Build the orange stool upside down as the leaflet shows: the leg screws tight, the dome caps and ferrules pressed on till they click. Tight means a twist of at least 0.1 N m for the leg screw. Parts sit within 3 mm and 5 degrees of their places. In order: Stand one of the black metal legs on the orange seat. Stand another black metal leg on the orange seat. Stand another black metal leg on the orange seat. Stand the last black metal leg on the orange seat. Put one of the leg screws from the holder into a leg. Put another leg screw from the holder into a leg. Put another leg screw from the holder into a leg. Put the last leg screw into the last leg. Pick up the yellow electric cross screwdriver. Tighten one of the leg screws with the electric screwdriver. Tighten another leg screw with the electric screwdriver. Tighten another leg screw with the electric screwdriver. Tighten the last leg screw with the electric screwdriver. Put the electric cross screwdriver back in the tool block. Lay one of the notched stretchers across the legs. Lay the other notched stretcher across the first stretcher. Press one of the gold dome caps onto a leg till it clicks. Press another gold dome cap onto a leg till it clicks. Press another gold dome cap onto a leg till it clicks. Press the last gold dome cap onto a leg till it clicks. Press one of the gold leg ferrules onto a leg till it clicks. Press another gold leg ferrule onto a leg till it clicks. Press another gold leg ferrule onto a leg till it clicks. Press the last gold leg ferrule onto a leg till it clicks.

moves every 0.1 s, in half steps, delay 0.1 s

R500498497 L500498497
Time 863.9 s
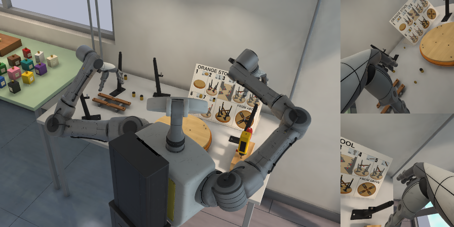C538 R608736602500600500575500566104t509490633i525612635m507613635r489613631e627711507 L436750624500600500425500433104t509510633i525388635m506387635r489387631e386760553

R505488489506496505500t501503501i500497501m500496500r500496500 L502478499
R513470476518492515500t501507501i500493501m500493500r500493500 L504446499
R524464461525490522500t502510500i500490500m500490500r500490500 L518428505
R532474448527488525500t502511500i500490500m500489500r500490500 L535428519
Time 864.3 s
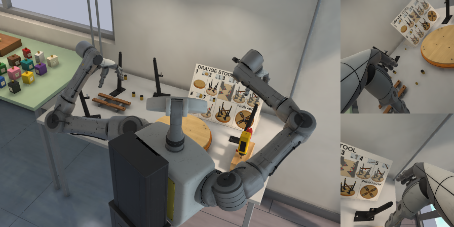C538 R610731599491599510571499570092t510497634i525604636m507606635r489606631e634714500 L437741625500600500425500433104t509510633i525388635m506387635r489387631e387753558

R535492446527486528500t502509499i500491499m500489500r500489500 L552440532
R537506448524486527500t501509500i500491500m500489500r500489500 L563454541
R536520450524488527500t502509500i500490500m500489500r500489500 L568462545
R533532453525488529500t502510500i500490500m500489500r500489500 L567464543
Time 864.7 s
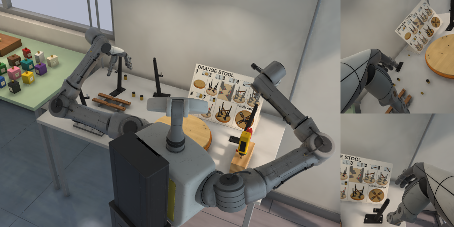C538 R617732589470592527564498577068t512509634i525593636m507592635r489592631e647727482 L450731634500600499425499433104t509510633i525388635m506387635r489387631e391741571

R531544457523486530500t502511500i500489500m500489500r500489500 L562464537
R529552461521486530500t501509500i500495500m500495500r500495500 L555462533
R527556469521486530500t500503500i500495500m500496500r500496500 L537472521
R527560476522486531500t500502500i500497500e502590437 L515486507
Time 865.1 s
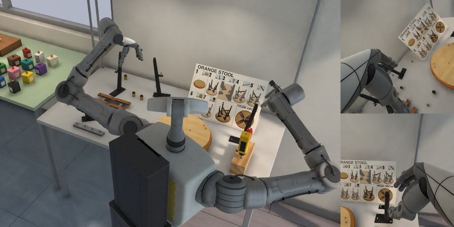C538 R623742582449578537556498583047t513519634i525583636m506582635r489583631e652748465 L462723641500600499425499434104t509510633i525388635m506387635r489387631e397731580

R529564485520486532500t500502500e495584447
R530566494519486531500t501512498i499492499m500496499
R529568504519484531500t500501500i500499500m500499500
R531570513517486532500i500501500
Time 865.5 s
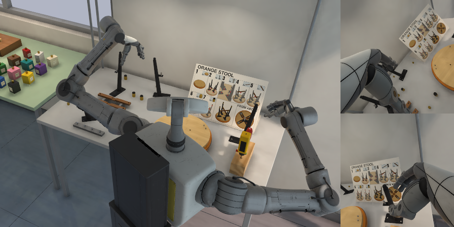C538 R628756581428558539547498588036t515526633i524577635m506579635r489581631e650765457 L462723642500600500425500433104t509510633i525388635m506387635r489387631e397731580

R532568521517486532500m500502500
R531568527516486533500m500501500
R527568532515486531500
R525570536513486532500
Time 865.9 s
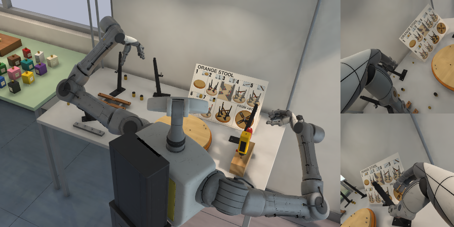C538 R634770587413533536537498593043t514521634i525580635m507581635r489581631e643778464 L462723642500600500425500433104t509510633i525388635m506387635r489387631e397731580

R516574540512486531500
R503576542512486531500
R483572539510486532500
R462568534507486531500
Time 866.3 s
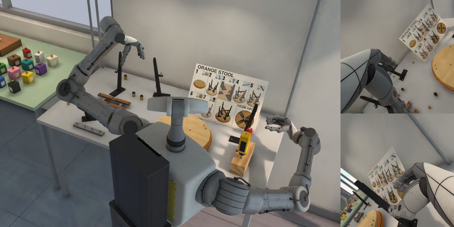C538 R634786596404507527527498596043t514521634i525580635m507581635r489581631e632785482 L462723642500600500425500433104t509510633i525388635m506387635r489387631e397731580

R451552527507488524500
R448534517505494514500
R463518506502498506500
R486506500
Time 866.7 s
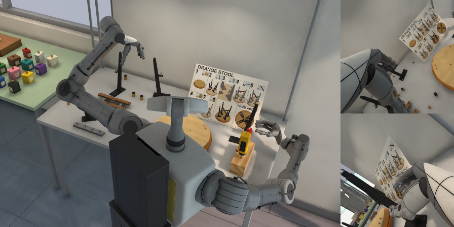C538 R624794600402493521521497598043t514521634i525580635m507581635r489581631e624789490 L462723642500600500425500433104t509510633i525388635m506387635r489387631e397731580

hold
R500498497
hold
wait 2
R500496493 L498496494
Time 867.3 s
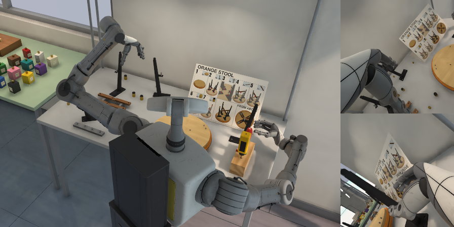C538 R624794600402494521521497598043t514521634i525580635m507581635r489581631e624789490 L462723642500600500425500433104t509510633i525388635m506387635r489387631e397731580

hold
R499496496
hold
hold
R484506501t500501500i500498500m500499500r500498500
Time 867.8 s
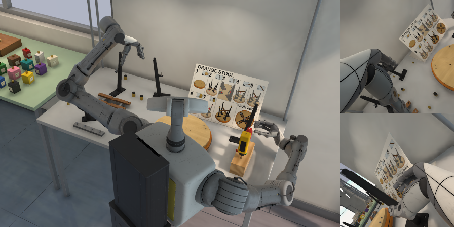C538 R624794600402494521521497598043t514521634i525580635m507581635r489581631e624789489 L462723641500600500425500433104t509510633i525388635m506387635r489387631e397731579

R467512506498500501500i500499500r500495500
R463514506t501511499i500494499m500497500
R465512505t500501500i500499500m500499500r500499500
R472510505t500502500i500498500m500497500r500499500
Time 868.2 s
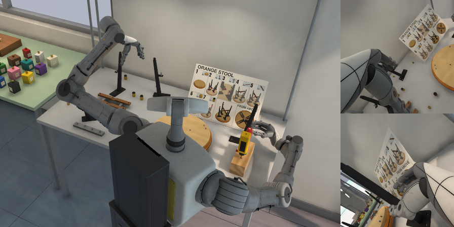C538 R618796601402493521521498598036t515526634i525577635m506579635r489577631e621793488 L462723641500600500425500433104t509510633i525388635m506387635r489387631e397731579

R480508502t500510498i500494499m500496499
R488502501t500499500i500499500m500499500
Rt500504500i500497500m500499500
Rt499494502i500503501m500501501
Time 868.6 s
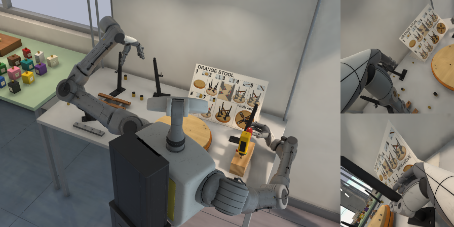C538 R614798602403493521521498598030t515529633i525574635m506576635r489576631e620795488 L462723641500600500425500433104t509510633i525388635m506387635r489387631e397731580

Rt499497501
Rt500499500i500499500m500499500r500498500
Rt501505500i500495500m500495500r500495500
Rr500495500
Ri500495500m500495500r500495500
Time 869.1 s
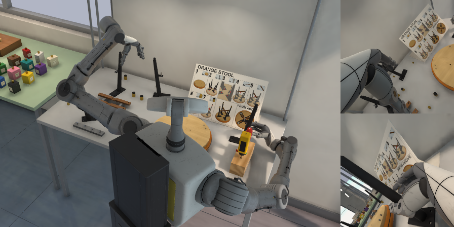C538 R614798602402493521521498598028t515529634i525572635m506574635r489573631e620795488 L462723641500600500425500433104t509510633i525388635m506387635r489387631e397731580

Rt501504500i500495500m500495500r500495500
Rt500499500i500495500m500495500r500495500
Rt500499500i500495500m500495500r500495500
Rt500503499i500498499m500499499r500499500
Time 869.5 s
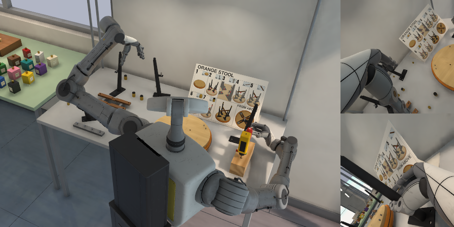C538 R614798602403493521521498598022t515530635i525567636m506568636r489568632e620795488 L462723641500600500425500433104t509510633i525388635m506387635r489387631e397731580

Rt502517496i499494498m500498499r500498499
Rt503529490i498489495m500495497r500497499
Rt504534486i498483493m500491496r500495498
Rt504532487i498482493
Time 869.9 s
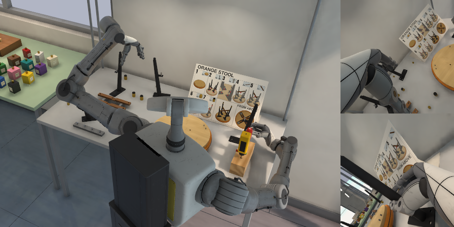C538 R614798602402493521521498598018t516533634i525567635m507568635r489568631e620795488 L462723641500600500425500433104t509510633i525388635m506387635r489387631e397731579

Rt503531487r500494498
Rt503531487
Rt503531487r500495498
R500496497t504533486i497481492m499490496r500494498
R500486497t504534486i497480492
R499476496t504534486
R498466497t504534486e514490495
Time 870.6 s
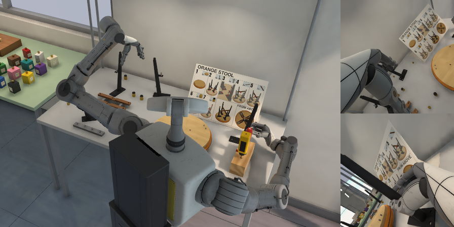C538 R614797602402493521521498598018t516533634i524567635m506567635r489567631e620795488 L462723641500600500425500433104t509510633i525388635m506387635r489387631e397731580

R498462497t503533486e516490499
R500472497t503533486
R500488497t503533487i498481493r500495498
Rt503533487
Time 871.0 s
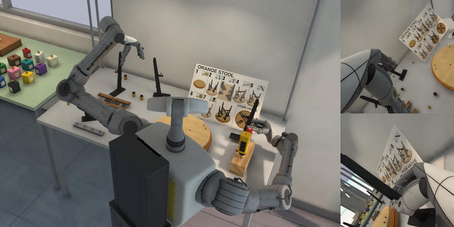C538 R614791602402494521521498598018t516533634i524567635m506567635r489567631e623794486 L462723641500600500425500433104t509510633i525388635m506387635r489387631e397731580

Rt503532487
R498492497t503532487m500491496r500496499
R498472497t503532487i498482493
R500454497t503531487
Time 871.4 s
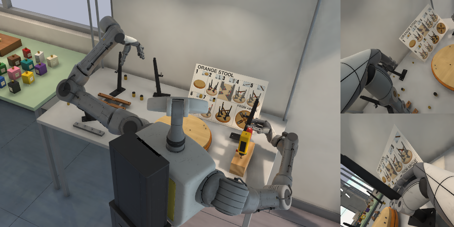C538 R614790602402493521521498598018t516533634i524566635m507567635r488567631e623793486 L462723641500600500425500433104t509510633i525388635m506387635r489387631e397731580

R500464497t502531488m499492497
R498486497500498500500t502531488
Rt502531488
R500496497t502531488
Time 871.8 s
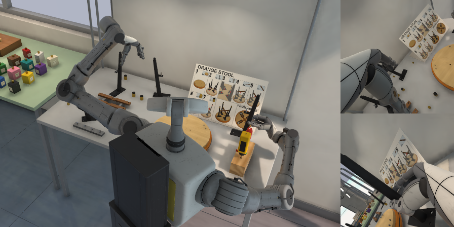C538 R614785602402494521521499598018t516533634i524567635m506567635r488567631e624792486 L462723641500600500425500433104t509510633i525388635m506387635r489387631e397731580

Rt502531488 L499496496
R499490496t502531488 L499490496e497488495
R498480497t502531488e500482503 L500480497e498476497
R498468497t502531488e500470503 L499470496e500468500
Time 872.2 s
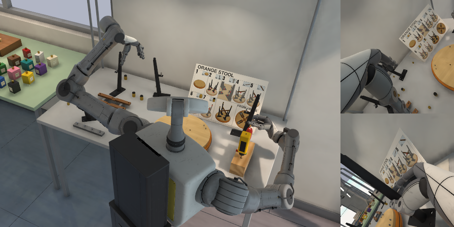C538 R614784602402494520521499598018t516533634i524567635m506567635r488567631e624790486 L462722641500600500425500433104t509510633i525388635m506387635r489387631e397729579

R500458497t502530488e500460503 L499460496e501462502
R500448497t502530488e502454503 L500450497e502454503
R500448497t501530488e502456503 L500446497e505454507
R500452497t501531488e500458503 L499452496e503458505
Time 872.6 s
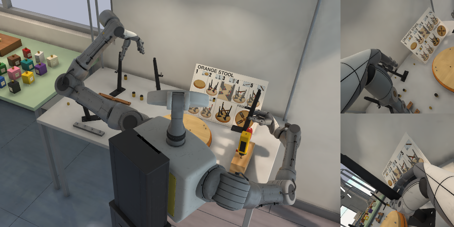C538 R614775602402494520520498598018t516533634i524567635m506567635r488567631e625782486 L462713641500600500425500433104t509510633i525388635m506387635r489387631e397720580

R500456497t501531488e500458503 L499458496e501460502
R498460497t501531488e498460504 L499460496e500460500
R498458497t501531488e498460504 L499458496e501460502
R499458496t501531488e498460504 L499460496e501460502
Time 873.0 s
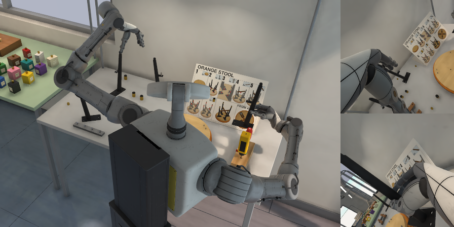C538 R614766602402494520521499598018t516533634i524567635m506567635r488567631e625773486 L462704641500600500425500433104t509510633i525388635m506387635r489387631e397711580

R500456497t501531488e500458503 L499458496e501458502
R500460497t501531488e498460504 L499460496e501460502
R499462496t501531488e498460504 L500462497e501462502
R498460497t501531488e498458504 L500460497e500460500
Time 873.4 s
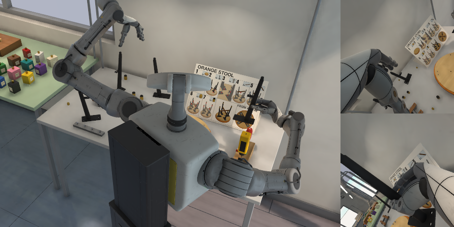C538 R614757602402494520521498598018t516533634i524567635m506567635r488567631e625765485 L462695641500600500425500433104t509510633i525388635m506387635r489387631e397703580

R499454498t500531488e498456504 L499456496e501456502
R500456497t500531488e499458506 L499458496e500458500
R499460496t500531488e498460504 L499462496e500462500
R499460496t500530488e500458503 L499460496e501460502
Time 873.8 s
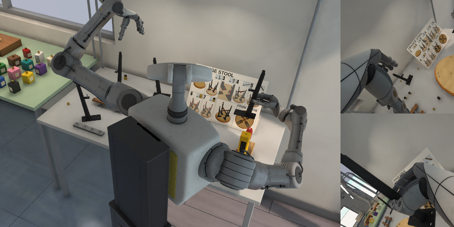C538 R614749602402494520521498598018t516533634i524567635m506567635r488567631e625756486 L462687641500600500425500433104t509510633i525388635m506387635r489387631e397694580

R499458496t500530488e498458504 L499458496e501460502
R500462497t500530488e496458505 L499462496e500460500
R498470497t500531488r501495498e495462506 L499472496e498466497
R498482497t500531487e496476505 L498484497e499480498
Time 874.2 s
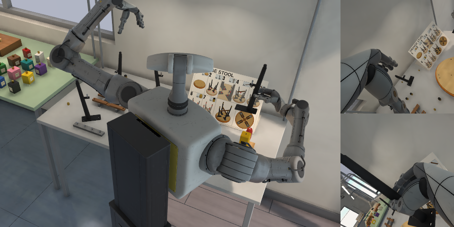C538 R614741602402494521521498598018t516533634i524567635m506567635r488567631e625748486 L462679641500600500425500433104t509510633i525388635m506387635r489387631e397686579

Rt500531487
Rt500531488r500496499 L500496497
Rt500531487
Rt500531487
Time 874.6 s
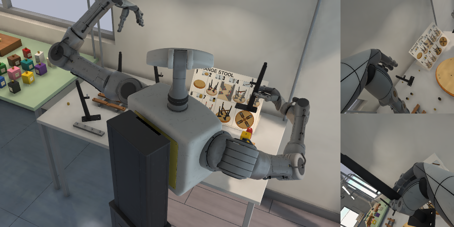C538 R614740602402494520521499598018t516533634i524567635m506567635r489567631e625747486 L462678642500600500425500433104t509510633i525388635m506387635r489387631e397686579

Rt499531487
Rt499531487m500491496 B500502500
Rt499531487 B498506500
Rt499531487 B496513500
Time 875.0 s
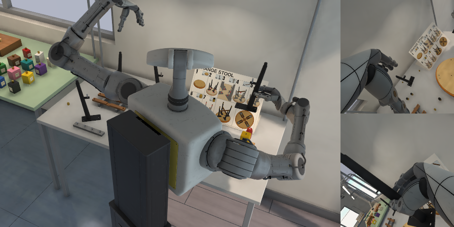C538 R614740603402493520521498598018t516533634i524567635m506567635r489567631e624747486 L462678642500600500425500433104t509510633i525388635m506387635r489387631e396686580

Rt499531487 B495521500
Rt499531487 B493528500
Rt499532487 B491534500
Rt499532487 B490540500
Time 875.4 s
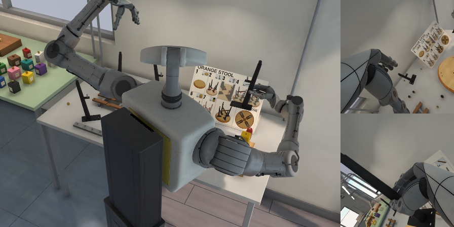C538 R605740608402494520521498598018t516533634i524567635m506567635r489567631e614747493 L453678647500600500425500433104t509510633i525388635m506387635r489387631e386686586

Rt499532487 B489546500
Rt499531487 B487551500
Rt499531487 B486554500
Rt499531487 B486557500
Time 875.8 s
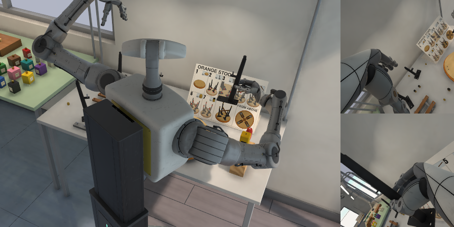C538 R588740620402494520521499598018t516533634i524567635m506567635r489567631e595747505 L435678659500600500425500433104t509510633i525388635m506387635r489387631e367686599

Rt499532487 B485560500
Rt499532487 B484562499
Rt499532487 B484563499
Rt498531487 B485563500
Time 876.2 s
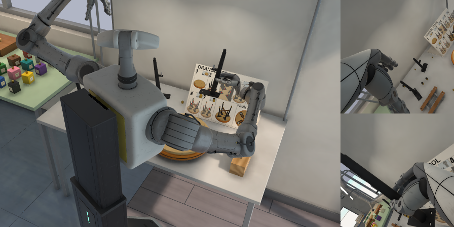C538 R565740635402494521521499598018t516533634i524567635m506567635r489567631e572747521 L413678675500600500425500434104t509510633i525388635m506387635r489387631e345686615

Rt498531487 B485562500
Rt498531487 B485560500
Rt498531487 B485558500
Rt498532487 B486554500
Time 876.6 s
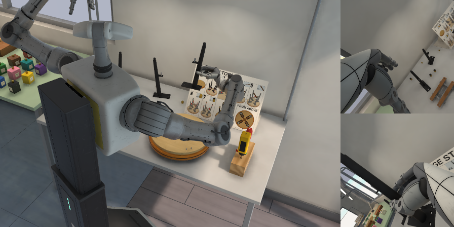C538 R542740651402494521521499598018t516533634i524567635m506567635r489567631e550747536 L390678691500600500425500434104t509510633i525388635m506387635r489387631e322685630

Rt498532487 B487550500
Rt498532487 B489545500
Rt498531487 B490540500
Rt498531487 B491534500
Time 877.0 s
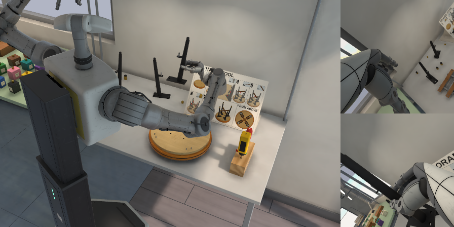C538 R524740663402494521521498598018t516533634i524567635m506567635r489567631e533747548 L372678703500600500425500434104t509510633i525388635m506387635r489387631e305685642

Rt498531487 B493527500
Rt498531487 B495520500
Rt498532487 B497513500
Rt498532487 B499506500
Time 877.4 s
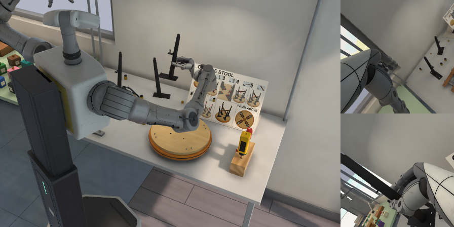C538 R515740670402494521521498598018t516533634i524567635m506567635r489567631e525747553 L363678709500600500425500434104t509510633i525388635m506387635r489387631e297685647

Rt497531487
Rt497531487
Rt497531487
Rt497531487
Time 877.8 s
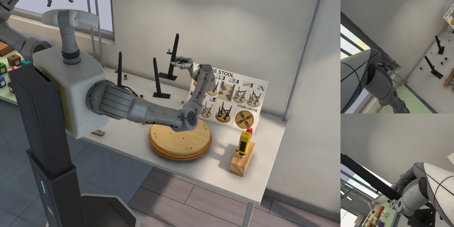C538 R515740670402493521521498598018t516533634i524567635m506567635r489567631e525747553 L363678709500600500425500434104t509510633i525388635m506387635r489387631e297685647

Rt497532487
Rt497532487
Rt497532487
Rt497531487
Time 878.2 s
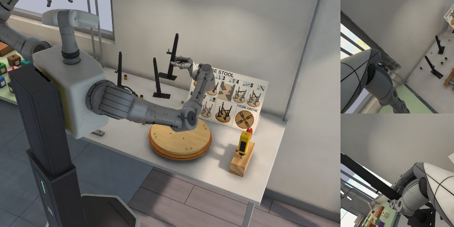C538 R514740670402494521521498598018t516533634i524567635m506567635r489567631e525747553 L362678709500600500425500434104t509510633i525388635m506387635r489387631e297686647

Rt497531487
R499494496t497531487
R502472482500506500500t497532487
R507442461500512500500t497532487
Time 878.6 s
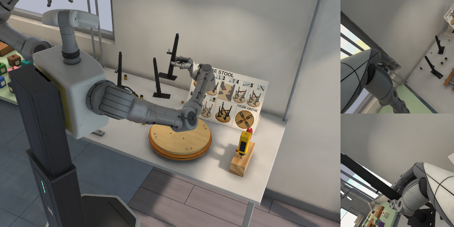C538 R514739670402494521521499598018t516533634i524567635m506567635r489567631e526748551 L362678709500600500425500434104t509510633i525388635m506387635r489387631e297686647

R512438430502518499500t497531487
R517454405503520500500t497531487
R519472391501520502500t496531487
R519484391501520502500t496531487e515516375
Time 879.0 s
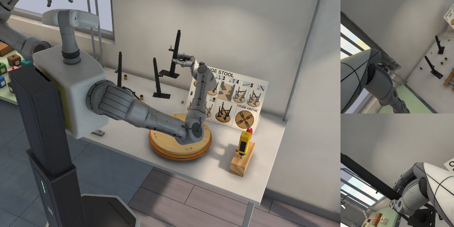C538 R518729654406494535535498594018t516533634i524567635m506567635r489567631e532753526 L362678709500600500425500434104t509510633i525388635m506387635r489387631e297686647

R519500391503520500500t496531487r500495498e503516376
R520514393503520500500t496532487e488520379
R521528397503520500500t496532487e476522385
R522540399503520500500t496532487r500496499e465522390
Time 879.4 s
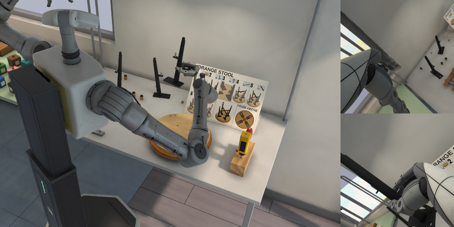C538 R523730632413494550550497587018t516533634i524567635m506567635r489566631e531756498 L362678709500600500425500434104t509510633i525388635m506387635r489387631e297685647

R522548402501520502500t496532487
R522548402501520502500t496532487
R521544400502522499500t496532487
R519542399502522499500t496532487
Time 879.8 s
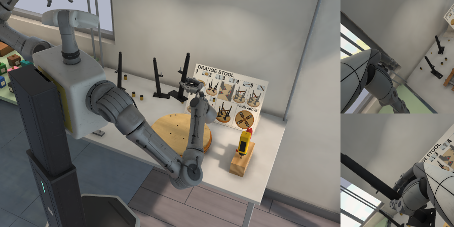C538 R528740611423494563563497577018t516533634i524567635m506567635r489567631e521759474 L362678709500600500425500434104t509510633i525388635m506387635r489387631e297685647

R518536397503522500500t496532487
R517532395503522500500t496532487
R514538398502522499500t496532487
R511548404502524499500t495531487
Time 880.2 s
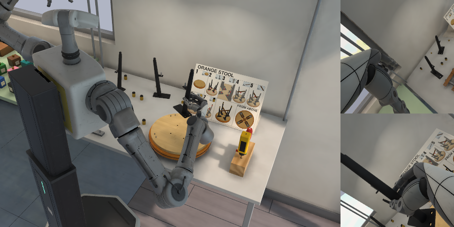C538 R533748590435494576576496565018t516533634i524567635m506567635r489567631e503761455 L362678709500600500425500434104t509510633i525388635m506387635r489387631e297685647

R509568423501524502500t495531487
R506586442500524500500t495532487
R503592466502520499500t495532487i499481493
R500590483503518500500t495532487e420548529
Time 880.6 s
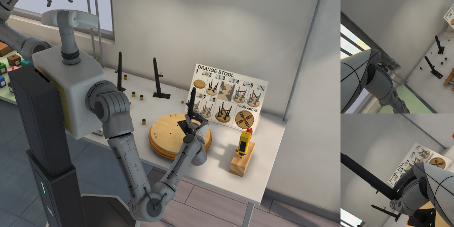C538 R535763575450494586587496550018t516533634i524567635m506567635r489567631e481770451 L362678709500600500425500434104t509510633i525388635m506387635r489387631e297685647

R498576494501512502500t495532487i498482493
R499560496500504500500t495532487i497484494
R500534497t495531488m500492497
R499512498t495531488
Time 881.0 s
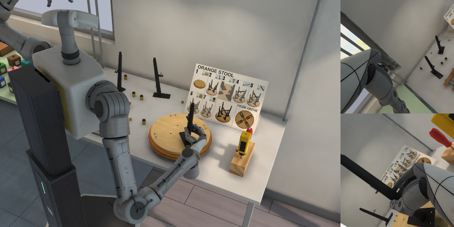C538 R535779574456493589590495544018t516533634i526566635m506567635r489567631e472776457 L362678709500600500425500434104t509510633i525388635m506387635r489387631e297685647

Rt495530488
Rt495530488
Rt495530488
R500498497498500501500t495530488
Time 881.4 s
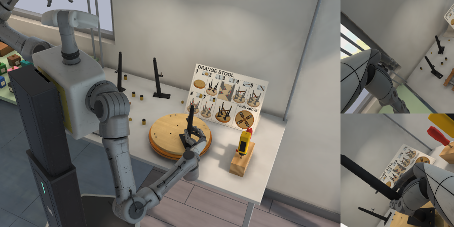C538 R535779574456494589590495544018t516533634i526566635m507567635r489567631e472776457 L362678709500600500425500434104t509510633i525388635m506387635r489387631e297685647

Rt495530488
R500502497498500501500t495530488
R499504498t495530488
R499506498t495530488
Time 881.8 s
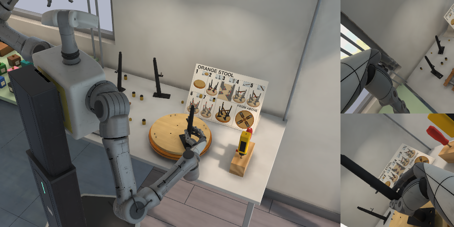C538 R535780574456495589590497544018t516533634i526566635m507567635r489567631e473775457 L362678709500600500425500434104t509510633i525388635m506387635r489387631e297685647

R499508498t495530488
R499508496t495530488
R499508496t495530488
R499510498t495530488
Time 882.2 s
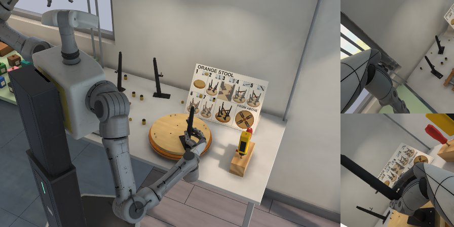C538 R535782574456495589590497544018t516533634i526566635m507567635r489567631e472776458 L362678709500600500425500434104t509510633i525388635m506387635r489387631e297685647

Rt495530488
Rt495530488
R499498496t495530489
Rt495530489
R500500497t495523492i498488496m500494498r500497499
R500500497t498508498i499496499m500498499r500499500
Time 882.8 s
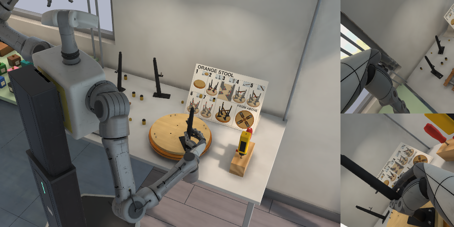C538 R535783574456494589590497544018t516532634i526566635m507567635r489567631e472777458 L362678709500600500425500434104t509510633i525388635m506387635r489387631e297685647

Rt500500499i500501500m500501500r500501500
Rt500499500
Ri500501500m500501500r500501500
Rt500499500m500501500r500501500
Rt500498500i500503500m500503500r500503500
Rt499494500i500507500m500506500r500507500
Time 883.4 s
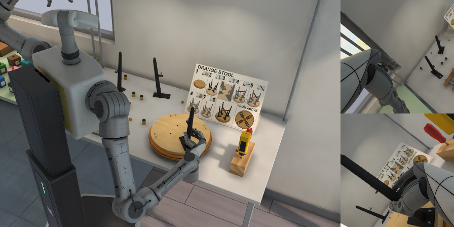C538 R535783574456494589590497544024t515530634i526569636m507570635r489569631e472777458 L362678709500600500425500434104t509510633i525388635m506387635r489387631e297685647

Rt499492500i500511500m500509500r500510500
Rt499492500i499510500m500509500r500510500
Ri499506500
Rt500498500
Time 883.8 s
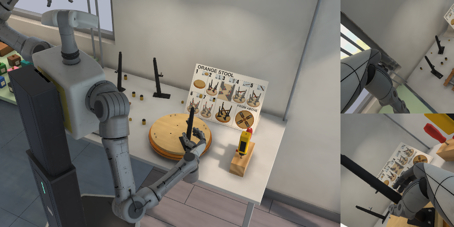C538 R535783574456494589590497544043t514521634i525580636m507580635r489581631e472777458 L362678709500600500425500434104t509510633i525388635m506387635r489387631e297685647

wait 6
R500500497
hold
R499500498
hold
hold
hold
Le508510511
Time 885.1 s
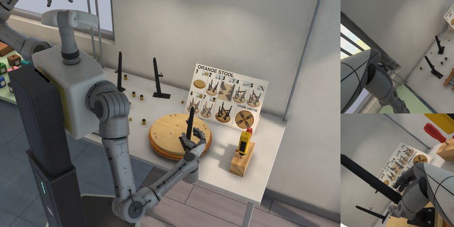C538 R535783574456494589590497544044t514521634i525581636m507581635r489581631e472777459 L362678709500600500425500434104t509510633i525388635m506387635r489387631e297685647

Le516524523
Re503496500 Le518530526
Le517528525
Le518528526
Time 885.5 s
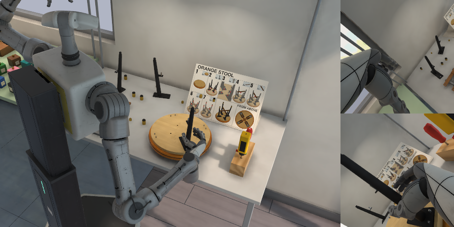C538 R535783574456494589590497544044t514521634i525581636m507581635r489581631e472776458 L362678709500600500425500433104t509510633i525388635m506387635r489387631e300691652

Le524532527
Lt500499500i500501500m500501500r500501500e523526526
R508492480 L517486503t501496501i500504501m500504500r500504500
R519484457 L541472513500502500500t501493501i500507501m500508500r500508500e509454509
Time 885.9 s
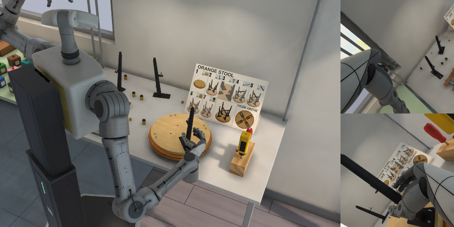C538 R535783574456494589590497544044t514521634i525581636m507581635r489581631e472776457 L363678710500600500425500434104t509509633i525389635m506388635r489387631e305695658

R526478443499498498500 L564488519499504498500t501491500i500509500m500510500r500510500e506450505
R530474438495496496500 L579522523498506497500t502490500i500510500m500511500r500511500
R533470435485492493500 L582550530497510495500t502490500i500510499m500511500r500510500
R535464432476488487500 L581562531495512493500t502490500i500510500m500511500r500511500
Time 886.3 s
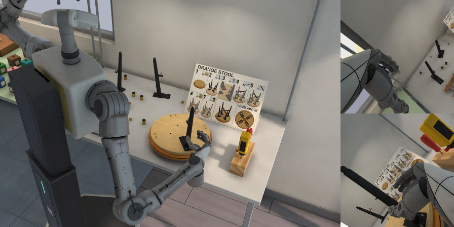C538 R541779562454499589589497546044t514521634i525581636m507581635r489581631e476769449 L377679715501600498423499436082t511498634i525400636m506400635r489400631e307686660

R538460429471486483500 L577564529494514492500t502490500i500510500m500511500r500511500
R538458429470486482500 L574566526493518490500t502489500i500510500m500511500r500511500
R537456430472484481500 L569572522492520489500t502490500i500511500m500510500r500510500
R536454433472484481500 L567580519491520487500t501492500i500505500m500505500r500505500
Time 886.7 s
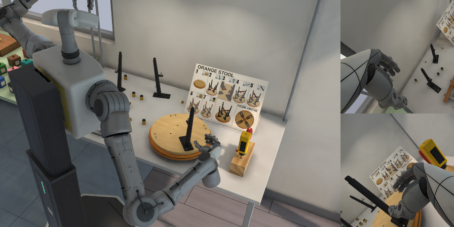C538 R549771547447524581583497555044t514521634i525581636m507581635r489581631e488753436 L394693722505600491416499446056t513485634i525413635m506414635r489413631e311682663

R535448439472486481500 L555588513488522486500t500498500i500505500m500504500r500504500
R536444443472484478500 L541594503485526486500t500502500i500501500m500501500
R534438447474484477500 L520598486484526487500t500494499i500506499m500503499
R533432453474484477500e546416478 L498596472482526488500t500499500i500501500m500501500
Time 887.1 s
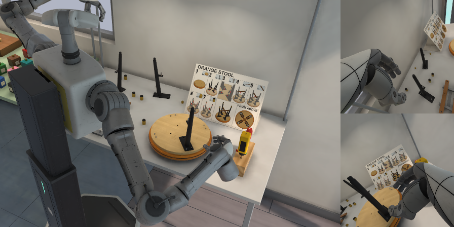C538 R557761533444549567576497565044t514521634i525581636m507581635r489581631e498736429 L405713723510597479407501463047t513482634i525419635m506419635r489418631e315680666

R532428458474484477500 L475590461479528488500t500496500i500503500m500502500e493552500
R531426461474486477500 L461578454478528489500t500501500i500498500m500499500
R531428461476486476500 L454570452475526493500m500499500
R530428459477484474500 L454568452474526494500t500501500i500498500
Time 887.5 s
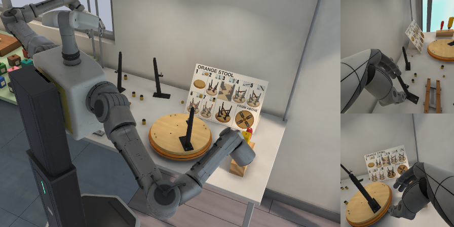C538 R565746523449570550568498574044t514521634i525581636m507581635r489581631e506719426 L400731714512592462402505482042t514478634i525421635m506420635r489419631e312692665

R530430459477484474500e524432500 L460570453474526494500
R530430459477484474500 L468572454472526495500
R530430459478484472500 L477576457471526496500
R530430459478484472500 L488580462470524499500
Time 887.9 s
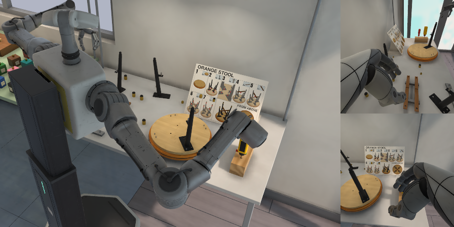C538 R572732514460586531558498581044t514521634i525581636m507581635r489581631e511705426 L392747704506582443400507499044t514479634i525419635m506419635r489419631e314706666

R529430461479486470500 L503580469470522502500
R529432461482486471500 L519580475470520502500e561574528
R529432458482484471500 L525576466468518503500e558562523
R530434455481484469500 L520570455468516503500
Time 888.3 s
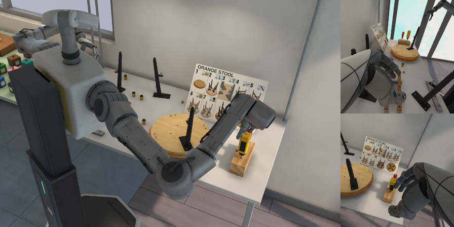C538 R580717505478597514549498587044t514521634i525581636m507581635r489581631e514697428 L394764696496566425401509514044t514479634i525419635m506419635r489419631e325721671

R528436453482486471500 L513564445468514503500
R526440453485486471500 L505558438466512504500
R518458466489490481500 L500554434466508507500
R507484485494496492500 L499550432466504507500
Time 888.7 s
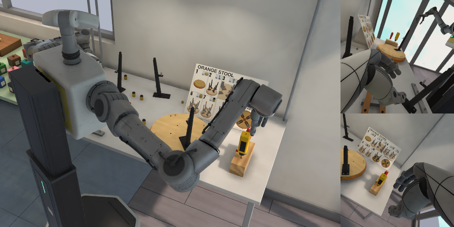C538 R587704495499600501539499592044t514521634i525581636m507581635r489581631e515693429 L396777683486544411403511521044t514479634i525419635m506419635r489419631e331734669

R500498497 L496548432466502507500
L493546434465500505500
L491542435465496505500
L490540436466492507500
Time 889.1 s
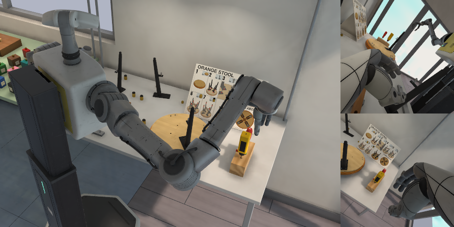C538 R588703494500600500538500592044t514521634i525581636m507581635r489581631e515692429 L395786669483518403403512519044t514479634i525419635m506419635r489419631e332745662

L490536441472492505500
L491528448482496503500
L493518466493498500500
L498506487497498500500
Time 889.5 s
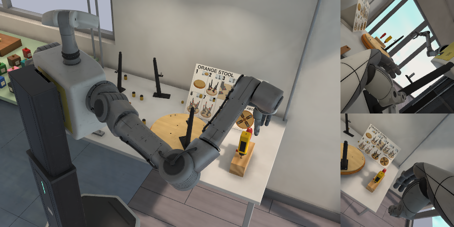C538 R588703494500600500538500592044t514521634i525581636m507581635r489581631e515692429 L394793656487500401402512513044t514479634i525419635m506419635r489419631e330751656

hold
hold
hold
hold
hold
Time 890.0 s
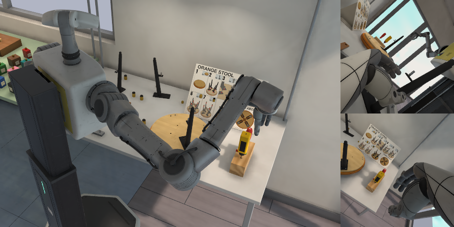C538 R588704494500600500538500592044t514521634i525581636m507581635r489581631e515692429 L394793656488499401401512512044t514479634i525419635m506419635r489419631e330751656

R496498501 L497500502
hold
hold
hold
L496508483t500498500i500502500m500502500r500502500
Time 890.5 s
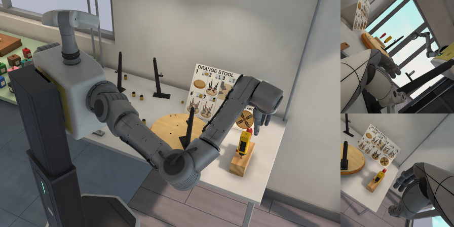C538 R587703494500600500538500592044t514521634i525581636m507581635r489581631e515692429 L394793656488499401401512512044t514479634i525419635m506419635r489419631e330751656

L493516469t500499500i500500501m500499500r500504500e490500490
L492516464t501488498i500506499m500503499r500504500e488502489
L491514467t500499500i500501500m500501500r500501500
L493512473t500498501i500503500m500504501r500501500
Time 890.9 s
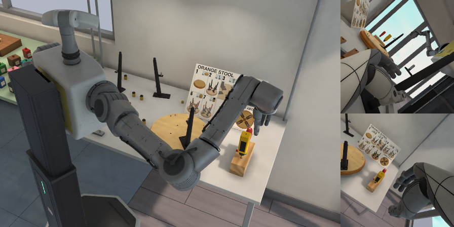C538 R587704494500600500538500592044t514521634i525581636m507581635r489581631e515693429 L393797649488499401401512512034t515472633i525423635m506421635r489423631e327752653

L496510481t500490498i499507499m500503500
R497498500 L498506490t500501500i500501500m500501500
Re496494498 Lt500502500m500501500
L499498498502500499500t499506501
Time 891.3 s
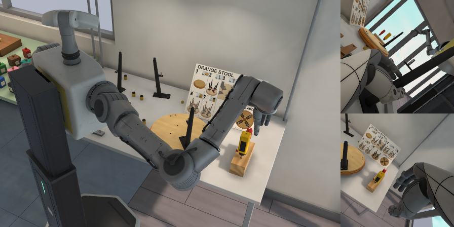C538 R587704494500600500538500592044t514521634i525581636m507581635r489581631e515692429 L392798647488499401401512512032t515472633i525425635m506423635r489423631e326752651

Li500499500
hold
Lt500499500i500501500m500502500r500502500
Lt501496500i500504500m500505500r500505500
Lm500505500r500505500
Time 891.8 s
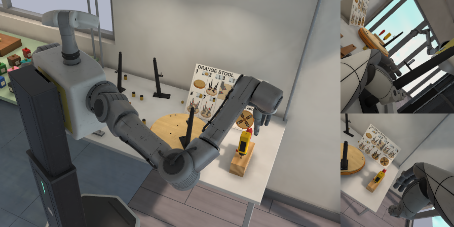C538 R587704494500600500538500592044t514521634i525581636m507581635r489581631e515692429 L392798647488500401401512512032t515474634i525425635m506426635r489425631e326752651

Lt501496500i500505500m500505500r500505500
Lt500497500i500504500m500505500r500505500
Lt500497500i500504500m500505500r500505500
Lt500497500i500505500m500505500r500505500
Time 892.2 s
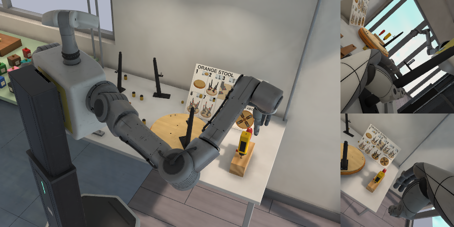C538 R587703494500600500538500592044t514521634i525581636m507581635r489581631e515692429 L392798647488500401401512512023t515470634i525431635m506431636r489431631e326752651

L497500500t500501500i500505500m500500499r500501500
Li500505500
Lt501494499i500503499m500504499r500502499
Lt502480495i499508497m500508498r500503499
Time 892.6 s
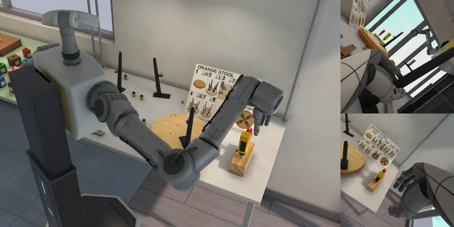C538 R587704494500600500538500592044t514521634i525581636m507581635r489581631e515692428 L392798647488500401401512512022t515471634i525434636m506432635r489432631e326752651

Lt503469489i498514494m500510497r500504499
Lt504467487i498517493m500510495r500504499
Lt504468487m499511495r500505498
Lt503468488
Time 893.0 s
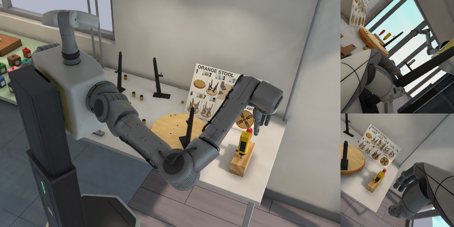C538 R587704494500600500538500592044t514521634i525581636m507581635r489581631e515692429 L392798647488500401401512512018t516468634i526435635m506434635r489433631e326752651

Lt503469488m499511496
Lt503468488r500504499
Lt504466486i497518493m500512495
L499488498t504465486
L499476498t504466486r500505498
L498466501t504466486
L498464501t504466486
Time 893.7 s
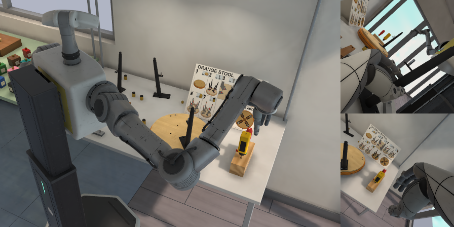C538 R587703494500600500538500592044t514521634i525581636m507581635r489581631e515692429 L392795646488500401402512512018t516468634i526435635m507434635r489433631e324750652

L499476498t504466486r500504499
Lt504467486
Lt504467486
Lt504467486r500505498
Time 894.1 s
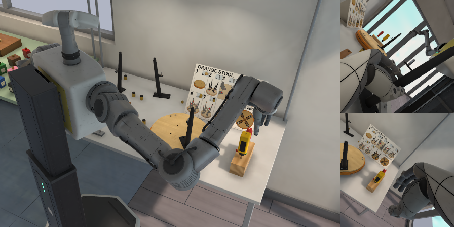C538 R587703494500600500538500592044t514521634i525581636m507581635r489581631e515692428 L392791646488500401401512512018t516468634i526434635m507434635r489433631e323748652

L499492498t504467487
L504460495500490500500t504467487
L515428490500480500500t504467487
L533418474500476500500t504467487i497517493r500504499e447464473
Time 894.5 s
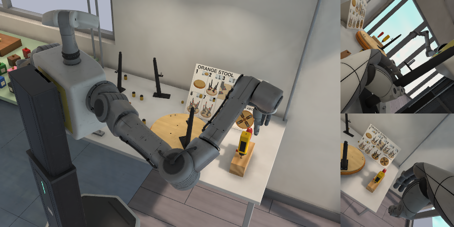C538 R588703495500600500538500592044t514521634i525581636m507581635r489581631e515692429 L394786646493500400401512507018t516468634i526434635m507434635r489433631e317743651

L552422463500474500500t504468487e456496450
L567430456499474498500t503468487e469532431
L574440453497476500500t503468487e484542435
L582448453497478500500t503468487
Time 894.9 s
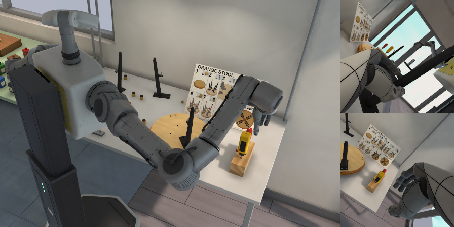C538 R587704494500600500538500592044t514521634i525581636m507581635r489581631e515692428 L407770638510501401401512490018t516468634i525434635m507434635r489433631e310747639

L584452453499480498500t503468487
L587456454500482500500t503468487
L589458457500486500500t503468487
L592462457499488498500t503468487
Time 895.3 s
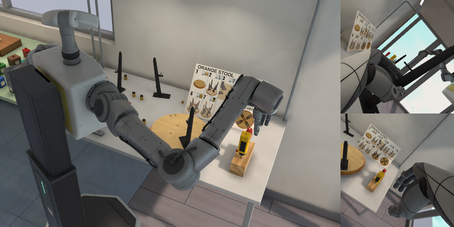C538 R587704494500600500538500592044t514521634i525581636m507581635r489581631e515691429 L426761629523501403403512478018t516468634i525434635m507434635r489433631e314751639

L595464461499490498500t503468487e548522534
L597468461t503468487
L598474463t503468488
L599484460500500500500t503468488
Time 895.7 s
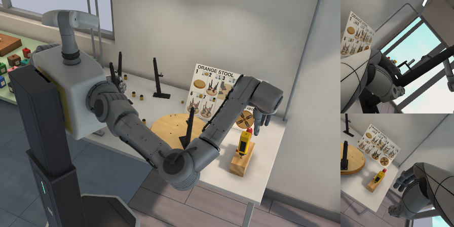C538 R588704494500600500538500592044t514521634i525581636m507581635r489581631e515692429 L448754620526500404404512474018t516468634i525434635m507434635r489433631e327756648

L599494460502502499500t503468488
L599504457502506499500t503468488
L597512454503510500500t503468487i497516494e613524536
L596522452503512500500t503468487e618524522
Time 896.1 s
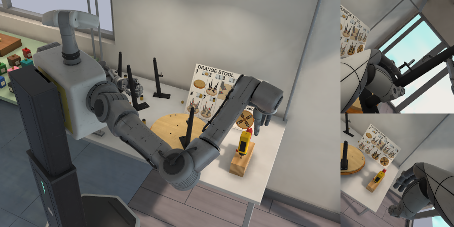C538 R588704494500600500538500592044t514521634i525581636m507581635r489581631e515692428 L470754611522500402403513479018t515468634i525435635m507434635r489434631e350763656

L592532453500516500500t503468488e620530504
L587544454500520500500t503468487i498517494r500504499
L582554457503522500500t503467486i499518493
L563566468503522500500t503467486
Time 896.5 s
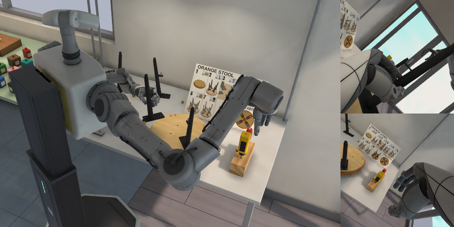C538 R588704494500600500538500592044t514521634i525581636m507581635r489581631e515692428 L489763602508499400401513492018t516468634i524434635m506434635r489434631e376770654

L539572480503520500500t503467487r500505499
L516564491503512500500t503468487m499512494
L502550496t503468487i497517493
L494528499t503468488
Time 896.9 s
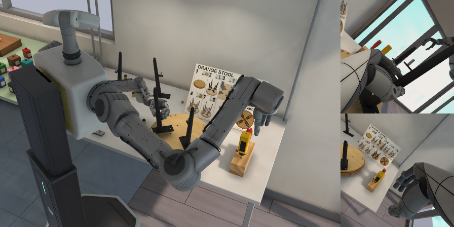C538 R588704494500600500538500592044t514521634i525581636m507581635r489581631e515692428 L497777598495500400401513505018t516468634i525434635m506434635r488434632e387774648

L497506500t503469488m500512495r501506498
L498498501t503468487
Lt503468487
Lt503468487r500505498
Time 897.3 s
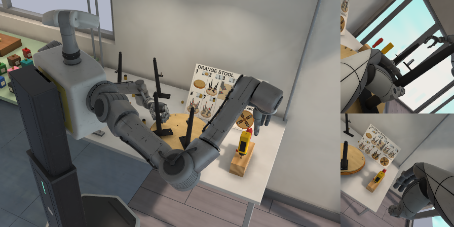C538 R588704494500600500538500592044t514521634i525581636m507581635r489581631e515692428 L496780598495501400401513505018t516468634i524434635m506434635r489435632e387774647

Lt503468488
Lt503468488i498516494
L498496501t503468488
Lt502469488
Lt502469488r500504499
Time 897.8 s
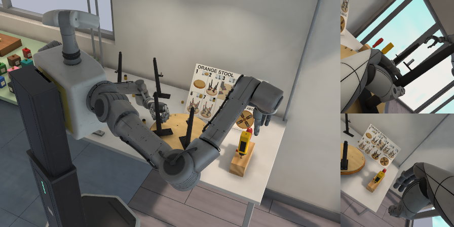C538 R588704494500600500538500592044t514521634i525581636m507581635r489581631e515692428 L496780598496501400401512505018t515468634i524434635m506434635r489435631e387774648

Lt502469488
Lt502469488
L497498500499500496500t502469488r500505498
L497498500499500491500t502469488
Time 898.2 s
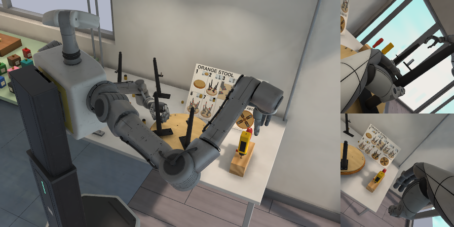C538 R588704494500600500538500592044t514521634i525581636m507581635r489581631e515692428 L497780598496501400401513504018t515468634i524434635m506434635r489435632e387774647

L497498500499500491500t502469488
Lt502469488
Lt502469488r500504499
L498498501t502469488
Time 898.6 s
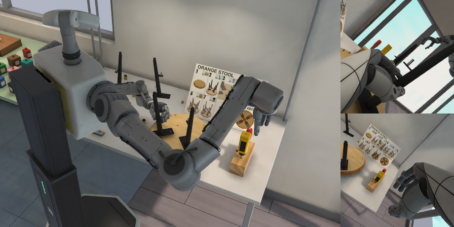C538 R588704494500600500538500592044t514521634i525581636m507581635r489581631e515692428 L497780598496500400402517504018t515468634i524434635m506434635r489435631e388775646

Lt502469488
Lt502469488
L499498498501502502500t502469488r500505498
L499500498t502469488
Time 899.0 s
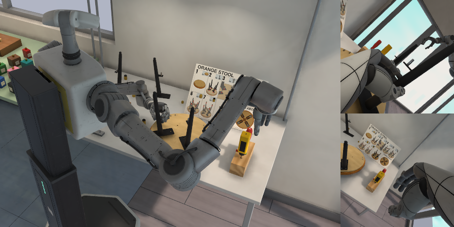C538 R588704494500600500538500592044t514521634i525581636m507581635r489581631e515692428 L497780598495500400402517505018t515468634i524434635m506434635r489435632e388775646

L498504501t502469488
L497506500t501469488
L497506500t501469488
L497506500t501469488
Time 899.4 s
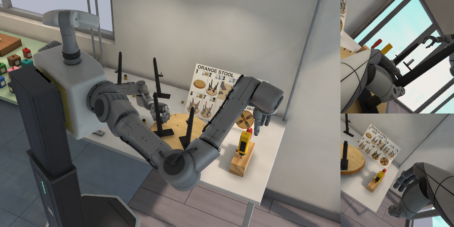C538 R588704494500600500538500592044t514521634i525581636m507581635r489581631e515692428 L497781598495501400402516505018t515468634i524434635m506435635r488435631e389775645

L497508500t501469488
L498506501t501469488
L498502501t501469488i499515495
Lt501469488
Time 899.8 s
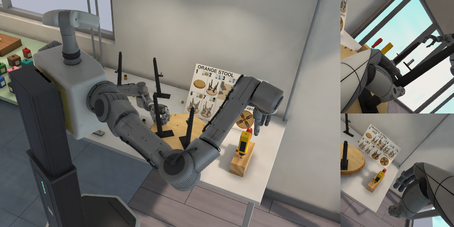C538 R588704494500600500538500592044t514521634i525581636m507581635r489581631e515692428 L497783598495501400402517505018t515468634i524434635m506434635r488435631e389776645

Lt501469488
Lt501469488i498515494
Lt500484495i499508497m500506497r500502499
Lt500499500i499500500m500501500r500501500
Lt500501500i500499500m500499500r500499500
L496500501i500499500
Lt500500499i500499500m500499500r500499500
Li500499500m500499500r500498500
Lt499504500i500495500m500495500r500494500
Lt499507500i500491499m500490499r500490500
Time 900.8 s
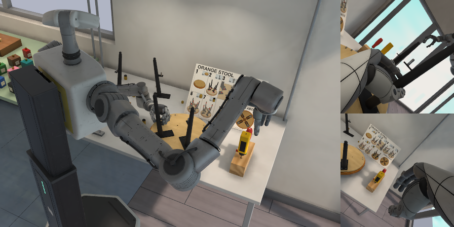C538 R588704494500600500538500592044t514521634i525581636m507581635r489581631e515692428 L497783598495501400402516505024t515471634i524431636m506431636r488431632e389776645

Lt499508500i500489499m500488499r500488500
Lt499506500i500492500m500491500r500491500
hold
Lt500501500
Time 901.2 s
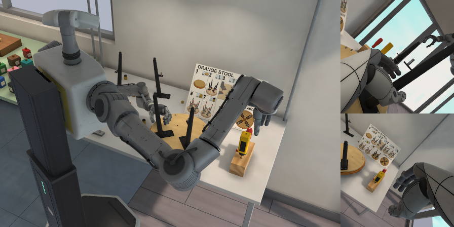C538 R588704494500600500538500592044t514521634i525581636m507581635r489581631e515692428 L497783598495501400402516505044t514479634i524420635m506419635r488419632e389776645

hold
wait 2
L500488524
L502478548
L502472562500498500500e506478533
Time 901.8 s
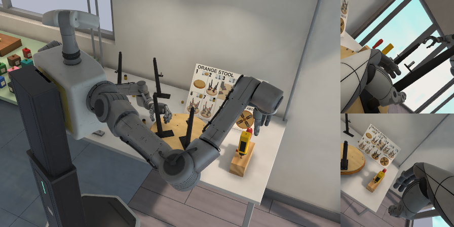C538 R588704494500600500538500592044t514521634i525581636m507581635r489581631e515692428 L497781603495501400402516505044t514479634i524420635m506419635r488419632e389774647

L498472567500496500500e497478534
L479472578500486500500e467484530
L459474585498476501500e431488524
L435482582498470501500
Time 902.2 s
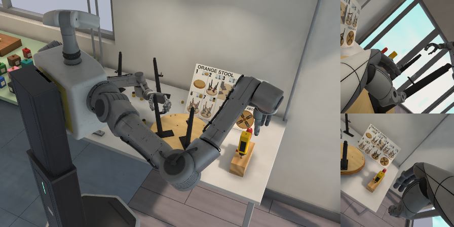C538 R588704494500600500538500592044t514521634i525581636m507581635r489581631e515692428 L494776620505501400401516495044t514479634i524420635m506419635r488419632e381770654

L418492572498468501500
L407500563498468504500
L403506553498466504500
L401508550497464502500e376488462
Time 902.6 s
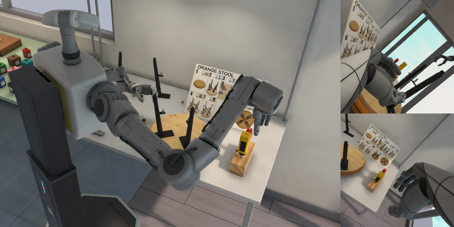C538 R587704494500600500538500592044t514521634i525581636m507581635r489581631e515692428 L476775634530502405405513471044t514479634i524420635m506419635r488419632e354768651

L401510547497464502500e382484453
L404510548497464502500e392482446
L405510549497464502500e403482438
L407510553496466501500e414484436
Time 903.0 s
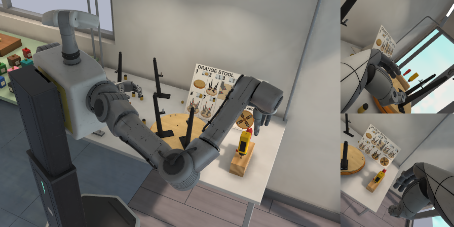C538 R587704494500600500538500592044t514521634i525581636m507581635r489581631e515692428 L456777645555502416417511446044t514479634i524420635m506419635r488419632e330764640

L409510554494464502500
L414510558494464502500
L415508560494464502500
L417508566494464502500
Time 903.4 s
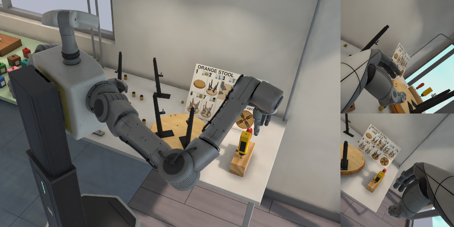C538 R587704494500600500538500592044t514521634i525581636m507581635r489581631e515692428 L438779659575501434434507425044t514479634i524420635m506419635r488419632e315760625

L420508571494466502500e464488449
L426510576494466502500e474490462
L433510579494468502500e485496469
L439510584494470502500e501510470
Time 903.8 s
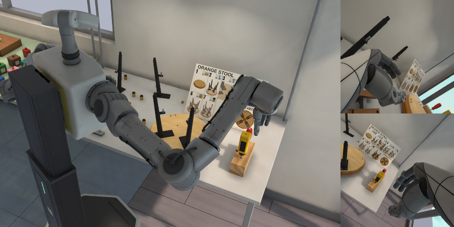C538 R587703494500600500538500592044t514521634i525581636m507581635r489581631e515691429 L423780676589500455455503411044t514479634i524420635m506419635r488419632e308758617

L447508588494472502500e509514484
L455510593494476502500e510508508
L462510595493480500500e512502528
L469510599491484501500e517500542
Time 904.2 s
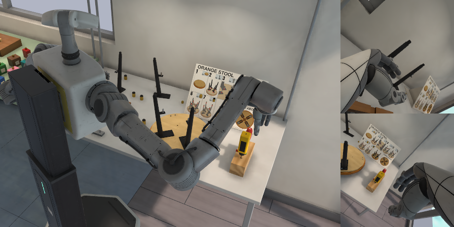C538 R587704494500600500538500592044t514521634i525581636m507581635r489581631e515691429 L413782696596500471471498404044t514479634i524420635m506419635r488419632e311759618

L476512602492486503500e523500554
L489516603494492502500e534502566
L503522595491498501500
L526530572492502503500
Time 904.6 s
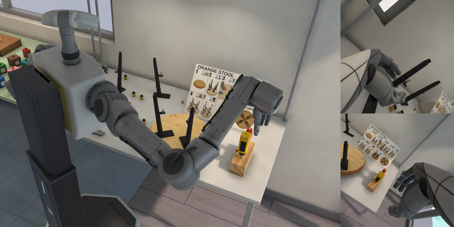C538 R587704494500600500538500592044t514521634i525581636m507581635r489581631e515692429 L411786718597499476476492403044t514479634i524420635m506419635r488419632e318760632

L545536544495504503500
L550532516497504502500
L542524497497502502500
L524512493
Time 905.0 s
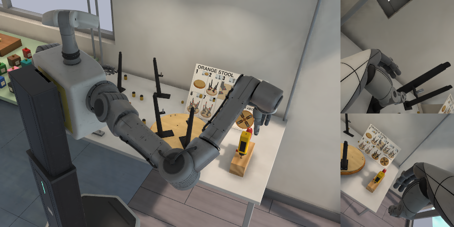C538 R588704494500600500538500592044t514521634i525581636m507581635r489581631e515692429 L421793724596499472473488405044t514479634i524420635m506419635r488419632e328763640

L507502495
hold
hold
hold
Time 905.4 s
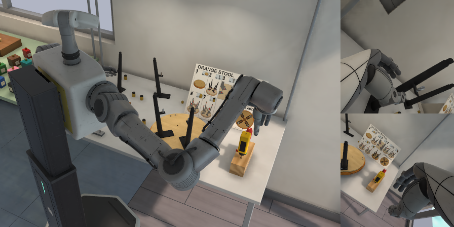C538 R587703494500600500538500592044t514521634i525581636m507581635r489581631e515692428 L422793723596500473473488404044t514479634i524420635m506419635r488419632e328763640

hold
hold
L499500498
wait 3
L514506495t501497500i500503500m500504500r500504500
L529514492500502500500t500496500i500502500m500501500
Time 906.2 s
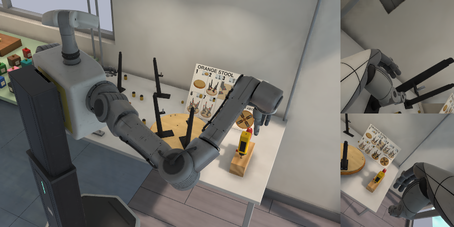C538 R587703494500600500538500592044t514521634i525581636m507581635r489581631e515692428 L423794723596500473473488404043t514479634i524420635m506420635r488419632e329764639

L535516490t501482497i500509499m500505499
L533514491t500499500i500502500m500502500
L524512493t500496500i500503500m500503500r500501500
L515508494t499507502i500498501
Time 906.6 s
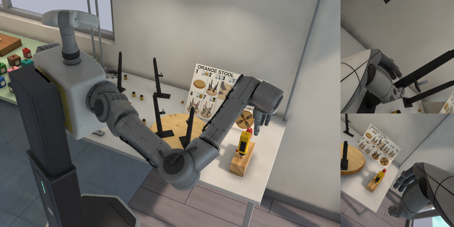C538 R588704494500600500538500592044t514521634i525581636m507581635r489581631e515692428 L430797721596500472472488405031t515472633i524425635m506423635r488423632e334767640

L508504497499500498500
Le503498505
Lt500501500
hold
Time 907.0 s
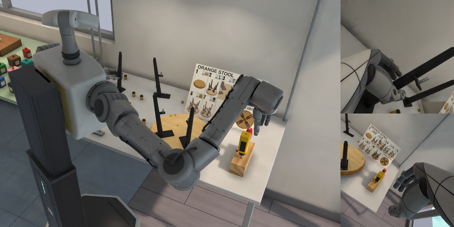C538 R587703494500600500538500592044t514521634i525581636m507581635r489581631e515692428 L431798721596499472472488405035t514475635i524424636m506424635r488423632e335767640

Lt501496500i500503500m500501500r500502500
Lt501494500i500506500m500505500r500506500
Lt501494500i500507500
Lt501495500i500507500m500505500r500506500
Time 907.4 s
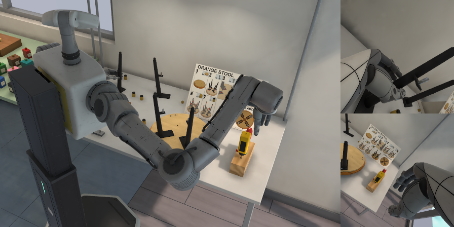C538 R587704494500600500538500592044t514521634i525581636m507581635r489581631e515692428 L431798721596499472472488405025t515470635i525429636m506428635r488428632e335767640

Lt500500499i500507500m500505500r500506500
Li500507499m500505500r500506500
Lt500501500i500502499m500505500r500501500
Lm500505500
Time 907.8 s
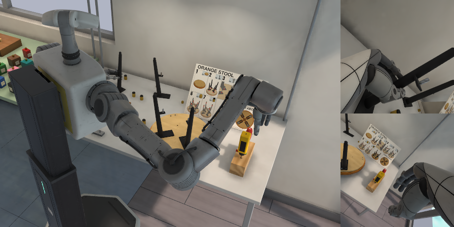C538 R587704494500600500538500592044t514521634i525581636m507581635r489581631e515692428 L431798721596499472472488405022t515472634i525435636m506434635r488433632e335767640

L499498498t500499500m500505500
Lt501488497i499508498m500502499r500503499
Lt503475492i498514495m500505496r500504499
Lt504466487i498519493m500508495r500505498
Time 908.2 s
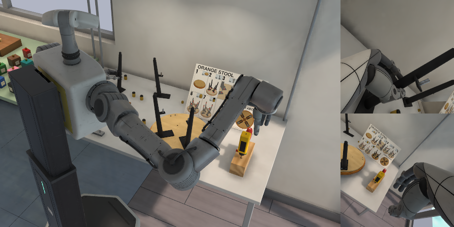C538 R587703494500600500538500592044t514521634i525581636m507581635r489581631e515692428 L431798721596499472472488405019t515470634i524436635m506435635r488434631e335767640

Lt503467488m500509496r500504499
Lt503468488
Lt503468488
Lt503468488r500505498
Lt503468488
Lt504466487i496519493m499509496
L499488498t504466486i496519492
L499476498t504466486
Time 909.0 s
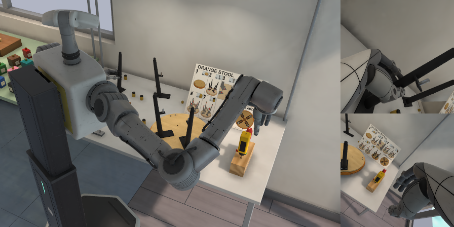C538 R587703494500600500538500592044t514521634i525581636m507581635r489581631e515692428 L431798721596499472472488405018t515470634i525436635m507435635r488435631e334766640

L497466500t504466487r501504499
L497462500t504467487
L499474498t503467487
Lt503468487i498518492
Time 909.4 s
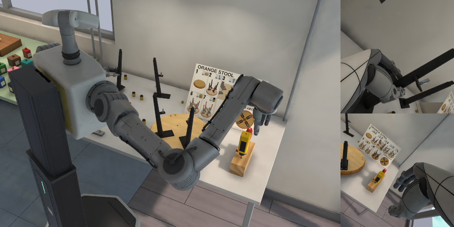C538 R587703494500600500538500592044t514521634i525581636m507581635r489581631e515692428 L431791721596499472472488405018t515470634i525436635m506435635r489435631e330763641

Lt503468488i498518493
Lt503468488
L497494500500502500500t503469488i496517493
L500472500500514500500t503469488i496517493
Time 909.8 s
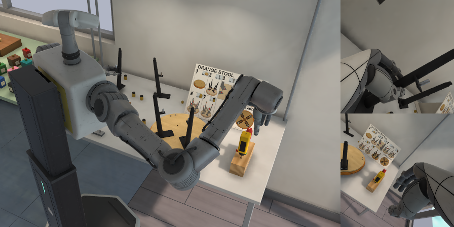C538 R587703494500600500538500592044t514521634i525581636m507581635r489581631e515692428 L432791721596499472472488405018t515470634i526437635m506435635r489434631e330763641

L503448498500526500500t503470489m500508497
L508440490500534500500t503469489
L513442481500538500500t503469489e508462550
L520448469502538499500t503469489e512466545
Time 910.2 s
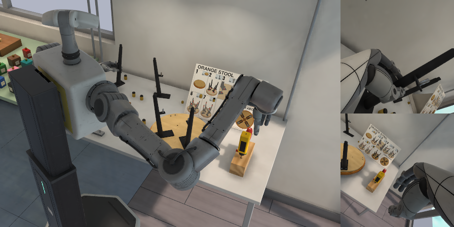C538 R587703494500600500538500592044t514521634i525581636m507581635r489581631e515692428 L433781718588499453454488412018t515470634i524436635m507435635r489435631e330756651

L525454456500538500500t503470489
L531462444499540498500t503470489i498517493
L536470436499540498500t503470489
L542478427500538500500t503470489
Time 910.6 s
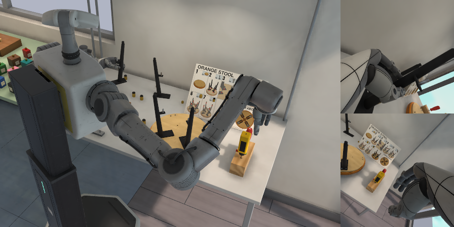C538 R587703494500600500538500592044t514521634i525581636m507581635r489581631e515692428 L439773707571498430430488429018t515470634i524436635m507435635r489435631e334752657

L546486416500538500500t503470489
L552490410500538500500t503470489e534502520
L555492408500536500500t503470489e538504520
L561492409500530500500t503470489e542510515
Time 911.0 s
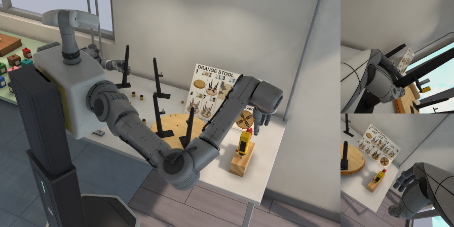C538 R587704494500600500538500592044t514521634i525581636m507581635r489581631e515692428 L449770689549499413414488451018t515470634i524436635m507435635r489435631e341753661

L566492410500526500500t503470489e546514510
L571494414502522499500t503470489e550516509
L574494417502518499500t503470489e553516509
L580494422500514500500t503470489e558518506
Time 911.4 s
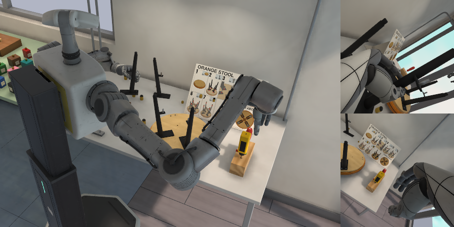C538 R588704494500600500538500592044t514521634i525581636m507581635r489581631e515692428 L463769670532499405406488468018t515470634i524436635m507435635r489435631e351756663

L583492427500510500500t503470489e562518505
L587492432500506500500t503470489e566516503
L591492434t503470489e567514502
L590494437t503470489e569514498
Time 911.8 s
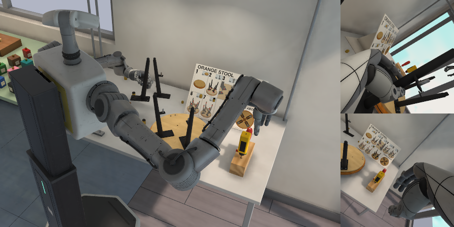C538 R588704494500600500538500592044t514521634i525581636m507581635r489581631e515692428 L481768655525498403404488475018t515470634i524436635m507435635r489435631e365760664

L591494439500496500500t503470489e570514495
L594492442500494500500t503470489r499504499e570512495
L592492443500492500500t503470489e570510492
L593492445500488500500t503470489e568508489
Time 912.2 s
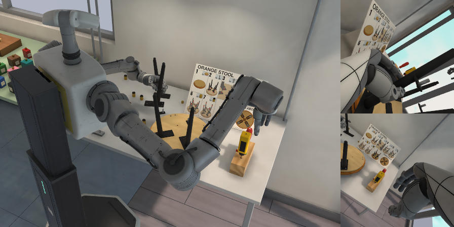C538 R588704494500600500538500592044t514521634i525581636m507581635r489581631e515692428 L502767642527498404404488474018t515470634i524436635m507435635r489435631e380763663

L593492445499486498500t503470489e568504489
L591494446500484500500t503470489
L593494447500482500500t503470489
L595494448500480500500t503470489
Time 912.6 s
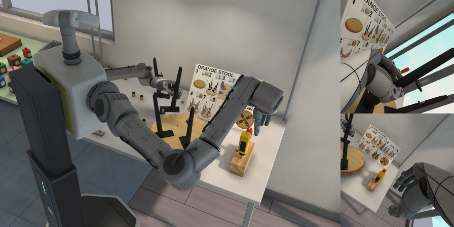C538 R588704494500600500538500592044t514521634i525581636m507581635r489581631e515692428 L523767631536498407407488465018t515470634i524436635m507435635r488435632e395763660

L595496448500478500500t503470489
L594502449500476500500t503470489e578494475
L589508450500476500500t503471489e573528430
L572524457500478497500t503471489e559550400
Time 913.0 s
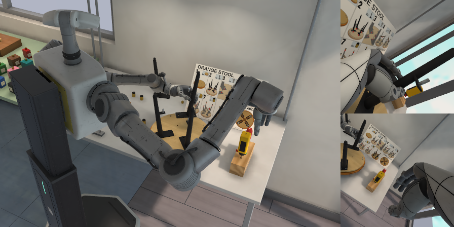C538 R588704494500600500538500592044t514521634i525581636m507581635r489581631e515692428 L545767620549498413413488452018t515470634i524436635m507435635r488435632e411764654

L551544469499480498500t503470490e542550400
L526552482t503470489
L508548494500494500500t503470489
L500530503t502470489
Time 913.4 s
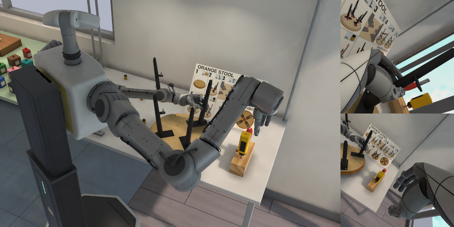C538 R588704494500600500538500592044t514521634i525581636m507581635r489581631e515692428 L555777615557497418419488443018t515470634i524436635m507435635r488435632e417767644

L497510502t502470489
Lt502470489r501505498
Lt502470489
Lt502470489
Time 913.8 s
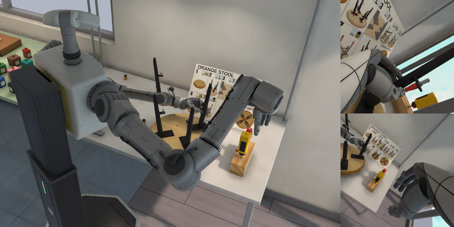C538 R588704494500600500538500592044t514521634i525581636m507581635r489581631e515692428 L555780615558498419419488442018t515470634i524436635m507435635r489435631e418767644

Lt502470489r500504499
L497496502t502470489
Lt502470489
L496494501t502470489
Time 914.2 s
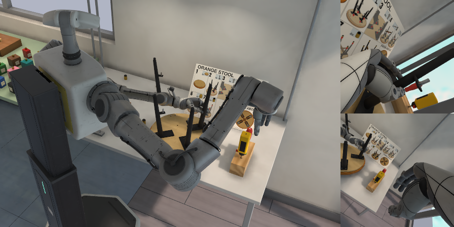C538 R588704494500600500538500592044t514521634i525581636m507581635r489581631e515692428 L555780616558498419419488442018t515470634i524436635m507435635r489435632e418767645

Lt502470489
Lt502470489r500505498
Lt502470489
Lt502470489
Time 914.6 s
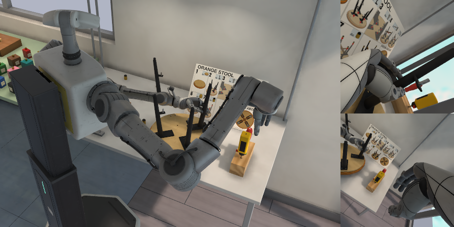C538 R588704494500600500538500592044t514521634i525581636m507581635r489581631e515692428 L555780616558498419419488442018t515470634i524436635m507436635r489435631e417767644

L499498498t502470489m499507497r500504499
L499500498500498500500t502470489
L497500500t502470489
L497502500t502470489r500505498
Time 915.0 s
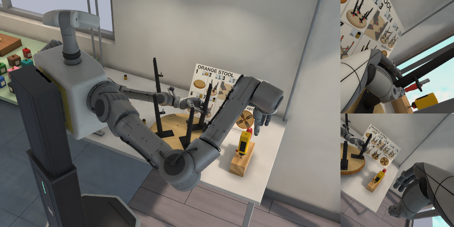C538 R588704494500600500538500592044t514521634i525581636m507581635r489581631e515692428 L555780615559498419420488442018t515470634i524436635m506435635r489435632e417768643

L497504500t502470489
L496508501t502470489
L496510501t502470489r500504499
L497506500t502470489
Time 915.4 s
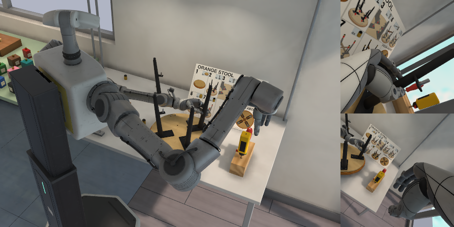C538 R588704494500600500538500592044t514521634i525581636m507581635r489581631e515692428 L555782616559498419420488442018t515470634i524436635m506435635r489435631e418766646

L497500500t502470489
Lt502470489
Lt502470489r500505498
Lt502470489
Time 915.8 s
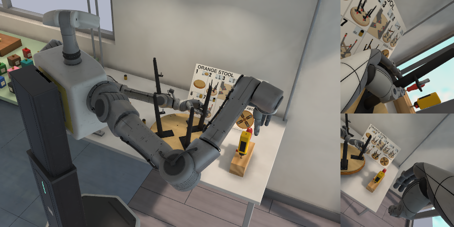C538 R588704494500600500538500592044t514521634i525581636m507581635r489581631e515692428 L555783615559498419420488442018t515470634i524436635m506435635r488435632e419765647

Lt502470489
L497498500502502499500t502470489
Lt502470489
Lt502470489r500504499
Lt502470489
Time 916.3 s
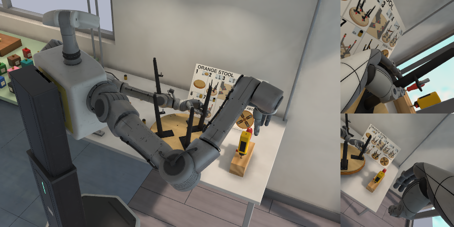C538 R588704494500600500538500592044t514521634i525581636m507581635r489581631e515692428 L555783616558498419419489442018t515470634i524436635m506436635r488435631e420762650

Lt502470489
Lt501470489r500505498
Lt501481494i499510496m500504498r500503499
Lt500497500i500502500m500501500r500501500
Lt500501500i500499500m500499500r500499500
Lr500499500
Lt500500499i500499500m500499500r500499500
Li500499500m500499500r500499500
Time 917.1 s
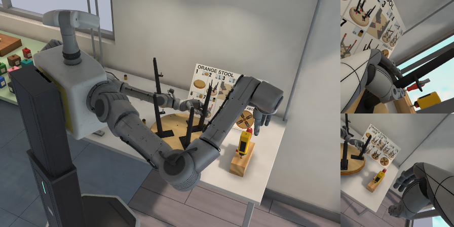C538 R588704494500600500538500592044t514521634i525581636m507581635r489581631e515692428 L555783616558498419419489442022t515472634i525434636m506434636r488434632e420762650

L497498500t499503500i500496500m500496500r500496500
Lt499506500i500489499m500491500r500490500
Lt499508500i500488500m500489500r500489500
Lt499507500i500489500m500490500r500489500
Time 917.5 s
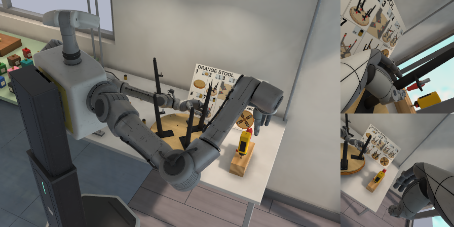C538 R588704494500600500538500592044t514521634i525581636m507581635r489581631e515692428 L555783616558498419419489442036t514477634i525425635m506426636r488425632e420762650

Lt500503500
Lt500499500
Lt500499500
Lt500499500
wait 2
L482486520
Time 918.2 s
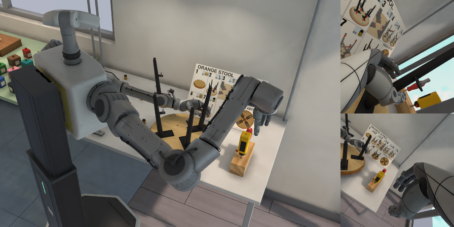C538 R588704494500600500538500592044t514521634i525581636m507581635r489581631e515692428 L555783616558498419419489442044t514479634i525419636m506420636r488418632e420762650

L465476541
L451468559499496498500
L442464567499492498500
L433464571499486498500
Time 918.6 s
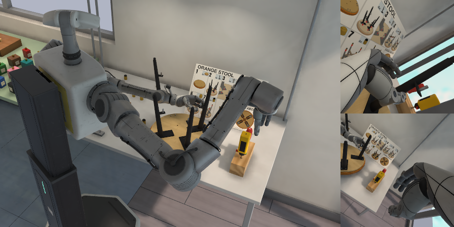C538 R588704494500600500538500592044t514521634i525581636m507581635r489581631e515692428 L548779626560498420420489440044t514479634i525419636m506420636r488418632e408767651

L427470573500478497500
L418482575500474497500
L414492572499474496500
L411502567498474494500
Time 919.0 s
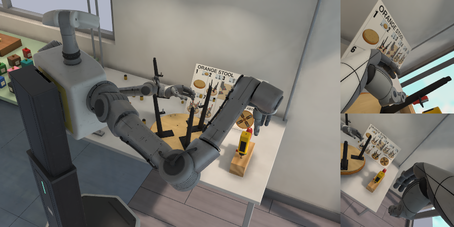C538 R588704494500600500538500592044t514521634i525581636m507581635r489581631e515692428 L532774642572499431431489428044t514479634i525419636m506420636r488418632e390779638

L409508561499474496500
L406508558499474496500
L407506555501476494500
L404502555501476494500
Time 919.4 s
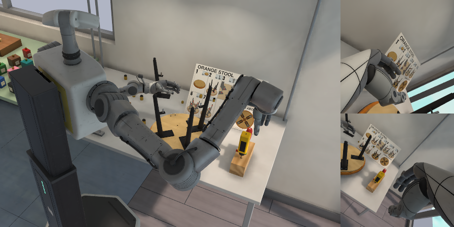C538 R588704494500600500538500592044t514521634i525581636m507581635r489581631e515692428 L512776657584497446446491416044t514479634i525419636m506420636r488418632e374785626

L405496556499474496500
L406494558500474497500
L409496559502476496500
L417502566501476494500
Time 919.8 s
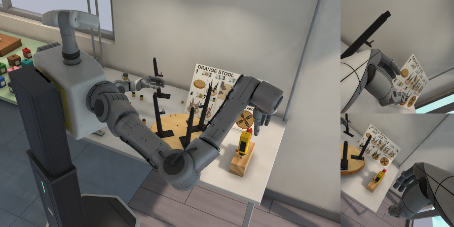C538 R588704494500600500538500592044t514521634i525581636m507581635r489581631e515692428 L492775670593497463463493407044t514479634i525419636m506420636r488418632e361786616

L422510574501476494500
L432522581502476496500
L445530585502476496500
L459538587500476497500
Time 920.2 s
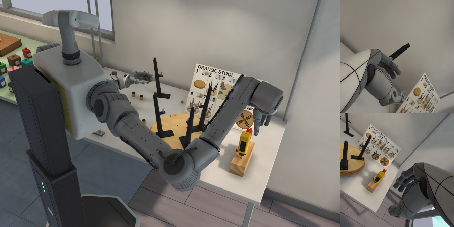C538 R587704494500600500538500592044t514521634i525581636m507581635r489581631e515692428 L476779687598495480480496402044t514479634i525419636m506420636r488418632e356785615

L474546589502476499500
L503550574503478498500
L531550554502482496500
L547540528500486497500
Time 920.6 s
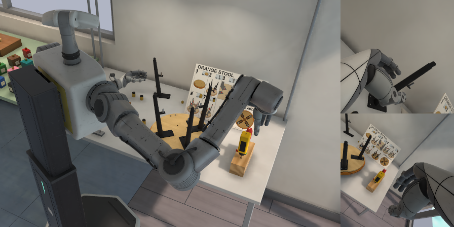C538 R588703494500600500538500592044t514521634i525581636m507581635r489581631e515692428 L473789705600493496496498400044t514479634i525419636m506420636r488418632e364786619

L547526508500492500500
L530512498
hold
hold
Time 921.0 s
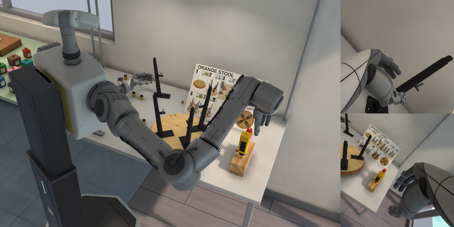C538 R588704494500600500538500592044t514521634i525581636m507581635r489581631e515692428 L481794708600493500500498400044t514479634i525419636m506420636r488418632e373787618

L498500501
L503502500t500498500i500502500m500502500r500503499
L516506501500498500500t501496500i500505500m500504500r500505499
L528512502t501490499i500506499m500503499
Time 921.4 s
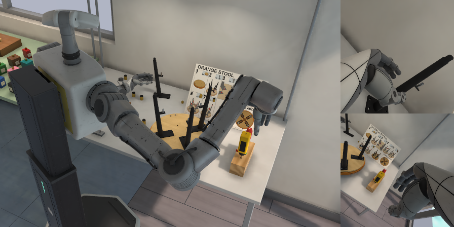C538 R588704494500600500538500592044t514521634i525581636m507581635r489581631e515692428 L481794708600493501501498400042t514478634i525420636m506421636r488420631e375787618

L533514501t500499500i500501500m500501500r500501500
L530514501498500501500t500501500i500501500m500501500r500501500
L526510502t500491498i499507499m500504499
L518514502t500500501i500501500m501501500
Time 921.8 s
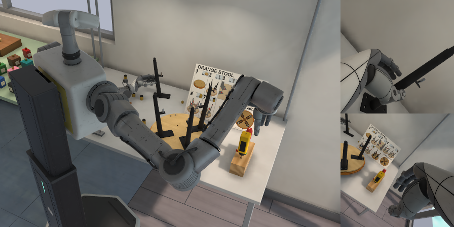C538 R588704494500600500538500592044t514521634i525581636m507581635r489581631e515692428 L489796709600493501501498400036t514475634i525424635m506423635r488423631e381787620

L510514500
Lm500498501
Lt500502500
hold
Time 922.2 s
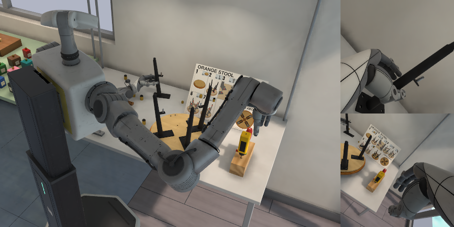C538 R587703493500600500538500592044t514521634i525581636m507581635r489581631e515691429 L490796709600493501501499400034t514474635i525424635m506424636r488423631e382786621

L500514500
L500508500
L500500500
L498494501498506501500
L497488502500512500500
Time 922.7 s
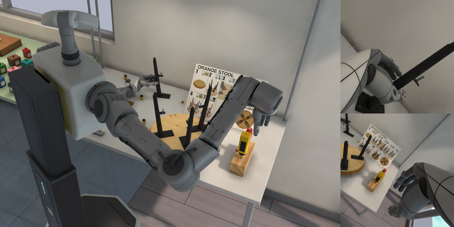C538 R588704494500600500538500592044t514521634i525581636m507581635r489581631e515692428 L491797709600494501501497400035t514475634i525424635m506424636r488423631e382787621

L496488501502516499500
L494494502504518499500
L495500503503518500500
L496500505502514499500
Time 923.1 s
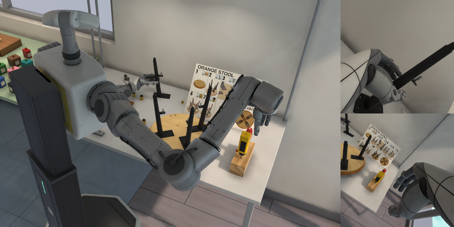C538 R587703494500600500538500592044t514521634i525581636m507581635r489581631e515692428 L491795709599493489489500401035t514475634i525424635m506424636r488424631e372781636

L497500502500508500500
hold
hold
hold
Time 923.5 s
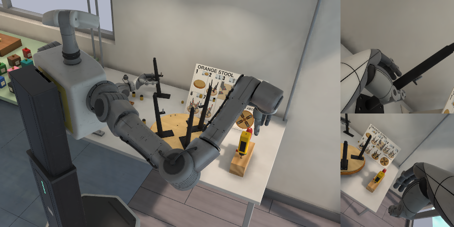C538 R588704494500600500538500592044t514521634i525581636m507581635r489581631e515692428 L491795709599494484484499401035t514475634i525424635m506424636r488424631e370778640

L494500499t500498500i500501500m500502500r500501500
Lt501495500i500505500m500505500r500504500
Lt501495500m500505500
Lt501495500i500505500m500506500r500504500
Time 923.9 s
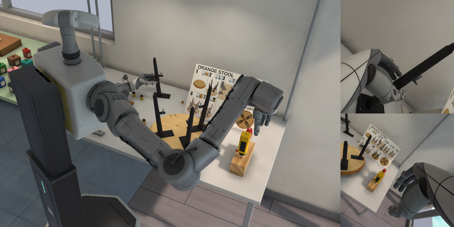C538 R588704494500600500538500592044t514521634i525581636m507581635r489581631e515692428 L490795709599494484484499401029t515472634i525427635m506427636r488426631e370778640

Lt501496500i500505500m500506500r500504500
Lt501496500i500505500m500506500r500504500
Lt500501500i500505500m500501499r500504500
Lt501493498i500503499m500503498r500506500
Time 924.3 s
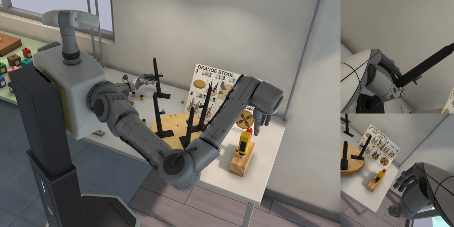C538 R588704494500600500538500592044t514521634i525581636m507581635r489581631e515692428 L490795709599494484484499401021t515469635i525432636m506432636r488431631e370778640

Lt502480494i499508497m500506497r500506500
Lt504468488i498514494m500509497r500505499
Lt504467487i498516494r501505498
Lt504468487i498516494m500510496r501506498
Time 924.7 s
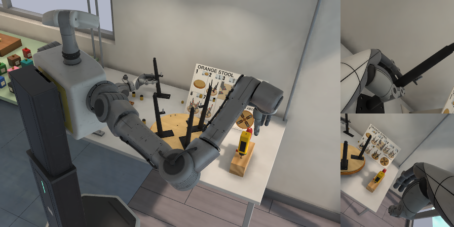C538 R588704494500600500538500592044t514521634i525581636m507581635r489581631e515692428 L490795709599494484484500401018t516467634i525433635m506432635r488433631e370778640

L498498501t503468487r500505498
Lt503468487
Lt503468487
L497496500t504467486i497517493
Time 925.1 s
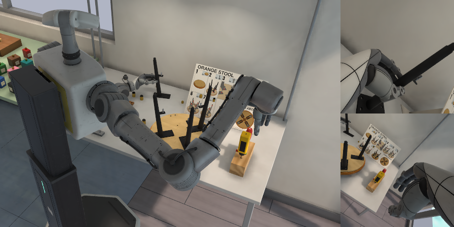C538 R588704494500600500538500592044t514521634i525581636m507581635r489581631e515692428 L490795709599494484484500401018t516467634i525433635m507432635r488433631e370778640

L497488500t504466486
L497476500t504466486
L497464500t504466485i498518493m499511496
L497462500t504465485
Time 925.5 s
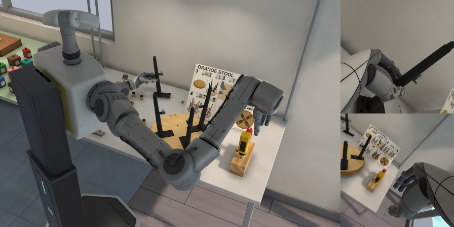C538 R588704494500600500538500592044t514521634i525581636m507581635r489581631e515692428 L490791709599494484484499401018t516467634i524433635m507433635r488434631e370779638

L497474500t504466485i499518493m499510496
Lt504466485
Lt504466485
Lt503466486
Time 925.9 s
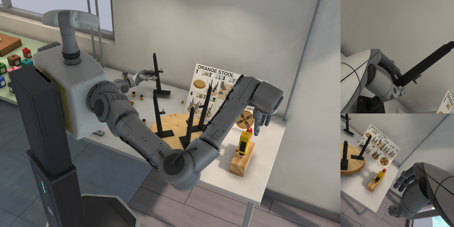C538 R588704494500600500538500592044t514521634i525581636m507581635r489581631e515692428 L490788709599494484484499401018t516467634i525433635m506433635r488434631e370780637

L498490501t503467486i498517493
L499456498t503467487i498517494
L499420498502502499500t503468487i498516494m500509497
L499398498502504499500t503468487
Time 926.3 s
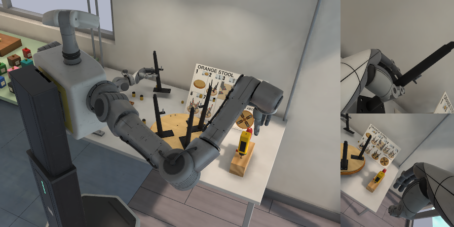C538 R588704494500600500538500592044t514521634i525581636m507581635r489581631e515692428 L490780709598494483483500401018t516467634i525433635m506433635r488434631e371781634

L497390500502504499500t503468487
L499386498502506499500t503469487
L500386497502508499500t503469487e509488528
L502386496502510499500t503469488
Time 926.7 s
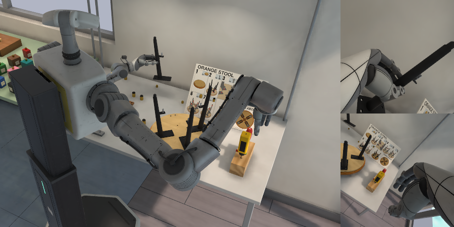C538 R588704494500600500538500592044t514521634i525581636m507581635r489581631e515692428 L491756708598494479479501402018t516467634i525433635m506433635r488434631e373781636

L503388493500512497500t503469488i498515495
L506386488500512497500t502469488
L508388487502514499500t502470488
L512390479502516499500t502470488m500508497
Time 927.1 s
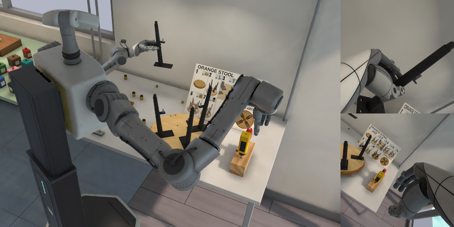C538 R588704494500600500538500592044t514521634i525581636m507581635r489581631e515692428 L493732706595494470470501405018t516467634i525433635m506433635r488434631e375775646

L517396469502516499500t502470489
L530418449500518500500t502471489
L543444429500520500500t502471489
L544464413502520499500t502471489
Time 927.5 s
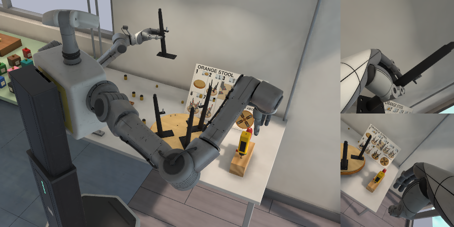C538 R588704494500600500538500592044t514521634i525581636m507581635r489581631e515692428 L500714694590494458458501409018t516467634i525433635m506433635r488434631e381770654

L541476405502520499500t502471489
L533482401502522499500t502471489
L528488397502524499500t502471489
L524494395502524499500t502471489
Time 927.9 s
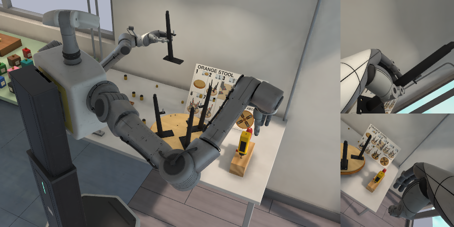C538 R588704494500600500538500592044t514521634i525581636m507581635r489581631e515692428 L508711672582495444444503417018t516467634i525433635m506433635r488434631e388771653

L523504396499524498500t502471489
L522516399499526498500t502471489
L523532404500528500500t502471489e501500502
L518556421502528499500t502471489e484494511
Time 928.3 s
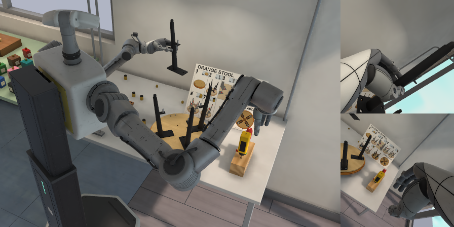C538 R588704494500600500538500592044t514521634i525581636m507581635r489581631e515692428 L514715649570494429429503429018t516467634i525433635m506433635r488434631e391772650

L513580442502528499500t502471489e470486526
L510598462500528500500t502471488e462466551
L507608478500528500500t502471488e469450563
L504612492501528502500t502471488e492472535
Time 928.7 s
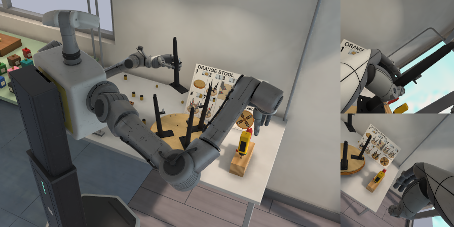C538 R588703494500600500538500592044t514521634i525581636m507581635r489581631e515692428 L516735638553494416416504446018t516467634i525433635m506433635r488434631e384766658

L503612498501526502500t502470488e519508489
L503608498502528499500t502469488e539524465
L503606498502530499500t502469488i498516494e552522463
L500598500502528499500t502469488
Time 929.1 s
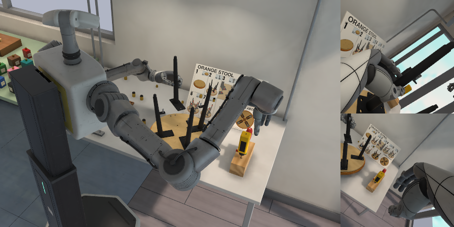C538 R588704494500600500538500592044t514521634i525581636m507581635r489581631e515692428 L517759637535494406406504465018t516467634i525433635m506433635r488434631e391770653

L500588503500522500500t502469488
L498574501501512502500t502470488
L497556500t502470488
L496528501t502470488
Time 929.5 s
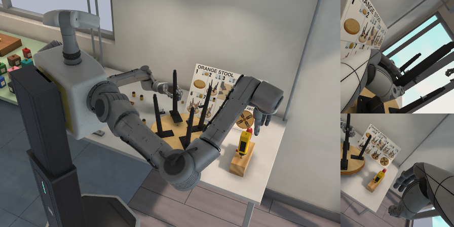C538 R588704494500600500538500592044t514521634i525581636m507581635r489581631e515692428 L517776637525494403403504475018t516467634i524433635m506433635r488434631e398772648

L496508501t502469488
Lt501469488
Lt501469488
Lt501469488
Lt501469488
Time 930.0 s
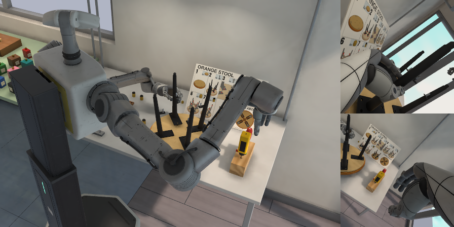C538 R588704494500600500538500592044t514521634i525581636m507581635r489581631e515692428 L517777637525495403403504475018t516467634i524433635m506433635r488434631e398772648

L497498500t501469488
L497500500t501469488
L497504500t501470488
L497506500t501470488
L497508500t501469488
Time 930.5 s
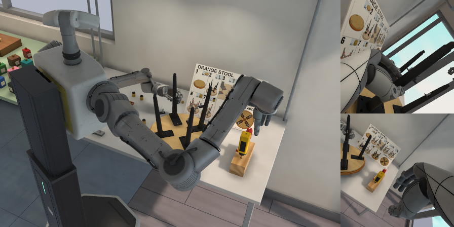C538 R588704494500600500538500592044t514521634i525581636m507581635r489581631e515692428 L517779637525495403403504475018t516467634i524433635m506433635r488434631e399772648

L497508500t501469488
L497508500t501469488
L497504500t501469488
L497500500t501469488
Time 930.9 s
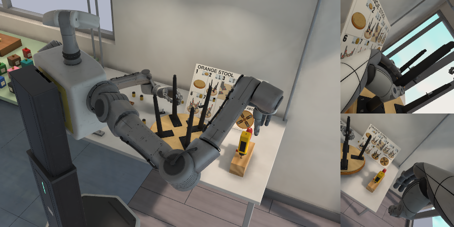C538 R588704494500600500538500592044t514521634i525581636m507581635r489581631e515692428 L517780637525495403403504475018t516467634i524433635m506433635r488434631e399773647

Lt501469488
Lt501470488
L497500500t500474490i499513495m500507497
Lt500489497i499506498m500503499r500502499
Lt500501500i499500500m500499500r500499500
Li500499500
Li500499500m500499500r500499500
Lt500500499i500499500m500499500r500499500
Lt500502500i500498500m500498500r500497500
Lt499505500i500494500m500494500r500493500
Lt499508500i500491500m500492500r500490500
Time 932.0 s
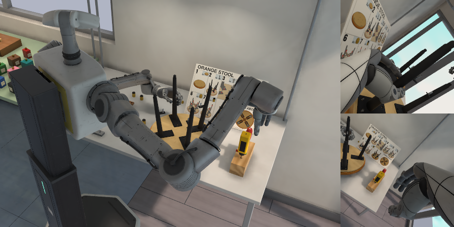C538 R588704494500600500538500592044t514521634i525581636m507581635r489581631e515692428 L517781637525495403403504475026t515471634i524429635m507429636r488430631e399773647

Lt499509500i500490500m500491500r500489500
Lt499506500i500494500
hold
hold
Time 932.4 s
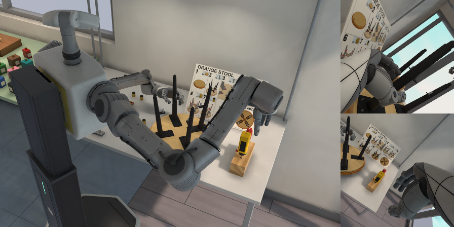C538 R588704494500600500538500592044t514521634i525581636m507581635r489581631e515692428 L517781637525495403403504475044t514479634i525420635m507420636r488419631e399773647

hold
Lt500499500
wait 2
L494492519
L488484538
L483478553
L485476555
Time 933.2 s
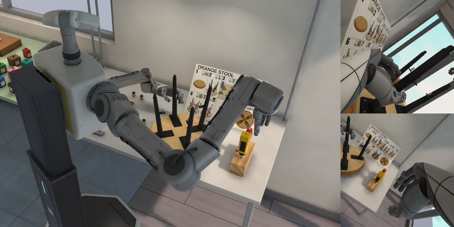C538 R588704494500600500538500592044t514521634i525581636m507581635r489581631e515692428 L515779642525495403403504475043t514479634i525420635m507420636r488419631e399771650

L489484537
hold
hold
hold
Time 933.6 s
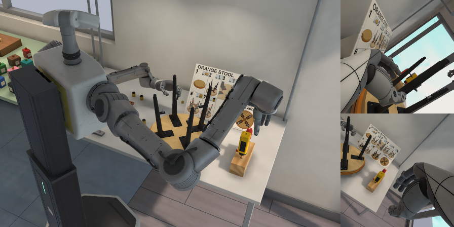C538 R588704494500600500538500592044t514521634i525581636m507581635r489581631e515692428 L514776648525495403403504475043t514479634i525420635m507420636r488419631e399769652

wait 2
Lt500501500i500498500m500500499
Lt499508502i499490502m499510494r500506498
Lt497518502i496479502m499528476r500523487
Lt496526500i495477500m500530459r500536465
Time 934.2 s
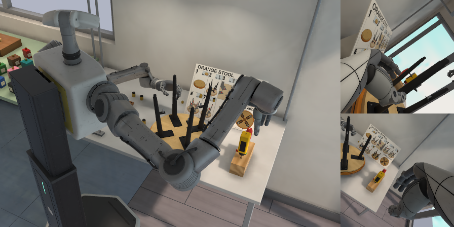C538 R588704494500600500538500592044t514521634i525581636m507581635r489581631e515692428 L514776648525495403403504475048t513483635i524413637m506426632r488423630e399769652

Lt497523498i494479497m500520456r501531450
Lt498514497i498488497m500505473r501514457
Li497494498m501503489r501502479
Lm501501494r501501493
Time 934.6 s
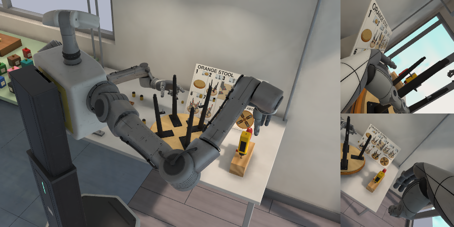C538 R588704494500600500538500592044t514521634i525581636m507581635r489581631e515692428 L514776648525495403403504475073t509509633i519389635m506452585r489458577e399769652

Lr500499496
hold
hold
hold
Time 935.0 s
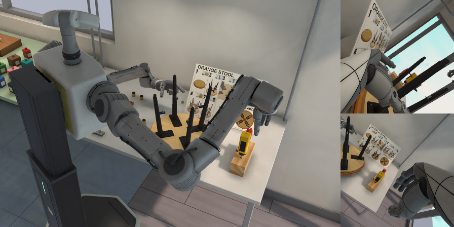C538 R588704494500600500538500592044t514521634i525581636m507581635r489581631e515692428 L514776648525495403403504475074t509510633i517388634m507453580r489456571e399769652

L487464502508510501500t501495501i500507501
L474432501516522501500t501492501i499510501e494460551
L455426502520528501500t502490501i500512501
L439436504520530501500t502490500i500511500
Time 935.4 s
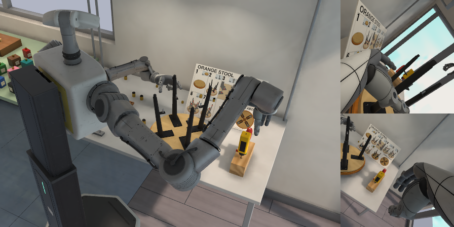C538 R588704494500600500538500592044t514521634i525581636m507581635r489581631e515692428 L508766648512505401401504488061t510502634i516398635m507453580r489456571e397763660

L429444503522530500500t501491500i500511497
L425452501522530497500t502491497i500511493
L424462499522532497500t502491493i500510490
L420470497521532495500t502490490i500509491
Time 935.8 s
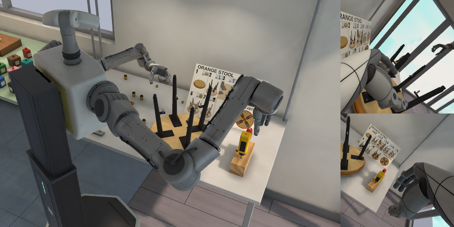C538 R588704494500600500538500592044t514521634i525581636m507581635r489581631e515692428 L492757648491521403401505511040t512490632i516413629m507453580r489456571e390755669

L418482491521532495500t503490491i501509495
L418490487521530492500t502490494i501510498
L420502483521530492500t502491498i501510500
L422512479522530490500t501494499
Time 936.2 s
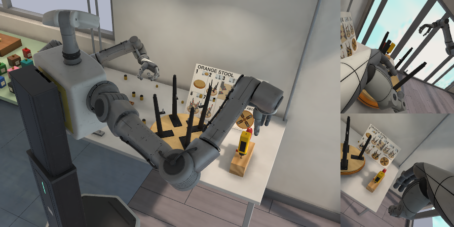C538 R588704494500600500538500592044t514521634i525581636m507581635r489581631e515692428 L475756645472538412406506532022t515478622i517426624m507453580r489456571e383751673

L428522474521530488500t501496500i501505500
L432528472521530488500t501496500i501504500
L435534470521530488500t501495500
L435538467520530486500t501495500i500502500
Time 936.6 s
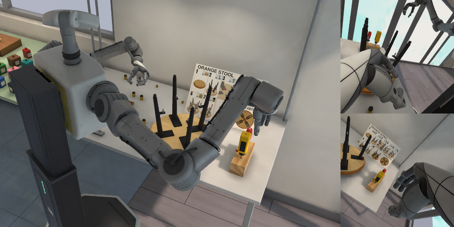C538 R588704494500600500538500592044t514521634i525581636m507581635r489581631e515692428 L460762640459554427415507553014t516472622i518431624m507453580r489456571e376751673

L437540466519528485500t501495500
L440542466519528482500t500498499i500503499
L442544465519528482500t500495498i501507497m500500498r500500498
L444544466518526480500t500499500i500501500m499500500r500501500
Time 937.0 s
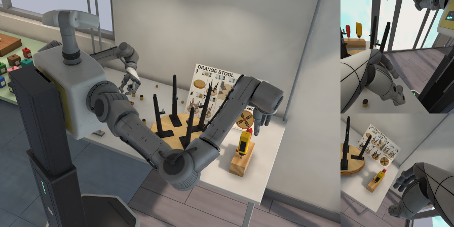C538 R588704494500600500538500592044t514521634i525581636m507581635r489581631e515692428 L447772633453569445429508570008t517468621i519434623m507453580r489456571e369754670

L446546465517526479500t500499501i499498501m500500501r500500501
L448548463515526480500r500500501
L448548463515524480500
L448550463516524477500i500499500
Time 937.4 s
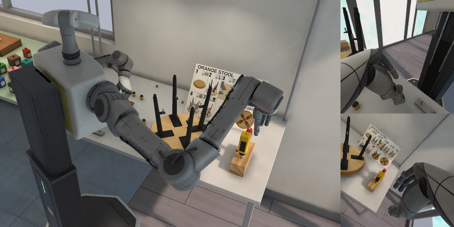C538 R588704494500600500538500592044t514521634i525581636m507581635r489581631e515692428 L436784626456582463445508583008t517467622i518433624m507453580r489456571e360757665

L450552464514524475500
L450554464512524475500
L453556467510524473500
L454558469512522472500
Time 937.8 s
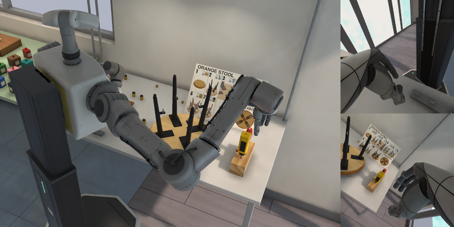C538 R588704494500600500538500592044t514521634i525581636m507581635r489581631e515692428 L426796618468592478463509592008t517467622i518432624m507453580r489456571e350761658

L459562473510520473500
L467562477509520474500
L479558488505514479500
L489548495504508488500
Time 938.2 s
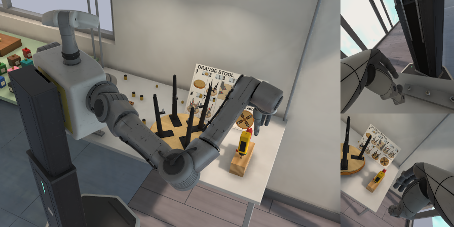C538 R587704494500600500538500592044t514521634i525581636m507581635r489581631e515692428 L420810614483598488477508597008t517467622i518432624m507453580r489456571e340763650

L496530498
hold
L498498501
hold
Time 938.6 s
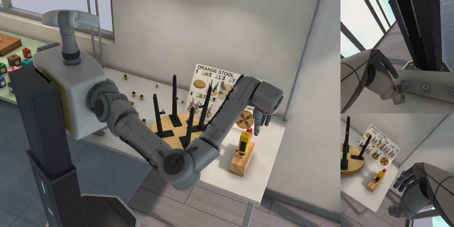C538 R588704494500600500538500592044t514521634i525581636m507581635r489581631e515692428 L420814614484598489479508597008t517467622i518432624m507453580r489456571e340764649

L496500501
L490512500
L484522499e486504483
L483522497500498500500
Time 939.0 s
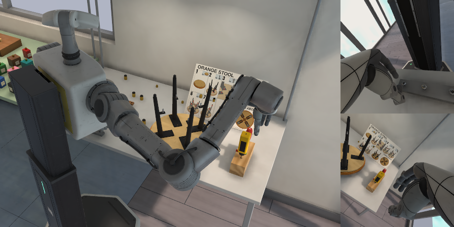C538 R588704494500600500538500592044t514521634i525581636m507581635r489581631e515692428 L418816614485598489479508597008t517467622i518432624m507453580r489456571e338764647

L488518496
L493514497
L497510500
hold
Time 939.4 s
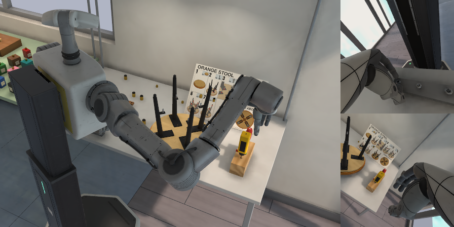C538 R588704494500600500538500592044t514521634i525581636m507581635r489581631e515691428 L417820613484598489478508597008t517467622i518432624m507453580r489456571e337764646

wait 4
L498502501
hold
hold
Lt500499500i500502500
Lt501496500i501505500
hold
Lt501496500i501505500
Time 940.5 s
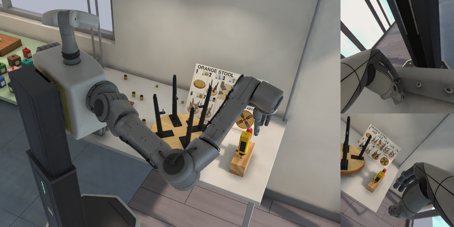C538 R588704494500600500538500592044t514521634i525581636m507581635r489581631e515691428 L417820614484598489478507597004t517464622i519435624m507453580r489456571e337764646

Lt500496501i500505500
Lt501496501i500505500
Lt500499500i500502499m500500499
L497502500t500496498i501504497m500500497r500500497
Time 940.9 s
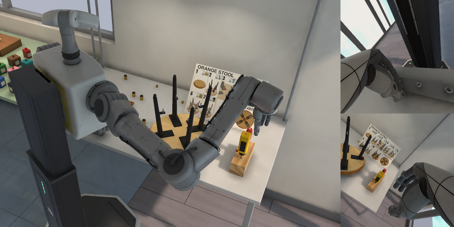C538 R588704494500600500538500592044t514521634i525581636m507581635r489581631e515691428 L417820613485598489478508597000t518461623i519438625m507453580r489456571e337764646

Lt500496498m500500496
Lt501494498i501506497r500500497
Lt500495499m500500497r500500497
Lt500496499i500505499m500500497r500500497
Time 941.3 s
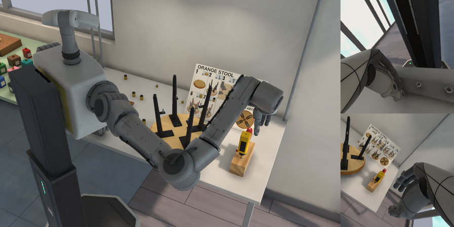C538 R588704494500600500538500592044t514521634i525581636m507581635r489581631e515691428 L417820613484598489478507597000t518461622i519439623m507453576r489456568e337764646

Lt500497499i500503499m500500497r500500497
Lt500497499m500500497r500499498
L497496500
L497494500m500499500r500499500
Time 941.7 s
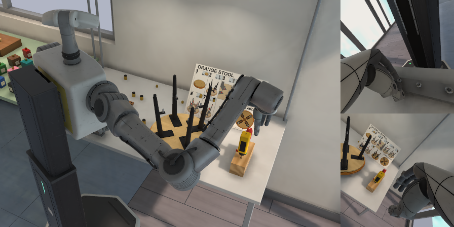C538 R588704494500600500538500592044t514521634i525581636m507581635r489581631e515691428 L417820613484598489478508597000t518461622i519439624m507453573r489456565e337764646

Lt500497499
Lt500497499
L498498501
hold
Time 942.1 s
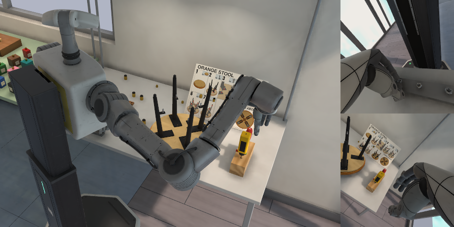C538 R588704494500600500538500592044t514521634i525581636m507581635r489581631e515691428 L417819613484598489478508597000t518460622i519439624m507452573r489455565e337764646

L497498500
L497494500
L497490500
L497486500
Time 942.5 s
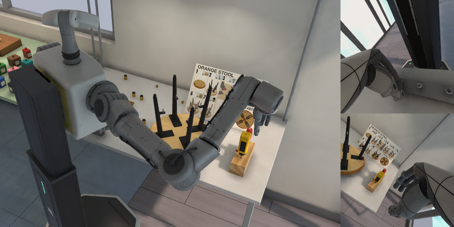C538 R588704494500600500538500592044t514521634i525581636m507581635r489581631e515691428 L417818613484598489478508597000t518460622i519440623m507452573r489455565e337764646

L497484500
L498482501i500501500
L498482501t500501501i500499501m499501507r500501507
Lt500498501i500502501
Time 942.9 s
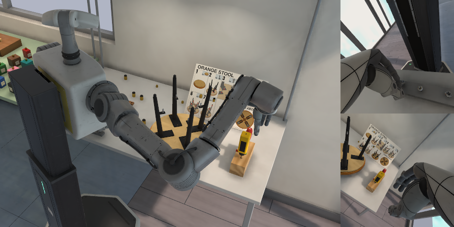C538 R588704494500600500538500592044t514521634i525581636m507581635r489581631e515691428 L417815613485598489478507597000t518458621i519442623m507452573r489455565e337763647

Li500503501
Lt500496500
Lt499503500i499496500
Lt499507500i499492499
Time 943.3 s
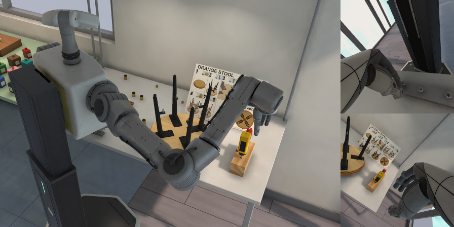C538 R588704494500600500538500592044t514521634i525581636m507581635r489581631e515691428 L417814613484598489478508597000t518457622i519442624m507453580r489456572e337763648

Lt499510500i499490499
hold
hold
hold
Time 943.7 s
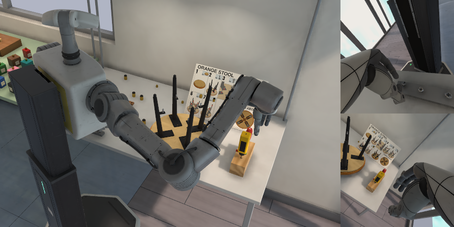C538 R588704494500600500538500592044t514521634i525581636m507581635r489581631e515691428 L417814613484598489478508597008t517466622i518432623m506453580r489456572e337763648

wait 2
L498510501495500506500
L500520503489500512500
L500522503489500512500
L498520501492500510500
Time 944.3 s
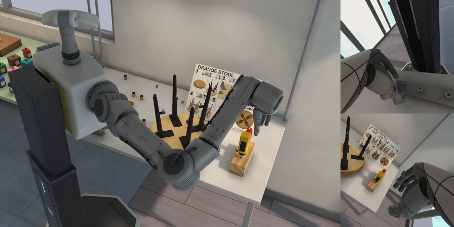C538 R588704494500600500538500592044t514521634i525581636m507581635r489581631e515691428 L417817613479596484477511597008t517466622i518432623m506453580r489456572e340764648

L498514501
L498508501
L497504500
hold
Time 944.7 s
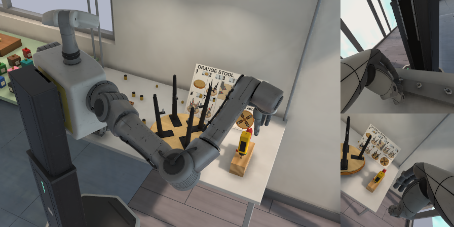C538 R588704494500600500538500592044t514521634i525581636m507581635r489581631e515692428 L417820614476595482477513596007t517466622i518432623m506453580r489456572e341765648

hold
Lt500498501i500503501
Lt500496501i500504501
Li500505500
Lt501496500i501506499
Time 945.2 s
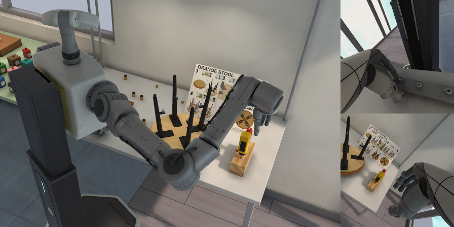C538 R588704494500600500538500592044t514521634i525581636m507581635r489581631e515692428 L417820614476595482477512596002t517463622i518435624m506453580r489456572e341765648

Lt501496500i501506499
Lt501496501i501506500
Lt500497501i500505500
Lt500496501i500505500
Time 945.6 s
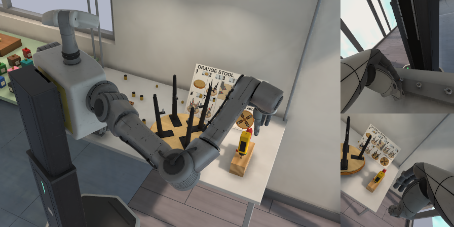C538 R588704494500600500538500592044t514521634i525581636m507581635r489581631e515692428 L417820614476595482477512596000t518458622i520442624m506453580r489456572e341765648

Lt501496500
Lt500498499i500503498r500500499
Lt500496498i501504497m500500497r500500497
Lt500496498
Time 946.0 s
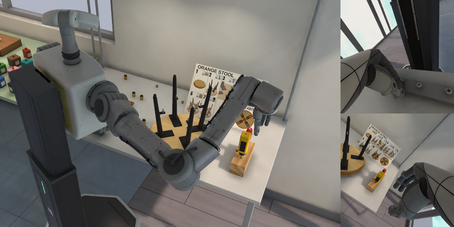C538 R588704494500600500538500592044t514521634i525581636m507581635r489581631e515692428 L417820614476595482477512596000t518457622i519443624m506453579r489456571e341765648

Lt500495499i501505498m500500496r500500497
Lt500497499i500503499m500501500r500500499
Lt500501500i499500500m500500502r500500502
Li500499500
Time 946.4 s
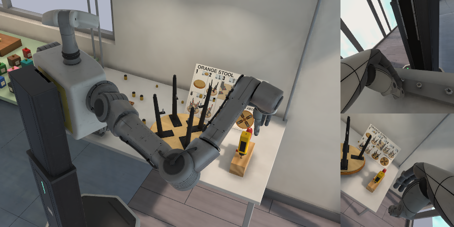C538 R588704494500600500538500592044t514521634i525581636m507581635r489581631e515692428 L417820614476595482477513596000t518457622i519443624m507454577r489456569e341765648

Lt500502500i500497500
Lt500503500i500497500m500500501
Li499497500
Lt499507501i499494500
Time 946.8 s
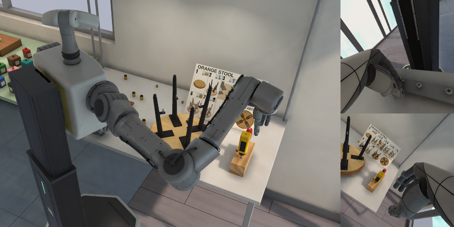C538 R588704494500600500538500592044t514521634i525581636m507581635r489581631e515692428 L417820613476595482477513596000t518458621i519440624m507453579r489456571e341765648

Lt498511501i499492500m500500501
Lt498512501r500500501
Lt498511501
Lt499509501
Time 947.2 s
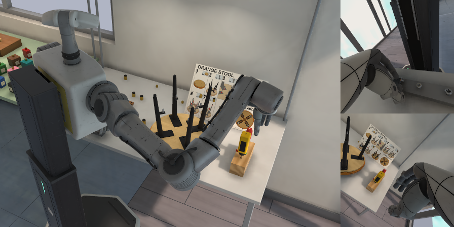C538 R588704494500600500538500592044t514521634i525581636m507581635r489581631e515691428 L417820613476595482477512596008t517467621i518433624m507453580r489456571e341765648

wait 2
Lt499504502
hold
Lt499503502
Lt500502502
L498500501
L498494501t500502503
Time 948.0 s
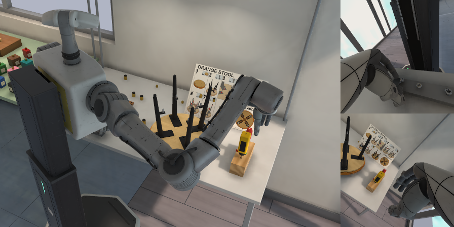C538 R588704494500600500538500592044t514521634i525581636m507581635r489581631e515691428 L417820613476595482477512597011t516470622i518432624m507453580r489456571e341765648

L498488501t500501502
L498484501t500498500
L498480501t501496499
L497478500t501496499
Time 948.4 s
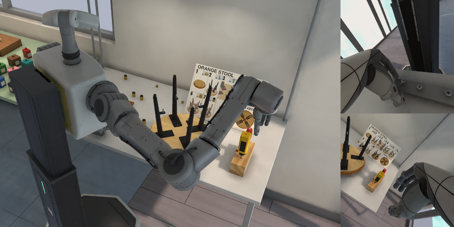C538 R588704494500600500538500592044t514521634i525581636m507581635r489581631e515691428 L417817614476595482477512596011t516470624i518432624m507453580r489456571e341764650

L497482500
hold
Lt500499499
hold
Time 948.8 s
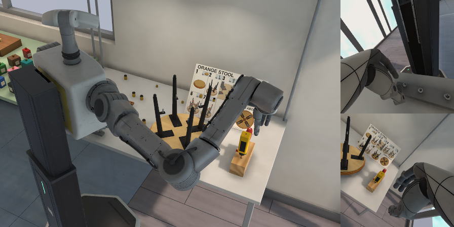C538 R588704494500600500538500592044t514521634i525581636m507581635r489581631e515692428 L417814614476595482477512596008t517467623i518432624m507453580r489456571e341763650

hold
L496504498511502495500
L495510496522502490500
L494512495525500487500
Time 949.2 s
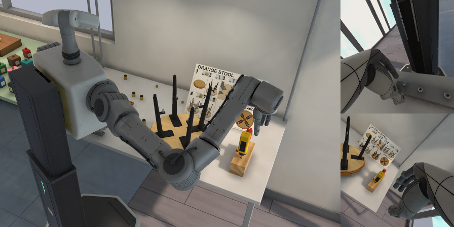C538 R588704494500600500538500592044t514521634i525581636m507581635r489581631e515692428 L417815614479597490478506597007t517466622i518432624m507453580r489456571e339763649

L494512495524500486500
L495514493524502486500e479510470
L497516495522502487500
L495514496
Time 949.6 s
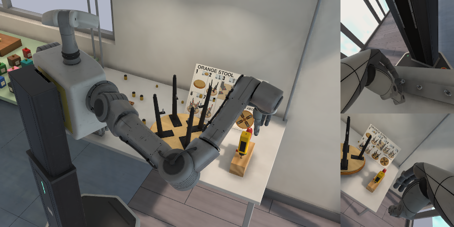C538 R588704494500600500538500592044t514521634i525581636m507581635r489581631e515691428 L417819613488599507478490597007t517466622i518432624m507453580r489456571e335765644

L496508498505500497500
L497504500
hold
Li499499501
hold
Lt500499500i499500501
Lt501496501i501504501
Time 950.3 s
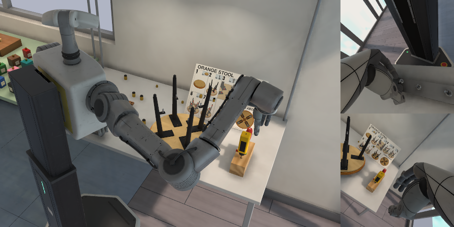C538 R588704494500600500538500592044t514521634i525581636m507581635r489581631e515691428 L417820613490599509478489597007t517466622i518433623m507453580r489456571e334765643

Lt501496500
Lt501495500i501504500
Lt501495500i500499500
Lt501495500
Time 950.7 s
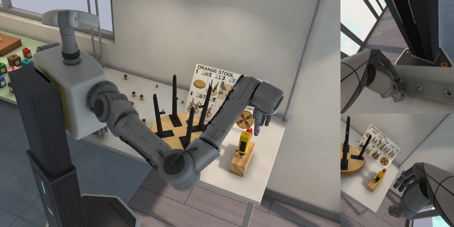C538 R588704494500600500538500592044t514521634i525581636m507581635r489581631e515691428 L417819613490599509478489597000t518461622i519435624m507454580r489456571e334765642

Lt501495500i499499500
Lt501495500
Lt500498499i500502499r500500499
Lt500496498i501505498m500500497r500500497
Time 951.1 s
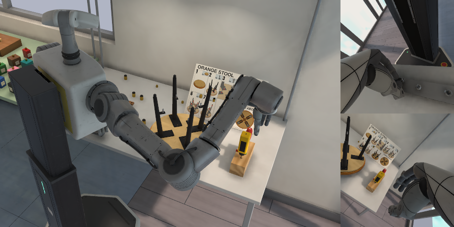C538 R588704494500600500538500592044t514521634i525581636m507581635r489581631e515691428 L417820613490599509478489597000t518457623i518434623m507453580r489456571e334765643

Lm500500496
Lt500496498i500504499r500500497
Li500502500m500500497r500500497
Lt500496499m500500497r500500497
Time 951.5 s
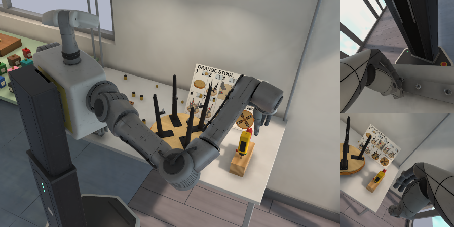C538 R588704494500600500538500592044t514521634i525581636m507581635r489581631e515691428 L417820613490599509478489597000t519456622i519439622m507454576r489456567e334765643

Lt500496499i500501500m500500497r500500497
Li500501500m500500497r500499497
Lt500496499m500500497r500499497
Lm500499498
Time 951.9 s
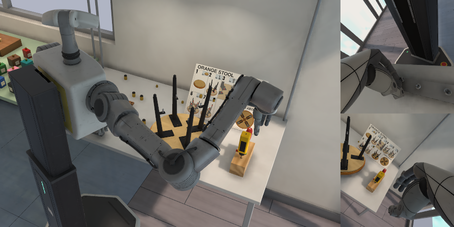C538 R588704494500600500538500592044t514521634i525581636m507581635r489581631e515691428 L417820613490599509478488597000t519456622i519440622m507453572r489455563e334765643

Lm500499498r500499498
Lt500496498m500499499
Lt500496498m500499499
hold
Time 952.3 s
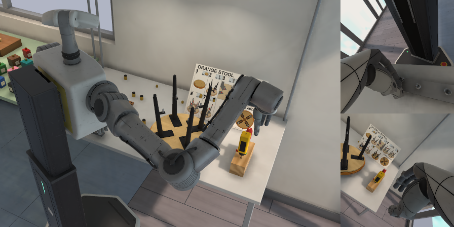C538 R588704494500600500538500592044t514521634i525581636m507581635r489581631e515691428 L417820613490599509478488597000t519456622i519440622m507452570r489454562e334765643

hold
L498496497t500496499
L498494497t500496499
Lt500495499i500501500
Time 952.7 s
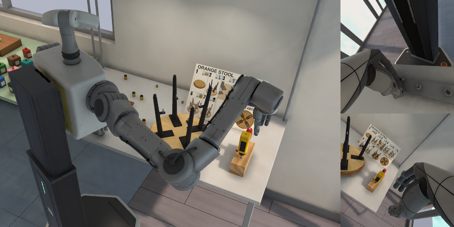C538 R588704494500600500538500592044t514521634i525581636m507581635r489581631e515691428 L417819613490599509478489597000t519454621i519440622m507452569r489454562e334765643

hold
hold
Lt500497499i500503499
Lt500500499i500502500m500500502r500501502
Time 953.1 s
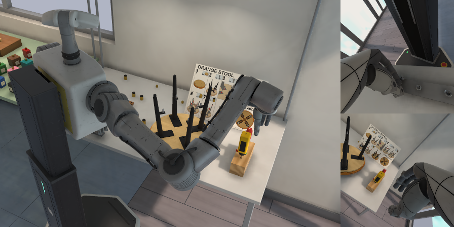C538 R588704494500600500538500592044t514521634i525581636m507581635r489581631e515691428 L417819613490599509478489597000t519453622i519440623m507452569r489454562e334765643

Lt499503500i500499500m500501505r500501505
Lt499506501i499496501m500500505r500501506
Lt499508501i499493501m500499505r500501506
Lt498510501i499491501m500499504r500501505
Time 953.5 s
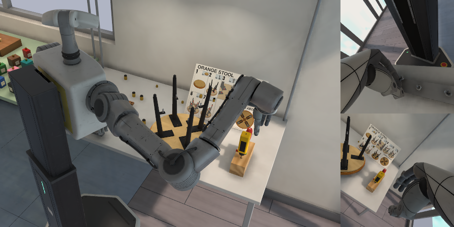C538 R588704494500600500538500592044t514521634i525581636m507581635r489581631e515691428 L417819613490599509478489597000t518459622i519436623m507452575r489456568e334765643

Lt499508500i499494500
Li499498500m500500502
Li500501500m500500502
hold
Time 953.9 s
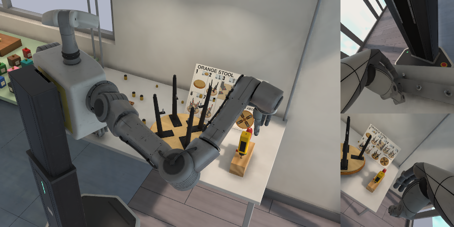C538 R588704494500600500538500592044t514521634i525581636m507581635r489581631e515691428 L417819613490599509478489597009t517466622i518431624m507452578r489456571e334765643

Lm499501501
Li500501500m499501501
Lm500501501
hold
L498498501
L497494500
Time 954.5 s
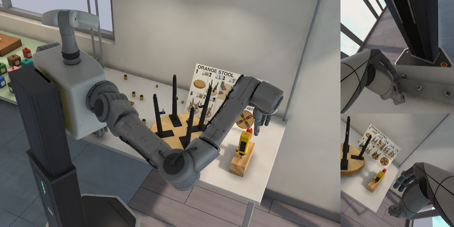C538 R588704494500600500538500592044t514521634i525581636m507581635r489581631e515691428 L417819613490599509478489597008t517467622i518432624m507453580r489456571e334765643

L496488498
L496484498
L497482500
L498480501
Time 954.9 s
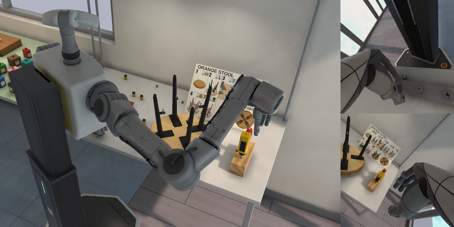C538 R588704494500600500538500592044t514521634i525581636m507581635r489581631e515691428 L416816613490599509478489597008t517467622i518432624m507453580r489456571e334764644

L498478501
hold
L497496500
hold
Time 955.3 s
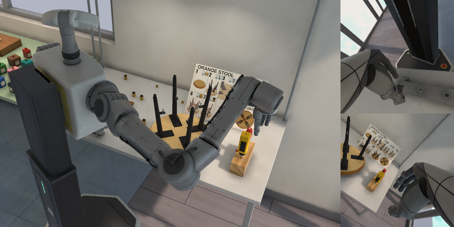C538 R588704494500600500538500592044t514521634i525581636m507581635r489581631e515691428 L416813613490599509478489597008t517467622i518432624m507453580r489456571e334763645

hold
L500496500
L500492500
hold
hold
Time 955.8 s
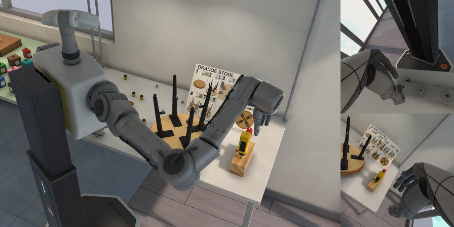C538 R588704494500600500538500592044t514521634i525581636m507581635r489581631e515691428 L417812613490599509478489597008t517467622i518432624m507453580r489456571e334763645

hold
B496498500
B484493500
B471488500
B462484500
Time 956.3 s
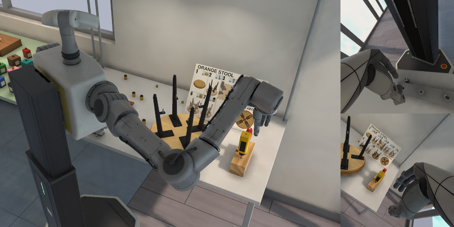C538 R586704491500600499538501592044t514521634i525581636m507581635r489581631e511692422 L415813609489599509478489597008t517467622i518432624m507453580r489456571e331763639

B461484500
B470487500
B485493500
hold
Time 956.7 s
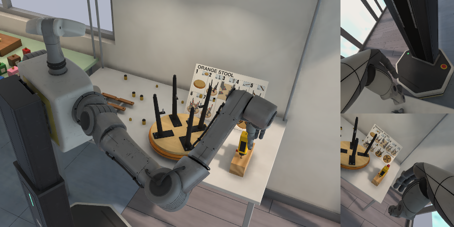C538 R578703473500600501538499592044t514521634i525581636m507581635r489581631e506691410 L407812593490599510478488597008t517467622i518432624m507453580r489456571e326763626

hold
hold
hold
hold
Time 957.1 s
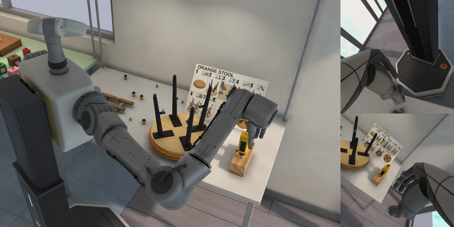C538 R579704477500600499538501592044t514521634i525581636m507581635r489581631e506691410 L408812595490599509478489597008t517467622i518432624m507453580r489456571e326763627

hold
hold
L498500504
hold
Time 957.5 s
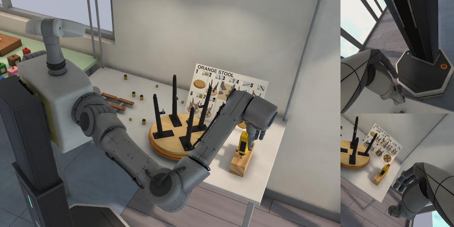C538 R579704475500600500538500592044t514521634i525581636m507581635r489581631e506691410 L408812594490599509478489597008t517467622i518432624m507453580r489456571e326763627

L497498500
L502492513495508496500
L507482531490516492500
L511484541490502492500
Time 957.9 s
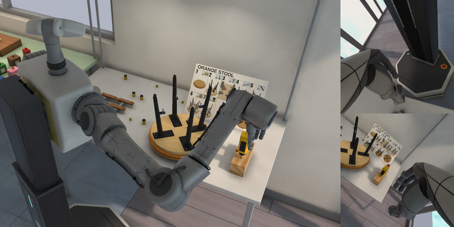C538 R579704475500600500538500592044t514521634i525581636m507581635r489581631e506691410 L409811596492599507482491598008t517467622i518432624m507453580r489456571e326761631

L510494539488480494500
L506500533491468494500
L503500525494464495500
L504500519497464495500e467502470
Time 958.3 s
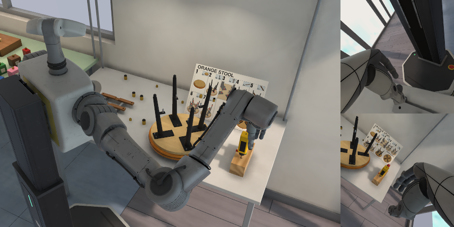C538 R579704476500600500538500592044t514521634i525581636m507581635r489581631e506692410 L411810603496600499468500595008t517467622i518432624m507453580r489456571e321757630

L504500517499464496500e469504466
L503500515499464496500e469504463
L502500513498464497500e470504460
L501500512498464497500e470506457
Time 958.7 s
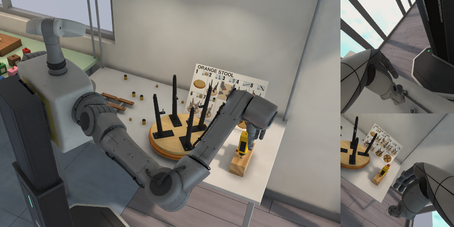C538 R579704475500600500538500592044t514521634i525581636m507581635r489581631e506691410 L412810607499600496443503582008t517467622i518432624m507453580r489456571e314758622

L501500512499466496500e472508453
L500502510499466496500e474510450
L499504508499464496500e477512446
L500504507500464497500
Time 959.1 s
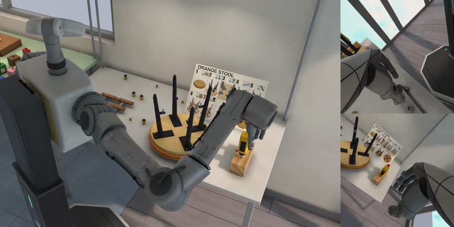C538 R579704475500600500538500592044t514521634i525581636m507581635r489581631e506691410 L413810609503600495423505564008t517467622i518432624m507453580r489456571e309760611

L500504507502464496500
L498508504502464496500
L498510501500464497500
L498518501500474497500
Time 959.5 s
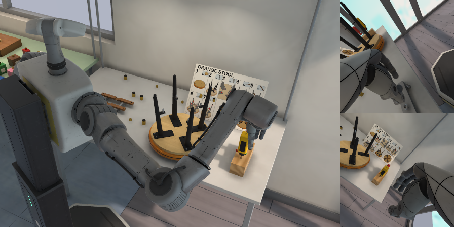C538 R579704475500600500538500592044t514521634i525581636m507581635r489581631e506691410 L413811611506600497409507541008t517467622i518432624m507453580r489456571e306764597

L497528500502486499500
L497524500502494499500
hold
hold
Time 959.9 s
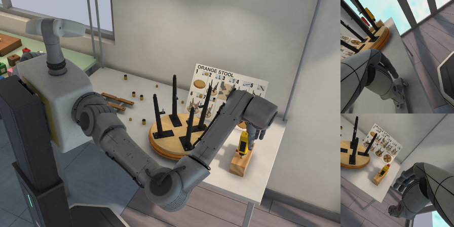C538 R579704475500600500538500592044t514521634i525581636m507581635r489581631e506691410 L414816611507600497405508531008t517467622i518432624m507453580r489456571e306765592

hold
L497510492500502500500
L496522488500504500500e504506488
L496522491500504500500
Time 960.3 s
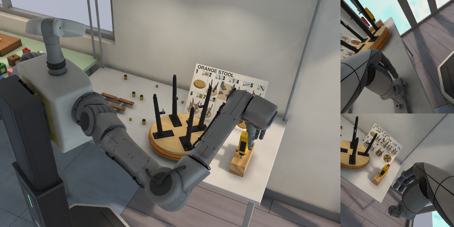C538 R579704475500600500538500592044t514521634i525581636m507581635r489581631e506691410 L413818610507600498406508532008t517467622i518432624m507453580r489456571e306766590

L497518495
L498514497
L497510500
hold
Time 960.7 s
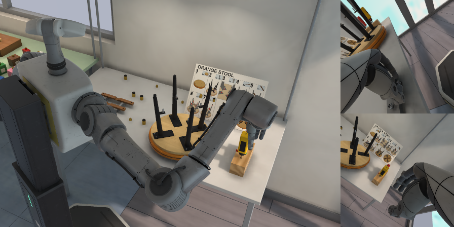C538 R579704475500600500538500592044t514521634i525581636m507581635r489581631e506691410 L413821609507600497406508534008t517467622i518432624m507453580r489456571e307766590

hold
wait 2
Lt500498500i500502500
Lt501495500i501505500
Li501505500
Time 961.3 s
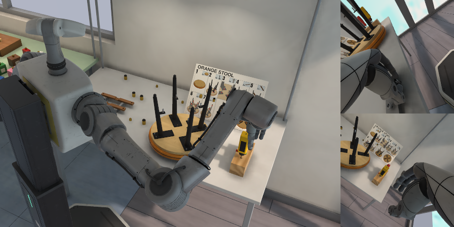C538 R579704475500600500538500592044t514521634i525581636m507581635r489581631e506691410 L413822609507600497406508534006t517465622i518434624m507453580r489456571e307766590

Lt501495500i501505500
Lt501495500i500505500
Lt501495500i500505500
Lt501495500i501505500
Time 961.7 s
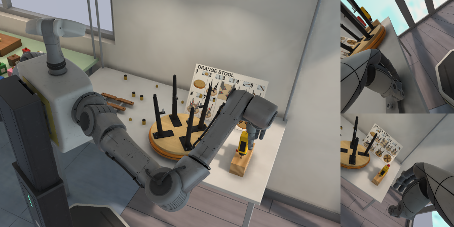C538 R579704475500600500538500592044t514521634i525581636m507581635r489581631e506691410 L413822609507600497406508534000t518459622i519440624m507453580r489456571e307766590

Lt500499500i500501499
Lt500497499i501504498m500500499r500500499
L498500501t500496498i500505497m500500496r500500497
Li501505497
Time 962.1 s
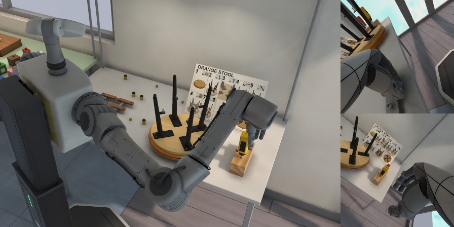C538 R579704475500600500538500592044t514521634i525581636m507581635r489581631e506691410 L413822609507600497406508534000t518458622i519441624m507453578r489456570e307766590

Lt501495498i501505498m500500497r500500497
Lm500500497r500500497
Lm500500497r500500497
Lt500496499i500503499m500500497r500499497
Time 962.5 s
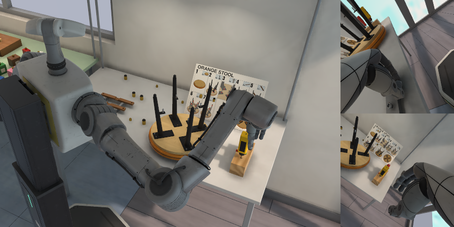C538 R579704475500600500538500592044t514521634i525581636m507581635r489581631e506691410 L413822609507600497406508534000t518458622i520441624m507453574r489456566e307766590

Lt500497499
L497494500
L497490500r500500501
L498486501m500500501
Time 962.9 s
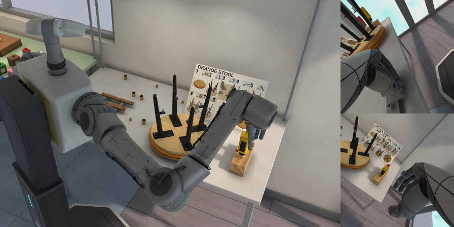C538 R579704475500600500538500592044t514521634i525581636m507581635r489581631e506691410 L413821609507600497406508534000t518458622i519441624m507453572r489455564e306766590

L498484501
L497482500
L499480498
L500478500
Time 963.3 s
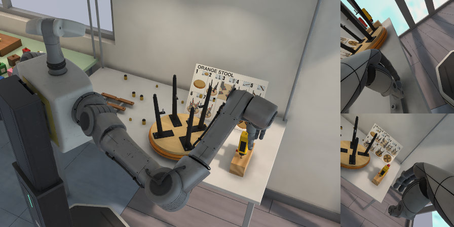C538 R579704475500600500538500592044t514521634i525581636m507581635r489581631e506691410 L413817609507600497406508534000t518458622i519441624m507453573r489455565e306766591

L498480501
L497488500
hold
hold
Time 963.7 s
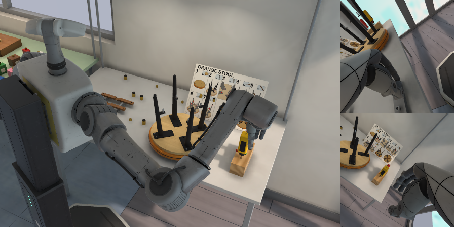C538 R579704475500600500538500592044t514521634i525581636m507581635r489581631e506691410 L413814609507600497406508534000t518458622i519441624m507453573r489455565e306765592

hold
Rt499497501i499505501m499495498r500499500
Rt498488502i497515502m498481487r499487495
Rt496477501i494524501m499468465r499470477
Rt496474498i494524498m501473455r500463451
Rt497481497i494516496m501487461r501477453
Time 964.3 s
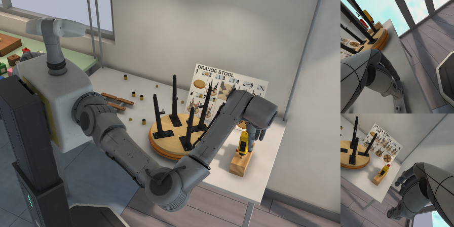C538 R579704475500600500538500592058t511504636i520602638m505553611r488558617e506691410 L413814609507600497406508534000t518458622i519441624m507453573r489455565e306765592

Rr501492469
Rm500500492r501501487
Ri500503499r500501493
R495494503t500502501i501500500 L496496505
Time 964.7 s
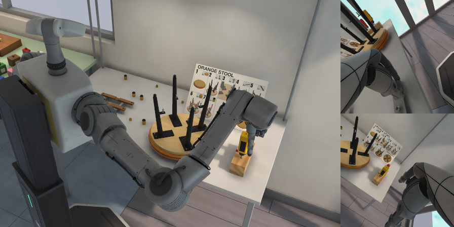C538 R579704475500600500538500592072t509490633i516609635m506547581r489543575e506691410 L413814609507600497406508534000t518458622i519441624m507453573r489455565e306765592

R489472522500494490500t501506501i500496500r500500498 L498486528503500508500
R480456545501486480500t502509501i500493500 L497476556507498517500e523504550
R473482573500482476500t502510500i500493499 L496480581510494525500e535504568
R467522589501482473500 L494488597511490529500e542500585
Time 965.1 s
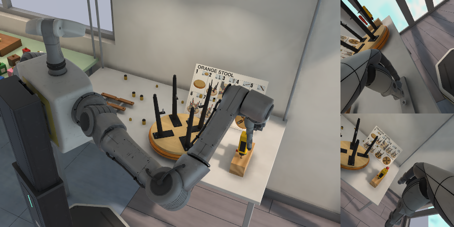C538 R577698482510600500532497595061t510497635i516602637m506547581r489544572e507690411 L413811617499600501405499533000t518458622i519441624m507453573r489455565e310765602

R467548592503482473500t501505499i500494499 L496492603510488532500e550498589
R467558589503480473500t501506499i499492496 L498492599509488533500e555496586
R466562585506480474500t502509496i500490493 L502490594509486533500i501504498
R467566582506482474500t502510493i500490491 L507488590509486533500t501496499m500500499r500500499
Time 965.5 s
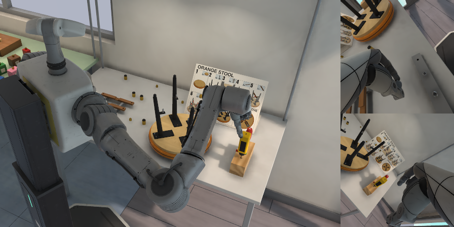C538 R571709502529596503517492598048t511506633i516592633m506547581r489544571e507695410 L411809639474596506406474523000t518458622i519441624m507453573r489455565e321764620

R466570580508482473500t503510490i501491492 L516482586509484533500t501495498i501505497
R463570580509482474500t502510492i500490495 L525476580507482531500m500499498r500499498
R459570577512482475500t502510495i501490498 L535470568506482530500m500499498r500499498
R453568576512482475500t502508498i501490499 L543464555505482531500e592464582
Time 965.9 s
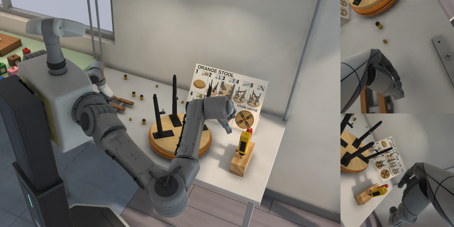C538 R565723520546588512502486599028t514519623i517579624m506547581r489544571e508700411 L414805658451587505414451510000t518458622i520441624m507452572r489455564e338761637

R446566572512482475500i501495500 L552458539502480530500m500500498e594446588
R440564571512484475500t501504500i501495500e505604528 L557456526501478529500e595442580
R435560567513484476500t500504500i500495500e509556520 L557458509501478526500e594446564
R429556562513484476500t501506500e514510517 L555458498501478526500e593446552
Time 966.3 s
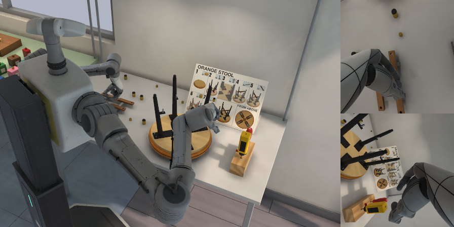C538 R554737537559577524487479597017t516526622i518572624m506547581r489544571e510716416 L425796665432573497427432497000t518458622i520441624m507452570r489455563e358750654

R419556555511484478500e514512517 L555462491498476526500e593448542
R411554550512482479500t501504500e509544523 L552466488496476525500e590448535
R404548545515482480500t500501500i500498499e500562524 L550468484494476523500e586448528
R398544539515484480500t500505499i501493498m500500498r500500498e490574524 L548468481494474523500e583448520
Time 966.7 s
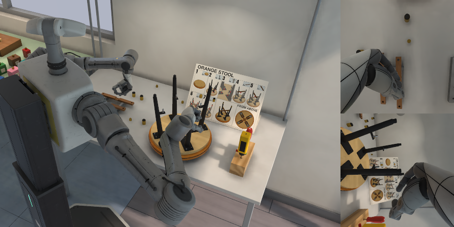C538 R537748549568563537472475593010t517532622i518569624m506547580r489544571e511724420 L437788663420558483444418487000t518458622i520441624m507452569r489455562e378738662

R396538533513484481500t500502500i500499500m501500500r500499500e474586523 L546470478492472523500e578450514
R393534528513484481500t500503499i500497499m500500499r500500499e453600520 L543472477490472521500e573452510
R392534527513484481500t500500501i500503501m500500501r500500501e432608518 L538472478490472521500e567458505
R393532528513486481500e418606518 L536474475489472520500e559464500
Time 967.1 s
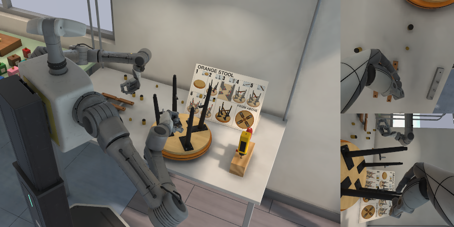C538 R515755556572547550459471586006t517534621i518566623m507547579r489543571e501745425 L447781658417541463463409482000t518458622i520441624m507452569r489455562e393728665

R394532530516486481500t500499501e406598519 L531474471488472518500e550466499
R394534530516486481500e393588518 L524476468488472518500e542470497
R395534532515486482500e379580519 L518478466488472518500e530476498
R396532533516486484500e356570520 L511480463487472516500e520478501
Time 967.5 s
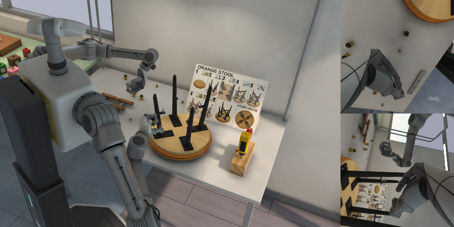C538 R493761563573530561447468579007t517534622i519568624m507547580r489543571e477765429 L453775650422524442481403485000t518458622i520441624m507452569r489455562e402721665

R410526529514488485500e357554519 L503486466488476514500e508482504
R425526526511490488500e434528517 L497490471490478510500e499488506
R432528525510490490500 L496492473491478509500e492490506
R426532530512488489500 L493494469488476511500e486490508
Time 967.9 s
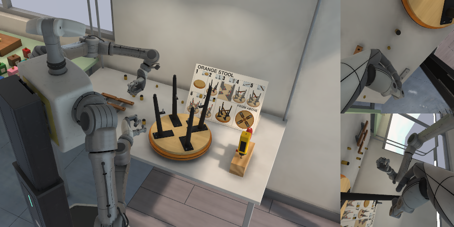C538 R474766569571515568438467572008t517534622i519568624m507547580r489543571e462772433 L454772643432511428493401491000t518458622i520441624m507452569r489455562e402718666

R412532532514488485500 L486496463484474511500e478490510
R402532537516488484500 L477496460485472510500e466486514
R398530542517486486500 L470496457487474509500e459490514
R402528549517486486500 L469496456492484506500e461500510
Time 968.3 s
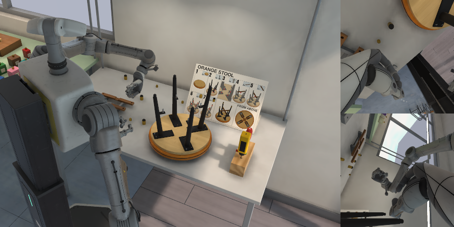C538 R455772577567500574430467563008t517534622i519568624m507547580r489543571e470778445 L452771634447498415502400501000t518458622i520441624m507452569r489455562e395715669

R411526557517488486500 L472496456
R425520574517488486500 L483498468
R444510588517488486500
R477496596515490487500 Lt501496499i500503499m500500501
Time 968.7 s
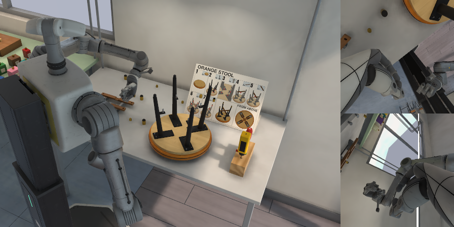C538 R437776591560482578422467552008t517534622i519568624m507547580r489543571e471785467 L448770626451495413503400504000t518458622i520441624m507452569r489455562e390715670

R509484601516490489500e539504615 Lt501497499i500502499m500500502r500500501
R531476590513492491500 Lm500500503
R541474576505494494500 Lr500501502
R540474560 L498496497
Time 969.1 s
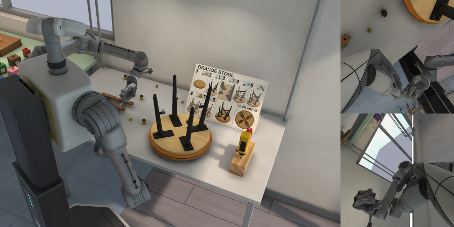C538 R439772612554469578416468544008t517534622i519568624m507547580r489543571e479785489 L448770627451495413503400504000t518458622i519441624m507452572r489455563e390715670

R532478546500498500500
R520486525
R507494507
hold
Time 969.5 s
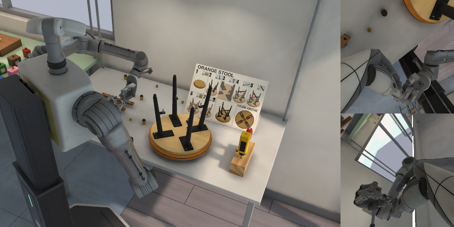C538 R445768621552468579416468543008t517534622i519568624m507547580r489543571e483783495 L448770627451495413503400504000t518457622i519441624m507452572r489455565e390715670

hold
hold
hold
R500500497 L502498496
R502500496 L503498493
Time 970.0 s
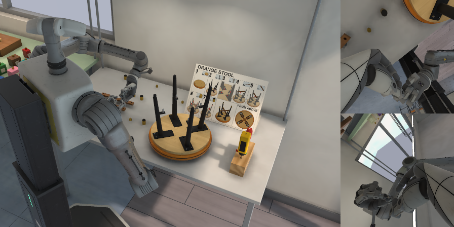C538 R445768621552468579416468543008t517534622i519568624m507547580r489543571e483783494 L448770627451495413503400504000t518457622i519441624m507452572r489455565e390715670

hold
hold
hold
R505500504498500501500
R510500510497500502500
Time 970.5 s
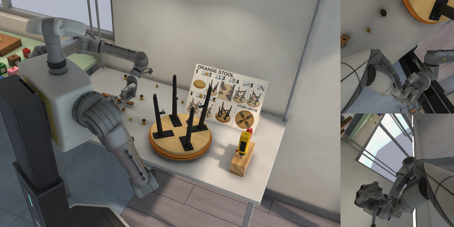C538 R446768621552469579416468543008t517534622i519568624m507547580r489543571e483783495 L448770626451495413503400504000t518457622i519441624m507452572r489455565e390715670

R510498510498500504500
R506498505498500504500
R504498502
hold
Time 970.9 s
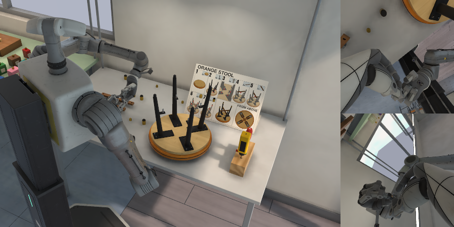C538 R447769623553472580416467544008t517534622i519568624m507547580r489543571e483783496 L448770626451495413503400504000t518457622i519441624m507452572r489455565e390715670

R499498498
hold
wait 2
R503500500502500499500
R505500507
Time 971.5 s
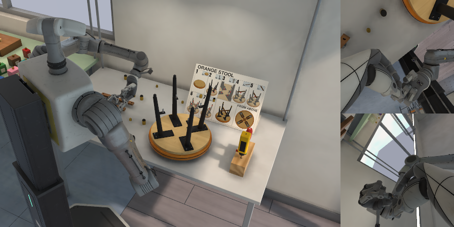C538 R447769624553471580416467544008t517534622i519568624m507547580r489543571e484783496 L448770626451495413503400504000t518457622i519441624m507452572r489455565e390715670

R505500507502500499500
R503500505502500499500
hold
hold
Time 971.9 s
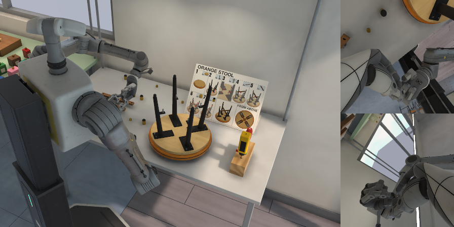C538 R448769626553470579416467544008t517534622i519568624m507547580r489543571e485782498 L448770626451495413503400504000t518457622i519441624m507452572r489455565e390715670

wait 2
Rt501502500i500498500
Rt501505500i500495500
Rt501505500i500495500
Rt501505500i500495500
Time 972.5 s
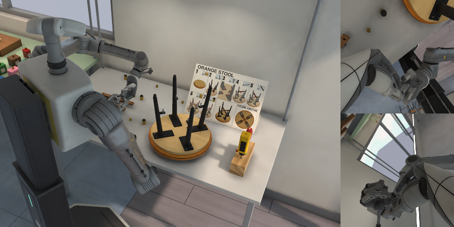C538 R448769625553470579416468544003t517536622i519565624m507547580r489543571e484782498 L448770626451495413503400504000t518457622i519441624m507452572r489455565e390715670

Rt501505500i501495500
Rt501506500i501494500
Rt500503498i500497498r500500499 L500498497
Rt501506497i501495496m500500497r500500497
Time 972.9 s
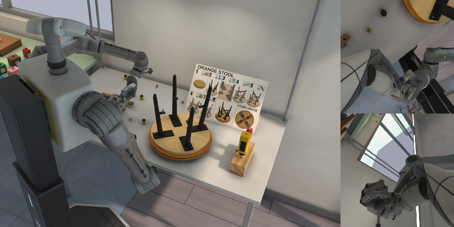C538 R448769625553470579416468544000t518539624i519562625m507546580r489543571e484782498 L448770626451495413503400504000t518457622i519441624m507452572r489455565e390715670

Rt501506497
Rt501508498i501494498m500500496r500500497
Rt501507498m500500497r500500497
Rt501507498m500500497r500500497
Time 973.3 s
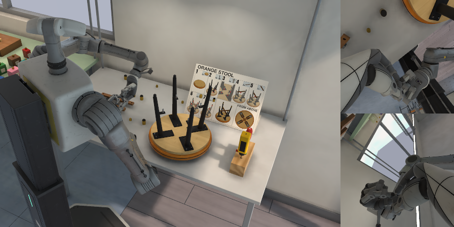C538 R448769625553470579416468544000t518539623i519561624m507547576r489544568e484782498 L448770626451495413503400504000t518457622i519440624m507452572r489455565e390715670

Rm500500497r500500497
Lt500498500m500500501
Rm500500497r500501497 Lt500499500i500501500
Lt500501500i500499500m500500499
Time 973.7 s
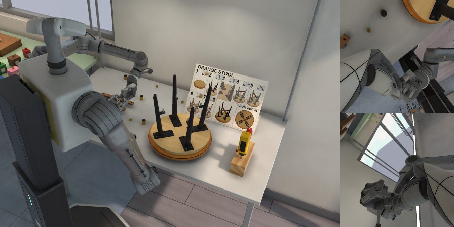C538 R448769625553470579416468544000t518539623i519561624m507547572r489544564e484782498 L448770626451495413503400504000t518457622i519440624m507452573r489455565e390715670

Lm500500499
Rm500501498r500502499 Lt500501500i500499500
Lt500502500i500499500
Lt499504500i499497500
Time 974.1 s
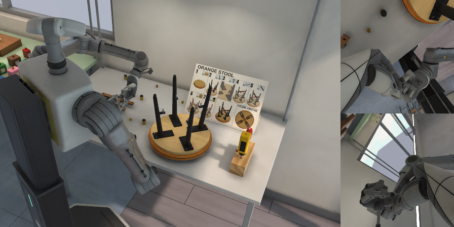C538 R448769625553470579416468544000t518539623i519562624m507547570r489546562e484782498 L448770626451495413503400504000t518458622i519438624m507452572r489455565e390715670

Lt499507500i499494499m500500502r500500502
Lt499507500m500502504r500501504
Lt500503500i500498499m499502504r500501505
Lm499500505r500501504
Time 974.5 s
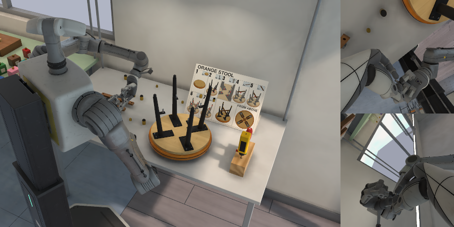C538 R448769625553470579416468544000t518539623i519562624m507548569r489546562e484782498 L448770626451495413503400504006t517465622i518433623m507454575r489456568e390715670

Li500501500r500500503
Lm500500503
Lm500500502
hold
Lm500499501
L501498502
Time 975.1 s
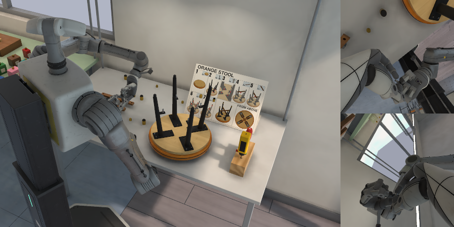C538 R448769625553470579416467544000t518539623i519562624m507548569r489546562e484782498 L448770626451495413503400504005t517465622i518433624m507454579r489456571e390715670

R499498496 L505500507
R496498491 L507500510
R493496483 L510500515
R486494473 L521500530
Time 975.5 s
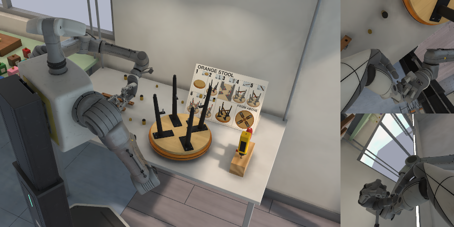C538 R448769624553470579416467544000t518539623i519562624m507548569r489546562e484783497 L449770629451495413503400504006t517465622i518433624m507453580r489456571e392716669

R484494470 L528502544
R490496478 L530502550
L528502547e550496487
R499498498502500499500 L518502529e535490490
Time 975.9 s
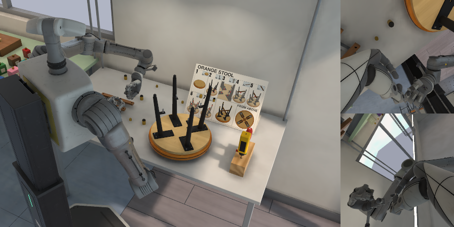C538 R445768620553470580416468544000t518539623i519562624m507548569r489546562e483784493 L455771639451495413503400504006t517465622i518433624m507453580r489456571e400716667

hold
hold
hold
hold
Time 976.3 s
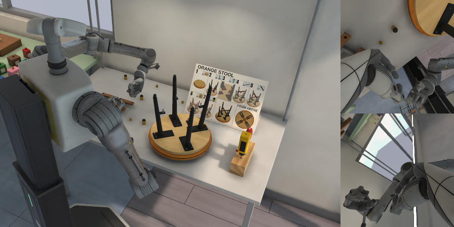C538 R445768620553470579416468544000t518539623i519562624m507548569r489546562e483784493 L457772641451495413503400504006t517465622i518433624m507453580r489456571e402715667

hold
L522502531e546496482
R500498497e496500498 L540504565502500499500e586492466
L547502574508504494500e597492457
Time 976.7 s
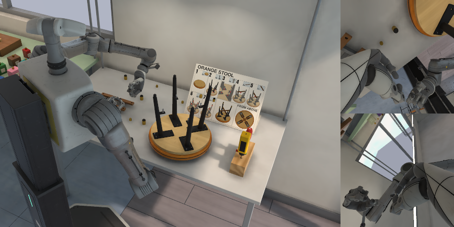C538 R445768620553470579416468544000t518539623i519562624m507548569r489546562e482783493 L460772646451495413503400504006t517465622i518433624m507453580r489456571e410714664

L541498566515508490500
Re528488519 L524496537513508494500
Re554476538 L506496508
R499498498e563468549 L499498498502502499500
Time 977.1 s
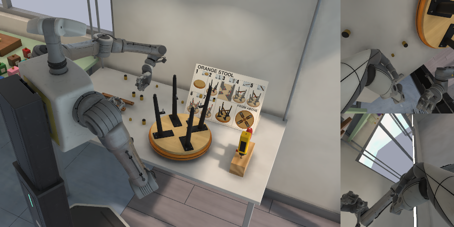C538 R445768620553470579416468543000t518539623i519562624m507548569r489546562e488781497 L467773658448503415499400497006t517465622i518433624m507453580r489456571e422713658

Re563462556
Re561456562
Re557452568
Re550448572
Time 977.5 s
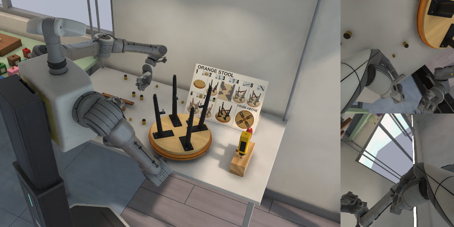C538 R445768620553470580416468543000t518539623i519562624m507548569r489546562e501772510 L467773658447504415499400497006t517465622i518433624m507453580r489456571e422713658

Re544444577
R502498503498502501500e533446572 L500496503503502498500
R516498523489506505500e517468545 L514494527513508491500
R533498543479512512500e503488518 L526488550523512484500
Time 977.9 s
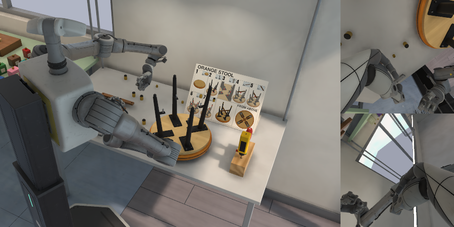C538 R446768621553471580416468544000t518539623i519562624m507548569r489546562e508762523 L467773660446506416497400495006t517465622i518433624m507453580r489456571e424712657

R546498558475516517500e496498512 L528478558528516481500
R551498569474516518500e493498517 L518470558528518481500
R549498573475514520500e490496521 L499458547525516480500
R548498572477514519500e488494525 L482450534524514478500
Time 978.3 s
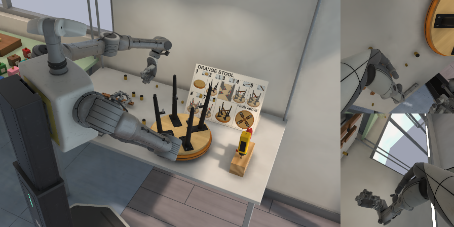C538 R457770635564493576426468559000t518539623i519562624m507548569r489546562e506761527 L472770674440529426482404477005t517465622i518433624m507453580r489456571e427704657

R549498573477516519500e487492534 L467442523524514478500e398448567
R555496579476518522500e484488543 L460434509523516477500
R563490580477520523500e484482548 L454430500522516475500
R569482578480520524500e487474551 L453428499522516475500
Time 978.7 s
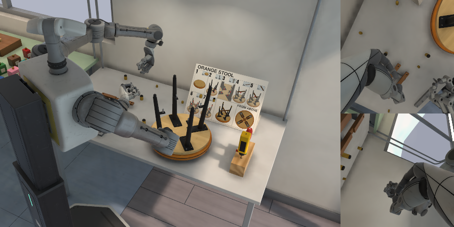C538 R469771652573515567439470574000t518539623i519562624m507548569r489546562e503758536 L465758679438552441463414464005t517465622i518433624m507453580r489456571e401691670

R574468563480520524500e498468546 L453430499520514473500
R578448545480520524500e510460539 L453432499520516473500
R573428517483520524500e521458527 L453432499519516475500
R561412486486520525500e529458514 L451430500518516473500
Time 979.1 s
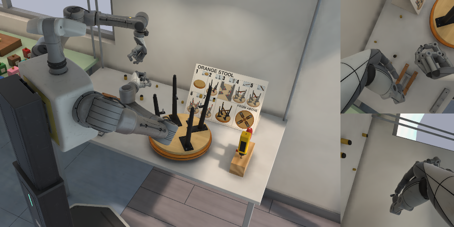C538 R486764665578537551456474586000t518539623i519562624m507548569r489546562e505750544 L455744680444572459442431456005t517465622i518433624m507453580r489456571e378680674

R546406461487520524500e531464505 L451432500517516471500
R534406444488520521500e527468503 L451434500515514472500
R530410435488520521500e523474501 L450434501515514472500
R530416428489520522500e522476500 L451434503514516471500
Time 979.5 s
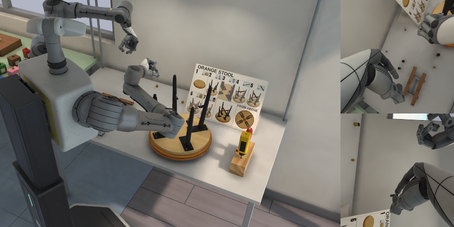C538 R495746655576555535473477594000t518539623i519562624m507548569r489546562e511743544 L445731682458587476425451456005t517465622i518433624m507453580r489456571e356672671

R533428421490520521500 L451436503513516469500
R535438414492522520500 L451436503513516469500
R541462408493522517500 L449434504511516470500
R546488405493520517500 L450434506510516469500
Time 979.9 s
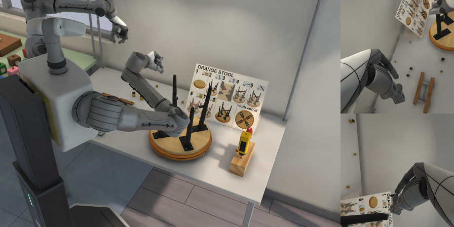C538 R502733638570568521489481598000t518540623i519562624m507548569r489546562e516742540 L435717683477597491411475463005t517465622i518433624m507453580r489456571e334666663

R548518408494520519500 L454436510510516469500
R546542416495520518500e511536436 L457438515508514470500
R543562426496518515500 L470456513505510479500
R541574433496516515500
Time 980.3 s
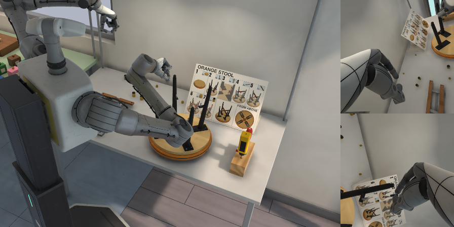C538 R511739619563577509504485599000t518539623i519562624m507548569r489546562e519750526 L426704687499600500404499472005t517465622i518433624m507453580r489456571e319660651

R539580441496516515500
R535582446498516514500 L502500499
R528578453498512511500
R524570461499510508500e475540444
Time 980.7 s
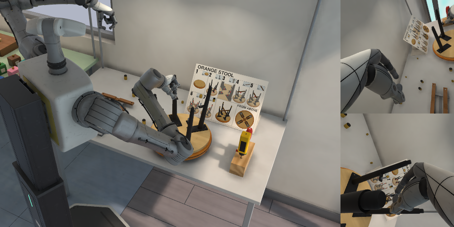C538 R519757607554584500516489598000t518539623i519562624m507548569r489546562e516760510 L426703687500600500404500473005t517465622i518433624m507453580r489456571e318660651

R523566467500510507500
R520570469500510507500
R521574471500508507500 L500498497
R522578472500508507500
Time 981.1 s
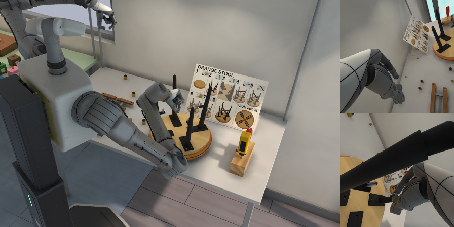C538 R524773600549587496524491597000t518540623i519562624m507548569r489546562e511767499 L425703687500600500404500473005t517465622i518433624m507453580r489456571e318660651

R519576475499506506500
R516572477500502503500
R513568481501500502500
R513566481
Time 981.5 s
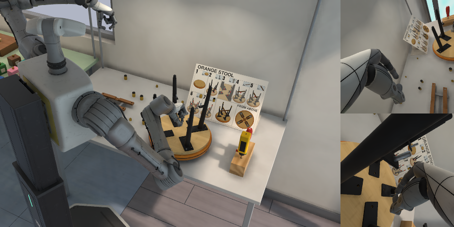C538 R528789595546589494527492596000t518540623i519562624m507548569r489546562e507771490 L425703687500600500404500473005t517465622i518433624m507453580r489456571e318660651

R513560484e491508470
R511552485e493504476
R508534487e494504485
hold
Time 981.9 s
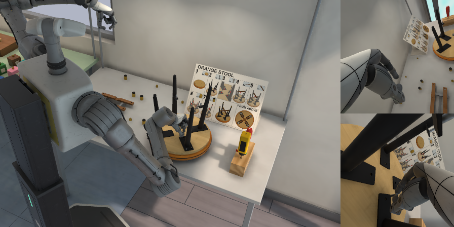C538 R530802592545589494528492596000t518540623i519562624m507548569r489546562e505772484 L425703687500600500404500473005t517465622i518433624m507453580r489456571e318660651

hold
hold
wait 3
L499498496
hold
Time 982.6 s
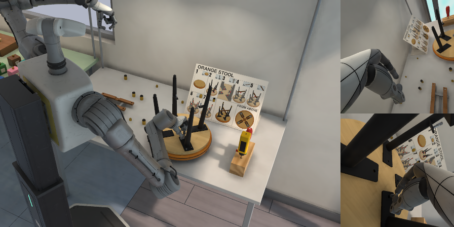C538 R531803592545589494527492596000t518540623i519562624m507548569r489546562e505772484 L425703687500600500404500473005t517465622i518433624m507453580r489456571e318660651

hold
R500500497503500500500 L499496496
R499502496504500499500
R501504494
R500506497
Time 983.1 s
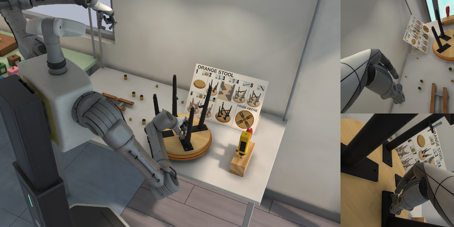C538 R531803592546589496527490596000t518540623i519562624m507548569r489546562e504772483 L425703687500600500404500473005t517465622i518433624m507453580r489456571e318660651

R500506497i501493496
R499506498
hold
hold
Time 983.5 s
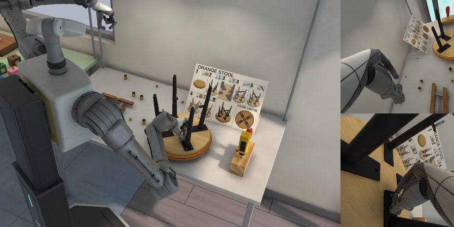C538 R531805592546589496527490596000t518539623i519561624m507548569r489546562e504773483 L425703687500600500404500473005t517465622i518433624m507453580r489456571e318660651

hold
R501498494
hold
hold
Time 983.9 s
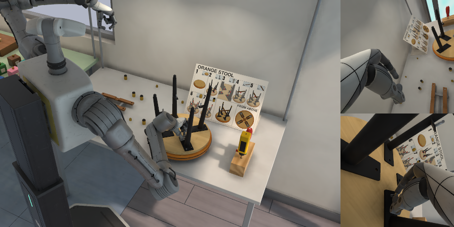C538 R531805591546589496527490596000t518539623i519561624m507548569r489546562e504773483 L425703687500600500404500473005t517465622i518433624m507453580r489456571e318660651

hold
R500500497
R500502497t501504499i501496498
R500504497t500501500i500498500
R499502498t500499500i500501500
R499500498
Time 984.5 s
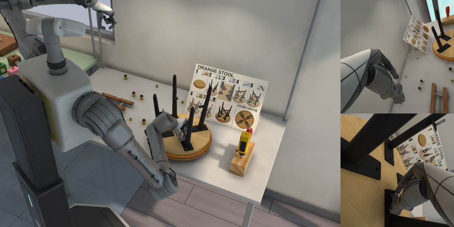C538 R531806591546589496527490596000t518539623i519562624m507548569r489546562e503773482 L425703687500600500404500473005t517465622i518433624m507453580r489456571e318660651

Rt500499499
Rt500499500i500501500
Rt500497500i500503500
Rt499496500i499504500
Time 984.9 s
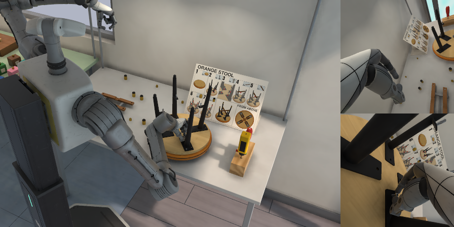C538 R531806591546589496527490596002t517537623i519563624m507548569r489546562e503773482 L425703687500600500404500473005t517465622i518433624m507453580r489456571e318660651

Rt500497500m500500502r500499502
Rt500499500i500501500m500499506r500498505
Rt500499500i500501500m500499508r500498507
Rm500500507
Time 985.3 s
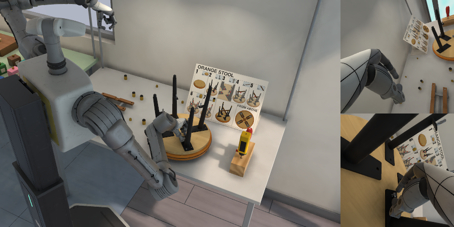C538 R531806591546589496527490596007t517534623i518567624m507547573r489545565e503773482 L425703687500600500404500473005t517465622i518433624m507453580r489456571e318660651

Rm500500505r500499504
hold
Rr500500502
Rr500500501
R499494498 L498494494500502500500t500502500i500499500
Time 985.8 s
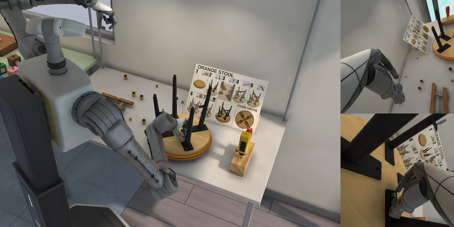C538 R531806591546589496527490596008t517533623i518568624m507546580r489544571e503773482 L425703687500600500404500473005t517465622i518433624m507453580r489456571e318660651

R495474503 L492466486502514499500
R491452509 L482440474504526499500
R488438511 L463442455507532500500
R488436511 L451458437507536500500
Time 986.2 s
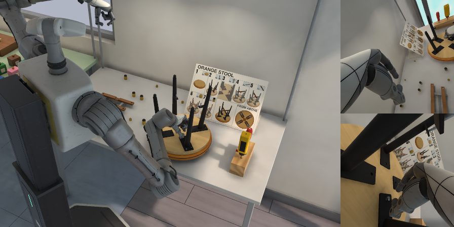C538 R529797593546589496527490596008t517533623i518568624m507546580r489543571e505772486 L421694682501600503401501489008t517466622i518432624m507453580r489456571e315658648

R487436509 L445482429506536501500
R488434511e522484536 L442508428504536499500
R490426514500502507500e527478542 L446532433504536499500
R496414512501502512500 L451548437504538499500
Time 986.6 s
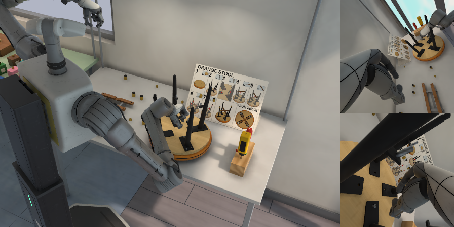C538 R527782596544590496528490595008t517533623i518568624m507546580r489543571e510769493 L410695668503600508401502516008t517467622i518432624m507453580r489456571e305655635

R511406509500502514500 L455562443505538497500
R527402503501502516500 L459570448505536497500e472508466
R550410494501504516500 L463574450505536497500e480508475
R569424483501504516500 L467576452505536497500e486504480
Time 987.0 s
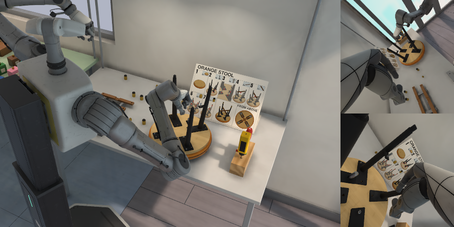C538 R532763597533594497531493595008t517533623i518568624m507546580r489543571e517761500 L401710657509599512410503543008t517467622i518432624m507453580r489456571e298655626

R584438473501502516500 L468580454505536497500
R591450466503502515500 L469580456505536497500
R589456457502504513500 L470580457505536497500
R583460447501504512500 L472580461504534495500
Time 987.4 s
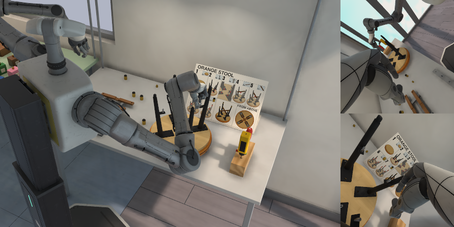C538 R550752591522597497533496594008t517533623i518568624m507546580r489543571e526752497 L395728648515598513424503565008t517467622i518432624m507453580r489456571e296655623

R568466440502502510500 L476576466504532495500e519482516
R552474439503502508500 L480568468504528495500e536458524
R542476431503502508500 L480568468502528496500e546458534
R531474415502504510500 L480576465504532495500e547480546
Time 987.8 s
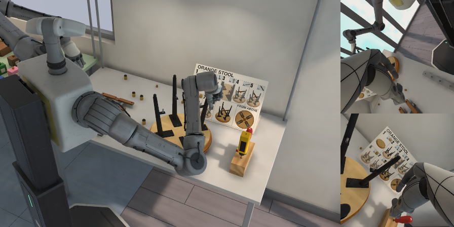C538 R563745578515599498535496594008t517533623i518568624m507546580r489543571e530747487 L391745641522597510441505581008t517467622i518432624m507453580r489456571e302649628

R514470402501504512500 L479586466504534495500e538508554
R495468399500502510500 L479590466503536493500
R484466401501502509500 L479592470503536493500
R482462401501502509500 L481596477503536493500
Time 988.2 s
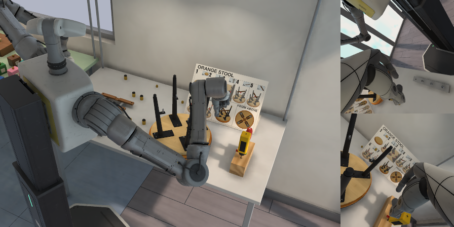C538 R563739557508600500537497593008t517533623i518568624m507546580r489543571e529745471 L387765634530595505465506594008t517467622i518432624m507453580r489456571e309655640

R487460402500502510500e496464415 L485598479501536492500
R496454407499502508500e501450414 L487598482501534492500
R507448412499502508500e501446424 L490598485503534493500
R516448425500502507500e501438431 L490600490503534493500
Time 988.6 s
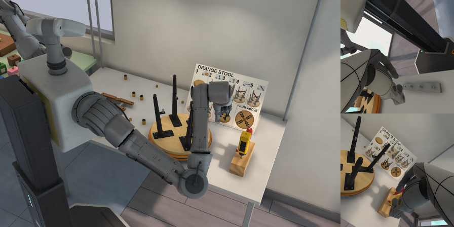C538 R562729537503600500538499592008t517533623i518568624m507546580r489543571e528736453 L385787630537593497492507599008t517467622i518432624m507453580r489456571e315672653

R517456444500502507500e502446450 L493598493500534493500
R509478471 L495592496498530494500
R503494493 L497580500499524496500
L497564500500514497500
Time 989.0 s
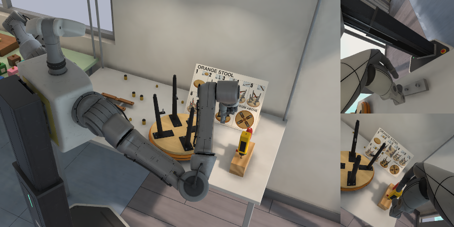C538 R565724530499600500539500592008t517533623i518568624m507546580r489543571e528730446 L384807629540591487515508599008t517467622i518432624m507453580r489456571e321692660

L497544500502506499500
L499520498503502500500
hold
hold
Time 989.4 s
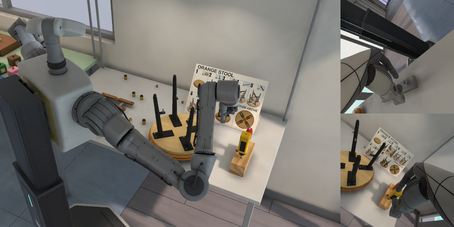C538 R565723530499600500539500592008t517533623i518568624m507546580r489543571e528729446 L384814629540590486518507598008t517467622i518432624m507453580r489456571e323697661

hold
R499498498
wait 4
L497498500
L497498502
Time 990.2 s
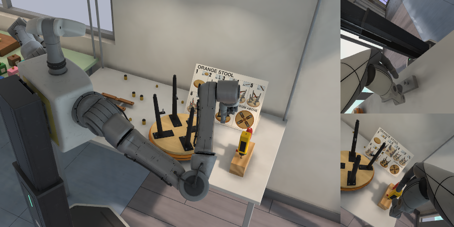C538 R565723530499600500539500592008t517533623i518568624m507546580r489543571e528729446 L384813629540591486518507598008t517467622i518432624m507453580r489456571e323696660

hold
hold
hold
L500512497
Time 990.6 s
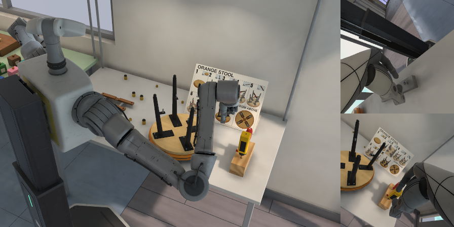C538 R565723530499600500539500592008t517533623i518568624m507546580r489543571e528729446 L383813629540591486518507598008t517467622i518432624m507453580r489456571e322696660

L500524497
L500524497499500498500
L499520498
L499514498
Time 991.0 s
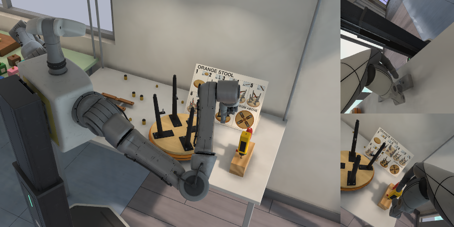C538 R565723530499600500539500592008t517533623i518568624m507546580r489543571e528729446 L384818629541590486518508598008t517467622i518432624m507453580r489456571e324701661

L500508500
L500504500
L499502498t500500501
hold
hold
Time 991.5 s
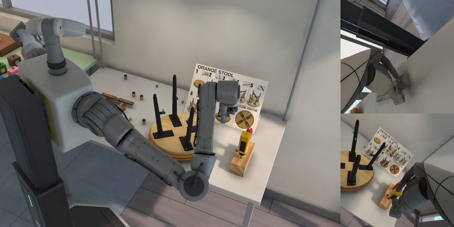C538 R565724530499600500539500592008t517533623i518568624m507546580r489543571e528729446 L384819629541590486518507598007t517466621i518432624m507453580r489456571e324702661

hold
Lt500498501i500503500
Lt500497501i500505500
hold
Lt501496501i501505500
Lt501496501i501505500
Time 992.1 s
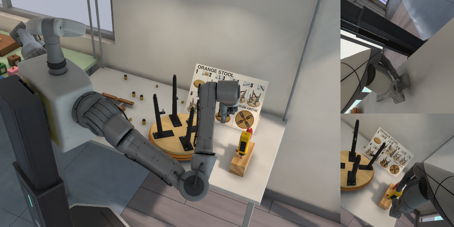C538 R565724530499600500539500592008t517533623i518568624m507546580r489543571e528729446 L384819629541590486518507598003t517463622i519437624m507453580r489456571e324702661

Li501505500
Lt500499500i500501499
Lt500497499i500504498m500500499r500500499
Lt500496498i500505497m500500496r500500497
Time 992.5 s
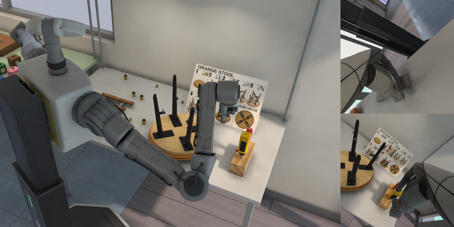C538 R565724530499600500539500592008t517533623i518568624m507546580r489543571e528729446 L384819629541590486518507598000t518462622i519438624m507453580r489456571e324702661

Lt500496499i501505498
Lt500496499m500500497r500500497
Lt500496499m500500497r500500497
hold
Lt500496499m500500497r500500497
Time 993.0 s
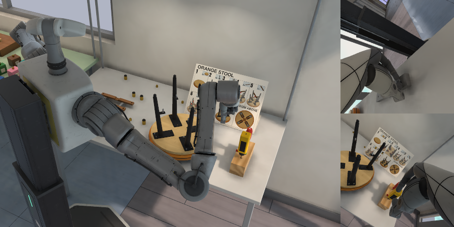C538 R565724530499600500539500592008t517533623i518568624m507546580r489543571e528729446 L384819629541590486518507598000t518461622i519439623m507453574r489456566e324702661

Lt500496499m500500497r500499497
L497500500
L497498500t500496499m500500497r500499498
L497496500
Lt500498500i500503499m500499499r500499499
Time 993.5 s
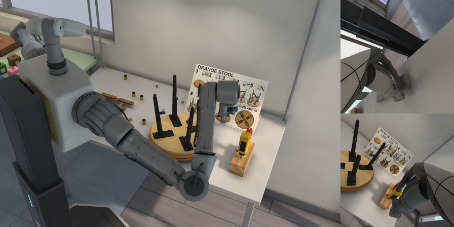C538 R565724530499600500539500592008t517533623i518568624m507546580r489543571e528729446 L384819629541590486518507598000t518461622i519439623m507453571r489455563e324702661

Li500502499m500500501r500500501
Lm500500502r500500502
Lt500498499m500500503
hold
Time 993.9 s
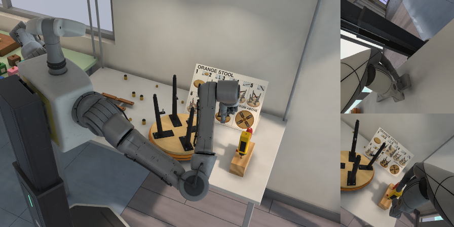C538 R565723530499600500539500592008t517533623i518568624m507546580r489543571e528729446 L384819629541590486518507598000t518462622i519438624m507453571r489455564e324701661

hold
Lt500499500i500501500
Lt500500501i500500501m500500499
Lt500501500i500499500
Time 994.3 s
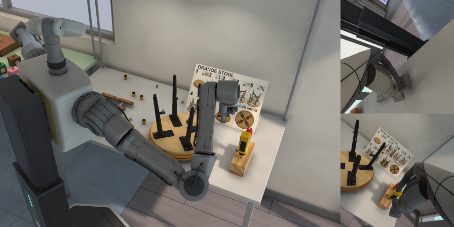C538 R565723530499600500539500592008t517533623i518568624m507546580r489543571e528729446 L384819629541590486518507598000t518462622i519438624m507452573r489455564e324701661

Lt500501500
Lt500501499i500499499
Lt500502500i500498500
Lt500502500i500498500
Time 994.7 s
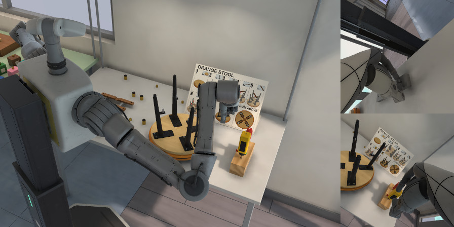C538 R565723530499600500539500592008t517533623i518568624m507546580r489543571e528729446 L384819629541590486518507598002t517463622i519437624m507452572r489455564e324701661

Li500497500m500501502r500501502
Lm500501505r500501504
L499500498m500500506r500501505
Lm500500505r500501504
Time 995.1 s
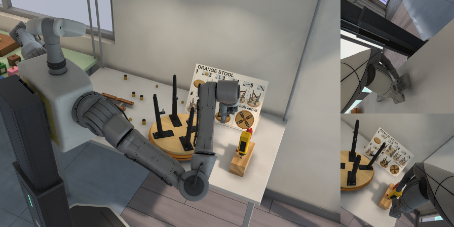C538 R565723530499600500539500592008t517533623i518568624m507546580r489543571e528729446 L384819629541590486518507598005t517465622i519434624m507454575r489456567e324702661

Lm499500503r500500503
Lm499500502r500500502
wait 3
L499500498i499500500
Lt500498500i499502500
Lt501495500i500505500
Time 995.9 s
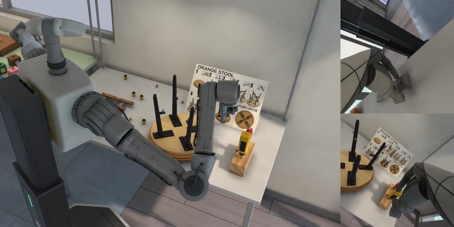C538 R565723530499600500539500592008t517533623i518568624m507546580r489543571e528729446 L384819629541590486518507598005t517465622i518433624m506453580r489456571e324702661

hold
Lt501495500i501506500
Lt500500501i500503500
Lt500498499i500503498r500500499
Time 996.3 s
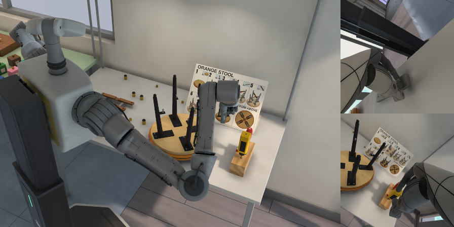C538 R565723530499600500539500592008t517533623i518568624m507546580r489543571e528729446 L384819629541590486518507598000t518461623i519437625m506453579r489456571e324702661

Lt500495498i501505497m500500497r500500497
Lt500495498
Lt501495498i501505498m500500496r500500497
Lt500496499m500500497r500500497
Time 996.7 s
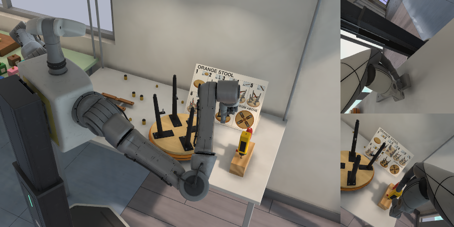C538 R565723530499600500539500592008t517533623i518568624m507546580r489543571e528729446 L384819629541590486518507598000t518460622i519438624m506453576r489456568e324702661

L497500500t500497499i500503499m500500497r500500497
Lt500498500i500502500
Lt500499500i500501500m500500501r500500501
Lt500501500i500500499r500500502
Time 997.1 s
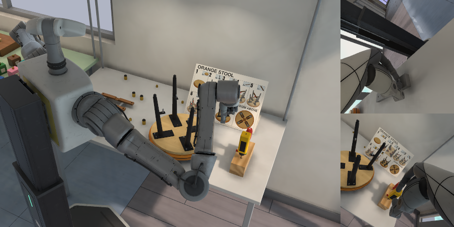C538 R565723530499600500539500592008t517533623i518568624m507546580r489543571e528729446 L384819629541590486518507598000t518460622i519437624m507453574r489456566e324702661

hold
Lt500501500i500499500
Lt500501500i500499500
Lt500503500i500497500
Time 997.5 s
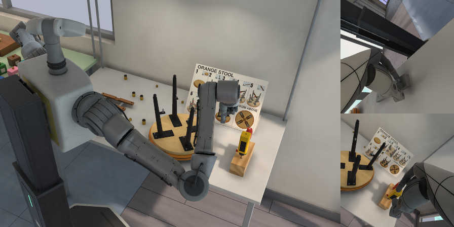C538 R565723530499600500539500592008t517533623i518568624m507546580r489543571e528729446 L384819629541590486518507598000t518461622i519436624m507453575r489456567e324702661

Lt499503500
Lt500503500
Lt500503500
hold
hold
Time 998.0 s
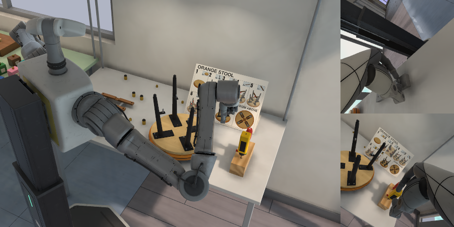C538 R565723530499600500539500592008t517533623i518568624m507546580r489543571e528729446 L383819629541590486518507598006t517465621i519434624m507453575r489456567e324702661

hold
L497500500
Lt500500501
Lt500499501
Li500502499m500500505r500500503
Lt500500501i499500500m500499504r500500504
Lm500500502
Lm500500502
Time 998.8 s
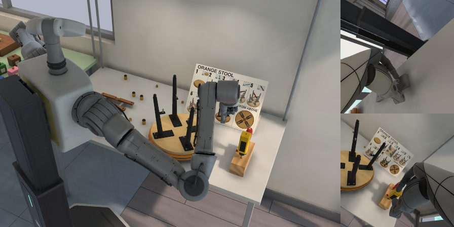C538 R565723530499600500539500592008t517533623i518568624m507546580r489543571e528729446 L383819629541590486518507598005t517465622i518434623m507453579r489456571e323702661

hold
Lt500499500i500501500
Lt501495500i501505500
Lm500499500
Li501505500
Lt500501500i500501500
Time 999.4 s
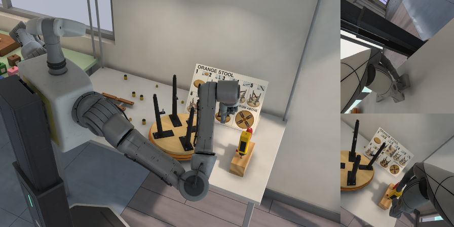C538 R565724530499600500539500592008t517533623i518568624m507546580r489543571e528729446 L383819629541590486518507598000t518461622i519437624m507453580r489456571e324702661

L499500498t500498499i500503498m500500499r500500499
Lt500496498i500505497m500500496r500500497
Lt500495499
Lt500497500i500502500m500500497r500500497
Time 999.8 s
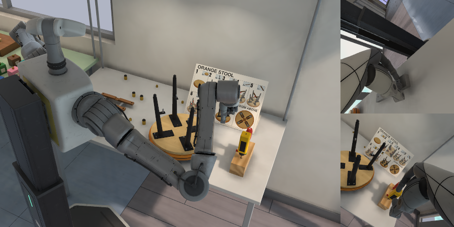C538 R565723530499600500539500592008t517533623i518568624m507546580r489543571e528729446 L383819629541590486518507598000t518461622i519438623m507453577r489456569e324702661

Lt500498500i500501500m500500497r500500497
Lm500500497
Lm500500498
Lt500499500i500501500m500500501r500500501
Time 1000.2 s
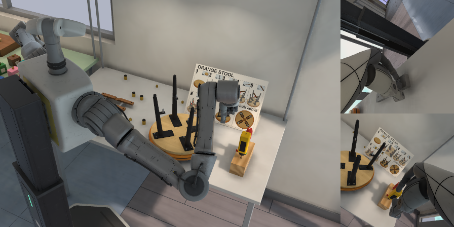C538 R565723530499600500539500592008t517533623i518568624m507546580r489543571e528729446 L383819629541590486518507598000t518461622i519437624m507453573r489456566e323702661

Lt500501500i500500499m500500502
Li500499500m500500502
Lt500502500r500500501
Li500499500
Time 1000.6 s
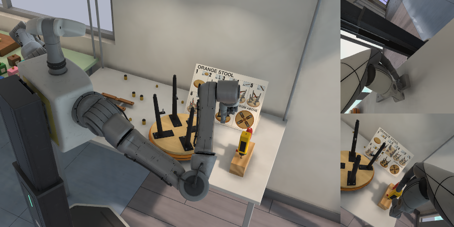C538 R565723530499600500539500592008t517533623i518568624m507546580r489543571e528729446 L383819629541590486518507598001t518462622i519436624m507453575r489456567e324702661

Lt500503500i500498500
hold
Lt500503500
hold
L496500498
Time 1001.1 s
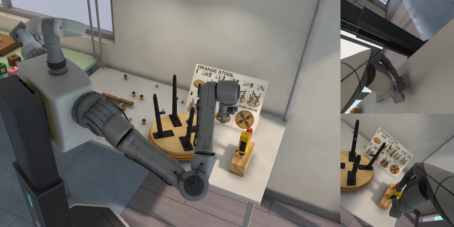C538 R565723530499600500539500592008t517533623i518568624m507546580r489543571e528729446 L383819629541590486518507598005t517465622i519434624m507453576r489456568e324702661

hold
hold
Lt500500501
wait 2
Lt500498501i500503500m500500505r500500504
Lt501496500i500505500
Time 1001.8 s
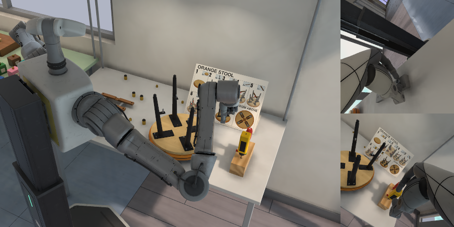C538 R565723530499600500539500592008t517533623i518568624m507546580r489543571e528729446 L383819629541590486518507598005t517465622i519435624m507453577r489456569e323701661

hold
Lt501495500i501505500
Lt500499500i500501499
Lt500497499i501504498m500500498r500500498
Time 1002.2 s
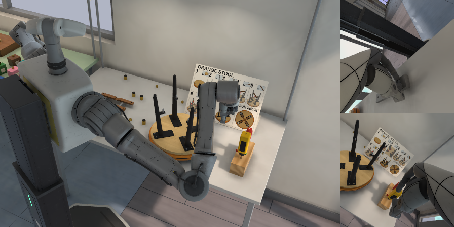C538 R565723530499600500539500592008t517533623i518568624m507546580r489543571e528729446 L383819629541590486518507598000t518462622i519438624m507453580r489456572e323701661

Lt500496498i501505497m500500496r500500497
Lt500496499r500500497
Lt500496499m500500497r500500497
Lt500496499m500500497r500500497
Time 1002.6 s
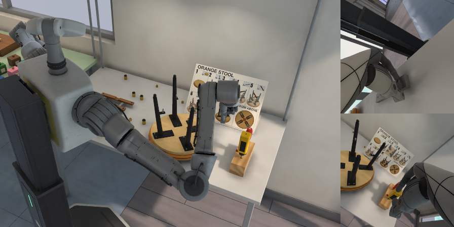C538 R565723530499600500539500592008t517533623i518568624m507546580r489543571e528729446 L383819629541590486518507598000t518461622i519439623m507453575r489456567e323702661

Lt500496499m500500497r500500497
hold
Lt500496499m500500497r500499497
L499496498
L497492500
L497492500t500497499i500503499m500499498r500499499
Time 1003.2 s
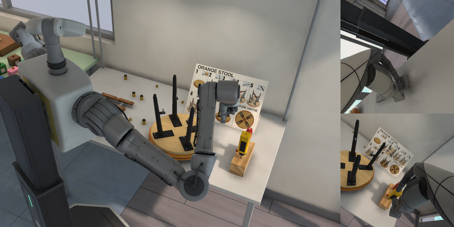C538 R565723530499600500539500592008t517533623i518568624m507546580r489543571e528729446 L383819629541590486518507598000t518462622i519439623m507453572r489455564e323701660

Lt500498500i500502500m500499500
Lm500500501r500500501
Lm500500502
Lt500497499i500504499r500501502
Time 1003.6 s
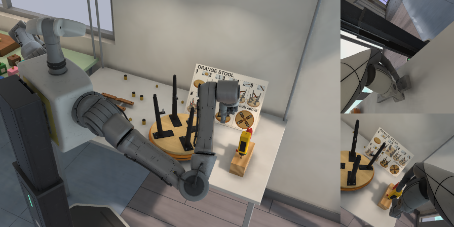C538 R565723530499600500539500592008t517533623i518568624m507546580r489543571e528729446 L383818629541590486518507598000t518462622i519438624m507452572r489455563e323701660

hold
hold
L497494500
L497488500
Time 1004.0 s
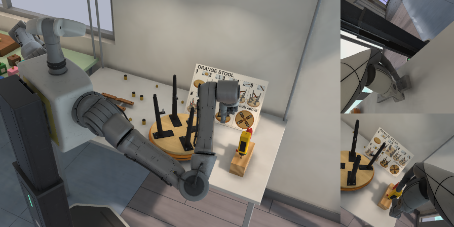C538 R565723530499600500539500592008t517533623i518568624m507546580r489543571e528729446 L383818629541590486518507598000t518462622i519439624m507452572r489455565e323700660

L497484500
L499482498
L499482498
L499482498
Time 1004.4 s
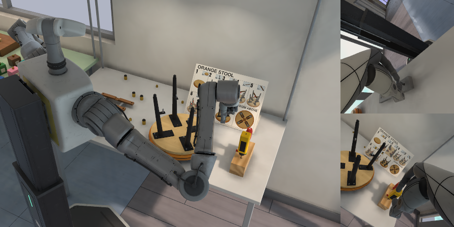C538 R565723530499600500539500592008t517533623i518568624m507546580r489543571e528729446 L382815629541590486518507598000t518462622i519439624m507452572r489455565e322697660

hold
hold
hold
hold
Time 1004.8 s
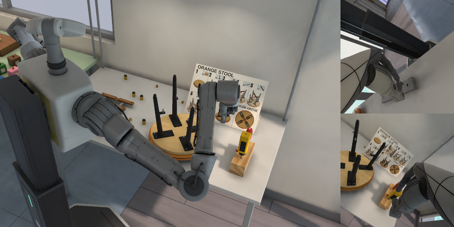C538 R565723530499600500539500592008t517533623i518568624m507546580r489543571e528729446 L382813629541590486518507598000t518462622i519439624m507452572r489455565e321696660

L499498498
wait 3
L504460499500498503500
L513422498500494503500
L538414498501490504500e502442499
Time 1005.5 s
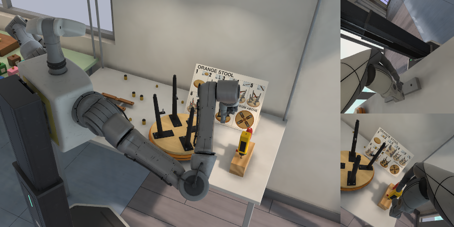C538 R565723530499600500539500592008t517533623i518568624m507546580r489543571e528729446 L384805629540591487516508598000t518462622i519439624m507452572r489455565e320690659

L567426497499488506500e515468507
L592450499499486506500t500496499i501504498m500500501e529504517
L604472498499486506500e546528527
L609484499499486506500t500495498i501506497m500500499r500499499
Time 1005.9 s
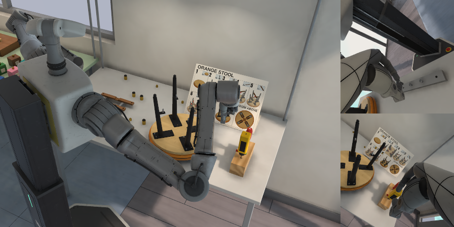C538 R565723530499600500539500592008t517533623i518568624m507546580r489543571e528729446 L402794629536593490505508600000t518462622i519439624m507452573r489455565e326688662

L608490498498486504500r500499498
L607492496500486503500m500500498
L607490496501486504500t500495499m500500498r500500498
L610490496501486504500
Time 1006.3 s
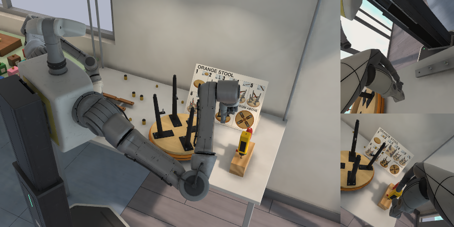C538 R565723530499600500539500592008t517533623i518568624m507546580r489543571e528729446 L426792629533594493495509599000t518462622i519439624m507452571r489455563e340697669

L611492498498486504500e587532522
L609492499498486504500e591524519
L609490499500486503500
L608490498500486503500
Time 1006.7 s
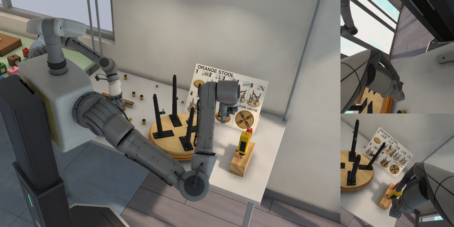C538 R565724530499600500539500592008t517533623i518568624m507546580r489543571e528729446 L450790630529595495484510598000t518462622i519439624m507452570r489455562e359703673

L608492498499486506500
L608492498499486506500
L610492496500486503500e594514495
L608496490500486503500e600514489
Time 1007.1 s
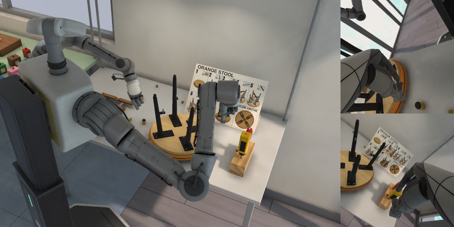C538 R565724530499600500539500592008t517533623i518568624m507546580r489543571e528729446 L474789629525597496474510596000t518462622i519439624m507452570r489455562e379707673

L604502481500486503500e598518483
L595514461500488503500e593526476
L581524445498490501500e590526471
L566530441
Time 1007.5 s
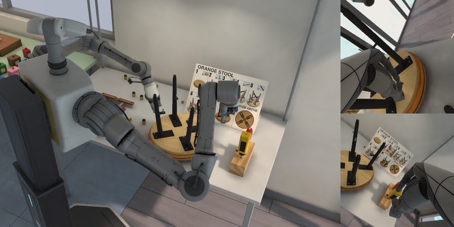C538 R565724530499600500539500592008t517533623i518568624m507546580r489543571e528729446 L495792622522597497466511593000t518462622i519439624m507452570r489455562e400711668

L550530443
L542526449
L536524453
L535524456e548518471
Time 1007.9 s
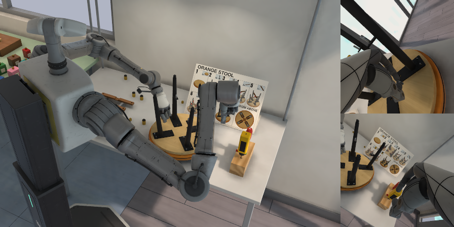C538 R565724530499600500539500592008t517533623i518568624m507546580r489543571e528729446 L506798611522597497465511593000t518462622i519439624m507452570r489455562e412717662

L535522456
L532520458
L526518464
L515510480
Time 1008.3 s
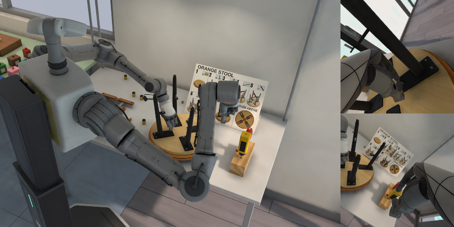C538 R565724530499600500539500592008t517533623i518568624m507546580r489543571e528729446 L513803602523597497465511593000t518462622i519439624m507452570r489455562e421720656

hold
Li501504498
Lt500496499i500503499m500500501r500500501
Lm499500502r500500502
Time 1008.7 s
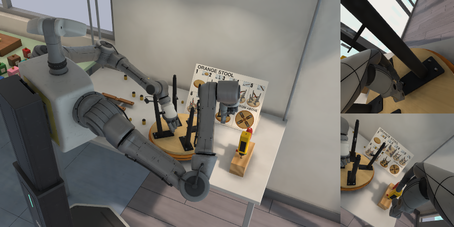C538 R565724530499600500539500592008t517533623i518568624m507546580r489543571e528729446 L514803601523597497465511593000t518462623i519439624m507452570r489455562e421721656

hold
Lm500500502r500501502
hold
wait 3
L496498501
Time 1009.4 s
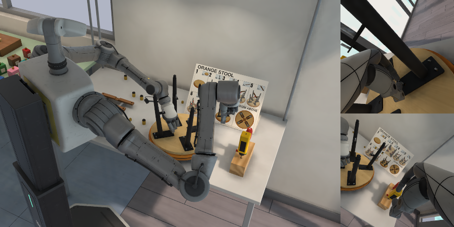C538 R565724530499600500539500592008t517533623i518568624m507546580r489543571e528729446 L514803601523597497465511593000t518462623i519439624m507452572r489456565e421721656

hold
hold
hold
L496498501501500502500
L494500502502500503500
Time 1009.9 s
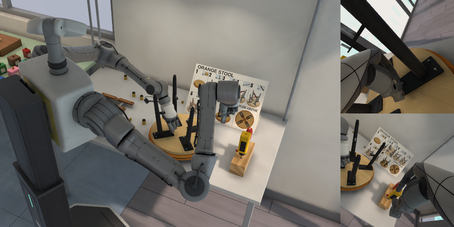C538 R565724530499600500539500592008t517533623i518568624m507546580r489543571e528729446 L514803601523597497465511593000t518462623i519439624m507452573r489456565e421721656

L496502501
L497502500
L497504500
L497504500
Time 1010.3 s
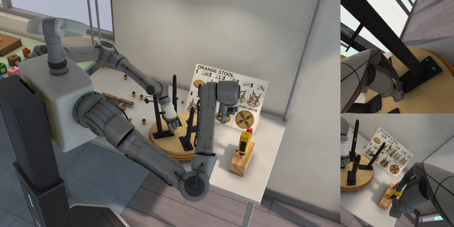C538 R565724530499600500539500592008t517533623i518568624m507546580r489543571e528729446 L513804601522598498465510593000t518462623i519439624m507452573r489456565e422721656

hold
hold
hold
hold
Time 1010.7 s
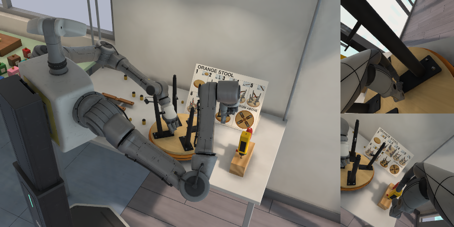C538 R565724530499600500539500592008t517533623i518568624m507546580r489543571e528729446 L513805601522598498465510593000t518462623i519439624m507452573r489456565e422721655

hold
L497500500
Lt500497499m500500501
L497500500t500499500i500501500
L497502500t500501500i500499500m500500499
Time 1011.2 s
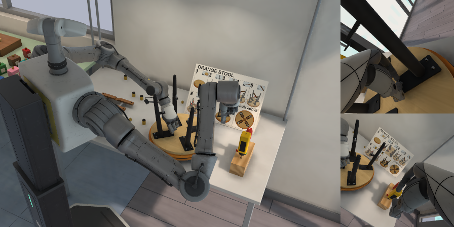C538 R565724530499600500539500592008t517533623i518568624m507546580r489543571e528729446 L513805601522598498465510593000t518462623i519439625m507453573r489456565e422721655

Lm500500499
Lt500501500i500499500
Lt500501500i500499500
Lt499503500i499497500
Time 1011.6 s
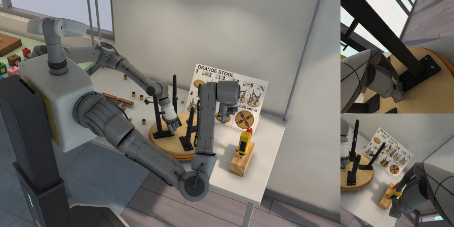C538 R565724530499600500539500592008t517533623i518568624m507546580r489543571e528729446 L513805601522598498465510593002t517463623i519437625m507453572r489456565e422722655

Lt499504500i499496500
Lt500503499i500496499m500500502r500500502
Lt500500499i500498499r500501504
Lt500499500m499500506r500501505
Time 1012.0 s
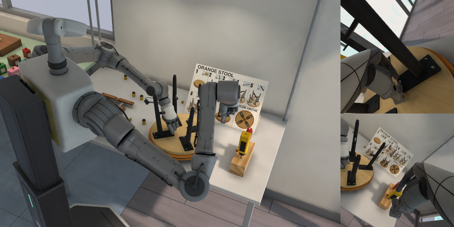C538 R565724530499600500539500592008t517533623i518568624m507546580r489543571e528729446 L513805601522598498465510593008t517466622i518433624m507453573r489456566e422722655

Lm499500506
Lm500500502r500500502
L495496503t500501500m500500502r500500501
L483486517m500500502r500500501
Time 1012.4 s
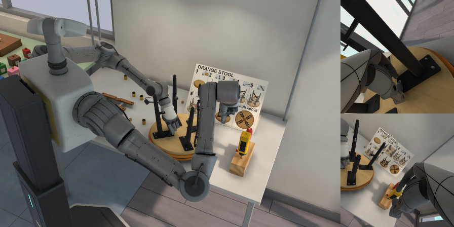C538 R565724530499600500539500592008t517533623i518568624m507546580r489543571e528729446 L513805601522598498465510593007t517465623i518432624m507453578r489457570e422722655

L467476533
L461472542e460478530
L459472543e463476528
L461470542
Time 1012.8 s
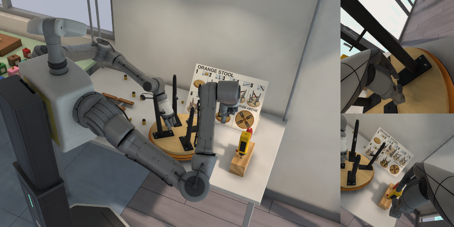C538 R565724530499600500539500592008t517533623i518568624m507546580r489543571e528729446 L507801609522598498465510593008t517466622i518432624m507453580r489457571e413717662

L463472541
L461472542
L458472544
L451468549500504500500
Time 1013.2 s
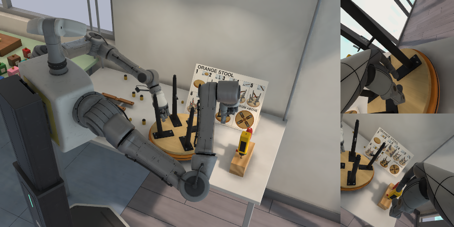C538 R565724530499600500539500592008t517533623i518568624m507546580r489543571e528729446 L499795618522598498465510593008t517466622i518432624m507453580r489457571e403713667

L442466550499508498500e443474523
L421474538500516497500
L402488520502524496500
L391502505503528493500
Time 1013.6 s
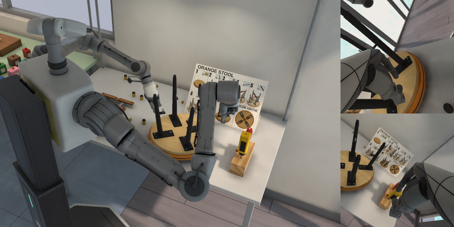C538 R565724530499600500539500592008t517533623i518568624m507546580r489543571e528729446 L484789627524597497473510596008t517466622i518432624m507453580r489457571e387708672

L389508495503528493500
L389512487501528494500e429494506
L390512486501528494500e431494502
L390512486501528494500e431492499
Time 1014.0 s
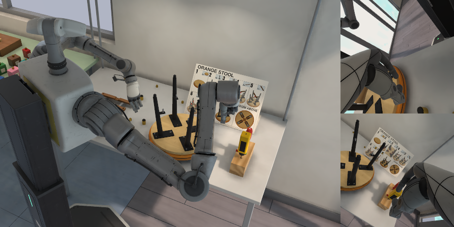C538 R565724530499600500539500592008t517533623i518568624m507546580r489543571e528730446 L461790625529596494494508599008t517466622i518432624m507453580r489457571e370707673

L389512487498528494500e432490497
L389514487498530494500
L392514488498530494500
L392514488498528494500
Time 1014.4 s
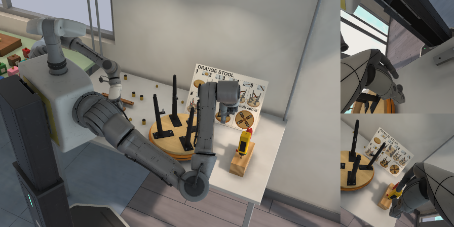C538 R565724530499600500539500592008t517533623i518568624m507546580r489543571e528730446 L438793622532594487516508598008t517466622i518432624m507453580r489457571e353704672

L392514488498528494500
L393524487498528494500
L402536488498528494500e462498488
L427554493498526494500e487518492
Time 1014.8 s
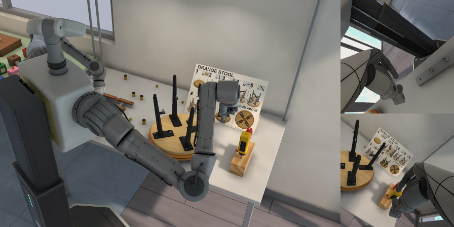C538 R565723530499600500539500592008t517533623i518568624m507546580r489543571e528729446 L415797619534592479536508593008t517466622i518432624m507453580r489457571e340702668

L455568495499522496500e505538497
L476566497499516498500e516546499
L492552499500508500500e517536500
L496530498e512522499
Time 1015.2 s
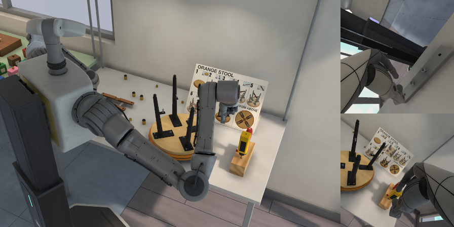C538 R565724530499600500539500592008t517533623i518568624m507546580r489543571e528729446 L406811618534590473549508587008t517466622i518432624m507453580r489457571e342710668

hold
hold
hold
hold
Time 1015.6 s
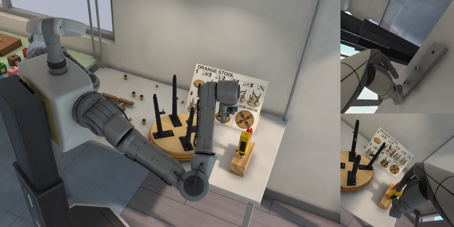C538 R565723530499600500539500592008t517533623i518568624m507546580r489543571e528729446 L406813618533590473550507587008t517466622i518432624m507453580r489457571e342711668

hold
hold
L500500497
hold
hold
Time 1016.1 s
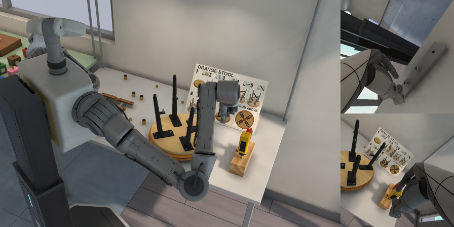C538 R565723530499600500539500592008t517533623i518568624m507546580r489543571e528729446 L406814618533590473549507587008t517466622i518432624m507453580r489457571e343711668

hold
L500510500500502500500
L500520500
L497522500
L497518500
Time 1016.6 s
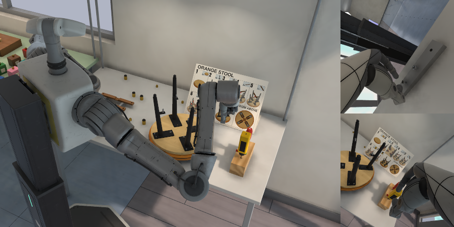C538 R565724530499600500539500592008t517533623i518568624m507546580r489543571e528729446 L406816618533590473550507586008t517466622i518432624m507453580r489457571e344713667

L499514498
L499508498
hold
hold
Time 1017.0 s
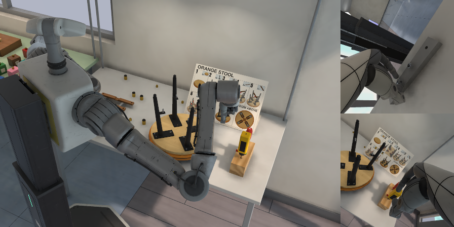C538 R565723530499600500539500592008t517533623i518568624m507546580r489543571e528729446 L406819618533590473550507586008t517466622i518432624m507453580r489457571e344715667

hold
L498500501499500498500
hold
hold
L499500498
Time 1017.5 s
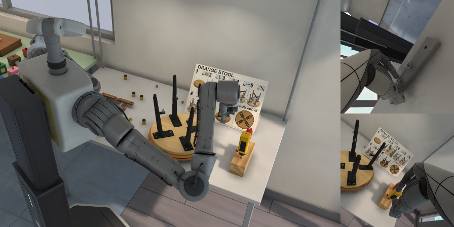C538 R565724530499600500539500592008t517533623i518568624m507546580r489543571e528729446 L406819618534590473550507586007t517466622i518432624m507453580r489457571e344715667

hold
hold
L497500500
hold
L497502500
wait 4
Lt500497501i500504500
Lt501496501i501505500
Lt501496500i501505500
Lt501495500i501506500
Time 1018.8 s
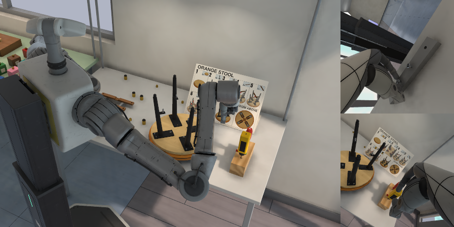C538 R565724530499600500539500592008t517533623i518568624m507546580r489543571e528729446 L406819618534590473550507586003t517463622i519437624m507453580r489457571e344715667

Lt501495500i500506500
Lt500500501i500501500
Lt500498499i500503498m500500499r500500499
Lt500496498i501505497m500500496r500500497
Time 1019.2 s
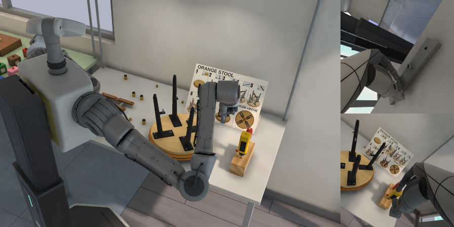C538 R565724530499600500539500592008t517533623i518568624m507546580r489543571e528729446 L406819618533590473550507586000t518462622i519438624m507453580r489457571e344715667

Lt500496498i501505497
Lt500495499i501505498m500500497r500500497
Lt500495499m500500497r500500497
hold
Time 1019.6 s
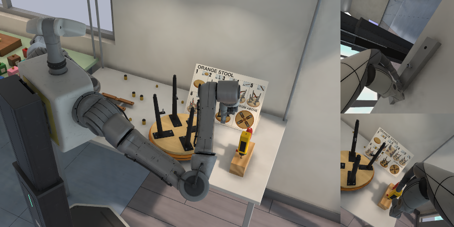C538 R565724530499600500539500592008t517533623i518568624m507546580r489543571e528729446 L406819618534590473550507586000t518461622i519439623m507453576r489457567e344715667

Lt500495499m500500497r500500497
L497498500t500495499m500500497r500499497
L497494500
L499492498m500499497r500499498
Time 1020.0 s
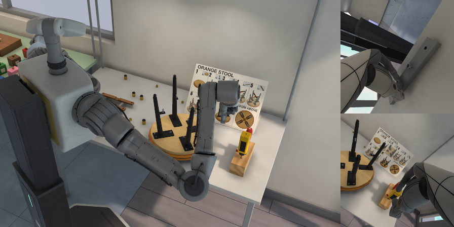C538 R565724530499600500539500592008t517533623i518568624m507546580r489543571e528729446 L406819618533590473550507586000t518461622i519439624m507453572r489456563e344715667

Lt500497499i500503499m500499499r500499500
Lt500497499m500500501
Lt500497499r500500502
Lt500497499m500500502
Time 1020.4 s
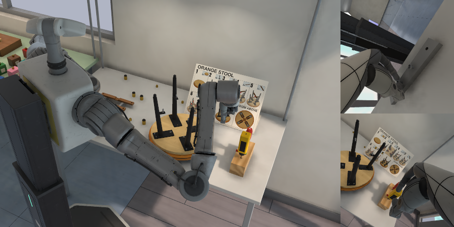C538 R565723530499600500539500592008t517533623i518568624m507546580r489543571e528729446 L406818618534590473550507586000t518461622i519438624m507453572r489455564e343714667

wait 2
L499494498
L499490498
L500486500
L500484500
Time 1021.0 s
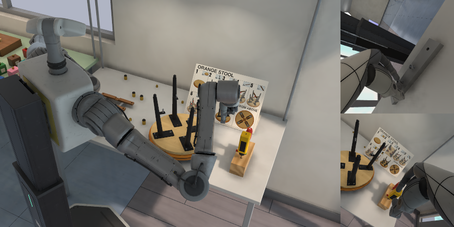C538 R565723530499600500539500592008t517533623i518568624m507546580r489543571e528729446 L406817618534590473550507586000t518461622i519438624m507452572r489455565e343713667

L497482500
L497482500
hold
L499496498
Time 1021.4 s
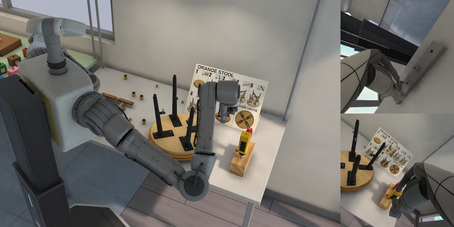C538 R565723530499600500539500592008t517533623i518568624m507546580r489543571e528729446 L406813618534590473550507586000t518461622i519438624m507452572r489455565e342711667

hold
hold
hold
L502460499500494500500
L510420500500488500500
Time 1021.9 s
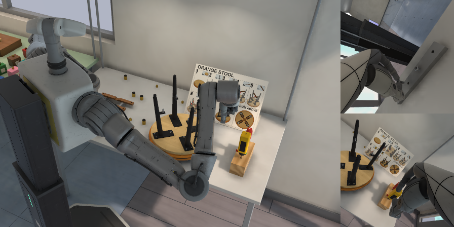C538 R565724530499600500539500592008t517533623i518568624m507546580r489543571e528729446 L407810618534590473549508587000t518461622i519438624m507452573r489455565e341709667

L528406502500482500500t499497499m500500501e486438505
L548406503500478500500t499497499e505444507
L565412506500476500500t499497499i501504498
L573418507498476501500t499496499i501505498
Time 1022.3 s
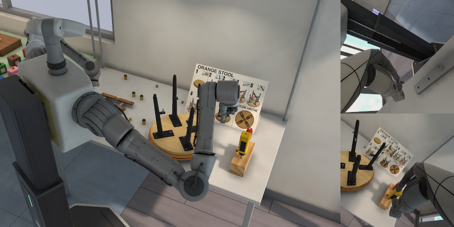C538 R565723530499600500539500592008t517533623i518568624m507546580r489543571e528730446 L416790619537591480535507594000t518461622i519438624m507452573r489455565e340696669

L581424507498474501500t499495498m500500499r500500499
L585430506499472498500t500495498i501506498m500500498r500499498
L587434505499472498500t500495498m500500497
L588434504499472498500t499495498
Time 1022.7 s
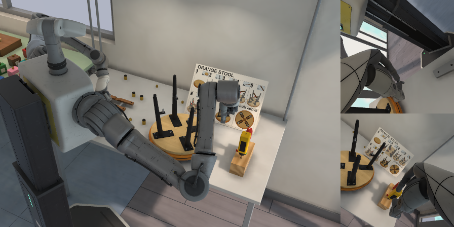C538 R565723530499600500539500592008t517533623i518568624m507546580r489543571e528730446 L435775622540591487515507599000t518461622i519439624m507452571r489454563e345692670

L590436503499472498500t500495498r500500499e547484511
L592438502499472498500t500495498e555482513
L593440501499472498500t500495498
L595442500500470497500t499495498
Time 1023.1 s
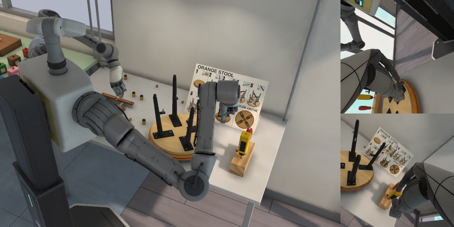C538 R565724530499600500539500592008t517533623i518568624m507546580r489543571e528729446 L455762623541591495494508600000t518461622i519439624m507452570r489455562e356689673

L596446494502470499500t499495498
L598452490499470498500t499495499
L601460483499468498500t499495499
L603468479500468497500t499495498
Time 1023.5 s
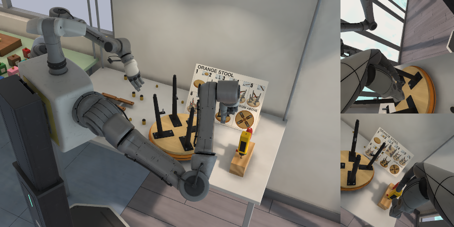C538 R565724530499600500539500592008t517533623i518568624m507546580r489543571e528729446 L477752622540591505472508596000t518462622i519439624m507452570r489455562e372687674

L603478469500468497500t500494498
L605490461500466497500t499494498
L600502454500466497500t499495498
L597512450500466497500t499495498
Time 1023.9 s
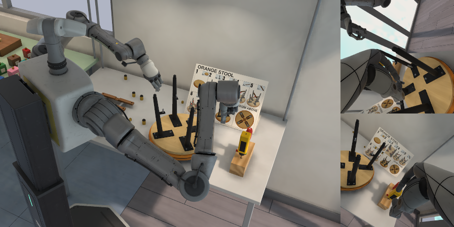C538 R565724530499600500539500592008t517533623i518568624m507546580r489543571e528729446 L499750615537592514449507586000t518461622i519439624m507452570r489455562e394693672

L595524451502466496500t499495498
L590538454502466496500t499495498
L573560471499466496500t499495498
L551582493499470496500t499495499
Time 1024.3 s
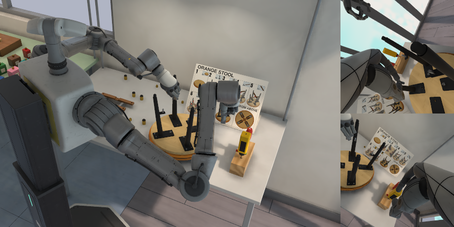C538 R565724530499600500539500592008t517533623i518568624m507546580r489543571e528729446 L519758606532592523429507570000t518461622i519439624m507452570r489455562e413711663

L526596513502482496500t499495499
L507604527t499495499i501505497
L500604534t499494498
L497602534t499494498
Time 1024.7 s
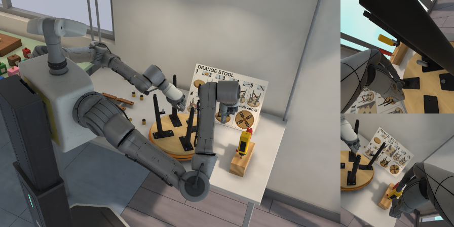C538 R565723530499600500539500592008t517533623i518568624m507546580r489543571e528729446 L523780611531591526424508565000t518462622i519440624m507452570r489455562e412728658

L497596531t499494498e486548483
L498588528t499495498e489542484
L497572524t499495498e494534485
L497556517t499495498e497528485
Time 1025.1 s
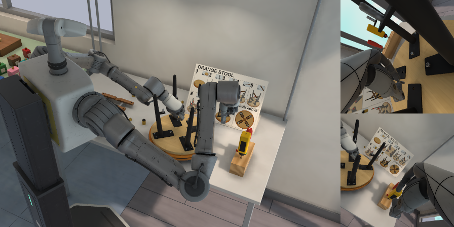C538 R565724530499600500539500592008t517533623i518568624m507546580r489543571e528729446 L523799617531591526424507565000t518461622i519440624m507452570r489455562e410736655

L497530510t499495499i500504499e500516490
Lt499497499i500503499m500500501r500500501e502506496
Lt499497499m500500502r500500502
Lt499497499r500501502
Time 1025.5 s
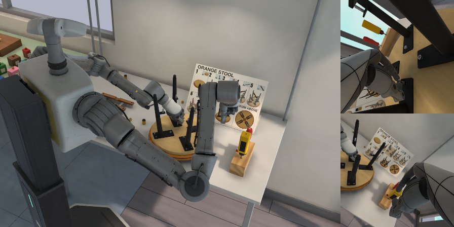C538 R565724530499600500539500592008t517533623i518568624m507546580r489543571e528730446 L523803619532591526424508565000t518462622i519439624m507453571r489455563e409739654

Lt499497499m500500502r500501502
Lt499496499
Lt499496499
Lt499497499
Lt499497499
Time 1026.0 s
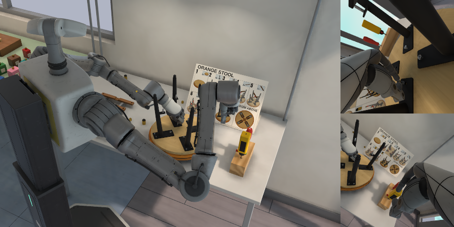C538 R565724530499600500539500592008t517533623i518568624m507546580r489543571e528729446 L523803619532591526424508565000t518462622i519439624m507453573r489456565e409739654

Lt499497499m500500501
Lt499496499
Lt499496499
Lt499497499
Lt499497499
Lt499497499
Lt499497499
L496498501499498498500t499497499
L496500501497498500500t499497499
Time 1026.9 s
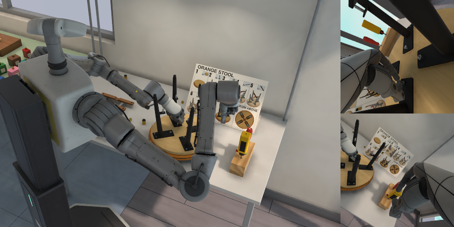C538 R565724530499600500539500592008t517533623i518568624m507546580r489543571e528729446 L523803619532591526424508565000t518462622i519439624m507453573r489456565e409739654

L497502502497500500500t499497499
L498502501t499496499
L497504500t499496499
L497504500t499497499
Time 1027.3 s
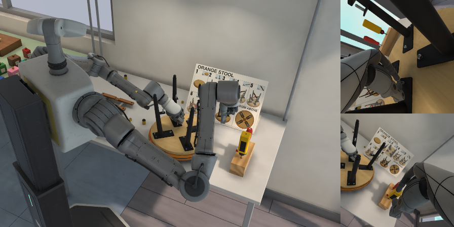C538 R565724530499600500539500592008t517533623i518568624m507546580r489543571e528729446 L523803619532591525424509564000t518462622i519439624m507453573r489456565e409739653

L497502500t499497499
L497500500t499497499
Lt499497499
Lt499497499
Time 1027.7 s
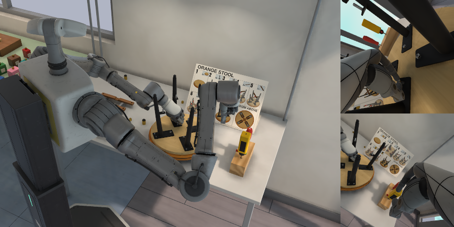C538 R565724530499600500539500592008t517533623i518568624m507546580r489543571e528729446 L523804619532591525424509564000t518462622i519439624m507453573r489456565e408740653

Lt499497499
Lt499496499
Lt499496499
Lt499497499
Lt499497499
Lt499497499
Lt499497499
Lt499496499
Lt499496499
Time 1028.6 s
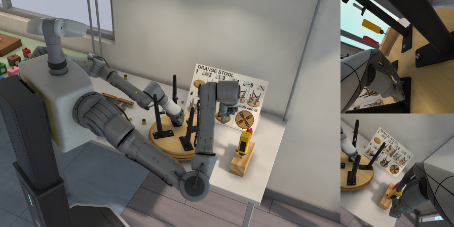C538 R565724530499600500539500592008t517533623i518568624m507546580r489543571e528729446 L523804619532591525424509564000t518462622i519439624m507453573r489456565e408740653

Lt499497499
Lt499497498
Lt499497498
Lt499496499
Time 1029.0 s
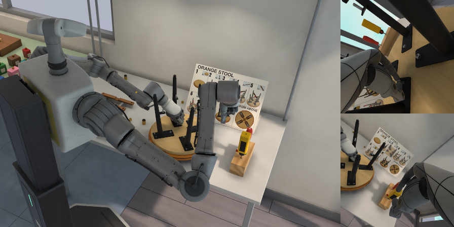C538 R565724530499600500539500592008t517533623i518568624m507546580r489543571e528729446 L523804619532591525424509564000t518462622i519439624m507453573r489456565e408740653

Lt499496499
Lt499497499
Lt499497499
L499498498t499497499
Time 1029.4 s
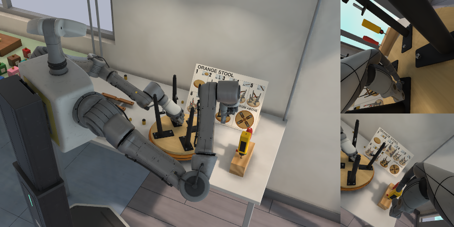C538 R565724530499600500539500592008t517533623i518568624m507546580r489543571e528729446 L523804619532591525424509564000t518462622i519439624m507453573r489456565e408740653

Lt499497499
Lt499497499
L498500501t499497499
Lt499497499
L497498500t499497499
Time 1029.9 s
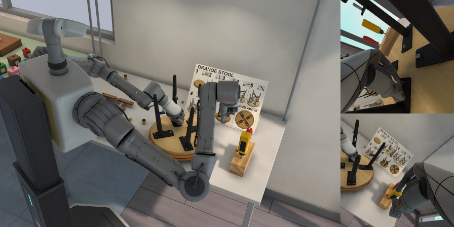C538 R565724530499600500539500592008t517533623i518568624m507546580r489543571e528729446 L523805619532591525424509564000t518462622i519439624m507453573r489456565e409740653

Lt499497499
Lt499497499
Lt499497499
Lt499497499
Lt499497499
Lt499497499
L497500500t499497499
Lt499498500i500502499
L497500500t500499500i500501500
L498500501t500501500i500499500
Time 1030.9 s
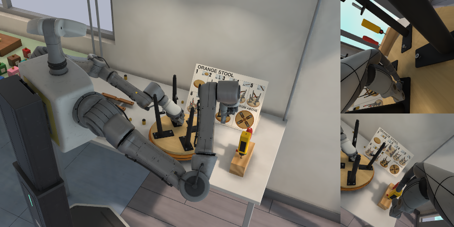C538 R565724530499600500539500592008t517533623i518568624m507546580r489543571e528729446 L523805619532591525424509564000t518462622i519439624m507453573r489456565e409740653

hold
Lt500501500i500499500
L497498500t500502500i500499500
Lt499504500i499496500
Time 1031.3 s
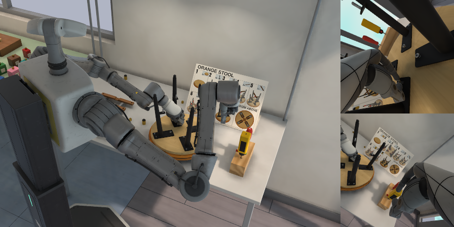C538 R565724530499600500539500592008t517533623i518568624m507546580r489543571e528729446 L523805619532591525424509564002t517463622i519437625m507453574r489456565e409740653

hold
Lt500501500i500496500m500500502r500501503
Li500498499r500501505
Lm500500502r500501505
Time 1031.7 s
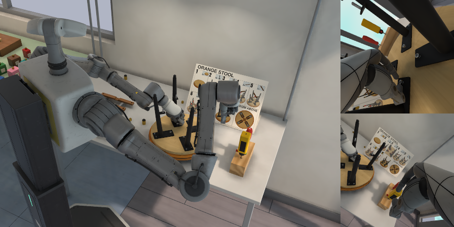C538 R565724530499600500539500592008t517533623i518568624m507546580r489543571e528729446 L523805619532591525424509564007t517466622i518433625m507453575r489456566e409740653

Lm499500505
Lm500500502r500500502
L498486497i500501500m500500502
L496466491i500501500m500500502
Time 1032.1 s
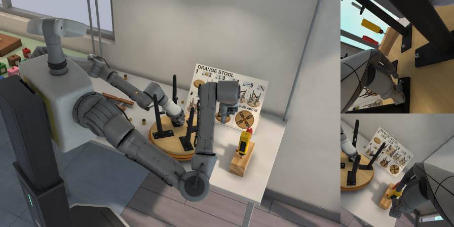C538 R565724530499600500539500592008t517533623i518568624m507546580r489543571e528729446 L523805619532591525424509564007t517466622i518432624m507453578r489457571e409740653

L496444483
L497428478
L496420473
L496416473
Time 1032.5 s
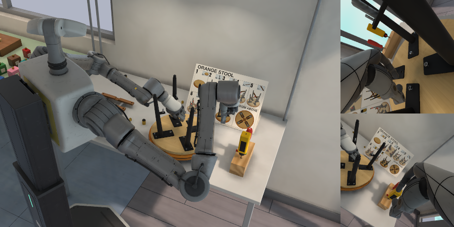C538 R565724530499600500539500592008t517533623i518568624m507546580r489543571e528729446 L523792615532591525424509564007t517466622i518433624m507453580r489457571e410734656

L496416476e519448516
L496416476498500501500
L496416476
L495414479
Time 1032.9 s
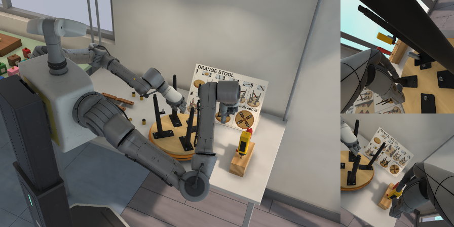C538 R565724530499600500539500592008t517533623i518568624m507546580r489543571e528729446 L522774609532591525424509564007t517466622i518433624m507453580r489457571e413724659

L497408485
L498400490
L498396494
L498392497
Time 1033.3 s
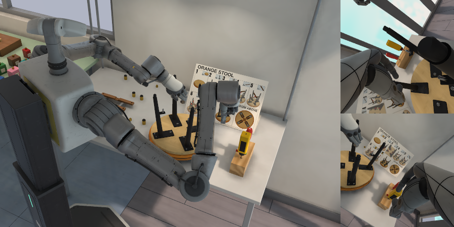C538 R565724530499600500539500592008t517533623i518568624m507546580r489543571e528729446 L522754606532591525424509564007t517466622i518433624m507453580r489457571e416710662

L497392500
L497392500
L496416501
L497460500
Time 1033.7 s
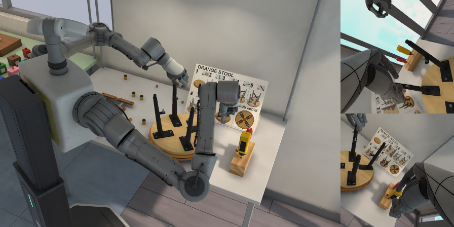C538 R565724530499600500539500592008t517533623i518568624m507546580r489543571e528729446 L522731606532591525424509564007t517466622i518433624m507453580r489457571e418695664

L498490501
hold
hold
hold
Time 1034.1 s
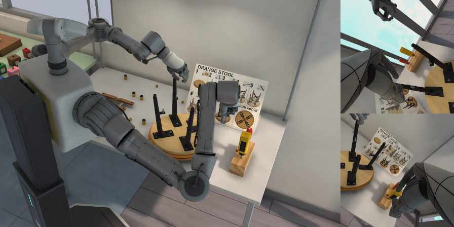C538 R565724530499600500539500592008t517533623i518568624m507546580r489543571e528729446 L522728606532592525424509564007t517466622i518433624m507453580r489457571e418694663

hold
B499496500
B496486500
B492473500
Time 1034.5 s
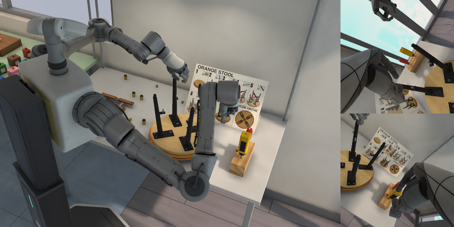C538 R566723528500600500539500592008t517533623i518568624m507546580r489543571e529729443 L523729605532592524424510564007t517466622i518433624m507453580r489457571e419694661

R500500490502500499500 B488460500
B486452500
B485450500
B486452500
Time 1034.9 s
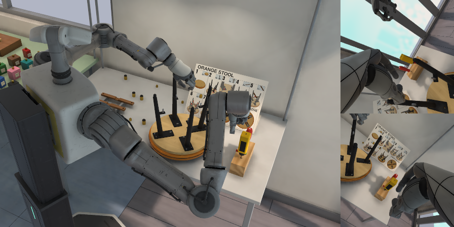C538 R575724508500600501539499592008t517533623i518568624m507546580r489543571e538730425 L532728585532592525424509564007t517466622i518433624m507453580r489457571e428694643

B488459500
B492471500
B496486499
hold
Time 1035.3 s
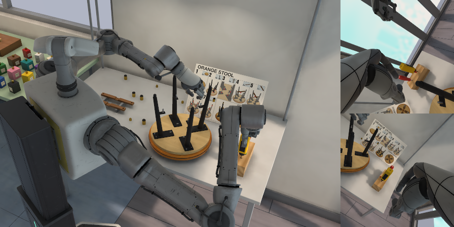C538 R581724496500600501539499592008t517533623i518568624m507546580r489543571e544729413 L538728572532592525424509564007t517466622i518433624m507453580r489457571e433694631

L493498507
hold
hold
hold
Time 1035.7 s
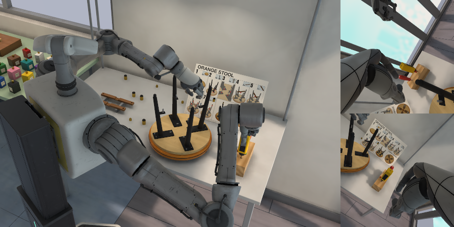C538 R580723497500600500539500592008t517533623i518568624m507546580r489543571e543730413 L538728574532592524424509564007t517466622i518433624m507453580r489457571e434694631

hold
hold
hold
hold
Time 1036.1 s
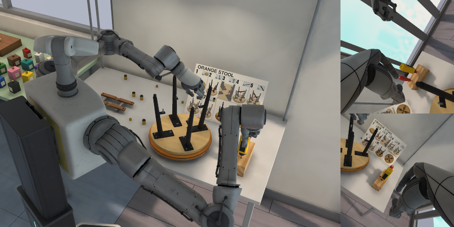C538 R580724497500600500539500592008t517533623i518568624m507546580r489543571e543730413 L538728573532592525424509564007t517466622i518433624m507453580r489457571e434694631

L486470505500514500500t500501500i500499500
L472444509500530500500
L451446520500536500500
L431464531500538500500
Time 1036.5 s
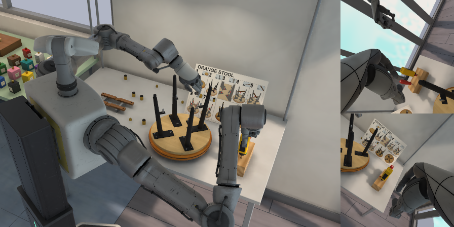C538 R581724497500600500539500592008t517533623i518568624m507546580r489543571e543730413 L533721575536591519436509577008t517466622i518432624m507453580r489457571e427686634

L420480539500538500500
L412494542500538500500
L407506541498538501500
L402514542498538501500
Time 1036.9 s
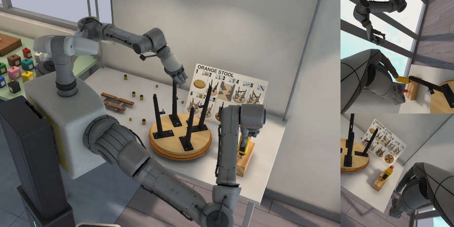C538 R580724497500600500539500592008t517533623i518568624m507546580r489543571e543730413 L515719583541591509460509591008t517467622i518432624m507453580r489457571e408683640

L401520543500536503500
L398526542500534503500
L398532539501532502500e420516505
L399538537501528502500e422514501
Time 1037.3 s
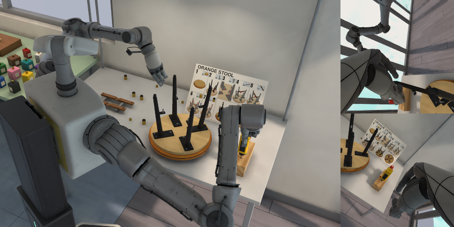C538 R580724497500600500539500592008t517533623i518568624m507546580r489543571e543730413 L494725592542591499485508598008t517467622i518432624m507453580r489457571e388687642

L401542533500524503500e419514496
L401546530500522503500e425514494
L403548526500520503500e427508490
L404554523501518502500e426502486
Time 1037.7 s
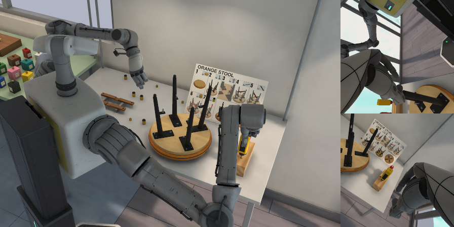C538 R580723497500600500539500592008t517533623i518568624m507546580r489543571e543729413 L473734598541591492501508600008t517467622i518432624m507453580r489457571e370689640

L405556525501514502500e430500483
L407556524500512503500e426496478
L407558524500508500500e432490477
L408560525501506502500e433486474
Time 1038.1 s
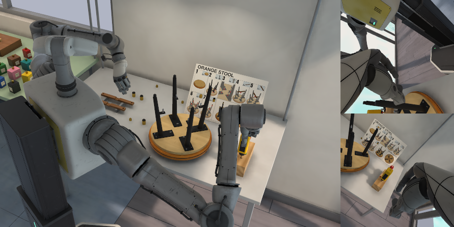C538 R580724497500600500539500592008t517533623i518568624m507546580r489543571e544730413 L453747603541590489509508599008t517467622i518432624m507453580r489457571e353687635

L408558525501504502500e446482475
L411560526
L413560529
L413560529501498502500
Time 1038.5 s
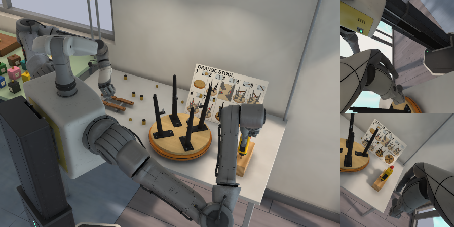C538 R580723497500600500539500592008t517533623i518568624m507546580r489543571e543730413 L434760609541590488511508599008t517467622i518432624m507453580r489457571e340682628

L414560531501494502500
L416562530501492502500
L419564530501492502500
L420566529501490502500
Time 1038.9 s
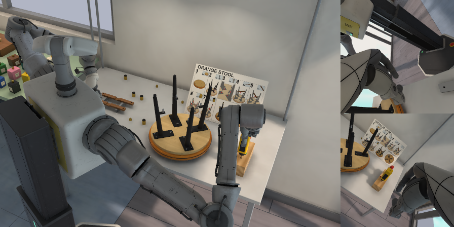C538 R580723497500600500539500592008t517533623i518568624m507546580r489543571e543730413 L415774616542590490506508600008t517467622i518432624m507453580r489457571e333679624

L425570528503488500500
L428576526502486499500
L438584524500484500500
L448590519501482502500
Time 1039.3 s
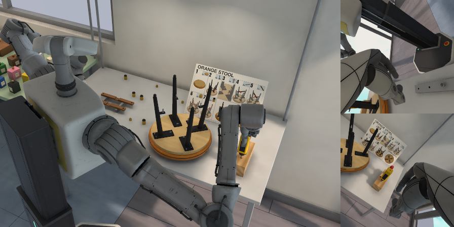C538 R580723497500600500539500592008t517533623i518568624m507546580r489543571e543730413 L400791622543590495495508600008t517467622i518432624m507453580r489457571e330683622

L464588511501482502500e503552508
L477582506503484500500
L490568502503490500500
L496552498501494502500
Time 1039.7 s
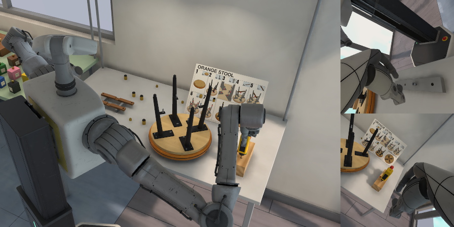C538 R580723497500600500539500592008t517533623i518568624m507546580r489543571e543730413 L395810624544590499484508598008t517467622i518432624m507453580r489457571e331694623

L498528497
hold
hold
L500498497
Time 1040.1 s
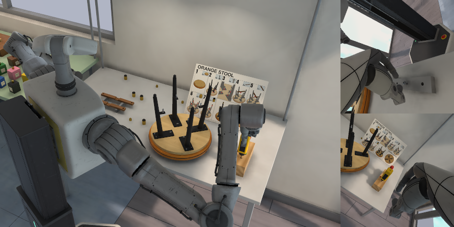C538 R580723497500600500539500592008t517533623i518568624m507546580r489543571e543730413 L394813624543590500483508598008t517467622i518432624m507453580r489457571e331697623

hold
hold
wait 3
L502498499
hold
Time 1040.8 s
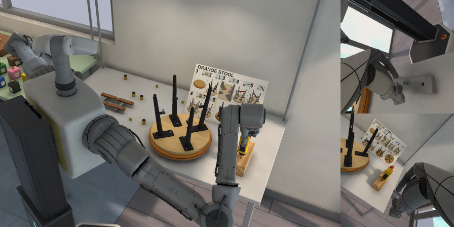C538 R580723497500600500539500592008t517533623i518568624m507546580r489543571e543730413 L395813624543590500483508598008t517467622i518432624m507453580r489457571e331698623

hold
hold
L499510498
L499520498
L499520498503500500500
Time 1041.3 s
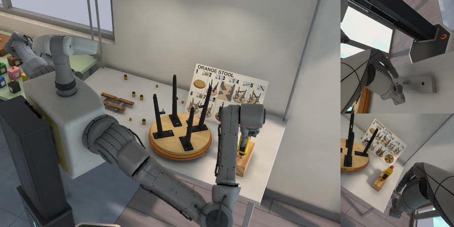C538 R580723497500600500539500592008t517533623i518568624m507546580r489543571e543730413 L395815624543590500483508598008t517467622i518432624m507453580r489457571e331700623

L499516498503500500500
L499512498
L499508498
hold
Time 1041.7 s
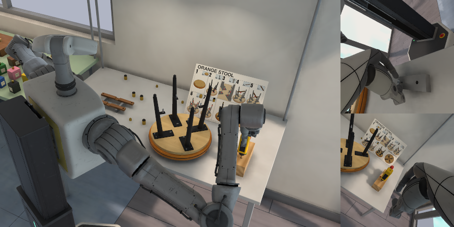C538 R580723497500600500539500592008t517533623i518568624m507546580r489543571e543730413 L395819624543590501483507598008t517467622i518432624m507453580r489457571e332702623

L499500498
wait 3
Lt501496500i500504500
Lt501495500i500505500
Lt501495500i500505500
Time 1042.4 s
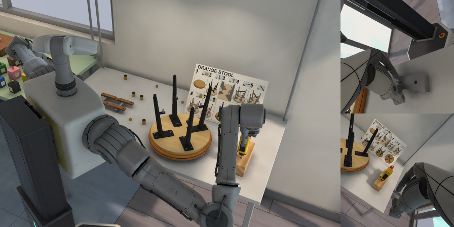C538 R580723497500600500539500592008t517533623i518568624m507546580r489543571e543730413 L395819624543590501483507598006t517465622i518433624m507453580r489457571e332702623

Lt501495500i501505500
Lt501495500i501505500
Lt500499500i500501499
Lt500497499i500504498m500500499r500500499
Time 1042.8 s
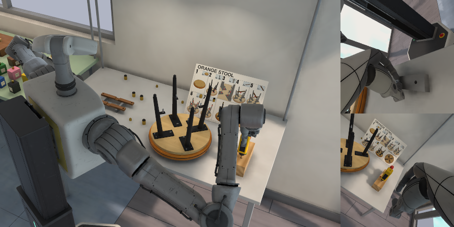C538 R580723497500600500539500592008t517533623i518568624m507546580r489543571e543730413 L395819624543590501483507598000t518460623i519437625m507453580r489457571e332702623

Lt500496498i500505497m500500496r500500497
Lt500497498i500504498
Lt500497499m500500496r500500497
Lm500500497r500500497
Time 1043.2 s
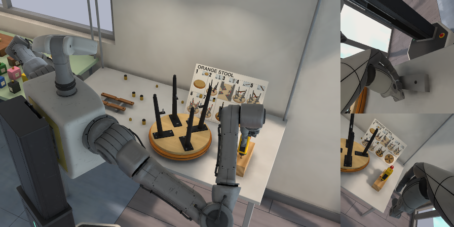C538 R580723497500600500539500592008t517533623i518568624m507546580r489543571e543730413 L395819624543590501483507598000t518461622i519438624m507453576r489457569e332702623

Lr500499497
Li500503499
L499496498
L499492498
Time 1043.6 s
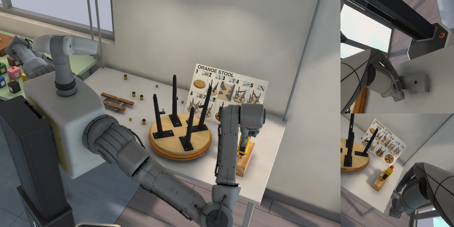C538 R580723497500600500539500592008t517533623i518568624m507546580r489543571e543730413 L395819624543590501483507598000t518461622i519438624m507453574r489456565e332702623

L500492500
hold
hold
L499498498
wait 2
L499494498
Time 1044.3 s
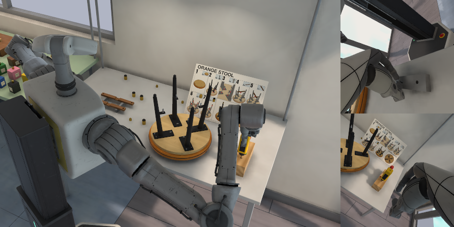C538 R580723497500600500539500592008t517533623i518568624m507546580r489543571e543730413 L395818624543590501483507598000t518461622i519438624m507453574r489456565e331701623

L499488498
L499484498
L499484498
L499482498
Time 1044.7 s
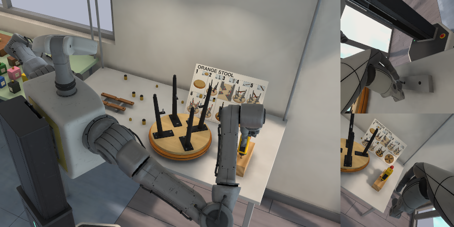C538 R580723497500600500539500592008t517533623i518568624m507546580r489543571e543730413 L395815624543590501483507598000t518461622i519438624m507453574r489456565e331699623

L500482500
L502488499
hold
L499498498
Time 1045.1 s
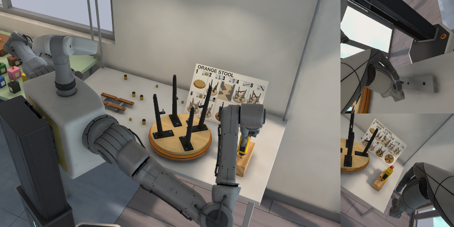C538 R580723497500600500539500592008t517533623i518568624m507546580r489543571e543730413 L395813624543590501483507598000t518461622i519438624m507453574r489456565e331697623

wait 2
L499460498500496500500
L502420499500494500500
L509400499500490500500
L519396499499486498500
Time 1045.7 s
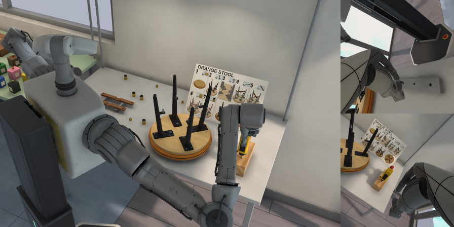C538 R580723497500600500539500592008t517533623i518568624m507546580r489543571e543730413 L395802624542591503480506598000t518461622i519438624m507453574r489456565e329685621

L532396500499484498500t500496499m500500499
L547404501499484498500r500500499
L567418505499482498500t501495498i501504498m500499498r500499499
L582436506499482498500i501505498m500499498r500499498
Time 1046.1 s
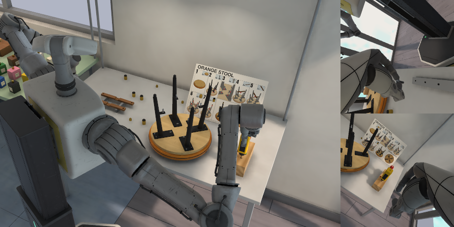C538 R580723497500600500539500592008t517533623i518568624m507546580r489543571e543730413 L404781625542591508468506594000t518460622i519438624m507453573r489456565e329670618

L595456507500480497500t500495498m500499498r500499498
L602472509500480497500t500495499m500500498
L605478507500478497500t500495499e524540527
L607480506500478497500
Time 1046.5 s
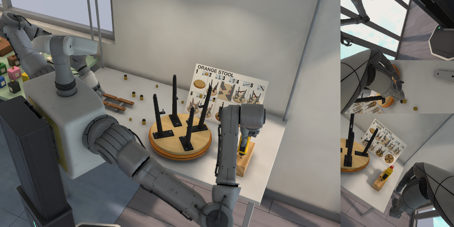C538 R580723497500600500539500592008t517533623i518568624m507546580r489543571e543730413 L425772628540590514454506589000t518460622i519438624m507452571r489454563e332675622

L607478506502476496500
L605476507502474496500
L606472504502474496500
L604470503502474496500
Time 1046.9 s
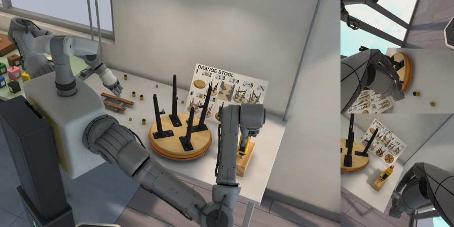C538 R580723497500600500539500592008t517533623i518568624m507546580r489543571e543730413 L448768630537590522439506579000t518460622i519438624m507452570r489454563e340684629

L605470500502474496500
L605468500502472496500
L605470493502470496500
L606474484503470498500
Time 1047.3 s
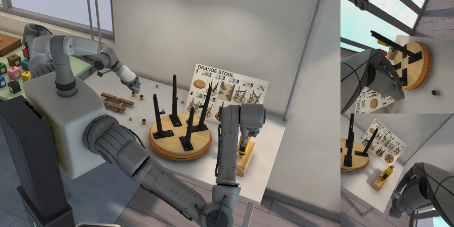C538 R580723497500600500539500592008t517533623i518568624m507546580r489543571e543730413 L471761631533590529424507565000t518460622i519438624m507452570r489454563e354697635

L604480474503470498500
L602482465503468498500
L599488453503466498500
L596492442505466497500
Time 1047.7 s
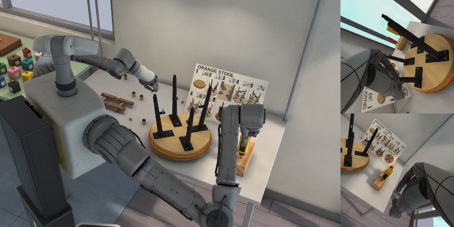C538 R580723497500600500539500592008t517533623i518568624m507546580r489543571e543730413 L493757626525590536411506546000t518460622i519438624m507452570r489454563e376716638

L590498437505466497500
L589502433503464498500
L587512432503464498500
L586522435504464499500
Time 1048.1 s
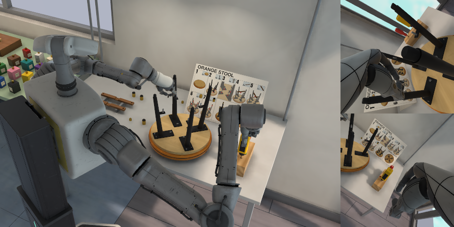C538 R580724497500600500539500592008t517533623i518568624m507546580r489543571e543730413 L513757613516589543403507522000t518460622i519438624m507452570r489454563e406732631

L580542447504462499500e623548436
L570560461504464499500
L553578485503472498500
L537594504502480499500
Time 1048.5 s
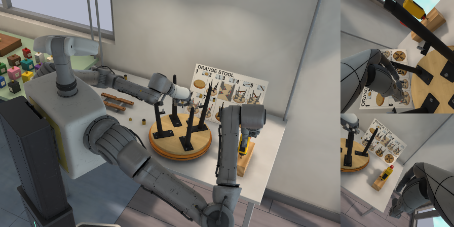C538 R581724497500600500539500592008t517533623i518568624m507546580r489543571e543730413 L530768603503588547400506495000t518460622i519438624m507452570r489454563e427742618

L524600517
L521598520502498499500e503530473
L518592519e503526476
L516584516e506524477
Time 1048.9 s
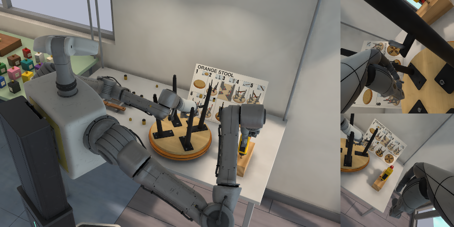C538 R580723497500600500539500592008t517533623i518568624m507546580r489543571e543730413 L536788607500588547401506488000t518460622i519438624m507452570r489454563e428749612

L510570515
L508554511
L502530506
L498512501
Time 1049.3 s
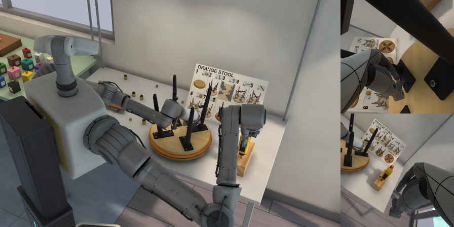C538 R580724497500600500539500592008t517533623i518568624m507546580r489543571e543730413 L539802610500588547401506488000t518460622i519438624m507452570r489454563e429752608

L497502500t500496498r500500499
Lt500497499i500503499m500500501r500500501
Lm500500502
Lr500501502
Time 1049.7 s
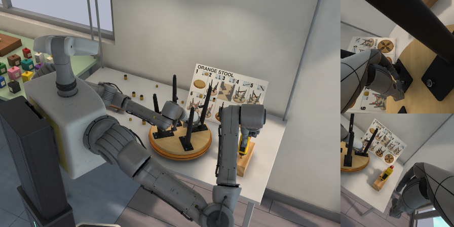C538 R580724497500600500539500592008t517533623i518568624m507546580r489543571e543730413 L539803610501588547401507488000t518460622i519437624m507452570r489454563e429752608

Lm500500502
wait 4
L496498501
hold
hold
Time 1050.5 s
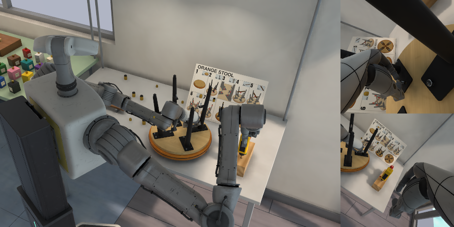C538 R580724497500600500539500592008t517533623i518568624m507546580r489543571e543730413 L539803610501588547401507488000t518460622i519437624m507452573r489455564e429752608

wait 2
L497500500
L497502500
L497504500
L497504500
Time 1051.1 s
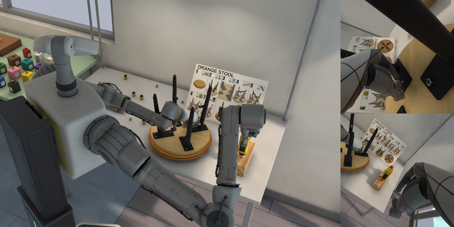C538 R580724497500600500539500592008t517533623i518568624m507546580r489543571e543730413 L539804610501588547401507488000t518460622i519437624m507452573r489455564e429753608

L497504500
hold
hold
L498498501
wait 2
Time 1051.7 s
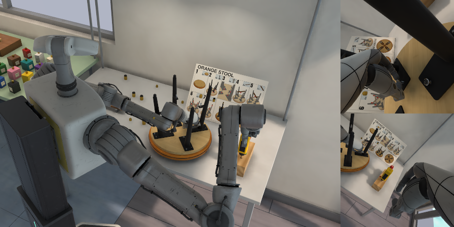C538 R580724497500600500539500592008t517533623i518568624m507546580r489543571e543730413 L539804610501588547401507488000t518460622i519437624m507452573r489455564e429753608

L497498500
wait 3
L496500501t500498499m500500501r500500501
L496502501t500499500i500501500m500500501
L497502500t500501500i500499500m500500499r500500499
Lm500500499r500500499
Lt500501500i500499500
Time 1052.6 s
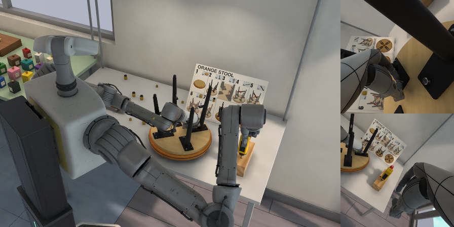C538 R580724497500600500539500592008t517533623i518568624m507546580r489543571e543730413 L538805610501588547401507488000t518461622i519436625m507452573r489455564e428753607

Lt500501500i500499500
Lt499503500i499497500
Lt499504500i499496500
Li500498500m500500502r500501503
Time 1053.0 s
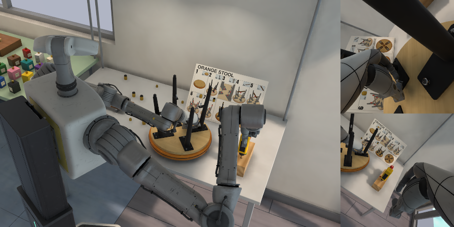C538 R580724497500600500539500592008t517533623i518568624m507546580r489543571e543730413 L538805610500588547401507488004t517463622i518434625m507452572r489455564e428753607

Li500500499m500500505r500501505
Lm500500506r500501506
Lm499500505
hold
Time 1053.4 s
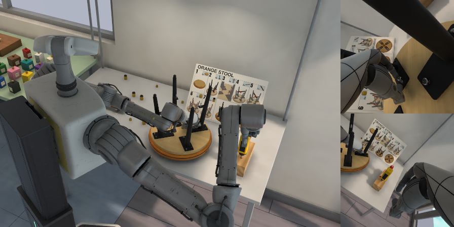C538 R580724497500600500539500592008t517533623i518568624m507546580r489543571e543730413 L538805610501588547401507488007t517466622i518433624m507453577r489457569e428753607

Lm500500502r500500501
L498490501r500500501
L498480501m500500501
L493468497
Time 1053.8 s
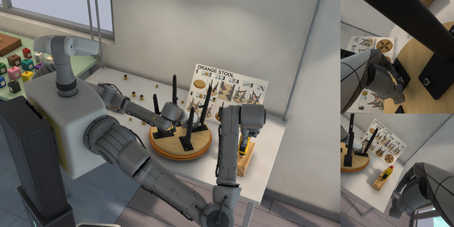C538 R580724497500600500539500592008t517533623i518568624m507546580r489543571e543730413 L539803610501588547401507489007t517466622i518433624m507453580r489457571e428753608

L488458494
L485442489
L480428485e502476520
L477420482e504470524
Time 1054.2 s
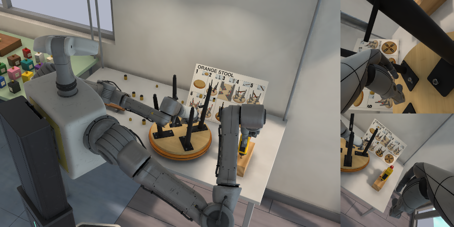C538 R580724497500600500539500592008t517533623i518568624m507546580r489543571e543730413 L536791607501588547401507489007t517466622i518433624m507453580r489457571e427750612

L479416483
L481414484
L482412485
L486404490
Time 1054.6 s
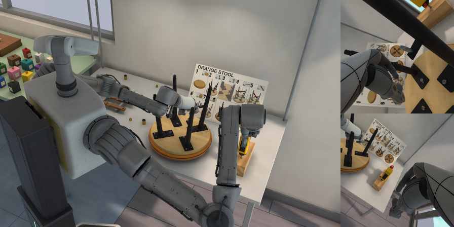C538 R580724497500600500539500592008t517533623i518568624m507546580r489543571e543730413 L532773604501588547401508489007t517466622i518433624m507453580r489457571e428744616

L491396494e525450519
L496390498
L497390500
L497390500
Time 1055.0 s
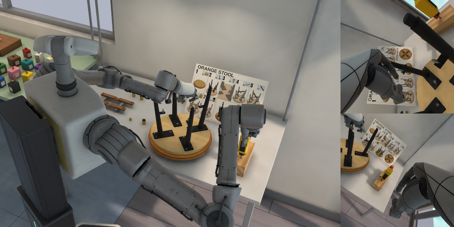C538 R580724497500600500539500592008t517533623i518568624m507546580r489543571e543730413 L531751603501588547401507489007t517466622i518433624m507453580r489457571e433733620

L497398500
L497434500
hold
hold
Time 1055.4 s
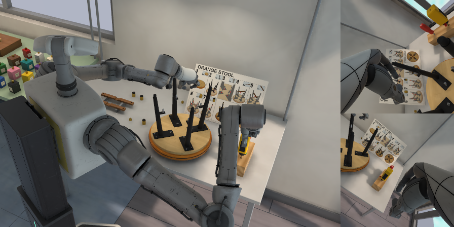C538 R580724497500600500539500592008t517533623i518568624m507546580r489543571e543730413 L531737603501588547401507489007t517466622i518433624m507453580r489457571e437726621

hold
hold
hold
B496498500
B485493500
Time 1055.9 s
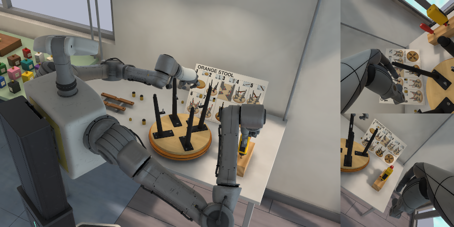C538 R580724497500600500539500592008t517533623i518568624m507546580r489543571e543730412 L531737603500588547401507488007t517466622i518433624m507453580r489457571e437726620

B471487500
B461483500
B460483500
B467486500
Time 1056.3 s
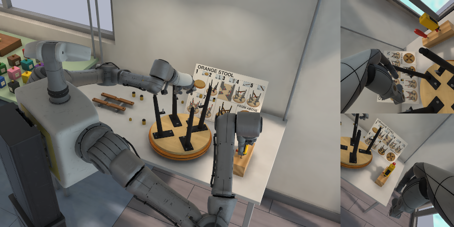C538 R573723480500600501539499592008t517533623i518568624m507546580r489543571e536730397 L523736587501588548401507489007t517466622i518433624m507453580r489457571e430726606

B481492500
hold
hold
hold
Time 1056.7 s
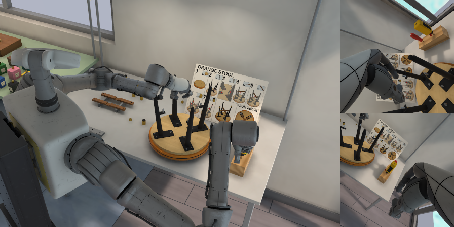C538 R572724478500600500539500592008t517533623i518568624m507546580r489543571e534730394 L522738584500588547401507488007t517466622i518433624m507453580r489457571e427726601

hold
hold
hold
hold
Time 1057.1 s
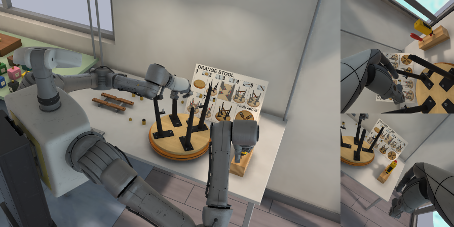C538 R571723476500600501539499592008t517533623i518568624m507546580r489543571e534730393 L522736583501588548401507489007t517466622i518433624m507453580r489457571e428726601

hold
hold
hold
Lt500501501i500498502m500500501
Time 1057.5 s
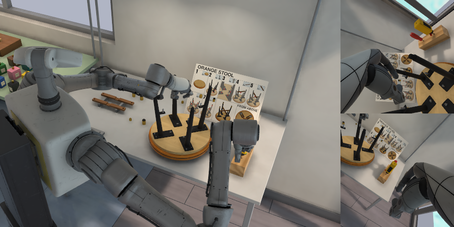C538 R571724477500600500539500592008t517533623i518568624m507546580r489543571e534730393 L522737583500588547401507488007t517466622i518433624m507453580r489457571e428726601

Lt498509507i499487509m499499514
Lt495525512i500472512m498482539
Lt493536510i504462509m499458551
Lt494535503m499443538
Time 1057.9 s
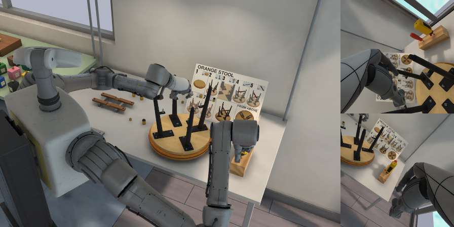C538 R571724477500600500539500592008t517533623i518568624m507546580r489543571e534730393 L522737583501588547401507488051t512488635i518404637m505438619r489457571e428726601

Li507487499m502451516
Li505494499m502471503
hold
Lt500500501m500501500
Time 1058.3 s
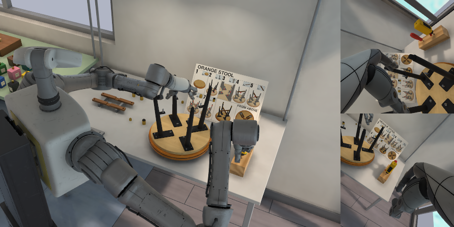C538 R571724477500600500539500592008t517533623i518568624m507546580r489543571e534730393 L522737583501588547401507488104t509509633i525389635m507388636r489457571e428726601

L497480507494492499500t501494501i500502500m500507500
L495450518489480498500t501491501i500507501m500510500
L492440535484472499500t502489501i500510501m500511500
L486450554482468498500t502489500i500510500m500511500
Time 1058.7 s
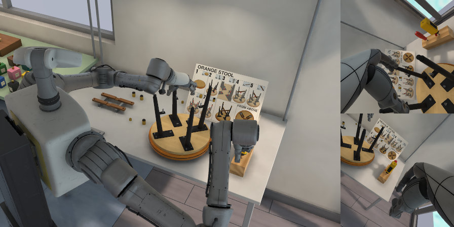C538 R571724477500600500539500592008t517533623i518568624m507546580r489543571e534730393 L521729587496591540403506475088t510501634i526395636m507398635r489457571e430723601

L484476567482468495500t502490500i500510500m500511500
L483502573484468494500t502490500i500510500m500511500
L490526566483468493500t502490500i500511500m500511500
L502546555483468493500t502490500i500511500m500511500
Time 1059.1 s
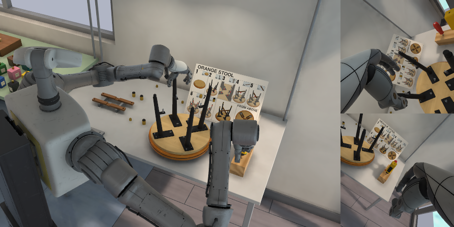C538 R571723477500600500539500592008t517533623i518568624m507546580r489543571e534730393 L518729601491596525412505452062t512488634i526408636m507412635r489457571e427724602

L510558539484468491500t502490500i500510500m500511500
L516564526486468490500t501491500i500510500m500511500
L518566515486468488500t501491500i500511500m500511500e504536478
L517570507486468488500t501491500i500511500m500511500
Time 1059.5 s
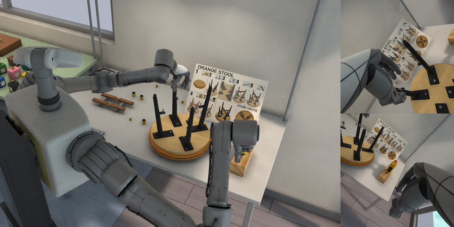C538 R571724477500600500539500592008t517533623i518568624m507546580r489543571e534730393 L522743607494599511427503432037t514477634i526422636m507426636r489457571e427732598

L518570505488470486500t502490500i500511500m500511500
L518570505488470486500t502490500i500511500m500506500
L518570502487468485500t502490500i500507499m500506499
L517568500489468484500t501495500i500507499
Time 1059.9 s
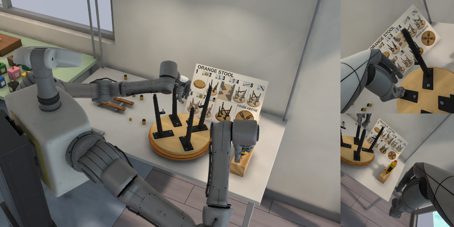C538 R571724477500600500539500592008t517533623i518568624m507546580r489543571e534730393 L527758608502600500446501416013t516465634i526435636m507436636r489457571e429741591

L517568500491468484500t501497500m500503500
L517568500492468481500i500501500m500501500e506534467
L518568497494474485500t500495498i499502499m500503499r500500498e504528471
L518568497496484491500t500498500i500501500m500501500r500500501
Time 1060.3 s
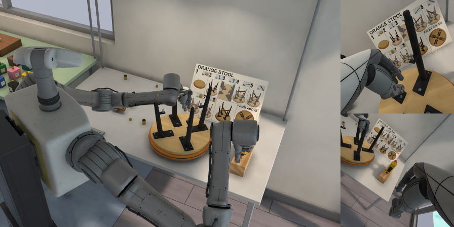C538 R571724477500600500539500592008t517533623i518568624m507546580r489543571e534730393 L532774608514599495466500406006t517461634i525438635m507439635r489457571e430748584

L518564497t500498500i500501500m500501500r500499500
L516560499500498497500t500496499i500502500m500502499r500499498
L517556496t500501500i500500501m500499500r500500501
L516556499t500501501r500501501
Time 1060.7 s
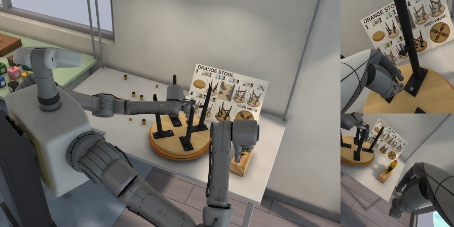C538 R571724477500600500539500592008t517533623i518568624m507546580r489543571e534730393 L536788608516599494469499405001t517457633i525440635m507441634r489456570e432751579

L516554499
L513550498
L508534497
hold
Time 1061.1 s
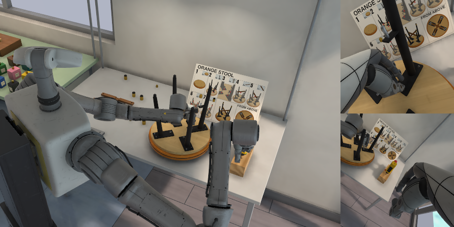C538 R571724477500600500539500592008t517533623i518568624m507546580r489543571e534730393 L540798607516599494469500405005t517460635i525439636m507439635r489457571e434752575

hold
hold
hold
hold
L500502500
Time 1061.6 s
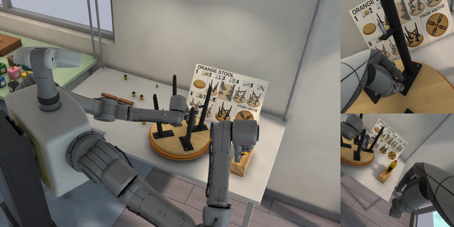C538 R571724477500600500539500592008t517533623i518568624m507546580r489543571e534730393 L540798607516599495469500405005t517460635i525439636m507439635r489457571e434753575

L500506500
L497508500
L497510500
L497510500
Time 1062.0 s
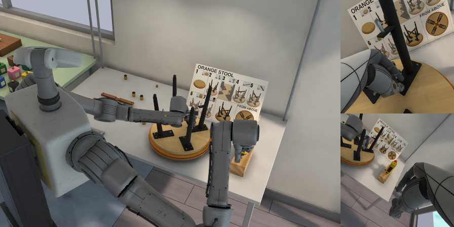C538 R571724477500600500539500592008t517533623i518568624m507546580r489543571e534730393 L540801607516599495469500405005t517460635i525439636m507439635r489457571e435753574

L497508500
L497508500
L497506500
L496500501
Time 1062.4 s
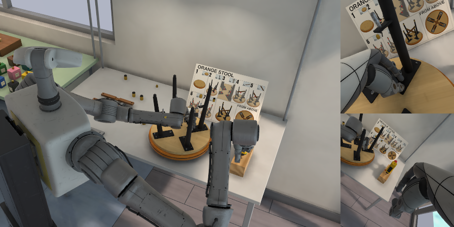C538 R571724477500600500539500592008t517533623i518568624m507546580r489543571e534730393 L540803607516599495469500405005t517460635i525439636m507439635r489457571e435753574

L493498505
L493496507
L493496507e497494510
L492496506
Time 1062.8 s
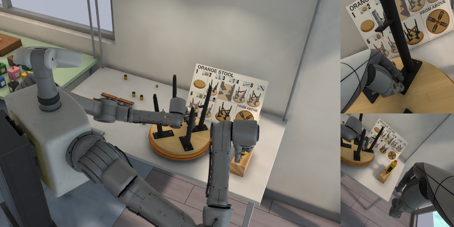C538 R571724477500600500539500592008t517533623i518568624m507546580r489543571e534730393 L539802608516598495469500405005t517460635i525439636m507439635r489457571e434753575

L492496506i500500499
L492498506
L492500506
hold
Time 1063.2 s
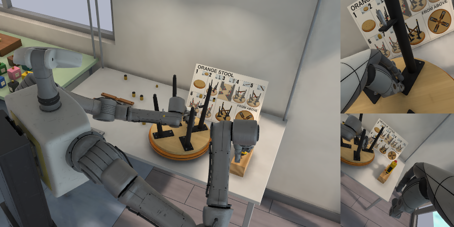C538 R571724477500600500539500592008t517533623i518568624m507546580r489543571e534730393 L538802610516598495469500405005t517460635i526439635m507439635r489457571e433753576

Li500501500
hold
Lt500500499
hold
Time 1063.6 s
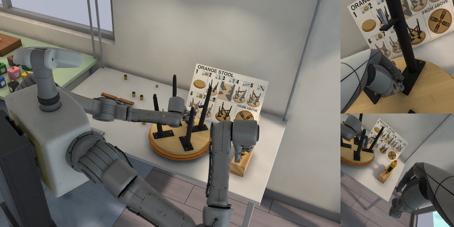C538 R571724477500600500539500592008t517533623i518568624m507546580r489543571e534730393 L538802610516598495469500405006t517460635i526438635m507439635r489457571e433753576

hold
L494498499
L492498499t500497500i500502500m500501500
L492498499t500496499r500500497
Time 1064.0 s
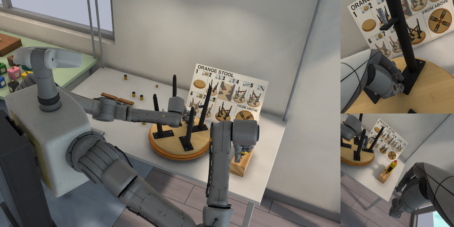C538 R571724477500600500539500592008t517533623i518568624m507546580r489543571e534730393 L537802610516599495469500405005t517460634i526439635m507439635r489457571e432754576

L492498499m500502499
Lt500502500i500499500m500499500r500500501
L497500500t499503501r500500502
Lm500499501
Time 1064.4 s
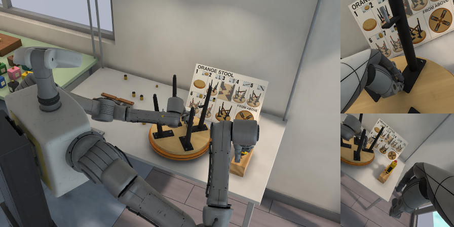C538 R571724477500600500539500592008t517533623i518568624m507546580r489543571e534730393 L537803610516598495469500405004t517459634i526440635m507439635r489457571e431754577

L499500498
hold
hold
hold
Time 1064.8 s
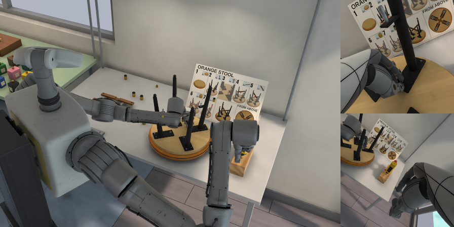C538 R571724477500600500539500592008t517533623i518568624m507546580r489543571e534730393 L537803609516599495469500405005t517460634i526439635m507439635r489457571e432754576

L497496500
L497492500
L497488500
L497486500
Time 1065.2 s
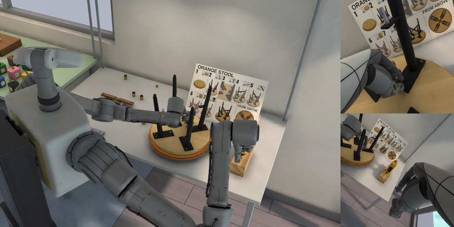C538 R571724477500600500539500592008t517533623i518568624m507546580r489543571e534730393 L537802609516599495469500405005t517460634i526439635m507439635r489457571e431754577

hold
hold
hold
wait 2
L501498502t499503500i500496500m500496500
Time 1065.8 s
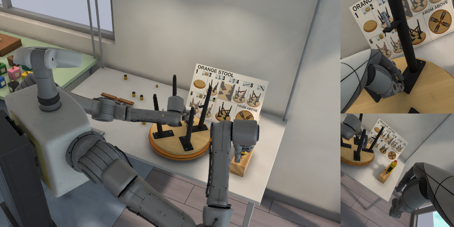C538 R571724477500600500539500592008t517533623i518568624m507546580r489543571e534730393 L537801609516599495469500405005t517460634i526439635m507439635r489457571e431754577

L507498503t499504500
L510500503
L510502503
L504504502
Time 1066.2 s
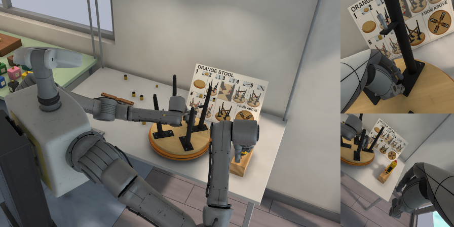C538 R571724477500600500539500592008t517533623i518568624m507546580r489543571e534730393 L539801610516599495469500405013t516464634i526435635m507435635r489457571e434752576

L500504500
hold
hold
hold
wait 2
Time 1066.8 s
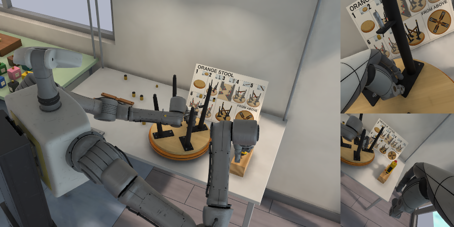C538 R571724477500600500539500592008t517533623i518568624m507546580r489543571e534730393 L540802610516599495469500405013t516464634i526435635m507435635r489457571e434752575

L496500501
L496504501
L497504500
L498504497
hold
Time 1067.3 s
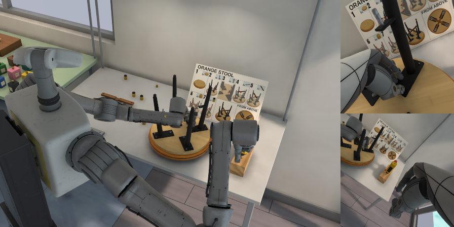C538 R571724477500600500539500592008t517533623i518568624m507546580r489543571e534730393 L540803610516598495469500405013t516464634i526435635m507435635r489457571e434753575

L497500495
hold
L497500495
L497500495m500499500
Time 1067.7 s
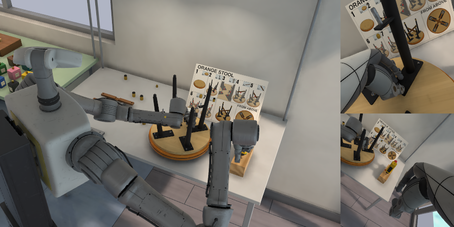C538 R571724477500600500539500592008t517533623i518568624m507546580r489543571e534730393 L540803609516599495469500405013t516464634i526435635m507435635r489457571e434753575

L497498495
L497498495
hold
hold
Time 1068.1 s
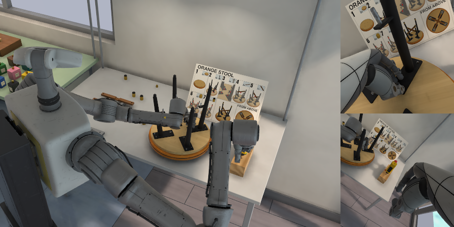C538 R571724477500600500539500592008t517533623i518568624m507546580r489543571e534730393 L539803608516599495469500405013t516464634i526435635m507434635r489457571e434753575

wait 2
L497496500
hold
L496498498
hold
Lm500501500
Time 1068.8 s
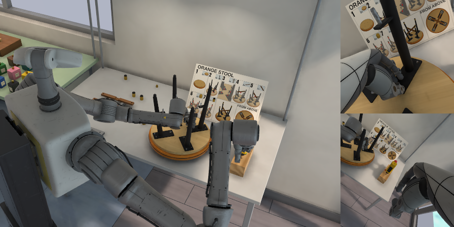C538 R571724477500600500539500592008t517533623i518568624m507546580r489543571e534730393 L539803608516599495469500405013t516464634i526435635m507434635r489457571e434754575

Lm500501500
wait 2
L498494501
L498488504
L498474504
L496464501
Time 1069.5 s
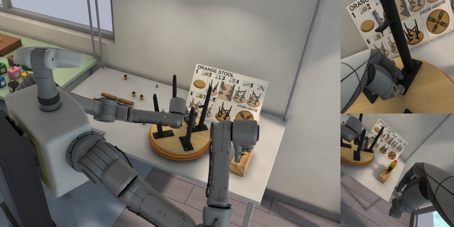C538 R571724477500600500539500592008t517533623i518568624m507546580r489543571e534730393 L539801609516598495469500405013t516464634i526435635m507435635r489457571e434753575

L497474500
hold
L497498500
hold
hold
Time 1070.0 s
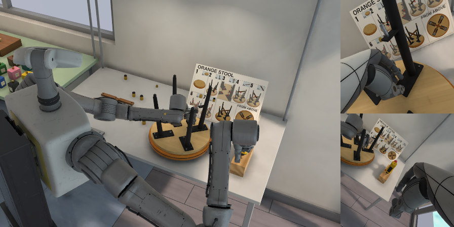C538 R571724477500600500539500592008t517533623i518568624m507546580r489543571e534730393 L539798608516599495469500405013t516464634i526435635m507435635r489457571e434752576

hold
Rt499497503i500505504m499500505
Rt497486510i500519511m498506525
Rt494469512i502533512m497530547
Rt493464507i503536505m501557548
Rt495471501i504520501m503555530
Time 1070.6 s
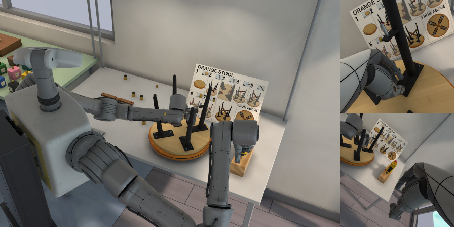C538 R571724477500600500539500592049t512512635i520596637m506560617r489543571e534730393 L539798608516599495469500405013t516464634i526435635m507435635r489457571e434752576

Ri506511498m501539508
Rt499494498i504504499m501517500
hold
R498494504t500502500i501501499m500497500 L496494501
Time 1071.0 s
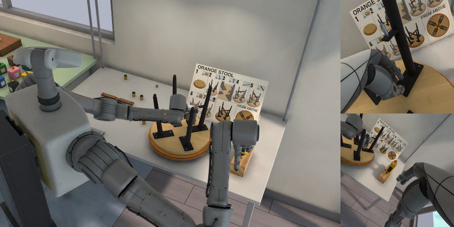C538 R571724477500600500539500592103t509491633i525609636m507611635r489543571e534730393 L539798608516599495469500405013t516464634i526435635m507435635r489457571e434752576

R506478525t501506501i501498500m500492500 L488474501
R514464551t501509501i500495499m500489500 L481452501e489492520
R522482577t502511501i500494499m500489500 L480440502e489488522
R528508593t502511500m500489500 L480440502e492488520
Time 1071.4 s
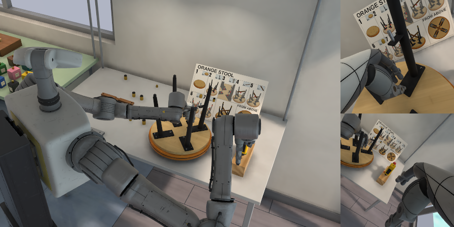C538 R574719484500600500539500592089t510498634i525604637m507602635r489543571e540725402 L537791608517598495469500405013t516464634i526435635m507435635r489457571e431751580

R532524598t502510500i500495499m500489500 L480440502
R531528600502502499500t501509500i500493500m500495500 L478436500
R531530600t501504500i500491500m500496500 L474426501500504500500
R530530599t501503500i500495500 L470418502501506502500
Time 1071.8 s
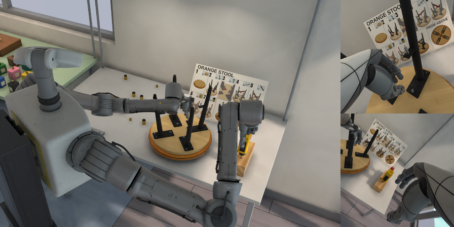C538 R581725506499600499540501592067t512510634i525596636m507591635r489543571e546726420 L533778609517598495469500405013t516464634i526435635m507435635r489457571e429750584

R528530600i500496500 L460408506501508504500
R529528601t500502500i500499500m500498500 L453404506501512504500e486468539
R531530600t500507500i500497500m500496500r500500497 L439408511501514504500
R530530599502502496500t500499500i500501500m499500500r500500501 L428418516502514506500
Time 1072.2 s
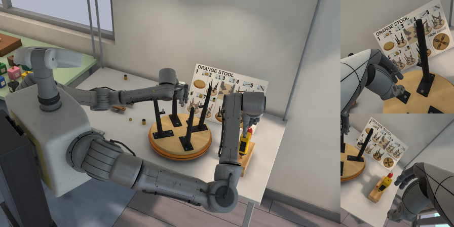C538 R589731528498600499539501592062t512512634i525591636m507589635r489543571e547725439 L524758610515599495462501407013t516464634i526435635m507435635r489457571e424745592

R529532597t500499500i500499500m500501500r500500501 L414436521502514506500
R529536594 L405450525500514507500
R525554585t500499500 L399462527500514507500
R519572569 L397468528501514504500e421494538
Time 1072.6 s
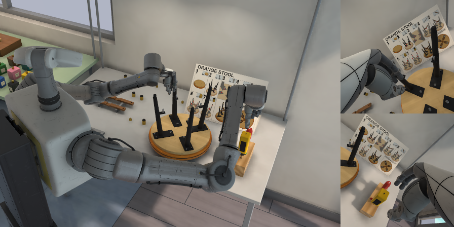C538 R596739548499600500540501592061t512513634i525590636m507589635r489543571e546723458 L505746615511599495453501412013t516464634i526435635m507435635r489457571e411744599

R513584542 L397470528501514504500
R506582523 L397468528502514506500e409478541
R500572507 L398468525502514506500e390450552
R497558500 L396468526502514506500e372424558
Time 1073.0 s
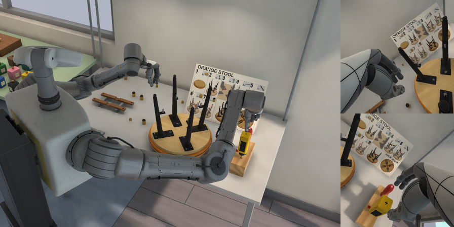C538 R598757557499600500540501592061t512513634i525590636m507589635r489543571e542729463 L483740621508600496444501417013t516464634i526435635m507435635r489457571e389739609

R496534498 L395468527501514504500e369424543
L397468528501514504500e384446520
R499500498500502500500 L399470527501514504500
R500500497 L399470527501514504500
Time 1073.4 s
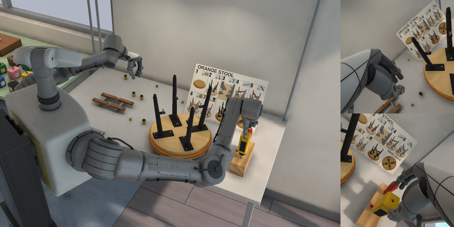C538 R598763557500600500540500591061t512513634i525590636m507589635r489543571e541731463 L461733626504600498435501424013t516464634i526435635m507435635r489457571e362727614

L399468527502514503500
L402466524502514503500
L410464521502512503500
L425466518502510503500
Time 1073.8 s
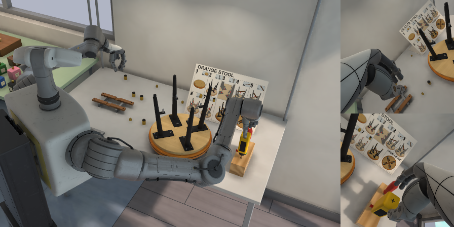C538 R598763558500600500541500591061t512513634i525590636m507589635r489543571e541731463 L440727632502600499428501431013t516464634i526435635m507435635r489457571e341720610

L457478508
L488492501500502503500
hold
L500498497
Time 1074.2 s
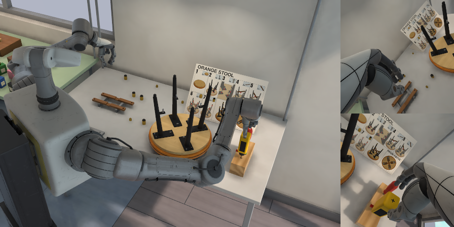C538 R598763557500600500541500591061t512513634i525590636m507589635r489543571e541731463 L432723634501600500425500434013t516464634i526435635m507435635r489457571e336718608

hold
hold
hold
hold
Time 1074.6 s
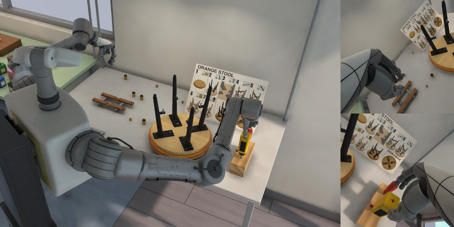C538 R598763557500600500541500591061t512513634i525590636m507589635r489543571e541731463 L432723634500600500425500434013t516464634i526435635m507435635r489457571e336717608

hold
hold
L499498496
L501498494
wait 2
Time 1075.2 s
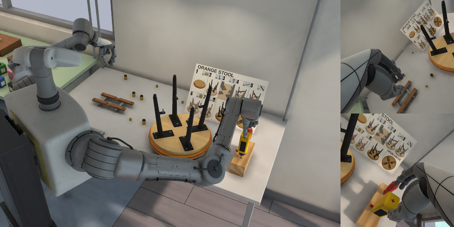C538 R598763558500600500541500591061t512513634i525590636m507589635r489543571e541731463 L432724634500600500425500434013t516464634i526435635m507435635r489457571e336717608

hold
R500518493t501503500i500497500m500497500
R501538492502500499500t500504500i500498500m500498500
R501546492t501516498i500493499m500493498r500500498
R501544494t500501500i500498500m500498500r500500499
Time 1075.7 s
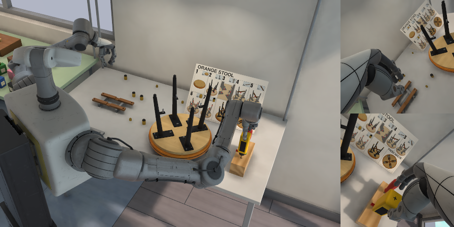C538 R598768557500600500541500591056t513515634i525588636m507587635r489543571e540734462 L432724634500600500425500434013t516464634i526435635m507435635r489457571e336717608

R499542496t500508499i500495499m500495499
R498534497t499493501i500501500m500502501r500500501
R499524498
R499518496
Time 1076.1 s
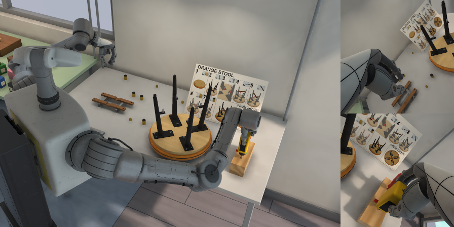C538 R599777556500600500541500591048t514520634i525584635m507584635r489543571e538737462 L432724634500600500425500434013t516464634i526435635m507435635r489457571e336717608

R499510496t500498500
hold
hold
Rt500502500i500499500m500499500
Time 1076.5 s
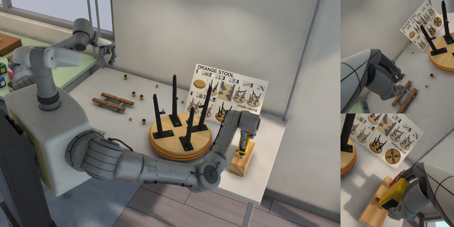C538 R599779556500600500541499591053t513516634i525585635m507586635r489544571e538738462 L432724634500600500425500434013t516464634i526435635m507435635r489457571e336717608

Rt501505500i500495500m500495500
Rt501505500
Rt501505500i500496500m500495500
Rt501504500i500496500m500495500
Rt501504500i500496500m500495500
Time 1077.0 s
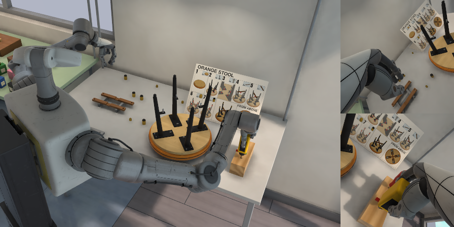C538 R599779556500600500541499591042t514522634i525580635m507579635r489544571e538738462 L432724634500600500425500434013t516464634i526435635m507435635r489457571e336717608

Rt501504500i500496500m500495500
Rt500507499i500498500m500498499
Rt502521495i499492498m500492497r500500497
Rt503535488i499485496m499485494
Rt504537487i498483496m499483494r500500497
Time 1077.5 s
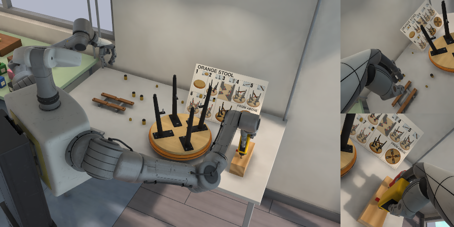C538 R599779556500600500541499591037t514525634i525578635m507577635r489544569e538738462 L432724634500600500425500434013t516464634i526435635m507435635r489457571e336717608

Rt504537486i498481495m499481493r500500497
Rt504536487r500500497
Rt503536487i498480495r500500497
Rt503536487r500501497
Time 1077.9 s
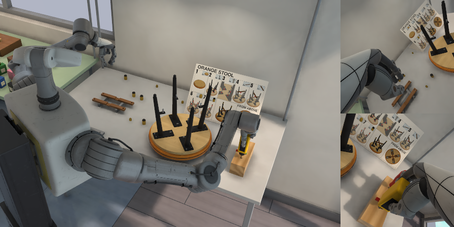C538 R599779556500600500541499591036t514525634i525578635m507577635r489544566e538738462 L432724634500600500425500434013t516464634i526435635m507435635r489457571e336717608

Rt503536487r500501497
Rt503536487r500501497
R499496498t503536487r500501497
Rt503536487
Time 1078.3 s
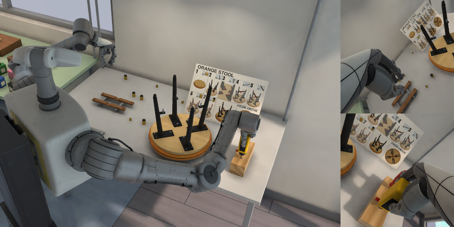C538 R599779556500600500541500591036t514525634i525577635m507577635r489545562e538738462 L432724634500600500425500434013t516464634i526435635m507435635r489457571e336717608

R498496497t503537487r500501499
Rt503537487r500501499
Rt503537487
Rt503537487
R499488498t503538485i498480494m499480493
R499474498t503539485
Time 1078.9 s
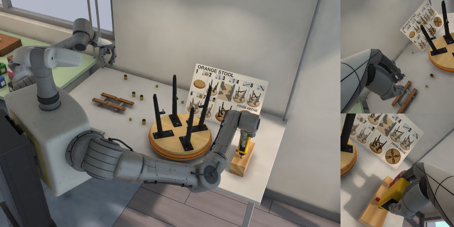C538 R599778556500600500541500591036t514525634i525577635m507577635r489546560e538738462 L432724634500600500425500434013t516464634i526435635m507435635r489457571e336717608

R499452498t503539485i498479494
R499430496t503539485
R498414497t503539485
R499406498t503538485i498480494
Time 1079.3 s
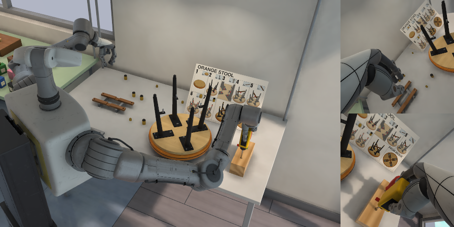C538 R598765556500600501541499591036t514525634i525577635m506577635r489546560e540733462 L432723634500600500425500434013t516464634i526435635m507435635r489457571e336717608

R500426497t503538486
R499462498t503538486m500481493
Rt503537486
Rt503537486i498481495
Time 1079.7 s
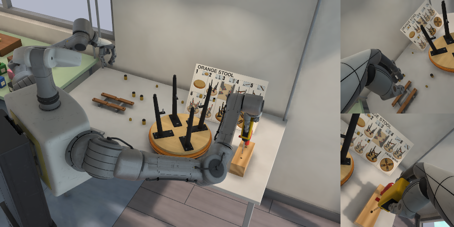C538 R599756556500600500541499591036t514525634i525577635m507577635r489546560e542729462 L432724634500600500425500434013t516464634i526435635m507435635r489457571e336717608

Rt502537487
Rt502536487
Rt502536487m499482493
Rt502536487i498482495
Rt502536487
R497476500t502535487
R491438504t502535487
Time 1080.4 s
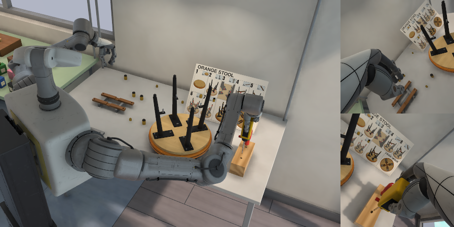C538 R598756557500600500541500591036t514525634i526577635m508577635r489546560e542728463 L432724634500600500425500434013t516464634i526435635m507435635r489457571e336717608

R474416518t502536487
R451420539t502536487
R436434555t502536487
R427446566t502536487
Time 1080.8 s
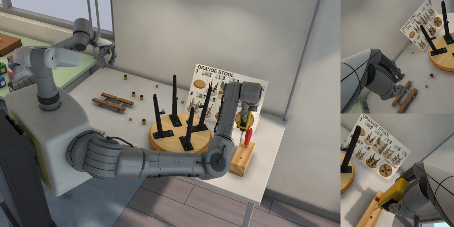C538 R591740563500600501541499591036t514525634i526577635m508577635r489546560e543722469 L432723634500600500425500434013t516464634i526435635m507435635r489457571e336717608

R423460568t502536487
R419472569500498500500t502536487
R418486567502494499500t502536487
R417500566503494500500t502536487
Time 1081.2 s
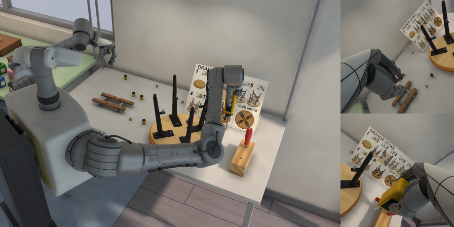C538 R574734578501600500540499592036t514525634i526577635m508577635r489546560e538721481 L432724634500600500425500434013t516464634i526435635m507435635r489457571e336717608

R411508557503492500500t502535487
R404512545501490502500t502535487
R399516529501486502500t502536487
R394518513503484500500t503536487
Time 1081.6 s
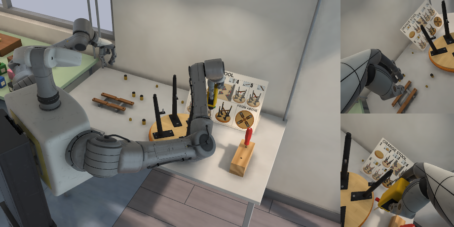C538 R554736591500600501534499594036t514525634i526577635m508577635r489546560e532725488 L432724634500600500425500434013t516464634i526435635m507435635r489457571e336717608

R396526502503480500500t503536487
R403540497501476502500t503536487
R427556497500478503500t503536487
R464570498498486501500t503536487
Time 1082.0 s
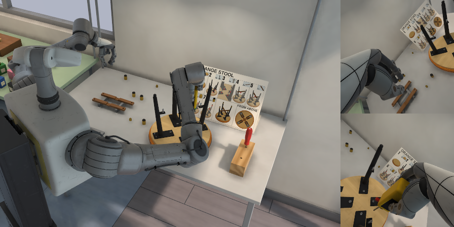C538 R532744592500600503519497598036t514525634i526577635m508577635r489546560e527735487 L432723634500600500425500434013t516464634i526435635m507435635r489457571e336717608

R489572498500492500500t503535487
R499564496t503535487
R501542494t503535487
Rt503536487
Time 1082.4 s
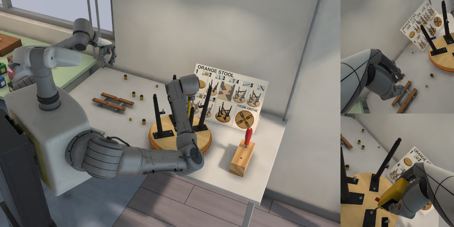C538 R530759592500600502514498599036t514525634i526577635m508577635r489546560e525742484 L432724634500600500425500434013t516464634i526435635m507435635r489457571e336717608

Rt503536487m498482493
Rt503536487
R499496496t503536487
Rt503536487
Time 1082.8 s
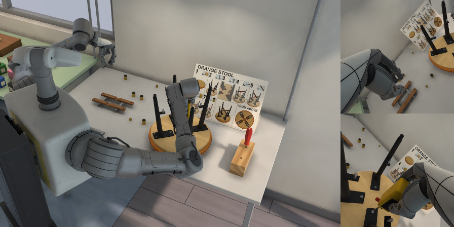C538 R530760592500600502514498599036t514525634i525577635m507577635r489546560e524742484 L432724634500600500425500434013t516464634i526435635m507435635r489457571e336717608

Rt503536487
Rt503536487i498481495
Rt503536487
Rt503536487
R498498497t502536487
R498500497t502536487
R499502496t502536487
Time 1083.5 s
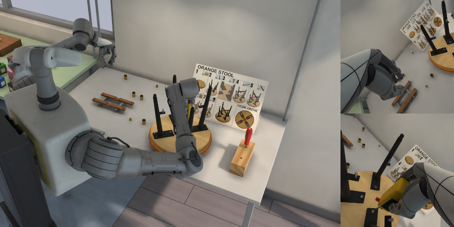C538 R529761592500600502514498599036t514525634i525577635m506577635r489546560e524743483 L432724634500600500425500434013t516464634i526435635m507435635r489457571e336717608

R500504497t502536487
R500506497t502536487
Rt502536487
R498498497t502536487
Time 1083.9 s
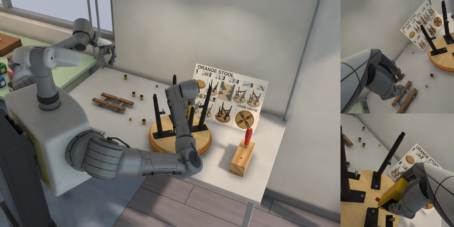C538 R530762592500600502514498599036t514525634i525577635m506577635r489546560e524743483 L432724634500600500425500434013t516464634i526435635m507435635r489457571e336717608

Rt502536487
Rt502536487
R500496497t502536487
Rt502536487
Rt502536487
Rt502536487
Rt502536487
R499498496t502536487
R499502496t502536487
R499506496t501536487
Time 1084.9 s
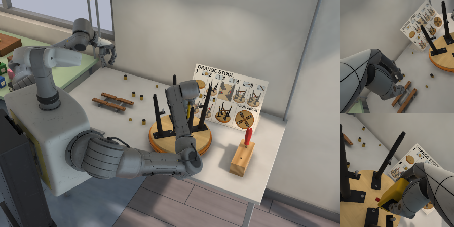C538 R530763592500600503514498599036t514525634i525577635m506577635r489546560e524744483 L432724634500600500425500434013t516464634i526435635m507435635r489457571e336717608

R500510497t501536487
R500512497t501536487
Rt501537487
Rt501537486m500481493
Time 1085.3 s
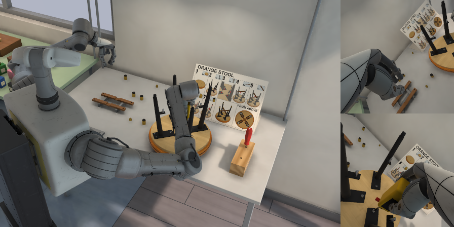C538 R530763592500600503514497599036t514525634i525577635m506577635r489546560e524744483 L432723634500600500425500434013t516464634i526435635m507435635r489457571e336717608

R500512497t502538486i498480494
R499512496t501537486
R499512496t501538486
Rt502538485
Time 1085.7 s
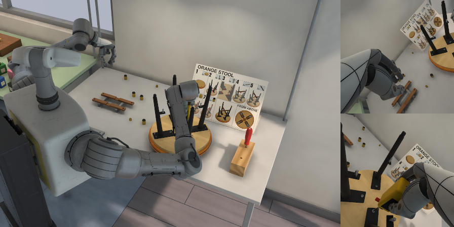C538 R530763592500600503514497599036t514525634i526577635m508577635r489546560e524744483 L432724634500600500425500434013t516464634i526435635m507435635r489457571e336717608

Rt502539485
R499512496t502539485
R499512496t502540485i498480494m498480493
Rt502540485
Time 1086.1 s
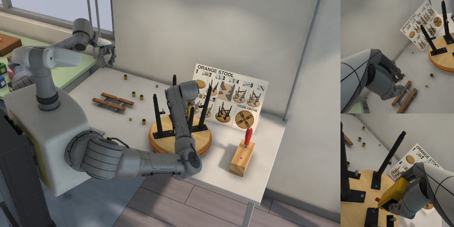C538 R530763592500600503514497599036t514525634i526577635m508577635r489546560e524744483 L432724634500600500425500434013t516464634i526435635m507435635r489457571e336717608

Rt502540485
R499512496t502539485
Rt502539485
R499512496t502539485
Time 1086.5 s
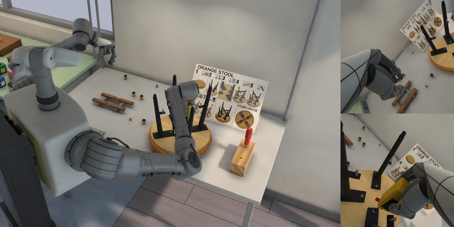C538 R529763592500600503514497599036t514525634i526577635m507577635r489546560e524744483 L432723634500600500425500434013t516464634i526435635m507435635r489457571e336717608

Rt502539485
R500512497t502539485
Rt502539485
R499512496t502539485
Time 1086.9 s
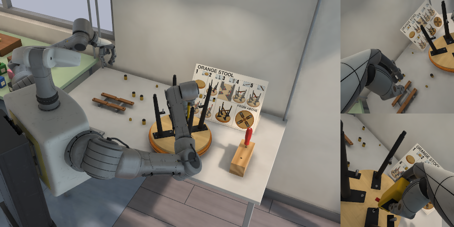C538 R530764592500600503514497599036t514525634i526577635m507577635r489546560e523744483 L432723634500600500425500434013t516464634i526435635m507435635r489457571e336717608

Rt502539485
Rt502539485
R499514496t502539485
Rt502539485
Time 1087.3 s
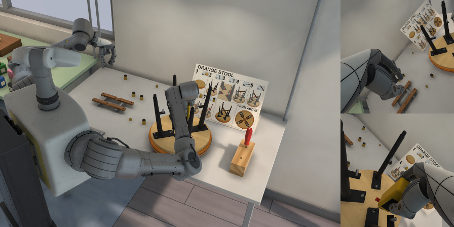C538 R529764592500600503514497599036t514525634i526577635m507577635r489546560e523744483 L432723634500600500425500434013t516464634i526435635m507435635r489457571e336717608

Rt502539485
Rt502539485
Rt502539485
Rt502539485
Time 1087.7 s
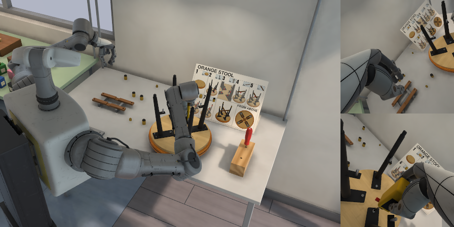C538 R529764592500600503514497599036t514525634i526577635m507577635r489546560e523744483 L432723634500600500425500434013t516464634i526435635m507435635r489457571e336717608

Rt502539485
Rt502539485
Rt502539485
Rt501539485
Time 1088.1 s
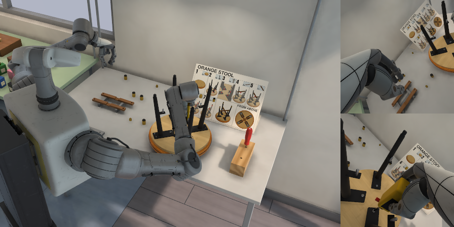C538 R529764592500600503514497599036t514525634i526577635m507577635r489546560e523744483 L432723634500600500425500434013t516464634i526435635m507435635r489457571e336717608

Rt501539485
Rt501539485
R500510497t501539485
R500512497t501539485
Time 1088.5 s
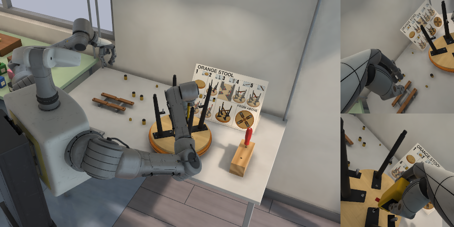C538 R529764592500600503514497599036t514525634i526577635m507577635r489546560e523744483 L432723634500600500425500434013t516464634i526435635m507435635r489457571e336717608

R499514496t501539485
Rt501539486
Rt501539486
Rt501539486
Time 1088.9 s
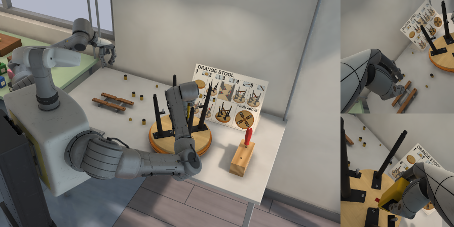C538 R529764592500600503513497599036t514525634i527576635m507577635r489546560e523744483 L432723634500600500425500434013t516464634i526435635m507435635r489457571e336717608

Rt501539486
Rt501538486
Rt501538486i496482495
R501512494500498503500t501538486m498480493
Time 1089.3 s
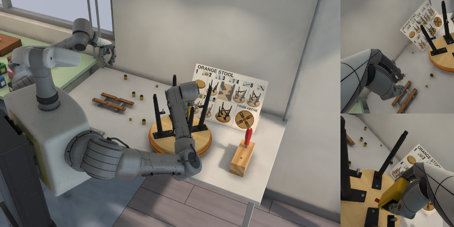C538 R529764592500600503512497599036t514525634i527576635m508577635r489546560e524744483 L432723634500600500425500434013t516464634i526435635m507435635r489457571e336717608

R501512494500482503500t501538486
R502508496500472500500t502539486i497481495
R502506496500472500500t502539485i498480494
R500502497500476503500t502539485
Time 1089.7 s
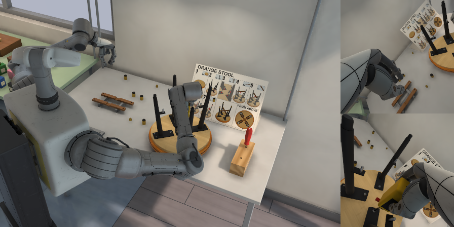C538 R530764592500600503496497600036t514525634i525577635m506577635r489546560e526741482 L432723634500600500425500434013t516464634i526435635m507435635r489457571e336717608

R499494496t502539485
R499480496500500500500t502539485
R498460497502506499500t501539485
R493442505500514500500t501539485e507474517
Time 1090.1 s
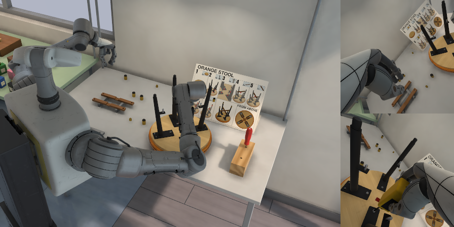C538 R530762592499600502489498599036t514525634i525577635m506577635r489546560e527739483 L432724634500600500425500434013t516464634i526435635m507435635r489457571e336717608

R483434517500522500500t501538486
R465446527500522500500t501538486
R443476527500512500500t501538486m500481493
R434506524500502500500t501538486i498481494
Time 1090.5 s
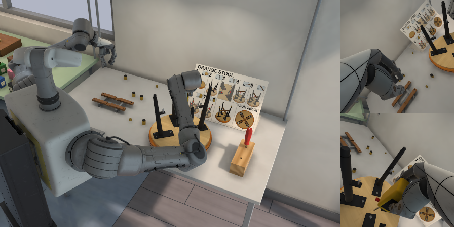C538 R524751597499600502503498600036t514525634i525577635m506577635r489546560e525735490 L432723634500600500425500434013t516464634i526435635m507435635r489457571e336717608

R443524520501494502500t501537487
R463532514501490502500t501537487i498481495
R482536505500490500500t501537487m499482493
R493530500500494500500t501537487
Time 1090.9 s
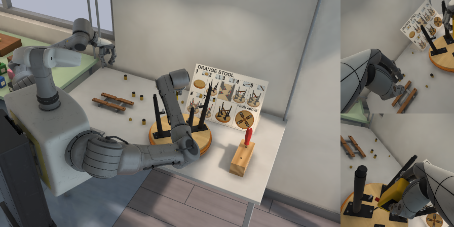C538 R514757601498600502499498600036t514525634i526576635m508577635r489546560e521738492 L432723634500600500425500434013t516464634i526435635m507435635r489457571e336717609

Rt501537487
Rt501536487i497482495
R499496496t501536488
Rt501536488
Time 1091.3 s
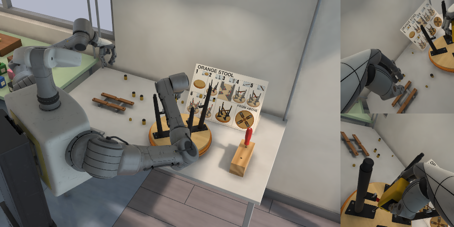C538 R513760601498600502497498600036t514525634i526577635m508577635r489546560e520739492 L432724634500600500425500434013t516464634i526435635m507435635r489457571e336717608

Rt501536488
Rt501536488
Rt501536488
Rt501536488
Rt501536488
R500496497t501536488
R502498499t501536488m498483494
R500502497t501536488
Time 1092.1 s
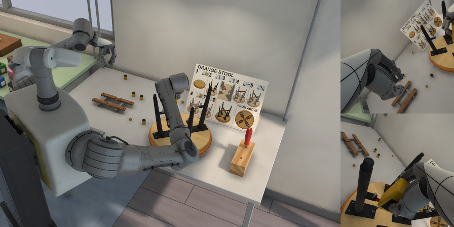C538 R513761601498600502497498600036t514524634i525576635m508577635r489546560e520739492 L432724634500600500425500434013t516464634i526435635m507435635r489457571e336717608

R499504496t501536488
R499504496t501536488
R500502497t501536487
Rt501536487
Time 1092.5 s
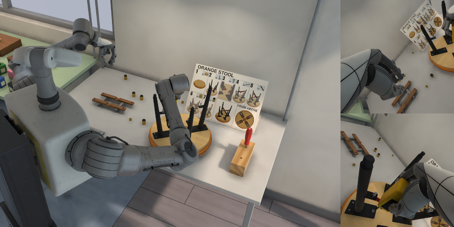C538 R513762601498600502497498600036t514524634i525577635m506576635r489546560e520740492 L432724634500600500425500434013t516464634i526435635m507435635r489457571e336717608

Rt501536487
Rt501537487m500482493
Rt501537486i499481494
Rt501537486
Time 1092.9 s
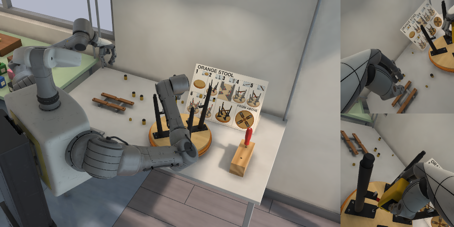C538 R513763601498600502497498600036t514525634i525577635m507577635r489546560e520740492 L432724634500600500425500434013t516464634i526435635m507435635r489457571e336717608

Rt501537486
Rt501537487i497482495
Rt501537487
R499498496t501537487
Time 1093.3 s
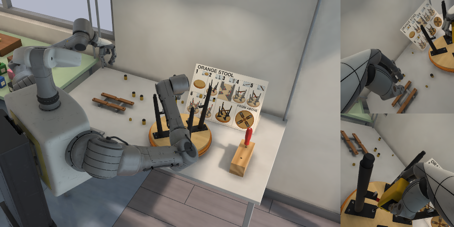C538 R514763601498600502497498600036t514524634i525576635m507576635r489546560e520740492 L432724634500600500425500434013t516464634i526435635m507435635r489457571e336717608

R499502496t501537487i498482495
R499504498t501537487
R499508498t501537487
R500512497500498500500t501537487
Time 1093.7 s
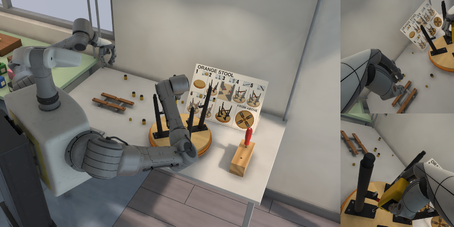C538 R513763601498600502497498600036t514525634i526576635m507576635r489546560e520740492 L432723634500600500425500434013t516464634i526435635m507435635r489457571e336717608

Rt501537487
R500512497500500500500t501537487
Rt501538486
R499512496t501538486i498481494
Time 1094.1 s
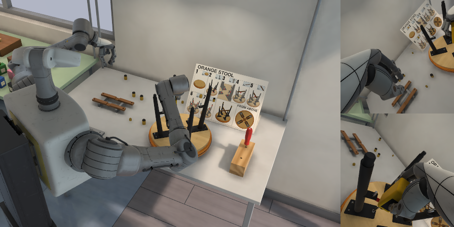C538 R513763601499600502497498600036t514525634i526576635m507576635r489546560e520740492 L432723634500600500425500434013t516464634i526435635m507435635r489457571e337718608

Rt501538486m499481493
Rt501539486
Rt501539485
Rt501540485
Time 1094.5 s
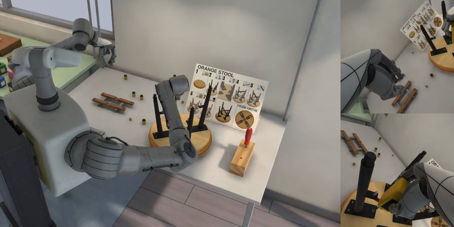C538 R513763601499600502497498600036t514525634i526576635m508576635r489546560e520741492 L432723634500600500425500434013t516464634i526435635m507435635r489457571e337718609

R500512497t501540485
Rt501540485
R499512496t501540485
Rt501540485
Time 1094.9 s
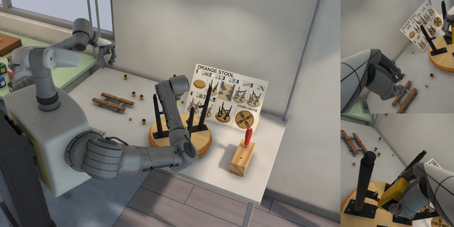C538 R513763601499600502497498600036t514525634i526576635m508576635r489546560e520741492 L432723634500600500425500434013t516464634i526435635m507435635r489457571e337718609

Rt501539485
Rt501539485
Rt501540485
R499512496t501540485
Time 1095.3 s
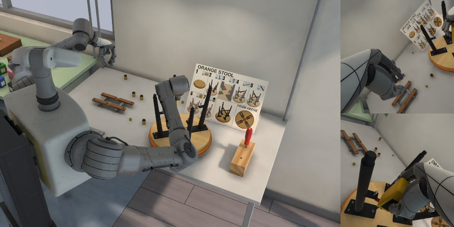C538 R513764601499600502497498600036t514525634i526576635m508576635r489546560e520741491 L432723634500600500425500434013t516464634i526435635m507435635r489457571e337718609

Rt502540485i497480495
Rt502540485
R500512497t502540485
Rt502540485i498480494
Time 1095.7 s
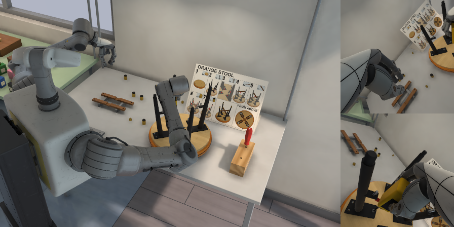C538 R513764601499600503497497600036t514525634i525576635m508576635r489546560e520741491 L432723634500600500425500434013t516464634i526435635m507435635r489457571e337718609

Rt501539485
R499512496t501539486
Rt501539486i498481494
Rt501539486
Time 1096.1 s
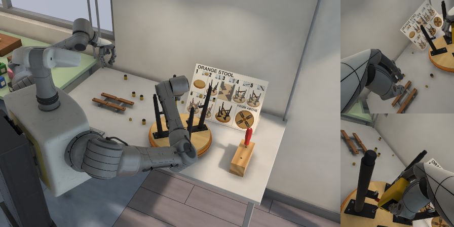C538 R513764601499600502497497600036t514525634i526576635m508576635r489546560e520741491 L432723634500600500425500434013t516464634i526435635m507435635r489457571e337718609

Rt501538486
R500512497t501538486
Rt501539486
Rt502539486
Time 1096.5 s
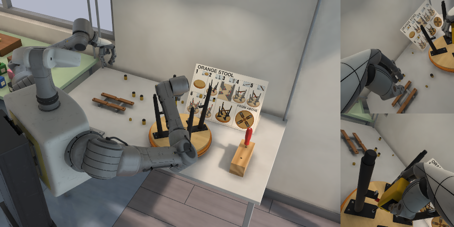C538 R513764601499600502497498600036t514524634i526576635m508576635r489546560e520741491 L432723634500600500425500434013t516464634i526435635m507435635r489457571e337718609

Rt502539486
Rt502539486
Rt502539486
Rt502539486i497482495
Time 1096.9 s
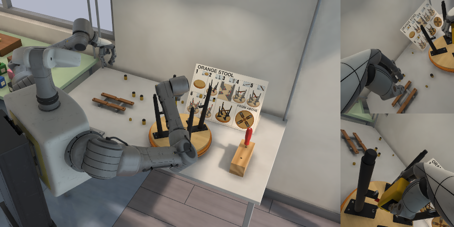C538 R513764601499600502496498600036t514524634i527576635m508576635r489546560e520741491 L432723634500600500425500434013t516464634i526435635m507435635r489457571e337718609

Rt502539486
Rt502538486
Rt502538486
Rt502538486
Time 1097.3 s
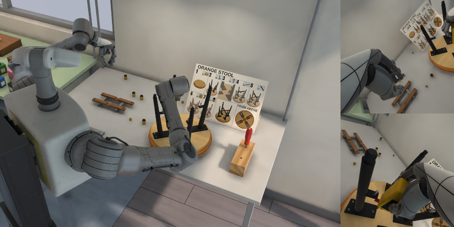C538 R513764601499600502495498600036t514524634i527575635m509577635r489546560e520741491 L432723634500600500425500434013t516464634i526435635m507435635r489457571e337718609

Rt502539486
Rt502538486i497483495
Rt502538486m497481493
Rt502538486
Rt503538486
R499508496500500500500t503539486
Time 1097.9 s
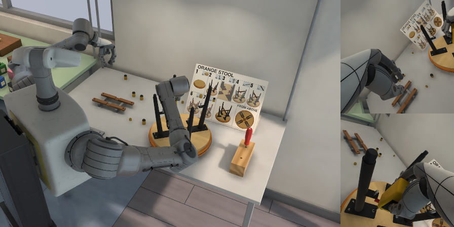C538 R513764601499600502494498600036t514524634i527575635m508577635r489546560e520741491 L432723634500600500425500434013t516464634i526435635m507435635r489457571e336718608

R499508496500486500500t503539486
R502506496498474501500t503538486
R502502496500472503500t503539486
R502498496501476502500t503540485i497481495m499481493
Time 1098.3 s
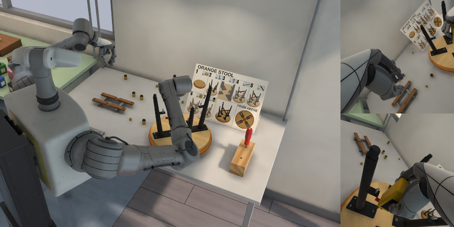C538 R513764601498600502477498597036t514524634i526576635m507576635r489546560e522738492 L432724634500600500425500434013t516464634i526435635m507435635r489457571e337718609

R502490496500486500500t503540485
R500480497500496500500t503540485
R499460498500502500500t503540485i498480494
R501448504502508499500t503539485
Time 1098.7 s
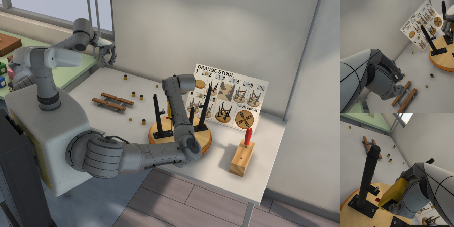C538 R514761601498600501472498596036t514525634i525576635m507576635r489546560e523735493 L432724634500600500425500434013t516464634i526435635m507435635r489457571e336717608

R509450523502516499500t503539486
R516460540500522500500t503539486i498481494
R519474552500528500500t503539486
R523488554502532499500t503539486m499482493
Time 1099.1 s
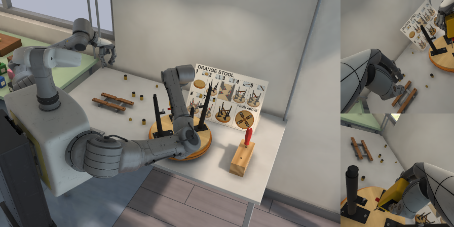C538 R517753610498600501487498599036t514524634i525576635m507576635r489546560e520728500 L432724634500600500425500434013t516464634i526435635m507435635r489457571e336717608

R527508542502532499500t503538486
R527524528502530499500t503538486
R519536513500526497500t503538486
R510532503500518497500t503539486
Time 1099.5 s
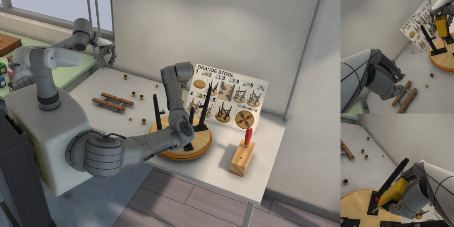C538 R522758617499600501509499600036t514524634i525576635m507576635r489546560e515727506 L432724634500600500425500434013t516464634i526435635m507435635r489457571e336717609

R502518499502510499500t503539486
Rt503539486
Rt503538486
Rt503538486
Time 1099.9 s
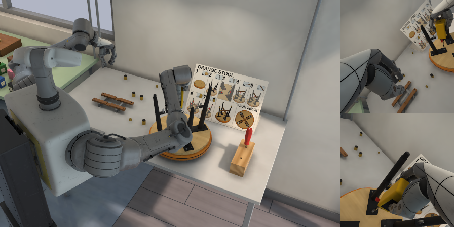C538 R522760618499600502514498599036t514524634i525576635m507576635r489546560e514729505 L432723634500600500425500434013t516464634i526435635m507435635r489457571e336717608

Rt503538486
Rt503539486
Rt503539486
Rt502539486
R499496496t502538486
R498498497t502538486
R498500497t502538486
R498502497t502539486
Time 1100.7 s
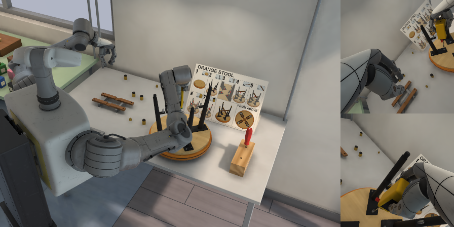C538 R522761618499600502514498599036t514524634i525576635m507576635r489546560e514729505 L432724634500600500425500434013t516464634i526435635m507435635r489457571e336717608

R499504496t502539486
R499504496t502539486
R499504496t502538486
Rt502538486
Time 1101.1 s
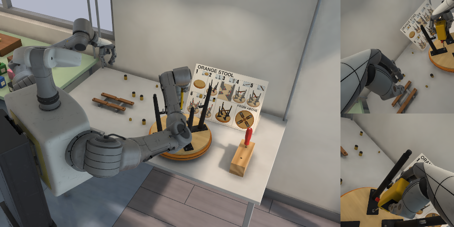C538 R522763618499600502514498599036t514524634i525576635m507576635r489546560e514730505 L432724634500600500425500434013t516464634i526435635m507435635r489457571e336717608

Rt502538486
Rt502539486
Rt502539486
Rt502539486
Rt502539486
Rt502538486
Rt502538486
Rt502539486
R499502496t502539486
R499506496t502539486
R499510496t502539486
R500512497t502539486
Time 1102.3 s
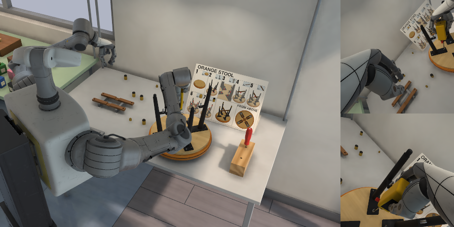C538 R522763618500600502514498599036t514524634i525576635m507576635r489546560e514730505 L432723634500600500425500434013t516464634i526435635m507435635r489457571e336717608

R500512497t502539485
R500512497500500500500t502540485
Rt502540485i498481494m499481493
R499514496t502541484i498480494
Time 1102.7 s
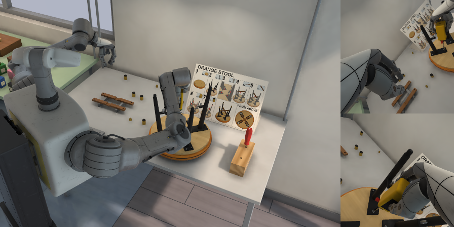C538 R522763618500600503513497599036t514524634i525576635m507576635r489546560e513730505 L432723634500600500425500434013t516464634i526435635m507435635r489457571e337718609

Rt502541484
Rt502542484m500480493
Rt502542484
Rt502541484
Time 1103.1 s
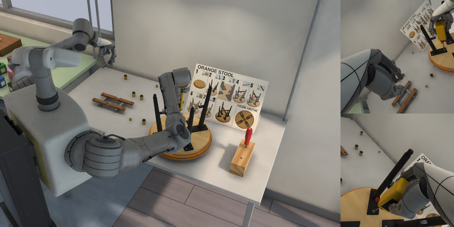C538 R522763618500600503513497599036t514525634i525576635m507576635r489546560e513730505 L432723634500600500425500434013t516464634i526435635m507435635r489457571e337718609

Rt502541484
Rt502540485m498481493
R501514494t502540485
Rt502540485
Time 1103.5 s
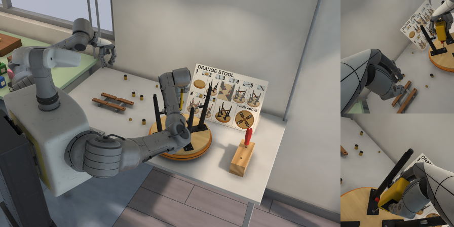C538 R522764618500600503513498599036t514524634i526576635m507576635r489546560e513731505 L432723634500600500425500434013t516464634i526435635m507435635r489457571e337718609

Rt502540485
Rt502540485
Rt502540485
R500514497t502540485
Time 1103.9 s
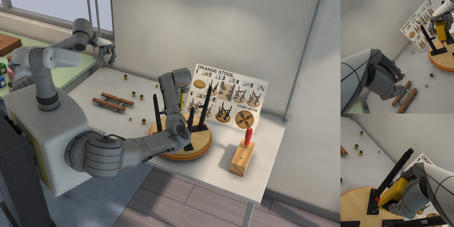C538 R522764618500600503513497599036t514524634i525576635m507576635r489546560e513731505 L432723634500600500425500434013t516464634i526435635m507435635r489457571e337718609

Rt502540485
Rt502541485
Rt501541485
Rt501540485
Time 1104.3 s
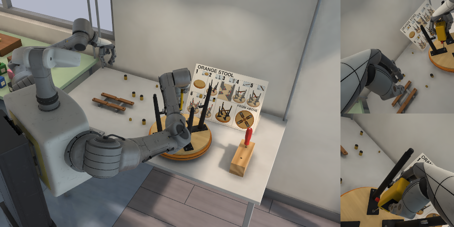C538 R522764618500600503513497599036t514525634i525576635m507576635r489546560e513731505 L432723634500600500425500434013t516464634i526435635m507435635r489457571e337718609

Rt501540485
R499514496t501540485
Rt501541485
Rt501541485
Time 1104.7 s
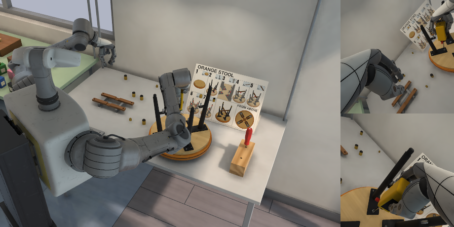C538 R522764618500600503513497599036t514524634i525576635m507576635r489546560e513731505 L432723634500600500425500434013t516464634i526435635m507435635r489457571e337718609

Rt501541485
Rt501540485
Rt501540485
Rt501540485
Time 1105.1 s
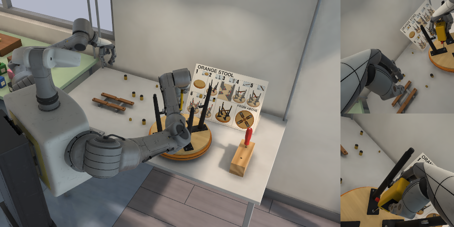C538 R522764618500600502513498599036t514524634i525576635m507576635r489546560e513731505 L432723634500600500425500434013t516464634i526435635m507435635r489457571e337718609

Rt501541485
Rt501540485
Rt501540485
Rt501540485
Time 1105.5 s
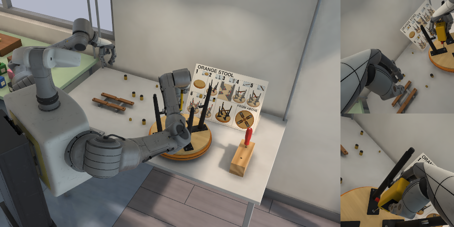C538 R522764618500600502513498599036t514524634i526576635m507576635r489546560e513731505 L432723634500600500425500434013t516464634i526435635m507435635r489457571e337717609

Rt501540485
Rt501540485
Rt501540485i497481495
Rt501540485
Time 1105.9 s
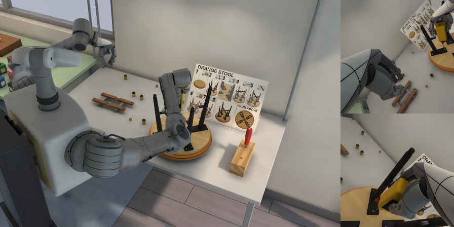C538 R522764618500600503512498599036t514525634i526576635m508577635r489546560e513731505 L432723634500600500425500434013t516464634i526435635m507435635r489457571e337717609

Rt501540485
Rt501539486
Rt501539486i497482495
Rt501539486
Rt501538486m499481493
R501510494500502500500t501538486
R501510494500488500500t501538486
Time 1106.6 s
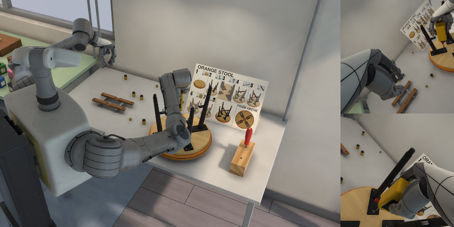C538 R522764618500600503511497599036t514524634i526576635m509577635r489546560e513731505 L432723634500600500425500434013t516464634i526435635m507435635r489457571e337717609

R501508494498474501500t501538487
R502504496498470501500t501538487
R500500497501472502500t501538486
R500494497501484502500t501538486
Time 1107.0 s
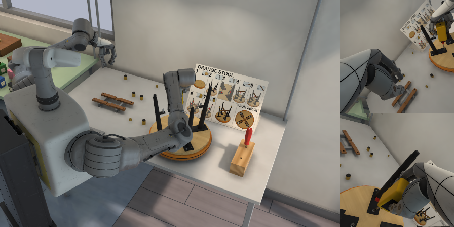C538 R522764618499600502490498599036t514524634i526576635m508576635r489546560e515727506 L432724634500600500425500434013t516464634i526435635m507435635r489457571e337718609

R501482494t501538486
R503462493t501538486
R511450488500502500500t501538486
R538464474500506500500t501538487
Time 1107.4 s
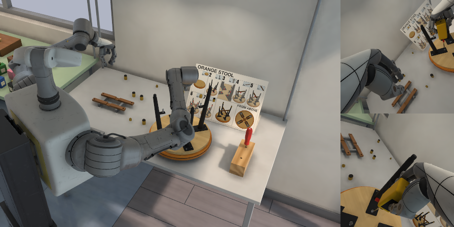C538 R523759617499600502488498599036t514524634i526576635m508576635r489546560e517725505 L432724634500600500425500434013t516464634i526435635m507435635r489457571e336717608

R561484462500510500500t501538487m498482494
R567496460500510500500t501538487
R556500465500508500500t501537487e522494480
R536512475498506501500t501537487i498482495e512498486
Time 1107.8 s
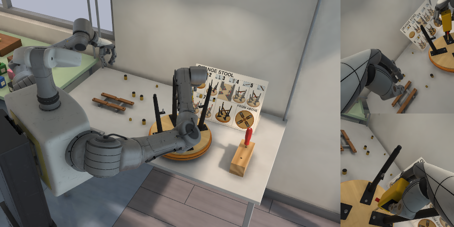C538 R537757610499600502495498600036t514524634i525576635m507576635r489546560e523725499 L432723634500600500425500434013t516464634i526435635m507435635r489457571e336717608

R517520486t501536488m499483494e500504497
R507514493500502500500t501536488i498483495e497504502
Rt501536488
R499496496t501536488
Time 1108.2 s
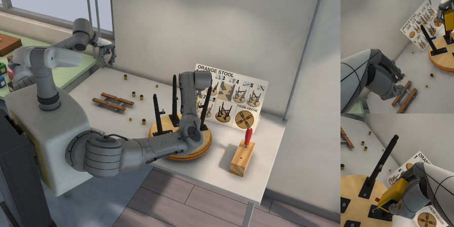C538 R539761609499600502497498600036t514524634i525576635m507576635r489546560e524726498 L432724634500600500425500434013t516464634i526435635m507435635r489457571e336717608

Rt501536488
Rt501536488
Rt501536488
Rt501536488
Rt500536488
Rt500536488
R499496498t500536488
R497498500t500536488
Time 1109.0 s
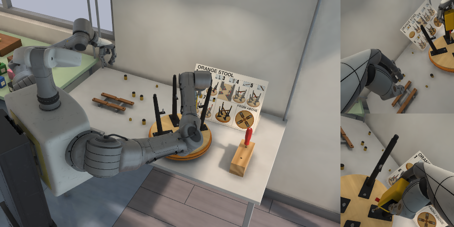C538 R539761609499600502497498600036t514524634i525576635m507576635r489546560e524726498 L432724634500600500425500434013t516464634i526435635m507435635r489457571e336717608

R497500500t500536488
R498502497t500536488
R499502496t500536488
R499502496t500536488
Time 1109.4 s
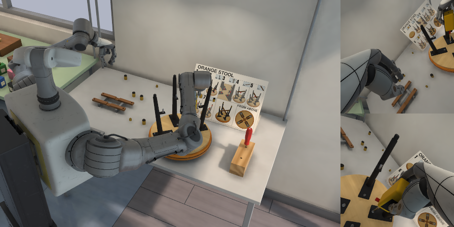C538 R539762609499600502497498600036t514524634i525576635m507576635r489546560e523726498 L432724634500600500425500434013t516464634i526435635m507435635r489457571e336717608

Rt500536488
Rt500536488
Rt500536488
Rt500536488
Rt500536488
Rt500536488
Rt500536488
Rt500536488
Rt500536488
R499500496t500536488
R499504496t500536488
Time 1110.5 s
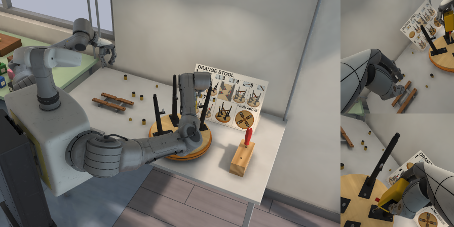C538 R539763609499600502497498600036t514524634i525576635m507576635r489546560e523727498 L432724634500600500425500434013t516464634i526435635m507435635r489457571e336717608

R499508496t500536488m500483494
R500512497t500536488
Rt500537487i498482495
Rt500537487
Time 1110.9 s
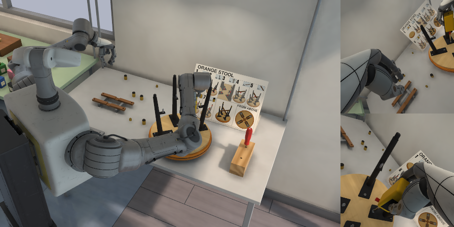C538 R539763609499600502497498600036t514524634i525576635m507576635r489546560e523727499 L432723634500600500425500434013t516464634i526435635m507435635r489457571e336718608

R499510496t500538486m499482493
Rt500538486i498481494
R499510496t500538486
Rt500539486
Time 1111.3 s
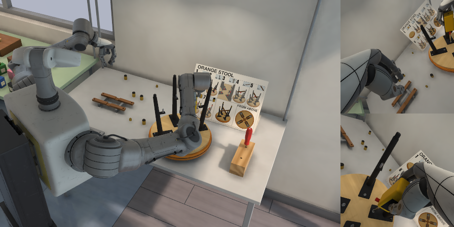C538 R539763609499600502497498600036t514524634i526576635m508576635r489546560e523727498 L432724634500600500425500434013t516464634i526435635m507435635r489457571e336718608

R499512496t500539485
Rt500540485m499481493
Rt500540485
Rt501540485
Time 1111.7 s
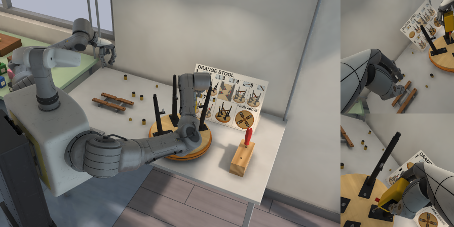C538 R539763609499600502497498600036t514524634i526576635m508576635r489546560e523727498 L432723634500600500425500434013t516464634i526435635m507435635r489457571e336718608

Rt501540485m498481493
Rt501540485
R499512496t501540485
Rt501540485
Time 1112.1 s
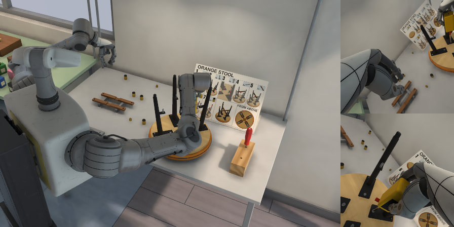C538 R539764609499600502497498600036t514524634i526576635m507576635r489546560e523727498 L432723634500600500425500434013t516464634i526435635m507435635r489457571e336718608

Rt501540485
Rt501540485
Rt501540485
R499512496t501540485
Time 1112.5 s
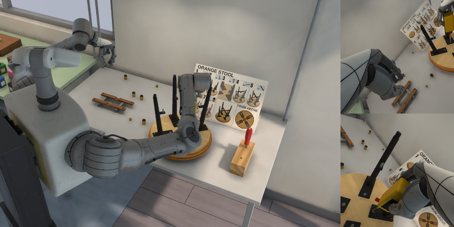C538 R539764609499600502497498600036t514524634i526576635m507576635r489546560e523727498 L432723634500600500425500434013t516464634i526435635m507435635r489457571e336718608

Rt501540485
Rt501540485
Rt501540485
Rt501540485
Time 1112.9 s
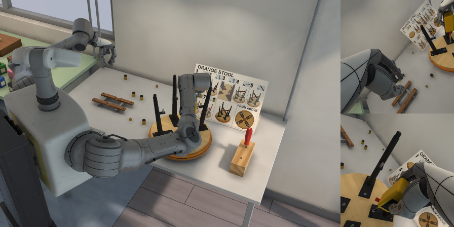C538 R539764609499600502497498600036t514524634i526576635m507576635r489546560e523727498 L432723634500600500425500434013t516464634i526435635m507435635r489457571e336718608

R499512496t501540485
Rt501540485
Rt501540485
Rt501540485
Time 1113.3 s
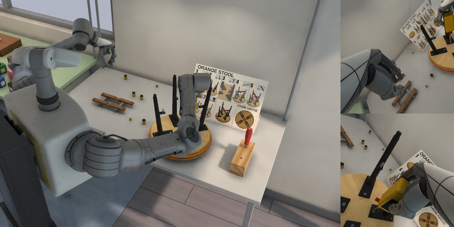C538 R539764609499600502497498600036t514524634i526576635m507576635r489546560e523727498 L432723634500600500425500434013t516464634i526435635m507435635r489457571e336718608

Rt501540485
Rt501540485
Rt501540485
Rt501540485
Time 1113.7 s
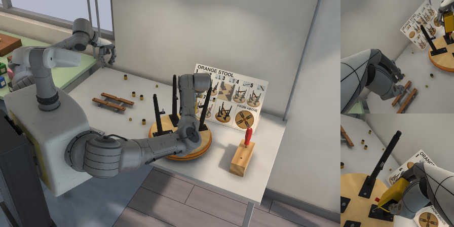C538 R539764609499600502497498600036t514524634i526576635m507576635r489546560e523727498 L432723634500600500425500434013t516464634i526435635m507435635r489457571e336718608

Rt501540485
Rt501540485
R499510496t501540485
R499512496t501540485
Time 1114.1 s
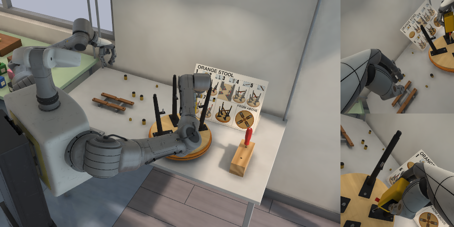C538 R539764609499600502497498600036t514524634i526576635m507576635r489546560e523727498 L432723634500600500425500434013t516464634i526435635m507435635r489457571e336718608

Rt501540485
R499514496t501540485
Rt501540485
Rt501540485
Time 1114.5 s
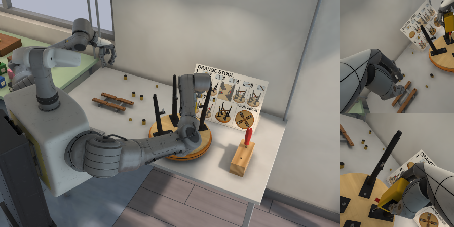C538 R539765609499600502496498600036t514524634i526576635m508576635r489546560e523727498 L432723634500600500425500434013t516464634i526435635m507435635r489457571e336718608

Rt501540485
Rt501540485
Rt501540485i497482495
R499512496501502502500t501540485
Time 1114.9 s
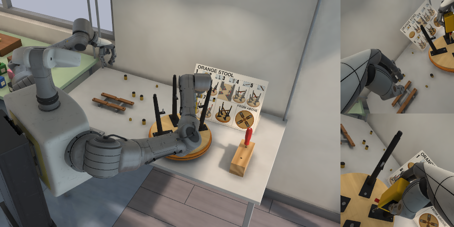C538 R539765609499600502495498600036t514524634i527575635m508577635r489546560e523727499 L432723634500600500425500434013t516464634i526435635m507435635r489457571e337718608

R499512496501490502500t501540485
R500510497498476501500t501540486
R499508498498470501500t501539486
R498504497501472502500t501539486
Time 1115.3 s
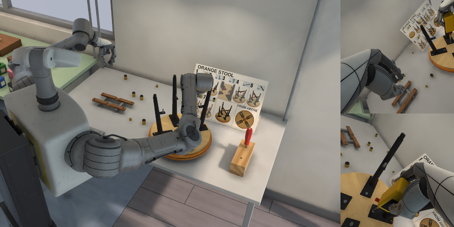C538 R539764609499600502482498598036t514524634i526576635m507576635r489546560e523723501 L432723634500600500425500434013t516464634i526435635m507435635r489457571e336718608

R499498496500482500500t501539486
R501488494t501539486
R499466496t501539486
R499440496t501539486m499481493
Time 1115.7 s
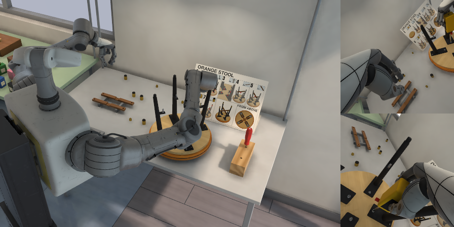C538 R539763609499600501471499596036t514524634i526576635m507576635r489546560e523720502 L432724634500600500425500434013t516464634i526435635m507435635r489457571e336717608

R497418495t501538486
R500408493501502502500t501538486
R523420474501512502500t501538486
R549444451500520500500t501538486i498482495
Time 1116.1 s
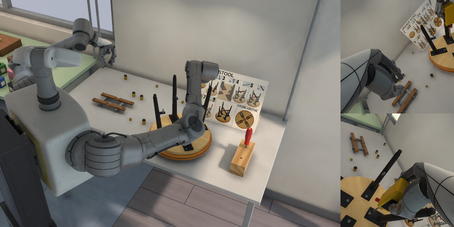C538 R540746609498600502473498596036t514524634i526576635m508576635r489546560e527714500 L432723634500600500425500434013t516464634i526435635m507435635r489457571e336717608

R568472433500524500500t501538486
R573492427500524500500t501538486
R576502427500524500500t501538486e535510442
R574502428498524501500t501538487
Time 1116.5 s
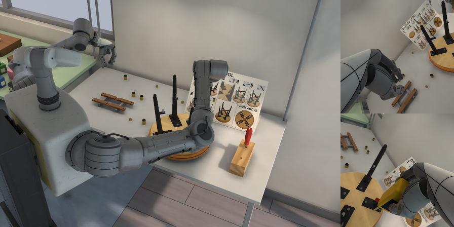C538 R555742595499600502491497600036t514524634i526576635m508576635r489546560e536717487 L432723634500600500425500434013t516464634i526435635m507435635r489457571e336717608

R574502428498524501500t501538487m498482493
R574504428500524500500t501538487
R574504428500524500500t501537487
R575504426500524500500t501537487
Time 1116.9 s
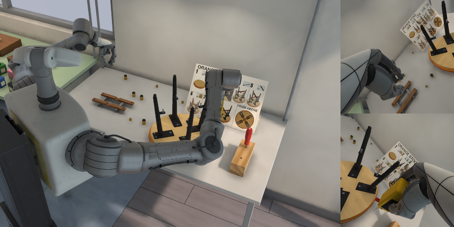C538 R571743580499600502509498600036t514524634i526576635m507576635r489546560e542720474 L432724634500600500425500434013t516464634i526435635m507435635r489457571e336717608

R573504427500522500500t501537487
R574504428500522500500t501537487
R574510428500524500500t501537487
R570520432500524500500t501537487
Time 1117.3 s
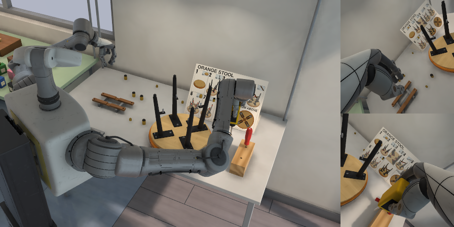C538 R588745565499600503527498596036t514524634i526576635m507576635r489546560e545721463 L432723634500600500425500434013t516464634i526435635m507435635r489457571e336717608

R552540449500522500500t501537487
R531556468499518498500t501537487
R513560484499510498500t501537487
R501548494t501537487
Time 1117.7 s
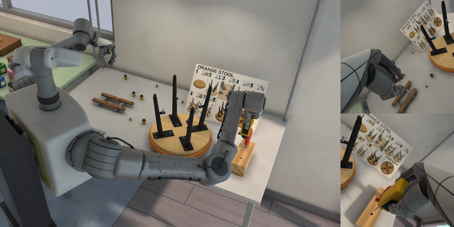C538 R599755556499600502541498591036t514524634i526576635m506576635r489546560e544727458 L432723634500600500425500434013t516464634i526435635m507435635r489457571e336717608

R496526498t501537487
R496506498t501537487
Rt501537487
Rt501537487
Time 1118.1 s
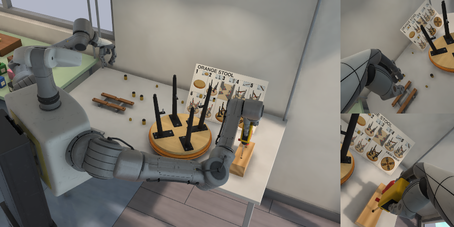C538 R599761556500600502541498591036t514524634i526576635m506576635r489546560e543729458 L432723634500600500425500434013t516464634i526435635m507435635r489457571e336717608

Rt501537487
Rt501537487
Rt501537487
Rt501537487
Rt501537487
R500498497501504502500t501537487
R502500499501506502500t501537487
R502504499t501537487
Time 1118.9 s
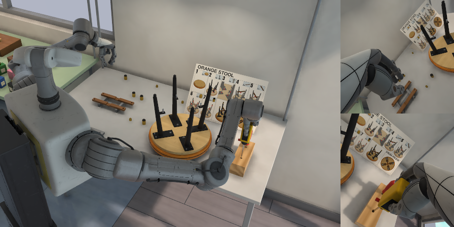C538 R599761556499600503543498590036t514524634i526576635m506576635r489546560e543729458 L432723634500600500425500434013t516464634i526435635m507435635r489457571e336717608

R499506498500502500500t501537487
R498508497t501537487
R498508497t501537487
R498504497t501537487
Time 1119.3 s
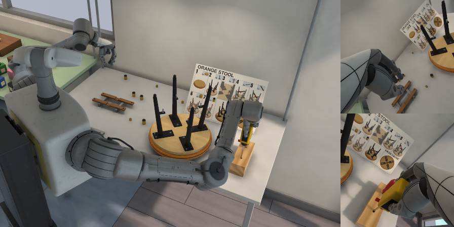C538 R599764556499600503544498590036t514524634i526576635m506576635r489546560e543730459 L432724634500600500425500434013t516464634i526435635m507435635r489457571e336717608

Rt501537487
Rt501537487
Rt500537487m500482494
Rt500537487
Rt500537487
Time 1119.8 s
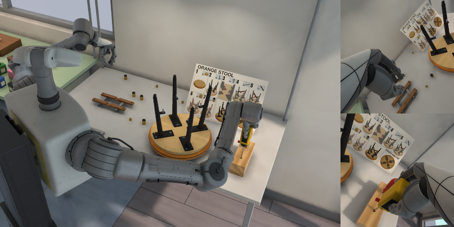C538 R599764556499600503544498590036t514524634i526576635m507576635r489546560e542731459 L432724634500600500425500434013t516464634i526435635m507435635r489457571e336717608

Rt500537487
Rt500536488m499483494
R499498498t500536488
R499514498t500535488i497483495
R499532498t500535488
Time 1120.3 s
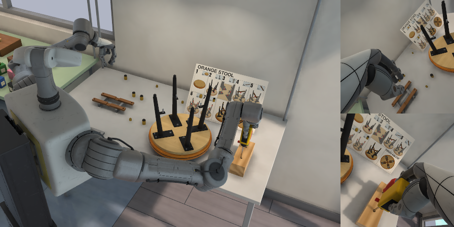C538 R599766556499600503544498590036t514524634i526576635m508576635r489546560e542731459 L432723634500600500425500434013t516464634i526435635m507435635r489457571e336717608

R499544496t500535488
R498562494t501538486i498481494m498482493
R501574494t505543483i498480494m498480492
R504536499t505544482
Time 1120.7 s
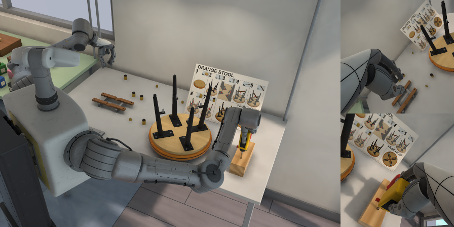C538 R599776556499600502544498590036t514524634i526576635m507576635r489546560e540735460 L432724634500600500425500434013t516464634i526435635m507435635r489457571e336718608

R497512495t505543482
R494502495t505543483
Rt505542483
R499500498t505541484i498481494
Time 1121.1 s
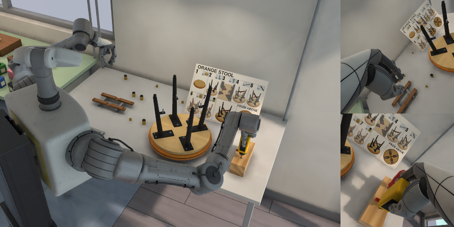C538 R599778556499600503544498590036t514524634i526576635m507576635r489546560e539736459 L432723634500600500425500434013t516464634i526435635m507435635r489457571e336717608

Rt504539485i498482495m499482493
Rt504538486
Rt504538486
Rt504537487m499483494
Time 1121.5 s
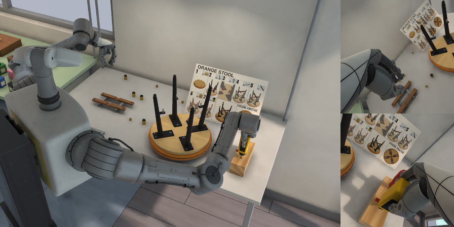C538 R599779556499600503544498590036t514524634i526576635m507576635r489546560e539736459 L432724634500600500425500434013t516464634i526435635m507435635r489457571e336717608

Rt504537487i498483496
Rt504537487
R498498497t503530491i498486497m499486495
Rt501512498i499495499m500494499
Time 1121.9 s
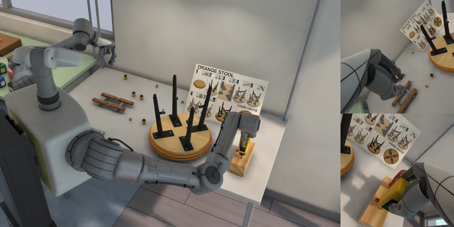C538 R599779556499600503544498590036t514524634i526576635m507577635r489546560e539736459 L432724634500600500425500434013t516464634i526435635m507435635r489457571e336717608

Rt500499500i500500499m500499500
Ri500501500m500501500
hold
Rt500500499i500501500m500501499
R500498497t500498500i500502500m500502500
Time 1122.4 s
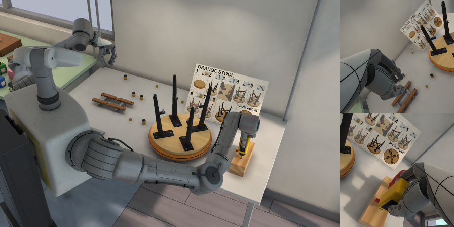C538 R599779556499600503544498590041t514522634i526578635m507579635r489546560e539736459 L432724634500600500425500434013t516464634i526435635m507435635r489457571e336717608

Rt499494500i500507500m500506500r500499503
Rt499492500i500509500m500509500r500498506
Rt499494500m500507500r500498508
Rt500498500i500503500m500503500r500498507
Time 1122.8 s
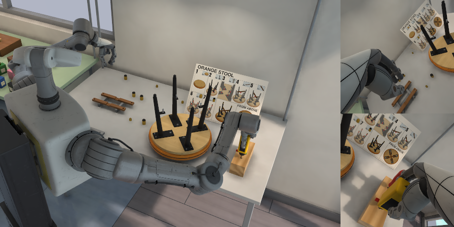C538 R599779556499600503544498590056t513515634i526587635m507587635r489544566e539736459 L432724634500600500425500434013t516464634i526435635m507435635r489457571e336717608

Rr500499505
Ri500499500
Rr500500502
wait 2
Lt500501500i500498500
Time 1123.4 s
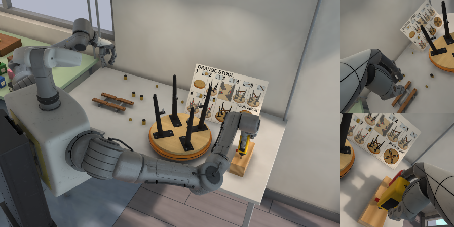C538 R599779556499600503544498590056t513515634i526586635m507587635r489543571e539736459 L432724634500600500425500434013t516464634i526435635m507435635r489457571e336717608

Lt498509502i501487503m500493502r500501504
Lt496525502i500471503m500478503r499499524
Lt494538500i499462500m500463502r498473553
Lt494537497i498469497m500462498r498444555
Li499480496m500474497r500433533
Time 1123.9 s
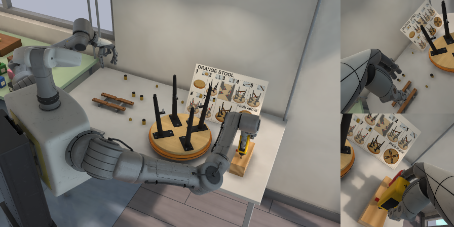C538 R599779556499600503544498590056t513515634i526586635m507587635r489543571e539736459 L432724634500600500425500434074t511494636i526401638m507407639r488447613e336717608

Lm500487497r501459508
Lr501481498
Lr501492499
R498486497 L497494507500498500500t501495501i500506501m500504500r500502499
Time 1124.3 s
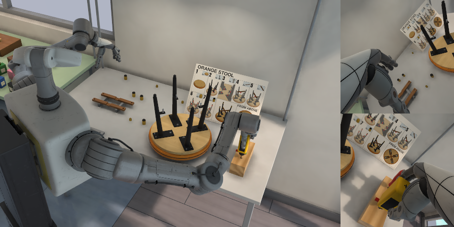C538 R599779556499600503544498590056t513515634i526586635m507587635r489543571e539736459 L432724634500600500425500434104t509510633i525388635m507387635r488391632e336717608

R499462498 L496488529500494500500t501491501i500510501m500508500r500508500
R499444498 L493500549500492500500t502489500i500512500m500510500r500512500
R499438498 L492534562502490499500t502489500i500511500m500511500r500510500
R499438498 L492564569502488499500t502490500i500510500m500511500r500510500
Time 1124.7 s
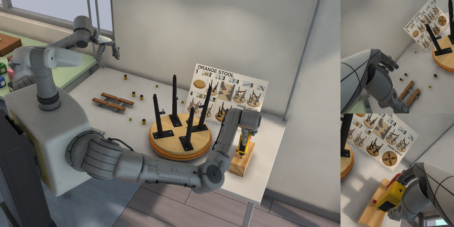C538 R599771556499600503544498590056t513515634i526586635m507587635r489543571e541733459 L431724642500600499428500430086t510500634i525400635m507396635r489399631e337718608

R500438497e516466501 L493574571503490500500t502490500i500510500m500511500r500511500
R499432496500498500500 L492576569503490500500t502490500i500511500m500511500r500511500
R498418490 L492574569502488499500t502489500i500511500m500511500r500511500
R491412477 L492572569502488499500t502489500i500511500m500511500r500511500
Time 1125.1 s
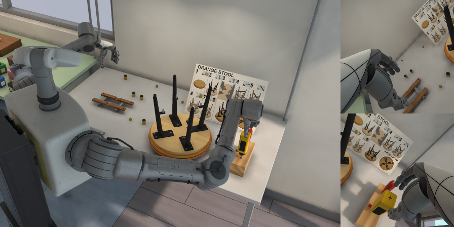C538 R599756556500600503543498590056t513515634i526586635m507587635r489543571e545726458 L430740658500600499434500425060t512487634i525413635m507410635r489412631e338726606

R486412459500498500500 L491574567503488500500t502490500i500511500m500511500r500511500
R478428437498498501500 L493574566503488500500t501491500i500505500m500511500r500505500
R470450416498498501500 L494572568503490500500t500497500i500505500m500505500r500505500
R467470404 L494576565503490500500t500498500m500504500
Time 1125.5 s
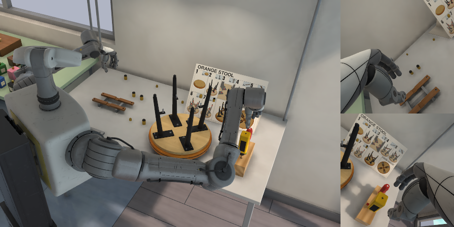C538 R595739546500600503542498591056t513515634i526586635m507587635r489543571e548722446 L428757674500600499441499420035t514475634i525424635m507424635r489423631e343732606

R467478401 L495582555504488499500t500501500i500501500m499500500
R464480400498498504500 L495588545504488499500t500496500i500502500m500502500
R464480400 L496596532503488500500t500500501i500501500m500501500
R464480400497498502500 L498600521503488500500t500501500m501500500
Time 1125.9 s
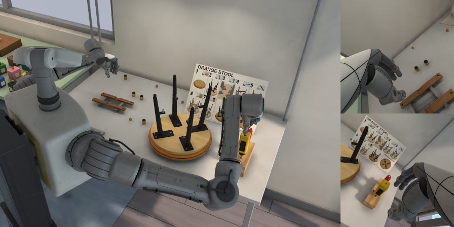C538 R588734525501600502542498591056t513515634i526586635m507587635r489543571e547724425 L427775686500600499447499415032t515474634i525426635m506426635r489426631e350739604

R464480400 L499604513503490500500t500499500m500500501
R464480400498498501500 L499598506503490500500i500499500m500500501
R464480400500496503500 L498590501503490500500m499500500
R466480402 L499578498502492499500m500500499
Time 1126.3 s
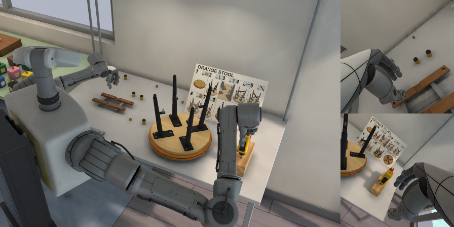C538 R580730504501600502540498591056t513515634i526586635m507587635r489543571e543721404 L427797689500600499454499411031t515473634i525427635m507426636r489426631e356749600

R466478402 L499564498
R466476406497498502500 L499544498503498500500
R469476417
R478480437 L499504498
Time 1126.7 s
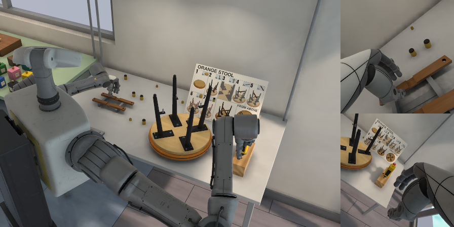C538 R573725484501600501539499592056t513515634i526586635m507587635r489543571e535716386 L427809689500600500457500410031t515473634i525426635m507426635r489426631e359753598

R488488469
L499500498
hold
hold
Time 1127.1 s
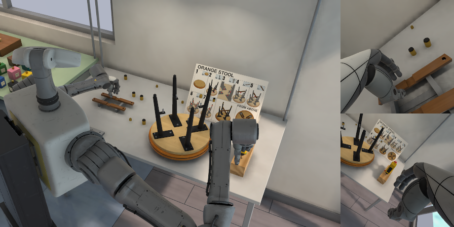C538 R571723478500600501539499592056t513515634i526586635m507587635r489543571e533715383 L427809689500600500457500410031t515473634i525426635m507426635r489426631e359753598

hold
hold
hold
hold
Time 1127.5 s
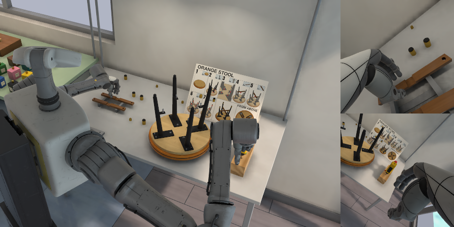C538 R571723478500600500539500592056t513515634i526586635m507587635r489543571e533715383 L426809689500600500457500410031t515473634i525426635m507426635r489426631e359753598

L498498501
hold
hold
hold
L497510500
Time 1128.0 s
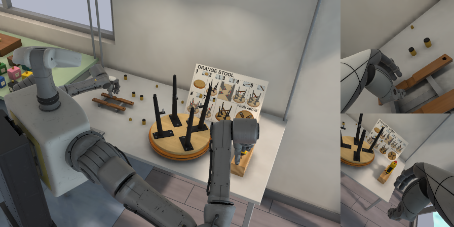C538 R571723478500600500539500592056t513515634i526586635m507587635r489543571e533715383 L426809689500600500457500410031t515473634i525426635m507426635r489426631e359753598

L497520500500498500500
L498522501
L498518501
L499512498
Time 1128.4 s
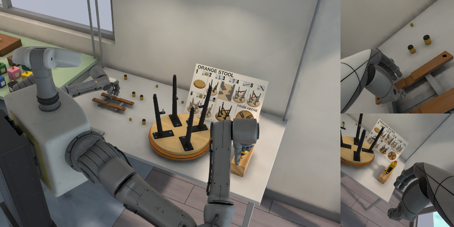C538 R571723478500600500539500592056t513515634i526586635m507587635r489543571e533715383 L426814690500600500458500409031t515473634i525426635m507426635r489426631e361754597

L499508498
hold
hold
L499498498t500498500i500502500m500501500r500502500
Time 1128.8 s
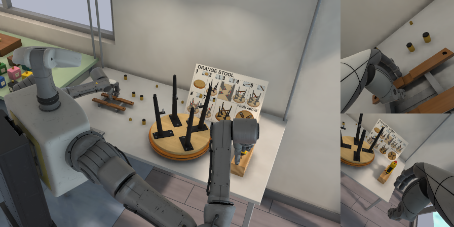C538 R571723478500600500539500592056t513515634i526586635m507587635r489543571e533715383 L426815690500600500458500409031t515473634i525426635m507426635r489426631e361754597

Lt501495500i500505500m500504500r500505500
Li500505500r500505500
Lt501496500i500505500m500504500r500505500
Lt501496500i500505500m500504500r500505500
Lt500501500i500505500m500504500r500505500
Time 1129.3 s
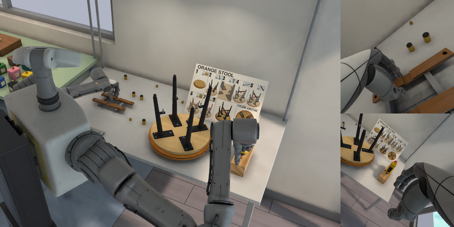C538 R571723478500600500539500592056t513515634i526586635m507587635r489543571e533715383 L426815690500600500458500409021t515468634i525432636m507430635r489432631e361754597

Li500501500m500504501r500500499
Lm500505500r500499500
Lm500505500r500498500
Lt501492499i499505499m500502499r501500500
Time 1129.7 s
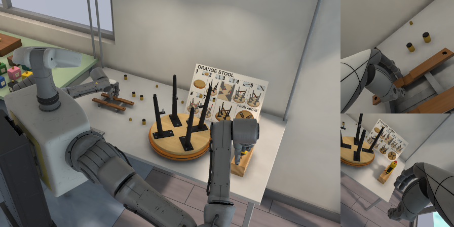C538 R571723478500600500539500592056t513515634i526586635m507587635r489543571e533715383 L426815690500600500458500409021t515470635i525433636m507435636r489433631e361754597

Lt502481495i498511497m500503498r500503499
Lt503471490i498516494m499506496r500504499
Lt503471489i498516494m499509496
Lt503471490i498517494m499510496r500503499
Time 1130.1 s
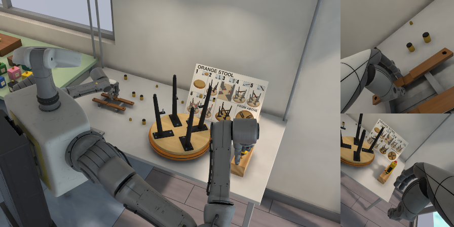C538 R571723478500600500539500592056t513515634i526586635m507587635r489543571e533715383 L426815690500600500458500409017t516467634i525435636m506434635r489434631e361754597

Lt503472490
Lt503472489
Lt503472489
L499496498t503470489i497518493
L499488498t503469488r500503499
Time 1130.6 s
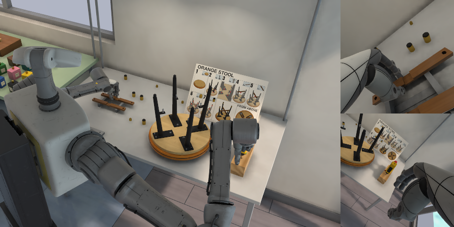C538 R571723478500600500539500592056t513515634i526586635m507587635r489543571e533715383 L426815689500600500458500409016t516467634i525435636m506435636r489434631e361754597

L497478500t503469487i497519492m500510495
L497470500t503469487
L497466500t503469488
L499476498t502469488
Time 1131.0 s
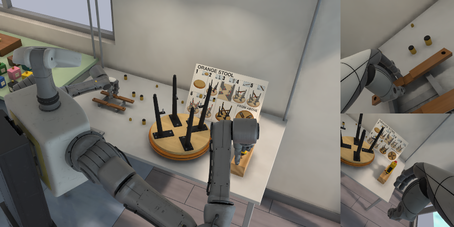C538 R571723478500600500539500592056t513515634i526586635m507587635r489543571e533715383 L426810690500600500458500409016t516467634i524435636m506435635r489435631e359753598

Lt503468487i498520492
Lt502468487
Lt502468487i498519492
Lt502468488
Lt502469488
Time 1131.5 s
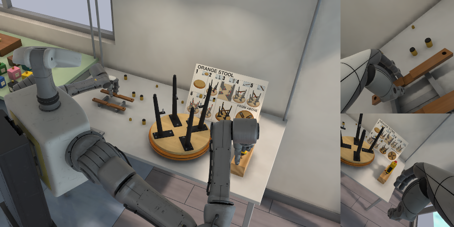C538 R571723478500600500539500592056t513515634i526586635m507587635r489543571e533715383 L426809690500600500458500409016t516467634i525435636m507435635r489435631e359753598

Lt502469488
Lt502469488i497518493
L499492498t502469488
L500458497500498500500t502469488m500509496
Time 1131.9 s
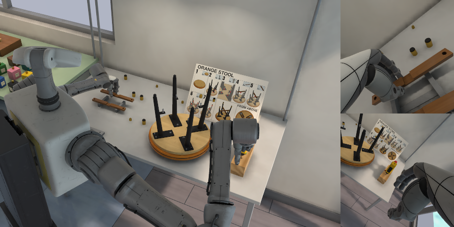C538 R571723478500600500539500592056t513515634i526586635m507587635r489543571e533715383 L426808689500600500458500409016t516467634i524435636m507435635r489435631e359753598

L504420492t502470488
L515400482499496498500t501470488
L525398470499496498500t501470488
L536400460t501470488
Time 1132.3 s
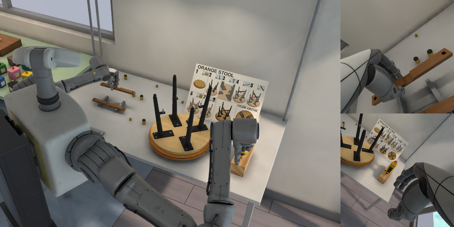C538 R571723478500600500539500592056t513515634i526586635m507587635r489543571e533715383 L429789686501600500460501408016t516467634i524435636m507435635r489435631e356748601

L544406452t501470488e510478518
L550414446t501469488e517480517
L554418441t501469488e527484518
L557424438498504501500t501470488
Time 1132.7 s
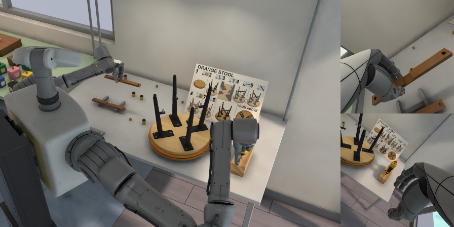C538 R571723478500600500539500592056t513515634i526586635m507587635r489543571e533715383 L440771675501600501460501408016t516467634i524435636m507435635r489435631e358745604

L560428436498506501500t501470488
L563430434497508500500t501470488
L565432433497510500500t501470488
L567438431498512501500t501470488
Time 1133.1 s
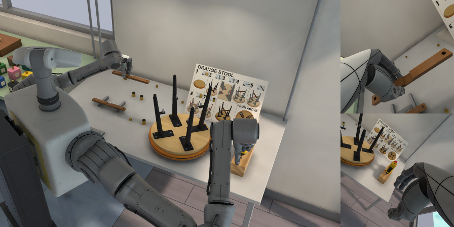C538 R571723478500600500539500592056t513515634i526586635m507587635r489543571e533715383 L454756661501600500455500411016t516467634i524435636m507435635r489435631e367742607

L570442432500514500500t501470488
L572446432499516498500t500470488
L576450430497518500500t500470488
L576456430498520501500t500470488
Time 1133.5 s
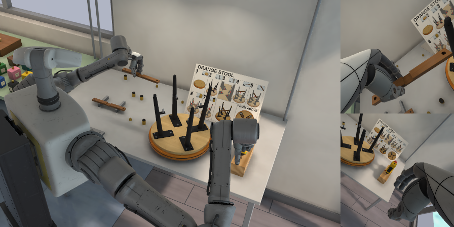C538 R571723478500600500539500592056t513515634i526586635m507587635r489543571e533715383 L470745647501600500445500416016t516467634i524435636m507435635r489435631e381740609

L578460431499522498500t500470488e569480505
L582466433499524498500t500470488
L585470436499524498500t500470488
L586476438499526498500t500470488
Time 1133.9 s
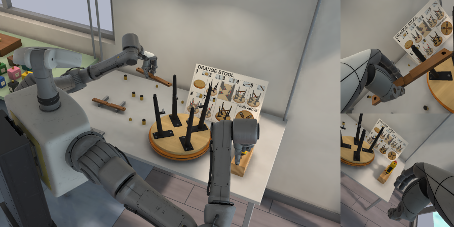C538 R571723478500600500539500592056t513515634i526586635m507587635r489543571e533715383 L489738632501600499432500427016t516467634i524435636m507435635r489435631e396735610

L588480441499530498500t500470488
L591486441499534498500t500470488
L593492445499534498500t500470488
R497498500 L590508447499536498500t500470488m499510496
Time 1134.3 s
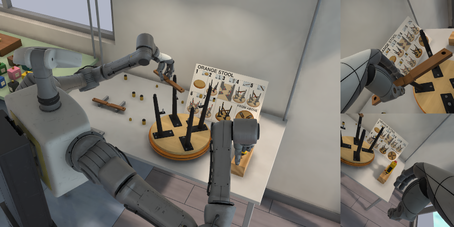C538 R571723478500600500539500592056t513515634i526586635m507587635r489543571e533715383 L509735619500600499416499445016t516467634i524435636m507435635r489435631e413731607

L582526453500538497500t499470488
L561550465500538497500t499470488
L537570479498534497500t499470488
L516582491498520497500t499470488
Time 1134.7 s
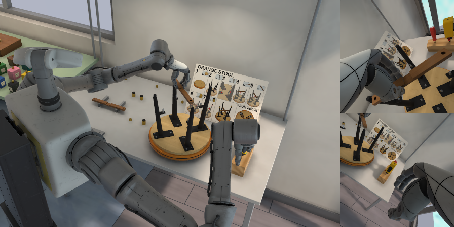C538 R572723478500600500539500592056t513515634i526586635m507587635r489543571e533715383 L524745611499600498404499471016t516467634i524435636m507435635r489435631e420732602

L500582500500506497500t499470489
L496572501t499470489
L496556501t499470489
L496530501t499470489m499509496
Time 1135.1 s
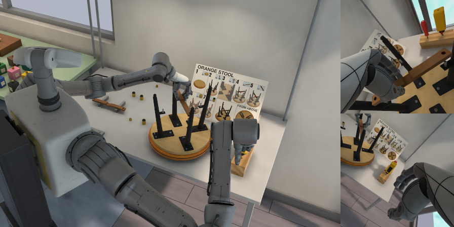C538 R572723478500600500539500592056t513515634i526586635m507587635r489543571e533715383 L525761611500600498404500473016t516468634i524435636m507435635r489435631e417740599

L496508501t499471489i499518493
Lt498471489r500502500
Lt498471489
Lt498471489i497517493
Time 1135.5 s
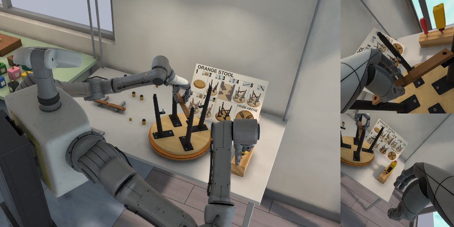C538 R572723478500600500539500592056t513515634i526586635m507587635r489543571e533715383 L525762611500600499404500473016t516468634i526436636m506435635r489434631e417741599

Lt498471489r500504499
Lt498471489
Lt498471489
Lt498471489
Lt498471488
Lt498471488
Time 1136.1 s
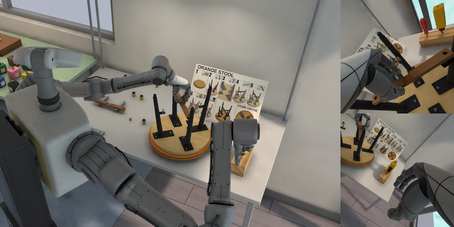C538 R572723478500600500539500592056t513515634i526586635m507587635r489543571e533715383 L525762611500600499404500473016t516468634i526436635m506435635r489435631e417741599

L496498501t498470488
Lt498469488i497517493
Lt499467487i496518492m500510496r500504499
Lt499467487i496519492
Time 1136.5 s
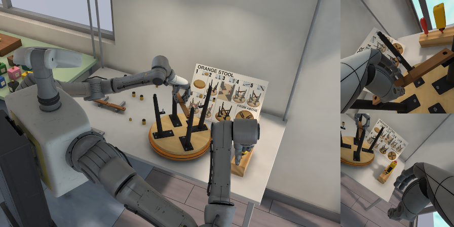C538 R572723478500600500539500592056t513515634i526586635m507587635r489543571e533715383 L524762611500600499404500473016t516468634i526436635m506435635r489435631e417741599

Lt498467487
L497500500502500499500t498467487r500504498
L497500500502498496500t498467487
L496502501504498495500t498467487
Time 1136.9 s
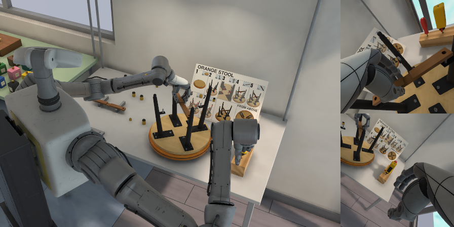C538 R572723478500600500539500592056t513515634i526586635m507587635r489543571e533715383 L524762611501600500404501472016t516468634i524436635m506436635r489436631e416741599

L496504501t498467487r500503499
L498508501t498468487
L498510501t498468487
L497510500t498468488m500509496
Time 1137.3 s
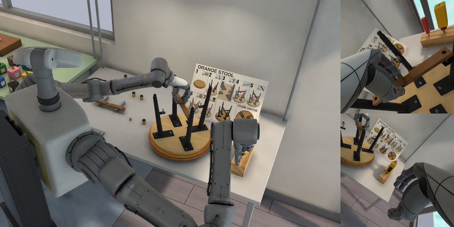C538 R572723478500600500539500592056t513515634i526586635m507587635r489543571e533715383 L525764612502600501404503472016t516468634i524436635m506435635r489435631e415743599

L497510500t498468488
L497510500t498468488
L496510501t497468488i498518493
L496510501t497469488
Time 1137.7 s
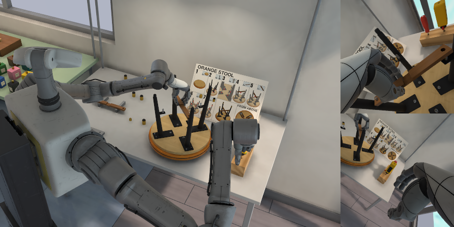C538 R572723478500600500539500592056t513515634i526586635m507587635r489543571e533715383 L524766612503600501404503472016t516468634i525436635m507435635r489435631e415744598

L497512500t497469488
L497498500t497469488i497517493
Lt497469488
Lt497469488
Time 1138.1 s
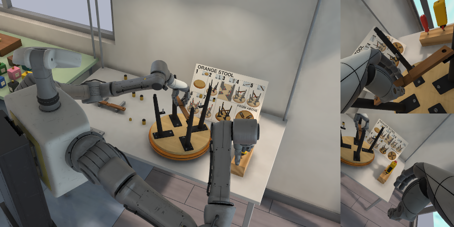C538 R572723478500600500539500592056t513515634i526586635m507587635r489543571e533715383 L524767612503600501404503472016t516468634i525436635m507435635r489435631e415744598

Lt497469488
Lt497469488
Lt497469488
Lt497469488i497518493
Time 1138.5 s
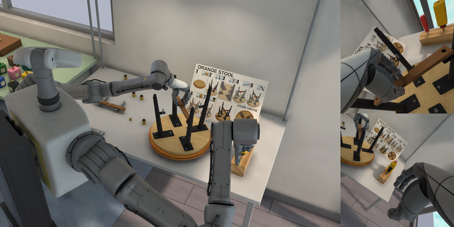C538 R571723478500600500539500592056t513515634i526586635m507587635r489543571e533715383 L524766612503600501404503472016t516468634i525436635m507435635r489435631e415744598

L497498500506500501500t497468488
L498496497511500502500t497468488
L497498495511500502500t497468488
L498504497t497469488
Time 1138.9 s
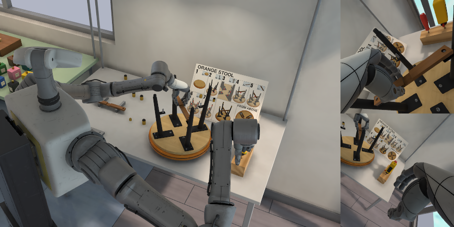C538 R572723478500600500539500592056t513515634i526586635m507587635r489543571e533715383 L524766611501600507404503473016t516468634i524436635m507435635r489435631e415744598

L497508500t496469488
L496508501t496469488
L496506501t496469488
Lt496469488
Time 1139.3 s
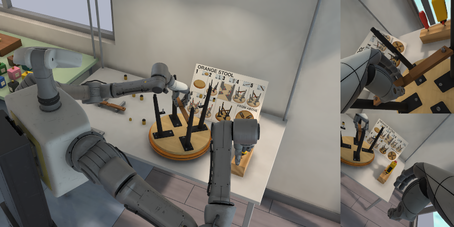C538 R572723478500600500539500592056t513515634i526586635m507587635r489543571e533715383 L524768611501600507404503473016t516468634i524436635m507435635r489435631e415745597

L497498500t496469488
Lt496470489
Lt497471489i498517493
Lt497486496i499508497m500504498r500502499
Lt500500499i499500500m500500501r500499500
Lt500501500i500499500m500499500
Li500499500r500499500
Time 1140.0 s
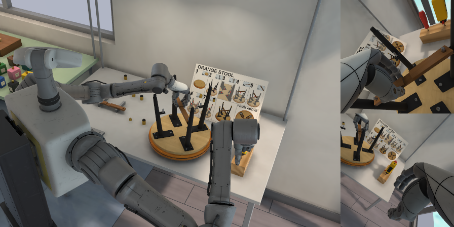C538 R572723478500600500539500592056t513515634i526586635m507587635r489543571e533715383 L524768611501600507404503473019t515470634i524435636m507435636r489434631e415745597

Lt500499500i500499500m500499499r500499500
Lt500501500i500499500m500498500r500498500
Lt499504500i500494500m500494500r500494500
Lt499507500i500491500m500491500r500492500
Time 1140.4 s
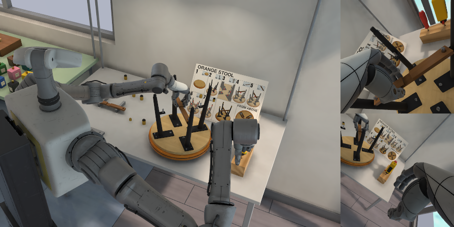C538 R572723478500600500539500592056t513515634i526586635m507587635r489543571e533715383 L524768611501600507404503473022t515471634i524433636m507433636r488433631e415745597

Lt499504500m500493500r500493500
Lt500501500
Lt500498500i501499500
hold
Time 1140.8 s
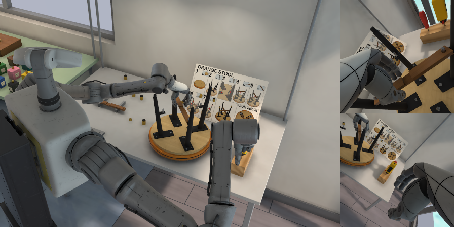C538 R572723478500600500539500592056t513515634i526586635m507587635r489543571e533715383 L524768611501600507404503473033t515474634i525425636m507425636r488425631e415745597

hold
Ri500501500
Rt499497501i500505501m500502500r500500501
Rt498489501i500512502m500509501r500498516
Rt497481501i499520501m499518501r499512543
Rt497480499i499520499m499522500r498545557
Rt498486498m499517499r498571541
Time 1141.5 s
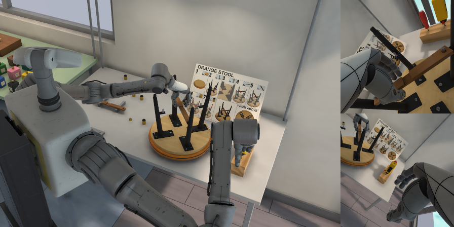C538 R572723478500600500539500592086t510500635i525604637m507600637r488545602e533715383 L524768611501600507404503473033t515474634i525425636m507425636r488425631e415745597

Rm500509499r501552517
Rr501524501
Ri500501500r501510499
L497492500t500499500i500502500m499501500r500501500
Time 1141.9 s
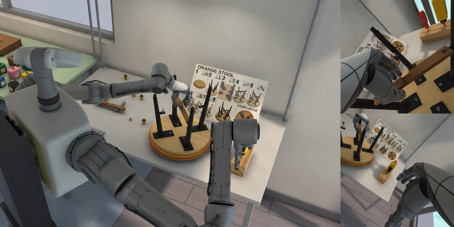C538 R572723478500600500539500592104t509490633i525612635m506613636r488606632e533715383 L524768611501600507404503473033t515474634i525425636m507425636r488425631e415745597

L497470500t500498500
L497444500
L497430500t500499500m500501500
L496422501
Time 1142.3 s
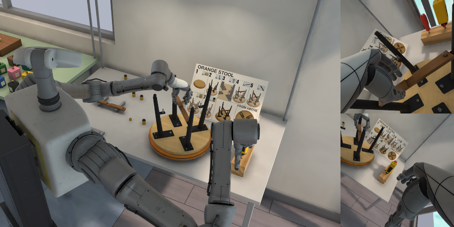C538 R572723478500600500539500592104t509490633i525613635m506613636r488613632e533715383 L524760611501600507404503473030t515472634i525427636m506426636r488425631e417740599

L491408504500496500500
L479402512500492500500
L451420527498488501500
L423444544498486501500
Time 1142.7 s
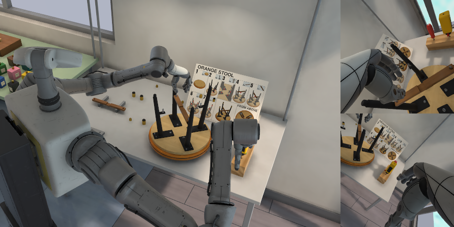C538 R572723478500600500539500592104t509490633i525613635m506613636r488613632e533715383 L521741613501600507405504469030t515472634i525427636m506426636r488426631e417732604

L409470554497484500500
L402488559498484501500
L401502557498484501500
L402512556498484501500
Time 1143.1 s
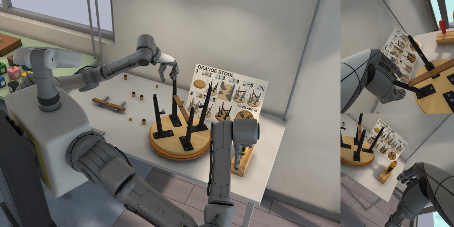C538 R571723478500600500539500592104t509490633i525613635m506613636r488613632e533715383 L502735624501600507409504458030t515472634i525427636m506426636r488426631e402734609

L403524553498484501500
L405534552498482501500
L408542550498482501500
L410550549498484501500
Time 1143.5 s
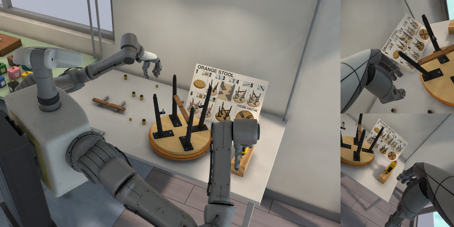C538 R572723478500600501539500592104t509490633i525613635m506613636r488613632e533715383 L482741636500600505416503446030t515472634i525427636m506426636r488426631e383739610

L413556546498484501500
L414558545498482501500
L416556544498482501500
L416554544498484501500
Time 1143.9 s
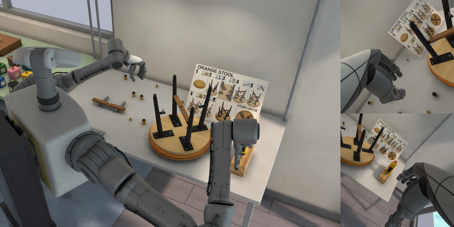C538 R571723478500600500539500592104t509490633i525613635m506613636r488613632e533715383 L463754646500600504423502436030t515472634i525427636m506426636r488426631e365744606

L414552548500484500500
L413550551500482500500
L412546552498482501500
L412542552498484501500
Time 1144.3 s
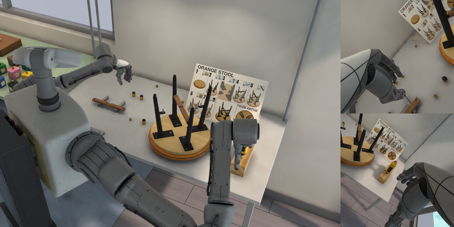C538 R571723478500600500539500592104t509490633i525613635m506613636r488613632e533715383 L444765656499600503432501427030t515472634i525427636m506426636r488426631e351747600

L413540554499484498500
L416544554499482498500
L422558549500482500500
L434572541500482500500
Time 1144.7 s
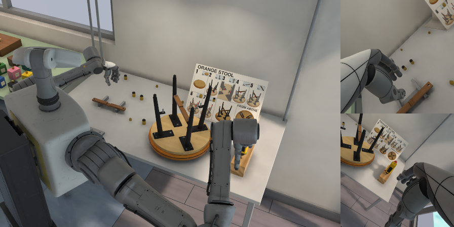C538 R571723478500600500539500592104t509490633i525613635m506613636r488613632e533715383 L426775668500600501442501419030t515472634i525427636m506426636r488426631e342748595

L450588530500482500500
L463596521500484500500
L479596512500486500500
L489588505503486500500
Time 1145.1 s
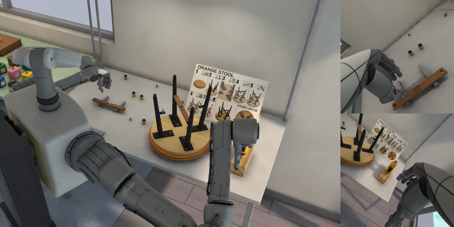C538 R571723478500600500539500592104t509490633i525613635m506613636r488613632e533715383 L415794675500600499452500412030t515472634i525427636m506426636r488426631e342755589

L497572500503490500500
L500554497e515518490
L500528497
L500508497
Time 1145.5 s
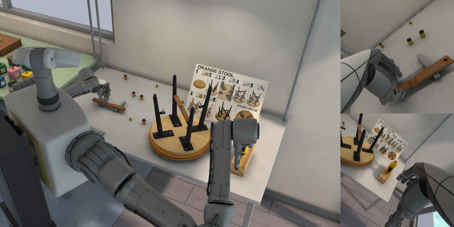C538 R571723478500600500539500592104t509490633i525613635m506613636r488613632e533715383 L414809675500600500457500410030t515472634i525427636m506426636r488426631e344760586

hold
hold
hold
hold
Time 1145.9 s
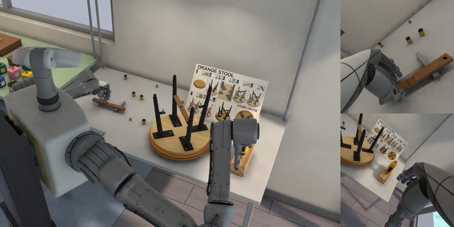C538 R571723478500600500539500592104t509490633i525613635m506613636r488613632e533715383 L415809675500600500457500410030t515472634i525427636m506426636r488426631e345760586

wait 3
L500510500500498500500
L501522502
L502524499
L499520498
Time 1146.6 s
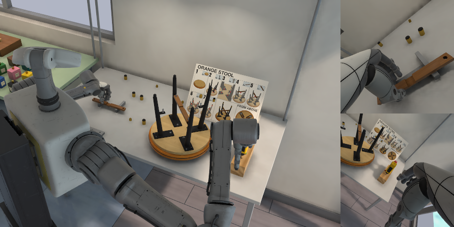C538 R571723478500600500539500592104t509490633i525613635m506613636r488613632e533715383 L415812675500600500458500409030t515472634i525427636m506426636r488426631e346761586

L499514498
L499508498
L499504498
hold
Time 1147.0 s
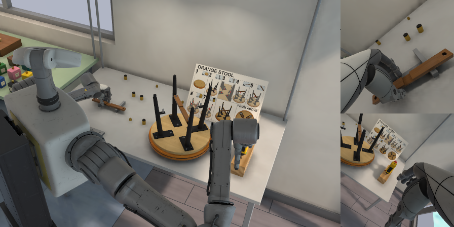C538 R571723478500600500539500592104t509490633i525613635m506613636r488613632e533715383 L415815675500600500458500409030t515472634i525427636m506426636r488426631e347762585

hold
Lt500498500i500503500m500502500r500501500
Lt501495500i500506500m500506500r500504500
Li500506500
Lt501496500i500507500m500506500r500504500
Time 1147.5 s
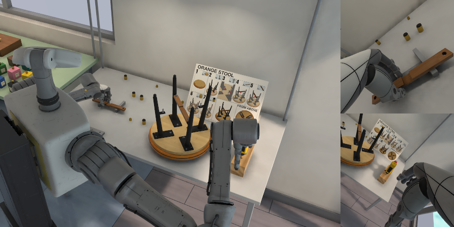C538 R571723478500600500539500592104t509490633i525613635m506613636r488613632e533715383 L415815675500600500458500409021t515469634i525431636m506431636r488429631e347762585

Lt501496500i500507500m500506500r500504500
Lt500496499i499504499m500502499r500505500
Lt501484496i498508497m500503498r500508500
Lt503473490i498512494m500505496
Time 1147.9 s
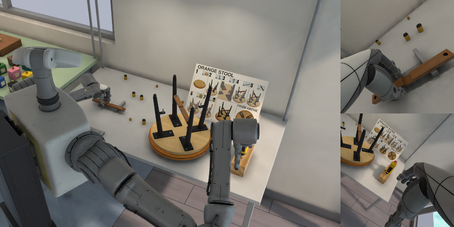C538 R571723478500600500539500592104t509490633i525613635m506613636r488613632e533715383 L415815675500600500458500409019t515468635i525434636m506433635r488434631e347762585

Lt503471489i498515494m500507497r500503499
Lt503471489i498517494m500508497r500505498
Lt503472489
Lt503472490r500504499
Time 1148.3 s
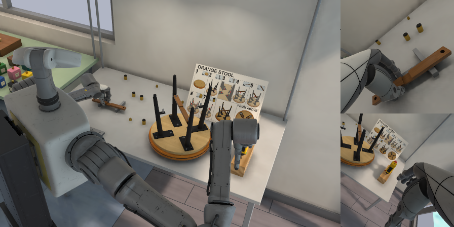C538 R571723478500600500539500592104t509490633i525613635m506613636r488613632e533715383 L415815675500600500458500409017t516467634i525434636m507434635r488434631e347762585

Lt503472489
L497498500t503471488i497518493
L497488500t503470488
L500478500t503471488r500505498
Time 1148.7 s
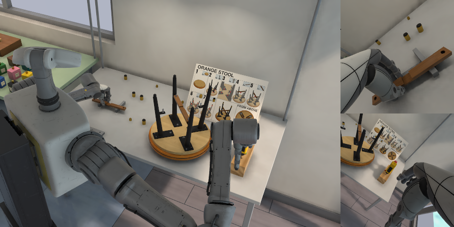C538 R571723478500600500539500592104t509490633i525613635m506613636r488613632e533715383 L415815675500600500458500409016t516466634i524434636m507434635r488434632e347762585

L500470500t503470488
L497466500t503470488m499509497
L497476500t503470488
L499490498499500498500t503470488
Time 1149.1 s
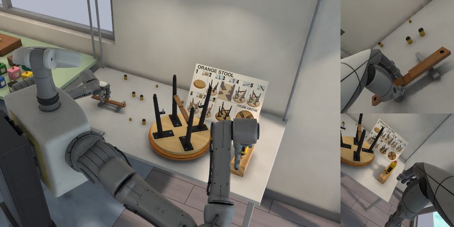C538 R571723478500600500539500592104t509490633i525613635m506613636r488613632e533715383 L415809675500600500458500409016t516466634i524434636m506434635r488435631e345760586

Lt502470488m500508497
Lt502471489r501504499
Lt502471489
Lt502472489
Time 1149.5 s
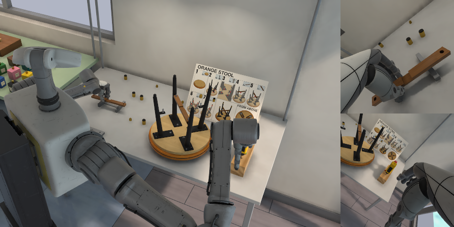C538 R571723478500600500539500592104t509490633i525613635m506613636r488613632e533715383 L415809675500600500458500409016t516466634i524434636m506434635r489435631e345760586

Lt502472489i499517493
Lt502472490m500507497
R499492498503500500500t501504501i500498501m500498500r500498500 L499492498t502472490
R496460501514502502500t501507501i500495501m500495500r500495500 L499460498504506495500t502472489i498516494r500505498
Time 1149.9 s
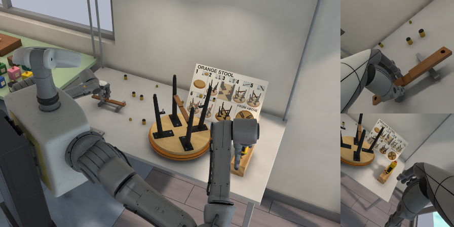C538 R571723478500600501539499592104t509491633i525612635m506612636r488613632e533715383 L415808675500600500458500409017t516467634i525435635m507434635r489434632e345760586

R493426505525502504500t502510501i500492501m500492500r500492500 L496422498506512488500t502472489
R486410515533502506500t502510500i500490500m500490500r500490500 L497398495509520481500t502472489
R481410528538502505500t502509500i500490500m500489500r500489500 L500392493510524476500t502471489
R473418546538500505500t501509500i500491500m500489500r500489500 L504390492510526473500t502471488
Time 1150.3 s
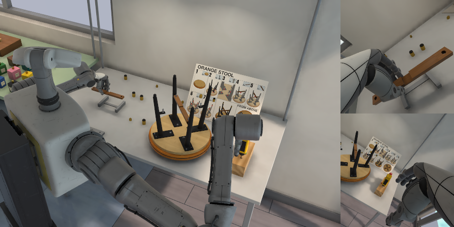C538 R569705483496597524541480589081t511504634i525600636m506601636r488601632e534716384 L416789675513599506447512416016t516467634i526435635m507434635r489434631e335754587

R469430561539498507500t502509500i500491500m500489500r500490500 L510392490510526473500t502470488i497516494
R463444570539496507500t502510500i500490500m500489500r500490500 L517394486508526473500t502471489
R458454576539494507500t502509500i500491500m500489500r500489500e516548557 L523396481507526471500t502471489
R455464578537492508500t501509500i500491500m500489500r500489500e513556564 L530402474504528471500t502470488
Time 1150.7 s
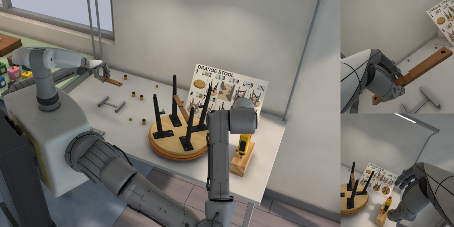C538 R561692498491586550540458581057t513515634i525588636m506587636r488588632e538722394 L420766672534594509436529429016t516467634i526435636m507434635r489434631e327745588

R449472580537492508500t501508500m500495500r500495500e507562566 L543408467504528471500t502470488
R446482579537490508500t500502500i500495500m500495500r500495500e500570573 L557422460501526470500t502470488
R443490579538488510500t500503500i500495500 L568434455501526470500t502470488
R443498579538488510500t500502499i500496499 L573442451501526470500t502470488
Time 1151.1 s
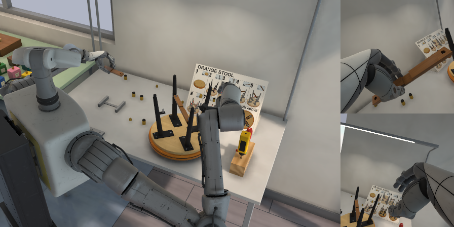C538 R549687517481569570538440570043t514521634i525581636m506580636r489580632e538736409 L433749664554584502431545443016t516467634i526435636m507434635r489434631e327743591

R443504579537486511500t501512498i500492498m500496499 L575444450498526470500t502470488
R447508581535484512500t500501500i500499500m500500499 L577444449495528469500t502470488
R454510584534484510500 L577446449495528469500t502470488
R460510586534484513500i500503501m500502501 L577446449494526470500t502470488
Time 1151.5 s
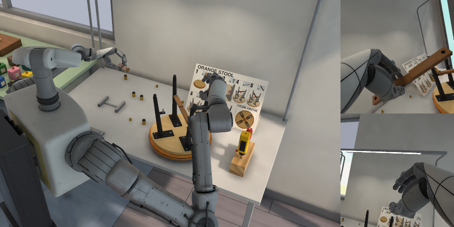C538 R538687535468547582536426557037t514525634i525577635m506578635r489579632e532752427 L450737653570571488432559456016t516467634i526435636m507434635r489434631e336746594

R466510587534482513500e454558595 L578446448492526471500t502470488
R473510587532482514500e458544590 L579446449492528471500t502470488
R477510589530482515500e464530581 L579446449491528472500t502470488
R476510588529480517500e468518576 L579446449489526474500t502470488
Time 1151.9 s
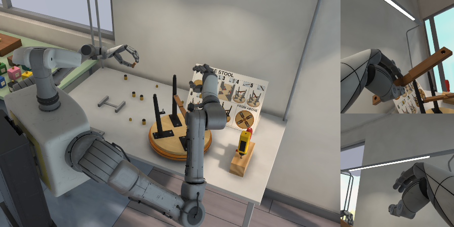C538 R531688555452523585538418544040t514523634i525578636m506579636r488579632e523762446 L468726642578554470438570465016t516467634i526435636m507434635r489434631e351751598

R472508583527480518500e469512575 L579446449489526474500t502470488
R465506576523480516500e468510576 L579446449486526473500t502470488
R460504569519482513500e463508577 L579448449484526474500t502470488
R461502556511490509500e471504559 L581448448484526477500t502470488
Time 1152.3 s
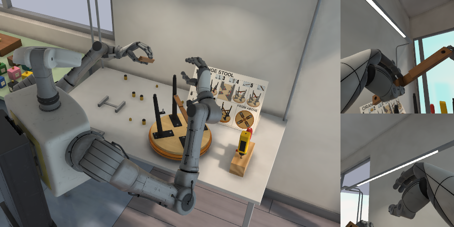C538 R523689573438502578542416535040t514523634i525578636m506579636r488579632e516764463 L486714631579535450446578469016t516467634i526435636m507434635r489434631e372754599

R464500540e482500537 L580450447484524477500t502470488
R478498518e493498517 L579452442482524478500t502470488
L581456438482526478500t502470488
L581468434481526479500t502470488r500506498
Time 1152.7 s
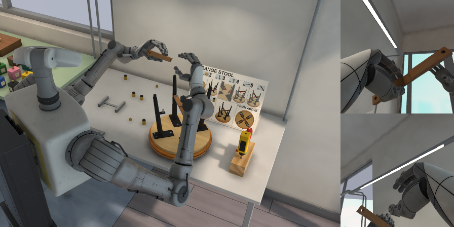C538 R518689579437500578543416534040t514523634i525578636m506579636r488579632e513764467 L503703619572514432454583469016t516467634i526435636m507434635r489434631e395755597

L577478429480524482500t502470488
L566486427486516488500t502471488
R498496497 L557494428494506495500t502471488
L544498437t502471488
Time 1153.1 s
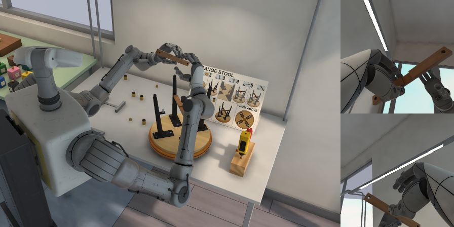C538 R519689579437500578543416535040t514523634i525578636m506579636r488579632e513764467 L519700604563500422457584466016t516467634i526435636m507434635r489435631e412756589

L531498454500500500500t502470488
L516498474t502469488
Lt503469488i497517494
L499498498t502469488
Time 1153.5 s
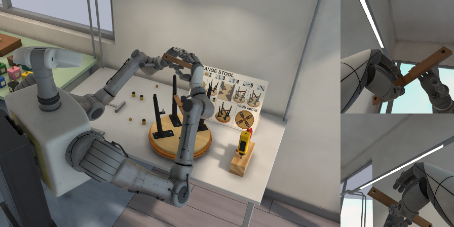C538 R519689579437500578543416534040t514523634i525578636m506579636r488579632e513764467 L523700597563500422457584466016t516467634i525435636m507434635r489435631e415757586

Lt502470488
Lt502470488
Lt502471489
Lt502471489i498516494
Lt502471489
R496498501 Lt502471489
R490498510501502502500 Lt502472490
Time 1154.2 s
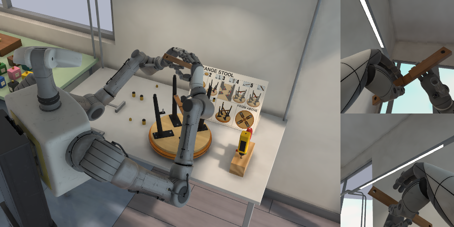C538 R518689579437500578543416534040t514523634i525578636m506579636r488579632e513764468 L523700597563500422457584466016t516467634i525435636m507434635r489435631e415757586

R481498518 Lt502472490
R477498523500502503500e502494510 Lt502471489
R477498523e516488501 Lt502471489m500506498
R484498516500502500500e511490502 Lt502471489
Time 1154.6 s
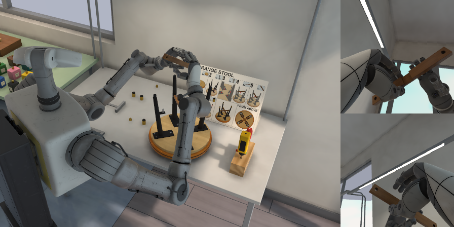C538 R515689583438499578544417534040t514523634i525578636m506579636r488579632e513763469 L523700598563500422457584466017t516467634i525435636m507434635r489435631e415757586

R490498510500502500500e500496507 Lt502471489
Re496500505 Lt502472489i498515494
Lt502472490
R498498497 Lt502472490r500506497
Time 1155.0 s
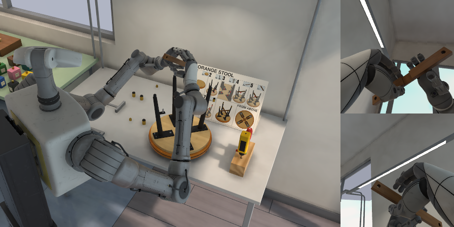C538 R513689586439499579545417534040t514523634i525578636m506579636r488579632e513763470 L523700597563500422457584466017t516467634i526435636m507434635r489435631e415757586

Rt500502500i500497500m500497500r500497500 Lt502472490m499506498
Rt501505500i500494500m500494500r500494500 Lt502471489
Rt501505500i500494500 Lt502471489i497514495r500505498
Rt501505500i500494500m500494500r500494499 Lt502471489
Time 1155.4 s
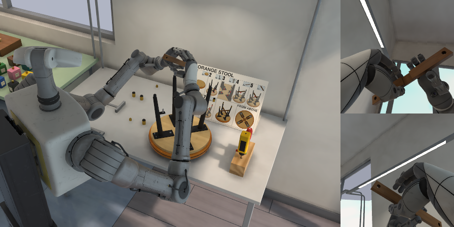C538 R513689586439499579545417534033t515526634i525574636m506575636r489575632e513763470 L523700597563500422457584466017t516467634i526435635m506434635r489435631e415757586

Rt501504500i500494500m500494500r500494500 Lt502471489
Rt501504500i500494499m500494499r500494500 Lt502471489i498515494
Rt501504500i500494499m500494499r500495500 Lt502471489
Rt501504500i500494500m500494500r500494500 Lt502471489
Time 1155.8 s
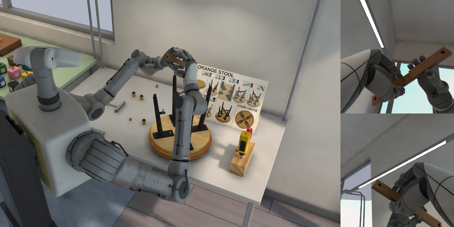C538 R513689586439499579545417534021t515530634i525567635m506568635r489568632e513763470 L523700597563500422457584466017t516467634i525435636m506434635r489435631e415757586

Rt500499500i500501500r500494500 Lt502471489
Rt501507498i499498499m500500499 Lt502470489
Rt502519495i499493497m500498498r500497499 Lt502470489
Rt503529490i498487495m500495496r500495498 Lt502470489
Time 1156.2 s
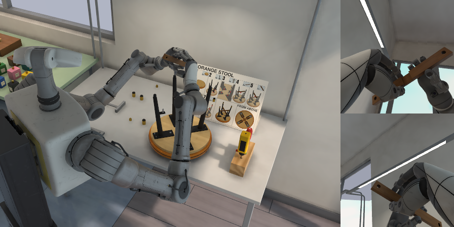C538 R513689586439499579545417534019t515530634i525566635m506566635r488565632e513763470 L523700597563500422457584466017t516467634i525435635m506434635r489435631e415757586

Rt503529490i498486495m500493497r500494498 Lt502470488i497516494
Rt503529490i498485495m500492497 Lt502470488
Rt503528490 Lt502470488
Rt503528490r500493497 Lt502470488
Rt503528489i498485494 Lt502470488m500507497
Rt503528489 Lt501477492i499513496m500505498r500504499
Rt503528489r501494498 Lt500492498i500504499m500502499r500501500
Rt503528490 Lt500501500i500499500m500499500r500499500
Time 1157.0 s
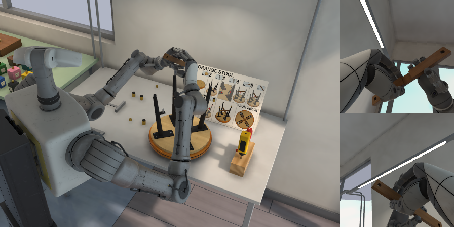C538 R513689586439499579545417534016t516533634i524565635m507565635r488565632e513763470 L523700597563500422457584466017t516467634i525434636m506434635r489435631e415757586

Rt503528490
Rt503528490 Li499499500m500499500r500499500
Rt503528490 Lt500500499i500499500m500499500r500499500
Rt503528490 Lt500502500i500497500m500497500r500497500
Rt503528490 Lt499505500i500493500m500493500r500493500
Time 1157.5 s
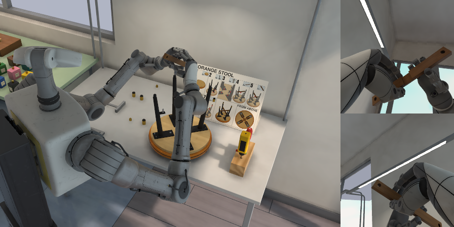C538 R513689586439499579545417534016t516532634i524565635m507565635r489565632e513763470 L523700597563500422457584466022t515470634i525432636m506432635r489433631e415757586

Rt503528490 Lt499509500i500491500m500490500r500490500
Rt503528490 Lt499507500r500491500
Rt502528490 Lt500503500
Rt502528490 Lt500499500
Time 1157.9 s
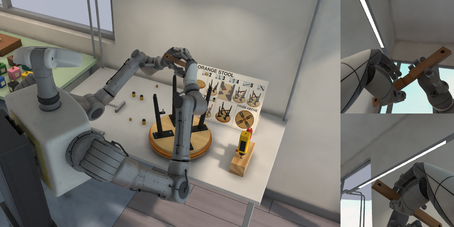C538 R513689586439499579545417534016t516532634i524565635m507565635r489564632e513763470 L523700597563500422457584466039t514478634i525423636m506422636r489422631e415757586

Rt502528490
Rt502528490
Rt502528490
Rt502528490
Rt502528490
Rt502528490
Rt502528490
Rt502528490 L498498497
Rt502528490
Rt502528490
Rt502528490
Rt502528490
Rt502528490
R510498483496500498500t503531488i498484494m499492497r500494497 L485498513
R529500458491498494500t503532488 L462498544e480490521
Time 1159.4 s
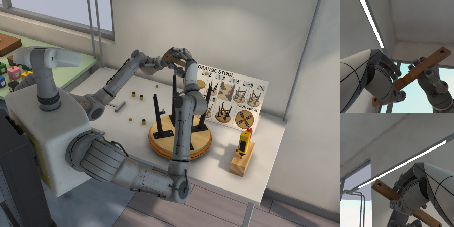C538 R514690585439500579544417535016t516532634i524565635m507565635r489564632e514763469 L522700599563500422457584466038t514476634i525423636m506422636r489422631e414757587

R540510450486496488500t503532487 L443496562505498504500e463484538
R541526461479492480500t503532487r500495498 L436494562512494511500e448476548
R533538482474492477500t503531488 L431494558520490518500
R522548500471492476500t502531488 L427494549525488522500
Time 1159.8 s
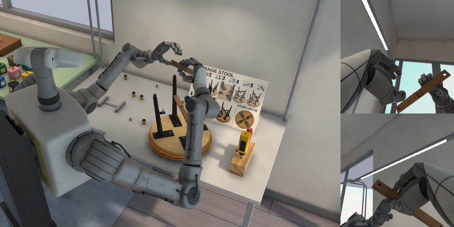C538 R523696577436519575532419548016t516533634i524565635m506565635r489564631e525757459 L509700612566512426452583471038t514476634i525423636m506422636r489422631e402753596

R514554512471492476500t502531488 L423494539526488523500
R509552520472492473500t502531488r500496498 L419494535526488523500
R506550523472492473500t502530488 L419494530524486524500
R502550523472494473500t502530489i499484494 L420496529526486526500
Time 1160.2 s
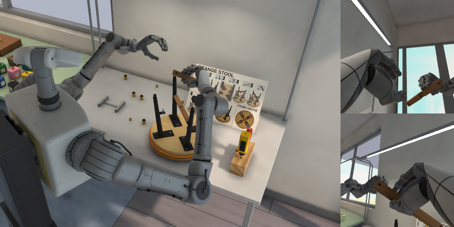C538 R525709581438546564514426566016t516533634i524565635m506565635r489564631e532748459 L492700621568537437440578480038t514476634i525423636m506422636r489422631e382746605

R497548524473494472500t502530489 L419496527526488526500
R493546525473494472500t502530489r500496499 L421496526524488527500e416444527
R488544528475494471500t502530488i498485494 L422496528522488528500
R483540529475494471500t502529489 L422496528521488530500
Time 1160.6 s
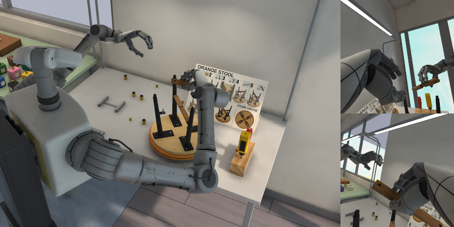C538 R524721587447569549496440580016t516533634i525565635m506565635r489565631e537739464 L474701628564561453427567487038t514476634i525423636m506422636r489422631e362735610

R479536529476496473500t502529489 L422496525519488528500
R476534529476496473500t502529489r500495498 L422496525519488528500
R473536528475496471500t502529489 L423496527521488530500
R475534530477496470500t502529489 L423496527520486532500
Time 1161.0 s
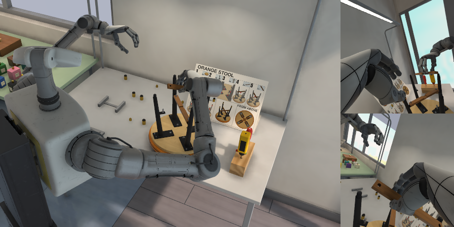C538 R520731593462586533482458589016t516533634i525565635m506565635r488565631e538730473 L457702635552579469415551488038t514476634i525423636m506422636r489422631e346722611

R476534529477496470500t502529489 L423496527517486532500
R476534529477496470500t502529489 L423498527517488532500
R477536526477496470500t502529489 L426498527517488532500
R480536524477496470500t501529489 L426498527516488533500
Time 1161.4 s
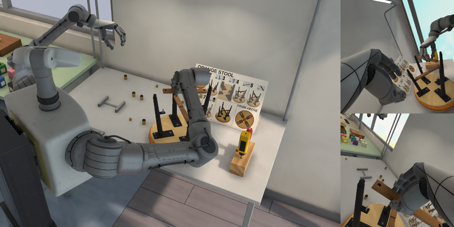C538 R515740600481597515472480594016t516533634i525565635m506565635r488565631e535722485 L439702643534593484407532484038t514476634i525423636m506422636r489422631e334709609

R484540519481496472500t501529489 L426498527514488534500
R490546510483498475500t501529489 L426498527514486534500
R494552502489498484500t501529489 L428500526513486532500
R496556498t501529488 L429500528512488531500
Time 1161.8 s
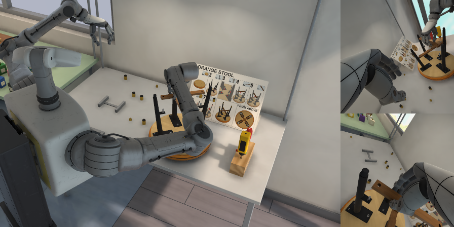C538 R514750602498600502468498595016t516533634i525565635m506565635r488565631e532719492 L422703650511599496404510476038t514476634i525423636m506422636r489422631e326696606

R499556496500500497500t501529488 L446498521509492523500
R500554497t501529488 L476498507504496512500
R499538498t501530488m500492496
R499516498t502531488i497484494m500491496 L500498497501500502500
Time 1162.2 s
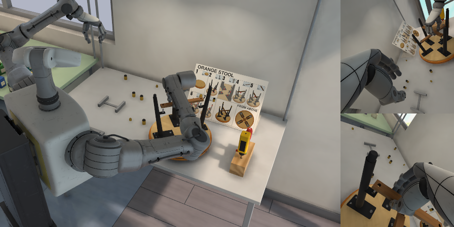C538 R514762602499600501468498595016t516533634i525565635m506565635r488565631e530725492 L415703653501600500404501472038t514476634i525423636m506422636r489422631e324692605

R499500496t502532488
Rt502532487i497483493
Rt502532487
Rt501531487
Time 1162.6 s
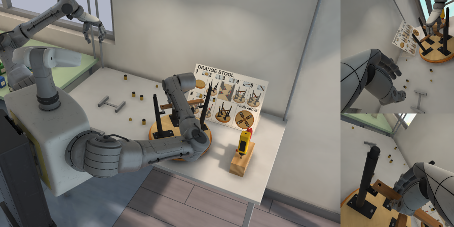C538 R514762602499600502468498595016t516533634i524565635m506565635r488565631e530725491 L415703653500600500404500472038t514476634i525423636m506422636r489422631e324691605

Rt501531488
Rt501532487
Rt501532487
Rt501532487
Rt501532487
Rt501531488 L498498494
Rt501531488
Rt501531488
Rt501531488i499483493 L499498496
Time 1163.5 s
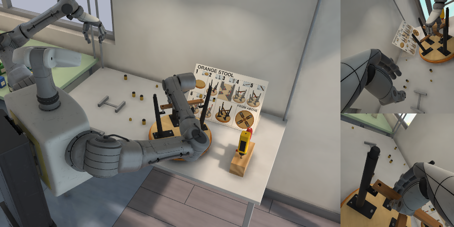C538 R514762602499600502468498595016t516533634i524565635m506565635r488565631e530725491 L415703653500600500404500472038t514476634i525423636m506422636r489422631e324692605

Rt501531488
Rt501531488
R499500496500500503500t501531488i498484494
R501502494t500531488
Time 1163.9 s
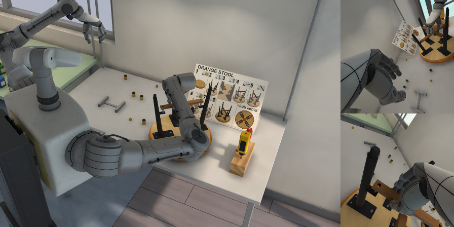C538 R514762602498600501468498595016t516533634i525565635m506565635r488565631e530725491 L415703653500600500404500472038t514476634i525423636m506422636r489422631e324692605

R502504496t500531488
R500506497500498500500t500531488
R499508496t500531488
R499508496500500500500t500530488
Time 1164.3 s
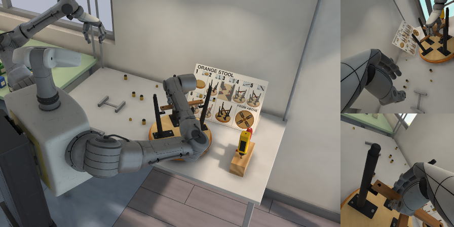C538 R514764602498600501467498594016t516533634i525565635m506565635r488565631e529726491 L415703653500600500404500472038t514476634i525423636m506422636r489422631e324692605

R499508496t500530488
R500510497t500530488r500496499
R500512497t500530488
R498510497t500530488
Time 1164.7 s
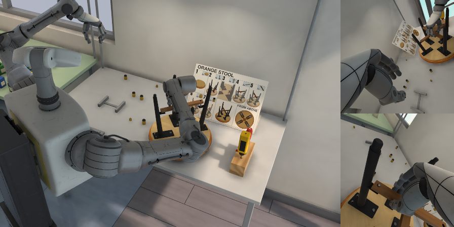C538 R514767602498600501467498595016t516533634i525565635m506565635r488565631e529727491 L415703653500600500404500472038t514476634i525423636m506422636r489422631e324692605

R498508497t500530488
R499510496t500530488
R499510496t500531488
R499498498500500500500t500531488i498483493
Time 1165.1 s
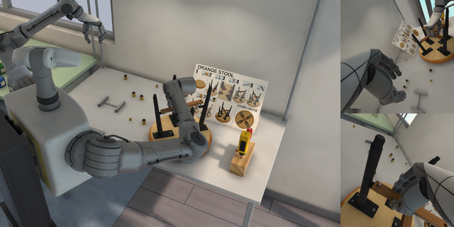C538 R514767602498600502467498595016t516533634i525565635m506565635r488565631e529728491 L415703653500600500404500472038t514476634i525423636m506422636r489422631e324692605

Rt500531488
Rt500531488r501495498
Rt500531488
Rt500531488
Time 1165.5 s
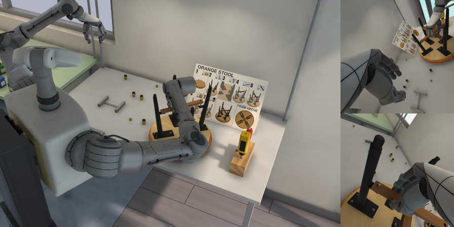C538 R514767602499600501467498595016t516533634i526565635m506565635r489565631e529728491 L415703653500600500404500472038t514476634i525423636m506422636r489422631e324692605

Rt500531488
R499498496500500503500t500531488
R501498494499502506500t500531488
R501498494500504507500t500530488
R501500494502502506500t500530488r500496499
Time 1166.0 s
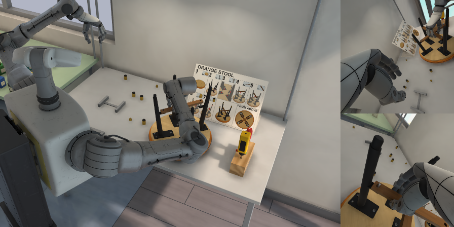C538 R514767602496600501469498595016t516533634i526565635m506565635r489565631e529728491 L415703653500600500404500472038t514476634i525423636m506422636r489422631e324692605

R499502496t500530489i497484494
R499502496t500530488
R499504496t500530488r500495498
Rt500530488
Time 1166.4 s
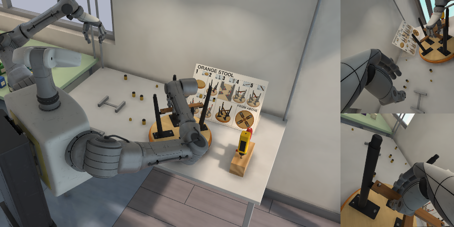C538 R514768602494600502469497595016t516533634i526565635m506565635r489565632e529729490 L415703653500600500404500472038t514476634i525423636m506422636r489422631e324692605

Rt500529489
Rt500529489
Rt500529489
Rt500522492i497488495m500494497r500496499
Rt500508498i499496499m500498499r500499500
Rt500499500i501500500m500501500r500501500
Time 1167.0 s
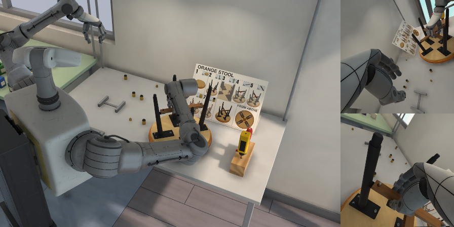C538 R514768602494600502469497595017t516532634i525565635m507565635r489565632e529729490 L415703653500600500404500472038t514476634i525423636m506422636r489422631e324692605

Ri501501500
Rm500501500r500501500
Rt500499500i500501500m500501500r500501500
Rt500498500i500503500m500503500r500503500
Rt499494500i499508500m500507500r500508500
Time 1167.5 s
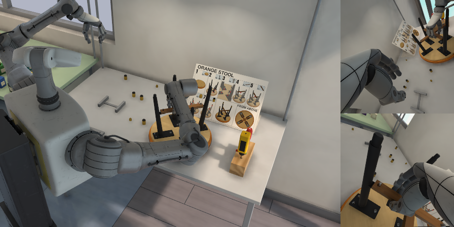C538 R514768602494600502469497595022t515530634i526568635m507568635r489567632e529729490 L415703653500600500404500472038t514476634i525423636m506422636r489422631e324692605

Ri499508500m500507500r500509500
Rt500497500i499505500r500506500
hold
Rt500501500m500501500
hold
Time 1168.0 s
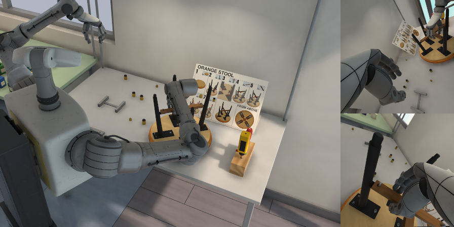C538 R514768602494600502469497595033t514526634i525575635m507575635r489576632e529729490 L415703653500600500404500472038t514476634i525423636m506422636r489422631e324692605

hold
Lt500501500i500498500m500501499
Lt499508502i499489502m499510494r500506498
Lt497520502i496477502m499526475r499520486
Lt496528500i495471499m500527459r500532465
Lt496525497i494477496m501517459r500528450
Li495488497m501506474r502513458
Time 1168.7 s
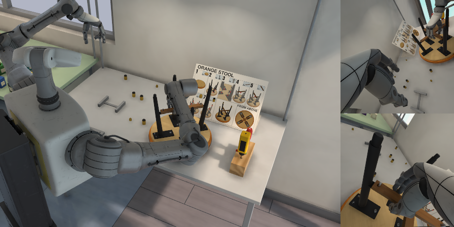C538 R514768602494600502469497595033t514526634i525575635m507575635r489576632e529729490 L415703653500600500404500472061t510500636i520396637m506450602r488450606e324692605

Li497495498m501503489r501503476
Lm501501493
Lr500500497
R500484497 L511486492t501495500i500502500
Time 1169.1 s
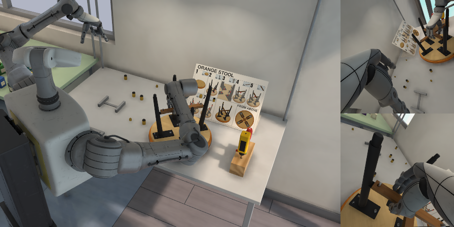C538 R514768602494600502469497595033t514526634i525575635m507575635r489576632e529729490 L415703653500600500404500472071t509510633i517391635m507453582r489457572e324692605

R500460497 L534464489497500500500t501491501i499505500
R500438497 L560468485t502489501i500507500
R500426497 L581498483497500500500t502489501i500505499
R499416496500502500500 L586534486496500498500t502489500
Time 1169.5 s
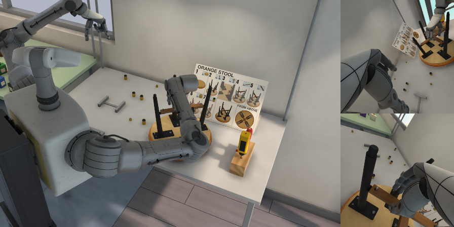C538 R514759602494600502469496595033t514526634i525575635m507575635r489576632e531724491 L424699651500600498404500472058t510500634i516400637m507453581r489457572e333688610

R498402497500504500500 L579560494497498495500t502490500i500504499
R500396490500508500500 L565578496497498495500t502491500i500507500
R507394478499510498500 L555586491498498497500t502490500i500510500
R516402460499512498500 L547592487498496497500t502490500i500510500
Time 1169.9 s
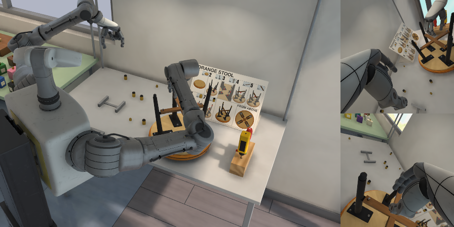C538 R514738601495600502473496596033t515526634i525575635m507575635r489576632e534713491 L440713651501600494404500471042t512488634i516406636m507453581r489457572e342699614

R525414441500514500500 L541596486498494497500t502491500i500510500
R532436424498514501500 L532600487497494500500t501492500i499510500
R540458411497514500500 L524600488497494500500t501493500i500511500
R543474404497514500500e538492422 L518604490498494497500t501494500i500506500
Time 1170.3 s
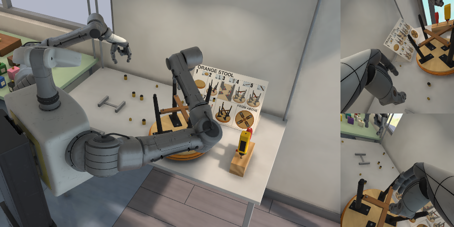C538 R520722587496600503484497599033t515526634i525575635m507575635r489576632e542708480 L449734649502600492405499468025t514477634i516419636m507453581r489457572e345711614

R542482400498514501500 L513604494498494497500t500499500i500506500
R542484400498514501500 L508604494496492498500t500498500
R543486401497514500500 L507604495499490498500t500495499i501509498m500500499r500500499
R545488400497512500500 L504604495499490498500t500499500i500502499r500500499
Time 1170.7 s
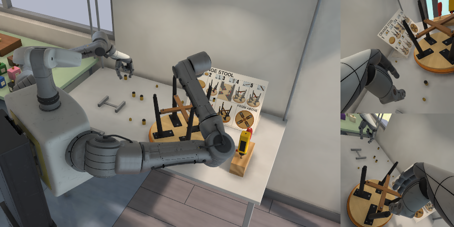C538 R530718567497600503495497600033t515526634i525575635m507575635r489576632e549708460 L452757648504599489407500463017t515473634i516426636m507453581r489457572e345724610

R544488399497512500500 L502604496499492498500t500499500r499500500
R544488399497514500500 L502604496499492498500i499497501r500500501
R545488400497514502500 L502604496498490497500m500500501
R545488400497514502500 L502602496498488497500
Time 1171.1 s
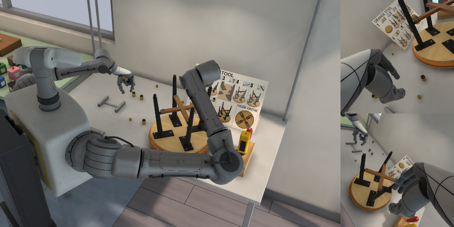C538 R540715545498600503505497600033t515526634i525575635m507575635r489576632e552707439 L453780647506599487410500457015t515471634i516428635m507453580r489457572e347737605

R545486400497514500500 L500602497499488498500
R542486400497514500500 L499598496499490498500
R542488400497514500500 L498590497499490498500
R545488400497514500500 L499576498499492498500
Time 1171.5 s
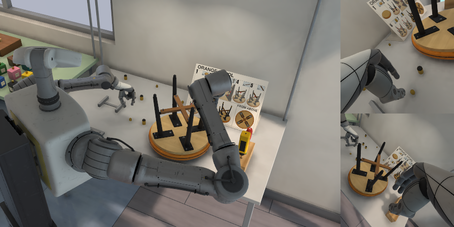C538 R549712524498600502516498599033t515526634i525575635m507575635r489576632e551703418 L453802647509599485413500450015t515471634i516427636m507453581r489457572e350748599

R545488400498514501500 L499560498
R543486401498514501500 L499540498
R542484400497514500500 L499516498503498500500
R543482401497514500500
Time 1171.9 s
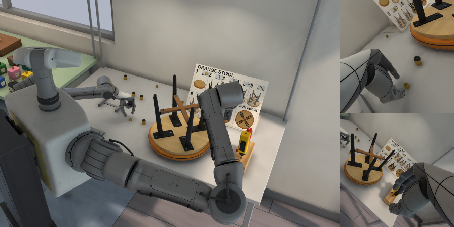C538 R559709503499600502526498597033t515526634i525575635m507575635r489576632e544697396 L453814647509598485415500448015t515471634i516427636m507453581r489457572e352752596

R542482403497514500500
R539480409497514500500e462466439
R535478417497512500500e464470449
R525482441497508500500
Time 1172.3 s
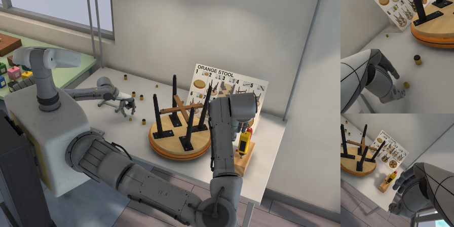C538 R568705483499600501536499593033t515526634i525575635m507575635r489576632e535689380 L453813647509599486415500447015t515471634i516427636m507453581r489457572e352753596

R510492473
hold
hold
hold
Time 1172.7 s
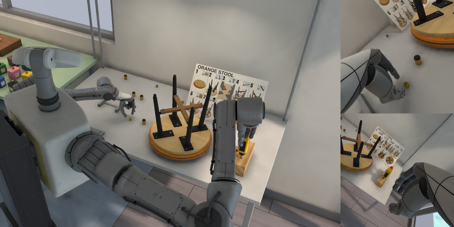C538 R571704478499600500538500593033t515526634i525575635m507575635r489576632e533688379 L453813647509599486415500447015t515471634i516427636m507453581r489457572e352753596

hold
hold
hold
R497498500
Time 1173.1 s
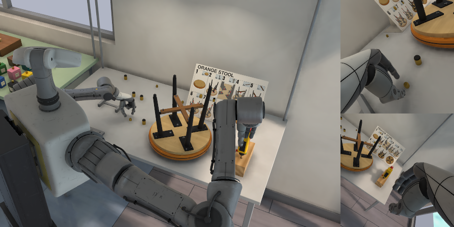C538 R571703478499600500538500592033t515526634i525575635m507575635r489576632e533687379 L453813647509599486415500447015t515471634i516427636m507453581r489457572e352753596

R497500500 L498500501
hold
L498498501
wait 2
L503510493
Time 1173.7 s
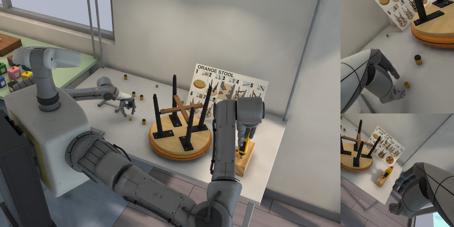C538 R571704478499600500538500593033t515526634i525575635m507575635r489576632e533688379 L453814648509599486415500447015t515471634i516427636m507453581r489457572e352752596

L509522489497500500500
L509526489
L504520492
L501514494
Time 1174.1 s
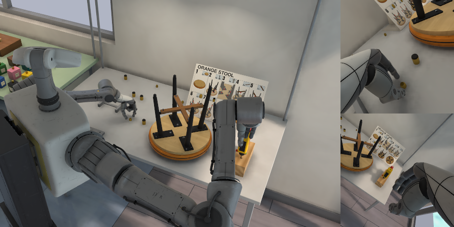C538 R571704478499600500538500593033t515526634i525575635m507575635r489576632e533688379 L455818646509598485415500447015t515471634i516427636m507453581r489457572e354755595

L499508498
hold
hold
Lt500498500i500503500
Lt501495500i501506500
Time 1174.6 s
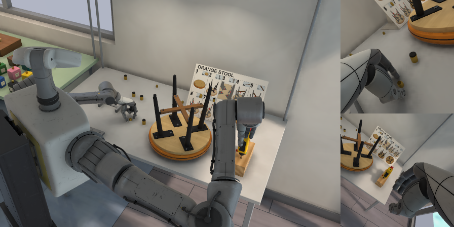C538 R571704478499600500538500593033t515526634i525575635m507575635r489576632e533688379 L455820645509598485415500447015t515471634i516428636m507453581r489457572e355756595

hold
L499500498t501496500i501506500
Lt500496500i500506500
Li500506500
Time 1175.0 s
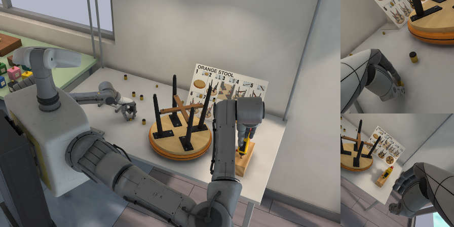C538 R571704478499600500538500593033t515526634i525575635m507575635r489576632e533688379 L455820645509598485415500447006t516466634i517435636m507453581r489457572e355756594

Lt500496500i500506499
Lt500499500i501503499
Lt500494498i501507497m500500498r500500498
Lt501490497i502511496m500500496r500500497
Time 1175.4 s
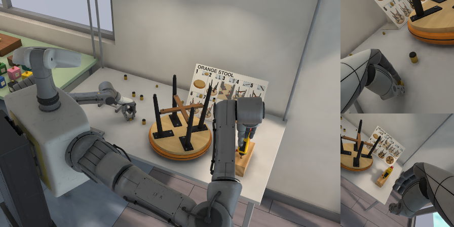C538 R571704478499600500538500593033t515526634i525575635m507575635r489576632e533688379 L455820645509598485415500447003t516464634i517437636m507453580r489457571e355756594

Lt501489496i502512496r500500497
Lt501489497m500500496r500500497
Lt501489497m500500497r500500497
Lt501489497m500500497r500500497
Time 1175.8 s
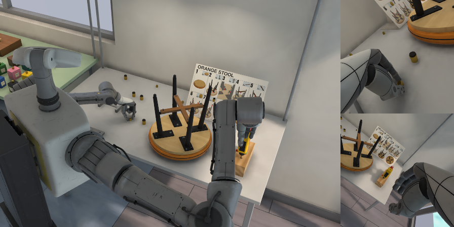C538 R571704478499600500538500593033t515526634i525575635m507575635r489576632e533688379 L455820645509598485415500447003t516464634i518438635m507453575r489456567e355756594

Lt501489497m500500497r500500497
L497496500
L497488500t501489497m500500497r500499497
L499478498
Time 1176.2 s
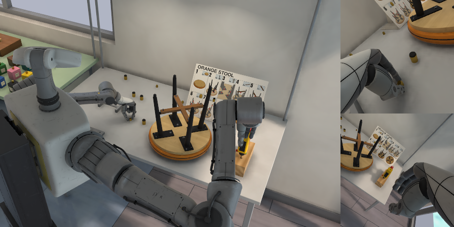C538 R571704478499600500538500593033t515526634i525575635m507575635r489576632e533688379 L455819645509598485415500447003t516464634i518438635m507453572r489456564e354755595

L499470498t501489497m500500497r500499497
L500468500
L500478500t501489497m500499497r500499498
hold
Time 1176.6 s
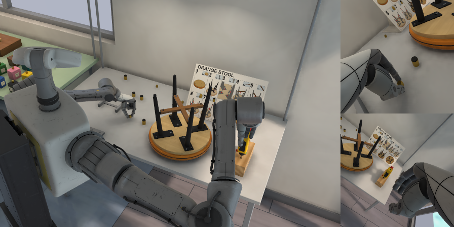C538 R571704478499600500538500593033t515526634i525575635m507575635r489576632e533688379 L455813645510598485415500447003t516464634i518438635m507452569r489455561e353753596

L497498500
hold
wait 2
L503462498500502500500
L509424496500504500500
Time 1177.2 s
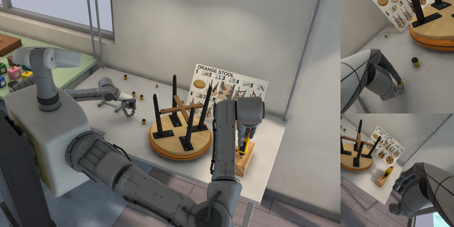C538 R571704478499600500538500593033t515526634i525575635m507575635r489576632e533688379 L455813645509598484415500447003t516464634i518438635m507451568r489454560e353752597

L526408489500506500500
L545408483500508500500
L559412480500508500500
L566420479500508500500
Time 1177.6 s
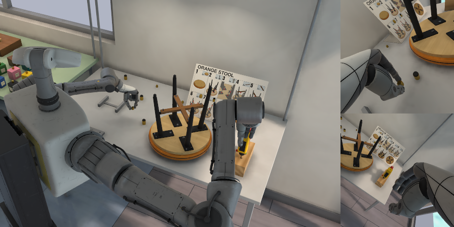C538 R571704478499600500538500592033t515526634i525575635m507575635r489576632e533688379 L462794643509598485413500451003t516464634i518438635m507451568r489454560e357746603

L570426475498508501500
L573428471498506501500
L571428465500506500500
R496498498 L567430460499506498500
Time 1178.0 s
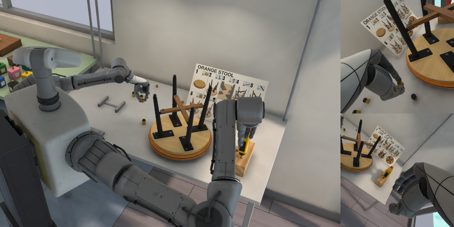C538 R571704478499600500538500593033t515526634i525575635m507575635r489576632e533687379 L478778638507598484410499456003t516464634i518438635m507451568r489454560e370742608

L566434451499504498500
L563436446500504500500
L560438439
L556442434
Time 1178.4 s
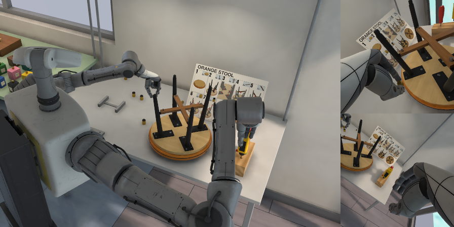C538 R571704478499600500538500592033t515526634i525575635m507575635r489576632e533687379 L493764627507598483409499459003t516464634i518438635m507451568r489454560e384738610

L556446429
L556452427
L559458424500498500500t502488497i501510497r500499500
L562466425500496500500
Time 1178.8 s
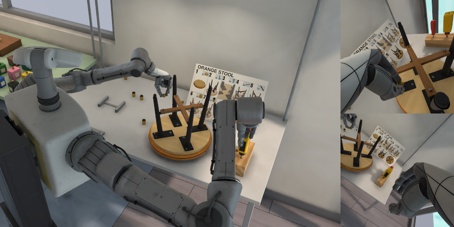C538 R571704478499600500538500592033t515526634i525575635m507575635r489576632e533687379 L506753611507598484409499458003t516464634i518438635m507451568r489454560e399736608

L568476426500494500500
L572484428500492500500
L572494428499490498500
L568508430499490498500
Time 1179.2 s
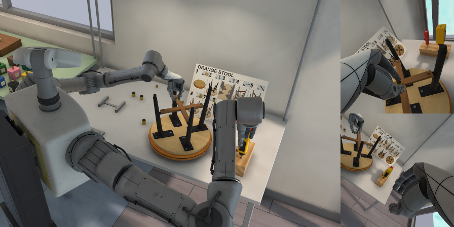C538 R571704478499600500538500593033t515526634i525575635m507575635r489576632e533687379 L522749595507598484411498454003t516463634i517437636m507452568r489454560e417736602

L554526441500490500500
L533542453500492500500
L511548468500494497500
L499544481500498497500
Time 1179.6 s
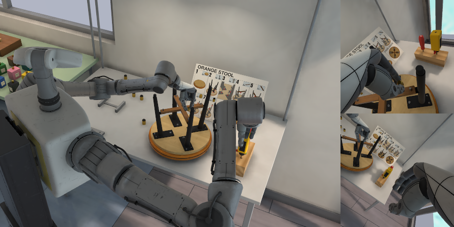C538 R571704478499600500538500593033t515526634i525575635m507575635r489576632e533687379 L533756583507598484415498448003t516463634i517437636m507452568r489454560e425740594

L496526491
hold
L497500500
hold
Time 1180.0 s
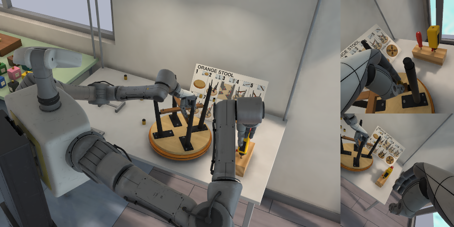C538 R571704478499600500538500593033t515526634i525575635m507575635r489576632e533687379 L533761582508598484415499447003t516463634i517437636m507452568r489454560e425743593

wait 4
L496498501
hold
L497496502
hold
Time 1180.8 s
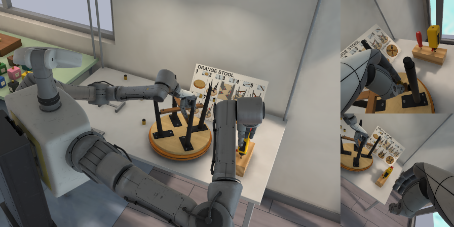C538 R571704478499600500538500593033t515526634i525575635m507575635r489576632e533687379 L532761582508598484415499448003t516463634i517437636m507452568r489454560e424743593

hold
L497500500
L494502499
L494504499
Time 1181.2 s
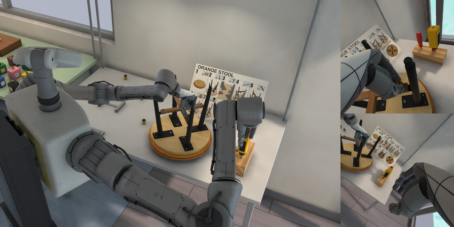C538 R571704478499600500538500593033t515526634i525575635m507575635r489576632e533687379 L532761582508598484415499448003t516463634i517437636m507452568r489454560e424743593

L496504501
L498506501
L498508501
L497508500
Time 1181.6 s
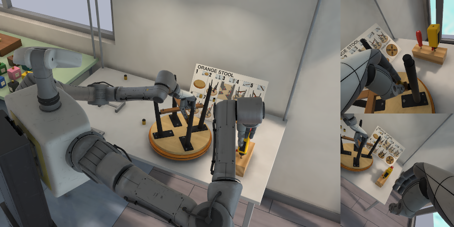C538 R571704478499600500538500593033t515526634i525575635m507575635r489576632e533687379 L532763582508598484415499448003t516463634i517437636m507452568r489454560e424744593

L497506500
hold
L496500501t501490496i502512496
hold
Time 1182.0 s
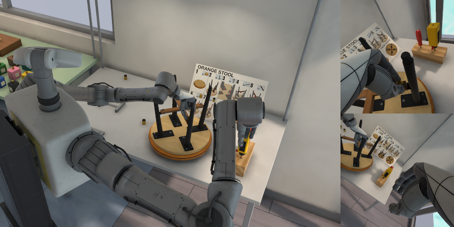C538 R571704478499600500538500593033t515526634i525575635m507575635r489576632e533687379 L532764582508598484415499448003t516463634i517437636m507452568r489454560e423744593

hold
hold
hold
Lt501495499i501506498
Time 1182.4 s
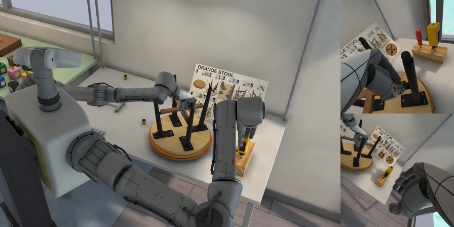C538 R571704478499600500538500593033t515526634i525575635m507575635r489576632e533687379 L532764582508598484415499448003t516463633i517438636m507452568r489454560e423744593

Lt500500501i500500501
Lt500501500i500499500
hold
Lt500501499i500499499
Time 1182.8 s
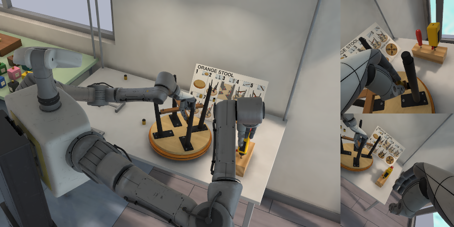C538 R571704478499600500538500593033t515526634i525575635m507575635r489576632e533687379 L532764582508598484415499447005t516465634i517436636m507452568r489454560e423744593

hold
Lt499503500i499497500
hold
Li500497500m500500502r500501503
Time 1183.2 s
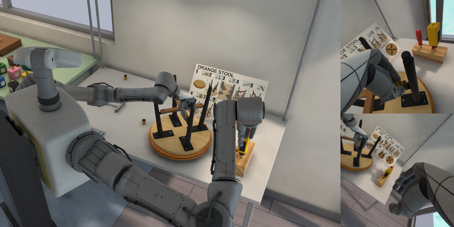C538 R571704478499600500538500593033t515526634i525575635m507575635r489576632e533687379 L532764582508598484415499447009t516467634i516433636m507452568r489454560e423744593

Li500498499m500503505r500501506
L497488500t500500501m499501507r500501506
L496470498m499500504r500501506
L487466492m500500503r500502505
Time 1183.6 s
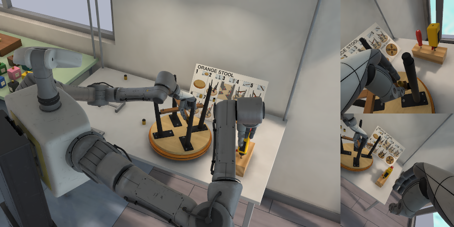C538 R571704478499600500538500593033t515526634i525575635m507575635r489576632e533687379 L532761582508598484415499447010t515468634i517431635m507453574r489455567e424743593

L475482486m500500502e493496507
L475500486r500501502
L487510492m500500502r500500501
L494514499m500500502
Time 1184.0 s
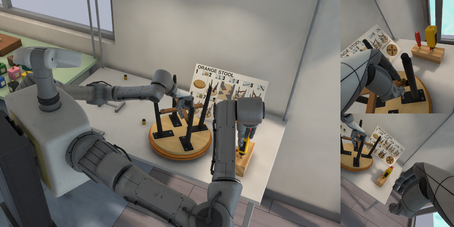C538 R571704478499600500538500593033t515526634i525575635m507575635r489576632e533687379 L529760579509598484415499447009t516468635i517431635m507453576r489457571e422744594

L498514501m500500502
L497516500i500500501m500500502
Li499499501m500500502
Lm500500502
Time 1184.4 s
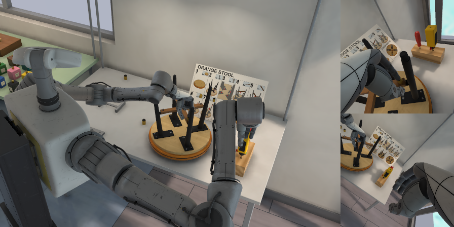C538 R571704478499600500538500593033t515526634i525575635m507575635r489576632e533687379 L529761579510598485415500447009t516468635i517432635m507454578r489457571e422744594

Lm500499502
Li499498501
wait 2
L495492503i499497501
L496468508
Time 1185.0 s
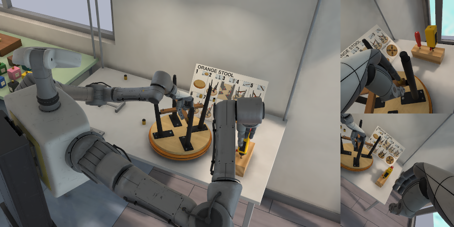C538 R571704478499600500538500593033t515526634i525575635m507575635r489576632e533688379 L529760579509598484415499448010t516468635i516431636m507453580r489457571e422744594

L498436511
L498412511i500501500
L496400505
L496402501
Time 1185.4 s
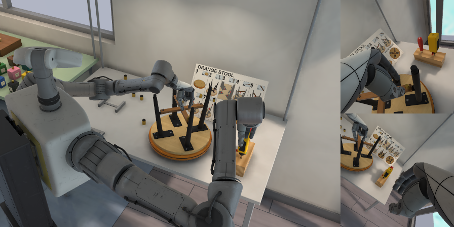C538 R571704478499600500538500593033t515526634i525575635m507575635r489576632e533687378 L529744582509598484415499447010t516468635i516431636m507453580r489457571e426735597

L497438500
L498476501
hold
hold
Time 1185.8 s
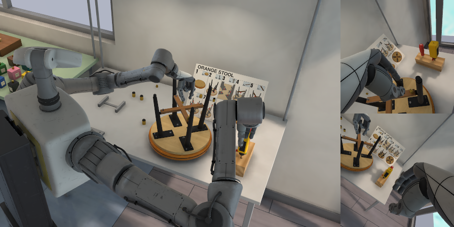C538 R571704478499600500538500593033t515526634i525575635m507575635r489576632e533687379 L529736582508598484415499447010t516468635i516431636m507453580r489457571e429731598

hold
hold
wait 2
B505502500
B513505500
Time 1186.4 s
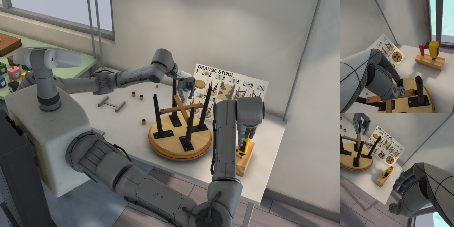C538 R571704478499600500538500593033t515526634i525575635m507575635r489576632e534687379 L529735582508598484415499447010t516468635i516431636m507453580r489457571e429731599

B522509500
B530513500
B537516500
B542518500
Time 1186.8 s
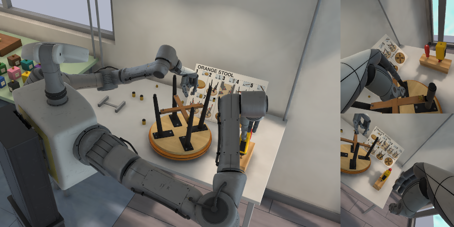C538 R577704491499600500538500593033t515526634i525575635m507575635r489576632e540688392 L535736595508598484415499447010t516468635i516431636m507453580r489457571e435731611

B547520500
B550522500
B551522500
B551521501
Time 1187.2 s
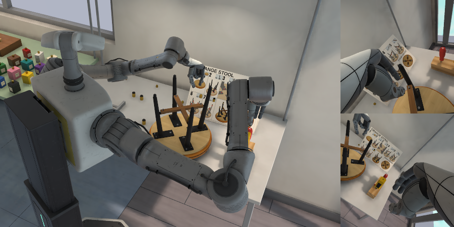C538 R587704512499600500538500592033t515526634i525575635m507575635r489576632e549687412 L545736616508598484415499447010t516468635i516431636m507453580r489457571e444731632

L496498498 B549520501
B544519500
B539517500
B532514500
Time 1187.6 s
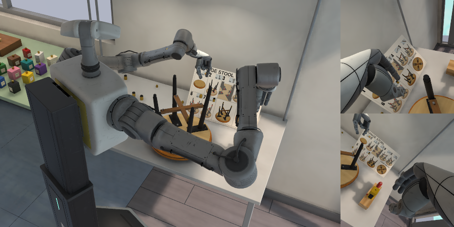C538 R596704531499600500538500593033t515526634i525575635m507575635r489576632e558687431 L554736635508598484415498447010t516468635i516431636m507453580r489457571e453731651

B524510500
B516507500
hold
hold
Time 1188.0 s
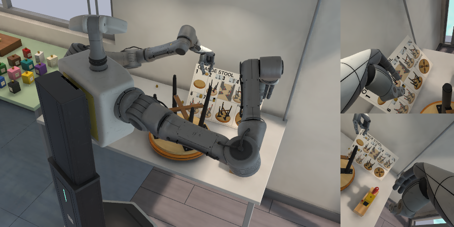C538 R600704539499600500538500593033t515526634i525575635m507575635r489576632e561687439 L557736642508598484415498447010t516468635i516431636m507453580r489457571e457731658

hold
hold
hold
hold
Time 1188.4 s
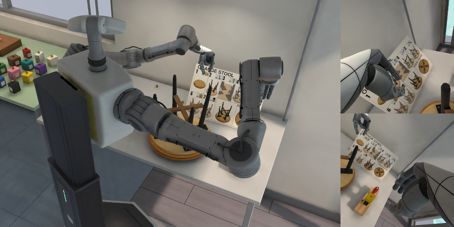C538 R599704538499600500538500593033t515526634i525575635m507575635r489576632e562687439 L557736642508598484415499447010t516468635i516431636m507453580r489457571e457731658

hold
hold
hold
hold
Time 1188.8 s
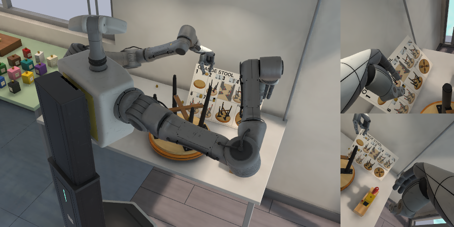C538 R599704538499600500538500593033t515526634i525575635m507575635r489576632e562687439 L557736642508598484415499447010t516468635i516431636m507453580r489457571e457731658

L483470514499490498500
L467442530496478498500t500503500i500497500
L447448549495474496500t499504500i500496500
L431474565498476497500
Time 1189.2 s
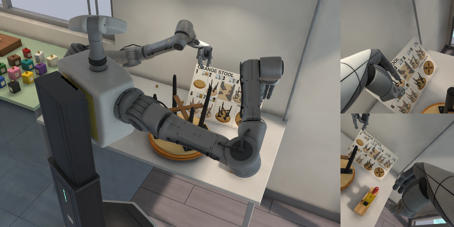C538 R600704538499600500538500593033t515526634i525575635m507575635r489576632e562687439 L551727648513598483422499437013t515470635i516429636m507453580r489457571e454729661

L426508569498480497500
L428538565496484498500i500499499
L434560556496486498500
L441570551498490497500
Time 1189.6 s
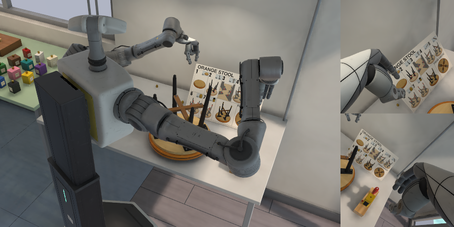C538 R599704538499600500538500593033t515526634i525575635m507575635r489576632e562687439 L536734661517597483431499427015t515472635i516428635m507453580r489457571e438737665

L451576552498492497500
L459580556498494497500
L471578564498498497500
L482576569498500497500e451520496
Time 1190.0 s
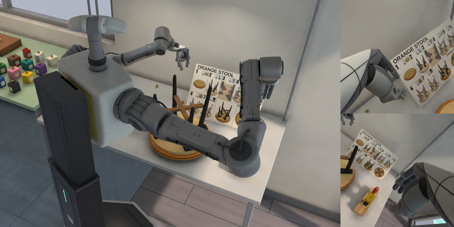C538 R599704538499600500538500593033t515526634i525575635m507575635r489576632e562687439 L528751674520596481434500425016t515472635i516427635m507453580r489457571e423746664

L491578567498502497500
L498580563498502497500
L501588553498504497500
L501594540499504496500
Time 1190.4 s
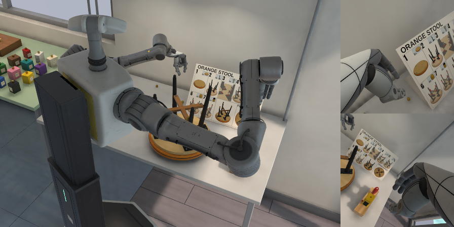C538 R599704538499600500538500593033t515526634i525575635m507575635r489576632e562687439 L527769687521595479432499427016t515472635i516427635m507453580r489457571e416750662

L499598527499506496500
L498600518499506496500
L499602513499506496500
L500602507499508496500
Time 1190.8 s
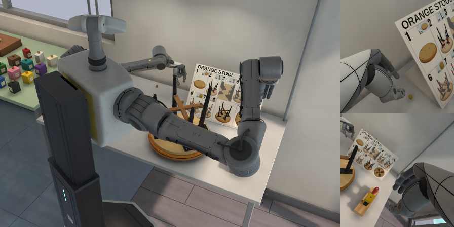C538 R599704538499600500538500593033t515526634i525575635m507575635r489576632e562687439 L527791692522595476429499430016t515472635i516427635m507453580r489457571e415756657

L501594504499508496500
L500582503500506497500
L499568498
L499552498
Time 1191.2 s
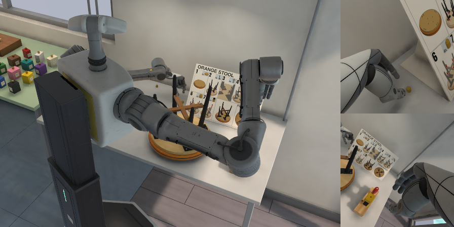C538 R599704538499600500538500593033t515526634i525575635m507575635r489576632e562687439 L528810693522594475425500433016t515472635i516427635m507453580r489457571e416760653

L499526498
L499506498
hold
hold
hold
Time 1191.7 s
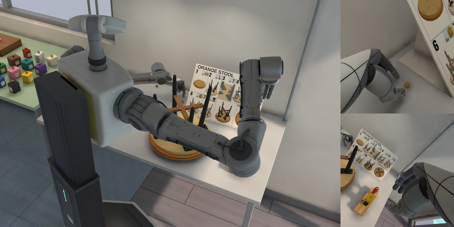C538 R599704538499600500538500593033t515526634i525575635m507575635r489576632e562687439 L528814693523594475426500433016t515472635i516427635m507453580r489457571e417761651

hold
L507510493
L514522485499500498500
L514524485
L510520490
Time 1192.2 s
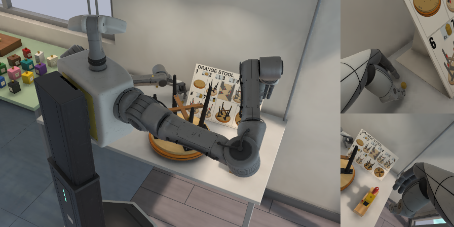C538 R599704538499600500538500593033t515526634i525575635m507575635r489576632e562687439 L530818691523594474425500433016t515472635i516427635m507453580r489457571e420763649

L504514495500500500500
L499508498
L497504500
hold
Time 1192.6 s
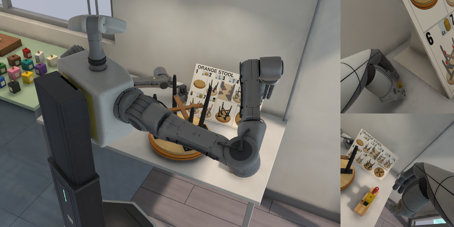C538 R599704538499600500538500593033t515526634i525575635m507575635r489576632e562687439 L531820690523594474425500433016t515472635i516427635m507453580r489457571e421763649

Lt501497500
Lt501494500i500503501
hold
Lt501493499i500504500
Lt501494500i500506500
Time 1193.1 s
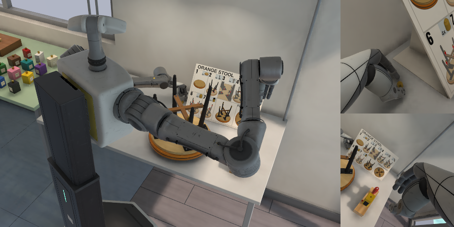C538 R599704538499600500538500593033t515526634i525575635m507575635r489576632e562687439 L531820690523594474425500433011t515468635i517429636m507453580r489457571e421763649

Lt501494500i500507500
hold
Lt501494500i501507500
Lt501496499i501504499
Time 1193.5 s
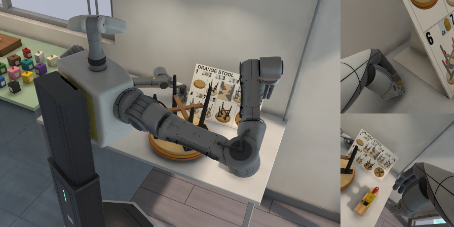C538 R599704538499600500538500593033t515526634i525575635m507575635r489576632e562687439 L531820690523594474425500433004t516464635i517435636m507453580r489457571e421763649

Lt501492497i501508497m500500499r500500499
Lt501487495i502511495m500500496r500500497
Lt502486496i502512496
Lt501487496m500500497r500500497
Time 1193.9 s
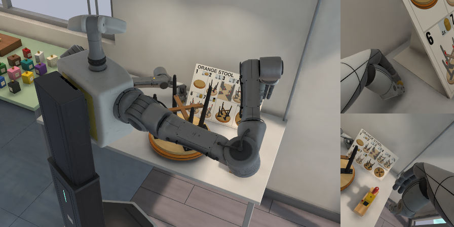C538 R599704538499600500538500593033t515526634i525575635m507575635r489576632e562687439 L531820690523594474425500433002t516463634i517437635m507453578r489456569e421763649

Lt501487496m500500497r500500497
Lt501488496m500500497r500500497
Lt501488496m500500497r500500497
Lt501488496m500500497r500499497
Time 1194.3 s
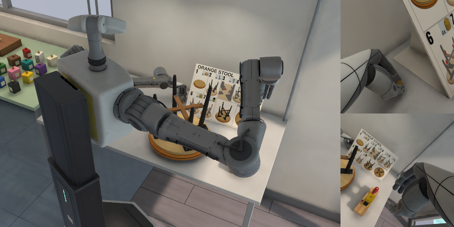C538 R599704538499600500538500593033t515526634i525575635m507575635r489576632e562687439 L531820690523594474425500433002t516463634i517437636m507452574r489456566e421763649

L497500500
L497492500t501488497m500500497r500499497
L497480500
L497470500t501491498i501508497m500500497r500499498e496488515
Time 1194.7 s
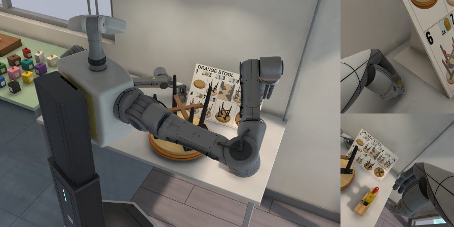C538 R599704538499600500538500593033t515526634i525575635m507575635r489576632e562687439 L531819690523594474425500433002t516463634i517437636m507452571r489455562e420763649

L497466500t501494498i501505498e497488517
L497476500m500500501r500499501
Lr500500502
hold
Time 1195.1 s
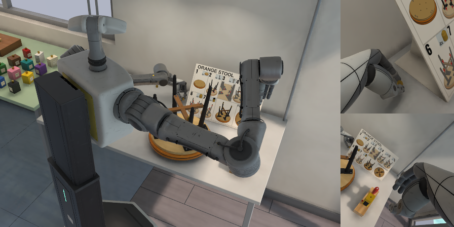C538 R599704538499600500538500593033t515526634i525575635m507575635r489576632e562687439 L531814690523594475426500433002t516463634i517436636m507452570r489454561e419762651

Lt501494499m500500502r500501502
hold
hold
L497458500500496500500
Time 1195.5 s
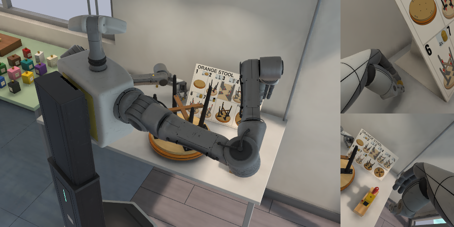C538 R599704538499600500538500593033t515526634i525575635m507575635r489576632e562687439 L531814690523594474425500433003t516463635i518436636m507452572r489455564e419762651

L497416500500490500500
L498394497500484500500
L499390496500480500500t501492498i500508498m500500499
L501386492500476500500t502491497i501509497r500499499
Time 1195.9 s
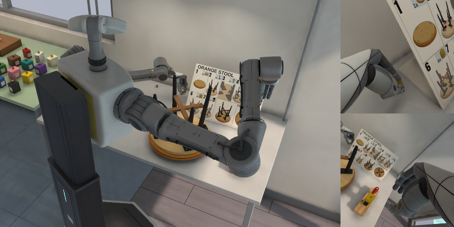C538 R599704538499600500538500593033t515526634i525575635m507575635r489576632e562687439 L531796690525594477432500427002t516463635i518436636m507452572r489455564e418760653

L502386486498474501500t502490497i501510497m500499497r500499498
L505388479498472501500t502489496i502511496
L508390473500472500500t502488496i502512496m500499498r500499498e541478510
L510392462500472500500m500500498
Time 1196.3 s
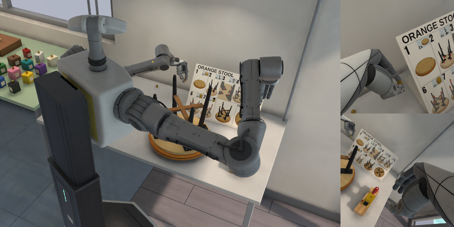C538 R599704538499600500538500593033t515526634i525575635m507575635r489576632e562687439 L532773686530594482448500415002t516462634i517437635m507451569r489454562e424757655

L513398449500470500500
L519410433498470501500r500500499
L523422421498472501500
L520432410501472502500
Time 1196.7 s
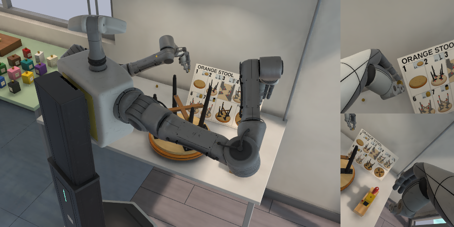C538 R599704538499600500538500593033t515526634i525575635m507575635r489576632e562687439 L536752675534593489468500405002t516462634i517437635m507451568r489454561e439754652

L515438406501474502500e585482468
L510448410500480500500e563464492
L508456417500486500500e525392570
L503466420498486501500e510328612
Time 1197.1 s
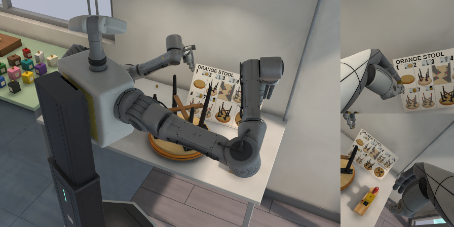C538 R600704538499600500538500593033t515526634i525575635m507575635r489576632e562687439 L541741655536593495485501401002t516462634i517437635m508451568r489454560e450743655

L496478415497486502500e526312587
L499488401497490502500e550340536
L505500392497494502500e562386498
L510516393497500502500e564424477
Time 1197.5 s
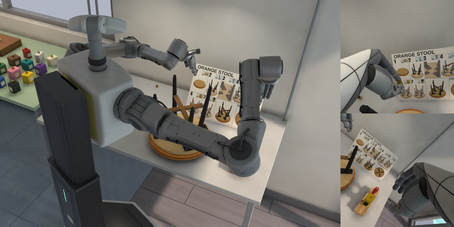C538 R599704538499600500538500593033t515526634i525575635m507575635r489576632e562687439 L542737635536593499494502400002t516462634i517437635m508451568r489454560e459710665

L516540404497508502500e559448469
L517560423497514502500e542476473
L515574448498512501500e526514477
L513578469498508501500e516540477
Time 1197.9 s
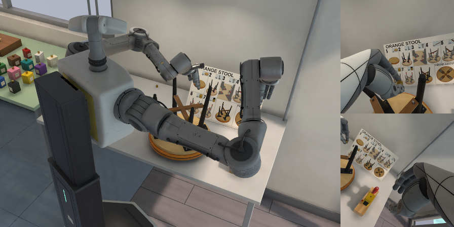C538 R599704538499600500538500593033t515526634i525575635m507575635r489576632e562687439 L546748616535594497488501401002t516462634i517437635m508451568r489454560e469706659

L512568479e509540481
L508548487499502498500e505530487
L501524492e503516493
L498506497t502489497i502511497
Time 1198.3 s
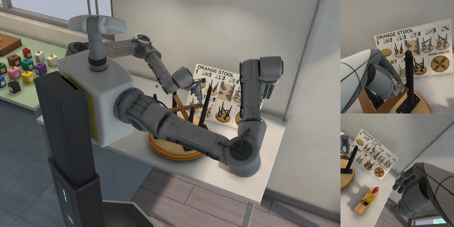C538 R599704538499600500538500593033t515526634i525575635m507575635r489576632e562687439 L549761612535594495486500401002t516462634i517437635m508451568r489454560e470712656

Lt502493498i501507498
Lt501495499i500506499m499500502r500500501
Lm499501503r500501502
Li501506498r500501503
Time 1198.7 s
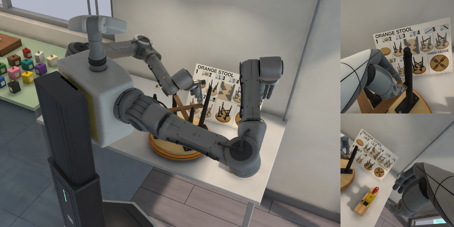C538 R599704538499600500538500593033t515526634i525575635m507575635r489576632e562687439 L549761612535594495486500401003t516463634i517436636m507452568r489454561e470712656

Lm500500502
hold
L497498502
L498498504499500498500
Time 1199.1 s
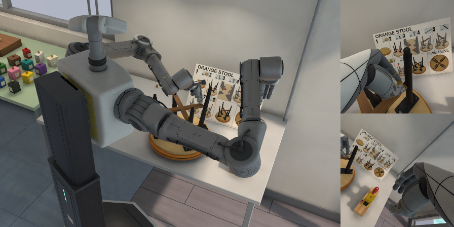C538 R599704538499600500538500593033t515526634i525575635m507575635r489576632e562687439 L549761612535594495486500401003t516463635i517437636m507452571r489455563e470712656

L498500504
L497504502
L497506502
L497506500
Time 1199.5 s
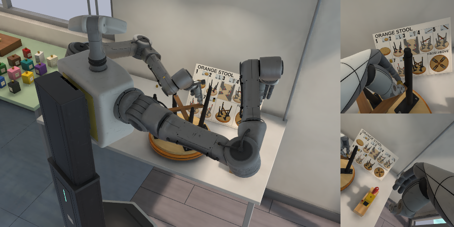C538 R599704538499600500538500593033t515526634i525575635m507575635r489576632e562687439 L549762613535593495486500401003t516463635i517437636m507452571r489455563e470713656

L497508500
L496508501
L496504501
hold
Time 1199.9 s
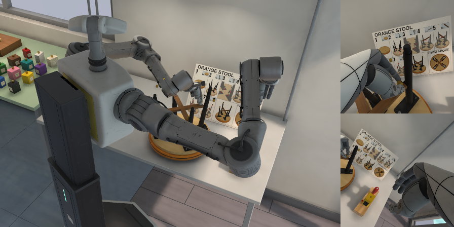C538 R599704538499600500538500593033t515526634i525575635m507575635r489576632e562687439 L549764612535593495486500401003t516463635i517437636m507452571r489455563e470714656

hold
hold
hold
hold
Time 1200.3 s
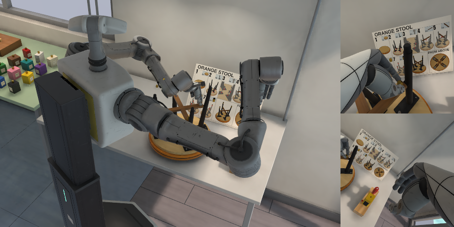C538 R599704538499600500538500593033t515526634i525575635m507575635r489576632e562687439 L549764612535593495486500401003t516463635i517437636m507452571r489455563e470714656

L498500501t501496499i500504499m500500501
Lt500499500i500501500m500500501
L497498500t500501500i500499500m500500499
Lm500500499
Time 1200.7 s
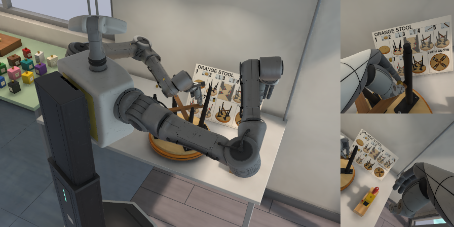C538 R599704538499600500538500593033t515526634i525575635m507575635r489576632e562687439 L549764613535593495486500401004t516464635i517436636m507452572r489455563e470714656

Lt500501500i500499500
Lt500501500i500499500
Lt499504500i499496500
hold
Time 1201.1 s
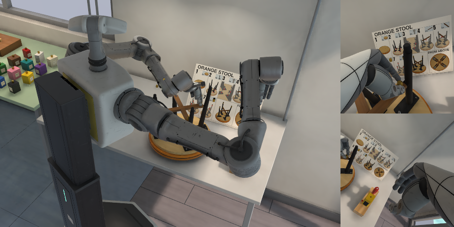C538 R599704538499600500538500593033t515526634i525575635m507575635r489576632e562687439 L549764613535593495486500401006t516465635i517435636m507452571r489455563e470714656

Lt500502500m500500502r500501502
Lm500502504r500501505
L497492500m500500504r500501506
L496474498m500500502r500501505
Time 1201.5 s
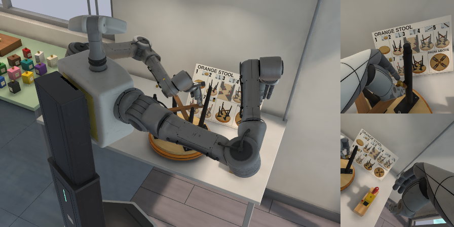C538 R599704538499600500538500593033t515526634i525575635m507575635r489576632e562687439 L549764612535593495486500401010t515468635i516431636m507453574r489456567e470714656

L494464492m500500502r500501503
L493478480m500500502e515490490
L493496473m500500502r500500501e515498487
L495508482m500500502e511506488
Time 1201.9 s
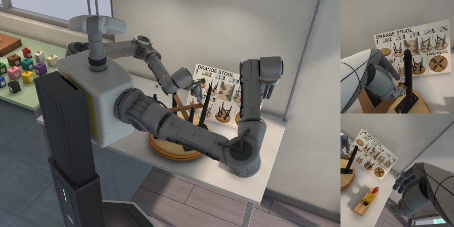C538 R599704538499600500538500593033t515526634i525575635m507575635r489576632e562687439 L548759610536593495486500401010t515468635i516431636m507453576r489457571e472712655

L498514494m500500502e502506496
L498516501m500500502
L496516501m499500502
L497516500i500499500m499500502
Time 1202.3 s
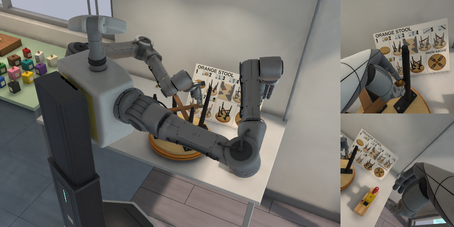C538 R599704538499600500538500593033t515526634i525575635m507575635r489576632e562687439 L548760608536593495486501401009t515468635i517432635m507453578r489456571e472712654

hold
hold
Li499498501
hold
Li498497501
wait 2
L494488502t500502499i498494501
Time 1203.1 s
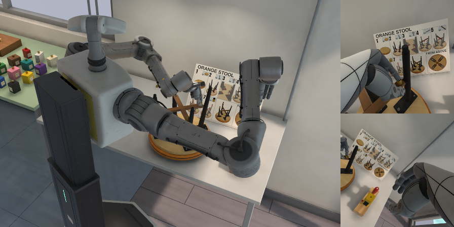C538 R599704538499600500538500593033t515526634i525575635m507575635r489576632e562687439 L548761608536593496486501401009t515468635i517433635m506453580r489456571e472713654

L489460508t499503499i498491501
L486426515i499495500e490460521
L479410519500504500500i500499500e487444526
L474414540501516504500
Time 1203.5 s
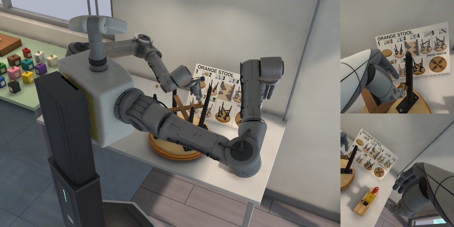C538 R600704538499600500538500593033t515526634i525575635m507575635r489576632e562687439 L546750610536593495485500401015t515471634i516426636m506453580r489456571e470705658

L470428565500530507500i501501500
L468454586501536509500
L467480599503536508500e391468567
L468498601503536508500e389476558
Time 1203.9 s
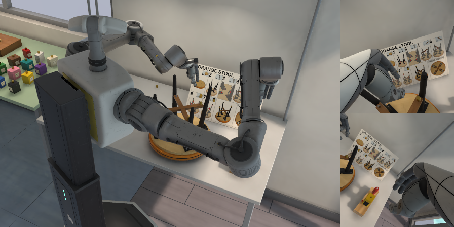C538 R599704538499600500538500593033t515526634i525575635m507575635r489576632e562687439 L540738625529595489464500407015t515471634i517427636m506453580r489456571e451695672

L469506595505538507500e393484546
L469512592505538507500e396486536
L472512593505536507500
L472520593506536508500
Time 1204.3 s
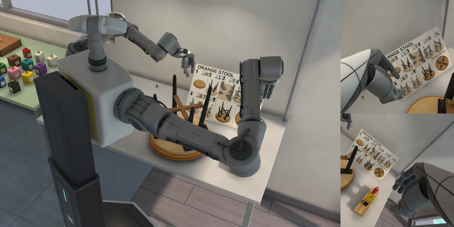C538 R599704538499600500538500593033t515526634i525575635m507575635r489576632e562688439 L533739646519597485439500420015t515471634i517427636m506453580r489456571e429691680

L474522592507536507500
L473526590509536506500
L473530590509536506500
L472532593509536506500e455492505
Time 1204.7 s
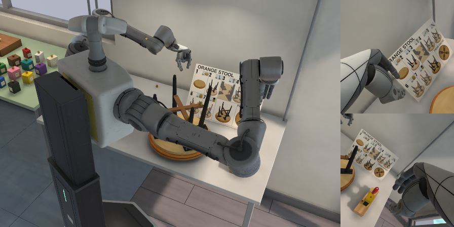C538 R599704538499600500538500593033t515526634i525575635m507575635r489576632e562688439 L528745665509599487420500440015t515471634i517427636m506453580r489456571e414689682

Re503500505 L471534591511534505500e465488502
L465540590513532505500
L457542589513532505500
L449544584515530504500
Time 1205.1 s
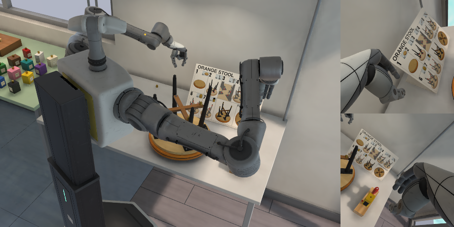C538 R599704538499600500538500593033t515526634i525575635m507575635r489576632e562687439 L521753685502600494407499463015t515471634i517427636m506453580r489456571e407687682

L443546579517528503500
L437548574518524505500
L432548567519518503500e464504498
L429550562518514502500
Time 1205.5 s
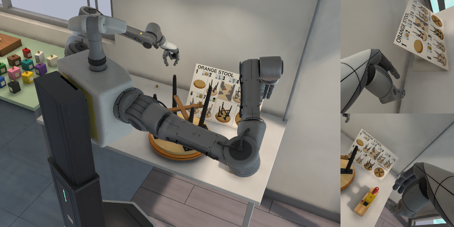C538 R599704538499600500538500593033t515526634i525575635m507575635r489576632e562687439 L508763703498600507402499482015t515471634i517427636m506453580r489456571e398688682

L428552558518510502500
L430562556521502502500
L439570555521496502500
L452580550521488502500
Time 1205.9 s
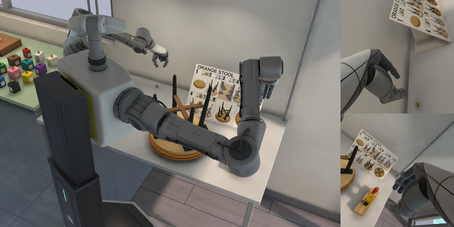C538 R599704538499600500538500593033t515526634i525575635m507575635r489576632e562687439 L493776717497598522401500487015t515471634i517427636m506453580r489456571e390694680

L468588545522480504500
L484592536522474504500
L499590527521472505500
L511584519517476503500
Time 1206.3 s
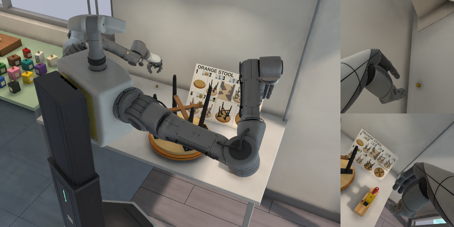C538 R599704538499600500538500593033t515526634i525575635m507575635r489576632e562687439 L486795727489593535404499472015t515471634i517427636m506453580r489456571e392714678

L518578515510486500500e547576484
L518566512504494499500
L516550509
L510526503
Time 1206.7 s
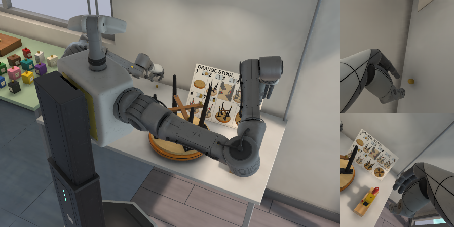C538 R599704538499600500538500593033t515526634i525575635m507575635r489576632e562687439 L489811730484591538407499463015t515471634i517427636m506453580r489456571e400727675

hold
hold
L499498498
hold
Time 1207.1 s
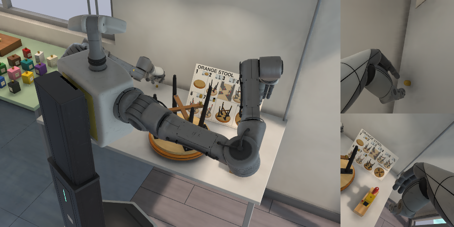C538 R599704538499600500538500593033t515526634i525575635m507575635r489576632e562687439 L490813731485591539407500463015t515471634i517427636m506453580r489456571e400728675

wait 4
L499498498
L500498497
hold
hold
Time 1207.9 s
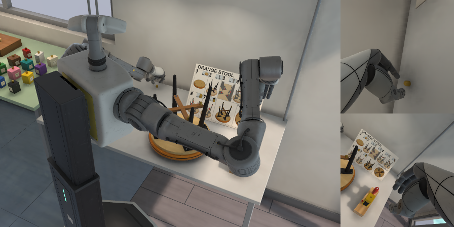C538 R599704538499600500538500593033t515526634i525575635m507575635r489576632e562687439 L491814731485591539407500463015t515471634i517427636m506453580r489456571e401728674

hold
L500510500503498500500
L501522502
L501524502
L501518502
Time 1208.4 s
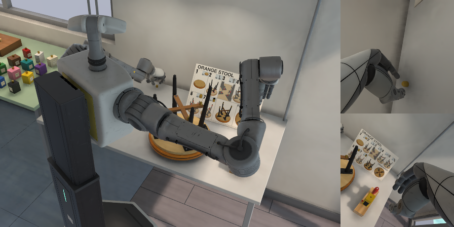C538 R599704538499600500538500593033t515526634i525575635m507575635r489576632e562687439 L491817731484590540407500462015t515471634i517427636m506453580r489456571e402731673

L500514500
L497508500
hold
hold
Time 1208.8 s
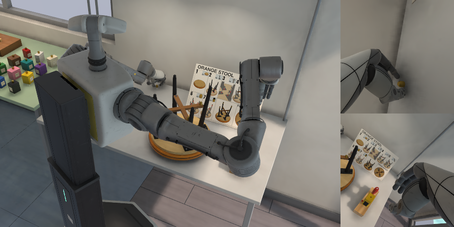C538 R599704538499600500538500593033t515526634i525575635m507575635r489576632e562687439 L491820731484590540407500463015t515471634i517427636m506453580r489456571e403733672

hold
Lt500498501i499504500
Lt501496501i500506500
hold
Lt501494500i501507500
Lt501494500i500507500
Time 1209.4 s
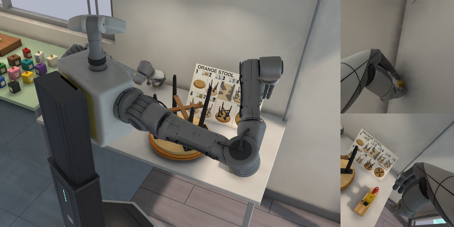C538 R599704538499600500538500593033t515526634i525575635m507575635r489576632e562687439 L491820731484590540407500463009t516467635i517432636m506453580r489456571e403733672

Lt501494500i500507500
Lt500497500i500506500
Lt500495498i501506498
Lt501491497i502510496m500500497r500500497
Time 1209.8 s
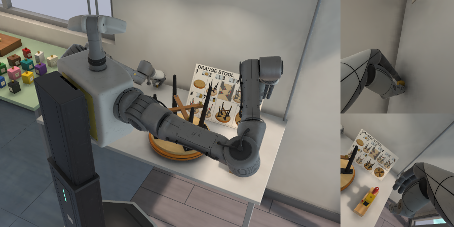C538 R599704538499600500538500593033t515526634i525575635m507575635r489576632e562687439 L491819731484590540407500463003t516464635i517437637m506453580r489456571e403733672

Lt501487495i502513494
Lt501490497i502508497m501500496r500500497
Lt501494498i501504499m501500497r500500497
L499498498m500500497r500500497
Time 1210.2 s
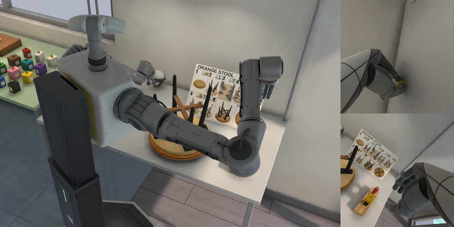C538 R599704538499600500538500593033t515526634i525575635m507575635r489576632e562687439 L491820731484590540407500462002t516464634i517438635m507453576r489456568e403733672

Lt500494498m500500497r500500497
Lm500500497r500499498
L500494500
L499484498
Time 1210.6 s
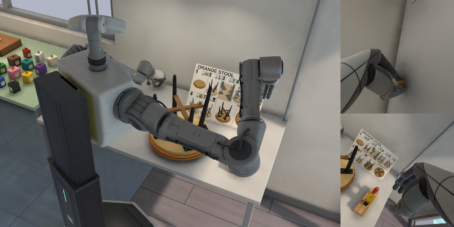C538 R599704538499600500538500593033t515526634i525575635m507575635r489576632e562687439 L491819731484590540407500462003t516464634i518437636m507453573r489456564e403733672

L497474500
L497466500
L499470498
L499484498
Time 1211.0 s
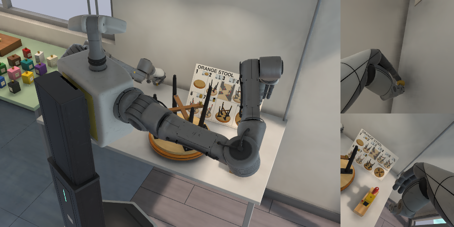C538 R599704538499600500538500593033t515526634i525575635m507575635r489576632e562687439 L491814731484590540407500463003t516464634i518437636m507453572r489455564e401729674

hold
hold
hold
hold
L490460492
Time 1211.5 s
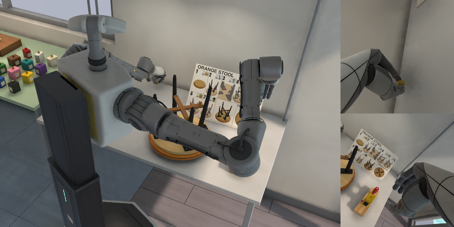C538 R599704538499600500538500593033t515526634i525575635m507575635r489576632e562687439 L491813731484590540407500462003t516464634i518437636m507453572r489455564e401729674

L480422482e465442520
L476400476500498500500i501507498e461430520
L479396470500496500500t501493498i501508497r500499499e465428517
L490396461500494500500t501492498i501509497m500499498r500499498e475434513
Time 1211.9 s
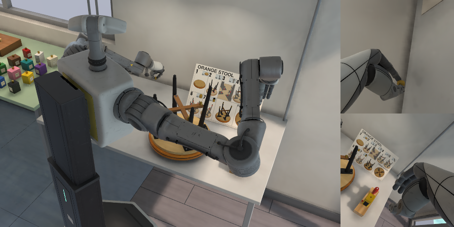C538 R599704538499600500538500593033t515526634i525575635m507575635r489576632e562687439 L488797727484590540408501462003t516464634i518437636m507453572r489455564e392715678

L502402450498494501500t501490498i501509497m500499497
L520414437t501489497i501510497r500499498
L536428426498498501500t501487496i501511496m500500498r500499498
L549440420t502488496m500500498
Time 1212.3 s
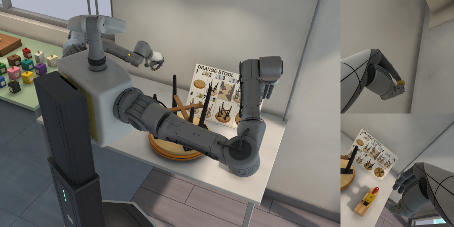C538 R599704538499600500538500593033t515526634i525575635m507575635r489576632e562687439 L490777716483590539409501459003t516463634i517438636m507452570r489454562e391706679

L556450417t501488497
L559450417t501489497e566494507
L557444421501502502500
L555438425501504502500
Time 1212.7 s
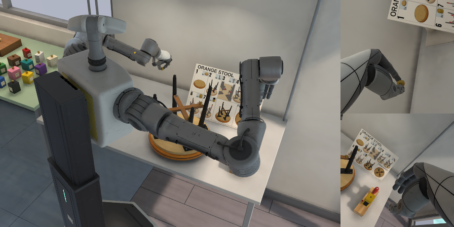C538 R599704538499600500538500593033t515526634i525575635m507575635r489576632e562687439 L502766698483590539409501459003t516463634i517438635m507452568r489453561e402705681

L554434428500506500500
L553430429498506501500
L549426434498508501500t501492498i501508498e568468499
L546424434500510500500t501495499i501505499m500500501r500500501
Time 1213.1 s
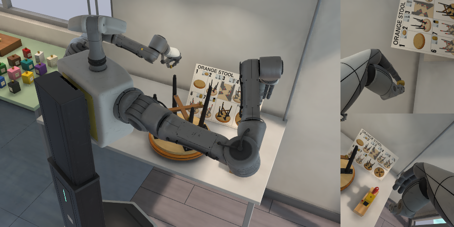C538 R599704538499600500538500593033t515526634i525575635m507575635r489576632e562687439 L515752683484590540407500463003t516463634i517438635m507452568r489453561e416700681

L542424431500512500500m500500502r500501502
L535430424500512500500m500501503
L524436415500514500500t501494498r500501502
L507450405500516500500m500500502
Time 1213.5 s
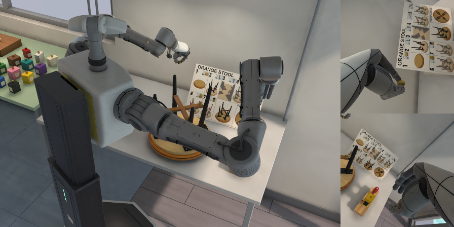C538 R599704538499600500538500593033t515526634i525575635m507575635r489576632e562687439 L524736667488590542404501471003t516464635i517437636m507452570r489454562e428694680

L491466399500518500500e536482492
L475484398498520501500e527490493
L463500399498522501500t501493498i501508497e521500495
L457518403498524501500t501492498i501509497m500500499r500500499
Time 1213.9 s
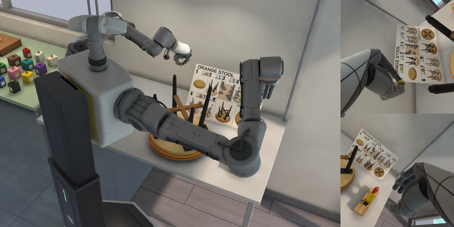C538 R599704538499600500538500593033t515526634i525575635m507575635r489576632e562688439 L522730645494590543401501486003t516464634i517437636m507452572r489455563e434692679

L459536409498526501500t501490498i501510497m500500498r500499498
L470562429498528501500t501489497i501510497m500500497
L483588455498528501500t501488496i502511496r500499498
L499594484498520501500t501490497i502510497m500499498e481566497
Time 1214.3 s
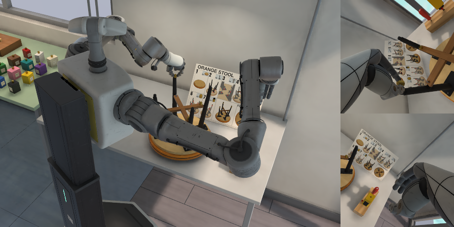C538 R599704538499600500538500593033t515526634i525575635m507575635r489576632e562688439 L516741627503590544400500506003t516463634i517438636m507452569r489454562e435703678

L510588508499512498500t501489497i502511496e477558494
L512572514499506498500t501488496e481550494
L508558511t501488497e487540495
L505532507t501488496e493518497
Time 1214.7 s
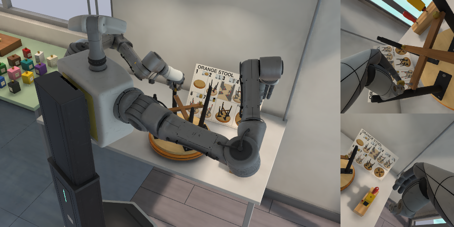C538 R599704538499600500538500593033t515526634i525575635m507575635r489576632e562687439 L518758628506590543401500514003t516463634i517438636m507451568r489454561e432713676

Lt501490497i501510497e497506500
Lt501491497i501508497
Lt501495499i501505499m500501501
Lm500501502r500501502
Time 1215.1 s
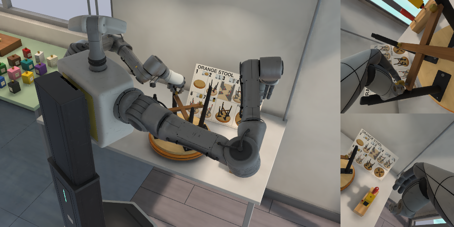C538 R599704538499600500538500593033t515526634i525575635m507575635r489576632e562687439 L519761629506590543401500514003t516463634i517438636m507451568r489454561e431714676

Lm500501503
Lr500501503
hold
hold
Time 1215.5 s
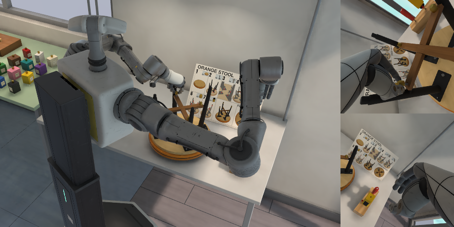C538 R599704538499600500538500593033t515526634i525575635m507575635r489576632e562687439 L519761629506590543401501514003t516464634i518437636m507452571r489455564e431714676

L497500502
hold
L498504501501500502500
L497506500
L497508500500500500500
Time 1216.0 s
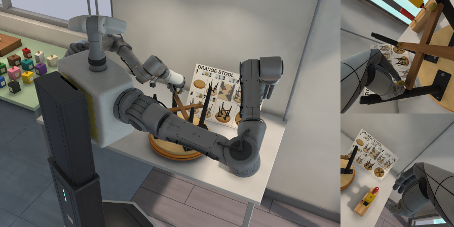C538 R599704538499600500538500593033t515526634i525575635m507575635r489576632e562687439 L519761629506590543401500514003t516464634i518437636m507452571r489455564e431714676

L497508500i500506498m499500501
L496508501
L496506501
L498504501
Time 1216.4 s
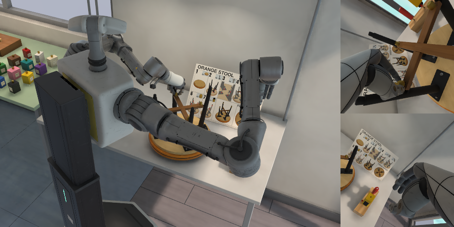C538 R599704538499600500538500593033t515526634i525575635m507575635r489576632e562687439 L519764629506590543401500514003t516464635i517437636m507452572r489455564e431716676

hold
hold
hold
hold
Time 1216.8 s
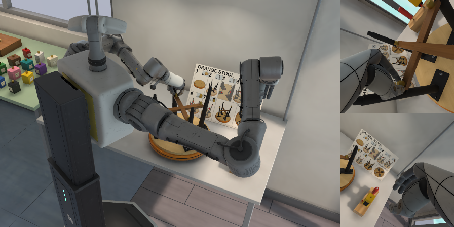C538 R599704538499600500538500593033t515526634i525575635m507575635r489576632e562687439 L519764629506590543401500514003t516464635i517438636m507452572r489455564e431716676

hold
hold
L496498501
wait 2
Lt501495499i501504499
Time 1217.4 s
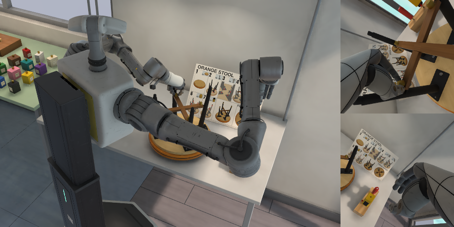C538 R599704538499600500538500593033t515526634i525575635m507575635r489576632e562687439 L519764629506590543401500514003t516464635i517438636m507452572r489455564e431716676

Lt500498500i500501500
Lt500501500i500499500
hold
Lt500501500i500499500
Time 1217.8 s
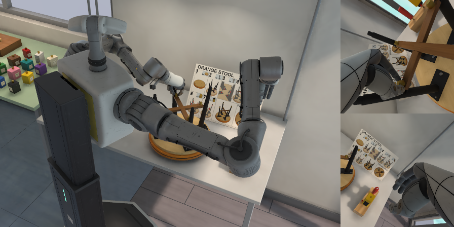C538 R599704538499600500538500593033t515526634i525575635m507575635r489576632e562687439 L519764629506590543401500514005t516465635i517436636m507452572r489455564e431716676

Lt500501500i500499500
Lt499503500i499497500
Lt499504499i499494499m500500502r500501502
Lt499503499i499496499m500502504r500501505
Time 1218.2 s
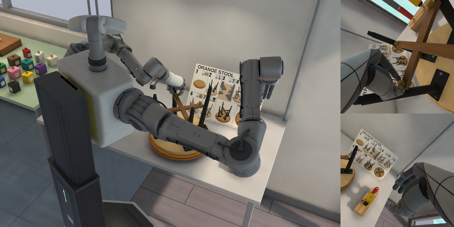C538 R599704538499600500538500593033t515526634i525575635m507575635r489576632e562687439 L519764629506590543401500514008t516467635i517435636m507452572r489455564e431716676

Lt500500499m500501504r500501505
L496496501t500499500m500501504r500501505
L494480502
L491466501m500500502
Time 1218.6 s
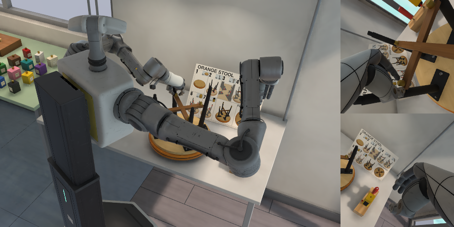C538 R599704538499600500538500593033t515526634i525575635m507575635r489576632e562687439 L519763629506590543401500514010t516468634i516431635m507454577r489456570e430715676

L478476500m500500502
L469494497
L476506500m500499502
L488512501
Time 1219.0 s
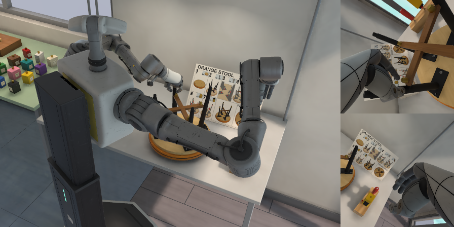C538 R599704538499600500538500593033t515526634i525575635m507575635r489576632e562687439 L514760629506590543401500514009t516468634i516431635m507454579r489457571e427714677

L497514500
L498518501
hold
L496516501i500500501
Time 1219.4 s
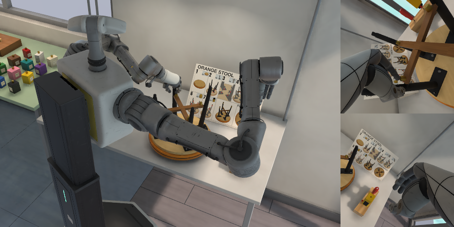C538 R599704538499600500538500593033t515526634i525575635m507575635r489576632e562687439 L514761629507590544401501514009t516468634i516432635m507453580r489457571e427715677

hold
Li500499501
hold
Li500498501
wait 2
L499490498t499503500i499493501
L503460493i499492501e522462504
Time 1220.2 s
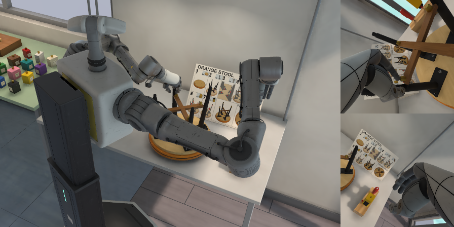C538 R599704538499600500538500593033t515526634i525575635m507575635r489576632e562688439 L514760629507590543401501514011t515468634i516430636m507453580r489457571e427714677

L507426493497490502500i500495500e535440505
L504408495494482502500i500500499
L494400512493478500500
L482400534493476500500
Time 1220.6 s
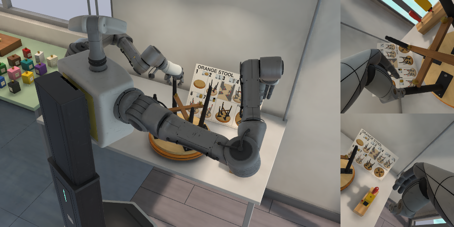C538 R600704538499600500538500593033t515526634i525575635m507575635r489576632e562687439 L515742629502591540400501503015t515471634i516427635m507453580r489457571e433701678

L467416557491478501500
L455438578493480500500e418464518
L445460589493482500500e401486516
L442480595493484500500
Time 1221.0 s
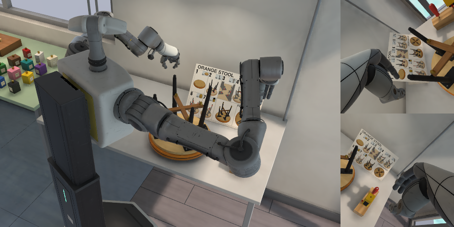C538 R599704538499600500538500593033t515526634i525575635m507575635r489576632e562688439 L506728644496594534401500487015t515471634i516427635m507453580r489457571e416692682

L440494596493486500500
L439502594493488497500
L432510591493490497500
L426516586494492499500
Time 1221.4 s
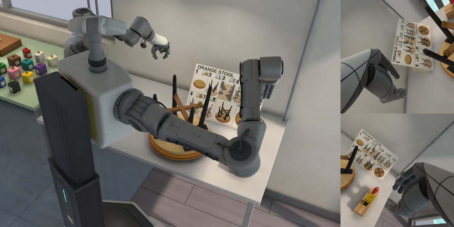C538 R599704538499600500538500593033t515526634i525575635m507575635r489576632e562688439 L493729664494596528402500479015t515471634i516427635m507453580r489457571e389688680

L420524578494494499500e389466468
L418530572493494497500e392460461
L413538561493496497500e402456454
L410544549493498497500
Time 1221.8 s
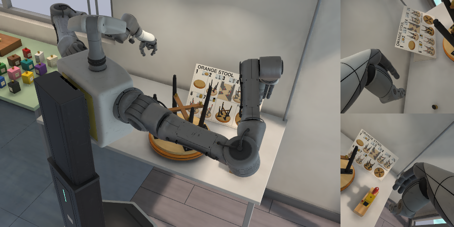C538 R599704538499600500538500593033t515526634i525575635m507575635r489576632e562687439 L475735680494597523403500475015t515471634i516427635m507453580r489457571e365679671

L408548540493500497500
L406554529494500499500
L406558519494502499500
L406562512493504497500
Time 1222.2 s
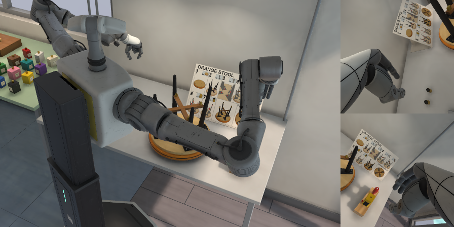C538 R599704538499600500538500593033t515526634i525575635m507575635r489576632e562687439 L455747686495598519403500476015t515471634i516427635m507453580r489457571e350667659

L407562507493504497500
L406560502494504499500
L405558500494506499500
L407554499493508497500
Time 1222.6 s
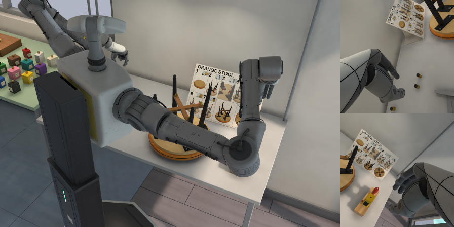C538 R599704538499600500538500593033t515526634i525575635m507575635r489576632e562687439 L435760687497599515402500479015t515471634i516427635m507453580r489457571e345658652

L420544497493508500500
L436536496496506501500
L445530495497504500500
L442532494497506500500
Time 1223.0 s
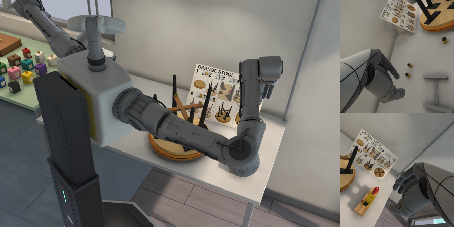C538 R599704539499600500538500593033t515526634i525575635m507575635r489576632e562687439 L420768687498599512401500484015t515471634i516427635m507453580r489457571e340660647

L424540492494508499500
L404546492493508500500
L395546490493510500500e492496489
L395544490496512501500e500492497
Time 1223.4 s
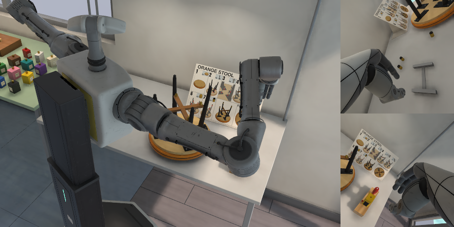C538 R599704538499600500538500593033t515526634i525575635m507575635r489576632e562687439 L401777685500600508400501491015t515471634i516427635m507453580r489457571e335662642

L397542489496512501500e511490509
L397540489494512502500e518492519
L399544488494512502500e521504527
L402550488496514501500e522520536
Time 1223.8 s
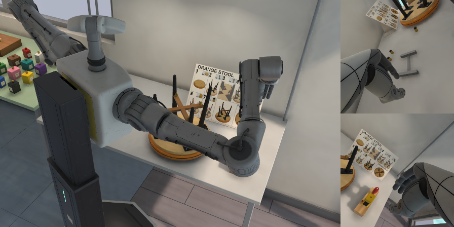C538 R599704538499600500538500593033t515526634i525575635m507575635r489576632e562688439 L379787683501600504400501500015t515471634i516427635m507453580r489457571e338661646

L407562489497514502500e525536543
L418570491495512503500
L438578492495512503500
L459578494497512502500
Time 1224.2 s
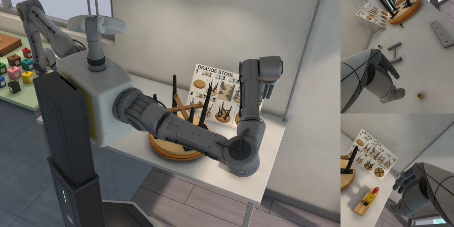C538 R599704538499600500538500593033t515526634i525575635m507575635r489576632e562687439 L362802681501600501401501510015t515471634i516427635m507453580r489457571e344672655

L479570495
L493552497500504503500
L500528497
hold
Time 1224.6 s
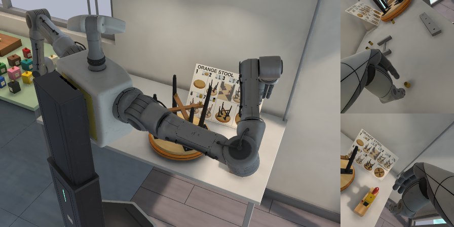C538 R599704539499600500538500593033t515526634i525575635m507575635r489576632e562687439 L359814680500600500401500514015t515471634i516427635m507453580r489457571e347683661

hold
hold
hold
L499498498
hold
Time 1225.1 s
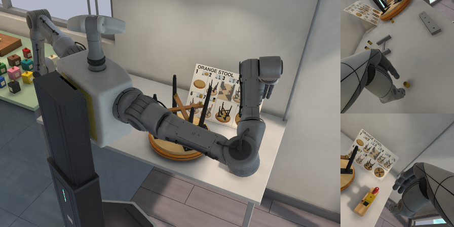C538 R599704539499600500538500593033t515526634i525575635m507575635r489576632e562687439 L359814680500600500401500514015t515471634i516427635m507453580r489457571e347683661

hold
L500498497
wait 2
L500500497
L500510493
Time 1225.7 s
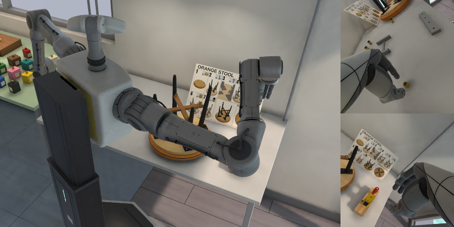C538 R599704538499600500538500593033t515526634i525575635m507575635r489576632e562687439 L359814680500600500401500514015t515471634i516427635m507453580r489457571e347683661

L500520490
L500522490502500499500
L500518493
L499514496
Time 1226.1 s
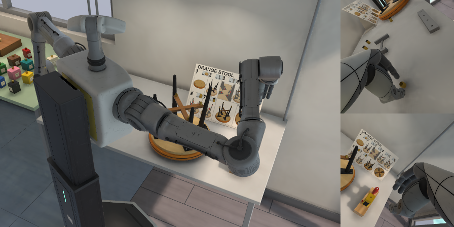C538 R599704539499600500538500593033t515526634i525575635m507575635r489576632e562687439 L359818679500600500401500514015t515471634i516427635m507453580r489457571e348686662

L500508497
L500502497500500500500
hold
Lt500498500i500501500
Lt501495500i500504500
hold
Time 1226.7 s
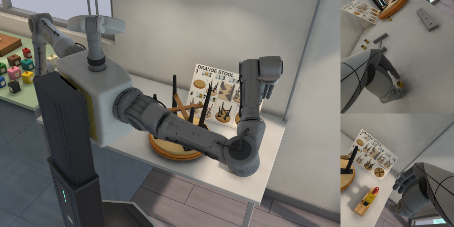C538 R599704538499600500538500593033t515526634i525575635m507575635r489576632e562687439 L359820678500600500401500514014t515470634i516428635m507453580r489457571e348688662

Lt501496500i500504500
Lt500496500i500504500
Li500504500
Lt501496500i501504500
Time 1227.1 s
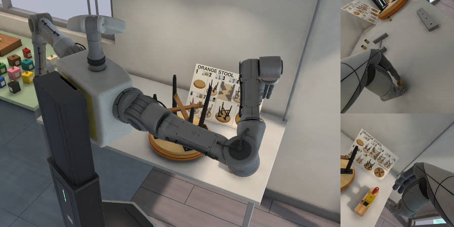C538 R599704538499600500538500593033t515526634i525575635m507575635r489576632e562687439 L359820678500600500401500514006t516465634i517433635m507453580r489457571e348688662

Lt501496500i501504500
Lt500500499i500501500
Lt500496499i500504499m500500499
Lt501492497i501509497m500500496r500500497
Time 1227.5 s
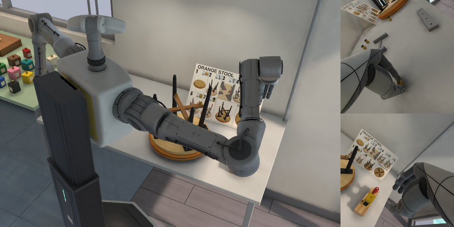C538 R599704538499600500538500593033t515526634i525575635m507575635r489576632e562687439 L359820678500600500401500514004t516463634i517435636m507453580r489457571e348688662

Lt501489497i502511496
Lt501490497m500500497r500500497
Lt501489497m500500497r500500497
Lt501489497m500500497r500500497
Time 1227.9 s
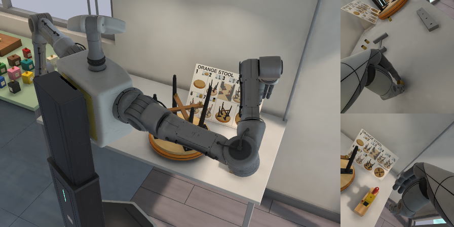C538 R599704538499600500538500593033t515526634i525575635m507575635r489576632e562687439 L359820678500600500401500514002t516462634i517436635m507452576r489457567e348688662

Lt501489497m500500497r500500497
Lt501489497m500500497r500499497
hold
L499488498t501490497m500500497r500499497
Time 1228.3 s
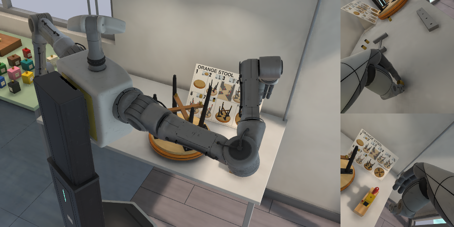C538 R599704538499600500538500593033t515526634i525575635m507575635r489576632e562687439 L359820678500600500401500514002t517462634i517436635m507452572r489456563e348688662

L499478498
L499470498t501490497m500500497r500499498
L500468497
L499478498t501490497m500499498r500498499
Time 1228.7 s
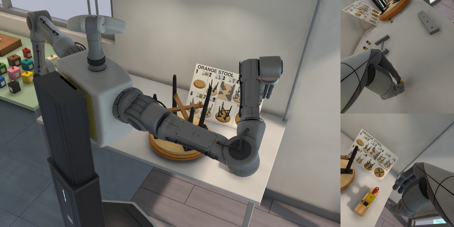C538 R599704538499600500538500593033t515526634i525575635m507575635r489576632e562687439 L359814678500600500401500514002t517462634i517436635m507452569r489455561e347682660

hold
L500498500
hold
hold
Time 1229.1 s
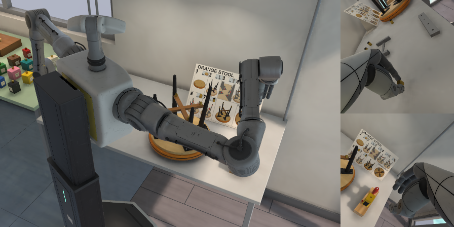C538 R599704539499600500538500593033t515526634i525575635m507575635r489576632e562687439 L359813678500600500401500514002t517462634i517436635m507451568r489453560e346682660

hold
Le494500495
hold
Le485502489
hold
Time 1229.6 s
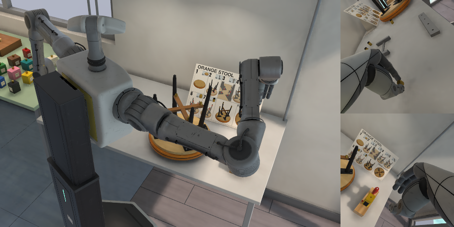C538 R599704538499600500538500593033t515526634i525575635m507575635r489576632e562687439 L360813678500600500401500514002t517462634i517436635m507451568r489453560e344682658

Le485504489
Le484504487
Le484504487
hold
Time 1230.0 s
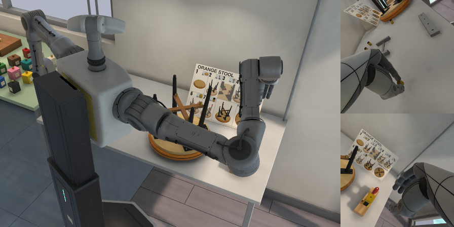C538 R599704538499600500538500593033t515526634i525575635m507575635r489576632e562687439 L359813678500600500401500514002t517462634i517436635m507451568r489453560e341683656

Le488502489
Le482506485
Le484508487
Le482508485
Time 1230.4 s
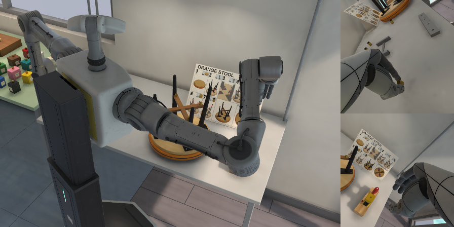C538 R599704539499600500538500593033t515526634i525575635m507575635r489576632e562688439 L359813678500600500401500514002t517462634i517436635m507451568r489453560e338683653

hold
L500490497e486500488
L514458495500496500500e501462494
L529432489500494500500
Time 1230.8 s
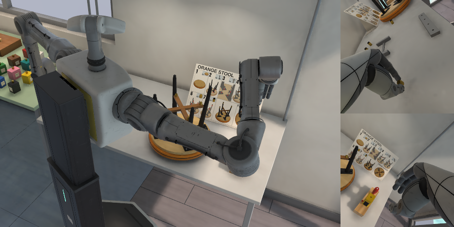C538 R599704539499600500538500593033t515526634i525575635m507575635r489576632e562687439 L360812678500600500401500514002t517462634i517436635m507451568r489453560e336680651

L560432485502492499500
L586446479499492498500
L598460476499494498500
L603468477500494500500
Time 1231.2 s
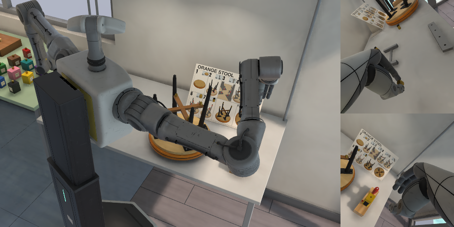C538 R599704538499600500538500593033t515526634i525575635m507575635r489576632e562687439 L375799675500600500400500508002t517462634i517436635m507451568r489453560e344666653

L603474477
L604476478
L606480480
L605482483500502497500
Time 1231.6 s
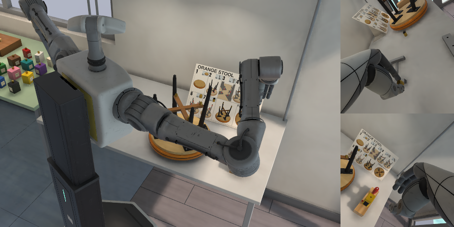C538 R599704538499600500538500593033t515526634i525575635m507575635r489576632e562687439 L398794671500600500400500506002t517462634i517436635m507451568r489453560e346664654

L606482484500504497500
L607484489502504499500
L607486493502506499500e481576508
L606488494502508499500e489596512
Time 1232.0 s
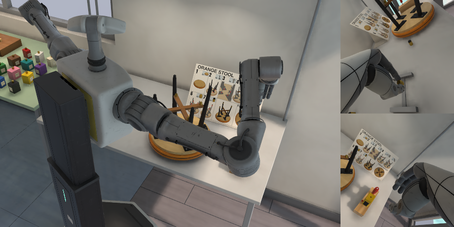C538 R599704538499600500538500593033t515526634i525575635m507575635r489576632e562687439 L421791669500600500400500509002t517462634i517436635m507451568r489453560e343676656

L607488496499510498500
L609488499499512498500
L609490499502514499500
L609488499502514499500
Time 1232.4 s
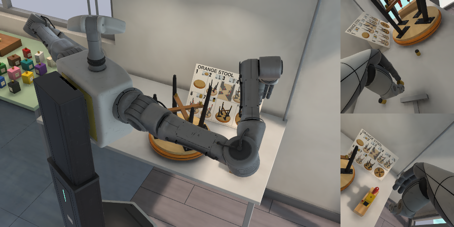C538 R599704538500600500538500593033t515526634i525575635m507575635r489576632e562687439 L445789668500600500401501517002t517462634i517436635m507451568r489453560e347698661

L606482492502516499500
L603476479502518499500
L596466467502518499500
L588458455499520498500t503489496
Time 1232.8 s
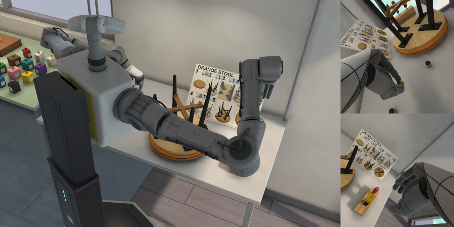C538 R599704538499600500538500593033t515526634i525575635m507575635r489576632e562687439 L469785666500600500404500530002t517462634i517436635m507451568r489453560e363714669

L578452443499522498500
L569448435502522499500
L560444426500524500500
L551440423499526498500
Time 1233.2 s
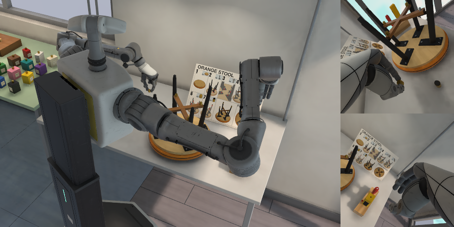C538 R599704538499600500538500593033t515526634i525575635m507575635r489576632e562687439 L486775653500600501411500545002t517461634i517436635m507451568r489453560e379719674

L544438420499528498500
L538440418499528498500
L534440415500530500500
L530440411498530501500
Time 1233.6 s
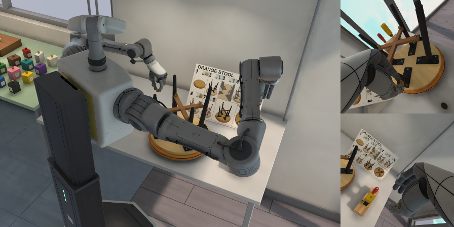C538 R599704538499600500538500593033t515526634i525575635m507575635r489576632e562687439 L496762636501600500422501563002t517461633i517436635m507451568r489453560e395718678

L529444409497532500500
L527452406497534500500
L523464401500534500500t503490497
L517482403500534500500
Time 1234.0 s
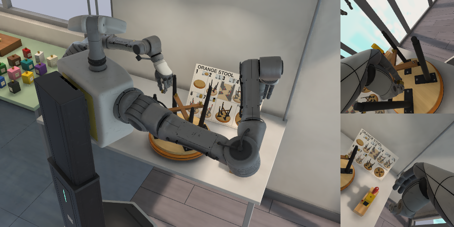C538 R599704538499600500538500593033t515526634i525575635m507575635r489576632e562687439 L502751616501600500440500580002t517461633i517436635m507451568r489453560e417717678

L506516418497534500500
L496542439497530500500
L486552463499520498500
L486546483499510498500
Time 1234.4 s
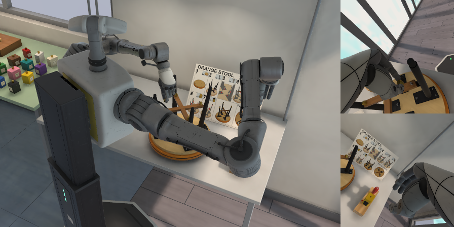C538 R600704538499600500538500593033t515526634i525575635m507575635r489576632e562687439 L504756599500600500461500592002t517461634i517436635m507451568r489453560e427723674

L489526495
hold
L497498500
hold
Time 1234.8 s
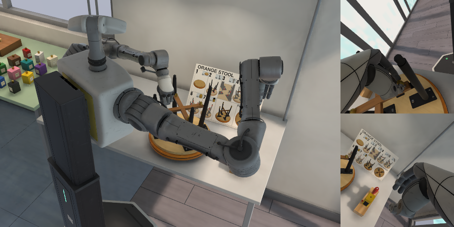C538 R599704538499600500538500593033t515526634i525575635m507575635r489576632e562687439 L503761598501600499463501593002t517461634i517436635m507451568r489453560e426726674

hold
hold
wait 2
L497500502
hold
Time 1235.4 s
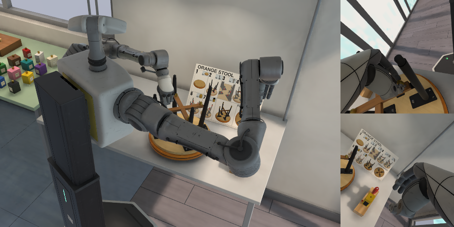C538 R599704538499600500538500593033t515526634i525575635m507575635r489576632e562687439 L503761598501600499463501593002t517461634i517436635m507451568r489453560e426726674

Lt503490497
Lt503490497
Lt503490497
Lt503490497
L497500500500500503500t503490497
L496500501t503490497
L496502501t503490497
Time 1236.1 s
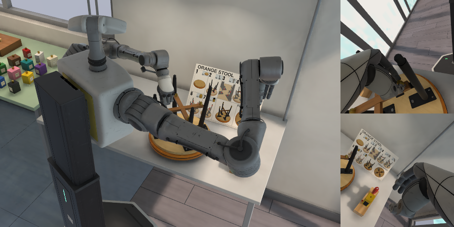C538 R599704538499600500538500593033t515526634i525575635m507575635r489576632e562687439 L502761598500600499463501593002t517461634i517436635m507451568r489453560e426726674

L496506501t503490497
L497508500t503490497
L497510500t503490497
L497510500t503490497
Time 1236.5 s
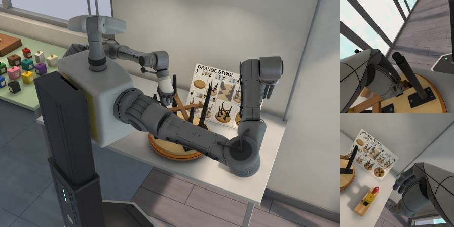C538 R599704538499600500538500593033t515526634i525575635m507575635r489576632e562687439 L502763598499600499463501593002t517461634i517436635m507451568r489453560e426727673

L497508500t503490497
L497506500t503490497
L497502500t503490497
Lt504490497i501510497
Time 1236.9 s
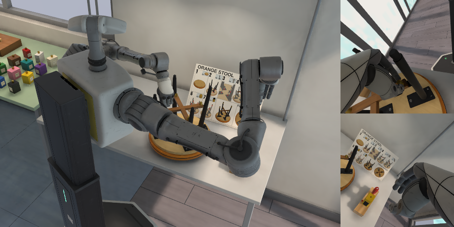C538 R599704538499600500538500593033t515526634i525575635m507575635r489576632e562687439 L502764598500600499463501593002t517462634i517436635m507451568r489453560e426728673

Lt504490497
Lt504490497
Lt503490497
Lt503490497
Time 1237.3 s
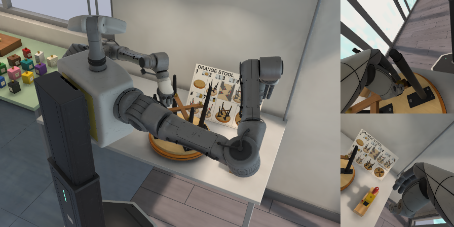C538 R599704538499600500538500593033t515526634i525575635m507575635r489576632e562687439 L502764598500600499463501593002t517462634i517436635m507451568r489453560e426728673

Lt503490497
Lt503491497
Lt502495499i501505499
Lt500499500i500499500
Lt500501500
hold
Lt500501500i500499500
Lt500501500i500498500
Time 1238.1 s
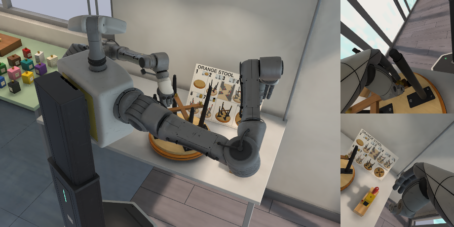C538 R599704538499600500538500593033t515526634i525575635m507575635r489576632e562687439 L502764598499600499463501593005t516464634i517435635m507451568r489453560e426728673

Lt500501500
hold
L496486501t500502500m500500502r500501503
L496466501i499499500m500499504r500502506
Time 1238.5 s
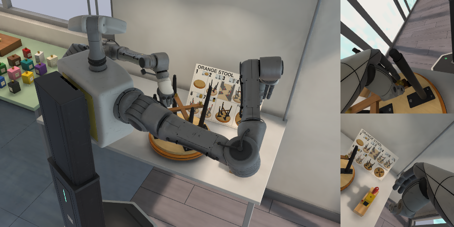C538 R599704538499600500538500593033t515526634i525575635m507575635r489576632e562687439 L502764598499600499463501593007t516465634i517433635m507451568r489453560e426727673

L492466510t499502500m500501506r500503507
L487484524501500502500m500502508r500502507
L487502524r500501505
L491512511m499500505
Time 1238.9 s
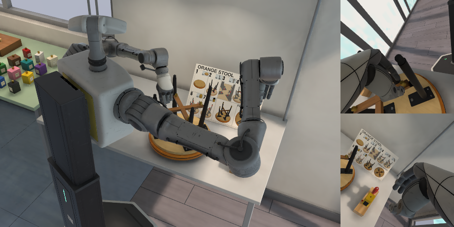C538 R599704538499600500538500593033t515526634i525575635m507575635r489576632e562687439 L501759601499600499463500593008t516467634i516431635m507453576r489456569e423723675

L495514503t500501500
L497514500m500500502r500500501
L498516501
Li500498501m500500501
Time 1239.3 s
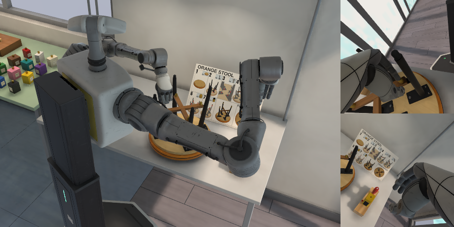C538 R599704538499600500538500593033t515526634i525575635m507575635r489576632e562687439 L500761602499600499463501593008t516467634i517434634m507453579r489456571e423724675

Li499496502
hold
Li499495502
hold
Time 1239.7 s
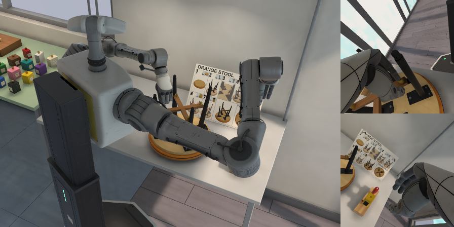C538 R599704538499600500538500593033t515526634i525575635m507575635r489576632e562687439 L500761602499600498463501593008t516468634i517434635m507453580r489456571e422724675

Li499494502
hold
L497514502t500501500i498492502
L498498504t499504500i498487501
L502472506t499507500i498483501
L503448515502498499500
L498438528500496500500i500499499
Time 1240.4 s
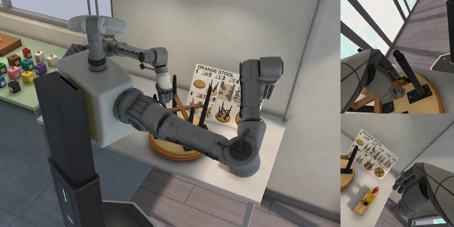C538 R600704538499600500538500593033t515526634i525575635m507575635r489576632e562687439 L501757603499600499463501593020t515472634i515420636m507453580r489456571e423720676

L488452552500492500500i501505499
L478472581500490500500
L473490602500490500500i500504500
L471504608500490500500i500502500
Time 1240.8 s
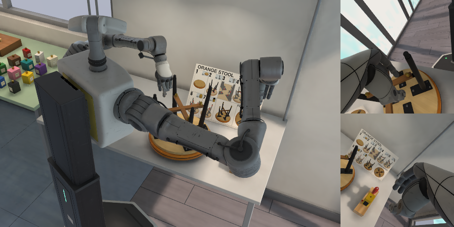C538 R599704538499600500538500593033t515526634i525575635m507575635r489576632e562687439 L498748617500600499457501590021t514475634i516423635m507453580r489456571e411712680

L468510605501492502500
L465512603501494502500
L462514602503496500500
L456518601503496500500
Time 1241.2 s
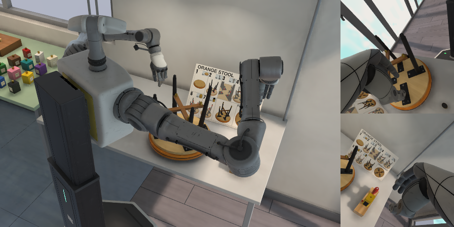C538 R599704538499600500538500593033t515526634i525575635m507575635r489576632e562687439 L491751640500600499452501588020t514475634i516424635m507453580r489456571e395709680

L457528599
L459538595
L463550590501502502500
L466562585
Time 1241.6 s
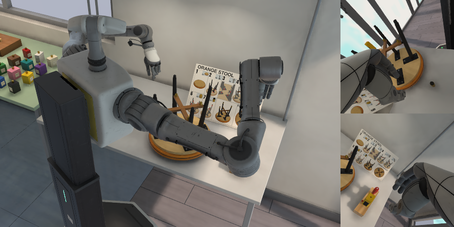C538 R599704538499600500538500593033t515526634i525575635m507575635r489576632e562687439 L482758661500600499451501587020t514475634i516424635m507453580r489456571e386709678

L469572578503504500500
L474578572503506500500
L475582566503506500500e515530497
L479586564503506500500
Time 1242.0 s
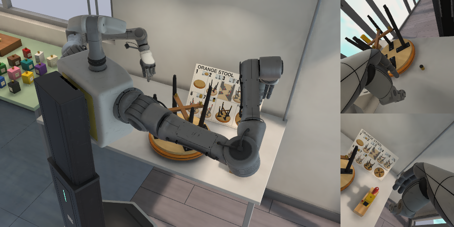C538 R599704538499600500538500593033t515526634i525575635m507575635r489576632e562687439 L476773678500600499454501589020t514475634i516424635m507453580r489456571e386715677

L481590560503508500500
L480592555503508500500
L483590549503508500500
L488586538503508500500
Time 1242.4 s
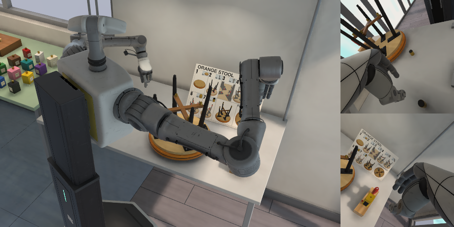C538 R599704538499600500538500593033t515526634i525575635m507575635r489576632e562687439 L471793692500600499459501591020t514475634i516424635m507453580r489456571e392724675

L492576523503508500500
L497564510
L500540500503502500500
L500516497
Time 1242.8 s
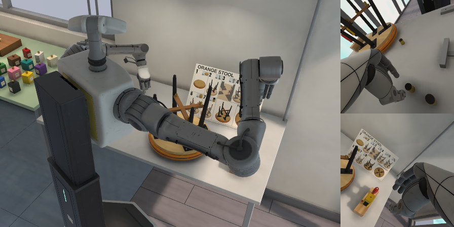C538 R599704538499600500538500593033t515526634i525575635m507575635r489576632e562687439 L470809696500600499463501593020t514475634i516424635m507453580r489456571e398731673

hold
hold
hold
hold
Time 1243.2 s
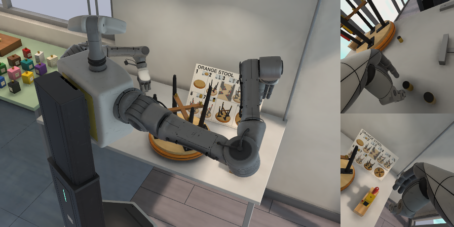C538 R599704538499600500538500593033t515526634i525575635m507575635r489576632e562687439 L470810696499600500463500593020t514475634i516424635m507453580r489456571e398731673

hold
L499498498
L500498497
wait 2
L497500500
L493514497
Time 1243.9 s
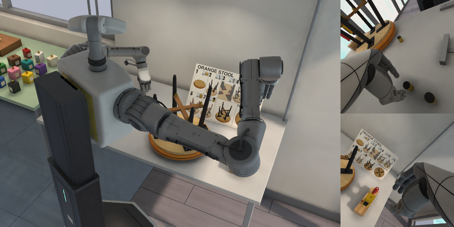C538 R599704538499600500538500593033t515526634i525575635m507575635r489576632e562687439 L470810696499600500463500593020t514475634i516424635m507453580r489456571e398731673

L489528495e507508495
L491532494
L493526497
L496518498
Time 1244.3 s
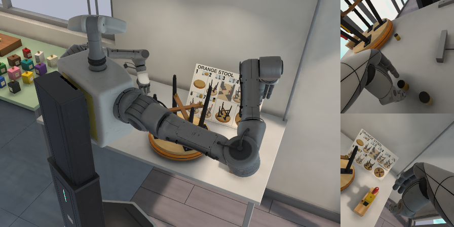C538 R599704538499600500538500593033t515526634i525575635m507575635r489576632e562687439 L469816695499600500463500593020t514475634i516424635m507453580r489456571e399734672

L497510500502500499500
hold
L499500498
Lt500499500i500501500
Lt501496500i500504500
hold
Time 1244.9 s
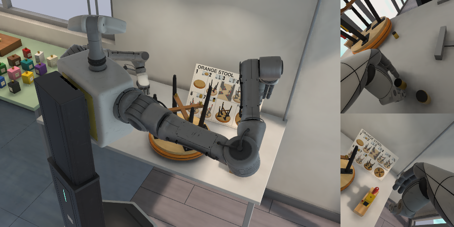C538 R599704538499600500538500593033t515526634i525575635m507575635r489576632e562687439 L469818695500600500463500593020t514474634i516424635m507453580r489456571e399735672

Lt501496500i500505500
Lt501497500i500505500
Lt501497500i500505500
Lt500497500i500505500
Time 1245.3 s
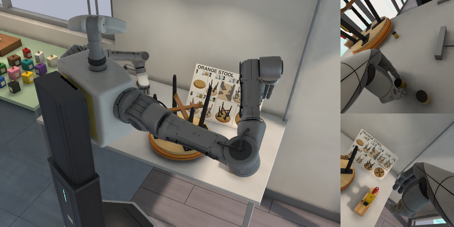C538 R599704538499600500538500593033t515526634i525575635m507575635r489576632e562687439 L469818695500600500463500593012t515470634i517430635m507453580r489456571e399734672

Lt500497500i500505500
Lt500497500i500505500
Lt500499500i500502499
Lt500495499i501506498m500500499r500500499
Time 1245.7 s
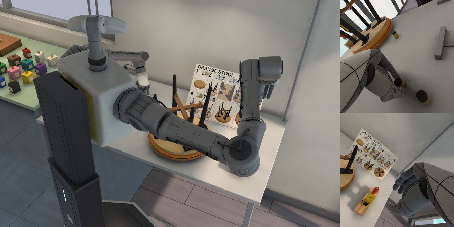C538 R599704538499600500538500593033t515526634i525575635m507575635r489576632e562687439 L469818695500600500463500593008t516468634i517434636m507453580r489456571e399734672

Lt501491497i502509496m500500496r500500497
Lt501490497
Lt501489497i502510497r500500497
Lt501489498i501510498m500500497r500500497
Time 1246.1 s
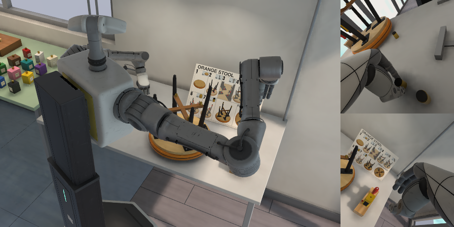C538 R599704538499600500538500593033t515526634i525575635m507575635r489576632e562687439 L469818695500600500463500593007t516467634i518435635m507453576r489456568e399734672

Lt501489497m500500497r500500497
Lt501489497i501511497m500500497r500500497
L499496498t501489497m500500497r500499497
L497486500t501489497i502512496m500500497r500499497
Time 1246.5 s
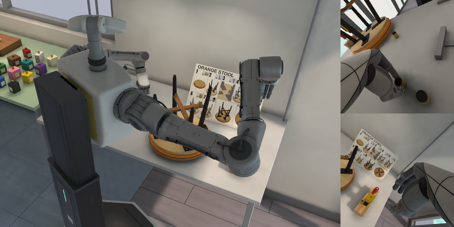C538 R599704538499600500538500593033t515526634i525575635m507575635r489576632e562687439 L469818695500600500463500593006t516466634i517435636m507453573r489456564e399734672

L497472500t501489497m500500497r500499497
L499460498t501488497m500500497
L499458498t501488497i502512496m500499497r500499498
L499472498t501488496
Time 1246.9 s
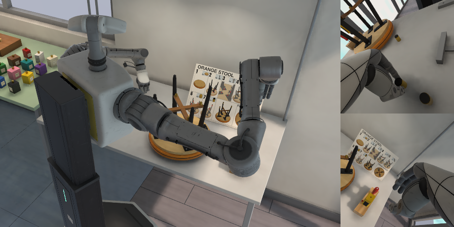C538 R599704538499600500538500593033t515526634i525575635m507575635r489576632e562687439 L469811695500600501463499593007t516466634i517435635m507452569r489455561e396731673

Lt501487496i502513495r499498499
Lt501487496
Lt501487496
Lt501487496
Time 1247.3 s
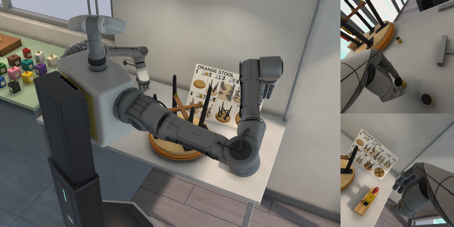C538 R599704538499600500538500593033t515526634i525575635m507575635r489576632e562687439 L469810695500600500463500593007t516466634i517435635m507451568r488453560e396731673

Lt501487496
Lt501487496
Lt501487496
L499492498t501487496
L502462496500492500500t501487496
L508428494500482500500t501487496
L521412485500472500500t501487496e469458512
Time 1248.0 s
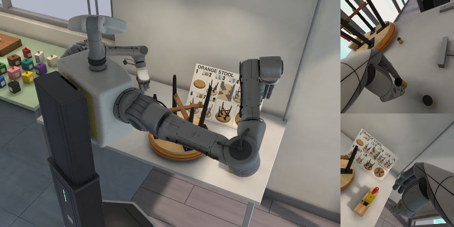C538 R599704539499600500538500593033t515526634i525575635m507575635r489576632e562687439 L469804695500600500459499591007t516466634i517435635m507451568r488453560e392727674

L535410473500466500500t501487496e474458511
L546412468499464498500t501487496e485464510
L554414465499466498500t501487496
L559418462499468498500t501487496
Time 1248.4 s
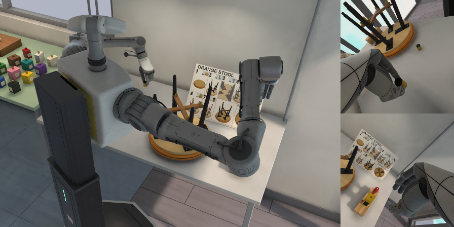C538 R599704538499600500538500593033t515526634i525575635m507575635r489576632e562687439 L478785690499600501438499578007t516466634i517435635m507451568r488453560e387718676

L560420460499472498500t501487496
L562422456499474498500t501487496
L564422455499476498500
L563424454499480498500
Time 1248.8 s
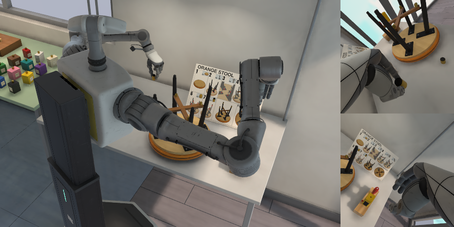C538 R599704538499600500538500593033t515526634i525575635m507575635r489576632e562687439 L492768681499600501423499563007t516466634i517435635m507451568r488453560e391713678

L562426452500482500500
L562430449500484500500
L563432446499488498500e557478509
L562434442499492498500e561480506
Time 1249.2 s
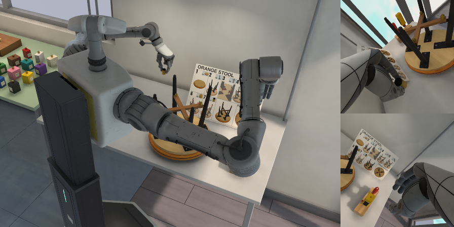C538 R599704538499600500538500593033t515526634i525575635m507575635r489576632e562687439 L506752670499600500415499553007t516466634i517435635m507451568r488453560e402708680

L562436442500494500500
L563440436
L563442434
L565446433499502498500
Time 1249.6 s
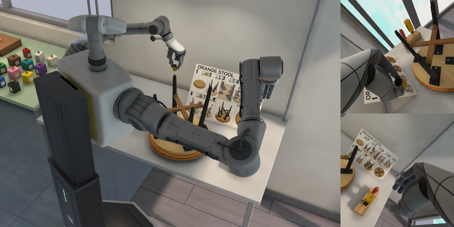C538 R599704538499600500538500593033t515526634i525575635m507575635r489576632e562687439 L521739657498600500413498550007t516466634i517435635m507451568r488453560e418705681

L566452430499504498500
L566458427500508497500
L566464427500512497500
L567470424500514500500
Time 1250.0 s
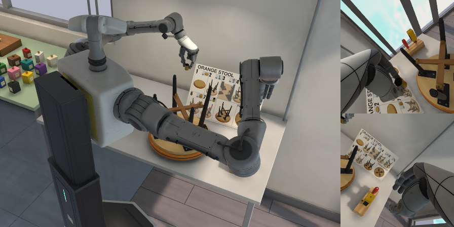C538 R599704538499600500538500593033t515526634i525575635m507575635r489576632e562687439 L536729642499600500415499553007t516466634i517435635m507451568r488453560e437702677

L567478421500516500500
L567486421499520498500
L567494424500522497500
L558512433500522497500
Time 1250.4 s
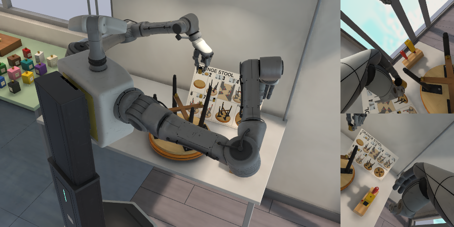C538 R599704538499600500538500593033t515526634i525575635m507575635r489576632e562687439 L552726625498600500424498564007t516466634i517435635m507451568r488453560e457699668

L544530445499522498500
L524542468499516498500e535516473
L506544488500508497500
L496528501
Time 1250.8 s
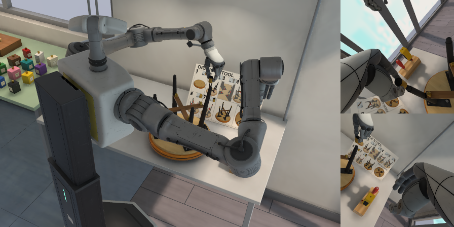C538 R600704538499600500538500593033t515526634i525575635m507575635r489576632e562687439 L561733615498600500433498574007t516466634i517435635m507451568r488453560e465702662

hold
hold
hold
hold
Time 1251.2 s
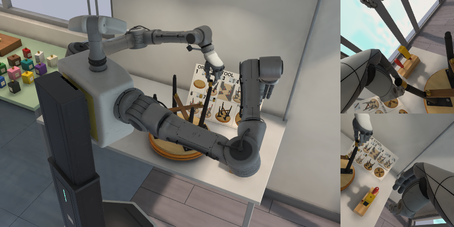C538 R599704538499600500538500593033t515526634i525575635m507575635r489576632e562687439 L560735615499600500434499575007t516466634i517435635m507451568r488453560e465703662

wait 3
L497498500
L497498500
L496498501
hold
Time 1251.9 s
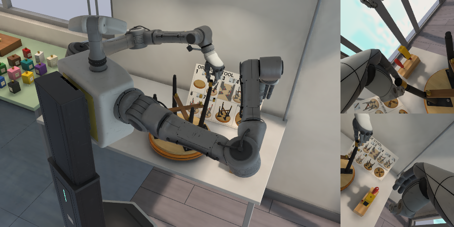C538 R599704538499600500538500593033t515526634i525575635m507575635r489576632e562687439 L561735615499600500433499575007t516466634i517435635m507451568r488453560e465703662

hold
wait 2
L497500500498500501500
L497504500
L497508500
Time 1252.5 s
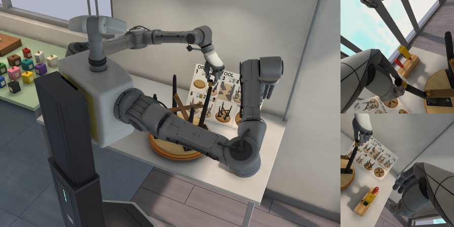C538 R599704538499600500538500593033t515526634i525575635m507575635r489576632e562687439 L560736615498600500433499575007t516466634i517435635m507451568r488453560e465704662

L496512501
L496514501
L497514500
L497512500
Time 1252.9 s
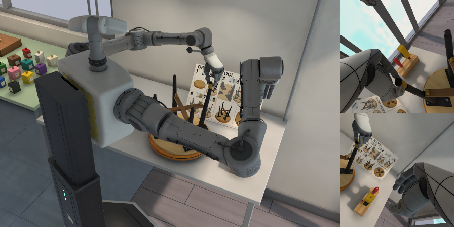C538 R599704538499600500538500593033t515526634i525575635m507575635r489576632e562687439 L560739615498600500433499575007t516466634i517435635m507451568r488453560e465706662

hold
hold
hold
hold
hold
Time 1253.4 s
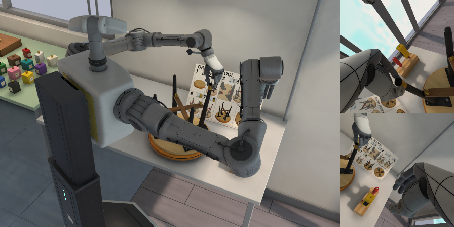C538 R599704538499600500538500593033t515526634i525575635m507575635r489576632e562687439 L561740615498600500433499575007t516466634i517435635m507451568r488453560e465706662

Lt501493498i501506498
Lt500499500i500501500
Lt500501500i500499500
hold
Lt500501500i500500499
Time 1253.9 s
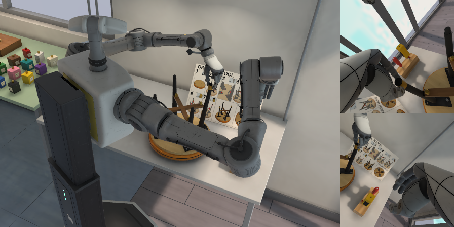C538 R599704538499600500538500593033t515526634i525575635m507575635r489576632e562687439 L560740615498600500433499575010t516468634i517433635m507451568r488453560e465706662

Lt500501500i500499500
Lt500503500i500497500
hold
Li500497500m500500502r500501503
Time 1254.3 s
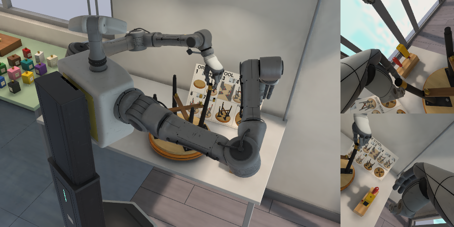C538 R599704538499600500538500593033t515526634i525575635m507575635r489576632e562687439 L560740615498600500433499575013t515470634i517431635m507451568r488453560e465706662

Li499498500m500500504r500501505
L496488501i499498500m500500506r500501506
L496468501m500501504r500501506
L491460504m500502505r501501505
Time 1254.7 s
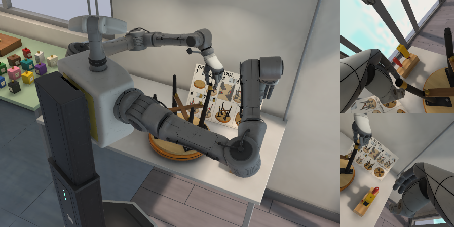C538 R599704538499600500538500593033t515526634i525575635m507575635r489576632e562687439 L560737616498600500433499575015t515471634i516428635m507452573r489455567e465705662

L480468514m500501505r501502504
L477484519m500500506
L480500517m500500502
L485510510m500500502r500500501
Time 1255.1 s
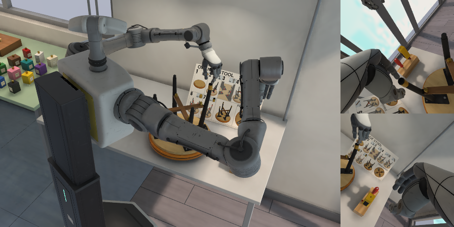C538 R599704538499600500538500593033t515526634i525575635m507575635r489576632e562687439 L557734619498600500433499575014t515471634i516428635m507453579r489456571e462703665

L493512505
L497514500
L497518500
L497520502i500499501
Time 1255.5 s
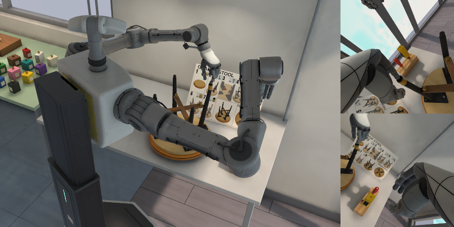C538 R599704538499600500538500593033t515526634i525575635m507575635r489576632e562687439 L556735619499600499433500575014t515471634i516429635m507454580r489456571e461704665

L496520505
Li500498501
Li499497501
hold
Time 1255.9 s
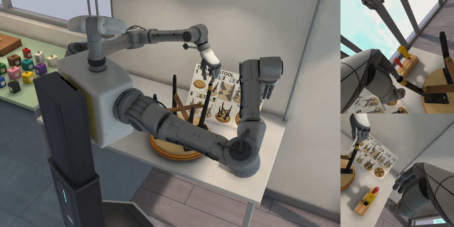C538 R599704538499600500538500593033t515526634i525575635m507575635r489576632e562687439 L557735619500600498434501575014t515471634i517429635m507453580r489456571e461705665

L495520503503500505500i499497502
hold
Li499496502
L497520502
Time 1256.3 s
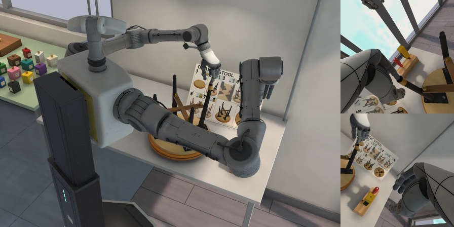C538 R599704538499600500538500593033t515526634i525575635m507575635r489576632e562687439 L556735619499600499433500575014t515471634i516429636m507453580r489456571e461705665

L497506502t499503500i499492501
L497482502i499491501
L486454500i500491500
L464432498501500502500i501498499
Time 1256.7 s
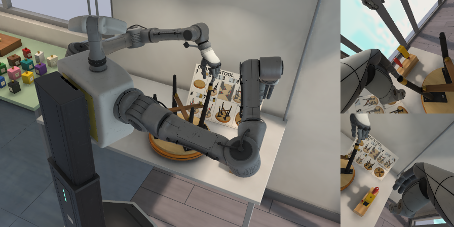C538 R600704539499600500538500593033t515526634i525575635m507575635r489576632e562687439 L556730619498600499433499575021t515474634i516421636m507453580r489456571e461702665

L437434498497500502500i501503499
L411452501496502505500
L397480503496502505500e433494537
L397508503496502505500e423508537
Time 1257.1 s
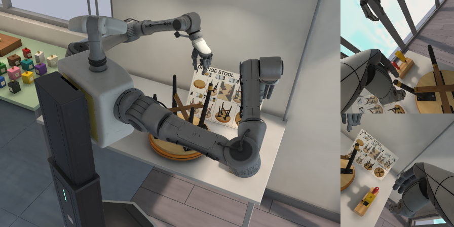C538 R599704538499600500538500593033t515526634i525575635m507575635r489576632e562687439 L539721619496600498434499575020t515474634i517424636m507453580r489456571e450698672

L403534504495502506500
L410556504495502506500
L420572505495502506500
L430580505495502506500
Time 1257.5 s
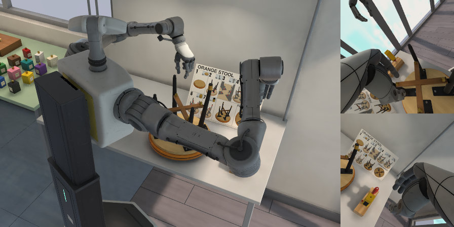C538 R599704538499600500538500593033t515526634i525575635m507575635r489576632e562687439 L520731620493600495435499576020t515474634i517424636m507453580r489456571e432705678

L434586507495504506500
L436586510496504505500
L435584516496504505500
L433580523496504505500
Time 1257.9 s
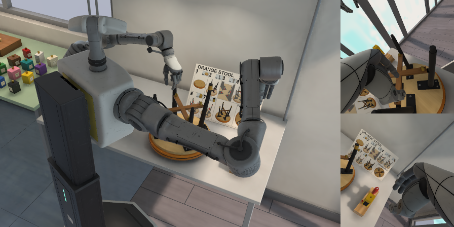C538 R599704538499600500538500593033t515526634i525575635m507575635r489576632e562687439 L506750622489599492437499578020t515474634i517424636m507453580r489456571e418715679

L431576531496504505500
L430570539496504505500
L432568545496506505500
L435566550496506505500
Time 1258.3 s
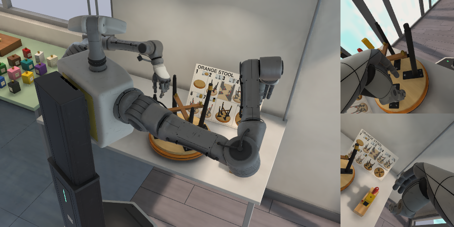C538 R599704538499600500538500593033t515526634i525575635m507575635r489576632e562687439 L491766630486598489440500580020t515474634i517424636m507453580r489456571e401720678

L443572545496506505500
L455584537498506504500
L466594528499506506500
L477598519499506506500
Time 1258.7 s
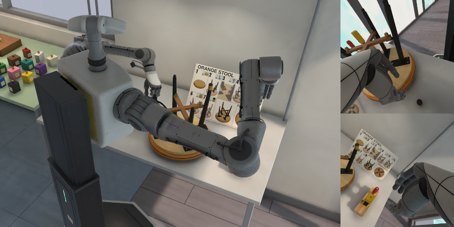C538 R599704538499600500538500593033t515526634i525575635m507575635r489576632e562687439 L481785638482598487443500582020t515474634i517424636m507453580r489456571e392726675

L485596510498506504500
L490590507498506504500e520538486
L495576503500506503500
L498560501501504502500
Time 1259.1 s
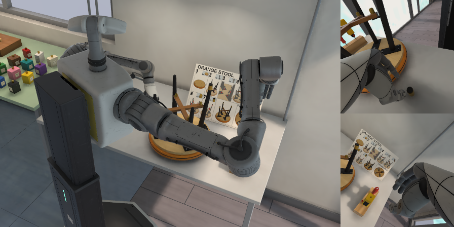C538 R599704538499600500538500593033t515526634i525575635m507575635r489576632e562687439 L479804640478597486447500585020t515474634i517424636m507453580r489456571e395734672

L497540500
L499516498
hold
hold
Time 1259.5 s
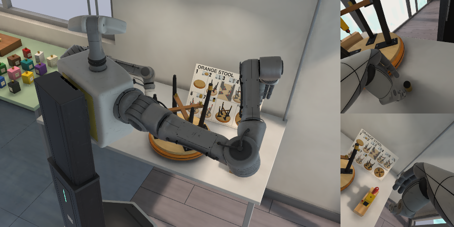C538 R599704538499600500538500593033t515526634i525575635m507575635r489576632e562687439 L479810640477596486448500585020t515474634i517424636m507453580r489456571e396737670

L497498500
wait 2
L491516494
L482532488
L482534488499500498500
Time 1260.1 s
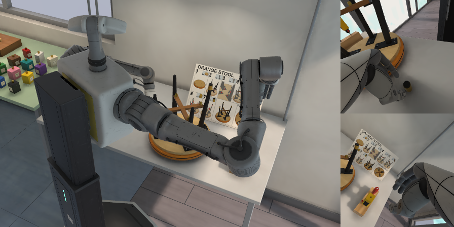C538 R599704538499600500538500593033t515526634i525575635m507575635r489576632e562687439 L478812639478597487447500585020t515474634i517424636m507453580r489456571e395739669

L487526492
L492520496
L497512500
L500506500
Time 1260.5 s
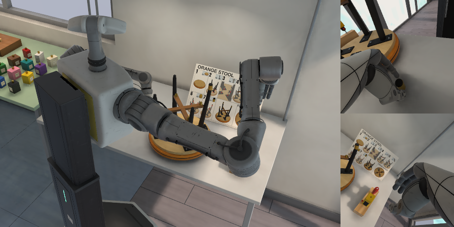C538 R599704538499600500538500593033t515526634i525575635m507575635r489576632e562687439 L476818637478597486447500585020t515474634i517424636m507453580r489456571e394741668

hold
hold
Li499502500
Lt501496500i500505500
Li500505500
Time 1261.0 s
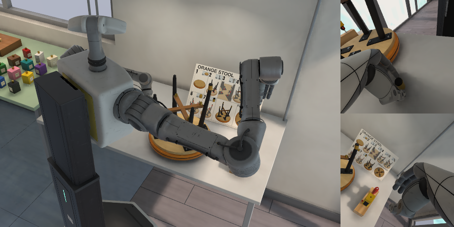C538 R599704538499600500538500593033t515526634i525575635m507575635r489576632e562687439 L476818637478597486447500585018t515474634i516425636m507453580r489456571e395741668

Li500506500
Lt500497501i500505500
Lt500497501i500506500
L497498500t501496500i501506500
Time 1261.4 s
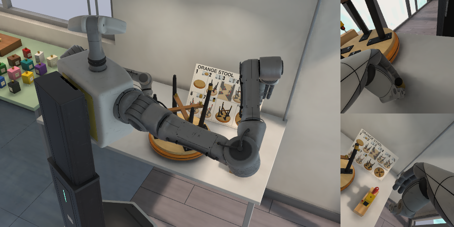C538 R599704538499600500538500593033t515526634i525575635m507575635r489576632e562687439 L476818637478597486447500585010t515469635i517432636m507453580r489456571e395741668

Lt501494500i501506500
Lt500497499i500502499
Lt501492498i501507497m500500499r500500499
Lt501487496i501512496m500500497r500500497
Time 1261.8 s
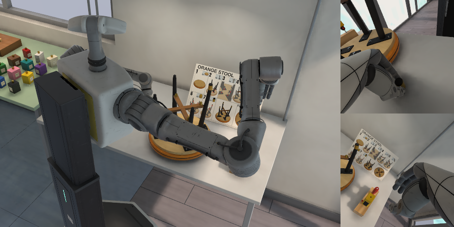C538 R599704538499600500538500593033t515526634i525575635m507575635r489576632e562687439 L476818637478597486447500585008t516467635i517434636m507453580r489456571e394741668

Lt501484495i502515495m500500496
Lt501485495r500500497
Lt501485496m500500497r500500497
Lt501486496m500500497r500500497
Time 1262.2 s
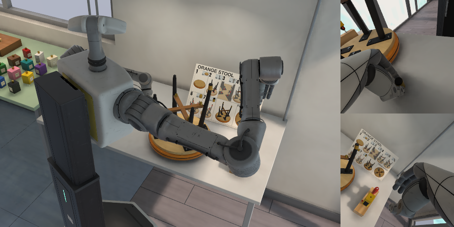C538 R599704538499600500538500593033t515526634i525575635m507575635r489576632e562687439 L476818637478597486447500585006t516466634i517435636m507453576r489456567e394741668

Lt501486496m500500497r500500497
Lt501486496m500500497r500500497
L499496498t501486496m500500497r500499497
L499486498t501486496m500500497r500499497
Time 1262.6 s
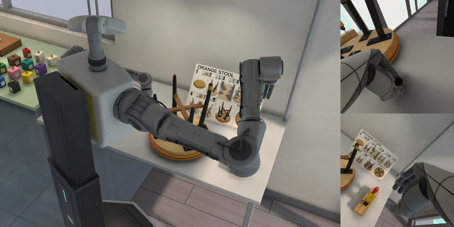C538 R599704538499600500538500593033t515526634i525575635m507575635r489576632e562687439 L476818637478597486447500585006t516466634i517435635m507453572r489456563e394741668

L498472501t501486496m500500497
L498462501t501486496m500499497r500499498
L497458500t501486496
L497472500t501486496r499499499
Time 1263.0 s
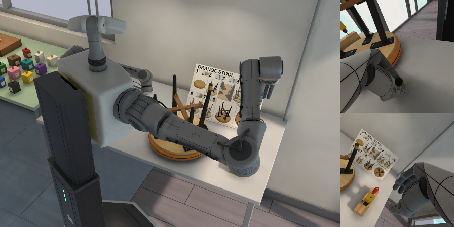C538 R599704538499600500538500593033t515526634i525575635m507575635r489576632e562687439 L476811637478597486447500585007t516466634i517435635m507452568r489454561e393737670

Lt501486496r499499499
Lt501486496
Lt501486496
Lt501486496i503515495
Lt501486496
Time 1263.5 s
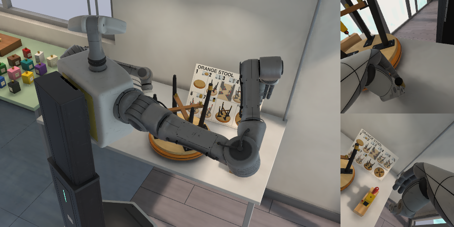C538 R599704538499600500538500593033t515526634i525575635m507575635r489576632e562687439 L476810637478597486447500585007t516466634i517435635m507452568r488454560e393737670

Lt501486496
Lt501486496i502515495
L497492500t501486496
L497458500500506500500t501486496
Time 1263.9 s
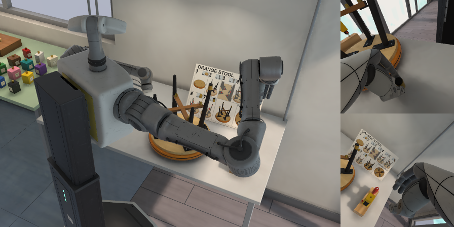C538 R599704538499600500538500593033t515526634i525575635m507575635r489576632e562687439 L476809637478597486447500585007t516466634i518435636m507452568r488454560e393737670

L499422498500514500500t501486496
L500400497498520501500t501486496
L501392494498522501500t501486496
L501388492498520501500t501486496
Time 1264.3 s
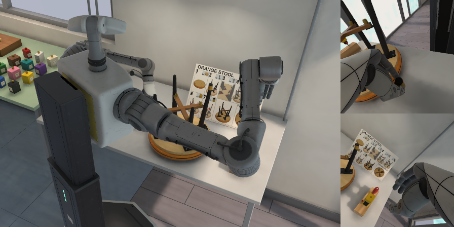C538 R599704538499600500538500593033t515526634i525575635m507575635r489576632e562687439 L476790637477597489459500591007t516466634i517435636m507452568r488454560e395727674

L504388488498516501500t501486496e525444522
L506390484498512501500t501486496
L508392477498510501500t501486496
L511394468t501486496
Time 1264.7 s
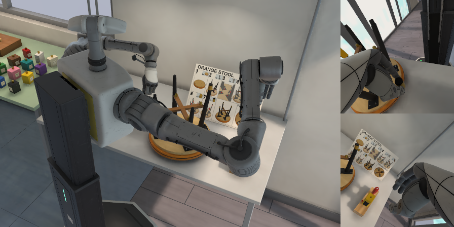C538 R599704538499600500538500593033t515526634i525575635m507575635r489576632e562687439 L478766634476597491468501595007t516466634i517435636m507452568r488454560e400716679

L517398459t501486496
L521404449t501486496
L521408443t501486496
L522410438497498502500t502486496
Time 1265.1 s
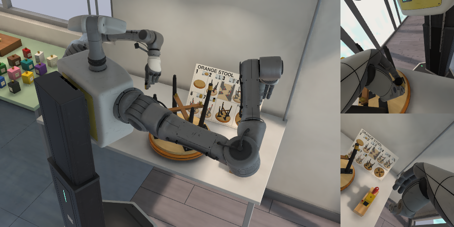C538 R599704538499600500538500593033t515526634i525575635m507575635r489576632e562687439 L482745623476597492469500595007t516466634i517435636m507452568r488454560e409708681

L523416435497496502500
L525428424498494501500e565466499
L526446416498494501500
L526476416499494498500
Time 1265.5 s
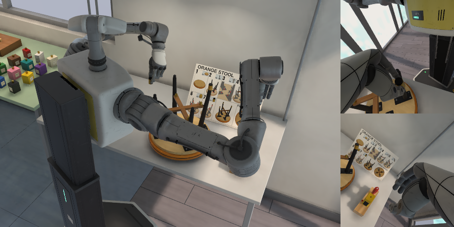C538 R599704538499600500538500593033t515526634i525575635m507575635r489576632e562687439 L489730607474596490465500594007t516466634i517435636m507452568r488454560e423701680

L524506422
L513528449497496500500
L504540478
L497530495
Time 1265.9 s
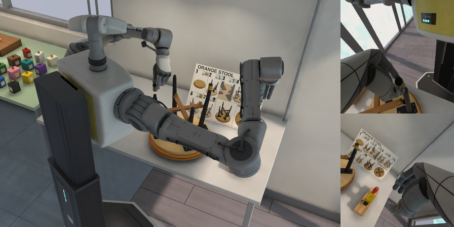C538 R600704538499600500538500593033t515526634i525575635m507575635r489576632e562687439 L493734595474596489463501593007t516466634i517435636m507452568r488454560e432705678

hold
hold
hold
hold
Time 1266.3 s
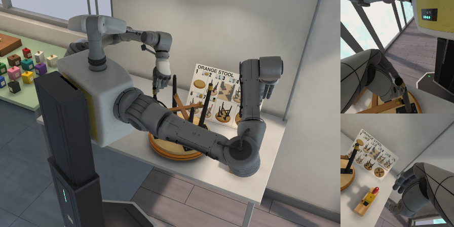C538 R599704538499600500538500593033t515526634i525575635m507575635r489576632e562687439 L493736595475596489463501593007t516466634i517435636m507452568r488454560e431706678

hold
hold
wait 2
L497500500
L497502500
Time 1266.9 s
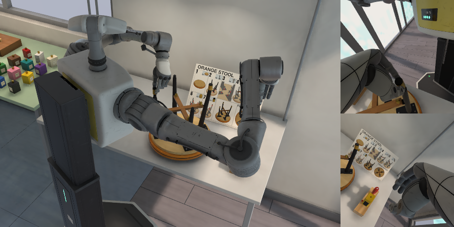C538 R599704538499600500538500593033t515526634i525575635m507575635r489576632e562687439 L493736595475596489463501593007t516466634i517435636m507452568r488454560e431706678

L497506500499500498500
L497510500
L496512501
L494514499
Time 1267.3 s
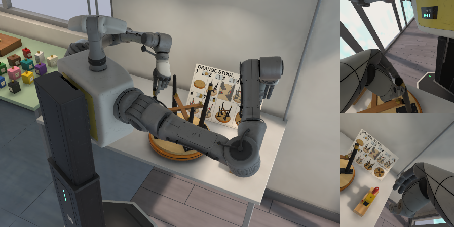C538 R599704538499600500538500593033t515526634i525575635m507575635r489576632e562687439 L493738595475596488463502593007t516466634i517435636m507452568r488454560e431708678

L497514500
L497512500
L497506500
L497502500
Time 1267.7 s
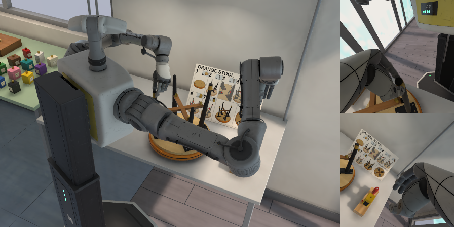C538 R599704538499600500538500593033t515526634i525575635m507575635r489576632e562687439 L493741595475596488463502593007t516466634i517435636m507452568r488454560e430709678

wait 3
Lt501493498i501508498
Lt500501500i500501500
Li500499500
hold
Lt500501500i500499500
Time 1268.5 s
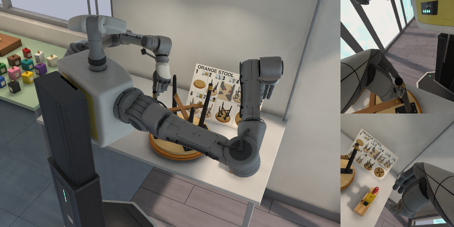C538 R599704538499600500538500593033t515526634i525575635m507575635r489576632e562687439 L493741595476596488463502593010t515468634i517433636m507452568r488454560e430709678

Li500499500
Lt499504500i499495500m500500501r500500501
Li499494500m500502504r500502505
Li499496500m499501507r501503507
Lt500499500m499500505r501503507
L496488501t500499500m500500503r500501506
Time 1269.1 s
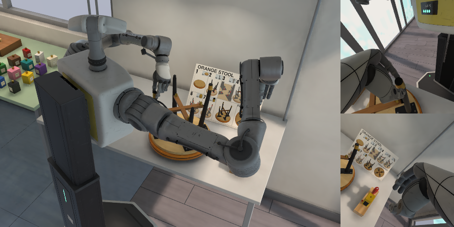C538 R599704538499600500538500593033t515526634i525575635m507575635r489576632e562687439 L493741595476596488463502593015t515472634i516427636m507453573r489456566e430709678

L496468501m500500502r500500504
L495460506m500500502
L491468519m500500502r500500501
L487482524m500500502r500500501
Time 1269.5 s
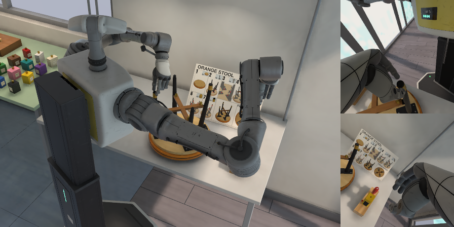C538 R599704538499600500538500593033t515526634i525575635m507575635r489576632e562687439 L492735596476596488463502593015t515471634i516427636m507453576r489457570e429705679

L486500522m500500502
L490510514m500500502
L495512506m500500502
L497516502m500500502
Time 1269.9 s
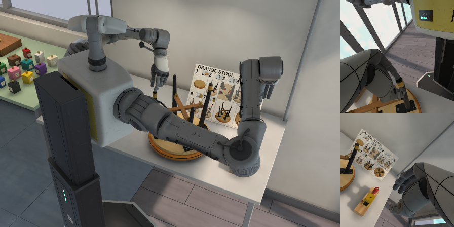C538 R599704538499600500538500593033t515526634i525575635m507575635r489576632e562687439 L490734600476596488463502593015t515471634i516427636m507454578r489457571e426705679

L496522501i500501499m500499502
L494524502
Li499500500
hold
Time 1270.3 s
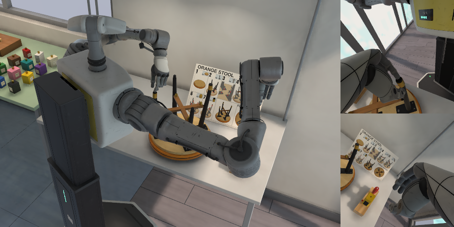C538 R599704538499600500538500593033t515526634i525575635m507575635r489576632e562687439 L491735599477596487463504593015t515471634i517428634m507453580r489457571e425706679

hold
Li498501502
hold
hold
Li498500501
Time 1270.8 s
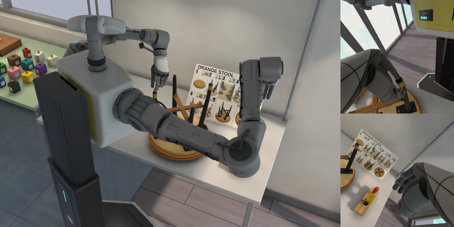C538 R599704538499600500538500593033t515526634i525575635m507575635r489576632e562687439 L491735599477596486463504593014t515471634i517429636m507453580r489457571e425706679

hold
L496508505t500502500i498496501
L496482505t500503500i498495500
L495454513506500501500i498495500
L489430530505502497500i500498499
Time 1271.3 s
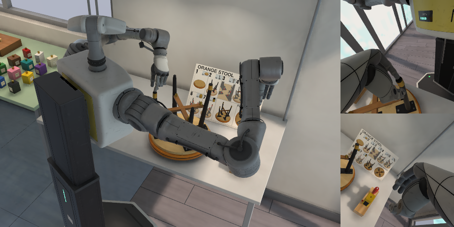C538 R600704539499600500538500593033t515526634i525575635m507575635r489576632e562687439 L491732601476596487463503593018t515473634i515425636m507453580r489457571e426703680

L483436556504504495500t500501500i501500499
L479462585504504495500e445466512
L476488602502502496500e435482509
L476504609502500496500
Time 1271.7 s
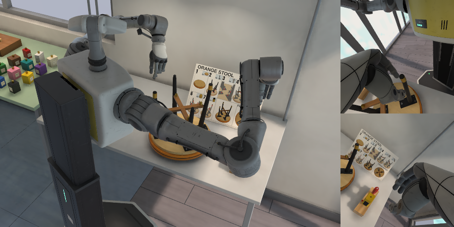C538 R599704538499600500538500593033t515526634i525575635m507575635r489576632e562687439 L487721615480597490465502594020t514474634i516424635m507453580r489457571e414696682

L475516608504500495500
L471530601504500495500
L466542595504498495500
L464552591504496495500
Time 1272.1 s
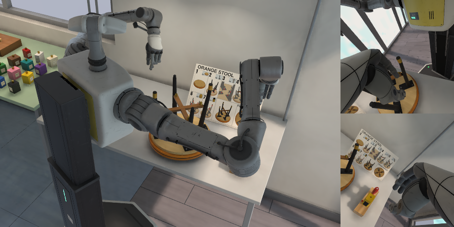C538 R599704538499600500538500593033t515526634i525575635m507575635r489576632e562687439 L482726638484598491464502593020t514474634i516424635m507453580r489457571e399698682

L463562587505494494500
L462570582505494497500
L465572578505494497500e454514490
L465574576504492495500
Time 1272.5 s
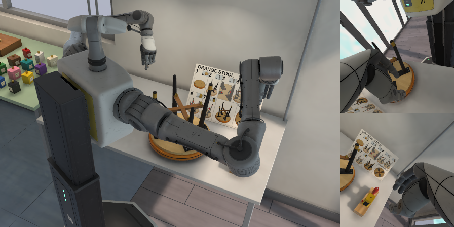C538 R599704538499600500538500593033t515526634i525575635m507575635r489576632e562687439 L475740656488599493460502592020t514474634i516424635m507453580r489457571e387701679

L466576573505492494500
L467576575507490495500
L469576575505490497500
L471576574504490495500
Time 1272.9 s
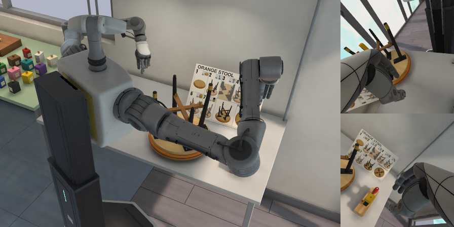C538 R599704538499600500538500593033t515526634i525575635m507575635r489576632e562687439 L468756672492600495454501589020t514474634i516424635m507453580r489457571e380706677

L472576571504488495500
L472578571507488495500
L474580572507488495500
L477584568505488497500e508534494
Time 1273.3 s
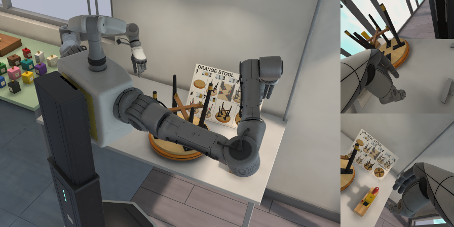C538 R599704538499600500538500593033t515526634i525575635m507575635r489576632e562687439 L462773688496600496447501585020t514474634i516424635m507453580r489457571e377713675

L478588562505486497500e514536495
L480592555505486497500e514542492
L484592543505486497500
L489590530506488498500
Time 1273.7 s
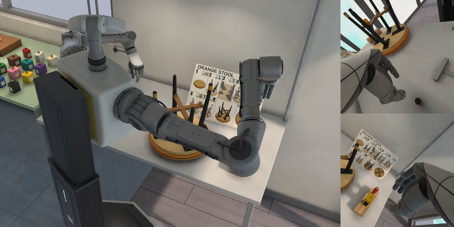C538 R599704538499600500538500593033t515526634i525575635m507575635r489576632e562687439 L458792702499600497438501579020t514474634i516424635m507453580r489457571e380721674

L493580517506490498500
L496564505
L499544498503496498500
L499520498
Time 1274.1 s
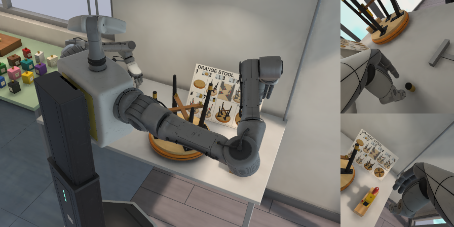C538 R599704538499600500538500593033t515526634i525575635m507575635r489576632e562687439 L457808705500600499434501575020t514474634i516424635m507453580r489457571e383729671

hold
hold
hold
hold
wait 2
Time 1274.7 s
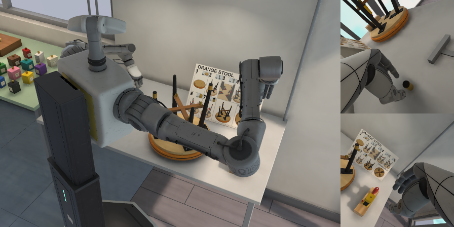C538 R599704538499600500538500593033t515526634i525575635m507575635r489576632e562687439 L457810705501600500433500574020t514474634i516424635m507453580r489457571e383729671

L500498497
hold
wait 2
L495514493
L493530490498502501500
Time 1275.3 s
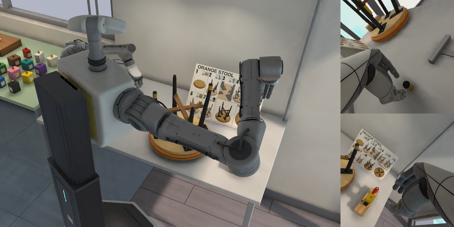C538 R599704538499600500538500593033t515526634i525575635m507575635r489576632e562687439 L457810705501600500433500574020t514474634i516424635m507453580r489457571e383730671

L494532492
L495526493
L497518495
L498510497
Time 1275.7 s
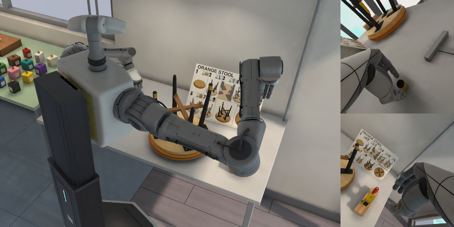C538 R599704538499600500538500593033t515526634i525575635m507575635r489576632e562687439 L456817703500600499434501575020t514474634i516424635m507453580r489457571e385733670

L499504498
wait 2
Lt501498500i500501500
Lt501494500i500504500
hold
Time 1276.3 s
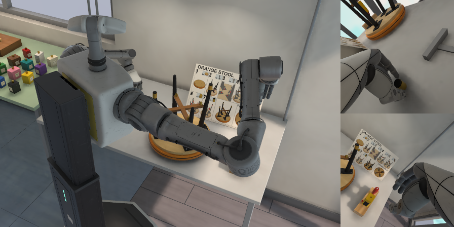C538 R599704538499600500538500593033t515526634i525575635m507575635r489576632e562687439 L456818703500600500434500575019t515473634i516425635m507453580r489457571e385734670

Lt501495500i500504500
Lt501496500i500504500
Lt501496500i500504500
Lt501496500i500504500
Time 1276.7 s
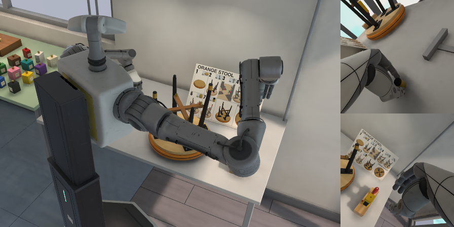C538 R599704538499600500538500593033t515526634i525575635m507575635r489576632e562687439 L456818703500600500434500575010t516467634i517430635m507453580r489457571e385734670

Lt501496500i500504500
Lt500498499i500502499
Lt501493498i501507498m500500498r500500499
Lt501488496i502512496m500500496r500500497
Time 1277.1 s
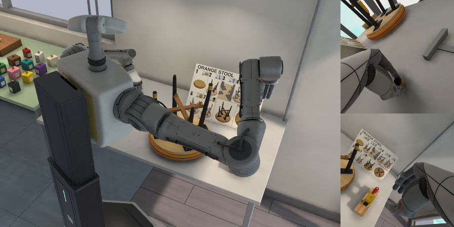C538 R599704538499600500538500593033t515526634i525575635m507575635r489576632e562687439 L456818703500600500434500575007t516465634i517432635m507453580r489457571e385734670

Lt501486496i502513496
Lt501486496i502513496m500500497r500500497
Lt501486496m500500497r500500497
Lt501487496m500500497r500500497
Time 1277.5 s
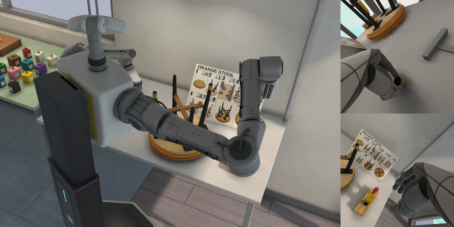C538 R599704538499600500538500593033t515526634i525575635m507575635r489576632e562687439 L456818703500600500434500575006t516464634i517433635m507452576r489457567e385734670

Lt501487496m500500497r500500497
Lt501487496m500500497r500499497
L497496500t501487496m500500497r500499497
L497486500t501487496m500500497r500499497
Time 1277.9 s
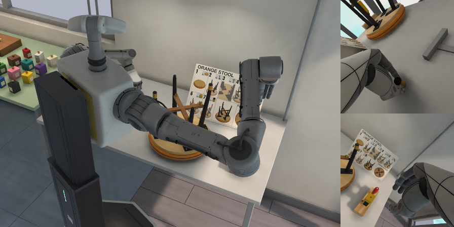C538 R599704538499600500538500593033t515526634i525575635m507575635r489576632e562687439 L456818703500600500434500575006t516464634i517433635m507452572r489456563e385734670

L499472498t501487496m500500497
L500460500t501487496m500499497r500499498e491474509
L499458498t501487496
L499472498t501487496r500498499
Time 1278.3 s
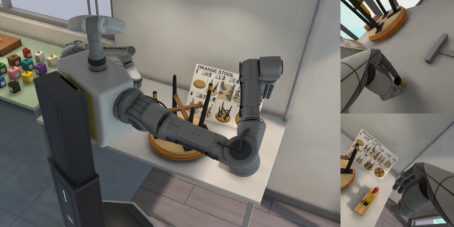C538 R599704538499600500538500593033t515526634i525575635m507575635r489576632e562687439 L456811704500600500434500575006t516464634i517433635m507451568r489455561e382729671

L499490498t501487496
Lt501487496
Lt501487496
Lt501487496
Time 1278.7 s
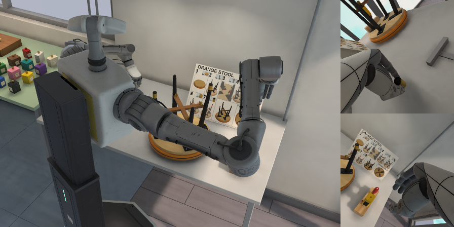C538 R599704538499600500538500593033t515526634i525575635m507575635r489576632e562687439 L456810704500600500434500575006t516464634i517433635m507451568r489453560e382728671

Lt501487496
Lt501487496
Lt501487496
L499492498t501487496
L503458493500498500500t501487496
L505424487t501487496
L516410467500498500500t501487496
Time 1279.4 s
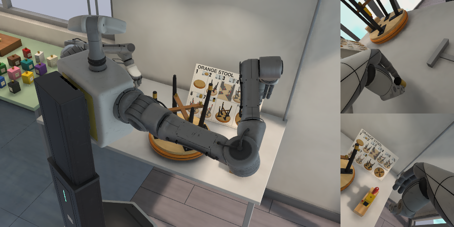C538 R599704539499600500538500593033t515526634i525575635m507575635r489576632e562687439 L457804703500600500433500574006t516464634i517433635m507451568r489453560e378724672

L527412447500496500500t501487496
L537420435498496501500t501487496
L542428427497496500500t501487496e496466508
L545436422497496500500t501487496
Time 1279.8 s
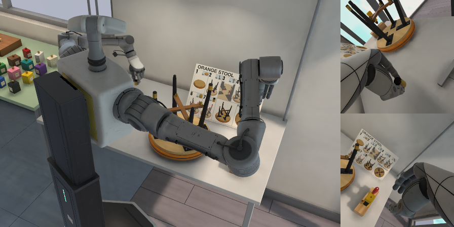C538 R599704538499600500538500593033t515526634i525575635m507575635r489576632e562687439 L463786691499600500431499573006t516464634i517433635m507451568r489453560e374715673

L546440419499496498500t501487496
L548444418499496498500t501487496
L548444418497496500500t501487496
L549442417497494500500t501487496
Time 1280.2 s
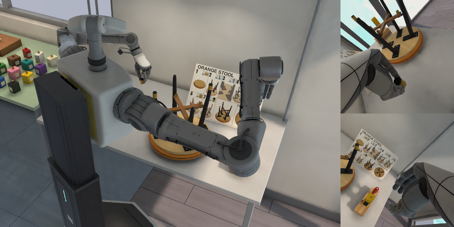C538 R599704538499600500538500593033t515526634i525575635m507575635r489576632e562687439 L474773674499600500429499571006t516464634i517433635m507451568r489453560e375712674

L549442420t501487496
L548442422499496498500t501487496
L548440422499494498500t501487496
L550440421497494500500t501487496
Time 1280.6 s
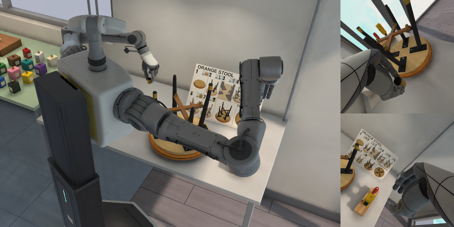C538 R599704538499600500538500593033t515526634i525575635m507575635r489576632e562687439 L485761657499600500426499568006t516464634i517433635m507451568r489453560e383711677

L549440424498494501500t501487496
L549438424500494500500t501487496
L549436424499496498500t500487496
L549438424499496498500t500487496
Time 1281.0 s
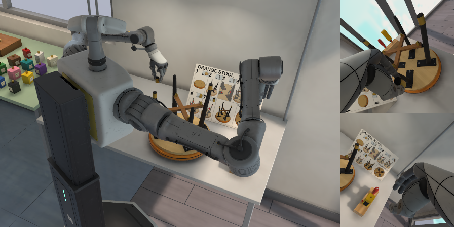C538 R599704538499600500538500593033t515526634i525575635m507575635r489576632e562687439 L496748640498600499423499564006t516464634i517433635m507451568r489453560e398710680

L549442424499494498500t500487496
L550446421499492498500t500487496
L549448417499494498500t500487496
L548454415500494500500t500487496
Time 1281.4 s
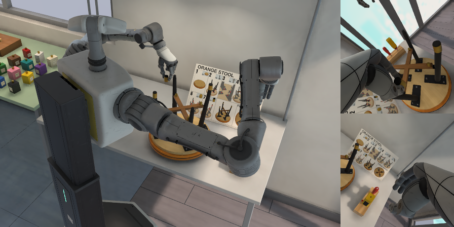C538 R599704538499600500538500593033t515526634i525575635m507575635r489576632e562687439 L508735623498600499420499561006t516464634i517433635m507451568r489453560e418708680

L549458412499494498500t500487496
L546464409499492498500t500487496
L545470407499492498500t500487496
L544476406499494498500t500487496
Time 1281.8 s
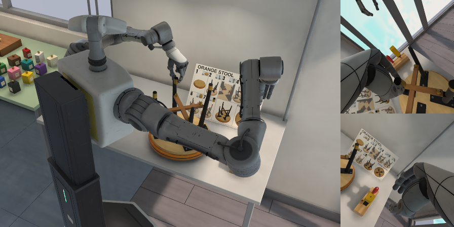C538 R599704538499600500538500593033t515526634i525575635m507575635r489576632e562687439 L519727604498600499417499556006t516464634i517433635m507451568r489453560e442705675

L543482404499494498500t500487496
L543490401499492498500t500487496
L541502405499492498500t500487496
L536520419499492498500t500487496
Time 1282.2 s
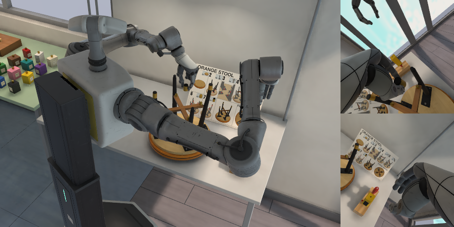C538 R599704538499600500538500593033t515526634i525575635m507575635r489576632e562687439 L530724583498600498414499552006t516464634i517433635m507451568r489453560e463703663

L529538436499492498500t500487496
L514548464t500487496
L502548489499498498500t500487496
L496532501t500487496
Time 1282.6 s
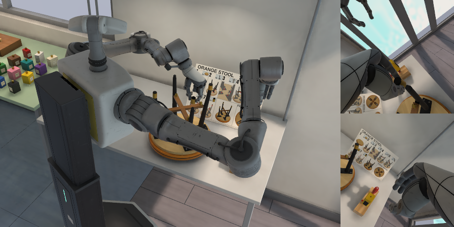C538 R600704538499600500538500593033t515526634i525575635m507575635r489576632e562687439 L536733571497600498412499548006t516464634i517433635m507451568r489453560e470710657

Lt500487496
Lt500487496
Lt500487496
Lt500487496
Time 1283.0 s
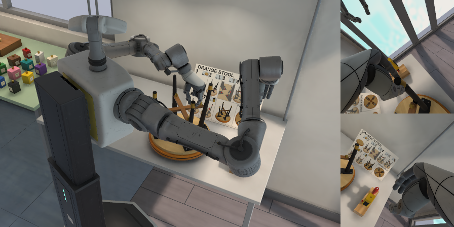C538 R599704538499600500538500593033t515526634i525575635m507575635r489576632e562687439 L536736571498600498412499548006t516464634i517433635m507451568r489453560e470711657

L497498502t500487496
Lt500487496
Lt500487496
Lt500487496
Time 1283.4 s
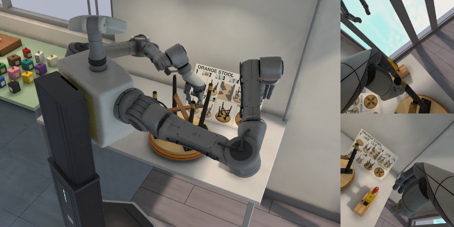C538 R599704538499600500538500593033t515526634i525575635m507575635r489576632e562687439 L536736571498600498412499548006t516464634i517433635m507451568r489453560e469711657

Lt500487496
Lt500487496
L496498501t500487496
Lt500487496
Lt500487496
Lt500487496
Lt500487496
L498498501t500487496
L498500501499500498500t500487496
L497502502t500487496
L497506502t500487496
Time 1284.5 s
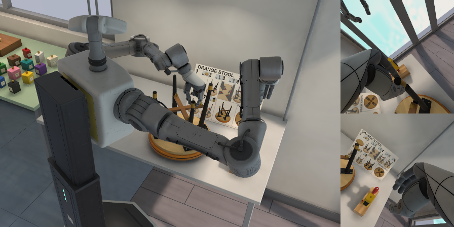C538 R599704538499600500538500593033t515526634i525575635m507575635r489576632e562687439 L536736571498600497412500548006t516464634i517433635m507451568r489453560e469712657

L497510500t500487496
L497514500t500487496
L496514501t500487496
L496512501t500487496
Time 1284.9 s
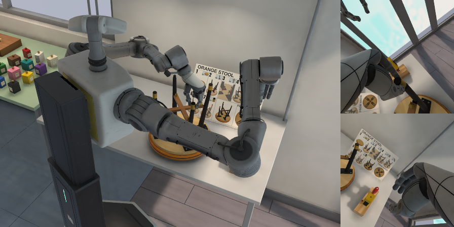C538 R599704538499600500538500593033t515526634i525575635m507575635r489576632e562687439 L536739572498600497412500548006t516464634i517433635m507451568r489453560e468714657

L497510500t500487496
Lt500487496
Lt500487496
Lt500487496
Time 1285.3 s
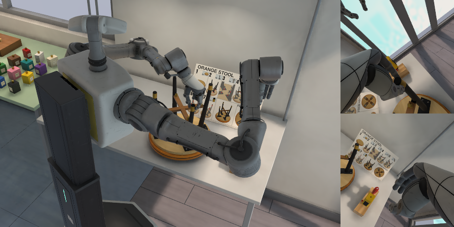C538 R599704538499600500538500593033t515526634i525575635m507575635r489576632e562687439 L536740572498600497412500548006t516464634i517433635m507451568r489453560e468715657

Lt500487496
Lt500487496
Lt500487496
Lt500487496
Lt500487496
Lt500493498i501507498
Lt500499500i500501500
Lt500501500i500499500
hold
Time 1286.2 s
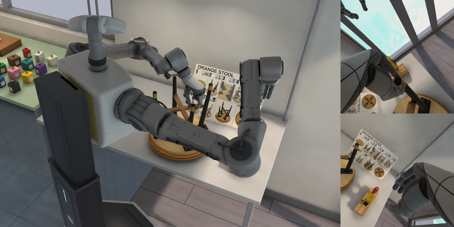C538 R599704538499600500538500593033t515526634i525575635m507575635r489576632e562687439 L536740572498600497412500548007t516465634i517432635m507451568r489453560e468715657

Lt500501500i500499500
Li500499500
Lt500503500i500497500
hold
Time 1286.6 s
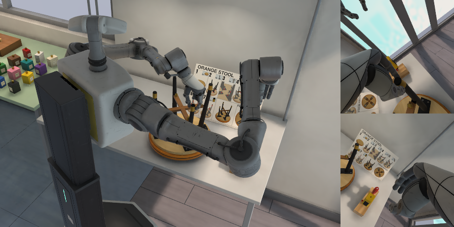C538 R599704538499600500538500593033t515526634i525575635m507575635r489576632e562687439 L536740572498600497412500548010t516466634i517430635m507451568r489453560e468715657

Lt500503500m500501502r500501502
Lt500502500m500501506r500502505
L496488501t500502500m499502508r500501506
L496468501m499501508r500501506
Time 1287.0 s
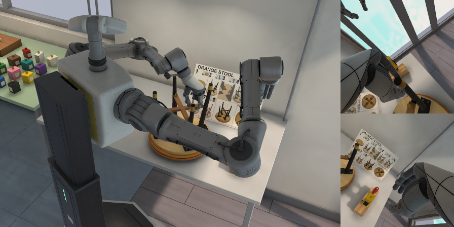C538 R599704538499600500538500593033t515526634i525575635m507575635r489576632e562687439 L536740572498600497412500548013t515470634i517428635m507453572r489455564e468715657

L491460504r500501505
L479468508r500502504
L472484509m500500502r500501503
L477500509m500500502
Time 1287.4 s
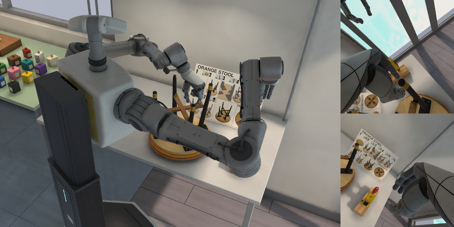C538 R599704538499600500538500593033t515526634i525575635m507575635r489576632e562687439 L533734573499600497412500548014t515471634i517428635m507454578r489456570e467711659

L485510506m500499502
L493512500
L497516500
L497520500i499500500
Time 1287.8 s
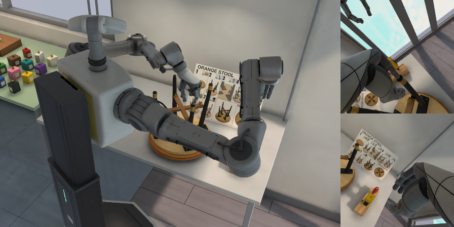C538 R599704538499600500538500593033t515526634i525575635m507575635r489576632e562687439 L531735573500600497412501548014t515471634i517428635m507453580r489456571e465712660

L497522502
Li499499501
L495520503i499498502
hold
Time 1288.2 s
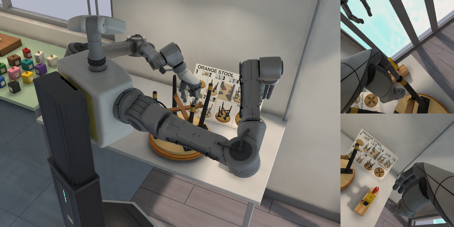C538 R599704538499600500538500593033t515526634i525575635m507575635r489576632e562687439 L531735573501600496412502548014t515471634i516429634m507453580r489456571e465713660

hold
Li499497502
hold
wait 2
L497496502t500502500i500494501
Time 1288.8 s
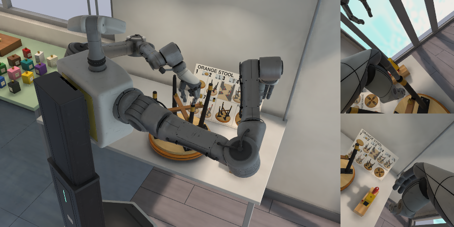C538 R599704538499600500538500593033t515526634i525575635m507575635r489576632e562687439 L531735573501600496412503548013t515471634i516430636m507453580r489456571e465713660

L496468505t500504500i500491501
L494434509502504503500i500494500
L485414520501510502500i500499499
L470422548500514500500i500502499
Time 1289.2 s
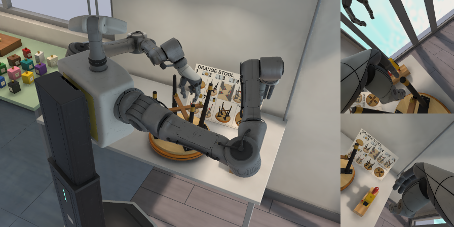C538 R600704538499600500538500593033t515526634i525575635m507575635r489576632e562687439 L531726575499600497413500550021t515474634i516422637m507453580r489456571e465703662

L458440573500514500500
L454462591500512500500
L451480598500512500500
L449492599501510502500
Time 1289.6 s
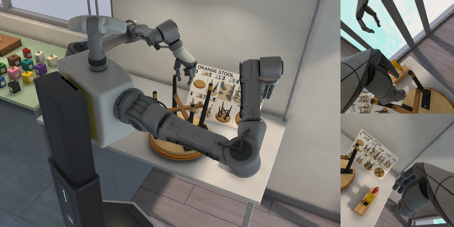C538 R599704538499600500538500593033t515526634i525575635m507575635r489576632e562687439 L522714591499600497418501558020t514474634i516424636m507453580r489456571e448698673

L448498597501506502500
L450504596501504502500
L448508597
L447514598
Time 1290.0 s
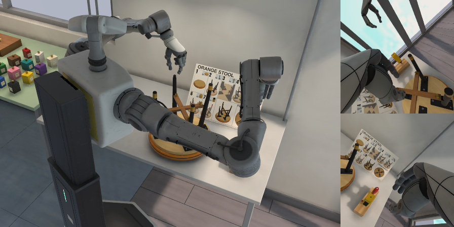C538 R599704538499600500538500593033t515526634i525575635m507575635r489576632e562687439 L512715612499600498421501562020t514474634i516424636m507453580r489456571e426698680

L446518597
L444522595500498500500
L443524593500496500500
L442528592501494502500
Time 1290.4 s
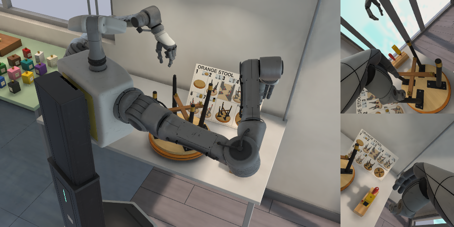C538 R599704538499600500538500593033t515526634i525575635m507575635r489576632e562687439 L500719633500600498421501561020t514474634i516424636m507453580r489456571e403700682

L443532589501492502500
L441536587501490502500
L440538586501488502500
L441540583503488500500
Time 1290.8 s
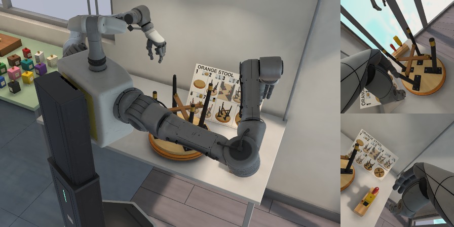C538 R599704538499600500538500593033t515526634i525575635m507575635r489576632e562687439 L488726652500600497417501556020t514474634i516424636m507453580r489456571e382699678

L441542583503486500500
L442544582501484502500
L443544579501484502500
L443546579503482500500
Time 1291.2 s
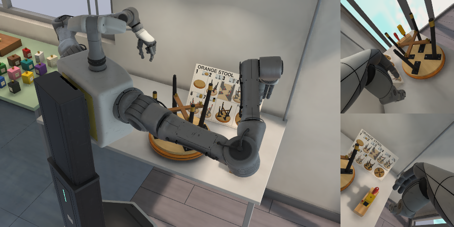C538 R599704538499600500538500593033t515526634i525575635m507575635r489576632e562687439 L475735670500600498411501546020t514474634i516424636m507453580r489456571e367697673

L444546581503480500500
L445546582503480500500
L447546581501478502500
L449546580501476502500
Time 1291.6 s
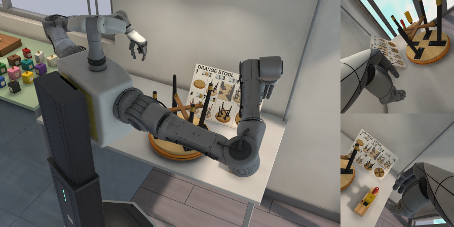C538 R599704538499600500538500593033t515526634i525575635m507575635r489576632e562687439 L463746688500600498405501533020t514474634i516424636m507453580r489456571e358695668

L450548582503476500500
L451548580503474500500
L452548582502472499500
L454548584502472499500e499518498
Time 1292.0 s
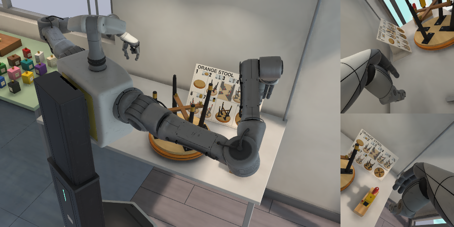C538 R599704538499600500538500593033t515526634i525575635m507575635r489576632e562687439 L452756706500600498401500514020t514474634i516424636m507453580r489456571e354697666

L455550583501472502500e503518500
L457550581503470500500e506530501
L460554579503470500500e508536501
L461556581503468500500
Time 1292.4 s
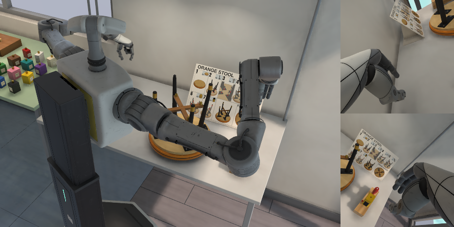C538 R599704539499600500538500593033t515526634i525575635m507575635r489576632e562687439 L442768724501600498400501492020t514474634i516424636m507453580r489456571e355702666

L466560580503466500500
L471564577503466500500
L476572570503466500500
L486580564503464500500
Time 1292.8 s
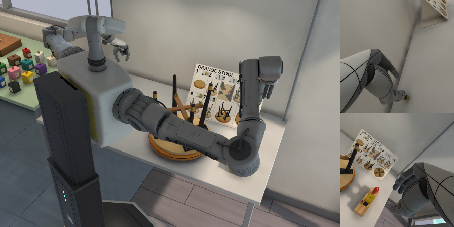C538 R599704539499600500538500593033t515526634i525575635m507575635r489576632e562688439 L434782742501600499405500468020t514474634i516424636m507453580r489456571e361713668

L496586554503464500500
L509586538504474502500
L518580522504486502500
L521566512
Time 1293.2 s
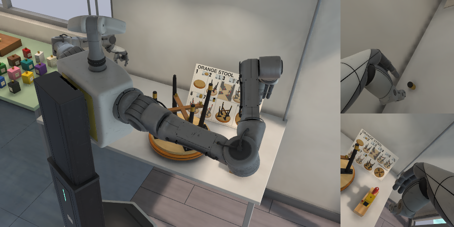C538 R599704539500600500538500593033t515526634i525575635m507575635r489576632e562687439 L433800753500600499414500448020t514474634i516424636m507453580r489456571e371726669

L519552509
L512528504
hold
hold
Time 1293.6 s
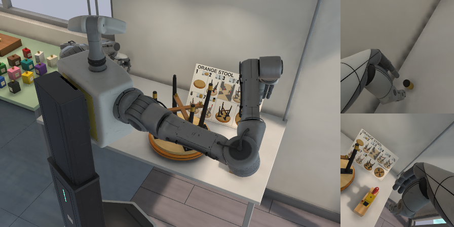C538 R599704539499600500538500593033t515526634i525575635m507575635r489576632e562687439 L436810755500600500415500447020t514474634i516424636m507453580r489456571e377731669

hold
hold
L502498499
hold
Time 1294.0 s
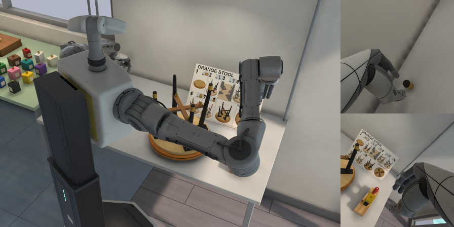C538 R599704538499600500538500593033t515526634i525575635m507575635r489576632e562687439 L436810755500600500415500447020t514474634i516424636m507453580r489456571e377731669

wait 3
L500496497
hold
L499496496
hold
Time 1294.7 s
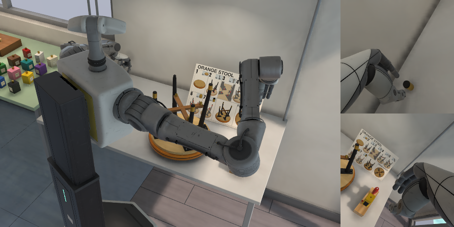C538 R599704538499600500538500593033t515526634i525575635m507575635r489576632e562687439 L436810755500600500415500447020t514474634i516424636m507453580r489456571e377731669

hold
hold
L504514495
L508530490
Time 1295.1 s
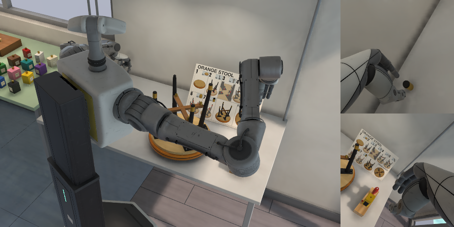C538 R599704538499600500538500593033t515526634i525575635m507575635r489576632e562687439 L437811754500600500415500447020t514474634i516424636m507453580r489456571e377731669

L506532491
L503526493
L502518496
L500512497
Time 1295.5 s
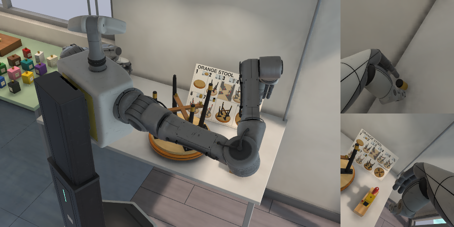C538 R599704539499600500538500593033t515526634i525575635m507575635r489576632e562687439 L438817753500600500415500447020t514474634i516424636m507453580r489456571e380735668

Le511498502
hold
hold
L498498497499498498500t500498500i500503500
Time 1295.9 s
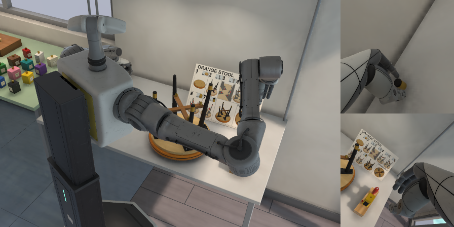C538 R599704538499600500538500593033t515526634i525575635m507575635r489576632e562687439 L438818753500600500415500447020t514474634i516424636m507453580r489456571e381735668

Lt501495500i500506500
L499498498500500500500i500506500
Lt501496500i500507500
Lt500496500i500507500
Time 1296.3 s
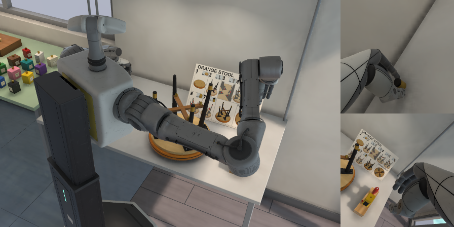C538 R599704538499600500538500593033t515526634i525575635m507575635r489576632e562687439 L438818753500600500415500447012t515470634i517430636m507453580r489456571e381735668

Li500507499
Lt501496500i501507499
Lt500497499i501505499
Lt501492497i502509497m500500498r500500498
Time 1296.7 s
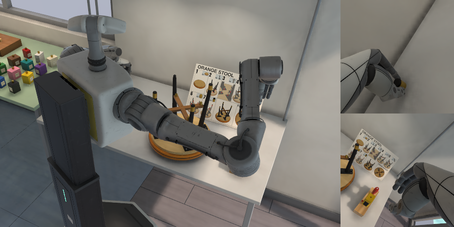C538 R599704538499600500538500593033t515526634i525575635m507575635r489576632e562687439 L438818753500600500415500447008t515468635i517435636m507453580r489456571e381735668

Lt501486496i502514495m500500496r500500497
Lt501485496i502514495r500500497
Lt501485496m500500497r500500497
Lt501486496m500500497r500500497
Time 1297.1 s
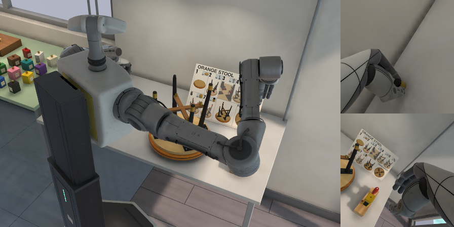C538 R599704539499600500538500593033t515526634i525575635m507575635r489576632e562687439 L438818753500600500415500447007t516467634i517436635m507452576r489456568e381735668

Lt501486496m500500497r500500497
Lt501486496m500500497r500499497
L499496498t501486496m500500497r500499497
L499484498t501486496m500500497r500499497
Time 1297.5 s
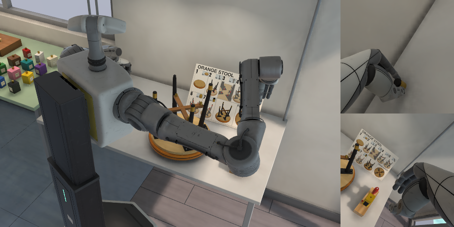C538 R599704538499600500538500593033t515526634i525575635m507575635r489576632e562687439 L438818753500600500415500447007t516467634i517436635m507452573r489455564e381735668

L499470498t501486496m500500497r500499497
L499460498t501486496m500500497
L500458497t501486496m500500497r500499499
L500470497t501486496m500499498r500499499
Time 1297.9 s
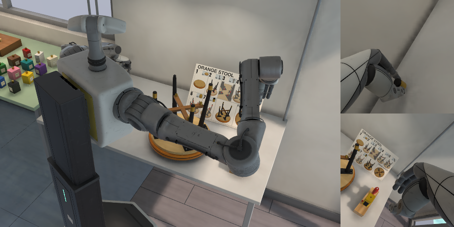C538 R599704538499600500538500593033t515526634i525575635m507575635r489576632e562687439 L438811753500600500415500447007t516467634i517436635m507452569r489454561e377731669

Lt501486496
L499496498t501486496
Lt501486496
Lt501486496
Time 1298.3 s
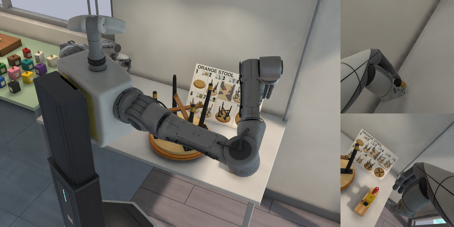C538 R599704539499600500538500593033t515526634i525575635m507575635r489576632e562687439 L438810753500600500415500447008t516467634i517436635m507451568r489454560e376730669

Lt501486496
Lt501486496
hold
L498492497
L490460490
L482426481500502500500
L482404471500508500500
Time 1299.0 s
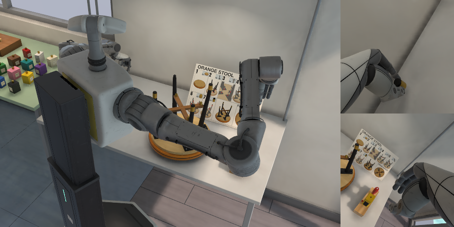C538 R599704539499600500538500593033t515526634i525575635m507575635r489576632e562687439 L437804752500600500415500447008t516467634i517436635m507451568r489454560e369725668

L491398460499514498500e448430499
L511404449499518498500
L528414439497518500500
L538424429497518500500
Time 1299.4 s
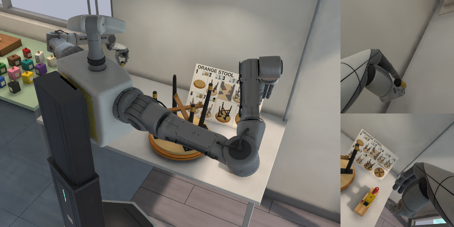C538 R599704538499600500538500593033t515526634i525575635m507575635r489576632e562687439 L437784743500600501410501456008t516467634i517436635m507451568r489454560e359710667

L546428426497516500500
L549434424497514500500
L555438422497512500500
L558440423497510500500
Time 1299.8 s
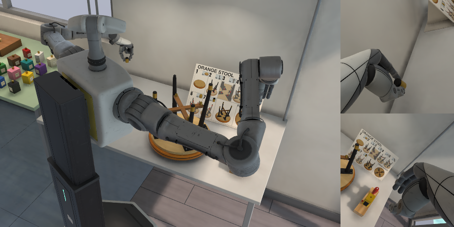C538 R599704538499600500538500593033t515526634i525575635m507575635r489576632e562687439 L447769727500600500406500466008t516467634i517436635m507451568r489454560e356701667

L559442424499508498500
L560442426499506498500
L563442426
L564444428497502500500
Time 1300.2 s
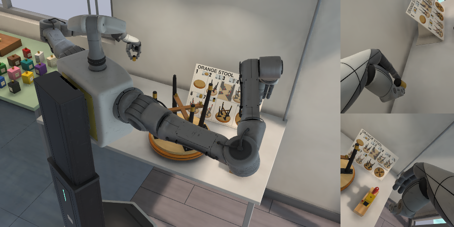C538 R599704538499600500538500593033t515526634i525575635m507575635r489576632e562687439 L461757711500600500404500471008t516467634i517436635m507451568r489454560e358698668

L566444430
L567444431
L567446431499500498500
L566448430499498498500
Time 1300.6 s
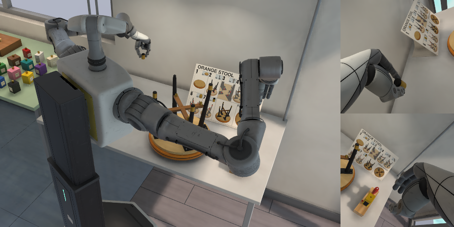C538 R599704538499600500538500593033t515526634i525575635m507575635r489576632e562687439 L476745697500600499404500472008t516467634i517436635m507451568r489454560e366701672

L566450427499496498500
L565454423500494500500
L561458420500492500500
L559462417499490498500
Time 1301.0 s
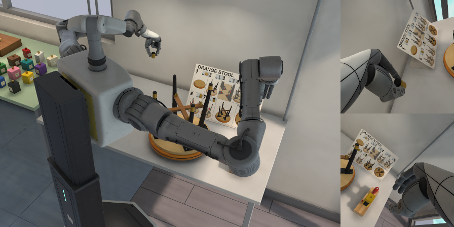C538 R599704538499600500538500593033t515526634i525575635m507575635r489576632e562687439 L491735681501600499405500468008t516467634i517436635m507451568r489454560e381705678

L558464415499490498500
L555468411500490500500
L552474407500488500500
L551480406500486500500
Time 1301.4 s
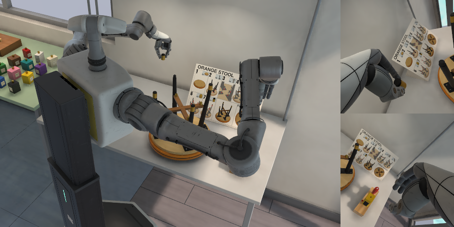C538 R599704538499600500538500593033t515526634i525575635m507575635r489576632e562687439 L504728662501600499408501460008t516467634i517436635m507451568r489454560e403708681

L550490407500486500500
L544508416500486500500
L533526433500488500500
L517540459499492498500e543528485
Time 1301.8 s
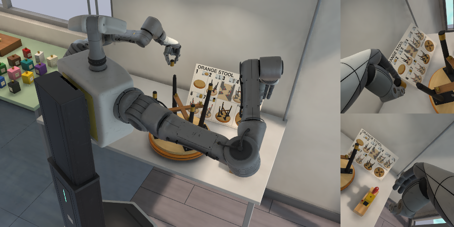C538 R599704538499600500538500593033t515526634i525575635m507575635r489576632e562687439 L515728643501600499413501450008t516467634i517436635m507451568r489454560e425711678

L503544483499496498500e510528490
L496528498e501516494
hold
L497498500500500500500
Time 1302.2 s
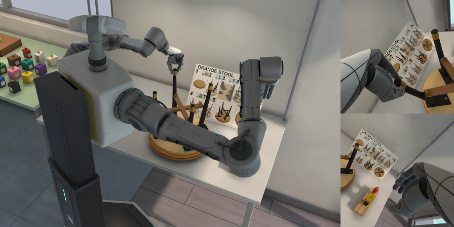C538 R599704538499600500538500593033t515526634i525575635m507575635r489576632e562687439 L516736639502600499415501447008t516467634i517436635m507451568r489454560e426715677

L497498500
hold
hold
hold
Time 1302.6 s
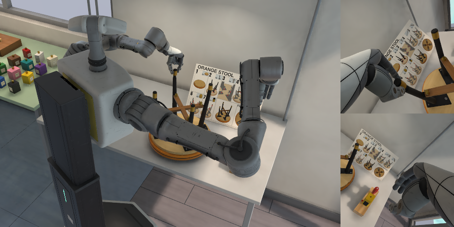C538 R599704538499600500538500593033t515526634i525575635m507575635r489576632e562687439 L516736639501600499415501447008t516467634i517436635m507451568r489454560e426715677

hold
hold
L497500502t503485496i502512496
hold
hold
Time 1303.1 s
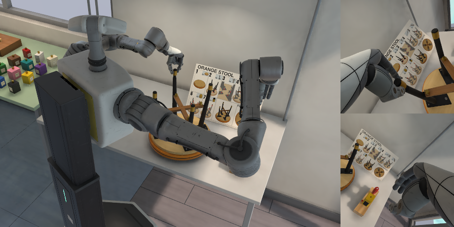C538 R599704538499600500538500593033t515526634i525575635m507575635r489576632e562687439 L516736640501600499415500447008t516467634i517436635m507451568r489454560e426715677

hold
L496498501498500501500
L494500502
L494504502
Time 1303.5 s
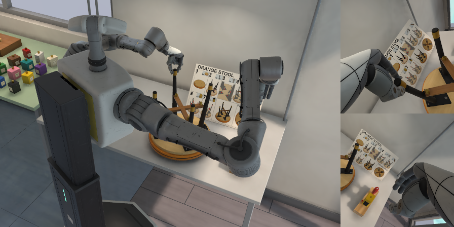C538 R599704538499600500538500593033t515526634i525575635m507575635r489576632e562687439 L516736640501600498415500447007t516467634i517436636m507451568r489454560e425715677

L496508501
L497512500
L497514500
L497514500
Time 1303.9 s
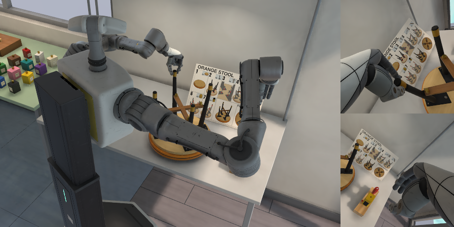C538 R599704538499600500538500593033t515526634i525575635m507575635r489576632e562687439 L516739640501600498415500447007t516467634i517436636m507451568r489454560e425717677

L497510500
L496506501
hold
hold
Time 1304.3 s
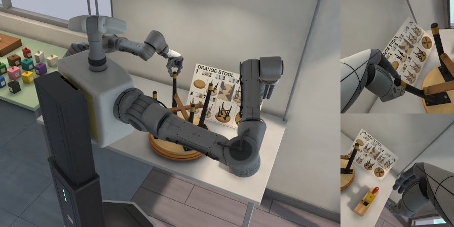C538 R599704538499600500538500593033t515526634i525575635m507575635r489576632e562687439 L516740640501600498415500447007t516467634i517435636m507451568r489454560e424718677

L497498500
hold
hold
Lt502490497i501510497
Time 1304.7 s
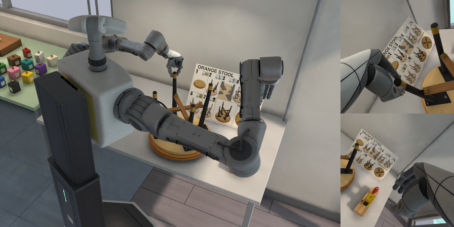C538 R599704538499600500538500593033t515526634i525575635m507575635r489576632e562687439 L516740640501600498415500447007t516467634i517435636m507451568r489454560e424718677

Lt501496499i501504499
Lt500501500i500499500
hold
Lt500501500i500499500
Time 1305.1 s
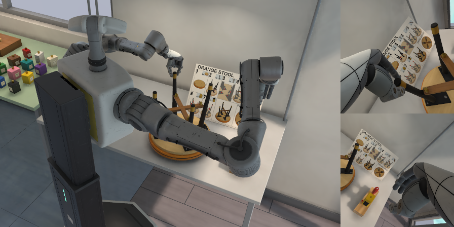C538 R599704538499600500538500593033t515526634i525575635m507575635r489576632e562687439 L516740640501600498415500447010t515468634i517434636m507451568r489454560e424718677

Lt500501500
Lt500503500i500497500
Lt499504500i499496500
Lm500500501r500501501
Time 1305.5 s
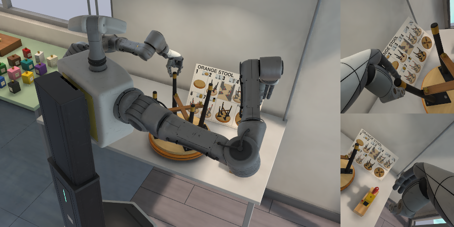C538 R599704538499600500538500593033t515526634i525575635m507575635r489576632e562687439 L516740640501600498415500447014t515471634i517431636m507451568r489454560e424718677

Lt500501500i499497500m500502504r500502505
Lt500499500m500503506r500501506
Lm500501505r500501506
L497494500m500500503r500501506
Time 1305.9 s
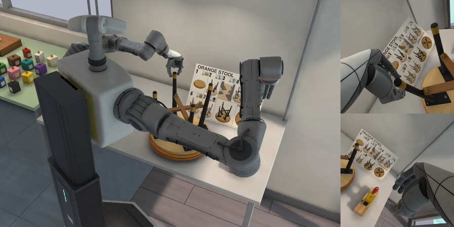C538 R599704538499600500538500593033t515526634i525575635m507575635r489576632e562687439 L516740640501600498415500447015t515471634i516428636m507454573r489455566e424718677

L496478501m500500502r500501505
L494462499m500500502
L484462491m500500502
L475474486m500500502
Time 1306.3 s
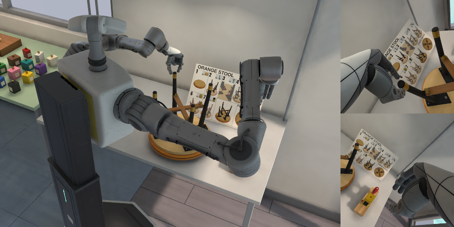C538 R599704538499600500538500593033t515526634i525575635m507575635r489576632e562687439 L515734639501600498415500447015t515471634i516428636m507454575r489456571e425714678

L475492486m500500502
L480506489m500500502
L489512495m500500502
L496514498m500500502
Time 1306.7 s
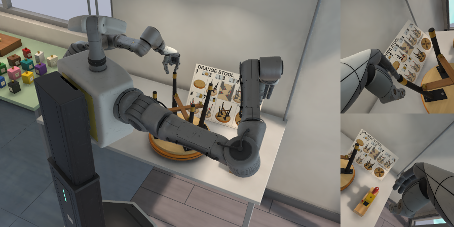C538 R599704538499600500538500593033t515526634i525575635m507575635r489576632e562687439 L511734637501600498415500447014t515471634i516428636m507454578r489456571e424715678

L497518500i500500499m499499502
L496522501
L496522501
Lm500500501
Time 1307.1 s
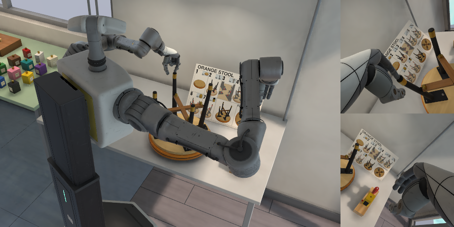C538 R599704538499600500538500593033t515526634i525575635m507575635r489576632e562687439 L512735637503600499415502447015t515471634i517428634m506453580r489456571e423716678

Li500500501
hold
Li499500502
hold
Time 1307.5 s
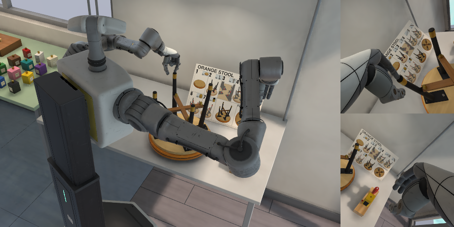C538 R599704538499600500538500593033t515526634i525575635m507575635r489576632e562687439 L511735637503600499415502447014t515471634i516428635m507453580r489456571e423716678

hold
Li500499501
L494516499
L494498499
L495474503t500501500i500498500
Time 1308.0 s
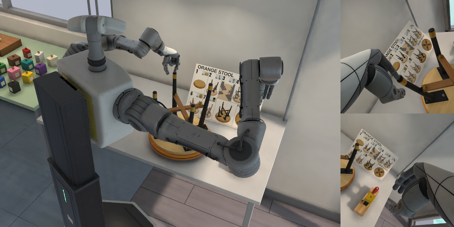C538 R599704538499600500538500593033t515526634i525575635m507575635r489576632e562687439 L511735637503600499415502447015t515471634i516428636m507453580r489456571e424715678

L495454521t499504500i500495500
L491444540t499508500i500492499
L486450561t498510500i500490500
L482458576t498511500i500490500
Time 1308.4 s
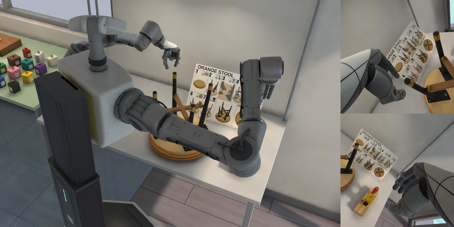C538 R599704538499600500538500593033t515526634i525575635m507575635r489576632e562687439 L510725643501600498415500447023t514476634i516422636m507453580r489456571e419708680

L482460583t499509500i500492500
L485460584
L487462582
L485464576
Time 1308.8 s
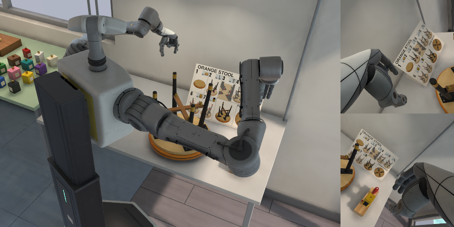C538 R599704538499600500538500593033t515526634i525575635m507575635r489576632e562687439 L507717661500600498415499448038t513486634i516412636m507453580r489456571e409701682

L488476545
L493492515
hold
hold
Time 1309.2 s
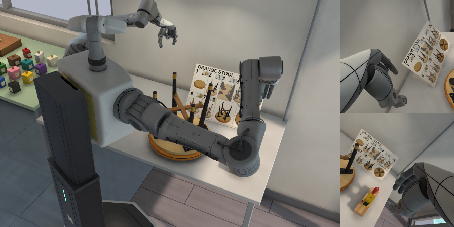C538 R599704538499600500538500593033t515526634i525575635m507575635r489576632e562687439 L506713669501600498415499448038t512487634i516412636m507453580r489456571e406699682

hold
hold
L497498500
hold
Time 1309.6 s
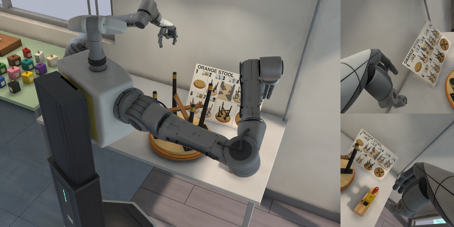C538 R599704538499600500538500593033t515526634i525575635m507575635r489576632e562687439 L506713669501600498415500447038t512487634i516412636m507453580r489456571e406699682

hold
hold
hold
hold
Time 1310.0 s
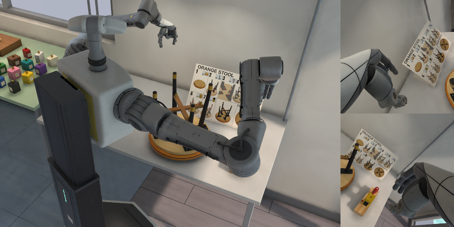C538 R599704538499600500538500593033t515526634i525575635m507575635r489576632e562687439 L506713669501600498415500447038t512487634i516412636m507453580r489456571e406699682

done
